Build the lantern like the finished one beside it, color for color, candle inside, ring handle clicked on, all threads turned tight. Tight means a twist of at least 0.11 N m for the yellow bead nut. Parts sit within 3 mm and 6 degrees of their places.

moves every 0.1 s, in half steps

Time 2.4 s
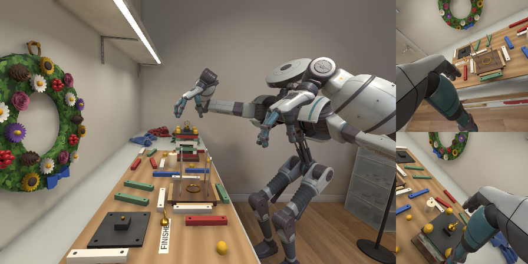C511 R491530512500600500409500458119t521486652i530630654m506630655e514519630 L570535399500600501591500542119t522514652i530370654m506370654e679540359

hold
R500484500
R500460500
R500442500
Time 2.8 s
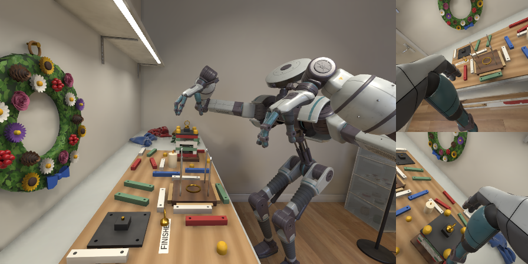C511 R491525512500600500409500458119t521486652i530630654m506630655e513517629 L570535399500600501591500542119t522514652i530370654m506370654e679540359

R501442498
R500458500
R500480500
hold
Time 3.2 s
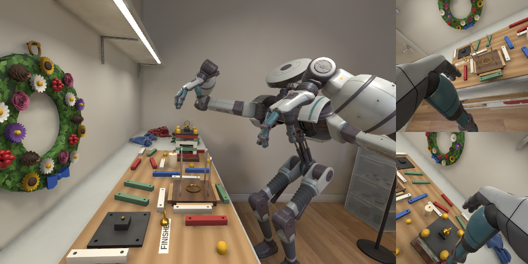C511 R491517512500600500409500458119t521486652i530630654m506630655e512514627 L570535399500600501591500542119t522514652i530370654m506370654e679540359

hold
R500502500
hold
L500502500
Re505492504 Le508492501
Re506488507 Le512486503
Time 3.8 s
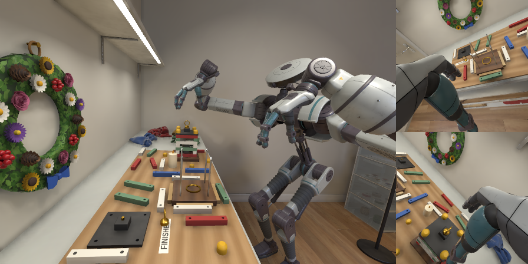C511 R491517512500600500409500458119t521486652i530630654m506630655e512513627 L570535399500600501591500542119t522514652i530370654m506370654e679539359

R500500500e506488507 Le516482503
Re506490507 Le516482503
Re506488507 Le518478504
R500502500e507484508 Le520476505
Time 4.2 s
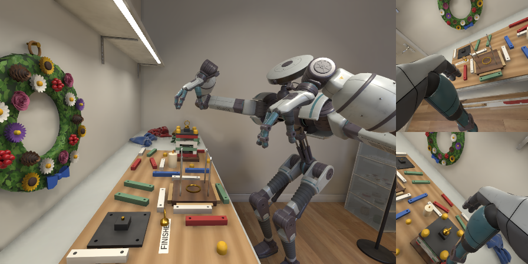C511 R491518512500600500409500458119t521486652i530630654m506630655e513511628 L570535399500600501591500542119t522514652i530370654m506370654e682535360

Re507484510 Le522472505
Re508482510 Le524470506
Re508480510 Le524466506
Re508478510 Le524462506
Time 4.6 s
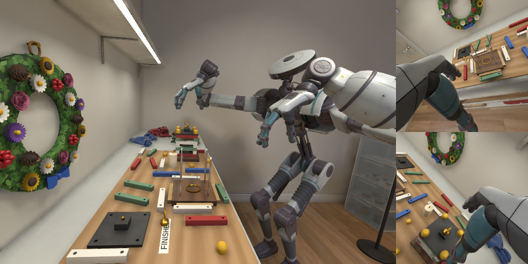C511 R491518512500600500409500458119t521486652i530630654m506630655e515507630 L570535399500600501591500542119t522514652i530370654m506370654e687529361

Re508478510 L498502499e524464506
Re508474510 Le525460507
Re510472511 L500502500e525456507
Re510474511 Le524456506
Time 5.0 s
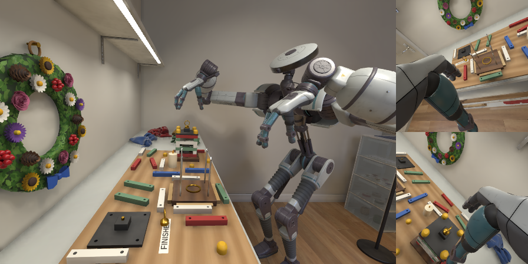C511 R491518512500600500409500458119t521486652i530630654m506630655e517501632 L570535399500600501591500542119t522514652i530370654m506370654e691521362

Re509476509 Le522460505
R500502500e509476509 Le517462506
Re509476509 Le517464506
Re509474509 Le515462507
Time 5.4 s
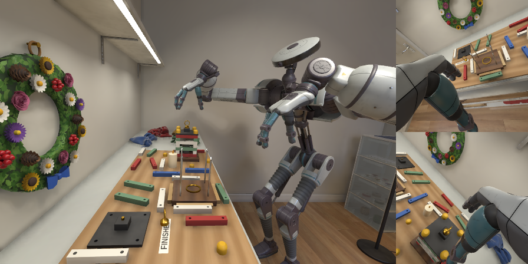C511 R491518512500600500409500458119t521486652i530630654m506630655e519496634 L570535399500600501591500542119t522514652i530370654m506370654e695513363

R500502500e509472509 Le516462507
Re511470509 Le515458507
Re512470508 Le513460506
Re510470507 Le513462506
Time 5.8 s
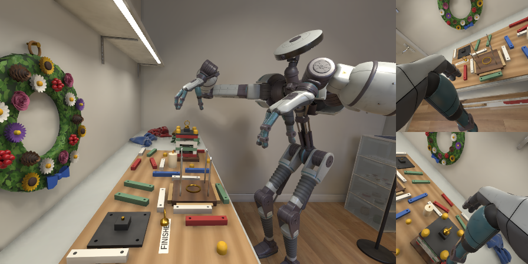C511 R491518512500600500409500458119t521486652i530630654m506630655e521490636 L570535399500600501591500542119t522514652i530370654m506370654e698505365

Re510472507 Le510466507
Re511470505 Le510468507
Re513468506 L498500499e508468506
Re513468506 Le507468508
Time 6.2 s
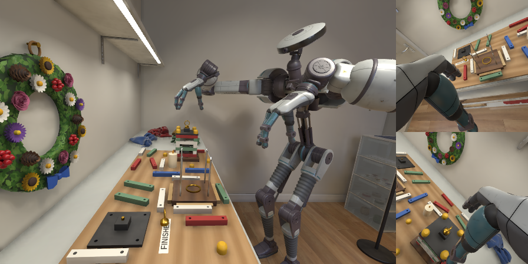C511 R491518512500600500409500458119t521486652i530630654m506630655e523484637 L570535399500600501591500542119t522514652i530370654m506370654e700499366

R500500500e514466504 Le509468509
Re515462505 Le509468509
Re515462505 Le508468510
Re516462503 L501500498e508472510
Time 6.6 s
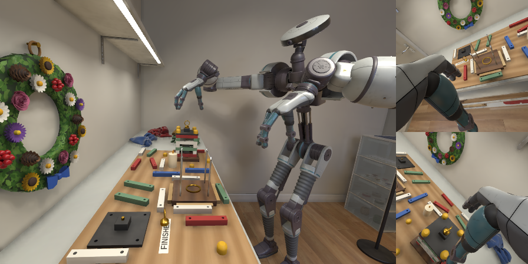C511 R491518512500600500409500458119t521486652i530630654m506630655e526476638 L570535399500600501591500542119t522514652i530370654m506370654e702492368

R500498500e516462503 Le508474512
Re517466501 Le506478511
R500498500e514472502 L502498501e507482510
Re511478500 Le505486509
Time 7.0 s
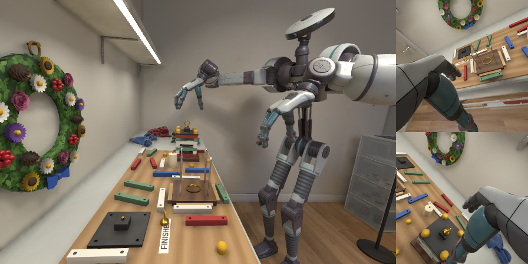C511 R491518512500600500409500458119t521486652i530630654m506630655e529469638 L570535399500600501591500542119t522514652i530370654m506370654e703488370

Re511482500 L500498500e504490506
R500494500 Le502490505
R500496500 L500496500
R500496500e504490500 L500496500e501496503
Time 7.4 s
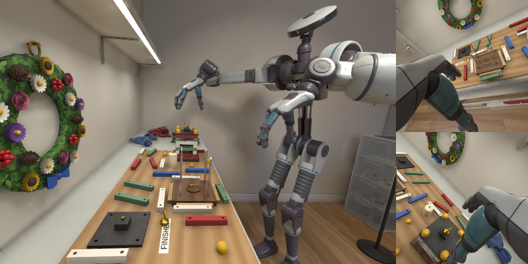C511 R491518512500600500409500458119t521486652i530630654m506630655e531466638 L570535400500600501591500542119t522514652i530370654m506370654e704486371

Re504490500
hold
hold
hold
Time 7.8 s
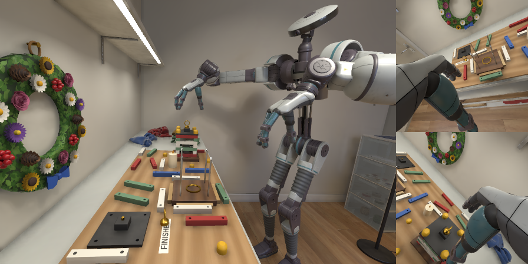C511 R491518512500600500409500458119t521486652i530630654m506630655e532465638 L570535399500600501591500542119t522514652i530370654m506370654e704486371

hold
R500496500
hold
L500498500 B501502499
B502506497
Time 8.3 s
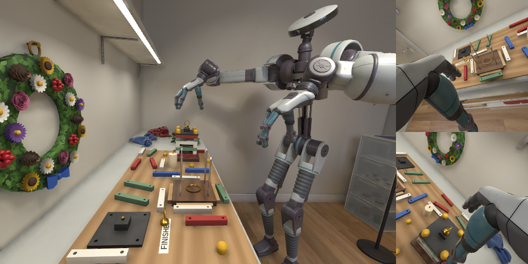C511 R491518512500600500409500458119t521486652i530630654m506630655e532465638 L570535399500600501591500542119t522514652i530370654m506370654e704485371

R499498497 B504510494
B505514492
B507517490
B508521488
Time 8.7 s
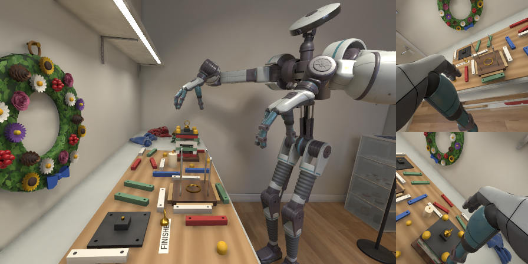C511 R491518510500600500408500460119t521486652i530630654m506630655e534465635 L568535397500600501591500541119t522514652i530370654m506370654e701486365

B509524486
B510527484
B512529482
B513532481
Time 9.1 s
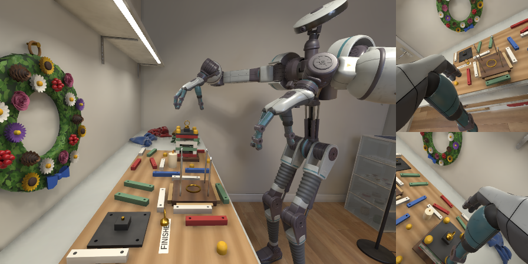C511 R491517506500600500407500465119t521486652i530630654m506630655e540465629 L562535389500600501593500536119t522514652i530370654m506370654e694485352

B514534480
B515536479
B515538478
B515539477
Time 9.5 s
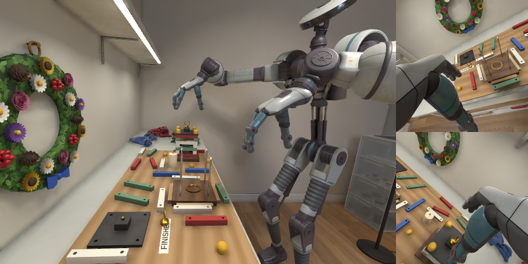C511 R490518501500600500405500470119t521486652i530630654m506630655e546465620 L554535379500600501595500531119t522514652i530370654m506370654e683485334

B516540477
B516540476
B516540476
B516540476
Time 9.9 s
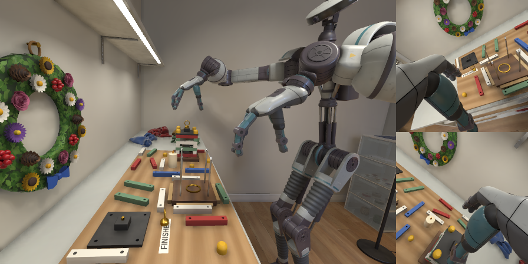C511 R489517495500600500403500477119t521486652i530630654m506630655e553465610 L544535369500600501597500524119t522514652i530370654m506370654e670485315

B516539477
B516538478
B515537478
B514536479
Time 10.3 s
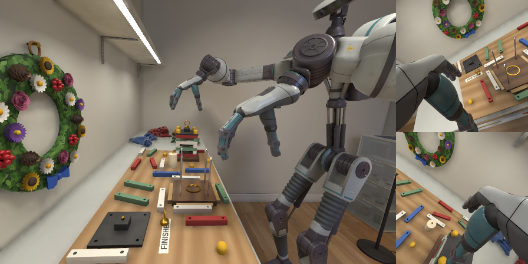C511 R487517489500600500401500483119t521486652i530630654m506630655e559465600 L534535360500600501598500517119t522514652i530370654m506370654e656485298

B513534480
B512531482
B512528483
B511526485
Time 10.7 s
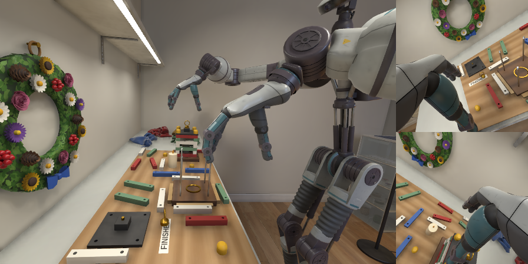C511 R486517484500600500401500489119t521486652i530630654m506630655e563465591 L526535353500600501599500512119t522514652i530370654m506370654e644485285

B509523487
B507520489
B506516490
B505512492
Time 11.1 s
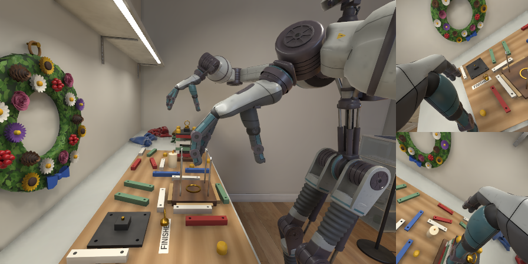C511 R484517481500600500400500492119t521486652i530630654m506630655e566465586 L520535348500600501600500509119t522514652i530370654m506370654e636485276

B503508495
B502505498
hold
hold
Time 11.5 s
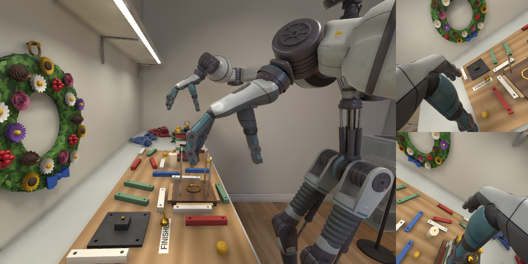C511 R484518480500600500400500493119t521486652i530630654m506630655e566465584 L518535347500600501600500508119t522514652i530370654m506370654e634485274

hold
hold
R502502498498500500500
R504504492496500498500
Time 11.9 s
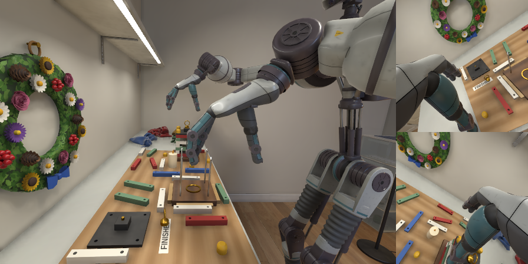C511 R484518480500600500400500493119t521486652i530630654m506630655e567465584 L518535347500600501600500508119t522514652i530370654m506370654e634485274

R507504488494500496500
R511504485490500493500
R515506479487500491500e502496502
R520510473485500489500e500496500
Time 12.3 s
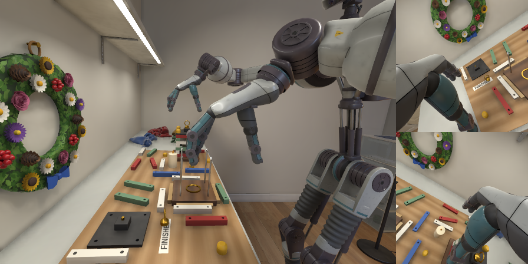C511 R487519477505600493400504493119t521486652i530630654m506630655e567466584 L518535347500600501600500508119t522514652i530370654m506370654e634485274

R522508469481500487500e500498500
R526510466479502485500e502500502
R528508462475504482500e502500502
R533502456471504480500e502500500
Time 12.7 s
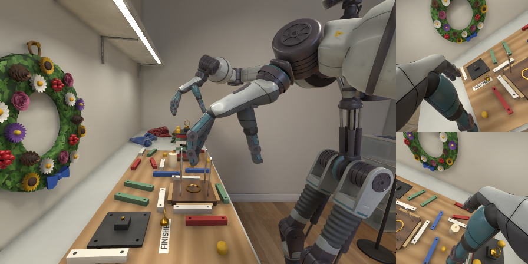C511 R492520469514597478401513493119t521486652i530630654m506630655e567465584 L518535347500600501600500508119t522514652i530370654m506370654e634485274

R535502454469504478500e504502502
R537496450467506476500e504502502
R539492448466508472500e504502502
R539486446462510470500e504502502
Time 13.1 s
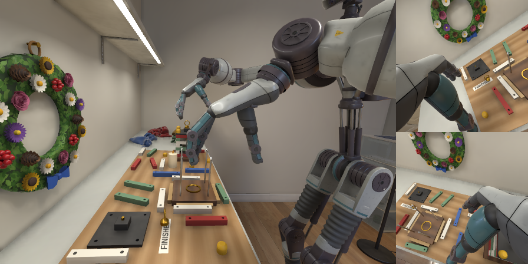C511 R501519458529585457404528492119t521486652i530630654m506630655e567465584 L518535347500600501600500508119t522514652i530370654m506370654e634485274

R538480444460512467500e504502504
R535474446458514465500e504502504
R531466446456516463500e504502504
R525456449454520459500e506502504
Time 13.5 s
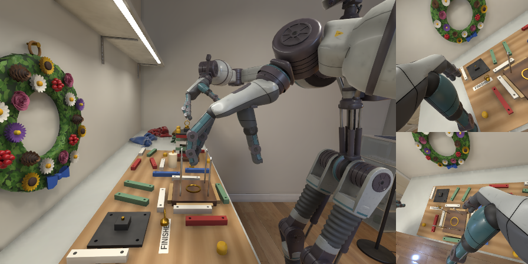C511 R509513445541560432413548490119t521486652i530630654m506630655e568466585 L518535347500600501600500508119t522514652i530370654m506370654e634485274

R519450453455522457500e506502504
R511446459455526455500e506502504
R502444462455528451500e506502504
R492442469453530449500e506502504
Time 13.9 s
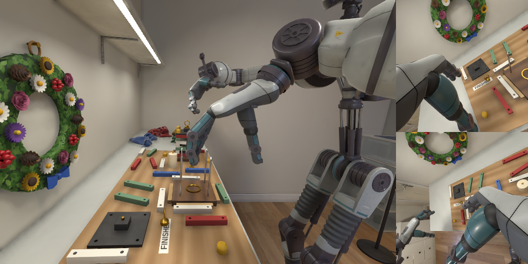C511 R511501435540521411430570485119t521486652i530630654m506630655e568466585 L518535347500600501600500508119t522514652i530370654m506370654e634485274

R479440477453532447500e504502502
R469446484455534445500e504504502
R458446491457536443500e502504502
R450450497458536439500e500502500
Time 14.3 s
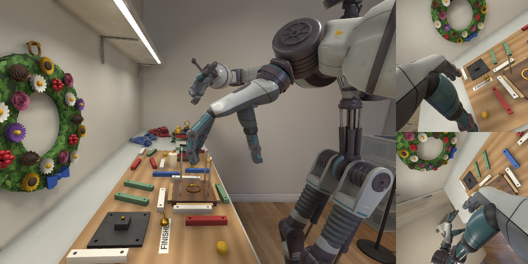C511 R506488430521484404452584475119t521486652i530630654m506630655e569466586 L518535347500600501600500508119t522514652i530370654m506370654e634485274

R446460503460534435500e496504498
R442460504462532436500e494500496
R440470504464532434500e491500491
R442476504464530432500e489498489
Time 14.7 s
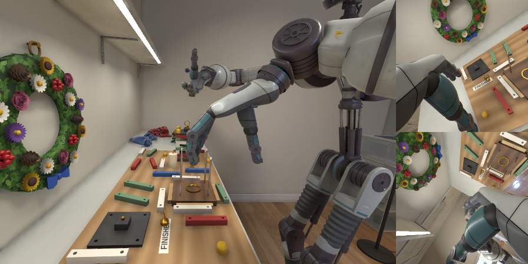C511 R491478432478454414489589456119t521486652i530630654m506630655e568466585 L518535347500600501600500508119t522514652i530370654m506370654e634485274

R444482503464526430500e485498487
R446490501466524430500e483498485
R450494497466522428500e481498483
R454494497466520430500e481494483
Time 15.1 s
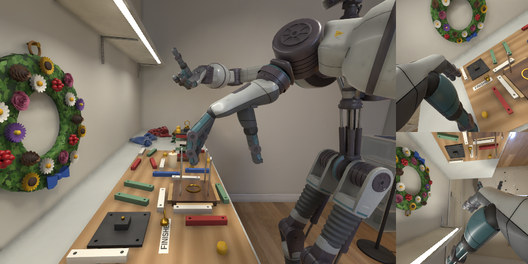C511 R477475433440456433521572434119t521486652i530630654m506630655e564466582 L518534347500600501600500508119t522514652i530370654m506370654e634485274

R458506495468520428500
R462512494470518428500
R466512494470518430500
R472520494470518430500
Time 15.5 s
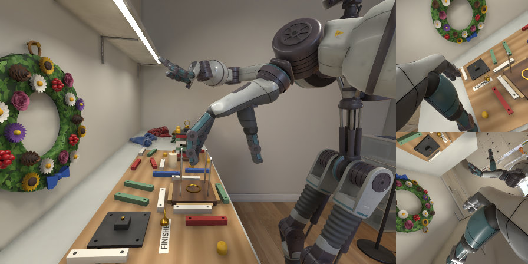C511 R468477432415481451540538416119t521486652i530630654m506630655e560464578 L518535347500600501600500508119t522514652i530370654m506370654e634485274

R476524495472520430500
R478526499476520432500
R480530501478522435500e485496485
R482536505480522435500e487502485
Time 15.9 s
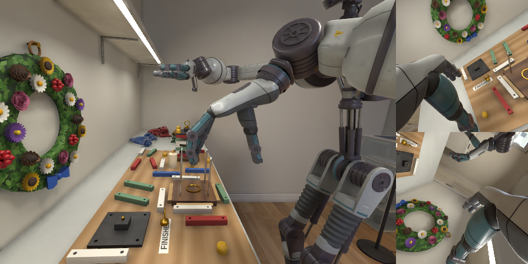C511 R463484433408517465536502407119t521486652i530630654m506630655e557463575 L518535347500600501600500508119t522514652i530370654m506370654e634485274

R483542509482524435500
R485538515486526437500
R491546519490526439500e491498489
R497548522492526441500e493502492
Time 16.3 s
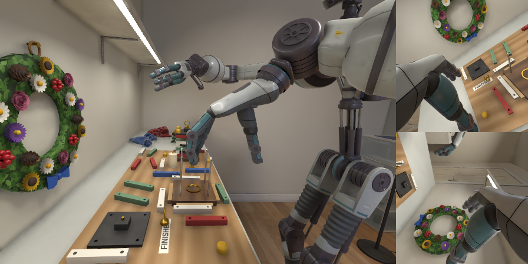C511 R461495436419554477513479403119t521486652i530630654m506630655e554463572 L518535347500600501600500508119t522514652i530370654m506370654e634485274

R502548526496526442500e495504492
R504544528497526444500e495500492
R510542531499524446500e494500494
R516544531501522448500e494504496
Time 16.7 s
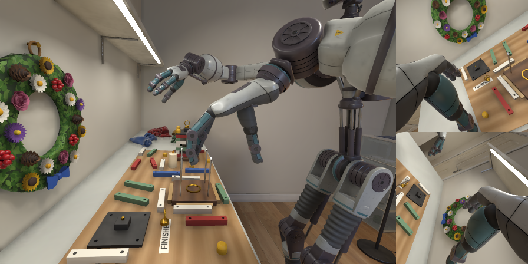C511 R463506442444582488486476404119t521486652i530630654m506630655e553464571 L518535347500600501600500508119t522514652i530370654m506370654e634485274

R520538529503520452500e496504496
R522528525505518458500e498500496
R524524526504514462500e498500496
R527524522504512464500e498504498
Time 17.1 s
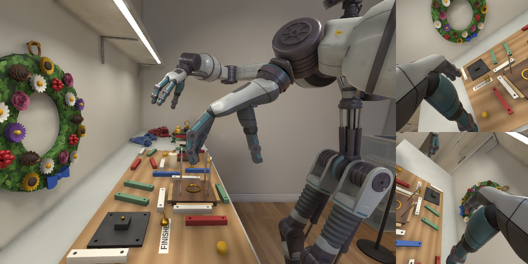C511 R469513448471596495467486407119t521486652i530630654m506630655e553464570 L518535347500600501600500508119t522514652i530370654m506370654e634485274

R523518519504512468500
R521512517504510472500
R519508515503506476500
R517508513503504480500
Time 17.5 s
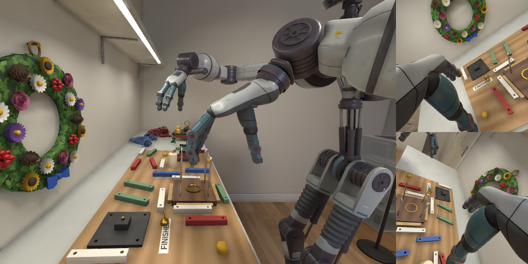C511 R475517452491600499459495409119t521486652i530630654m506630655e553464570 L518535347500600501600500508119t522514652i530370654m506370654e634485274

R513504509501504484500
R510502507501504488500
R508502504
R504500502502502496500
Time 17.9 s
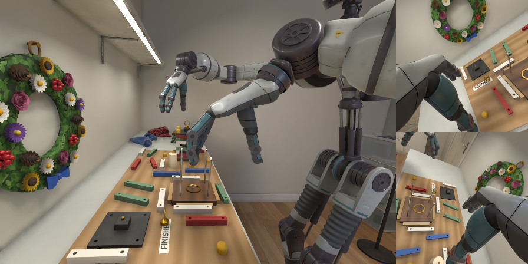C511 R477517454500600500457500410119t521486652i530630654m506630655e553464570 L518535347500600501600500508119t522514652i530370654m506370654e634485274

hold
R500500500500500500500
hold
hold
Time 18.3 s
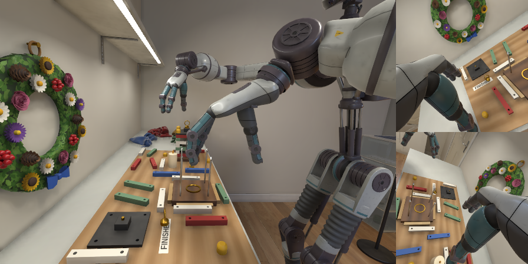C511 R478518454501600500456500410119t521486652i530630654m506630655e552464570 L518535347500600501600500508119t522514652i530370654m506370654e634485274

L500488504500510500500t500497501i500503501m500503500
L497480510500520500500t500494501i500506501m500507500
L495492516500538500500t500491501i500509501m500510500
L495516522500552500500t500490500i500510500m500510500
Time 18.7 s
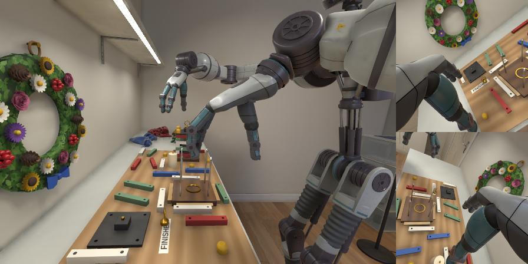C511 R478517454500600500456500410119t521486652i530630654m506630655e553464570 L518532349500600501600500493110t522507653i530377655m506377654e634484273

L492536526500562500500t500490500i500510500m500510500
L492546528502564500500t500490500i500510500m500510500
L490552529502566500500t500489500i500510500m500511500
L492556530502566500500t500489500i500510500m500511500
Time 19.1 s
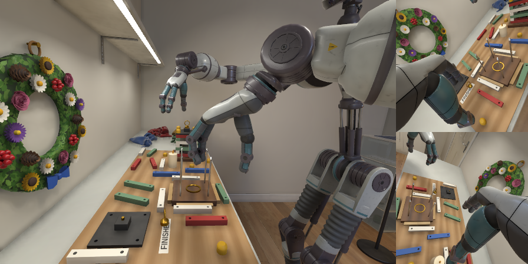C511 R478518454500600500456500410119t521486652i530630654m506630655e552464570 L517541355500600500587500450084t522494653i530391655m506390654e632487275

L492562530502566500500t500489500i500510500m500511500
L492566528500566500500t500489500i500511500m500511500
L492572528500566500500t500490500i500511500m500511500
L492574530500566500500t500491500i500511500m500511500
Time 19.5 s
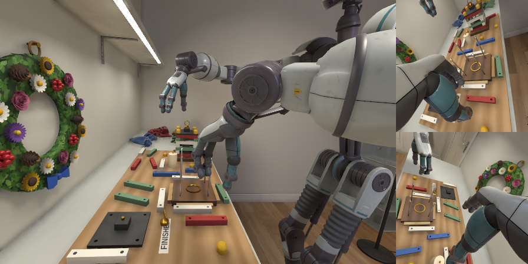C511 R478517454500600500456500410119t521486652i530630654m506630655e552464570 L515555361500600500554500416056t522481653i530404655m506404654e624497280

R498500500 L492582530500564500500t500491500i500506500m500510500
L492586528500562500500t500492500i500506500m500505500
R500500500 L495582520500546500500t500499500m500501500
L495568512498528500500t501487497i500513497m500506498e468530528
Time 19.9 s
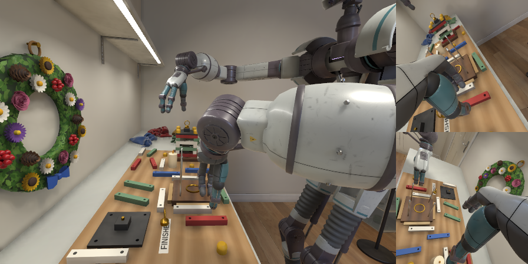C511 R477518454500600500456500410119t521486652i530630654m506630655e552464570 L514572367500600501515501401039t522472653i530413655m506413655e613509289

L500540506498512500500t500499500i500501500m500502500
Lt500497500i500502500m500501500
Lt499504501i500495501m500498501
hold
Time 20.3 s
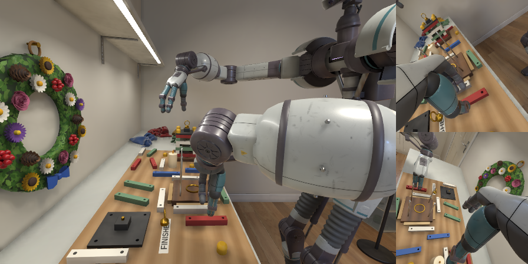C511 R478517454500600500456500410119t521486652i530630654m506630655e552464570 L514577367500600500510500400032t522468653i530417654m506415654e611510290

L500506498t499500500i500501500m500501500
L498532498t500496500i500504500m500505500
L498558498t500495500
L500558500i500504500m500505500
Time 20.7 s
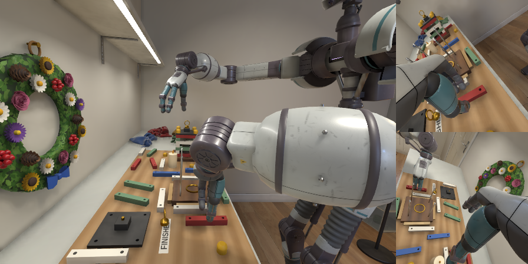C511 R478518454500600500456500410119t521486652i530630654m506630655e552464570 L514583367500600500510500400027t522466653i530419654m506418654e611513292

L500536500t500497500i500505500m500505500
L500514500t500497500m500505500
Lt500497500i500505500m500505500
Lt500496500i500505500m500505500
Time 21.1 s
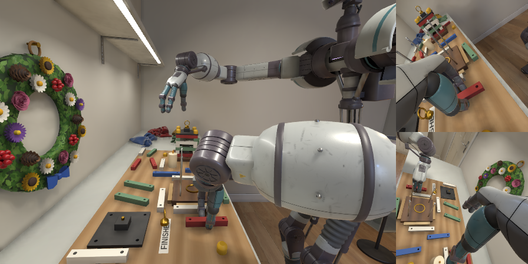C511 R478517454500600500456500410119t521486652i530630654m506630655e552464570 L514588367500600500510500400019t522463653i530424655m506424655e611515293

Lt500501500i500505500m500502500
Lt500496499i500502499m500501499
Lt501488496i500506497m500503498
R498498500t500502501i500499501m500498500 L500496500t502479494i500510496m500505498
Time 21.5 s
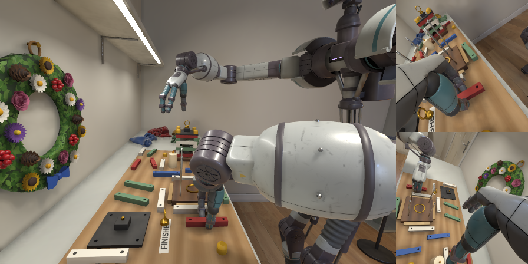C511 R478518454500600500456500410119t521486652i530630654m506630655e552464570 L514588367500600500510500400017t522463653i530426655m506426654e611515293

R490492501500506500500t500505501i500495501m500495500 L500466500t502479494i500512496m500506498
R480488505500514500500t500508501i500492501m500492500 L498432502
R459510511500526500500t500509501i500491500m500490500 L498400508500492500500i499513496m500507497
R441542516500538500500t500510500i500495498m500489500 L501388518500482498500e501456476
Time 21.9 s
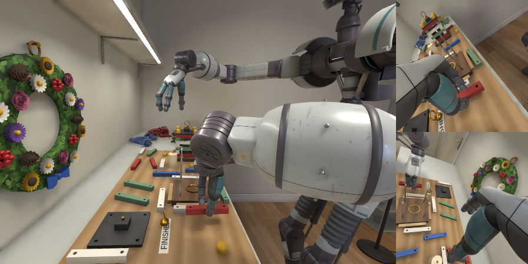C511 R473517455500600500448500415105t522495653i530619657m506622654e552463569 L513576368500600500512500401014t522460653i530426654m506425655e611511290

R427570519500548500500t500510500i500497498m500489500 L502384530500468498500e506454472
R419582519500552500500t500511500i500496499m500489500 L499386544500454500500
R419594517500550502500t500511500i500493500m500489500 L501404554500442500500
R423594517502550502500t500511500i500490500m500489500 L500418560502436500500
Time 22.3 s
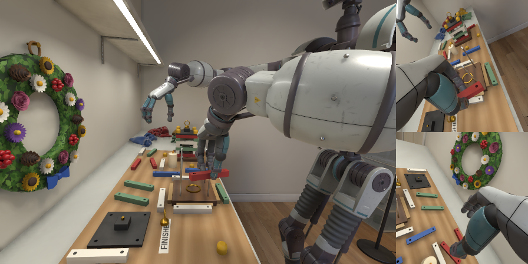C511 R457533459502600500422501438081t522508653i530612655m506608654e548469564 L513553376500600499541499409014t522461653i529426655m505426654e613502286

R427594517502548502500t500510500i500490500m500489500 L500436560502434500500
R427596517500548502500t500510500i500490500m500489500 L500450560502434502500
R429600518500546504500t500509500i500490500m500489500e479548449 L500462562502434502500
R431604516502544504500t500509500i500489500m500490500e480548443 L500468562502434500500
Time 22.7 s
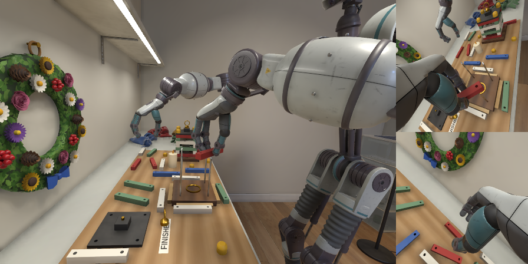C511 R442552463502600499405502468055t522521653i530599655m506593655e544479554 L514541389500600500578500438014t522461653i529426655m505426654e610504288

R435604514502540502500t500509500i500489500m500495500e480550439 L500478562500434500500
R445606513502536502500t500498500i500498500m500499500e482554437 L500488560500434500500
R461592510502526502500t500508498i500494499m500495499 L500500562500436500500
R476566506502516504500t499500500i500498500m500498500 L500508558498438500500
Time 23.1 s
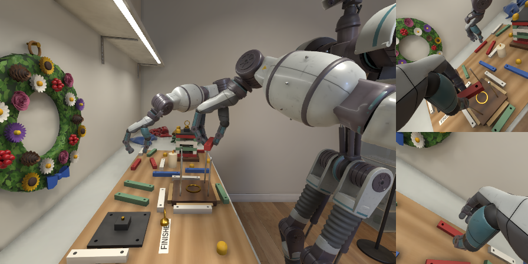C511 R431573465502600500400502492042t522526653i530590655m506588654e540489542 L513538401500600502598500480014t522460653i529426655m505426654e598514300

R490538503t500504500i500495500m500498500 L503528546498452500500
Rt501508499i500495499m500497499 L504538530498468500500
R500500500500502502500t502523494i500485496m500492497 L503530514498484500500
Rt500499500i501500500m500501500
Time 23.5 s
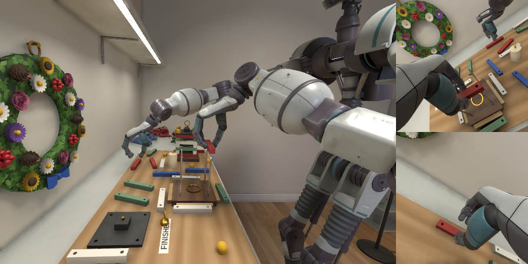C511 R429577466500600500400500495023t522538651i530581653m506582653e540492540 L514543408500600501600500505014t522460653i529426655m505426654e593523311

Rt499492502i500505502
Rm500505502 Lt501482494m501507497
hold
hold
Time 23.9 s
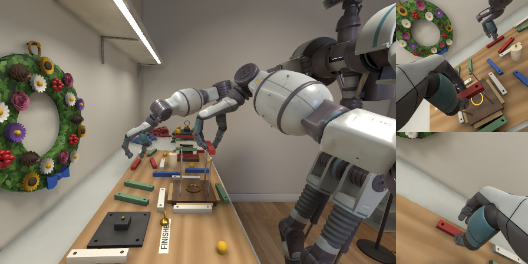C511 R429577466500600500400500496034t521531653i530586655m506586654e540492540 L514543408500600501600500506014t522461653i529426655m506426654e593524311

R500530502t500505500i500496500m500497500 L500508500498500502500
R500556504502498498500t500506500i500494500m500495500 L498518500498500504500
R502560502t500506500i500494500m500495500 L498526500
R498534500t500504500i500494500m500495500e499510490 L498528500
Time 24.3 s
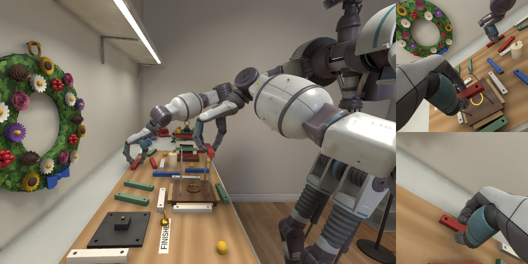C511 R430586466501600501400501495024t521536653i530580655m506582654e541496537 L514547408498600500600502506014t522461653i529426655m506426654e594525311

R498512502t500504500i500494500m500495500 L500548500
Rt500504500i500493500m500495500 L502576500
R502504500t500504500i500493499m500495500 L502590500
Rt500501500i500496499m500499500 L500594500e536524498
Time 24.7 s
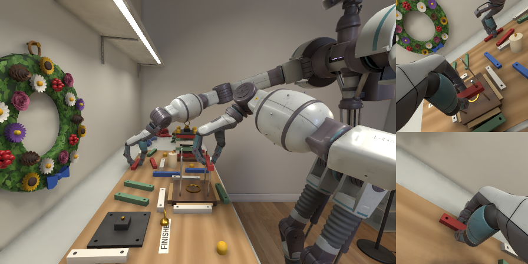C511 R429587467501600501400501495017t521538654i530576656m506577655e540496536 L514558408499600500600501506014t522461653i529426655m506426654e599529311

Rt501509498i500493498m500498499 L500596500e534522500
Rt501517495i500488496m500496498 L498592498e530522502
Rt502523492i500485494m500494497 L500574500502500502500e524520503
L500550500
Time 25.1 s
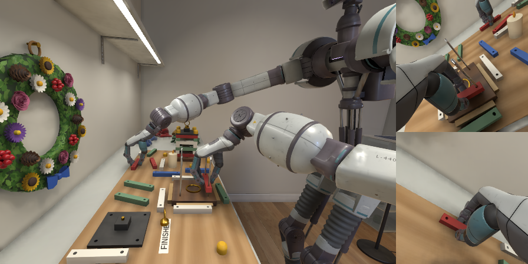C511 R429587467500600501400500495014t521540653i530575655m506576654e541496536 L514579408499600500600501505014t522461653i529426655m506426654e605534312

Ri499483494m500492497 L500522500
R502502498500500500500 L500508500
hold
hold
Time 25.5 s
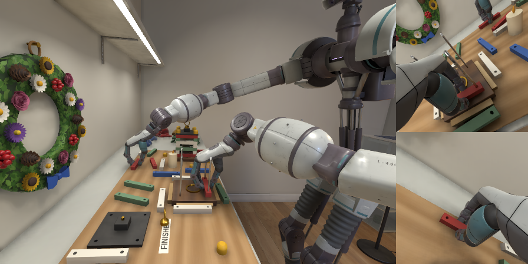C511 R429587467500600501400500495014t521541653i529575655m505575654e541496536 L514582408498600500600502505014t522461653i529426655m506426654e606535312

L500500500t501486496i500510496m500505498
Lt500495499i500503499m500502499
Lt500501500i500499500m500499500
hold
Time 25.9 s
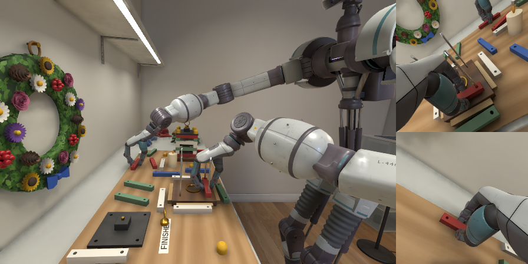C511 R429587467500600501400500495014t521541653i529575655m505575654e541496536 L514582408498600500600502505018t521463653i529425655m506425654e606535312

Li500499500m500499500
R502498498 Lt500500499i500499500m500499500
R511476491 L500496500t500502500i500497500m500497500
R523450477 L500488500t500507500i500491500m500492500
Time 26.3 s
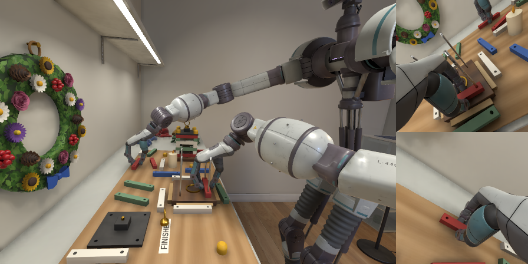C511 R431585465500600501400500495014t521540653i529575655m505575654e541496537 L514581408498600500600502505021t521464653i529422655m506422654e606535312

R541426458 L500456500t500509501i500488500m500491500
R560424440500498498500e497466520 L500424500t500506500i500492500m500493500
R573428428500496498500e495468514 L500394500t500501500i500498500
R573430424e494472506 L500384498
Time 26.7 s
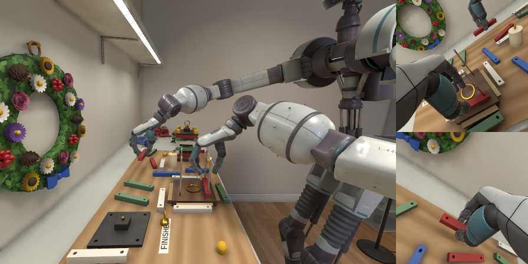C511 R443569453500600501400500494014t521540653i529574655m505575654e541490542 L514564408497600501600503505036t521471653i529413655m506414654e602531311

R575436423500498498500e492480498 L502390492
R577438421500498498500e491482489 L507404478
R579440419500496498500e487482483 L517416449498500498500
R579440417e485482477 L529422422
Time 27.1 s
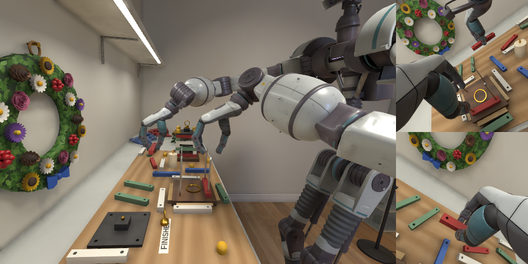C511 R458556437499600500400499492014t521540653i529574655m505575654e539486541 L516544401497600500600503505036t521470653i529414655m506414654e598523306

R581446417e482486471 L536436400500500496500
R581446417502498498500e480486463 L539446392
R583450415502496498500e481488457 L539456388
R581454415500496498500e481488451 L539462386500500498500
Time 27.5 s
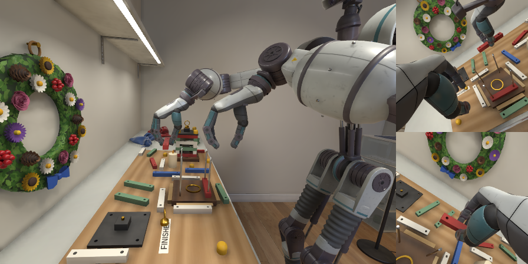C511 R475545420499600501400500490014t521540653i529574655m505575654e535483534 L524534379499600500600501505036t521470653i529414655m506414654e613508289

R581464417e479492445 L539476388
R577476423500498498500e482498443 L539492396500500496500
R558498441 L529516424
R534514464 L515528455
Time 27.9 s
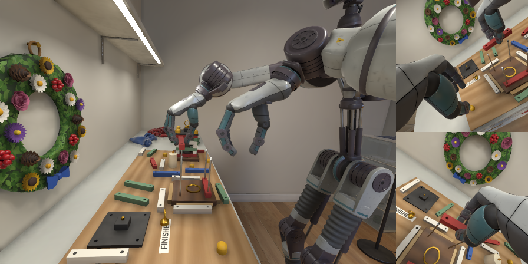C511 R489541405500600501401500489014t521540653i529574655m505575654e532483524 L531534360500600500600500505036t521470653i529414655m506414654e633489275

R513520487 L505526482
L498510496
R496498502500498500500
hold
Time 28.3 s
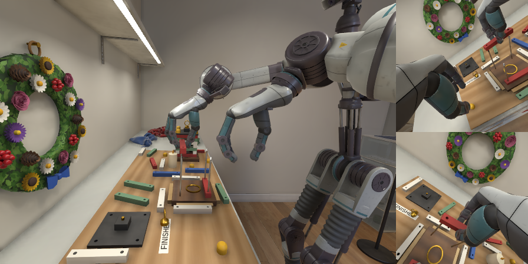C511 R490544405500600501401500488014t521540653i529574655m505575654e532484522 L531536359501600500600499505036t521470653i529414655m506414654e636487274

hold
hold
R500500500
R500504502500504500500
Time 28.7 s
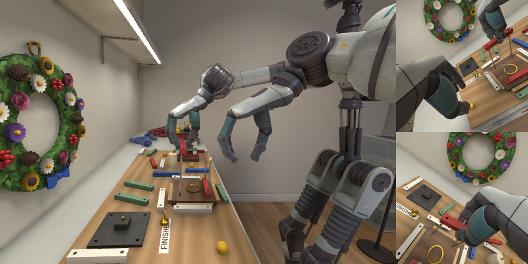C511 R490544404500600501401500488014t521540653i529574655m505575654e532484522 L531536358501600500600499505036t521470653i529414655m506414654e636487274

R498510502500508502500
R498516500500508504500
R500518498
R500526498
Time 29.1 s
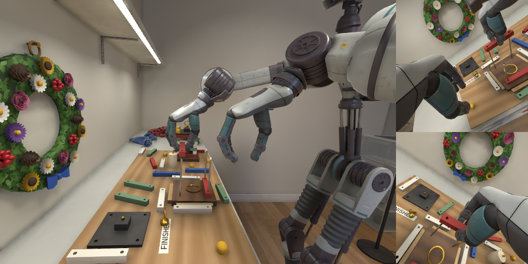C511 R489547404498600501400499493014t521540653i529574655m505575654e532486521 L531536358501600500600499505036t521470653i529414655m506414654e636487274

R500538498
R502556500e504522494
R500570500e506528494
R500582500e510536493 L500500500
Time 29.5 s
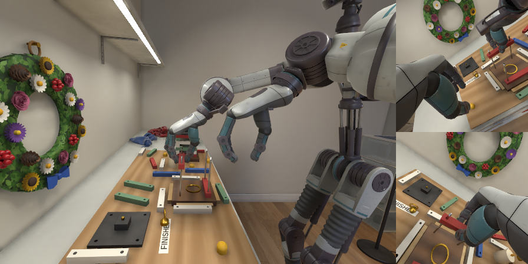C511 R489559404499600501400499493014t521540653i529574655m505575654e533491520 L531536358501600500600499505036t521470653i529414655m506414654e636487274

R502584500e512542493
R500582500e515540491
R500582502e515542491
R500570500e513534491
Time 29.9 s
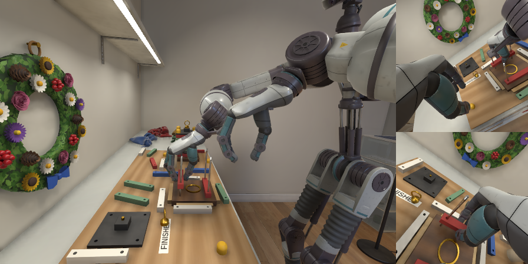C511 R489576405499600501400499493014t521540653i529574655m505575654e536499518 L531536358501600500600499505036t521470653i529414655m506414654e636487274

R502554500
R500528500
hold
hold
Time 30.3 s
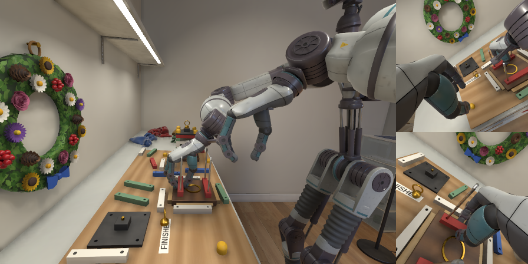C511 R490581404498600501400499492014t521540653i529574655m505575654e538503518 L531536358501600500600499505036t521470653i529414655m506414654e636487274

R500504500
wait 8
R500506500t501519494i500486495m501493497
Rt500509498i500494498m500497499
Rt500499500i499500500m499500500
Ri500501500m500501500
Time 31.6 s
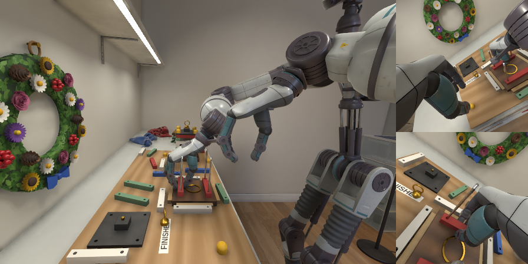C511 R490581404499600500400499493015t521540653i529576655m505576655e538503518 L531536358501600500600499505036t521470653i529414655m506414654e636487274

Rt500499500
R500504502t500498500i500500499m500500499
R500502502t500497500i500501499m500501499
R500492500t500493500i500506499m500505499
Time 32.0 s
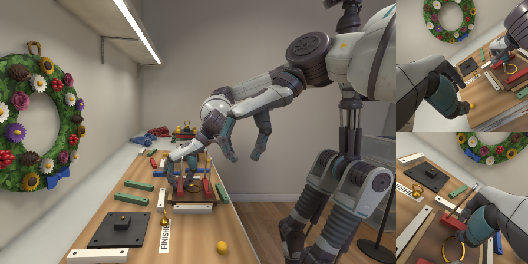C511 R490581404499600501400499492018t521539652i529577655m505578654e538503518 L531536358501600500600499505036t521470653i529414655m506414654e636487274

R500458500t500488501i500511500m501510500
R498420500i501508500m501508500e484458507
R498388500t500497500i501503500m500503500e479440509
R500380502m500500501e479438511
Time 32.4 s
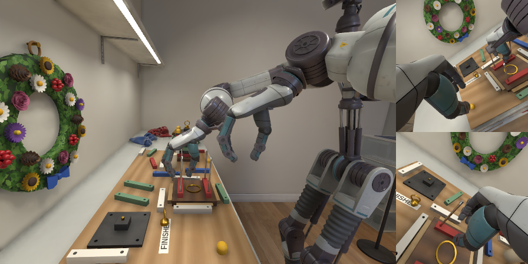C511 R489567404498600500400498493037t521528653i530587654m506586654e535496519 L531536358500600500600499505036t521470653i529414655m506414654e636487274

R495376512e483438515
R486382525502500498500e486438525
R469402552e497444546
R453432579e508454567
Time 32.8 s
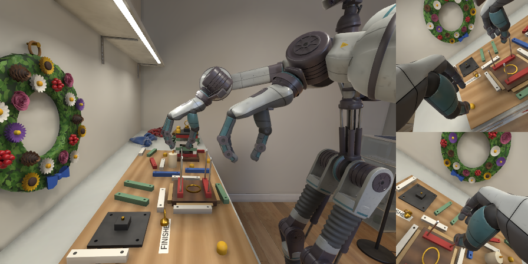C511 R486543409498600501400498493036t521530653i530586654m506586655e533484525 L531536358500600501600500505036t521470653i529414655m506414654e636487274

R440464600e519468581
R433484608e527478584
R431502612e533488582
R433510610e533492576
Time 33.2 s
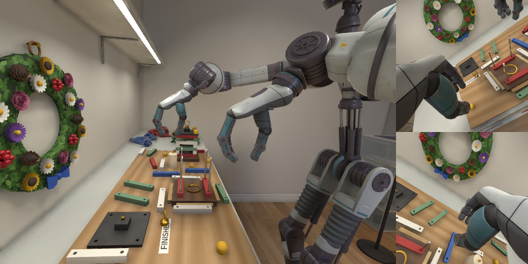C511 R473538431499600501400499493036t521530653i530586654m506586655e538478542 L531536359500600500600500505036t521470653i529414655m506414654e636487274

R435522610e534498570
R435526608500500500500e534500562
R435530608e533500556
R435534608e531502548
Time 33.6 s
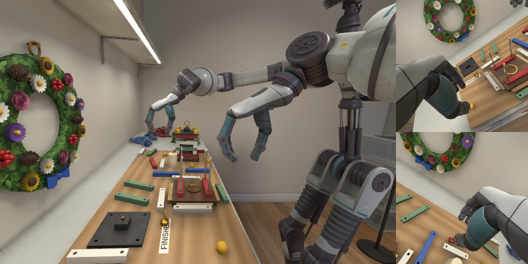C511 R460543454499600501400499492036t521530653i530586654m506586655e544478555 L531536358500600500600500505036t521470653i529414655m506414654e636487274

R437542608500500500500e529508542
R435538604e526506536
R438544602e522508527
R438548602500500500500e519510521
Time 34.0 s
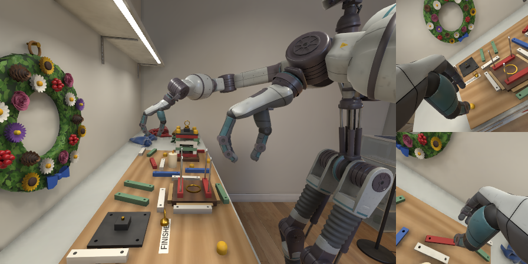C511 R447552476500600501400500492036t521530653i530586654m506586655e550479563 L531536359501600500600499505036t521470653i529414655m506414654e636487274

R438548602e515510515
R440554602e509514509
R442558601e506518502
R440558598e500520494
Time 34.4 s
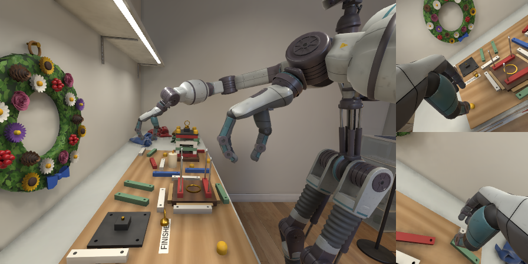C511 R434563497501600501400501492036t521530653i530586654m506586655e552482564 L531536359501600500600499505036t521470653i529414655m506414654e636487274

R442562597e497522486
R446568589500498500500
R460566568
R473556542500500502500
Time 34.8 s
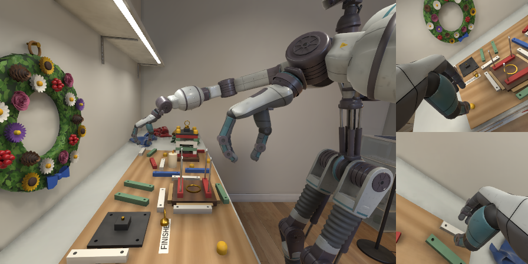C511 R423575516501600501400501491036t521530653i530586654m506586655e550487560 L531536359501600500600499505036t521470653i529414655m506414654e636487274

R489536519
R496512504
hold
hold
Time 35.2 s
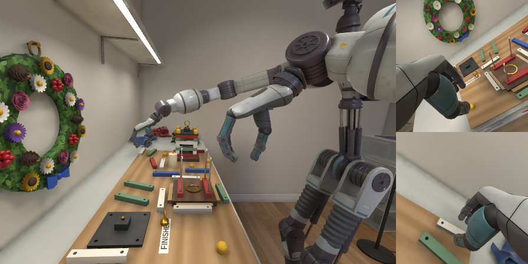C511 R422579518500600501400500491036t521530653i530586654m506586655e550489558 L531536358500600500600500505036t521470653i529414655m506414654e636487274

hold
R500502500
R500502500
R500502500
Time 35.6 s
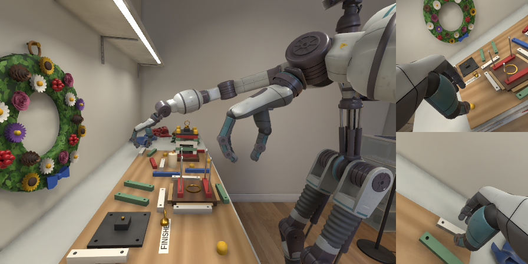C511 R422580518500600501400500491036t521530653i530586654m506586655e550489558 L531536358501600500600499505036t521470653i529414655m506414654e636487274

hold
hold
R500520500t500503500i500497500m500496499
R500538498t500504500i500496500m500494499
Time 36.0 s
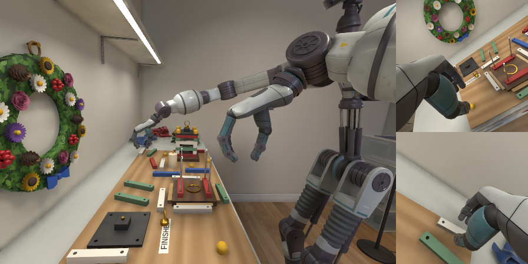C511 R422582518500600501400500491032t521531653i530584654m506584654e550490557 L531536358500600500600499505036t521470653i529414655m506414654e636487274

R502542498500500498500i500496500
R498526500t500503500i500496500m500496500
R498514500t500503500i500496500m500496500
Rt500503500i500496500m500496500
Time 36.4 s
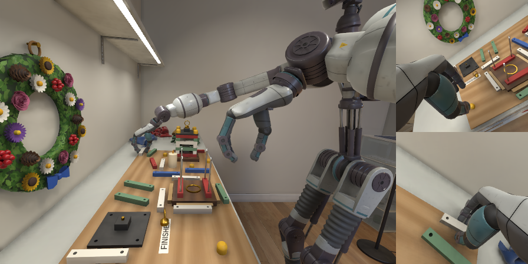C511 R422588518501600501400501491023t521535653i530579654m506578654e549494555 L531536358501600500600499505036t521470653i529414655m506414654e636487274

Rt500503500i500496500m500496500
Rt500504500i500496500m500496500
Rt500504500i500501500m500496500
Rt500505500i500501500m500496500
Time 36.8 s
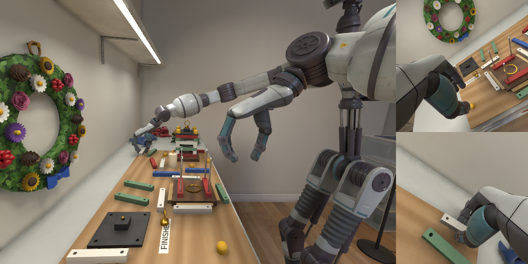C511 R422587518501600501400501491019t521536653i530578655m506574655e549494555 L531536358501600500600499505036t521470653i529414655m506414654e636487274

R502498498t501505499i500496499m500499500
R511478487500494500500t501513496i500490497m500497498e505482518
R524456471500486502500t502519494i499486496m500494497e510470535
R544436445500474502500t502519494m500493497
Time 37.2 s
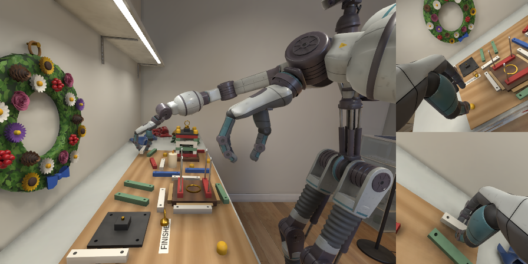C511 R425582514500600501401500485014t521539653i530575654m505574654e550490558 L531536358501600500600499505036t521470653i529414655m506414654e636487274

R563432424498464500500t502519494i499487496m501492497
R576436409498458498500i500487496
R578440405500456498500e514470531
R578444401500454498500e509472523
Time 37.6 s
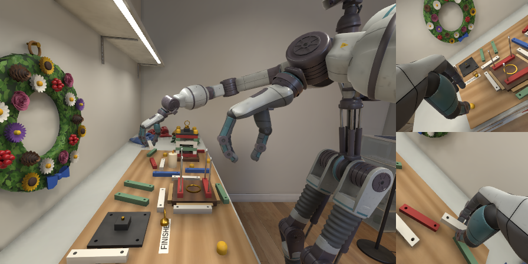C511 R440569495499600502410500456014t521539653i530574654m506574654e554485567 L531536359501600500600499505036t521470653i529414655m506414654e636487274

R576446403498454498500e505476516
R580450401498454496500e501482508
R580448401498454498500e496484502
R580450399498454498500e492486496
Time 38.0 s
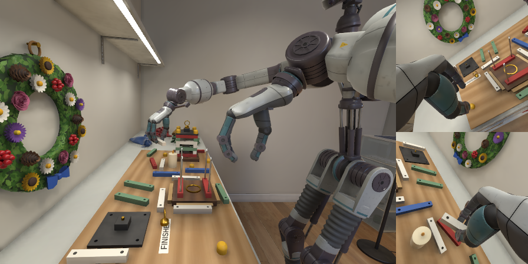C511 R457559475499600501429500430014t521539653i530574654m506574654e555480569 L531536358501600500600499505036t521470653i529414655m506414654e636487274

R582456399498454496500e487490487
R581456397498452498500e483492481
R580456399500452498500e480492475
R583460397500452498500e474496468
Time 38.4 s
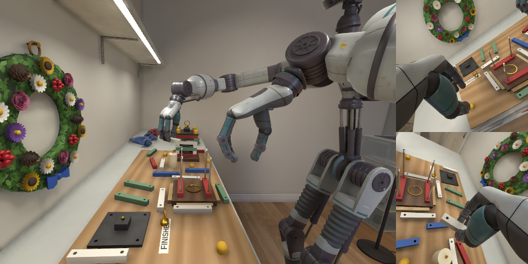C511 R473550454500600502456501410014t522539653i530574654m506574654e552478566 L531536359501600500600499505036t521470653i529414655m506414654e636487274

R583460397498452498500e470496462
R583464395498452498500
R583466395500454498500
R583472395500452498500
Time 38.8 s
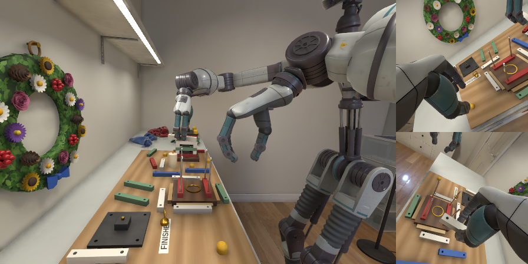C511 R490543433499600501488501401014t522539653i530574654m506574654e546478557 L531536359501600500600499505036t521470653i529414655m506414654e636487274

R578482401500454498500e462504436
R561500424500464498500e471508444
R539516450500478498500e482512461
R519516477498490498500
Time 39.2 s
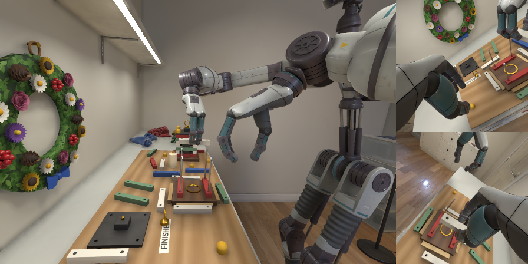C511 R501543418500600502510502401014t522539653i530574654m506574654e540479546 L531536358501600500600499505036t521470653i529414655m506414654e636487274

hold
hold
hold
R500510496498498498500
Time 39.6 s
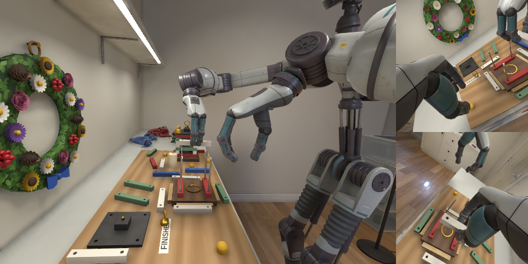C511 R502544418500600501511501401014t522539653i530574654m506574654e540480546 L531536359501600500600499505036t521470653i529414655m506414654e636487274

R498516494494498498500t500519494m500492496
R498520496496498500500
R498520500
R500538500
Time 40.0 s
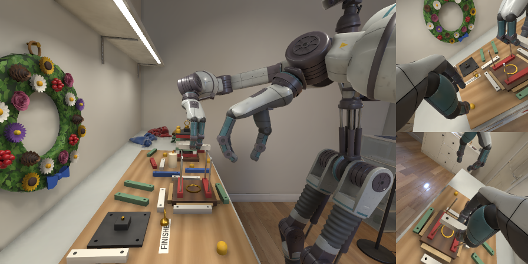C511 R501548417501600499512499401014t521539653i530574654m506574654e540483545 L531536359501600500600499505036t521470653i529414655m506414654e636487274

R502564500
R500582500e506536492
R498588500e507538490
R500590500e509540489
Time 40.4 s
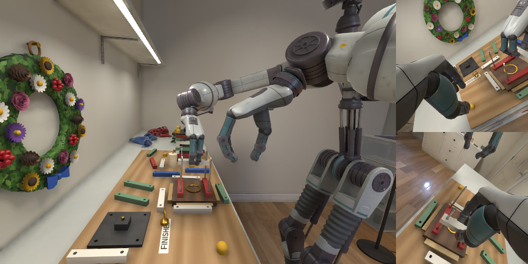C511 R501565418501600499512499401014t521539653i530574654m506574654e541490543 L531536358501600500600499505036t521470653i529414655m506414654e636487274

R502588500e511542489
R500566500e509532489
R500546498e506524492
R500522500e504512496
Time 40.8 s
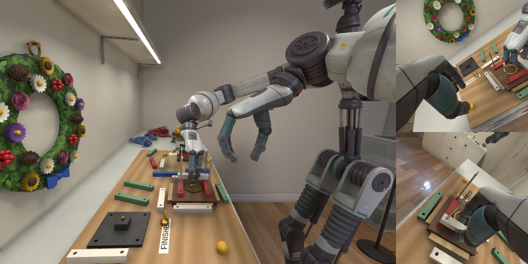C511 R502578418501600499512499401014t521539653i530574654m506573654e543498541 L531536358501600500600499505036t521470653i529414655m506414654e636487274

Re502504500
hold
hold
Li500499500
Lt500509502i501488500m500495500
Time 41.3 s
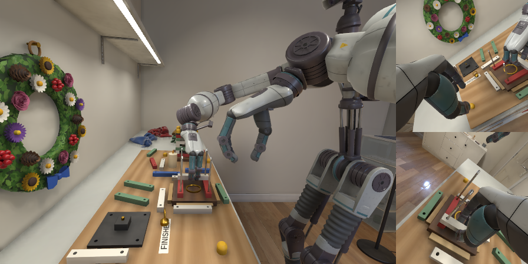C511 R502578418501600499512499401014t521539653i530574654m506573654e543498541 L531536358501600500600499505036t521470653i529414655m506414654e636487274

Lt498532501i500469497m500475499
Lt498552493i500441485m500454493
Lt500560478i500446481m500441482
Lt500540480i500461479m500452478
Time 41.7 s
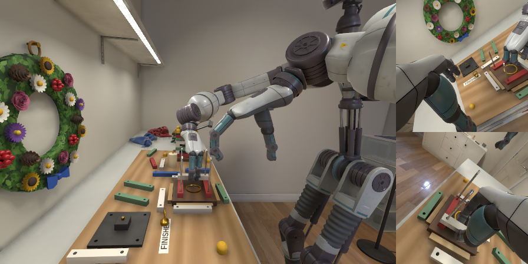C511 R502578418501600499512499401014t521539653i530574654m506573654e543498541 L531536358501600500600499505119t520521648i530358643m506368648e636487274

Lt501523483i500482487
Lt501510491m500489492
Lt501504495
hold
hold
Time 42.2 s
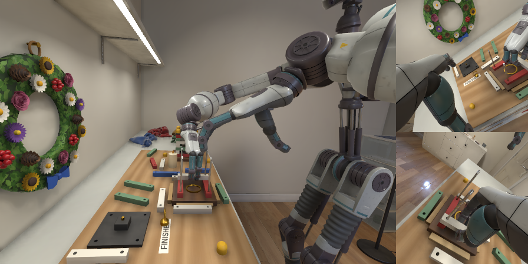C511 R502578418501600499512499401014t521539653i530574654m506573654e543498541 L531536358501600500600499505119t521544630i530340630m506340631e636487274

R500504500t500515496i500491497m500494498 Lt500498501i500502502m500502502
Rt500505499i500497499m500498499 Lt500494504i500505505m500505505
Rt500499500i500501500m500501500 Lt500492508i500508508m500508508
Lt500489510i500510510m500510510
Ri500501500m500501500 Lt500488509i500511509m500511509
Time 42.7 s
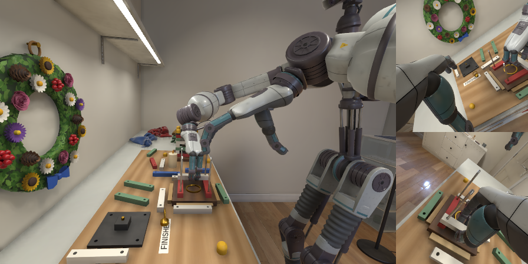C511 R502578417501600499512499401017t521537653i530575654m506575654e543498541 L531536358501600500600499505119t521536638i530348638m506348640e636487274

R498498500t500500499i500501500m500501500 Lt500489507i500511508m500511508
R498494500t500498500i500503500m500503500 Li500511508m500511508
R500488500t500493500i500508500m500508500 Li500505504m500505504
R500462500t500491500i500509500m500510500 Lt500498501i500505503m500505503
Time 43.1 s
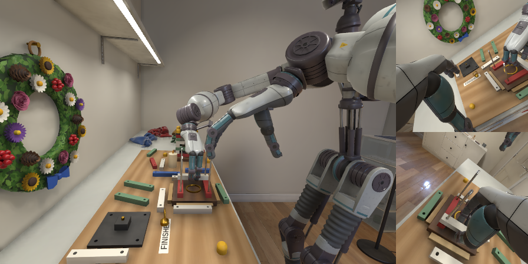C511 R502577417501600499512499401024t521534653i530579654m506579654e543498541 L531536358501600500600499505119t521525645i530361648m506360649e636487274

R500432502t500495500 L500498502t500498501i500504502m500504502
R498402504e489450517 L493482516t500496503
R495390510e489442519 L484472533t500499501i500503502
R480388527e494440528 L468476566500498500500t500496501i500507503m500504501
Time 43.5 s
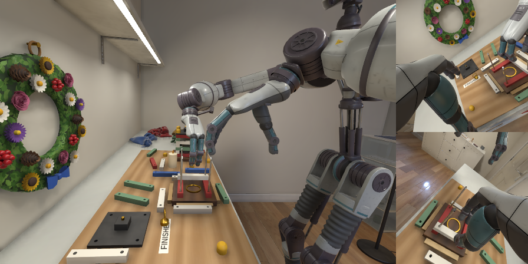C511 R501559418500600499512499401036t521529653i530586654m506586654e542489545 L530533362500600501600500506119t521522647i530364650m506364651e632490275

R467396546e502446532 L452490593t500499500i501500500m500500501e388592563
R456410565e508454537 L441508613498498502500t500498501i501500500m501500500e373598582
R447420579502500498500 L439518616498498502500t500493503i500503501m500502500e376588592
R443436587 L443530617t501500501i500498499m500499499e390580597
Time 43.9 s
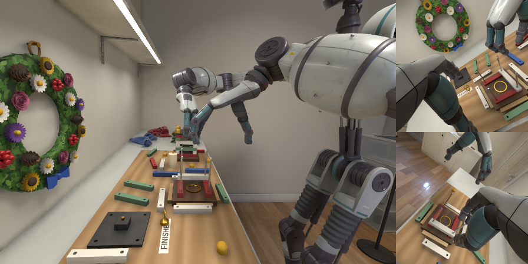C511 R493539431500600499512499401036t521529653i530586654m506586654e543478552 L519533383500600500600500507119t521518649i530367652m506366652e608509291

R440446588 L445536611500498502500t501501500e402570598
R440466590502500500500 L447542607e416560597
R443490587 L447552607500498502500m500499500e428554596
R456514563 L448560603500498502500e442548593
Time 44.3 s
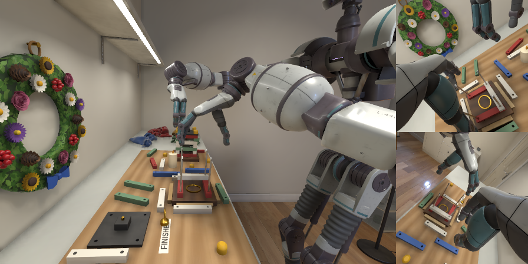C511 R481532449501600500512500401036t521529653i530586654m506586654e546475559 L508542405500600500600500508119t522519649i530364650m506364651e590522311

R476532535502500500500 L450570599500498504500e454544589
R493530514 L454582589e467544582
L459590580500498502500e479544575
R500498498 L466602566e494542562
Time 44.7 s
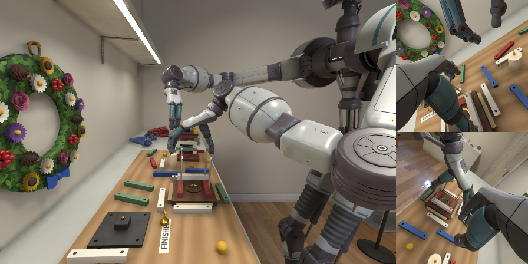C511 R478536454501600500512500401036t521529653i530586654m506586654e547476560 L498557425499600499600501510119t522519649i530364650m506364651e581531329

L475610553e507540549
L486606531e518536529
L493588514502500504500e521528513
L498552500
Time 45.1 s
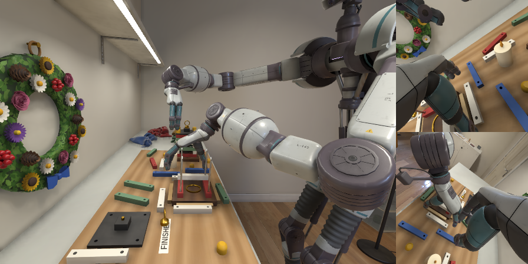C511 R478536454501600501512500401036t521529653i530586654m506586654e547476559 L494578433498600499599502510119t522519649i530364650m506364651e583538338

hold
hold
hold
L500504500
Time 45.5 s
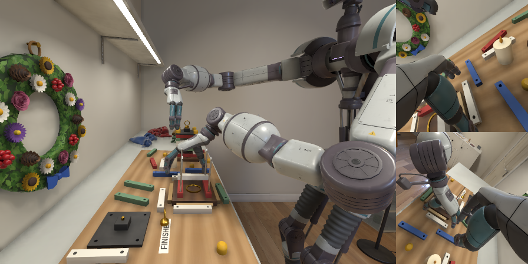C511 R478536454500600501512501401036t521529653i530586654m506586654e547476559 L494580433497600500599503510119t522519649i530364650m506364651e584538337

hold
L500506500
L502518500500498500500
L502526500
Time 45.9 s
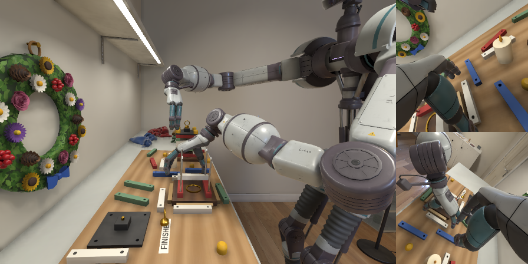C511 R478536454500600501512501401036t521529653i530586654m506586654e547476559 L494582433497600500599503511119t522519649i530364650m506364651e584539338

L502526500
L500522500
L500522500
L500518500
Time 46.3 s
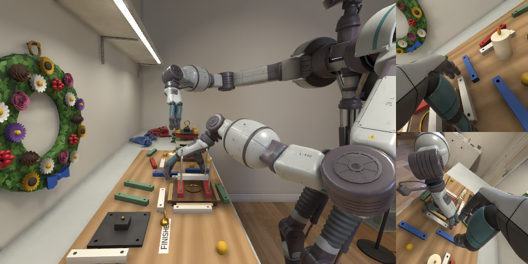C511 R478536454500600501512501401036t521529653i530586654m506586654e547476559 L494587433498600500599503511119t522519649i530364650m506364651e586541338

hold
L498502500
hold
hold
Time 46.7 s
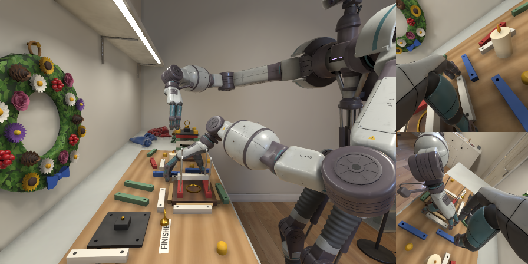C511 R478536454500600501512501401036t521529653i530586654m506586654e547476559 L494588433497600500599503511119t522519649i530364650m506364651e586541338

Lt500497502i500503502m500503502
Lt500494503i500507503m500507503
Lt500491504i500510504m500510503
Lt500490503i500510503m500511502
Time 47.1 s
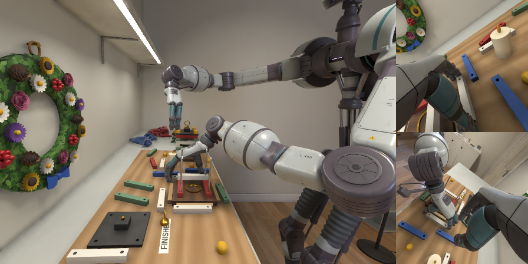C511 R478536454500600501512501401036t521529653i530586654m506586654e547476559 L494588433497600500599503511119t522513652i530372654m506372654e586541338

Lt500490501i500508501m500506500
Lt500503499i500503501m500505500
Lt500505499m500505500
Lt500489503i499507502m500501500
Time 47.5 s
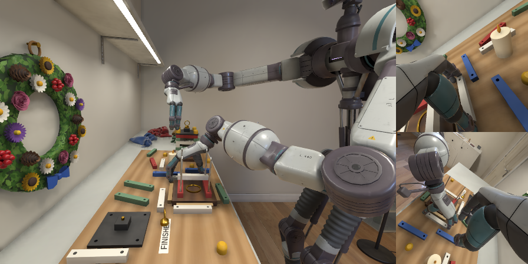C511 R478536454500600501512501401036t521529653i530586654m506586654e547476559 L494588433497600500599503511118t521515651i530374654m506380655e586541338

Lt500478504i499510502m500502500
Lt500474504i499514502m500503500
Lt501478503i500516503
Lt501483502
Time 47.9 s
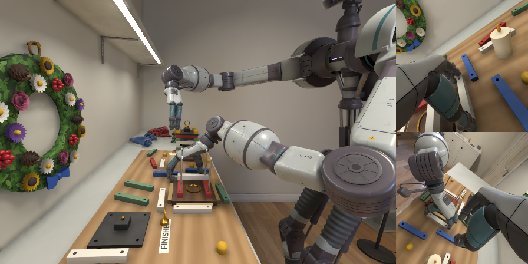C511 R478536454501600501512501401036t521529653i530586654m506586654e547476559 L494588433498600500599502511110t521507653i530372653m506382655e586541338

L500500500
hold
hold
L508470502500506500500
L520442507500516500500e490476475
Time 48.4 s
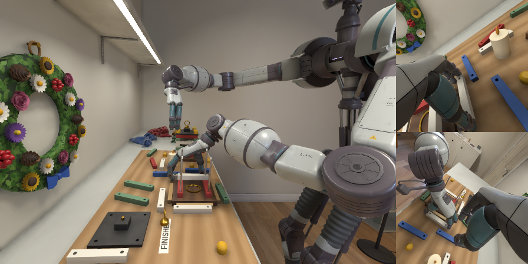C511 R478536454501600501512500401036t521529653i530586654m506586654e547476559 L495584433497600500600503508110t521507653i531372653m506383655e586541338

L543428515500534500500e493464453
L567440520500552498500
L577468523500558498500
L569496522500554498500
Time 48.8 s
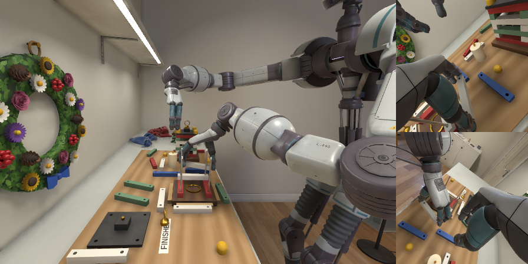C511 R478536454500600501512500401036t521529653i530586654m506586654e547476559 L508574437497600500596503474110t521507653i531372653m506383655e586534328

L549528517502538498500t502484502i498518503
L525542510502522498500
L512534505
hold
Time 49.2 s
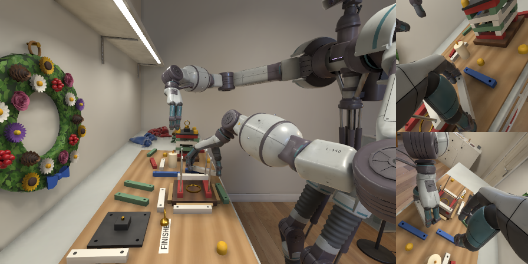C511 R478536454501600501512501401036t521529653i530586654m506586654e547476559 L513581439498600501592502460110t521509652i530373653m506383655e590534324

L500500500
hold
hold
hold
L500512500500502500500e500498498
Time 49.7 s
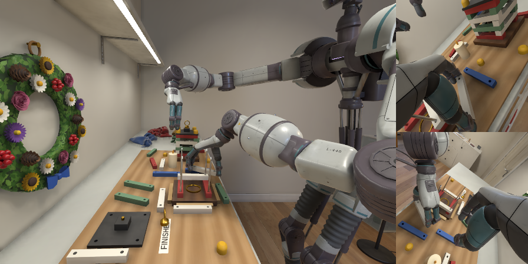C511 R478536454500600501512501401036t521529653i530586654m506586654e547476559 L513581439498600501592502460110t521509652i530373653m506383655e590534324

L500524500e502500498
L500526500500500500500
L500520500
L500514500
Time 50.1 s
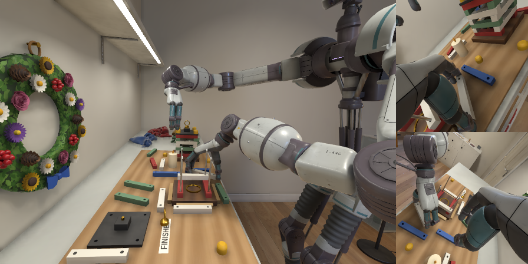C511 R478536454501600501512501401036t521529653i530586654m506586654e547476559 L513585439498600501592502460110t521509652i530374653m506383655e591534324

L500512500
L500512500
L500510500
L500506500
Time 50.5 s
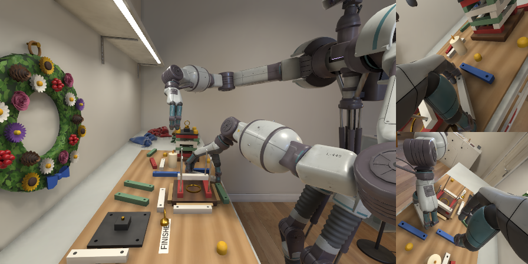C511 R478536454500600501512501401036t521529653i530586654m506586654e547476559 L513588439498600501592502460110t521509652i530374653m506383655e592535324

L500502500
hold
hold
Rt501501500 L500502500t501492502i500509502
Lt501500500i500501500
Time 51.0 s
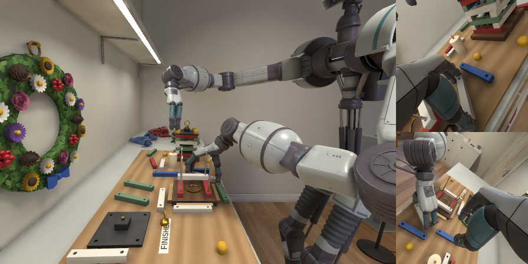C511 R478536454500600501512501401035t521530653i530586654m506586654e547476559 L513588439498600501592502460111t521510652i530373653m506383655e592535324

Lt500501500i500499500m500499500
hold
L500498500t499500500i500499500m500498500
Lm500497500
L500496500t500504499i500496499m500494500
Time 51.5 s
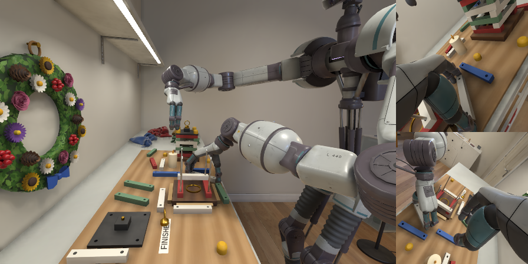C511 R478536454501600501512501401035t522530653i530586654m506586654e547476559 L513588439498600501592502460115t521511652i530371653m506381655e592535324

L500488500t501506499i500494499m500489500
L500460498t501507498i500494498m500487499
L496428496t500503499i500498499m500491498
L489398485i500501500e469458480
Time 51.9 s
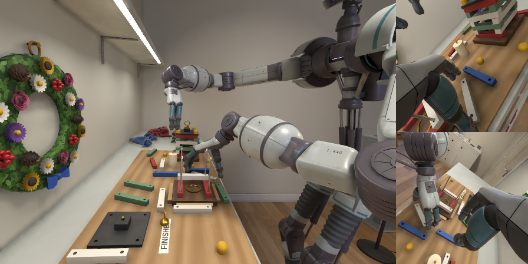C511 R478536454500600501512500401035t522530653i530586654m506586654e547476559 L513580439498600501592503460119t522518650i530365651m506368654e590533323

L478382471t500499500i500502501e464444472
L463382450e468436462
L454392433e477434456
L445406420i500501500e487434453
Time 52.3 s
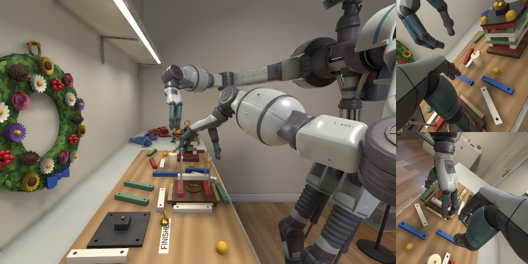C511 R478536454501600501512500401035t522530653i530586654m506586654e547476559 L506557430498600501592503460119t522517650i530366652m506367653e584521316

R502498500 L439414412500500498500
R510488497500506500500 L434426406
R525488490500512500500 L430436401498500498500
R547512481500522500500 L428446397
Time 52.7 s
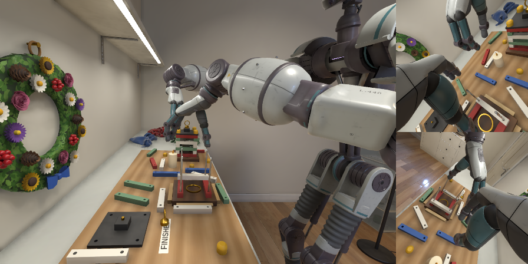C511 R480534453500600501508501400035t522530653i530586654m506586654e548475561 L493541410499600501592501460119t522517650i530367652m506367653e584509307

R570546474500532500500 L428452393
R582576469500538500500 L426464393500500498500
R584590467500540500500e528522530 L425468391e501460476
R582598467498538500500e525528520 L423482391e501466482
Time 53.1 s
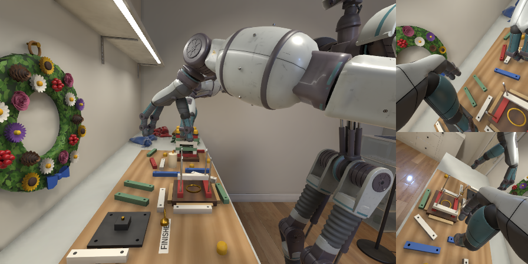C511 R495548447501600502482502402035t522530653i530586654m506586654e553479568 L477533388500600500591500459119t522517650i530367652m506367653e584500301

R580604469498536500500 L426496395e501476488
R574610471498534500500 L445516420
R564610474500530500500 L465530450
R545596483500520502500 L483524477
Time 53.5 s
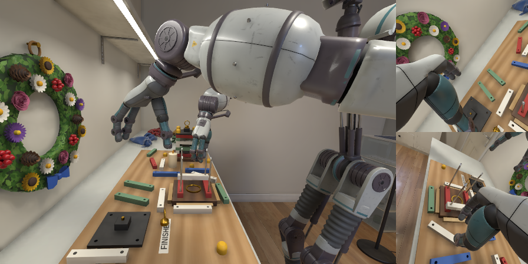C511 R510570441502600501459502409035t522530653i530586654m506586654e558490568 L465535371501600501592500460119t522517650i530367652m506367653e585497299

R527574490500512502500 L494508494
R512542497
hold
R500502500
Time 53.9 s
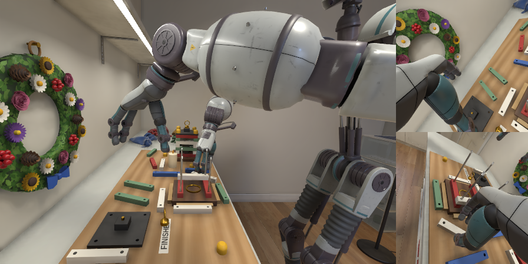C511 R514580440501600501454501411035t522530653i530586654m506586654e560497567 L465536370500600500592500460119t522517650i530367652m506367653e585498299

hold
R500502500
hold
R498498500
R498498500
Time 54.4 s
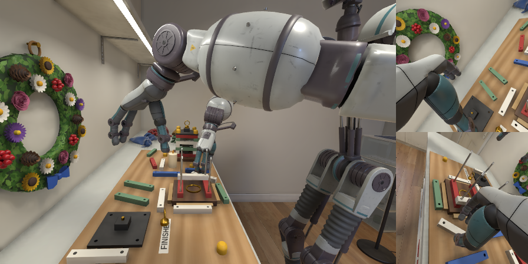C511 R514580440501600501454501411035t522530653i530586654m506586654e560497567 L465536370500600500592500460119t522517650i530367652m506367653e585498299

hold
hold
hold
R500518502500502500500t500503500i500497500m500497500
R500536502498504502500t500504500i500496500m500496500
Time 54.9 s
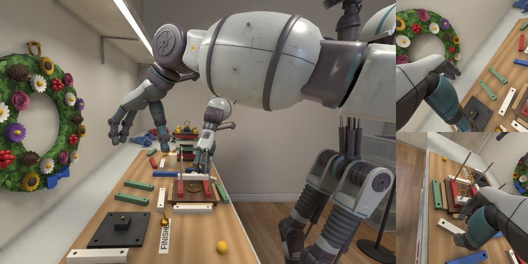C511 R513581440501600501454501411034t522531653i530585654m506585654e560498567 L465536370500600500592500460119t522517650i530367652m506366653e585498299

R502542502i500496500m500496500
R500530500t500503500i500496500m500496500
R498516500t500503500i500496500m500496500
Ri500496500m500496500
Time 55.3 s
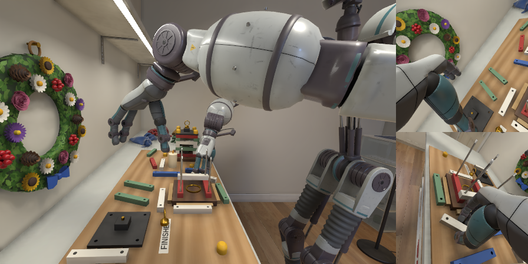C511 R514588440500600500453500412024t522535653i530580654m506580654e561502566 L465536370500600500592500460119t522517650i530367652m506367653e585498299

Rt499503500i500496500m500496500
Rt499503500i500496500m500496500
Rt500503500i500495500m500496500
Rt500499500i500498500m500495500
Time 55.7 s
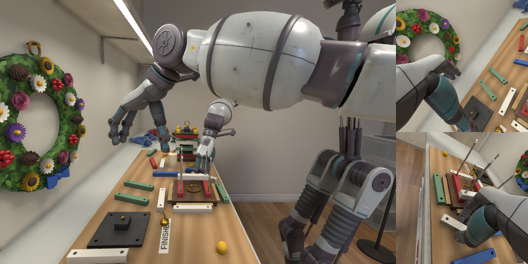C511 R514588440500600500453500412017t521537653i530575655m506576654e562502566 L465536370500600500592500460119t522517650i530367652m506367653e585498299

R500494500t501507498i500496498m500499499
R500458500t501515496i500492497m500498498e492474505
R500418500t502522493i500489495m500496497e487454513
R498388500t502520494i499488496
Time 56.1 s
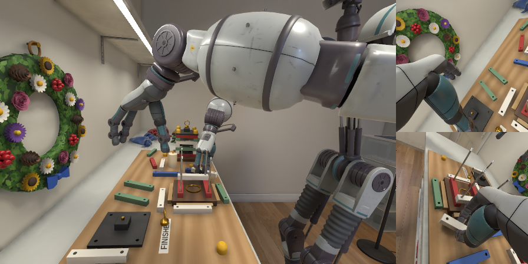C511 R513579440499600500453500412015t521539653i530574654m506575654e560497568 L465536370500600500592500460119t522517650i530367652m506366653e585498299

R502382500m500493498
R500378500
R498382496502498498500i500487496e484440507
R494400474502490498500e469448484
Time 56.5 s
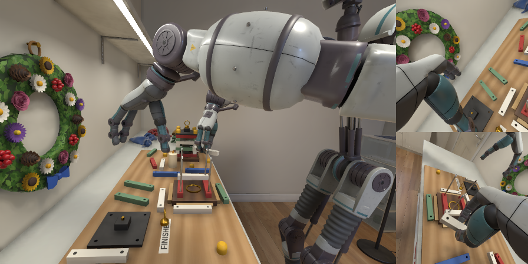C511 R514555440500600500453500412014t521540653i529574654m505575654e558486571 L465536370500600500592500460119t522517650i530367652m506367653e585498299

R487418445500480498500e452460459
R483438417500468498500e438472432
R476450396500462500500e427478409
R473460382500458500500
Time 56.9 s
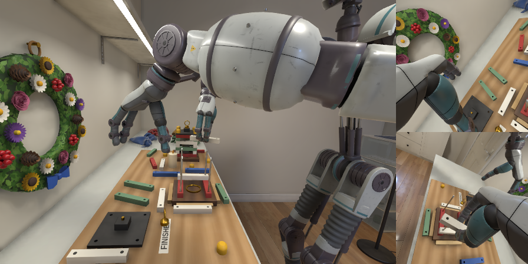C511 R510541424500600500472500404014t521539653i530574654m505575654e546479558 L465536370500600500592500460119t522517650i530367652m506366653e585498299

R473476380500456500500
R475492382500456500500
R477506390498458500500
R485526421498470500500e474520408
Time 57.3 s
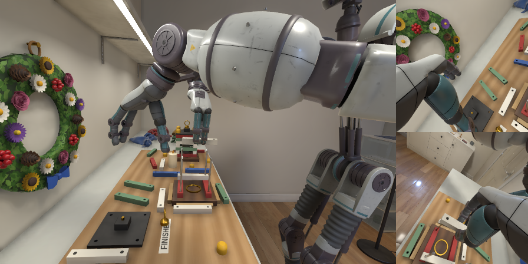C511 R505538400501600501503501400014t521539653i530574654m505575654e534481533 L465536370500600500592500460119t522517650i530367652m506367653e585498299

R491538455500484502500
R497528486500494502500
R502512498
hold
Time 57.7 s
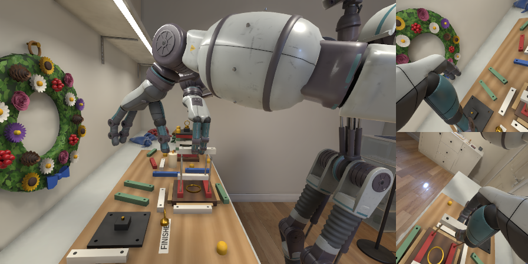C511 R504544394501600501511501401014t521539653i530574654m505575654e533483525 L465536370500600500592500460119t522517650i530367652m506367653e585498299

hold
R498510500498502502500
R498518498496504504500
R498520500
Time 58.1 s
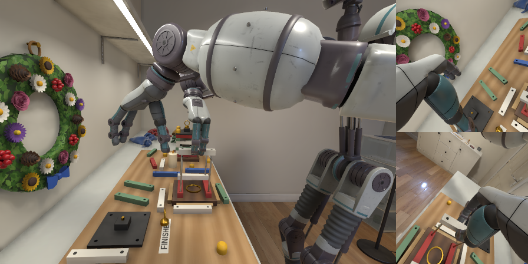C511 R504545394499600499509499400014t521539653i530574654m505575654e533485526 L465536370500600500592500460119t522517650i530367652m506367653e585498299

R500522502
R502540500
R500564500e506528494
R498582500e508536493
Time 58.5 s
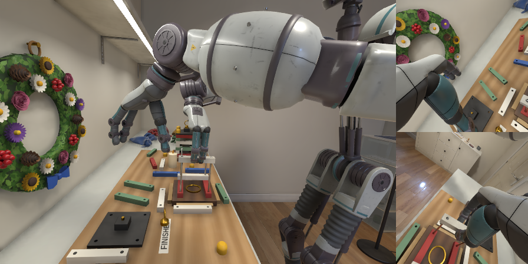C511 R504553394499600499509499400014t521539653i530574654m505575654e534489526 L465536370500600500592500460119t522517650i530367652m506367653e585498299

R498588500e511540491
R500590500e513546489
R502586500e513544489
R502568500
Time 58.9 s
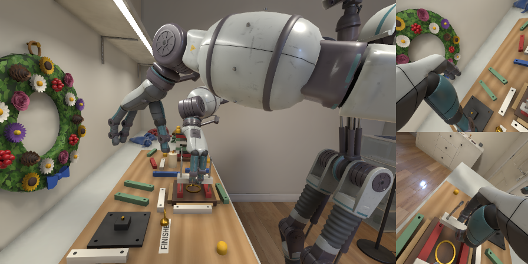C511 R503572394499600499509499400014t522539653i530574654m505575654e537498524 L465536370500600500592500460119t522517650i530367652m506367653e585498299

R500546500
R498522500
R502510500t501519494m501494497
hold
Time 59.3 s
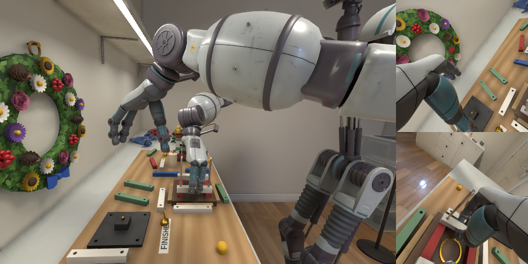C511 R504578394499600499509499400014t521539653i530574654m506575654e538501523 L465536370500600500592500460119t522517650i530367652m506367653e585498299

hold
Rt501514496i500491497m500495498
R500502500t500505499i500497499m500498499
Rt500499500i500501500m500501500
hold
Rt500499500i500501500m500501500
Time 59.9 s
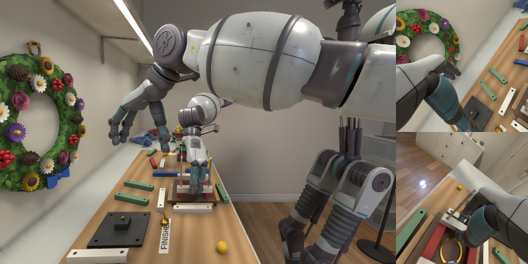C511 R504578394499600499509499400018t521537653i530576654m506576654e538501523 L465536370500600500592500460119t522517650i530367652m506367653e585498299

R498500500i500501500m500501500
R498496500t500497500i500503500m500503500
R500486500t500493500i500508500m500508500
R500452500t500492500i500508500m500508500
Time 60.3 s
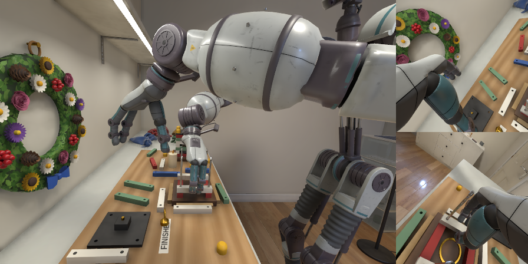C511 R504576394499600499509499400028t521533653i530581654m506582654e538501523 L465536370500600500592500460119t522517650i530367652m506367653e585498299

R500414500t500496500i500506500e485454513 L500500500
R498384500e481436515
R500376500e481434513
R496378502500502498500e483438511
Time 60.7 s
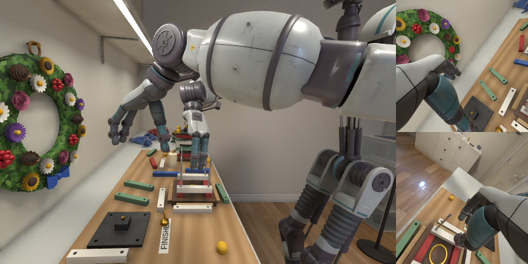C511 R503553394498600499509499400034t521530653i530585654m506585654e535489526 L465536370500600500592500460119t522517650i530367652m506367653e585498299

R486390505502504498500
R455428515502508498500
R428470524500514498500
R404518534500518498500e500504500
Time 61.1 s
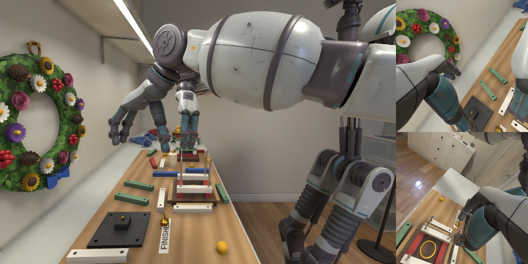C511 R493540397499600499501499400034t521530653i530585654m506585654e533482527 L465536370500600500592500460119t522517650i530367652m506367653e585498299

R391546537500520498500e500512494
R389564539502520500500
R393574537502520500500
R400582534502520502500
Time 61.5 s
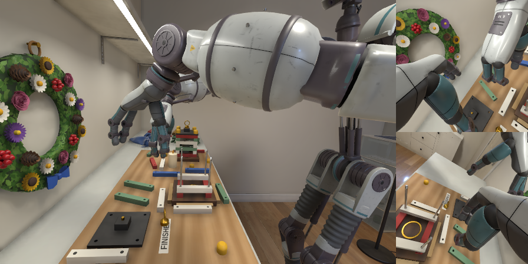C511 R470553406501600500487500401034t521530653i530585654m506585654e533486525 L465536370500600500592500460119t522517650i530367652m506367653e585498299

R406590532500520502500
R410594530500518502500e502538460
R418598529502516502500e503536454
R441590520502512502500e505536456
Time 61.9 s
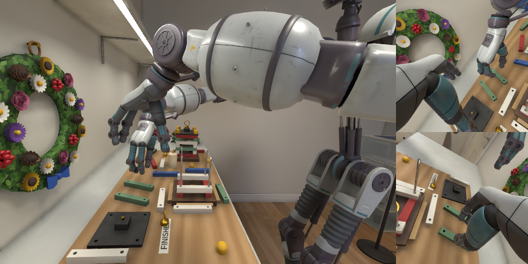C511 R453572412501600501475501403034t521530653i530585654m506585654e534494516 L465536370500600500592500460119t522517650i530367652m506367653e585498299

R465576512502508502500e508534466
R484542505
R496516502
hold
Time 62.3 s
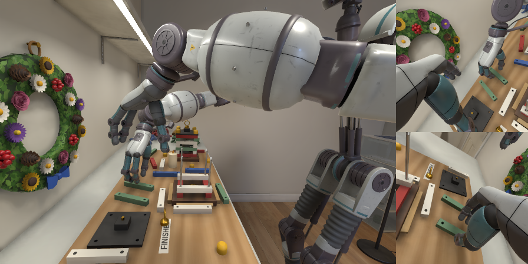C511 R450580413500600501473501404034t521530653i530585654m506585654e534499511 L465536370500600500592500460119t522517650i530367652m506367653e585498299

hold
hold
hold
hold
R500500498
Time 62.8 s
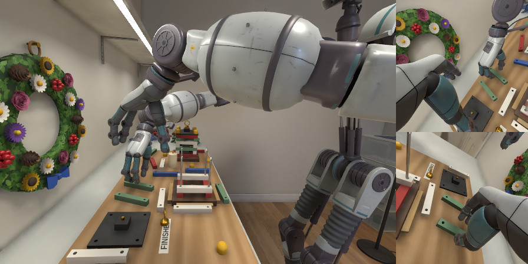C511 R450580413500600501473501404034t521530653i530585654m506585654e535499511 L465536370500600500592500460119t522517650i530367652m506367653e585498299

hold
hold
hold
R500520502t501503500i500497500m500497500
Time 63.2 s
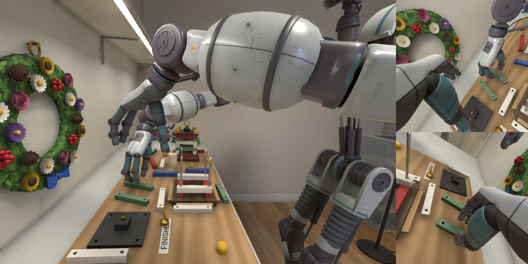C511 R450580413500600501473501404034t521530653i530585654m506585654e535499511 L465536370500600500592500460119t522517650i530367652m506367653e585498299

R502538502t501505500i500495500m500495500
R502542500498500500500
R500528498t500504500i500495500m500495500
R498512500i500495500m500495500
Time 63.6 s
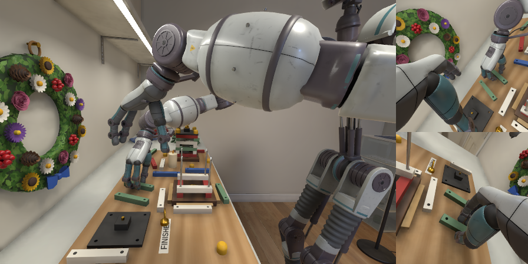C511 R450587413500600500473500404023t522536653i530579655m506579654e536503509 L465536370500600500592500460119t522517650i530367652m506366653e585498299

R502506500t500503500i500495500m500495500
Rt500503500i500495500m500495500
Rt500503500i500495500m500495500
Ri500498500m500499500
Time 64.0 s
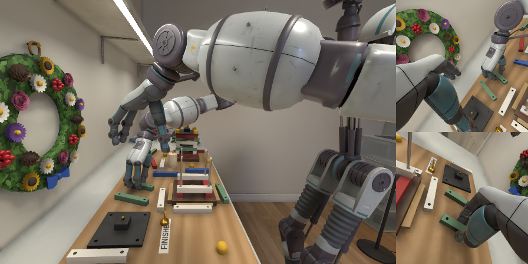C511 R450588413500600500473500404017t522537653i530574655m506574655e536504509 L465536370500600500592500460119t522517650i530367652m506367653e585498299

Rt501510497i500494497m500498498
R502496500500502500500t502519494i500490495m500496497
R508472499500508500500t502520493i499488495m500494497
R516442497500514500500i499487496e491458546
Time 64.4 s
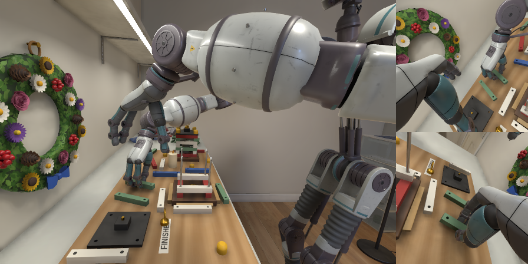C511 R451584413500600500469500405014t522539652i530574654m505575654e536503511 L465536370500600500592500460119t522517650i530367652m506367653e585498299

R530422494502526500500t501518495e490442562
R543418491500536500500e498456568
R555424487498542500500e510488563
R555426487500546498500e519516549
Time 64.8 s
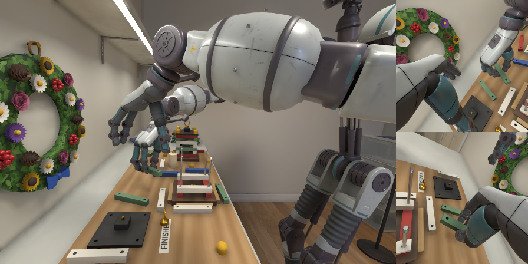C511 R461568411500600501446500416014t521539653i529574654m505575654e536495524 L465536370500600500592500460119t522517650i530367652m506367653e585498299

R555420487500550498500e522530533
R561424486500556498500e517526519
R567422484500560500500
R571420480500562500500
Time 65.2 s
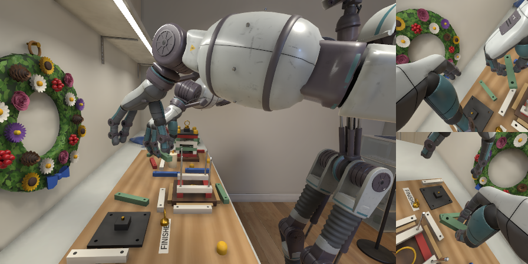C511 R473551408500600500417500444014t521539653i529574654m505575654e539499529 L465536370500600500592500460119t522517650i530367652m506367653e585498299

R573430483502562500500
R571448482502560498500
R563462484502556498500e487506451
R547492487504540498500e491508457
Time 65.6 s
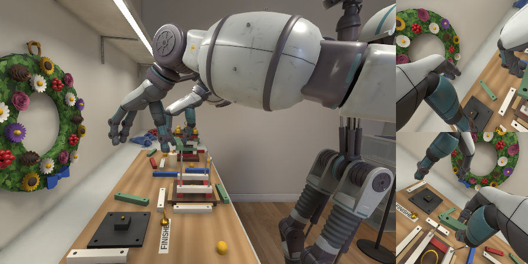C511 R486541405499600499402499478014t521539653i529574654m505575654e538500524 L465536370500600500592500460119t522517650i530367652m506367653e585498299

R529514492504524498500
R512520497
hold
hold
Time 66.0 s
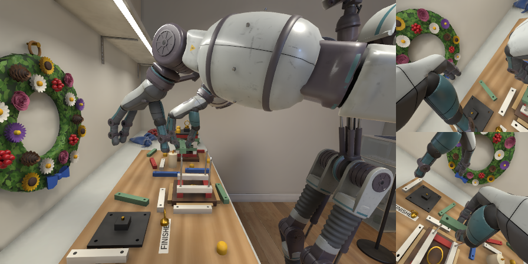C511 R489543404499600501401500489014t521539653i529574654m505574654e538502520 L465536370500600500592500460119t522517650i530367652m506367653e585498299

hold
hold
hold
R500508500502504502500
R498516500502508504500
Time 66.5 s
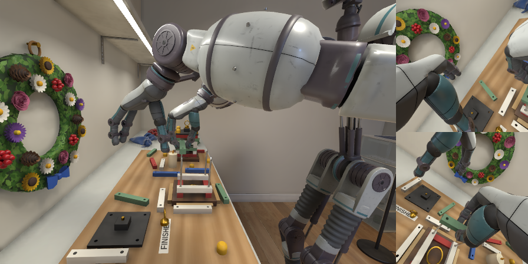C511 R489544404499600502400499490014t521539653i529574654m505574654e538502519 L465536370500600500592500460119t522517650i530367652m506367653e585498299

R500520498
R500520498
R500532500
R500548500
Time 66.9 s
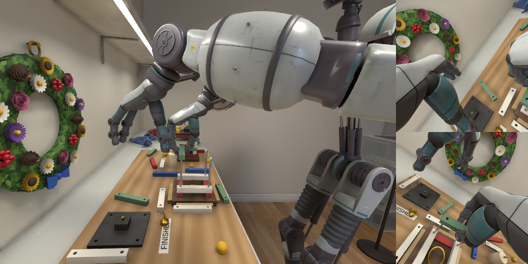C511 R489550404498600502400498492014t521539653i529574654m505574654e539505518 L465536370500600500592500460119t522517650i530367652m506367653e585498299

R502568500e512524501
R500578500e514528501
R500582500e518532501
R500578500e518534499
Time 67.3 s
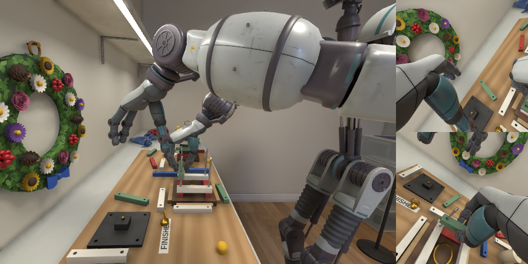C511 R489566404498600502400498492014t521539653i529574654m505574654e542511518 L465536370500600500592500460119t522517650i530367652m506367653e585498299

R500558500e514524499
R500540500e510516499
R500520500
hold
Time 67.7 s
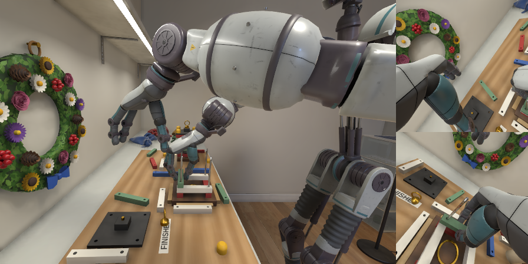C511 R489573404498600502400498492014t521539653i529574654m505574654e544515518 L465536370500600500592500460119t522517650i530367652m506367653e585498299

hold
Rt501510497i500494498m500497499 L501496484t500497502i500503502m500504502
R500504500t500499500i500499500m500499500 L502490464t500493503i500506503m500507502
Ri500501500m500501500 L504490438t500490502i500510502m500510501
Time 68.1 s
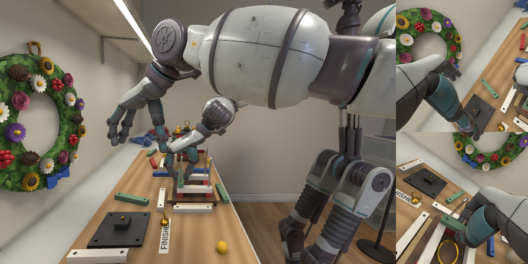C511 R489573404498600502400498492016t521537653i529574654m505575654e544515518 L465535365500600500592500460119t522512652i530371654m506372655e586497298

L507496424t500489501i500511501m500510500
Rt500500499i500501500m500502500 L506504432t500491500i500510500m500511500
R500498500t500499500i500501500 L503510452t499491500i500509500m500511500
R500496500t500495500i500505500m500505500 L500510476t499491500i500509500m500511500
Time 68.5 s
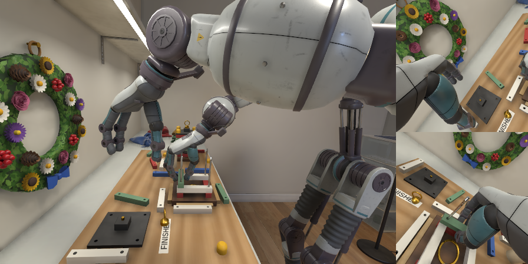C511 R489574404498600502400498492020t521536653i529576655m505577654e544515518 L466536353500600500592500460093t521499653i530386655m506386654e592496294

R498490500500498500500t500492500i500511499m500509500 Lt500490500i500510500m500510500
R486474495500488500500t500494500i500509500 Lt500489500i500510500m500510500
R471462490500474500500t500498500 Lt500489500i500511500m500511500
R449464483500456498500 Lt500489500i500511500m500511500
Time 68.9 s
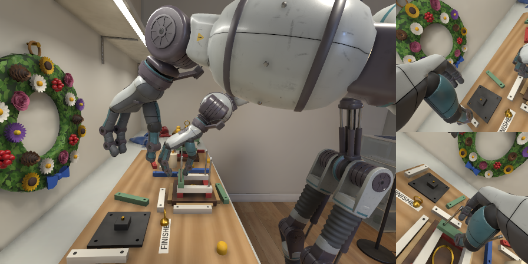C511 R485568402498600502402498479035t521530653i529586654m505585654e542512519 L466536353500600500592500460067t521486653i530399655m506399654e592496293

R435480476500440496500e475448508 Lt500489500i500511500m500511500
R426494473500432496500e474446500 Lt500490500i500511500m500511500
R422504473498430498500e475452488 Lt500491500i500505500m500505500
R427510475498434498500e475454478 L500500500t500492500i500505500m500505500
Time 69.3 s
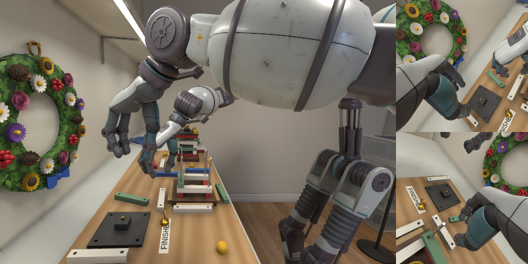C511 R470567397500600503423502436035t521530653i529586654m505585654e537501518 L466536353500600500592500460043t521474653i530410655m506410654e592495293

R435514478496440500500e476458466 Lt500498500i500504500
R441514478496446500500 Lt500498500
R443522480498452500500 Lt500498500i500502500
R447530481498454498500 Lt500501500
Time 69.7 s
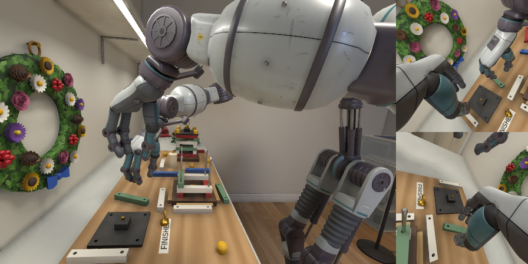C511 R459571393500600502452502412035t521530653i529586654m505585654e533495508 L466536353500600500592500460037t521471653i530414655m506413654e592495293

R451538481498456500500 Lt500499500i500501500m500501500
R461548484498464500500 Li500499500
R477550491498476500500
R488526497500488502500
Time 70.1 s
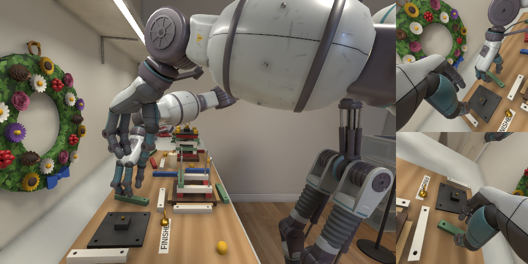C511 R452580390501600501473501404035t521530653i529586654m505585654e534501491 L466537353500600500592500460037t521471653i530413655m506414654e592496293

R496504500
Li500501500
hold
R500504500
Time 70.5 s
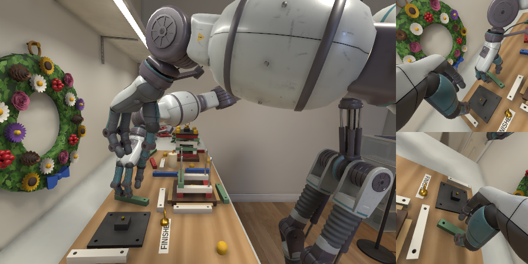C511 R452580390500600501474501404035t521530653i529586654m505585654e534501490 L466536353500600500592500460036t521471653i530414655m506414654e592495293

hold
L498500498
hold
L500500500
hold
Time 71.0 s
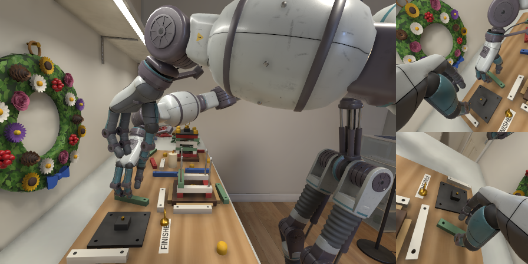C511 R451580390500600501474501404035t521530653i529586654m505585654e534501490 L466536353500600500592500460036t521471653i530414655m506414654e592495293

hold
R500518500t500502500i500497500m501498500
R500536502498500500500t500504500i500495500m501496500
R500542502
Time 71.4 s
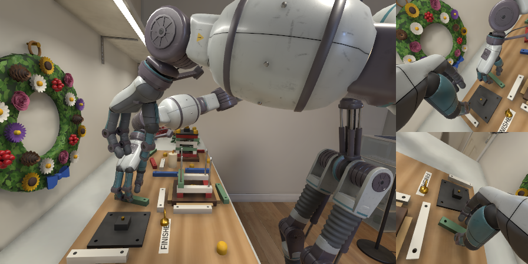C511 R451585390500600500474501404029t521533653i529582654m506583654e535503489 L466536353500600500592500460036t521471653i530414655m506414654e592495293

R498530502t500503500i500495500m500496500
R500514500t500503500i500495500m500496500
Ri500495500m500496500
Rt500503500i500495500m500496500
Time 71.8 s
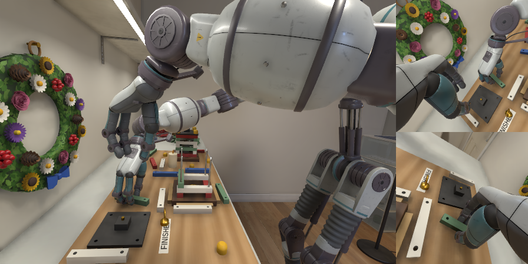C511 R451588390500600500474500404021t521536653i529577655m506578654e536505488 L466536353500600500592500460036t521471653i530414655m506414654e592495293

Rt500503500i500495500m500496500
Rt500503500i500495500m500496500
Rt500499500i501500500m500496500
R500494500t500504499i500497499m499500500
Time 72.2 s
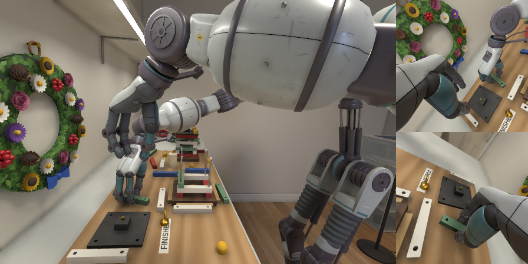C511 R451588390500600500474500404018t521536653i530574655m506574655e536505488 L466536353500600500592500460036t521471653i530414655m506414654e592495293

R500466500t501513497i500492497m500498499e487478517
R502428500500502500500t502521494i499487495m500496497
R510394505500508500500t502521494i500486495m501494497
R528382508500516500500i500486495m500493497
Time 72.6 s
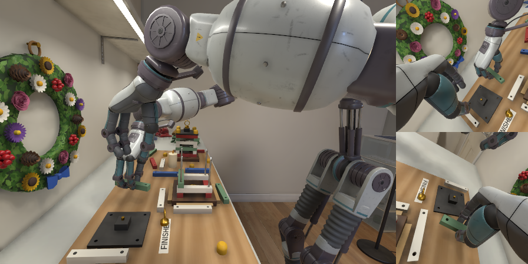C511 R452575390500600500471500404015t521539653i530573654m506575654e533499495 L466536352500600500592500460036t521471653i530414655m506414654e592496293

R549384515500526498500e484434595
R567394518500534498500t503520494i499486495e490438600
R577410523500542498500e500458592
R585428523500546498500e507476579
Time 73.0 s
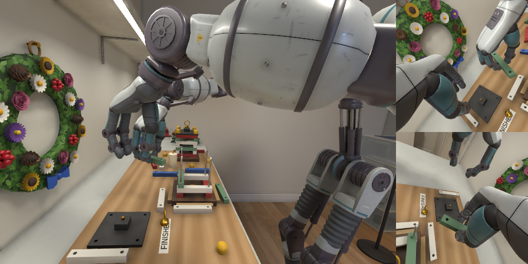C511 R467551394500600501446500416014t521539653i530573654m505574654e531487515 L466537353500600500592500460036t521471653i530414655m506414654e592496293

R591436524500550498500
R599442524500554500500
R609456527500560498500
R616466529500564498500
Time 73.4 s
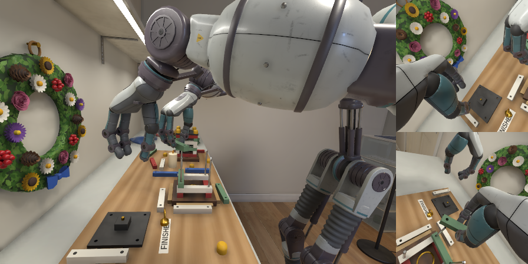C511 R488540399499600500417499444014t521539653i530573654m505574654e534486527 L466536353500600500592500460036t521471653i530414655m506414654e592496293

R620478532502566498500e504516502
R622494530502566498500e501522482
R603514524504556498500e502530472
R569534516504540498500e504536472
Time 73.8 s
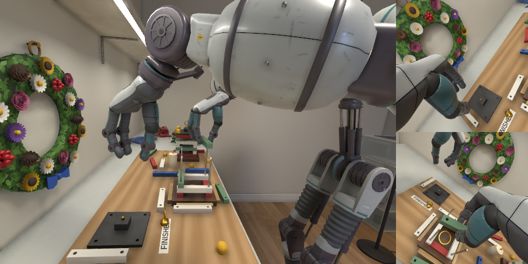C511 R510539405499600499401499483014t521538653i530573654m505574654e535491527 L466536353500600500592500460036t521471653i530414655m506414654e592496293

R536536508504522498500
R514524503
R502504500
hold
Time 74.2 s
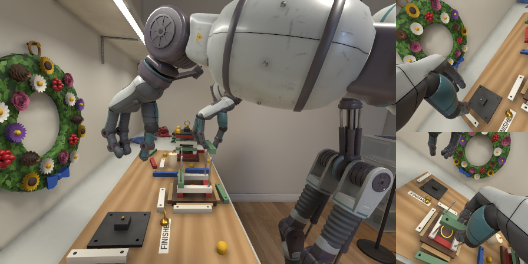C511 R513543406499600500401499489014t521538653i530573654m505574654e536494524 L466536353500600500592500460036t521471653i530414655m506414654e592496293

hold
hold
R498506498500506500500
R498512498500512500500
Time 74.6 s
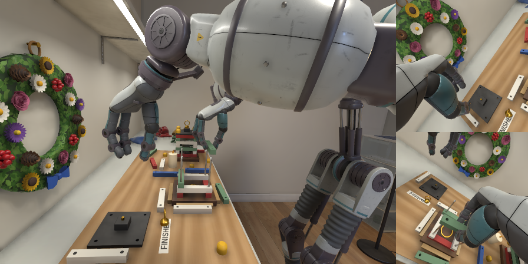C511 R513544406499600500400499492014t521538653i530573654m505574654e536495524 L466536353500600500592500460036t521471653i530414655m506414654e592496293

R498518498500510500500
R498520498
R500530500502502500500
R502542500
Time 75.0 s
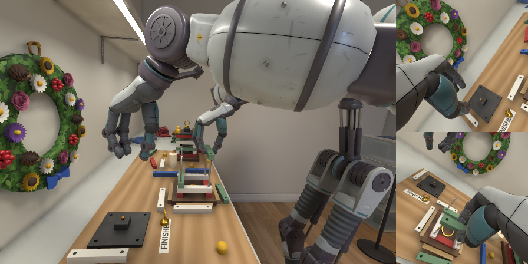C511 R513549406499600501400500496014t521538653i530573654m505574654e536498522 L466536353500600500592500460036t521471653i530414655m506414654e592496293

R500564500500500500500e510524503
R500580500e514530505
R500586500e518536503
R500582500e518538499 L500500500
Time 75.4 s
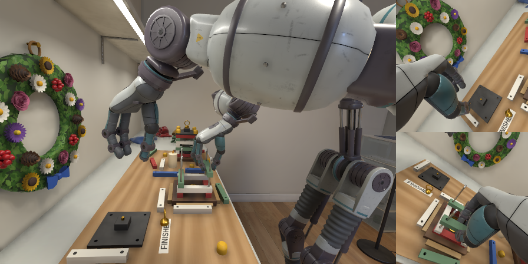C511 R513565406500600501400500495014t521538653i530573654m505574654e539504522 L466536353500600500592500460036t521471653i530414655m506414654e592496293

R502564500e514528499
R502546500
R500522500
R500508500
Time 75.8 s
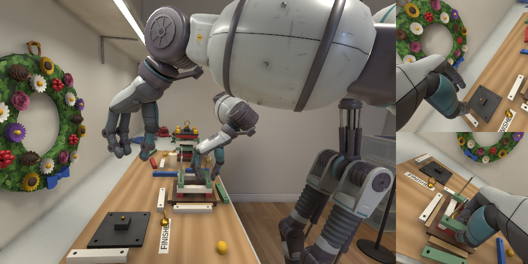C511 R513573406499600501400499495014t521538653i530573654m505574654e541509522 L466536353500600500592500460036t521471653i530414655m506414654e592496293

hold
hold
Rt502516496i500489497m501495499 L501488508500506498500t500502500i500498500m500498500
R500502500t501505499i500496499m500498500 L505480520500514500500t500505500i500494500m500494500
Rt500499500i500501500m500500499 L507494543500530500500t500508500i500491500m500491500
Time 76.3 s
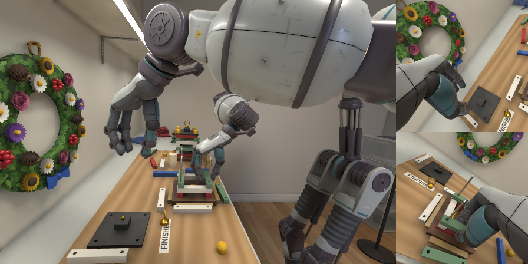C511 R513573406499600501400499495015t521538653i530573655m506574654e541509522 L466534354500600500590500456040t521473653i530412655m506412654e591495294

Rm500501500 L512526563502544500500t500510500i500490500m500490500
R500502500i500501500 L515554579502556500500t500511500i500489500m500489500e474524528
Rt500499500m500501500 L515570583502560500500t500511500i500489500m500489500
R500496500t500497500i500503500m500503500 L515578583502560500500t500511500i500489500m500489500
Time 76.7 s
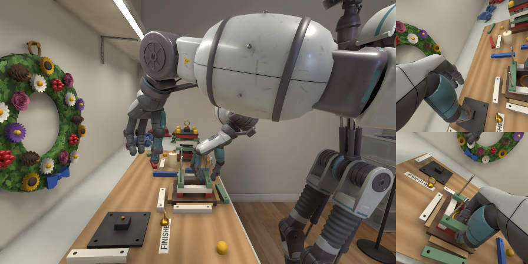C511 R513574406499600501400499495018t521536653i530575655m506576654e541509522 L469543369500600501568501426067t521485653i530398655m506398654e586500299

R500488500t500493500i500509500m500508500 L517584581502558500500t500511500i500489500m500489500
R500462500t501492500i500511499m500509500 L517590577502554500500t500512500i500489500m500489500
R498434504t501496500i500508500e486468505 L516592571502550500500t501512500i500489500m500489500
R491406515e481452517 L512596559502542500500t501511500i500490500m500489500
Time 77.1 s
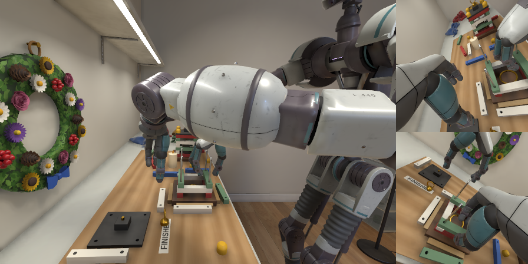C511 R513566406499600501400499495035t521529653i530585654m506585654e540506522 L473562386500600502534502406096t521500653i530383655m506384655e580509310

R486392529e482442531 L509596547500534502500t500511500i500490500m500490500
R479390549e489438549 L506588526t500510499i500493500m500490500
R472396564500498498500e498438564 L501566510500506500500t500510497i500491497m500489498
R465410580e509440579 L500538498t500509496i500492496m500491497
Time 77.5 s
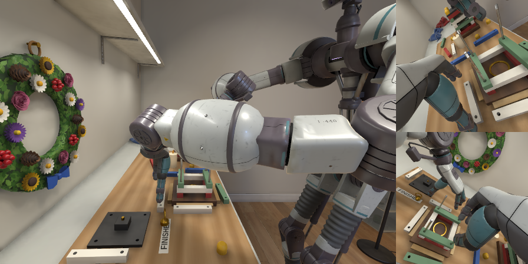C511 R509544415499600500400499495036t522529653i530586655m506586654e538494532 L474579392500600502519502402119t521513652i530373654m506370654e577516318

R460424588e517446585 Li500491496m500494497
R458444592500498498500e527456588 Li500491496
R460470588e531470582
R472504564
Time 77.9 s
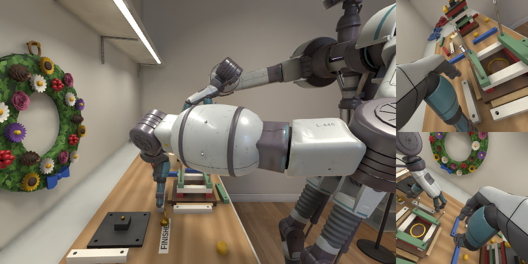C511 R501532433500600500400500494036t522529653i530586655m506586654e543484549 L474581392500600502519502402119t521519649i530368653m506364651e577517319

R484526537 Li500494497
R493524514
hold
R500500498
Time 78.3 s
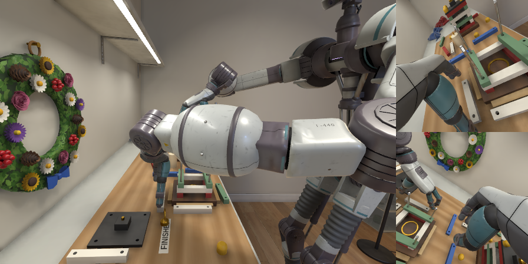C511 R499536438501600500400501494036t522529653i530586655m506586654e546486554 L474581392500600502519502402119t521520649i530368652m506364651e577517319

hold
hold
hold
L500500502
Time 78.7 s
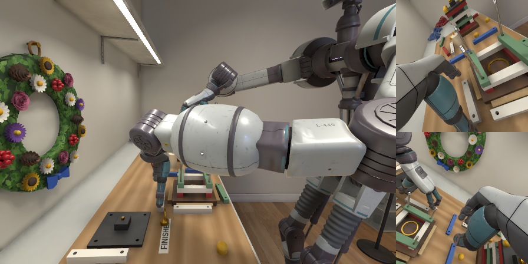C511 R499536438501600500400501494036t522529653i530586655m506586654e545486554 L474581392500600502519502402119t521520649i530368652m506364651e577517319

R500500500 L500498502
hold
hold
hold
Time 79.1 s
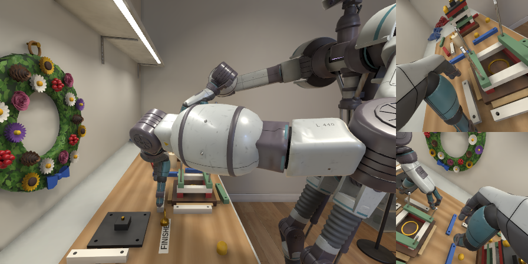C511 R499536438501600500400501494036t522529653i530586655m506586654e545486554 L474580392500600502519502402119t521520649i530368652m506364651e577517319

L502512500
L504524500500502500500
R500500500 L504528500
L500524500
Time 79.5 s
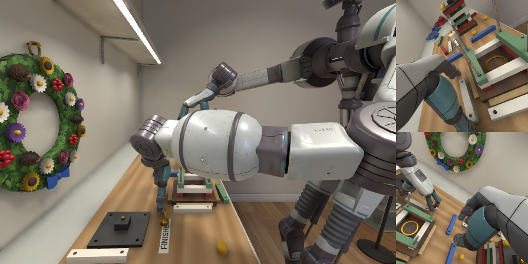C511 R499536438501600500400501494036t522529653i530586655m506586654e546486554 L475585392500600502518502402119t521520649i530368652m506364651e577518320

L500522500
L502522500
L500514502
hold
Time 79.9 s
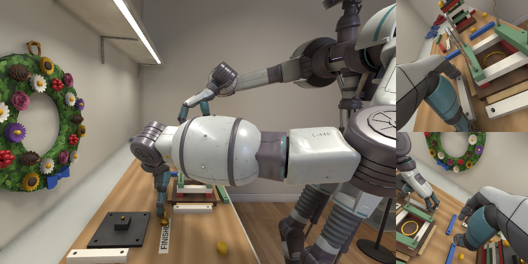C511 R499536438501600500400501494036t522529653i530586655m506586654e545486554 L475588392500600502518502402119t521520649i530368652m506364651e578520321

L500500500
hold
hold
hold
Lt500496502i500506502m500503502
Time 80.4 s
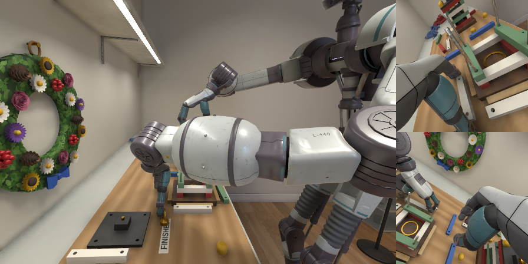C511 R499536438501600500400501494036t522529653i530586655m506586654e546486554 L475588392500600502518502402119t521519649i530368653m506364651e578520321

Lt500493503i500509502m500507503
Lt500490504i500509502m500510503
Lt500501499i500497499m500511501
Lm500506500
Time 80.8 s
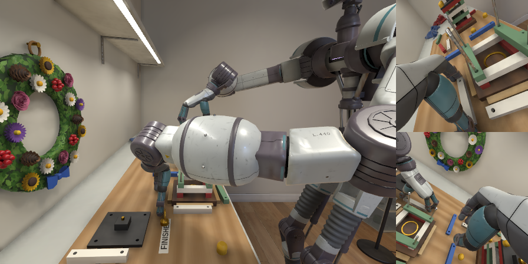C511 R499536438501600500400501494036t522529653i530586655m506586654e546486554 L475588392500600502518502402119t521518650i529376655m506376654e578520321

Lm500505500
Lt500498501i500498500m500501501
Lt500491503i500502501m500503501
Lt500485504i500507502m500504500
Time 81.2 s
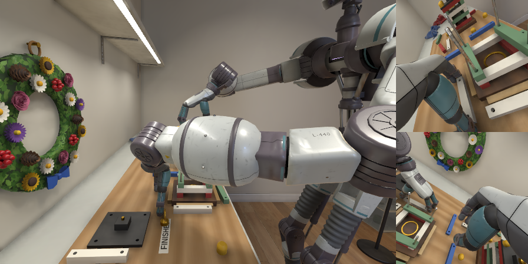C511 R499536438501600500400501494036t522529653i530586655m506586654e545486554 L475588392500600502518502402117t521514651i529375655m506379655e578520321

Lt500484504i500509503m500505500
Li500512503m500504500
Lt501483505i500519502m500508500
hold
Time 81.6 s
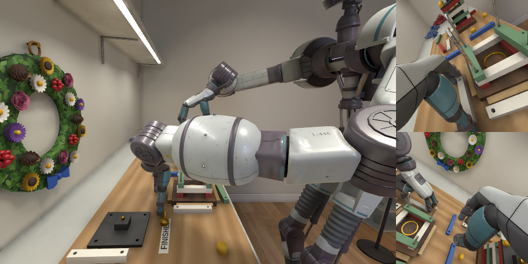C511 R499536438501600500400501494036t522529653i530586655m506586654e546486554 L475588392500600502518502402111t521513652i530377655m506387655e577519321

Lt501481504i499517501m500505499
Li499514502
hold
hold
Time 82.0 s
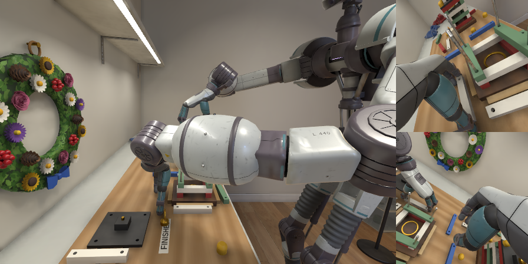C511 R499536438501600500400501494036t522529653i530586655m506586654e546486554 L475588392500600502518502402108t521511652i530376654m506390654e577519321

L495474510502494500500t502483504i499517502e499488490
L489444521502484500500e497480486
L471428542502466502500e493480492
L462438564500450502500
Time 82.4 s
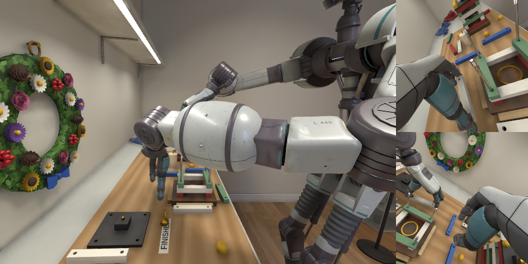C511 R499536438501600500400501494036t522529653i530586655m506586654e545485554 L471577398499600502535502406108t521512652i530376654m506390654e576516319

L459468574500442500500
R500500502 L460498570502444500500
L471528550502462502500
L484542527500480502500
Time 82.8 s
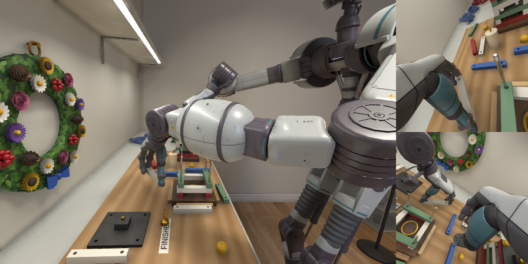C511 R499536439501600500400501494036t522529653i530586655m506586654e546485554 L464578411499600502563502422108t521512652i530376654m506390654e573518324

L496532508500492502500
L500514500
hold
hold
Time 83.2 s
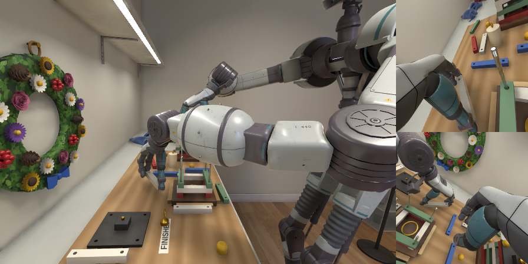C511 R499535438501600500400501494036t522529653i530586655m506586654e546485554 L464580411498600502565503424108t521512652i530376654m506390654e574520326

hold
hold
L500512500
L500524500
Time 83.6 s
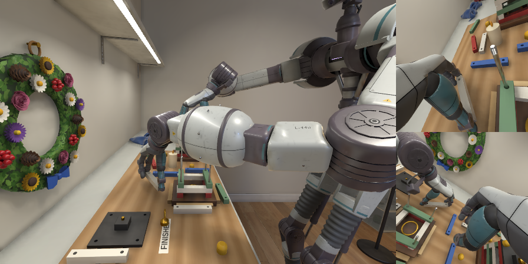C511 R499536438501600500400501494036t522529653i530586655m506586654e546485554 L463582411498600502565503424108t521512652i530376654m506390654e574520326

L500528500
L498520500
L500516500t501484504i499517503
L502514502
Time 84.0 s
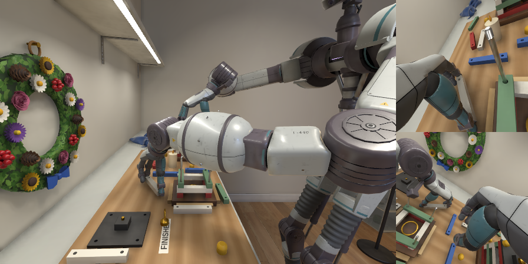C511 R499536438501600500400501494036t522529653i530586655m506586654e546485554 L463586411498600502564503424109t521512652i530376654m506390654e574522327

L502512502
L500510500
hold
hold
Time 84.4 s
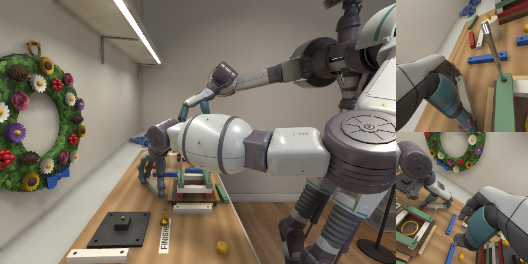C511 R499536438501600500400501494036t522529653i530586655m506586654e546485554 L463587411498600502564503424109t521513652i530376654m506390654e574522328

hold
hold
Rt500501500i500499500 Lt501488503i499513502
L500506500t500496501i500504501
Lt500501500i500499500
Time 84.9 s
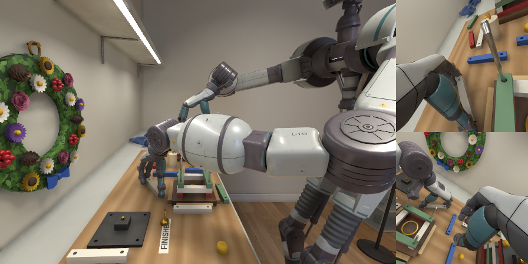C511 R499536438501600500400501494035t522530653i530586655m506586654e546485554 L463588411498600502564502424110t521514652i530376654m506390654e574522328

Lm500499500
L500502498i500499500m500498500
L500498498t501500500
L500494500t500502499i500498500m500496500
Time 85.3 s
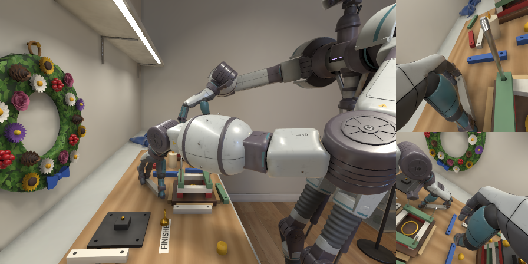C511 R499536438501600500400501494035t522530653i530586655m506586654e546485554 L464588411498600502564503424114t521515651i530373654m506388654e574523328

L500488498t500506497i500495499m500491500
L500468492t500508495i500493497m500485500
R498498500500498500500 L499442482t500506497i500496498m500484500e498472474
R492490494500496500500 L500418466t500501499i500498499m500487499e498458462
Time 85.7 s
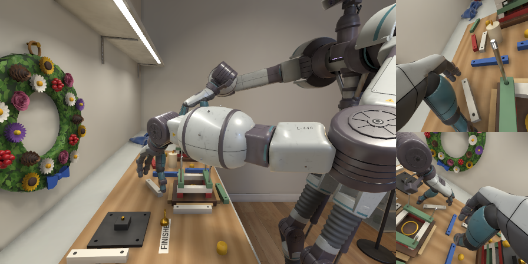C511 R499535438501600500400501493035t522530653i530586655m506586654e546485554 L463579409498600502565503424119t521522648i530367652m506371654e574520325

R483484485500492500500 L503404448498500498500t501498501
R466502470500484500500 L504398438t500497502
R448532459500476500500 L502400432t500497501
R437560450500470500500 L500402428t500497501
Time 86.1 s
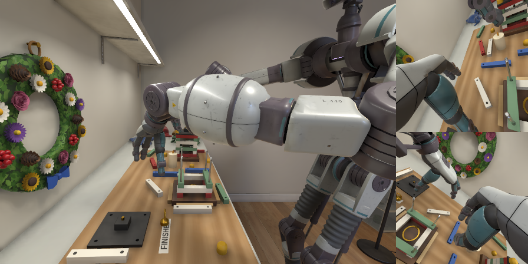C511 R491538432501600501402501480035t522530653i530585655m506586654e544485550 L464559396498600501565502424119t522518649i530367652m506367653e576510315

R429572445500468502500e484520461 L501404426t500498501
R431580444500468502500e485522455 L501404424498500498500
R435584448498468502500e487526453 L503410422
R439588450498470502500e489532451 L503422424
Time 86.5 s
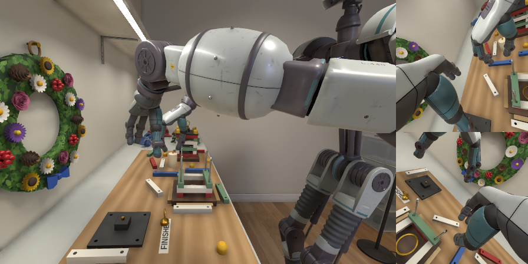C511 R477554421501600502409502458035t522530653i530586655m506586654e540489541 L464539380499600500565501424119t521518650i530367652m506367653e578501306

R441592452498472502500e489534447 L504446430
R445596454498474502500e491536445 L503478450
R448594461498476502500e493534445 L500504470498500498500
R466584474498484502500e499534458 L500516492
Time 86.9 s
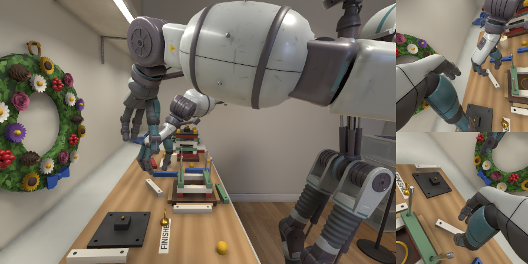C511 R466573412501600502418502442035t522530653i530586655m506586654e538496529 L465536370500600500565500424119t521517650i530367652m506367653e581497302

R481566487498492502500e504528472
R492536496498496502500e505516488 L500498502
hold
hold
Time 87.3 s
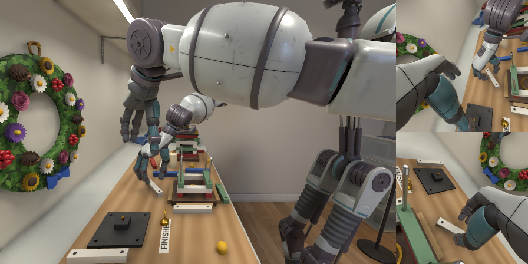C511 R464580411500600501420501440035t522530653i530585655m506586654e538499525 L465536371500600500565500424119t521517650i530367652m506367653e581497302

hold
hold
hold
R500520498t500503500i500496500m500497500
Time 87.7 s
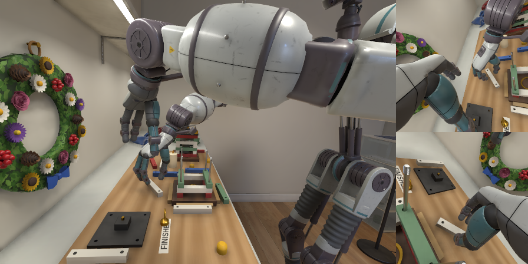C511 R464580411500600501420501440034t522530653i530585655m506586654e538500525 L465536370500600500565500424119t521517650i530367652m506367653e581497302

R500538496t500504500i500494500m500495500
R502544496500502500500t500504500i500494500 L500502500
R500530498t500504500i500494500m500495500
R500516500t500504500i500494500m500495500
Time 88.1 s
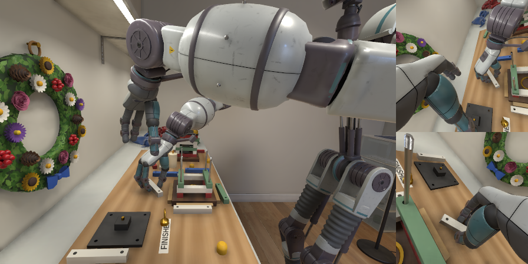C511 R464588410500600501419501441022t522536653i530578655m506580654e539504523 L465536370500600500565500424119t521517650i530367652m506367653e581497302

Ri500494500m500495500
Rt499504500i500494500m500495500
Rt499499500i500498499m500495500
Rm500498500
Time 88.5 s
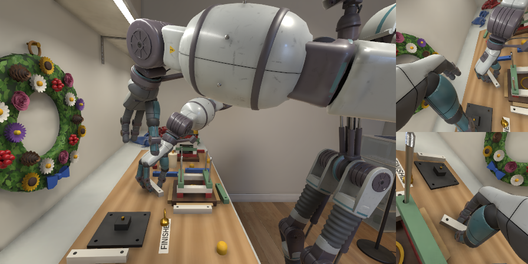C511 R464588410500600501419501441018t521536653i530574655m506574655e539504523 L465536370500600500565500424119t521517650i530367652m506367653e581497302

Rt501509498i500493498m500499499
R500494502t502518495i500488497m500497498
R500464502t502524493i499485495m500495497
R500426500500498500500t502522493m501494497e487460519
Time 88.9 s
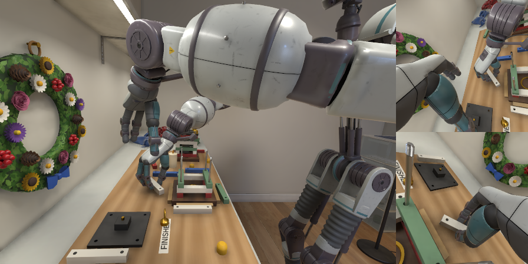C511 R464583411500600501419501441014t521539653i530573655m505575654e539503524 L465536370500600500565500424119t521517650i530367652m506367653e581497302

R506392500500492500500i499485495e484440529
R520378503500484500500e486432537
R534374508500472500500t503521494e491430546
R549380511500460498500e495430550
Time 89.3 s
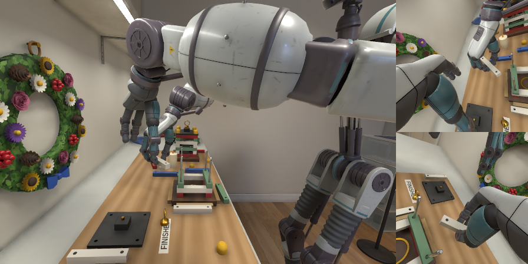C511 R469559411499600501429500430014t521539653i529573655m506575654e536490531 L465536370500600500565500424119t521517650i530367652m506367653e581497302

R565392514500446498500e501436554
R577406515500436498500e505444552
R583428517500432498500
R585448517500430496500
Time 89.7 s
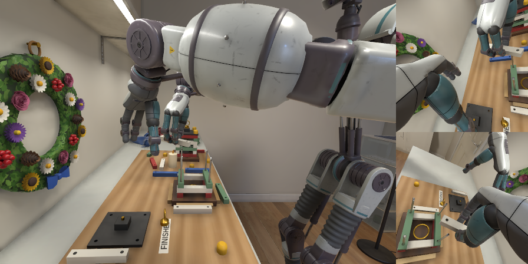C511 R485541415498600501466500406014t521539653i529573655m506575654e537479542 L465536370500600500565500424119t521517650i530367652m506367653e581497302

R587472517500430496500
R581492517500432496500
R561520512500448496500
R538538506500468496500e506522498
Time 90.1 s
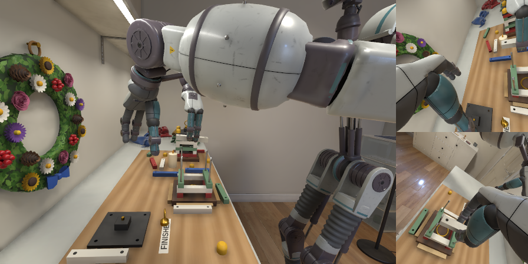C511 R500541418499600501507501400014t521539653i529573655m506575654e540480546 L465536370500600500565500424119t521517650i530367652m506367653e581497302

R520534503500484496500
hold
hold
hold
Rt504521493
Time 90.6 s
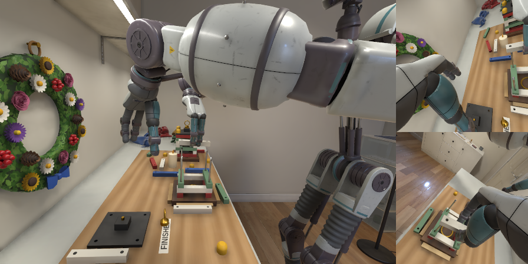C511 R502544418500600501511501401014t521539653i529573655m506575654e540482545 L465536370500600500565500424119t521517650i530367652m506367653e581497302

hold
R500504498498506498500
R500508498498510496500
R500512498498512494500
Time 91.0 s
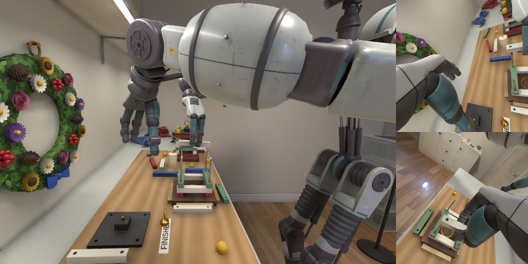C511 R502545418502600500508500400014t521539653i529573655m506575654e540483546 L465536370500600500565500424119t521517650i530367652m506367653e581497302

R500512498498510496500
R500516498
R502522500
R500544500
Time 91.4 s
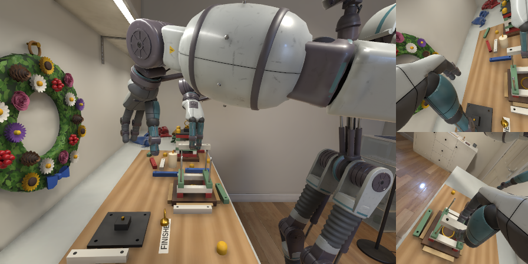C511 R502547417504600499503499400014t521539653i529573655m506575654e541485546 L465536370500600500565500424119t521517650i530367652m506367653e581497302

R500568500e506530494
R500582500e506536492
R500580500e508536493
R502566500e508532493
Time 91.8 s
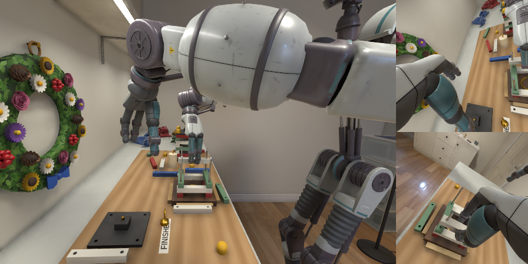C511 R502563417504600499503499400014t521539653i529573655m506575654e542492544 L465536370500600500565500424119t521517650i530367652m506367653e581497302

R500544500e506520494
R500520500e502508498
hold
hold
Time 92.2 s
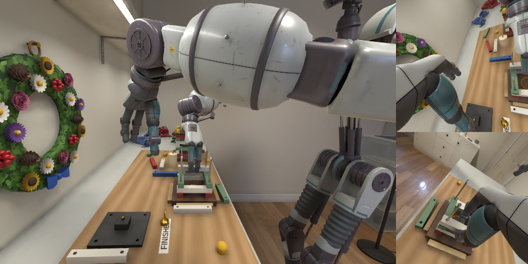C511 R502569417504600499503499400014t521539653i529573655m506574654e543495543 L465536370500600500565500424119t521517650i530367652m506367653e581497302

hold
R500502500t504516496i500488496m500496499 L497490490500492500500t500501499i500499499m500498498
R500504500t501505499i500496499m500498500 L492484475500480500500t500502499i500498499m500497498
Rt500499500i500501500m500501500 L485508451500462502500
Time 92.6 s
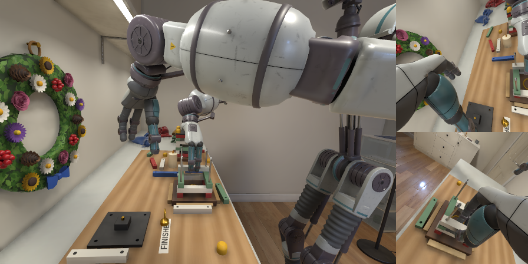C511 R502569417504600499503499400015t521538653i530573655m506575654e543495543 L464534368500600500569500428119t522518650i530366651m506365652e582496301

R500502500 L478546431500446502500
Ri500501500m500501500 L475580418502436502500
Rt500500499i500501500m500501500 L471590416502432502500e533524488
R498496500t500498500i500503500m500503500 L473602416500434502500
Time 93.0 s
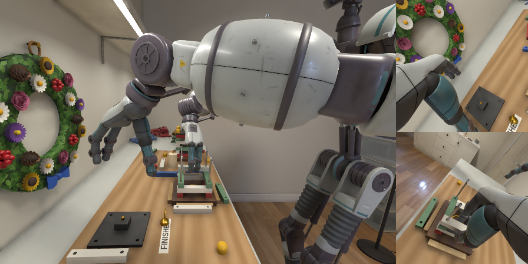C511 R502569417504600499503499400019t521536653i530575656m506576654e543495543 L459548353500600501593500463119t521519649i530365651m506364651e588500298

R500488500t500493500i500508499m500507500 L475606422498436504500
R500466506t500491500i500512499m500509500 L478612429498442504500
R497440514t500494500i500509499 L480612437498448504500
R494412528t500499500i500504500e500452532 L485598453498462504500
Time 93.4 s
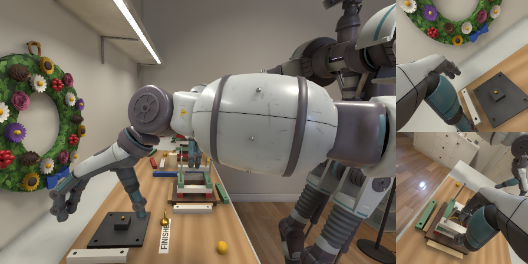C511 R502562419503600499503499400036t521528653i530586654m506585654e543492545 L454570338499600501600501504119t521519649i530365651m506364651e590509301

R495398542502500502500e503442542 L492580473498478502500
R493390556e511440551 L497546488498490502500
R494396562502500502500e515446551
R492414564502500502500e519454549
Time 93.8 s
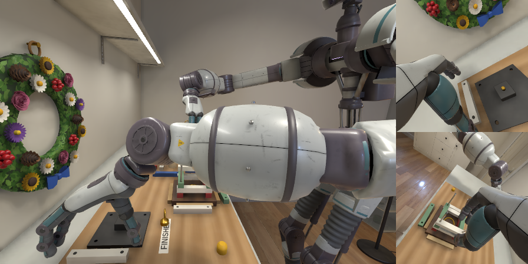C511 R500541429501600500503500400036t521529653i530586655m506586654e545480555 L453581334498600500599502515119t521519649i530365651m506364651e590513304

R492442558502500502500
R494480540
R497514522
R498522508
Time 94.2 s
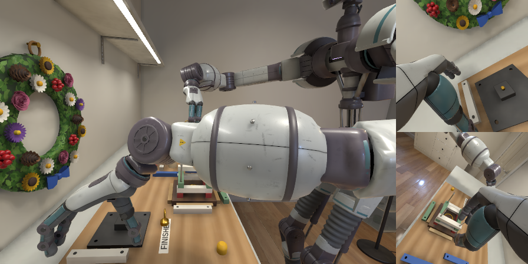C511 R499535438500600500503500400036t521529653i530586655m506586654e548477562 L453581334498600500599503514119t521519649i530365651m506364651e590514305

hold
hold
R502500500
hold
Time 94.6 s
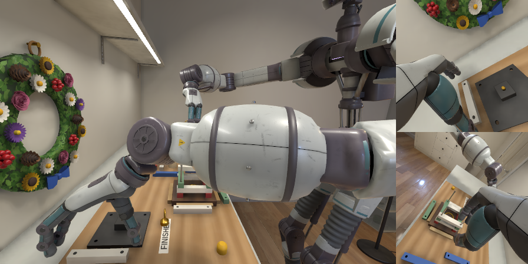C511 R499536438500600500503500400036t521529653i530586655m506586654e548477562 L453581334497600500599503514119t521519649i530365651m506364651e590513304

hold
L500512500
L500524500
R500500500 L502530500
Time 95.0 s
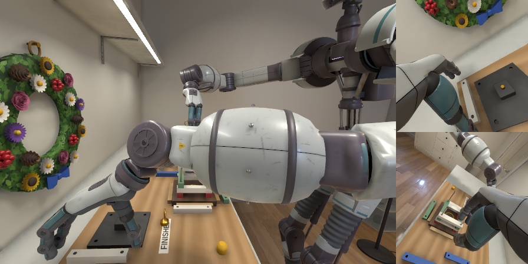C511 R499536438500600500503500400036t521529653i530586655m506586654e549477562 L453583334498600500599502514119t521519649i530365651m506364651e590514305

L500524500
L500522500
L500522500
L500514502
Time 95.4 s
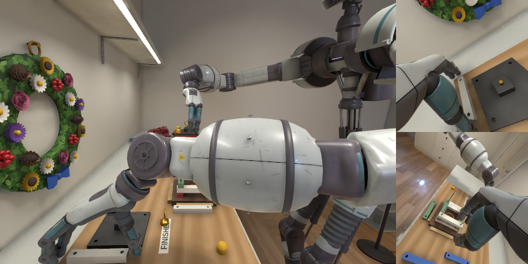C511 R499536438500600500503500400036t521529653i530586655m506586654e549477562 L453588334498600500599502514119t521519649i530365651m506364651e590516306

L500504502
hold
hold
Lt500497501i500502501m500502501
Lt500494503i500506503m500505503
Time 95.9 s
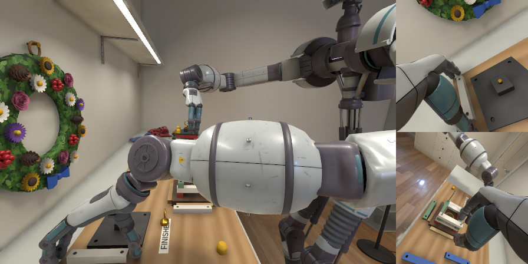C511 R499536438500600500503500400036t521529653i530586655m506586654e549477562 L453588334497600500599503514119t521519649i530365651m506364651e591517307

Lt500491504i500509504m500508503
Lt500489503i500510503m500510502
Lt500489502i500511502m500511501
Lt500499500i500501500m500501500
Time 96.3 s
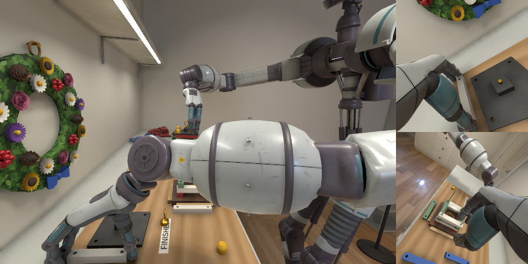C511 R499536438500600500503500400036t521529653i530586655m506586654e549477562 L453588334497600500599503514116t521511652i530373654m506376654e591517307

Lt500493502i499503501m500500501
Lt500486504i499508503m500501501
Lt500484504i499511503m500504500
Lt501484504i500514504m500505500
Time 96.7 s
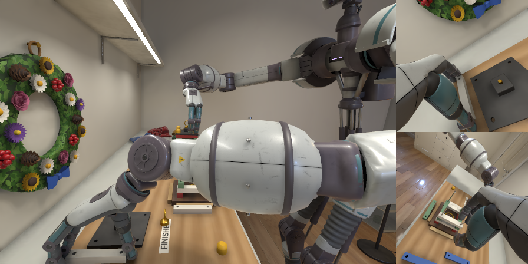C511 R499536438500600500503500400036t521529653i530586655m506586654e549477562 L453588334498600500599503514115t521509653i530371654m506378655e590517307

hold
hold
hold
L503480512500502500500e501488490
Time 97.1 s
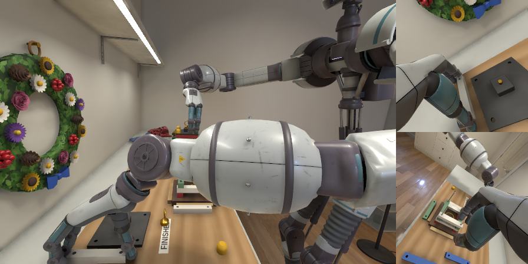C511 R499536438500600500503500400036t521529653i530586655m506586654e549477562 L453588334498600500599502514113t521509653i530371654m506381655e590516307

L506456528500508500500
L510442559500518500500
L519450587500526500500
L521460606500530500500
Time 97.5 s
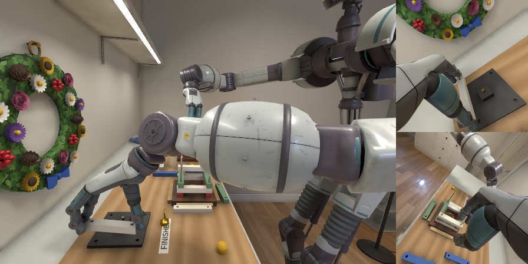C511 R499536438500600500503500400036t521529653i530586655m506586654e548477562 L456577348497600500600503500113t521509653i531371654m506381655e591514304

L523470610500532498500
L523480612502534498500e483496509
L523490614502534498500e481498515
L521504612502532500500e481506521
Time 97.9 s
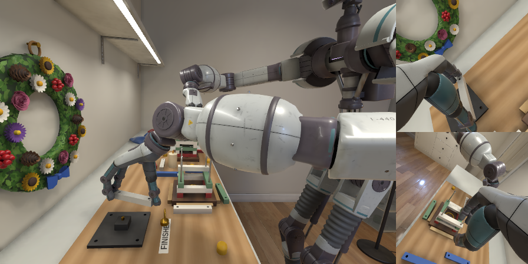C511 R499536438500600500503500400036t521529653i530586655m506586654e548477562 L461574372497600500597503477113t521509653i531371654m506381655e588513306

L522518604502530500500
L515534573500522498500
L507538543502514498500
L503526516502506500500
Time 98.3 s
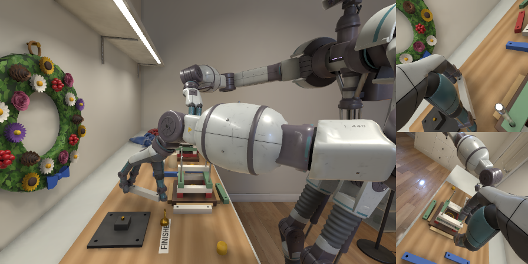C511 R499536438500600500503500400036t521529653i530586655m506586654e549477562 L464580385498600501593502463113t521509653i531371654m506381655e585516311

Lt502485504i498515504
hold
hold
L500514500
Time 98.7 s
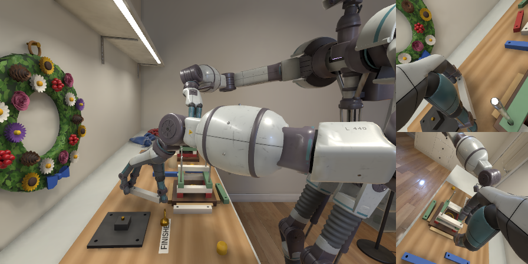C511 R499536438500600500503500400036t521529653i530586655m506586654e549477562 L464581385497600501593503463113t522510653i529372654m506381655e585517311

L500526500
L500528500
L498518500
L498512500
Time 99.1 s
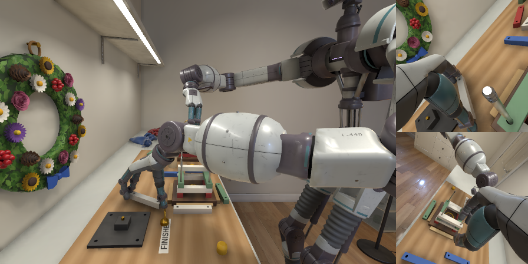C511 R499536438500600500503500400036t521529653i530586655m506586654e548477562 L464585385498600501593503463113t522510653i529372654m506381655e585519313

L500512500
L502512500
L500512500
hold
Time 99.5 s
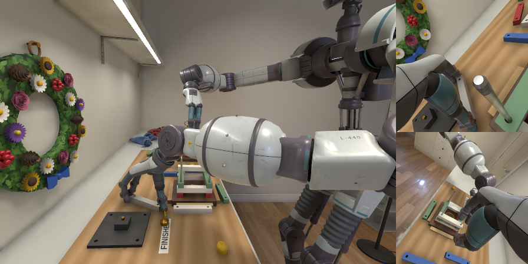C511 R499536438500600500503500400036t521529653i530586655m506586654e549477562 L464588385498600501593503463114t522510653i529372654m506381655e586520313

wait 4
Rt500501500 L500502500t500492502i500507502
L500504500t500499500i500499500
Lt500501500m500499500
L502502500i500499500
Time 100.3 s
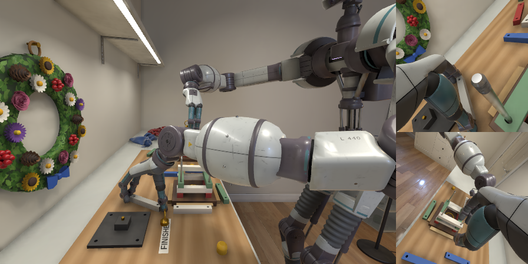C511 R499536438500600500503500400035t521530653i530586655m506586654e549477562 L464588385497600501593503463116t522512652i529371654m506381655e586520313

Lt500501500i500499500m500498500
L500498500i500499500m500498500
L500496500t500504498i500495497m500494500
R498498498 L500488500t500506497i500490495m500489498
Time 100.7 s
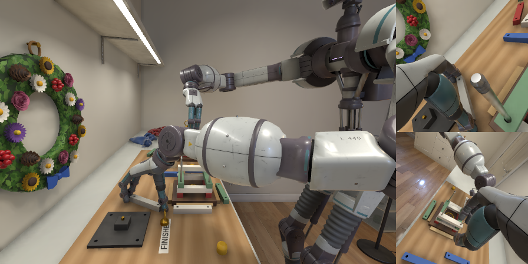C511 R499536438500600500503500400035t521530653i530586655m506586654e548477562 L464588385497600501593503463119t522513652i529369653m506377655e586520313

R491488487500502500500 L500462492t500504498i500495497m500490498
R482484471500508500500 L499430480i501500500
R464502442502516500500 L500402462i500504502m500497499e500450462
R449534419502520500500 L503388450500500498500i500503502
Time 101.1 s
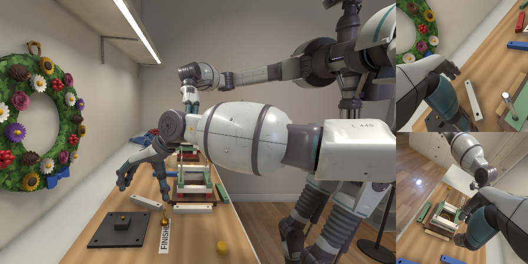C511 R495534432500600501497501400035t521530653i530586655m506586654e545477556 L464575382497600501593503463119t522517650i530365651m506367653e586514308

R440556402500524500500e455520413 L504382440i500502501
R436568400500526502500e460526407 L504384434500500496500
R436574402500526502500e464530404 L506384430t500499500
R440578406498524504500e470536400 L506384428
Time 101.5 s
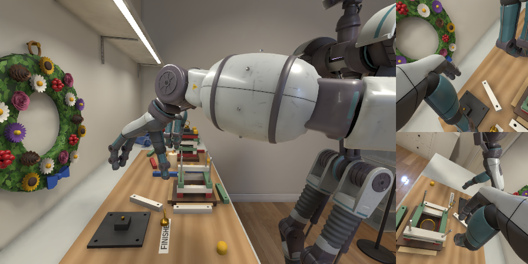C511 R482547412501600502480502402035t521530653i530586655m506586654e536482537 L465551368498600501593502463119t522517650i530367652m506367653e589502299

R442586408498524504500e476540400 L507400426498500496500
R443588410500522504500 L506418432
R445592414500522502500 L503460448
R449596423500520502500 L502498468
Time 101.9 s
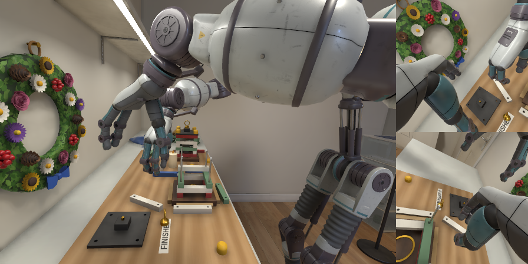C511 R470565394502600501465502406035t521530653i530586655m506586654e532490514 L466535355500600500593500463119t522516650i530367652m506367653e592494293

R462590441500516504500 L501512488
R476572464500510506500e507532444
R489540485e506514474 L500498500
R496514498
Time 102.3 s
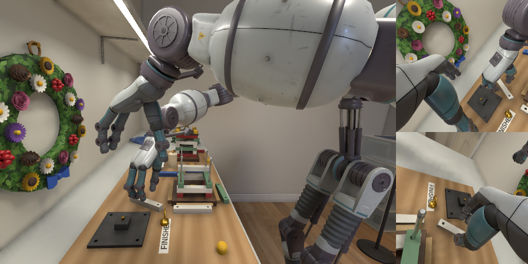C511 R464579385500600502458502409035t521530653i530586655m506586654e533497501 L466536353500600500593500463119t522516650i530367652m506367653e592494292

hold
hold
hold
hold
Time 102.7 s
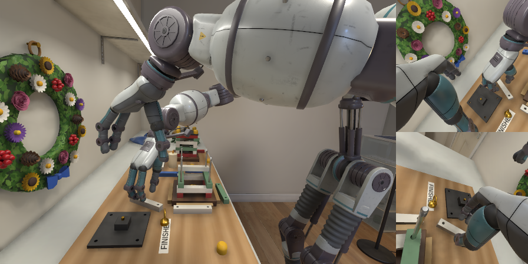C511 R464580385499600501458501409035t521530653i530586655m506586654e533498501 L466536353500600500593500463119t522516650i530367652m506367653e592494292

hold
L500500500
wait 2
R500520500498500498500t500503500i500496500m500497500
R498538502t500504500i500495500m500496500
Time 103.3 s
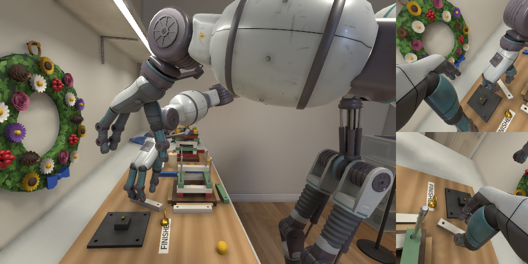C511 R464581385500600501458501409034t521531653i530585655m506585654e533498501 L466536353500600500593500463119t522516650i530367652m506367653e592494292

R500542502t500504500i500495500m500496500
R498526500t500504500i500495500m500496500
R500512500t500503500i500495500m500496500
R502508500t500503500i500495500m500496500
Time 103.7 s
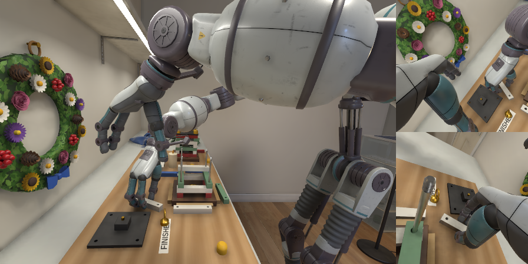C511 R464588386500600500458501409023t521536653i530579655m506580654e535502499 L466536353500600500593500464119t522516650i530367652m506367653e592494292

Rt500504500i500495500m499496500 L500502500
Rt500504500i500494500m499496500
Rt500499500i500499500m500496500
Rt500501500i500498499m501500500
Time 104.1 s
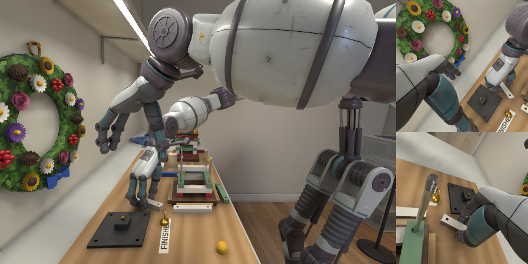C511 R464588386500600500458500409017t521537654i530575655m505576654e535502499 L466536353500600500593500463119t522516650i530367652m506367653e592494293

R500496500t501509498i500494498m500499499
R500468500t502518495i500489496m500497498
R500432500t502523493i500485495m500494497e485460519
R506398500500496500500t502521493e480442529
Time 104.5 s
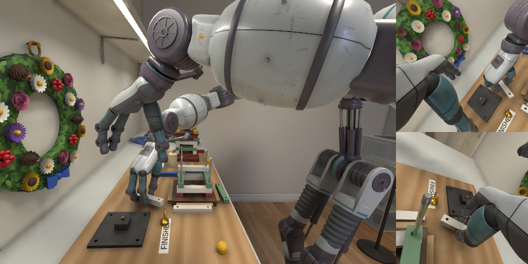C511 R464581386500600500458500409015t521539653i530574655m506576654e533499501 L466536353500600500593500463119t522516650i530367652m506367653e592494292

R516386505500494500500m500494498e482440535
R532386506500488498500i499486495e486446539
R541386511500482498500e489446543
R559394514500476498500e493452546
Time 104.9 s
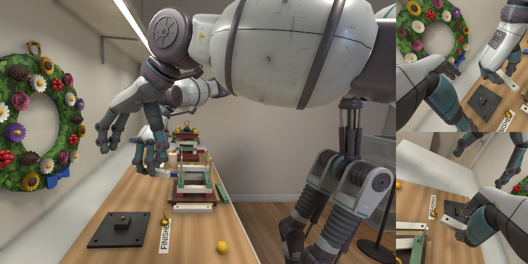C511 R470558387500600500465500406014t521540653i530574655m506576654e530487510 L466536353500600500593500463119t522516650i530367652m506367653e592494293

R573404517500472498500e497458548
R589420520500464498500
R599434522500460498500
R605462523502458498500
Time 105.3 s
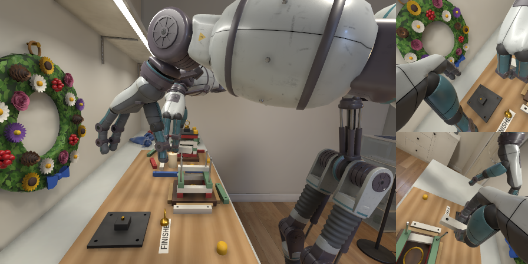C511 R487540391499600500488500401014t521540653i530574655m506576654e531480520 L466536353500600500593500463119t522516650i530367652m506367653e592494293

R601490522502458498500e508504533
R575520517500468496500e507514520
R542536509500482496500
R516528503
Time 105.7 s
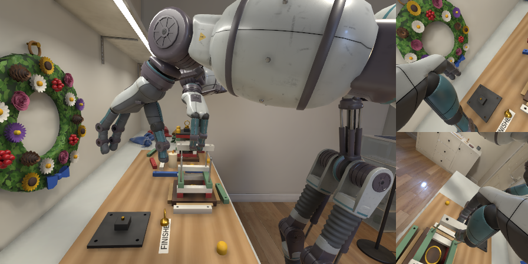C511 R503542394500600501510501400014t521540653i530574655m506576654e532482526 L466536353500600500593500463119t522516650i530367652m506367653e592494292

R506512500
hold
hold
hold
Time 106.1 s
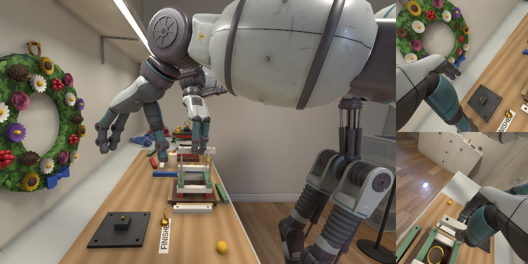C511 R504544394500600501510501401014t521540653i530574655m506576654e532483525 L466536353500600500593500463119t522516650i530367652m506367653e592494292

hold
R498506500498506500500
R498510498498510500500
R500514500498510500500
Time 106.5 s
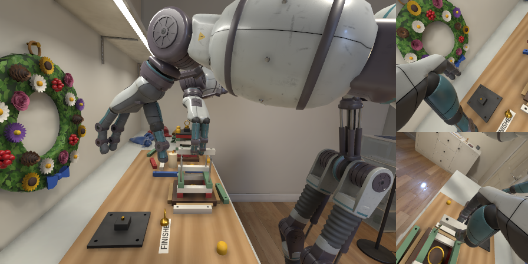C511 R503545394501600500507500400014t521540653i530574655m506576654e533484526 L466536353500600500593500463119t522516650i530367652m506367653e592494292

R500514500498508500500
R502520500
R500526498
R500546500
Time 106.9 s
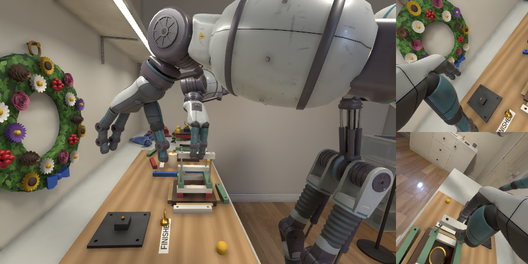C511 R503549394501600499503499400014t521540653i530574655m506576654e534486527 L466536353500600500593500463119t522516650i530367652m506367653e592494292

R500568500
R500582500t503520494m501493497e510536493
R500578500e509532491
R498558500
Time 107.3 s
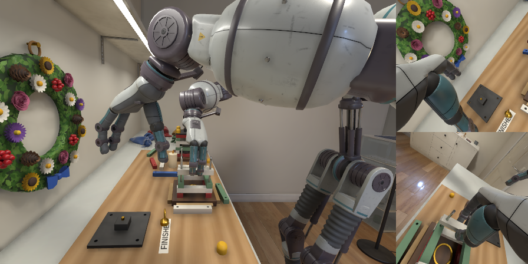C511 R503564394501600499503499400014t522539653i530574655m506575654e535493525 L466536353500600500593500463119t522516650i530367652m506367653e592494292

R502542500
R500518500
R500506500
hold
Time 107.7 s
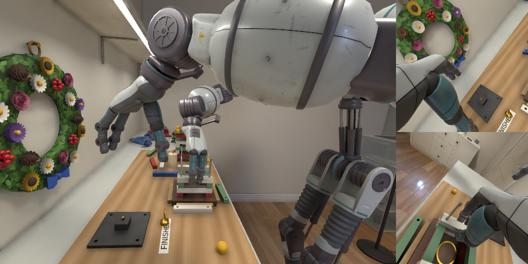C511 R503569394501600499503499400014t522539653i530574655m506575654e536496524 L466536353500600500593500463119t522516650i530367652m506367653e592494292

hold
Rt502510497i499493498m500497499
R500504500t501500500i500499500m500499500
Rt500499500i500501500m500501500
R500502500
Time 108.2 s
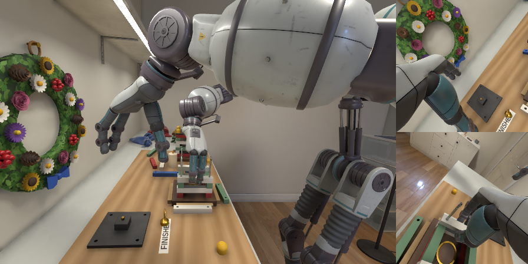C511 R504569394501600499503499400018t522537653i530575655m506576654e536496524 L466536353500600500593500463119t522516650i530367652m506367653e592494292

Rt500500499i500501500m500501500
Rt500499500i500501500m500502500
R500496500t500496500i500505500m500505500
R500488500t500491500i500511499m500509500
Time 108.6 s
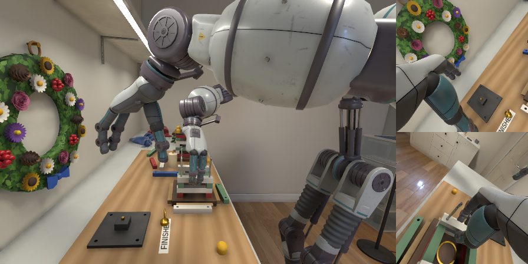C511 R504569394501600499503499400024t521535653i530578655m506580654e536496524 L466536353500600500593500463119t522516650i530367652m506367653e592494292

R500460500t500490500i500512499m500511500
R500432502t500489500i500512500m500511500
R498408506500502500500t500492500i500509500m500509500e487448515
R493402518500508500500
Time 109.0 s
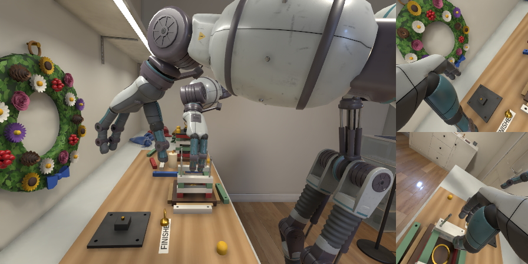C511 R503557394500600499503499400048t521523653i530592654m506592654e535490526 L466536353500600500593500463119t522516650i530367652m506367653e592494292

R481414545502520500500
R471438576502534498500
R462462602500544498500e528466592
R457478614500548498500e536472596
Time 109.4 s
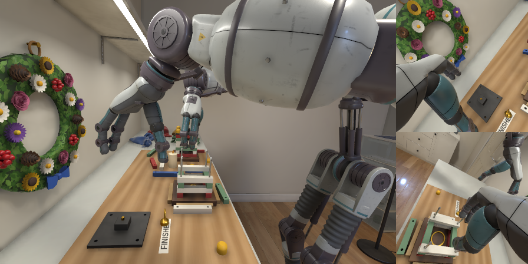C511 R497542411500600500477500403052t521521653i530594654m506595654e537481541 L466536353500600500593500463119t522516650i530367652m506367653e592494292

R455492615500550500500e542482593
R455506613502552500500e545492585
R455512613502552500500e547498577
R455516613502550500500e548500571
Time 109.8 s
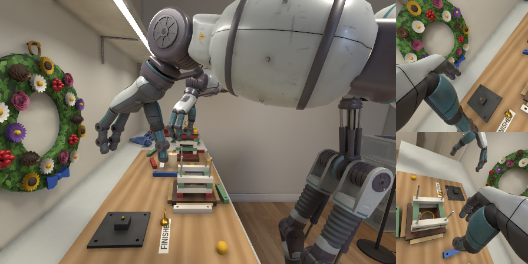C511 R487543435501600500443500418052t521521653i530594654m506595654e547479559 L466536353500600500593500463119t522516650i530367652m506367653e592494292

R457524614502550500500e548504563
R457532612502550500500e545508555
R457538610502550500500e543512547
R459546606502546500500e540518541
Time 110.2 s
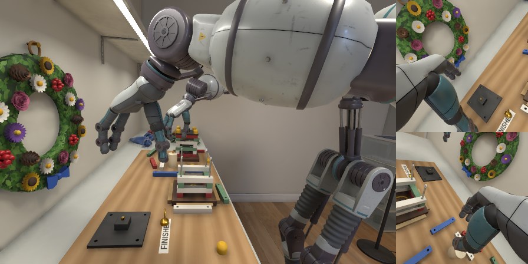C511 R479550458501600500417501444052t521521653i530594654m506595654e556480571 L466536353500600500593500463119t522516650i530367652m506367653e592494293

R464552588502538502500e532520528
R474560567502530502500e523524515
R486564533502518500500e512526503
R493560512
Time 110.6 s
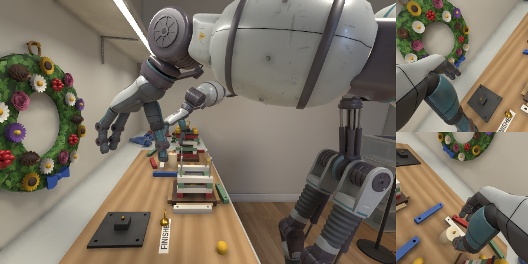C511 R474562470501600500408501460052t521521653i530594654m506595654e562485575 L466536353500600500593500464119t522516650i530367652m506367653e592494293

R500540498
hold
hold
hold
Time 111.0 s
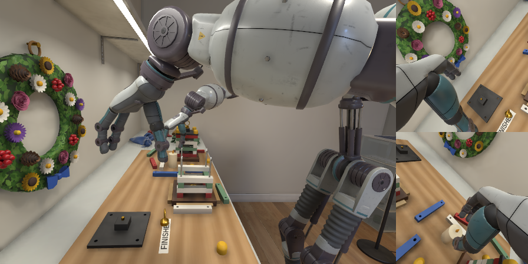C511 R474565470501600501409501459052t521521653i530594654m506595654e562487574 L466536353500600500593500463119t522516650i530367652m506367653e592494293

hold
hold
R500528500t500504500i500498500m500497500
R500552500500500502500t500505500i500496500m500496500
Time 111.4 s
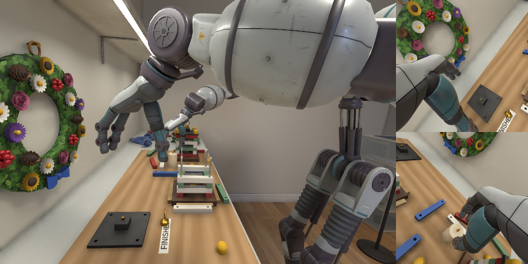C511 R474569470501600501409501459049t521523653i530593654m506593654e562488573 L466536353500600500593500463119t522516650i530367652m506367653e592494293

R502556500t500505500m500496500
R500534500t500504500i500496500m500496500
R498514500t500503500i500496500m500496500
R500506500t500503500m500496500
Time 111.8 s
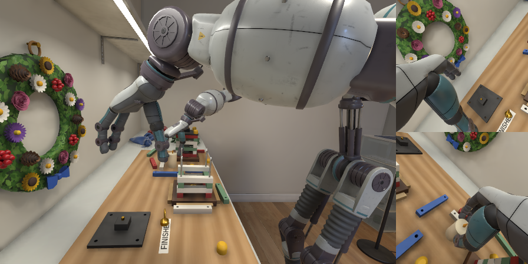C511 R474575470500600501409500459040t522528653i530588654m506588654e562492572 L466536353500600500593500463119t522516650i530367652m506367653e592494293

Rt500499500i500497500m500496500
Ri500502500m500496500
Rt500503500i500499500m499500500
Rt501510498i500496499m500500499
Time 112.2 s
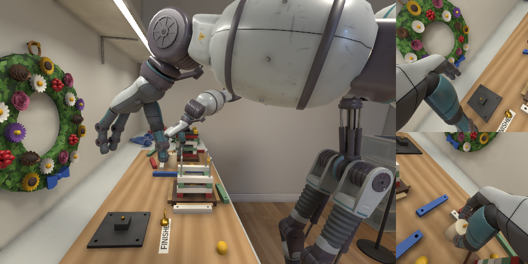C511 R474575470500600501409500459039t522527653i530588654m506586654e562492572 L466536353500600500593500463119t522516650i530367652m506367653e592494293

R500494498t501515497i499492499m500498499
R503462490t501511498i499494499e494480504
R507424478498502500500t500508499e490468503
R517398457500506500500i500494499e482464495
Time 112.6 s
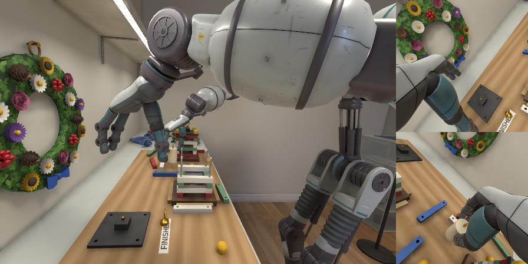C511 R475565467500600500408500460037t521530653i530587654m506587654e561489573 L466536353500600500593500463119t522516650i530367652m506367653e592494292

R528394436500510498500t501509498i500493498e471472480
R535396418500512500500t501511498m500496499e460478465
R538406408500514500500t501512498i500492499e453482453
R540414400502514500500t501513498i500491499m500495499e446486437
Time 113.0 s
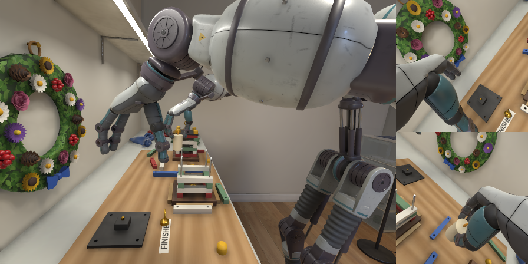C511 R482544450499600500405499469036t521530653i530587654m506586654e554484567 L466536353500600500593500463119t522516650i530367652m506367653e592494292

R543420394502514498500e441486422
R549436389500516498500e437492410
R549446383500518500500e436496398
R552466379502518500500e439504382
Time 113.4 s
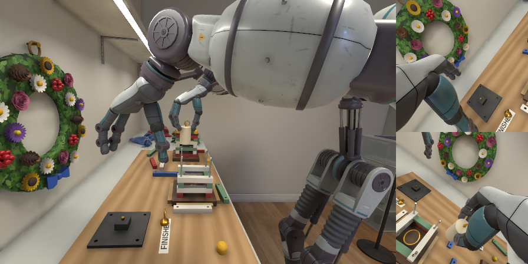C511 R492532427499600500402499481036t521530653i530587655m505586654e542483549 L466537353500600500593500463119t522516650i530367652m506367653e592494293

R550486379502516500500e448510375
R547530393500514500500e465528386
R537566414500512500500e482546407
R523584449500508500500e498552442
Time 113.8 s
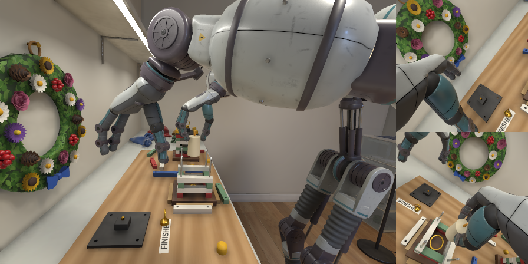C511 R501539406500600500400500491036t521530653i530587655m505586654e534488526 L466537352500600500593500463119t522516650i530367652m506367653e592494293

R509576477500504500500e506542472
R502552496
hold
R500500502
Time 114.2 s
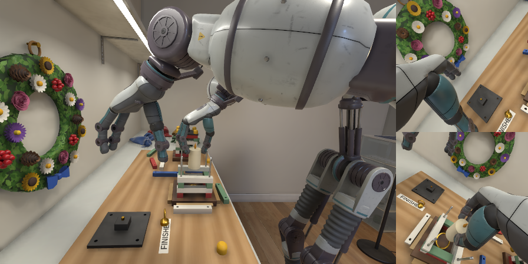C511 R501548405500600501400500492036t521530653i530587655m505586654e535494523 L466536353500600500593500463119t522516650i530367652m506367653e592494293

hold
hold
hold
R500516500
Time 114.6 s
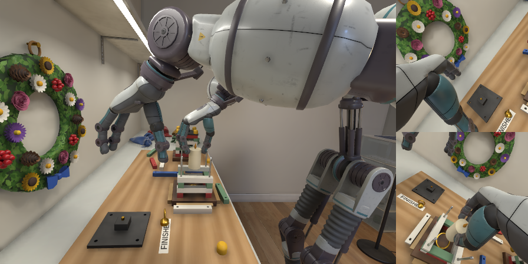C511 R501548405500600501400500492036t521530653i530587655m505586654e535494523 L466536353500600500593500463119t522516650i530367652m506367653e592494292

R502532502498500498500
R502552502
R500558502e510526503
R502564498e510526499
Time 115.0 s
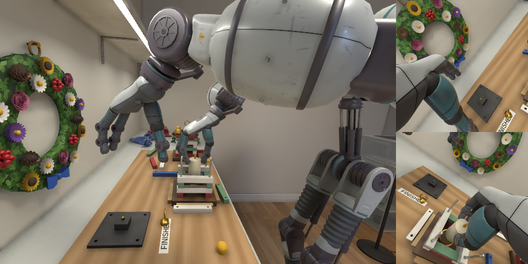C511 R502559405501600500400501492036t521530653i530587655m505586654e537499523 L466536353500600500593500463119t522516650i530367652m506367653e592494292

R500560500e510526499
R502548500e510522499
R500532500e506514500
R500518500
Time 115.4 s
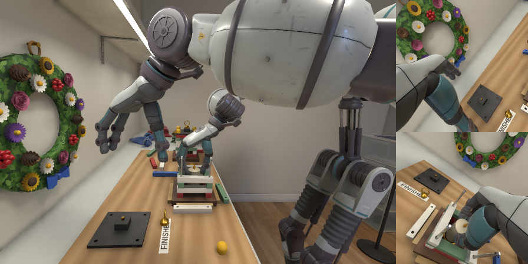C511 R502568405500600500400500492036t521530653i530587655m505586654e539503523 L466536353500600500593500463119t522516650i530367652m506367653e592494292

R500518500
hold
R500502500
hold
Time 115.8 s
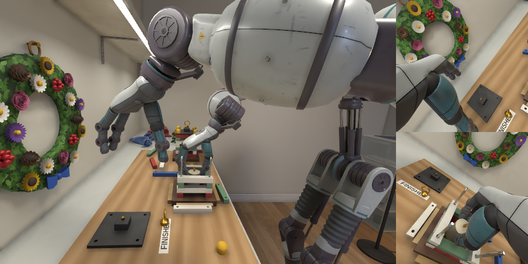C511 R502570405500600500400500492036t521530653i530586655m506586654e539504523 L466536353500600500593500463119t522516650i530367652m506367653e592494292

hold
R500502500t501510498i499493498m501497499
R500504500t500503500i500498500m500499500
Rt500499500i500501500m500501500
R500502500
Ri500501500m500501500
R500500500t500499500i500501500m500501500
R500496500t500497500i500503500m500503500
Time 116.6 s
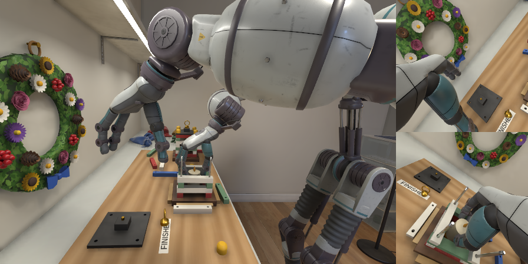C511 R502570405501600500400501492039t521528653i530588655m506587654e539504523 L466536353500600500593500463119t522516650i530367652m506367653e592494292

R500488500t500494500i500505500m500505500
R500456500i500503500
R500422500t500497500e486462503
R498396500t501500500e480446503
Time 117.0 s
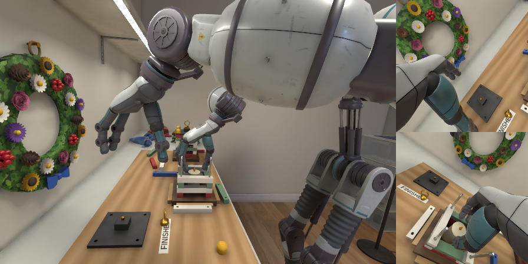C511 R502561405500600500400500492049t521523653i530592655m506592654e538501523 L466536353500600500593500463119t522516650i530367652m506367653e592494292

R498392504e480444505
R491416517t500501500
R476446539t500501500
R457478571
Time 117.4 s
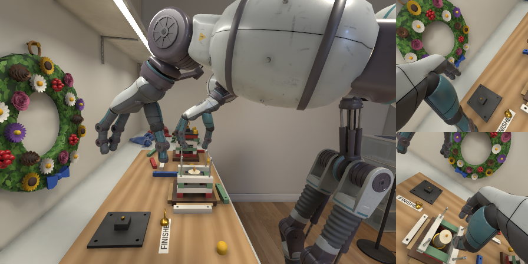C511 R500544409500600500400500492048t521523653i530592655m506592654e536492527 L466536352500600500593500463119t522516650i530367652m506367653e592494292

R442500599e525480588
R435516612500500500500e532482594
R433522612e536486590
R435532610e541494583
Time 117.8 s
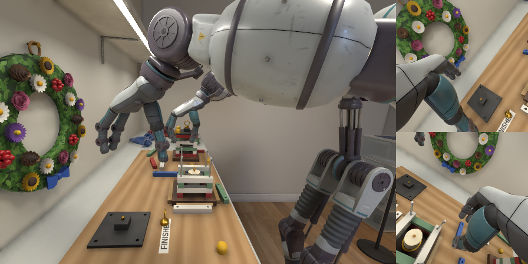C511 R487545431500600500400500492048t521524653i530592655m506592654e542488545 L466536353500600500593500463119t522516650i530367652m506367653e592494292

R437538608e541498575
R437544606e540500567
R437552604500498500500e538502558
R440558602e537506548
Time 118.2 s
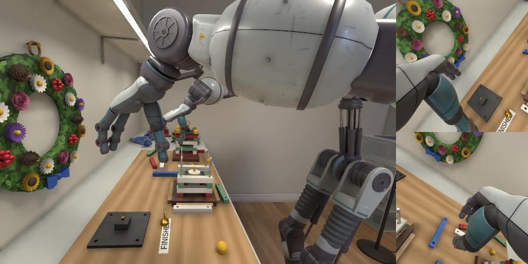C511 R474555453501600500400501491048t521524653i530592655m506592654e550488559 L466536353500600500593500463119t522516650i530367652m506367653e592494292

R442564599500500502500e534508540
R448578591e528516530
R455590577e523524517
R469586552
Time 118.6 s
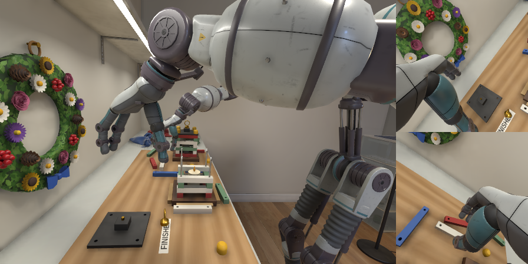C511 R463570472501600500400501491048t521524653i530592655m506592654e556491566 L466537353500600500593500463119t522516650i530367652m506367653e592494292

R482572527
R496544508
R500516500502500502500
hold
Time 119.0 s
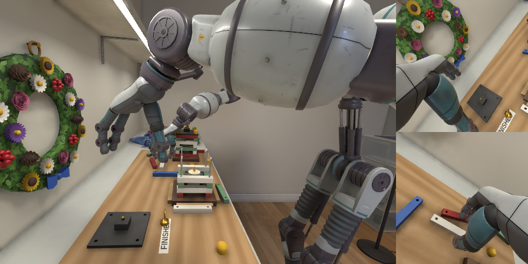C511 R461580476500600500400500491048t521524653i530592655m506592654e557495565 L466536353500600500593500463119t522516650i530367652m506367653e592494293

hold
hold
hold
R500502500t500504500i500496500m500497500
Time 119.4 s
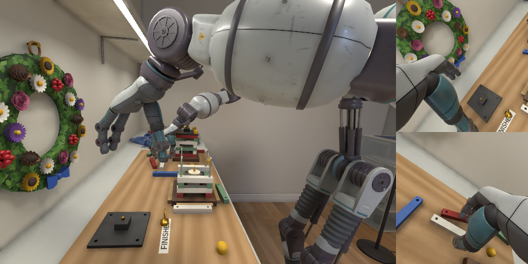C511 R461580476500600501400500491047t521524653i530592655m506592654e557495565 L466536353500600500593500463119t522516650i530367652m506367653e592494293

Rt500505500i500495500m500495500
R502502498t500505500i500495500m500495500
R502504498t500504500i500495500m500495500
R502520500t500504500i500495500m500495500
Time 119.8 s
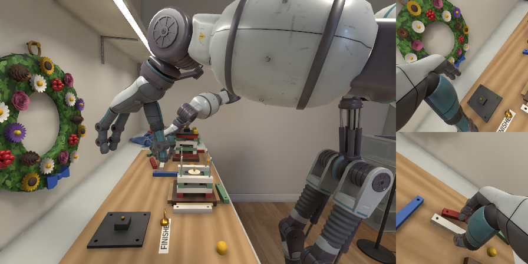C511 R461581475500600501400500491035t522530653i530585655m506586654e557495565 L466536353500600500593500463119t522516650i530367652m506367653e592494293

R500534500t500504500i500494500m500495500
R500536500t500504500i500494500m500495500
R498526500t500504500i500494500m500495500e498506496
R500516500t500505500i500494500m500495500
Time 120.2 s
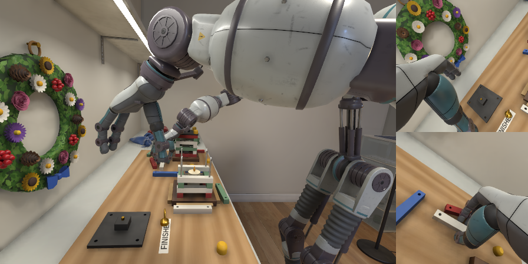C511 R461587475500600501400500491023t522534653i530578655m506578654e557498563 L466536353500600500593500463119t522516650i530367652m506367653e592494292

Rt500505500i500494500m500496500
Rt499505500i500494500m500496501
Rt499500500i500499500m500495500
Rm500495500
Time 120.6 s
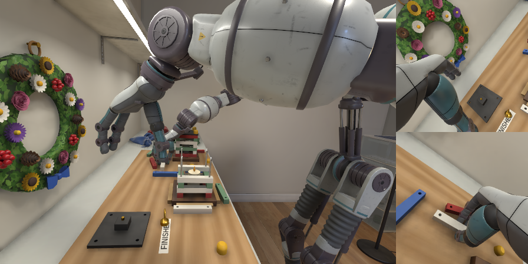C511 R461588475500600501400500491017t521536654i530574655m506574655e557498563 L466536353500600500593500463119t522516650i530367652m506367653e592494292

Rt500507498i500495498m500499499
Rt501516496i499489497m500498498
Rt502523493i499485495m501495497
R498496502t502524493i499485495m501494497
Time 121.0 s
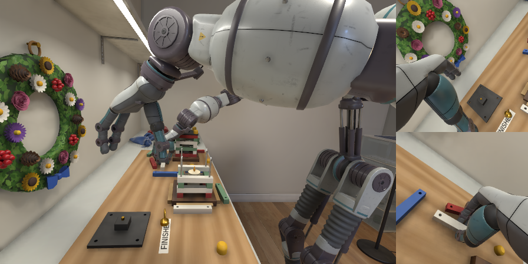C511 R461588475500600501400500491014t521538653i530573655m506574654e557498563 L466536353500600500593500463119t522516650i530367652m506367653e592494292

R500470500
R502438494t503522493m500493497
R512416469
R526416441e481470491
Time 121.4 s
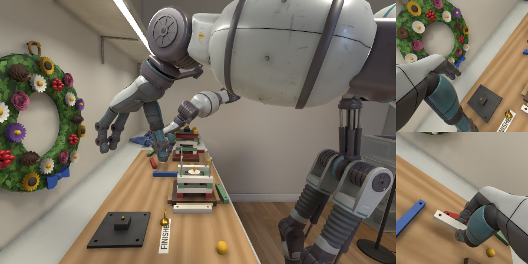C511 R463575472500600501400500491014t521539653i530573655m506574654e557495565 L466536353500600500593500463119t522516650i530367652m506367653e592494292

R535420416500498498500e471474476
R538420404e468478468
R542426398e465486458
R545430397e461488449
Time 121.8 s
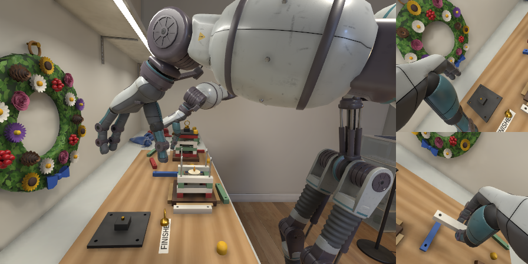C511 R470561455500600500400500490014t521539653i530573655m506574654e550490559 L466536353500600500593500464119t522516650i530367652m506367653e592494293

R545434395500498500500e458490441
R545436391e456490433
R547442389e457490425
R547444389e457490419
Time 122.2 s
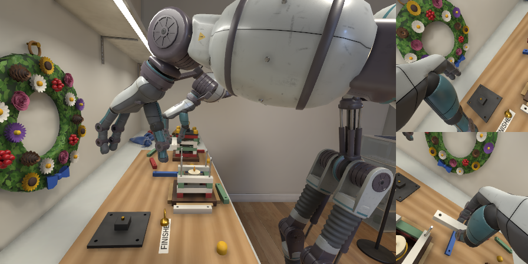C511 R480546429499600500401500490014t521539653i530573655m506574654e542488545 L466536353500600500593500463119t522516650i530367652m506367653e592494293

R549456389e461494413
R547472395e465500414
R533494422
R519518453500498498500
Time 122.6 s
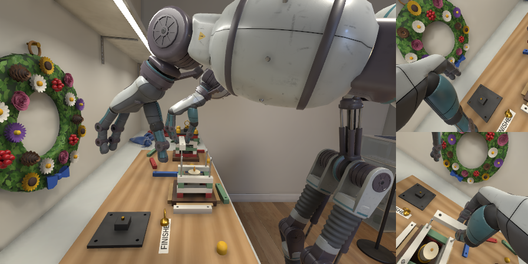C511 R489542410500600501401500490014t521539653i530573655m506574654e535488528 L466536352500600500593500464119t522516650i530367652m506367653e592494293

R507520480
R502506496
hold
hold
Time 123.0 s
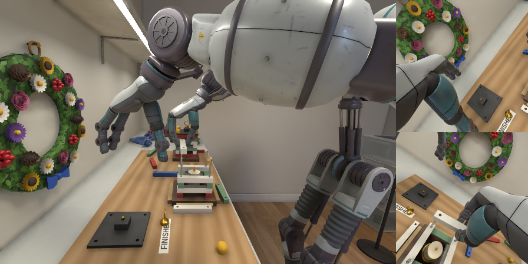C511 R489544409500600500401500489014t521539653i530573655m506574654e535490526 L466536353500600500593500463119t522516650i530367652m506367653e592494292

hold
hold
R498506498498504502500
R496514498498508504500
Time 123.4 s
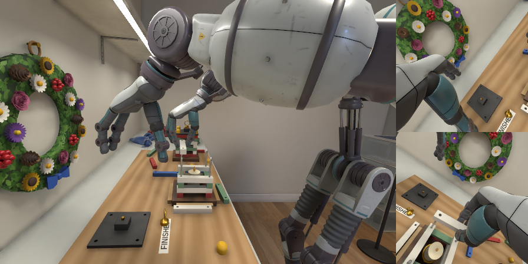C511 R489544409500600500400500490014t521539653i530573655m506574654e535490526 L466536353500600500593500463119t522516650i530367652m506367653e592494292

R498520498498506504500
R500520498
R500532500
R500548500e506518496
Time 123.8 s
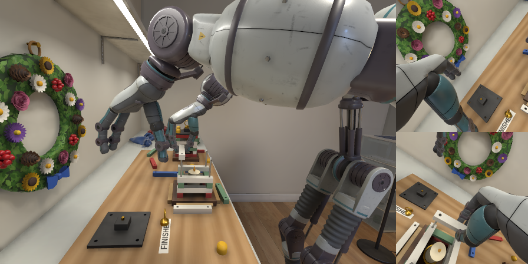C511 R489550409498600499400498492014t521539653i530573655m506574654e536493526 L466536353500600500593500463119t522516650i530367652m506367653e592494292

R500566500e508524497
R500570500e510530495
R502562500e510530495
R500540500
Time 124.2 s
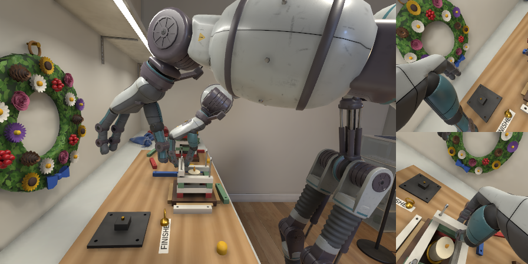C511 R489563409498600499400498492014t521539653i530573655m506574654e538499525 L466537353500600500593500463119t522516650i530367652m506367653e592494292

R500516500
R500506500
R500502500
hold
Rt503517495i500488496m500495498 Lt500503499i500498499m500498499
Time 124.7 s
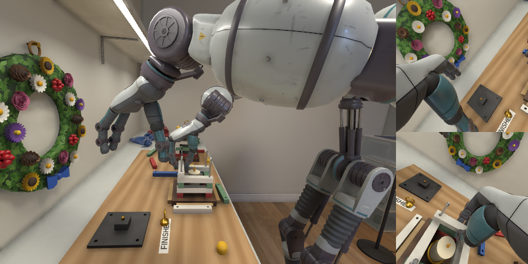C511 R489564409498600499400498492014t521539653i530573655m506574654e538500525 L466536353500600500593500463119t522517650i530367652m506366653e592494292

Rt501506499i500496499m500498500
R500504500t500499500i500501500m500501500 Li500498499m500498499
hold
R500502500i500501500m500501500
Rt500499500i500501500m500501500
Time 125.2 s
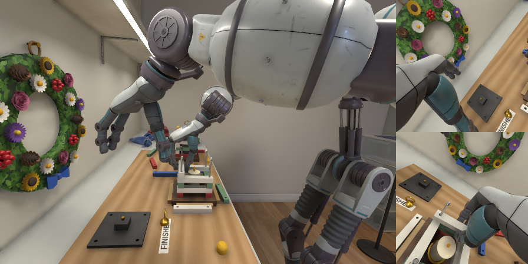C511 R489565409498600499400498492018t521537653i530575655m506575654e538501525 L466536353500600500593500463119t522519649i530365651m506364652e592494292

Rt500497500i500503500m500503500
R500496500t500494499i500508499m500507499
R500488500t501492500i500511500m500510500 L502498500
R500464500t501495500i500508500 L508488506500496500500
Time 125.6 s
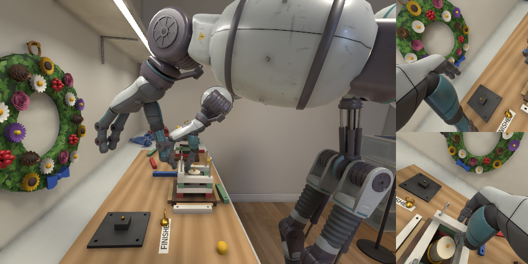C511 R489564409498600499400498492031t521531653i530583655m505582654e538500525 L466536353500600500593500463119t522519649i530365651m506364652e592494292

R498436506t500498500e490466507 L517484513498492500500
R490410527e488450525 L536500528496486500500
R483400553502502498500e493442546 L556530542496478502500
R475404575e502444562 L569560552494472502500
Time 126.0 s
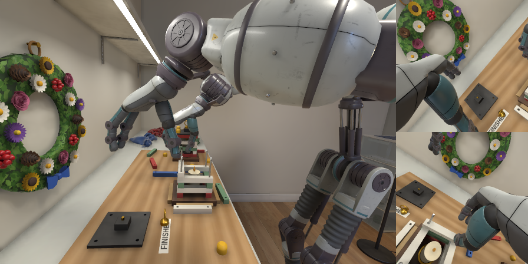C511 R487548414498600499400498493036t521529653i530586655m505586655e536491530 L473537358500600498596500473119t522519649i530365651m506364652e595495291

R469408584502500498500e510444571 L571570556494470502500
R464430592e517452573 L569578556494472502500
R467458586502500498500e522468567 L567586552494474502500
R476496563e519488547 L565588550494474502500
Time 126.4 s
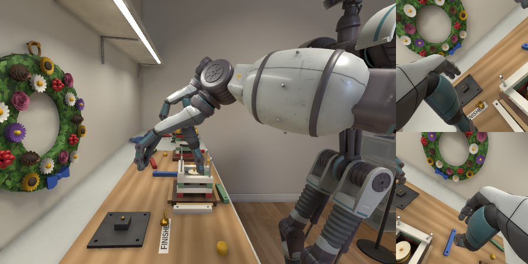C511 R480533432499600500400499493036t521529653i530586655m505586655e540482545 L488553369499600494600501493119t522519649i530365651m506364652e601503292

R488520533 L561590548494474502500
R495524514 L558594542496476502500
L550594537496480502500
L534580526496486500500e508542525
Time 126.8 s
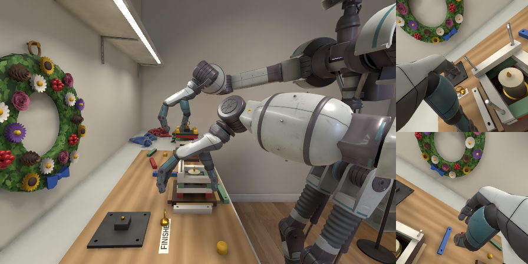C511 R479536437499600501400499493036t521529653i530586655m505586655e542483549 L500572378499600491599502511119t522519649i530365651m506364652e604516297

L521564517498492500500e505528518
R500502500 L508534506
L504518502
hold
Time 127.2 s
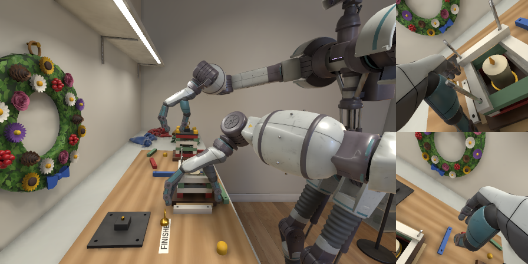C511 R479536436499600501400499493036t521529653i530586655m505586655e542483548 L503581380499599490599503515119t522519649i530365651m506364652e605520300

hold
L500510500
L500522500498500500500
L500526500
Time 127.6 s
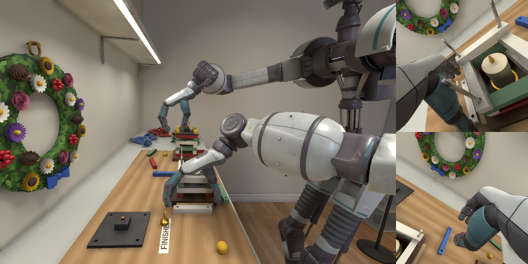C511 R479536436499600501400499493036t521529653i530586655m505586655e542483548 L503583380499599490599502514119t522519649i530365651m506364652e605521300

L498522500
L500522500
L502522500
L502514500
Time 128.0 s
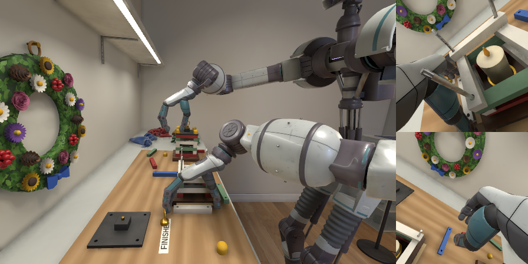C511 R479536436499600501400499493036t521529653i530586655m505586655e542483548 L503587380499599489599502514119t522519649i530365651m506364652e606522301

hold
hold
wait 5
Lt500496502i500504502m500504502
Lt500493504i500508504m500508503
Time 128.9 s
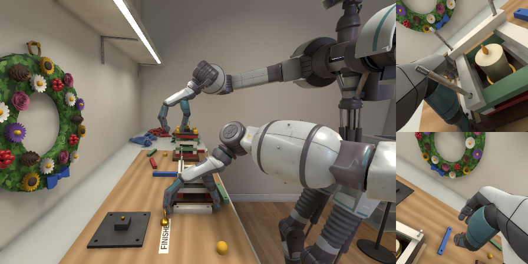C511 R479536436499600501400499493036t521529653i530586655m505586655e542483548 L503588380499599489599503514119t522517650i530367652m506366653e606523301

Lt500490504i500510504m500510503
Lt500489502i500511502m500511501
Lt500493501i500505501m500505500
Lt500503499i500496499m500504500
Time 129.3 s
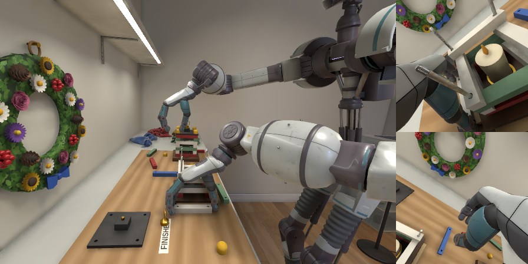C511 R479536436499600501400499493036t521529653i530586655m505586655e542483548 L503588380499599489599503514115t522511652i530373654m506377655e606523301

Lt500495501i500504501m499500500
Lt500488502i500510502m500502500
Lt500481503i500514502m500504500
Lt500478503i499515503m500505500
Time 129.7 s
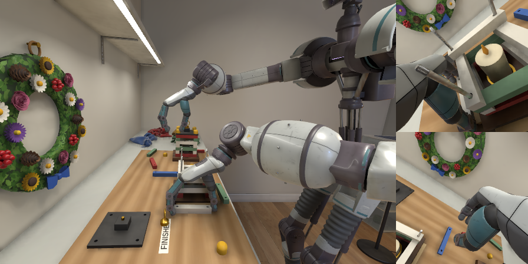C511 R479536436499600501400499493036t521529653i530586655m505586655e542483548 L503588380499599489599503514111t521508653i531373653m506380655e606523301

Li499516503
Lt501481503
Lt502482503
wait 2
L500470500
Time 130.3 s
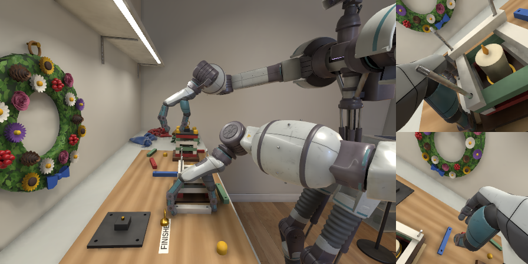C511 R479536436499600501400499493036t521529653i530586655m505586655e542482548 L503588380499599489599503514109t521507653i530372653m506383655e606523301

L504442496500496500500e491478487
L515432479500478500500
L533452460500458498500
L543474447500442498500
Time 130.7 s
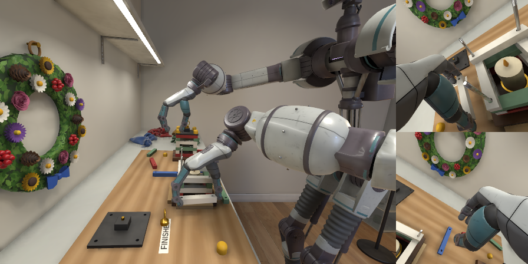C511 R479536436499600501400499493036t521529653i530586655m505586655e542483548 L507576374501599490594502534109t521507653i530372653m506383655e606520299

L546496443500438500500
L537520456498450500500
L524534471498468498500e507516508
L509528487498484498500
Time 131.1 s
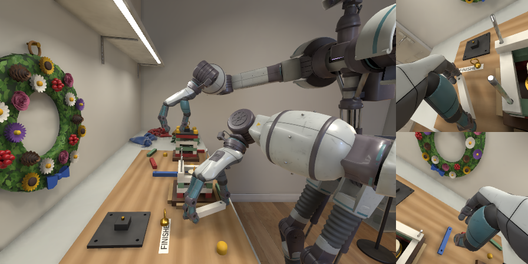C511 R479536436499600501400499493036t521529653i530586655m505586655e542483548 L514579366504600491579502561109t521507653i530372653m506383655e610524300

hold
hold
L502500500t503482503i498517504
hold
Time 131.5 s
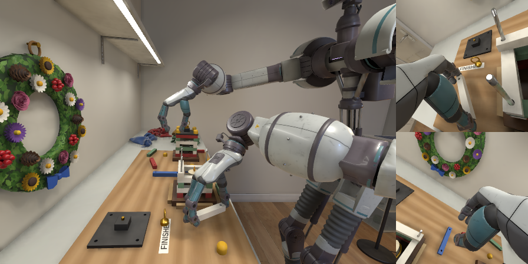C511 R479536436499600501400499493036t521529653i530586655m505586655e542483548 L514580366505599491579502562109t522507653i530372653m506383655e609524300

hold
L500512500
L500524500
L500528500
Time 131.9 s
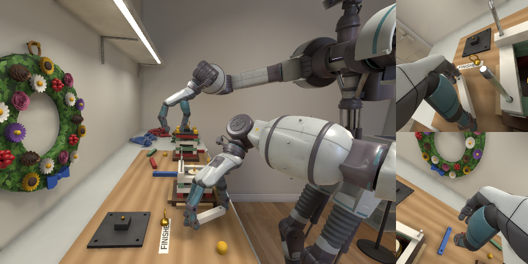C511 R479536436499600501400499493036t521529653i530586655m505586655e542483548 L514583366505599490579502562110t522507653i529372653m506383655e610525301

L500522500
L500516500
L500512500t500483502i500518503
L500510500
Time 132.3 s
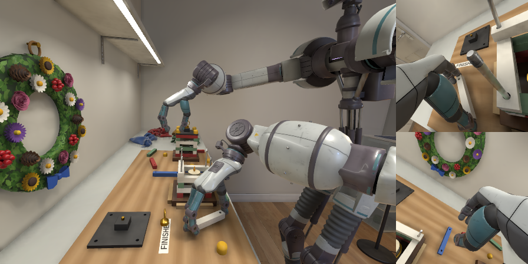C511 R479536436499600501400499493036t521529653i530586655m505586655e542483548 L514586366505599490579502562110t522508653i530372653m506383655e611526301

L500510500
hold
hold
hold
L500502500t500491502i500508502
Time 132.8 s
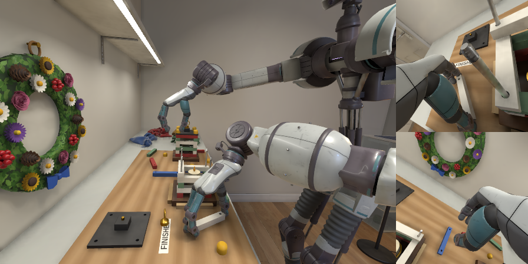C511 R479536436499600501400499493036t521529653i530586655m505586655e542483548 L514588366505599490579502562110t521508653i530373653m506383655e611526302

Lt500501500i500501500
Li500499500m500499500
hold
Lt500500501i500499500m500498500
L500498500m500498500
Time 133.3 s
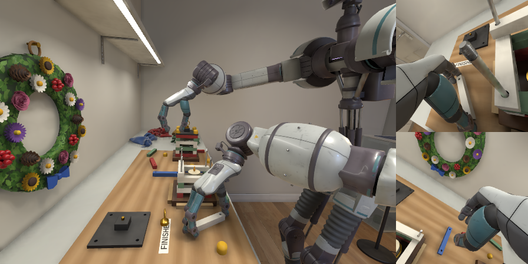C511 R479536436499600501400499493036t521529653i530586655m505586655e542483548 L514588366505599491579502562114t521511653i530370653m506382655e611527302

L500496500t501504499i500498500m500494500
L500490500t501506498i500494498m500488499
L500474500t500507497i499494497m500487498
L500458500t500503498i499499499
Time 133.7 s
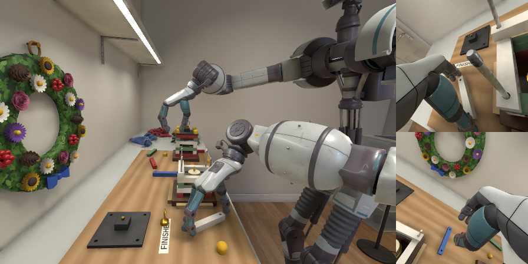C511 R479536436499600501400499493036t521529653i530586655m505586655e542483548 L514585366505599491579502562119t522516651i530368653m505370654e611526301

L500460500i500499499e490484493
L500472500
L498486500
L500496500
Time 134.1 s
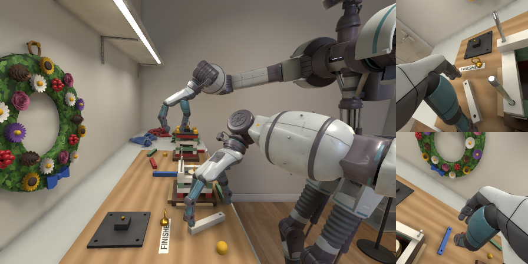C511 R479536436499600501400499493036t521529653i530586655m505586655e542483548 L514579366505599491579502562119t522517650i530372654m505367653e609524300

hold
hold
L500494500500512500500i500502501m500501501
L500492500502526498500t500497502i500505500m500505501
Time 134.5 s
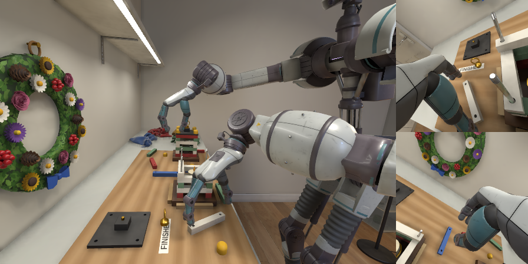C511 R479536436499600501400499493036t521529653i530586655m505586655e542483548 L514579366505599490580502559119t522517650i530373654m505367653e610523299

L500492500504544496500t500493503i500508500m500508501
L502496500506556496500t500490503i500509500m500510501
L502498500508564497500t500490502i500509500m500510501e537438446
L502500500508566497500t500493501i500510500m500510501
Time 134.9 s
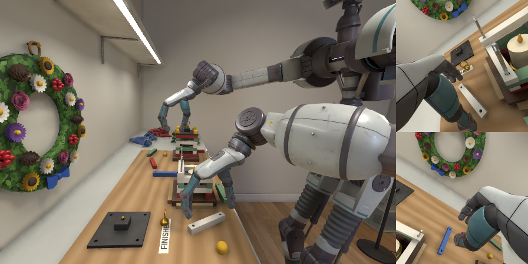C511 R479536436499600501400499493036t521529653i530586655m505586655e542483548 L514578366504600492598498520103t522506653i530386655m506380655e615514291

L500500500508566499500t500493500i500511500m500511500
L502502500510566499500t500491500i500511500m500511500
L502502500510566499500t500490500i500511500m500511500
L500500498508566499500t499490500i500510500m500511500
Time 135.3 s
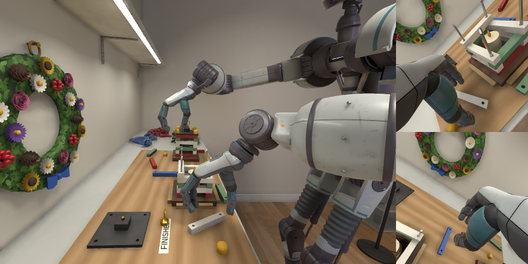C511 R479536436499600501400499493036t521529653i530586655m505586655e542482548 L514578367502600495596497473078t522495654i530400655m506394655e621503283

L500502498508566499500t500490500i500510500m500511500
R500500500 L500502500508564498500t500490500i500511500m500511500e491456483
L500502500508564500500t500490500i500505500m500511500
L498502500506562500500t500490500i500505500m500510500
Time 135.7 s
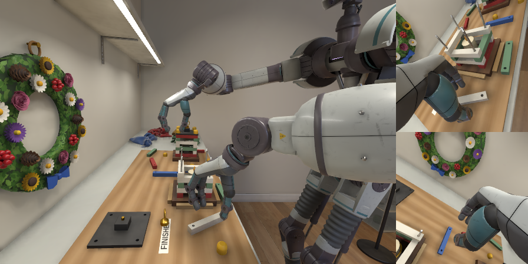C511 R479536436499600501400499493036t521529653i530586655m505586655e542483548 L515579366500600498574498433053t521483654i529410655m506408655e619495280

L498506500506550500500t500490500i500504500m500506500e478482501
L498508502504538500500t500489500m500505500
L500508500504522500500t500499499i500503499m500502499
Lt500495499i500505499m500504499
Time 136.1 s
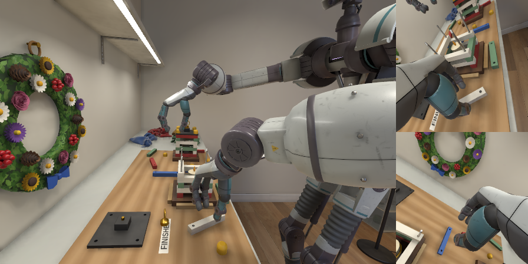C511 R479536436499600501400499493036t521529653i530586655m505586655e542483548 L514580367499600500557500418039t522473653i529415654m506414655e616493281

Lt500498500i501500500m500501500
Lt500498500i500499500
L500502500
L498518500498500498500t500497500i500503500m500504500
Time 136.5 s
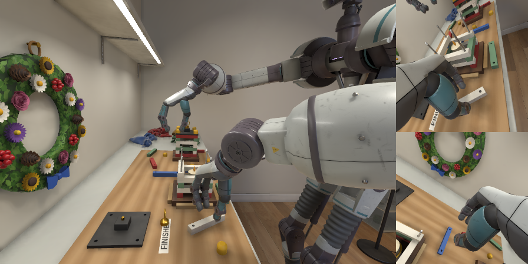C511 R479536436499600501400499493036t521529653i530586655m505586655e542483548 L514580367500600500557501418036t522472653i530415654m506415654e616493281

L496536498t500495500m500505500
L498542498500502498500m500505500
L498534498t500496500i500504500m500505500
L500518500500500500500t500496500m500505500
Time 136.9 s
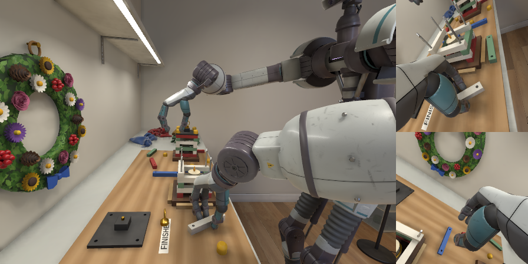C511 R479536436499600501400499493036t521529653i530586655m505586655e542483548 L514588366501600500556500417025t522466653i530420654m506422655e614496282

Li500504500m500505500
Lt499496500i500504500m500505500
Lt499496500i500504500m500505500
Lt500501500i500504500m500501500
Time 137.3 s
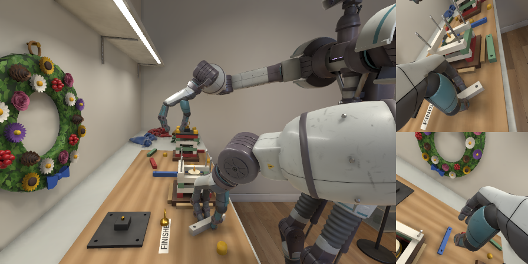C511 R479536436499600501400499493036t521529653i530586655m505586655e542483548 L514588366501600500556499417017t521463653i530424654m506426655e614497283

Lt500501500i500504500
Rt500501500i500499500m500499500 L500496500t500492498i500503499m500503498
R493490512 L500468500t501482496i500506498m500506498
R484480527500502500500 L500432500t502476493i500510496m501508497
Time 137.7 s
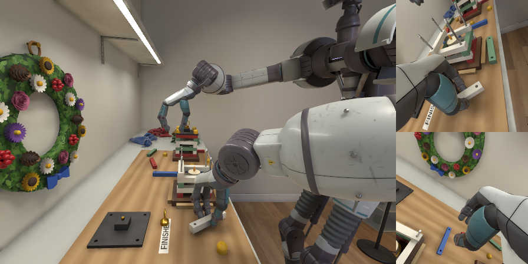C511 R478535438499600501400499493035t521530653i530586655m505586654e542482549 L514584366501600500557499417015t522461653i530425654m505426655e615496282

R470488556500504500500 L498400504500498500500t502479494i499512496e505456482
R457514583500506498500 L499386510500494500500t502479493i499513495m501510496
R445534603500508498500e535502556 L500384526500482500500
R443542607500508500500e537502554 L499386544500470498500
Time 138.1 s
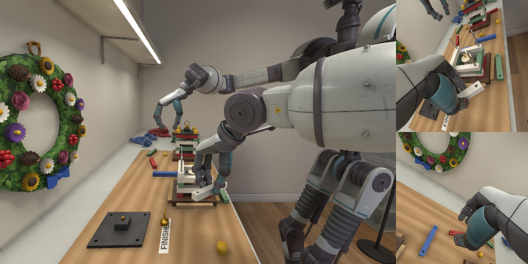C511 R469538455500600501400500497035t521530653i530585655m505586654e547481557 L514561370500600500564500423014t522461653i529426654m506427655e616487279

R443546605500508502500e535504548 L500396560500460498500
R446550601500508502500e534510540 L500406570500452500500
R446554599500508500500e530512534 L501418580500444500500
R446556601500508500500e528512530 L499424586500438500500
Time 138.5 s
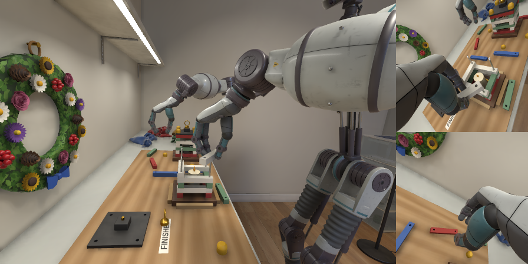C511 R457548476501600501400501503035t521530653i530585655m505586654e553483566 L514541385501600500587499450014t522461653i529426654m506427655e611485280

R446560601500508502500e524512526 L498442592500436500500
R446562601500508502500e521514521 L498458592500436500500
R446566597500508502500e517516513 L499488586500440500500
R448566595500506502500e514518507 L499514574498446500500
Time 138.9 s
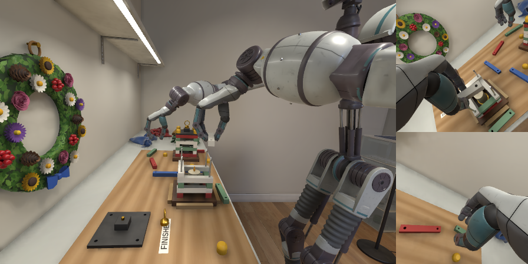C511 R446561497500600501400500508035t521530653i530585655m505586654e557486570 L514535403501600502600499492014t522461653i529426654m506427655e592494293

R450570591500506502500e510520501 L501542552498462500500
R452576587500508502500e504524494 L502558528498480500500
R464574566 L501546510
R477562541 L502522502
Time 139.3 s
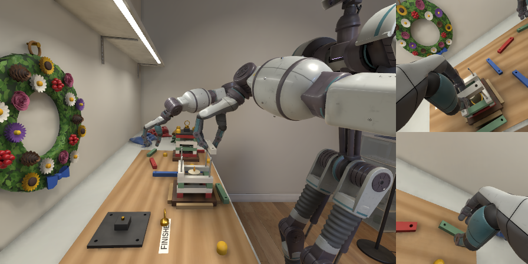C511 R438576513501600501401500512034t521530653i530585655m505586654e558490569 L514543408501600501600499506014t522461653i529426654m506427655e585503302

R489538517500502502500 L500504500500500500500
R498518506
hold
hold
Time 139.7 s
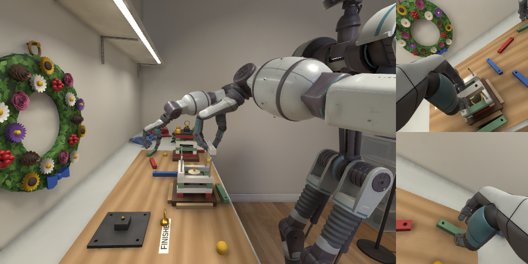C511 R437580515500600501401500513034t521530653i530585655m505586654e558492568 L514544408501600501600499506014t522461653i529426654m506427655e585503302

hold
hold
R498500498
R500500496 Lt501480494
hold
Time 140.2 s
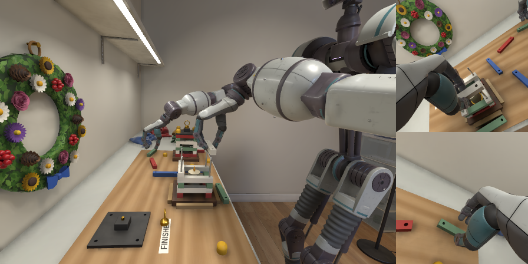C511 R437580514500600501401500513034t521530653i530585655m505586654e558493568 L514544408501600501600499506014t522461653i529426654m506427655e585503302

hold
hold
R500520504t500502500i500496500m500497500 L498504498502506502500
R500538506500500498500t500504500i500493500m500495500 L498510498504510504500
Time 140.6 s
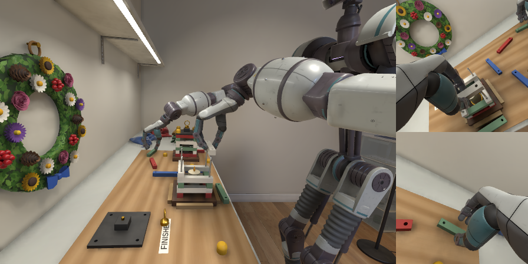C511 R437582515500600501401500513032t521531653i530583655m505584655e558493567 L514544408500600501600500503014t522461653i529426654m506427655e586503302

R500542504t500504500m500495500 L498516498502508504500
R498528500t500504500i500493499m500495500 L498518500502504502500
R500514500t500503500i500493499m500495500 L498528500
Rt500503500i500494500m500495500 L500542500
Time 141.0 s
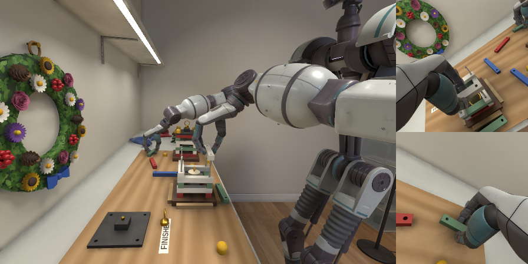C511 R437588515501600501401501513020t521536653i530575654m506577655e558496565 L514549408499600503600501500014t522461653i529426654m506427655e589505300

R500500500t500504500i500496500m500495500 L502562500
Rt500499500i500501500m500495500 L500574500
Rm500494500 L500566500
Rt501508498i500494498m500498499 L500544500
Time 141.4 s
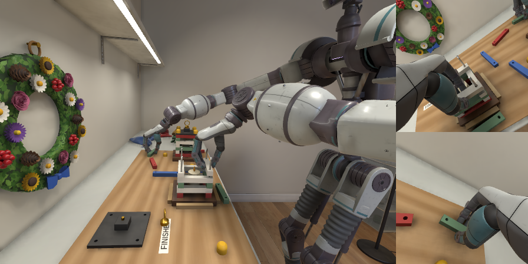C511 R437587515501600501401501513018t521534653i530574655m505572655e558496565 L514562408499600503600501500014t522461653i529426654m506427655e592510301

Rt502518496i500488497m501497498 L500522500
Rt502524493i500485495m501496497
Rm501495497
Ri499485495m500493497
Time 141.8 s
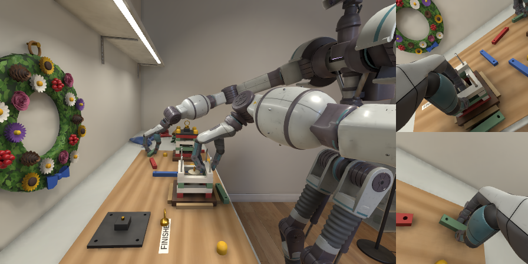C511 R437588515501600501401501513014t521538653i531572655m506574654e558496565 L514564408499600503600501500014t522461653i529426654m506427655e593512302

R500496498500498500500 Lt500484495i500509497m500507497
R507468488500494500500t502521494e501480514 L500502500t500495499i500503499m500502499
R515436477500486500500e504464526 Lt500501500i500499500m500499500
R531416454500474500500e510458533
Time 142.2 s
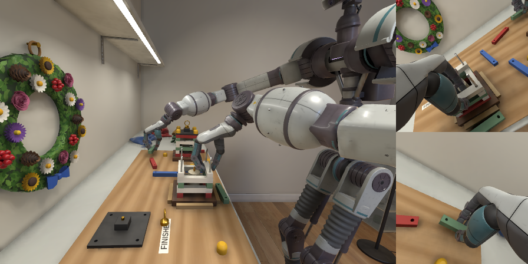C511 R439579512500600501400500506014t521538653i530572655m506573655e558493568 L514564408499600503600501500017t522463653i529425654m506426655e593512301

R548418433500464500500e512460531 Li500499500m500499500
R557426417500456500500e510464527 L500500500t500501500i500499500m500499500
R560432412500452498500e507466520 Lt500503500i500497500m500497500
R562442408500450498500e501472514 L500498500t500507500i500493500m500491500
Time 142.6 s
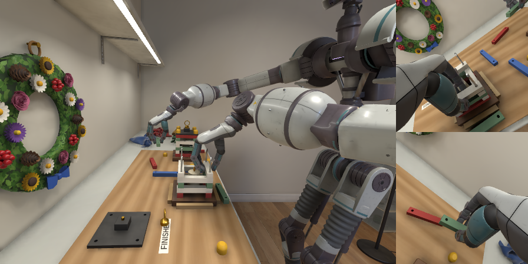C511 R451564495500600502403500475014t521538653i530572655m506573655e561485574 L514564408499600503600501500022t522465653i530422654m506424655e593512301

R562444404498448498500e498474508 L500490500t500508500i500491500m500489500e494490498
R566450402498446498500e492476500 L500468500t500504500
R566450402498446498500 L498444496
R568456400498446498500 L495426480
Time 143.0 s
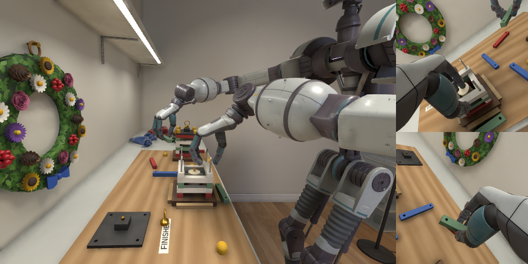C511 R464554474499600501419500441014t521538653i530572655m506574655e560480574 L514557407499600503600501500036t522471653i530414654m506414655e591509301

R568460400498446498500 L489418457498500498500
R566460398500446498500 L482414437
R567464396500444498500e466486466 L479420423e523434453
R569466394498444498500 L480430411498500498500e533434450
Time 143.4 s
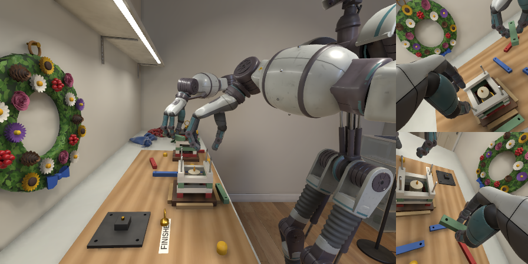C511 R478546453499600501448501414014t521538653i530572655m506574655e555478569 L510539394499600502600501500036t522470653i530414654m506413655e594498293

R569468396498444498500 L478438406e539440452
R571474396500444498500 L478458410e545454459
R571478396500444498500 L479480419498500500500e542466467
R569482394500444498500 L484504443498500500500e531482480
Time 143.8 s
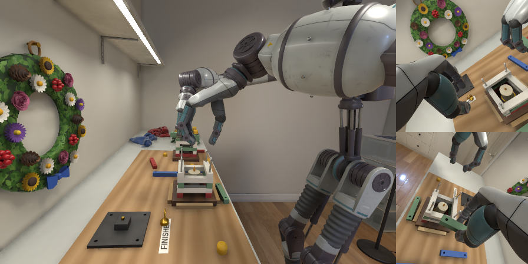C511 R492541432499600501485501401014t521538653i530572655m506574655e546478559 L505532376500600500600500500036t522470653i530414654m506413655e603488284

R564494402500448498500 L492526469
R547510425498460498500t504521494i499485494 L497524490
R531522454498474498500
R515518481
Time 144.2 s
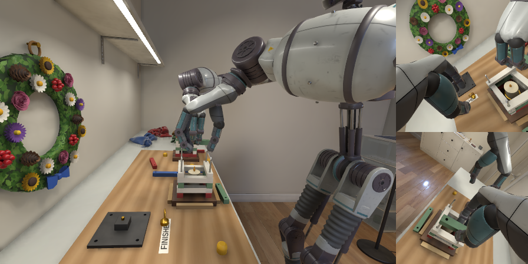C511 R501543418500600501511501401014t521538653i530572655m506573654e540481546 L505536373500600500600500500036t522470653i530414654m506413655e605487283

hold
R500500500
hold
L500502498
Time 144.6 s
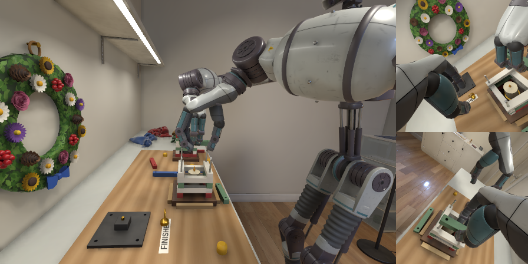C511 R502543418500600501511501401014t521538653i530572655m506573654e540482546 L505536374500600500600500500036t522470653i530414654m506413655e605487283

hold
hold
L500500500
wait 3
R500508496500504496500
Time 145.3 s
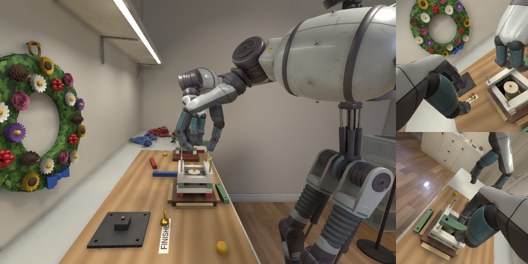C511 R501544418500600501511501401014t521538653i530572655m506573654e540482546 L505536373500600500600500500036t522470653i530414654m506413655e605487283

R498514494498506494500
R500516494498506496500 L500502500
R500514498
R500514500
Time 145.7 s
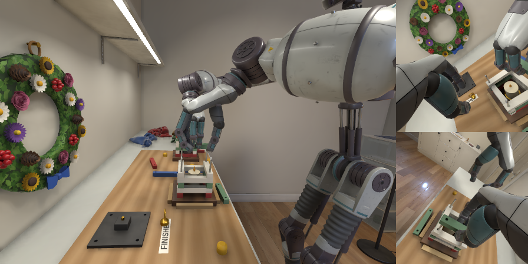C511 R502547417503600500507500400014t521538653i530572655m506573654e540484545 L505536373500600500600500500036t522470653i530414654m506413655e605487283

R500514500
R500508500
hold
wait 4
R500500502
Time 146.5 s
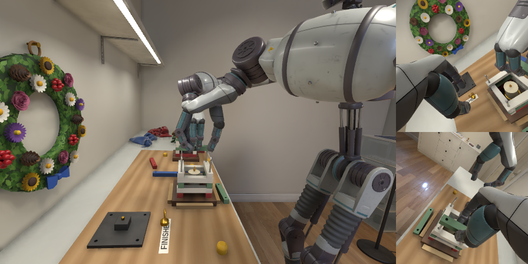C511 R502548417502600500507500400014t521538653i530572655m506573654e540485545 L505536373500600500600500500036t522470653i530414654m506413655e605487283

hold
hold
hold
R500532500
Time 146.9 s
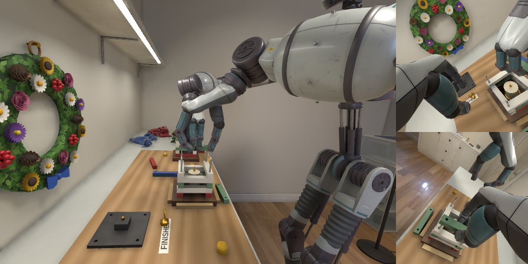C511 R501548417502600500507500400014t521538653i530572655m506573654e541485545 L505536373500600500600500500036t522470653i530414654m506413655e605487283

R500560500e504524492
R502566500e504526492
R498540500 L498498500
R500522500
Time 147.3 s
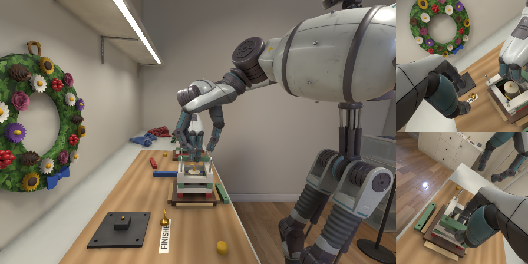C511 R501560417503600500508500400014t521538653i530572655m506573654e541490544 L505536373500600500600500500036t522470653i530414654m506413655e605487283

hold
hold
hold
R500502500t502516496i500488496m500496499 L480482499
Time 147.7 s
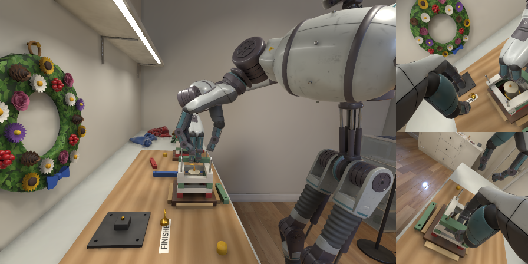C511 R502560417502600500508500400014t521538653i530572655m506573654e542490544 L505536373500600500600500500036t522470653i530414654m506413655e605487283

Rt501506499i500496499m500499500 L456462495
Rt500499500i500501500m500501500 L428446494
L414446493
Ri500501500 L422458495
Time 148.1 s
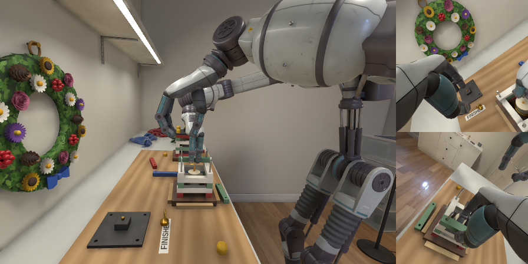C511 R502560417502600500508500400018t521535653i530574655m506574655e542490544 L490525372500600500600500500036t522470653i530414654m506413655e597486287

Rt500500499i500501500m500501500 L446476495e465492516
R500496500t500498500i500503500m500503500 L476492497e484492507
R502488500t500494500i500509500m500510500 L494498498
R506468498t500491500i500512500m500511500
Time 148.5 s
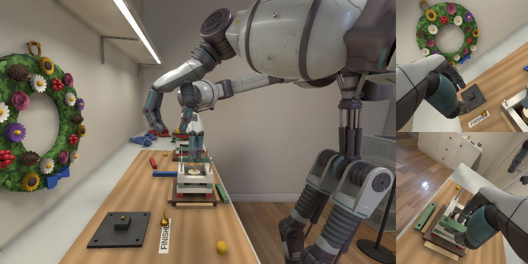C511 R502558417502600500507500400028t521532653i530580655m506581655e541490544 L485523372500600500600500500036t522470653i530414654m506413655e592485289

R514450495t500494500i500509500
R523424491502500502500t500499500e492458507 L500502500
R527402490t500502500e489446509
R531398490e490446507
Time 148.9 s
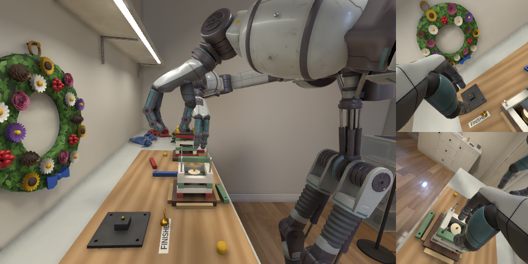C511 R506542416501600501507501400037t521529653i530586655m506586655e540482546 L485523372500600500600500500036t522470653i530414654m506413655e592485289

R531410490500498500500e492456503
R523432491
R514460495502500500500
R506488498
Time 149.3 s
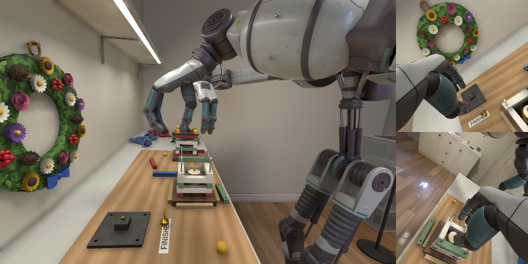C511 R511530414500600501507501400036t521529653i530586655m506586655e539475546 L485524372500600500600500500036t522470653i530414654m506413655e592485289

R502496498500500500500
hold
R500500500
hold
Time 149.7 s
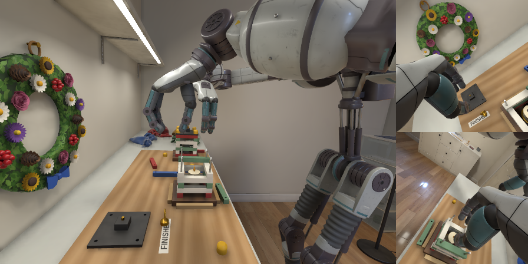C511 R511530414500600501508501400036t521529653i530586655m506586655e539475546 L485523372500600500600500500036t522470653i530414654m506413655e592485289

hold
L500500500
L500500502
hold
hold
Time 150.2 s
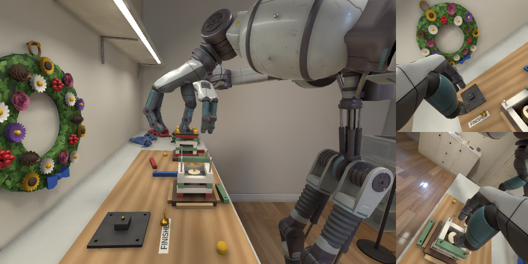C511 R511530414500600501508501400036t521529653i530586655m506586655e539475546 L485523372500600500600500500036t522470653i530414654m506413655e592485289

hold
Rt500498501i500504500m500501500
Rt500481502i500524499m500513500
Rt500455497i500548491m500535497
Rt500438483i499555483m500554488
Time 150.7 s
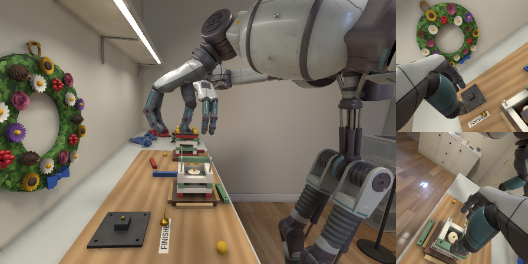C511 R511530414500600501508501400098t521498654i530622651m505611654e539475546 L485523372500600500600500500036t522470653i530414654m506413655e592485289

Rt498449478i499544480m500555479
Rt499470479i500525485
Rt501489490i500513491
Rt501496495i500506495m500508494
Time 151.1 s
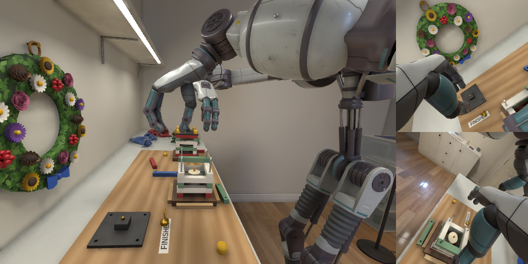C511 R511530414500600501508501400119t521457632i530658632m505656634e539475546 L485523372500600500600500500036t522470653i530414654m506413655e592485289

Rt501498498
hold
R508506499t500507508i500497504m501496505
R522516493t500512510i500493507m501492508
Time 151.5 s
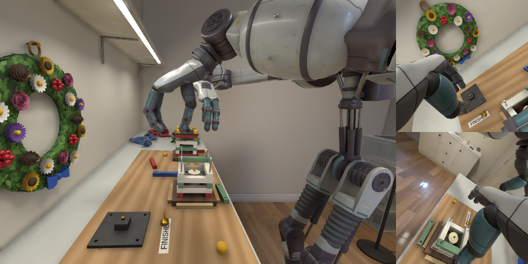C511 R512530414500600501508501400119t521459635i530658633m506658634e539475546 L485523372500600500600500500036t522470653i530414654m506413655e592485289

R541544487498500500500t500511509i500490510m500489510
R555576479t500509506i500489510m500489510e508540499
R561604480496500500500t500509506i500489509m500489509e510554497
R555616481i500488508m500489508e512562495 L500498500
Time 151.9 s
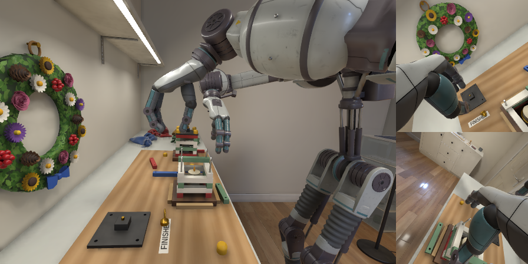C511 R523547410500600499508499400119t521472644i529644645m506644647e540482546 L485523372500600500600500500036t522470653i530414654m506413655e592485289

R543626487i500493505m500494504e517568491
R525632492498498500500t500502501i500494504m500494503e519568487
R510624497t500502501i500495503m500496502e519562487
R504610498t500505503e517556489
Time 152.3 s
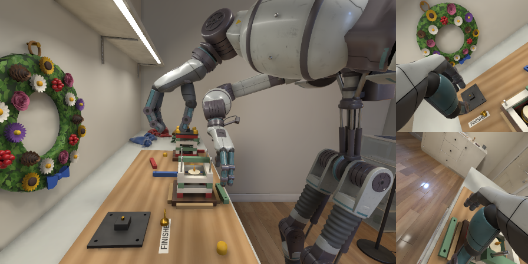C511 R528574408501600499509499400119t521477647i529636650m506637651e544496543 L485523372500600500600500500036t522470653i530414654m506413655e592485289

R502574500t500500499i500496502m500498501e510536493
R500534500t500506501i500494502m500496501
Rt500501501i501500500m500501500
Rt500506502i500498500m500499500
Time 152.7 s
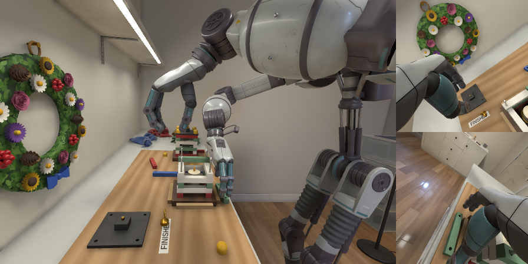C511 R528580408501600499509499400119t521481648i530632652m506635652e545501542 L485523372500600500600500500036t522470653i530414654m506413655e592485289

Rt500512504i500494502m500497501
R500506500t500499500i500503499m500501500
R500516500500502500500t500495499
R500524500
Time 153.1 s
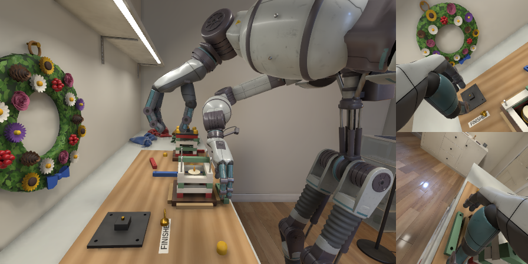C511 R528583408501600499508499400119t521482649i530634651m506635652e545502542 L485523372500600500600500500036t522470653i530414654m506413655e592485289

R500526500
R500522500
R500522500
R498518500
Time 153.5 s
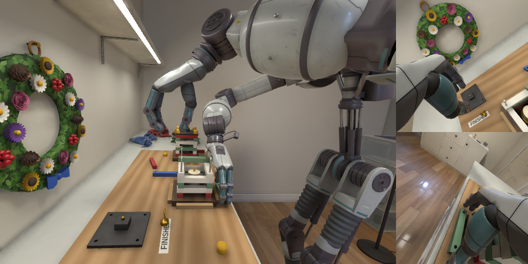C511 R528587408501600499508499400119t521481649i530635651m506636652e546504541 L485523372500600500600500500036t522470653i530414654m506413655e592485289

hold
R500502500
hold
hold
Rt500503502i500496502m500496502
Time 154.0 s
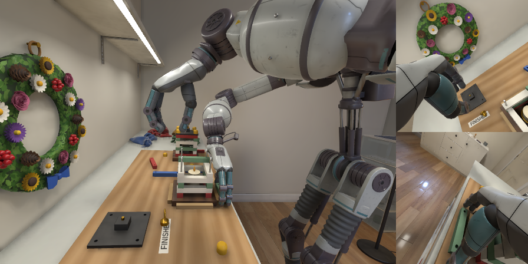C511 R528588408500600499508499400119t521481649i530635651m506636652e547505541 L485523372500600500600500500036t522470653i530414654m506413655e592485289

Rt500507504i500493504m500493503
Rt500510504i500490504m500490503
Rt500511503i500489502m500489501
Rt500507501i500493501m500490500
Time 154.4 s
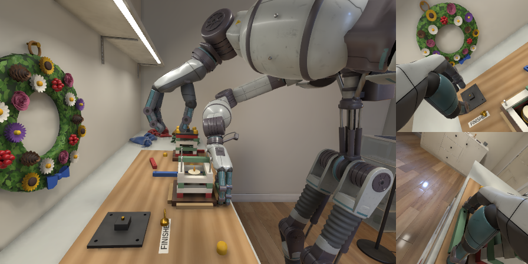C511 R528588408500600499508499400117t521488652i530626654m506625654e546505541 L485523372500600500600500500036t522470653i530414654m506413655e592485289

Rt500504501i500498501m500501500
Rt501510503i500494503m500500501
Rt501515504i499489504m500498501
Rt501514503
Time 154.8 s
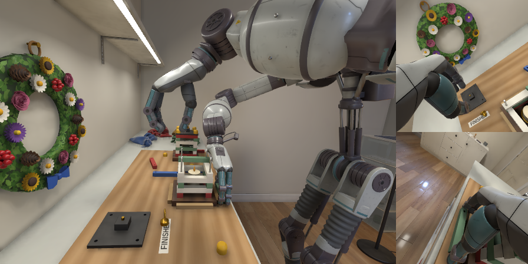C511 R528588408500600499508499400116t521490653i530628654m506626655e546505541 L485523372500600500600500500036t522470653i530414654m506413655e592485289

Rt501517504i499484503m500493500
hold
Rm500493500
R500502502498500500500m500494500
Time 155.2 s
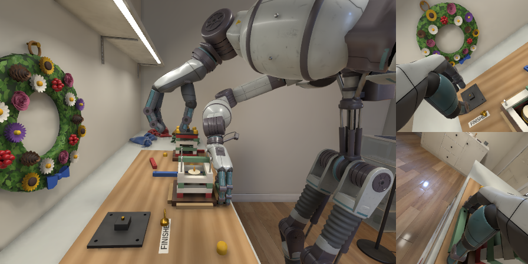C511 R528588408500600499508499400116t521489652i530626654m506624655e546505540 L485523372500600500600500500036t522470653i530414654m506413655e592485289

hold
hold
R500470502
R498438498498502500500
R493410482498512500500e486462503 L500498500
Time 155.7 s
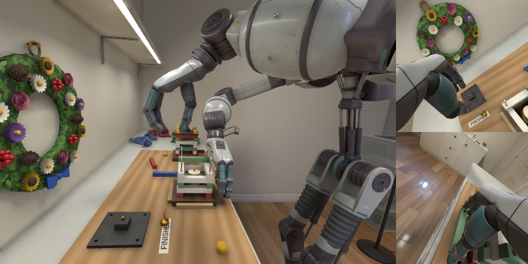C511 R527580408500600499507499400113t521489653i530627654m506619655e546502542 L485523372500600500600500500036t522470653i530414654m506413655e592485289

R494412460500524500500e479468485
R488428429500540500500
R484458409500554500500
R480486395500560500500
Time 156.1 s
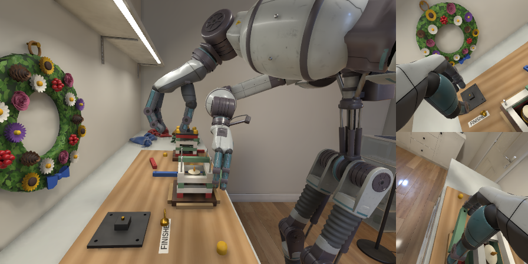C511 R524567393500600499475499403113t521489653i530627654m506619655e541501534 L485523372500600500600500500036t522470653i530414654m506413655e592485289

R479508392500562502500
R480534397498560502500
R484552407498554504500
R490560435500538504500e523562419
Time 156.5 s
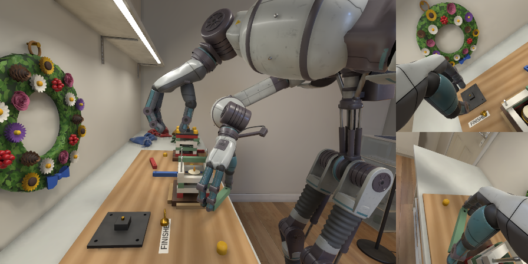C511 R521575373500600499440499420113t521489653i530627654m506619655e543516512 L485523372500600500600500500036t522470653i530414654m506413655e592485289

R494554464500522504500e519540453
R497534488
R500516498
hold
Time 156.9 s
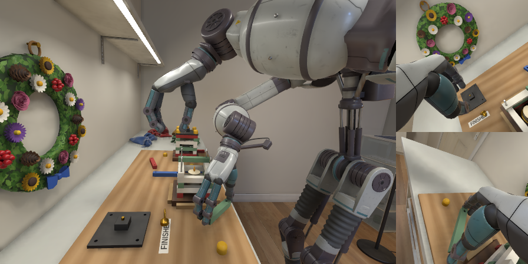C511 R520580370498600499435498424113t521489653i530627654m506619655e546521506 L485523372500600500600500500036t522470653i530414654m506413655e592485289

hold
hold
hold
R500512500
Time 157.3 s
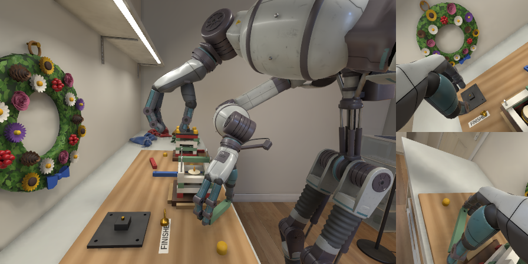C511 R520581370498600499435498424113t521489653i530627654m506619655e546521506 L485523372500600500600500500036t522470653i530414654m506413655e592485289

R500524500
R500526500
R500520500
R500516500
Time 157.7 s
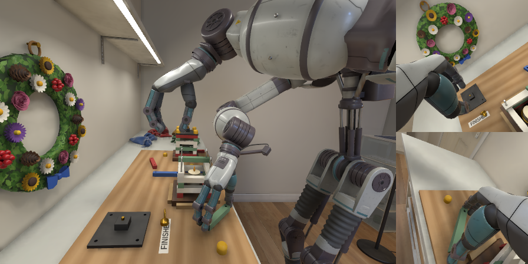C511 R520585370498600499435498424113t521489653i530627654m506619655e547523506 L485523372500600500600500500036t522470653i530414654m506413655e592485289

R500514500
R500510500
R500510500
hold
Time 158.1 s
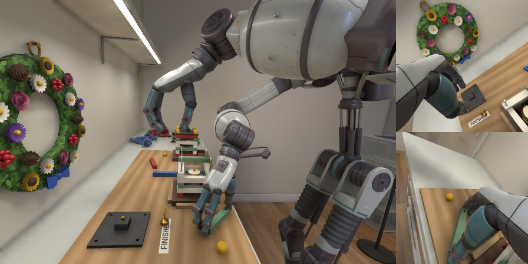C511 R520588370498600499435498424113t521489653i530627654m506619655e548524505 L485523372500600500600500500036t522470653i530414654m506413655e592485289

R500502500
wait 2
R500502500t501508502i500492502
Rt501500500i500499500
R500502500t500499500i500501500m500501500
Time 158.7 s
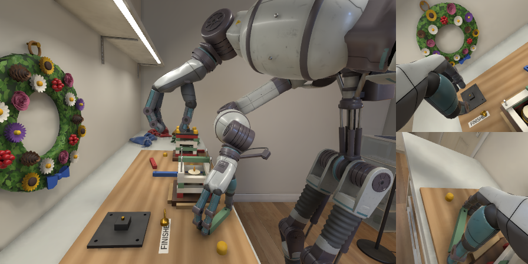C511 R520588370498600499435498424114t521489653i530627654m506619655e548525505 L485523372500600500600500500036t522470653i530414654m506413655e592485289

hold
Rt499500500i500501500m500502500
R500498500t500499500m500502500
R500496500t500496498i500504499m500506500
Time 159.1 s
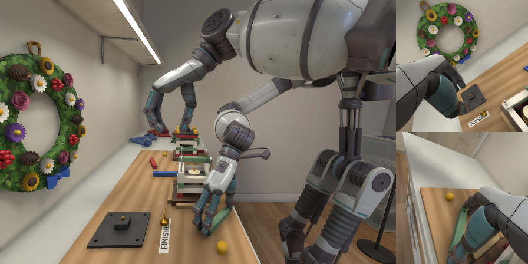C511 R520588370498600499435498424117t521487652i530630654m506621655e548525505 L485523372500600500600500500036t522470653i530414654m506413655e592485289

R500490500t500492497i500505498m500511499
R500474500t501495498i500503498m500511498e490484501
R500458500t500499499i500501499e484478503
R500458500t500502500
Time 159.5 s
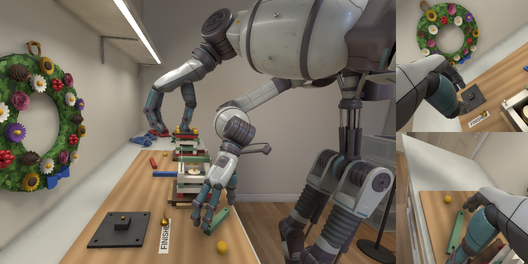C511 R520583370498600498435497424119t521482650i530629654m506632653e546522506 L485523372500600500600500500036t522470653i530414654m506413655e592485289

R500474500
R500486500
hold
hold
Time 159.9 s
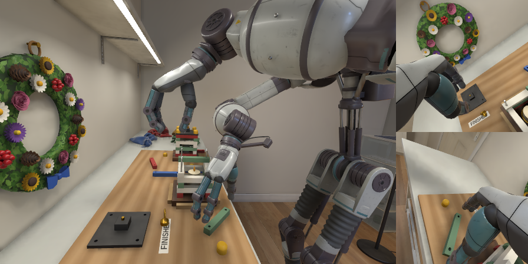C511 R520579370498600499435498424119t521484650i530628654m506633653e545521506 L485523372500600500600500500036t522470653i530414654m506413655e592485289

hold
R498460500t500500501i500499501m500498501 Lt500499500m500501500
R498420500t500503502i500495500m500495501e478464501
R498388508t500507503i500492500m500492501e469446508
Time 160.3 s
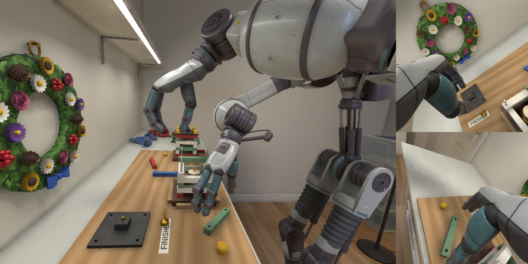C511 R520571370498600498435497424119t521484651i530625655m506631654e543518506 L485523372500600500600500500035t522470653i530414654m506414655e592485289

R501384522500498500500t500510503i500491500m500490501e471442520
R499390550500494498500t500511502i500491500m500489501e477440549
R495404580502488498500t500510500i500490500m500489500e485440577
R494424604502484498500t500509500i500489500m500489500e498444604
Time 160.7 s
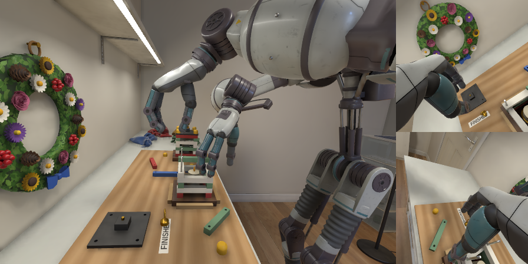C511 R519551377498600498437497422101t521495654i530614655m506619655e539505516 L485523371500600500600500500035t522470653i530414654m506414655e592485289

R495440616502484498500t500509499i500489500m500490500e509450617 L502500502
R492452624500484498500t500510500i500489500m500489500e520452624 L508490500500504500500
R492460626502482498500t500511500i500490500m500489500e530454626 L520488499500510500500
R494470628502482498500t500511500i500490500m500489500e540454625 L538514498500520500500
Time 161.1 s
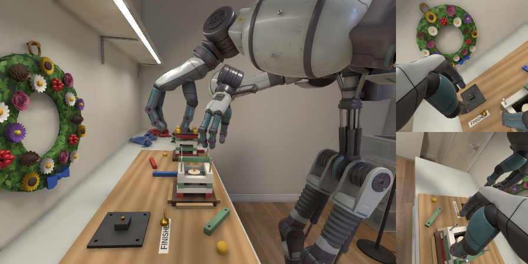C511 R518538404498600499448498415071t521509653i530599655m506604655e542496541 L486522372500600500600500497035t522470653i530414654m506414655e594484288

R494474628502482498500t500510500i500489500m500489500e550456623 L556550497500528500500
R494482630502480498500t500510500i500494500m500489500e559458620 L568582494500534500500
R494484632502480498500t500510500i500495500m500489500e567458614 L572596494500536498500
R492490632500482498500t500510500i500496500m500495500e573460609 L572604496500536498500
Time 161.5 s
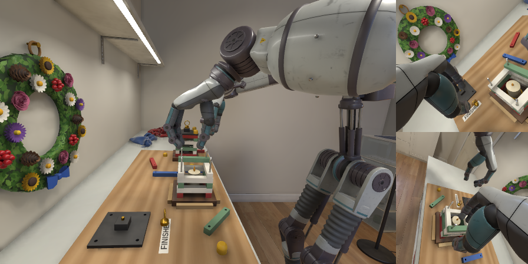C511 R517534430498600499460499408047t521522653i530589655m506590655e554487565 L500536371500600499597500475035t522470653i530414654m506414655e607485282

R492494632500482498500t500499500i500499500m500499500 L568606496502534500500
R492500634502482498500t500503499i500495499m500498499 L566610496502534498500
R492500634502482498500t500501500i500499500m500498500 L560610496500532498500
R492504632502482498500t500505500 L556610495500528500500
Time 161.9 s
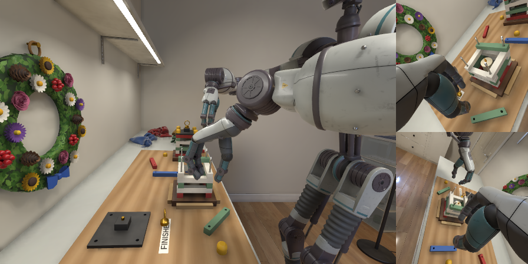C511 R516532457499600499472499404039t521526653i530584654m506586654e571480585 L513558370500600500588500452035t522470653i530414654m506414655e618487278

R492510632502480498500t500501500m500501500e578470565 L550612497502526500500
R492516634502480498500t500507499i500496499m500497499e575472557 L536594498502518500500
R492516634502482498500t500501500i500501500m500499500e571476549 L520572499500510500500
R492524632502482498500t500503500i500499500e566480540 L510540501
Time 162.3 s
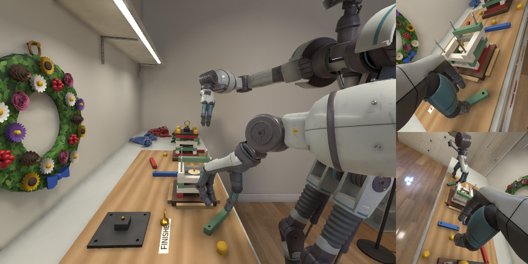C511 R515535484499600500486500401032t521531653i530583654m506585654e587475597 L522578370500600500580501440035t522470653i530414654m506414655e622492278

R492526632500482498500t500499501i500502501
R492534630502482498500i500501500m500501500
R494542628502482498500 L500502500500500498500
R494550622502482498500
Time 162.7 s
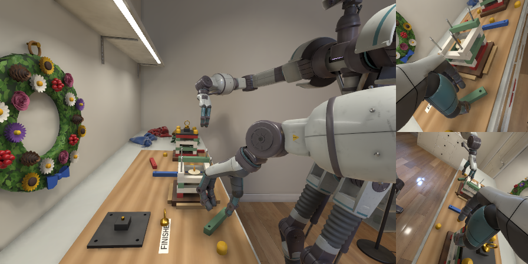C511 R514541511500600500499500400035t521530654i530585654m506586654e598472603 L522580370500600500580500440035t522470653i530414654m506414655e622492278

R493558618502484498500
R493574606502486498500e516502505
R494592592502488500500e504510500
R496608562502492500500e492524494
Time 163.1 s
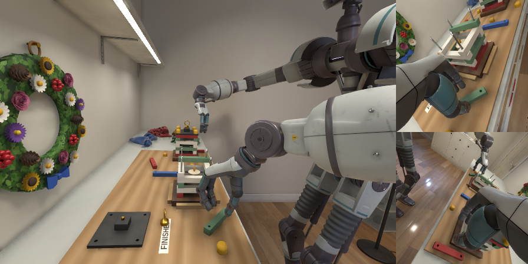C511 R513555533500600499509499400035t521530654i530585654m506586654e602473604 L522580370500600500580500440035t522470653i530414654m506414655e622492278

R500622532e485538487
R497608510502498500500e483538485
R500588502e485532485
R502554498
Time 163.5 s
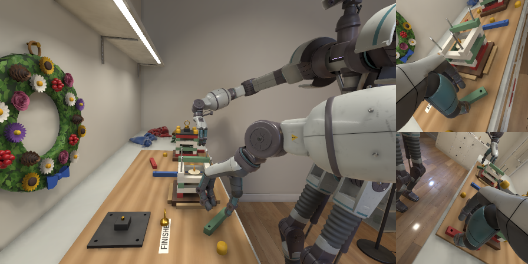C511 R513578537501600500512499401035t521530654i530585654m506586654e599481601 L522580370500600500580500440035t522470653i530414654m506414655e622492278

hold
hold
hold
L500520500t500498500i500501500m500503500
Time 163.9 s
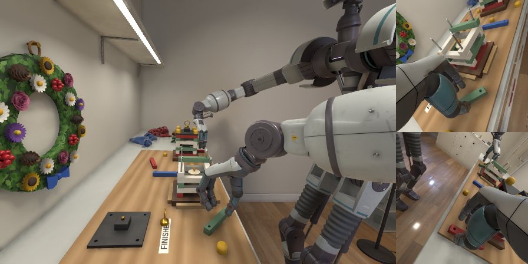C511 R513580537501600500512500401035t521530654i530585654m506586654e599481601 L522580370500600500580500440035t522470653i530414654m506414655e622492279

L500538500t500495500i500504500m500506500
L502544500t500495500
L500530498t500495500i500504501m500506500
L500516498t500496500i500504500m500506500
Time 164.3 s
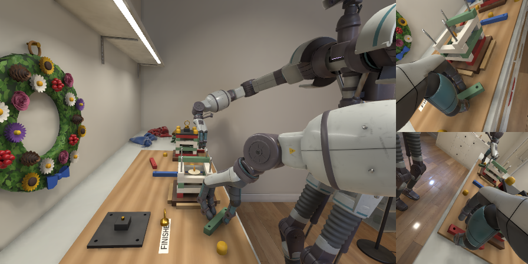C511 R513580537501600500512500401035t521530654i530585654m506586654e599481601 L522587370500600500580500440025t522464653i529418655m506421655e622495280

L500506500t499496500i500505500m500506500
Lt499496500i500506500m500506500
L500500500500498500500t499500500i500505500m500501499
Li500506500
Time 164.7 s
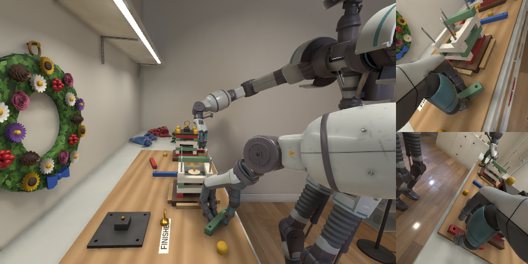C511 R513580537501600500512500401035t521530654i530585654m506586654e599481601 L522588370500600500580500440017t521462654i529424655m506425656e622496280

Lt500497499i500502499m500503499
L500494500t501488497i500505498m500506499
L498464504500504500500t502480495i500509497m500508498e497478492
L494428508500510500500t502476492i500513495m500508496
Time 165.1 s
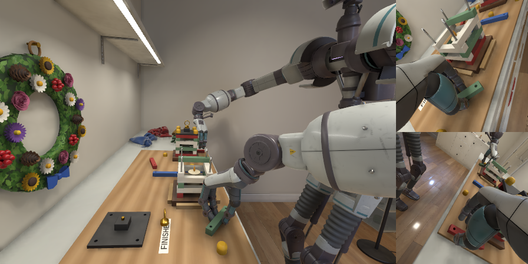C511 R513580537501600500512500401035t521530654i530585654m506586654e599481601 L522585370500600500580500440015t522461653i530425655m506426655e622494279

L485398519500520500500t502477493m501509496
L478386531500532500500i500514495
L469382544500544500500
L463388552502552498500
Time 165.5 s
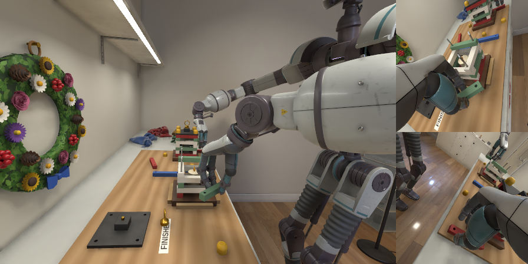C511 R513580537501600500512500401035t521530654i530585654m506586654e599481601 L518563375499600500566500425014t522461653i530426654m506426655e616487279

L456396559502560498500
L452404563500566498500
L452424563500566498500e392500553
L456448559500560498500
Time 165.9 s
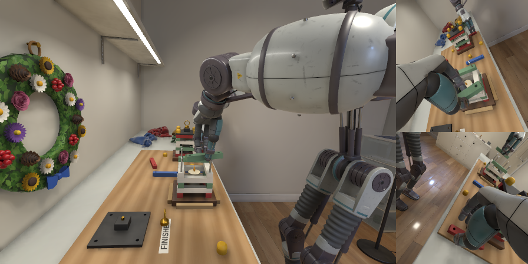C511 R513580537501600500512500401035t521530654i530585654m506586654e599481601 L509544388500600500527500404014t522461653i530426654m506426655e597486287

L469484542500544498500
L482514525500526500500
L493520510500510500500
hold
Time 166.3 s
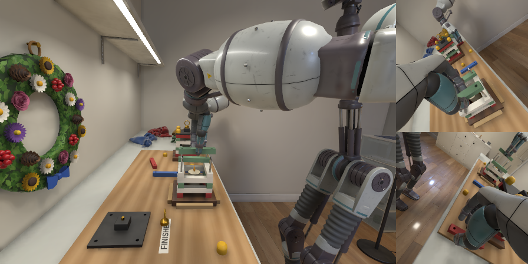C511 R513580537501600500512500401035t521530654i530585654m506586654e599482601 L504544394500600500505500400014t522461653i530426654m506426655e587489294

hold
hold
R500522500t500504499i500499500m500499500 L502508502500500504500
R500538498t500507499i500496500m500495500 L502514504500500508500
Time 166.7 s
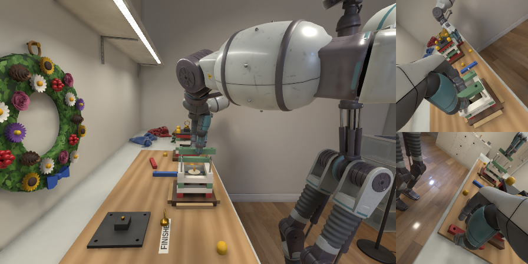C511 R513581537501600500512500401034t521530654i530585654m506586654e599482601 L504544394499600500505500400014t522461653i530426654m506426655e587489294

R500542498502500502500t500506500 L502518504
R500528500502500502500i500496500m500495500 L500516502
R500514500t500503500i500496500m500495500 L500522500
R500506500t500504500i500496500m500495500 L500532500i499513496m500510496
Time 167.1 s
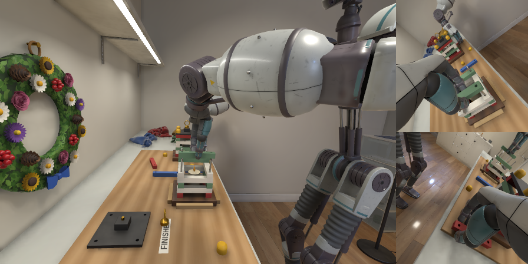C511 R513587537500600501512501401023t522537653i530580654m506579654e597485600 L504548394496600500505500400014t522461653i530426654m506426655e588491294

Rt500505500i500496500m500495500 L500546500
Rt500504500i500496500m500495500 L500556500e504518504
Rt500499500i500496500m500501500 L500550500e502514504
Rt500504499i500499500m500498499 L500532500
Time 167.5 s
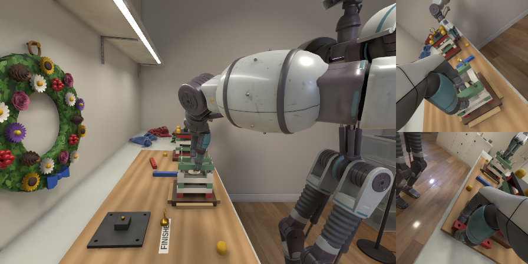C511 R513587537500600501512501401017t522538654i530576655m506576655e597485600 L504558394497600500505500400014t522461653i530426655m506427655e588494295

Rt501513496i500495498m500496498 L500514500
Rt502521493i500490496m500493497
Rt502522493i500487496m500492497
Ri500487496
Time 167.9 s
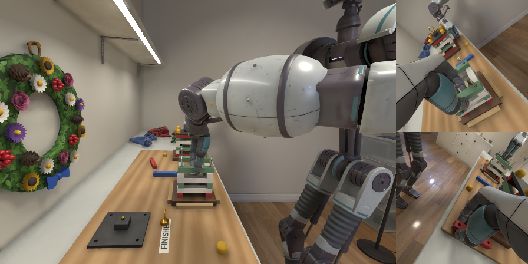C511 R513587537500600501512501401014t522541653i530576654m506576654e597485600 L504560394496600500505500400014t522461653i530426655m506427655e589495295

R500492500 Lt502483495i500510497m500508497
R500454500 L500504500t500494499i500503499m500503499
R498410500 Lt500501500i500499500m500499500
R498378500e521448521
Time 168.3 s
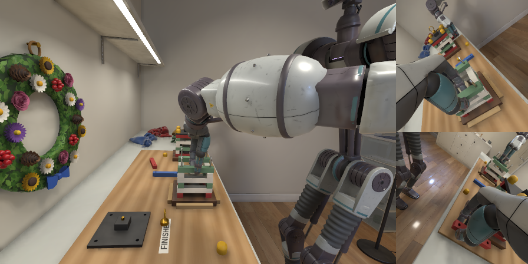C511 R513578537500600501512501401014t522541653i530576654m505576655e599481601 L504560395496600500505500400016t522462654i530425655m506426655e589495295

R500372500e521448519 Li500499500m500499500
R500368500e519452517 Lt500500499i500499500m500499500
R498368498 L498496500t500502500i500497500m500497500
R501372488498504498500 L500496502t500506499i500493499m500491499
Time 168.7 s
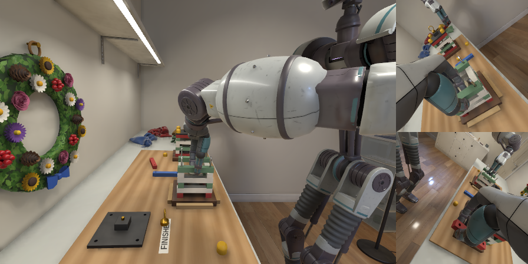C511 R513551536500600501511501401014t522541653i530576654m505576655e604471605 L504561394497600500505500400020t522464653i530423655m506424655e589495295

R500376472500510498500 L500486498t500509500i500491500m500489499
R502396440500520498500 L501466488t500506500
R502418410500530500500 L502442470t500502500
R501440386498536500500e484490495 L502420442500500498500m500499500
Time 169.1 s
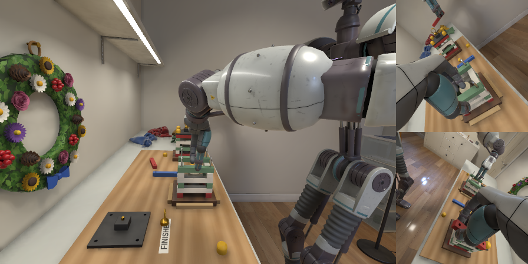C511 R513529525500600501498502400014t522541653i530576654m505576655e605467606 L504554392496600500505500400037t521471653i530414655m506413654e590492293

R502458376498540500500 L505414418
R504474370498540500500 L504418400500500496500e541450460
R504486368500542500500 L507430394e542454463
R502494368500542502500 L505446392500500494500e542462467
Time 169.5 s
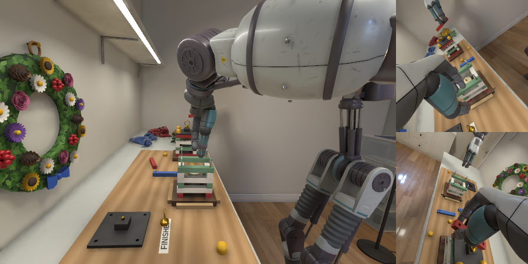C511 R513523499501600502469502405014t522541653i530576654m505576655e597467603 L505537373498600500505500400036t521470653i530414655m506413654e598483285

R500498366498542502500 L504466396e538474474
R502504366498542502500 L503500424e527490484
R502508366498542502500 L501522456e514500493
R502514366498542502500 L501526484
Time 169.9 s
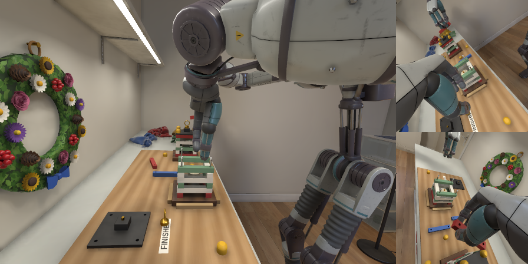C511 R514523472501600502442502419014t522541653i530576654m505576655e580473593 L506535357500600500505500400036t521470653i530414655m506413654e604480282

R500514368500544502500
R502518368500544502500 L498500500
R504522366500542502500
R502526366500542502500e400552366
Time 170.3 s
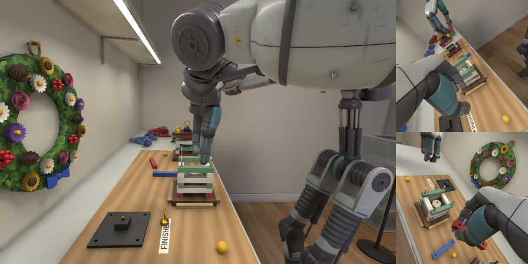C511 R514526445501600501420502440014t522541653i530576654m505576655e559483572 L506536356500600500505500400036t521470653i530414655m506413654e604480282

R502528368500542502500e407550354
R502532370502542502500t501520494e417550345
R504540370502540502500e430552335
R504542372502540502500e446550334
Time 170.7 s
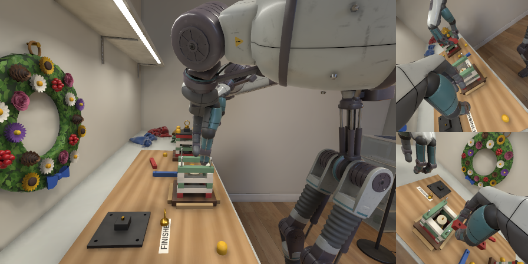C511 R514532418501600501406501467014t522541653i530576654m505576655e542493541 L506536356500600500505500400036t521470653i530414655m506413654e604480282

R505548380502538502500e462548341
R504552406502530502500e482544377
R504552436502520502500e495536418
R502534470
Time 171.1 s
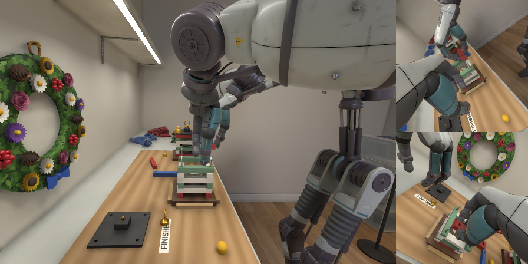C511 R514540399500600501401501487014t522541653i530576654m505576655e537502516 L506536356500600500505500400036t521470653i530414655m506413654e604480282

R500516492500502500500
hold
hold
hold
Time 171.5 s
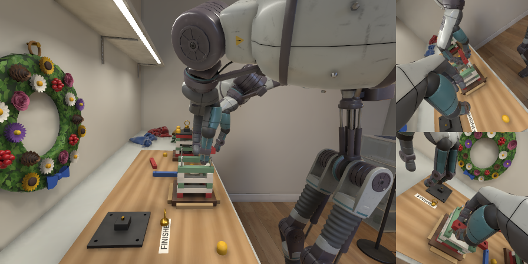C511 R514543397500600501401500489014t522541653i530576655m505576654e537502514 L506536356500600500505500400036t521470653i530414655m506413654e604480282

hold
R500502498
R500502498 L500500500
Ri499486495m501492497
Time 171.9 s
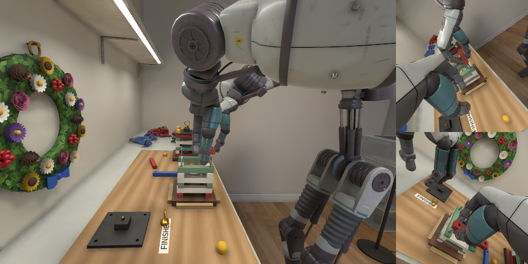C511 R514543397500600501401500489014t522541653i530576655m505576654e537503514 L506536356500600500505500400036t521470653i530414655m506413654e604480282

R500502498
hold
hold
R500504500502504502500
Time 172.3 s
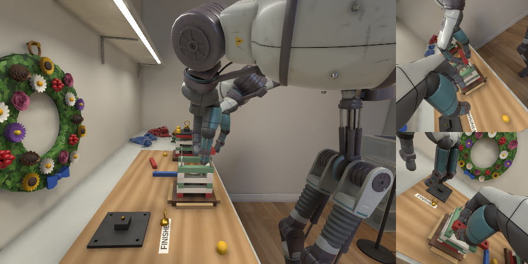C511 R514544397500600501401500489014t522541653i530576654m506576654e537503514 L506536356500600500505500400036t521470653i530414655m506413654e604480282

R500510500506506504500
R500514498508506504500
R498512498506504502500
R498512500504502500500
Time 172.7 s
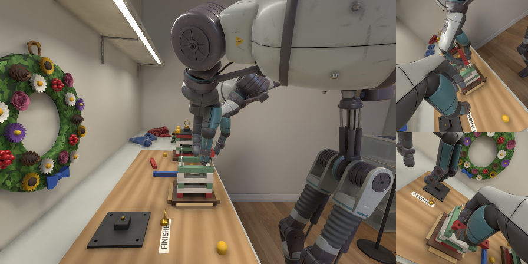C511 R514546397498600506400498492014t521541653i530576654m506576654e536503510 L506536356500600500505500400036t521470653i530414655m506413654e604480282

R500512502 L500500500
R500512500
R500514500
hold
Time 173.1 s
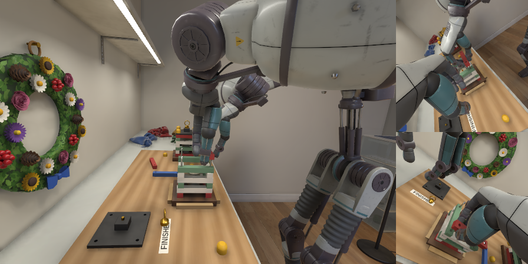C511 R514548397498600507400499493014t521541653i530575654m506576655e537504510 L506536356500600500505500400036t521470653i530414655m506413654e604480282

hold
hold
hold
L500500500500500498500
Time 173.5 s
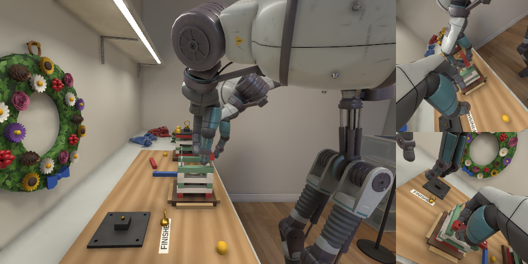C511 R514549397498600507400498493014t521541653i530575654m506576655e537504510 L506536356500600500505500400036t521470653i530414655m506413654e604480282

hold
R500498500
hold
R500498500
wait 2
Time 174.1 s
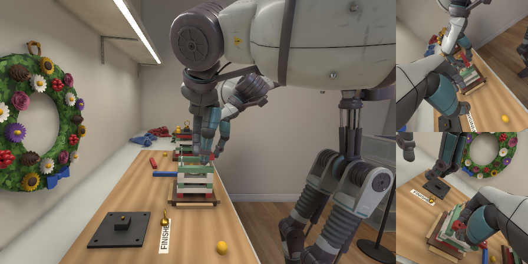C511 R514548397498600507400498493014t521541653i530575654m506576655e537504511 L506536356501600500505500400036t521470653i530414655m506413654e604480282

R500518500
R500536500e504512502
R500540500e506512502
R500528500e504510502
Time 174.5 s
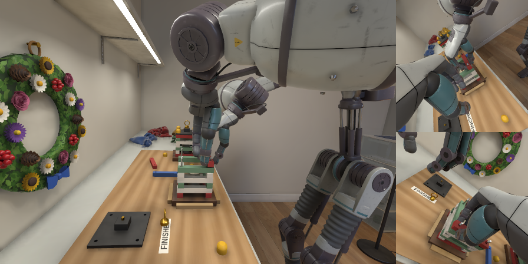C511 R514554397498600507400498493014t521541653i530575654m506576654e538506511 L506536356501600500505500400036t521470653i530414655m506413654e604480282

R500512500
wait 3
Rt502515496i500490497m500494498 Lt500499500m500501500
R500502502t501505499i500497499m500498499
Rt500499500i500501500m500501500
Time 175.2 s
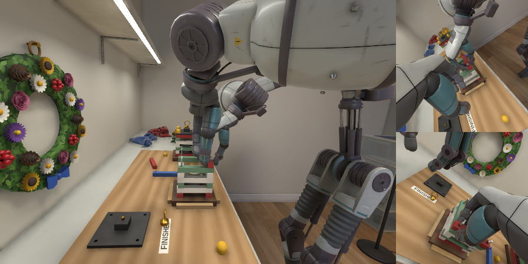C511 R514555397498600507400498493016t521539654i530576654m506576654e538507511 L506536356501600500505500400035t522470653i530414655m506414654e604480282

R500500500
Ri500501500m500501500
Rt500500499i500501500m500501500
R500496500t500498500i500503500m500503500
R500490502t500493500i500506500m500506500
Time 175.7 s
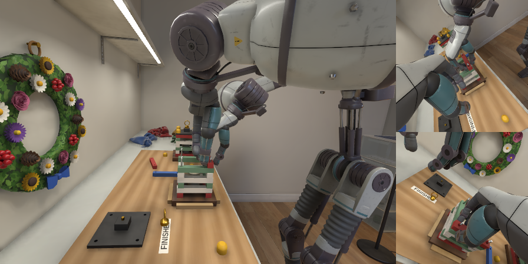C511 R514555397498600507400498493021t521537653i530579654m506579654e538507511 L506536356501600500505500400035t522470653i530414655m506414654e604480282

R501472514t500490500i500508500m500508500
R504452532t500493500 L500500502
R504432558498502500500t500497500e497466554 L493490514500494500500
R505418578e499458574 L486480531500486500500
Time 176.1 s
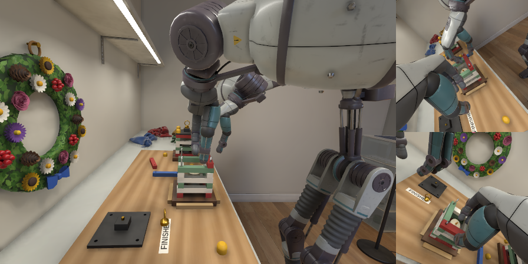C511 R515544405498600506400498493036t521529653i530586654m506586654e537503517 L505535357501600500508500400035t522470653i530414655m506414654e603480282

R506414593498500498500e505454588 L470486562500472502500
R506420599498500498500e512458593 L458504590500460500500
R506424601e518458595 L449518607500452500500
R506424601500500498500e524456598 L443524613500448502500
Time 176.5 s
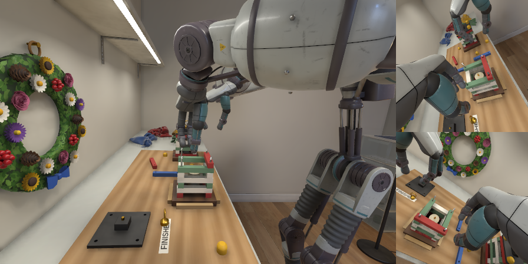C511 R516527425498600504400498493036t521529653i530586654m506586654e540494536 L496536376501600500536499407035t522470653i530414655m506414654e596481286

R506426603498500498500e530454600 L445530613500448502500
R508428605e538456603 L447534613500448502500
R507430607498500498500e546456603 L447534613500448502500
R507428607e554452602 L445532615500450504500
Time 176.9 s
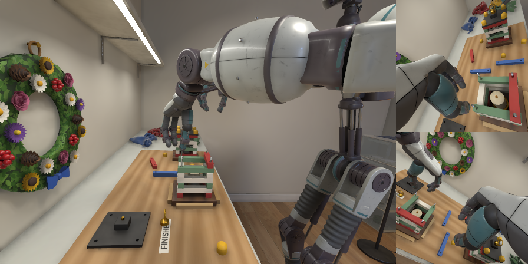C511 R518511447498600502400499493036t521529653i530586654m506586654e547485557 L485542399502600500568499426035t522470653i530414655m506414654e583486296

R507436609498500498500e564452604 L447538613500450504500
R507440611e574454603 L447542613500448504500
R507448609498500498500e584458599 L447542611500448504500
R508458601e587462590 L447540611500450504500
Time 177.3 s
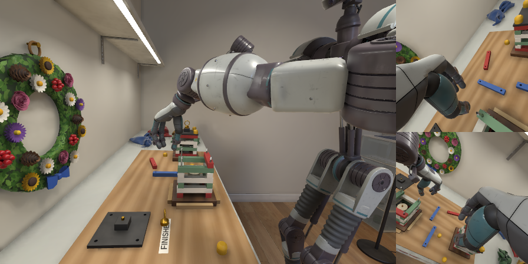C511 R520500469499600501400499493036t521529653i530586654m506586654e563476579 L474550422501600501589499455035t522470653i530414655m506414654e568494313

R505486574498500498500 L447544611500450502500
R503510546 L447548611498450502500
R499516520 L447550609498450502500
L447552607498450504500
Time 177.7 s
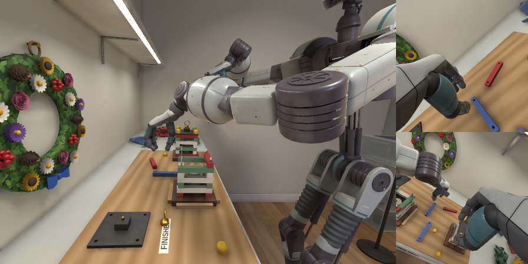C511 R521500478500600500400500493036t521529653i530586654m506586654e574473589 L464560444502600501599498489035t522470653i530414655m506414654e555504340

L447554605498450504500
L449554607498452504500
L451558605498452502500e473518669
L456562599498454502500e482510667
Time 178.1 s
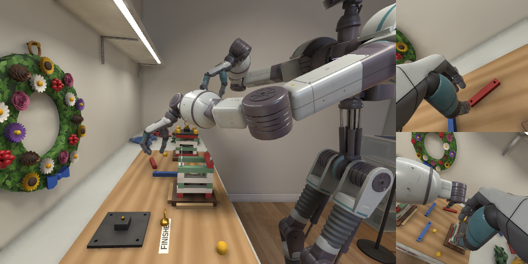C511 R521500477500600500400500493036t521529653i530586654m506586654e574473589 L453571466501600501597498523035t522470653i530414655m506414654e548511373

L465560576498466504500e493506638
L479556549498478504500e498500594
L489532519e497494546
L496512504500496502500
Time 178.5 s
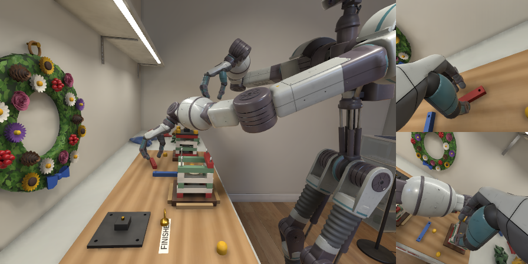C511 R520500478500600500400500493036t521529653i530586654m506586654e574473589 L449580475500600500593500536035t522470653i530414655m506414654e547511394

hold
hold
hold
hold
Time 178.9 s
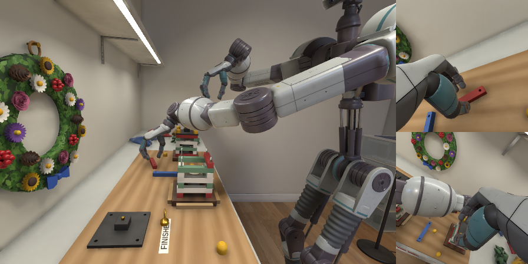C511 R520500478500600500400500493036t521529653i530586654m506586654e574473589 L449580475500600501593500537035t522470653i530414655m506414654e547511394

R500500502 L500500502
L500500502
hold
R500502500
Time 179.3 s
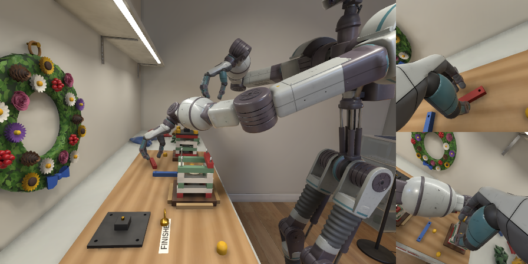C511 R521500478500600500400500493036t521529653i530586654m506586654e574473589 L449580475500600501593500537035t522470653i530414655m506414654e547511394

hold
hold
L500518498t500497500i500504500m500503500e496494502
L500536496t500496500i500506500m500505500e496490504
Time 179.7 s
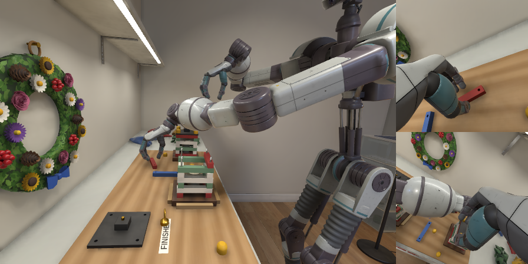C511 R520501478500600500400500493036t521529653i530586654m506586654e574473589 L449582475500600500593500536032t522468653i530416655m506416654e547510394

L500538496t500496500i500506500m500505500e498496508
L500528498t500496500i500506500m500505500e501502508
L500516500i500506500m500505500e502504506
L500506500t500497500i500506500m500505500e500504504
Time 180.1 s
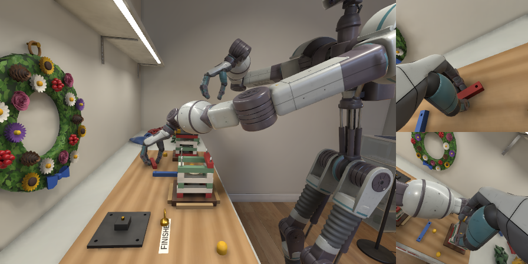C511 R520501478500600500400500493036t521529653i530586654m506586654e574473589 L449587474500600500593500537020t522464653i530423655m506422654e547510396

Lt500497500i500506500m500505500e498502502
L502500502498500500500t500496500i500502499m500505500
L500502500t500501500m500505500
Lt500493498i500507498m500502499
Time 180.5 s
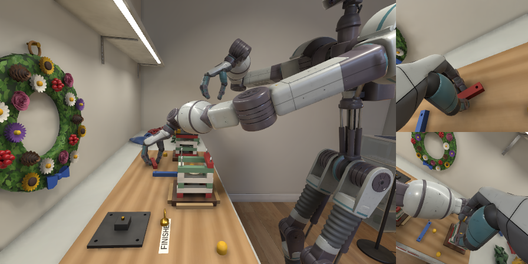C511 R520501478500600500400500493036t521529653i530586654m506586654e574473589 L449588474500600500593500537017t522464654i530426654m506427655e547510396

L500496498t501484496i499512497m500503498
L509470487t502477493i499515495m501505497e488484463
L518440469500504500500e485474427
L532420440500508500500t502478493i500515495m500507497e489472389
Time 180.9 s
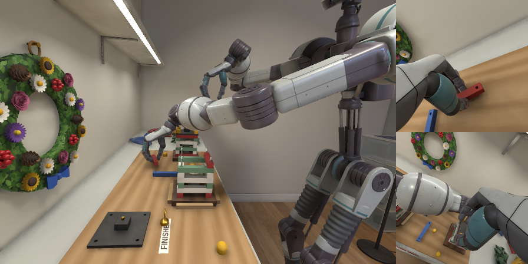C511 R520501478500600500400500493036t521529653i530586654m506586654e574473589 L451580471499600499594501535015t521462653i530428655m506426654e545507389

L547416421502510500500m500507497e500476366
L556418405502512498500e509476356
L558422403500514498500e515474361
L556424401498514498500e522470365
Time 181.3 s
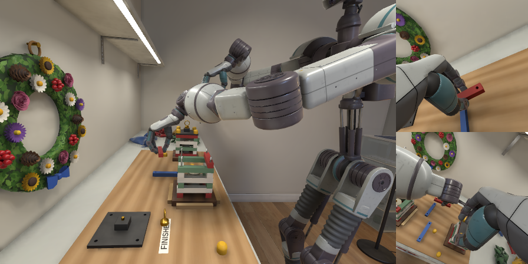C511 R521501478500600500400500493036t521529653i530586654m506586654e574473589 L463563452498600500596502527014t521462653i530428655m506426654e547502361

L558430401500514496500e530468372
L560432398500514496500e538466372
R500498500 L563434396500514496500e546464377
L565440394500514498500e554464379
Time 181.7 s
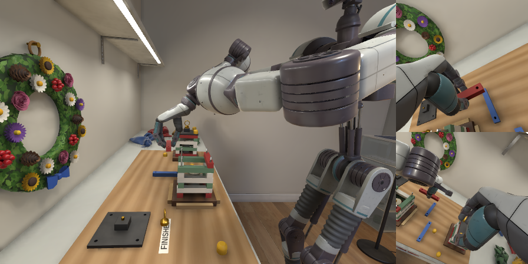C511 R520501478500600500400500493036t521529653i530586654m506586654e574473589 L475550431499600500599501517014t521462653i530428655m506426654e554496334

L563442394500514498500e559460381
L563452394498514498500e567464386
L560466400500514496500e573468396
L545488425500510498500t503478493
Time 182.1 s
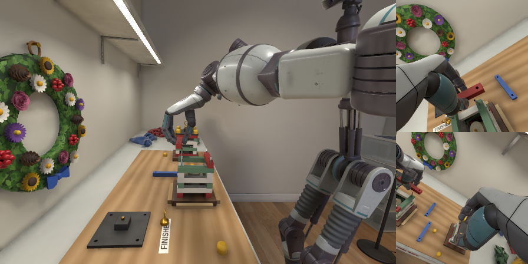C511 R520500478500600500400500493036t521529653i530586654m506586654e574473589 L487542410499600500600501507014t521462653i530428655m506426654e568489311

L527510452500506498500
L513518479
hold
hold
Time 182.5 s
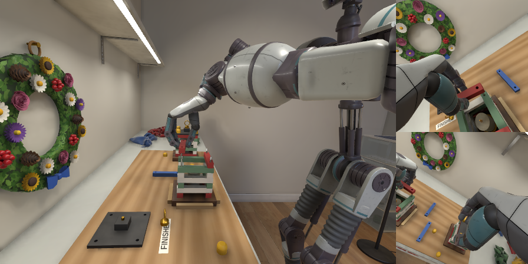C511 R520501478500600500400500493036t521529653i530586654m506586654e574473589 L490544406500600500600500505014t521462653i530428655m506426654e574489305

hold
L502500498
hold
L502500498
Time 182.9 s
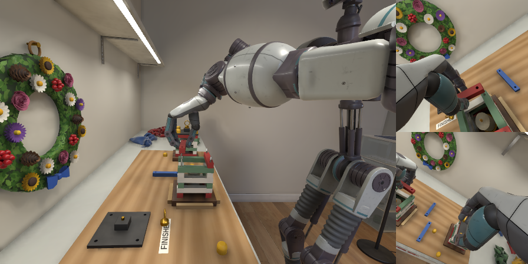C511 R520500478500600500400500493036t521529653i530586654m506586654e574473589 L490544406500600500600500506014t521462653i530428655m506426654e574489305

L502500496
hold
hold
hold
L498502502502496502500
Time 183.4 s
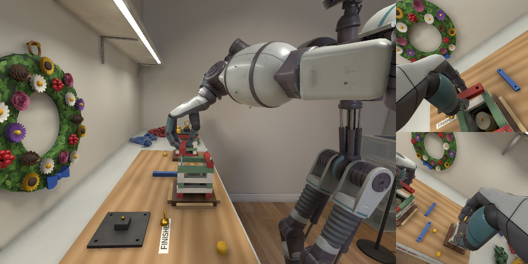C511 R520501478500600500400500493036t521529653i530586654m506586654e574473589 L490544405500600500600500506014t521462653i530428655m506426654e574489304

L496508502502492504500t504478493
L496512502502490504500
L498514502502492502500
L498514502
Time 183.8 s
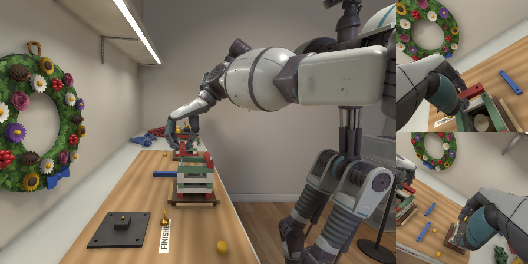C511 R520501478500600500400500493036t521529653i530586654m506586654e574473589 L490546406498600502599502511014t522462653i530428655m506426654e574491305

L500518500
L500528500
L500540500
L500540500e504512502
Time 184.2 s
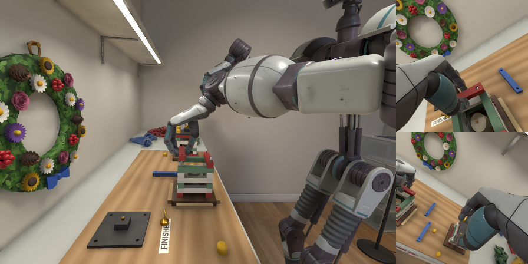C511 R520501478500600500400500493036t521529653i530586654m506586654e574473589 L490552406498600502599502512014t522462653i530428655m506426654e575494306

L500528500
L500512500
L502506500
hold
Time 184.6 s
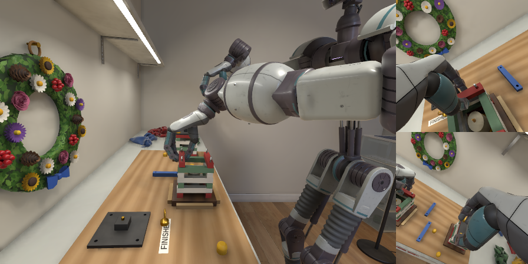C511 R520501478500600500400500493036t521529653i530586654m506586654e574473589 L490555406498600502599502512014t522462653i530428655m506426654e575495306

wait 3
L500500502
L498500502
hold
L500500502
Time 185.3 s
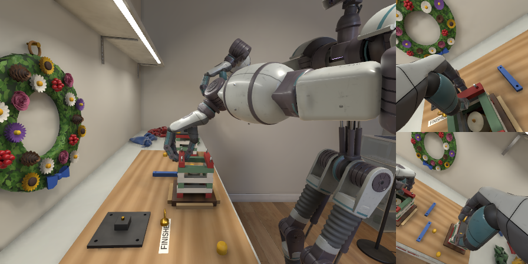C511 R520501478500600500400500493036t521529653i530586654m506586654e574473589 L489555406498600502599502512014t522462653i530428655m506426654e575495306

hold
Lt503483495i499511496m500505498
L500502500t501494499i500504499m500502499
Lt500501500i500499500m500499500
hold
Li500499500m500499500
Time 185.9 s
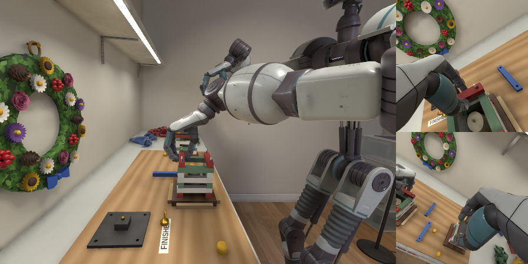C511 R520501478500600500400500493036t521529653i530586654m506586654e574473589 L489556406498600502599502512018t521464653i530426655m506425655e575495306

L500500500t501500500i500499500m500499500
Lt500503500i500497500m500497500
L500496500t500507500i500492499m500493500
L498490500t500510500i500488499m500490500
L494466496t500510500i500487500m500489500
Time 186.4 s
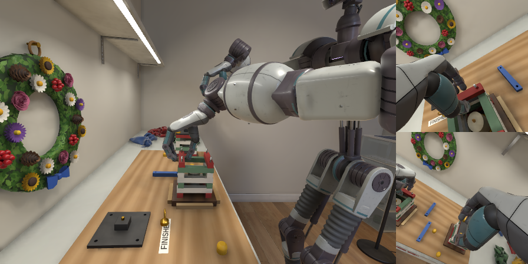C511 R520501478500600500400500493036t521529653i530586654m506586654e574473589 L489555406498600502599502512032t521470653i530418655m506418655e575495306

L489444485t500508500i499490500m500491500
L471438458500502500500t500503500m500494500e505460478
L452454431e512458471
L436484408498502498500t500499500e520470469
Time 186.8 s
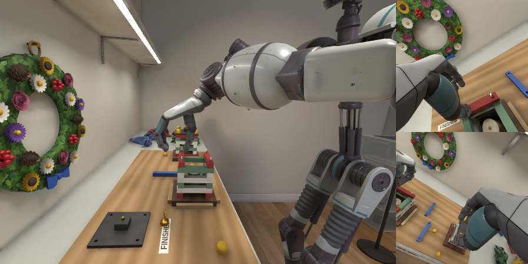C511 R520500478500600500400500493036t521529653i530586654m506586654e574473589 L484544398498600502599502511048t521477653i530408655m506408655e576488302

L430512399e522484475
L428532399500502498500e519494481
L430546403500502500500e515502487
L436562408498502500500e510512495
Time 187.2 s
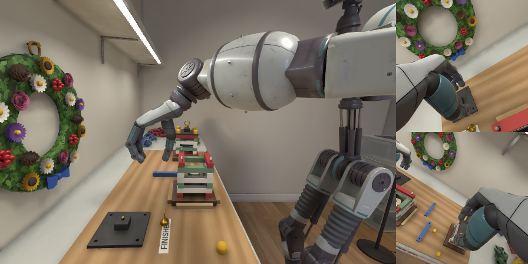C511 R520501478500600500400500493036t521529653i530586654m506586654e574473589 L469550378500600501600500509048t521476653i529408655m506408655e579486299

L439572414e506516502
L446588427500502500500e501524510
L458600439e497532516
L472596460
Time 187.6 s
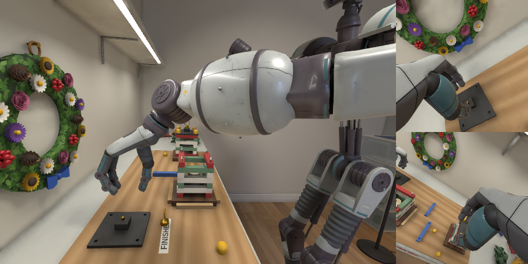C511 R520501478500600500400500493036t521529653i530586654m506586654e574473589 L458566362501600501600499508047t521476653i529408655m506408655e579490301

L485578479
L496546494
L502518500498500502500
hold
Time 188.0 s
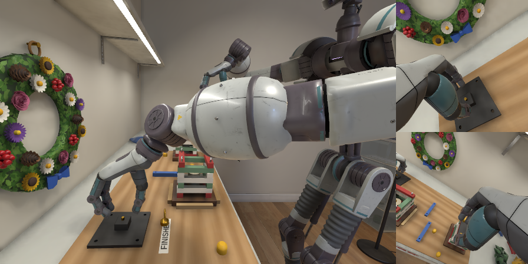C511 R520501478500600500400500493036t521529653i530586654m506586654e574473589 L456577359500600500600500508047t521476653i529408655m506408655e579495303

hold
hold
hold
L500524498t500496500i500503500m500504500
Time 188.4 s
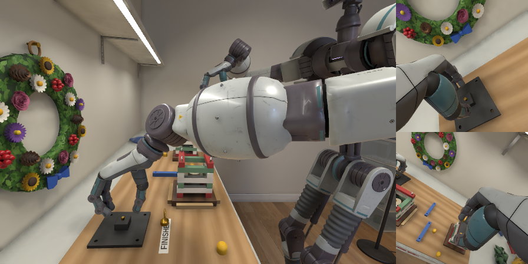C511 R520501478500600500400500493036t521529653i530586654m506586654e574473589 L456577360500600500600500508047t521476653i529408655m506408655e579495303

L500546496t500494500i500505500m500505500
L502552498m500505500
L500534500t500496500i500505500m500505500
L500516500t500496500i500505500m500505500
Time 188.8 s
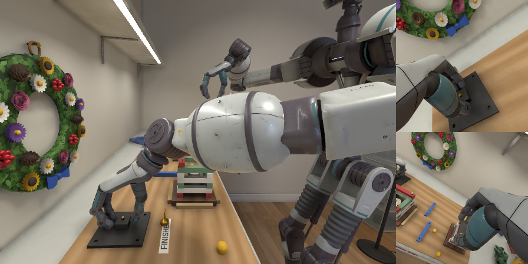C511 R520501478500600500400500493036t521529653i530586654m506586654e574473589 L456585359500600500600500508036t522470653i529414655m506414655e579499305

Lt500496500i500505500m500505500
Lt500499500i500505500m500505500
L500502500t500496499i500502499m500502499
Lt501486497i500508498m500504498
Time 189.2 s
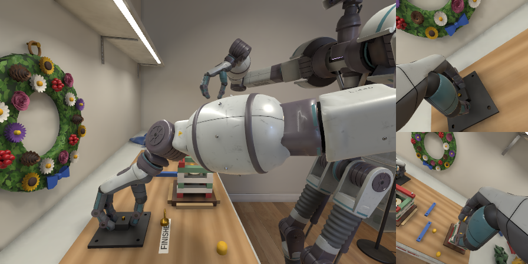C511 R520501478500600500400500493036t521529653i530586654m506586654e574473589 L456586359500600500600500508031t521470654i529418655m506418655e579499305

Lt502476493i500513496m500506497
Rt500501500i500499500m500499500 L500496500t502474492i500515495m501508497e498492496
R494498498500498500500 L500468500t502474492i500516495m501509497e499478488
R488502495500496500500 L500432502t502475493e501466482
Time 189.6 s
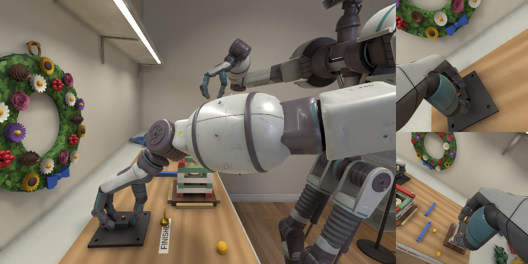C511 R520501478500600500400500493035t521530653i530586654m506586654e574473589 L457585359500600500600500508028t522467653i530418654m506418654e579498304

R479532491500490500500 L505396508e505456476
R473572488500486500500 L517386517e508454474
R469604488500484500500 L530386530e510456475
R465616488500484500500 L539390545e509460479
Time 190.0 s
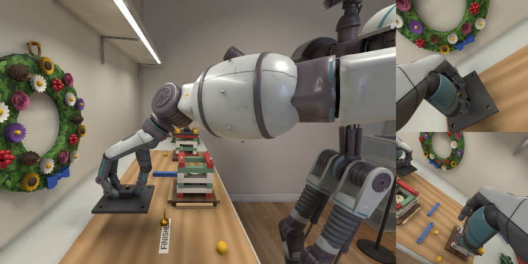C511 R515513475501600501401501484034t521530653i530585654m506585654e575478588 L460562362500600500600501508028t522467653i530418654m506418654e581489299

R465622488500484500500 L551402555500502498500e509464483
R467624486498484502500 L562416566e505472486
R469622486498484502500 L572428573e503480490
R471624486498486502500 L575438579e498486496
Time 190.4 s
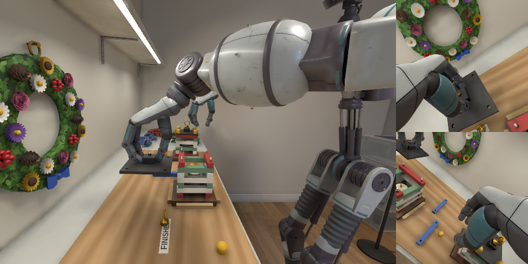C511 R507538473501600501404501473034t521530653i530585654m506585654e577488587 L472544375500600500600500507028t522467653i530418654m506418654e582483295

R471622488500486502500 L579450585e494490502
R473624490500486502500 L583468589500502498500e490498507
R475624488498488502500 L585488589e485508513
R477620491498490500500 L579504585500502498500e483516519
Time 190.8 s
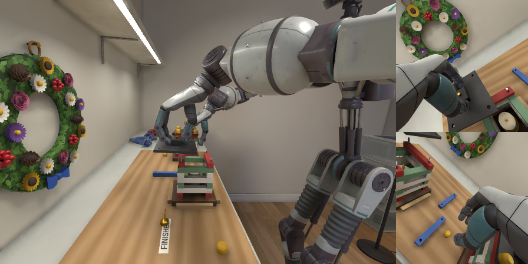C511 R502563470501600501407501464034t521530653i530585654m506585654e577497583 L489537392499600500600501507028t522467653i530418654m506418654e581482297

R482602493500492502500 L558524562e487522517
R490576495500494502500 L536534538e493522514
R496544498 L517530517e498516506
hold
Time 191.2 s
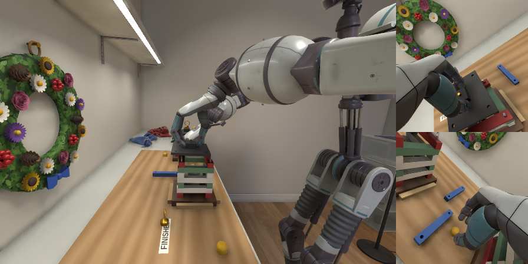C511 R499579469501600501409501459034t521530653i530585654m506585654e577504580 L497542402500600500600500506028t522467653i530418654m506418654e579487300

R502502500
hold
hold
hold
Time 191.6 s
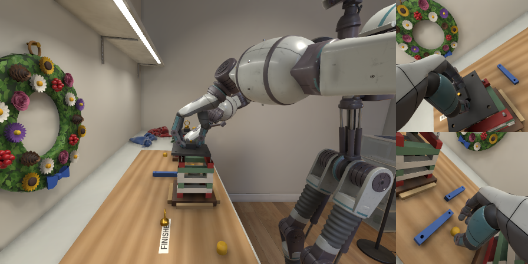C511 R499579469500600500409501459034t521530653i530585654m506585654e577504580 L498542402500600500600500506028t522467653i530418654m506418654e579487300

hold
R500500498
hold
hold
hold
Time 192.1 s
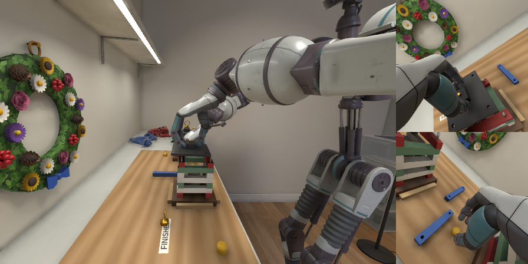C511 R499579469500600500409501459034t521530653i530585654m506585654e577504580 L497542402500600500600500506028t522467653i530418654m506418654e579487300

R500522500t500504500i500497500m500497500 L511500511t502478494i500514496
R500542500t500506500i500496500m500495500 L521502521500498500500t502481495i500512497m500508498
R500546500i500495500m500495500 L522506525t502482495i500511497m500507497
R498530500t500505500i500495500m500495500 L519506521500498500500t501483496m500507498
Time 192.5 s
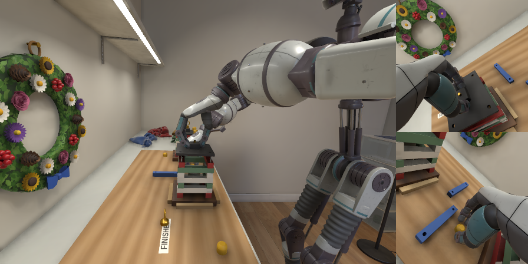C511 R499586469501600501409501459024t521536653i530581655m506580654e578507578 L501543406500600500600500507028t522467653i530418654m506418654e578488301

R500516500t500505500i500495500m500495500 L511510513t501484496i499510498m500506498
Rt500505500i500495500m500495500 L504514504t501485496
Rt500500499i499500500m500495500 L500516500
Rt500501500i500499500m500499500 L500516498
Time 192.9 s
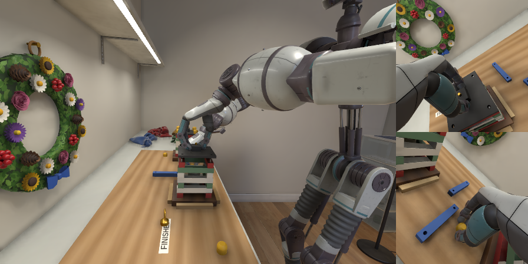C511 R499588469500600500409501459018t521537653i529578655m506575655e578508578 L502545407500600500600500507029t522467653i529418655m506418654e578490302

Rt501507498i500496499m500499499 L500522500t501486496i500509497
Rt501513497i500492498m500498499 L500526500
Ri500493498 L500516500t501486497
Ri500493498m500497499 Lm500505498
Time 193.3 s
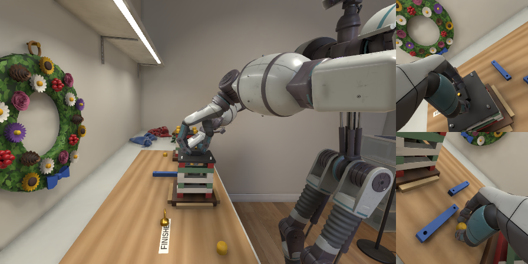C511 R499588469500600500409501459016t521540653i530577655m506576655e578508578 L502549407500600500600500508029t522468653i530418654m506418654e578492302

Li500508498
hold
Ri499493498m500496498 L500502500t501489498i500506499m500504499
Lt500496500i500502500m500501500
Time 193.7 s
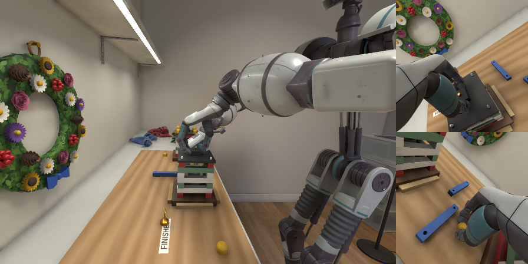C511 R499588469500600500409501459015t522540653i530577655m505575654e578508578 L502549407500600500600500507029t522468653i530418654m506418654e578492302

Rt500511497 Lt500501500i500499500m500499500
Ri500492498
R498494498 Lt500501500m500499500
R500466492500494500500e488478505 Lt500501500i500499500m500499500
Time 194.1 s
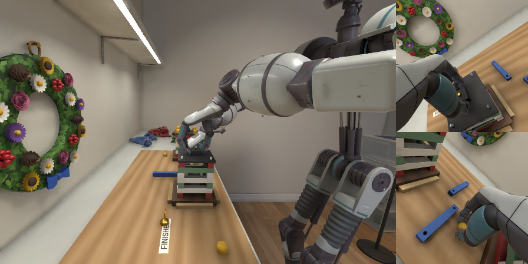C511 R499587469500600500409501459015t521540653i530576655m505575654e578508578 L502549407500600500600500508032t522469653i530417654m506416655e578492302

R503434482500486500500t501512497 Lt500503500i500497500m500497500e498494498
R506410460500470500500t501513496i499492497m501496498 L500498500t500506500i500494500m500495500
R510402438500456500500i499491497 L502492498t500506500i500493500
R513406423500444498500 L505472488t500502500i500497500m500497500
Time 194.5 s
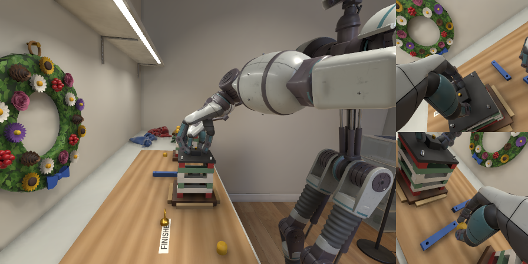C511 R501569459500600501421500439014t521541653i530576654m506575654e573500578 L502548406500600500600500507043t522475653i530410654m506412655e578491302

R515412415500438498500 L508454470
R516418409500434498500 L516462439t500499500
R516426407500432498500 L528488410e574468434
R518434407498432498500 L535520388e597472424
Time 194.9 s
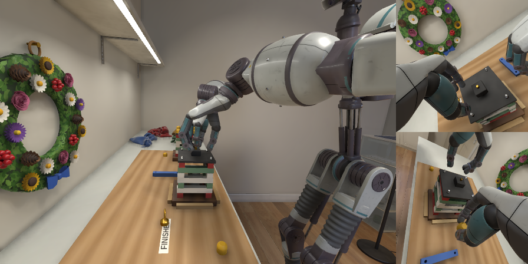C511 R504553441500600502458501409014t521541653i530576654m506575654e560491570 L506543392500600500600500508043t522474653i530411654m506411655e587486293

R516438407498434498500 L538538380e609476427
R516448409500434498500 L537558382e610482437
R514448407500434500500 L533564388e606480446
R516454409498434498500 L533572392
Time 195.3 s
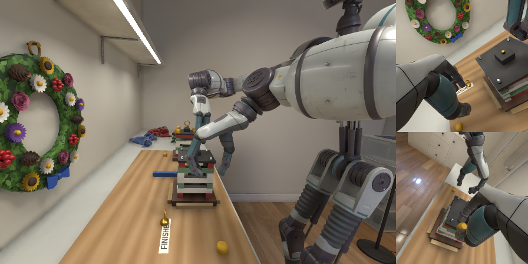C511 R507543425499600501498501400014t521541653i530576654m506575654e546486554 L513552371500600500600500507043t522474653i530411654m506411655e609481280

R518462409498434498500 L533580394500502500500
R516470409500434498500 L530586400
R516478409500434500500 L528588410
R516496411500436500500e458500373 L520582433
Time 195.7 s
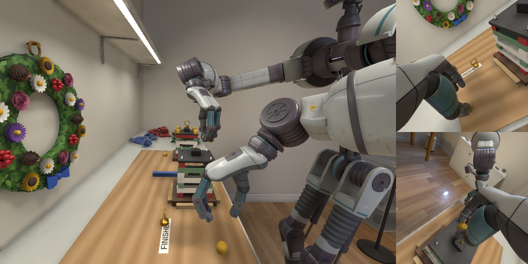C511 R511536404500600500549500413014t521541653i530576654m506575654e535487531 L520572348500600500600500506043t522474653i530411654m506411655e625479274

R515514419500442500500e468502378 L513568459
R510534442502460500500 L505540484
R504546470502478500500
R502534492500490500500
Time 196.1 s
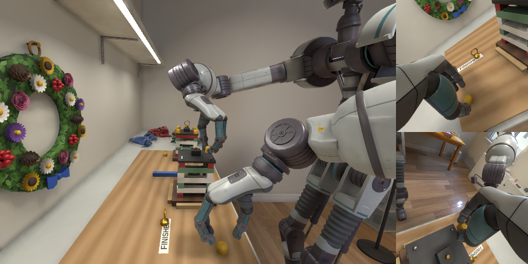C511 R513543393500600501570501429014t521541653i530576654m506575654e531489512 L521580345500600501600500506043t522474653i530411654m506411655e627481274

R502512500 L500496502
hold
hold
hold
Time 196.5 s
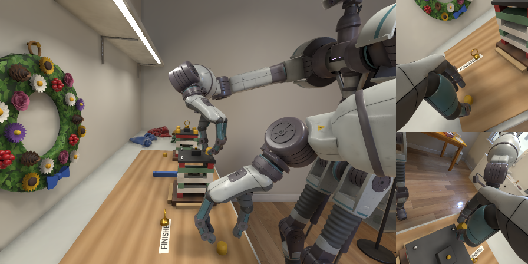C511 R513544393500600501571501429014t521541653i530576654m506575654e532490511 L521579345500600500600500507043t522474653i530411654m506411655e627480274

hold
R498500500
hold
hold
hold
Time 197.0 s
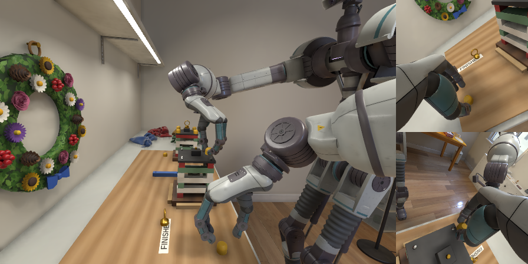C511 R513544393500600501571501429014t521541653i530576654m506575654e532490511 L521579345500600500600500507043t522474653i530411654m506411655e627480274

R504500504
R509502511
R511504517
R511506515
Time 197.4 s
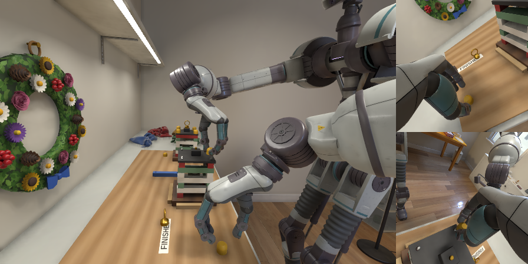C511 R514544395500600501571501429014t521541653i530576654m506575654e532490513 L521579345500600500600500507043t522474653i530411654m506411655e627480274

R505506508
R502508502
R500510500
R500512500
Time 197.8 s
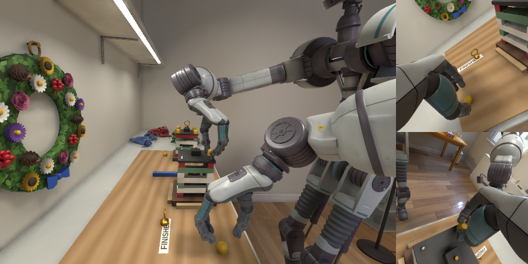C511 R515546396500600501571501429014t521541653i530576654m506575654e533491515 L521579345500600500600500507043t522474653i530411654m506411655e627480274

R500514500
R500514500500504500500
R502510500500526500500e504500524
R502504500500548500500e509498547
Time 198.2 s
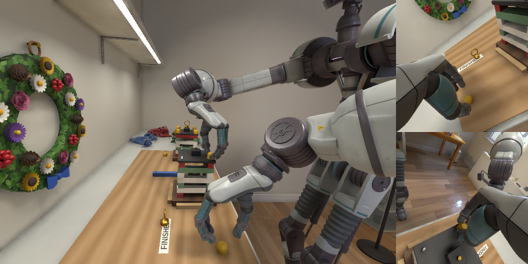C511 R515548396500600501565501424015t521541653i530576654m506576654e533493516 L521580345500600500600500507043t522474653i530411654m506411655e627480274

R504498500500568500500
R504500500500578500500
R504498500498580500500
R504498498498578502500e517508549
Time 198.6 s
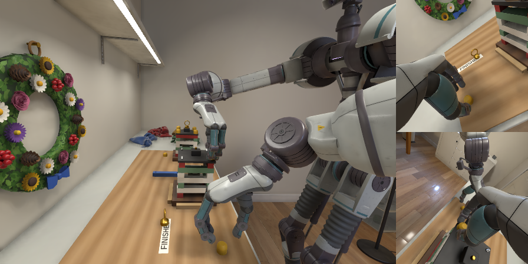C511 R515548396501600502519502402015t521541653i530576654m506576654e536492528 L521579345500600500600500507043t522474653i530411654m506411655e627480274

R504498498498576502500
R502498498498576502500
R502498496498576502500
R502498496500578502500
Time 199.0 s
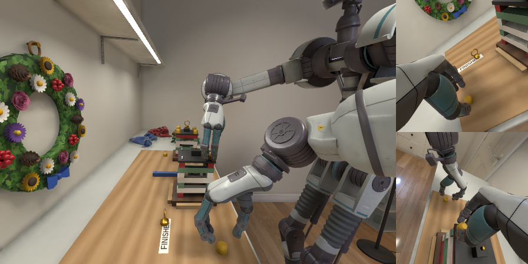C511 R516549395501600501466501406015t521541653i530576654m506576654e539495532 L521579345500600500600500507043t522474653i530411654m506411655e627480274

R502498496500582500500
R502498494500592502500
R500498494500600502500
R500498492502606502500e500548406
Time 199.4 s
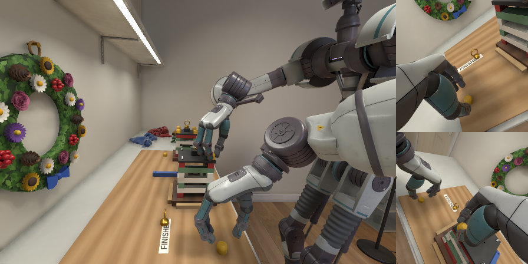C511 R516549395501600500416501445015t520541653i530576654m506576654e541506524 L521579345500600500600500507043t522474653i530411654m506411655e627481274

R498498494502604502500e497542394
R498498494504590502500
R500498496504566502500
R500496496504534502500
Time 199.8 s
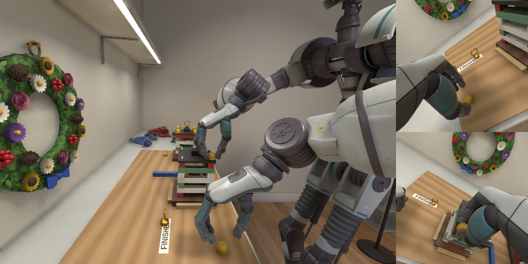C511 R515548394501600500400501500015t520541653i530576654m506576654e541514506 L521580345500600500600500507043t522474653i530411654m506411655e627481274

hold
hold
hold
R500498500t502508498i500494498m500496499
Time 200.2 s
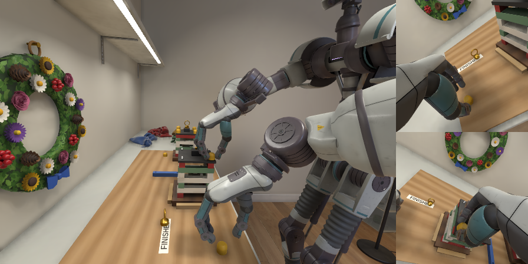C511 R515548394500600501400500509015t520541653i530576654m506577654e541515504 L521579345500600500600500507043t522474653i530411654m506411655e627481274

R498496502t500502500i500499500m500499500
Rt500499500i500501500m500501500
R498498504
Ri500501500m500501500
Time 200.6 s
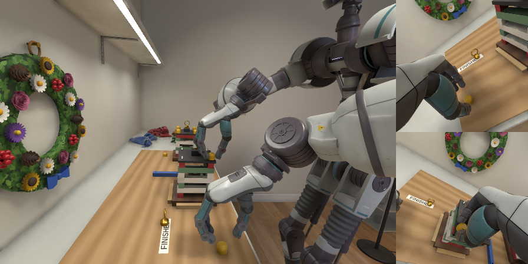C511 R515548394500600501400500509018t520538653i530577655m505578655e541514504 L521579345500600500600500507043t522474653i530411654m506411655e627481274

R498500502500498500500t500500499i500501500m500501500
R500500500500478500500t500498500i500503500m500503500e496484528
R500500502500452500500t500498500i500504500
R500500504500422500500t500498500i500502500
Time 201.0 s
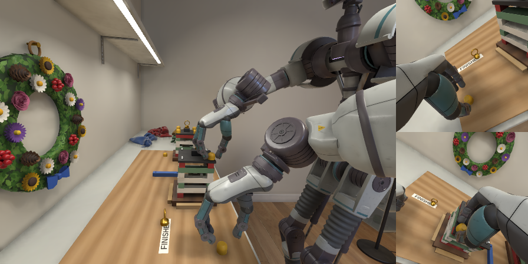C511 R515548394500600502400500493023t520536653i530580655m505580655e540511509 L521579345500600500600500507043t522474653i530411654m506411655e627480274

R502502504498402498500e496456600
R502500504498394498500
R500498502496394498500
R500498500496402498500t501500500e498446562
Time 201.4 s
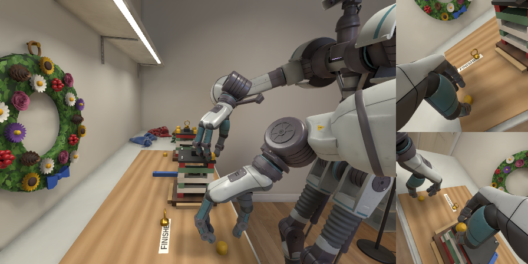C511 R515549395500600503430502429024t520535653i530580655m505581655e539502527 L521579345500600500600500507043t522474653i530411654m506411655e627481274

R500498500496410498500m500501500
R500498500496416498500i500501500e483436521
R500502502496420496500
R496498502498424498500
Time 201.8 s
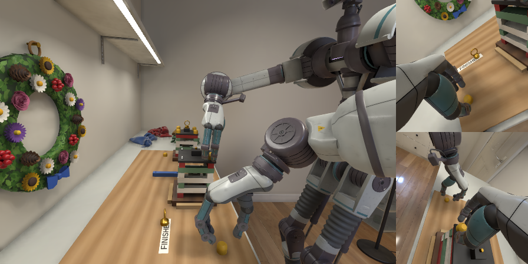C511 R515548395499600502483502401025t521535653i530581655m505581655e536490532 L521580345500600500600500507043t522474653i530411654m506411655e627481274

R498498500498424498500
R500498500498422498500
R500500500500422496500e485500449
R500500498500416498500e480490431
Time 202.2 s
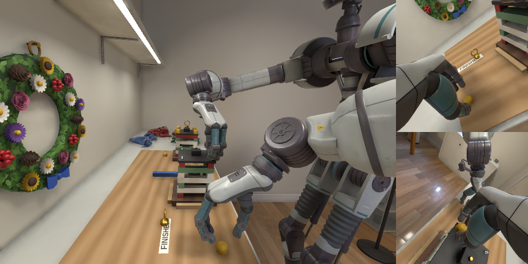C511 R515548396499600501537501407025t521535653i530581655m505581655e534489525 L521579345500600500600500507043t522474653i530411654m506411655e627481274

R498498498500406498500
R498500498502396498500e479490394
R500502498502392498500
R500498498502400500500e483480391
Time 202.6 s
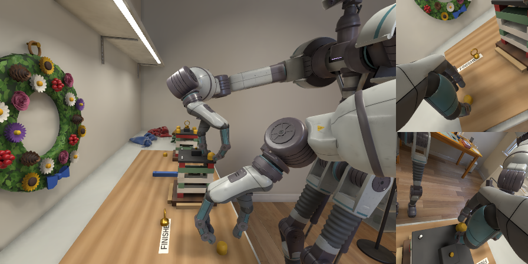C511 R515548396500600500589500454025t521535653i530581655m505582655e530488506 L521580345500600500600500507043t522474653i530411654m506411655e627481274

R500498498502418500500
R500498498502446500500
hold
R500500502504494500500
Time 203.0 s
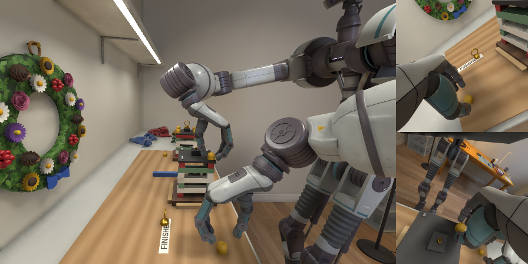C511 R514548395500600500600500493025t521535653i530581655m505582655e529485493 L521579345500600500600500507043t522474653i530411654m506411655e627481274

hold
hold
R500500500500500500500t501502501i500496500m500496500
Rt501504501i500495500m500495500
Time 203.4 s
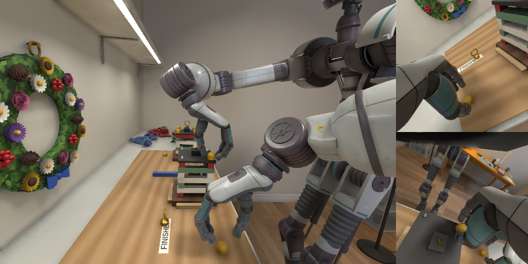C511 R514548396500600501600500493024t521536653i530581655m505581655e529485493 L521579345500600500600500507043t522474653i530411654m506411655e627481274

Rt500504500i500495500m500495500
Rt500506500m500494500
Rt500501500i500500499m500494500
Rt500502500i500498500m500499500
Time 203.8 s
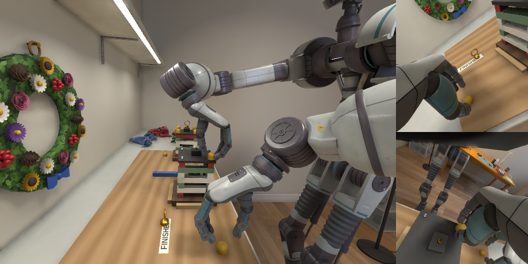C511 R514548396500600501600500493017t521538654i530578655m505574655e529485493 L521579345500600500600500507043t522474653i530411654m506411655e627481274

R500500500t501507498i500494499m501499499
Rt501512497i500492498m501498498
Rm500497498
R500502500t501512497i499492498m500495498
hold
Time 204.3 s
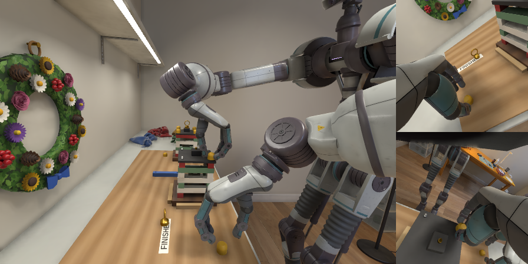C511 R514548396500600501600500493015t521539654i530576655m506575655e529485493 L521579345500600500600500507043t522474653i530411654m506411655e627481274

hold
Rt501513496i500491497
R500502500t501512497i500492498
R502502500500512500500
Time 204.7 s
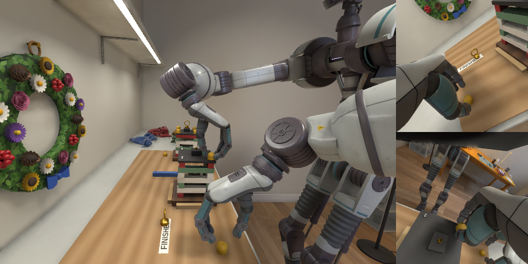C511 R514548396500600501600500493015t521539654i530576655m506574655e529485493 L521579345500600500600500507043t522474653i530411654m506411655e627481274

R502502500500534500500e502504536
R502502500500562500500t502514496i499492497
R502502500498588500500t502516495i499491497e510516595
R502502500498604500500t502517495m500495498
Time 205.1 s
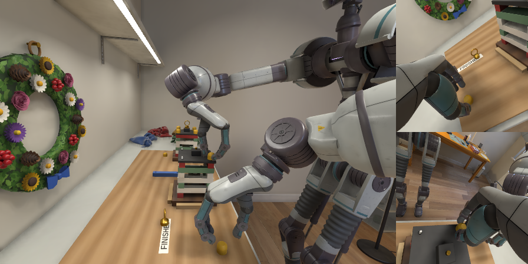C511 R515548396500600502585502447014t521540653i530575655m506574654e530487504 L521580345500600500600500507043t522474653i530411654m506411655e627481274

R502502500498606500500t501516495e519508611
R502500500496600500500e518486601
R502500498496590500500
R500502498496582500500e512474567
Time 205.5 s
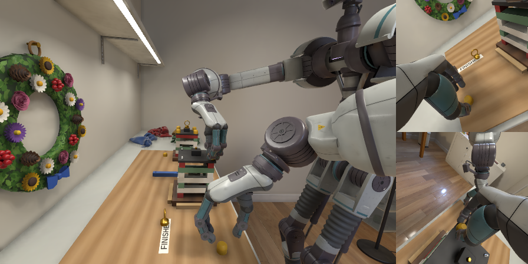C511 R515548395500600502532502405014t521540653i530575655m505574654e533485524 L521579345500600500600500507043t522474653i530411654m506411655e628480274

R500502498496576500500e507468551
R500500498498570500500e502460536
R500500498498566500500
R500502498498564500500
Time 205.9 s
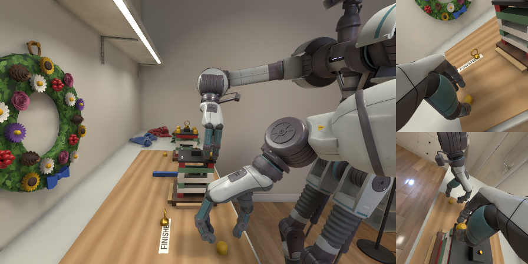C511 R515548395501600501482501402014t521540653i530576655m505574654e533478531 L521579345500600500600500507043t522474653i530411654m506411655e627480274

R500502498500568502500
R500502498500570502500
R500502498500576502500
R500500498500586500500e500548466
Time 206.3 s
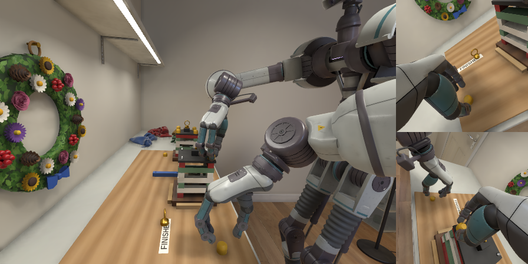C511 R515548395501600500435501424014t521540653i530576655m505574654e535484531 L521579345500600500600500507043t522474653i530411654m506411655e627480274

R498500498500596500500
R498502498502602502500e493548419
R498500498502602502500
R498500498504588502500e496536410
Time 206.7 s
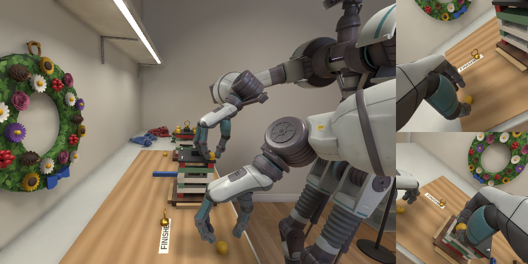C511 R515548394500600499401500484014t521540653i530576655m505574654e534495517 L521579345500600500600500507043t522474653i530411654m506411655e627480274

R498502500504566500500
R500500500504536500500
hold
hold
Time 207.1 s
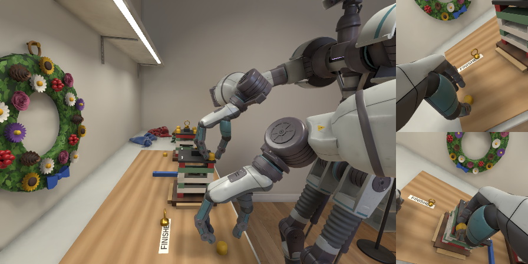C511 R515548394500600500400500506014t521540653i530575655m505574655e534499508 L521579345500600500600500507043t522474653i530411654m506411655e627480274

hold
Rt501511498i500493498m501496499
R500498502t500503499i500498499m500499499
Rt500499500i500501500m500501500
R500500500
Ri500501500m500501500
R500502500500496500500t500499500m500501500
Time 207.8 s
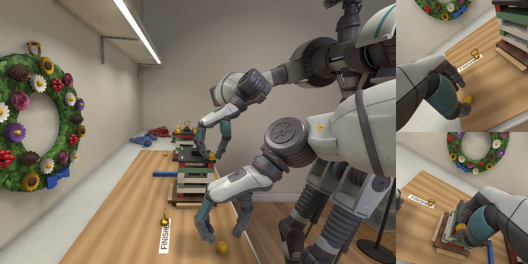C511 R515548394500600500400500506018t521538653i530577655m505576655e534499507 L521579345500600500600500507043t522474653i530411654m506411655e627480274

R500502502500476500500t500497500i500503500m500504500
R500500502500452500500t500495500i499505500m500506500e497474552
R500500502500424500500t500497500
R502500502498402500500t500499500i500501500e504452594
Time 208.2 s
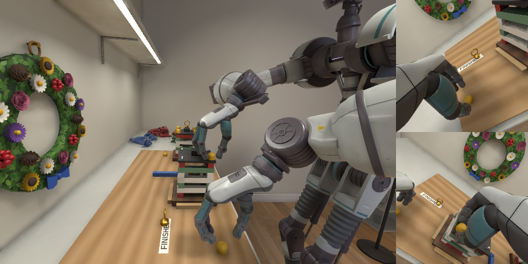C511 R515549394500600502403500475027t521534653i530582655m505581655e534494516 L521579345500600500600500507043t522474653i530411654m506411655e627481274

R502500504498396500500t500501500m501500500
R500496504496402498500
R500500502496412498500e503450552
R498498500496422498500
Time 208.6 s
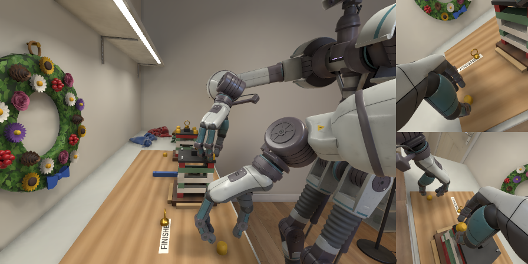C511 R515549395499600502442501419026t521535654i530581655m506581655e534484530 L521579345500600500600500507043t522474653i530411654m506411655e627481274

R500500500498428498500e491438513
R500500500498432498500
R498498502498434498500
R498500502498436498500
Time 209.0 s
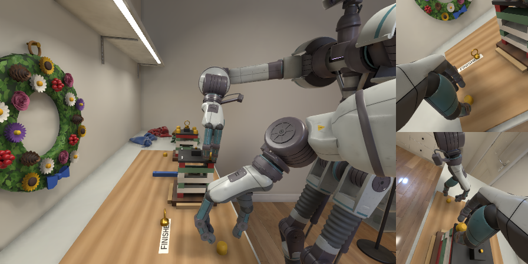C511 R515549395499600501488501401026t521535653i530581655m506581655e533474531 L521579345500600500600500507043t522474653i530411654m506411655e627480274

R498498500498436498500
R498498498500430498500e498550466
R498500498500426498500
R500504500500422498500
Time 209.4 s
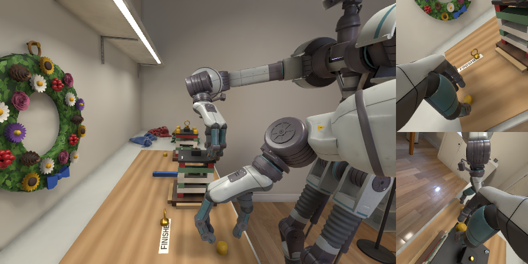C511 R515549396500600501536501407026t521535653i530581655m506581655e532481525 L521580345500600500600500507043t522474653i530411654m506411655e627481274

R498498500500412500500
R500500498502400498500e482506399
R500502498502392498500
R498498496502394500500e485484383
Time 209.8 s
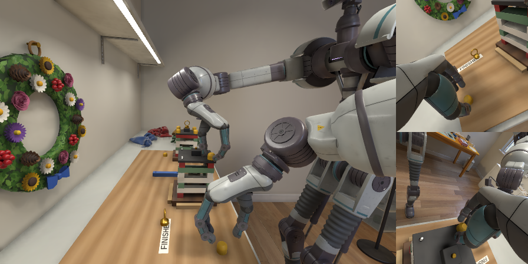C511 R515548396500600500587500450026t521535653i530581655m506581655e529484507 L521579345500600500600500507043t522474653i530411654m506411655e627481274

R500500496504412500500
R500498498504434500500
R500502500504464500500
hold
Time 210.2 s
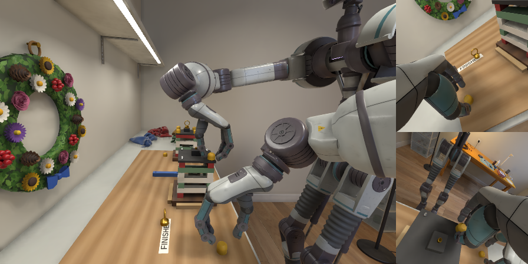C511 R515548395500600500600500497026t521535653i530581655m506581655e528482492 L521580345500600500600500507043t522474653i530411654m506411655e627481274

hold
R500500502
Rt500503500i500496500m500497500
R500498500t500506500i500494500m500495500
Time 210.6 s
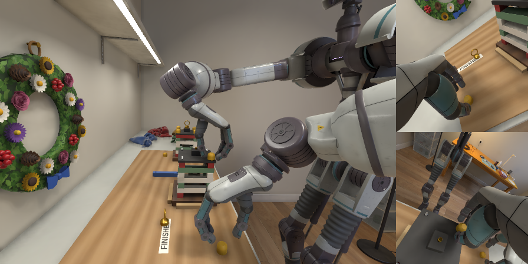C511 R514548396500600501600500497024t521535653i530580655m506581655e528481492 L521579345500600500600500507043t522474653i530411654m506411655e627480274

Ri500493500m500494500
Rt500502500i500493500m500494500
Rt500500499i500498499m500494499
Rt500506498i499495498m500499499
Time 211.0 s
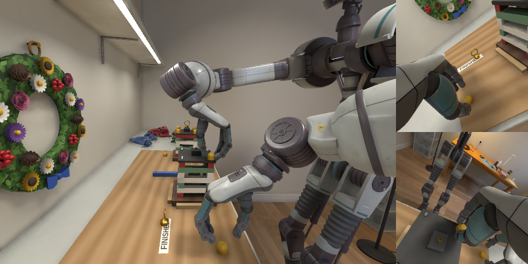C511 R515548396500600501600500497017t521537654i530575656m506574655e528481492 L521579345500600500600500507043t522474653i530411654m506411655e627480274

Rt501512497i499493497m500499498
Rt501516496i499490497m500498498
R500500500500504500500t501512497i500492498
R502500500500526500500i500491497e500500526
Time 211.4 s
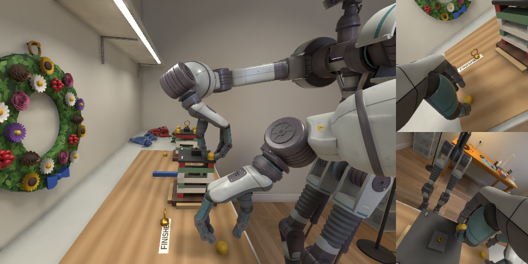C511 R514548396500600501600500496015t521539653i530575655m506575654e528481492 L521579345500600500600500507043t522474653i530411654m506411655e627480274

R502500500500552500500
R502500500500578500500t501512497m500497499e505512584
R502500500498596500500t502514496i499490497m500496499
R502500500498604500500e515506613
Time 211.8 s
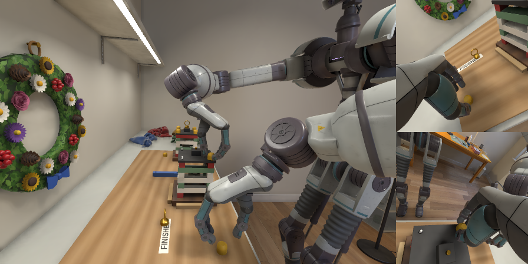C511 R515548396500600502585502448015t521539653i530575655m506575654e529483507 L521580345500600500600500507043t522474653i530411654m506411655e627481274

R500500500498602500500t502516496i499489497
R500500500498592500500t502515496e515470589
R500500500496584500500
R500500498496576502500e508458557
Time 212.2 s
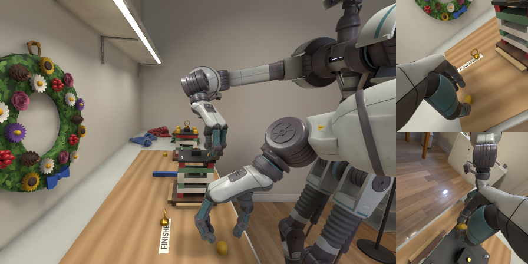C511 R515548396500600502534502406015t521540653i530575655m506575655e531478524 L521579345500600500600500507043t522474653i530411654m506411655e628480274

R502502498498568502500
R500500500498562502500e498450526
R500502500498560500500
R500500500500562500500
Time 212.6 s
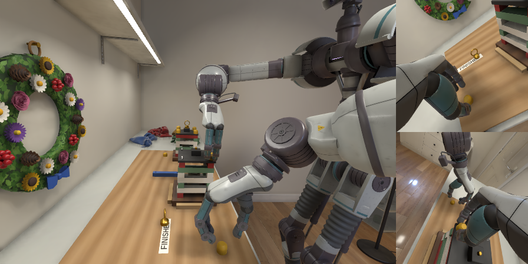C511 R515548395500600501488501401014t521540653i530575655m506575654e531470530 L521580345500600500600500507043t522474653i530411654m506411655e627481274

R500500500500564500500
R500502500500564500500
R500500500500568500500
R498500500500578502500e500544474
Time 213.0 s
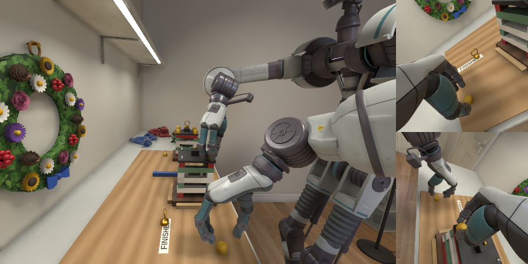C511 R515548395501600501445501417014t521540653i530575655m506575655e532475530 L521579345500600500600500507043t522474653i530411654m506411655e627481274

R498500498502588502500
R498500498502598502500e492546431
R498500498502602502500
R498500498502590502500e493538413
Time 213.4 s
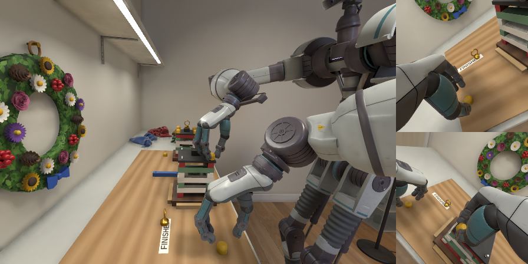C511 R515548395501600500405500469015t521540653i530575655m506575655e531485519 L521579345500600500600500507043t522474653i530411654m506411655e627480274

R500502500504570500500
R500500500504542500500
hold
hold
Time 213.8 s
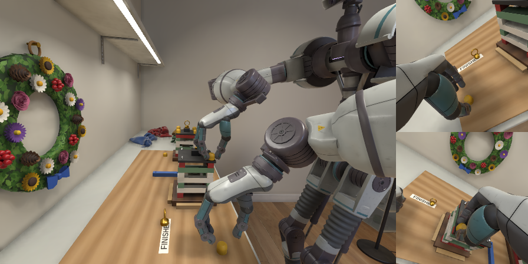C511 R515548394500600500400500503014t521540653i530575655m506575654e531490509 L521579345500600500600500507043t522474653i530411654m506411655e627481274

hold
R500498502t501512497i500491497
Rt500504499i500496499m500499499
Rt500499500i500501500m500501500
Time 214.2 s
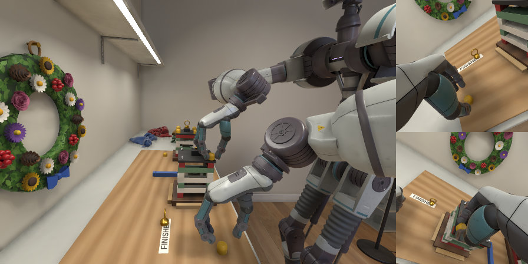C511 R515548394500600501400500502016t521538654i530576656m505575654e531490508 L521579345500600500600500507043t522474653i530411654m506411655e627481274

R500500502
Rm500501500
R500500500500496500500t500499500i500501500m500501500
R500500500500476500500t500498500i500503500m500503500e499484524
R502500502500452500500t500495499i499507499m500505500
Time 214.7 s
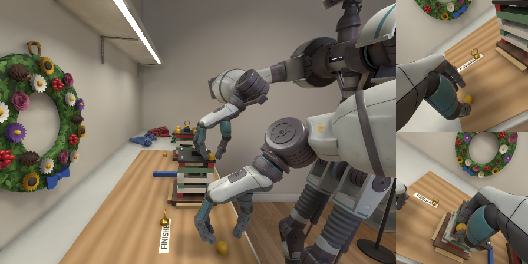C511 R515548394500600501400500491021t521536654i530579655m505578655e531488510 L521580345500600500600500507043t522474653i530411654m506411655e627481274

R502500502498422500500t500496500i499505499e503462576
R502502504498402498500t500498500i500502500
R500498504498398500500t500501500i500499500e509452585
R500498502496404500500
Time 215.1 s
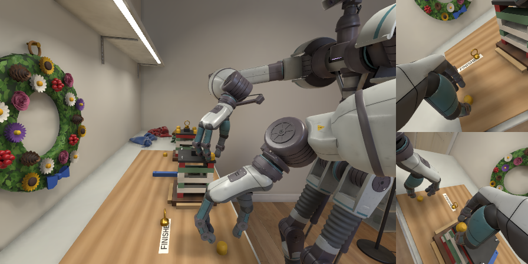C511 R515549395499600502427501432027t521534653i530582655m505581655e532480525 L521579345500600500600500507043t522474653i530411654m506411655e627481274

R500498500496414498500
R500500500498426498500e499448524
R498498502498434498500e494432506
R498498502498438498500
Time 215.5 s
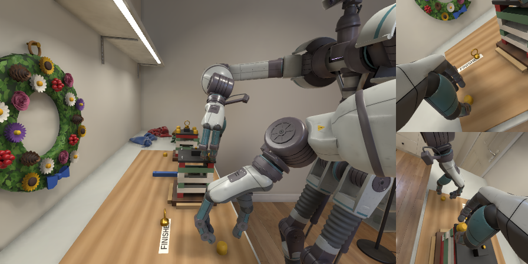C511 R515549395499600502471502404026t521534653i530581655m505581655e531469530 L521579345500600500600500507043t522474653i530411654m506411655e627481274

R498498500498440498500
R500502500498440496500
R498498500498440498500
R498498500498438498500e501560482
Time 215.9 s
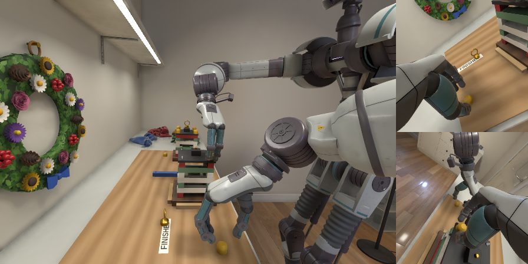C511 R515548396499600501514501401026t521534653i530581655m505581655e531466528 L521579345500600500600500507043t522474653i530411654m506411655e627480274

R500500500500430498500
R500502500500422498500
R496496498500412500500
R498500498502402498500
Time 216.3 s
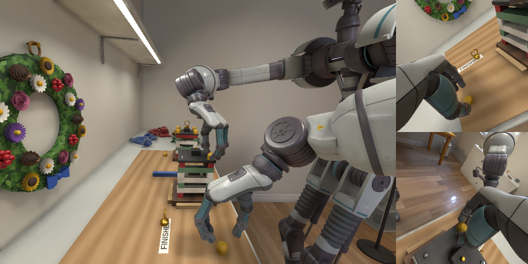C511 R515548396499600500566500425026t521535653i530581655m505581655e530478519 L521579345500600500600500507043t522474653i530411654m506411655e627480274

R500502498502394498500e485508389
R500500496502392500500
R498498496502402500500e489484391
R500500498504422500500
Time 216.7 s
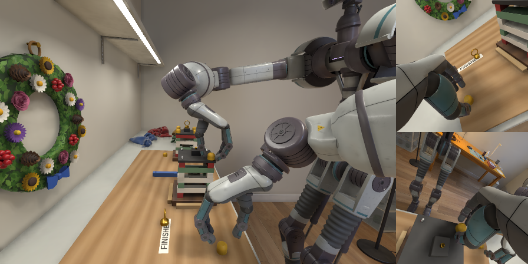C511 R514548396500600500599500486026t521535653i530581655m505581655e527479498 L521580345500600500600500507043t522474653i530411654m506411655e627481274

R500500500504450500500
R500498500502476500500
R500500502502494500500
hold
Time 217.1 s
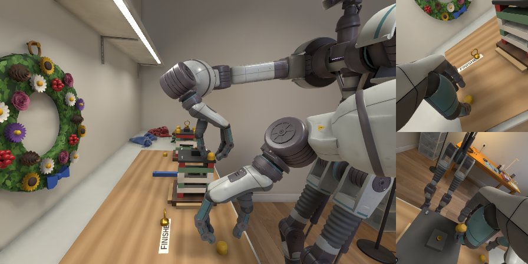C511 R514548396500600501600500502026t521535653i530581655m505581655e527478491 L521579345500600500600500507043t522474653i530411654m506411655e627481274

hold
hold
R500500498
R500500498
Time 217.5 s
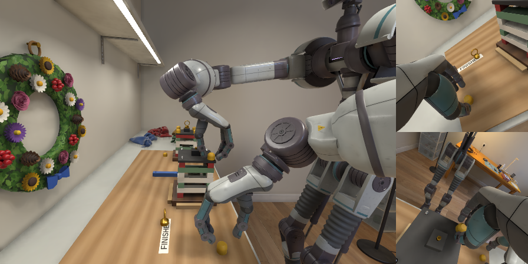C511 R514548396500600501600500502026t521535653i530581655m505581655e527478490 L521579345500600500600500507043t522474653i530411654m506411655e627481274

hold
hold
R500498500t500502500i500497500m500498500
Rt500505500i500494500m500495500
Rm500495500
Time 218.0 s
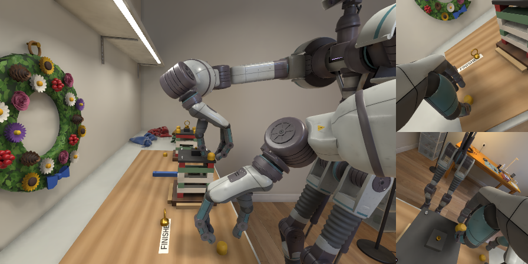C511 R514548396500600501600500502020t521537653i530578655m505578655e527478490 L521579345500600500600500507043t522474653i530411654m506411655e627481274

R500502502t500501500i500494500m500495500
Rt500499500i500499500m500495500
Rm500495500
Rm500494500
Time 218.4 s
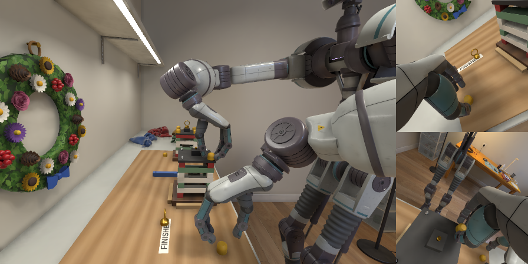C511 R515548396500600501600500502018t521536653i530576655m505573655e527478491 L521579345500600500600500507043t522474653i530411654m506411655e627481274

R498500500500504500500t501506499i500494499m500499499
R498500500500524500500t501510498i500491498m501499498e501498522
R500500500500550500500t501511498m501498498
R500500500500580502500t501511497i500491497e505508582
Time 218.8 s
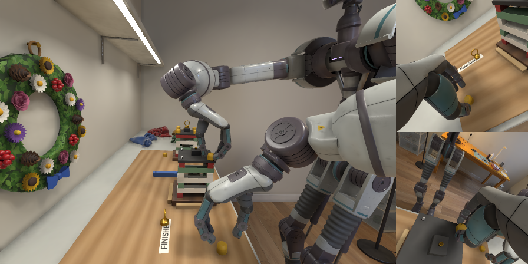C511 R515548396500600502598501478015t521538653i530575655m506573655e527478495 L521579345500600500600500507043t522474653i530411654m506411655e627480274

R502502502500600500500t501511497i499490497m500496498
R502500502498608500500t501513496m500496498e513500615
R500500502498606500500t502513496i499490496m500495498
R500498500498596500500e514474593
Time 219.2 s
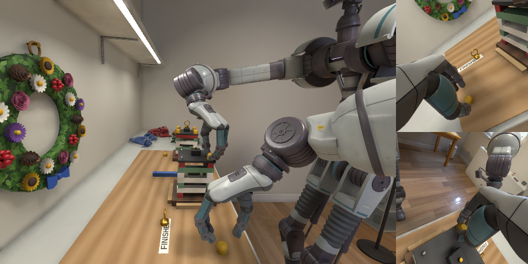C511 R515549396500600503557502418015t521539653i530575655m506573654e529478516 L521579345500600500600500507043t522474653i530411654m506411655e627480274

R502500500496584500500i500489496e507456573
R502500500496576502500
R502500500498568500500
R500498500498562500500e503450522
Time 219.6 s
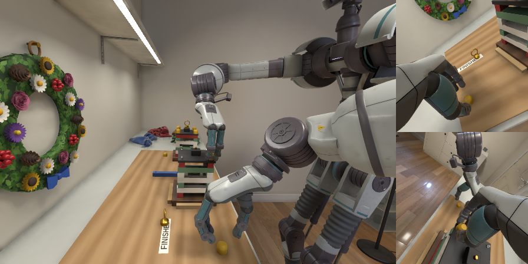C511 R515549395501600502508502400014t521538653i530574655m506573654e530468527 L521579345500600500600500507043t522474653i530411654m506411655e627481274

R500500502498558500500e499440510
R502500502500556502500
R502500500500556500500
R502500500500558500500
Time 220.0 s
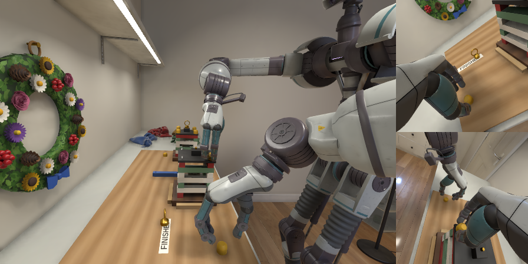C511 R515549395501600502468502405014t521538653i531574655m506573654e530460528 L521580345500600500600500507043t522474653i530411654m506411655e627480274

R502500500500560502500
R502500500500566502500
R500500500500578502500e497546476
R500500498502588502500
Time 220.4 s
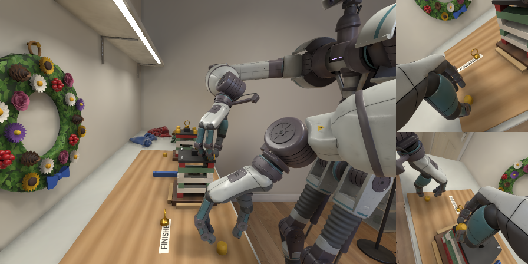C511 R515549395502600501426502433014t521539653i531574655m506573654e530469527 L521579345500600500600500507043t522474653i530411654m506411655e627481274

R500498498502598502500e488544429
R500500498502606502500
R500500498502596502500e492538407
R500498498504576502500
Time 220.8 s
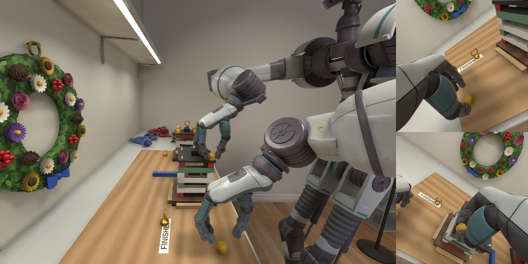C511 R514549395501600499400501495014t521539653i531574655m506573654e529479512 L521579345500600500600500507043t522474653i530411654m506411655e627481274

R502498498504546502500
hold
R502498500
hold
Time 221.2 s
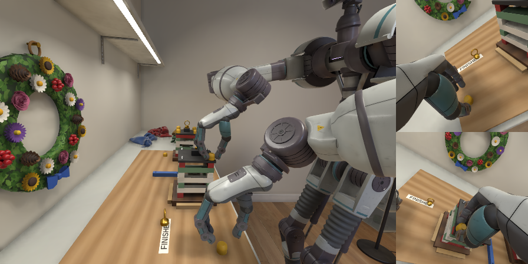C511 R514549395501600500400501509014t521539653i531574655m506573654e528481506 L521579345500600500600500507043t522474653i530411654m506411655e627480274

Rt503511497i499491497
Rt501505499i499496499m500498499
R500496500t499500500i500501500m500501500
Rt500499500
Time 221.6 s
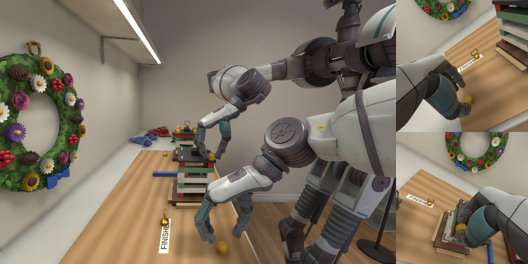C511 R514548395501600501400500509017t521537653i530576655m505575655e528481506 L521579345500600500600500507043t522474653i530411654m506411655e627480274

R500500500m500501500
Rt500499500i500501500
Rt500498500i500502500m500502500
R500500500500482500500t500496500i500504500m500504500
R502500500500456500500e499476542
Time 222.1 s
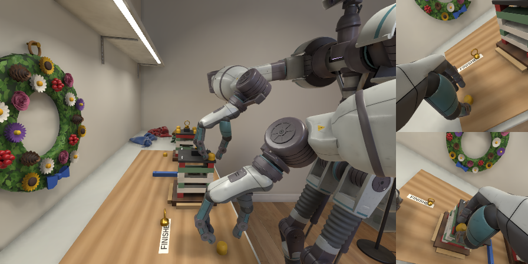C511 R515548394500600501400500504022t521535653i531578655m505577655e528481507 L521579345500600500600500507043t522474653i530411654m506411655e627480274

R502500502500428500500t500499500m500503500
R502500504498406500500t501501500i500502500m500503500e509458589
R500500506498396498500i499501500
R500498506498398498500e511448577
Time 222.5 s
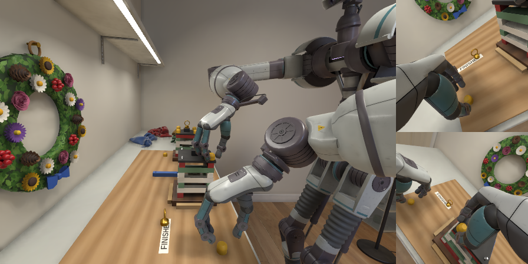C511 R515549395500600503416501446026t521534653i530581655m505581655e529472521 L521579345500600500600500507043t522474653i530411654m506411655e627480274

R500500502496408498500
R500498500496422498500
R500500502496432498500e497436510
R500498502498436498500
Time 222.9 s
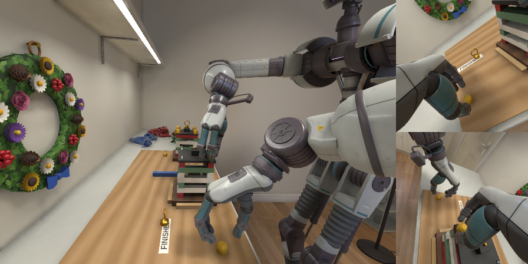C511 R515549395500600502459502409026t521534653i530581655m505581655e530461528 L521580345500600500600500507043t522474653i530411654m506411655e627481274

R496498502498442498500
R496498500498446498500
R496498502498448498500
R498498500498446498500e504568502
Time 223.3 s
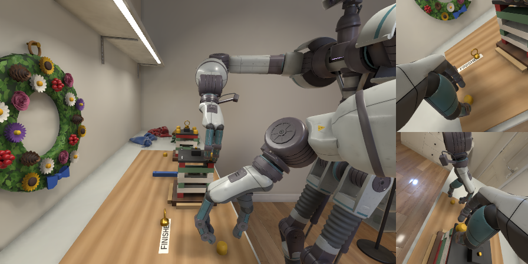C511 R515549395499600502498502400026t521534653i530581655m505581655e529456526 L521579345500600500600500507043t522474653i530411654m506411655e627481274

R500500500500440498500e508614499
R500502502500434498500e511628485
R498500502500428500500e512620463
R496500502500414500500e504588434
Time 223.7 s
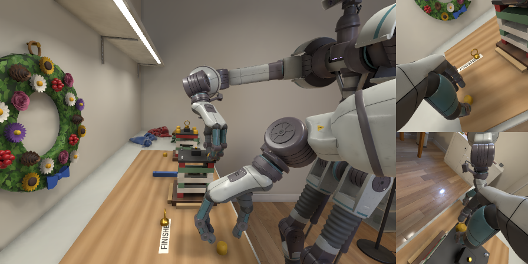C511 R515548396499600501544501410026t521534653i530581655m505581655e531480523 L521579345500600500600500507043t522474653i530411654m506411655e627481274

R498502500502400498500
R498500498502392498500
R498500498502394500500e483486385
R500500498504410500500e484468401
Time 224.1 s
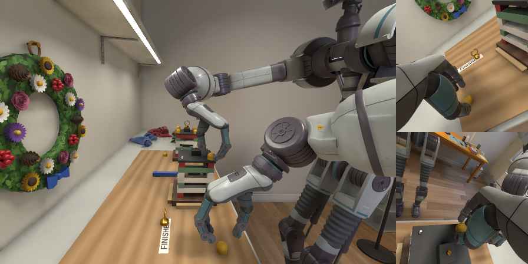C511 R515549396500600499593499463026t521534653i530581655m505581655e529485503 L521579345500600500600500507043t522474653i530411654m506411655e627481274

R500498500504432500500e489464421
R500498500504462500500
hold
R500502502
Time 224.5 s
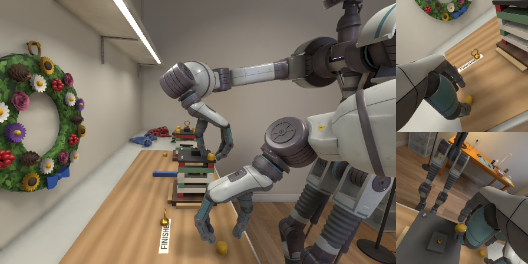C511 R515548396501600500600499494026t521534653i530581655m505581655e528481493 L521579345500600500600500507043t522474653i530411654m506411655e627480274

hold
hold
hold
Rt500503501i500495500m500496500
Rt500504501i500494500m500494500
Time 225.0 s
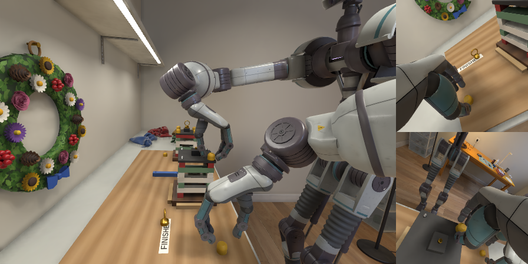C511 R514548396500600501600500493025t521535653i530580655m505581655e528481493 L521579345500600500600500507043t522474653i530411654m506411655e627480274

Rt500505500i500494500
Rt500506500i500498500m500494500
R498500500t500501499i500499499m500494499
Rm500497499
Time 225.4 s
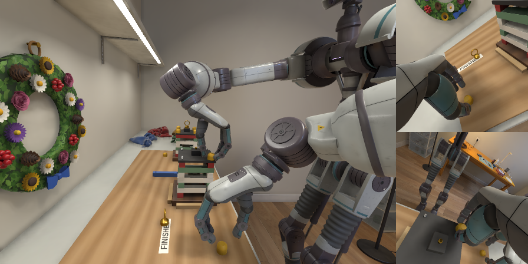C511 R514548396500600501600500493017t521538654i530577655m505574655e528481493 L521579345500600500600500507043t522474653i530411654m506411655e627480274

Rt501507498i500493498m501498499
Rt501513497i500489497m501497498
Rt501515496i500489497m501496498
hold
hold
R500500500i499489497m500495498
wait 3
Rt501514496
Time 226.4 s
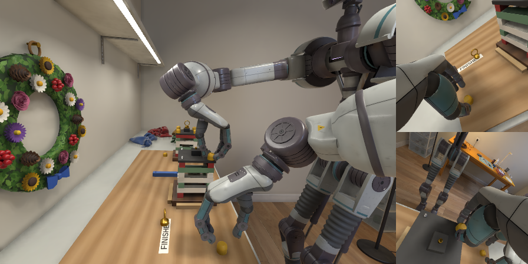C511 R514548396500600501600500493014t521539653i530575655m506574655e528481493 L521579345500600500600500507043t522474653i530411654m506411655e627480274

R500502500500512500500t501515496i499489496
R500502500500534502500
R500502500500562502500e504510566
R500500500500588500500
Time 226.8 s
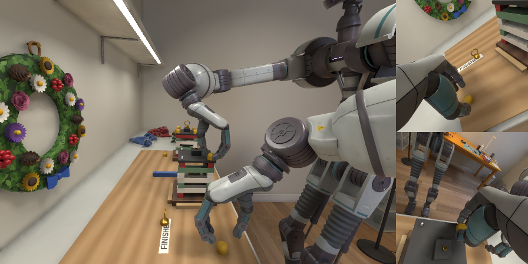C511 R515548396499600502593501463014t521539653i530575655m506574654e528482500 L521579345500600500600500507043t522474653i530411654m506411655e627480274

R500500500498602500500e513508609
R500502500498606500500
R500500498498600500500e516482597
R500500498496588500500e509462579
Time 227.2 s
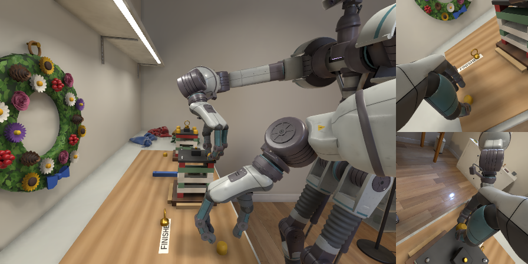C511 R515549396500600503545502411014t521540653i530575655m506574654e531481520 L521579345500600500600500507043t522474653i530411654m506411655e627480274

R500500498496578502500
R500502498498572500500
R500500498498566500500e502456530
R500502500498562500500e499452518
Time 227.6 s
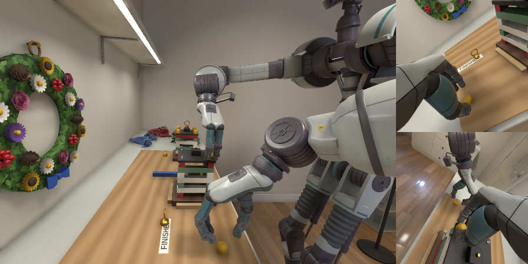C511 R515549395501600502497502400014t521539653i530575655m506574654e531472529 L521579345500600500600500507043t522474653i530411654m506411655e627481274

R500502500498560502500
R500502500500562500500
R500502500500564500500
R500502498500564500500
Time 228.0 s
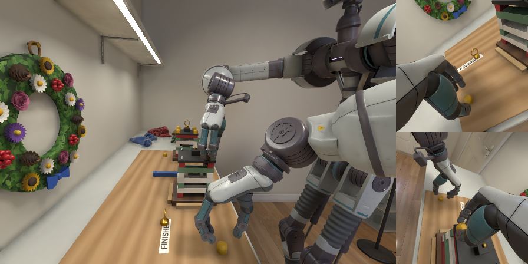C511 R515549395501600501454502411014t521540653i530575655m506574654e532471531 L521579345500600500600500507043t522474653i530411654m506411655e627481274

R498502498500572502500
R498502498502584502500e498546464
R498500498502594502500
R498500498502602500500e491544421
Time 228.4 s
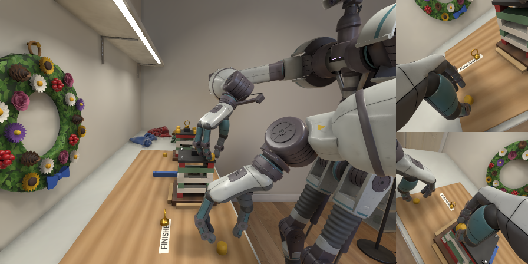C511 R515549395501600500411501454014t521539653i530575655m506574654e532480524 L521579345500600500600500507043t522474653i530411654m506411655e627480274

R498502498502600500500
R498500500504584502500e491534415
R500500500504560502500
R500500500504530500500
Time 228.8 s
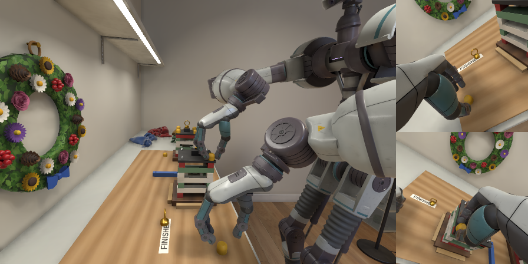C511 R515549394501600499400501505014t521539653i530575655m506574654e530488509 L521579345500600500600500507043t522474653i530411654m506411655e627481274

hold
hold
hold
Rt502509498i500494499m500497499
R500498502t500502500i500499500m500499500
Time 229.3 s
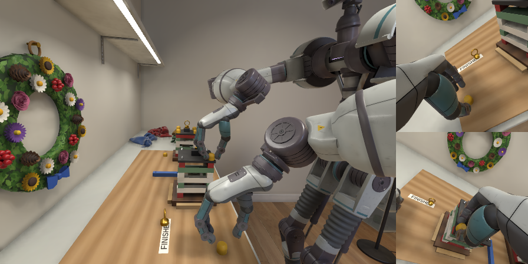C511 R515548395501600501400501506015t521539653i530575655m505574655e530489507 L521579345500600500600500507043t522474653i530411654m506411655e627481274

R500500502t500499500i500501500m500501500
hold
Rt500500499i500501499m500501499
R500502500500496500500t500499500m500501500
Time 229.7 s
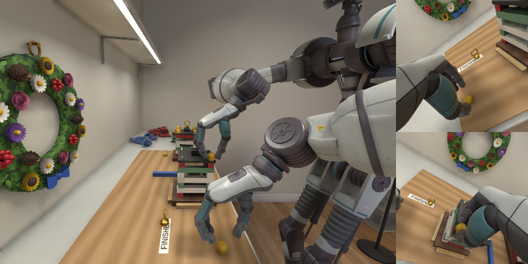C511 R514548395501600501400501506018t521537653i530577654m505575654e530489507 L521579345500600500600500507043t522474653i530411654m506411655e627481274

R500502500500476500500t500496500i500504500m500504500
R500500500500452500500t500495500i500505500m500506500e501474548
R502498502498424500500t500498500i500504500
R502498504498404500500e508454591
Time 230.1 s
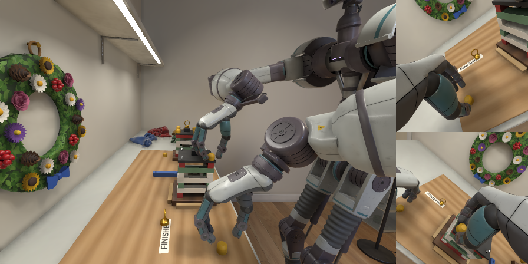C511 R515549395501600502406501466027t521533653i530582654m505581654e531484516 L521579345500600500600500507043t522474653i530411654m506411655e627480274

R502502504498396500500i499500500
R500498502496400500500t500501500i500499500e508448571
R500500502496412498500
R500498502496426498500
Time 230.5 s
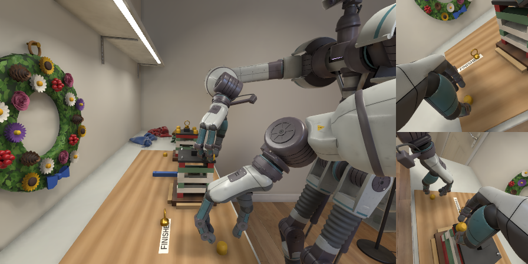C511 R515549395500600502447502415026t521534653i530581654m505581654e532474529 L521579345500600500600500507043t522474653i530411654m506411655e627480274

R500498500498432498500e494442508
R500498500498436498500e490438495
R498498500498438498500
R498500500498440498500
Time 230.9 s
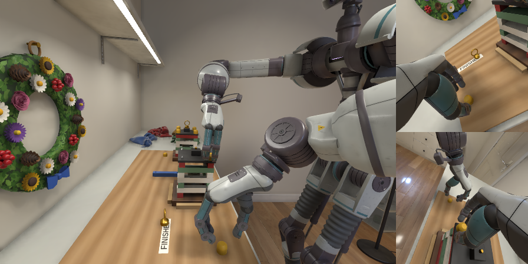C511 R515549396500600502490502401026t521534653i530581654m505581654e530464529 L521579345500600500600500507043t522474653i530411654m506411655e627481274

R498500500498442498500e499528488
R498500500498438498500e505574486
R498500500500430498500e508600474
R500500502500426498500
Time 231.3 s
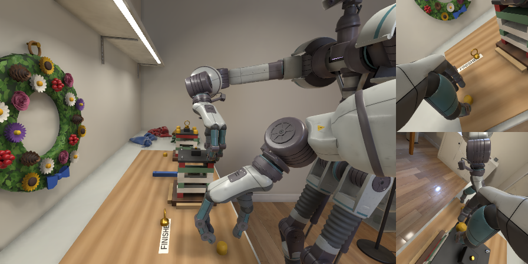C511 R515549396500600501536501407026t521534653i530581654m505581654e531476526 L521579345500600500600500507043t522474653i530411654m506411655e627481274

R498500500500416498500
R498498498500404500500
R500502496502396500500e483506391
R498500498502392500500
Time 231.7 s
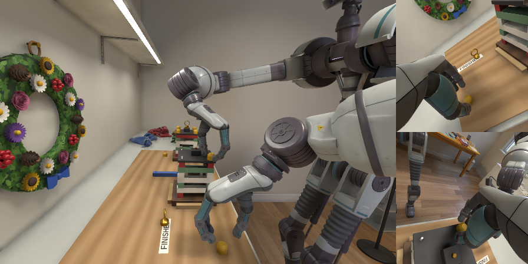C511 R515549396499600500587500451026t521535653i530581654m505581654e529483510 L521579345500600500600500507043t522474653i530411654m506411655e627481274

R498498498502404500500e487482391
R498500498502422500500
R498498498504450500500
R500502500504478500500
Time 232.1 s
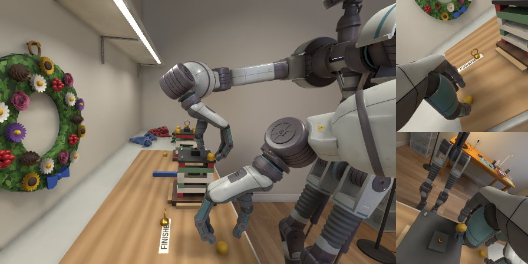C511 R514549396501600500600499497026t521535653i530581654m505581654e528480493 L521580345500600500600500507043t522474653i530411654m506411655e627480274

hold
hold
hold
hold
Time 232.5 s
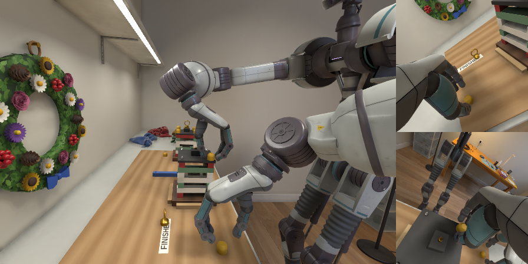C511 R514549396500600501600500497026t521535653i530581654m505581654e527480492 L521579345500600500600500507043t522474653i530411654m506411655e627481274

R500498500t500502500i500499500m500498500
Rt500505500i500496500m500495500
R502498500t500505500
Rt500505500i500496500m500495500
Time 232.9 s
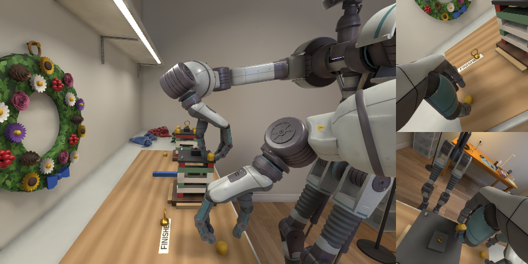C511 R514548396500600501600500497019t521538654i530578654m505577654e527480492 L521579345500600500600500507043t522474653i530411654m506411655e627480274

R500502500t500500499i500496500m500495500
Rt500500499i500498500m500495500
Rt500505499m501500500
R500500500500502500500t501511498i499496499m501499499
R500500500500522500500t501516496i499493497m500498498
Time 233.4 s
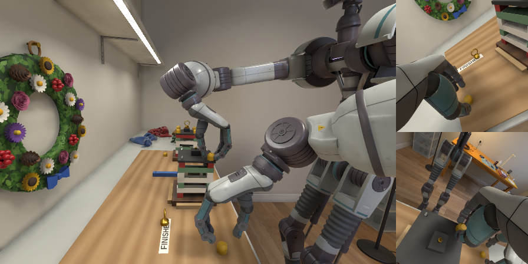C511 R514548396500600501600500496016t521539653i530576655m506575655e528480492 L521579345500600500600500507043t522474653i530411654m506411655e627481274

R502502500500548500500t501514496m500496498e501506548
R502502500500576500500
R502500500500596500500t501514497i500492498e510508601
R502500500498604500500t501514496i500491497m500495498
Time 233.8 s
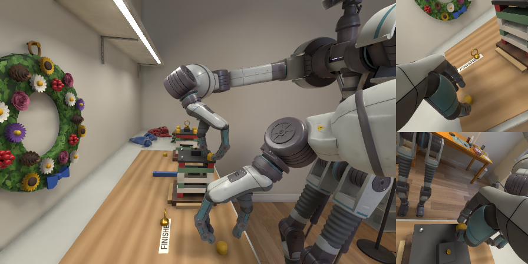C511 R514549396500600503586502450015t521540653i530576654m506575654e528481506 L521579345500600500600500507043t522474653i530411654m506411655e627481274

R502500500496604500500e517494607
R502500498496594500500e512472591
R502500498496582500500e508458571
R502500498498574500500
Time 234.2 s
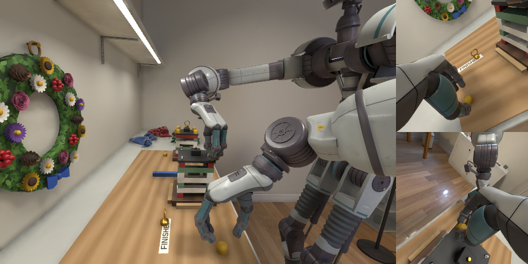C511 R515549396500600502536502407014t521540653i530576654m505574654e531476524 L521579345500600500600500507043t522474653i530411654m506411655e627481274

R500500498498568500500
R500500498498562500500e502458526
R500500498498558502500e499454514
R500500498500558502500
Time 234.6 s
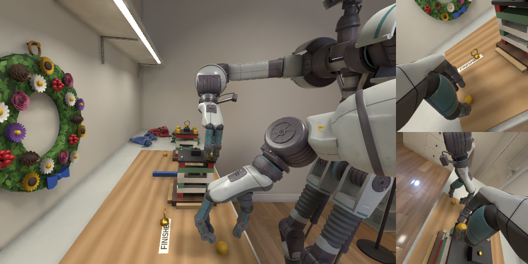C511 R515549395500600501490501400014t521540653i530576654m505574654e531467529 L521579345500600500600500507043t522474653i530411654m506411655e627480274

R500500498500560500500
R500502498498562500500
R500502500498564500500
R500500498500576500500e501546482
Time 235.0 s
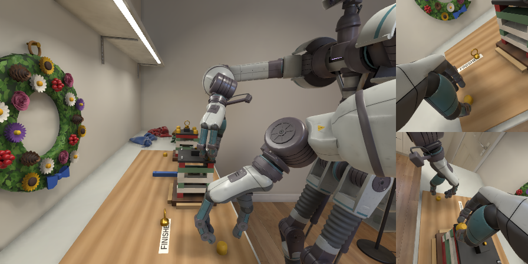C511 R515549395501600500449501414014t521540653i530576654m505575654e532471530 L521579345500600500600500507043t522474653i530411654m506411655e627481274

R498500498502588500500
R498500498502596502500e492548439
R498500498502602502500
R498500498502596502500e492542411
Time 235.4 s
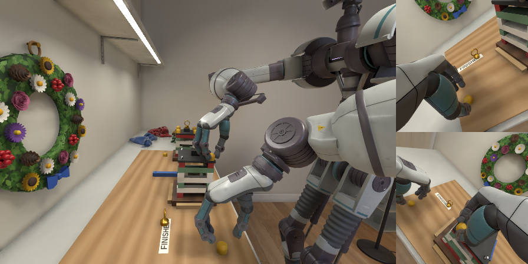C511 R515549395501600499407501464014t521540653i530576654m505575654e531482520 L521579345500600500600500507043t522474653i530411654m506411655e627481274

R498500498504578502500
R498500500504550502500
R500500500504524500500
R500500502
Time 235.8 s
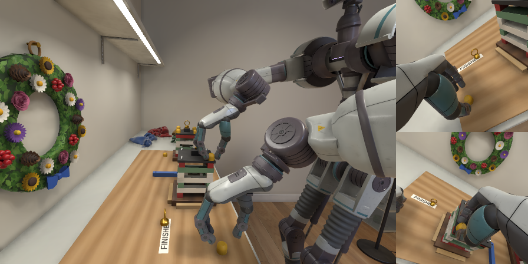C511 R515549394500600499400500503014t521540653i530576654m505575654e530487509 L521579345500600500600500507043t522474653i530411654m506411655e627481274

R500500502502500500500
Ri499492498m501495498
Rt501506498i500496499m500498499
R500498502t499500500i500500499m499500500
Rt500499500i500501500m500501500
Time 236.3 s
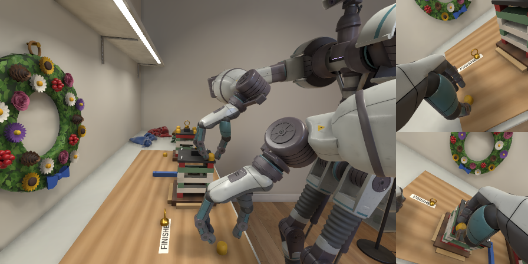C511 R515549394500600500400500503016t521539653i530577654m505575654e530487508 L521579345500600500600500507043t522474653i530411654m506411655e627480274

R500500502
Rt500499500i500501500m500501500
Ri500501500m500502500
R500502500500484500500t500497500i500503500m500503500e499488514
R500502500500462500500i500503500m500503500
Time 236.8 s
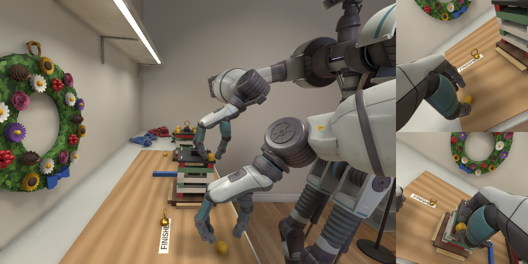C511 R515549395500600500400500499021t521537653i530579654m505578654e530486509 L521579345500600500600500507043t522474653i530411654m506411655e627481274

R500500502500434500500e502466566
R502498504498408500500m500502500
R502498504498398500500e509452587
R500498504498402498500i500499500m501502500
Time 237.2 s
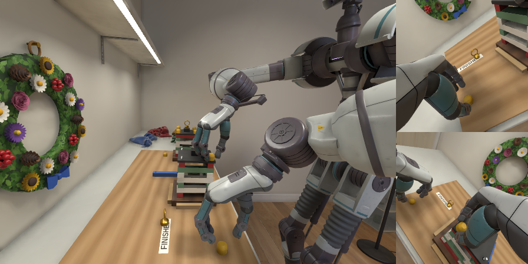C511 R515549395500600502417501444025t521535653i530581654m505580654e531478524 L521579345500600500600500507043t522474653i530411654m506411655e627481274

R500498502498410498500
R500498500496424498500e502450530
R500498498496434498500e495440510
R498498500498440498500e492434496
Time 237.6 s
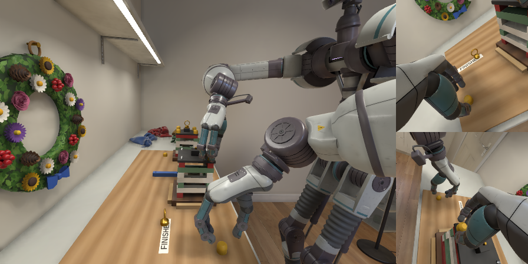C511 R515549395499600502460501408025t521535653i530581654m506581654e531467530 L521579345500600500600500507043t522474653i530411654m506411655e627481274

R498498502498440498500
R498498502498442498500
R498500500498444498500
R498500498500444498500i500501501e501554490
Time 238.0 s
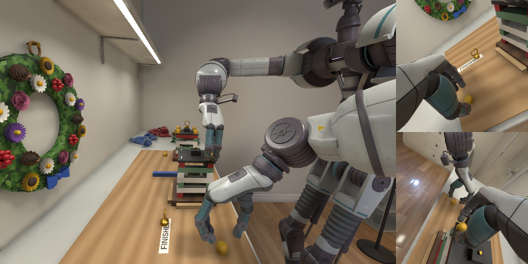C511 R515549396499600501501501400025t521535653i530580654m506581654e530462528 L521579345500600500600500507043t522474653i530411654m506411655e627481274

R498498498500438498500e507594484
R500500500500428498500e506598468
R498500502500420498500
R498500500500410498500
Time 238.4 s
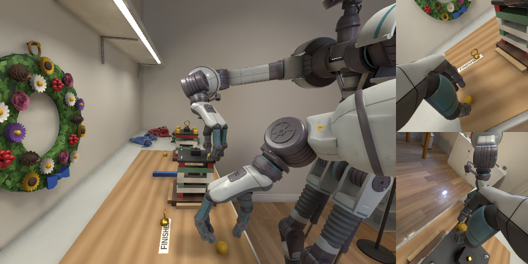C511 R515549396500600501549501413026t521535653i530582655m506581654e531479522 L521579345500600500600500507043t522474653i530411654m506411655e627481274

R498500498502398500500e484514399
R500500496502390500500
R498500496502390500500e485486379
R500502498502406500500
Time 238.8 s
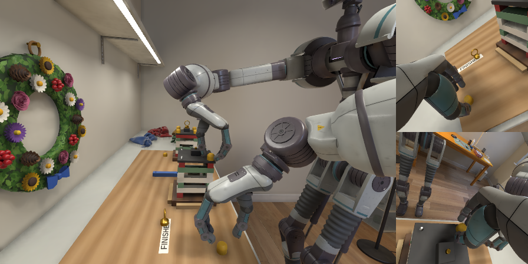C511 R515549396500600499595500470026t522535653i530582655m506581654e528481501 L521579345500600500600500507043t522474653i530411654m506411655e627481274

R498498500504426500500
R498500500504456500500
R498498500504482502500
hold
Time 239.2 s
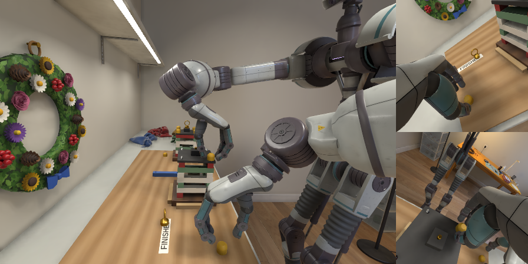C511 R514549396500600500600500505026t522535653i530582655m506581654e527479490 L521579345500600500600500507043t522474653i530411654m506411655e627481274

hold
R500500500502500500500
hold
Rt500503500i500496500m500498500
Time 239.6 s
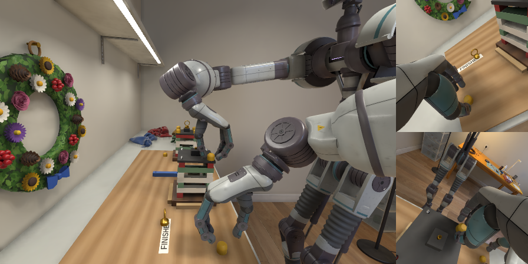C511 R514548396500600501600500505026t521535653i530582655m506581654e527479489 L521579345500600500600500507043t522474653i530411654m506411655e627481274

Rt500505500i500493500m500495500
Rt500505500
Rt500499500i500493499m500495500
Rt500499500i500498499m500495500
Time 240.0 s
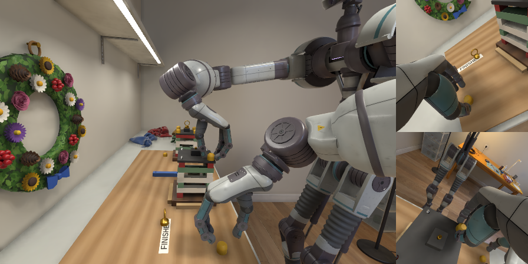C511 R514548396500600501600500505018t521537654i530576655m506576654e527479489 L521579345500600500600500507043t522474653i530411654m506411655e627480274

Rm500495500
Rt500503499i499497499m500500499
Rt501511497i499492498m500499499
Rt501516496i499488497m500497498
Rm500495498
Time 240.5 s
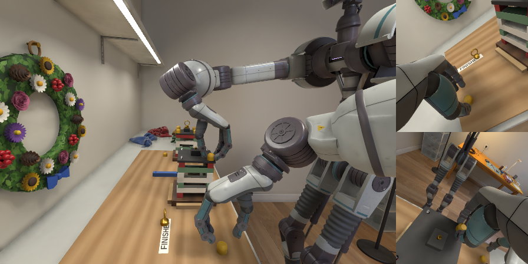C511 R514548396500600501600500505015t521539653i530575655m506574654e527479489 L521579345500600500600500507043t522474653i530411654m506411655e627481274

Ri500488496
R500502498t501514496
Rt502515496
Rt502516495i499488496
Rt502518494i499487495m500495498
Rt502520494i499485495m501494498
R500502498500508500500e500496508
R500502498500530500500e500500530
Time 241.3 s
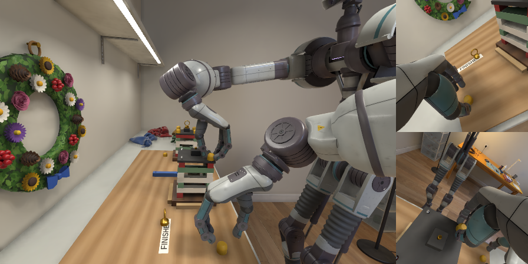C511 R514549396500600501600500503014t521539653i531574655m506574654e527478490 L521579345500600500600500507043t522474653i530411654m506411655e627481274

R500502500500558500500
R502502500498586500500e506516591
R502502500498604500500
R500502500498612500500e515504619
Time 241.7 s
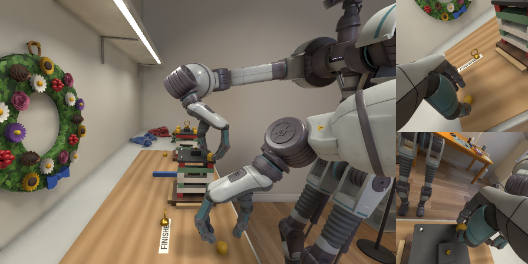C511 R515549396499600502587502450014t521539653i531574655m506574654e528480506 L521579345500600500600500507043t522474653i530411654m506411655e627480274

R500502500496608500500
R500500498496594500500e512470591
R500502500496582500500e508454569
R498502498496574500500
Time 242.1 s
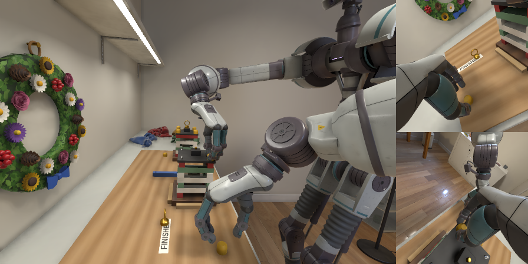C511 R515549395500600502536502407014t520539653i531573655m506574654e530474524 L521579345500600500600500507043t522474653i530411654m506411655e628480274

R500502500496568500500
R500502500498564500500e510496535
R498502500500562500500
R498502500498564500500t505520494m500493497
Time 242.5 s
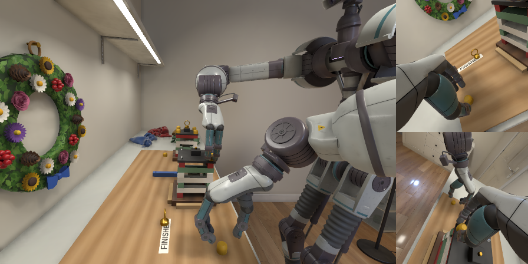C511 R515549395500600501495501400014t519539653i531573655m506575655e532471530 L521579345500600500600500507043t522474653i530411654m506411655e627480274

R498502500498564502500
R498502500500566502500
R498502500500570500500
R498502500500580500500t507520494i498487495
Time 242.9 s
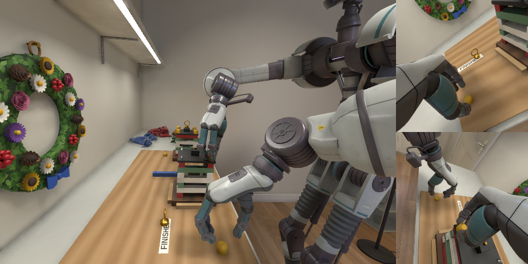C511 R515549395501600501445501416014t519539653i531573655m506575655e533477530 L521579345500600500600500507043t522474653i530411654m506411655e627480274

R498502500500590502500
R498502500502602502500e494552432
R498502500502606502500
R498500502502592502500e492538411
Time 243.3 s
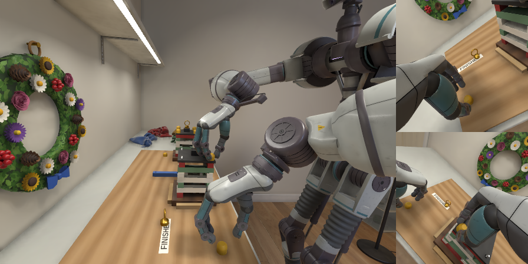C511 R515549394501600499405500470014t518539653i530573655m506575655e532488518 L521579345500600500600500507043t522474653i530411654m506411655e627480274

R498502502504570502500
R500500502504540502500t510520494m500491496
hold
hold
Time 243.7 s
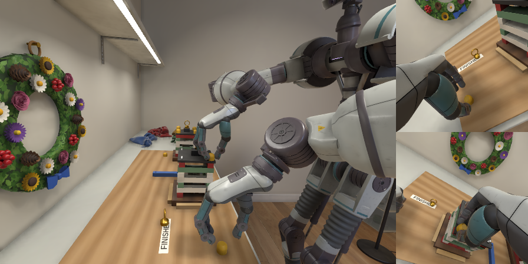C511 R514549394499600500400499502014t518539653i530573655m505575655e532492509 L521579345500600500600500507043t522474653i530411654m506411655e627481274

hold
hold
R500500502t508515496i499490497m501494498
R500500504t503505499i500497499m500498499
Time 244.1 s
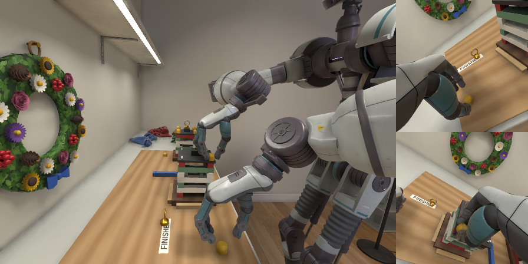C511 R514549394499600500400499502014t518539653i530573655m505575655e532492508 L521579345500600500600500507043t522474653i530411654m506411655e627481274

Rt500499500i500501500m500501500
hold
Rm500501500
R500502502500498498500t501500500i500500499m500501500
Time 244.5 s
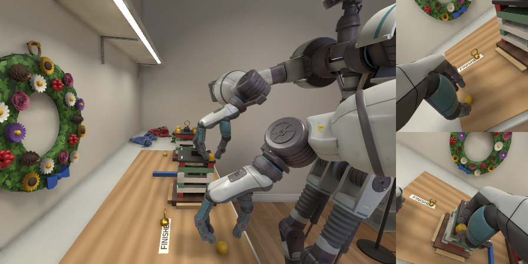C511 R514549394499600500400499502018t518537653i530575655m505576655e532492509 L521579345500600500600500507043t522474653i530411654m506411655e627481274

R500502502500480498500t500498500i500502500m500503500
R500502502500456500500t501496500i500506500m500505500e501476544
R502500502500430500500t502496500i499507500m500504500
R502498502500414500500t503498500e505456580
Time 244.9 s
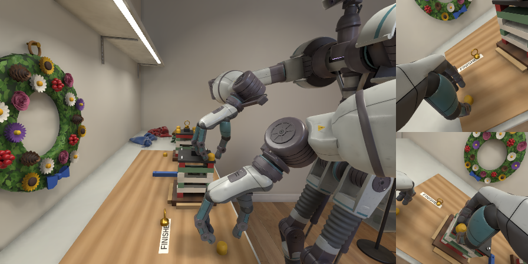C511 R514549395500600501403500475026t519534653i530580655m505581655e532488516 L521579345500600500600500507043t522474653i530411654m506411655e627480274

R500500502498420500500t502501500i500501500
R498498502496438500500
R500500500496466498500
R500500498498486498500
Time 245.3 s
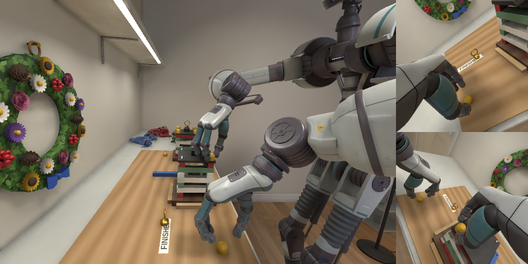C511 R514549395499600501423500436027t521534653i530582655m505581655e533483527 L521579345500600500600500507043t522474653i530411654m506411655e627481274

R502500498
Rt501500500
hold
hold
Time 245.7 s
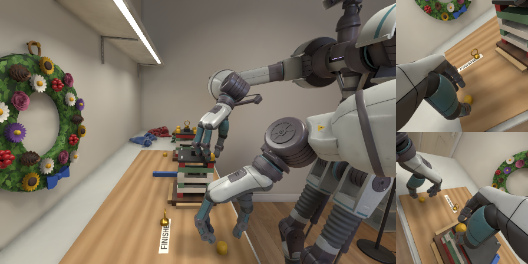C511 R515549395500600500424500435026t521534653i530582655m505581655e533483527 L521579345500600500600500507043t522474653i530411654m506411655e627480274

R500500502
hold
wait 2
Rt500503500i500496500m501496500
Rt500504500i500494500m501494500
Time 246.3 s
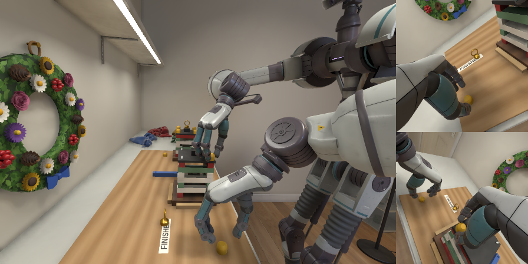C511 R515549395500600500424500435025t522535653i530581655m506581655e533483528 L521579345500600500600500507043t522474653i530411654m506411655e627480274

Rt500504500i500494500
Rt500499500i500494500m500494500
Ri500499500m500495500
Rm500494500
Rt500506499i500494498m500498499
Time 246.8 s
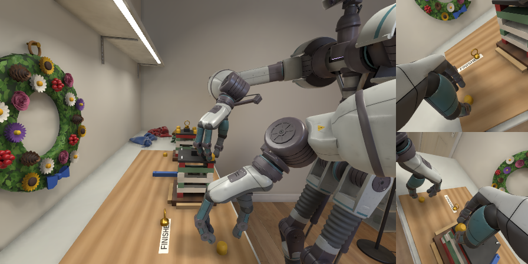C511 R514549395500600500424500435019t521535653i530576655m506573655e533483528 L521579345500600500600500507043t522474653i530411654m506411655e627480274

R502502500500504500500t501518496i499486496m500495497
R502502500500520500500t503527491i499481493m500492495e497504486
R500500500500542500500
R500500500502566500500t503526491i499481493m501491496
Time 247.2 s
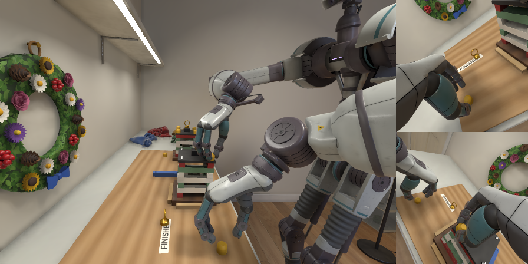C511 R515549395500600500416500446013t520539653i530574655m505573654e533484525 L521579345500600500600500507043t522474653i530411654m506411655e627480274

R498500500502580500500t504526491i499480493m501491496e493536427
R498500500502574500500t507526491
R498500500502558502500t510526491m501489495
R500498502502534502500
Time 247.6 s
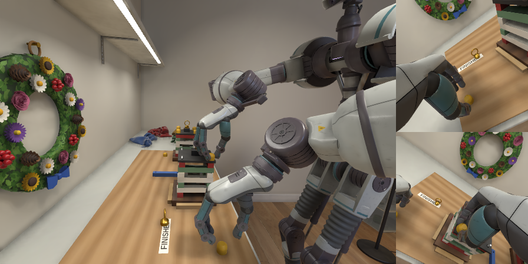C511 R515549394500600500400500493012t515540652i531571655m506574655e532491512 L521580345500600500600500507043t522474653i530411654m506411655e627481274

Rt513527491i498484493
hold
R500500502
R500500502500504500500t514527491i498483493e498494496
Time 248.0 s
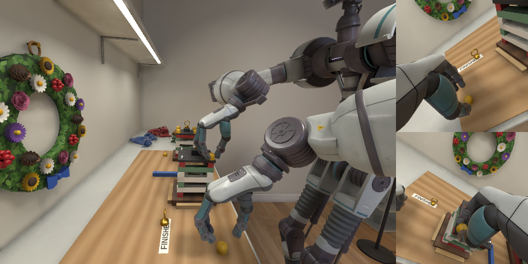C511 R515549395500600500400500499013t517539652i531571654m506574655e532492510 L521579345500600500600500507043t522474653i530411654m506411655e627480274

R500500502500516500500
R502500500500530500500
R502500500500538500500
R502500500502536500500
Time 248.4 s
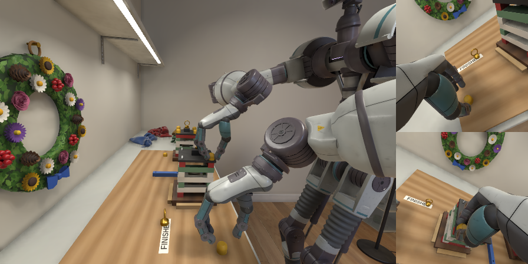C511 R514549395500600500401500517012t522540653i531571654m506574654e532495505 L521580345500600500600500507043t522474653i530411654m506411655e627481274

R502500500502524500500
hold
Rt506526490m500490496
hold
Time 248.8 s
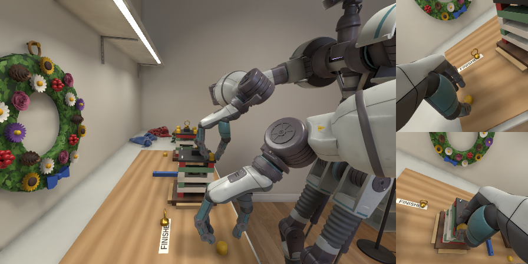C511 R514549394500600501403500526012t522540653i531571654m507574655e533496501 L521579345500600500600500507043t522474653i530411654m506411655e627480274

hold
R502500500t507530488i499481492m500486494
R502500500500504500500t507535485i499478490m500484493e496492498
R502500500498516500500i498477489e493482486
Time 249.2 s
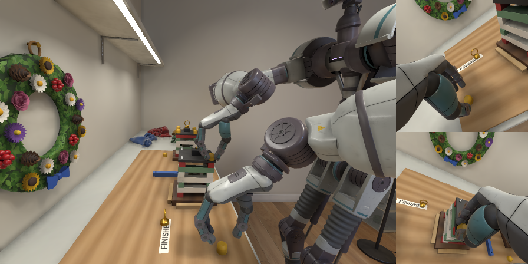C511 R515549394499600501404499527010t522541652i533570654m506574655e532496501 L521580345500600500600500507043t522474653i530411654m506411655e627481274

R500500500498528498500t507535485m500486494e490476473
R500500500498536498500i497479490e490474467
R502502502500536498500e492478467
R504504504500524498500t499525488i501484492
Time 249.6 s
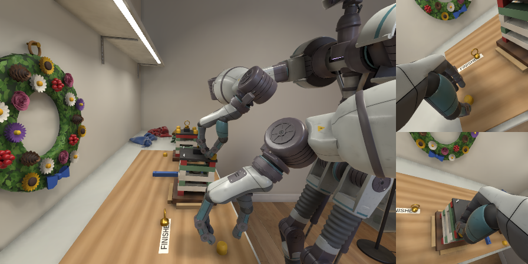C511 R514548394499600502412498547000t531557647i526566652m506571655e530490495 L521580345500600500600500507043t522474653i530411654m506411655e627480274

R506506504498510498500t496517491i503482492m501488493
hold
hold
hold
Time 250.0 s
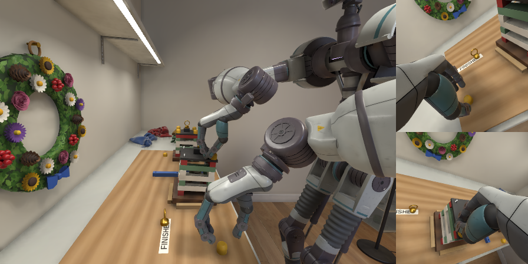C511 R514548394498600502412498548000t532557647i532569653m507571655e530489493 L521580345500600500600500507043t522474653i530411654m506411655e627481274

hold
hold
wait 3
Rt494515492i497481491m500490494
Rt493508496i497486494m500493496
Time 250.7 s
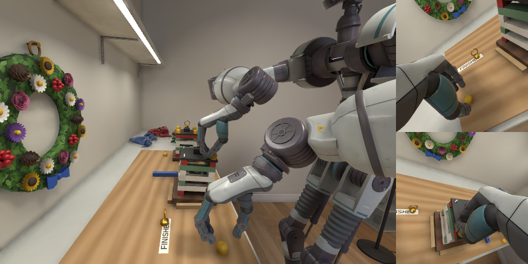C511 R514548394498600502412497548000t532556647i531569653m507571655e530489493 L521580345500600500600500507043t522474653i530411654m506411655e627481274

Rt492501498i498491496m499495496
Rt492501499
Rt495515492i499482491m500490494
Rt496519492i499480491m500489494
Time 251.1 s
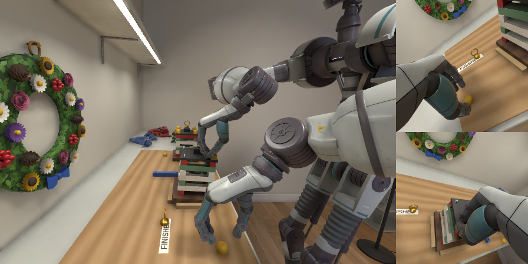C511 R514548394498600502413498549000t531555647i529568653m507572655e530489493 L521580345500600500600500507043t522474653i530411654m506411655e627480274

Rt496520491i500478490m500487493
Rt495517493i501480492m500487494
R502504502t495511496i503483494m500490495e498492506
R500504502t494505499i504487495m500493496e494480506
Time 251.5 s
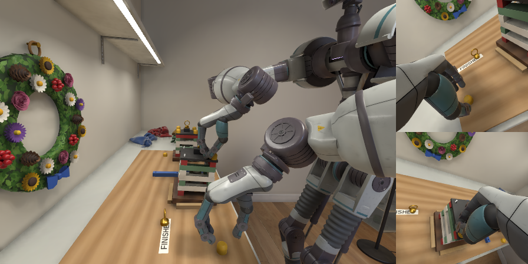C511 R513548394498600502413498549000t530556647i530569654m507570655e530488493 L521580345500600500600500507043t522474653i530411654m506411655e627481274

R498504502t493500501i500490496m500495497e494476504
R496502502t493499501i500490497m500494497e494478504
R494502502t493498502i499493498m500497499e494476502
R496502502t493497501i499494498e494478500
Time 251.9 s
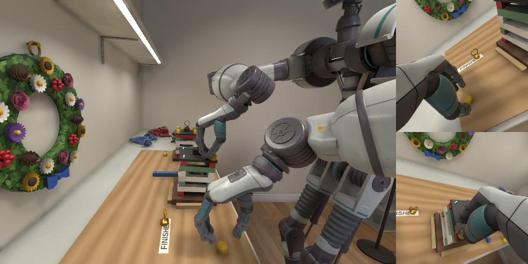C511 R512548394499600501413499550000t529553649i530568654m506567654e528483493 L521579345500600500600500507043t522474653i530411654m506411655e627481274

R498502502t493497501e496484502
R500502502t494497501i500494498
Rm500499500
hold
Rt494497502i500495499
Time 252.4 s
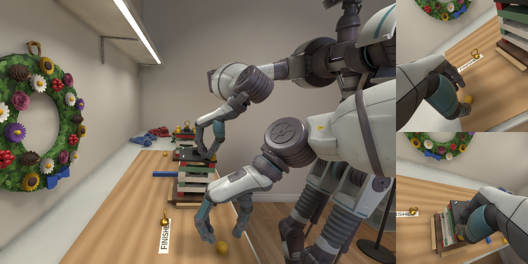C511 R511548394499600501413499550000t528552650i529568654m506567654e528481493 L521579345500600500600500507043t522474653i530411654m506411655e627481274

R500500500t494497501e498490500
R498498498e496478498
R496496498t494498501i500494498m500498500e494472496
R494494496i500495498e494470496
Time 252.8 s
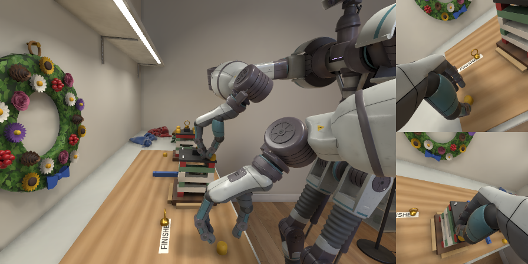C511 R511547393499600500413499550000t527550651i530567655m506567654e527477492 L521579345500600500600500507043t522474653i530411654m506411655e627480274

R494494498m500498499e496480496
R494492496t496500500m500497499
R496490498
R496484498t498499500i500498500m499500500
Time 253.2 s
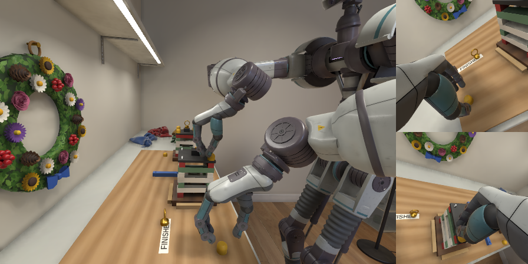C511 R509546393500600500413499550000t523549652i530565654m506565654e526475491 L521579345500600500600500507043t522474653i530411654m506411655e627481274

R494472498t499498500m500501500e494462498
R496468498t499499502i500499501m500500501e492442494
R498476498t499501501m500499501e496454496
Rt499503501
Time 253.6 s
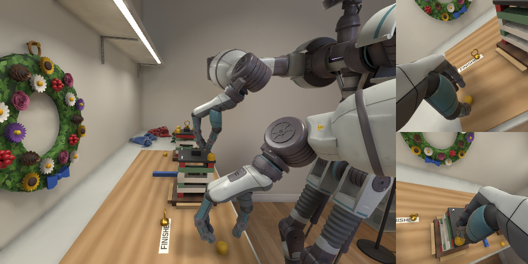C511 R508540392499600500413499549000t522547653i530565655m506565655e525466491 L521579345500600500600500507043t522474653i530411654m506411655e627480274

Rt500501500
Rt500504498i500497498m500498499
Rt501508498i500494498m500498499
Rt500507498i500495498
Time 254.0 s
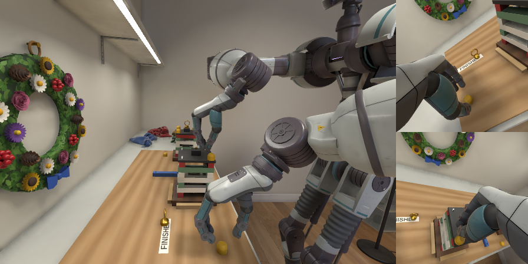C511 R509540393500600500413500549000t522549653i530564655m506563654e525466491 L521579345500600500600500507043t522474653i530411654m506411655e627480274

Rt500503499i500498499m501500500 Lm500501500
R499486510500498500500t500499500i500501500m500504501 L500502500t500496500i500503500m500505500
R496466528500494500500t500490501i500511501m500513501 L500508500t500495500i500504500
R488454559500488500500t500482501i500517501m500515500 L500520500i500504500m500505500
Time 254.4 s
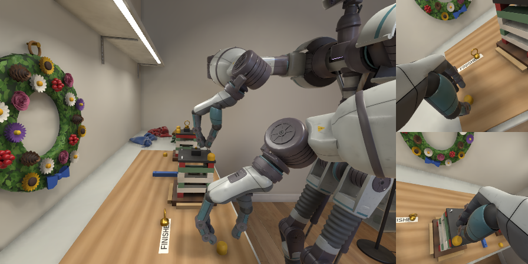C511 R508537395500600500412500548000t521547653i530567655m506568655e525464494 L521580345500600500600500507036t522471653i530413654m506415655e627481274

R482458593500482500500t500482500i500519499m500516499e503458608 L500534502t500496500i500504500m500505500
R481468615500478500500m500513500e512458635 L500538502t499496500i500504500m500505500
R480474623500476500500e523464646 L500532502i500504500m500506500
R480482623500476498500i500502500e535472648 L502520502t500496500i500504500m500506500
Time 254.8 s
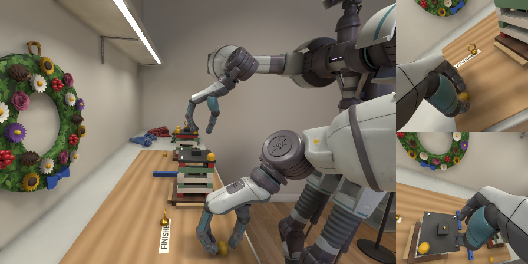C511 R505530413499600500407499536034t521530653i530585654m506584654e528456520 L521586345500600500600500507028t521467653i530417654m506420655e626484275

R480486623500476498500m500501500e547476649 L502510500t500496500i500504500m500506500
R480490623500476498500e557482646 Lt500496500i500504500m500506500
R480494625500476500500e567486644 Lt500496500i500504500m500506500
R480502625500476500500e576492639 Lt500501500i500504500m500500499
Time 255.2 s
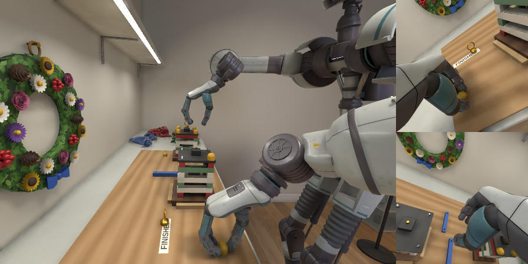C511 R501528442500600501401500517036t521529653i530586654m506586654e539452550 L521588345500600500600500507018t522463654i530423654m505427656e626484275

R478504625500476500500e586496634 Li500504500
R478510623500476500500e591500622 Lt500495499i500501500m500504499
R481518619500476500500e593504612 Lt501489498i500502499m501506499
R486532593500482500500e575512583 Lt501488498i500503499
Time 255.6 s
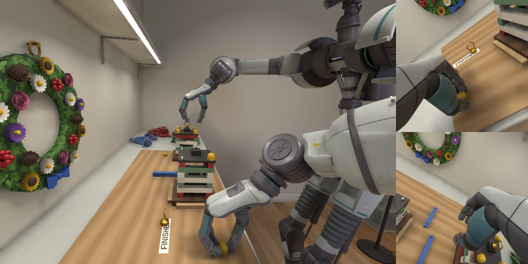C511 R497530467500600501400500499036t521529653i530586654m506586654e557452576 L521588345500600500600500507017t522463653i530425655m505427655e626484275

R490538562498488500500 Lt500489497i500505498m501505498
R494530530 Lm500506497
R495516510500498500500
R498502500
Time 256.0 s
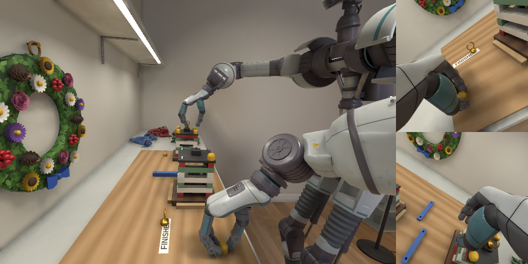C511 R496536476500600500400500493036t521529653i530586654m506586654e564454583 L521588345500600500600500507015t522462653i530425654m506427655e626484275

hold
hold
L500500500
R502498500500498500500t500501500i500499500m500499500 L500490500
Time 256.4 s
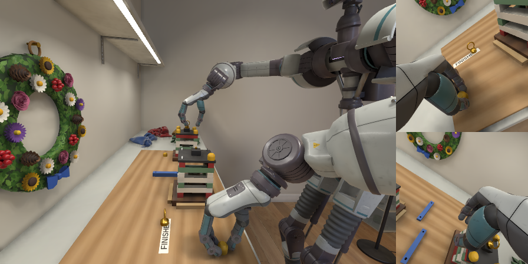C511 R496535476500600500400500493036t521529653i530586654m506586654e564454583 L521588345500600500600500507015t522462653i530425654m505427655e626484275

R508488504500494500500t500503500 L500460500
R521488511500486500500t500501500i500501500m499500500 L498428504
R539514524500472500500t500501500i499500500m500499500 L497400516500498500500
R554552535500460500500i500499500 L498390532t500488497m501506498
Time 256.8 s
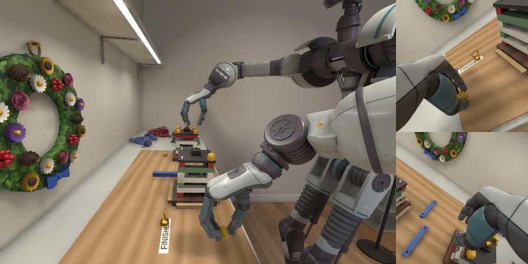C511 R500535478500600501402500483034t521531653i530586654m505586654e569454587 L521575346500600501600500507015t522462653i530425654m505427655e628480274

R562582540500454498500i500499500e567522550 L497390552500496498500t500487496i500505498m501507497e482476499
R562596540498452498500e565522544 L494400570500496498500t500485496i500506498e461488508
R558604538498454500500e558524536 L489412583500494498500m500508497e443502516
R556610536498456500500e546528527 L488426593500494498500e426516525
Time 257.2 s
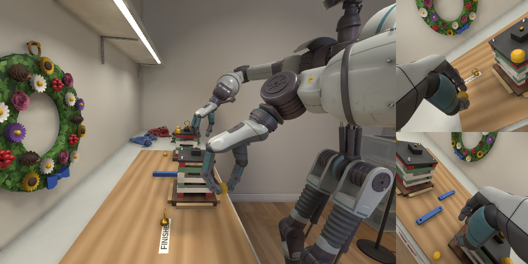C511 R512554486500600501413501451033t521531653i530585654m506585654e582459596 L520554359500600501599500510015t522462653i530425654m506427655e622477275

R550610531500460500500e531526516 L488434601500492500500e410524534
R542606529500468500500e516526507 L489446610498492500500e399528544
R529590518498478500500 L487454615498492500500e388532557
R515566511498488498500 L487464617500492500500e386534567
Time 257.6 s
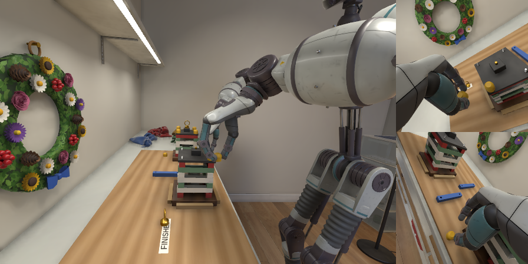C511 R521575491500600501427500432033t521531653i530585654m506585654e586464598 L517542381500600500599500516015t522461653i530425654m505427655e602482283

R506536504 L489476620500492498500e385536579
R500510500 L489484620500492500500e386536589
L487496617500492500500e394536596
R502502500500500500500 L491516606500492500500e412540593
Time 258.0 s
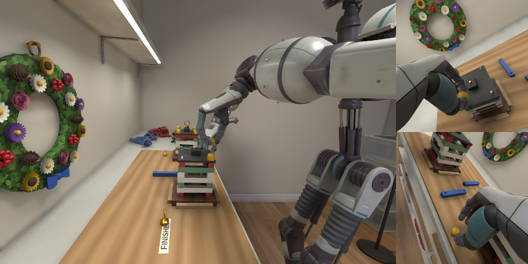C511 R522579492501600501428501431033t521531653i530585654m506585654e585466597 L515538406500600501598500522015t522461653i530425654m505427655e579490301

L493528578500494500500e444534571
R500498500 L495532544
L499524516t499487496m501508496
Lt498491498i499504499m501507497
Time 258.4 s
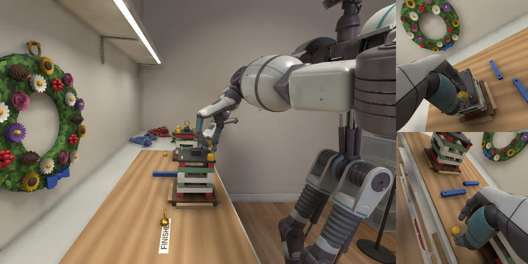C511 R522579492501600500428501431033t521531653i530585654m506585654e586466597 L514544417501600500597499525015t522461653i530425654m505427655e571495311

hold
hold
L497504512t499489497i500503499
L493508522
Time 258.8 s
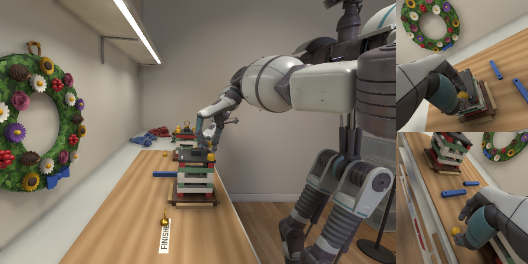C511 R522579492501600501428501431033t521531653i530585654m506585654e586466597 L514544417500600501597500525016t522463653i530425654m506427655e571496312

L495510518
L498510508
L500510500
L502510498
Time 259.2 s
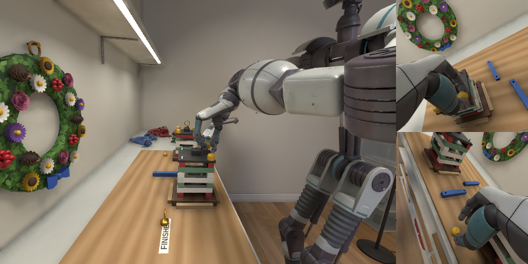C511 R522579492501600500428501431033t521531653i530585654m506585654e586466597 L513546420500600500597499525015t522462653i530425654m506427655e569497314

L500514498
L500516500500504500500
L500510500500524500500
L500504500500550500500e525470455
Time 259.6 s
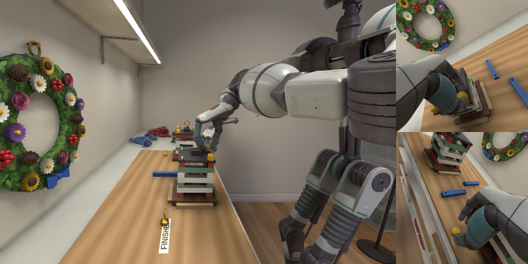C511 R522579492501600500428501431033t521531653i530585654m506585654e586466597 L513548420500600500598500518015t522462653i530425654m506427655e571498312

L502504498500578500500t499488497i500504499m501508496
L502502498502598500500t500487497i500505499e549446429
L502502498502600500500t500485496m501509496
L502502498504592500500i499506498
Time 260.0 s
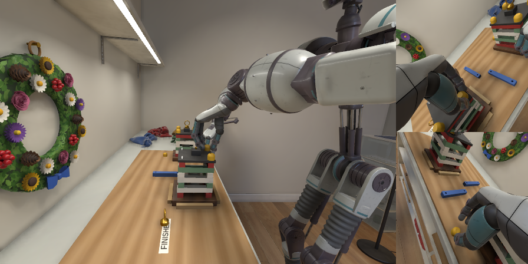C511 R522579492501600501428501431033t521531653i530585654m506585654e586466597 L514548420500600499591499458015t522462653i530425654m506427655e578488300

L502502498504584498500t499486496m500509496e518452471
L500502498504574498500
L500502498502568498500e490450495
L500502498502566498500
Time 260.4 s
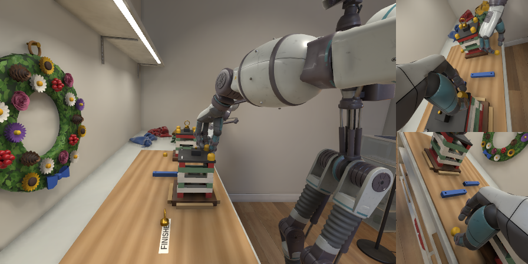C511 R522579492501600501428501431033t521531653i530585654m506585654e586466597 L514548420500600499555500417015t522461653i529425654m505427654e579478296

L498502498502566498500
L498502498502566498500e477494517
L498500500502568500500e470492524
L498502500502572500500
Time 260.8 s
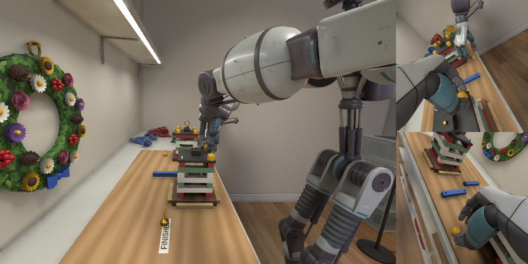C511 R522579492501600501428501431033t521531653i530585654m506585654e586466597 L514549419500600500511500401015t523461653i529425654m505428654e575475300

L498500500502582498500e455510545
L498502500500590498500
L498502500500600498500
L498500500500608500500t497487496e429506586
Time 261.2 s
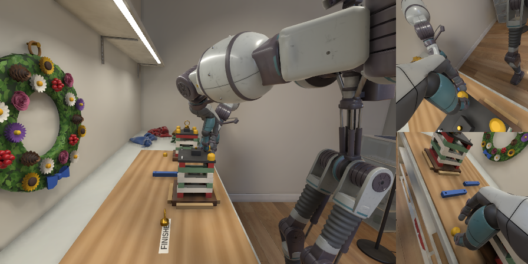C511 R522579492501600501428501431033t521531653i530585654m506585654e586466597 L514549419500600501451501413015t523461653i529425654m505428654e565478310

L498500502498612500500
L496500502498612500500e428488598
L496500502498614500500
L498500502498610500500e444480589
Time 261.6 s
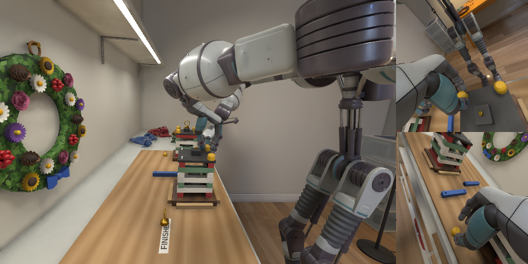C511 R522579492501600501428501431033t521531653i530585654m506585654e585466597 L513549418500600502403500474015t522461653i529425654m505428654e552477328

L498500504496594500500e453460573
L498498504496572500500e462448556
L500500504498540500500
L500500504498516500500
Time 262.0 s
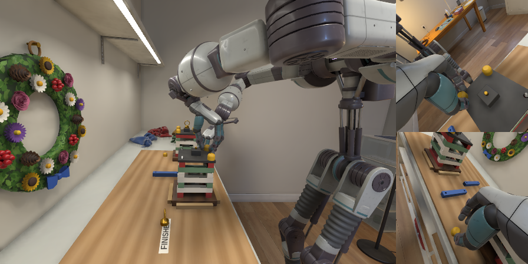C511 R522579492501600501428501431033t521531653i530585654m506585654e586466597 L513549418501600501403500525015t522462653i529425654m505428654e545470338

hold
L500500502
Lt498490497i500504499m501507497
L500498502t499497499i500501500m500502499
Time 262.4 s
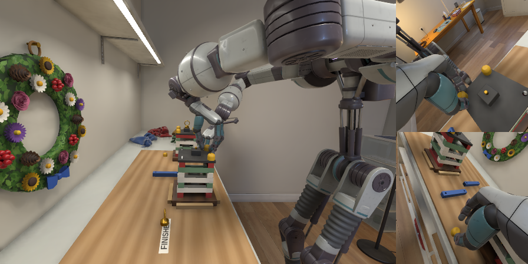C511 R522579492501600501428501431033t521531653i530585654m506585654e586466597 L513549418501600501404501527015t522462653i529425654m505428654e545470339

L500496502t500501500i500499500m500499500
L498498502
Lt500501500i500499500m500499500
hold
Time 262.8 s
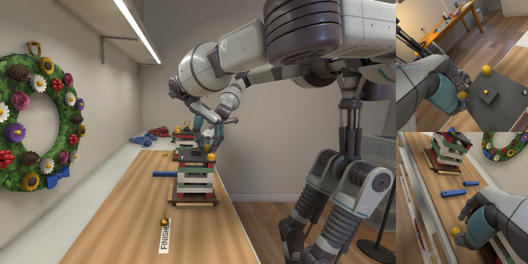C511 R522579492501600501428501431033t521531653i530585654m506585654e586466597 L513548418501600500404501527019t523463653i530423654m505425655e544470339

L500500502500496500500t500503500i500498500m500498500
L500500500500476500500t500503500i500497499m500497499
L500500500500450500500i499497499e516506471
L502500498500422500500t500501500
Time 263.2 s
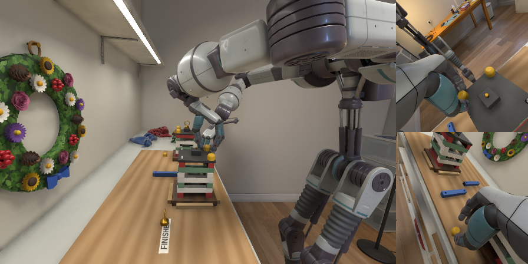C511 R522579492501600500428501431033t521531653i530585654m506585654e586466597 L513548419501600500401500516024t522466653i530421654m505423654e546471336

L502500498500404500500t500499500i500499501m500497501e541512428
L504502496502394498500t499499500i501500501m500497501
L502500498502390498500e560508408
L502498498502390500500
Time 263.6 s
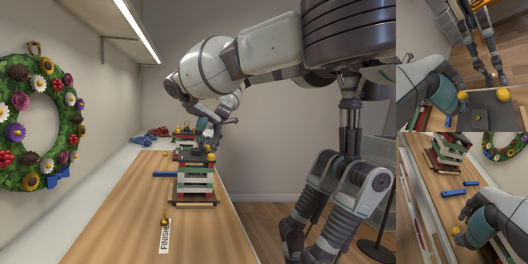C511 R522579492501600500428501431033t521531653i530585654m506585654e586466597 L513549419501600499419500441026t522465653i530419654m505420655e555473321

L502498500502392500500m501499500e570492408
L504500500502396500500
L502498500502402502500e563478428
L502498502504414502500
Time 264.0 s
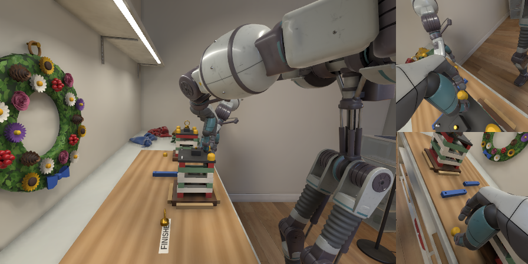C511 R522579492501600500428501431033t521531653i530585654m506585654e586466597 L513549419501600499480499402026t522465653i530419654m506419655e568470305

L502498502504428502500e537460460
L502502502502438500500
L500498502502440502500
L504502502500440500500e523506479
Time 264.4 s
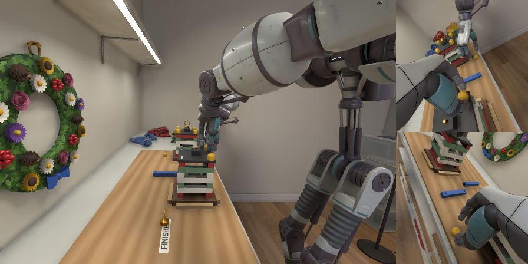C511 R522579492501600500428501431033t521531653i530585654m506585654e586466597 L513549419501600500528500404026t522465653i530419654m506419655e573463299

L504500500500440502500e529544480
L502500500500440502500e531574484
L500500500500436502500e529588492
L498500500500430502500
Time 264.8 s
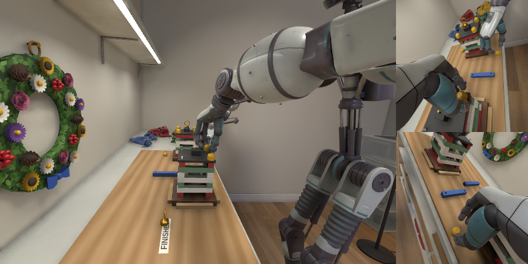C511 R522579492501600501428501431033t521531653i530585654m506585654e586466597 L514549419501600500566499425026t522465653i530419654m506419655e579475296

L498500500500426502500
L498498502498418502500
L500500502498406502500
L500500504498408502500
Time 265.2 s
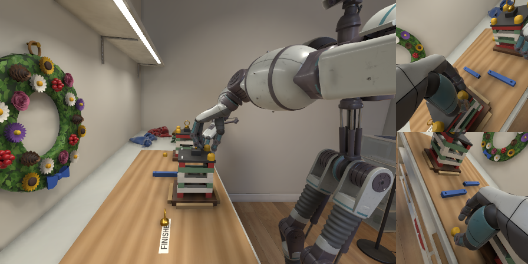C511 R522579492501600501428501431033t521531653i530585654m506585654e586466597 L514548419501600502597499474026t522465653i530419654m506419655e577487301

L498502502496422502500
L498500502496448502500e463524548
L500500502496476502500
hold
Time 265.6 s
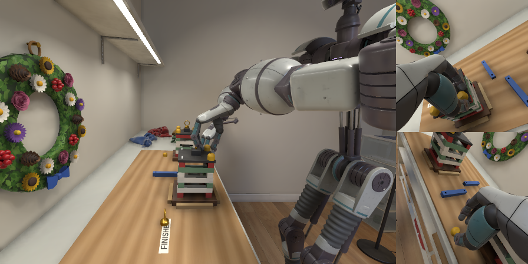C511 R522579492501600501428501431033t521531653i530585654m506585654e586466597 L513548420500600501599500514026t522465653i530419654m506419655e570493310

hold
hold
L500500498t500496500i500503500m500504500
Lt500495500i500504500m500506500
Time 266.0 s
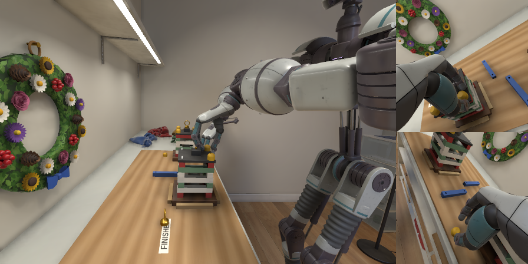C511 R522579492501600501428501431033t521531653i530585654m506585654e586466597 L513548420500600500599500514024t522465653i530420654m506420655e570493310

Lt500495500i500504500m500506500
Lt500501500i500505500m500506500
L500502500i500499500m500506500
Lt500495499i500502499m500501499
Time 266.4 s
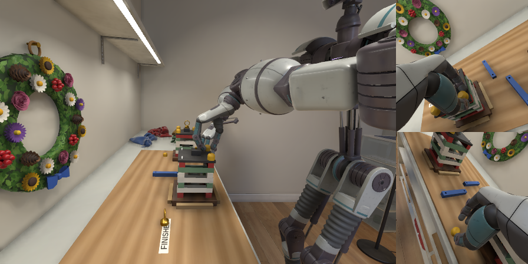C511 R522579492501600501428501431033t521531653i530585654m506585654e586466597 L513548420500600500599500514019t522464654i530423655m506426656e570493310

L502502500t501489497i500504498m500501498
L502500500500504498500t501485496i500508498m500502498
L502500500500524500500t501489498i500506499
L500498500500548500500t500491498
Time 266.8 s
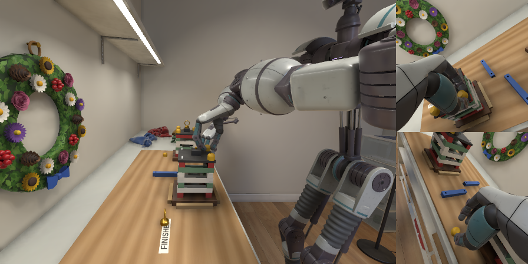C511 R522579492501600500428501431033t521531653i530585654m506585654e586466597 L514549420500600500599500511015t522460653i530424654m506426654e571492309

L500498498500574500500t501490498i499506498e542458444
L502500498502592500500t501488496i499508497m500504498
L502500498502594500500t501487496
L502500498502586498500i500509497e520448465
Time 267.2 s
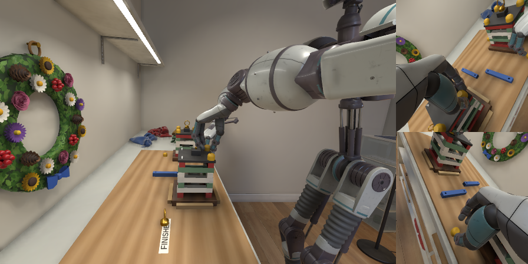C511 R522579492501600501428501431033t521531653i530585654m506585654e586466597 L514549419500600499591500458014t522459653i530423654m505426654e579484299

L500498498502578498500m501505498
L500498500502572498500e497452490
L500498500502568500500e488452499
L500498500502564500500
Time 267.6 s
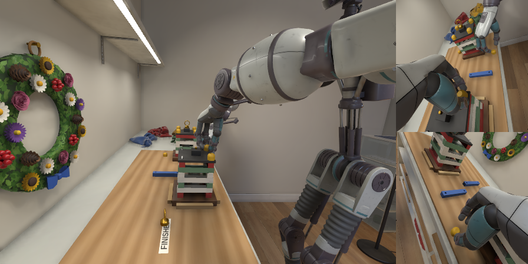C511 R522579492501600501428501431033t521531653i530585654m506585654e586466597 L514549419499600499550500413014t522459653i531424654m506426654e578473296

L500498500502564498500
L500498500502566498500
L500498500500566498500e478532525
L500498500500572500500
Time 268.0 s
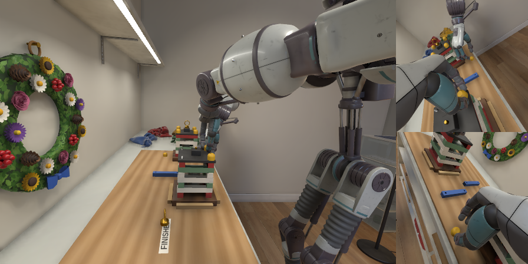C511 R522579492501600501428501431033t521531653i530585654m506585654e586466597 L514549418499600500506500400014t522459653i531424654m506426654e574474300

L502498500500582500500
L500498500500592500500
L500498500498600500500e435510574
L500498500498606500500
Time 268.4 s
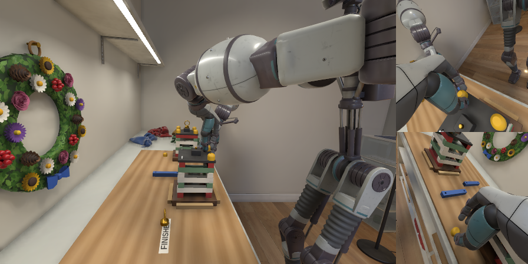C511 R522579492501600501428501431033t521531653i530585654m506585654e586466597 L513549418498600502446501416014t522459653i531424654m506426654e565480311

L500498500496610500500e428492590
L500498500496610500500
L500498500496610500500e438480588
L500498500496604502500
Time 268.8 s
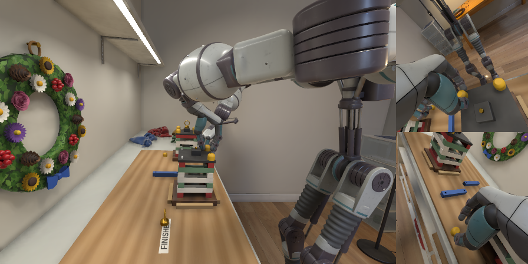C511 R522579492501600501428501431033t521531653i530585654m506585654e586466597 L513549418499600503402500478014t522460653i531424654m506426654e552478328

L502498500496588502500e458456566
L502498500496566502500e465436550
L500496498496536502500
L502498498
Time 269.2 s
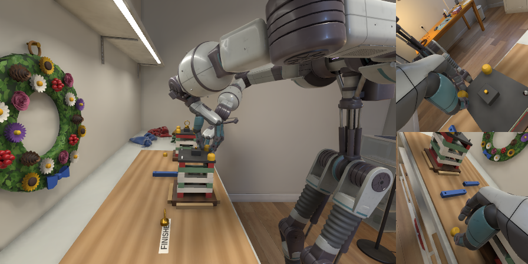C511 R522579492501600500428501431033t521531653i530585654m506585654e586466597 L513549419500600503404499526014t523460653i531424654m506427654e545469338

Lt499487497
hold
Lt499491498i499506499m500502499
Lt500497499i500501500m500501500
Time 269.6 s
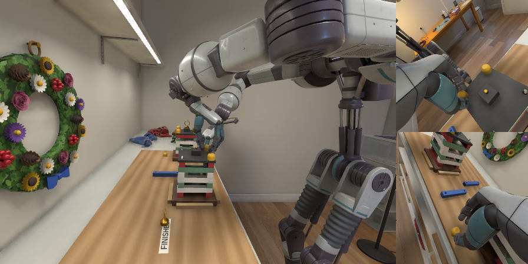C511 R522579492501600501428501431033t521531653i530585654m506585654e586466597 L513549419500600502404499527015t522461653i530425654m506427654e545469338

L502496498t501500500i500499500m500499500
L500498498t501500500
L500500498t500500499i500499499m500499499
Lt500500499e498494500
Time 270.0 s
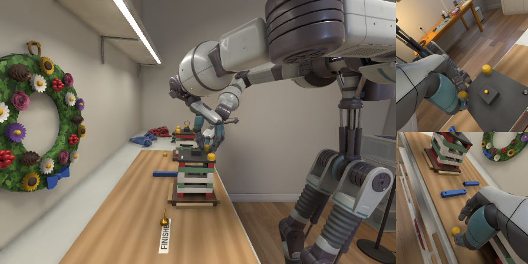C511 R522579492501600501428501431033t521531653i530585654m506585654e586466597 L513549419500600502404499527018t523463654i531423654m506425654e545469338

L500500498498494500500t500502499i500496500m500497500
L500500498500474500500t500502499i500497500
L500500498500450500500t500502500
L502500496500422500500t500501500m500497500e529512448
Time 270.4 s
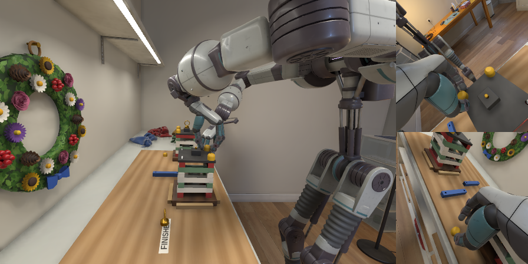C511 R522579492501600500428501431033t521531653i530585654m506585654e586466597 L513549418499600501400499509023t523465652i531420654m506422654e546470335

L502500498502402500500t499500501i500500501m500497500
L502498498502392500500i499499501m500497500e553510415
L504502498502390498500
L502500500502390500500e566500408
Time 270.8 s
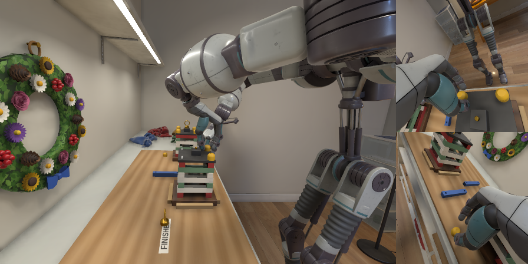C511 R522579492501600500428501431033t521531653i530585654m506585654e586466597 L514549418499600499420499440026t522465653i530419655m506419654e556472320

L502500500504392500500
L502496500504398500500e567484420
L502498500504402500500
L500498502504414502500
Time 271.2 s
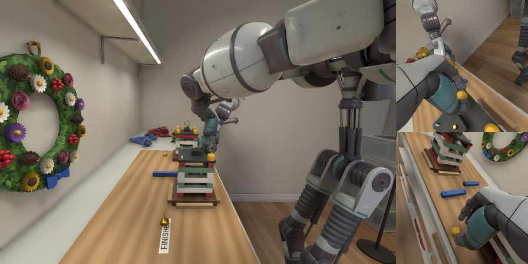C511 R522579492500600500428501431033t521531653i530585654m506585654e586466597 L514549418500600499481499402026t522465653i530419655m506419654e568469305

L504502504504430500500e530462464
L502500502502438502500
L500498502500440502500
L502500502502440500500e525514480
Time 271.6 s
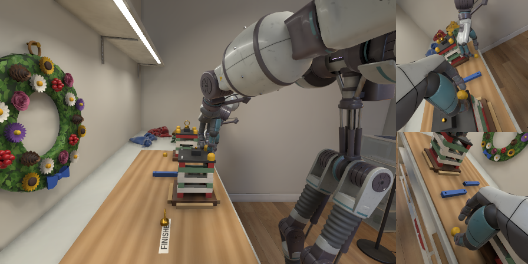C511 R522579492501600500428501431033t521531653i530585654m506585654e586466597 L514549419500600499529499404026t521465653i530419655m506419654e573461299

L502498502502440500500e531556480
L502502500500440502500e533582484
L500500500500436502500e528588494
L498500500500430502500
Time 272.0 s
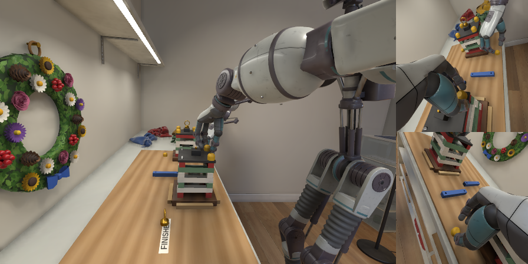C511 R522579492501600501428501431033t521531653i530585654m506585654e586466597 L514549419501600500566499425026t521465653i530419655m506419654e579475296

L498500500500428502500
L498498502498420502500
L498500502498408502500
L498500504498408502500
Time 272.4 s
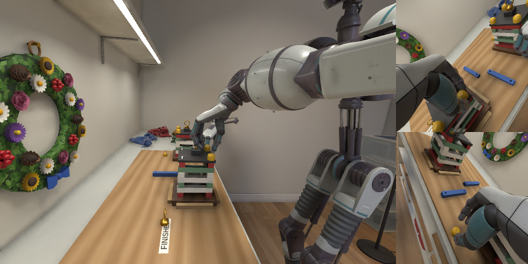C511 R522579492501600501428501431033t521531653i530585654m506585654e586466597 L514549419501600501596499473026t521465653i530419655m506419654e577486301

L498500502498422502500e456544559
L498500502498448502500
L500500500496474502500
hold
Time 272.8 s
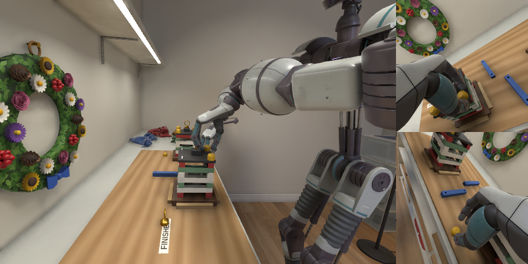C511 R522579492501600500428501431033t521531653i530585654m506585654e586466597 L513549420500600501599500513026t521465653i530419655m506419654e571493309

hold
L500500500
Lt500496500i500504500m500503500
L498498502t500494500i500505500m500505500
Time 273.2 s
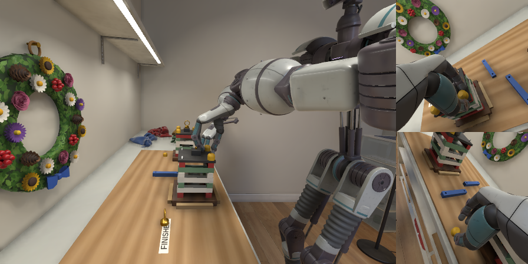C511 R522579492501600501428501431033t521531653i530585654m506585654e586466597 L514549419500600500599500514024t522464653i530420655m506419654e570493310

Li500506500m500505500
Lt500500499i500501500m500505500
L500500502t500500499m500505500
Lm500505500
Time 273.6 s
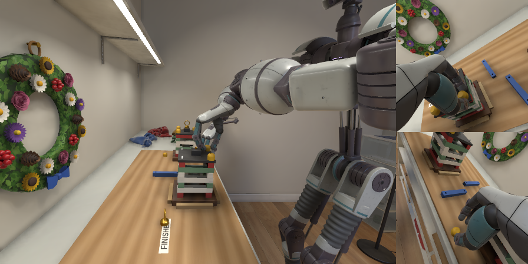C511 R522579492501600501428501431033t521531653i530585654m506585654e586466597 L513548420500600500599500514019t521463653i530422655m506425655e570493310

Lt500497499i500504499m500500499
Lt501491498i500507498m500501498
L502500500500514500500t501488497i500508497m500502498
L502500500500536500500t501490498i500507498
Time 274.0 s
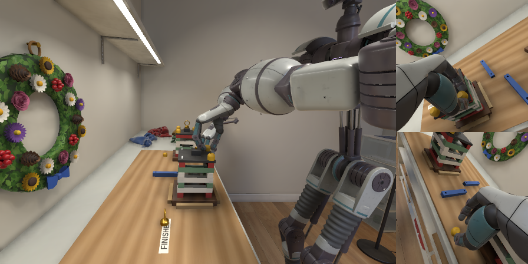C511 R522579492501600500428501431033t521531653i530585654m506585654e586466597 L514549420500600500600500507016t521461653i530424654m505426654e571493310

L502500498502562500500e535464450
L502500498502586500500t501490498m501503499
L502500498502594500500t502488497i499509498m501504499
L500500498502588500500t502487496i499510497e529448460
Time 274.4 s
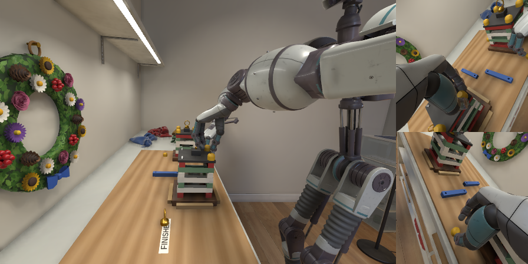C511 R522579492501600501428501431033t521531653i530585654m506585654e586466597 L514549420499600499587500450016t521461653i530424655m506425654e578485299

L500500498502580498500m500505498
L500500500502574498500
L500500500502568498500e492454496
L500500498502564498500
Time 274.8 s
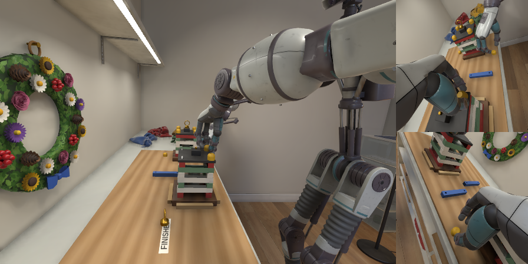C511 R522579492501600501428501431033t521531653i530585654m506585654e586466597 L514549419499600499551500414015t522461653i530424655m505426654e579475296

L500500498502564498500e481470511
L500500498502564498500
L498500500502566498500e479520523
L500500500500568498500e480558529
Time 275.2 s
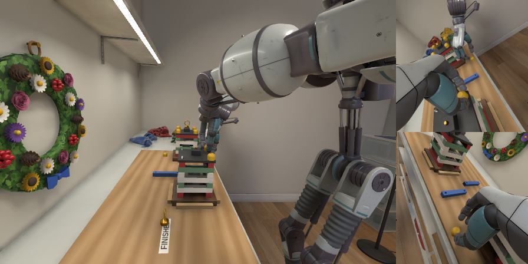C511 R522579492501600501428501431033t521531653i530585654m506585654e586466597 L514549419499600501507501400015t522461653i530424655m505427654e575473299

L500500498500578500500e475580545
L498500498500592500500
L498500498498602500500
L498500500498608500500t500487497
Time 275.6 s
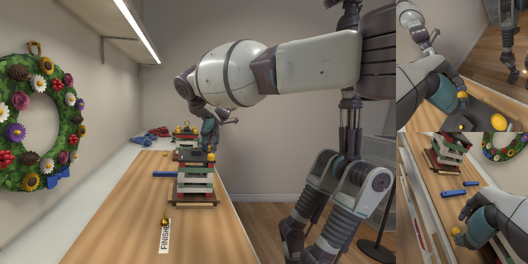C511 R522579492501600501428501431033t521531653i530585654m506585654e586466597 L514549419499600502452501412015t522461653i530424655m505426654e567484310

L498500500498610500500e424496591
L498500500496610500500e424474591
L498500502496610500500e430468590
L498500502496608500500e439464586
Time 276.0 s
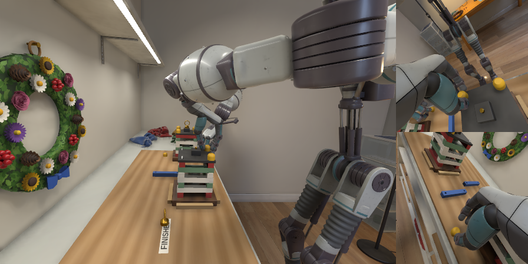C511 R522579492501600501428501431033t521531653i530585654m506585654e586466597 L513549418500600503402501481015t522461653i530424655m505427654e553481327

L498500502496594500500e449448573
L498500502496576502500e458430558
L500500502496548502500e472440538
hold
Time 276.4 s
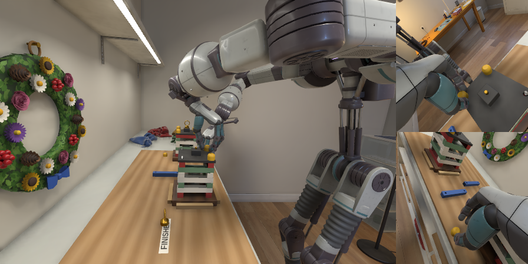C511 R522579492501600501428501431033t521531653i530585654m506585654e586466597 L513549419501600502404500527015t522461653i530424655m505427654e545470338

hold
hold
L500498500t499488497i500509497m501503499
Lt499495499i500504499m500501500
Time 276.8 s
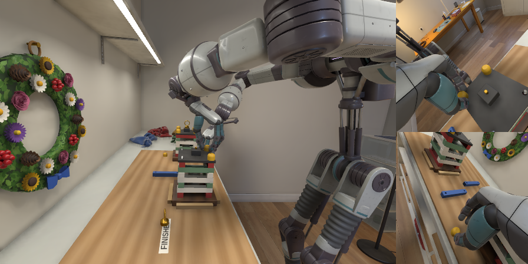C511 R522579492501600501428501431033t521531653i530585654m506585654e586466597 L513549418500600501404500527015t522461653i530424655m506426654e545469339

Lt501500500i500499500m499500500
L500500500t500501500m500500499
Lm500499500
L500502500500498500500t500501500i500499500
L500500500500478500500t500502500i500498500m500498500
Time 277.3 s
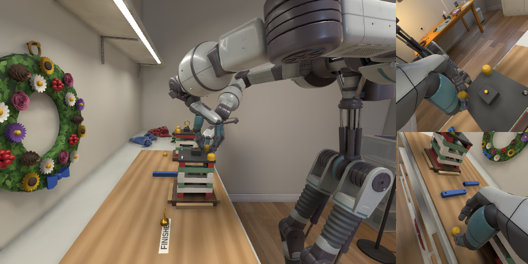C511 R522579492501600501428501431033t521531653i530585654m506585654e586466597 L513549419500600501403500525019t522463653i530422655m505425654e545469339

L502500498500452500500t500504500i500496500m500496500e516508471
L502502498500422500500
L502500498500402500500t500501500i500498500m500496500e541514428
L502500496502394498500
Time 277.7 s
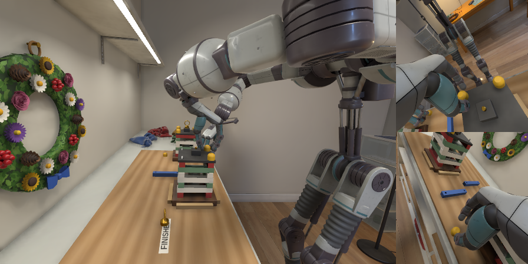C511 R522579492501600500428501431033t521531653i530585654m506585654e586466597 L513549419500600499405500468026t522466653i530418655m505420654e550471330

L502498498502392500500i500501500e560508408
L502500500502390500500t499499500
L502498500502392500500e570492410
L502500500504396500500
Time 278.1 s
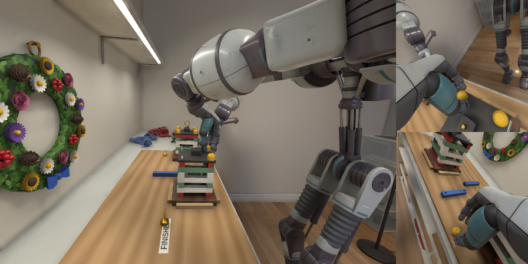C511 R522579492501600500428501431033t521531653i530585654m506585654e586466597 L514549419500600499454499411026t521465653i530419655m505420654e562472312

L502496502504402502500e563478428
L504500502504414500500
L502498502504428502500
L500500500502434502500e528470470
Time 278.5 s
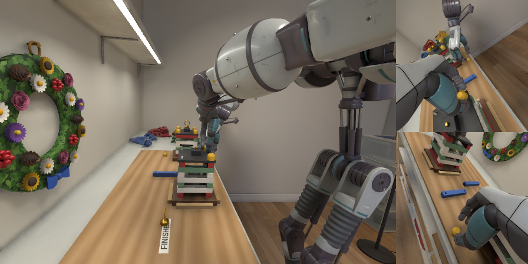C511 R522579492501600500428501431033t521531653i530585654m506585654e586466597 L514549419500600500511500401025t521465653i530419655m505420654e572468301

L500500500500438502500
L502498502500438500500e525512480
L502500502502438500500e533560480
L502502500502438502500e535584486
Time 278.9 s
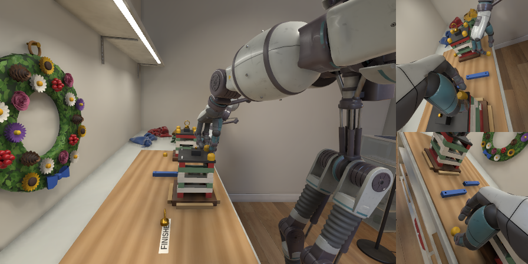C511 R522579492501600500428501431033t521531653i530585654m506585654e586466597 L514549419501600500553499415025t521465653i530419655m505420654e577469297

L500500500500434504500e526576496
L498498500498428504500
L498498504500424502500
L498500504500416502500
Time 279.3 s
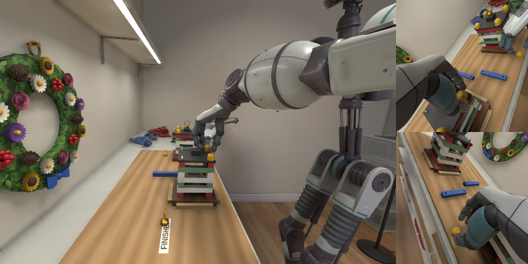C511 R522579492501600501428501431033t521531653i530585654m506585654e586466597 L514549419501600501588500452025t521465653i530419655m505419654e580482297

L498500502498406502500e463552550
L498498502498412502500
L498498502498426502500
L500498502496454502500
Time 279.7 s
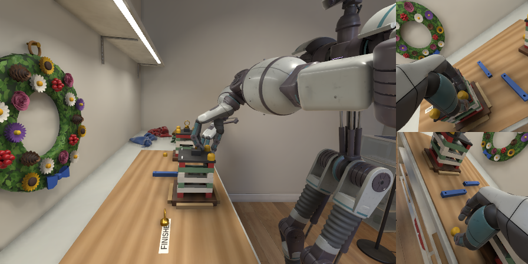C511 R522579492501600501428501431033t521531653i530585654m506585654e586466597 L513549420500600502600499508025t521465653i530419655m505419654e573492307

L500500502496480502500
hold
hold
Lt500499500i500502500
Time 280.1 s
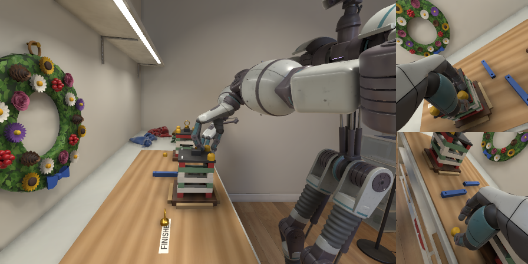C511 R522579492501600501428501431033t521531653i530585654m506585654e586466597 L514549420500600500599500512025t521465653i530419655m505419654e571494310

L500498500t500495500i500505500m501503501
Lt500494500i500506500m501504501
L502500500t500495500i500507500m500505500
Lt500500499i500501499m500506499
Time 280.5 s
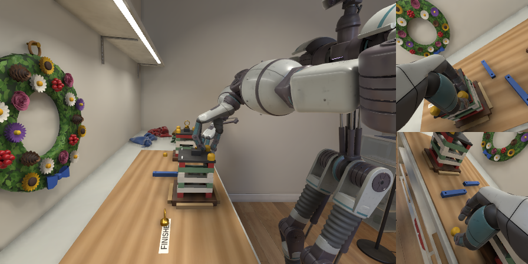C511 R522579492501600500428501431033t521531653i530585654m506585654e586466597 L514548420500600500599500512018t521462654i530423656m506424655e571494310

Li500501499m500506499
L500502500t501495499i500506499m500501500
L500500500500504500500t501488498i499510498m500500499
L502500500500524500500t501484497i499512497m500502499e511482481
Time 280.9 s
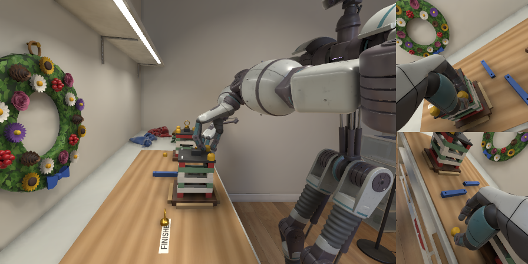C511 R522579492501600500428501431033t521531653i530585654m506585654e586466597 L514549420500600500600500510016t521461653i530424656m506425654e571494310

L502500500500548500500t501487497i499510497m500502499
L502500498500574500500
L502500498500592498500t502486496i500512496m501504498e544448441
L500500498502592500500t502485496i500513496
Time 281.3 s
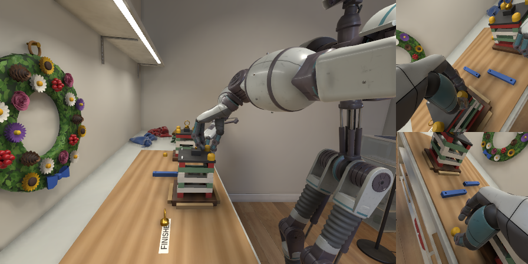C511 R522579492501600501428501431033t521531653i530585654m506585654e586466597 L514549420500600498590499457015t521460653i530425655m506425654e577486301

L500500498504584500500
L502500498502578498500i499512496e507452478
L500500498502574498500
L500500498502568498500e486448499
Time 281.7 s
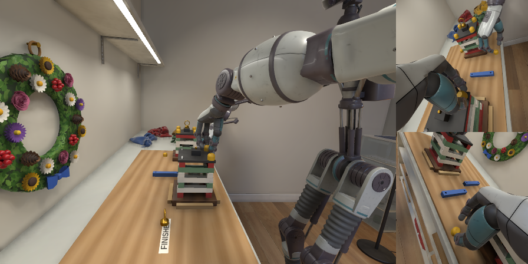C511 R522579492501600501428501431033t521531653i530585654m506585654e586466597 L514549419499600499554500416014t520460653i530425655m506425654e579476296

L500500498502564498500
L498500500502564500500
L498500500502564500500
L500500500502566500500e478534525
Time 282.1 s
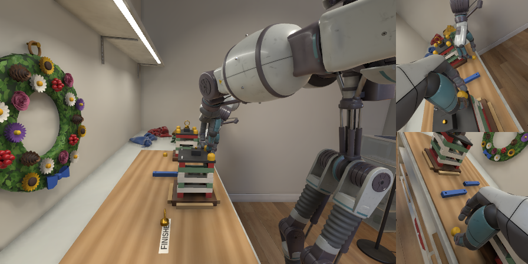C511 R522579492501600501428501431033t521531653i530585654m506585654e586466597 L514549419499600500512501401015t520460653i530425655m506425654e576472298

L500500500500572498500
L500500500500582498500t504485495
L498498500498592500500
L498500500498600500500
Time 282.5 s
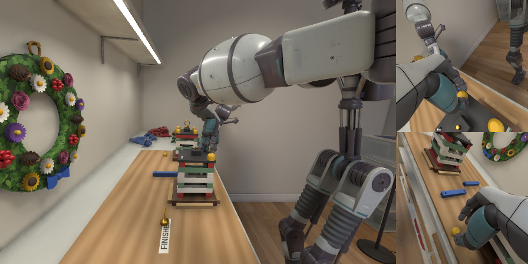C511 R522579492501600501428501431033t521531653i530585654m506585654e586466597 L514549418499600502453501412014t521460653i530426655m506425654e568479307

L498500500498606500500e429502586
L498498500498608500500
L498498502496610500500e432486592
L500498502496610502500
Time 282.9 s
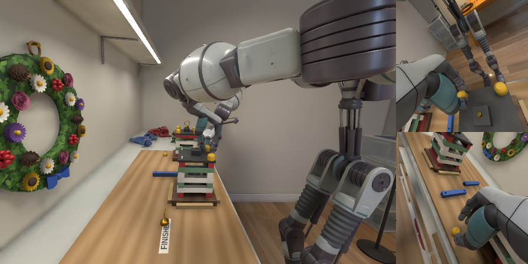C511 R522579492501600501428501431033t521531653i530585654m506585654e586466597 L513549418500600503405500469015t522461653i530426655m506426654e555479324

L500498502496604502500e449480581
L500498502496588502500e456458567
L500498502496566502500e463434552
L500500500496536502500t499484496m500502499
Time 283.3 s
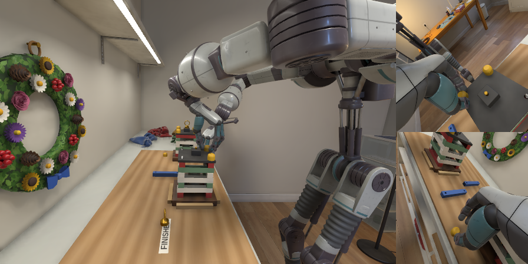C511 R522579492501600501428501431033t521531653i530585654m506585654e586466597 L513549418500600503403499525015t524461653i530426655m506426654e546471337

hold
hold
hold
L502498500t499489497i499508497
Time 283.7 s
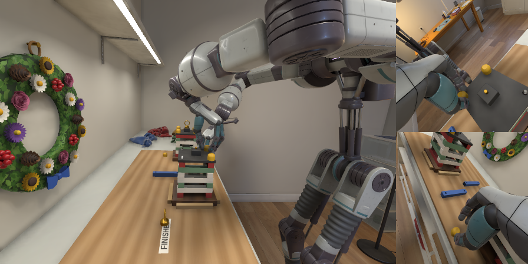C511 R522579492501600501428501431033t521531653i530585654m506585654e586466597 L513549418500600502404500527015t523461654i530426655m506426654e545469338

Lt500497499i500502499m500501499
Lt501500500i500499500m500499500
Lt501500500
Lt500501500i500499500m500499500
L500500500498496500500i500499500m500499500
L500500500498476500500t500503500i500497500m500496500e505500488
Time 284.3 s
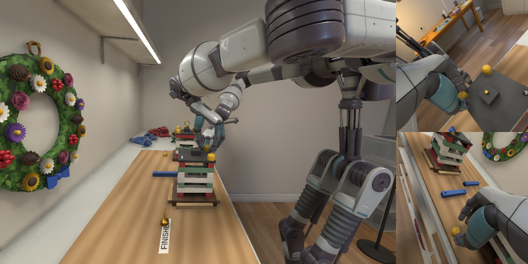C511 R522579492501600501428501431033t521531653i530585654m506585654e586466597 L513549418500600501403500526020t523464654i531423655m506425654e545469338

L500500498500452500500t499504499i500493499m500495500
L500500496500424500500i499494499e529512448
L502502496500404500500t499500500i499498500m500497501
L502500498502392500500t499498500e551510415
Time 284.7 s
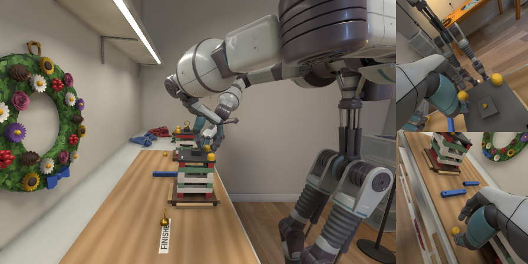C511 R522579492501600500428501431033t521531653i530585654m506585654e586466597 L513549419499600500403499477029t522467653i530417655m506420654e550471329

L504500498502390498500
L502498500502390500500e566502408
L502500500502392500500
L502498500504396500500e569488418
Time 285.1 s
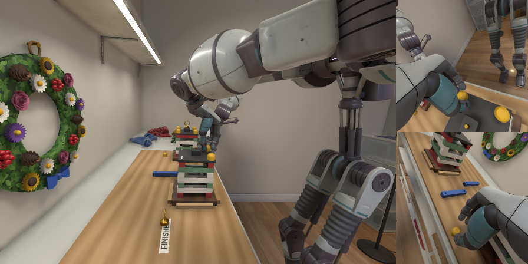C511 R522579492500600500428501431033t521531653i530585654m506585654e586466597 L514549419499600499447499415026t522465653i530419655m506419655e562472312

L502500500504402500500
L500498500504414502500
L502500502504428502500e534460462
L502500502502436502500
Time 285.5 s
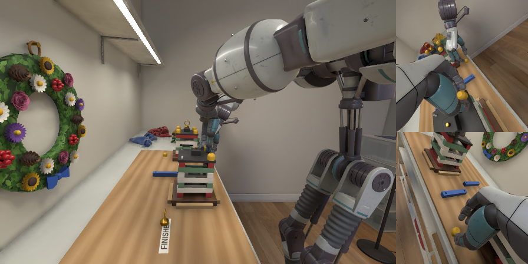C511 R522579492501600501428501431033t521531653i530585654m506585654e586466597 L514549419500600500506500400026t521465653i530419655m506419655e572466301

L500498502500440500500
L502502502502440500500e523510479
L502498502502440502500e529548480
L502500500500440502500e533578484
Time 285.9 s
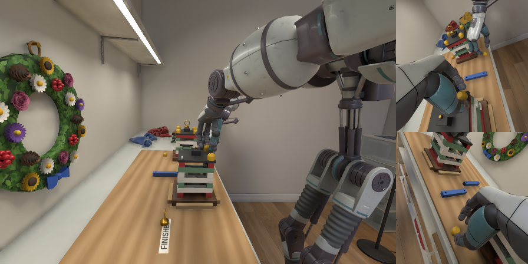C511 R522579492501600500428501431033t521531653i530585654m506585654e586466597 L514549419501600500547500412026t521465653i530419655m506419655e576466297

L500498500500436502500e530590494
L498500500500432502500
L498502502500428502500
L496498502498420502500
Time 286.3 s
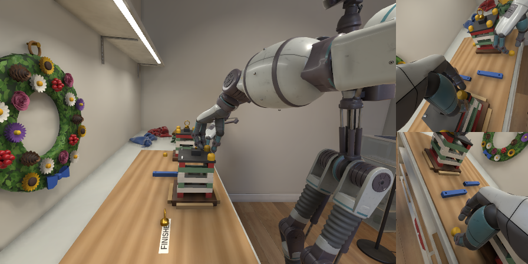C511 R522579492501600501428501431033t521531653i530585654m506585654e586466597 L514549419501600501582500443026t521465653i530419655m506419655e580481297

L498500502498408502500
L498500502498408502500
L498500502498422502500e456542557
L500498502498444502500
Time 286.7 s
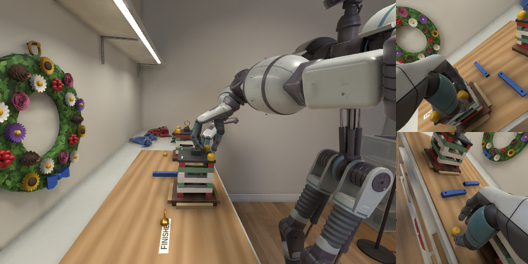C511 R522579492501600501428501431033t521531653i530585654m506585654e586466597 L514549420501600502600499501026t521465653i530419655m506419655e573492307

L500498502496472502500
hold
L500500498498500500500
hold
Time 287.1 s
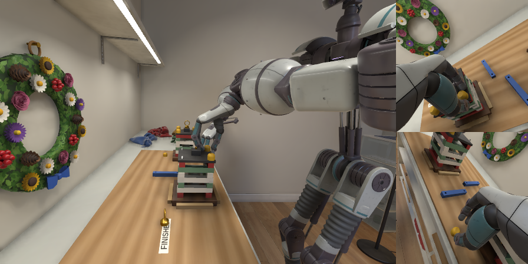C511 R522579492501600501428501431033t521531653i530585654m506585654e586466597 L514549420500600500599500513026t521465653i530419655m506419655e571493310

hold
L500500502t500497500i500504500m500504500
Lt500495500i500506500m500505500
Li500506500m500506500
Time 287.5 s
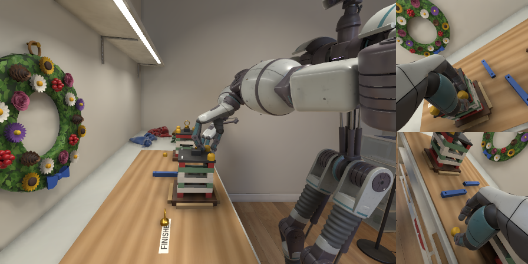C511 R522579492501600501428501431033t521531653i530585654m506585654e586466597 L514549420500600500599500513023t522464653i530421655m506421655e571493310

L500502500t500496500i500502500m500506500
Lt500501500i500501499m500506500
Lt500496499i500505498m500501499
Lt501490497i500509497m500501498
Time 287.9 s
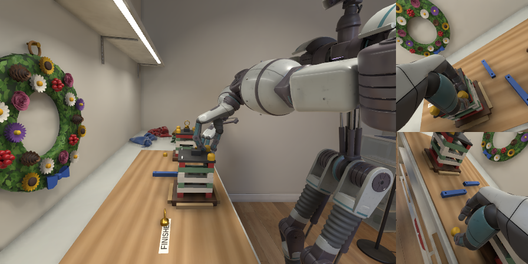C511 R522579492501600501428501431033t521531653i530585654m506585654e586466597 L514549420500600500599500513018t522463653i530423655m506426655e571493310

L500500500500504500500t501485496i500512497m500503498
L500500500500524500500t501488497i500510498
L502500500500548500500e526472462
L502500498500574500500t501487496
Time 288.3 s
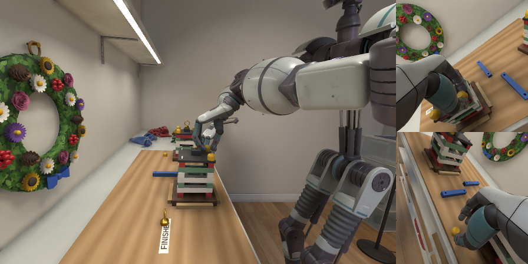C511 R522579492501600500428501431033t521531653i530585654m506585654e586466597 L514549420500600500600500496015t521461653i530424655m506426655e573491307

L502500498502592500500t501486496i499510497m501503498e542448440
L502500498502592500500
L502500498502584498500
L500500498502576498500
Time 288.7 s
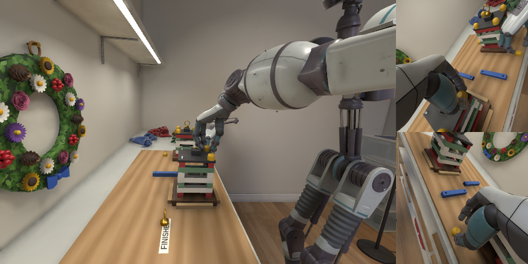C511 R522579492501600501428501431033t521531653i530585654m506585654e586466597 L514549419500600499579500438015t521460653i530424655m506425654e579481297

L500500498502572498500e499452490
L500500498502566498500e486446499
L498500498502564498500
L498500498502564498500
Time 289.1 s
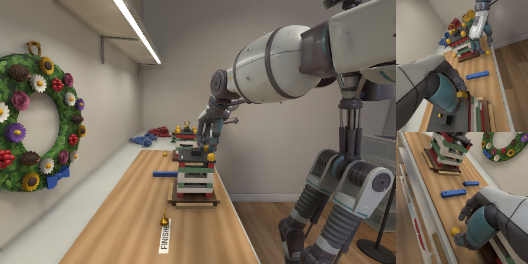C511 R522579492501600501428501431033t521531653i530585654m506585654e586466597 L514549419500600500541500409015t522460653i530425655m506425654e577472297

L498498500502566500500
L498498500502566500500e480532525
L498498500500570498500
L498500500500580498500
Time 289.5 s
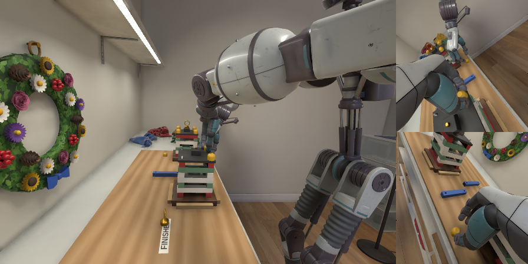C511 R522579492501600501428501431033t521531653i530585654m506585654e586466597 L514549418499600501495501400015t522460653i530424655m506425654e573476301

L498500500500592500500
L500500500500600500500i500512496
L500500500498606500500e429504586
L498500502498610500500
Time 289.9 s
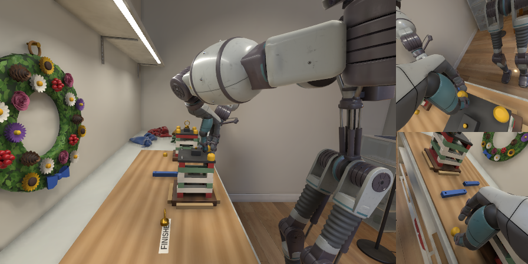C511 R522579492501600501428501431033t521531653i530585654m506585654e586466597 L514549418499600502432501426014t523460653i530425655m506425654e562480315

L498500502496610500500e430488596
L498500502496610500500
L498500502496608500500e445480585
L500498504496590498500e454462569
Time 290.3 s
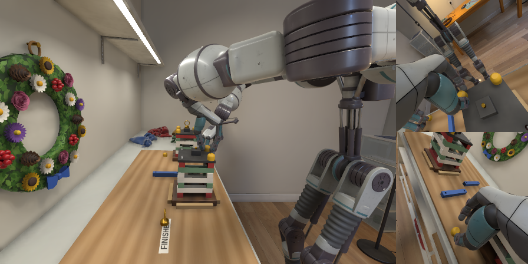C511 R522579492501600501428501431033t521531653i530585654m506585654e586466597 L513549418499600502400499495014t524460653i530425655m506425654e550477332

L500498504496568500500e461438554
L500500502498540500500t496488496m500503499e476448533
hold
hold
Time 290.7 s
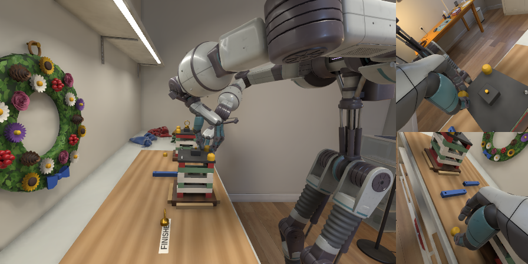C511 R522579492501600500428501431033t521531653i530585654m506585654e586466597 L513549419500600502404500526015t525460653i530423655m506426654e545469339

hold
L500498500t496490497i500509497m500501499
Lt499497499i500503499m500501500
Lt500501500i500499500m500499500
hold
L500500500t500501500i500499500m500499500
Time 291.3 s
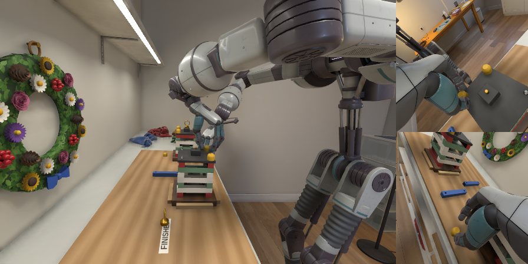C511 R522579492501600501428501431033t521531653i530585654m506585654e586466597 L513549418500600501404500527018t526462653i530422656m506425654e545469339

L500500500500496500500t500501500i500499500m500499500
L500500500500476500500t500503500i500497500m500497500
L502500498500452500500t500504500i500497500m500496500
L502502496500424500500t500502500m500497500e527512450
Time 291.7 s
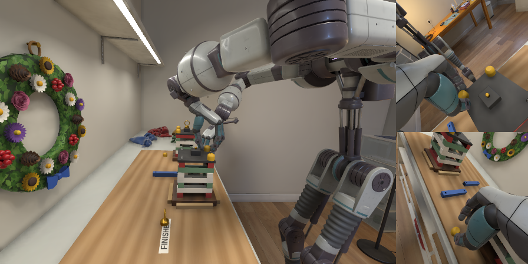C511 R522579492501600500428501431033t521531653i530585654m506585654e586466597 L513549419500600501401500510023t525465653i530419656m506422654e546470336

L502502498500404500500t498500500i500498499m500497500
L502500498500394498500t498499500e551510417
L504500498502392498500t497500500i500500499
L502500498502390500500e566502406
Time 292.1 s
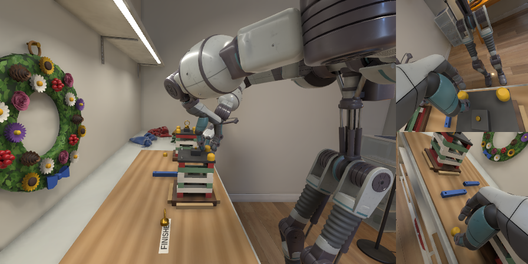C511 R522579492501600500428501431033t521531653i530585654m506585654e586466597 L513549418500600499418499442026t523465653i530418654m506420654e555472321

L502500500502392500500i500501500m500499500
L502500500504396500500e567488418
L504500502504402500500
L502500500504414502500
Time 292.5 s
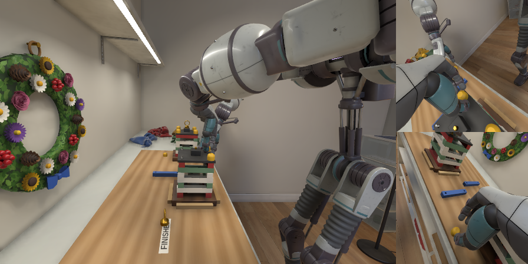C511 R522579492501600500428501431033t521531653i530585654m506585654e586466597 L514549418500600499479499402026t522465653i530419654m506419654e568469305

L502500502504428502500e539472458
L502500502502436502500
L502500502502438500500
L502500502502438500500e527516478
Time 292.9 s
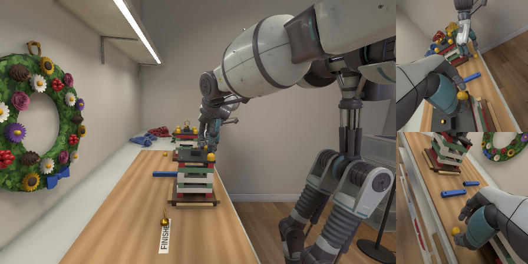C511 R522579492501600500428501431033t521531653i530585654m506585654e586466597 L514549419501600500528500404026t522465653i530419654m506419654e574464299

L502500500500440502500e533556480
L502502500500440502500e533582486
L500500500500436502500e526576496
L498502500500430502500
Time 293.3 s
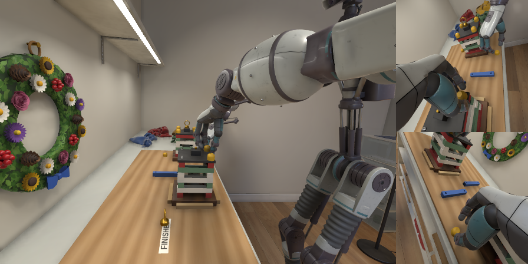C511 R522579492501600501428501431033t521531653i530585654m506585654e586466597 L514549419501600500566499425026t522465653i530419654m506419654e579477296

L498498502500426502500m500500501
L498500504498416502500
L498500502498406502500
L498500502498410502500e456548557
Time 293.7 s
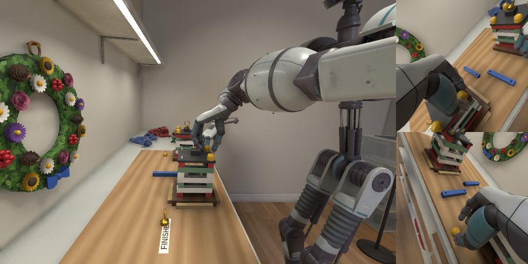C511 R522579492501600501428501431033t521531653i530585654m506585654e586466597 L514549419501600501597499474026t522465653i530419654m506419655e577488301

L498500502498424502500
L500500502496450502500
L500500502496478502500
hold
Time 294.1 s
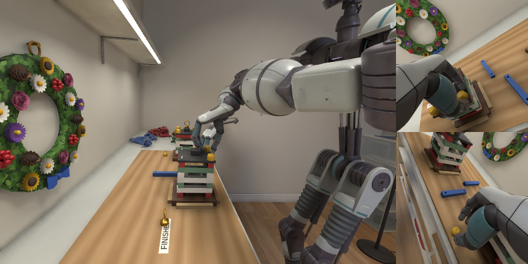C511 R522579492501600501428501431033t521531653i530585654m506585654e586466597 L513549420500600501599500512026t522465653i530419654m506419655e571494310

hold
Lm500501500
L500500500t500497500i500503500m500504500
L500498500t500496500i500504500m500506500
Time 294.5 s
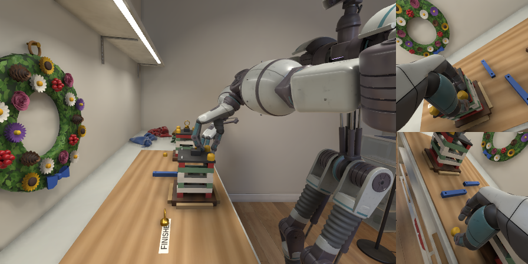C511 R522579492501600501428501431033t521531653i530585654m506585654e586466597 L514549420500600500599500512025t522465653i530419654m506420655e571494310

Li500505500m500506500
L500500498t499496500i500505500m500506499
Lt499500500i500501500m500501499
Lt500493498i500504498m500502498
Lt501485496i500509497m500504498
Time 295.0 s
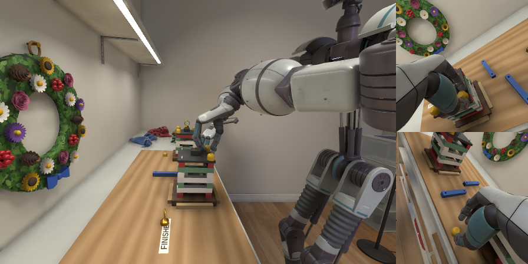C511 R522579492501600501428501431033t521531653i530585654m506585654e586466597 L514549420500600500599500512017t522462653i530423654m506425654e571493310

L502500500500502500500t502479494i500513496m500507498
L500500500500522500500t501487496i500509497m500504498
L500500500500548500500m500505498e526470462
L502500498500576500500t501486496i499509497
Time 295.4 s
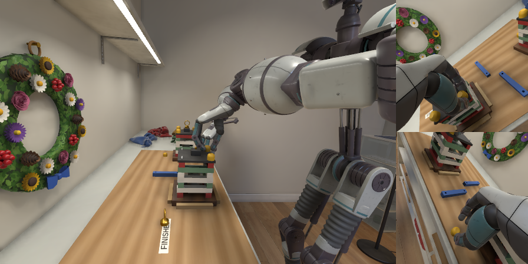C511 R522579492501600500428501431033t521531653i530585654m506585654e586466597 L514549420500600499599500489015t522461653i530424654m505426654e573491306

L502500498502592500500t501483495i499511497m501506498e544446441
L502500498502592500500t501481494i499512496
L502500498502582498500i500513496
L502500498502576498500
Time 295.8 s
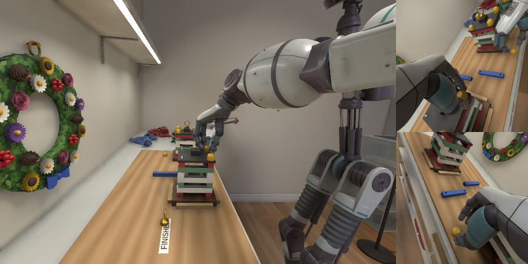C511 R522579492501600501428501431033t521531653i530585654m506585654e586466597 L514549419500600499575500433015t522460653i530424654m506425654e580481297

L500500498504572498500m500507497e499454490
L500500498504566498500e486448499
L500500498502564498500
L500500500500564498500
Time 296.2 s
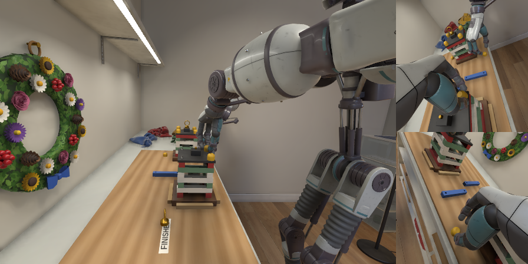C511 R522579492501600501428501431033t521531653i530585654m506585654e586466597 L514549419499600500535500406014t521460653i531424654m505426654e578472296

L500500500500564500500
L500500500502566500500e480534525
L500500500500570498500
L500500498500580498500
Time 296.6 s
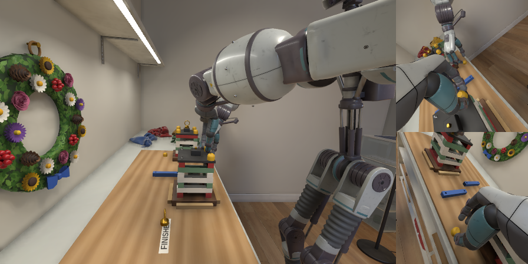C511 R522579492501600501428501431033t521531653i530585654m506585654e586466597 L514549418499600501487501401014t521460653i531425654m505426654e573476301

L498500500500592500500
L498500500500600500500
L498500500498606500500e429504584
L500500502498608500500
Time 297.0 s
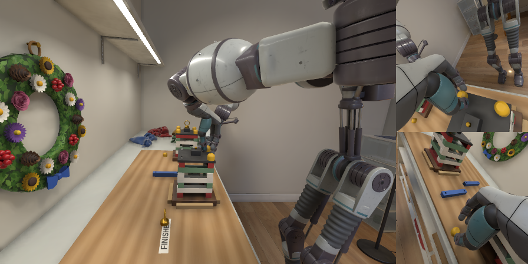C511 R522579492501600501428501431033t521531653i530585654m506585654e586466597 L513549418500600503425501434014t522460653i531425654m505426654e562480315

L500500502496608502500e432486592
L500500502496608502500
L500500502496606502500e447478583
L500500502496590500500e454462567
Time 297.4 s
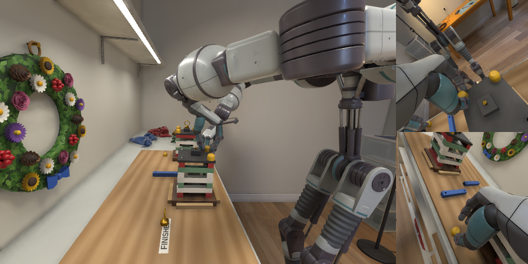C511 R522579492501600501428501431033t521531653i530585654m506585654e585466597 L513549418500600503400500503013t525460653i531425654m505428653e550478332

L500500502496568502500e463436552
L500498500496540502500
hold
Lt497481494m501504499
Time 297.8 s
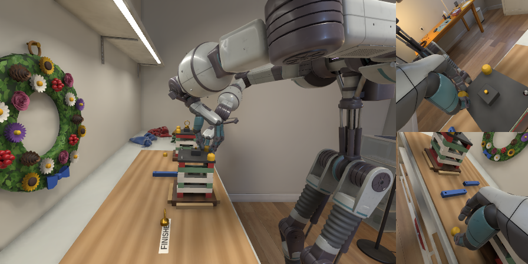C511 R522579492501600501428501431033t521531653i530585654m506585654e586466597 L513549418501600502404500526013t526460653i531425654m505428653e545469338

hold
Lt497486496i499509497m501503499
Lt499495499i500503499m500501499
L502498500t500501500i500499500m500500499e498492500
L502500500
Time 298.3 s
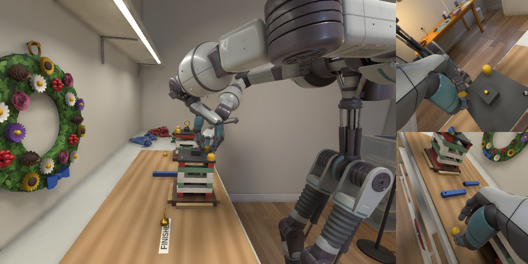C511 R522579492501600501428501431033t521531653i530585654m506585654e586466597 L513549418500600501403500526015t526461653i531424654m506427654e545469339

Lt500500499i500499500m500499500
L500500502t499500499i500499500
L500500502500496500500t499502500i500497500m500496500
L500500500500478500500
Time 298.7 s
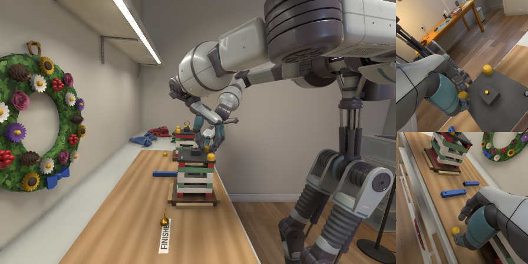C511 R522579492501600501428501431033t521531653i530585654m506585654e586466597 L513549419500600501403500524020t526464653i531421654m506424653e545469339

L500500500500456500500t499502500
L500502498500432500500i500499500m500498500e525512455
L500502498502416498500t498500500m500497501
L500498496502422498500t497500500i499499500m500497501e536508438
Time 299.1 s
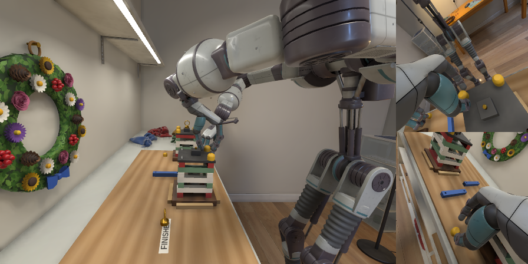C511 R522579492501600500428501431033t521531653i530585654m506585654e586466597 L513549419500600500403500474024t524465653i531420654m506421654e549471331

L502500498502440498500m500497501
L500498500502466500500t498500500
L500500502
hold
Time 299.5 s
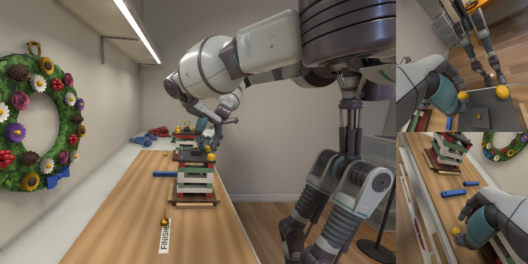C511 R522579492501600501428501431033t521531653i530585654m506585654e586466597 L513549418500600501411501455025t522465653i530419654m506419654e553472324

L500502500500500500500
hold
hold
L500498500t499499500i500501500m500502500
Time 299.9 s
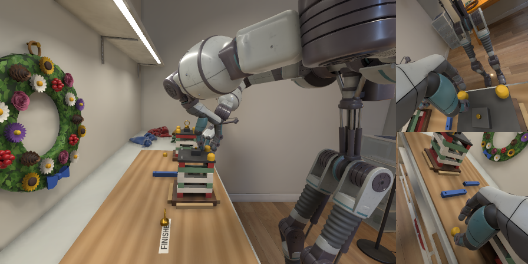C511 R522579492501600501428501431033t521531653i530585654m506585654e586466597 L513549418500600501411501455025t522465653i530419654m506419654e553472324

L500496500t499496500i500504500m500505500
hold
L498500500t500496500i500505500m500505500
Lt500501500i500505500m500505500
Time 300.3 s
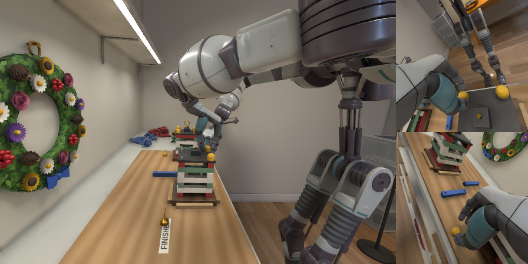C511 R522579492501600501428501431033t521531653i530585654m506585654e586466597 L513549418500600501411501455018t521462653i530423655m506425655e553472324

Lt500502500i500500499m500505500
Lt500495499i500504499m500501499
L498502500500504500500t502483496i500511497m501504498
L498502500500522500500t503474492i499517494m501507496
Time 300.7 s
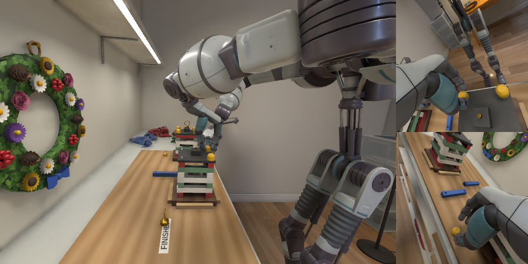C511 R522579492501600501428501431033t521531653i530585654m506585654e586466597 L513549418500600501410501457015t522460653i530424655m506426654e553472324

L500502500500544500500t502481494i499514495m501506497e478492535
L500502502500568502500t501481494i499515495m500507497
L500502502500584502500t500478492i500517494e464484562
L500502500498578500500t499475491i500520493m500506497
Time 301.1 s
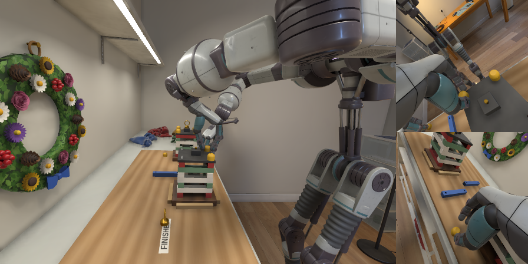C511 R522579492501600501428501431033t521531653i530585654m506585654e586466597 L513549418500600502400500505012t526459653i529424655m505429653e548470333

L500502500498560500500t497474490i500521492
L500502500498534500500
L500500500498514502500t495475490m501504498
hold
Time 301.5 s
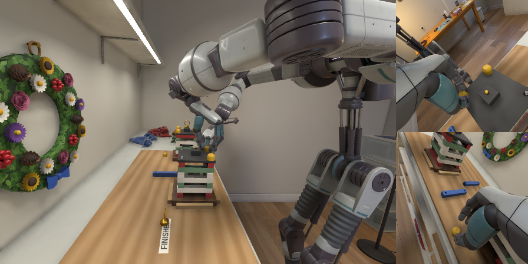C511 R522579492501600501428501431033t521531653i530585654m506585654e585466597 L513549419500600501403500526011t527459652i530424655m505430653e545469339

L500502498500502500500t494476491
hold
Lt493476491
R500504500t500501500m500499500 Lt495482494i500516495m501503499
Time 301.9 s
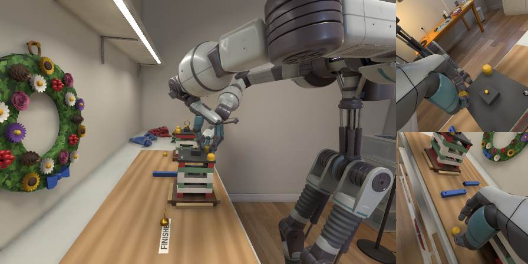C511 R522579492501600500428501431033t521531653i530585654m506585654e586466597 L513549419500600501403500526012t527459652i530424655m505429653e545469339

R500522500t500504500i500496500m500495500 Lt498494498i500505498m500501499
R500542500t500504500 L500504500t500501500i500499500m500499500
R500544500t500504500i500496500m500495500
R498532500t500504500i500496500m500495500 L500502498i500499500m500499500
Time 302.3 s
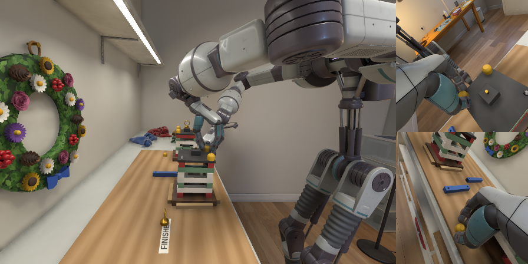C511 R522586492501600501428501431024t522536653i530581654m506579654e584469596 L513549419500600501403500526015t528461653i530422655m505428653e545469339

R500516498i500496500m500495500 L500500498t499500500m500498500
R500506498t500504500i500496500m500495500 Lt499503500i500497500m500497500
Rt500504500i500496500m500495500 L500498500t497507500i500493500m500490501
Rt500499500i500501500m500498500 L502492498500498500500t495511500i500492500m501485501
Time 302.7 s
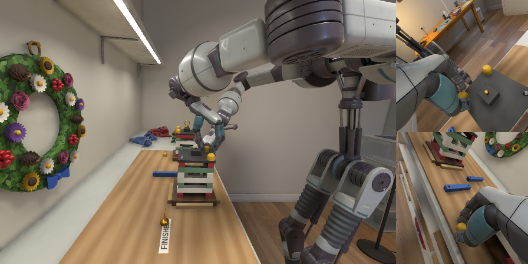C511 R522588492501600501428501431017t522538654i530577655m506574655e584471596 L513549418500600501404500526026t526466653i530417655m505421653e545469339

Rt500505498i500498499m500499499 L505472488500488500500t495507500m501489501e507480478
Rt501510497i500495498m500498498 L510454475500474500500t497503500i500498500m500495501
L515446459500456500500m500500501
L521452445500444500500
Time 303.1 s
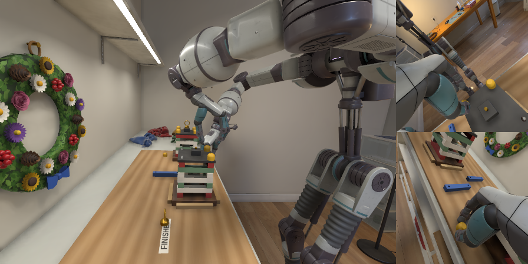C511 R522588492501600500428501431016t522539653i530577654m506574654e584471596 L515540413499600501400499504037t522471653i530413655m506413655e548465330

Rt500508498i500494499 L524460437500438498500e558484405
L526468437500436498500e566484404
Rt500509498m500497499 L524474439500436498500e572488406
Rt501510498 L524478439500436498500e578492409
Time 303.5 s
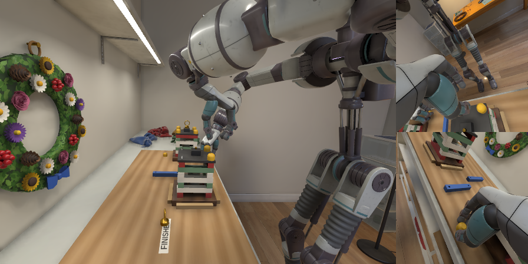C511 R522588492501600501428501431015t521539653i530577654m506574654e584471596 L520533400500600500409500459037t522471653i530413655m506414655e562462311

Ri499494498m500496499 L524480439500436498500e586492411
Rt501510497i499493498 L524484437502436500500e592492414
Rt501511497 L526490437502438500500e595492418
L526496439500438498500e599496424
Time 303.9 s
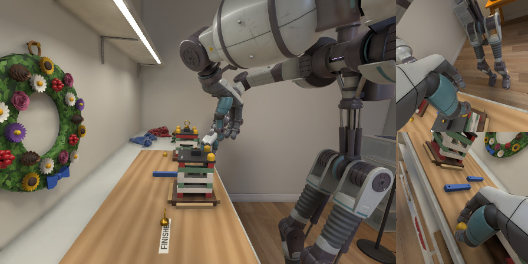C511 R522588492501600501428501431015t521540653i530577654m505574654e584471596 L526531387500600500436500423037t522471653i530413655m506414655e580460293

L524502441500438500500e600496432
Ri500492498 L522510443500440500500e600496440
L519526455502454500500
Rt501512497 L512532471502472500500
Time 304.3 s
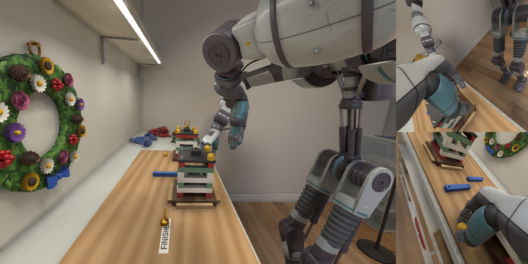C511 R522588492500600501428501431015t521540653i530576655m505574654e584471596 L530533377500600500469500405037t522471653i530413655m506414655e599460281

Rm501496498 L505526488500486500500
L500512498
Rt501513496
hold
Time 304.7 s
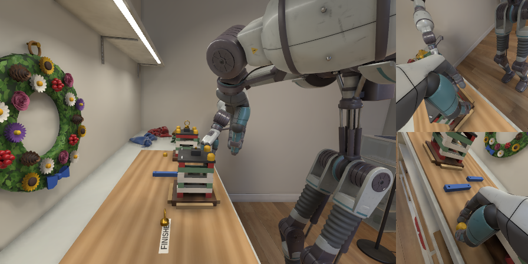C511 R522588492501600500428501431015t521540653i530576655m506574654e584471596 L530536376500600500473500404037t522471653i530413655m506414655e602461280

hold
hold
R497464488500490500500
R492430473500478500500
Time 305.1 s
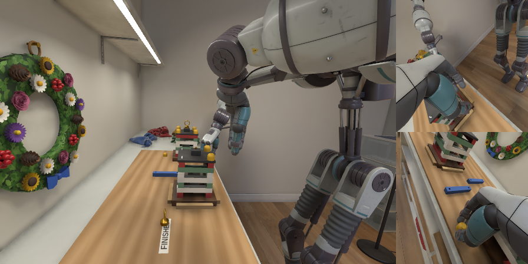C511 R522583491500600500431500427015t521540653i530576655m506574654e583469596 L530536376500600500473500404037t522471653i530413655m506414655e602461280

R487418457500464500500e463436484
R485430447500454500500e452448473
R482438441500450500500e442446462
R480444441500450500500e439452456
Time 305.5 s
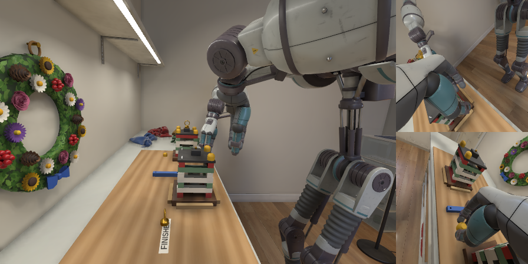C511 R518569480499600501457500410015t521540653i530576655m506574654e575458591 L530536376500600500473500404037t522471653i530413655m506414655e602461280

R480450441500450498500e446476459
R482458439500448498500e454516463
R478448429500440500500e449528455
R477448420500432500500e434524438
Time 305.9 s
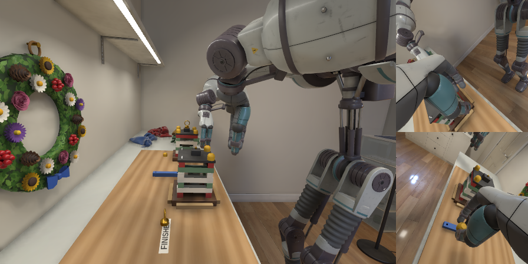C511 R514559467500600501496501400015t521540653i530576655m506574654e564458582 L530536376500600499473500404037t522471653i530413655m506414655e602461280

R475450414500430498500t502512497i499491497e423516421
R475452412500430498500e420512409
R475456414500428498500e420510399
R475460416500428500500e423508389
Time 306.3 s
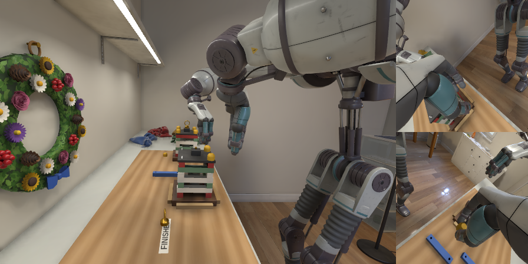C511 R509549449500600501546500411015t522540653i530576654m506574654e548461564 L530536376500600499473500404037t522471653i530413655m506414655e602461280

R475462416500430500500e425504379
R475464416500430500500e430498371
R475468416500430500500e436496362
R473470416502430500500e445496356
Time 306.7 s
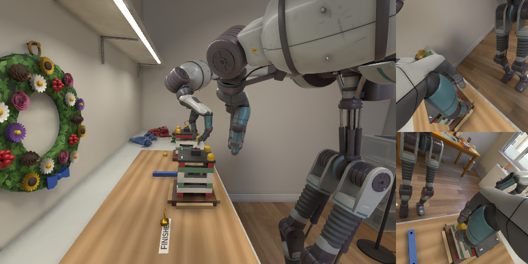C511 R504542432501600499583499445015t522539653i530576654m506574654e534461539 L530536376500600499473499404037t522471653i530413655m506414655e602461280

R473472416502430502500e453492351
R475478416502430502500e461492347
R475478416502430502500e474490344
R475482418504430502500e484490341
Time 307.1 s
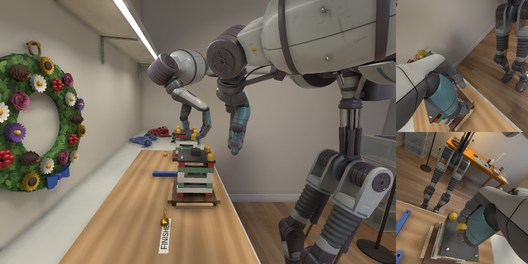C511 R499537414502600499600498493015t522539653i530576654m506574654e526460508 L530536376500600499473499404037t522471653i530413655m506414655e602461280

R475488418504430504500e494490341
R475498418502430504500e504494344
R473508416502430504500e516508347
R475522426502436504500e523528363
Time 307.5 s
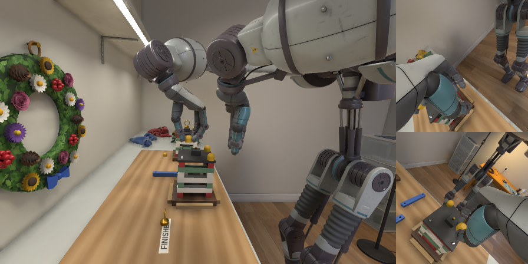C511 R494536397502600500591498542015t522539653i530576654m506574654e526460476 L530536376500600499473500404037t522471653i530413655m506414655e602461280

R483544447502452504500e522540399
R488548471502472506500e518538441
R493530492e507522476
R494510502
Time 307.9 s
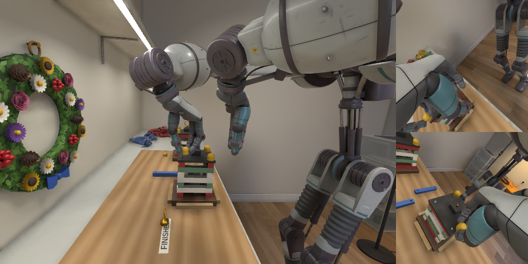C511 R492543391501600500582499557015t522539653i530576654m506574654e530468461 L530536376500600500473500404037t522471653i530413655m506414655e602461280

hold
hold
hold
hold
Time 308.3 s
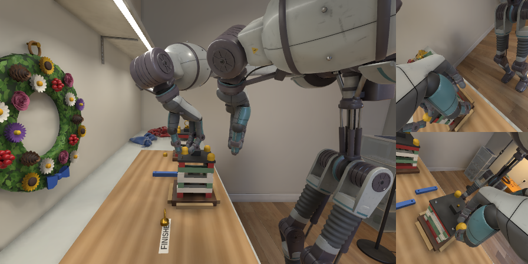C511 R492543391500600501582500557015t522539653i530576654m506574654e530467461 L530536376500600500473500404037t522471653i530413655m506414655e602461280

hold
R498502500
hold
hold
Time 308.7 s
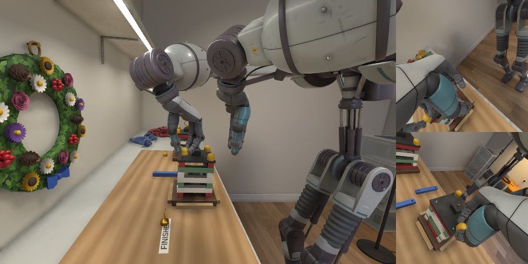C511 R491544391500600501582500557015t522539653i530576654m506574654e530468461 L530536376500600500473500404037t522471653i530413655m506414655e602461280

hold
R493502510
R487504517
R489508515
R496510508
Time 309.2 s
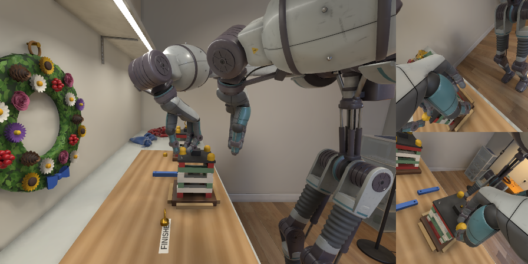C511 R490544394500600500582500557015t522539653i530576654m506574654e530468462 L530536376500600500473500404037t522471653i530413655m506414655e602461280

R500510502
R500510500
R500512498
R500514500500504500500t502513496m500497499
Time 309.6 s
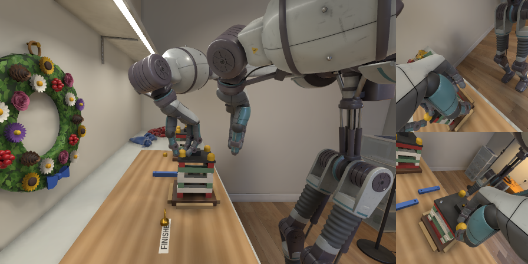C511 R490547394500600501582500557015t522539653i530576654m506574654e530469462 L530536376500600500473500404037t522471653i530413655m506414655e602461280

R500510500500524500500
R500504502500548500500e495512522
R502500502500578500500
R502500502500600500500e485520583
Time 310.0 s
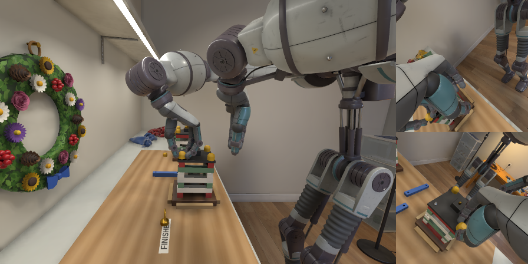C511 R490548394499600501596501528015t522540653i530576654m506574654e529472467 L530536376500600500473500404037t522471653i530413655m506414655e602461280

R502502504498610498500
R502500504496612498500e488518630
R504500502496612498500
R504500502498612500500e499506642
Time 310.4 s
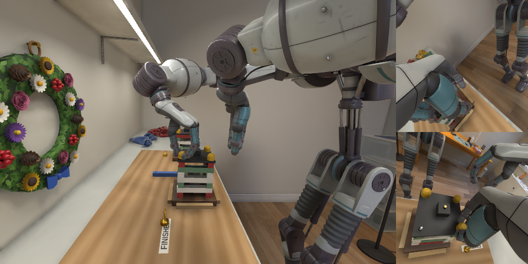C511 R490548394499600502587502451015t522540653i530576654m506574654e527476491 L530536376500600500473500404037t522471653i530413655m506414655e602461280

R504500502496608500500
R504500500496602500500e508484623
R504498500494590500500e508464595
R504498500496576500500e506446568
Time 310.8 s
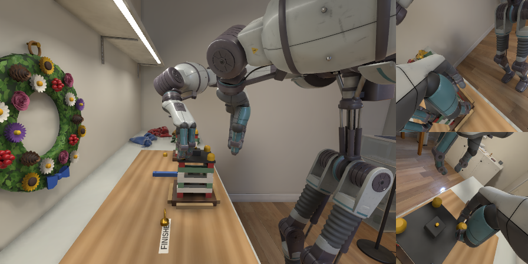C511 R491548394500600502533502406014t521540653i530576654m506574654e528472514 L530536376500600500473500404037t522471653i530413655m506414655e602461280

R504500498496568500500
R504500498498562500500e500436530
R504500500498556500500
R504500498498548502500
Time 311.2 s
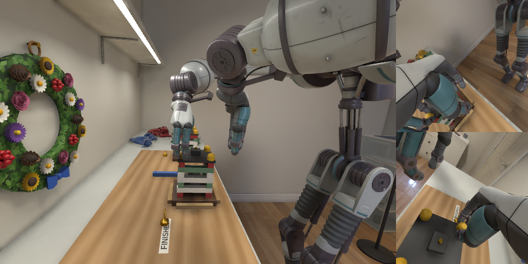C511 R491549394501600501488501401015t521540653i530576654m506574654e528459520 L530536376500600500473500404037t522471653i530413655m506414655e602461280

R504498500498530502500
hold
R502500500500502500500
hold
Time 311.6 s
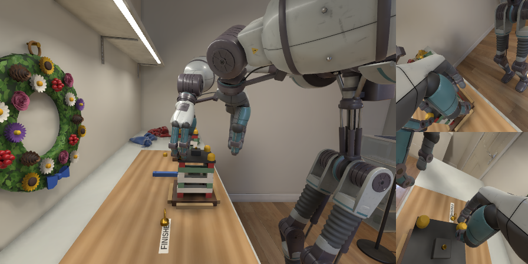C511 R491548394500600500474500403015t521540652i530576654m506575654e528454520 L530536376500600500473500404037t522471653i530413655m506414655e602461280

hold
R500498500t502509498i500493498
Rt501503499i500498499m500499499
Rt500499500i500501500m500501500
R500498500 L500500500
Rt500499500i500501500m500501500
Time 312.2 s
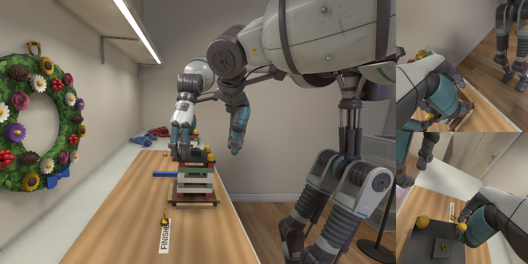C511 R491548394500600500474500403018t521538653i530578655m506576655e528454520 L530536376500600500473500404037t522471653i530413655m506414655e602461280

R498498500500496500500m500501500
R498498500502480500500t500497500i500503500m500503500
R500500500500462500500
R500502500500446500500e504586498
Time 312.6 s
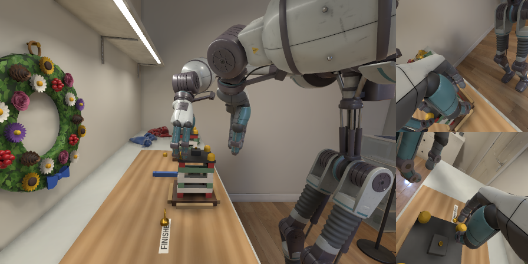C511 R491548393500600500493500400023t521536653i530581655m506579655e528459520 L530536376500600500473500404037t522471653i530413655m506414655e602461280

R498502502500436500500m500503500e509616487
R498500502500430500500e510618467
R498500502500422500500
R500502500502414500500
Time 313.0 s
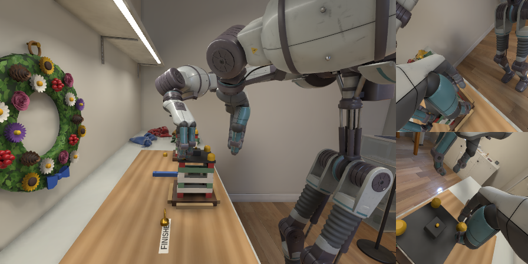C511 R491548394500600500544500410025t521535653i530581655m506581655e529480514 L530536376500600499473499404037t522471653i530413655m506414655e602461280

R500500498502406500500
R500500498502402500500e489496381
R498500498502402500500
R498500498504402500500e496466372
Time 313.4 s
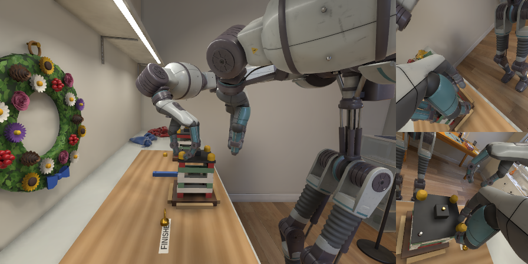C511 R491548394500600498591499459025t521535653i530581655m506581655e528481493 L530536376500600499473500404037t522471653i530413655m506414655e602461280

R498500498504402502500
R498498498504404502500e507464384
R498500500506418502500
R498498500506436502500
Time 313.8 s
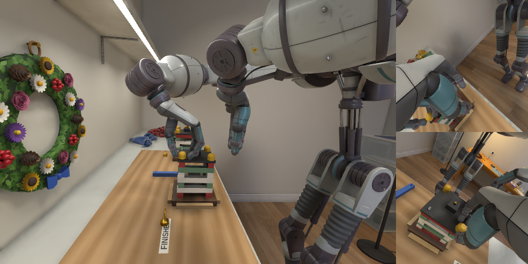C511 R490548394501600499598499520025t521535653i530581655m506581655e529475471 L530536375500600500473500404037t522471653i530413655m506414655e602461280

R498498500504462502500
hold
hold
hold
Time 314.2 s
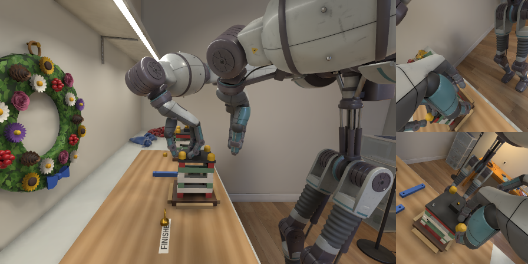C511 R490548394500600500595500531025t521535653i530581655m506581655e530474467 L530536376500600500473500404037t522471653i530413655m506414655e602461280

hold
R500500500
hold
R500500502
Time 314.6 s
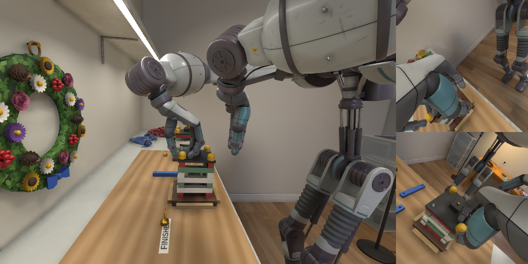C511 R490548394500600501595500531025t521535653i530581655m506581655e530474467 L530536376500600500473500404037t522471653i530413655m506414655e602461280

hold
hold
hold
Ri500499500m500498500
Rt500504501i500495500m500495500
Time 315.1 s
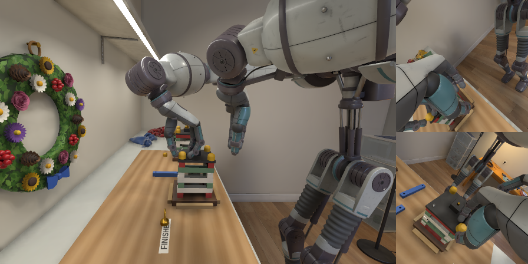C511 R490548394500600501595500531024t521535653i530581655m506580655e530474467 L530536376500600500473500404037t522471653i530413655m506414655e602461280

R500498500m500495500
Rt500504500i500495500m500495500
Rt500499500i500495500m500495500
Ri500499500m500495500
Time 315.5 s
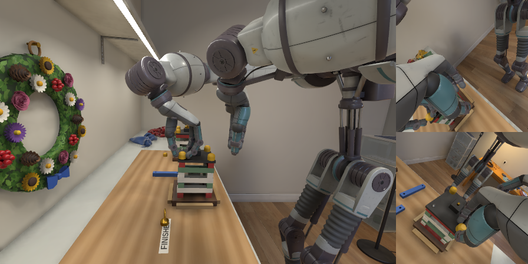C511 R490547394500600501595500531018t521536654i530576655m506574655e529474467 L530536376500600500473500404037t522471653i530413655m506414655e602461280

Rt501505499i500497499m500499499
Rt501512497i500495498m500499499
Rt501514497i500493498
Rt501512497m500498499
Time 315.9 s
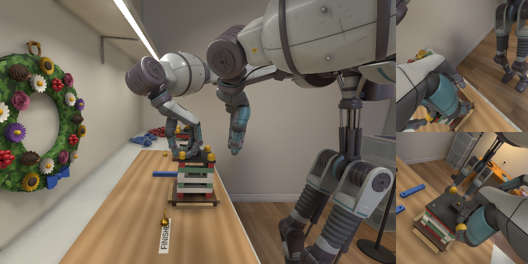C511 R490547394500600501595500531015t521539653i530576655m505575655e529474467 L530536376500600500473500404037t522471653i530413655m506414655e602461280

R502502498m500497498
Ri499492497
Rt501512497
Rt502514496i499491497m501497499
R500502500500502500500t502515496m501496499
R502502500500518500500
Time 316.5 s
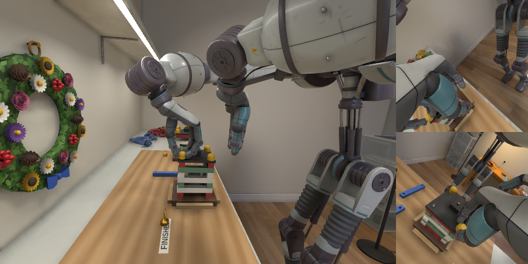C511 R490547394500600501595500531015t521539653i530575654m506574654e530474467 L530536376500600500473500404037t522471653i530413655m506414655e602461280

R502502500500542500500i500490497e494508532
R502502500500568500500t501515496
R502502500500586500500e489518587
R502502500498596498500
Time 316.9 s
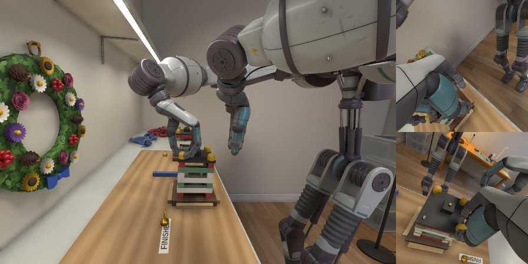C511 R491548394499600502598501480015t521539653i531575654m506574654e528476478 L530536376500600500473500404037t522471653i530413655m506414655e602461280

R502502500498600498500e495518620
R502502500498600500500
R502502500498598500500e506506625
R502502500496598500500
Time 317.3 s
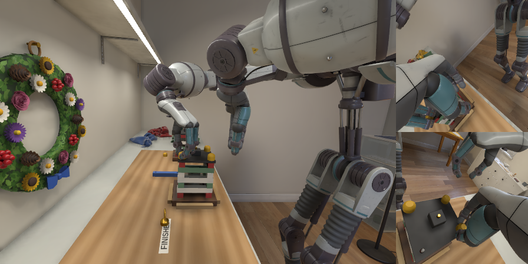C511 R491548394500600503562502421014t521539653i531575655m506574654e527479501 L530536376500600500473500404037t522471653i530413655m506414655e602461280

R500502500496596500500e509486607
R500502500496586500500e507460585
R500502500496576500500
R500502500496568500500e503446544
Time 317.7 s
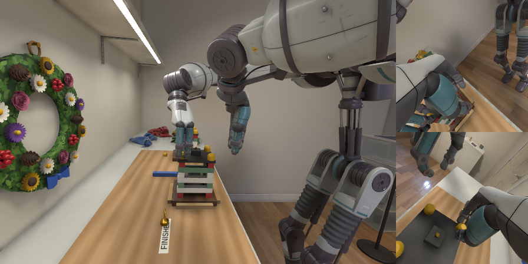C511 R491548394500600502513502401014t521540653i531575655m506574654e529472518 L530536376500600500473500404037t522471653i530413655m506414655e602461280

R500502500496562500500
R500502498498554500500
R502502498498536500500
R500502500
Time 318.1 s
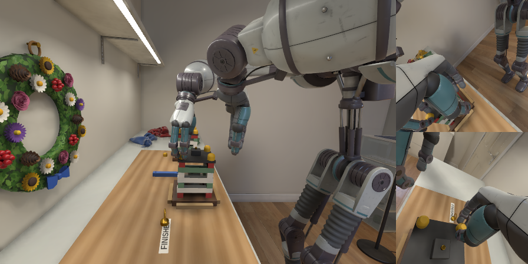C511 R491548393501600500474500403014t520540653i531575655m506574654e529462522 L530536376500600500473500404037t522471653i530413655m506414655e602461280

hold
R500502500
Rt502511497i499492498m500496499
Rt501504499i500497499m500499499
R500500500t500499500i500501500m500501500
R500502500502500500500
Ri500501500m500501500
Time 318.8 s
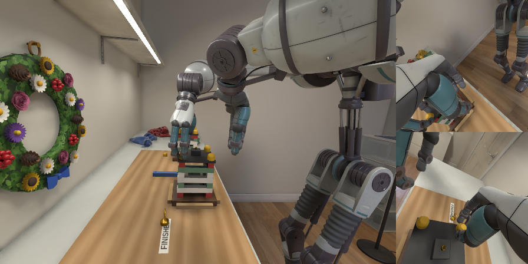C511 R491548393501600500474500403017t520538653i531576655m506575654e529462522 L530536376500600500473500404037t522471653i530413655m506414655e602461280

Rt500499500i500501500m500501500
R500502500500498500500t500498500i500503500m500503500
R498502502500480500500t501495500i500505500m500506500
R498502502500458500500t501496500i499503500
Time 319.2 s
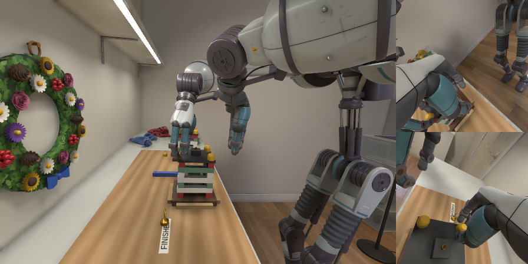C511 R491548394500600501479501402023t520535653i531580655m506579655e529463522 L530536376500600500473500404037t522471653i530413655m506414655e602461280

R498500500498440500500t501499500m500503500e505574486
R500500500498432500500e506590474
R500502500500430500500m500499500
R498500500500422500500
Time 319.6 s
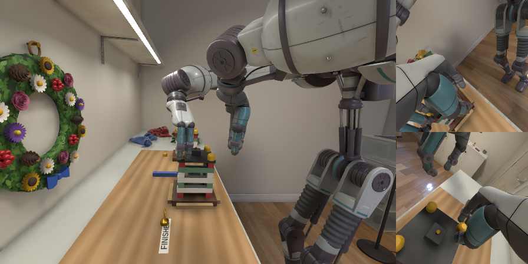C511 R491549394500600500525500403026t521534653i530581655m506582655e529478517 L530536376500600500473500404037t522471653i530413655m506414655e602461280

R498498498502412500500
R500502498502402500500e489506389
R500502498502398500500
R496498498502396500500e494482365
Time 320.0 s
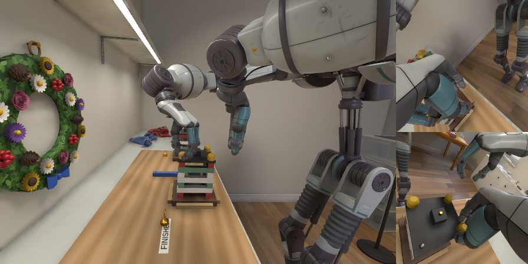C511 R491548394500600499580500440026t521534653i530581655m506581655e528481497 L530536376500600499473500404037t522471653i530413655m506414655e602461280

R498500498504396500500
R500498498504408500500
R500500498504426502500e508478410
R498498500504454502500
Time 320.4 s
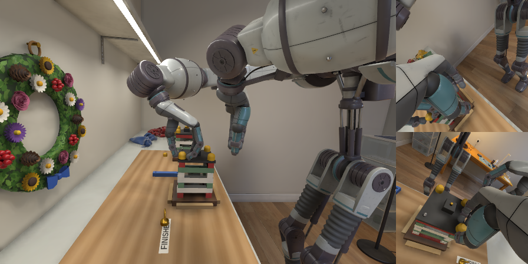C511 R491548394501600499600499500026t521534653i530581655m506581655e529478475 L530536375500600500473500404037t522471653i530413655m506414655e602461280

hold
R500502502504496500500
hold
Rt500501500i500498500m500499500
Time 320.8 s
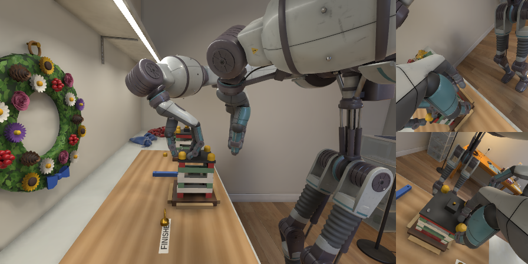C511 R490548394501600500600499509026t521534653i530581655m506581655e529476472 L530536376500600500473500404037t522471653i530413655m506414655e602461280

R500498500t500505500i500495500m500496500
R500498500t500505500i500494500m500495500
Rt500505500i500494500m500495500
Rt500500499i500498500m500495500
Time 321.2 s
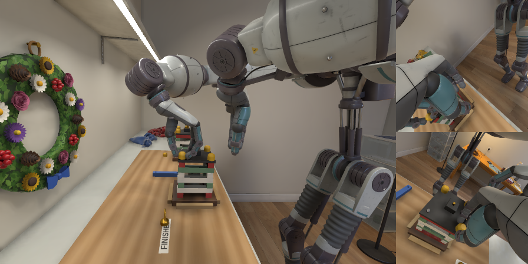C511 R490547394500600501600500509018t521538654i530577655m506576655e529476472 L530536376500600500473500404037t522471653i530413655m506414655e602461280

R500502500i500499499m500495500
Rt500504499i500496498m500499499
Rt501510499i500492498m500499499
Rt501513498i500491498m500498499
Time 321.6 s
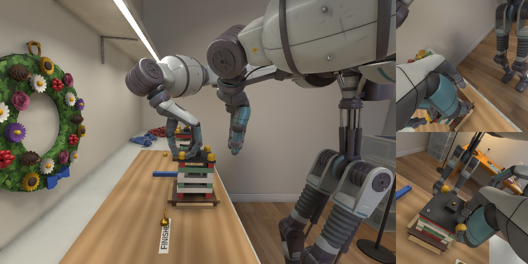C511 R490548394500600501600500509016t521538653i530575655m506574654e529476472 L530536376500600500473500404037t522471653i530413655m506414655e602461280

R498500500500516500500t501512497m500497499
R500502500500540500500i499491497
R502502502500568500500t501511497i499490497m501497498e491514576
R500502502500590500500t502513496m501497498
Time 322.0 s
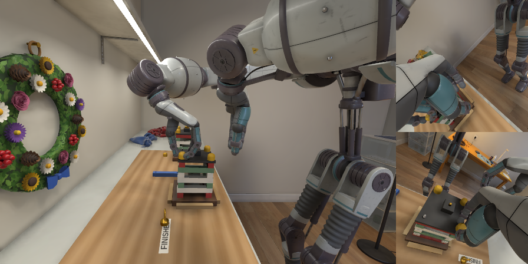C511 R491548394500600502599500483015t521539653i530575655m506574654e528478479 L530536376500600500473500404037t522471653i530413655m506414655e602461280

R500500502500602500500t502515496i499489497m501496499e496518624
R500500500498606498500
R502500500498602498500i499488496m500496498e506506627
R500502500496600500500
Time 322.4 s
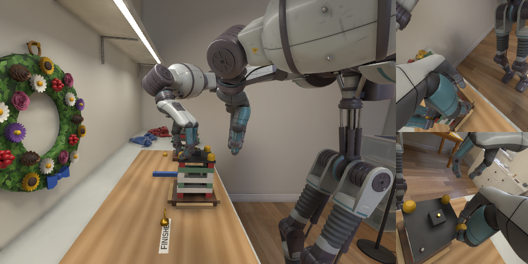C511 R491548394501600503562502422015t521539653i530575655m506574654e528480503 L530536376500600500473500404037t522471653i530413655m506414655e602461280

R500500500498592500500m500496498e508470599
R500500500496580500500e505454576
R500500500498572500500
R500502500498568500500
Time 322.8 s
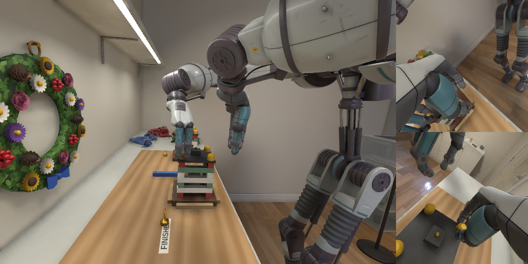C511 R491548393502600502507502400015t521539653i530575655m506574654e529472519 L530536376500600500473500404037t522471653i530413655m506414655e602461280

R500502500498564500500
R500500500498546502500
R500500500498522502500e500476506
hold
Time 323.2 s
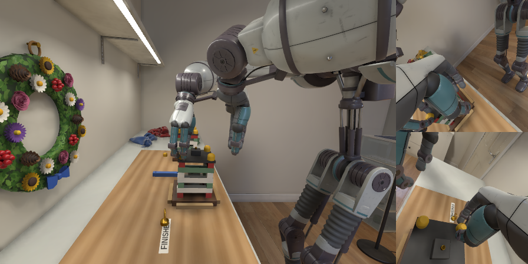C511 R491548393502600500474501403015t520539653i530575655m506574654e529464522 L530536376500600500473500404037t522471653i530413655m506414655e602461280

hold
R500502500500500500500
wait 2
R500500500t502508498i500494498m500498499
R500498500t500501500i500499500m500499500
R500500500t500499500i500501500m500501500
hold
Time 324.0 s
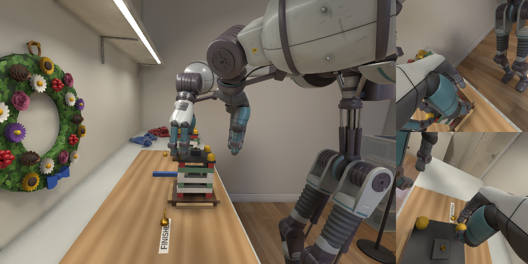C511 R491548393502600500474501403018t520537654i530576655m505575654e529464522 L530536376500600500473500404037t522471653i530413655m506414655e602461280

Rt500499500i500501500m500501500
R500502500500496500500i500501500m500502500
R498502502500478500500t500495500i500505500m500506500
R498500502500456500500t501495499i500506499
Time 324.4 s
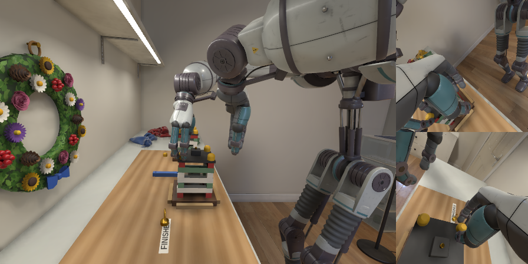C511 R491548394501600501484501401024t520535654i530580655m505579654e529465522 L530536376500600500473500404037t522471653i530413655m506414655e602461280

R498500500500440500500t501498499i500504499e501560480
R500500500498430500500t501501500i500501500
R500502500500426500500i500499500
R498498500500418500500e495528426
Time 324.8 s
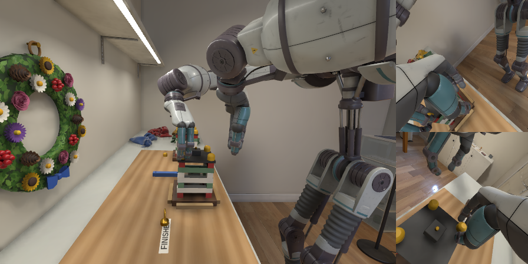C511 R491548394501600501534500406027t521534653i530582655m505582654e529477516 L530536376500600499473499404037t522471653i530413655m506414655e602461280

R500498498500408500500
R500500498500402500500e491506385
R500504498502398500500
R498500498502396500500e494484365
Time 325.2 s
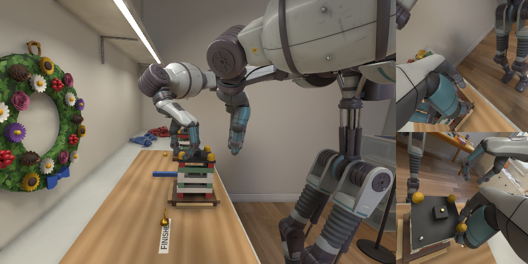C511 R491548394500600499587499451026t521534653i530581654m505582654e528479496 L530536376500600500473500404037t522471653i530413655m506414655e602461280

R498500498504396500500
R498500498504412502500
R500496498504432502500e507478418
R500498500504460502500
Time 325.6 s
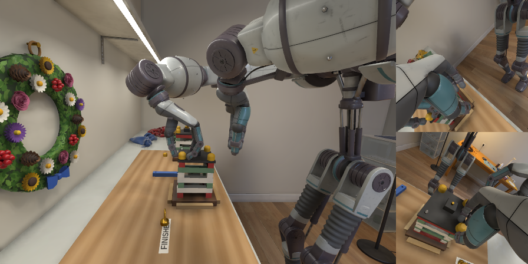C511 R491548394501600499600499506026t521534653i530581654m505582654e528476475 L530536375500600500473500404037t522471653i530413655m506414655e602461280

hold
hold
hold
hold
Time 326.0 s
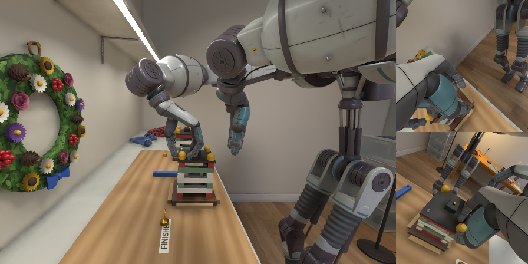C511 R490548394500600501600500509026t521534653i530581654m505582654e529475472 L530536376500600500473500404037t522471653i530413655m506414655e602461280

hold
R500498500t500503500i500497500m500497500
R500498500t500505500i500495500m500495500
R500500500t500505500m500495500
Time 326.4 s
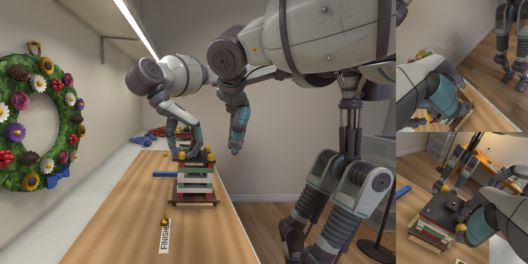C511 R490548394500600501600500509020t521537653i530578655m505578654e529475472 L530536376500600500473500404037t522471653i530413655m506414655e602461280

R500502500t500502500i500495500m500495500
Rt500499500i499500500m500495500
Rm500495500
Rt501505499i500497499m500500499
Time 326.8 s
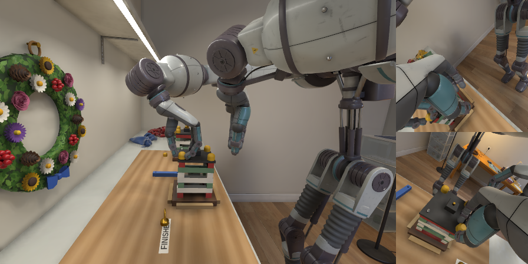C511 R490548394500600501600500509019t521536654i529578655m505574655e529475472 L530536376500600500473500404037t522471653i530413655m506414655e602461280

R500502500500504500500t501511497i500493498m501499498
R500502500500522500500t501513497i500492498
R500500500500546500500m500498499
R500500500500574500500e491514582
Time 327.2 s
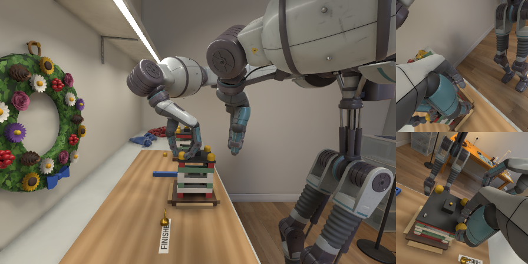C511 R490548394500600502599501486016t521539653i530577655m506575654e528477476 L530536376500600500473500404037t522471653i530413655m506414655e602461280

R502500500500594500500i500492498m500497499
R502500502498604500500t501512497i500491497e498514628
R502500502496604500500t501513496i500490497m501496499
R502500500496600500500t502514496e508500623
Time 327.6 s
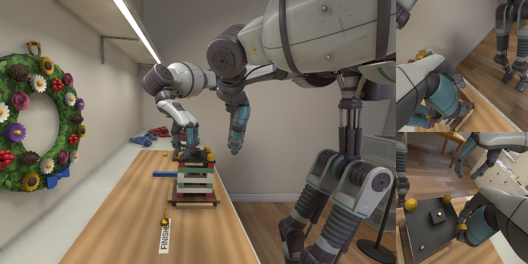C511 R491548394500600502565502424015t520539653i531576655m506575654e528479500 L530536376500600500473500404037t522471653i530413655m506414655e602461280

R502502498496598500500
R502500498496588500500t503514496i499491497e505462588
R502500500496576500500
R500500500498568500500
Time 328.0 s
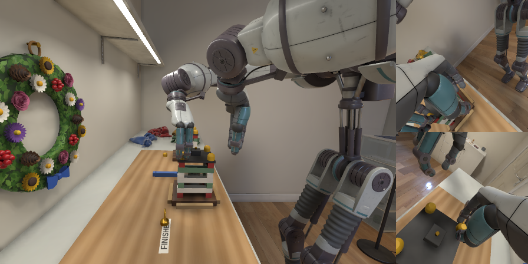C511 R491548393501600501510501400015t520539653i531575654m506575654e529472517 L530536376500600500473500404037t522471653i530413655m506414655e602461280

R500502498498564500500e500444530
R500502500500560500500
R502500500500540502500
R500502500498518500500
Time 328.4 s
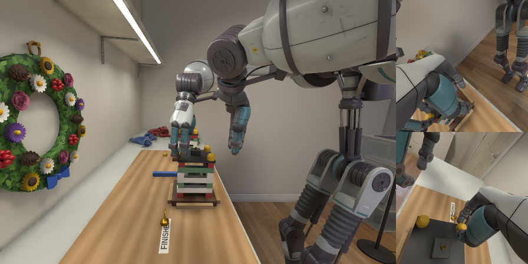C511 R491548393500600501475501403015t520539653i531575654m506575654e528461521 L530536376500600500473500404037t522471653i530413655m506414655e602461280

R500500500498504500500
hold
Rt504513497i499492498
Rt502506499i500496499m500498499
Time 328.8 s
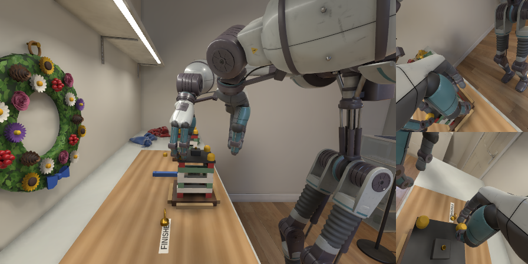C511 R491548393501600500474500403015t520539653i530576655m506575654e528461522 L530536376500600500473500404037t522471653i530413655m506414655e602461280

R500498500t499500500i500500499m500501500
R500500500t499500500i500501500
Rt500499500m500501500
Ri500501500m500501500
Rt500498500i500502500m500502500
R500502500502484500500t500497500i500504500m500504500
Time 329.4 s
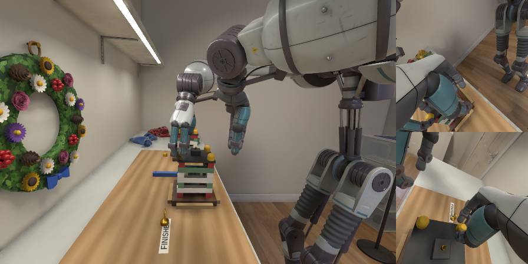C511 R491548393501600501475501403021t520536653i531579655m506578655e528461522 L530536376500600500473500404037t522471653i530413655m506414655e602461280

R500502500502462500500i500503500m500503500
R500500500500444500500t501499500m500503500e505568488
R498500500498434500500e507594478
R498502502498430500500i499500500
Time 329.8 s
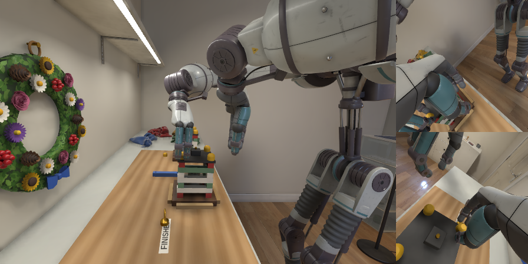C511 R491548393500600500516500401026t520535653i531581655m506581655e529473519 L530536376500600500473500404037t522471653i530413655m506414655e602461280

R498502502500422500500t501500500
R498498500502414500500
R500500498502404498500e489508393
R500502498502398498500
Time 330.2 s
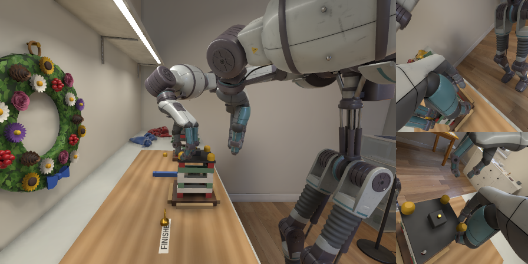C511 R491548394500600500572500430026t521535653i530581655m506581655e528481504 L530536376500600499473500404037t522471653i530413655m506414655e602461280

R498500498502396500500e494484367
R498500498502396502500
R498498498504406502500
R500502498504422500500e508478402
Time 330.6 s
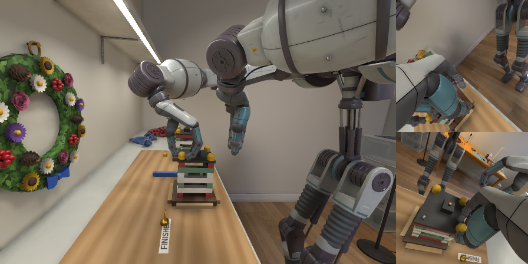C511 R491548394501600499600499492026t521535653i530581655m506581655e528479480 L530536376500600500473500404037t522471653i530413655m506414655e602461280

R500498500504448500500
R498496502504476502500
hold
hold
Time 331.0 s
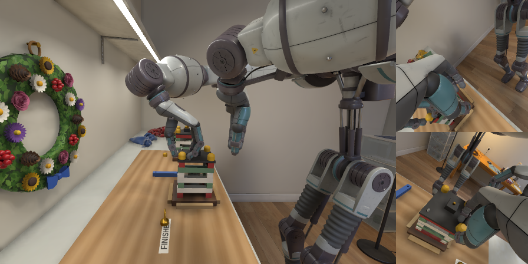C511 R490548394501600500600499509026t521535653i530581655m506581655e529476472 L530536376500600500473500404037t522471653i530413655m506414655e602461280

hold
Rt500504500i500497500m500496500
Rt500506500i500495500m500495500
Ri500495500m500495500
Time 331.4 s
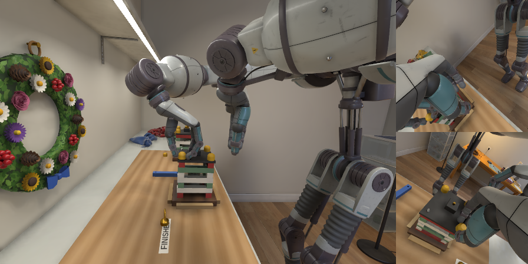C511 R490548394500600500600500509019t521538654i530578655m506577655e529476472 L530536376500600500473500404037t522471653i530413655m506414655e602461280

R498502500t500500499i500495500m500495500
Ri500500499m500495500
R500502500t500503499i500498499m500499499
Rt501509499i500495499m500499499
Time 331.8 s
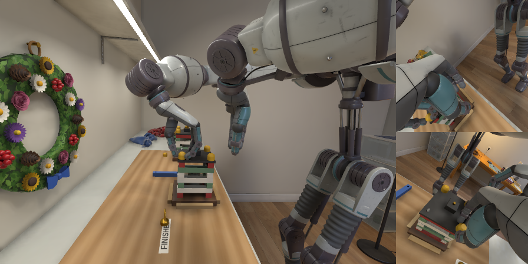C511 R490548394500600500600500509018t521537653i530577654m506575655e529476472 L530536376500600500473500404037t522471653i530413655m506414655e602461280

R498500500500504500500t501514497i500492498m500498498
R500500500500522500500t501512497
R502500500502546500500
R502500502500574500500i499492498m500497499e493516582
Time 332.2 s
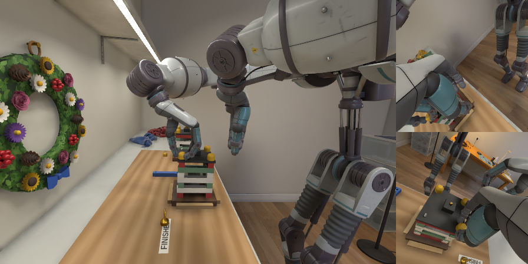C511 R490548394500600502599500487016t521539653i530576655m506575654e528477476 L530536376500600500473500404037t522471653i530413655m506414655e602461280

R502500502500594500500
R502500502498604498500t501512497i499491498m500497499e498518628
R502502502498604498500t501513497i500490497m500496499
R500500500498602500500t502514496e506504625
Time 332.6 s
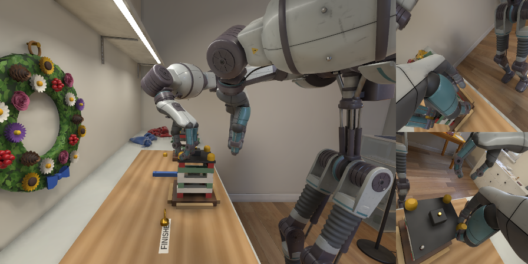C511 R491548394501600503565501424015t521540653i530576655m505575654e528480499 L530536376500600500473500404037t522471653i530413655m506414655e602461280

R500500500498598500500m501496498e509490613
R500500500496588500500e506466593
R500500500496578500500
R500500500498570500500e503450552
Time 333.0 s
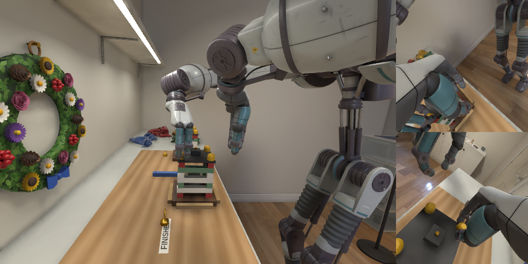C511 R491549393502600501509501400015t521540653i531576655m506575654e529474517 L530536376500600500473500404037t522471653i530413655m506414655e602461280

R500500500498566500500
R500500500498560502500
R500500500498540502500
Re500480502
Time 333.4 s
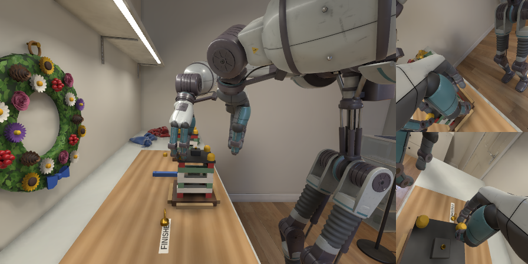C511 R491549393502600500474500403015t521540653i531576655m506575654e529465523 L530536376500600500473500404037t522471653i530413655m506414655e602461280

R500500500
hold
Rt501512497i499491497m500497499
Rt501505499i499496499m500499500
R500498500t500499500i500501500m500501500
hold
R500500500t500499500i500501500
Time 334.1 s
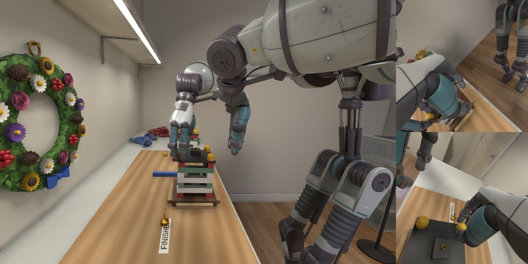C511 R491548393501600500474500403019t521538653i531578655m506576654e529464523 L530536376500600500473500404037t522471653i530413655m506414655e602461280

R500502500m500501500
Rt500498500i500502500m500503500
R500502500500482500500t500496500i500504500m500504500
R498500500500458500500
R498500500500440500500t500499500e501560482
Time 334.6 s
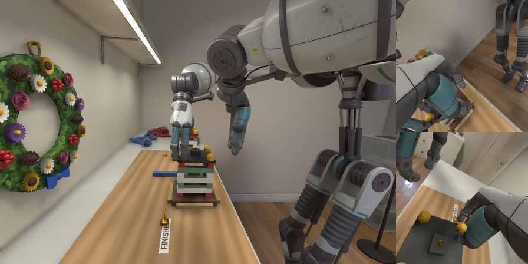C511 R491548393501600500493500400026t521534653i531582655m506580654e529467522 L530536376500600500473500404037t522471653i530413655m506414655e602461280

R498500500500432500500m500501500
R500502502500428500500i499499499
R500498500500420500500
R500500500500412500500e492520409
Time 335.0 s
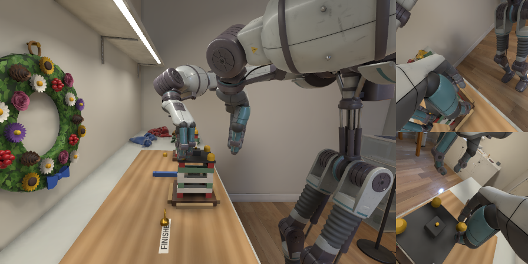C511 R491548394501600500546500411025t521535653i530581654m506581654e529478513 L530536376500600499473499404037t522471653i530413655m506414655e602461280

R500502498502402500500
R498500498502398500500e492494373
R500502496502396500500
R498500498502396502500e502480366
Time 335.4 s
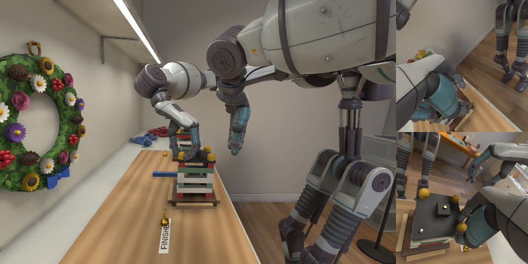C511 R491549394501600499593499464025t521535653i530581654m506581654e527479490 L530536376500600500473500404037t522471653i530413655m506414655e602461280

R498496498504408502500
R498496500504426502500
R500502502504454502500
R500500502
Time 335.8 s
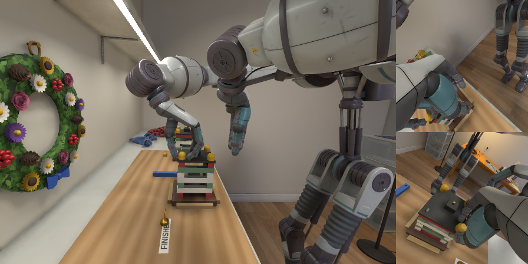C511 R490548394500600499600500509025t521535653i530581654m506581654e529477473 L530536375500600500473500404037t522471653i530413655m506414655e602461280

R498498502504496502500
hold
R500502500502500500500t500501500i500501500
R500500500t500505500i500497500m500496500
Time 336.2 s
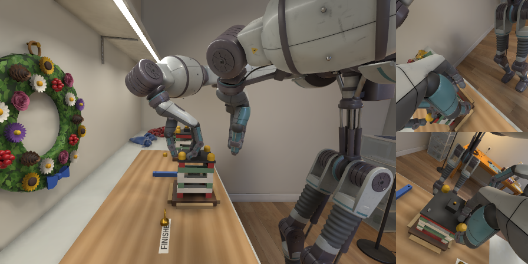C511 R490548394500600500600500509025t521535653i530581654m506581654e529476472 L530536376500600500473500404037t522471653i530413655m506414655e602461280

Rt500505500m500495500
R500498500t500505500i500496500
Rt500500499i500496500m500495500
Ri500496500m499500500
Rt500506499i500499500m500499500
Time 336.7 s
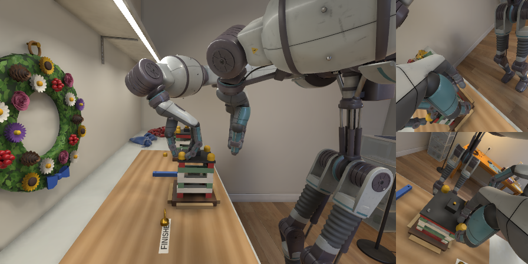C511 R490548394500600501600500509019t521537653i530577655m506576655e529476471 L530536376500600500473500404037t522471653i530413655m506414655e602461280

Rt501512498i500497499m500498499
Rt501514497i500495498m501497498
Rt501509498i500497499
R502502498t501509497i500496498
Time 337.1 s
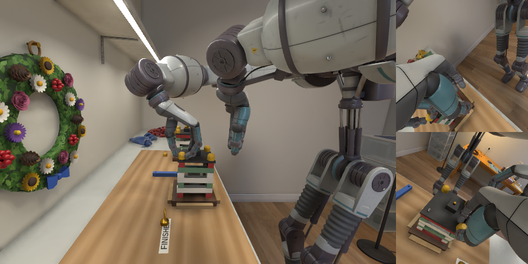C511 R490548394500600501600500509016t522540653i530577654m506576654e529476471 L530536376500600500473500404037t522471653i530413655m506414655e602461280

hold
R502502500t501511497i500494498m500496499
Rt500513497
Rt501514496i499493498
R502502500500516500500e495498516
R502502500500540500500m500496498
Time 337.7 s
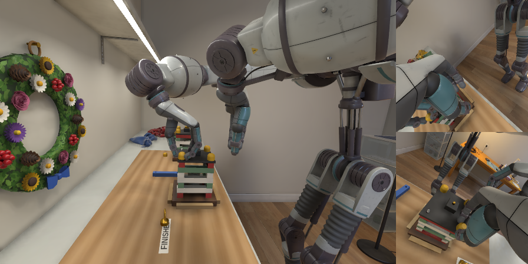C511 R490548394500600501600500501015t522540653i530576654m506576654e529476472 L530536376500600500473500404037t522471653i530413655m506414655e602461280

R502500500500568498500
R502502500500590498500e492518604
R502502500498602498500
R504500500498604500500e502512632
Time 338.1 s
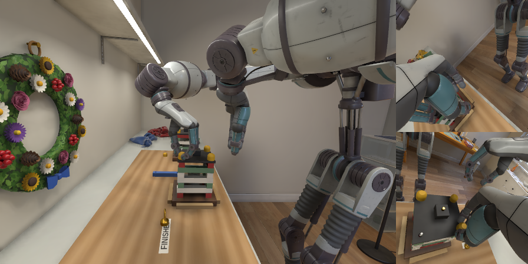C511 R491549394500600502581501442015t522541653i530577654m506575654e527479491 L530536376500600500473500404037t522471653i530413655m506414655e602461280

R502500498498604500500
R502500498496600498500e511492617
R502500498494592498500
R500500498496580500500e503454574
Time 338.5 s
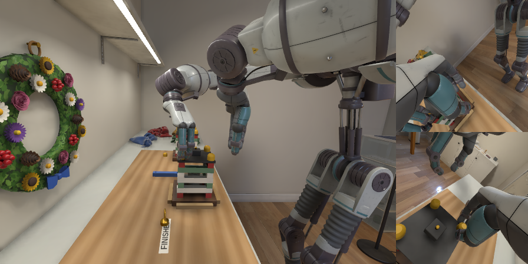C511 R491549394501600501526501403015t522541653i530577654m506576654e529477514 L530536376500600500473500404037t522471653i530413655m506414655e602461280

R500502498498572500500
R500500496498566500500
R498502498498562500500e499442522
R498500498498546500500
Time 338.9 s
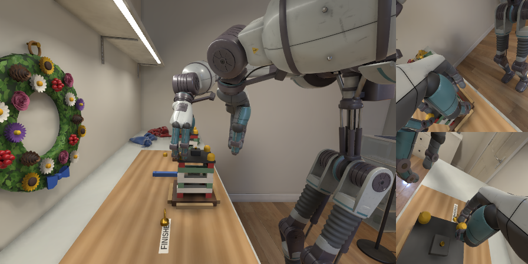C511 R491549393501600500480501402015t522541653i530577654m506576654e528465521 L530536376500600500473500404037t522471653i530413655m506414655e602461280

R498500498498524500500
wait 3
Rt500507498i500496499m500498499
R498498500t500501500i500499500m500499500
R498500500t500499500i500501500m500501500
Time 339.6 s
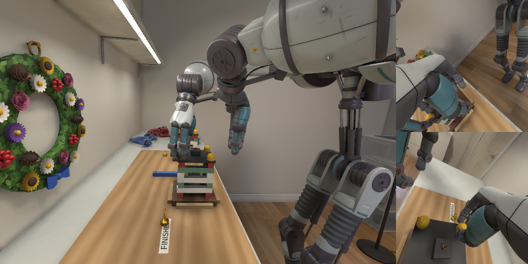C511 R491549393501600500474500403016t522540653i530577654m505576654e528462522 L530536376500600500473500404037t522471653i530413655m506414655e602461280

hold
Rt500500499i500501500m500501500
R498502500500496500500t500499500i500501500m500502500
R498502500500478500500t500498500i500503500m500503500
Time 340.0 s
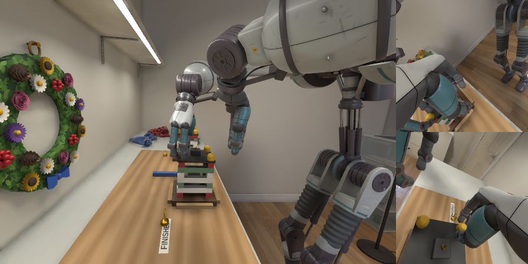C511 R491549393501600500477500403020t522537653i530579654m505578654e528462522 L530536376500600500473500404037t522471653i530413655m506414655e602461280

R498500500500458500500m500502500
R500500500500442500500i500501500e505572484
R500500500500434500500t500499500m500501500e508588472
R500502502500430500500m500502500
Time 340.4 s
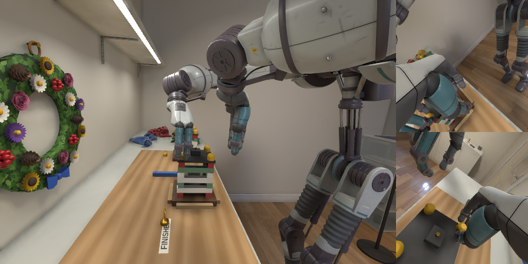C511 R491549393501600500518500402023t522536653i530580654m505580654e529475519 L530536376500600500473500404037t522471653i530413655m506414655e602461280

R498502500500420500500
R498502500500412500500t500499500i500501500e492520409
R500502498502404500500
R500500498502398502500e490490375
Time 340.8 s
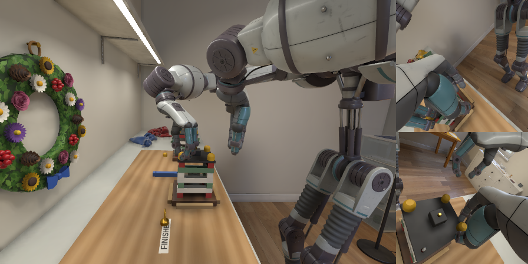C511 R491549394501600499574499432025t522535653i530581654m505581654e528481503 L530536376500600499473499404037t522471653i530413655m506414655e602461280

R500500498502394502500
R498500498504394502500
R500500498504408500500e505476382
R500500498504428500500
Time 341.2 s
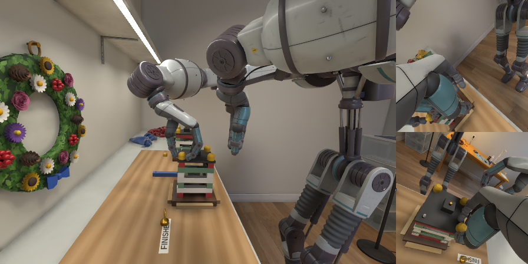C511 R490549394501600499600499495025t522535653i530581654m505581654e528478478 L530536375500600500473500404037t522471653i530413655m506414655e602461280

R498498502504456502500
R500498502504480502500
hold
hold
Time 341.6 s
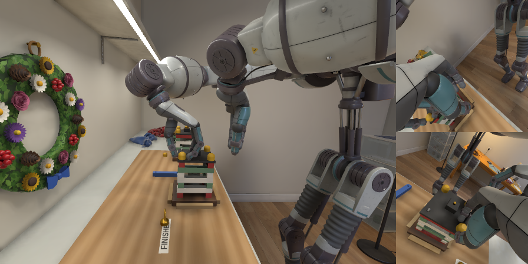C511 R490548394501600500600499509025t522535653i530581654m505581654e529477472 L530536376500600500473500404037t522471653i530413655m506414655e602461280

Ri500501500
R500498498t500503500i500498500m500497500
Rt500504500i500497500m500496500
R500500500m500496500
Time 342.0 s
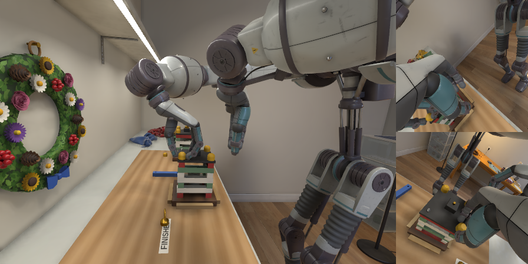C511 R490548394500600500600500509022t522537653i530580654m505579654e529476472 L530536376500600500473500404037t522471653i530413655m506414655e602461280

R500502500t499499500i500497500m500496500
Ri500497500m500496500
Ri500497500m500496500
R500500500500504500500i500501500m500499500
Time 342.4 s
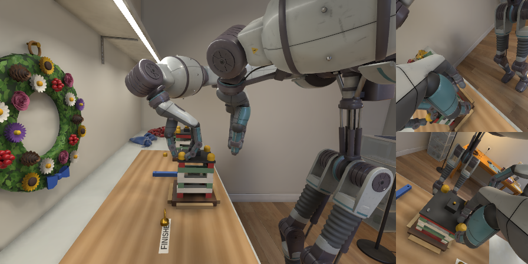C511 R490548394500600500600500509019t521536653i530577654m505574654e529476472 L530536376500600500473500404037t522471653i530413655m506414655e602461280

R500500500502524500500t501505499i500499499
R500500500502548500500t501511498i500495499m501498499e495508546
R500502502500574500500t501513497i500493498m501497498
R500500504498592500500t501513496i500493498e493518612
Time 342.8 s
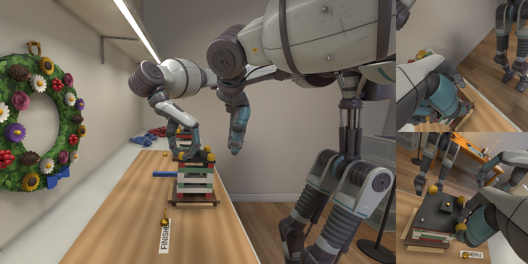C511 R490549393500600502595501470015t521539653i530576654m506574654e528478480 L530536375500600500473500404037t522471653i530413655m506414655e602461280

R502500504498604498500m500497499
R502498502498606498500t502512497i499492498m500496499e502512632
R502500500498602498500m500495499
R502498500498598500500e509488613
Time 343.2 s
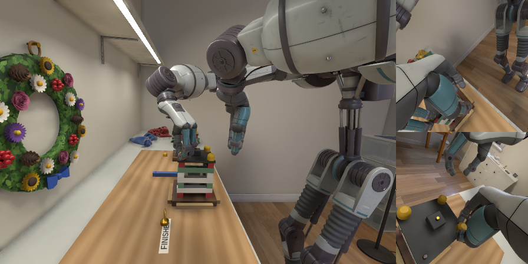C511 R491549393501600503551502414015t520539653i530576654m506573654e528480505 L530536376500600500473500404037t522471653i530413655m506414655e602461280

R502498500496588500500e508464593
R502498500496578500500
R502500500496572500500e503450552
R502500498498566500500
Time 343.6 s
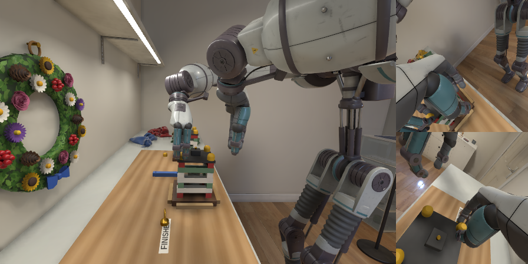C511 R491549393502600501497501400015t520539653i530576654m506573654e529472519 L530536376500600500473500404037t522471653i530413655m506414655e602461280

R502500498498560500500
R500500498498540500500t504512497
hold
R500500500
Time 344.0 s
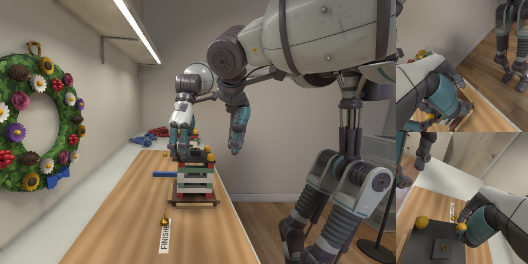C511 R491549393502600500474500403015t521539653i530576654m506573654e529465522 L530536376500600500473500404037t522471653i530413655m506414655e602461280

hold
Rt502511497i500493498m500497499
Rt501505499i500497499m500499499
R502498500t499500500i500501500m500501500
Rt500499500
R500500500i500501500m500501500
Rt501499500m500501500
Rt501498500i500502500m500502500
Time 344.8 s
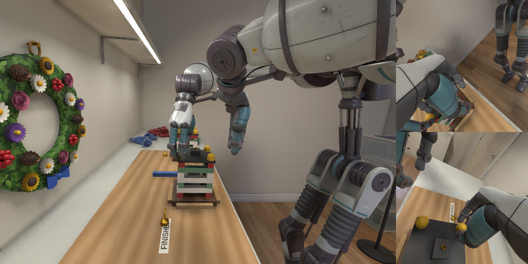C511 R491549393502600500474500403019t521537653i530578654m505575654e529465523 L530536376500600500473500404037t522471653i530413655m506414655e602461280

R500500500500482500500t500497500i500503500m500503500
R500500500500460502500m500503500
R500502500500442500500t500499500i500501500
R498502502500432500500t500501500m500503500
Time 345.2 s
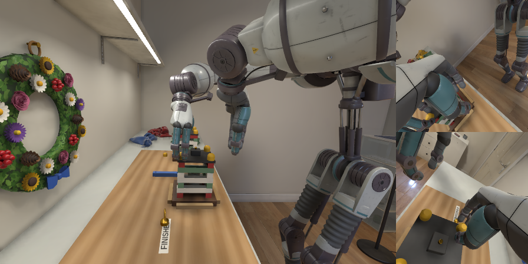C511 R491549393501600500498500400024t521534653i530581654m505578654e529471521 L530536376500600500473500404037t522471653i530413655m506414655e602461280

R498500500500428500500
R498500500500420500500
R500500498500410500500i500501500
R500502498500402500500m501501500e489508389
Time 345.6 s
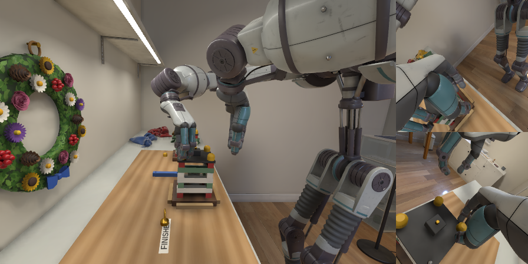C511 R491549394501600500553499415025t521535653i530581654m505581654e529480508 L530536376500600499473499404037t522471653i530413655m506414655e602461280

R498500498502398500500
R496500500502396502500t500499500
R498500498504396502500e502480366
R500500498504408502500
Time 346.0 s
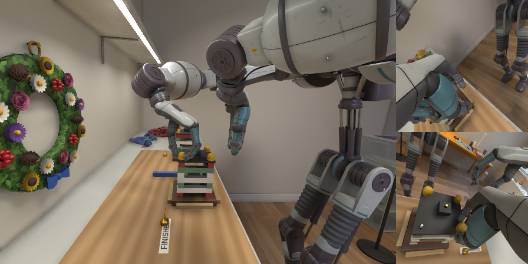C511 R490549394501600499596499473026t521535653i530581654m506581654e528479484 L530536376500600499473500404037t522471653i530413655m506414655e602461280

R500498498504426502500
R500500502504454502500
hold
hold
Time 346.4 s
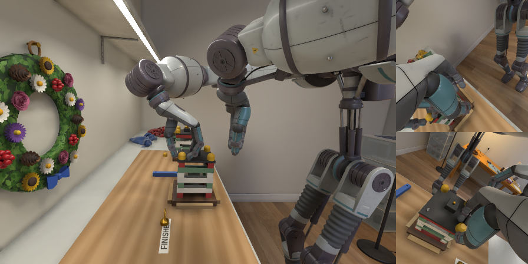C511 R490548394500600500600500509026t521535653i530581654m506581654e529476472 L530536375500600500473500404037t522471653i530413655m506414655e602461280

hold
R500500498502500500500
R500498498t500504500i500497500m500496500
Rt500505500i500496500m500495500
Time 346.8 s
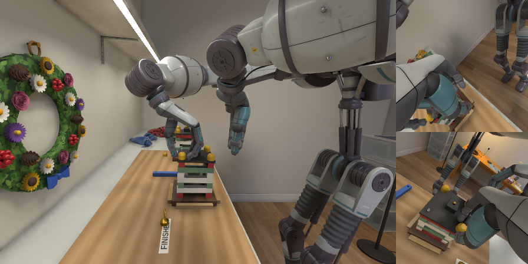C511 R490548394500600501600500509025t521535653i530581654m506581654e529476471 L530536376500600500473500404037t522471653i530413655m506414655e602461280

R500502502i500496500m500495500
Rt500499500i500496500m500495500
R500502500i500495500m500495500
Rt500502500i499500500m499500500
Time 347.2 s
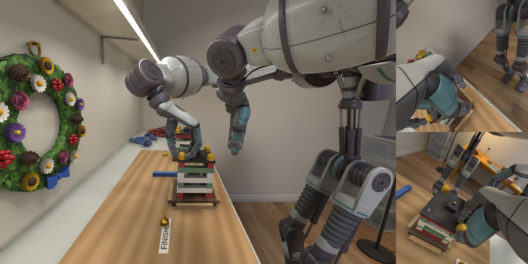C511 R490548394500600501600500509019t521536653i530576655m506575655e529476471 L530536376500600500473500404037t522471653i530413655m506414655e602461280

R500500500500504500500t501508499i499497499m500499499e498492504
R498500500500522500500t501513497i499494498m500498498
R500500500500546500500t501510497i500494498
R502500500500574500500
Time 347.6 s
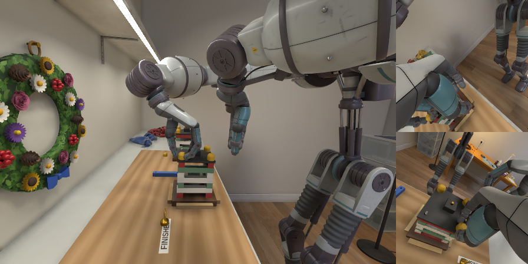C511 R490548394500600502600500493016t522539653i530576655m506574654e528476476 L530536375500600500473500404037t522471653i530413655m506414655e602461280

R502500502498594500500e493516614
R500500502498604500500t501510497i500493498
R500498500498604500500t501511497m500497499e502508630
R502500500496602498500t501512497i499491497
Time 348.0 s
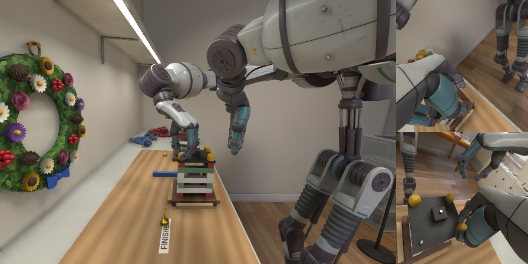C511 R491549394500600503571502430015t521539653i530576654m506575654e527479499 L530536376500600500473500404037t522471653i530413655m506414655e602461280

R502500500496598500500e509488613
R500498500496588500500e507464589
R500498498498576500500e504446566
R500500498498570500500
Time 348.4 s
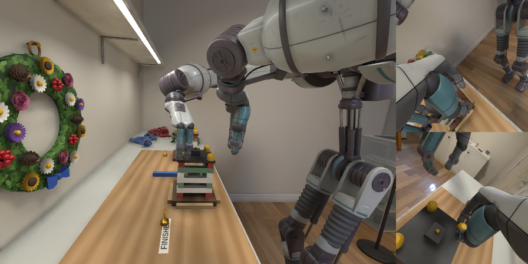C511 R491549393501600502515501401015t521539653i530576654m506574654e529473517 L530536376500600500473500404037t522471653i530413655m506414655e602461280

R500500498498564502500
R500500500498558502500e499440520
R500500500498540500500
hold
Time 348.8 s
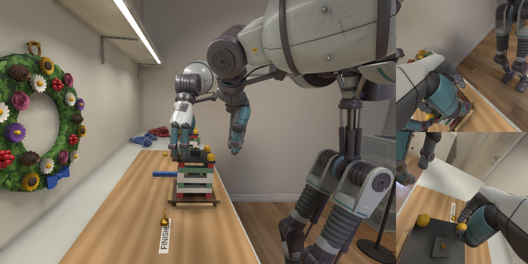C511 R491549393501600500476500403015t521539653i530576654m506574654e528462522 L530536376500600500473500404037t522471653i530413655m506414655e602461280

Ri500492498
Rt502508498i500495498m500499499
Rt501507498
R500498500t500503499i500498499m500499500
Rt499500500i500499500m500499500
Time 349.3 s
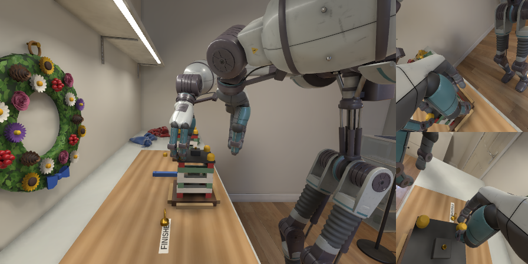C511 R491549393501600500475500403017t521538653i530577654m505575654e528462522 L530536376500600500473500404037t522471653i530413655m506414655e602461280

Rt500499500i499500500m501500500
Ri499500500m500501500
Rt500499500i500501500
R500500500t500498500i500502500m500502500
R500500500500486500500t500497500i500503500m500503500
R500502500500464500500t500498500
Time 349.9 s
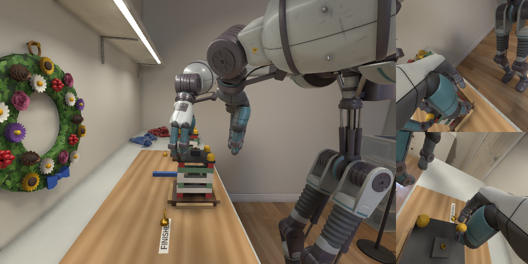C511 R491549393501600500481500402023t520535653i530580654m506578654e528462522 L530536376500600500473500404037t522471653i530413655m506414655e602461280

R500502500500446500500i500501500m500503500e505564488
R498500500500436500500t501500500m500503500e507590478
R498500502500430500500
R500502502500424500500
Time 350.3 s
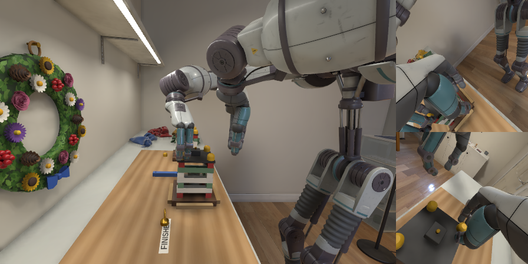C511 R491549394501600500528500404025t521535653i530581654m506581654e529477517 L530536376500600499473500404037t522471653i530413655m506414655e602461280

R498500500500414500500
R498500498502406500500e491510393
R500502498502398500500i500501500
R498500498502396502500e494482367
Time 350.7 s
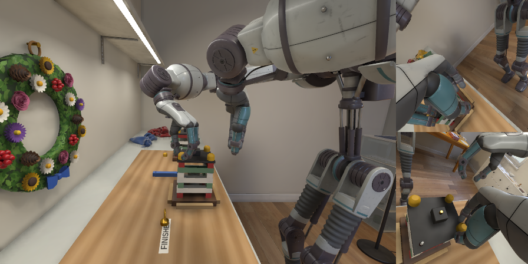C511 R491549394501600499582499443026t522535653i530581654m506581654e528481498 L530536376500600499473499404037t522471653i530413655m506414655e602461280

R498502498502394502500
R498498498504404502500
R500502498504420502500e506478400
R500500500504446502500
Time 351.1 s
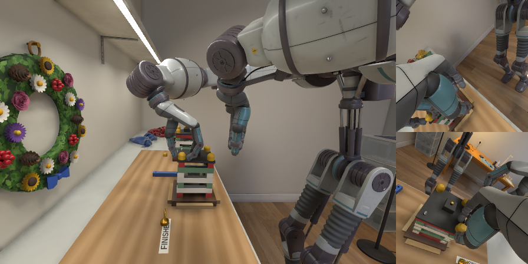C511 R491549393501600499600499498026t522535653i529581654m506581654e529478476 L530536376500600500473500404037t522471653i530413655m506414655e602461280

R496498502506474502500
hold
hold
hold
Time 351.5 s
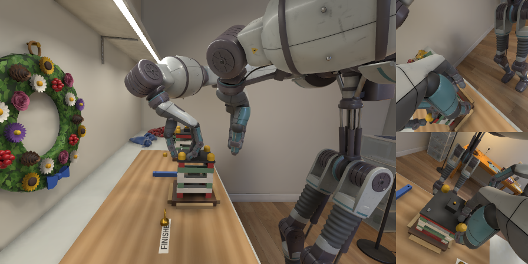C511 R490548394500600501600500509026t522535653i530581654m506581654e529476471 L530536376500600500473500404037t522471653i530413655m506414655e602461280

R500498500t500503500i500498500m500497500
Rt500504500i500496500m500495500
Rt500504500i500496500
Rt500504500i500496500m500495500
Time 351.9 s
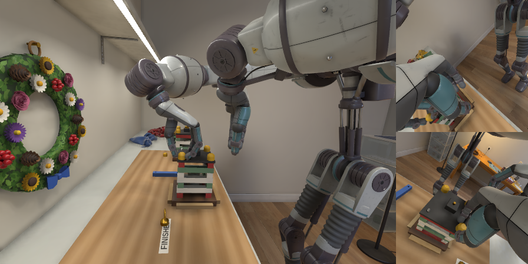C511 R490548394500600501600500509019t522538653i529578654m506577654e529476471 L530536376500600500473500404037t522471653i530413655m506414655e602461280

Rt500499500i500496500m500495500
Ri501500500m500495500
Rt500505499i500498499m500499499
R498502500500504500500t501512497i500495498m500499498
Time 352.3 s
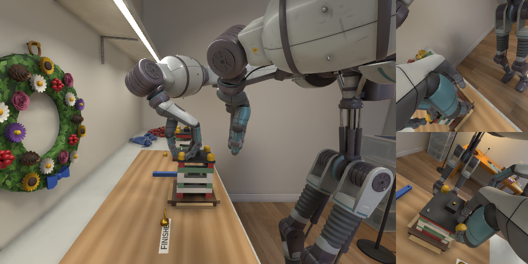C511 R490548394500600501600500509017t522538653i530576654m505574655e529476471 L530536376500600500473500404037t522471653i530413655m506414655e602461280

R498502500500522500500
R500500500500546500500i500495499
R502500502500574500500i500494498m501497499e491514588
R502500502498594500500t501510498i499493498
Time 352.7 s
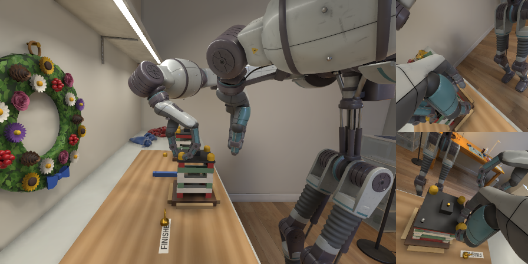C511 R490548394500600502595501470015t522540653i530576654m506575654e528478480 L530536376500600500473500404037t522471653i530413655m506414655e602461280

R502500502498604500500t501511497i499492498m501496499e496516630
R502500502498604500500t501513497m500496499
R502500500498602500500e508502623
R502502500496598500500i500491497e509488611
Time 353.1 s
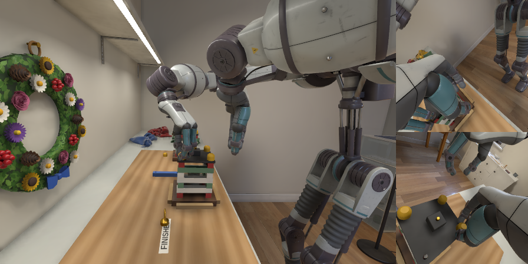C511 R491549394500600503550502414015t521540653i530576654m506575654e528480505 L530536376500600500473500404037t522471653i530413655m506414655e602461280

R502500498496588500500e506464591
R502500498496576500500
R500502498498570500500e501450550
R500502498498566502500
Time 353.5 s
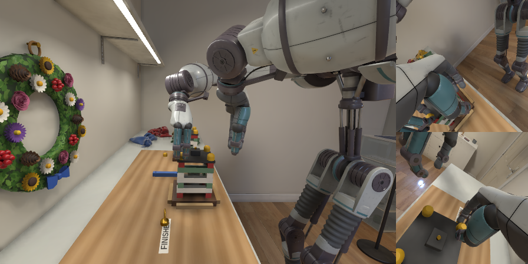C511 R491549393501600502497502400015t521540653i530576654m506575654e529471519 L530536376500600500473500404037t522471653i530413655m506414655e602461280

R500500500500560502500
R500500500498540500500
hold
hold
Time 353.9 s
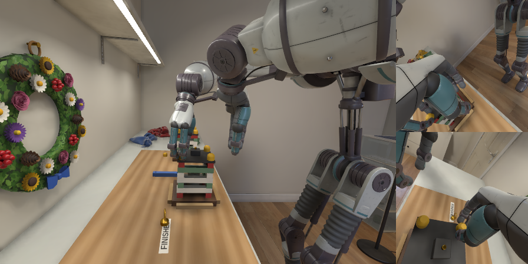C511 R491549393501600501474501403015t521540653i530576654m506575654e529464522 L530536376500600500473500404037t522471653i530413655m506414655e602461280

hold
Rt502511497i499493498
R500498500t501505499i500497499m500499499
R500500500t500499500i500501500m500501500
hold
Rt500499500m500501500
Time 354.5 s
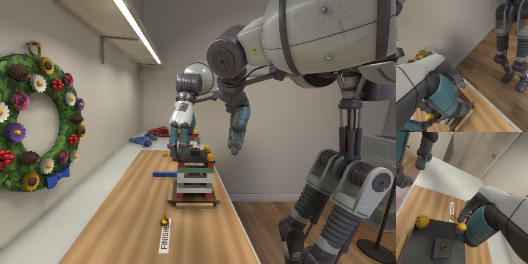C511 R491549393501600501474501403018t521538653i530577654m506576654e529464522 L530536376500600500473500404037t522471653i530413655m506414655e602461280

R500502500500496500500t500499500i500501500m500501500
R500502500500478500500t500498500i500502500m500502500
R498502500500456500500t500496500i500504500m500504500
R498500500500440500500t500497500i500503500m500503500
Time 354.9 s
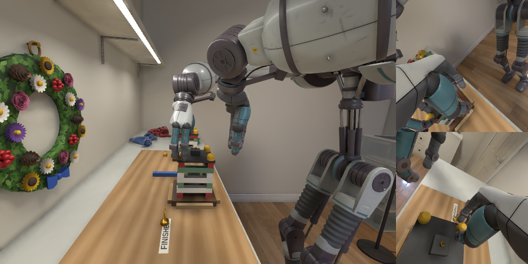C511 R491549393501600501485501401021t521537653i530579654m505578654e529468521 L530536376500600500473500404037t522471653i530413655m506414655e602461280

R498500500500432500500i500501500m500503500
R500500500500428500500
R500500500500420500500t501500500
R500500500500410500500i499500500e494524409
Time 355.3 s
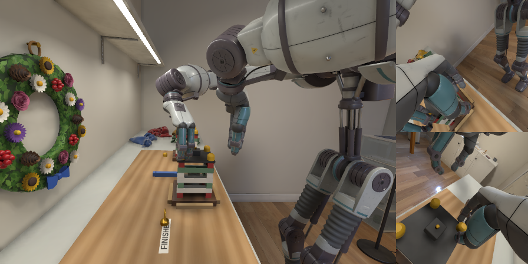C511 R491549394500600501540501409026t521534653i530581654m505581655e528478512 L530536376500600499473499404037t522471653i530413655m506414655e602461280

R498500500502402500500
R498500498502398500500e492494373
R500504496502396500500
R498500498504396500500e502480366
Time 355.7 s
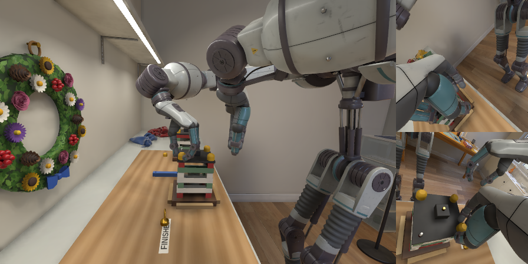C511 R490549394500600499591499458026t522534653i529581654m505581655e527479490 L530536376500600499473500404037t522471653i530413655m506414655e602461280

R498498500504410500500
R498498500504428500500
R500500500504458502500
R500498500504482502500
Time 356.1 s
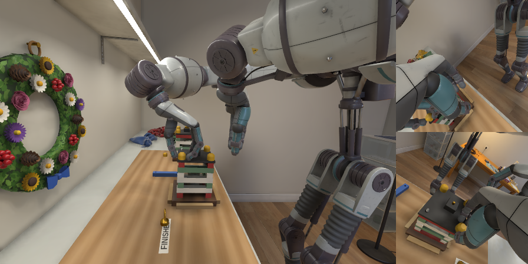C511 R490548393501600499600499508026t522534653i529581654m505581655e529476472 L530536375500600500473500404037t522471653i530413655m506414655e602461280

hold
hold
Rt500502500m500499500
Rt500505500i500496500m500495500
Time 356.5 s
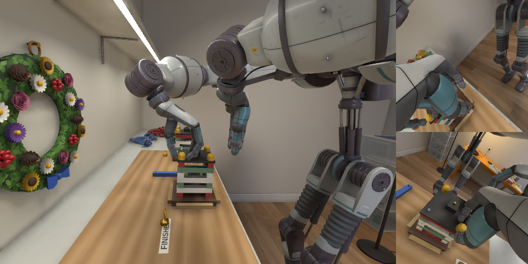C511 R490548394500600500600500510026t522535653i529581654m505581655e529476471 L530536376500600500473500404037t522471653i530413655m506414655e602461280

Rt500505500
R498500502t500505500i500496500m500495500
Rt499500500i501500500m500495500
Rm500495500
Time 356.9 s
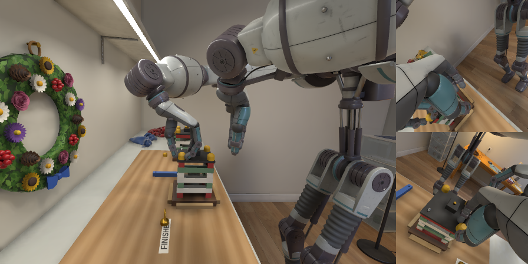C511 R490548394500600501600500510018t521538654i530578655m505576655e529476471 L530536376500600500473500404037t522471653i530413655m506414655e602461280

Rt501507498i500496499m500498499
R500500500t502516496i499491498m501497498
Rt501513497i499494498m501498498
Rt501512497i500494498m501497498
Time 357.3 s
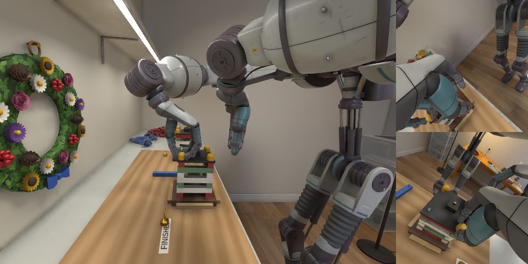C511 R490548394500600501600500510016t521539653i530577654m506575655e529476471 L530536376500600500473500404037t522471653i530413655m506414655e602461280

R500502500t501514496i500492498m500496498
Rt501515496m500495498
Ri499491497
Rt502516495m500494498
R502502500500502500500t502517495i500490497
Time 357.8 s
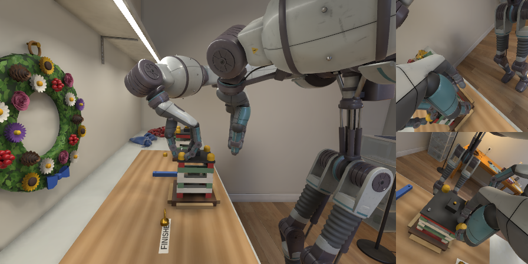C511 R490548394500600501600500509015t521540653i530576654m505575654e529476471 L530536376500600500473500404037t522471653i530413655m506414655e602461280

R502502500500518500500t502518494e497498520
R502502500500542500500t502520493i500488496m501494497
R502502500500570500500t502521493
R502502502500592500500e491518606
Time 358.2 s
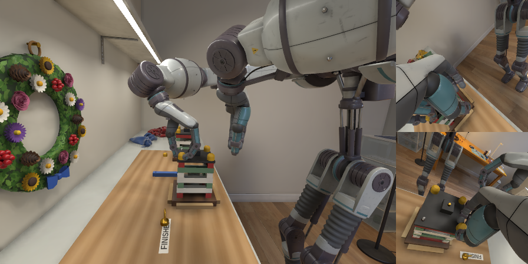C511 R490549394500600502596501474014t522540653i531575654m506575654e528477479 L530536376500600500473500404037t522471653i530413655m506414655e602461280

R502500502500604498500
R502500500498606498500e502510630
R500502500498604500500
R500500498498600500500e509490615
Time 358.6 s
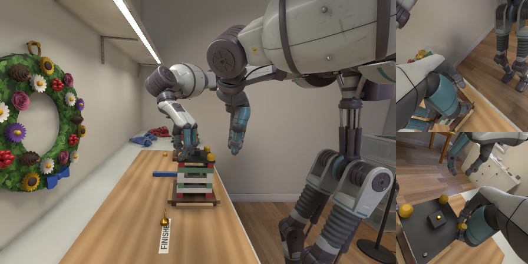C511 R491549394501600503553502415014t521540653i531575654m506575654e528479504 L530536376500600500473500404037t522471653i530413655m506414655e602461280

R500500498496590500500e506466595
R500500498496580500500
R500500498498574500500e503446554
R498502498498568500500
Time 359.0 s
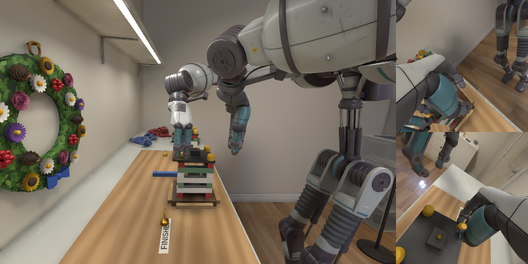C511 R491549394502600502499502400014t521540653i531575654m506575654e529470519 L530536376500600500473500404037t522471653i530413655m506414655e602461280

R498502498498560500500e499438520
R498500500498544500500
R498500500
R498502500500506500500t503517495i499491497
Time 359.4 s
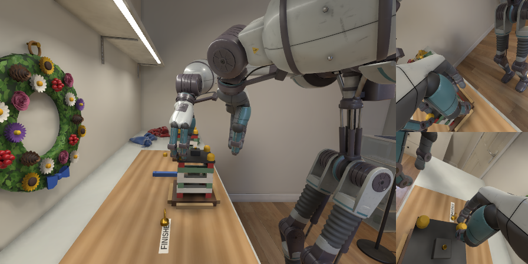C511 R491549393502600500474501403014t521540653i531575654m506575654e528461521 L530536376500600500473500404037t522471653i530413655m506414655e602461280

Rt503515496i499492498m500495498
Rt503517495i499491497m500494498
Rt503519494i499489496m500493498
R498500500t501510497i499494498m500497499
Rt500499500i500501500m501500500
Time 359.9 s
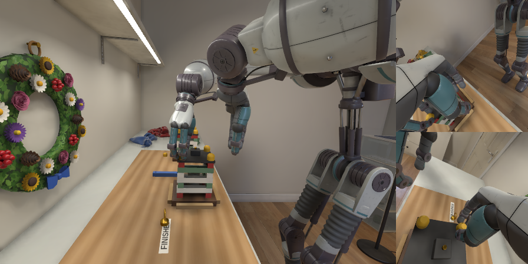C511 R491549393502600500473501404016t521539653i530576654m505575654e528461521 L530536376500600500473500404037t522471653i530413655m506414655e602461280

Rm500501500
Ri500501500m500501500
Rt500500499i500501500m500501500
Rt500499500i500501500m500502500
R500502500500488500500t500497500i500503500m500503500
R500502500500466500500t500497500
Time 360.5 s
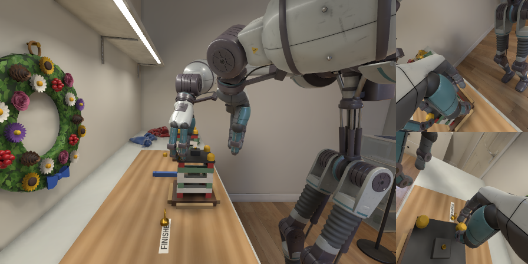C511 R491549393501600501476501403021t522537653i531579654m506578654e528461521 L530536376500600500473500404037t522471653i530413655m506414655e602461280

R500502500500446500500t500498500e503566490
R498500500498436500500m500502500e507592480
R498502502498432500500
R498500502500424500500i499500500
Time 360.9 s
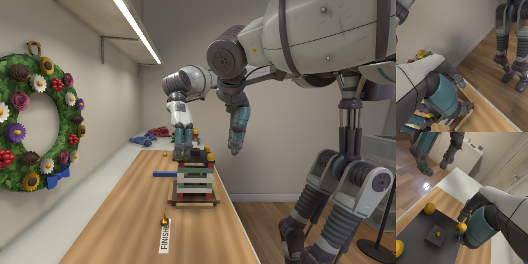C511 R491549394501600500519500402025t522535653i531581654m506581654e529476518 L530536376500600500473500404037t522471653i530413655m506414655e602461280

R500500500500414500500
R500502498500406500500
R498502498502400500500e489498381
R498502498502396500500
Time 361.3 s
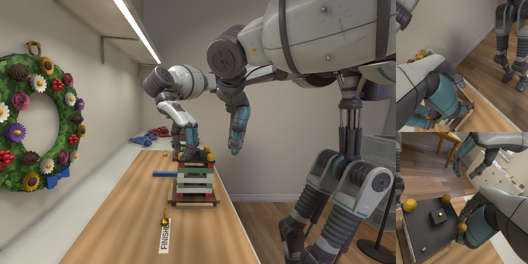C511 R491549394501600500575499434025t523536653i530581654m506581654e528481499 L530536376500600499473499404037t522471653i530413655m506414655e602461280

R498500498502396502500e496478366
R498500498504402502500
R498500500504418502500
R500500500504442500500
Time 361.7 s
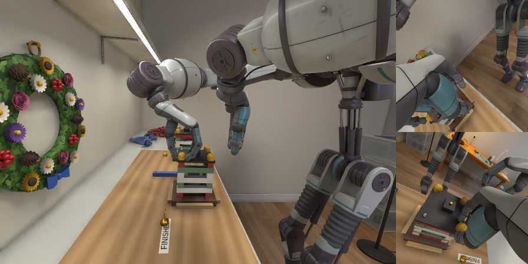C511 R490549393501600499600499496025t522535653i530581654m506581654e529478476 L530536375500600500473500404037t522471653i530413655m506414655e602461280

R498498502504472502500
R498498502504492502500
hold
hold
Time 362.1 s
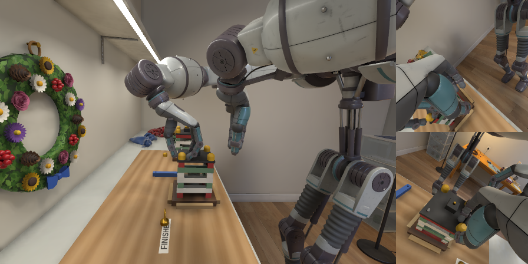C511 R490548394501600500600499508025t522535653i530581654m506581654e529477472 L530536376500600500473500404037t522471653i530413655m506414655e602461280

Rt500502500i500498500m500497500
Rt500504500i500496500m500495500
Ri500496500m500495500
R500502500t499504500i500496500m500495500
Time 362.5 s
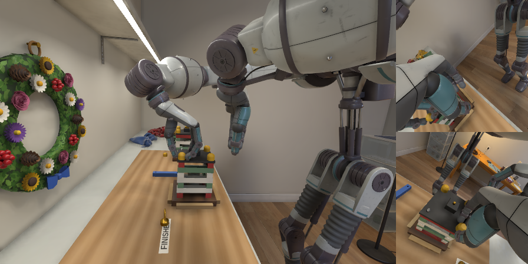C511 R490548394500600501600500508019t522538653i530578655m506577655e529477471 L530536376500600500473500404037t522471653i530413655m506414655e602461280

Rt499499500i500501500m500495500
Rt499500500i500499500m500499500
Rt501508498i500495499m500498499
R500502500500504500500t502515496i500490497m501497498
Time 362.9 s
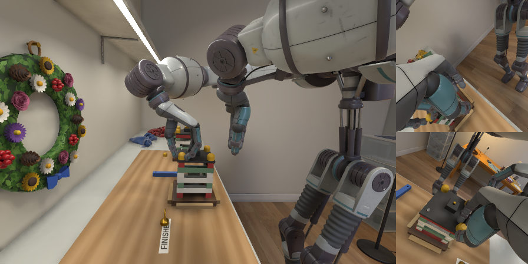C511 R490549394500600501600500508016t522539653i530576655m505574655e529477471 L530536376500600500473500404037t522471653i530413655m506414655e602461280

R500500500500522500500t501513496i500492497e495498524
R502500500500546500500t501514496i500492497m500496498
R502500502500574500500t502515496i499491497m500495498
R502500502500594500500e495518612
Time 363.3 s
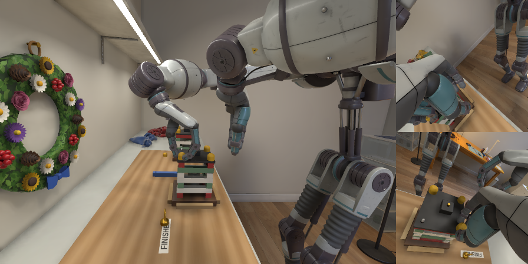C511 R490549394500600502595501469014t521540653i530576654m506574654e528479481 L530536376500600500473500404037t522471653i530413655m506414655e602461280

R502500502498604498500t503517495i499490497
R502500500498604498500t503519494i499489496m500494497e504510630
R502500500498602500500t503519494i500488496
R502500498498598500500e509488611
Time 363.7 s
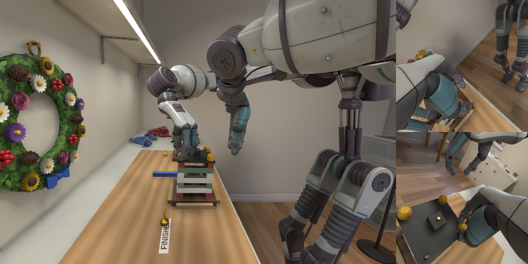C511 R491549394501600503550502414014t520540653i530575654m505574654e528480505 L530536376500600500473500404037t522471653i530413655m506414655e602461280

R500498498496588500500t505519494e508466591
R500498498496578500500
R500500498496572500500e503450552
R500500498498566500500
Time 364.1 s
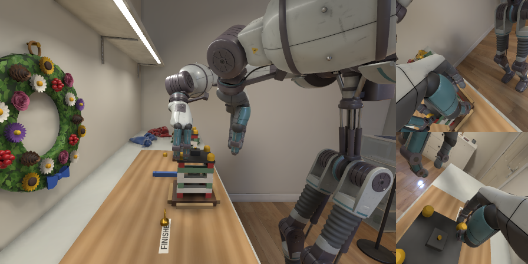C511 R491549394502600501497501400014t519540652i531575654m505574654e529472519 L530536376500600500473500404037t522471653i530413655m506414655e602461280

R500500498498558502500
R500500498498540502500
Rt507519494
hold
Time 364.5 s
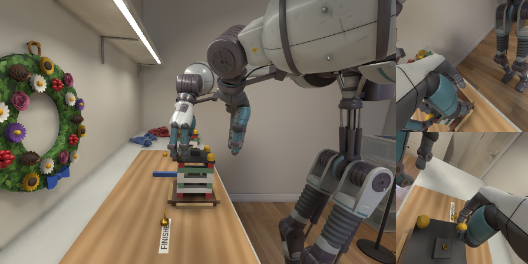C511 R491549393501600500474501403014t518540652i531575654m505575654e529464522 L530536376500600500473500404037t522471653i530413655m506414655e602461280

hold
R498498500t505512497i499493498m501496499
Rt501502500i500499500m500499500
R496498500t500499500i500501500m500501500
R496500500
Rt500500499m500501499
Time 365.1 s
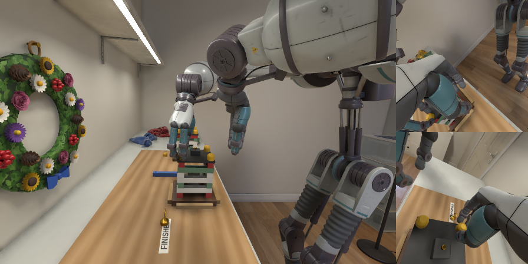C511 R491549393501600500474500403018t519538653i531577654m505575654e529464522 L530536376500600500473500404037t522471653i530413655m506414655e602461280

R500502500500498500500t500500499i500501500m500502500
R500500500500480500500t500498500i500503500m500503500
R500500500500458500500
R498500500500440500500e505572480
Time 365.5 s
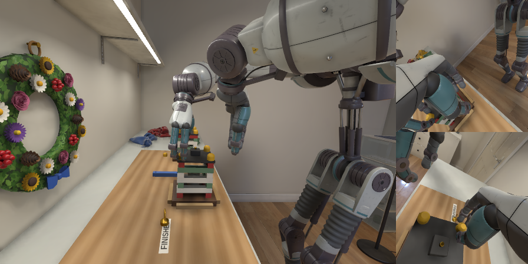C511 R491549393501600500488500401022t518536653i531579654m505578654e529468522 L530536376500600500473500404037t522471653i530413655m506414655e602461280

R498502500500430500500t501499500m500502500e510602467
R500502502500430500500t502499500i499501500m500502500e511602453
R500502502500438498500m501502500
R500500500500454500500
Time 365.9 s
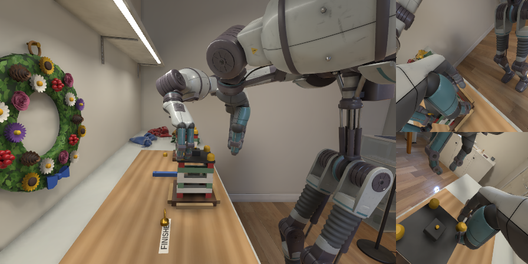C511 R491549394501600500535500406024t520535653i531580654m505580654e531486514 L530536376500600500473500404037t522471653i530413655m506414655e602461280

R500500498502476500500t501499501
hold
hold
hold
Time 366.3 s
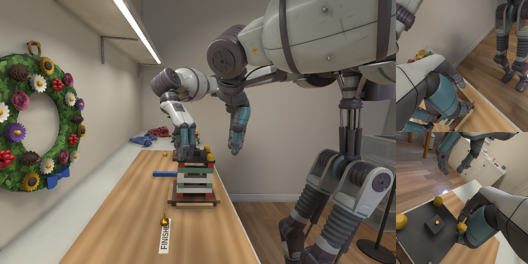C511 R491549393501600501545500411025t521535653i530581654m506581654e530486510 L530536376500600500473500404037t522471653i530413655m506414655e602461280

R500498500t501504500i499498501m500498501
Rt500506500i499497501m500496501
Rt500506500i500495500m500496500
Rt500501500i500493500m500494500
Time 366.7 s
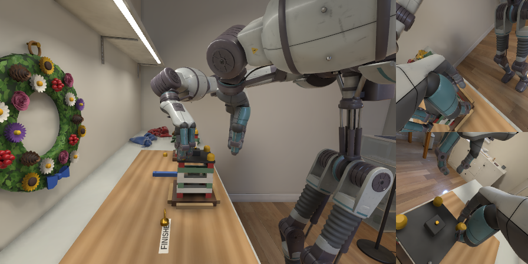C511 R491549393501600501545500411019t521538654i530578655m506577655e530486510 L530536376500600500473500404037t522471653i530413655m506414655e602461280

R500502500i500498500m500494500
Ri500499499m500498500
Rt501514496i500491497m500498498
R500502500500504500500t502525493i500484495m500495497
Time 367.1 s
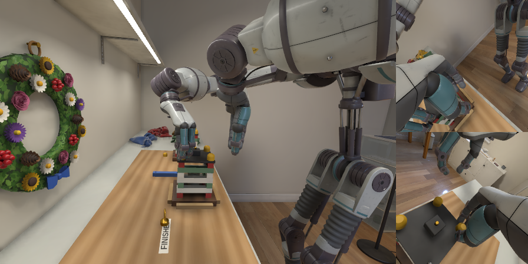C511 R491549393501600501545500411017t521538654i530577655m506575655e530486510 L530536376500600500473500404037t522471653i530413655m506414655e602461280

R500500500500520500500t502525492i499483495m500494497
R500500500500540500500t502522493i499485495
R500500500500558500500t503524492i499483494e503474552
R500500498500568500500t505527491i499482493m501493497
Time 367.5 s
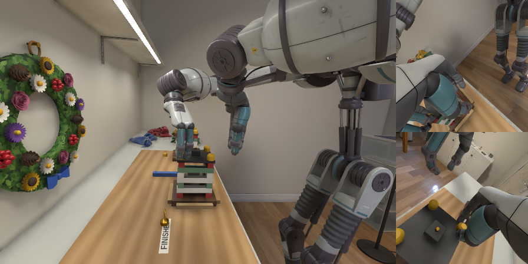C511 R491549394501600501521501402013t518541653i531575655m506574654e531484517 L530536376500600500473500404037t522471653i530413655m506414655e602461280

R498498498500568500500t507529489i498481492m501492496
R498500498498562500500t510529489i498482493m501491496e500466534
R496498498498548502500
R496498500498528500500t512529490
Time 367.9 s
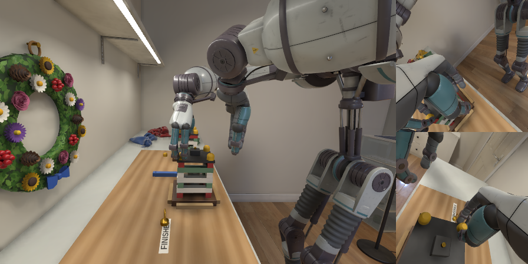C511 R491549393501600501478501402013t515541652i531574654m506575654e531477524 L530536376500600500473500404037t522471653i530413655m506414655e602461280

hold
Rt513529489m500489495
hold
Rt508518495i499489497m500494498 Lt499499501i500501500m500501500
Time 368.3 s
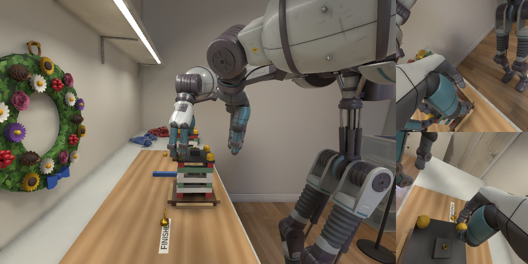C511 R491549393502600500474501403013t518541653i531574655m505574654e531476524 L530536376500600500473500404037t522471653i530413655m506414655e602461280

R498500498t499503499i500497499m501500500 Lt499497500i500503500
Rt497500500i500499500m501502501 Lt499500500i500501500
Rt498500499i500500499 Lt500499500
Rt499500499m500502500
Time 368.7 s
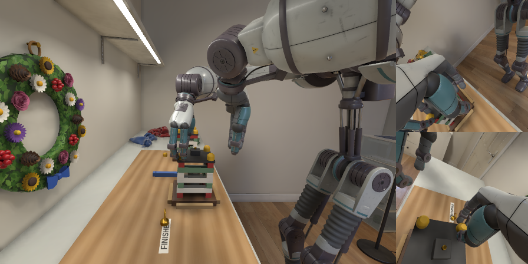C511 R491549393502600500474500403017t517538653i532575655m506576655e531476524 L530536376500600500473500404034t521469653i530415655m506415655e602461280

Rt499500499i500501499
R498500502t499498500i499504500m500505500
R500496500t501494500i499509500m500508500
R502488504t504491500i499512500m500509500
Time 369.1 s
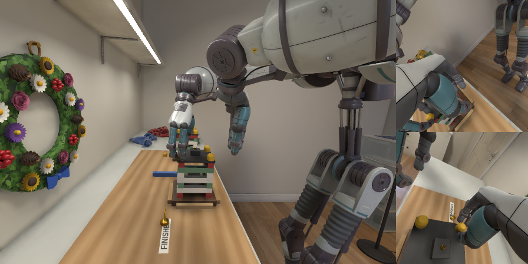C511 R490549393502600500474500403025t516535653i531580654m506581655e531476524 L530536376500600500473500404034t521469653i530415655m506415655e602461280

R503470510t504494500i499508500m500505500 Lt500501500
R508456533t503497500i499502500
R516452569t502500500e518468569
R526456602502500500500e530468598 L498494506
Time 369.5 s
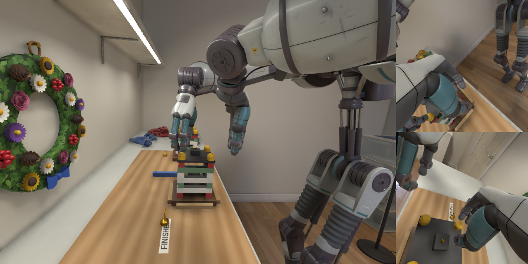C511 R492541400501600500474501403037t521529653i530587654m506586655e532472532 L530536375500600500473500404034t521470653i530415655m506415655e602461280

R530460622e543472613 L489482521500496500500
R532468628e555478618 L473478542500490500500
R530470632e563480618 L451486571500482500500
R532478632e569484615 L436502596500476500500
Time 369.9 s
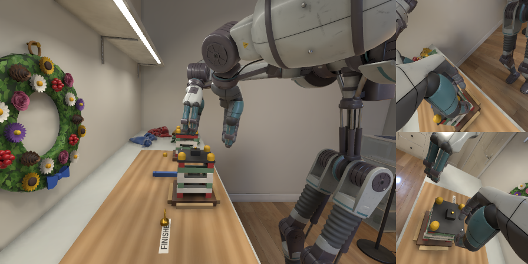C511 R499533425500600500474500403036t521529653i530587654m506586655e543467556 L525532384500600500480500402035t521470653i530415655m506415655e595460283

R532484632500500498500e575486611 L427516608500472500500
R532484632e584486605 L423518611500470502500
R534484634e590486600 L425522612500470502500
R536488634e596488594 L429526610500472502500e415502571
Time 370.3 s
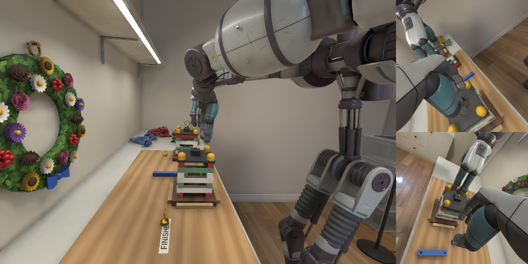C511 R506530453500600500474500404036t521529653i530587654m506586655e561464579 L509536406501600499500499400035t521470653i530415655m506415655e577461296

R534490632e601488588 L429532610502472502500e419504575
R532492632e605488581 L425532610502470504500e423504581
R532498632e608490573 L425538608500470504500e427506586
R534506632502500498500e610492565 L427538608500472504500e428506592
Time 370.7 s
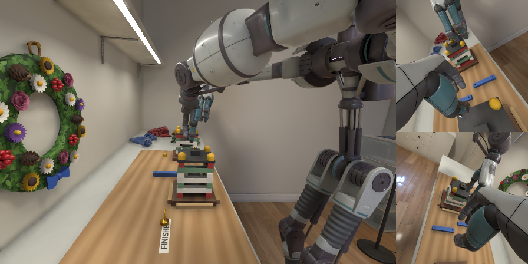C511 R513528480500600500474500404036t521529653i530587654m506586655e583462596 L494543429501600499520499402035t521470653i530415655m506415655e560462313

R534514628e607492557 L429540608502472502500e432506596
R527524610e588494542 L429542608502472502500
R518536571 L427546606500472504500
R506538532 L427550604500472504500
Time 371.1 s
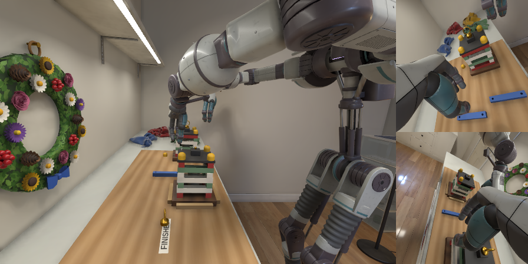C511 R519533502501600500474500404036t521529653i530587654m506586655e601461605 L480551451501600499539499408035t521470653i530415655m506415655e546464335

R499524510 L430558600500472504500
L436560588500476504500e463526608
L454558567500482504500e477526585
L473548540500488504500e489524555
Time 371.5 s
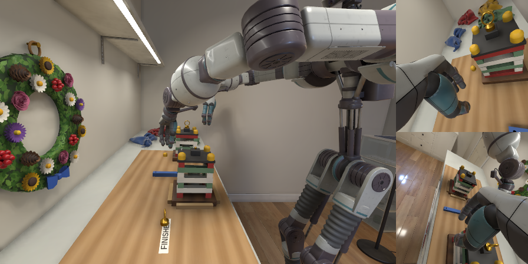C511 R519536503501600501474501404036t521529653i530587654m506586655e601461605 L468563470501600499554499416035t521470653i530415655m506415655e538470356

L489530515e497516524
hold
hold
hold
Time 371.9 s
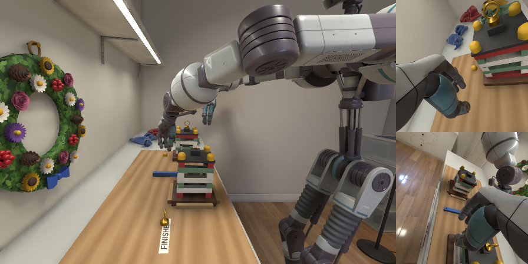C511 R519536503501600501474501404036t521529653i530587654m506586655e601461605 L466567472500600499556499417035t521470653i530415655m506415655e538472360

hold
L497474514
L494450532
L486442565e487474551
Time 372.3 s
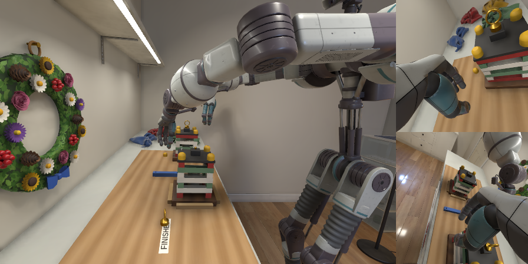C511 R519536503501600501474501404036t521529653i530587654m506586655e601461605 L465562474500600499556500417035t521470653i530415655m506415655e537470361

L482460595e483486585
L479480617500500500500e483502609
L476498621e491516618
L477522611
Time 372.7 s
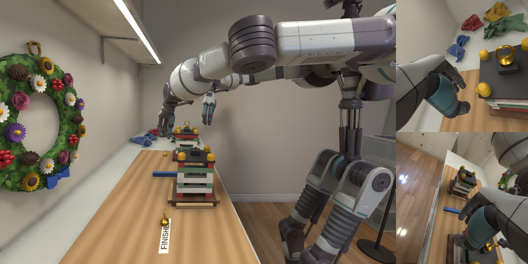C511 R519536503501600501474501404036t521529653i530587654m506586655e601461605 L462556493500600500556499417035t521470653i530415655m506415655e534470382

L480540591e510566601
R502500498 L491568556502500502500e522598567
L495586522e528608536
L496586502e527584522
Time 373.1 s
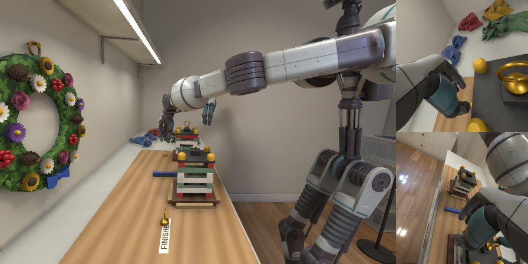C511 R519536503501600501474501404036t521529653i530587654m506586655e601461605 L459568510500600500555500417035t521470653i530415655m506415655e538487398

L500582496
L500548498
L500518500
hold
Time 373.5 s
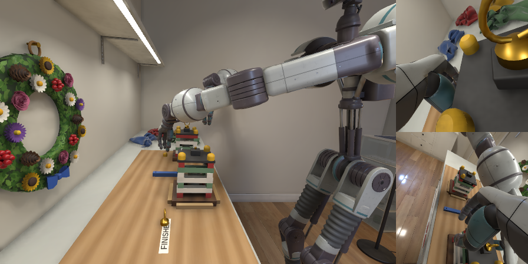C511 R519536503501600501474501404036t521529653i530587654m506586655e601461605 L459579509500600500555500417035t521470653i530415655m506415655e541495401

hold
L500504498
hold
L500512498500498500500t500496500i500504500m500504500
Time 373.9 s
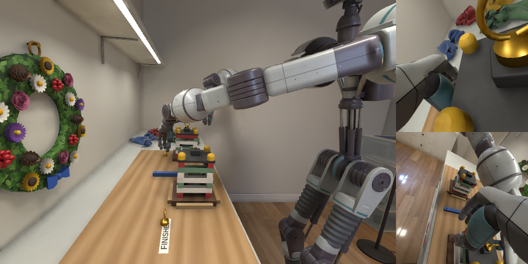C511 R519536503501600501474501404036t521529653i530587654m506586655e601461605 L459579509499600500555500417035t521470653i530415655m506415655e541495401

L500532498t500495500i500506500m500505500
L500546498t500495500i500506500m500505500
L500540500t500495500i500506500m500505500
L498522502t500496500i500506500m500505500
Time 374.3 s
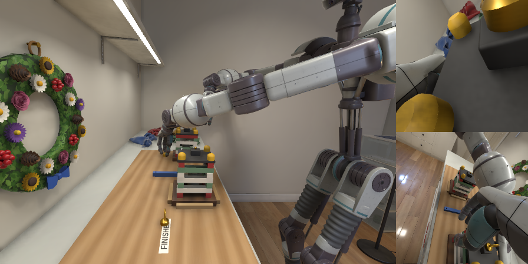C511 R519536503501600501474501404036t521529653i530587654m506586655e601461605 L459587509500600500556500417022t522464653i530421655m506421655e543499403

L500510502t500496500i500506500m500505500
L500502500t500501500i500501500m500506500
Lm500506500
Lt500496499i500505499m500501499
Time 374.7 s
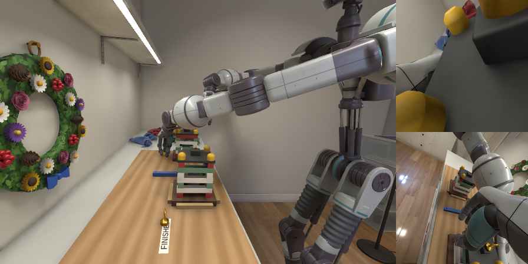C511 R519536503501600501474501404036t521529653i530587654m506586655e601461605 L459587509499600500556501417018t521464654i530424655m506427655e543500404

Lt501489498i500509498m500500499
Lt501484496i499511497m500502498
Lt501484495i499511496m500504498
Lt501484496i499512496m500505498
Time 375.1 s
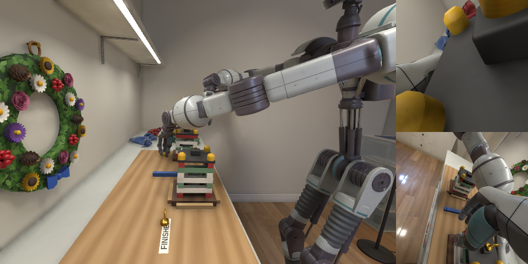C511 R519536503501600501474501404036t521529653i530587654m506586655e601461605 L459588509499600501556501417015t521461653i530426655m506426654e543500404

L500482498498500500500t502485496
L500448498e483464479
L498408498e476444466
L500386494e475436458
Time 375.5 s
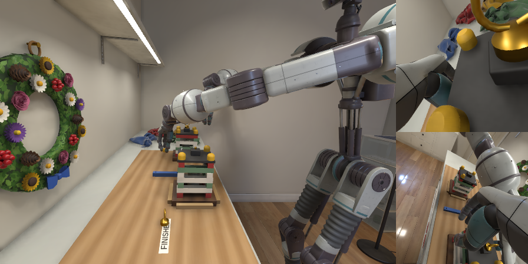C511 R519536503501600501474501404036t521529653i530587654m506586655e601461605 L459578509499600500556500417015t521461653i530426655m505426654e540493400

L507382478500498498500e476436442
L515386459e479436421
L518398435500496498500e486440403
L525414415500496498500e495448389
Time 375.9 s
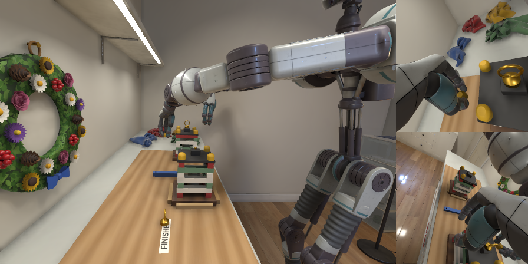C511 R519536503501600500474501404036t521529653i530587654m506586655e601461605 L461555501499600500558500418014t521461653i530426655m505427654e536480384

L528428402500494498500e503456382
L531442394500494498500e512464378
L535454388500494496500e520470379
L535462386500494496500e528474379
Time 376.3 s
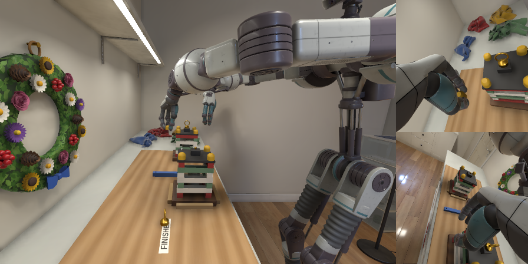C511 R519536503501600501474501404036t521529653i530587654m506586655e601462605 L468542480499600500561500421013t522461653i530428655m505426654e538472359

L535468382500494498500e535478384
L536478380500494498500e541482386
L536484378500494498500e547484389
L538492378498494498500e553490393
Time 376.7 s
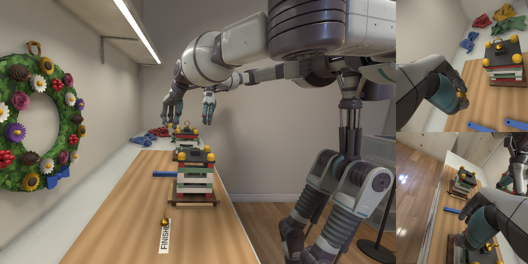C511 R519536503501600501474501404036t521529653i530587654m506586655e601461605 L475537456499600500565501424013t522460653i530429654m505425655e546468335

L536496378498494498500e558492397
L536500380500494498500e564494402
L536510380500492496500e568498406
L535520382500492496500e572502412
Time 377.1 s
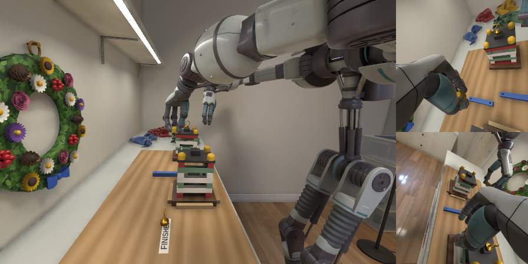C511 R519536503501600501474501404036t521529653i530587654m506586655e601461605 L482536431499600500568501427013t522460653i530429654m505425655e560467314

L530532400498494498500t500486496i500508497m501506497e562508430
L520540429e545512455
L512536463e523512477
L503518486
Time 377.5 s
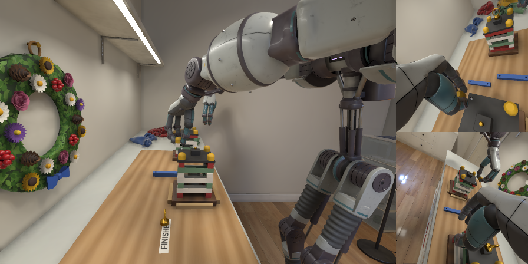C511 R519536503501600501474501404036t521529653i530587654m506586655e601462605 L487543415500600500570500429013t521460653i530429654m505425654e570469303

hold
hold
hold
L508502504
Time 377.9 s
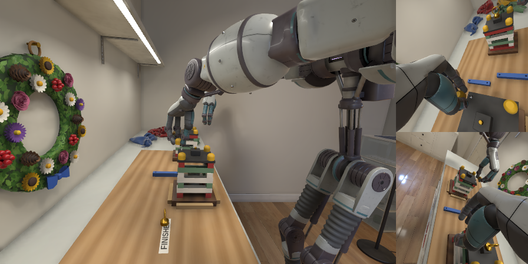C511 R519536503501600501474501404036t521529653i530587654m506586655e601461605 L487544415500600500570500429013t520460653i530429654m505425654e570469303

L515504511
L519504513
L517504513
L509506509
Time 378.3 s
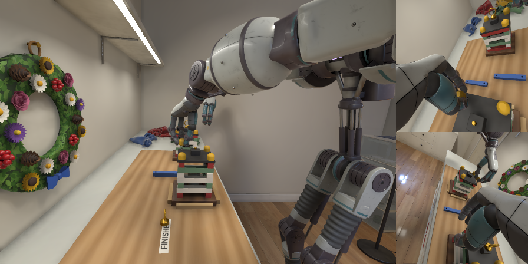C511 R519536503501600501474501404036t521529653i530587654m506586655e601462605 L490545417500600500570500429013t520460653i530429654m505425654e570470303

L504510504
L500510500
L500510498
L500512500
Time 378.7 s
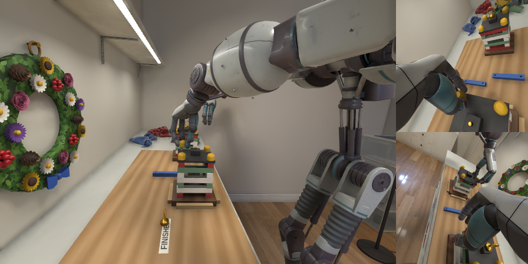C511 R519536503501600501474501404036t521529653i530587654m506586655e601462605 L491547417500600500570500429013t520460653i530429654m505425654e570471303

L500514500500502500500
L500512498500522500500
L500504496500544500500t503486496m501507498
L498502496502556500500
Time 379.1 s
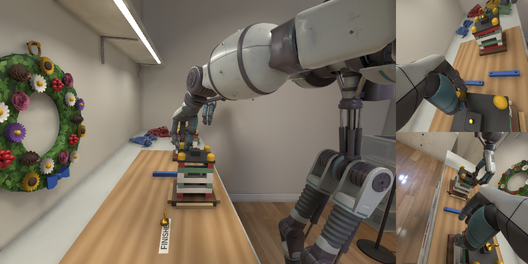C511 R519536503501600501474501404036t521529653i530587654m506586655e601461605 L491548417500600499559499419013t520460653i530429654m505426654e570471304

L498502496502560498500
L498502496500562498500
L498500496500568498500
L498502496500576498500
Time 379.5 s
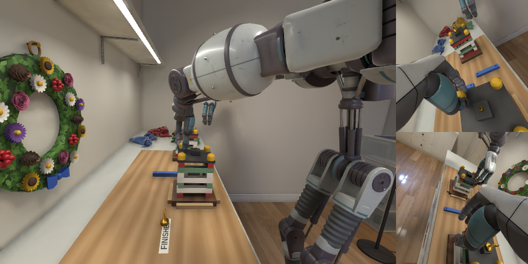C511 R519536503501600501474501404036t521529653i530587654m506586655e601462605 L491548416500600500518500402013t522460653i530428654m506426655e567475307

L496502496500582498500
L494502496500592498500
L494500496500600498500e439508586
L494500498498602498500
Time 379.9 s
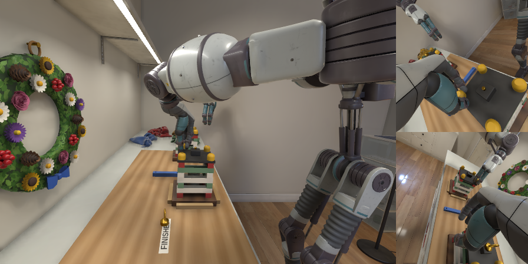C511 R519536503501600501474501404036t521529653i530587654m506586655e601461605 L490549415500600501455501411013t522460653i530428654m506426655e557480320

L492500500498602500500e436488600
L494502502496602498500e440486602
L492500501496602500500
L494500504496602500500e454476593
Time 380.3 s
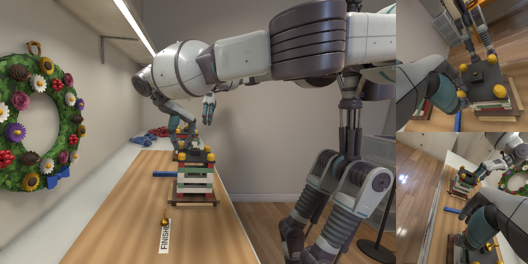C511 R519536503501600501474501404036t521529653i530587654m506586655e601462605 L489549415500600501411501455013t522460653i530428654m506426655e546478339

L494500504496604500500e457440585
L494498506496604500500t500486496i499508498m501506497e461418580
L494498504496596502500e470422566
L496498504496580502500
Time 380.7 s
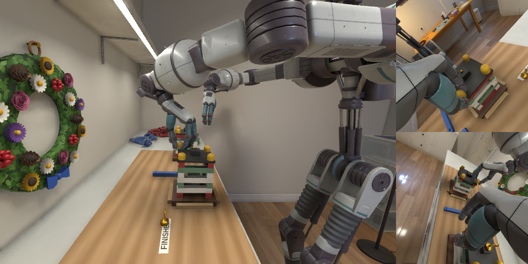C511 R519536503501600501474501404036t521529653i530587654m506586655e601461605 L487549416501600501403500526013t522460653i530428655m506426655e538465354

L498500502496558500500e490470525
L500502500498530500500
hold
L498498498
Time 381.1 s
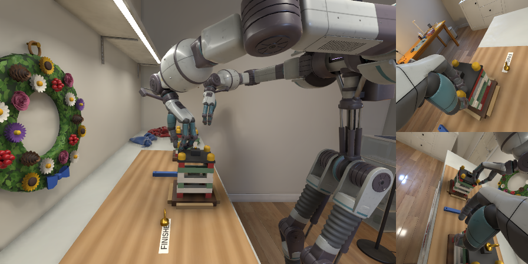C511 R519536503501600501474501404036t521529653i530587654m506586655e601462605 L487548416500600500418500558013t521460653i530428655m506426654e537461357

hold
Lt500491498i499505498m500505498
L504500502t500498500i500501500m500501500
L508500502t500501500i500499500m500499500
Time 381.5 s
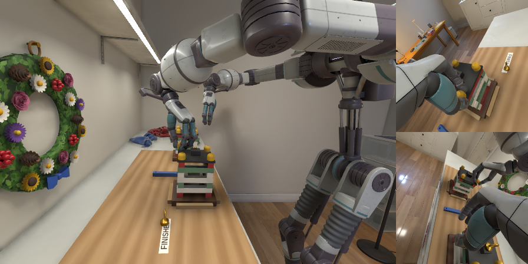C511 R519536503501600501474501404036t521529653i530587654m506586655e601462605 L487548416500600500418500557014t521461653i530427655m506426655e537461357

L508500500
L506500500500502500500i500499500m500499500
Lt500500499i500499500m500499500
L500500500500494500500t500503500i500496500m500496500
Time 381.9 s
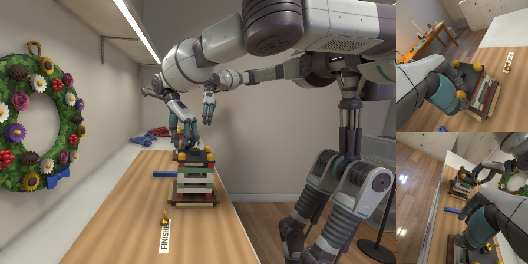C511 R519536503501600501474501404036t521529653i530587654m506586655e601462605 L488548416500600500419500558017t521463653i530425655m506424655e537461357

L500500500500472500500t500506500i500492499m500494500
L500500500500446500500t500505500i500492499
L500502498500420500500t500501500i500496500m500498500e510520473
L500500496500404500500t500498500
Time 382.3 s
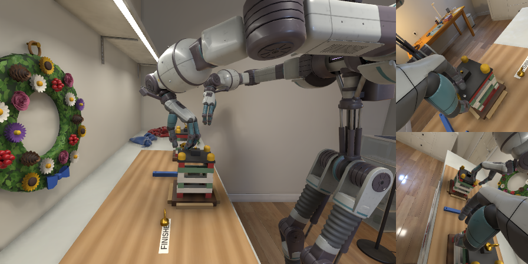C511 R519536503501600501474501404036t521529653i530587654m506586655e601462605 L488548417500600499404500526029t521467653i530418655m506418655e538464354

L502500496500396500500e524520437
L502500498502394498500i500501500
L502498500502394500500e538512410
L502500498502394500500e546504401
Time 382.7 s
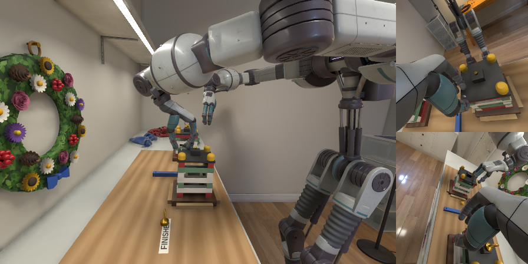C511 R519536503501600501474501404036t521529653i530587654m506586655e601461605 L489549416500600498411499454027t521465653i530418655m506418655e544468340

L502498498502394500500
L502498500504394500500e560494398
L504500500504394502500
L502498500504398502500e559472414
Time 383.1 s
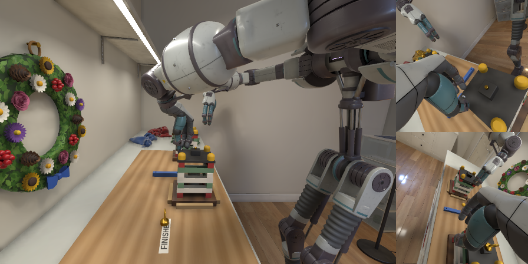C511 R519536503501600501474501404036t521529653i530587654m506586655e601461605 L489549416501600498467498405026t521465653i530419655m506418655e555466320

L502498502504410502500
L502498502502422502500
L502500502502430502500e524448467
L502500502502440502500
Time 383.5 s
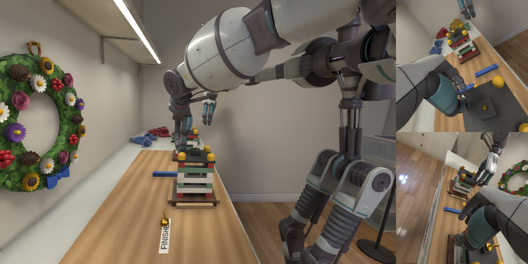C511 R519536503501600501474501404036t521529653i530587654m506586655e601461605 L489549416501600499526499403026t521465653i530419655m506418655e562457310

L502498502502450502500
L502500500500454502500
L500498500500454502500
L500498502500454502500e502480500
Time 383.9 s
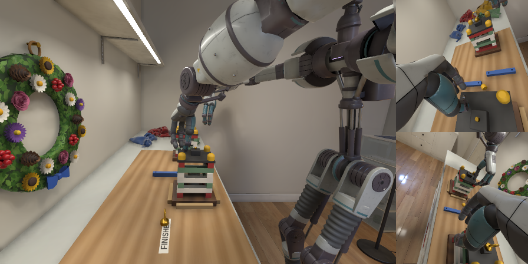C511 R519536503501600501474501404036t521529653i530587654m506586655e601461605 L489549416501600499557499418026t521465653i530419655m506418655e563446310

L502500502500454500500
L502502502500452500500
L498500500500452502500
L498498500500446502500
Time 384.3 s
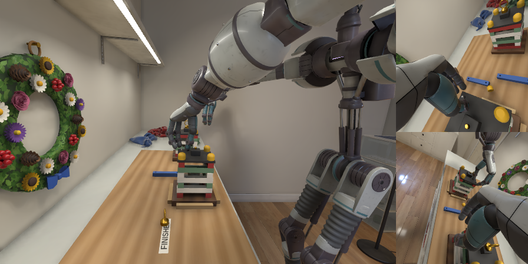C511 R519536503501600501474501404036t521529653i530587654m506586655e601461605 L490549417501600500581499442026t521465653i530419655m506418655e564450309

L500500502500434502500e489536509
L498500502500420502500
L498500504498410500500e463534544
L498500502498400500500e452528563
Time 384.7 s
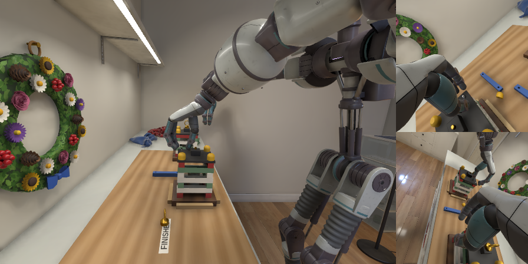C511 R519536503501600501474501404036t521529653i530587654m506586655e601462605 L489548417501600501600499492026t521465653i530419655m506418655e560458312

L498500504498396500500
L498502502496396500500e443530587
L500502502496410500500
L500500502496428500500
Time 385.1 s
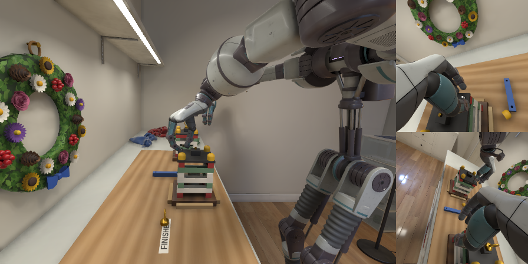C511 R519536503501600501474501404036t521529653i530587654m506586655e601461605 L488548417499600502581500559026t521465653i530419655m506418655e550464327

L502502500496456498500e477512543
hold
hold
hold
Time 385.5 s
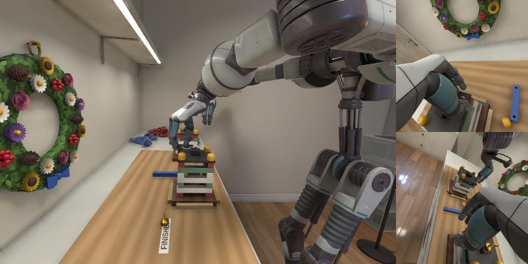C511 R519536503501600501474501404036t521529653i530587654m506586655e601461605 L488548417499600500568500573026t521465653i530419655m506418655e547465333

hold
hold
L500488502
L500476504
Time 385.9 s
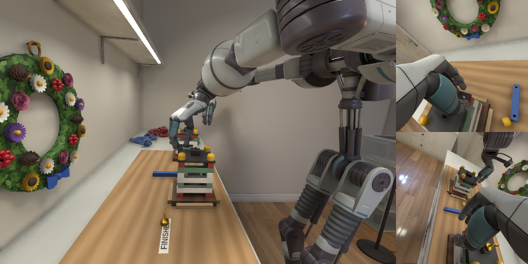C511 R519536503501600501474501404036t521529653i530587654m506586655e601462605 L488547418500600500568500573026t521465653i530419655m506418655e547465333

L501462512
L505460522500500498500
L506466540
L505476550e479488541
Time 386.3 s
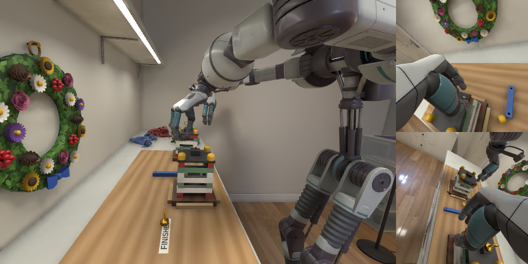C511 R519536503501600501474501404036t521529653i530587654m506586655e601461605 L489540423500600500568500573026t521465653i530419655m506418655e546462335

L503488546
L502494534
L501500518
hold
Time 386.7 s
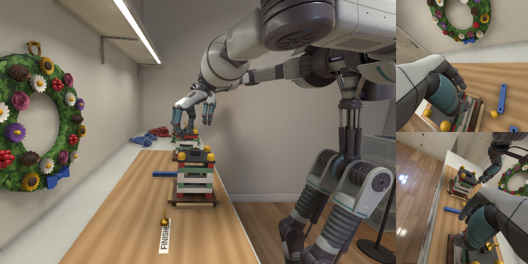C511 R519536503501600501474501404036t521529653i530587654m506586655e601462605 L490539430501600500568500573026t521465653i530419655m506418655e543462342

hold
hold
hold
Lt500505501i499493501m500505497
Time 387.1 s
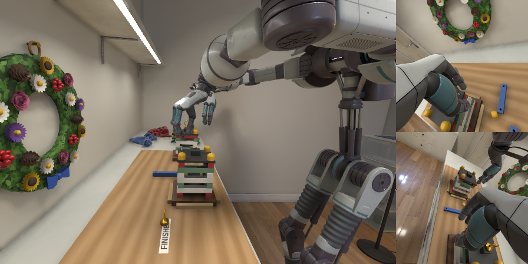C511 R519536503501600501474501404036t521529653i530587654m506586655e601461605 L490538430501600500568500573026t521465653i530418655m506419655e543462342

Lt500520503i497477503m501519483
Lt500534502i494466501m502527460
Lt500538498i493462496m502521452
Lt500529496i494475495m502507463
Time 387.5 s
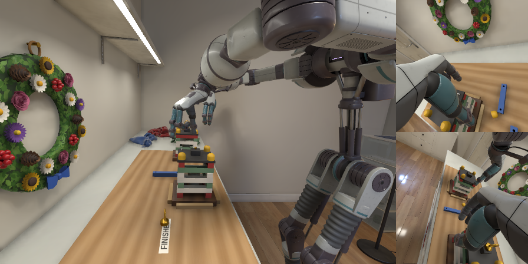C511 R519536503501600501474501404036t521529653i530587654m506586655e601461605 L490538429501600500568500573070t521503655i523378655m508447608e543462342

Lm501501482
Lm500501493
Lm500499495
Lt500495501i500501500
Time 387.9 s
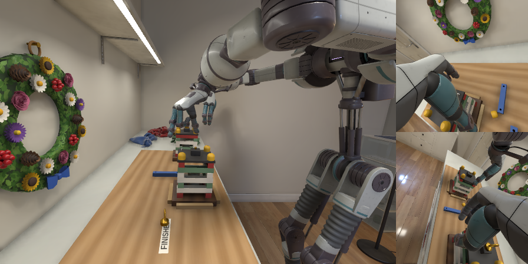C511 R519536503501600501474501404036t521529653i530587654m506586655e601461605 L490538430501600500568500573084t521513652i521371653m508446594e543462342

L500508504496502498500t500491501i500504501
L499520512492504494500t500489501i500507502
L497542520487508489500t500490500i500509501
L494560526483510487500t500490500i500511501e480518557
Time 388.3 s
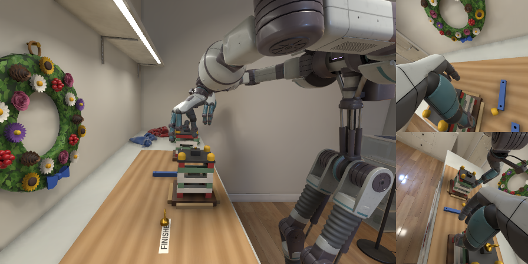C511 R519536503501600501474501404036t521529653i530587654m506586655e601461605 L490544432506600493571501570066t521500653i521381655m508446593e541463346

L496576528481512485500t500490500i500511500e480524567
L496580530481512483500t500489500i500510500e484530571
L496586528483512483500t500489500i500510500e488540569
L496588526485510485500t500489500i500510500e490542567
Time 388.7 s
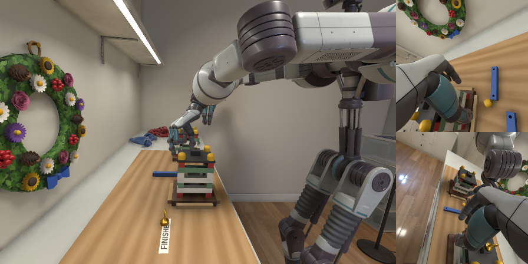C511 R519536503501600501474501404036t521529653i530587654m506586655e601461605 L489561437517596479577501564046t521486653i521394655m508446593e537470361

L499586520487508489500t500490500i500511500e494544560
L499578516491506491500t500491500i500511500e499542548
L498566508t500492500i500511500e502536530
L500554504t500502500i500502500
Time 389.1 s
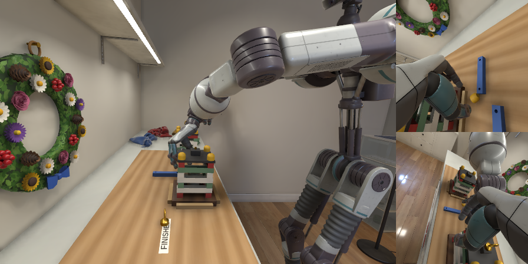C511 R519536503501600501474501404036t521529653i530587654m506586655e601461605 L489577440522594473579500562029t521476653i522408655m509446593e537478371

L500530500t501496499i501506499m500500498
Lt501500500i500503500m500500499
Lt500496500i500504500
L502500500t500499500m500500501
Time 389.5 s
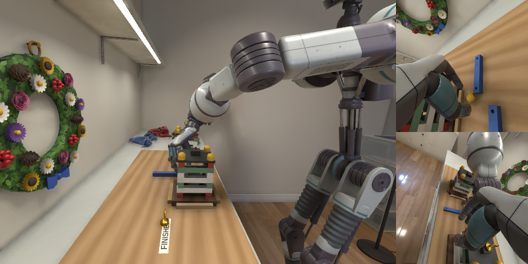C511 R519536503501600501474501404036t521529653i530587654m506586655e601461605 L489579440521594473579500562026t522474653i522411655m509446592e537481372

Lt500492499i501508499m500500498
Lt500498500i500501500m500500501
L500502498500502500500t500497500i501504500m500500501
L500506498t500502500i500497500
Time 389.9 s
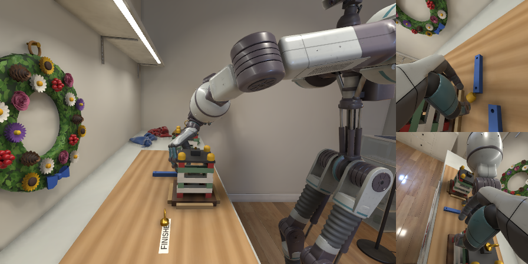C511 R519536503501600501474501404036t521529653i530587654m506586655e601461605 L489579439521594473579500561020t522471653i523415655m509446593e537481372

L500514498
L500520500i499497500
L500524500
L500524500
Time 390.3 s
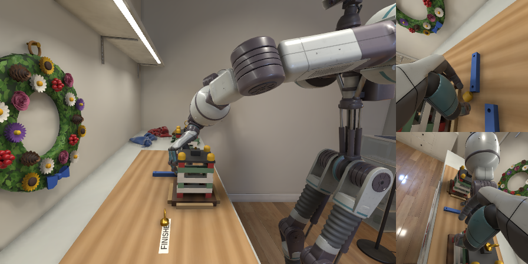C511 R519536503501600501474501404036t521529653i530587654m506586655e601461605 L489584439521594473579500561023t522472653i522412655m509446593e538483372

L500524498
L500524500
L500518500
hold
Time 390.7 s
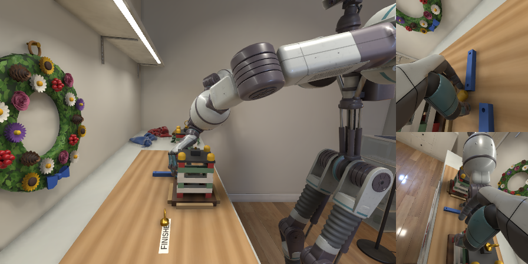C511 R519536503501600501474501404036t521529653i530587654m506586655e601461605 L489588439521594473579500561023t522472653i522412655m509446593e538486373

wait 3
Lt499498500i500503500
Lt500496500i501504500
Li501504500
Lt500497500i500504500
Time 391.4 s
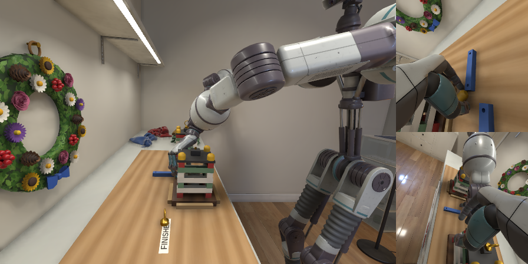C511 R519536503501600501474501404036t521529653i530587654m506586655e601461605 L489588439521594473579500561018t522469653i523414655m509446593e538486373

Lt500497500i500504500
Li500505500
Lt500497500i501505500
L500502500i501506500
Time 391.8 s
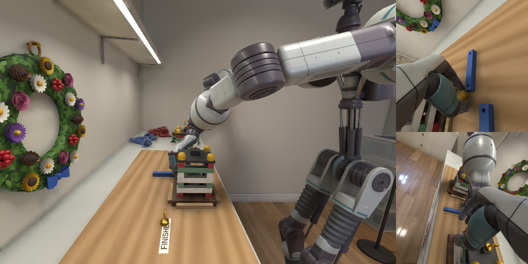C511 R519536503501600501474501404036t521529653i530587654m506586655e601461605 L489588439521594473579500561013t522466653i523418655m509446593e538486373

Lt500497501i501506500
Li501507500
Lt500496500i501508499
Lt499495500i501509499
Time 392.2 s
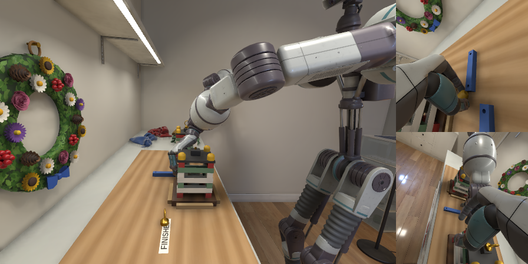C511 R519536503501600501474501404036t521529653i530587654m506586655e601461605 L489587439520594473579501561009t522463654i523421656m509446593e538486373

L502504502500502498500t500499500i501505499
Lt500496499i501509498m500500499
Lt501492497i502513496m500500496
Lt501489497i502515496
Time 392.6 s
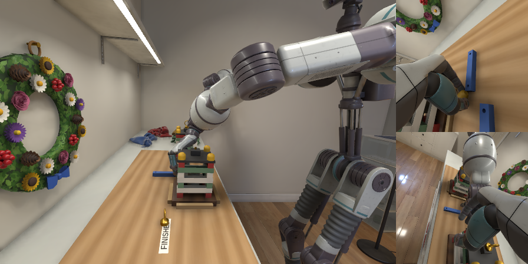C511 R519536503501600501474501404036t521529653i530587654m506586655e601461605 L489587439520594472580500560007t522462653i523423656m509446590e538486374

Lm500500496
Li502515496m500500496
Lm500500496
Lm500500496
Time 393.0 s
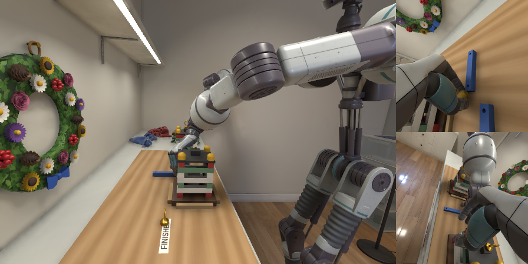C511 R519536503501600501474501404036t521529653i530587654m506586655e601461605 L489587439520594472580501560007t522461653i523423656m509445585e538486373

hold
Lm500500496
hold
Lm500500496
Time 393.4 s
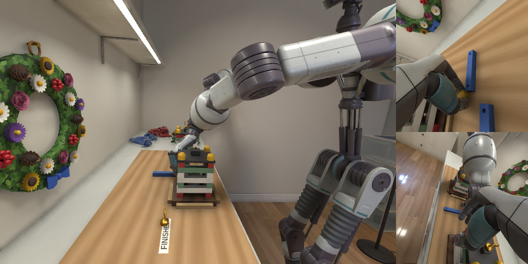C511 R519536503501600501474501404036t521529653i530587654m506586655e601461605 L489587439520594472580500560007t522461653i523423656m509445581e538486373

hold
Lm500499498
hold
L502496500e498492500
L502486500e496486498
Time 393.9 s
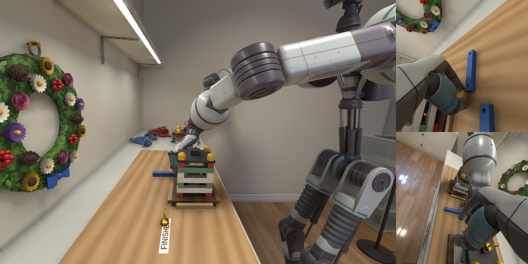C511 R519536503501600501474501404036t521529653i530587654m506586655e601461605 L489587439521594472580500560007t521462653i523424656m509444579e538486373

L500476500t501491498i502512497e496482496
L500472500t501494499i501508498
L498476502506500504500t501495499i501507498m500500502
L496486508513498511500t501494498m500500503
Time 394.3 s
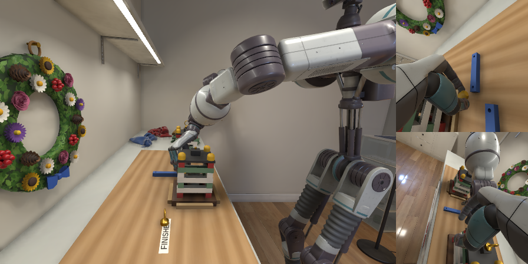C511 R519536503501600501474501404036t521529653i530587654m506586655e601461605 L489582439520594474580500560008t522463654i523424656m509444579e538482372

L493494514521500515500
L493498516527500520500t501493498i501506498
L493500518529500522500t501492498i501507498m500501501
L493502518531500524500e513510455
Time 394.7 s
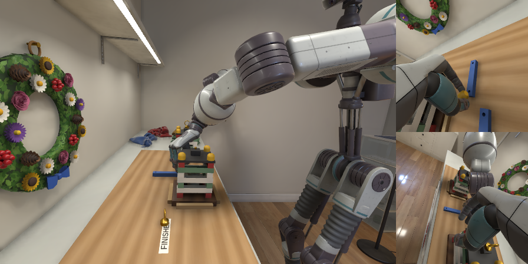C511 R519536503501600501474501404036t521529653i530587654m506586655e601461605 L487581443509599488580500560008t522463653i524424655m509444581e539483363

L493502520531500524500t501491498i501508498e513510455
L493500518531500524500t501490498i501509498m500499498e515514455
L493502518531500522500i502510497e519522457
L491502517531500524500t502489498i502512497m500499498e521524459
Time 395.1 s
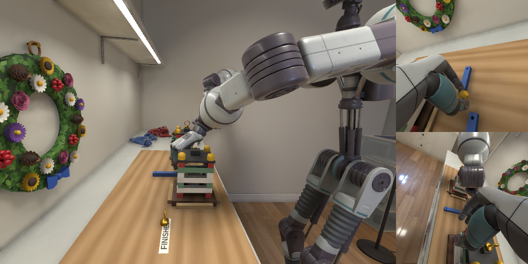C511 R519536503501600501474501404036t521529653i530587654m506586655e601461605 L485581448491599512580500560008t522462653i524424656m509444581e542486355

L493504518531500524500t502488497i502513496m500500498e520528463
L495506518533500524500e522534465
L491504517533500524500t501488497e524536467
L491504519531500524500e526538472
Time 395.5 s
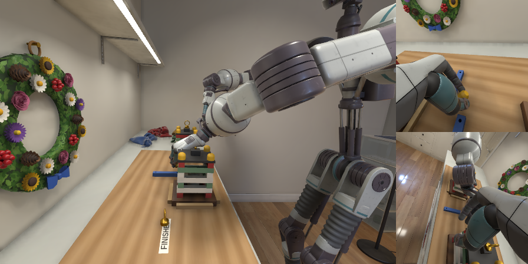C511 R519536503501600501474501404036t521529653i530587654m506586655e601461605 L482581453475591533580500560008t522463653i524425655m509444579e547492348

L493506518531500524500e526544476
L493508520531500524500e534556476
L491508519531500524500e546576477
L491506519533500524500e555588479
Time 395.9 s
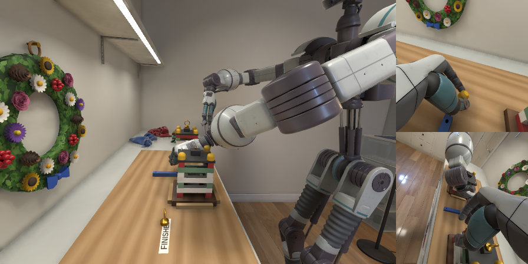C511 R519536503501600501474501404036t521529653i530587654m506586655e601461605 L480582458461577551580500560008t522463653i524425655m509444579e553503343

L493512514527500520500e553584485
L496518506515500513500e540564494
L498524504507498508500e530548502
L500528502t501490497i501510497e524538505
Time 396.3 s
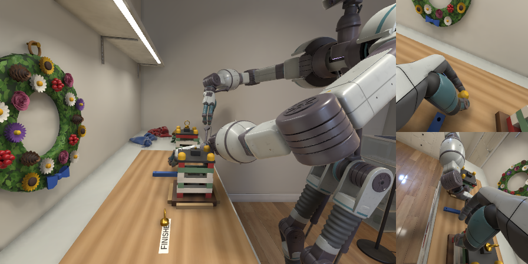C511 R519536503501600501474501404036t521529653i530587654m506586655e601461605 L479584461454565560580500560008t522463653i524425655m509444579e562517342

L502526500t501491498i501509498e522534503
L500516500t501492498i501508498e520528501
L500512500t501493499i501506499m500500501e516522501
Li501506498m500500502
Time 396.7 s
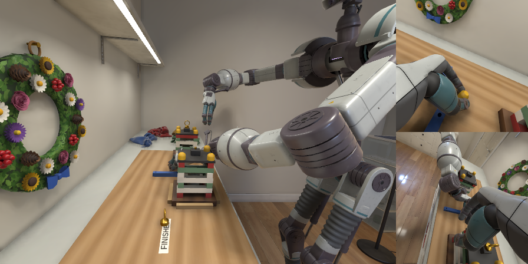C511 R519536503501600501474501404036t521529653i530587654m506586655e601462605 L479588461454565561580500561008t522463653i523424656m509444579e565523342

L500502498m500500503
hold
hold
L500500502t500497499i500503499e506508500
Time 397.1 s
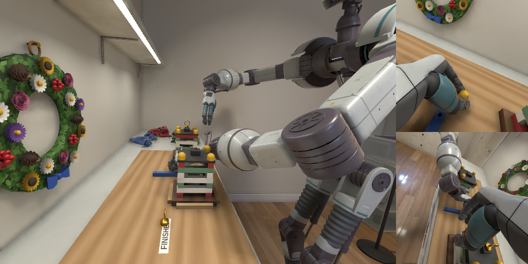C511 R519536503501600501474501404036t521529653i530587654m506586655e601461605 L479588461454565561579500561008t522463654i524424655m509444582e566523342

Lt500501500i500501500m500500499e512514501
Li500499500
Lt500501500
Li500499500
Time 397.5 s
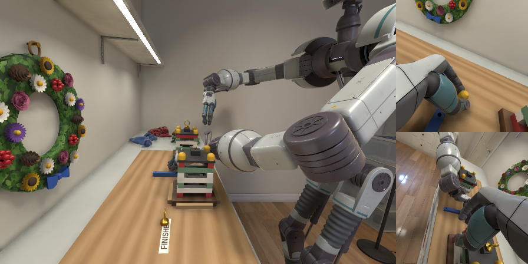C511 R519536503501600501474501404036t521529653i530587654m506586655e601461605 L479588461454565561579500561011t522464654i523422656m509444581e567525342

Lt500501500i500499500
Lt500505500i499495500m500500501
L500498500t500509499i499492499m500501506
L500486500t499513499i499490499m500500505e508508495
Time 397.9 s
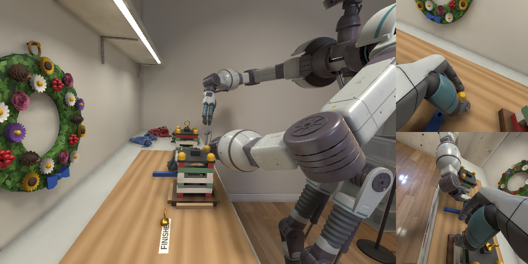C511 R519536503501600501474501404036t521529653i530587654m506586655e601461605 L479588461454565561579500561017t522469654i523418655m509445583e567525342

L500472500t499509499i499491499m500499505e508504493
L500464500t499503500i499494500m499499504
L500460502m500501506
L500466500
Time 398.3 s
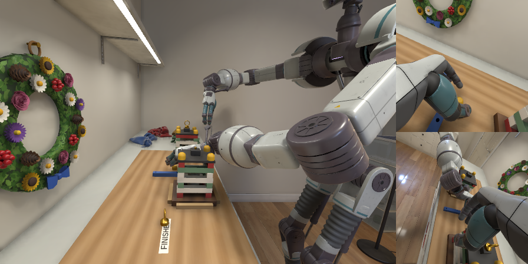C511 R519536503501600501474501404036t521529653i530587654m506586655e601461605 L479581461454565561579500561029t521476653i522409655m509445589e568524341

L500468500t500499500m500501503e491484491
L498478500e492486494
L500492500
Lm500500501
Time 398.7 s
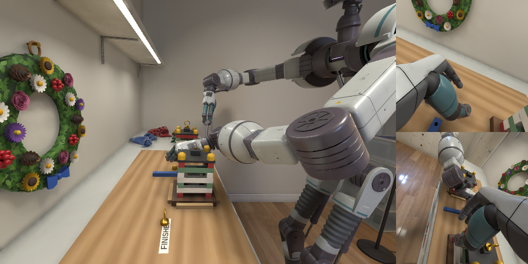C511 R519536503501600501474501404036t521529653i530587654m506586655e601461605 L479577461454565561579500561028t521476653i522408655m509446592e567522340

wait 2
Lt500504501i500495501m500500505
Lt500515502i501485502m499497523
Lt500527501i504472501m497472550
Lt500530498i507471498m497433553
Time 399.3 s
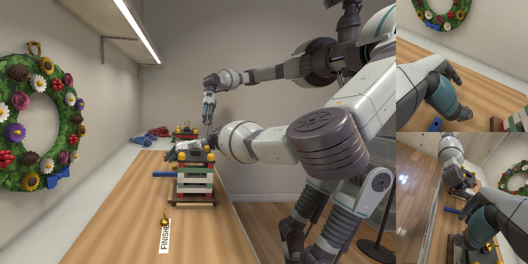C511 R519536503501600501474501404036t521529653i530587654m506586655e601461605 L479577461453565561579500561054t521491655i523391657m507441621e567522340

Lt500523497i507479497m499437534
Lm500456510
Lm500480500
hold
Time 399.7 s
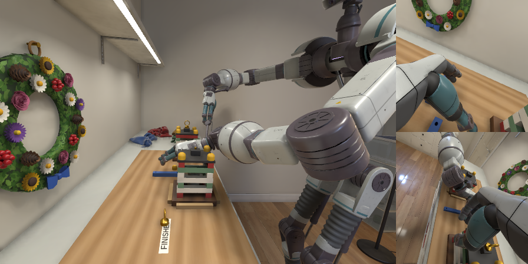C511 R519536503501600501474501404036t521529653i530587654m506586655e601461605 L479577461453565561579500561119t521513652i530372654m506374655e567522340

hold
R499474512 L500496502494502496500t500499501i500502501m500501500
R496448532 L498492502486504493500t500496501i500505500m500506500
R492444568 L498488504477506489500t500493501i500508500m500509500
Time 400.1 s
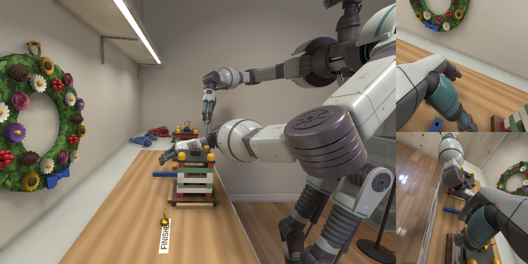C511 R519530506501600501474501403036t521529653i530587654m506586655e604460606 L479576461456568558580501560117t521512652i530375655m506372655e565520340

R490468600 L500494506471506484500t500490501i500509500m500511500e459458521
R489498616 L498496508465508482500t500489500i500509500m500511500
R487524609 L495496510461510480500t500489500i500510500m500511500
R491546578 L494500508459510475500t500490500i500511500m500510500e451448545
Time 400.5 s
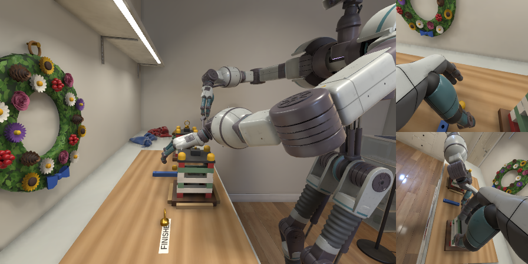C511 R517528527501600500474500404036t521529653i530587654m506586655e614458610 L479576462467585542584505554091t521498653i530387655m506387655e557512346

R495552542 L494500508459510475500t500490500i500511500m500510500e451446551
R499536514 L494500506461512476500t500489500i500511500m500511500e455450553
L496502506462512474500t500489500i500510500m500511500
L496502508465510476500t500490500i500510500m500511500
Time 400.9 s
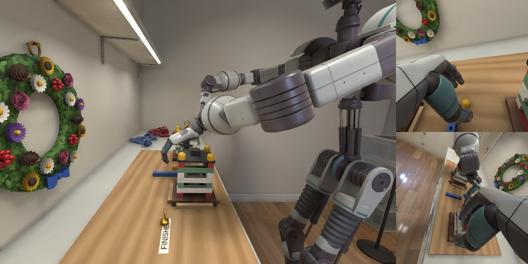C511 R516536533501600500474501403036t521529653i530587654m506586655e615459610 L478577462486597518589504546064t521485653i529401655m506400655e547502356

R500498500 L498504508469510478500t500490500i500511500m500511500
L498510506477508483500t500491500i500510500m500511500
L496508504483506487500t500491500i500505500m500505500
Lt500501500m500501500
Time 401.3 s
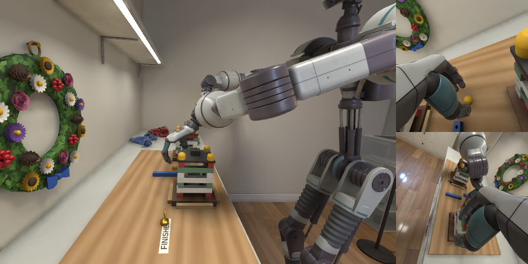C511 R516536533501600501474501404036t521529653i530587654m506586655e615459610 L478579462499600501591500540040t521474653i529413655m506413655e544498366

L500502500496502498500t501498499i500504499m500502499
Lt500499500i500502500m500502500
Lt500495500
Lt500499500
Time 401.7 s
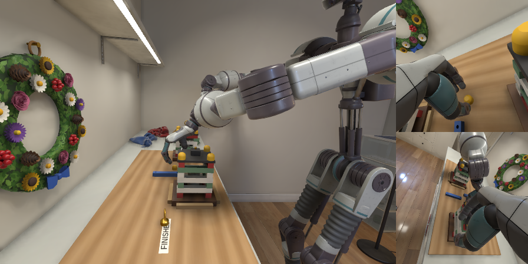C511 R516536533501600501474501404036t521529653i530587654m506586655e615459610 L478579462500600500592500540037t521472653i529415655m506414655e543498367

Lt500499500i500501500m500501500
L500504502500498500500t500497500i500505500m500505500
L500510502t500496500m500505500e500500504
L500524500t500495500i500505500m500505500e502506506
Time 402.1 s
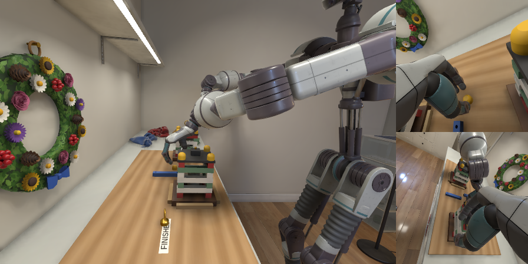C511 R516536533501600501474501404036t521529653i530587654m506586655e615459610 L478580463500600500591500540030t522469653i529419655m506418655e543498368

L500534500t500496500i500506500m500505500e506514506
L502538500t500496500i500505500m500505500e508518506
L500530500502500502500t500496500i500506500m500506500e506514504
L498514500t500496500i500506500m500506500
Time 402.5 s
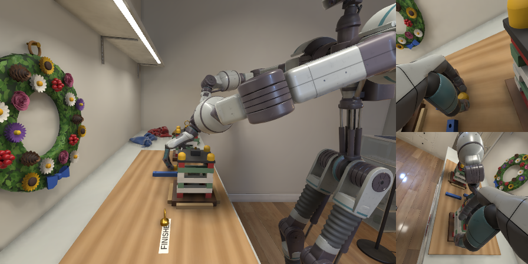C511 R516536533501600501474501404036t521529653i530587654m506586655e615459610 L478587462500600500591500540019t522464653i529425655m506424655e544501369

L500506500t500501500i500506500m500506500
Lt500497499i500502499m500501499
Lt500490498i500504498m500502498
Lt501484496i500506497m500502498
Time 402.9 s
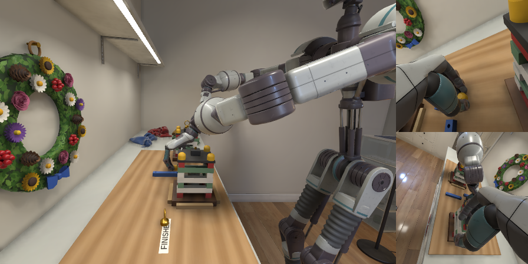C511 R516536533501600501474501404036t521529653i530587654m506586655e615459610 L478588462499600500591500540016t522464653i529428655m506426655e545502369

L500500500t501485496m500504498
Lt501485496i500508497m501506498
Lt500491498i500506498m501505498
L500494500
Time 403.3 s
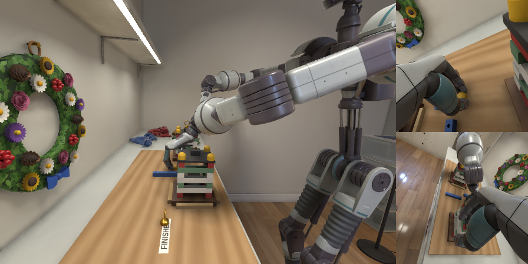C511 R516536533501600501474501404036t521529653i530587654m506586655e615459610 L478588462499600500591500540014t522462653i530429654m506426655e545502369

L500470500
L500440494t500490498
L504414474500502500500e491454457
L511406451500504498500t501489497e494444434
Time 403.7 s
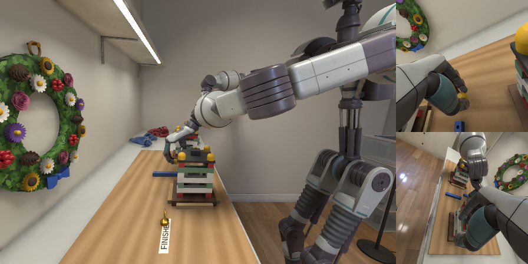C511 R516536533501600500474501404036t521529653i530587654m506586655e615459610 L479577461499600500592501540015t522463653i530429654m506426655e543497364

L518406431500506498500t501487496i499506498e503444414
L521410417500508498500t501486496i499507498m500506498e512446403
L522414409500508500500t501486496i500508498e520446397
L522418405500508498500i500508497e529446396
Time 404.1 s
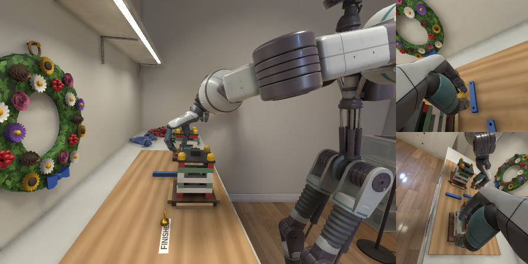C511 R516536533501600500474501404036t521529653i530587654m506586655e615459610 L482558445499600500594501535014t522462653i530429655m506426655e546485345

R500500500 L524424403498510498500e537448396
L524428401498510498500e543450396
L524442401500510498500e550458399
L522458407500508498500e554468409
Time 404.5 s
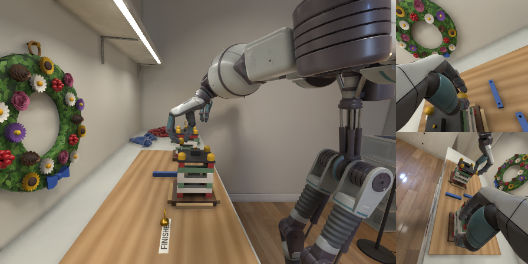C511 R516536533501600500474501404036t521529653i530587654m506586655e615459610 L487543425499600500596501529014t522462653i530429654m506426655e554475323

L516488433500506498500e542484436
L510514461500504498500
L503522484
Lt500490498i499504499m501505498
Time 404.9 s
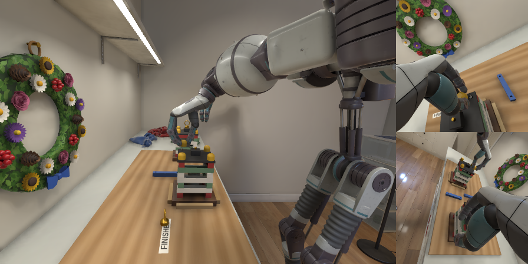C511 R516536533501600501474501404036t521529653i530587654m506586655e615459610 L490544414500600500597500525014t522462653i530429654m506426655e561474314

hold
L502500502
Lm500505498
hold
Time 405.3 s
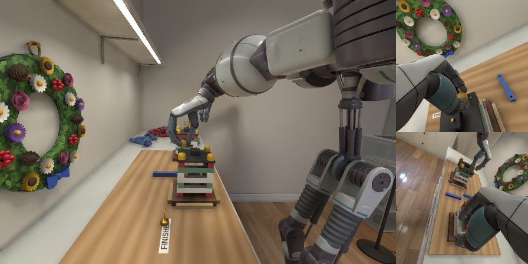C511 R516536533501600501474501404036t521529653i530587654m506586655e615459610 L490544415500600500597500526015t522462653i529429654m506426655e561474314

L498502502
L495504510t501489497i500506498
L495504514
L495504516t500488497
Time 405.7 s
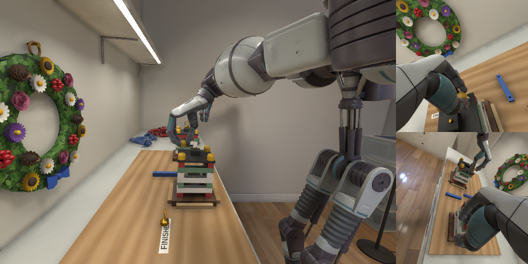C511 R516536533501600501474501404036t521529653i530587654m506586655e615459610 L489544416500600500597500525014t522462653i530429654m506426655e560475316

L497506512
L498508506
L500510500
L500510500
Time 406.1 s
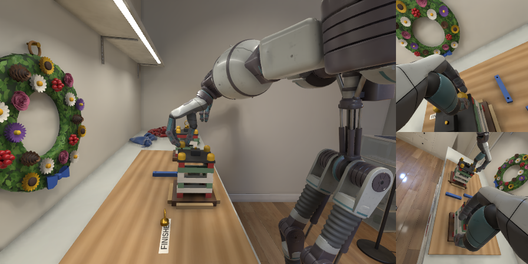C511 R516536533501600501474501404036t521529653i530587654m506586655e615459610 L489546418500600500597500526014t522462653i530429654m506426655e559476317

L500512500
L500514500
L502514500500514500500
L502508500500538500500e518486473
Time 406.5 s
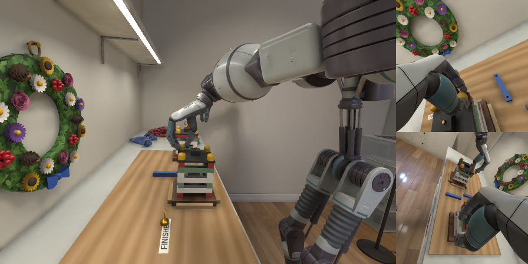C511 R516536533501600501474501404036t521529653i530587654m506586655e615459610 L489548418500600500597500522014t522462653i530428655m506426655e559477317

L504502500500562500500i500507498m501506498e531474456
L504502498500582500500t500487496i500508497
L504504498502592500500t501486496m501507497e539466448
L504504498502590500500
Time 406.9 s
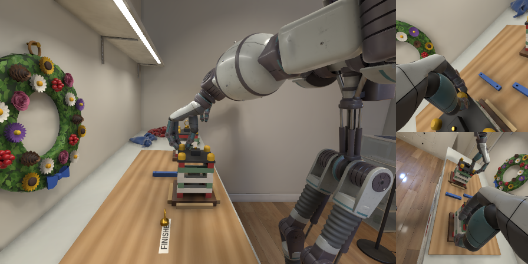C511 R516536533501600501474501404036t521529653i530587654m506586655e615459610 L489548418500600499595500470014t522461653i530429654m506426655e566471308

L504502498502582500500m500507497e513448477
L504504498504574498500e496424494
L502502498504564498500e488424507
L502502498502556498500e485444513
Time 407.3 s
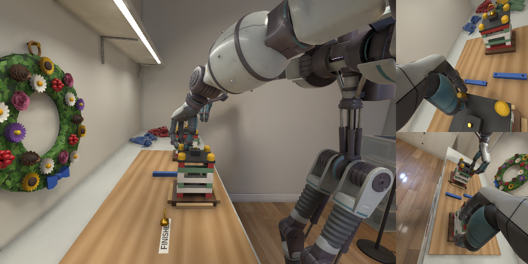C511 R516536533501600501474501404036t521529653i530587654m506586655e615459610 L490548417499600500567500425014t522461653i530429654m505426654e566457306

L500502498502552498500
L500502498502552498500
L500502498502554500500
L500502498500558500500e489542513
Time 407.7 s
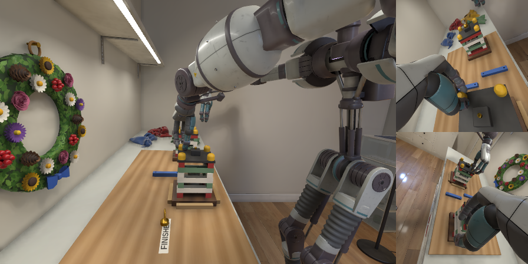C511 R516536533501600501474501404036t521529653i530587654m506586655e615459610 L490548417499600500535500406014t522461653i530429654m505426654e564459307

L500502498500562500500
L500502498500566498500
L500502498500578498500e467538548
L500502498500592498500
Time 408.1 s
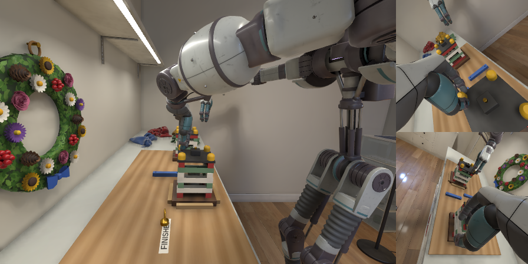C511 R516536533501600501474501404036t521529653i530587654m506586655e615459610 L490549416499600500487500401014t522461653i530429654m505426654e560467313

L498502498500604498500e443520585
L498502498500610498500
L498500498498612500500e437498606
L496500498498614500500
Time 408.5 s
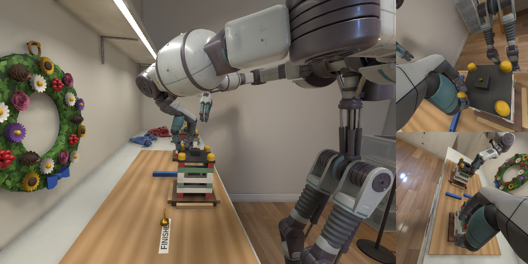C511 R516536533501600501474501404036t521529653i530587654m506586655e615459610 L490549416499600502422501437014t523461653i530429654m505426654e549470331

L496500500496614500500e449484605
L496502500496610500500
L496500502496594500500e469478572
L498500502496574500500t499486496i499507498
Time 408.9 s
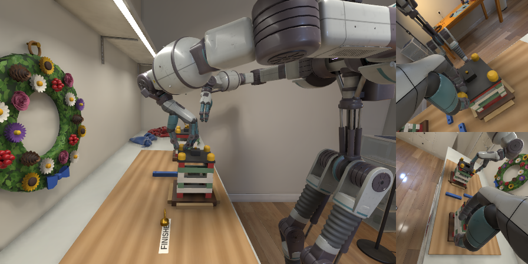C511 R516536533501600501474501404036t521529653i530587654m506586655e615459610 L489549415500600502400500508014t523461653i530429654m505426654e541467348

L500500502496544500500
hold
hold
L500500502t498489497i500506498m501505498
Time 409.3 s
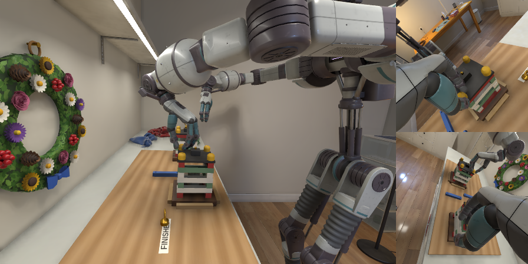C511 R516536533501600501474501404036t521529653i530587654m506586655e615459610 L489549415500600501404500527014t523462653i530429654m505426654e539466352

L500500504t499496499i500502499m500502499
Lt500501500i500499500m499500500
L500500504m500499500
L500500504t500501500i500499500
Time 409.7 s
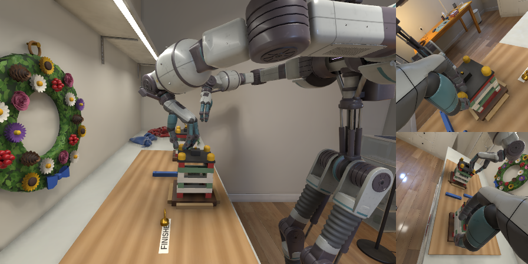C511 R516536533501600501474501404036t521529653i530587654m506586655e615459610 L489548415500600500404500527017t524463653i530427655m505425655e539466352

L500500504500496500500m500499500
L500500502500476500500t500503500i500498500m500497500
L500500500500452500500t499505500i499494500m500494500e510506475
L502500498500424500500t498504500i499492499
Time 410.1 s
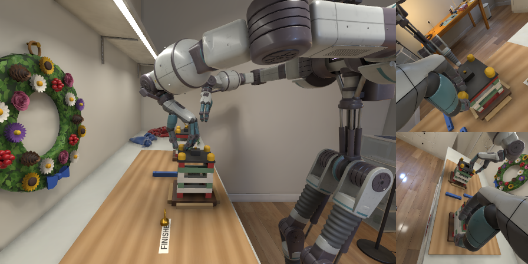C511 R516536533501600501474501404036t521529653i530587654m506586655e615459610 L489549416500600500401500510023t523466653i530423655m505422655e540467350

L502500498500404500500t498501500e528514432
L502502498502394500500t499498500i500498500
L500498498502390500500e548510401
L502498498502390500500
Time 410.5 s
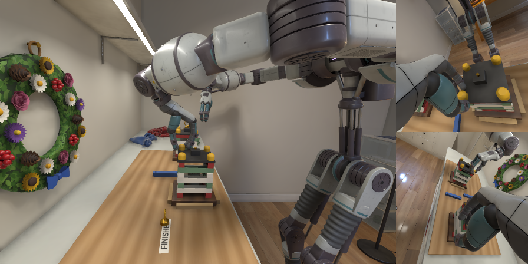C511 R516536533501600501474501404036t521529653i530587654m506586655e615459610 L489549416500600499419499442028t522466653i530418655m505419655e547470335

L502498500502390500500i500501500e561496396
L504500500504392500500
L502498500504396502500e562476410
L502500500504408502500
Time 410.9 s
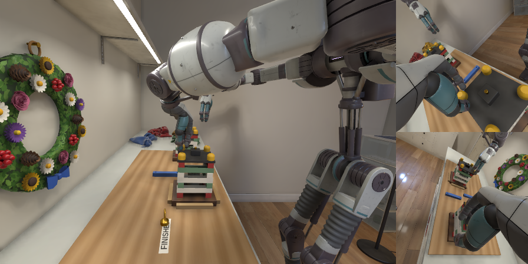C511 R516536533501600500474501404036t521529653i530587654m506586655e615459610 L490549416500600499482499402027t522466653i530419655m505418655e558467316

L502496502504422502500e537460448
L502500502504430500500
L500500502502436502500e515444479
L500498502500444502500e504430492
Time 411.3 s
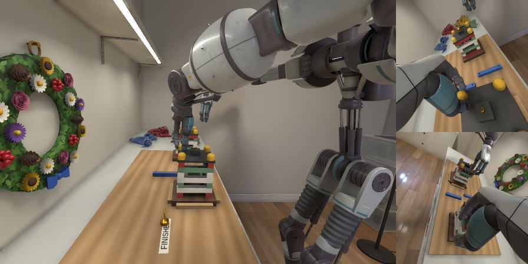C511 R516536533501600501474501404036t521529653i530587654m506586655e615459610 L490549416500600500534500406027t522466653i530419655m505418655e564458308

L502496502500450502500
L504502502500452500500e504468498
L502500502500452500500e513514487
L500498500500446502500e517558479
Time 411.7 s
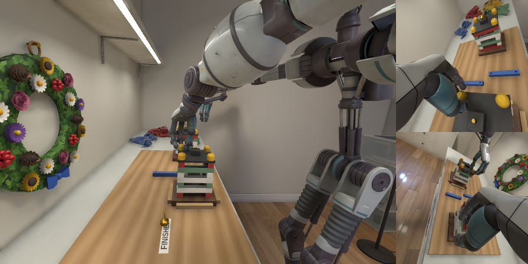C511 R516535533501600500474501404036t521529653i530587654m506586655e615459610 L490548417500600500564500423027t522466653i530419655m505418655e565451307

L500504498500442502500e519590479
L498500498500438502500e515590489
L496496500500430502500
L498502502500418500500
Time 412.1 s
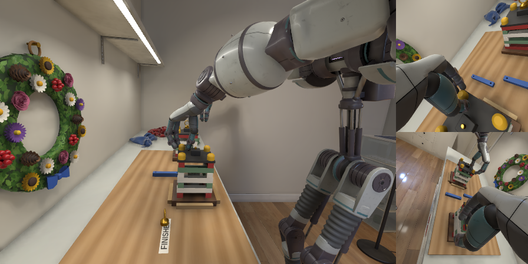C511 R516535532501600501474501404036t521529653i530587654m506586655e615459610 L490549417500600501591500458027t522466653i530419655m505418655e567467305

L498500504498416502500
L500500504498426502500e467526546
L500502502498444500500
L500500498498470500500
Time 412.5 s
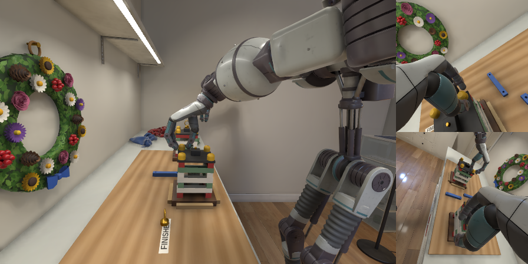C511 R516536533501600501474501404036t521529653i530587654m506586655e615459610 L489548417499600501600500505027t522466653i530419655m505418655e562473313

L502504498
hold
hold
L500498502t500497500i500503500m500503500
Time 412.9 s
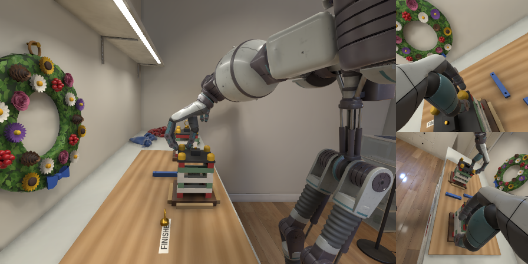C511 R516536533501600501474501404036t521529653i530587654m506586655e615459610 L489548417500600501599500513027t522466653i530419655m505418655e561474314

Lt500495500i500505500m500505500
Li500505500m500505500
Lt499495500i500505500m500506500
Lt499500500i501500500m500506500
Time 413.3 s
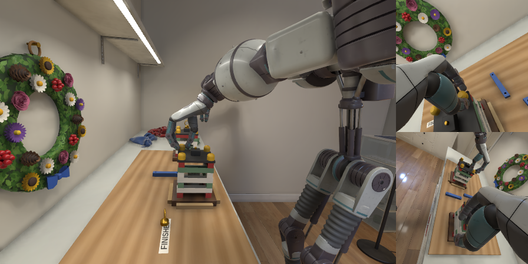C511 R516536533501600501474501404036t521529653i530587654m506586655e615459610 L489548417500600500599500513018t522462654i530423655m505424655e561474314

Lm500502500
L500502500t500494498i500505498m501501498
L500502500500504500500t501488497i499508498m501502498
L500500500500524500500t501492498i499505499m500502499
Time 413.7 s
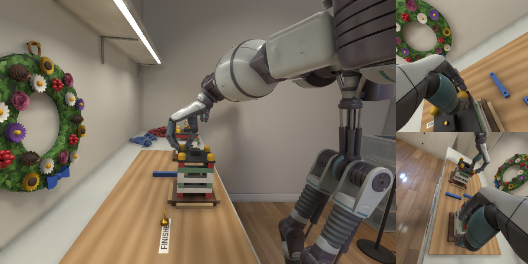C511 R516536533501600501474501404036t521529653i530587654m506586655e615459610 L489548417500600500599500510016t521461653i530424654m506425654e561474314

L500500500500548500500t501491498i500505499e522482469
L502500498500568500500t501490498i500506499m500503499
L502500498500582500500t501489497i500507498e531466458
L500500498502584500500t501488496i500508497m501504498
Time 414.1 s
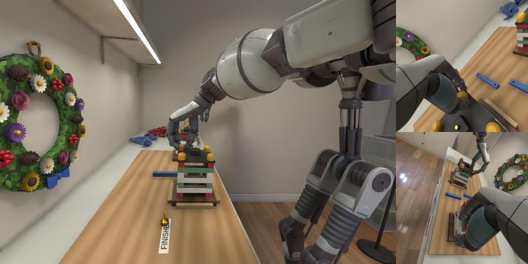C511 R516536533501600501474501404036t521529653i530587654m506586655e615459610 L490548417500600499592500461015t522460653i530424655m505425655e566469307

L500500498502576500500t500487496i499509497e513458479
L500500500502568500500i499509497m500505498e498434496
L500500500502562500500e485418509
L500498500502556500500e483430517
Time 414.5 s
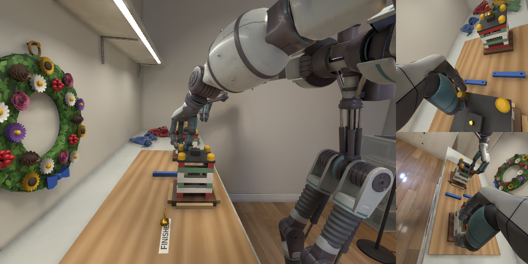C511 R516536533501600501474501404036t521529653i530587654m506586655e615459610 L490549417499600499564500423014t522460653i530424654m505426654e566457306

L498500500502552498500
L498498500502550498500e493506510
L498500500502550500500
L498498500500556500500
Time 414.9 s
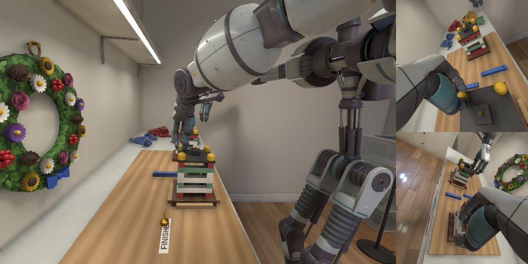C511 R516536533501600501474501404036t521529653i530587654m506586655e615459610 L490549416498600500533501405015t522460653i530424654m505426654e564456308

L498498500500562500500
L498498500500566500500e478546527
L498498500500576500500
L498500500500592500500e452534565
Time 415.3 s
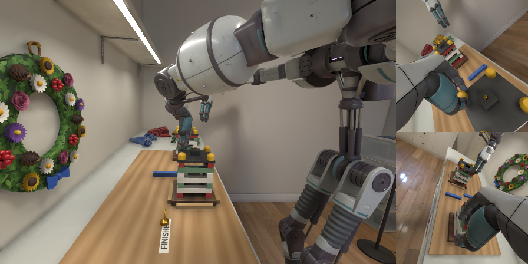C511 R516536533501600501474501404036t521529653i530587654m506586655e615459610 L490549416498600501482501402015t522460653i530424654m505426654e560466313

L498500500500602498500
L498498502498608498500e438512598
L498500502498608500500
L498498502496610500500e441492607
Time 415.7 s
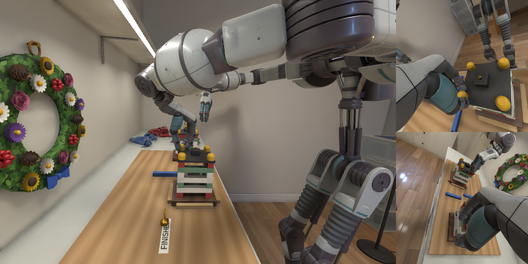C511 R516536533501600501474501404036t521529653i530587654m506586655e615459610 L489549416498600503419501441015t522460653i530424654m505426654e549470330

L498498502496610500500
L498498504496610502500e456480597
L498498504496598502500
L500498502494580502500t498486496e476478559
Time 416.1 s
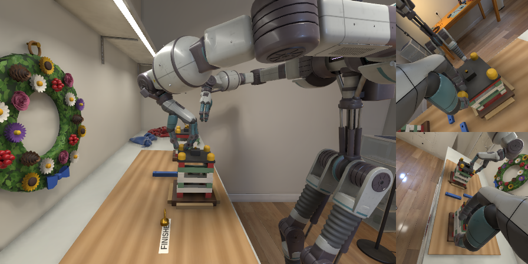C511 R516536533501600501474501404036t521529653i530587654m506586655e615459610 L489549416499600503401499510015t523460653i530424654m505426654e541467348

L500500502496552500500
L500498500496526500500
L502498500
hold
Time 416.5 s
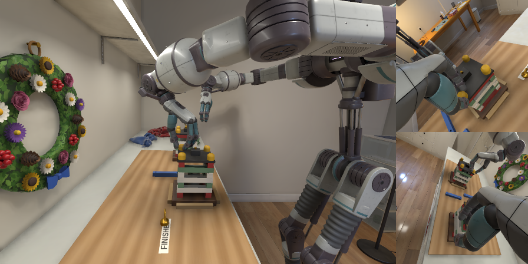C511 R516536533501600501474501404036t521529653i530587654m506586655e615459610 L488549416500600502404499527015t522460653i530425654m505426654e539465352

hold
Lt499493498i500505499m500502499
L502496500t500499500i500501500m500501500
L502498500t500501500i500499500m500499500
hold
Lt500500499i500499500m500499500
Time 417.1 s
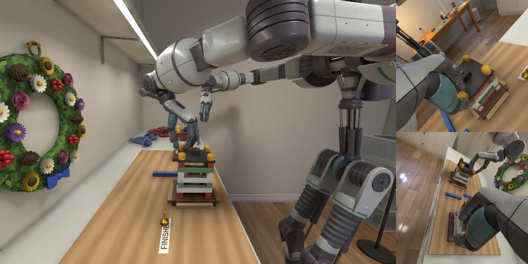C511 R516536533501600501474501404036t521529653i530587654m506586655e615459610 L489548416500600502404499527018t522463653i530423655m505425654e539465352

L500500500500496500500t500500499i500499500m500498500
L500500500500476500500t500503500i500496500m500496500
L500500498500450500500t500504500e510508475
L502500496500422500500t500503500
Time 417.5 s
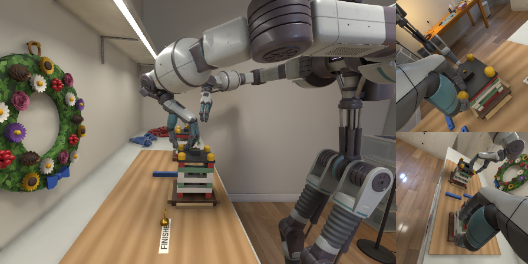C511 R516536533501600500474501404036t521529653i530587654m506586655e615459610 L489548416499600501401499510024t522465653i530420655m505421654e540466350

L502500498500404498500t499500500m500497500e528516432
L502502496502394498500
L502500498502392500500m501498500e546510403
L502498498502390500500e554502397
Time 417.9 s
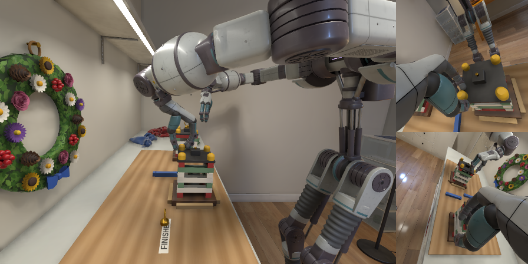C511 R516536533501600501474501404036t521529653i530587654m506586655e615459610 L489549416499600500418499442026t521465653i530419655m505419654e547469334

L504498500504390500500e560496398
L504500500504392500500
L502500500504396500500e559480414
L502500502504410500500
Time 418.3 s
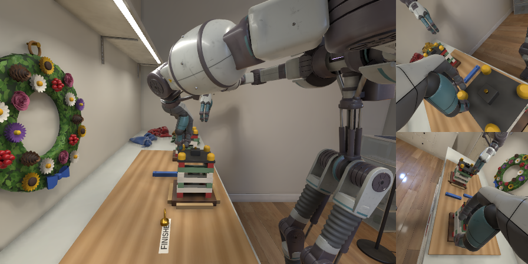C511 R516536533501600500474501404036t521529653i530587654m506586655e615459610 L489549416499600499482499402026t521465653i530419655m506418654e558466316

L502500502504424500500e537460450
L502500504504430502500
L500498502502438502500
L502500502502446502500e504432494
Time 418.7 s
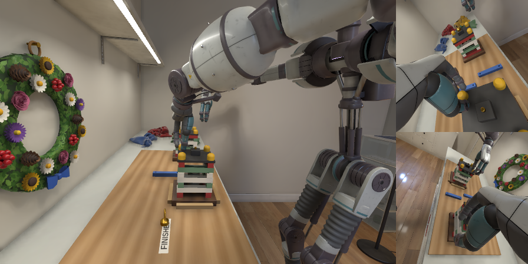C511 R516536533501600500474501404036t521529653i530587654m506586655e615459610 L489549416499600500532500405026t521465653i530419655m506418654e564457308

L502500502500452500500
L502498502500454500500
L502500500500454500500e507500490
L502500500500450500500e517552477
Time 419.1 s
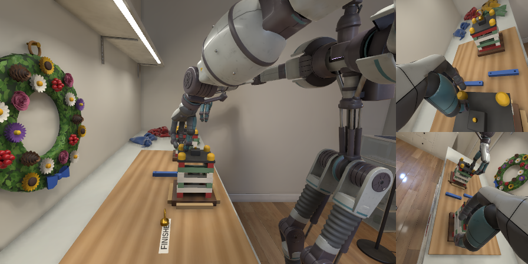C511 R516536533501600500474501404036t521529653i530587654m506586655e615459610 L490548417500600500562500421026t521465653i530419655m506418654e564448308

L500502498500444500500e522586475
L496496500500442502500e519590485
L498500500500436502500
L498502502500424502500
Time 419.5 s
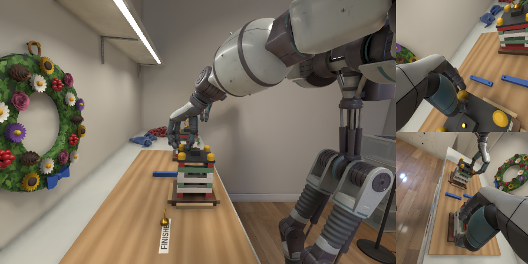C511 R516536532501600501474501404036t521529653i530587654m506586655e615459610 L490549417500600500588500453026t521465653i530419655m506418654e567464305

L498498504500414502500
L498500502498420500500e465532542
L498500502498434500500
L500502500498460500500
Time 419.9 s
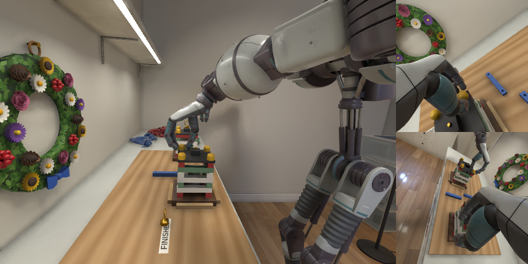C511 R516536533501600501474501404036t521529653i530587654m506586655e615459610 L489548417500600501600500506026t521465653i530419655m506418654e562472312

hold
hold
hold
L500500500
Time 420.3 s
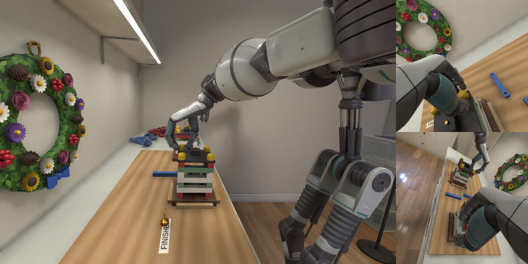C511 R516536533501600501474501404036t521529653i530587654m506586655e615459610 L489549417499600501599500513026t521465653i530419655m506418654e560473314

hold
Lt500498500i500504500m500503500
L500498502t500496500i500505500m500505500
L500498502t500496500i500506500m500505500
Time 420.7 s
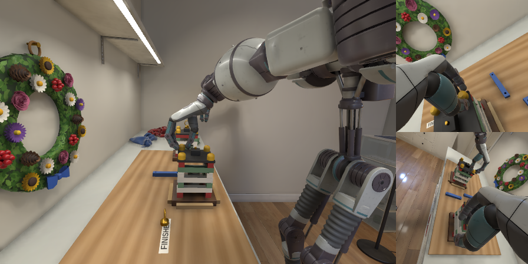C511 R516536533501600501474501404036t521529653i530587654m506586655e615459610 L489548417500600500599500513021t521463653i530422655m506422654e560472314

L500500502t500499500i500503500m500505500
L500502502t500501500i500500499m500505500
Lm500505500
Lt501496499i500504499m500500499
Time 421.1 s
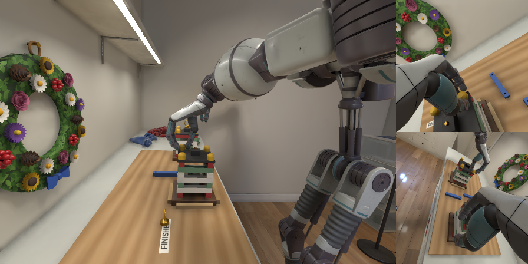C511 R516536533501600501474501404036t521529653i530587654m506586655e615459610 L489548418500600500599500513019t521464653i530423654m506426655e560472314

Lt501491498i500508499m500501498
L500502500500510500500t501487497i500510498m500503498
L500500500500532500500t501491498i499507498e515486479
L502500500500556500500
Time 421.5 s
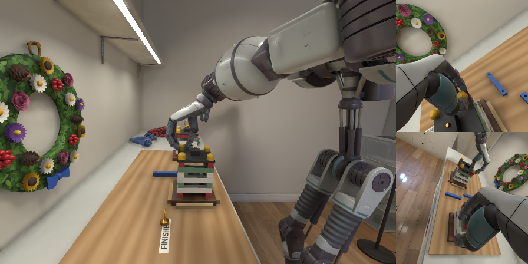C511 R516536533501600501474501404036t521529653i530587654m506586655e615459610 L489548418500600500600500498016t521462653i530426655m506426654e561471313

L502500498500576500500t501490498i499507498e533470458
L502502498500586500500t501488497i500508498
L502500498502580500500t502487496i500509497m500504498e520462473
L500502498502570500500e507450486
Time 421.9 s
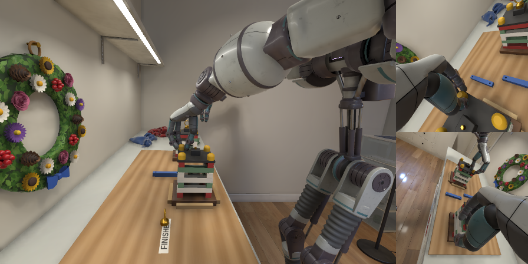C511 R516536533501600501474501404036t521529653i530587654m506586655e615459610 L490549418499600499583500445015t521461653i530426655m505426654e566465306

L500502500502566500500t501488497e492424503
L500500500502560498500m501504499e485422515
L498500498500554498500e485444517
L498500498500550500500
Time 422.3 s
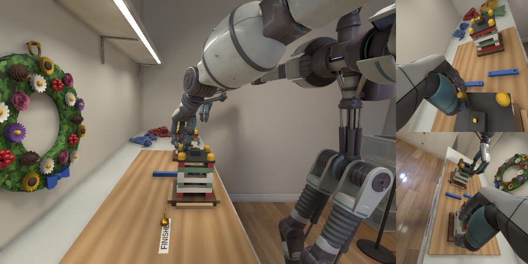C511 R516536533501600501474501404036t521529653i530587654m506586655e615459610 L490549417499600499554500416015t521462653i530426654m506426654e564451308

L498500498500548500500e494520506
L498500498502550498500
L498500498502558498500
L498500498502564500500e485554519
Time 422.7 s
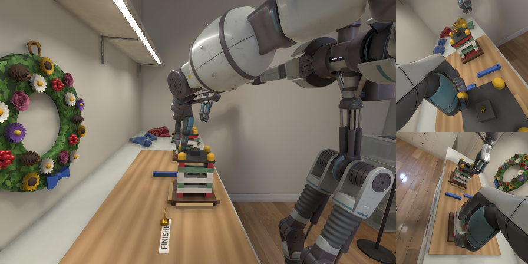C511 R516536533501600501474501404036t521529653i530587654m506586655e615459610 L490549417499600500518501402015t521462653i530426654m506426654e563459309

L498500500500568500500
L496500500498580500500
L496500500498594500500e451534571
L496500500500604500500
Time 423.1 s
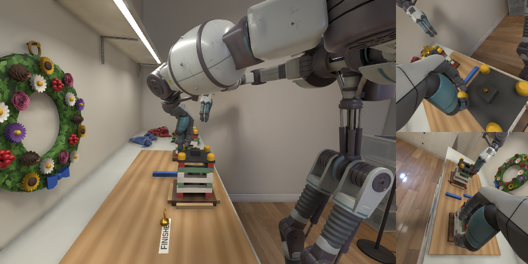C511 R516535533501600501474501404036t521529653i530587654m506586655e615459610 L489549416498600501460500409015t522461653i530426654m506426654e557467318

L496500500498608500500e438508600
L496502502498610498500
L496500502496610500500e443490607
L496502502496610500500
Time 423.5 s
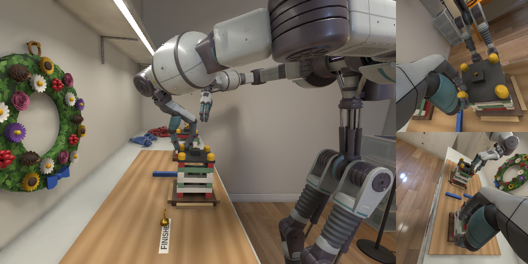C511 R516536533501600501474501403036t521529653i530587654m506586655e615459610 L489549416498600503407499463015t522461653i530425655m506426654e546468337

L496500504496608502500e458480592
L496500504496592500500
L498500504496574500500
L498500502496544500500e488486531
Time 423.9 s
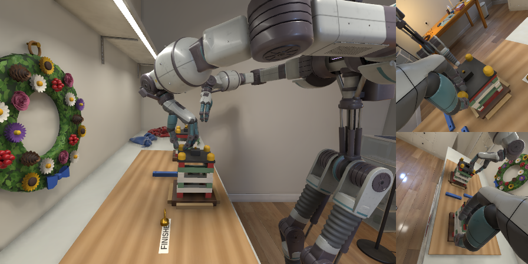C511 R516536533501600501474501404036t521529653i530587654m506586655e615459610 L489549416500600503403499523015t522461653i530425655m506426654e540466351

L500500502496518502500
L500500502
Lt499488497i499510497
Lt499490497i499509497m500503499
Lt500496499i500504499m500501500
L500498502t501500500i501500500m501500500
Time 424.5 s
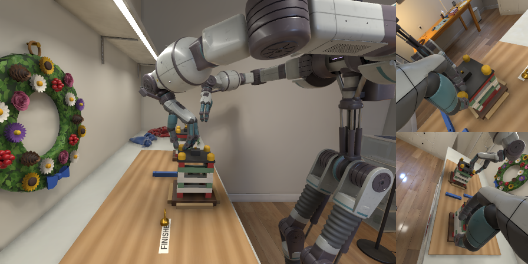C511 R516536533501600501474501404036t521529653i530587654m506586655e615459610 L489549416499600501404499526016t522461653i530425655m506425655e539464352

Lt500501500i500499500m500499500
L500500502
Lt500501500i499499500m500499500
L500502500t500502500i500498500m500498500
L500502500500482500500t500504500i500497500m500496500
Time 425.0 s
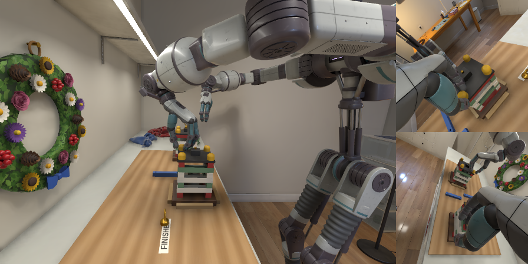C511 R516536533501600501474501404036t521529653i530587654m506586655e615459610 L488549416499600501404499526020t522463653i530422655m506423655e539464353

L500500500500456498500i500497499
L500500498502428498500t500501500i500499500e517516457
L500500496502406500500i500499500m500498500
L502500496502394500500t499499500e537514416
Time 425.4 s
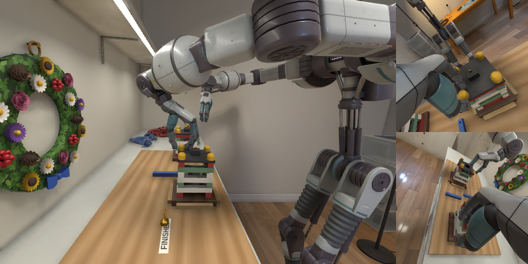C511 R516536533501600500474501404036t521529653i530587654m506586655e615459610 L488549417499600501402499480026t522466653i530419655m506419655e542467345

L504502498502392498500
L504498500502392500500e552504399
L504500500502390500500e559498395
L502498500504392500500e560488398
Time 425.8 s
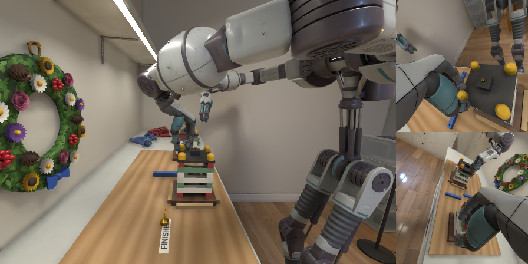C511 R516536533501600501474501404036t521529653i530587654m506586655e615459610 L489549416499600498444498417026t521465653i530419655m506418655e552468326

L502498500504394500500
L502500500504406500500e551472427
L502496502504422502500
L502498502504432502500e528452464
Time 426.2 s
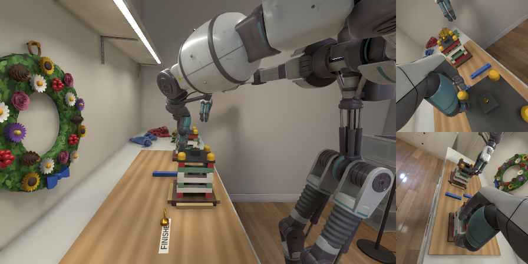C511 R516535532501600501474501404036t521529653i530587654m506586655e615459610 L489549417499600499507499400026t521465653i530419655m506418655e561462311

L502502502502438502500
L500500502502444502500e506430494
L502500502502450500500
L502498500502454500500e502458500
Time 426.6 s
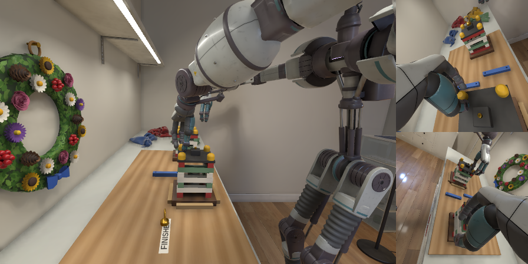C511 R516535533501600501474501404036t521529653i530587654m506586655e615459610 L489549417499600500547500412026t521465653i530419655m506418655e563449310

L502502500500456500500e507500490
L500502500500452500500e513544481
L498498500500444502500e519576477
L498500500500440502500e517586483
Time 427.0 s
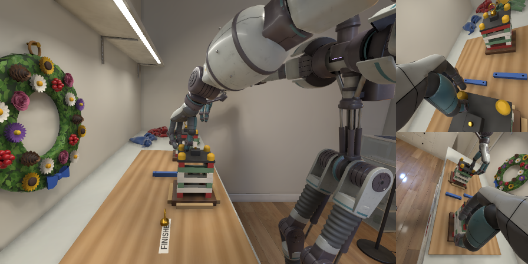C511 R516536533501600501474501404036t521529653i530587654m506586655e615459610 L490549417500600500574500433026t521465653i530419655m506418655e565455307

L498498500500436502500
L498498502500426502500
L498498504500416502500
L500502502500418500500e467532542
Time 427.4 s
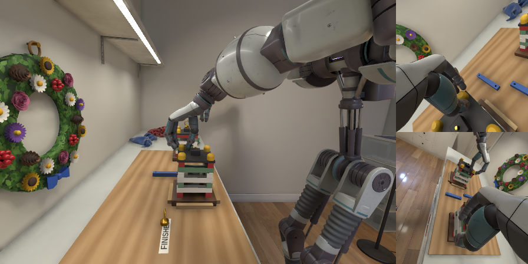C511 R516536533501600501474501404036t521529653i530587654m506586655e615459610 L489549417500600501598500479026t521465653i530419655m506418655e564468308

L500502502498430500500
L498500500498454500500
L500500500498480500500
hold
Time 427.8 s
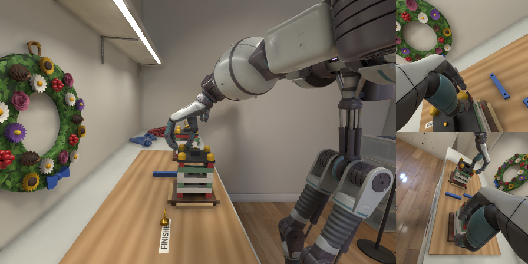C511 R516536533501600501474501404036t521529653i530587654m506586655e615459610 L489548418499600501599500513026t521465653i530419655m506418655e560471314

hold
hold
hold
Lt500498500i500503500m500503500
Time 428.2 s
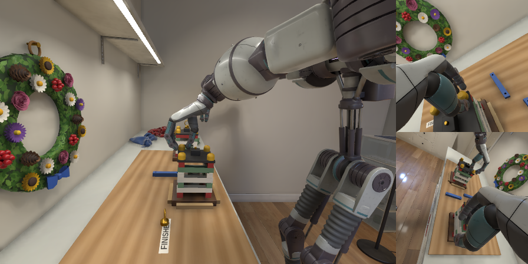C511 R516536533501600501474501404036t521529653i530587654m506586655e615459610 L489549417499600501599500513026t521465653i530419655m506418655e560471315

L500500502t500495500i500505500m500506500
Li500505500
Lt500501500i500506500m500506500
Lt500501500i500506500m500506500
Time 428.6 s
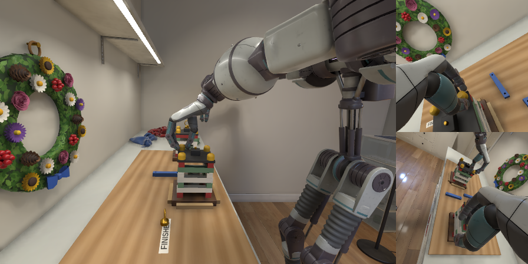C511 R516536533501600501474501404036t521529653i530587654m506586655e615459610 L489549418500600500599500513019t521463654i530424655m506424655e559471315

L500500500t501495499i500502499m500502499
Lt501488497i499504498m500501498
Lt502483496i499507497m500502498
Li499508497m500504498
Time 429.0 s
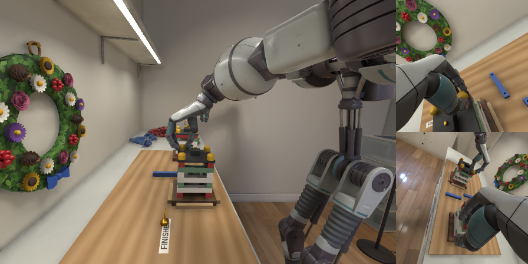C511 R516536533501600501474501404036t521529653i530587654m506586655e615459610 L489549418500600500599500513016t521461653i530425655m506425655e559471315

L500500500i500509497m500505498
L500502500t501486496
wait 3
L500500500500506500500
L500500500498528500500
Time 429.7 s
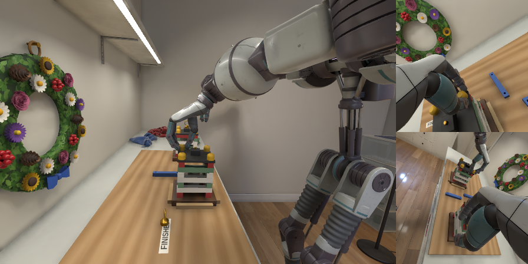C511 R516536533501600501474501404036t521529653i530587654m506586655e615459610 L489549418500600500599500512015t521461653i530425654m505425654e560471314

L500500500498552500500e524478467
L500500498500574500500
L500500498502584500500e533462458
L500502498502582500500
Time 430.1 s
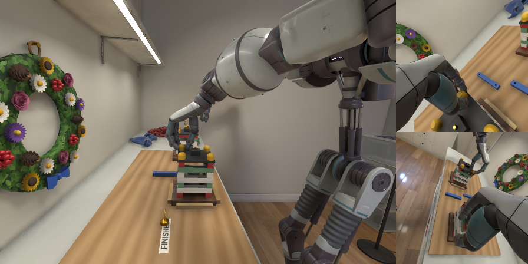C511 R516536533501600501474501404036t521529653i530587654m506586655e615459610 L490549418500600499594500465015t521460653i530425654m505425654e565466308

L500500500502572500500e509452485
L500502500502566500500e494428502
L500500500502562500500e485416515
L498500500502554500500e483432521
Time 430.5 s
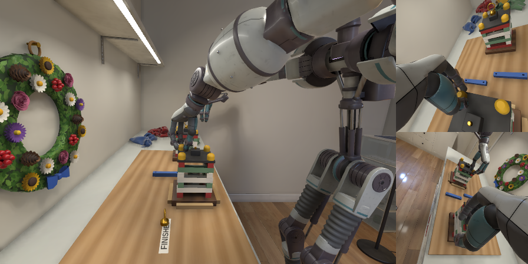C511 R516536533501600501474501404036t521529653i530587654m506586655e615459610 L490549417499600499566500425014t521460653i530426654m505425654e564452307

L498500500502548498500
L498500500500546498500
L498500500500548500500
L498500500500552500500e496552506
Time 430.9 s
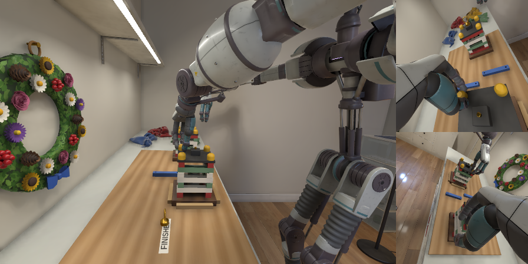C511 R516536533501600501474501404036t521529653i530587654m506586655e615459610 L490549417498600499538500407014t522461653i530426654m505425654e563453309

L498500502502560500500
L498498502502566500500e483552523
L498500500500574500500
L498500502498588500500e456538559
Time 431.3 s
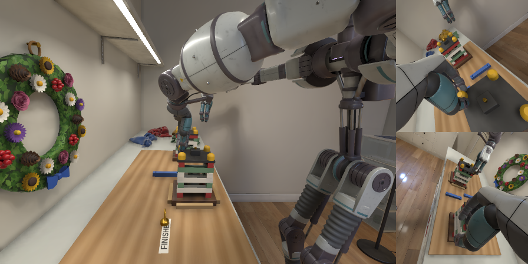C511 R516536533501600501474501404036t521529653i530587654m506586655e615459610 L490549416497600500493500400014t522460653i530426654m505426654e560463313

L496500502498600498500
L496500502498606498500t499487496e440518594
L498500502498608500500
L498500504498610500500e443494605
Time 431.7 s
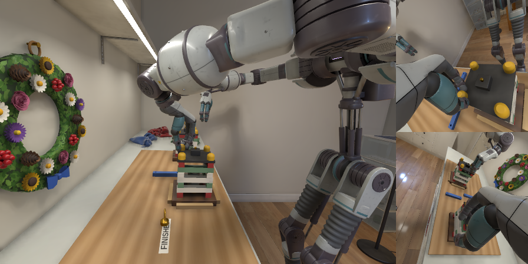C511 R516536533501600501474501404036t521529653i530587654m506586655e615459610 L489549416497600502428499431014t522460653i530425654m505425654e549468329

L498500504498610500500
L498500504496610500500e456484599
L498500504496602500500
L498500504496584502500e476480563
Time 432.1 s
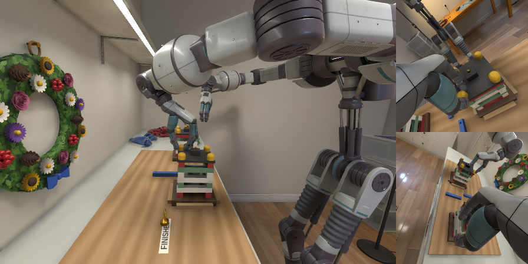C511 R516536533501600501474501404036t521529653i530587654m506586655e615459610 L489549416499600503400499500014t522460653i530425654m505426654e541466348

L500500504496560502500
L500500504496532502500
hold
hold
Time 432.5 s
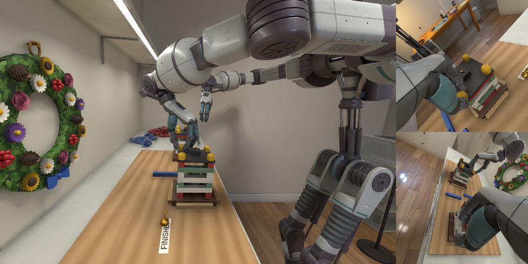C511 R516536533501600501474501404036t521529653i530587654m506586655e615459610 L488549416499600502404499527014t522460653i530425654m505426654e539464353

L502498502500500500500
Lt499492498i499506498m501503499
Lt500499500i500501500m500501500
Lt500501500i500499500m500499500
hold
L500500502t500500499i500499500m500499500
Lt500501500i500499500m500499500
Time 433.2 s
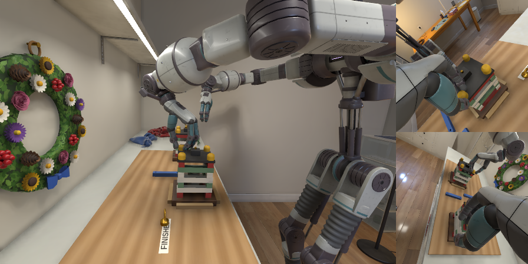C511 R516536533501600501474501404036t521529653i530587654m506586655e615459610 L489549416499600502404499527018t522463653i531423655m505424655e539464353

L500500500500492500500t500503500i500496500m500496500
L502500500500470500500t500503500
L502500500500442500500t500502500e510510469
L500500498502416498500m500498500
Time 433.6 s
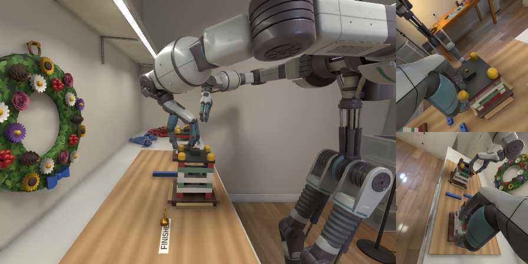C511 R516536533501600500474501404036t521529653i530587654m506586655e615459610 L489549417498600501400498499025t522465653i531420655m505420655e540465350

L500500498502400498500e529514426
L502502496502392498500i499499500
L504500498502390498500e548506401
L504500498504390500500
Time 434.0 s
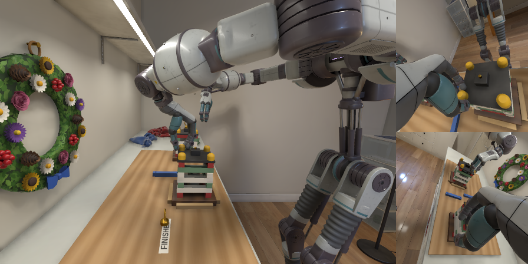C511 R516536533501600501474501404036t521529653i530587654m506586655e615459610 L489549416499600500422499437025t522466653i530420654m505419655e547468333

L502500500504392500500e560492400
L502502500504394500500t499500500
L502500502504400500500e555472419
L502500502504414500500
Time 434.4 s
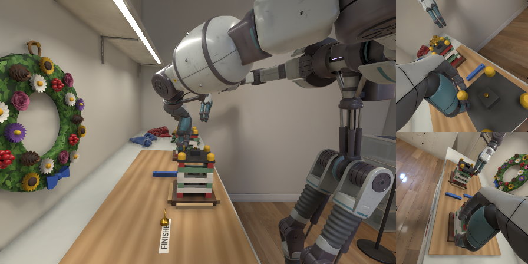C511 R516536533501600501474501404036t521529653i530587654m506586655e615459610 L489549417499600499493499400026t521466653i530419655m505419655e558464315

L502498502504426500500
L502500502502432502500e522446473
L502500502502440502500
L502500502502448502500e504436498
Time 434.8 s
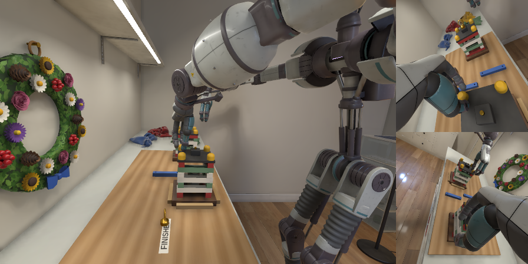C511 R516535533501600501474501404036t521529653i530587654m506586655e615459610 L489549417499600499538500408026t521466653i530419655m505419655e563453310

L502504500502454500500e502454500
L500500500502456500500e506482492
L502502500500452500500e513526483
L502500500500446500500e517564477
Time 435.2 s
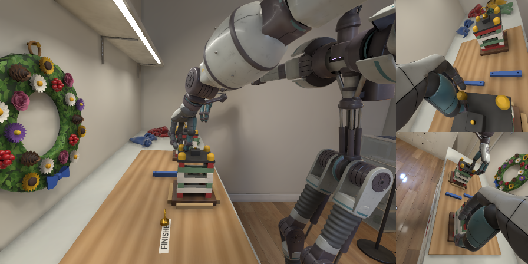C511 R516536533501600501474501404036t521529653i530587654m506586655e615459610 L490549417500600500567500426026t520465653i530419655m505419655e564450308

L500500500500442502500e521588479
L498500500500440502500e517592487
L496500500500432502500
L498502500500420500500
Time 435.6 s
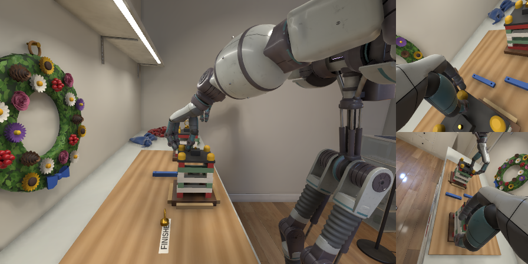C511 R516536532501600501474501404036t521529653i530587654m506586655e615459610 L490549417500600501593500463026t520466653i530419655m505419655e567466306

L498500502500416502500
L498502502498424502500e467530544
L500502502498442500500
L500500500498468500500
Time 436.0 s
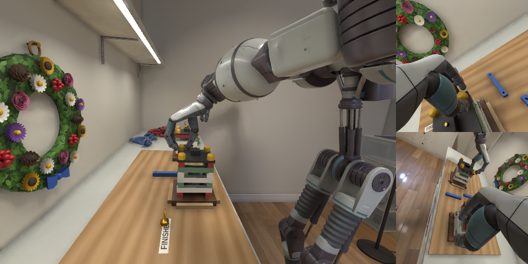C511 R516536533501600501474501404036t521529653i530587654m506586655e615459610 L489549418500600501599500511026t521466653i530419655m505419655e562473313

hold
L500500500
L500500500498500500500
hold
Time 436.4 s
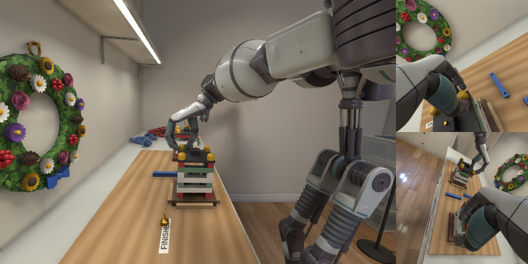C511 R516536533501600501474501404036t521529653i530587654m506586655e615459610 L489549417499600500599500513026t521466653i530419655m505419655e561474314

hold
L500498500t501498500i500503500m500503500
Lt501496500i500505500m500505500
L502498500i500505500m500505500
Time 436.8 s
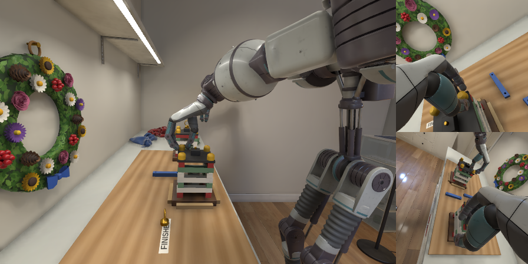C511 R516536533501600501474501404036t521529653i530587654m506586655e615459610 L489549418500600500599500513021t521464653i530422655m505423655e560473314

L502502500t500499500i500506500m500506500
Lt500502500i500501500m500506500
Lt500501500i500502499m501501499
Lt500494499i500505498m501501499
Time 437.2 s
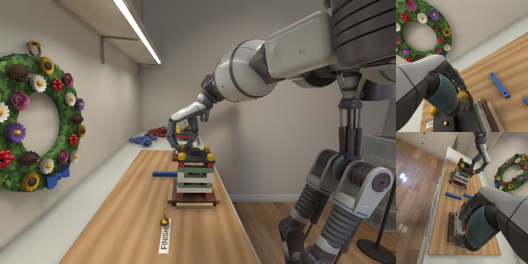C511 R516536533501600501474501404036t521529653i530587654m506586655e615459610 L489549418500600500599500513019t521464653i530424655m506426655e560474314

L502500502500504500500t501489498i500508498m501503498
L502500502500524500500t501486496i500510497m500505498
L502500500500548500500t501489497i500509497m500504498e522480469
L502500500500570500500
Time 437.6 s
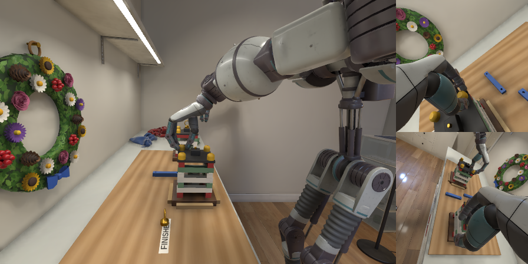C511 R516536533501600501474501404036t521529653i530587654m506586655e615459610 L489549418500600499599500490016t521461653i530425654m506426654e563472311

L502500498500582500500t502488497i499509497m500505498e531464460
L502500498502582498500
L502500500502574498500e511458481
L502500500502566498500e496436496
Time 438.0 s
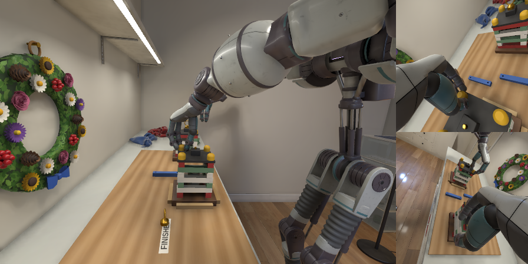C511 R516536533501600501474501404036t521529653i530587654m506586655e615459610 L490549417499600499579500438015t521461653i529425654m505426654e567464305

L502500500502562500500e485420511
L500500500502556500500e483430517
L500500500500552498500
L500500498500550498500
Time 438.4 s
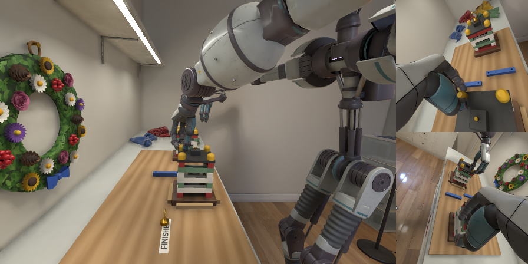C511 R516536533501600501474501404036t521529653i530587654m506586655e615459610 L490549417499600499549500413015t522462653i529425654m505427654e564452308

L500500498500550500500e496534506
L500500498502556500500
L500500500500562500500
L500500500500566498500e478548529
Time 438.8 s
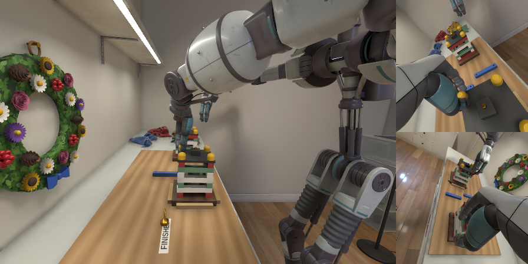C511 R516536533501600501474501404036t521529653i530587654m506586655e615459610 L490549417499600500510500401015t522462653i529425654m505427654e563461310

L498500498500578500500
L498500500500592500500e454534563
L498500498498600500500
L496500500498606500500e440510596
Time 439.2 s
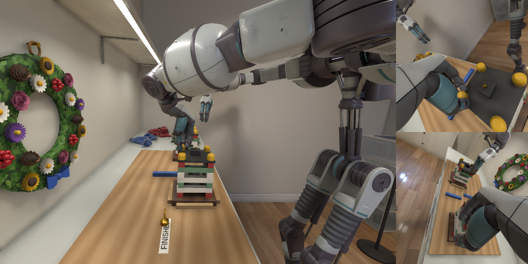C511 R516536533501600501474501404036t521529653i530587654m506586655e615459610 L490549416499600502447501415015t522462653i529425654m505427654e555468321

L496500500498608500500
L496500500496610502500e443492607
L498500500496608502500t499488497i500510497m501503499
L496500502494608502500e458480596
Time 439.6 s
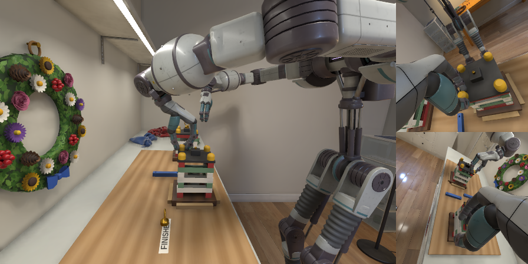C511 R516536533501600501474501404036t521529653i530587654m506586655e615459610 L489549416499600503403500476015t522462653i530425654m506427654e544469340

L496500502494598502500
L496500502494580502500e476478559
L498500500496554502500
L498500500496526502500
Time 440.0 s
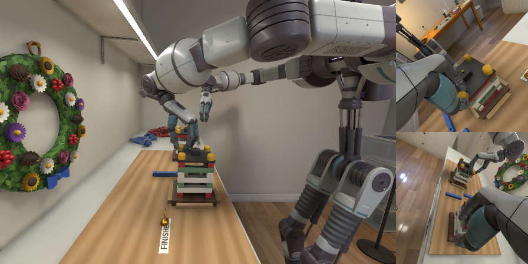C511 R516536533501600501474501404036t521529653i530587654m506586655e615459610 L489549416500600502403499526016t522462653i530425655m506427654e539465352

L498500500
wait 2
Lt499494498i500505498m500502499
L498498500t500499500i500501500m500501500
Lt500501500i500499500m500499500
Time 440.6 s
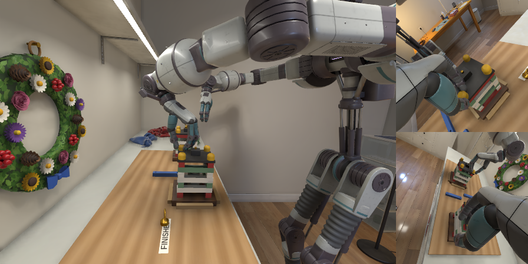C511 R516536533501600501474501404036t521529653i530587654m506586655e615459610 L489549416500600501404500527017t522463653i530424655m506426655e539465353

L498500500
Lt500501500i500499500m500499500
L500500500500496500500t500501500m500499500
L500500500500476500500t500504500i500497500m500496500
L500502498500452500500t500503500i500496500e510508475
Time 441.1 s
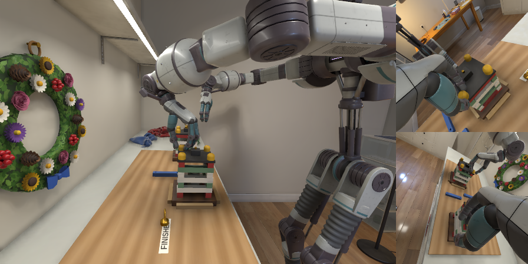C511 R516536533501600501474501404036t521529653i530587654m506586655e615459610 L489549417500600501403499524020t522464653i530422655m506425655e539466352

L500502496500424500500
L500500498500404500500t500499500m500498500e528516432
L502502496502392500500m500497500
L502500498502390500500e546510401
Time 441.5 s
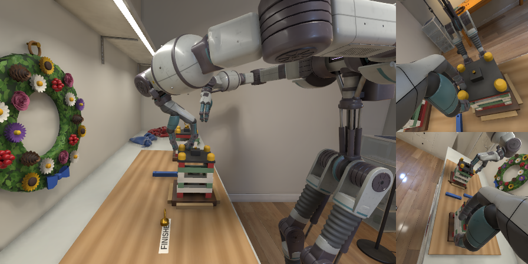C511 R516536533501600500474501404036t521529653i530587654m506586655e615459610 L489549417499600499409499459026t522466653i530419655m506420655e544469340

L504500498502390500500i499500500
L504500502504392500500i499499500e559496397
L502500500504394500500
L502500500504396500500e559476414
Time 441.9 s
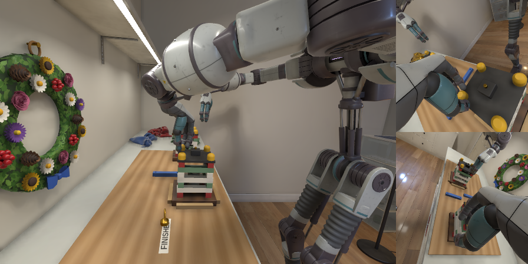C511 R516536533501600500474501404036t521529653i530587654m506586655e615459610 L489549416499600498464498407026t522465653i530419655m506419655e555468320

L502500502504408502500
L502500502504422502500e537458448
L502502502504428502500
L500500502502436502500e515442479
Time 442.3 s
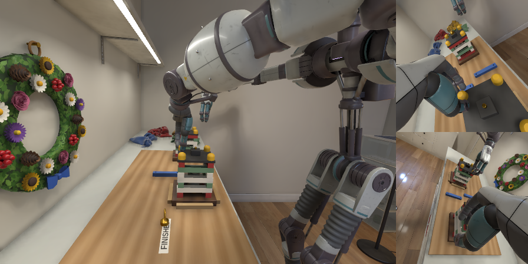C511 R516536533501600501474501404036t521529653i530587654m506586655e615459610 L489549417500600499523499403026t521465653i529419655m506419655e562459310

L502500504502446502500e504430496
L502500502502454500500
L502500500500456500500e502456502
L502502500500454500500e509500491
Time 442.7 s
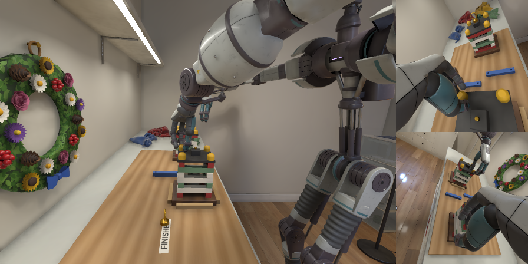C511 R516536533501600501474501404036t521529653i530587654m506586655e615459610 L490549417500600500556500417026t521465653i529419655m506419655e563447310

L502500502500448502500e515548479
L500504500500444502500e520586475
L498500498500442502500e519594483
L498500498500434502500
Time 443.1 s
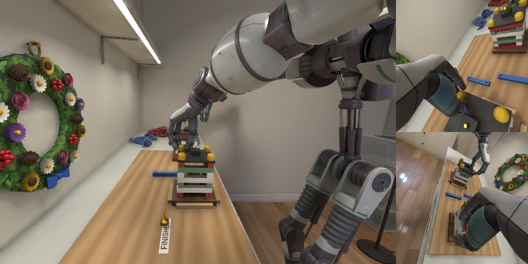C511 R516536533501600501474501404036t521529653i530587654m506586655e615459610 L490549417500600500583500444026t521465653i529419655m506419655e566460306

L498500500500422502500
L498500504500416502500
L498500504498422502500e467532542
L500500502498436500500
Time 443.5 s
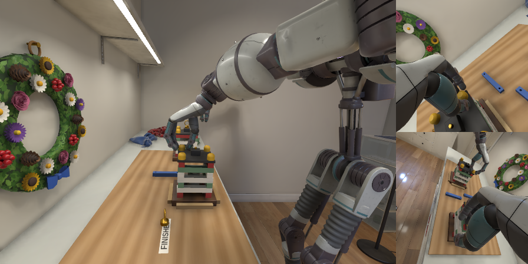C511 R516536533501600501474501404036t521529653i530587654m506586655e615459610 L489549418500600501600500496026t522465653i529419655m506419655e563470311

L500500500498462500500t499500500
hold
hold
hold
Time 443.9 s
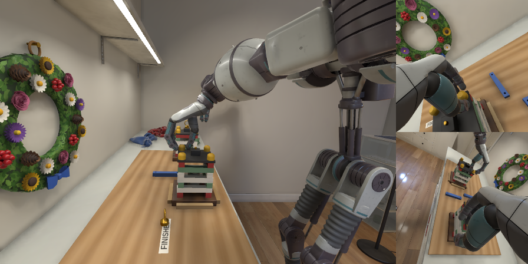C511 R516536533501600501474501404036t521529653i530587654m506586655e615459610 L489549417500600501599500513026t521465653i529419655m506419655e560472314

Lt500498500i500502500m500502500
L500498502t500495500i500505500m500505500
Lm500505500
L500500500t500495500i500505500m500505500
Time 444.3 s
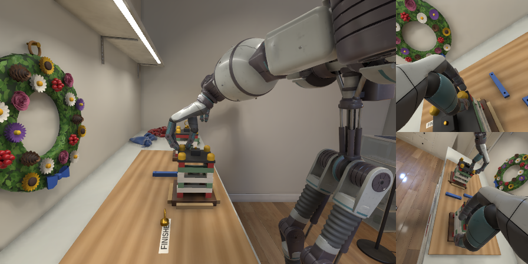C511 R516536533501600501474501404036t521529653i530587654m506586655e615459610 L489549418500600500599500512020t521463653i529422655m506423655e560472315

Lt500501500i500501500m500505500
Lt500499500i500501500m500501500
Lt501491498i500506498m500502499
L500502500500504500500t502483495i500511496m500503497
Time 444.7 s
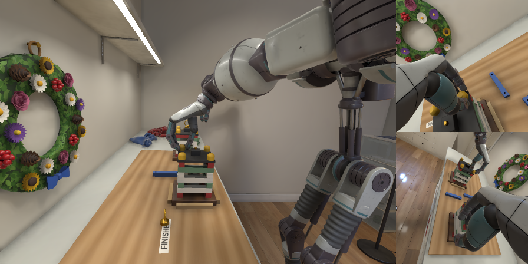C511 R516536533501600501474501404036t521529653i530587654m506586655e615459610 L489549418500600500599500512017t521461653i530424655m506425655e560472315

L500502500500524500500i500510497m500504498e511488485
L500500498500548500500t501484495i500510497m500505498
L500500498500570500500t501484495i500510497
L500500498500582500500t501482494i499512496m501506498e531468458
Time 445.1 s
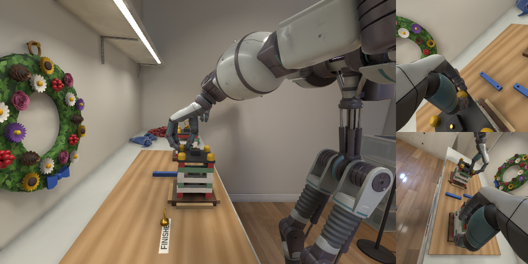C511 R516536533501600501474501404036t521529653i530587654m506586655e615459610 L490549418500600499597500475014t522460653i530425654m505425654e564469310

L500500498502582502500t501480494i499513496m501507498
L500500498502574500500e513456481
L500500498502566500500m500507497e496432498
L500500500502562500500e483414515
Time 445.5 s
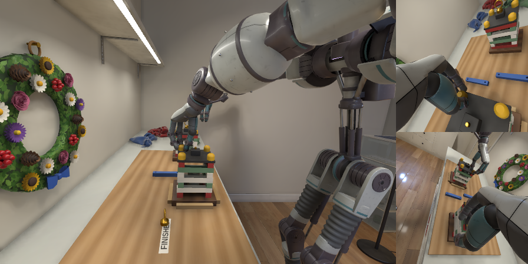C511 R516536533501600501474501404036t521529653i530587654m506586655e615459610 L490549417499600499572500431014t521459653i530426654m505425654e566459306

L500500500502556500500e483428519
L498500500502550500500e487462517
L498500500500546500500
L498500500500546500500
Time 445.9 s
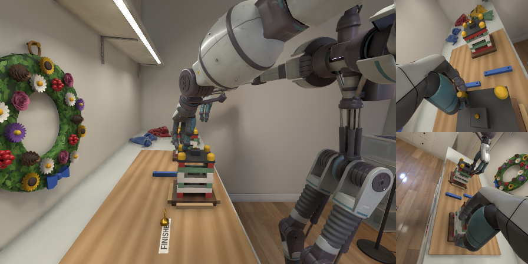C511 R516536533501600501474501404036t521529653i530587654m506586655e615459610 L490549417498600499544500410014t521460653i530426654m505425654e563450309

L498500500500552500500
L498500500502562500500
L498500500502568500500e483556523
L498500500500574500500
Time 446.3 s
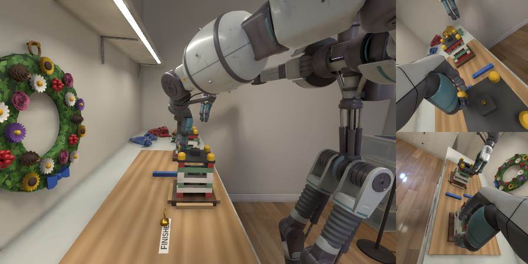C511 R516536533501600501474501404036t521529653i530587654m506586655e615459610 L490549416498600501501501400014t522459653i530425655m505425654e562461310

L496500502500586500500e458538558
L496500502500598500500
L496500502500606500500e440520592
L498500502498608500500
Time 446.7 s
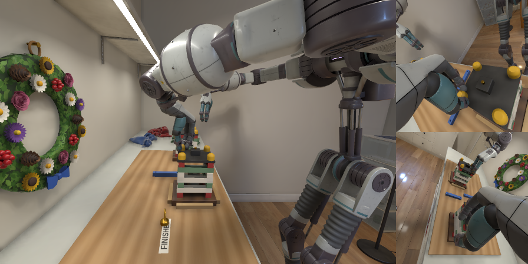C511 R516536532501600501474501404036t521529653i530587654m506586655e615459610 L489549416498600502437500423014t522459653i530425655m505425654e553468324

L498500504498610500500e441498607
L498500504496610500500
L498500504496610500500e454484599
L500500504496604502500
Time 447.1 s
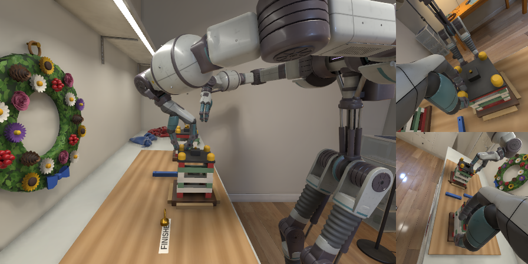C511 R516536533501600501474501404036t521529653i530587654m506586655e615459610 L489549416499600503401500489014t523460653i530425655m505426654e542467344

L500500504496586502500e476480563
L500500502498562502500
L500500502498534500500t498479493i499513495
hold
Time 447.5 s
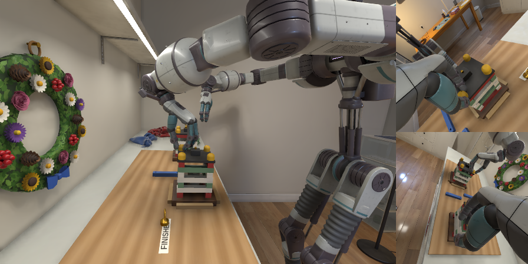C511 R516536533501600501474501404036t521529653i530587654m506586655e615459610 L488549416500600502403499525014t524460653i530425655m505427654e539465352

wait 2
L502498502t497487496i500509497m501504499
Lt499497499i500502499m500501499
Lt500501500i500499500m500499500
L502500502
Li500499500m500499500
L502500502500498500500t499501500m500499500
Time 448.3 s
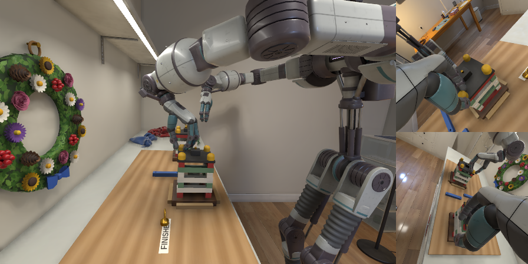C511 R516536533501600501474501404036t521529653i530587654m506586655e615459610 L489549416500600502403499526017t525462654i530423655m505425654e539465353

L502500502500480500500t499503500i499496500m500496500
L502500500500456500500t498504500i499495500m500494500e507506476
L500500498500432500500t497504499
L500500496500418500500t498501499m501497500e522514443
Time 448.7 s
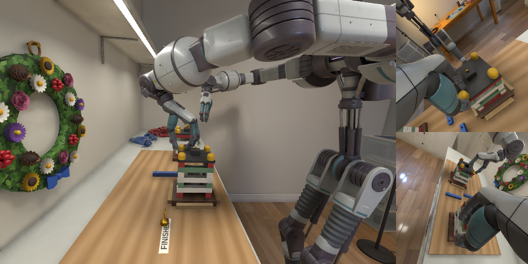C511 R516536533501600500474501404036t521529653i530587654m506586655e615459610 L489549417499600501400499498027t523466653i529418655m505420654e540466349

L500502498502422498500i501500500
L500500498502438498500t499499500i501501500e521508447
L500500500502466500500
L500500500502488500500
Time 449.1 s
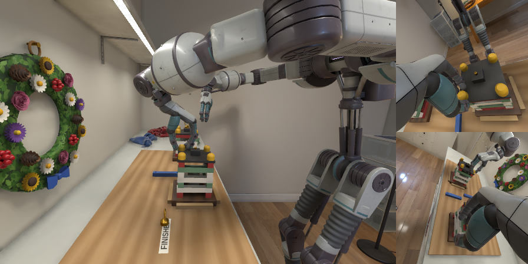C511 R516536532501600501474501404036t521529653i530587654m506586655e615459610 L489549416499600501410499456027t521466653i530419655m506419654e544468339

hold
hold
L500500500i500502500m500501500
L500498498t500496500i500505500m500504500
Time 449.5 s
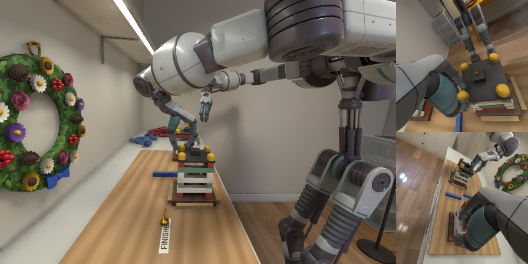C511 R516536533501600501474501404036t521529653i530587654m506586655e615459610 L489549417499600501410500455026t521466653i530419655m506419654e544468339

Li500505500
L500502500i500505500m500504500
Lt500501500i500500499m500504500
Lm500504500
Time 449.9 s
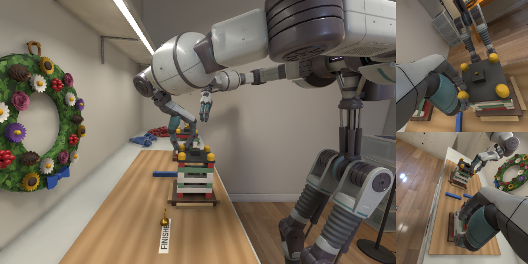C511 R516536533501600501474501404036t521529653i530587654m506586655e615459610 L489549417499600501410500456020t521463653i530423655m506424654e545468338

Lm500504500
L500500500500502500500i500499500m500504500
L500500500500520500500t501496500i499501500m500501500
L498500500500544500500t501488497i499506498m500502498
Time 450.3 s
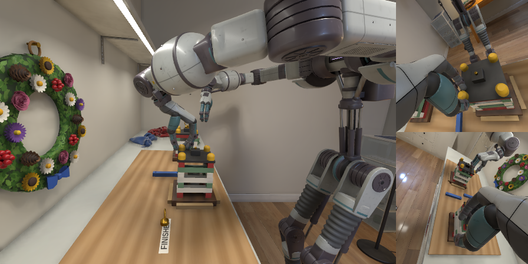C511 R516536533501600501474501404036t521529653i530587654m506586655e615459610 L489549416499600502408500460019t521464653i530422654m506427655e544468340

L498500502500568502500t501487497i500507498m500503498e476486557
L500500502498584502500t500487496i500508498m500504498
L500498502498578502500t500487496i500509498
L502500502498560500500t499485495i499512496m500504498e486486537
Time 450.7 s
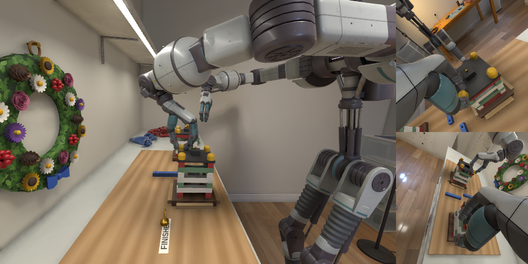C511 R516536533501600501474501404036t521529653i530587654m506586655e615459610 L489549417499600502401499511013t524459652i530423654m506428653e540466350

L502500500498534500500t498482494i499514495m501505498
Lt497479493i500516495m501506498
Lt496477491i500518493m501506497
Li500517494
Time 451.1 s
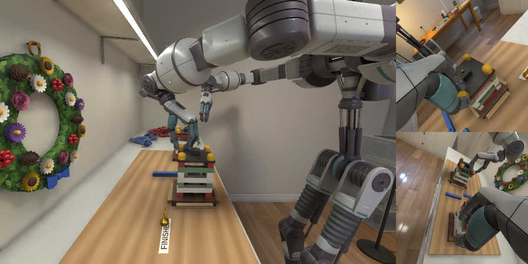C511 R516536533501600501474501404036t521529653i530587654m506586655e615459610 L489549417499600502403499526013t526459652i530423654m506429653e539464353

L500500500500504500500
L500500500500516500500
L502500500500530500500
L502500502498538500500t495478492
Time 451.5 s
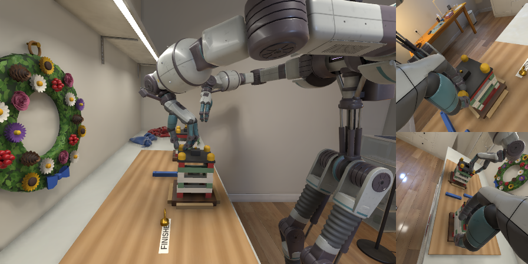C511 R516536533501600501474501404036t521529653i530587654m506586655e615459610 L489549417500600502406499535012t526459652i530423654m506428653e539464354

L500500502498538502500e495484514
L500500500500526500500
L502500500500510500500t493478492
hold
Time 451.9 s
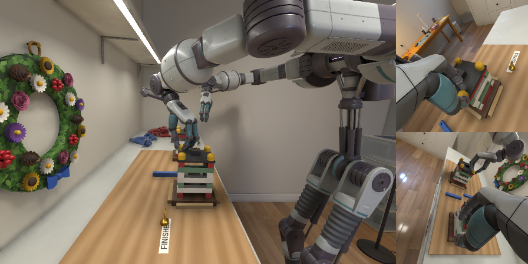C511 R516536533501600501474501404036t521529653i530587654m506586655e615459610 L489549417500600502414499551012t526459652i530423654m506428653e538462355

L500500500
Lt494483494i499513496m501505498
L500502500t498494499i500504499m500502500
Lt500501500i500499500m500499500
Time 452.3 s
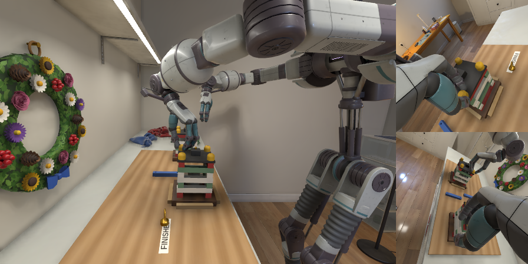C511 R516536533501600501474501404036t521529653i530587654m506586655e615459610 L489549417499600502414499551014t526459652i531422654m505428654e538462355

L500502500500502500500
Lt499501500
Li500499500m500499500
L500498500t499503500i500497500m500496500
L500496500t497509500i500491500m500488500
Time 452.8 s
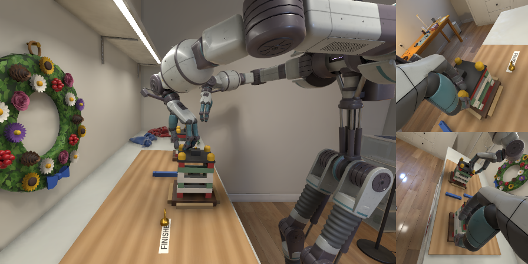C511 R516536533501600501474501404036t521529653i530587654m506586655e615459610 L489549417499600501414499552018t526461653i531420654m505426653e538462355

L500492498t496511500i499490500m500485500
L499482488500494500500t496507500i499495500m500491501
L496468476500486500500i500500501
L495450458500476500500t499500501m500501501e510474463
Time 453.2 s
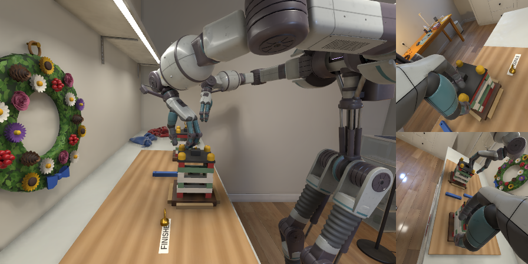C511 R516536533501600500474501404036t521529653i530587654m506586655e615459610 L488545414499600501412499548038t522471653i530413654m505413654e539461353

L493438443498470498500e515464455
L494434437498468498500e517446455
L494442441498468498500e517448459
L495460458500476500500e514466469
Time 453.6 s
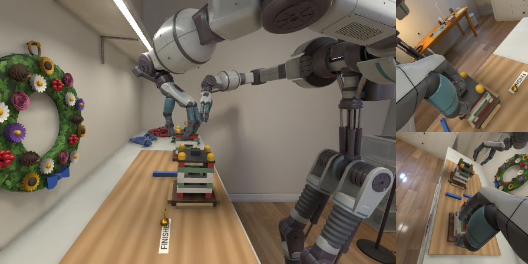C511 R516535533501600501474501404036t521529653i530587654m506586655e615459610 L487532402499600500404499527037t522471654i530414655m505414655e542451344

L496482472500484498500e509490479
hold
L498498496
hold
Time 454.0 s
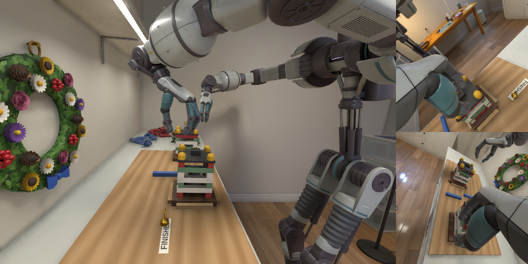C511 R516536533501600501474501404036t521529653i530587654m506586655e615459610 L487530399500600500402500520036t522471654i530414655m505414655e543450341

hold
L502502500
Lt500504501i499494501m500505497
Lt499517502i496480502m501520483
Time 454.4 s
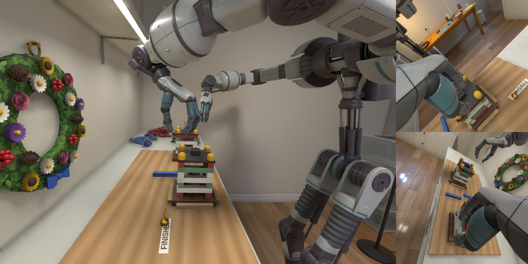C511 R516536533501600501474501404036t521529653i530587654m506586655e615459610 L487530399500600500402500520037t522472654i530412655m505415654e543449341

Lt500532501i494468500m502529463
Lt500533498i493469497m502525453
Lt500526496i495477496m502509463
Lt500514497m501500478
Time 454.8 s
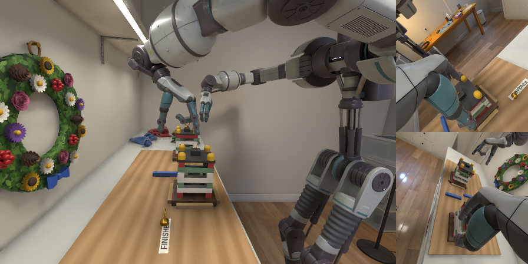C511 R516536533501600501474501404036t521529653i530587654m506586655e615459610 L487530399500600500402500520076t521507654i522375654m508446604e543449341

Lm501500490
Lm500501495
hold
hold
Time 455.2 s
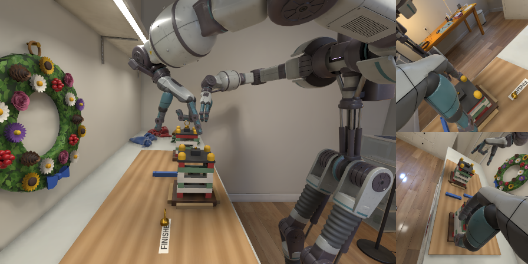C511 R516536533501600501474501404036t521529653i530587654m506586655e615459610 L487530399500600500402500520085t521514652i522371653m508445593e543449341

L499490492500494500500t500493502i499508502
L497484482500490500500t500489502i499512502
L496494468500482500500t500487501i500513501
L497516458500478500500t500488500i500511500
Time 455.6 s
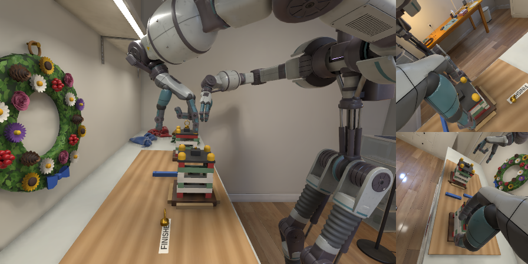C511 R516536533501600500474501404036t521529653i530587654m506586655e615459610 L486529394500600500401500511066t521501654i521385655m508445593e544449338

L495538446500472500500t500490500i500510500e516518465
L492548439500468500500t500491500i500510500e518522463
L492558435500464500500t500490500i500511500e518530463
L494568437500464500500t500489500i500511500e520540463
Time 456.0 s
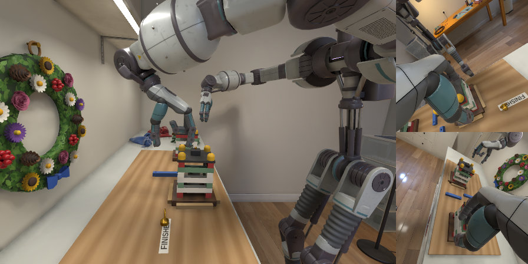C511 R516536533501600501474501404036t521529653i530587654m506586655e615459610 L485539382501600500401500488047t521489653i521398655m508445593e548454331

L494574439500466500500t500490500i500511500e520542467
L493576443500470502500t500490500i501511500e518542473
L495580448500472502500t500491500i501511500e515544479
L495582454500476500500t500491500i501511500e513544487
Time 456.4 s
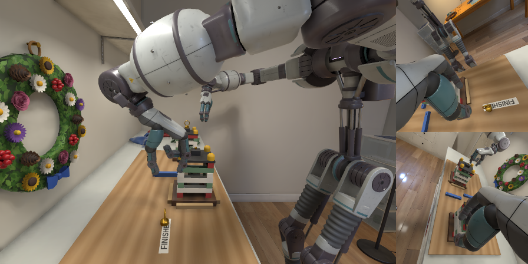C511 R516536533501600501474501404036t521529653i530587654m506586655e615459610 L483556370500600500406500466028t521477654i522412655m508446593e551463325

L496582464500480500500t500490500i501511500e508544495
L498578474500486502500t500490500i501507500e506542500
L499564484500492502500t500489500i500505500e504534506
L500552494t500498499i500503499e499528512
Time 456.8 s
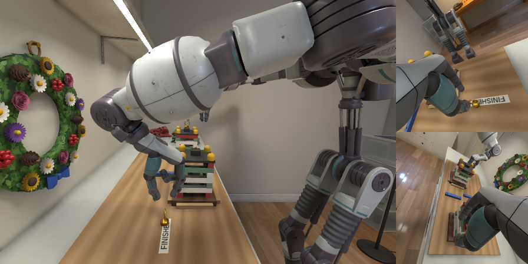C511 R516535533501600501474501404036t521529653i530587654m506586655e615459610 L483570365500600500409500458011t521465654i523421655m508446593e552472326

L502534500t501490497i502513497m500500497
Lt500498500i500502500m500500499
L498498500t500498501m500500501
Lt499503501
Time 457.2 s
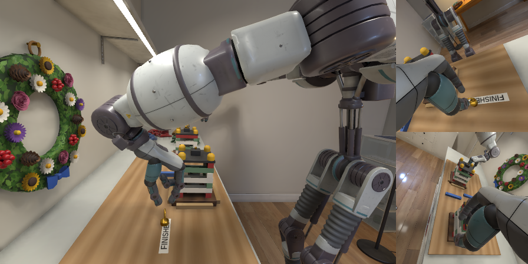C511 R516536533501600501474501404036t521529653i530587654m506586655e615459610 L483573365500600500409500458006t522462653i524424654m508446593e552474327

Lt501491498i502509498m500500499
Lt500499500i500499500m500501500
L498508500t500498501i500500501m500500501
L498526502498500500500t499499501i499500502m500500501
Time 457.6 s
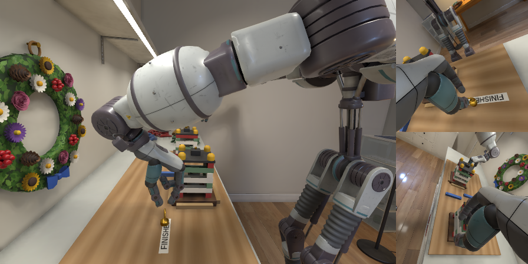C511 R516536533501600501474501404036t521529653i530587654m506586655e615459610 L483575365500600500409500458003t522459653i524425655m508446593e552475327

L498538502t500496500
L500534500t500494500i501506500
L500522498t500495500i501507500
Lt500495500i501506500
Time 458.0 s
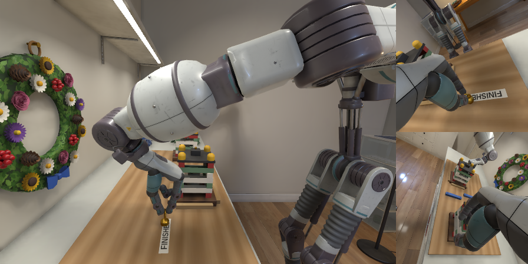C511 R516536533501600501474501404036t521529653i530587654m506586655e615459610 L483581365500600499409500458000t522454654i525432656m508446593e551479330

Lt500499499i500503499
Lt500496498i501506497m500500498
Lt501491497i501507497m500501496
Lt501487496i501506497
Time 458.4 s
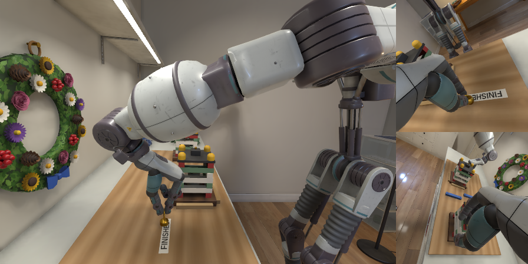C511 R516536533501600501474501404036t521529653i530587654m506586655e615459610 L483581365500600499409500458000t521456653i525437655m508446590e551479330

Lt502487496i501504498m500500496
L500480502t502489497i501504498m500500496
L502442504i501504498m500500496e503462480
L503406510m500500496e506440468
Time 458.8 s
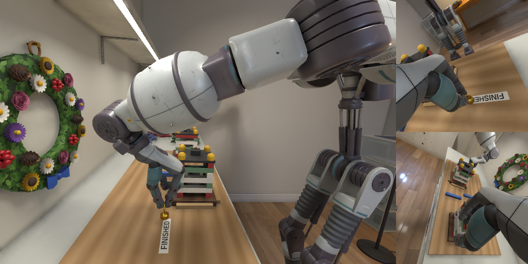C511 R516536533501600501474501404036t521529653i530587654m506586655e615459610 L483573366500600499409499458000t521455653i526437655m508446586e552476328

L511386521500502500500e508432466
L520386535500504498500i500504498m500500496e510438473
L521384547500504500500e507438478
L526390560502506498500m500499497e505444486
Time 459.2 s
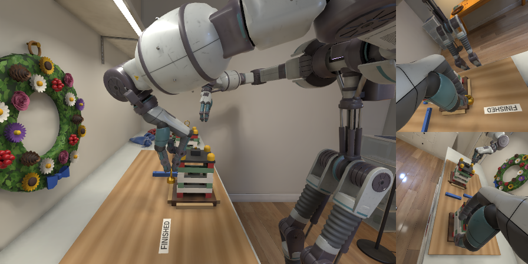C511 R516536533501600501474501404036t521529653i530587654m506586655e615459610 L487549374499600499408498460000t521455653i525437655m509446581e554462321

L532400570502506498500e500450494
L537410580500508498500e498456504
L540420591500508498500t503488497i501503498m500499498e493460512
L546440597500510498500e487470521
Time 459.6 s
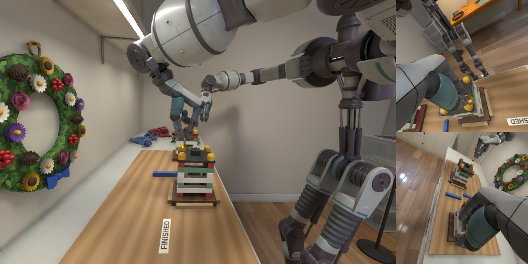C511 R516536533501600501474501404036t521529653i530587654m506586655e615459610 L495532391499600499406499466000t521455654i525437655m508445579e554452321

L548462599502510498500e482482525
L537486584502508498500e482494527
L525516556502504498500e487510523
L512530527502502498500e491516513
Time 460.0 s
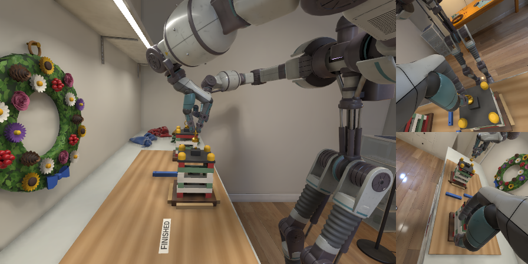C511 R516536533501600500474501404036t521529653i530587654m506586655e615459610 L502531406500600499405500470000t522455654i526437655m508444578e550450326

hold
hold
hold
hold
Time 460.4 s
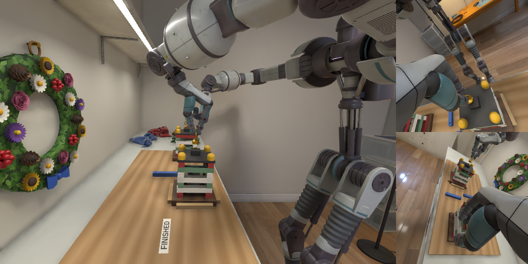C511 R516535533501600501474501404036t521529653i530587654m506586655e615459610 L502532406500600500404500471000t522455654i526437655m508444578e550451327

hold
L502510502498498502500
L504516502498498504500t503489497i500502499
L504518502
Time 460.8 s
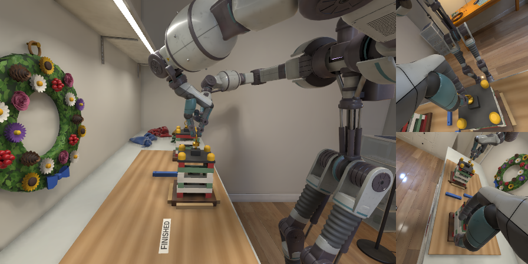C511 R516536533501600501474501404036t521529653i530587654m506586655e615459610 L503534407498600498405498470000t522455654i526436655m508444578e550452327

L502512500500500502500t503490497i500501499
L500510500
L500510500
L500512500i500502499
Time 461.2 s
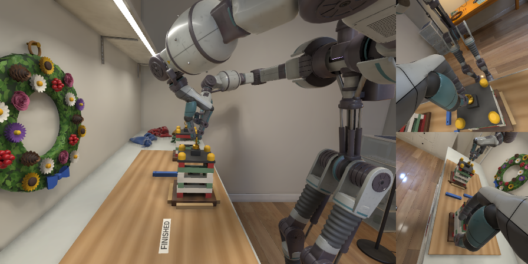C511 R516536533501600501474501404036t521529653i530587654m506586655e615459610 L503536407498600498405498470000t522455654i525436655m508444578e550453327

L500512500
L500512500
L500514500
L500512500
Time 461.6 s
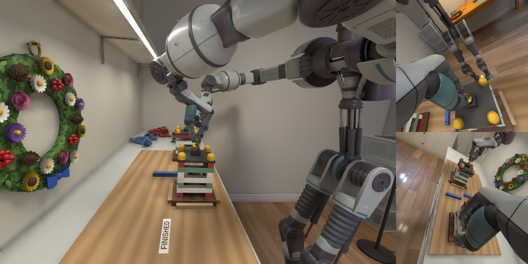C511 R516536533501600501474501404036t521529653i530587654m506586655e615459610 L503539407498600498405498470000t523453653i525438654m508444578e550455327

L498502500
Lt501489498i500503499
Lt499490498i501506498
hold
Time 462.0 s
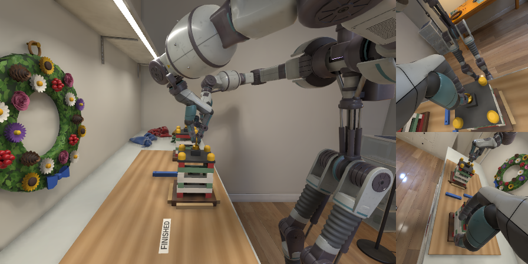C511 R516536533501600501474501404036t521529653i530587654m506586655e615459610 L503539407498600498405498470000t522452654i525438654m508444578e550455327

hold
L500506500
L500510500
L500514500t501490497i501507498
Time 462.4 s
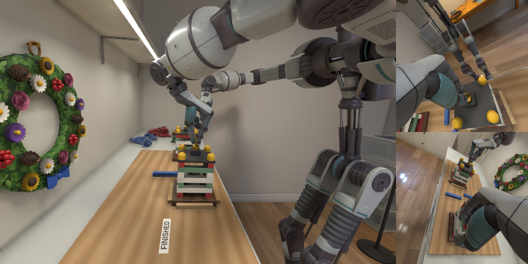C511 R516536533501600501474501404036t521529653i530587654m506586655e615459610 L503540407498600498405498470000t521452654i525438654m508444578e550455327

L498512500
L498512500e498498502
L498514500t501492498i501504498m500500501
L498516500m500500502
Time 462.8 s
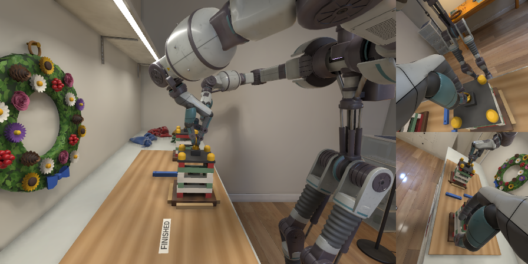C511 R517536533501600501474501404036t521529653i530587654m506586655e615459610 L502541407498600499405498470000t521450653i526439654m508444579e549455327

L498520500i501504499m500500503
L496524500t501494499
L496528498
hold
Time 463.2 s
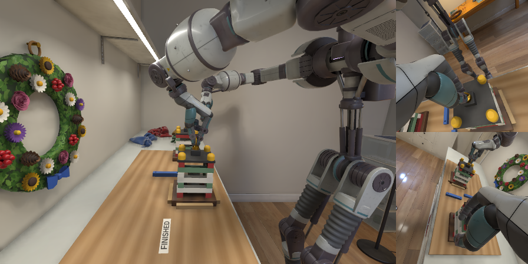C511 R517536533501600501474501404036t521529653i530587654m506586655e615459610 L502541407498600499405498470000t521449653i526439654m508444581e549456328

hold
L496528500
hold
L498526500m500501501
L498520500
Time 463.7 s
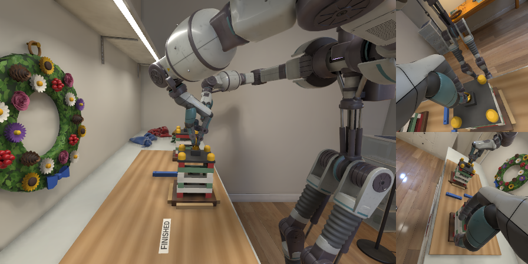C511 R517536533501600501474501404036t521529653i530587654m506586655e615459610 L502541407498600498405497470000t521450654i526439654m508445582e549456328

L500512500t500495498i500503499
L500502500t500496498i500502499m500500501
L502494500t500497499m500500502
L502488500i500501500m500500503
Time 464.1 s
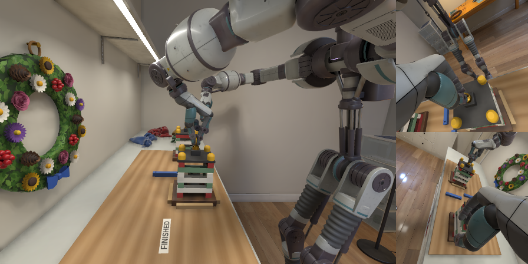C511 R516536533501600501474501404036t521529653i530587654m506586655e615460610 L503541407498600498405498470000t521451654i526440654m508445584e550456327

L500480500m500500503e504484498
L500480500m500500503
L500484502
L502488502500500500500m500500502
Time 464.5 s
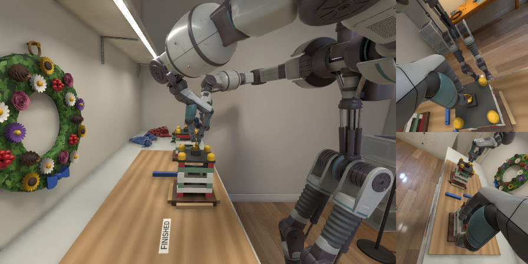C511 R516535533501600501474501404036t521529653i530587654m506586655e615459610 L503538407498600499405498470000t520453654i525437655m508445587e550454327

L500484500t502495498
L500482500i500503499
L502482500m500500501
L502478500
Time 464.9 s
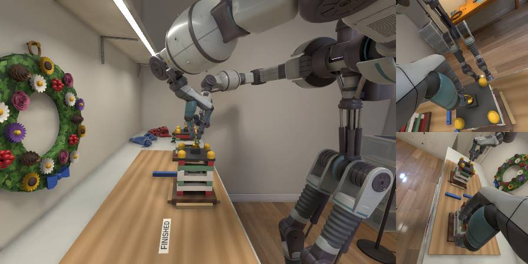C511 R516535533501600501474501404036t521529653i530587654m506586655e615459610 L502535407498600499405497470000t520455654i525437655m508445588e550453326

L502474500
L502474500
Le500490502
hold
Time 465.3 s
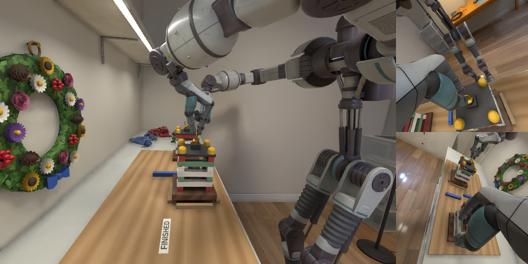C511 R516535533501600501474501404036t521529653i530587654m506586655e615459610 L502532407498600499405497470000t520455654i525436655m508445589e551451326

hold
hold
hold
hold
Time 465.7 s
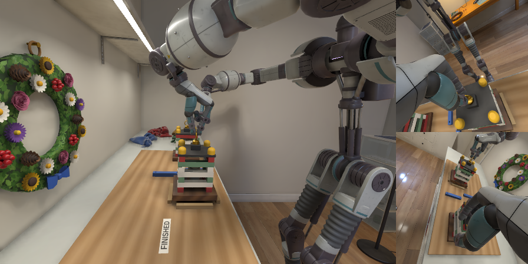C511 R516536533501600501474501404036t521529653i530587654m506586655e615459610 L502532407498600499405497470000t520455654i525436655m508445589e551451326

L504496502
hold
L502502500t501494499i500501500
Li499496501m500500501
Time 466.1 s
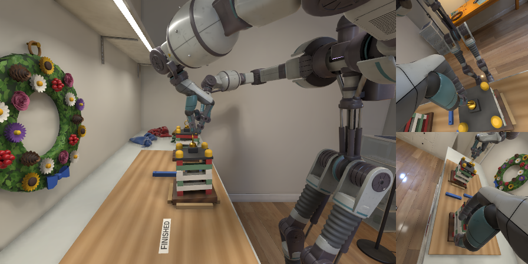C511 R516536533501600501474501404036t521529653i530587654m506586655e615459610 L502531407497600498405497470000t519455654i526439654m508445589e551451326

L500510500t502493499i500499500
Li500501500
L506506500
Li500499500
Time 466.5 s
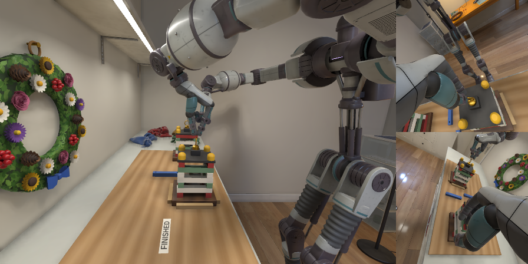C511 R516536533501600501474501404036t521529653i530587654m506586655e615459610 L503532407498600498405497470000t520453654i525437655m508445589e551451326

hold
Lm500500501
Li500502500
L500494498500498500500i500501500
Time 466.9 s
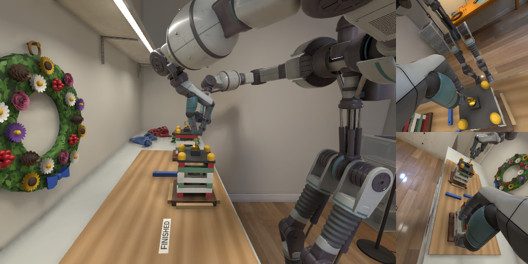C511 R516536533501600501474501404036t521529653i530587654m506586655e615459610 L503532407498600498405497470000t520452654i525435655m508445590e551451326

L500468492500492500500t501507501i499491502e509480487
L501438478500482500500t501525501i497472502m500500502e520466469
L501414456502464500500t501532500i496461500m500500503e542460442
L504410438502448498500t500528499i497472498m500500502e559462424
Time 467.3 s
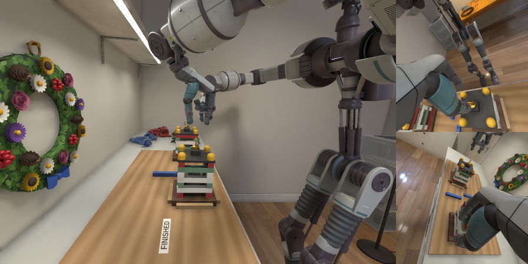C511 R516536533501600500474501404036t521529653i530587654m506586655e615459610 L503519401498600498412497453032t521477655i522403657m508445593e555446320

L505412426502440498500t500515498i499487497e571464414
L505424424502438498500e577472415
L503434424502436498500e581478419
L503442426502438498500e585482425
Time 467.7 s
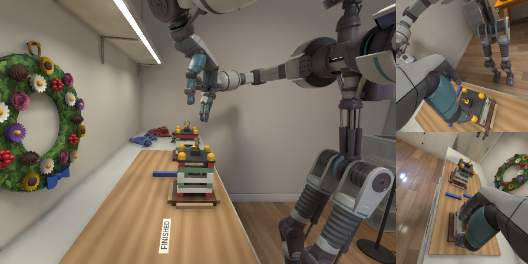C511 R516536533501600501474501404036t521529653i530587654m506586655e615459610 L504503385499600499442498419045t521487653i521397654m508445593e571439302

L502458430502440498500e582490433
L502478436502446498500e574496442
L503506454502464500500
L502522474500480500500
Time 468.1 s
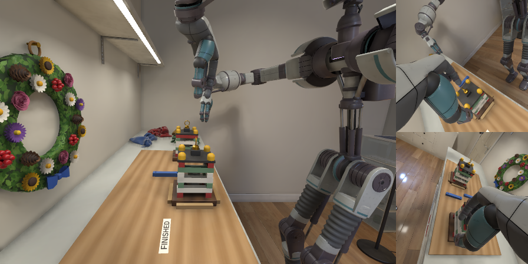C511 R517536533501600501474501404036t521529653i530587654m506586655e615459610 L504501374500600500471500404045t521487653i521397654m508445593e585438291

L499518492500492500500
hold
hold
hold
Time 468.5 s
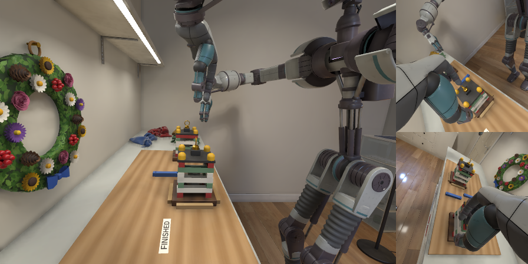C511 R516536533501600501474501404036t521529653i530587654m506586655e615459610 L504502373500600500473500404045t521487653i521397654m508445593e586439290

hold
hold
hold
L498500498
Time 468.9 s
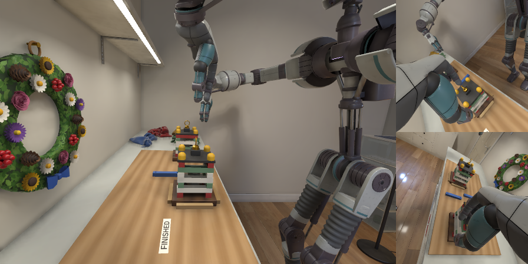C511 R516536533501600501474501404036t521529653i530587654m506586655e615459610 L504502373500600500473500404045t521487653i521397654m508445593e586439290

hold
hold
L502500500
hold
hold
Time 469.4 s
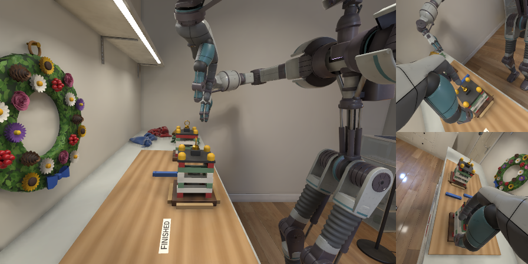C511 R516536533501600501474501404036t521529653i530587654m506586655e615459610 L504502373500600500473500404045t521487653i521397654m508445593e587439290

hold
hold
hold
hold
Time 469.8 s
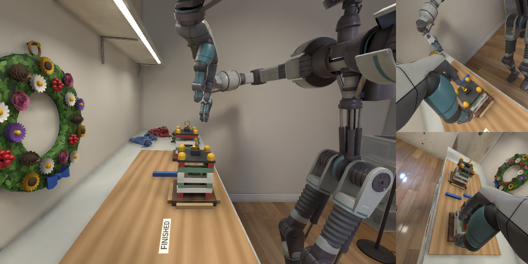C511 R516536533501600501474501404036t521529653i530587654m506586655e615459610 L504502373500600500473500404045t521487653i521397654m508445593e587439290

hold
hold
hold
hold
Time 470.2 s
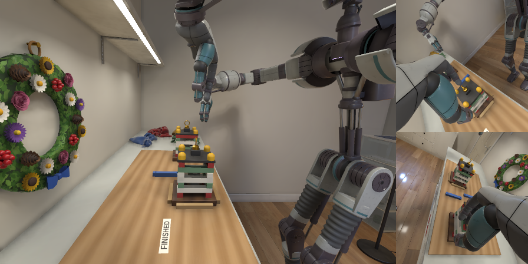C511 R516536533501600501474501404036t521529653i530587654m506586655e615459610 L504502373500600500473500404045t521487653i521397654m508445593e587439290

done
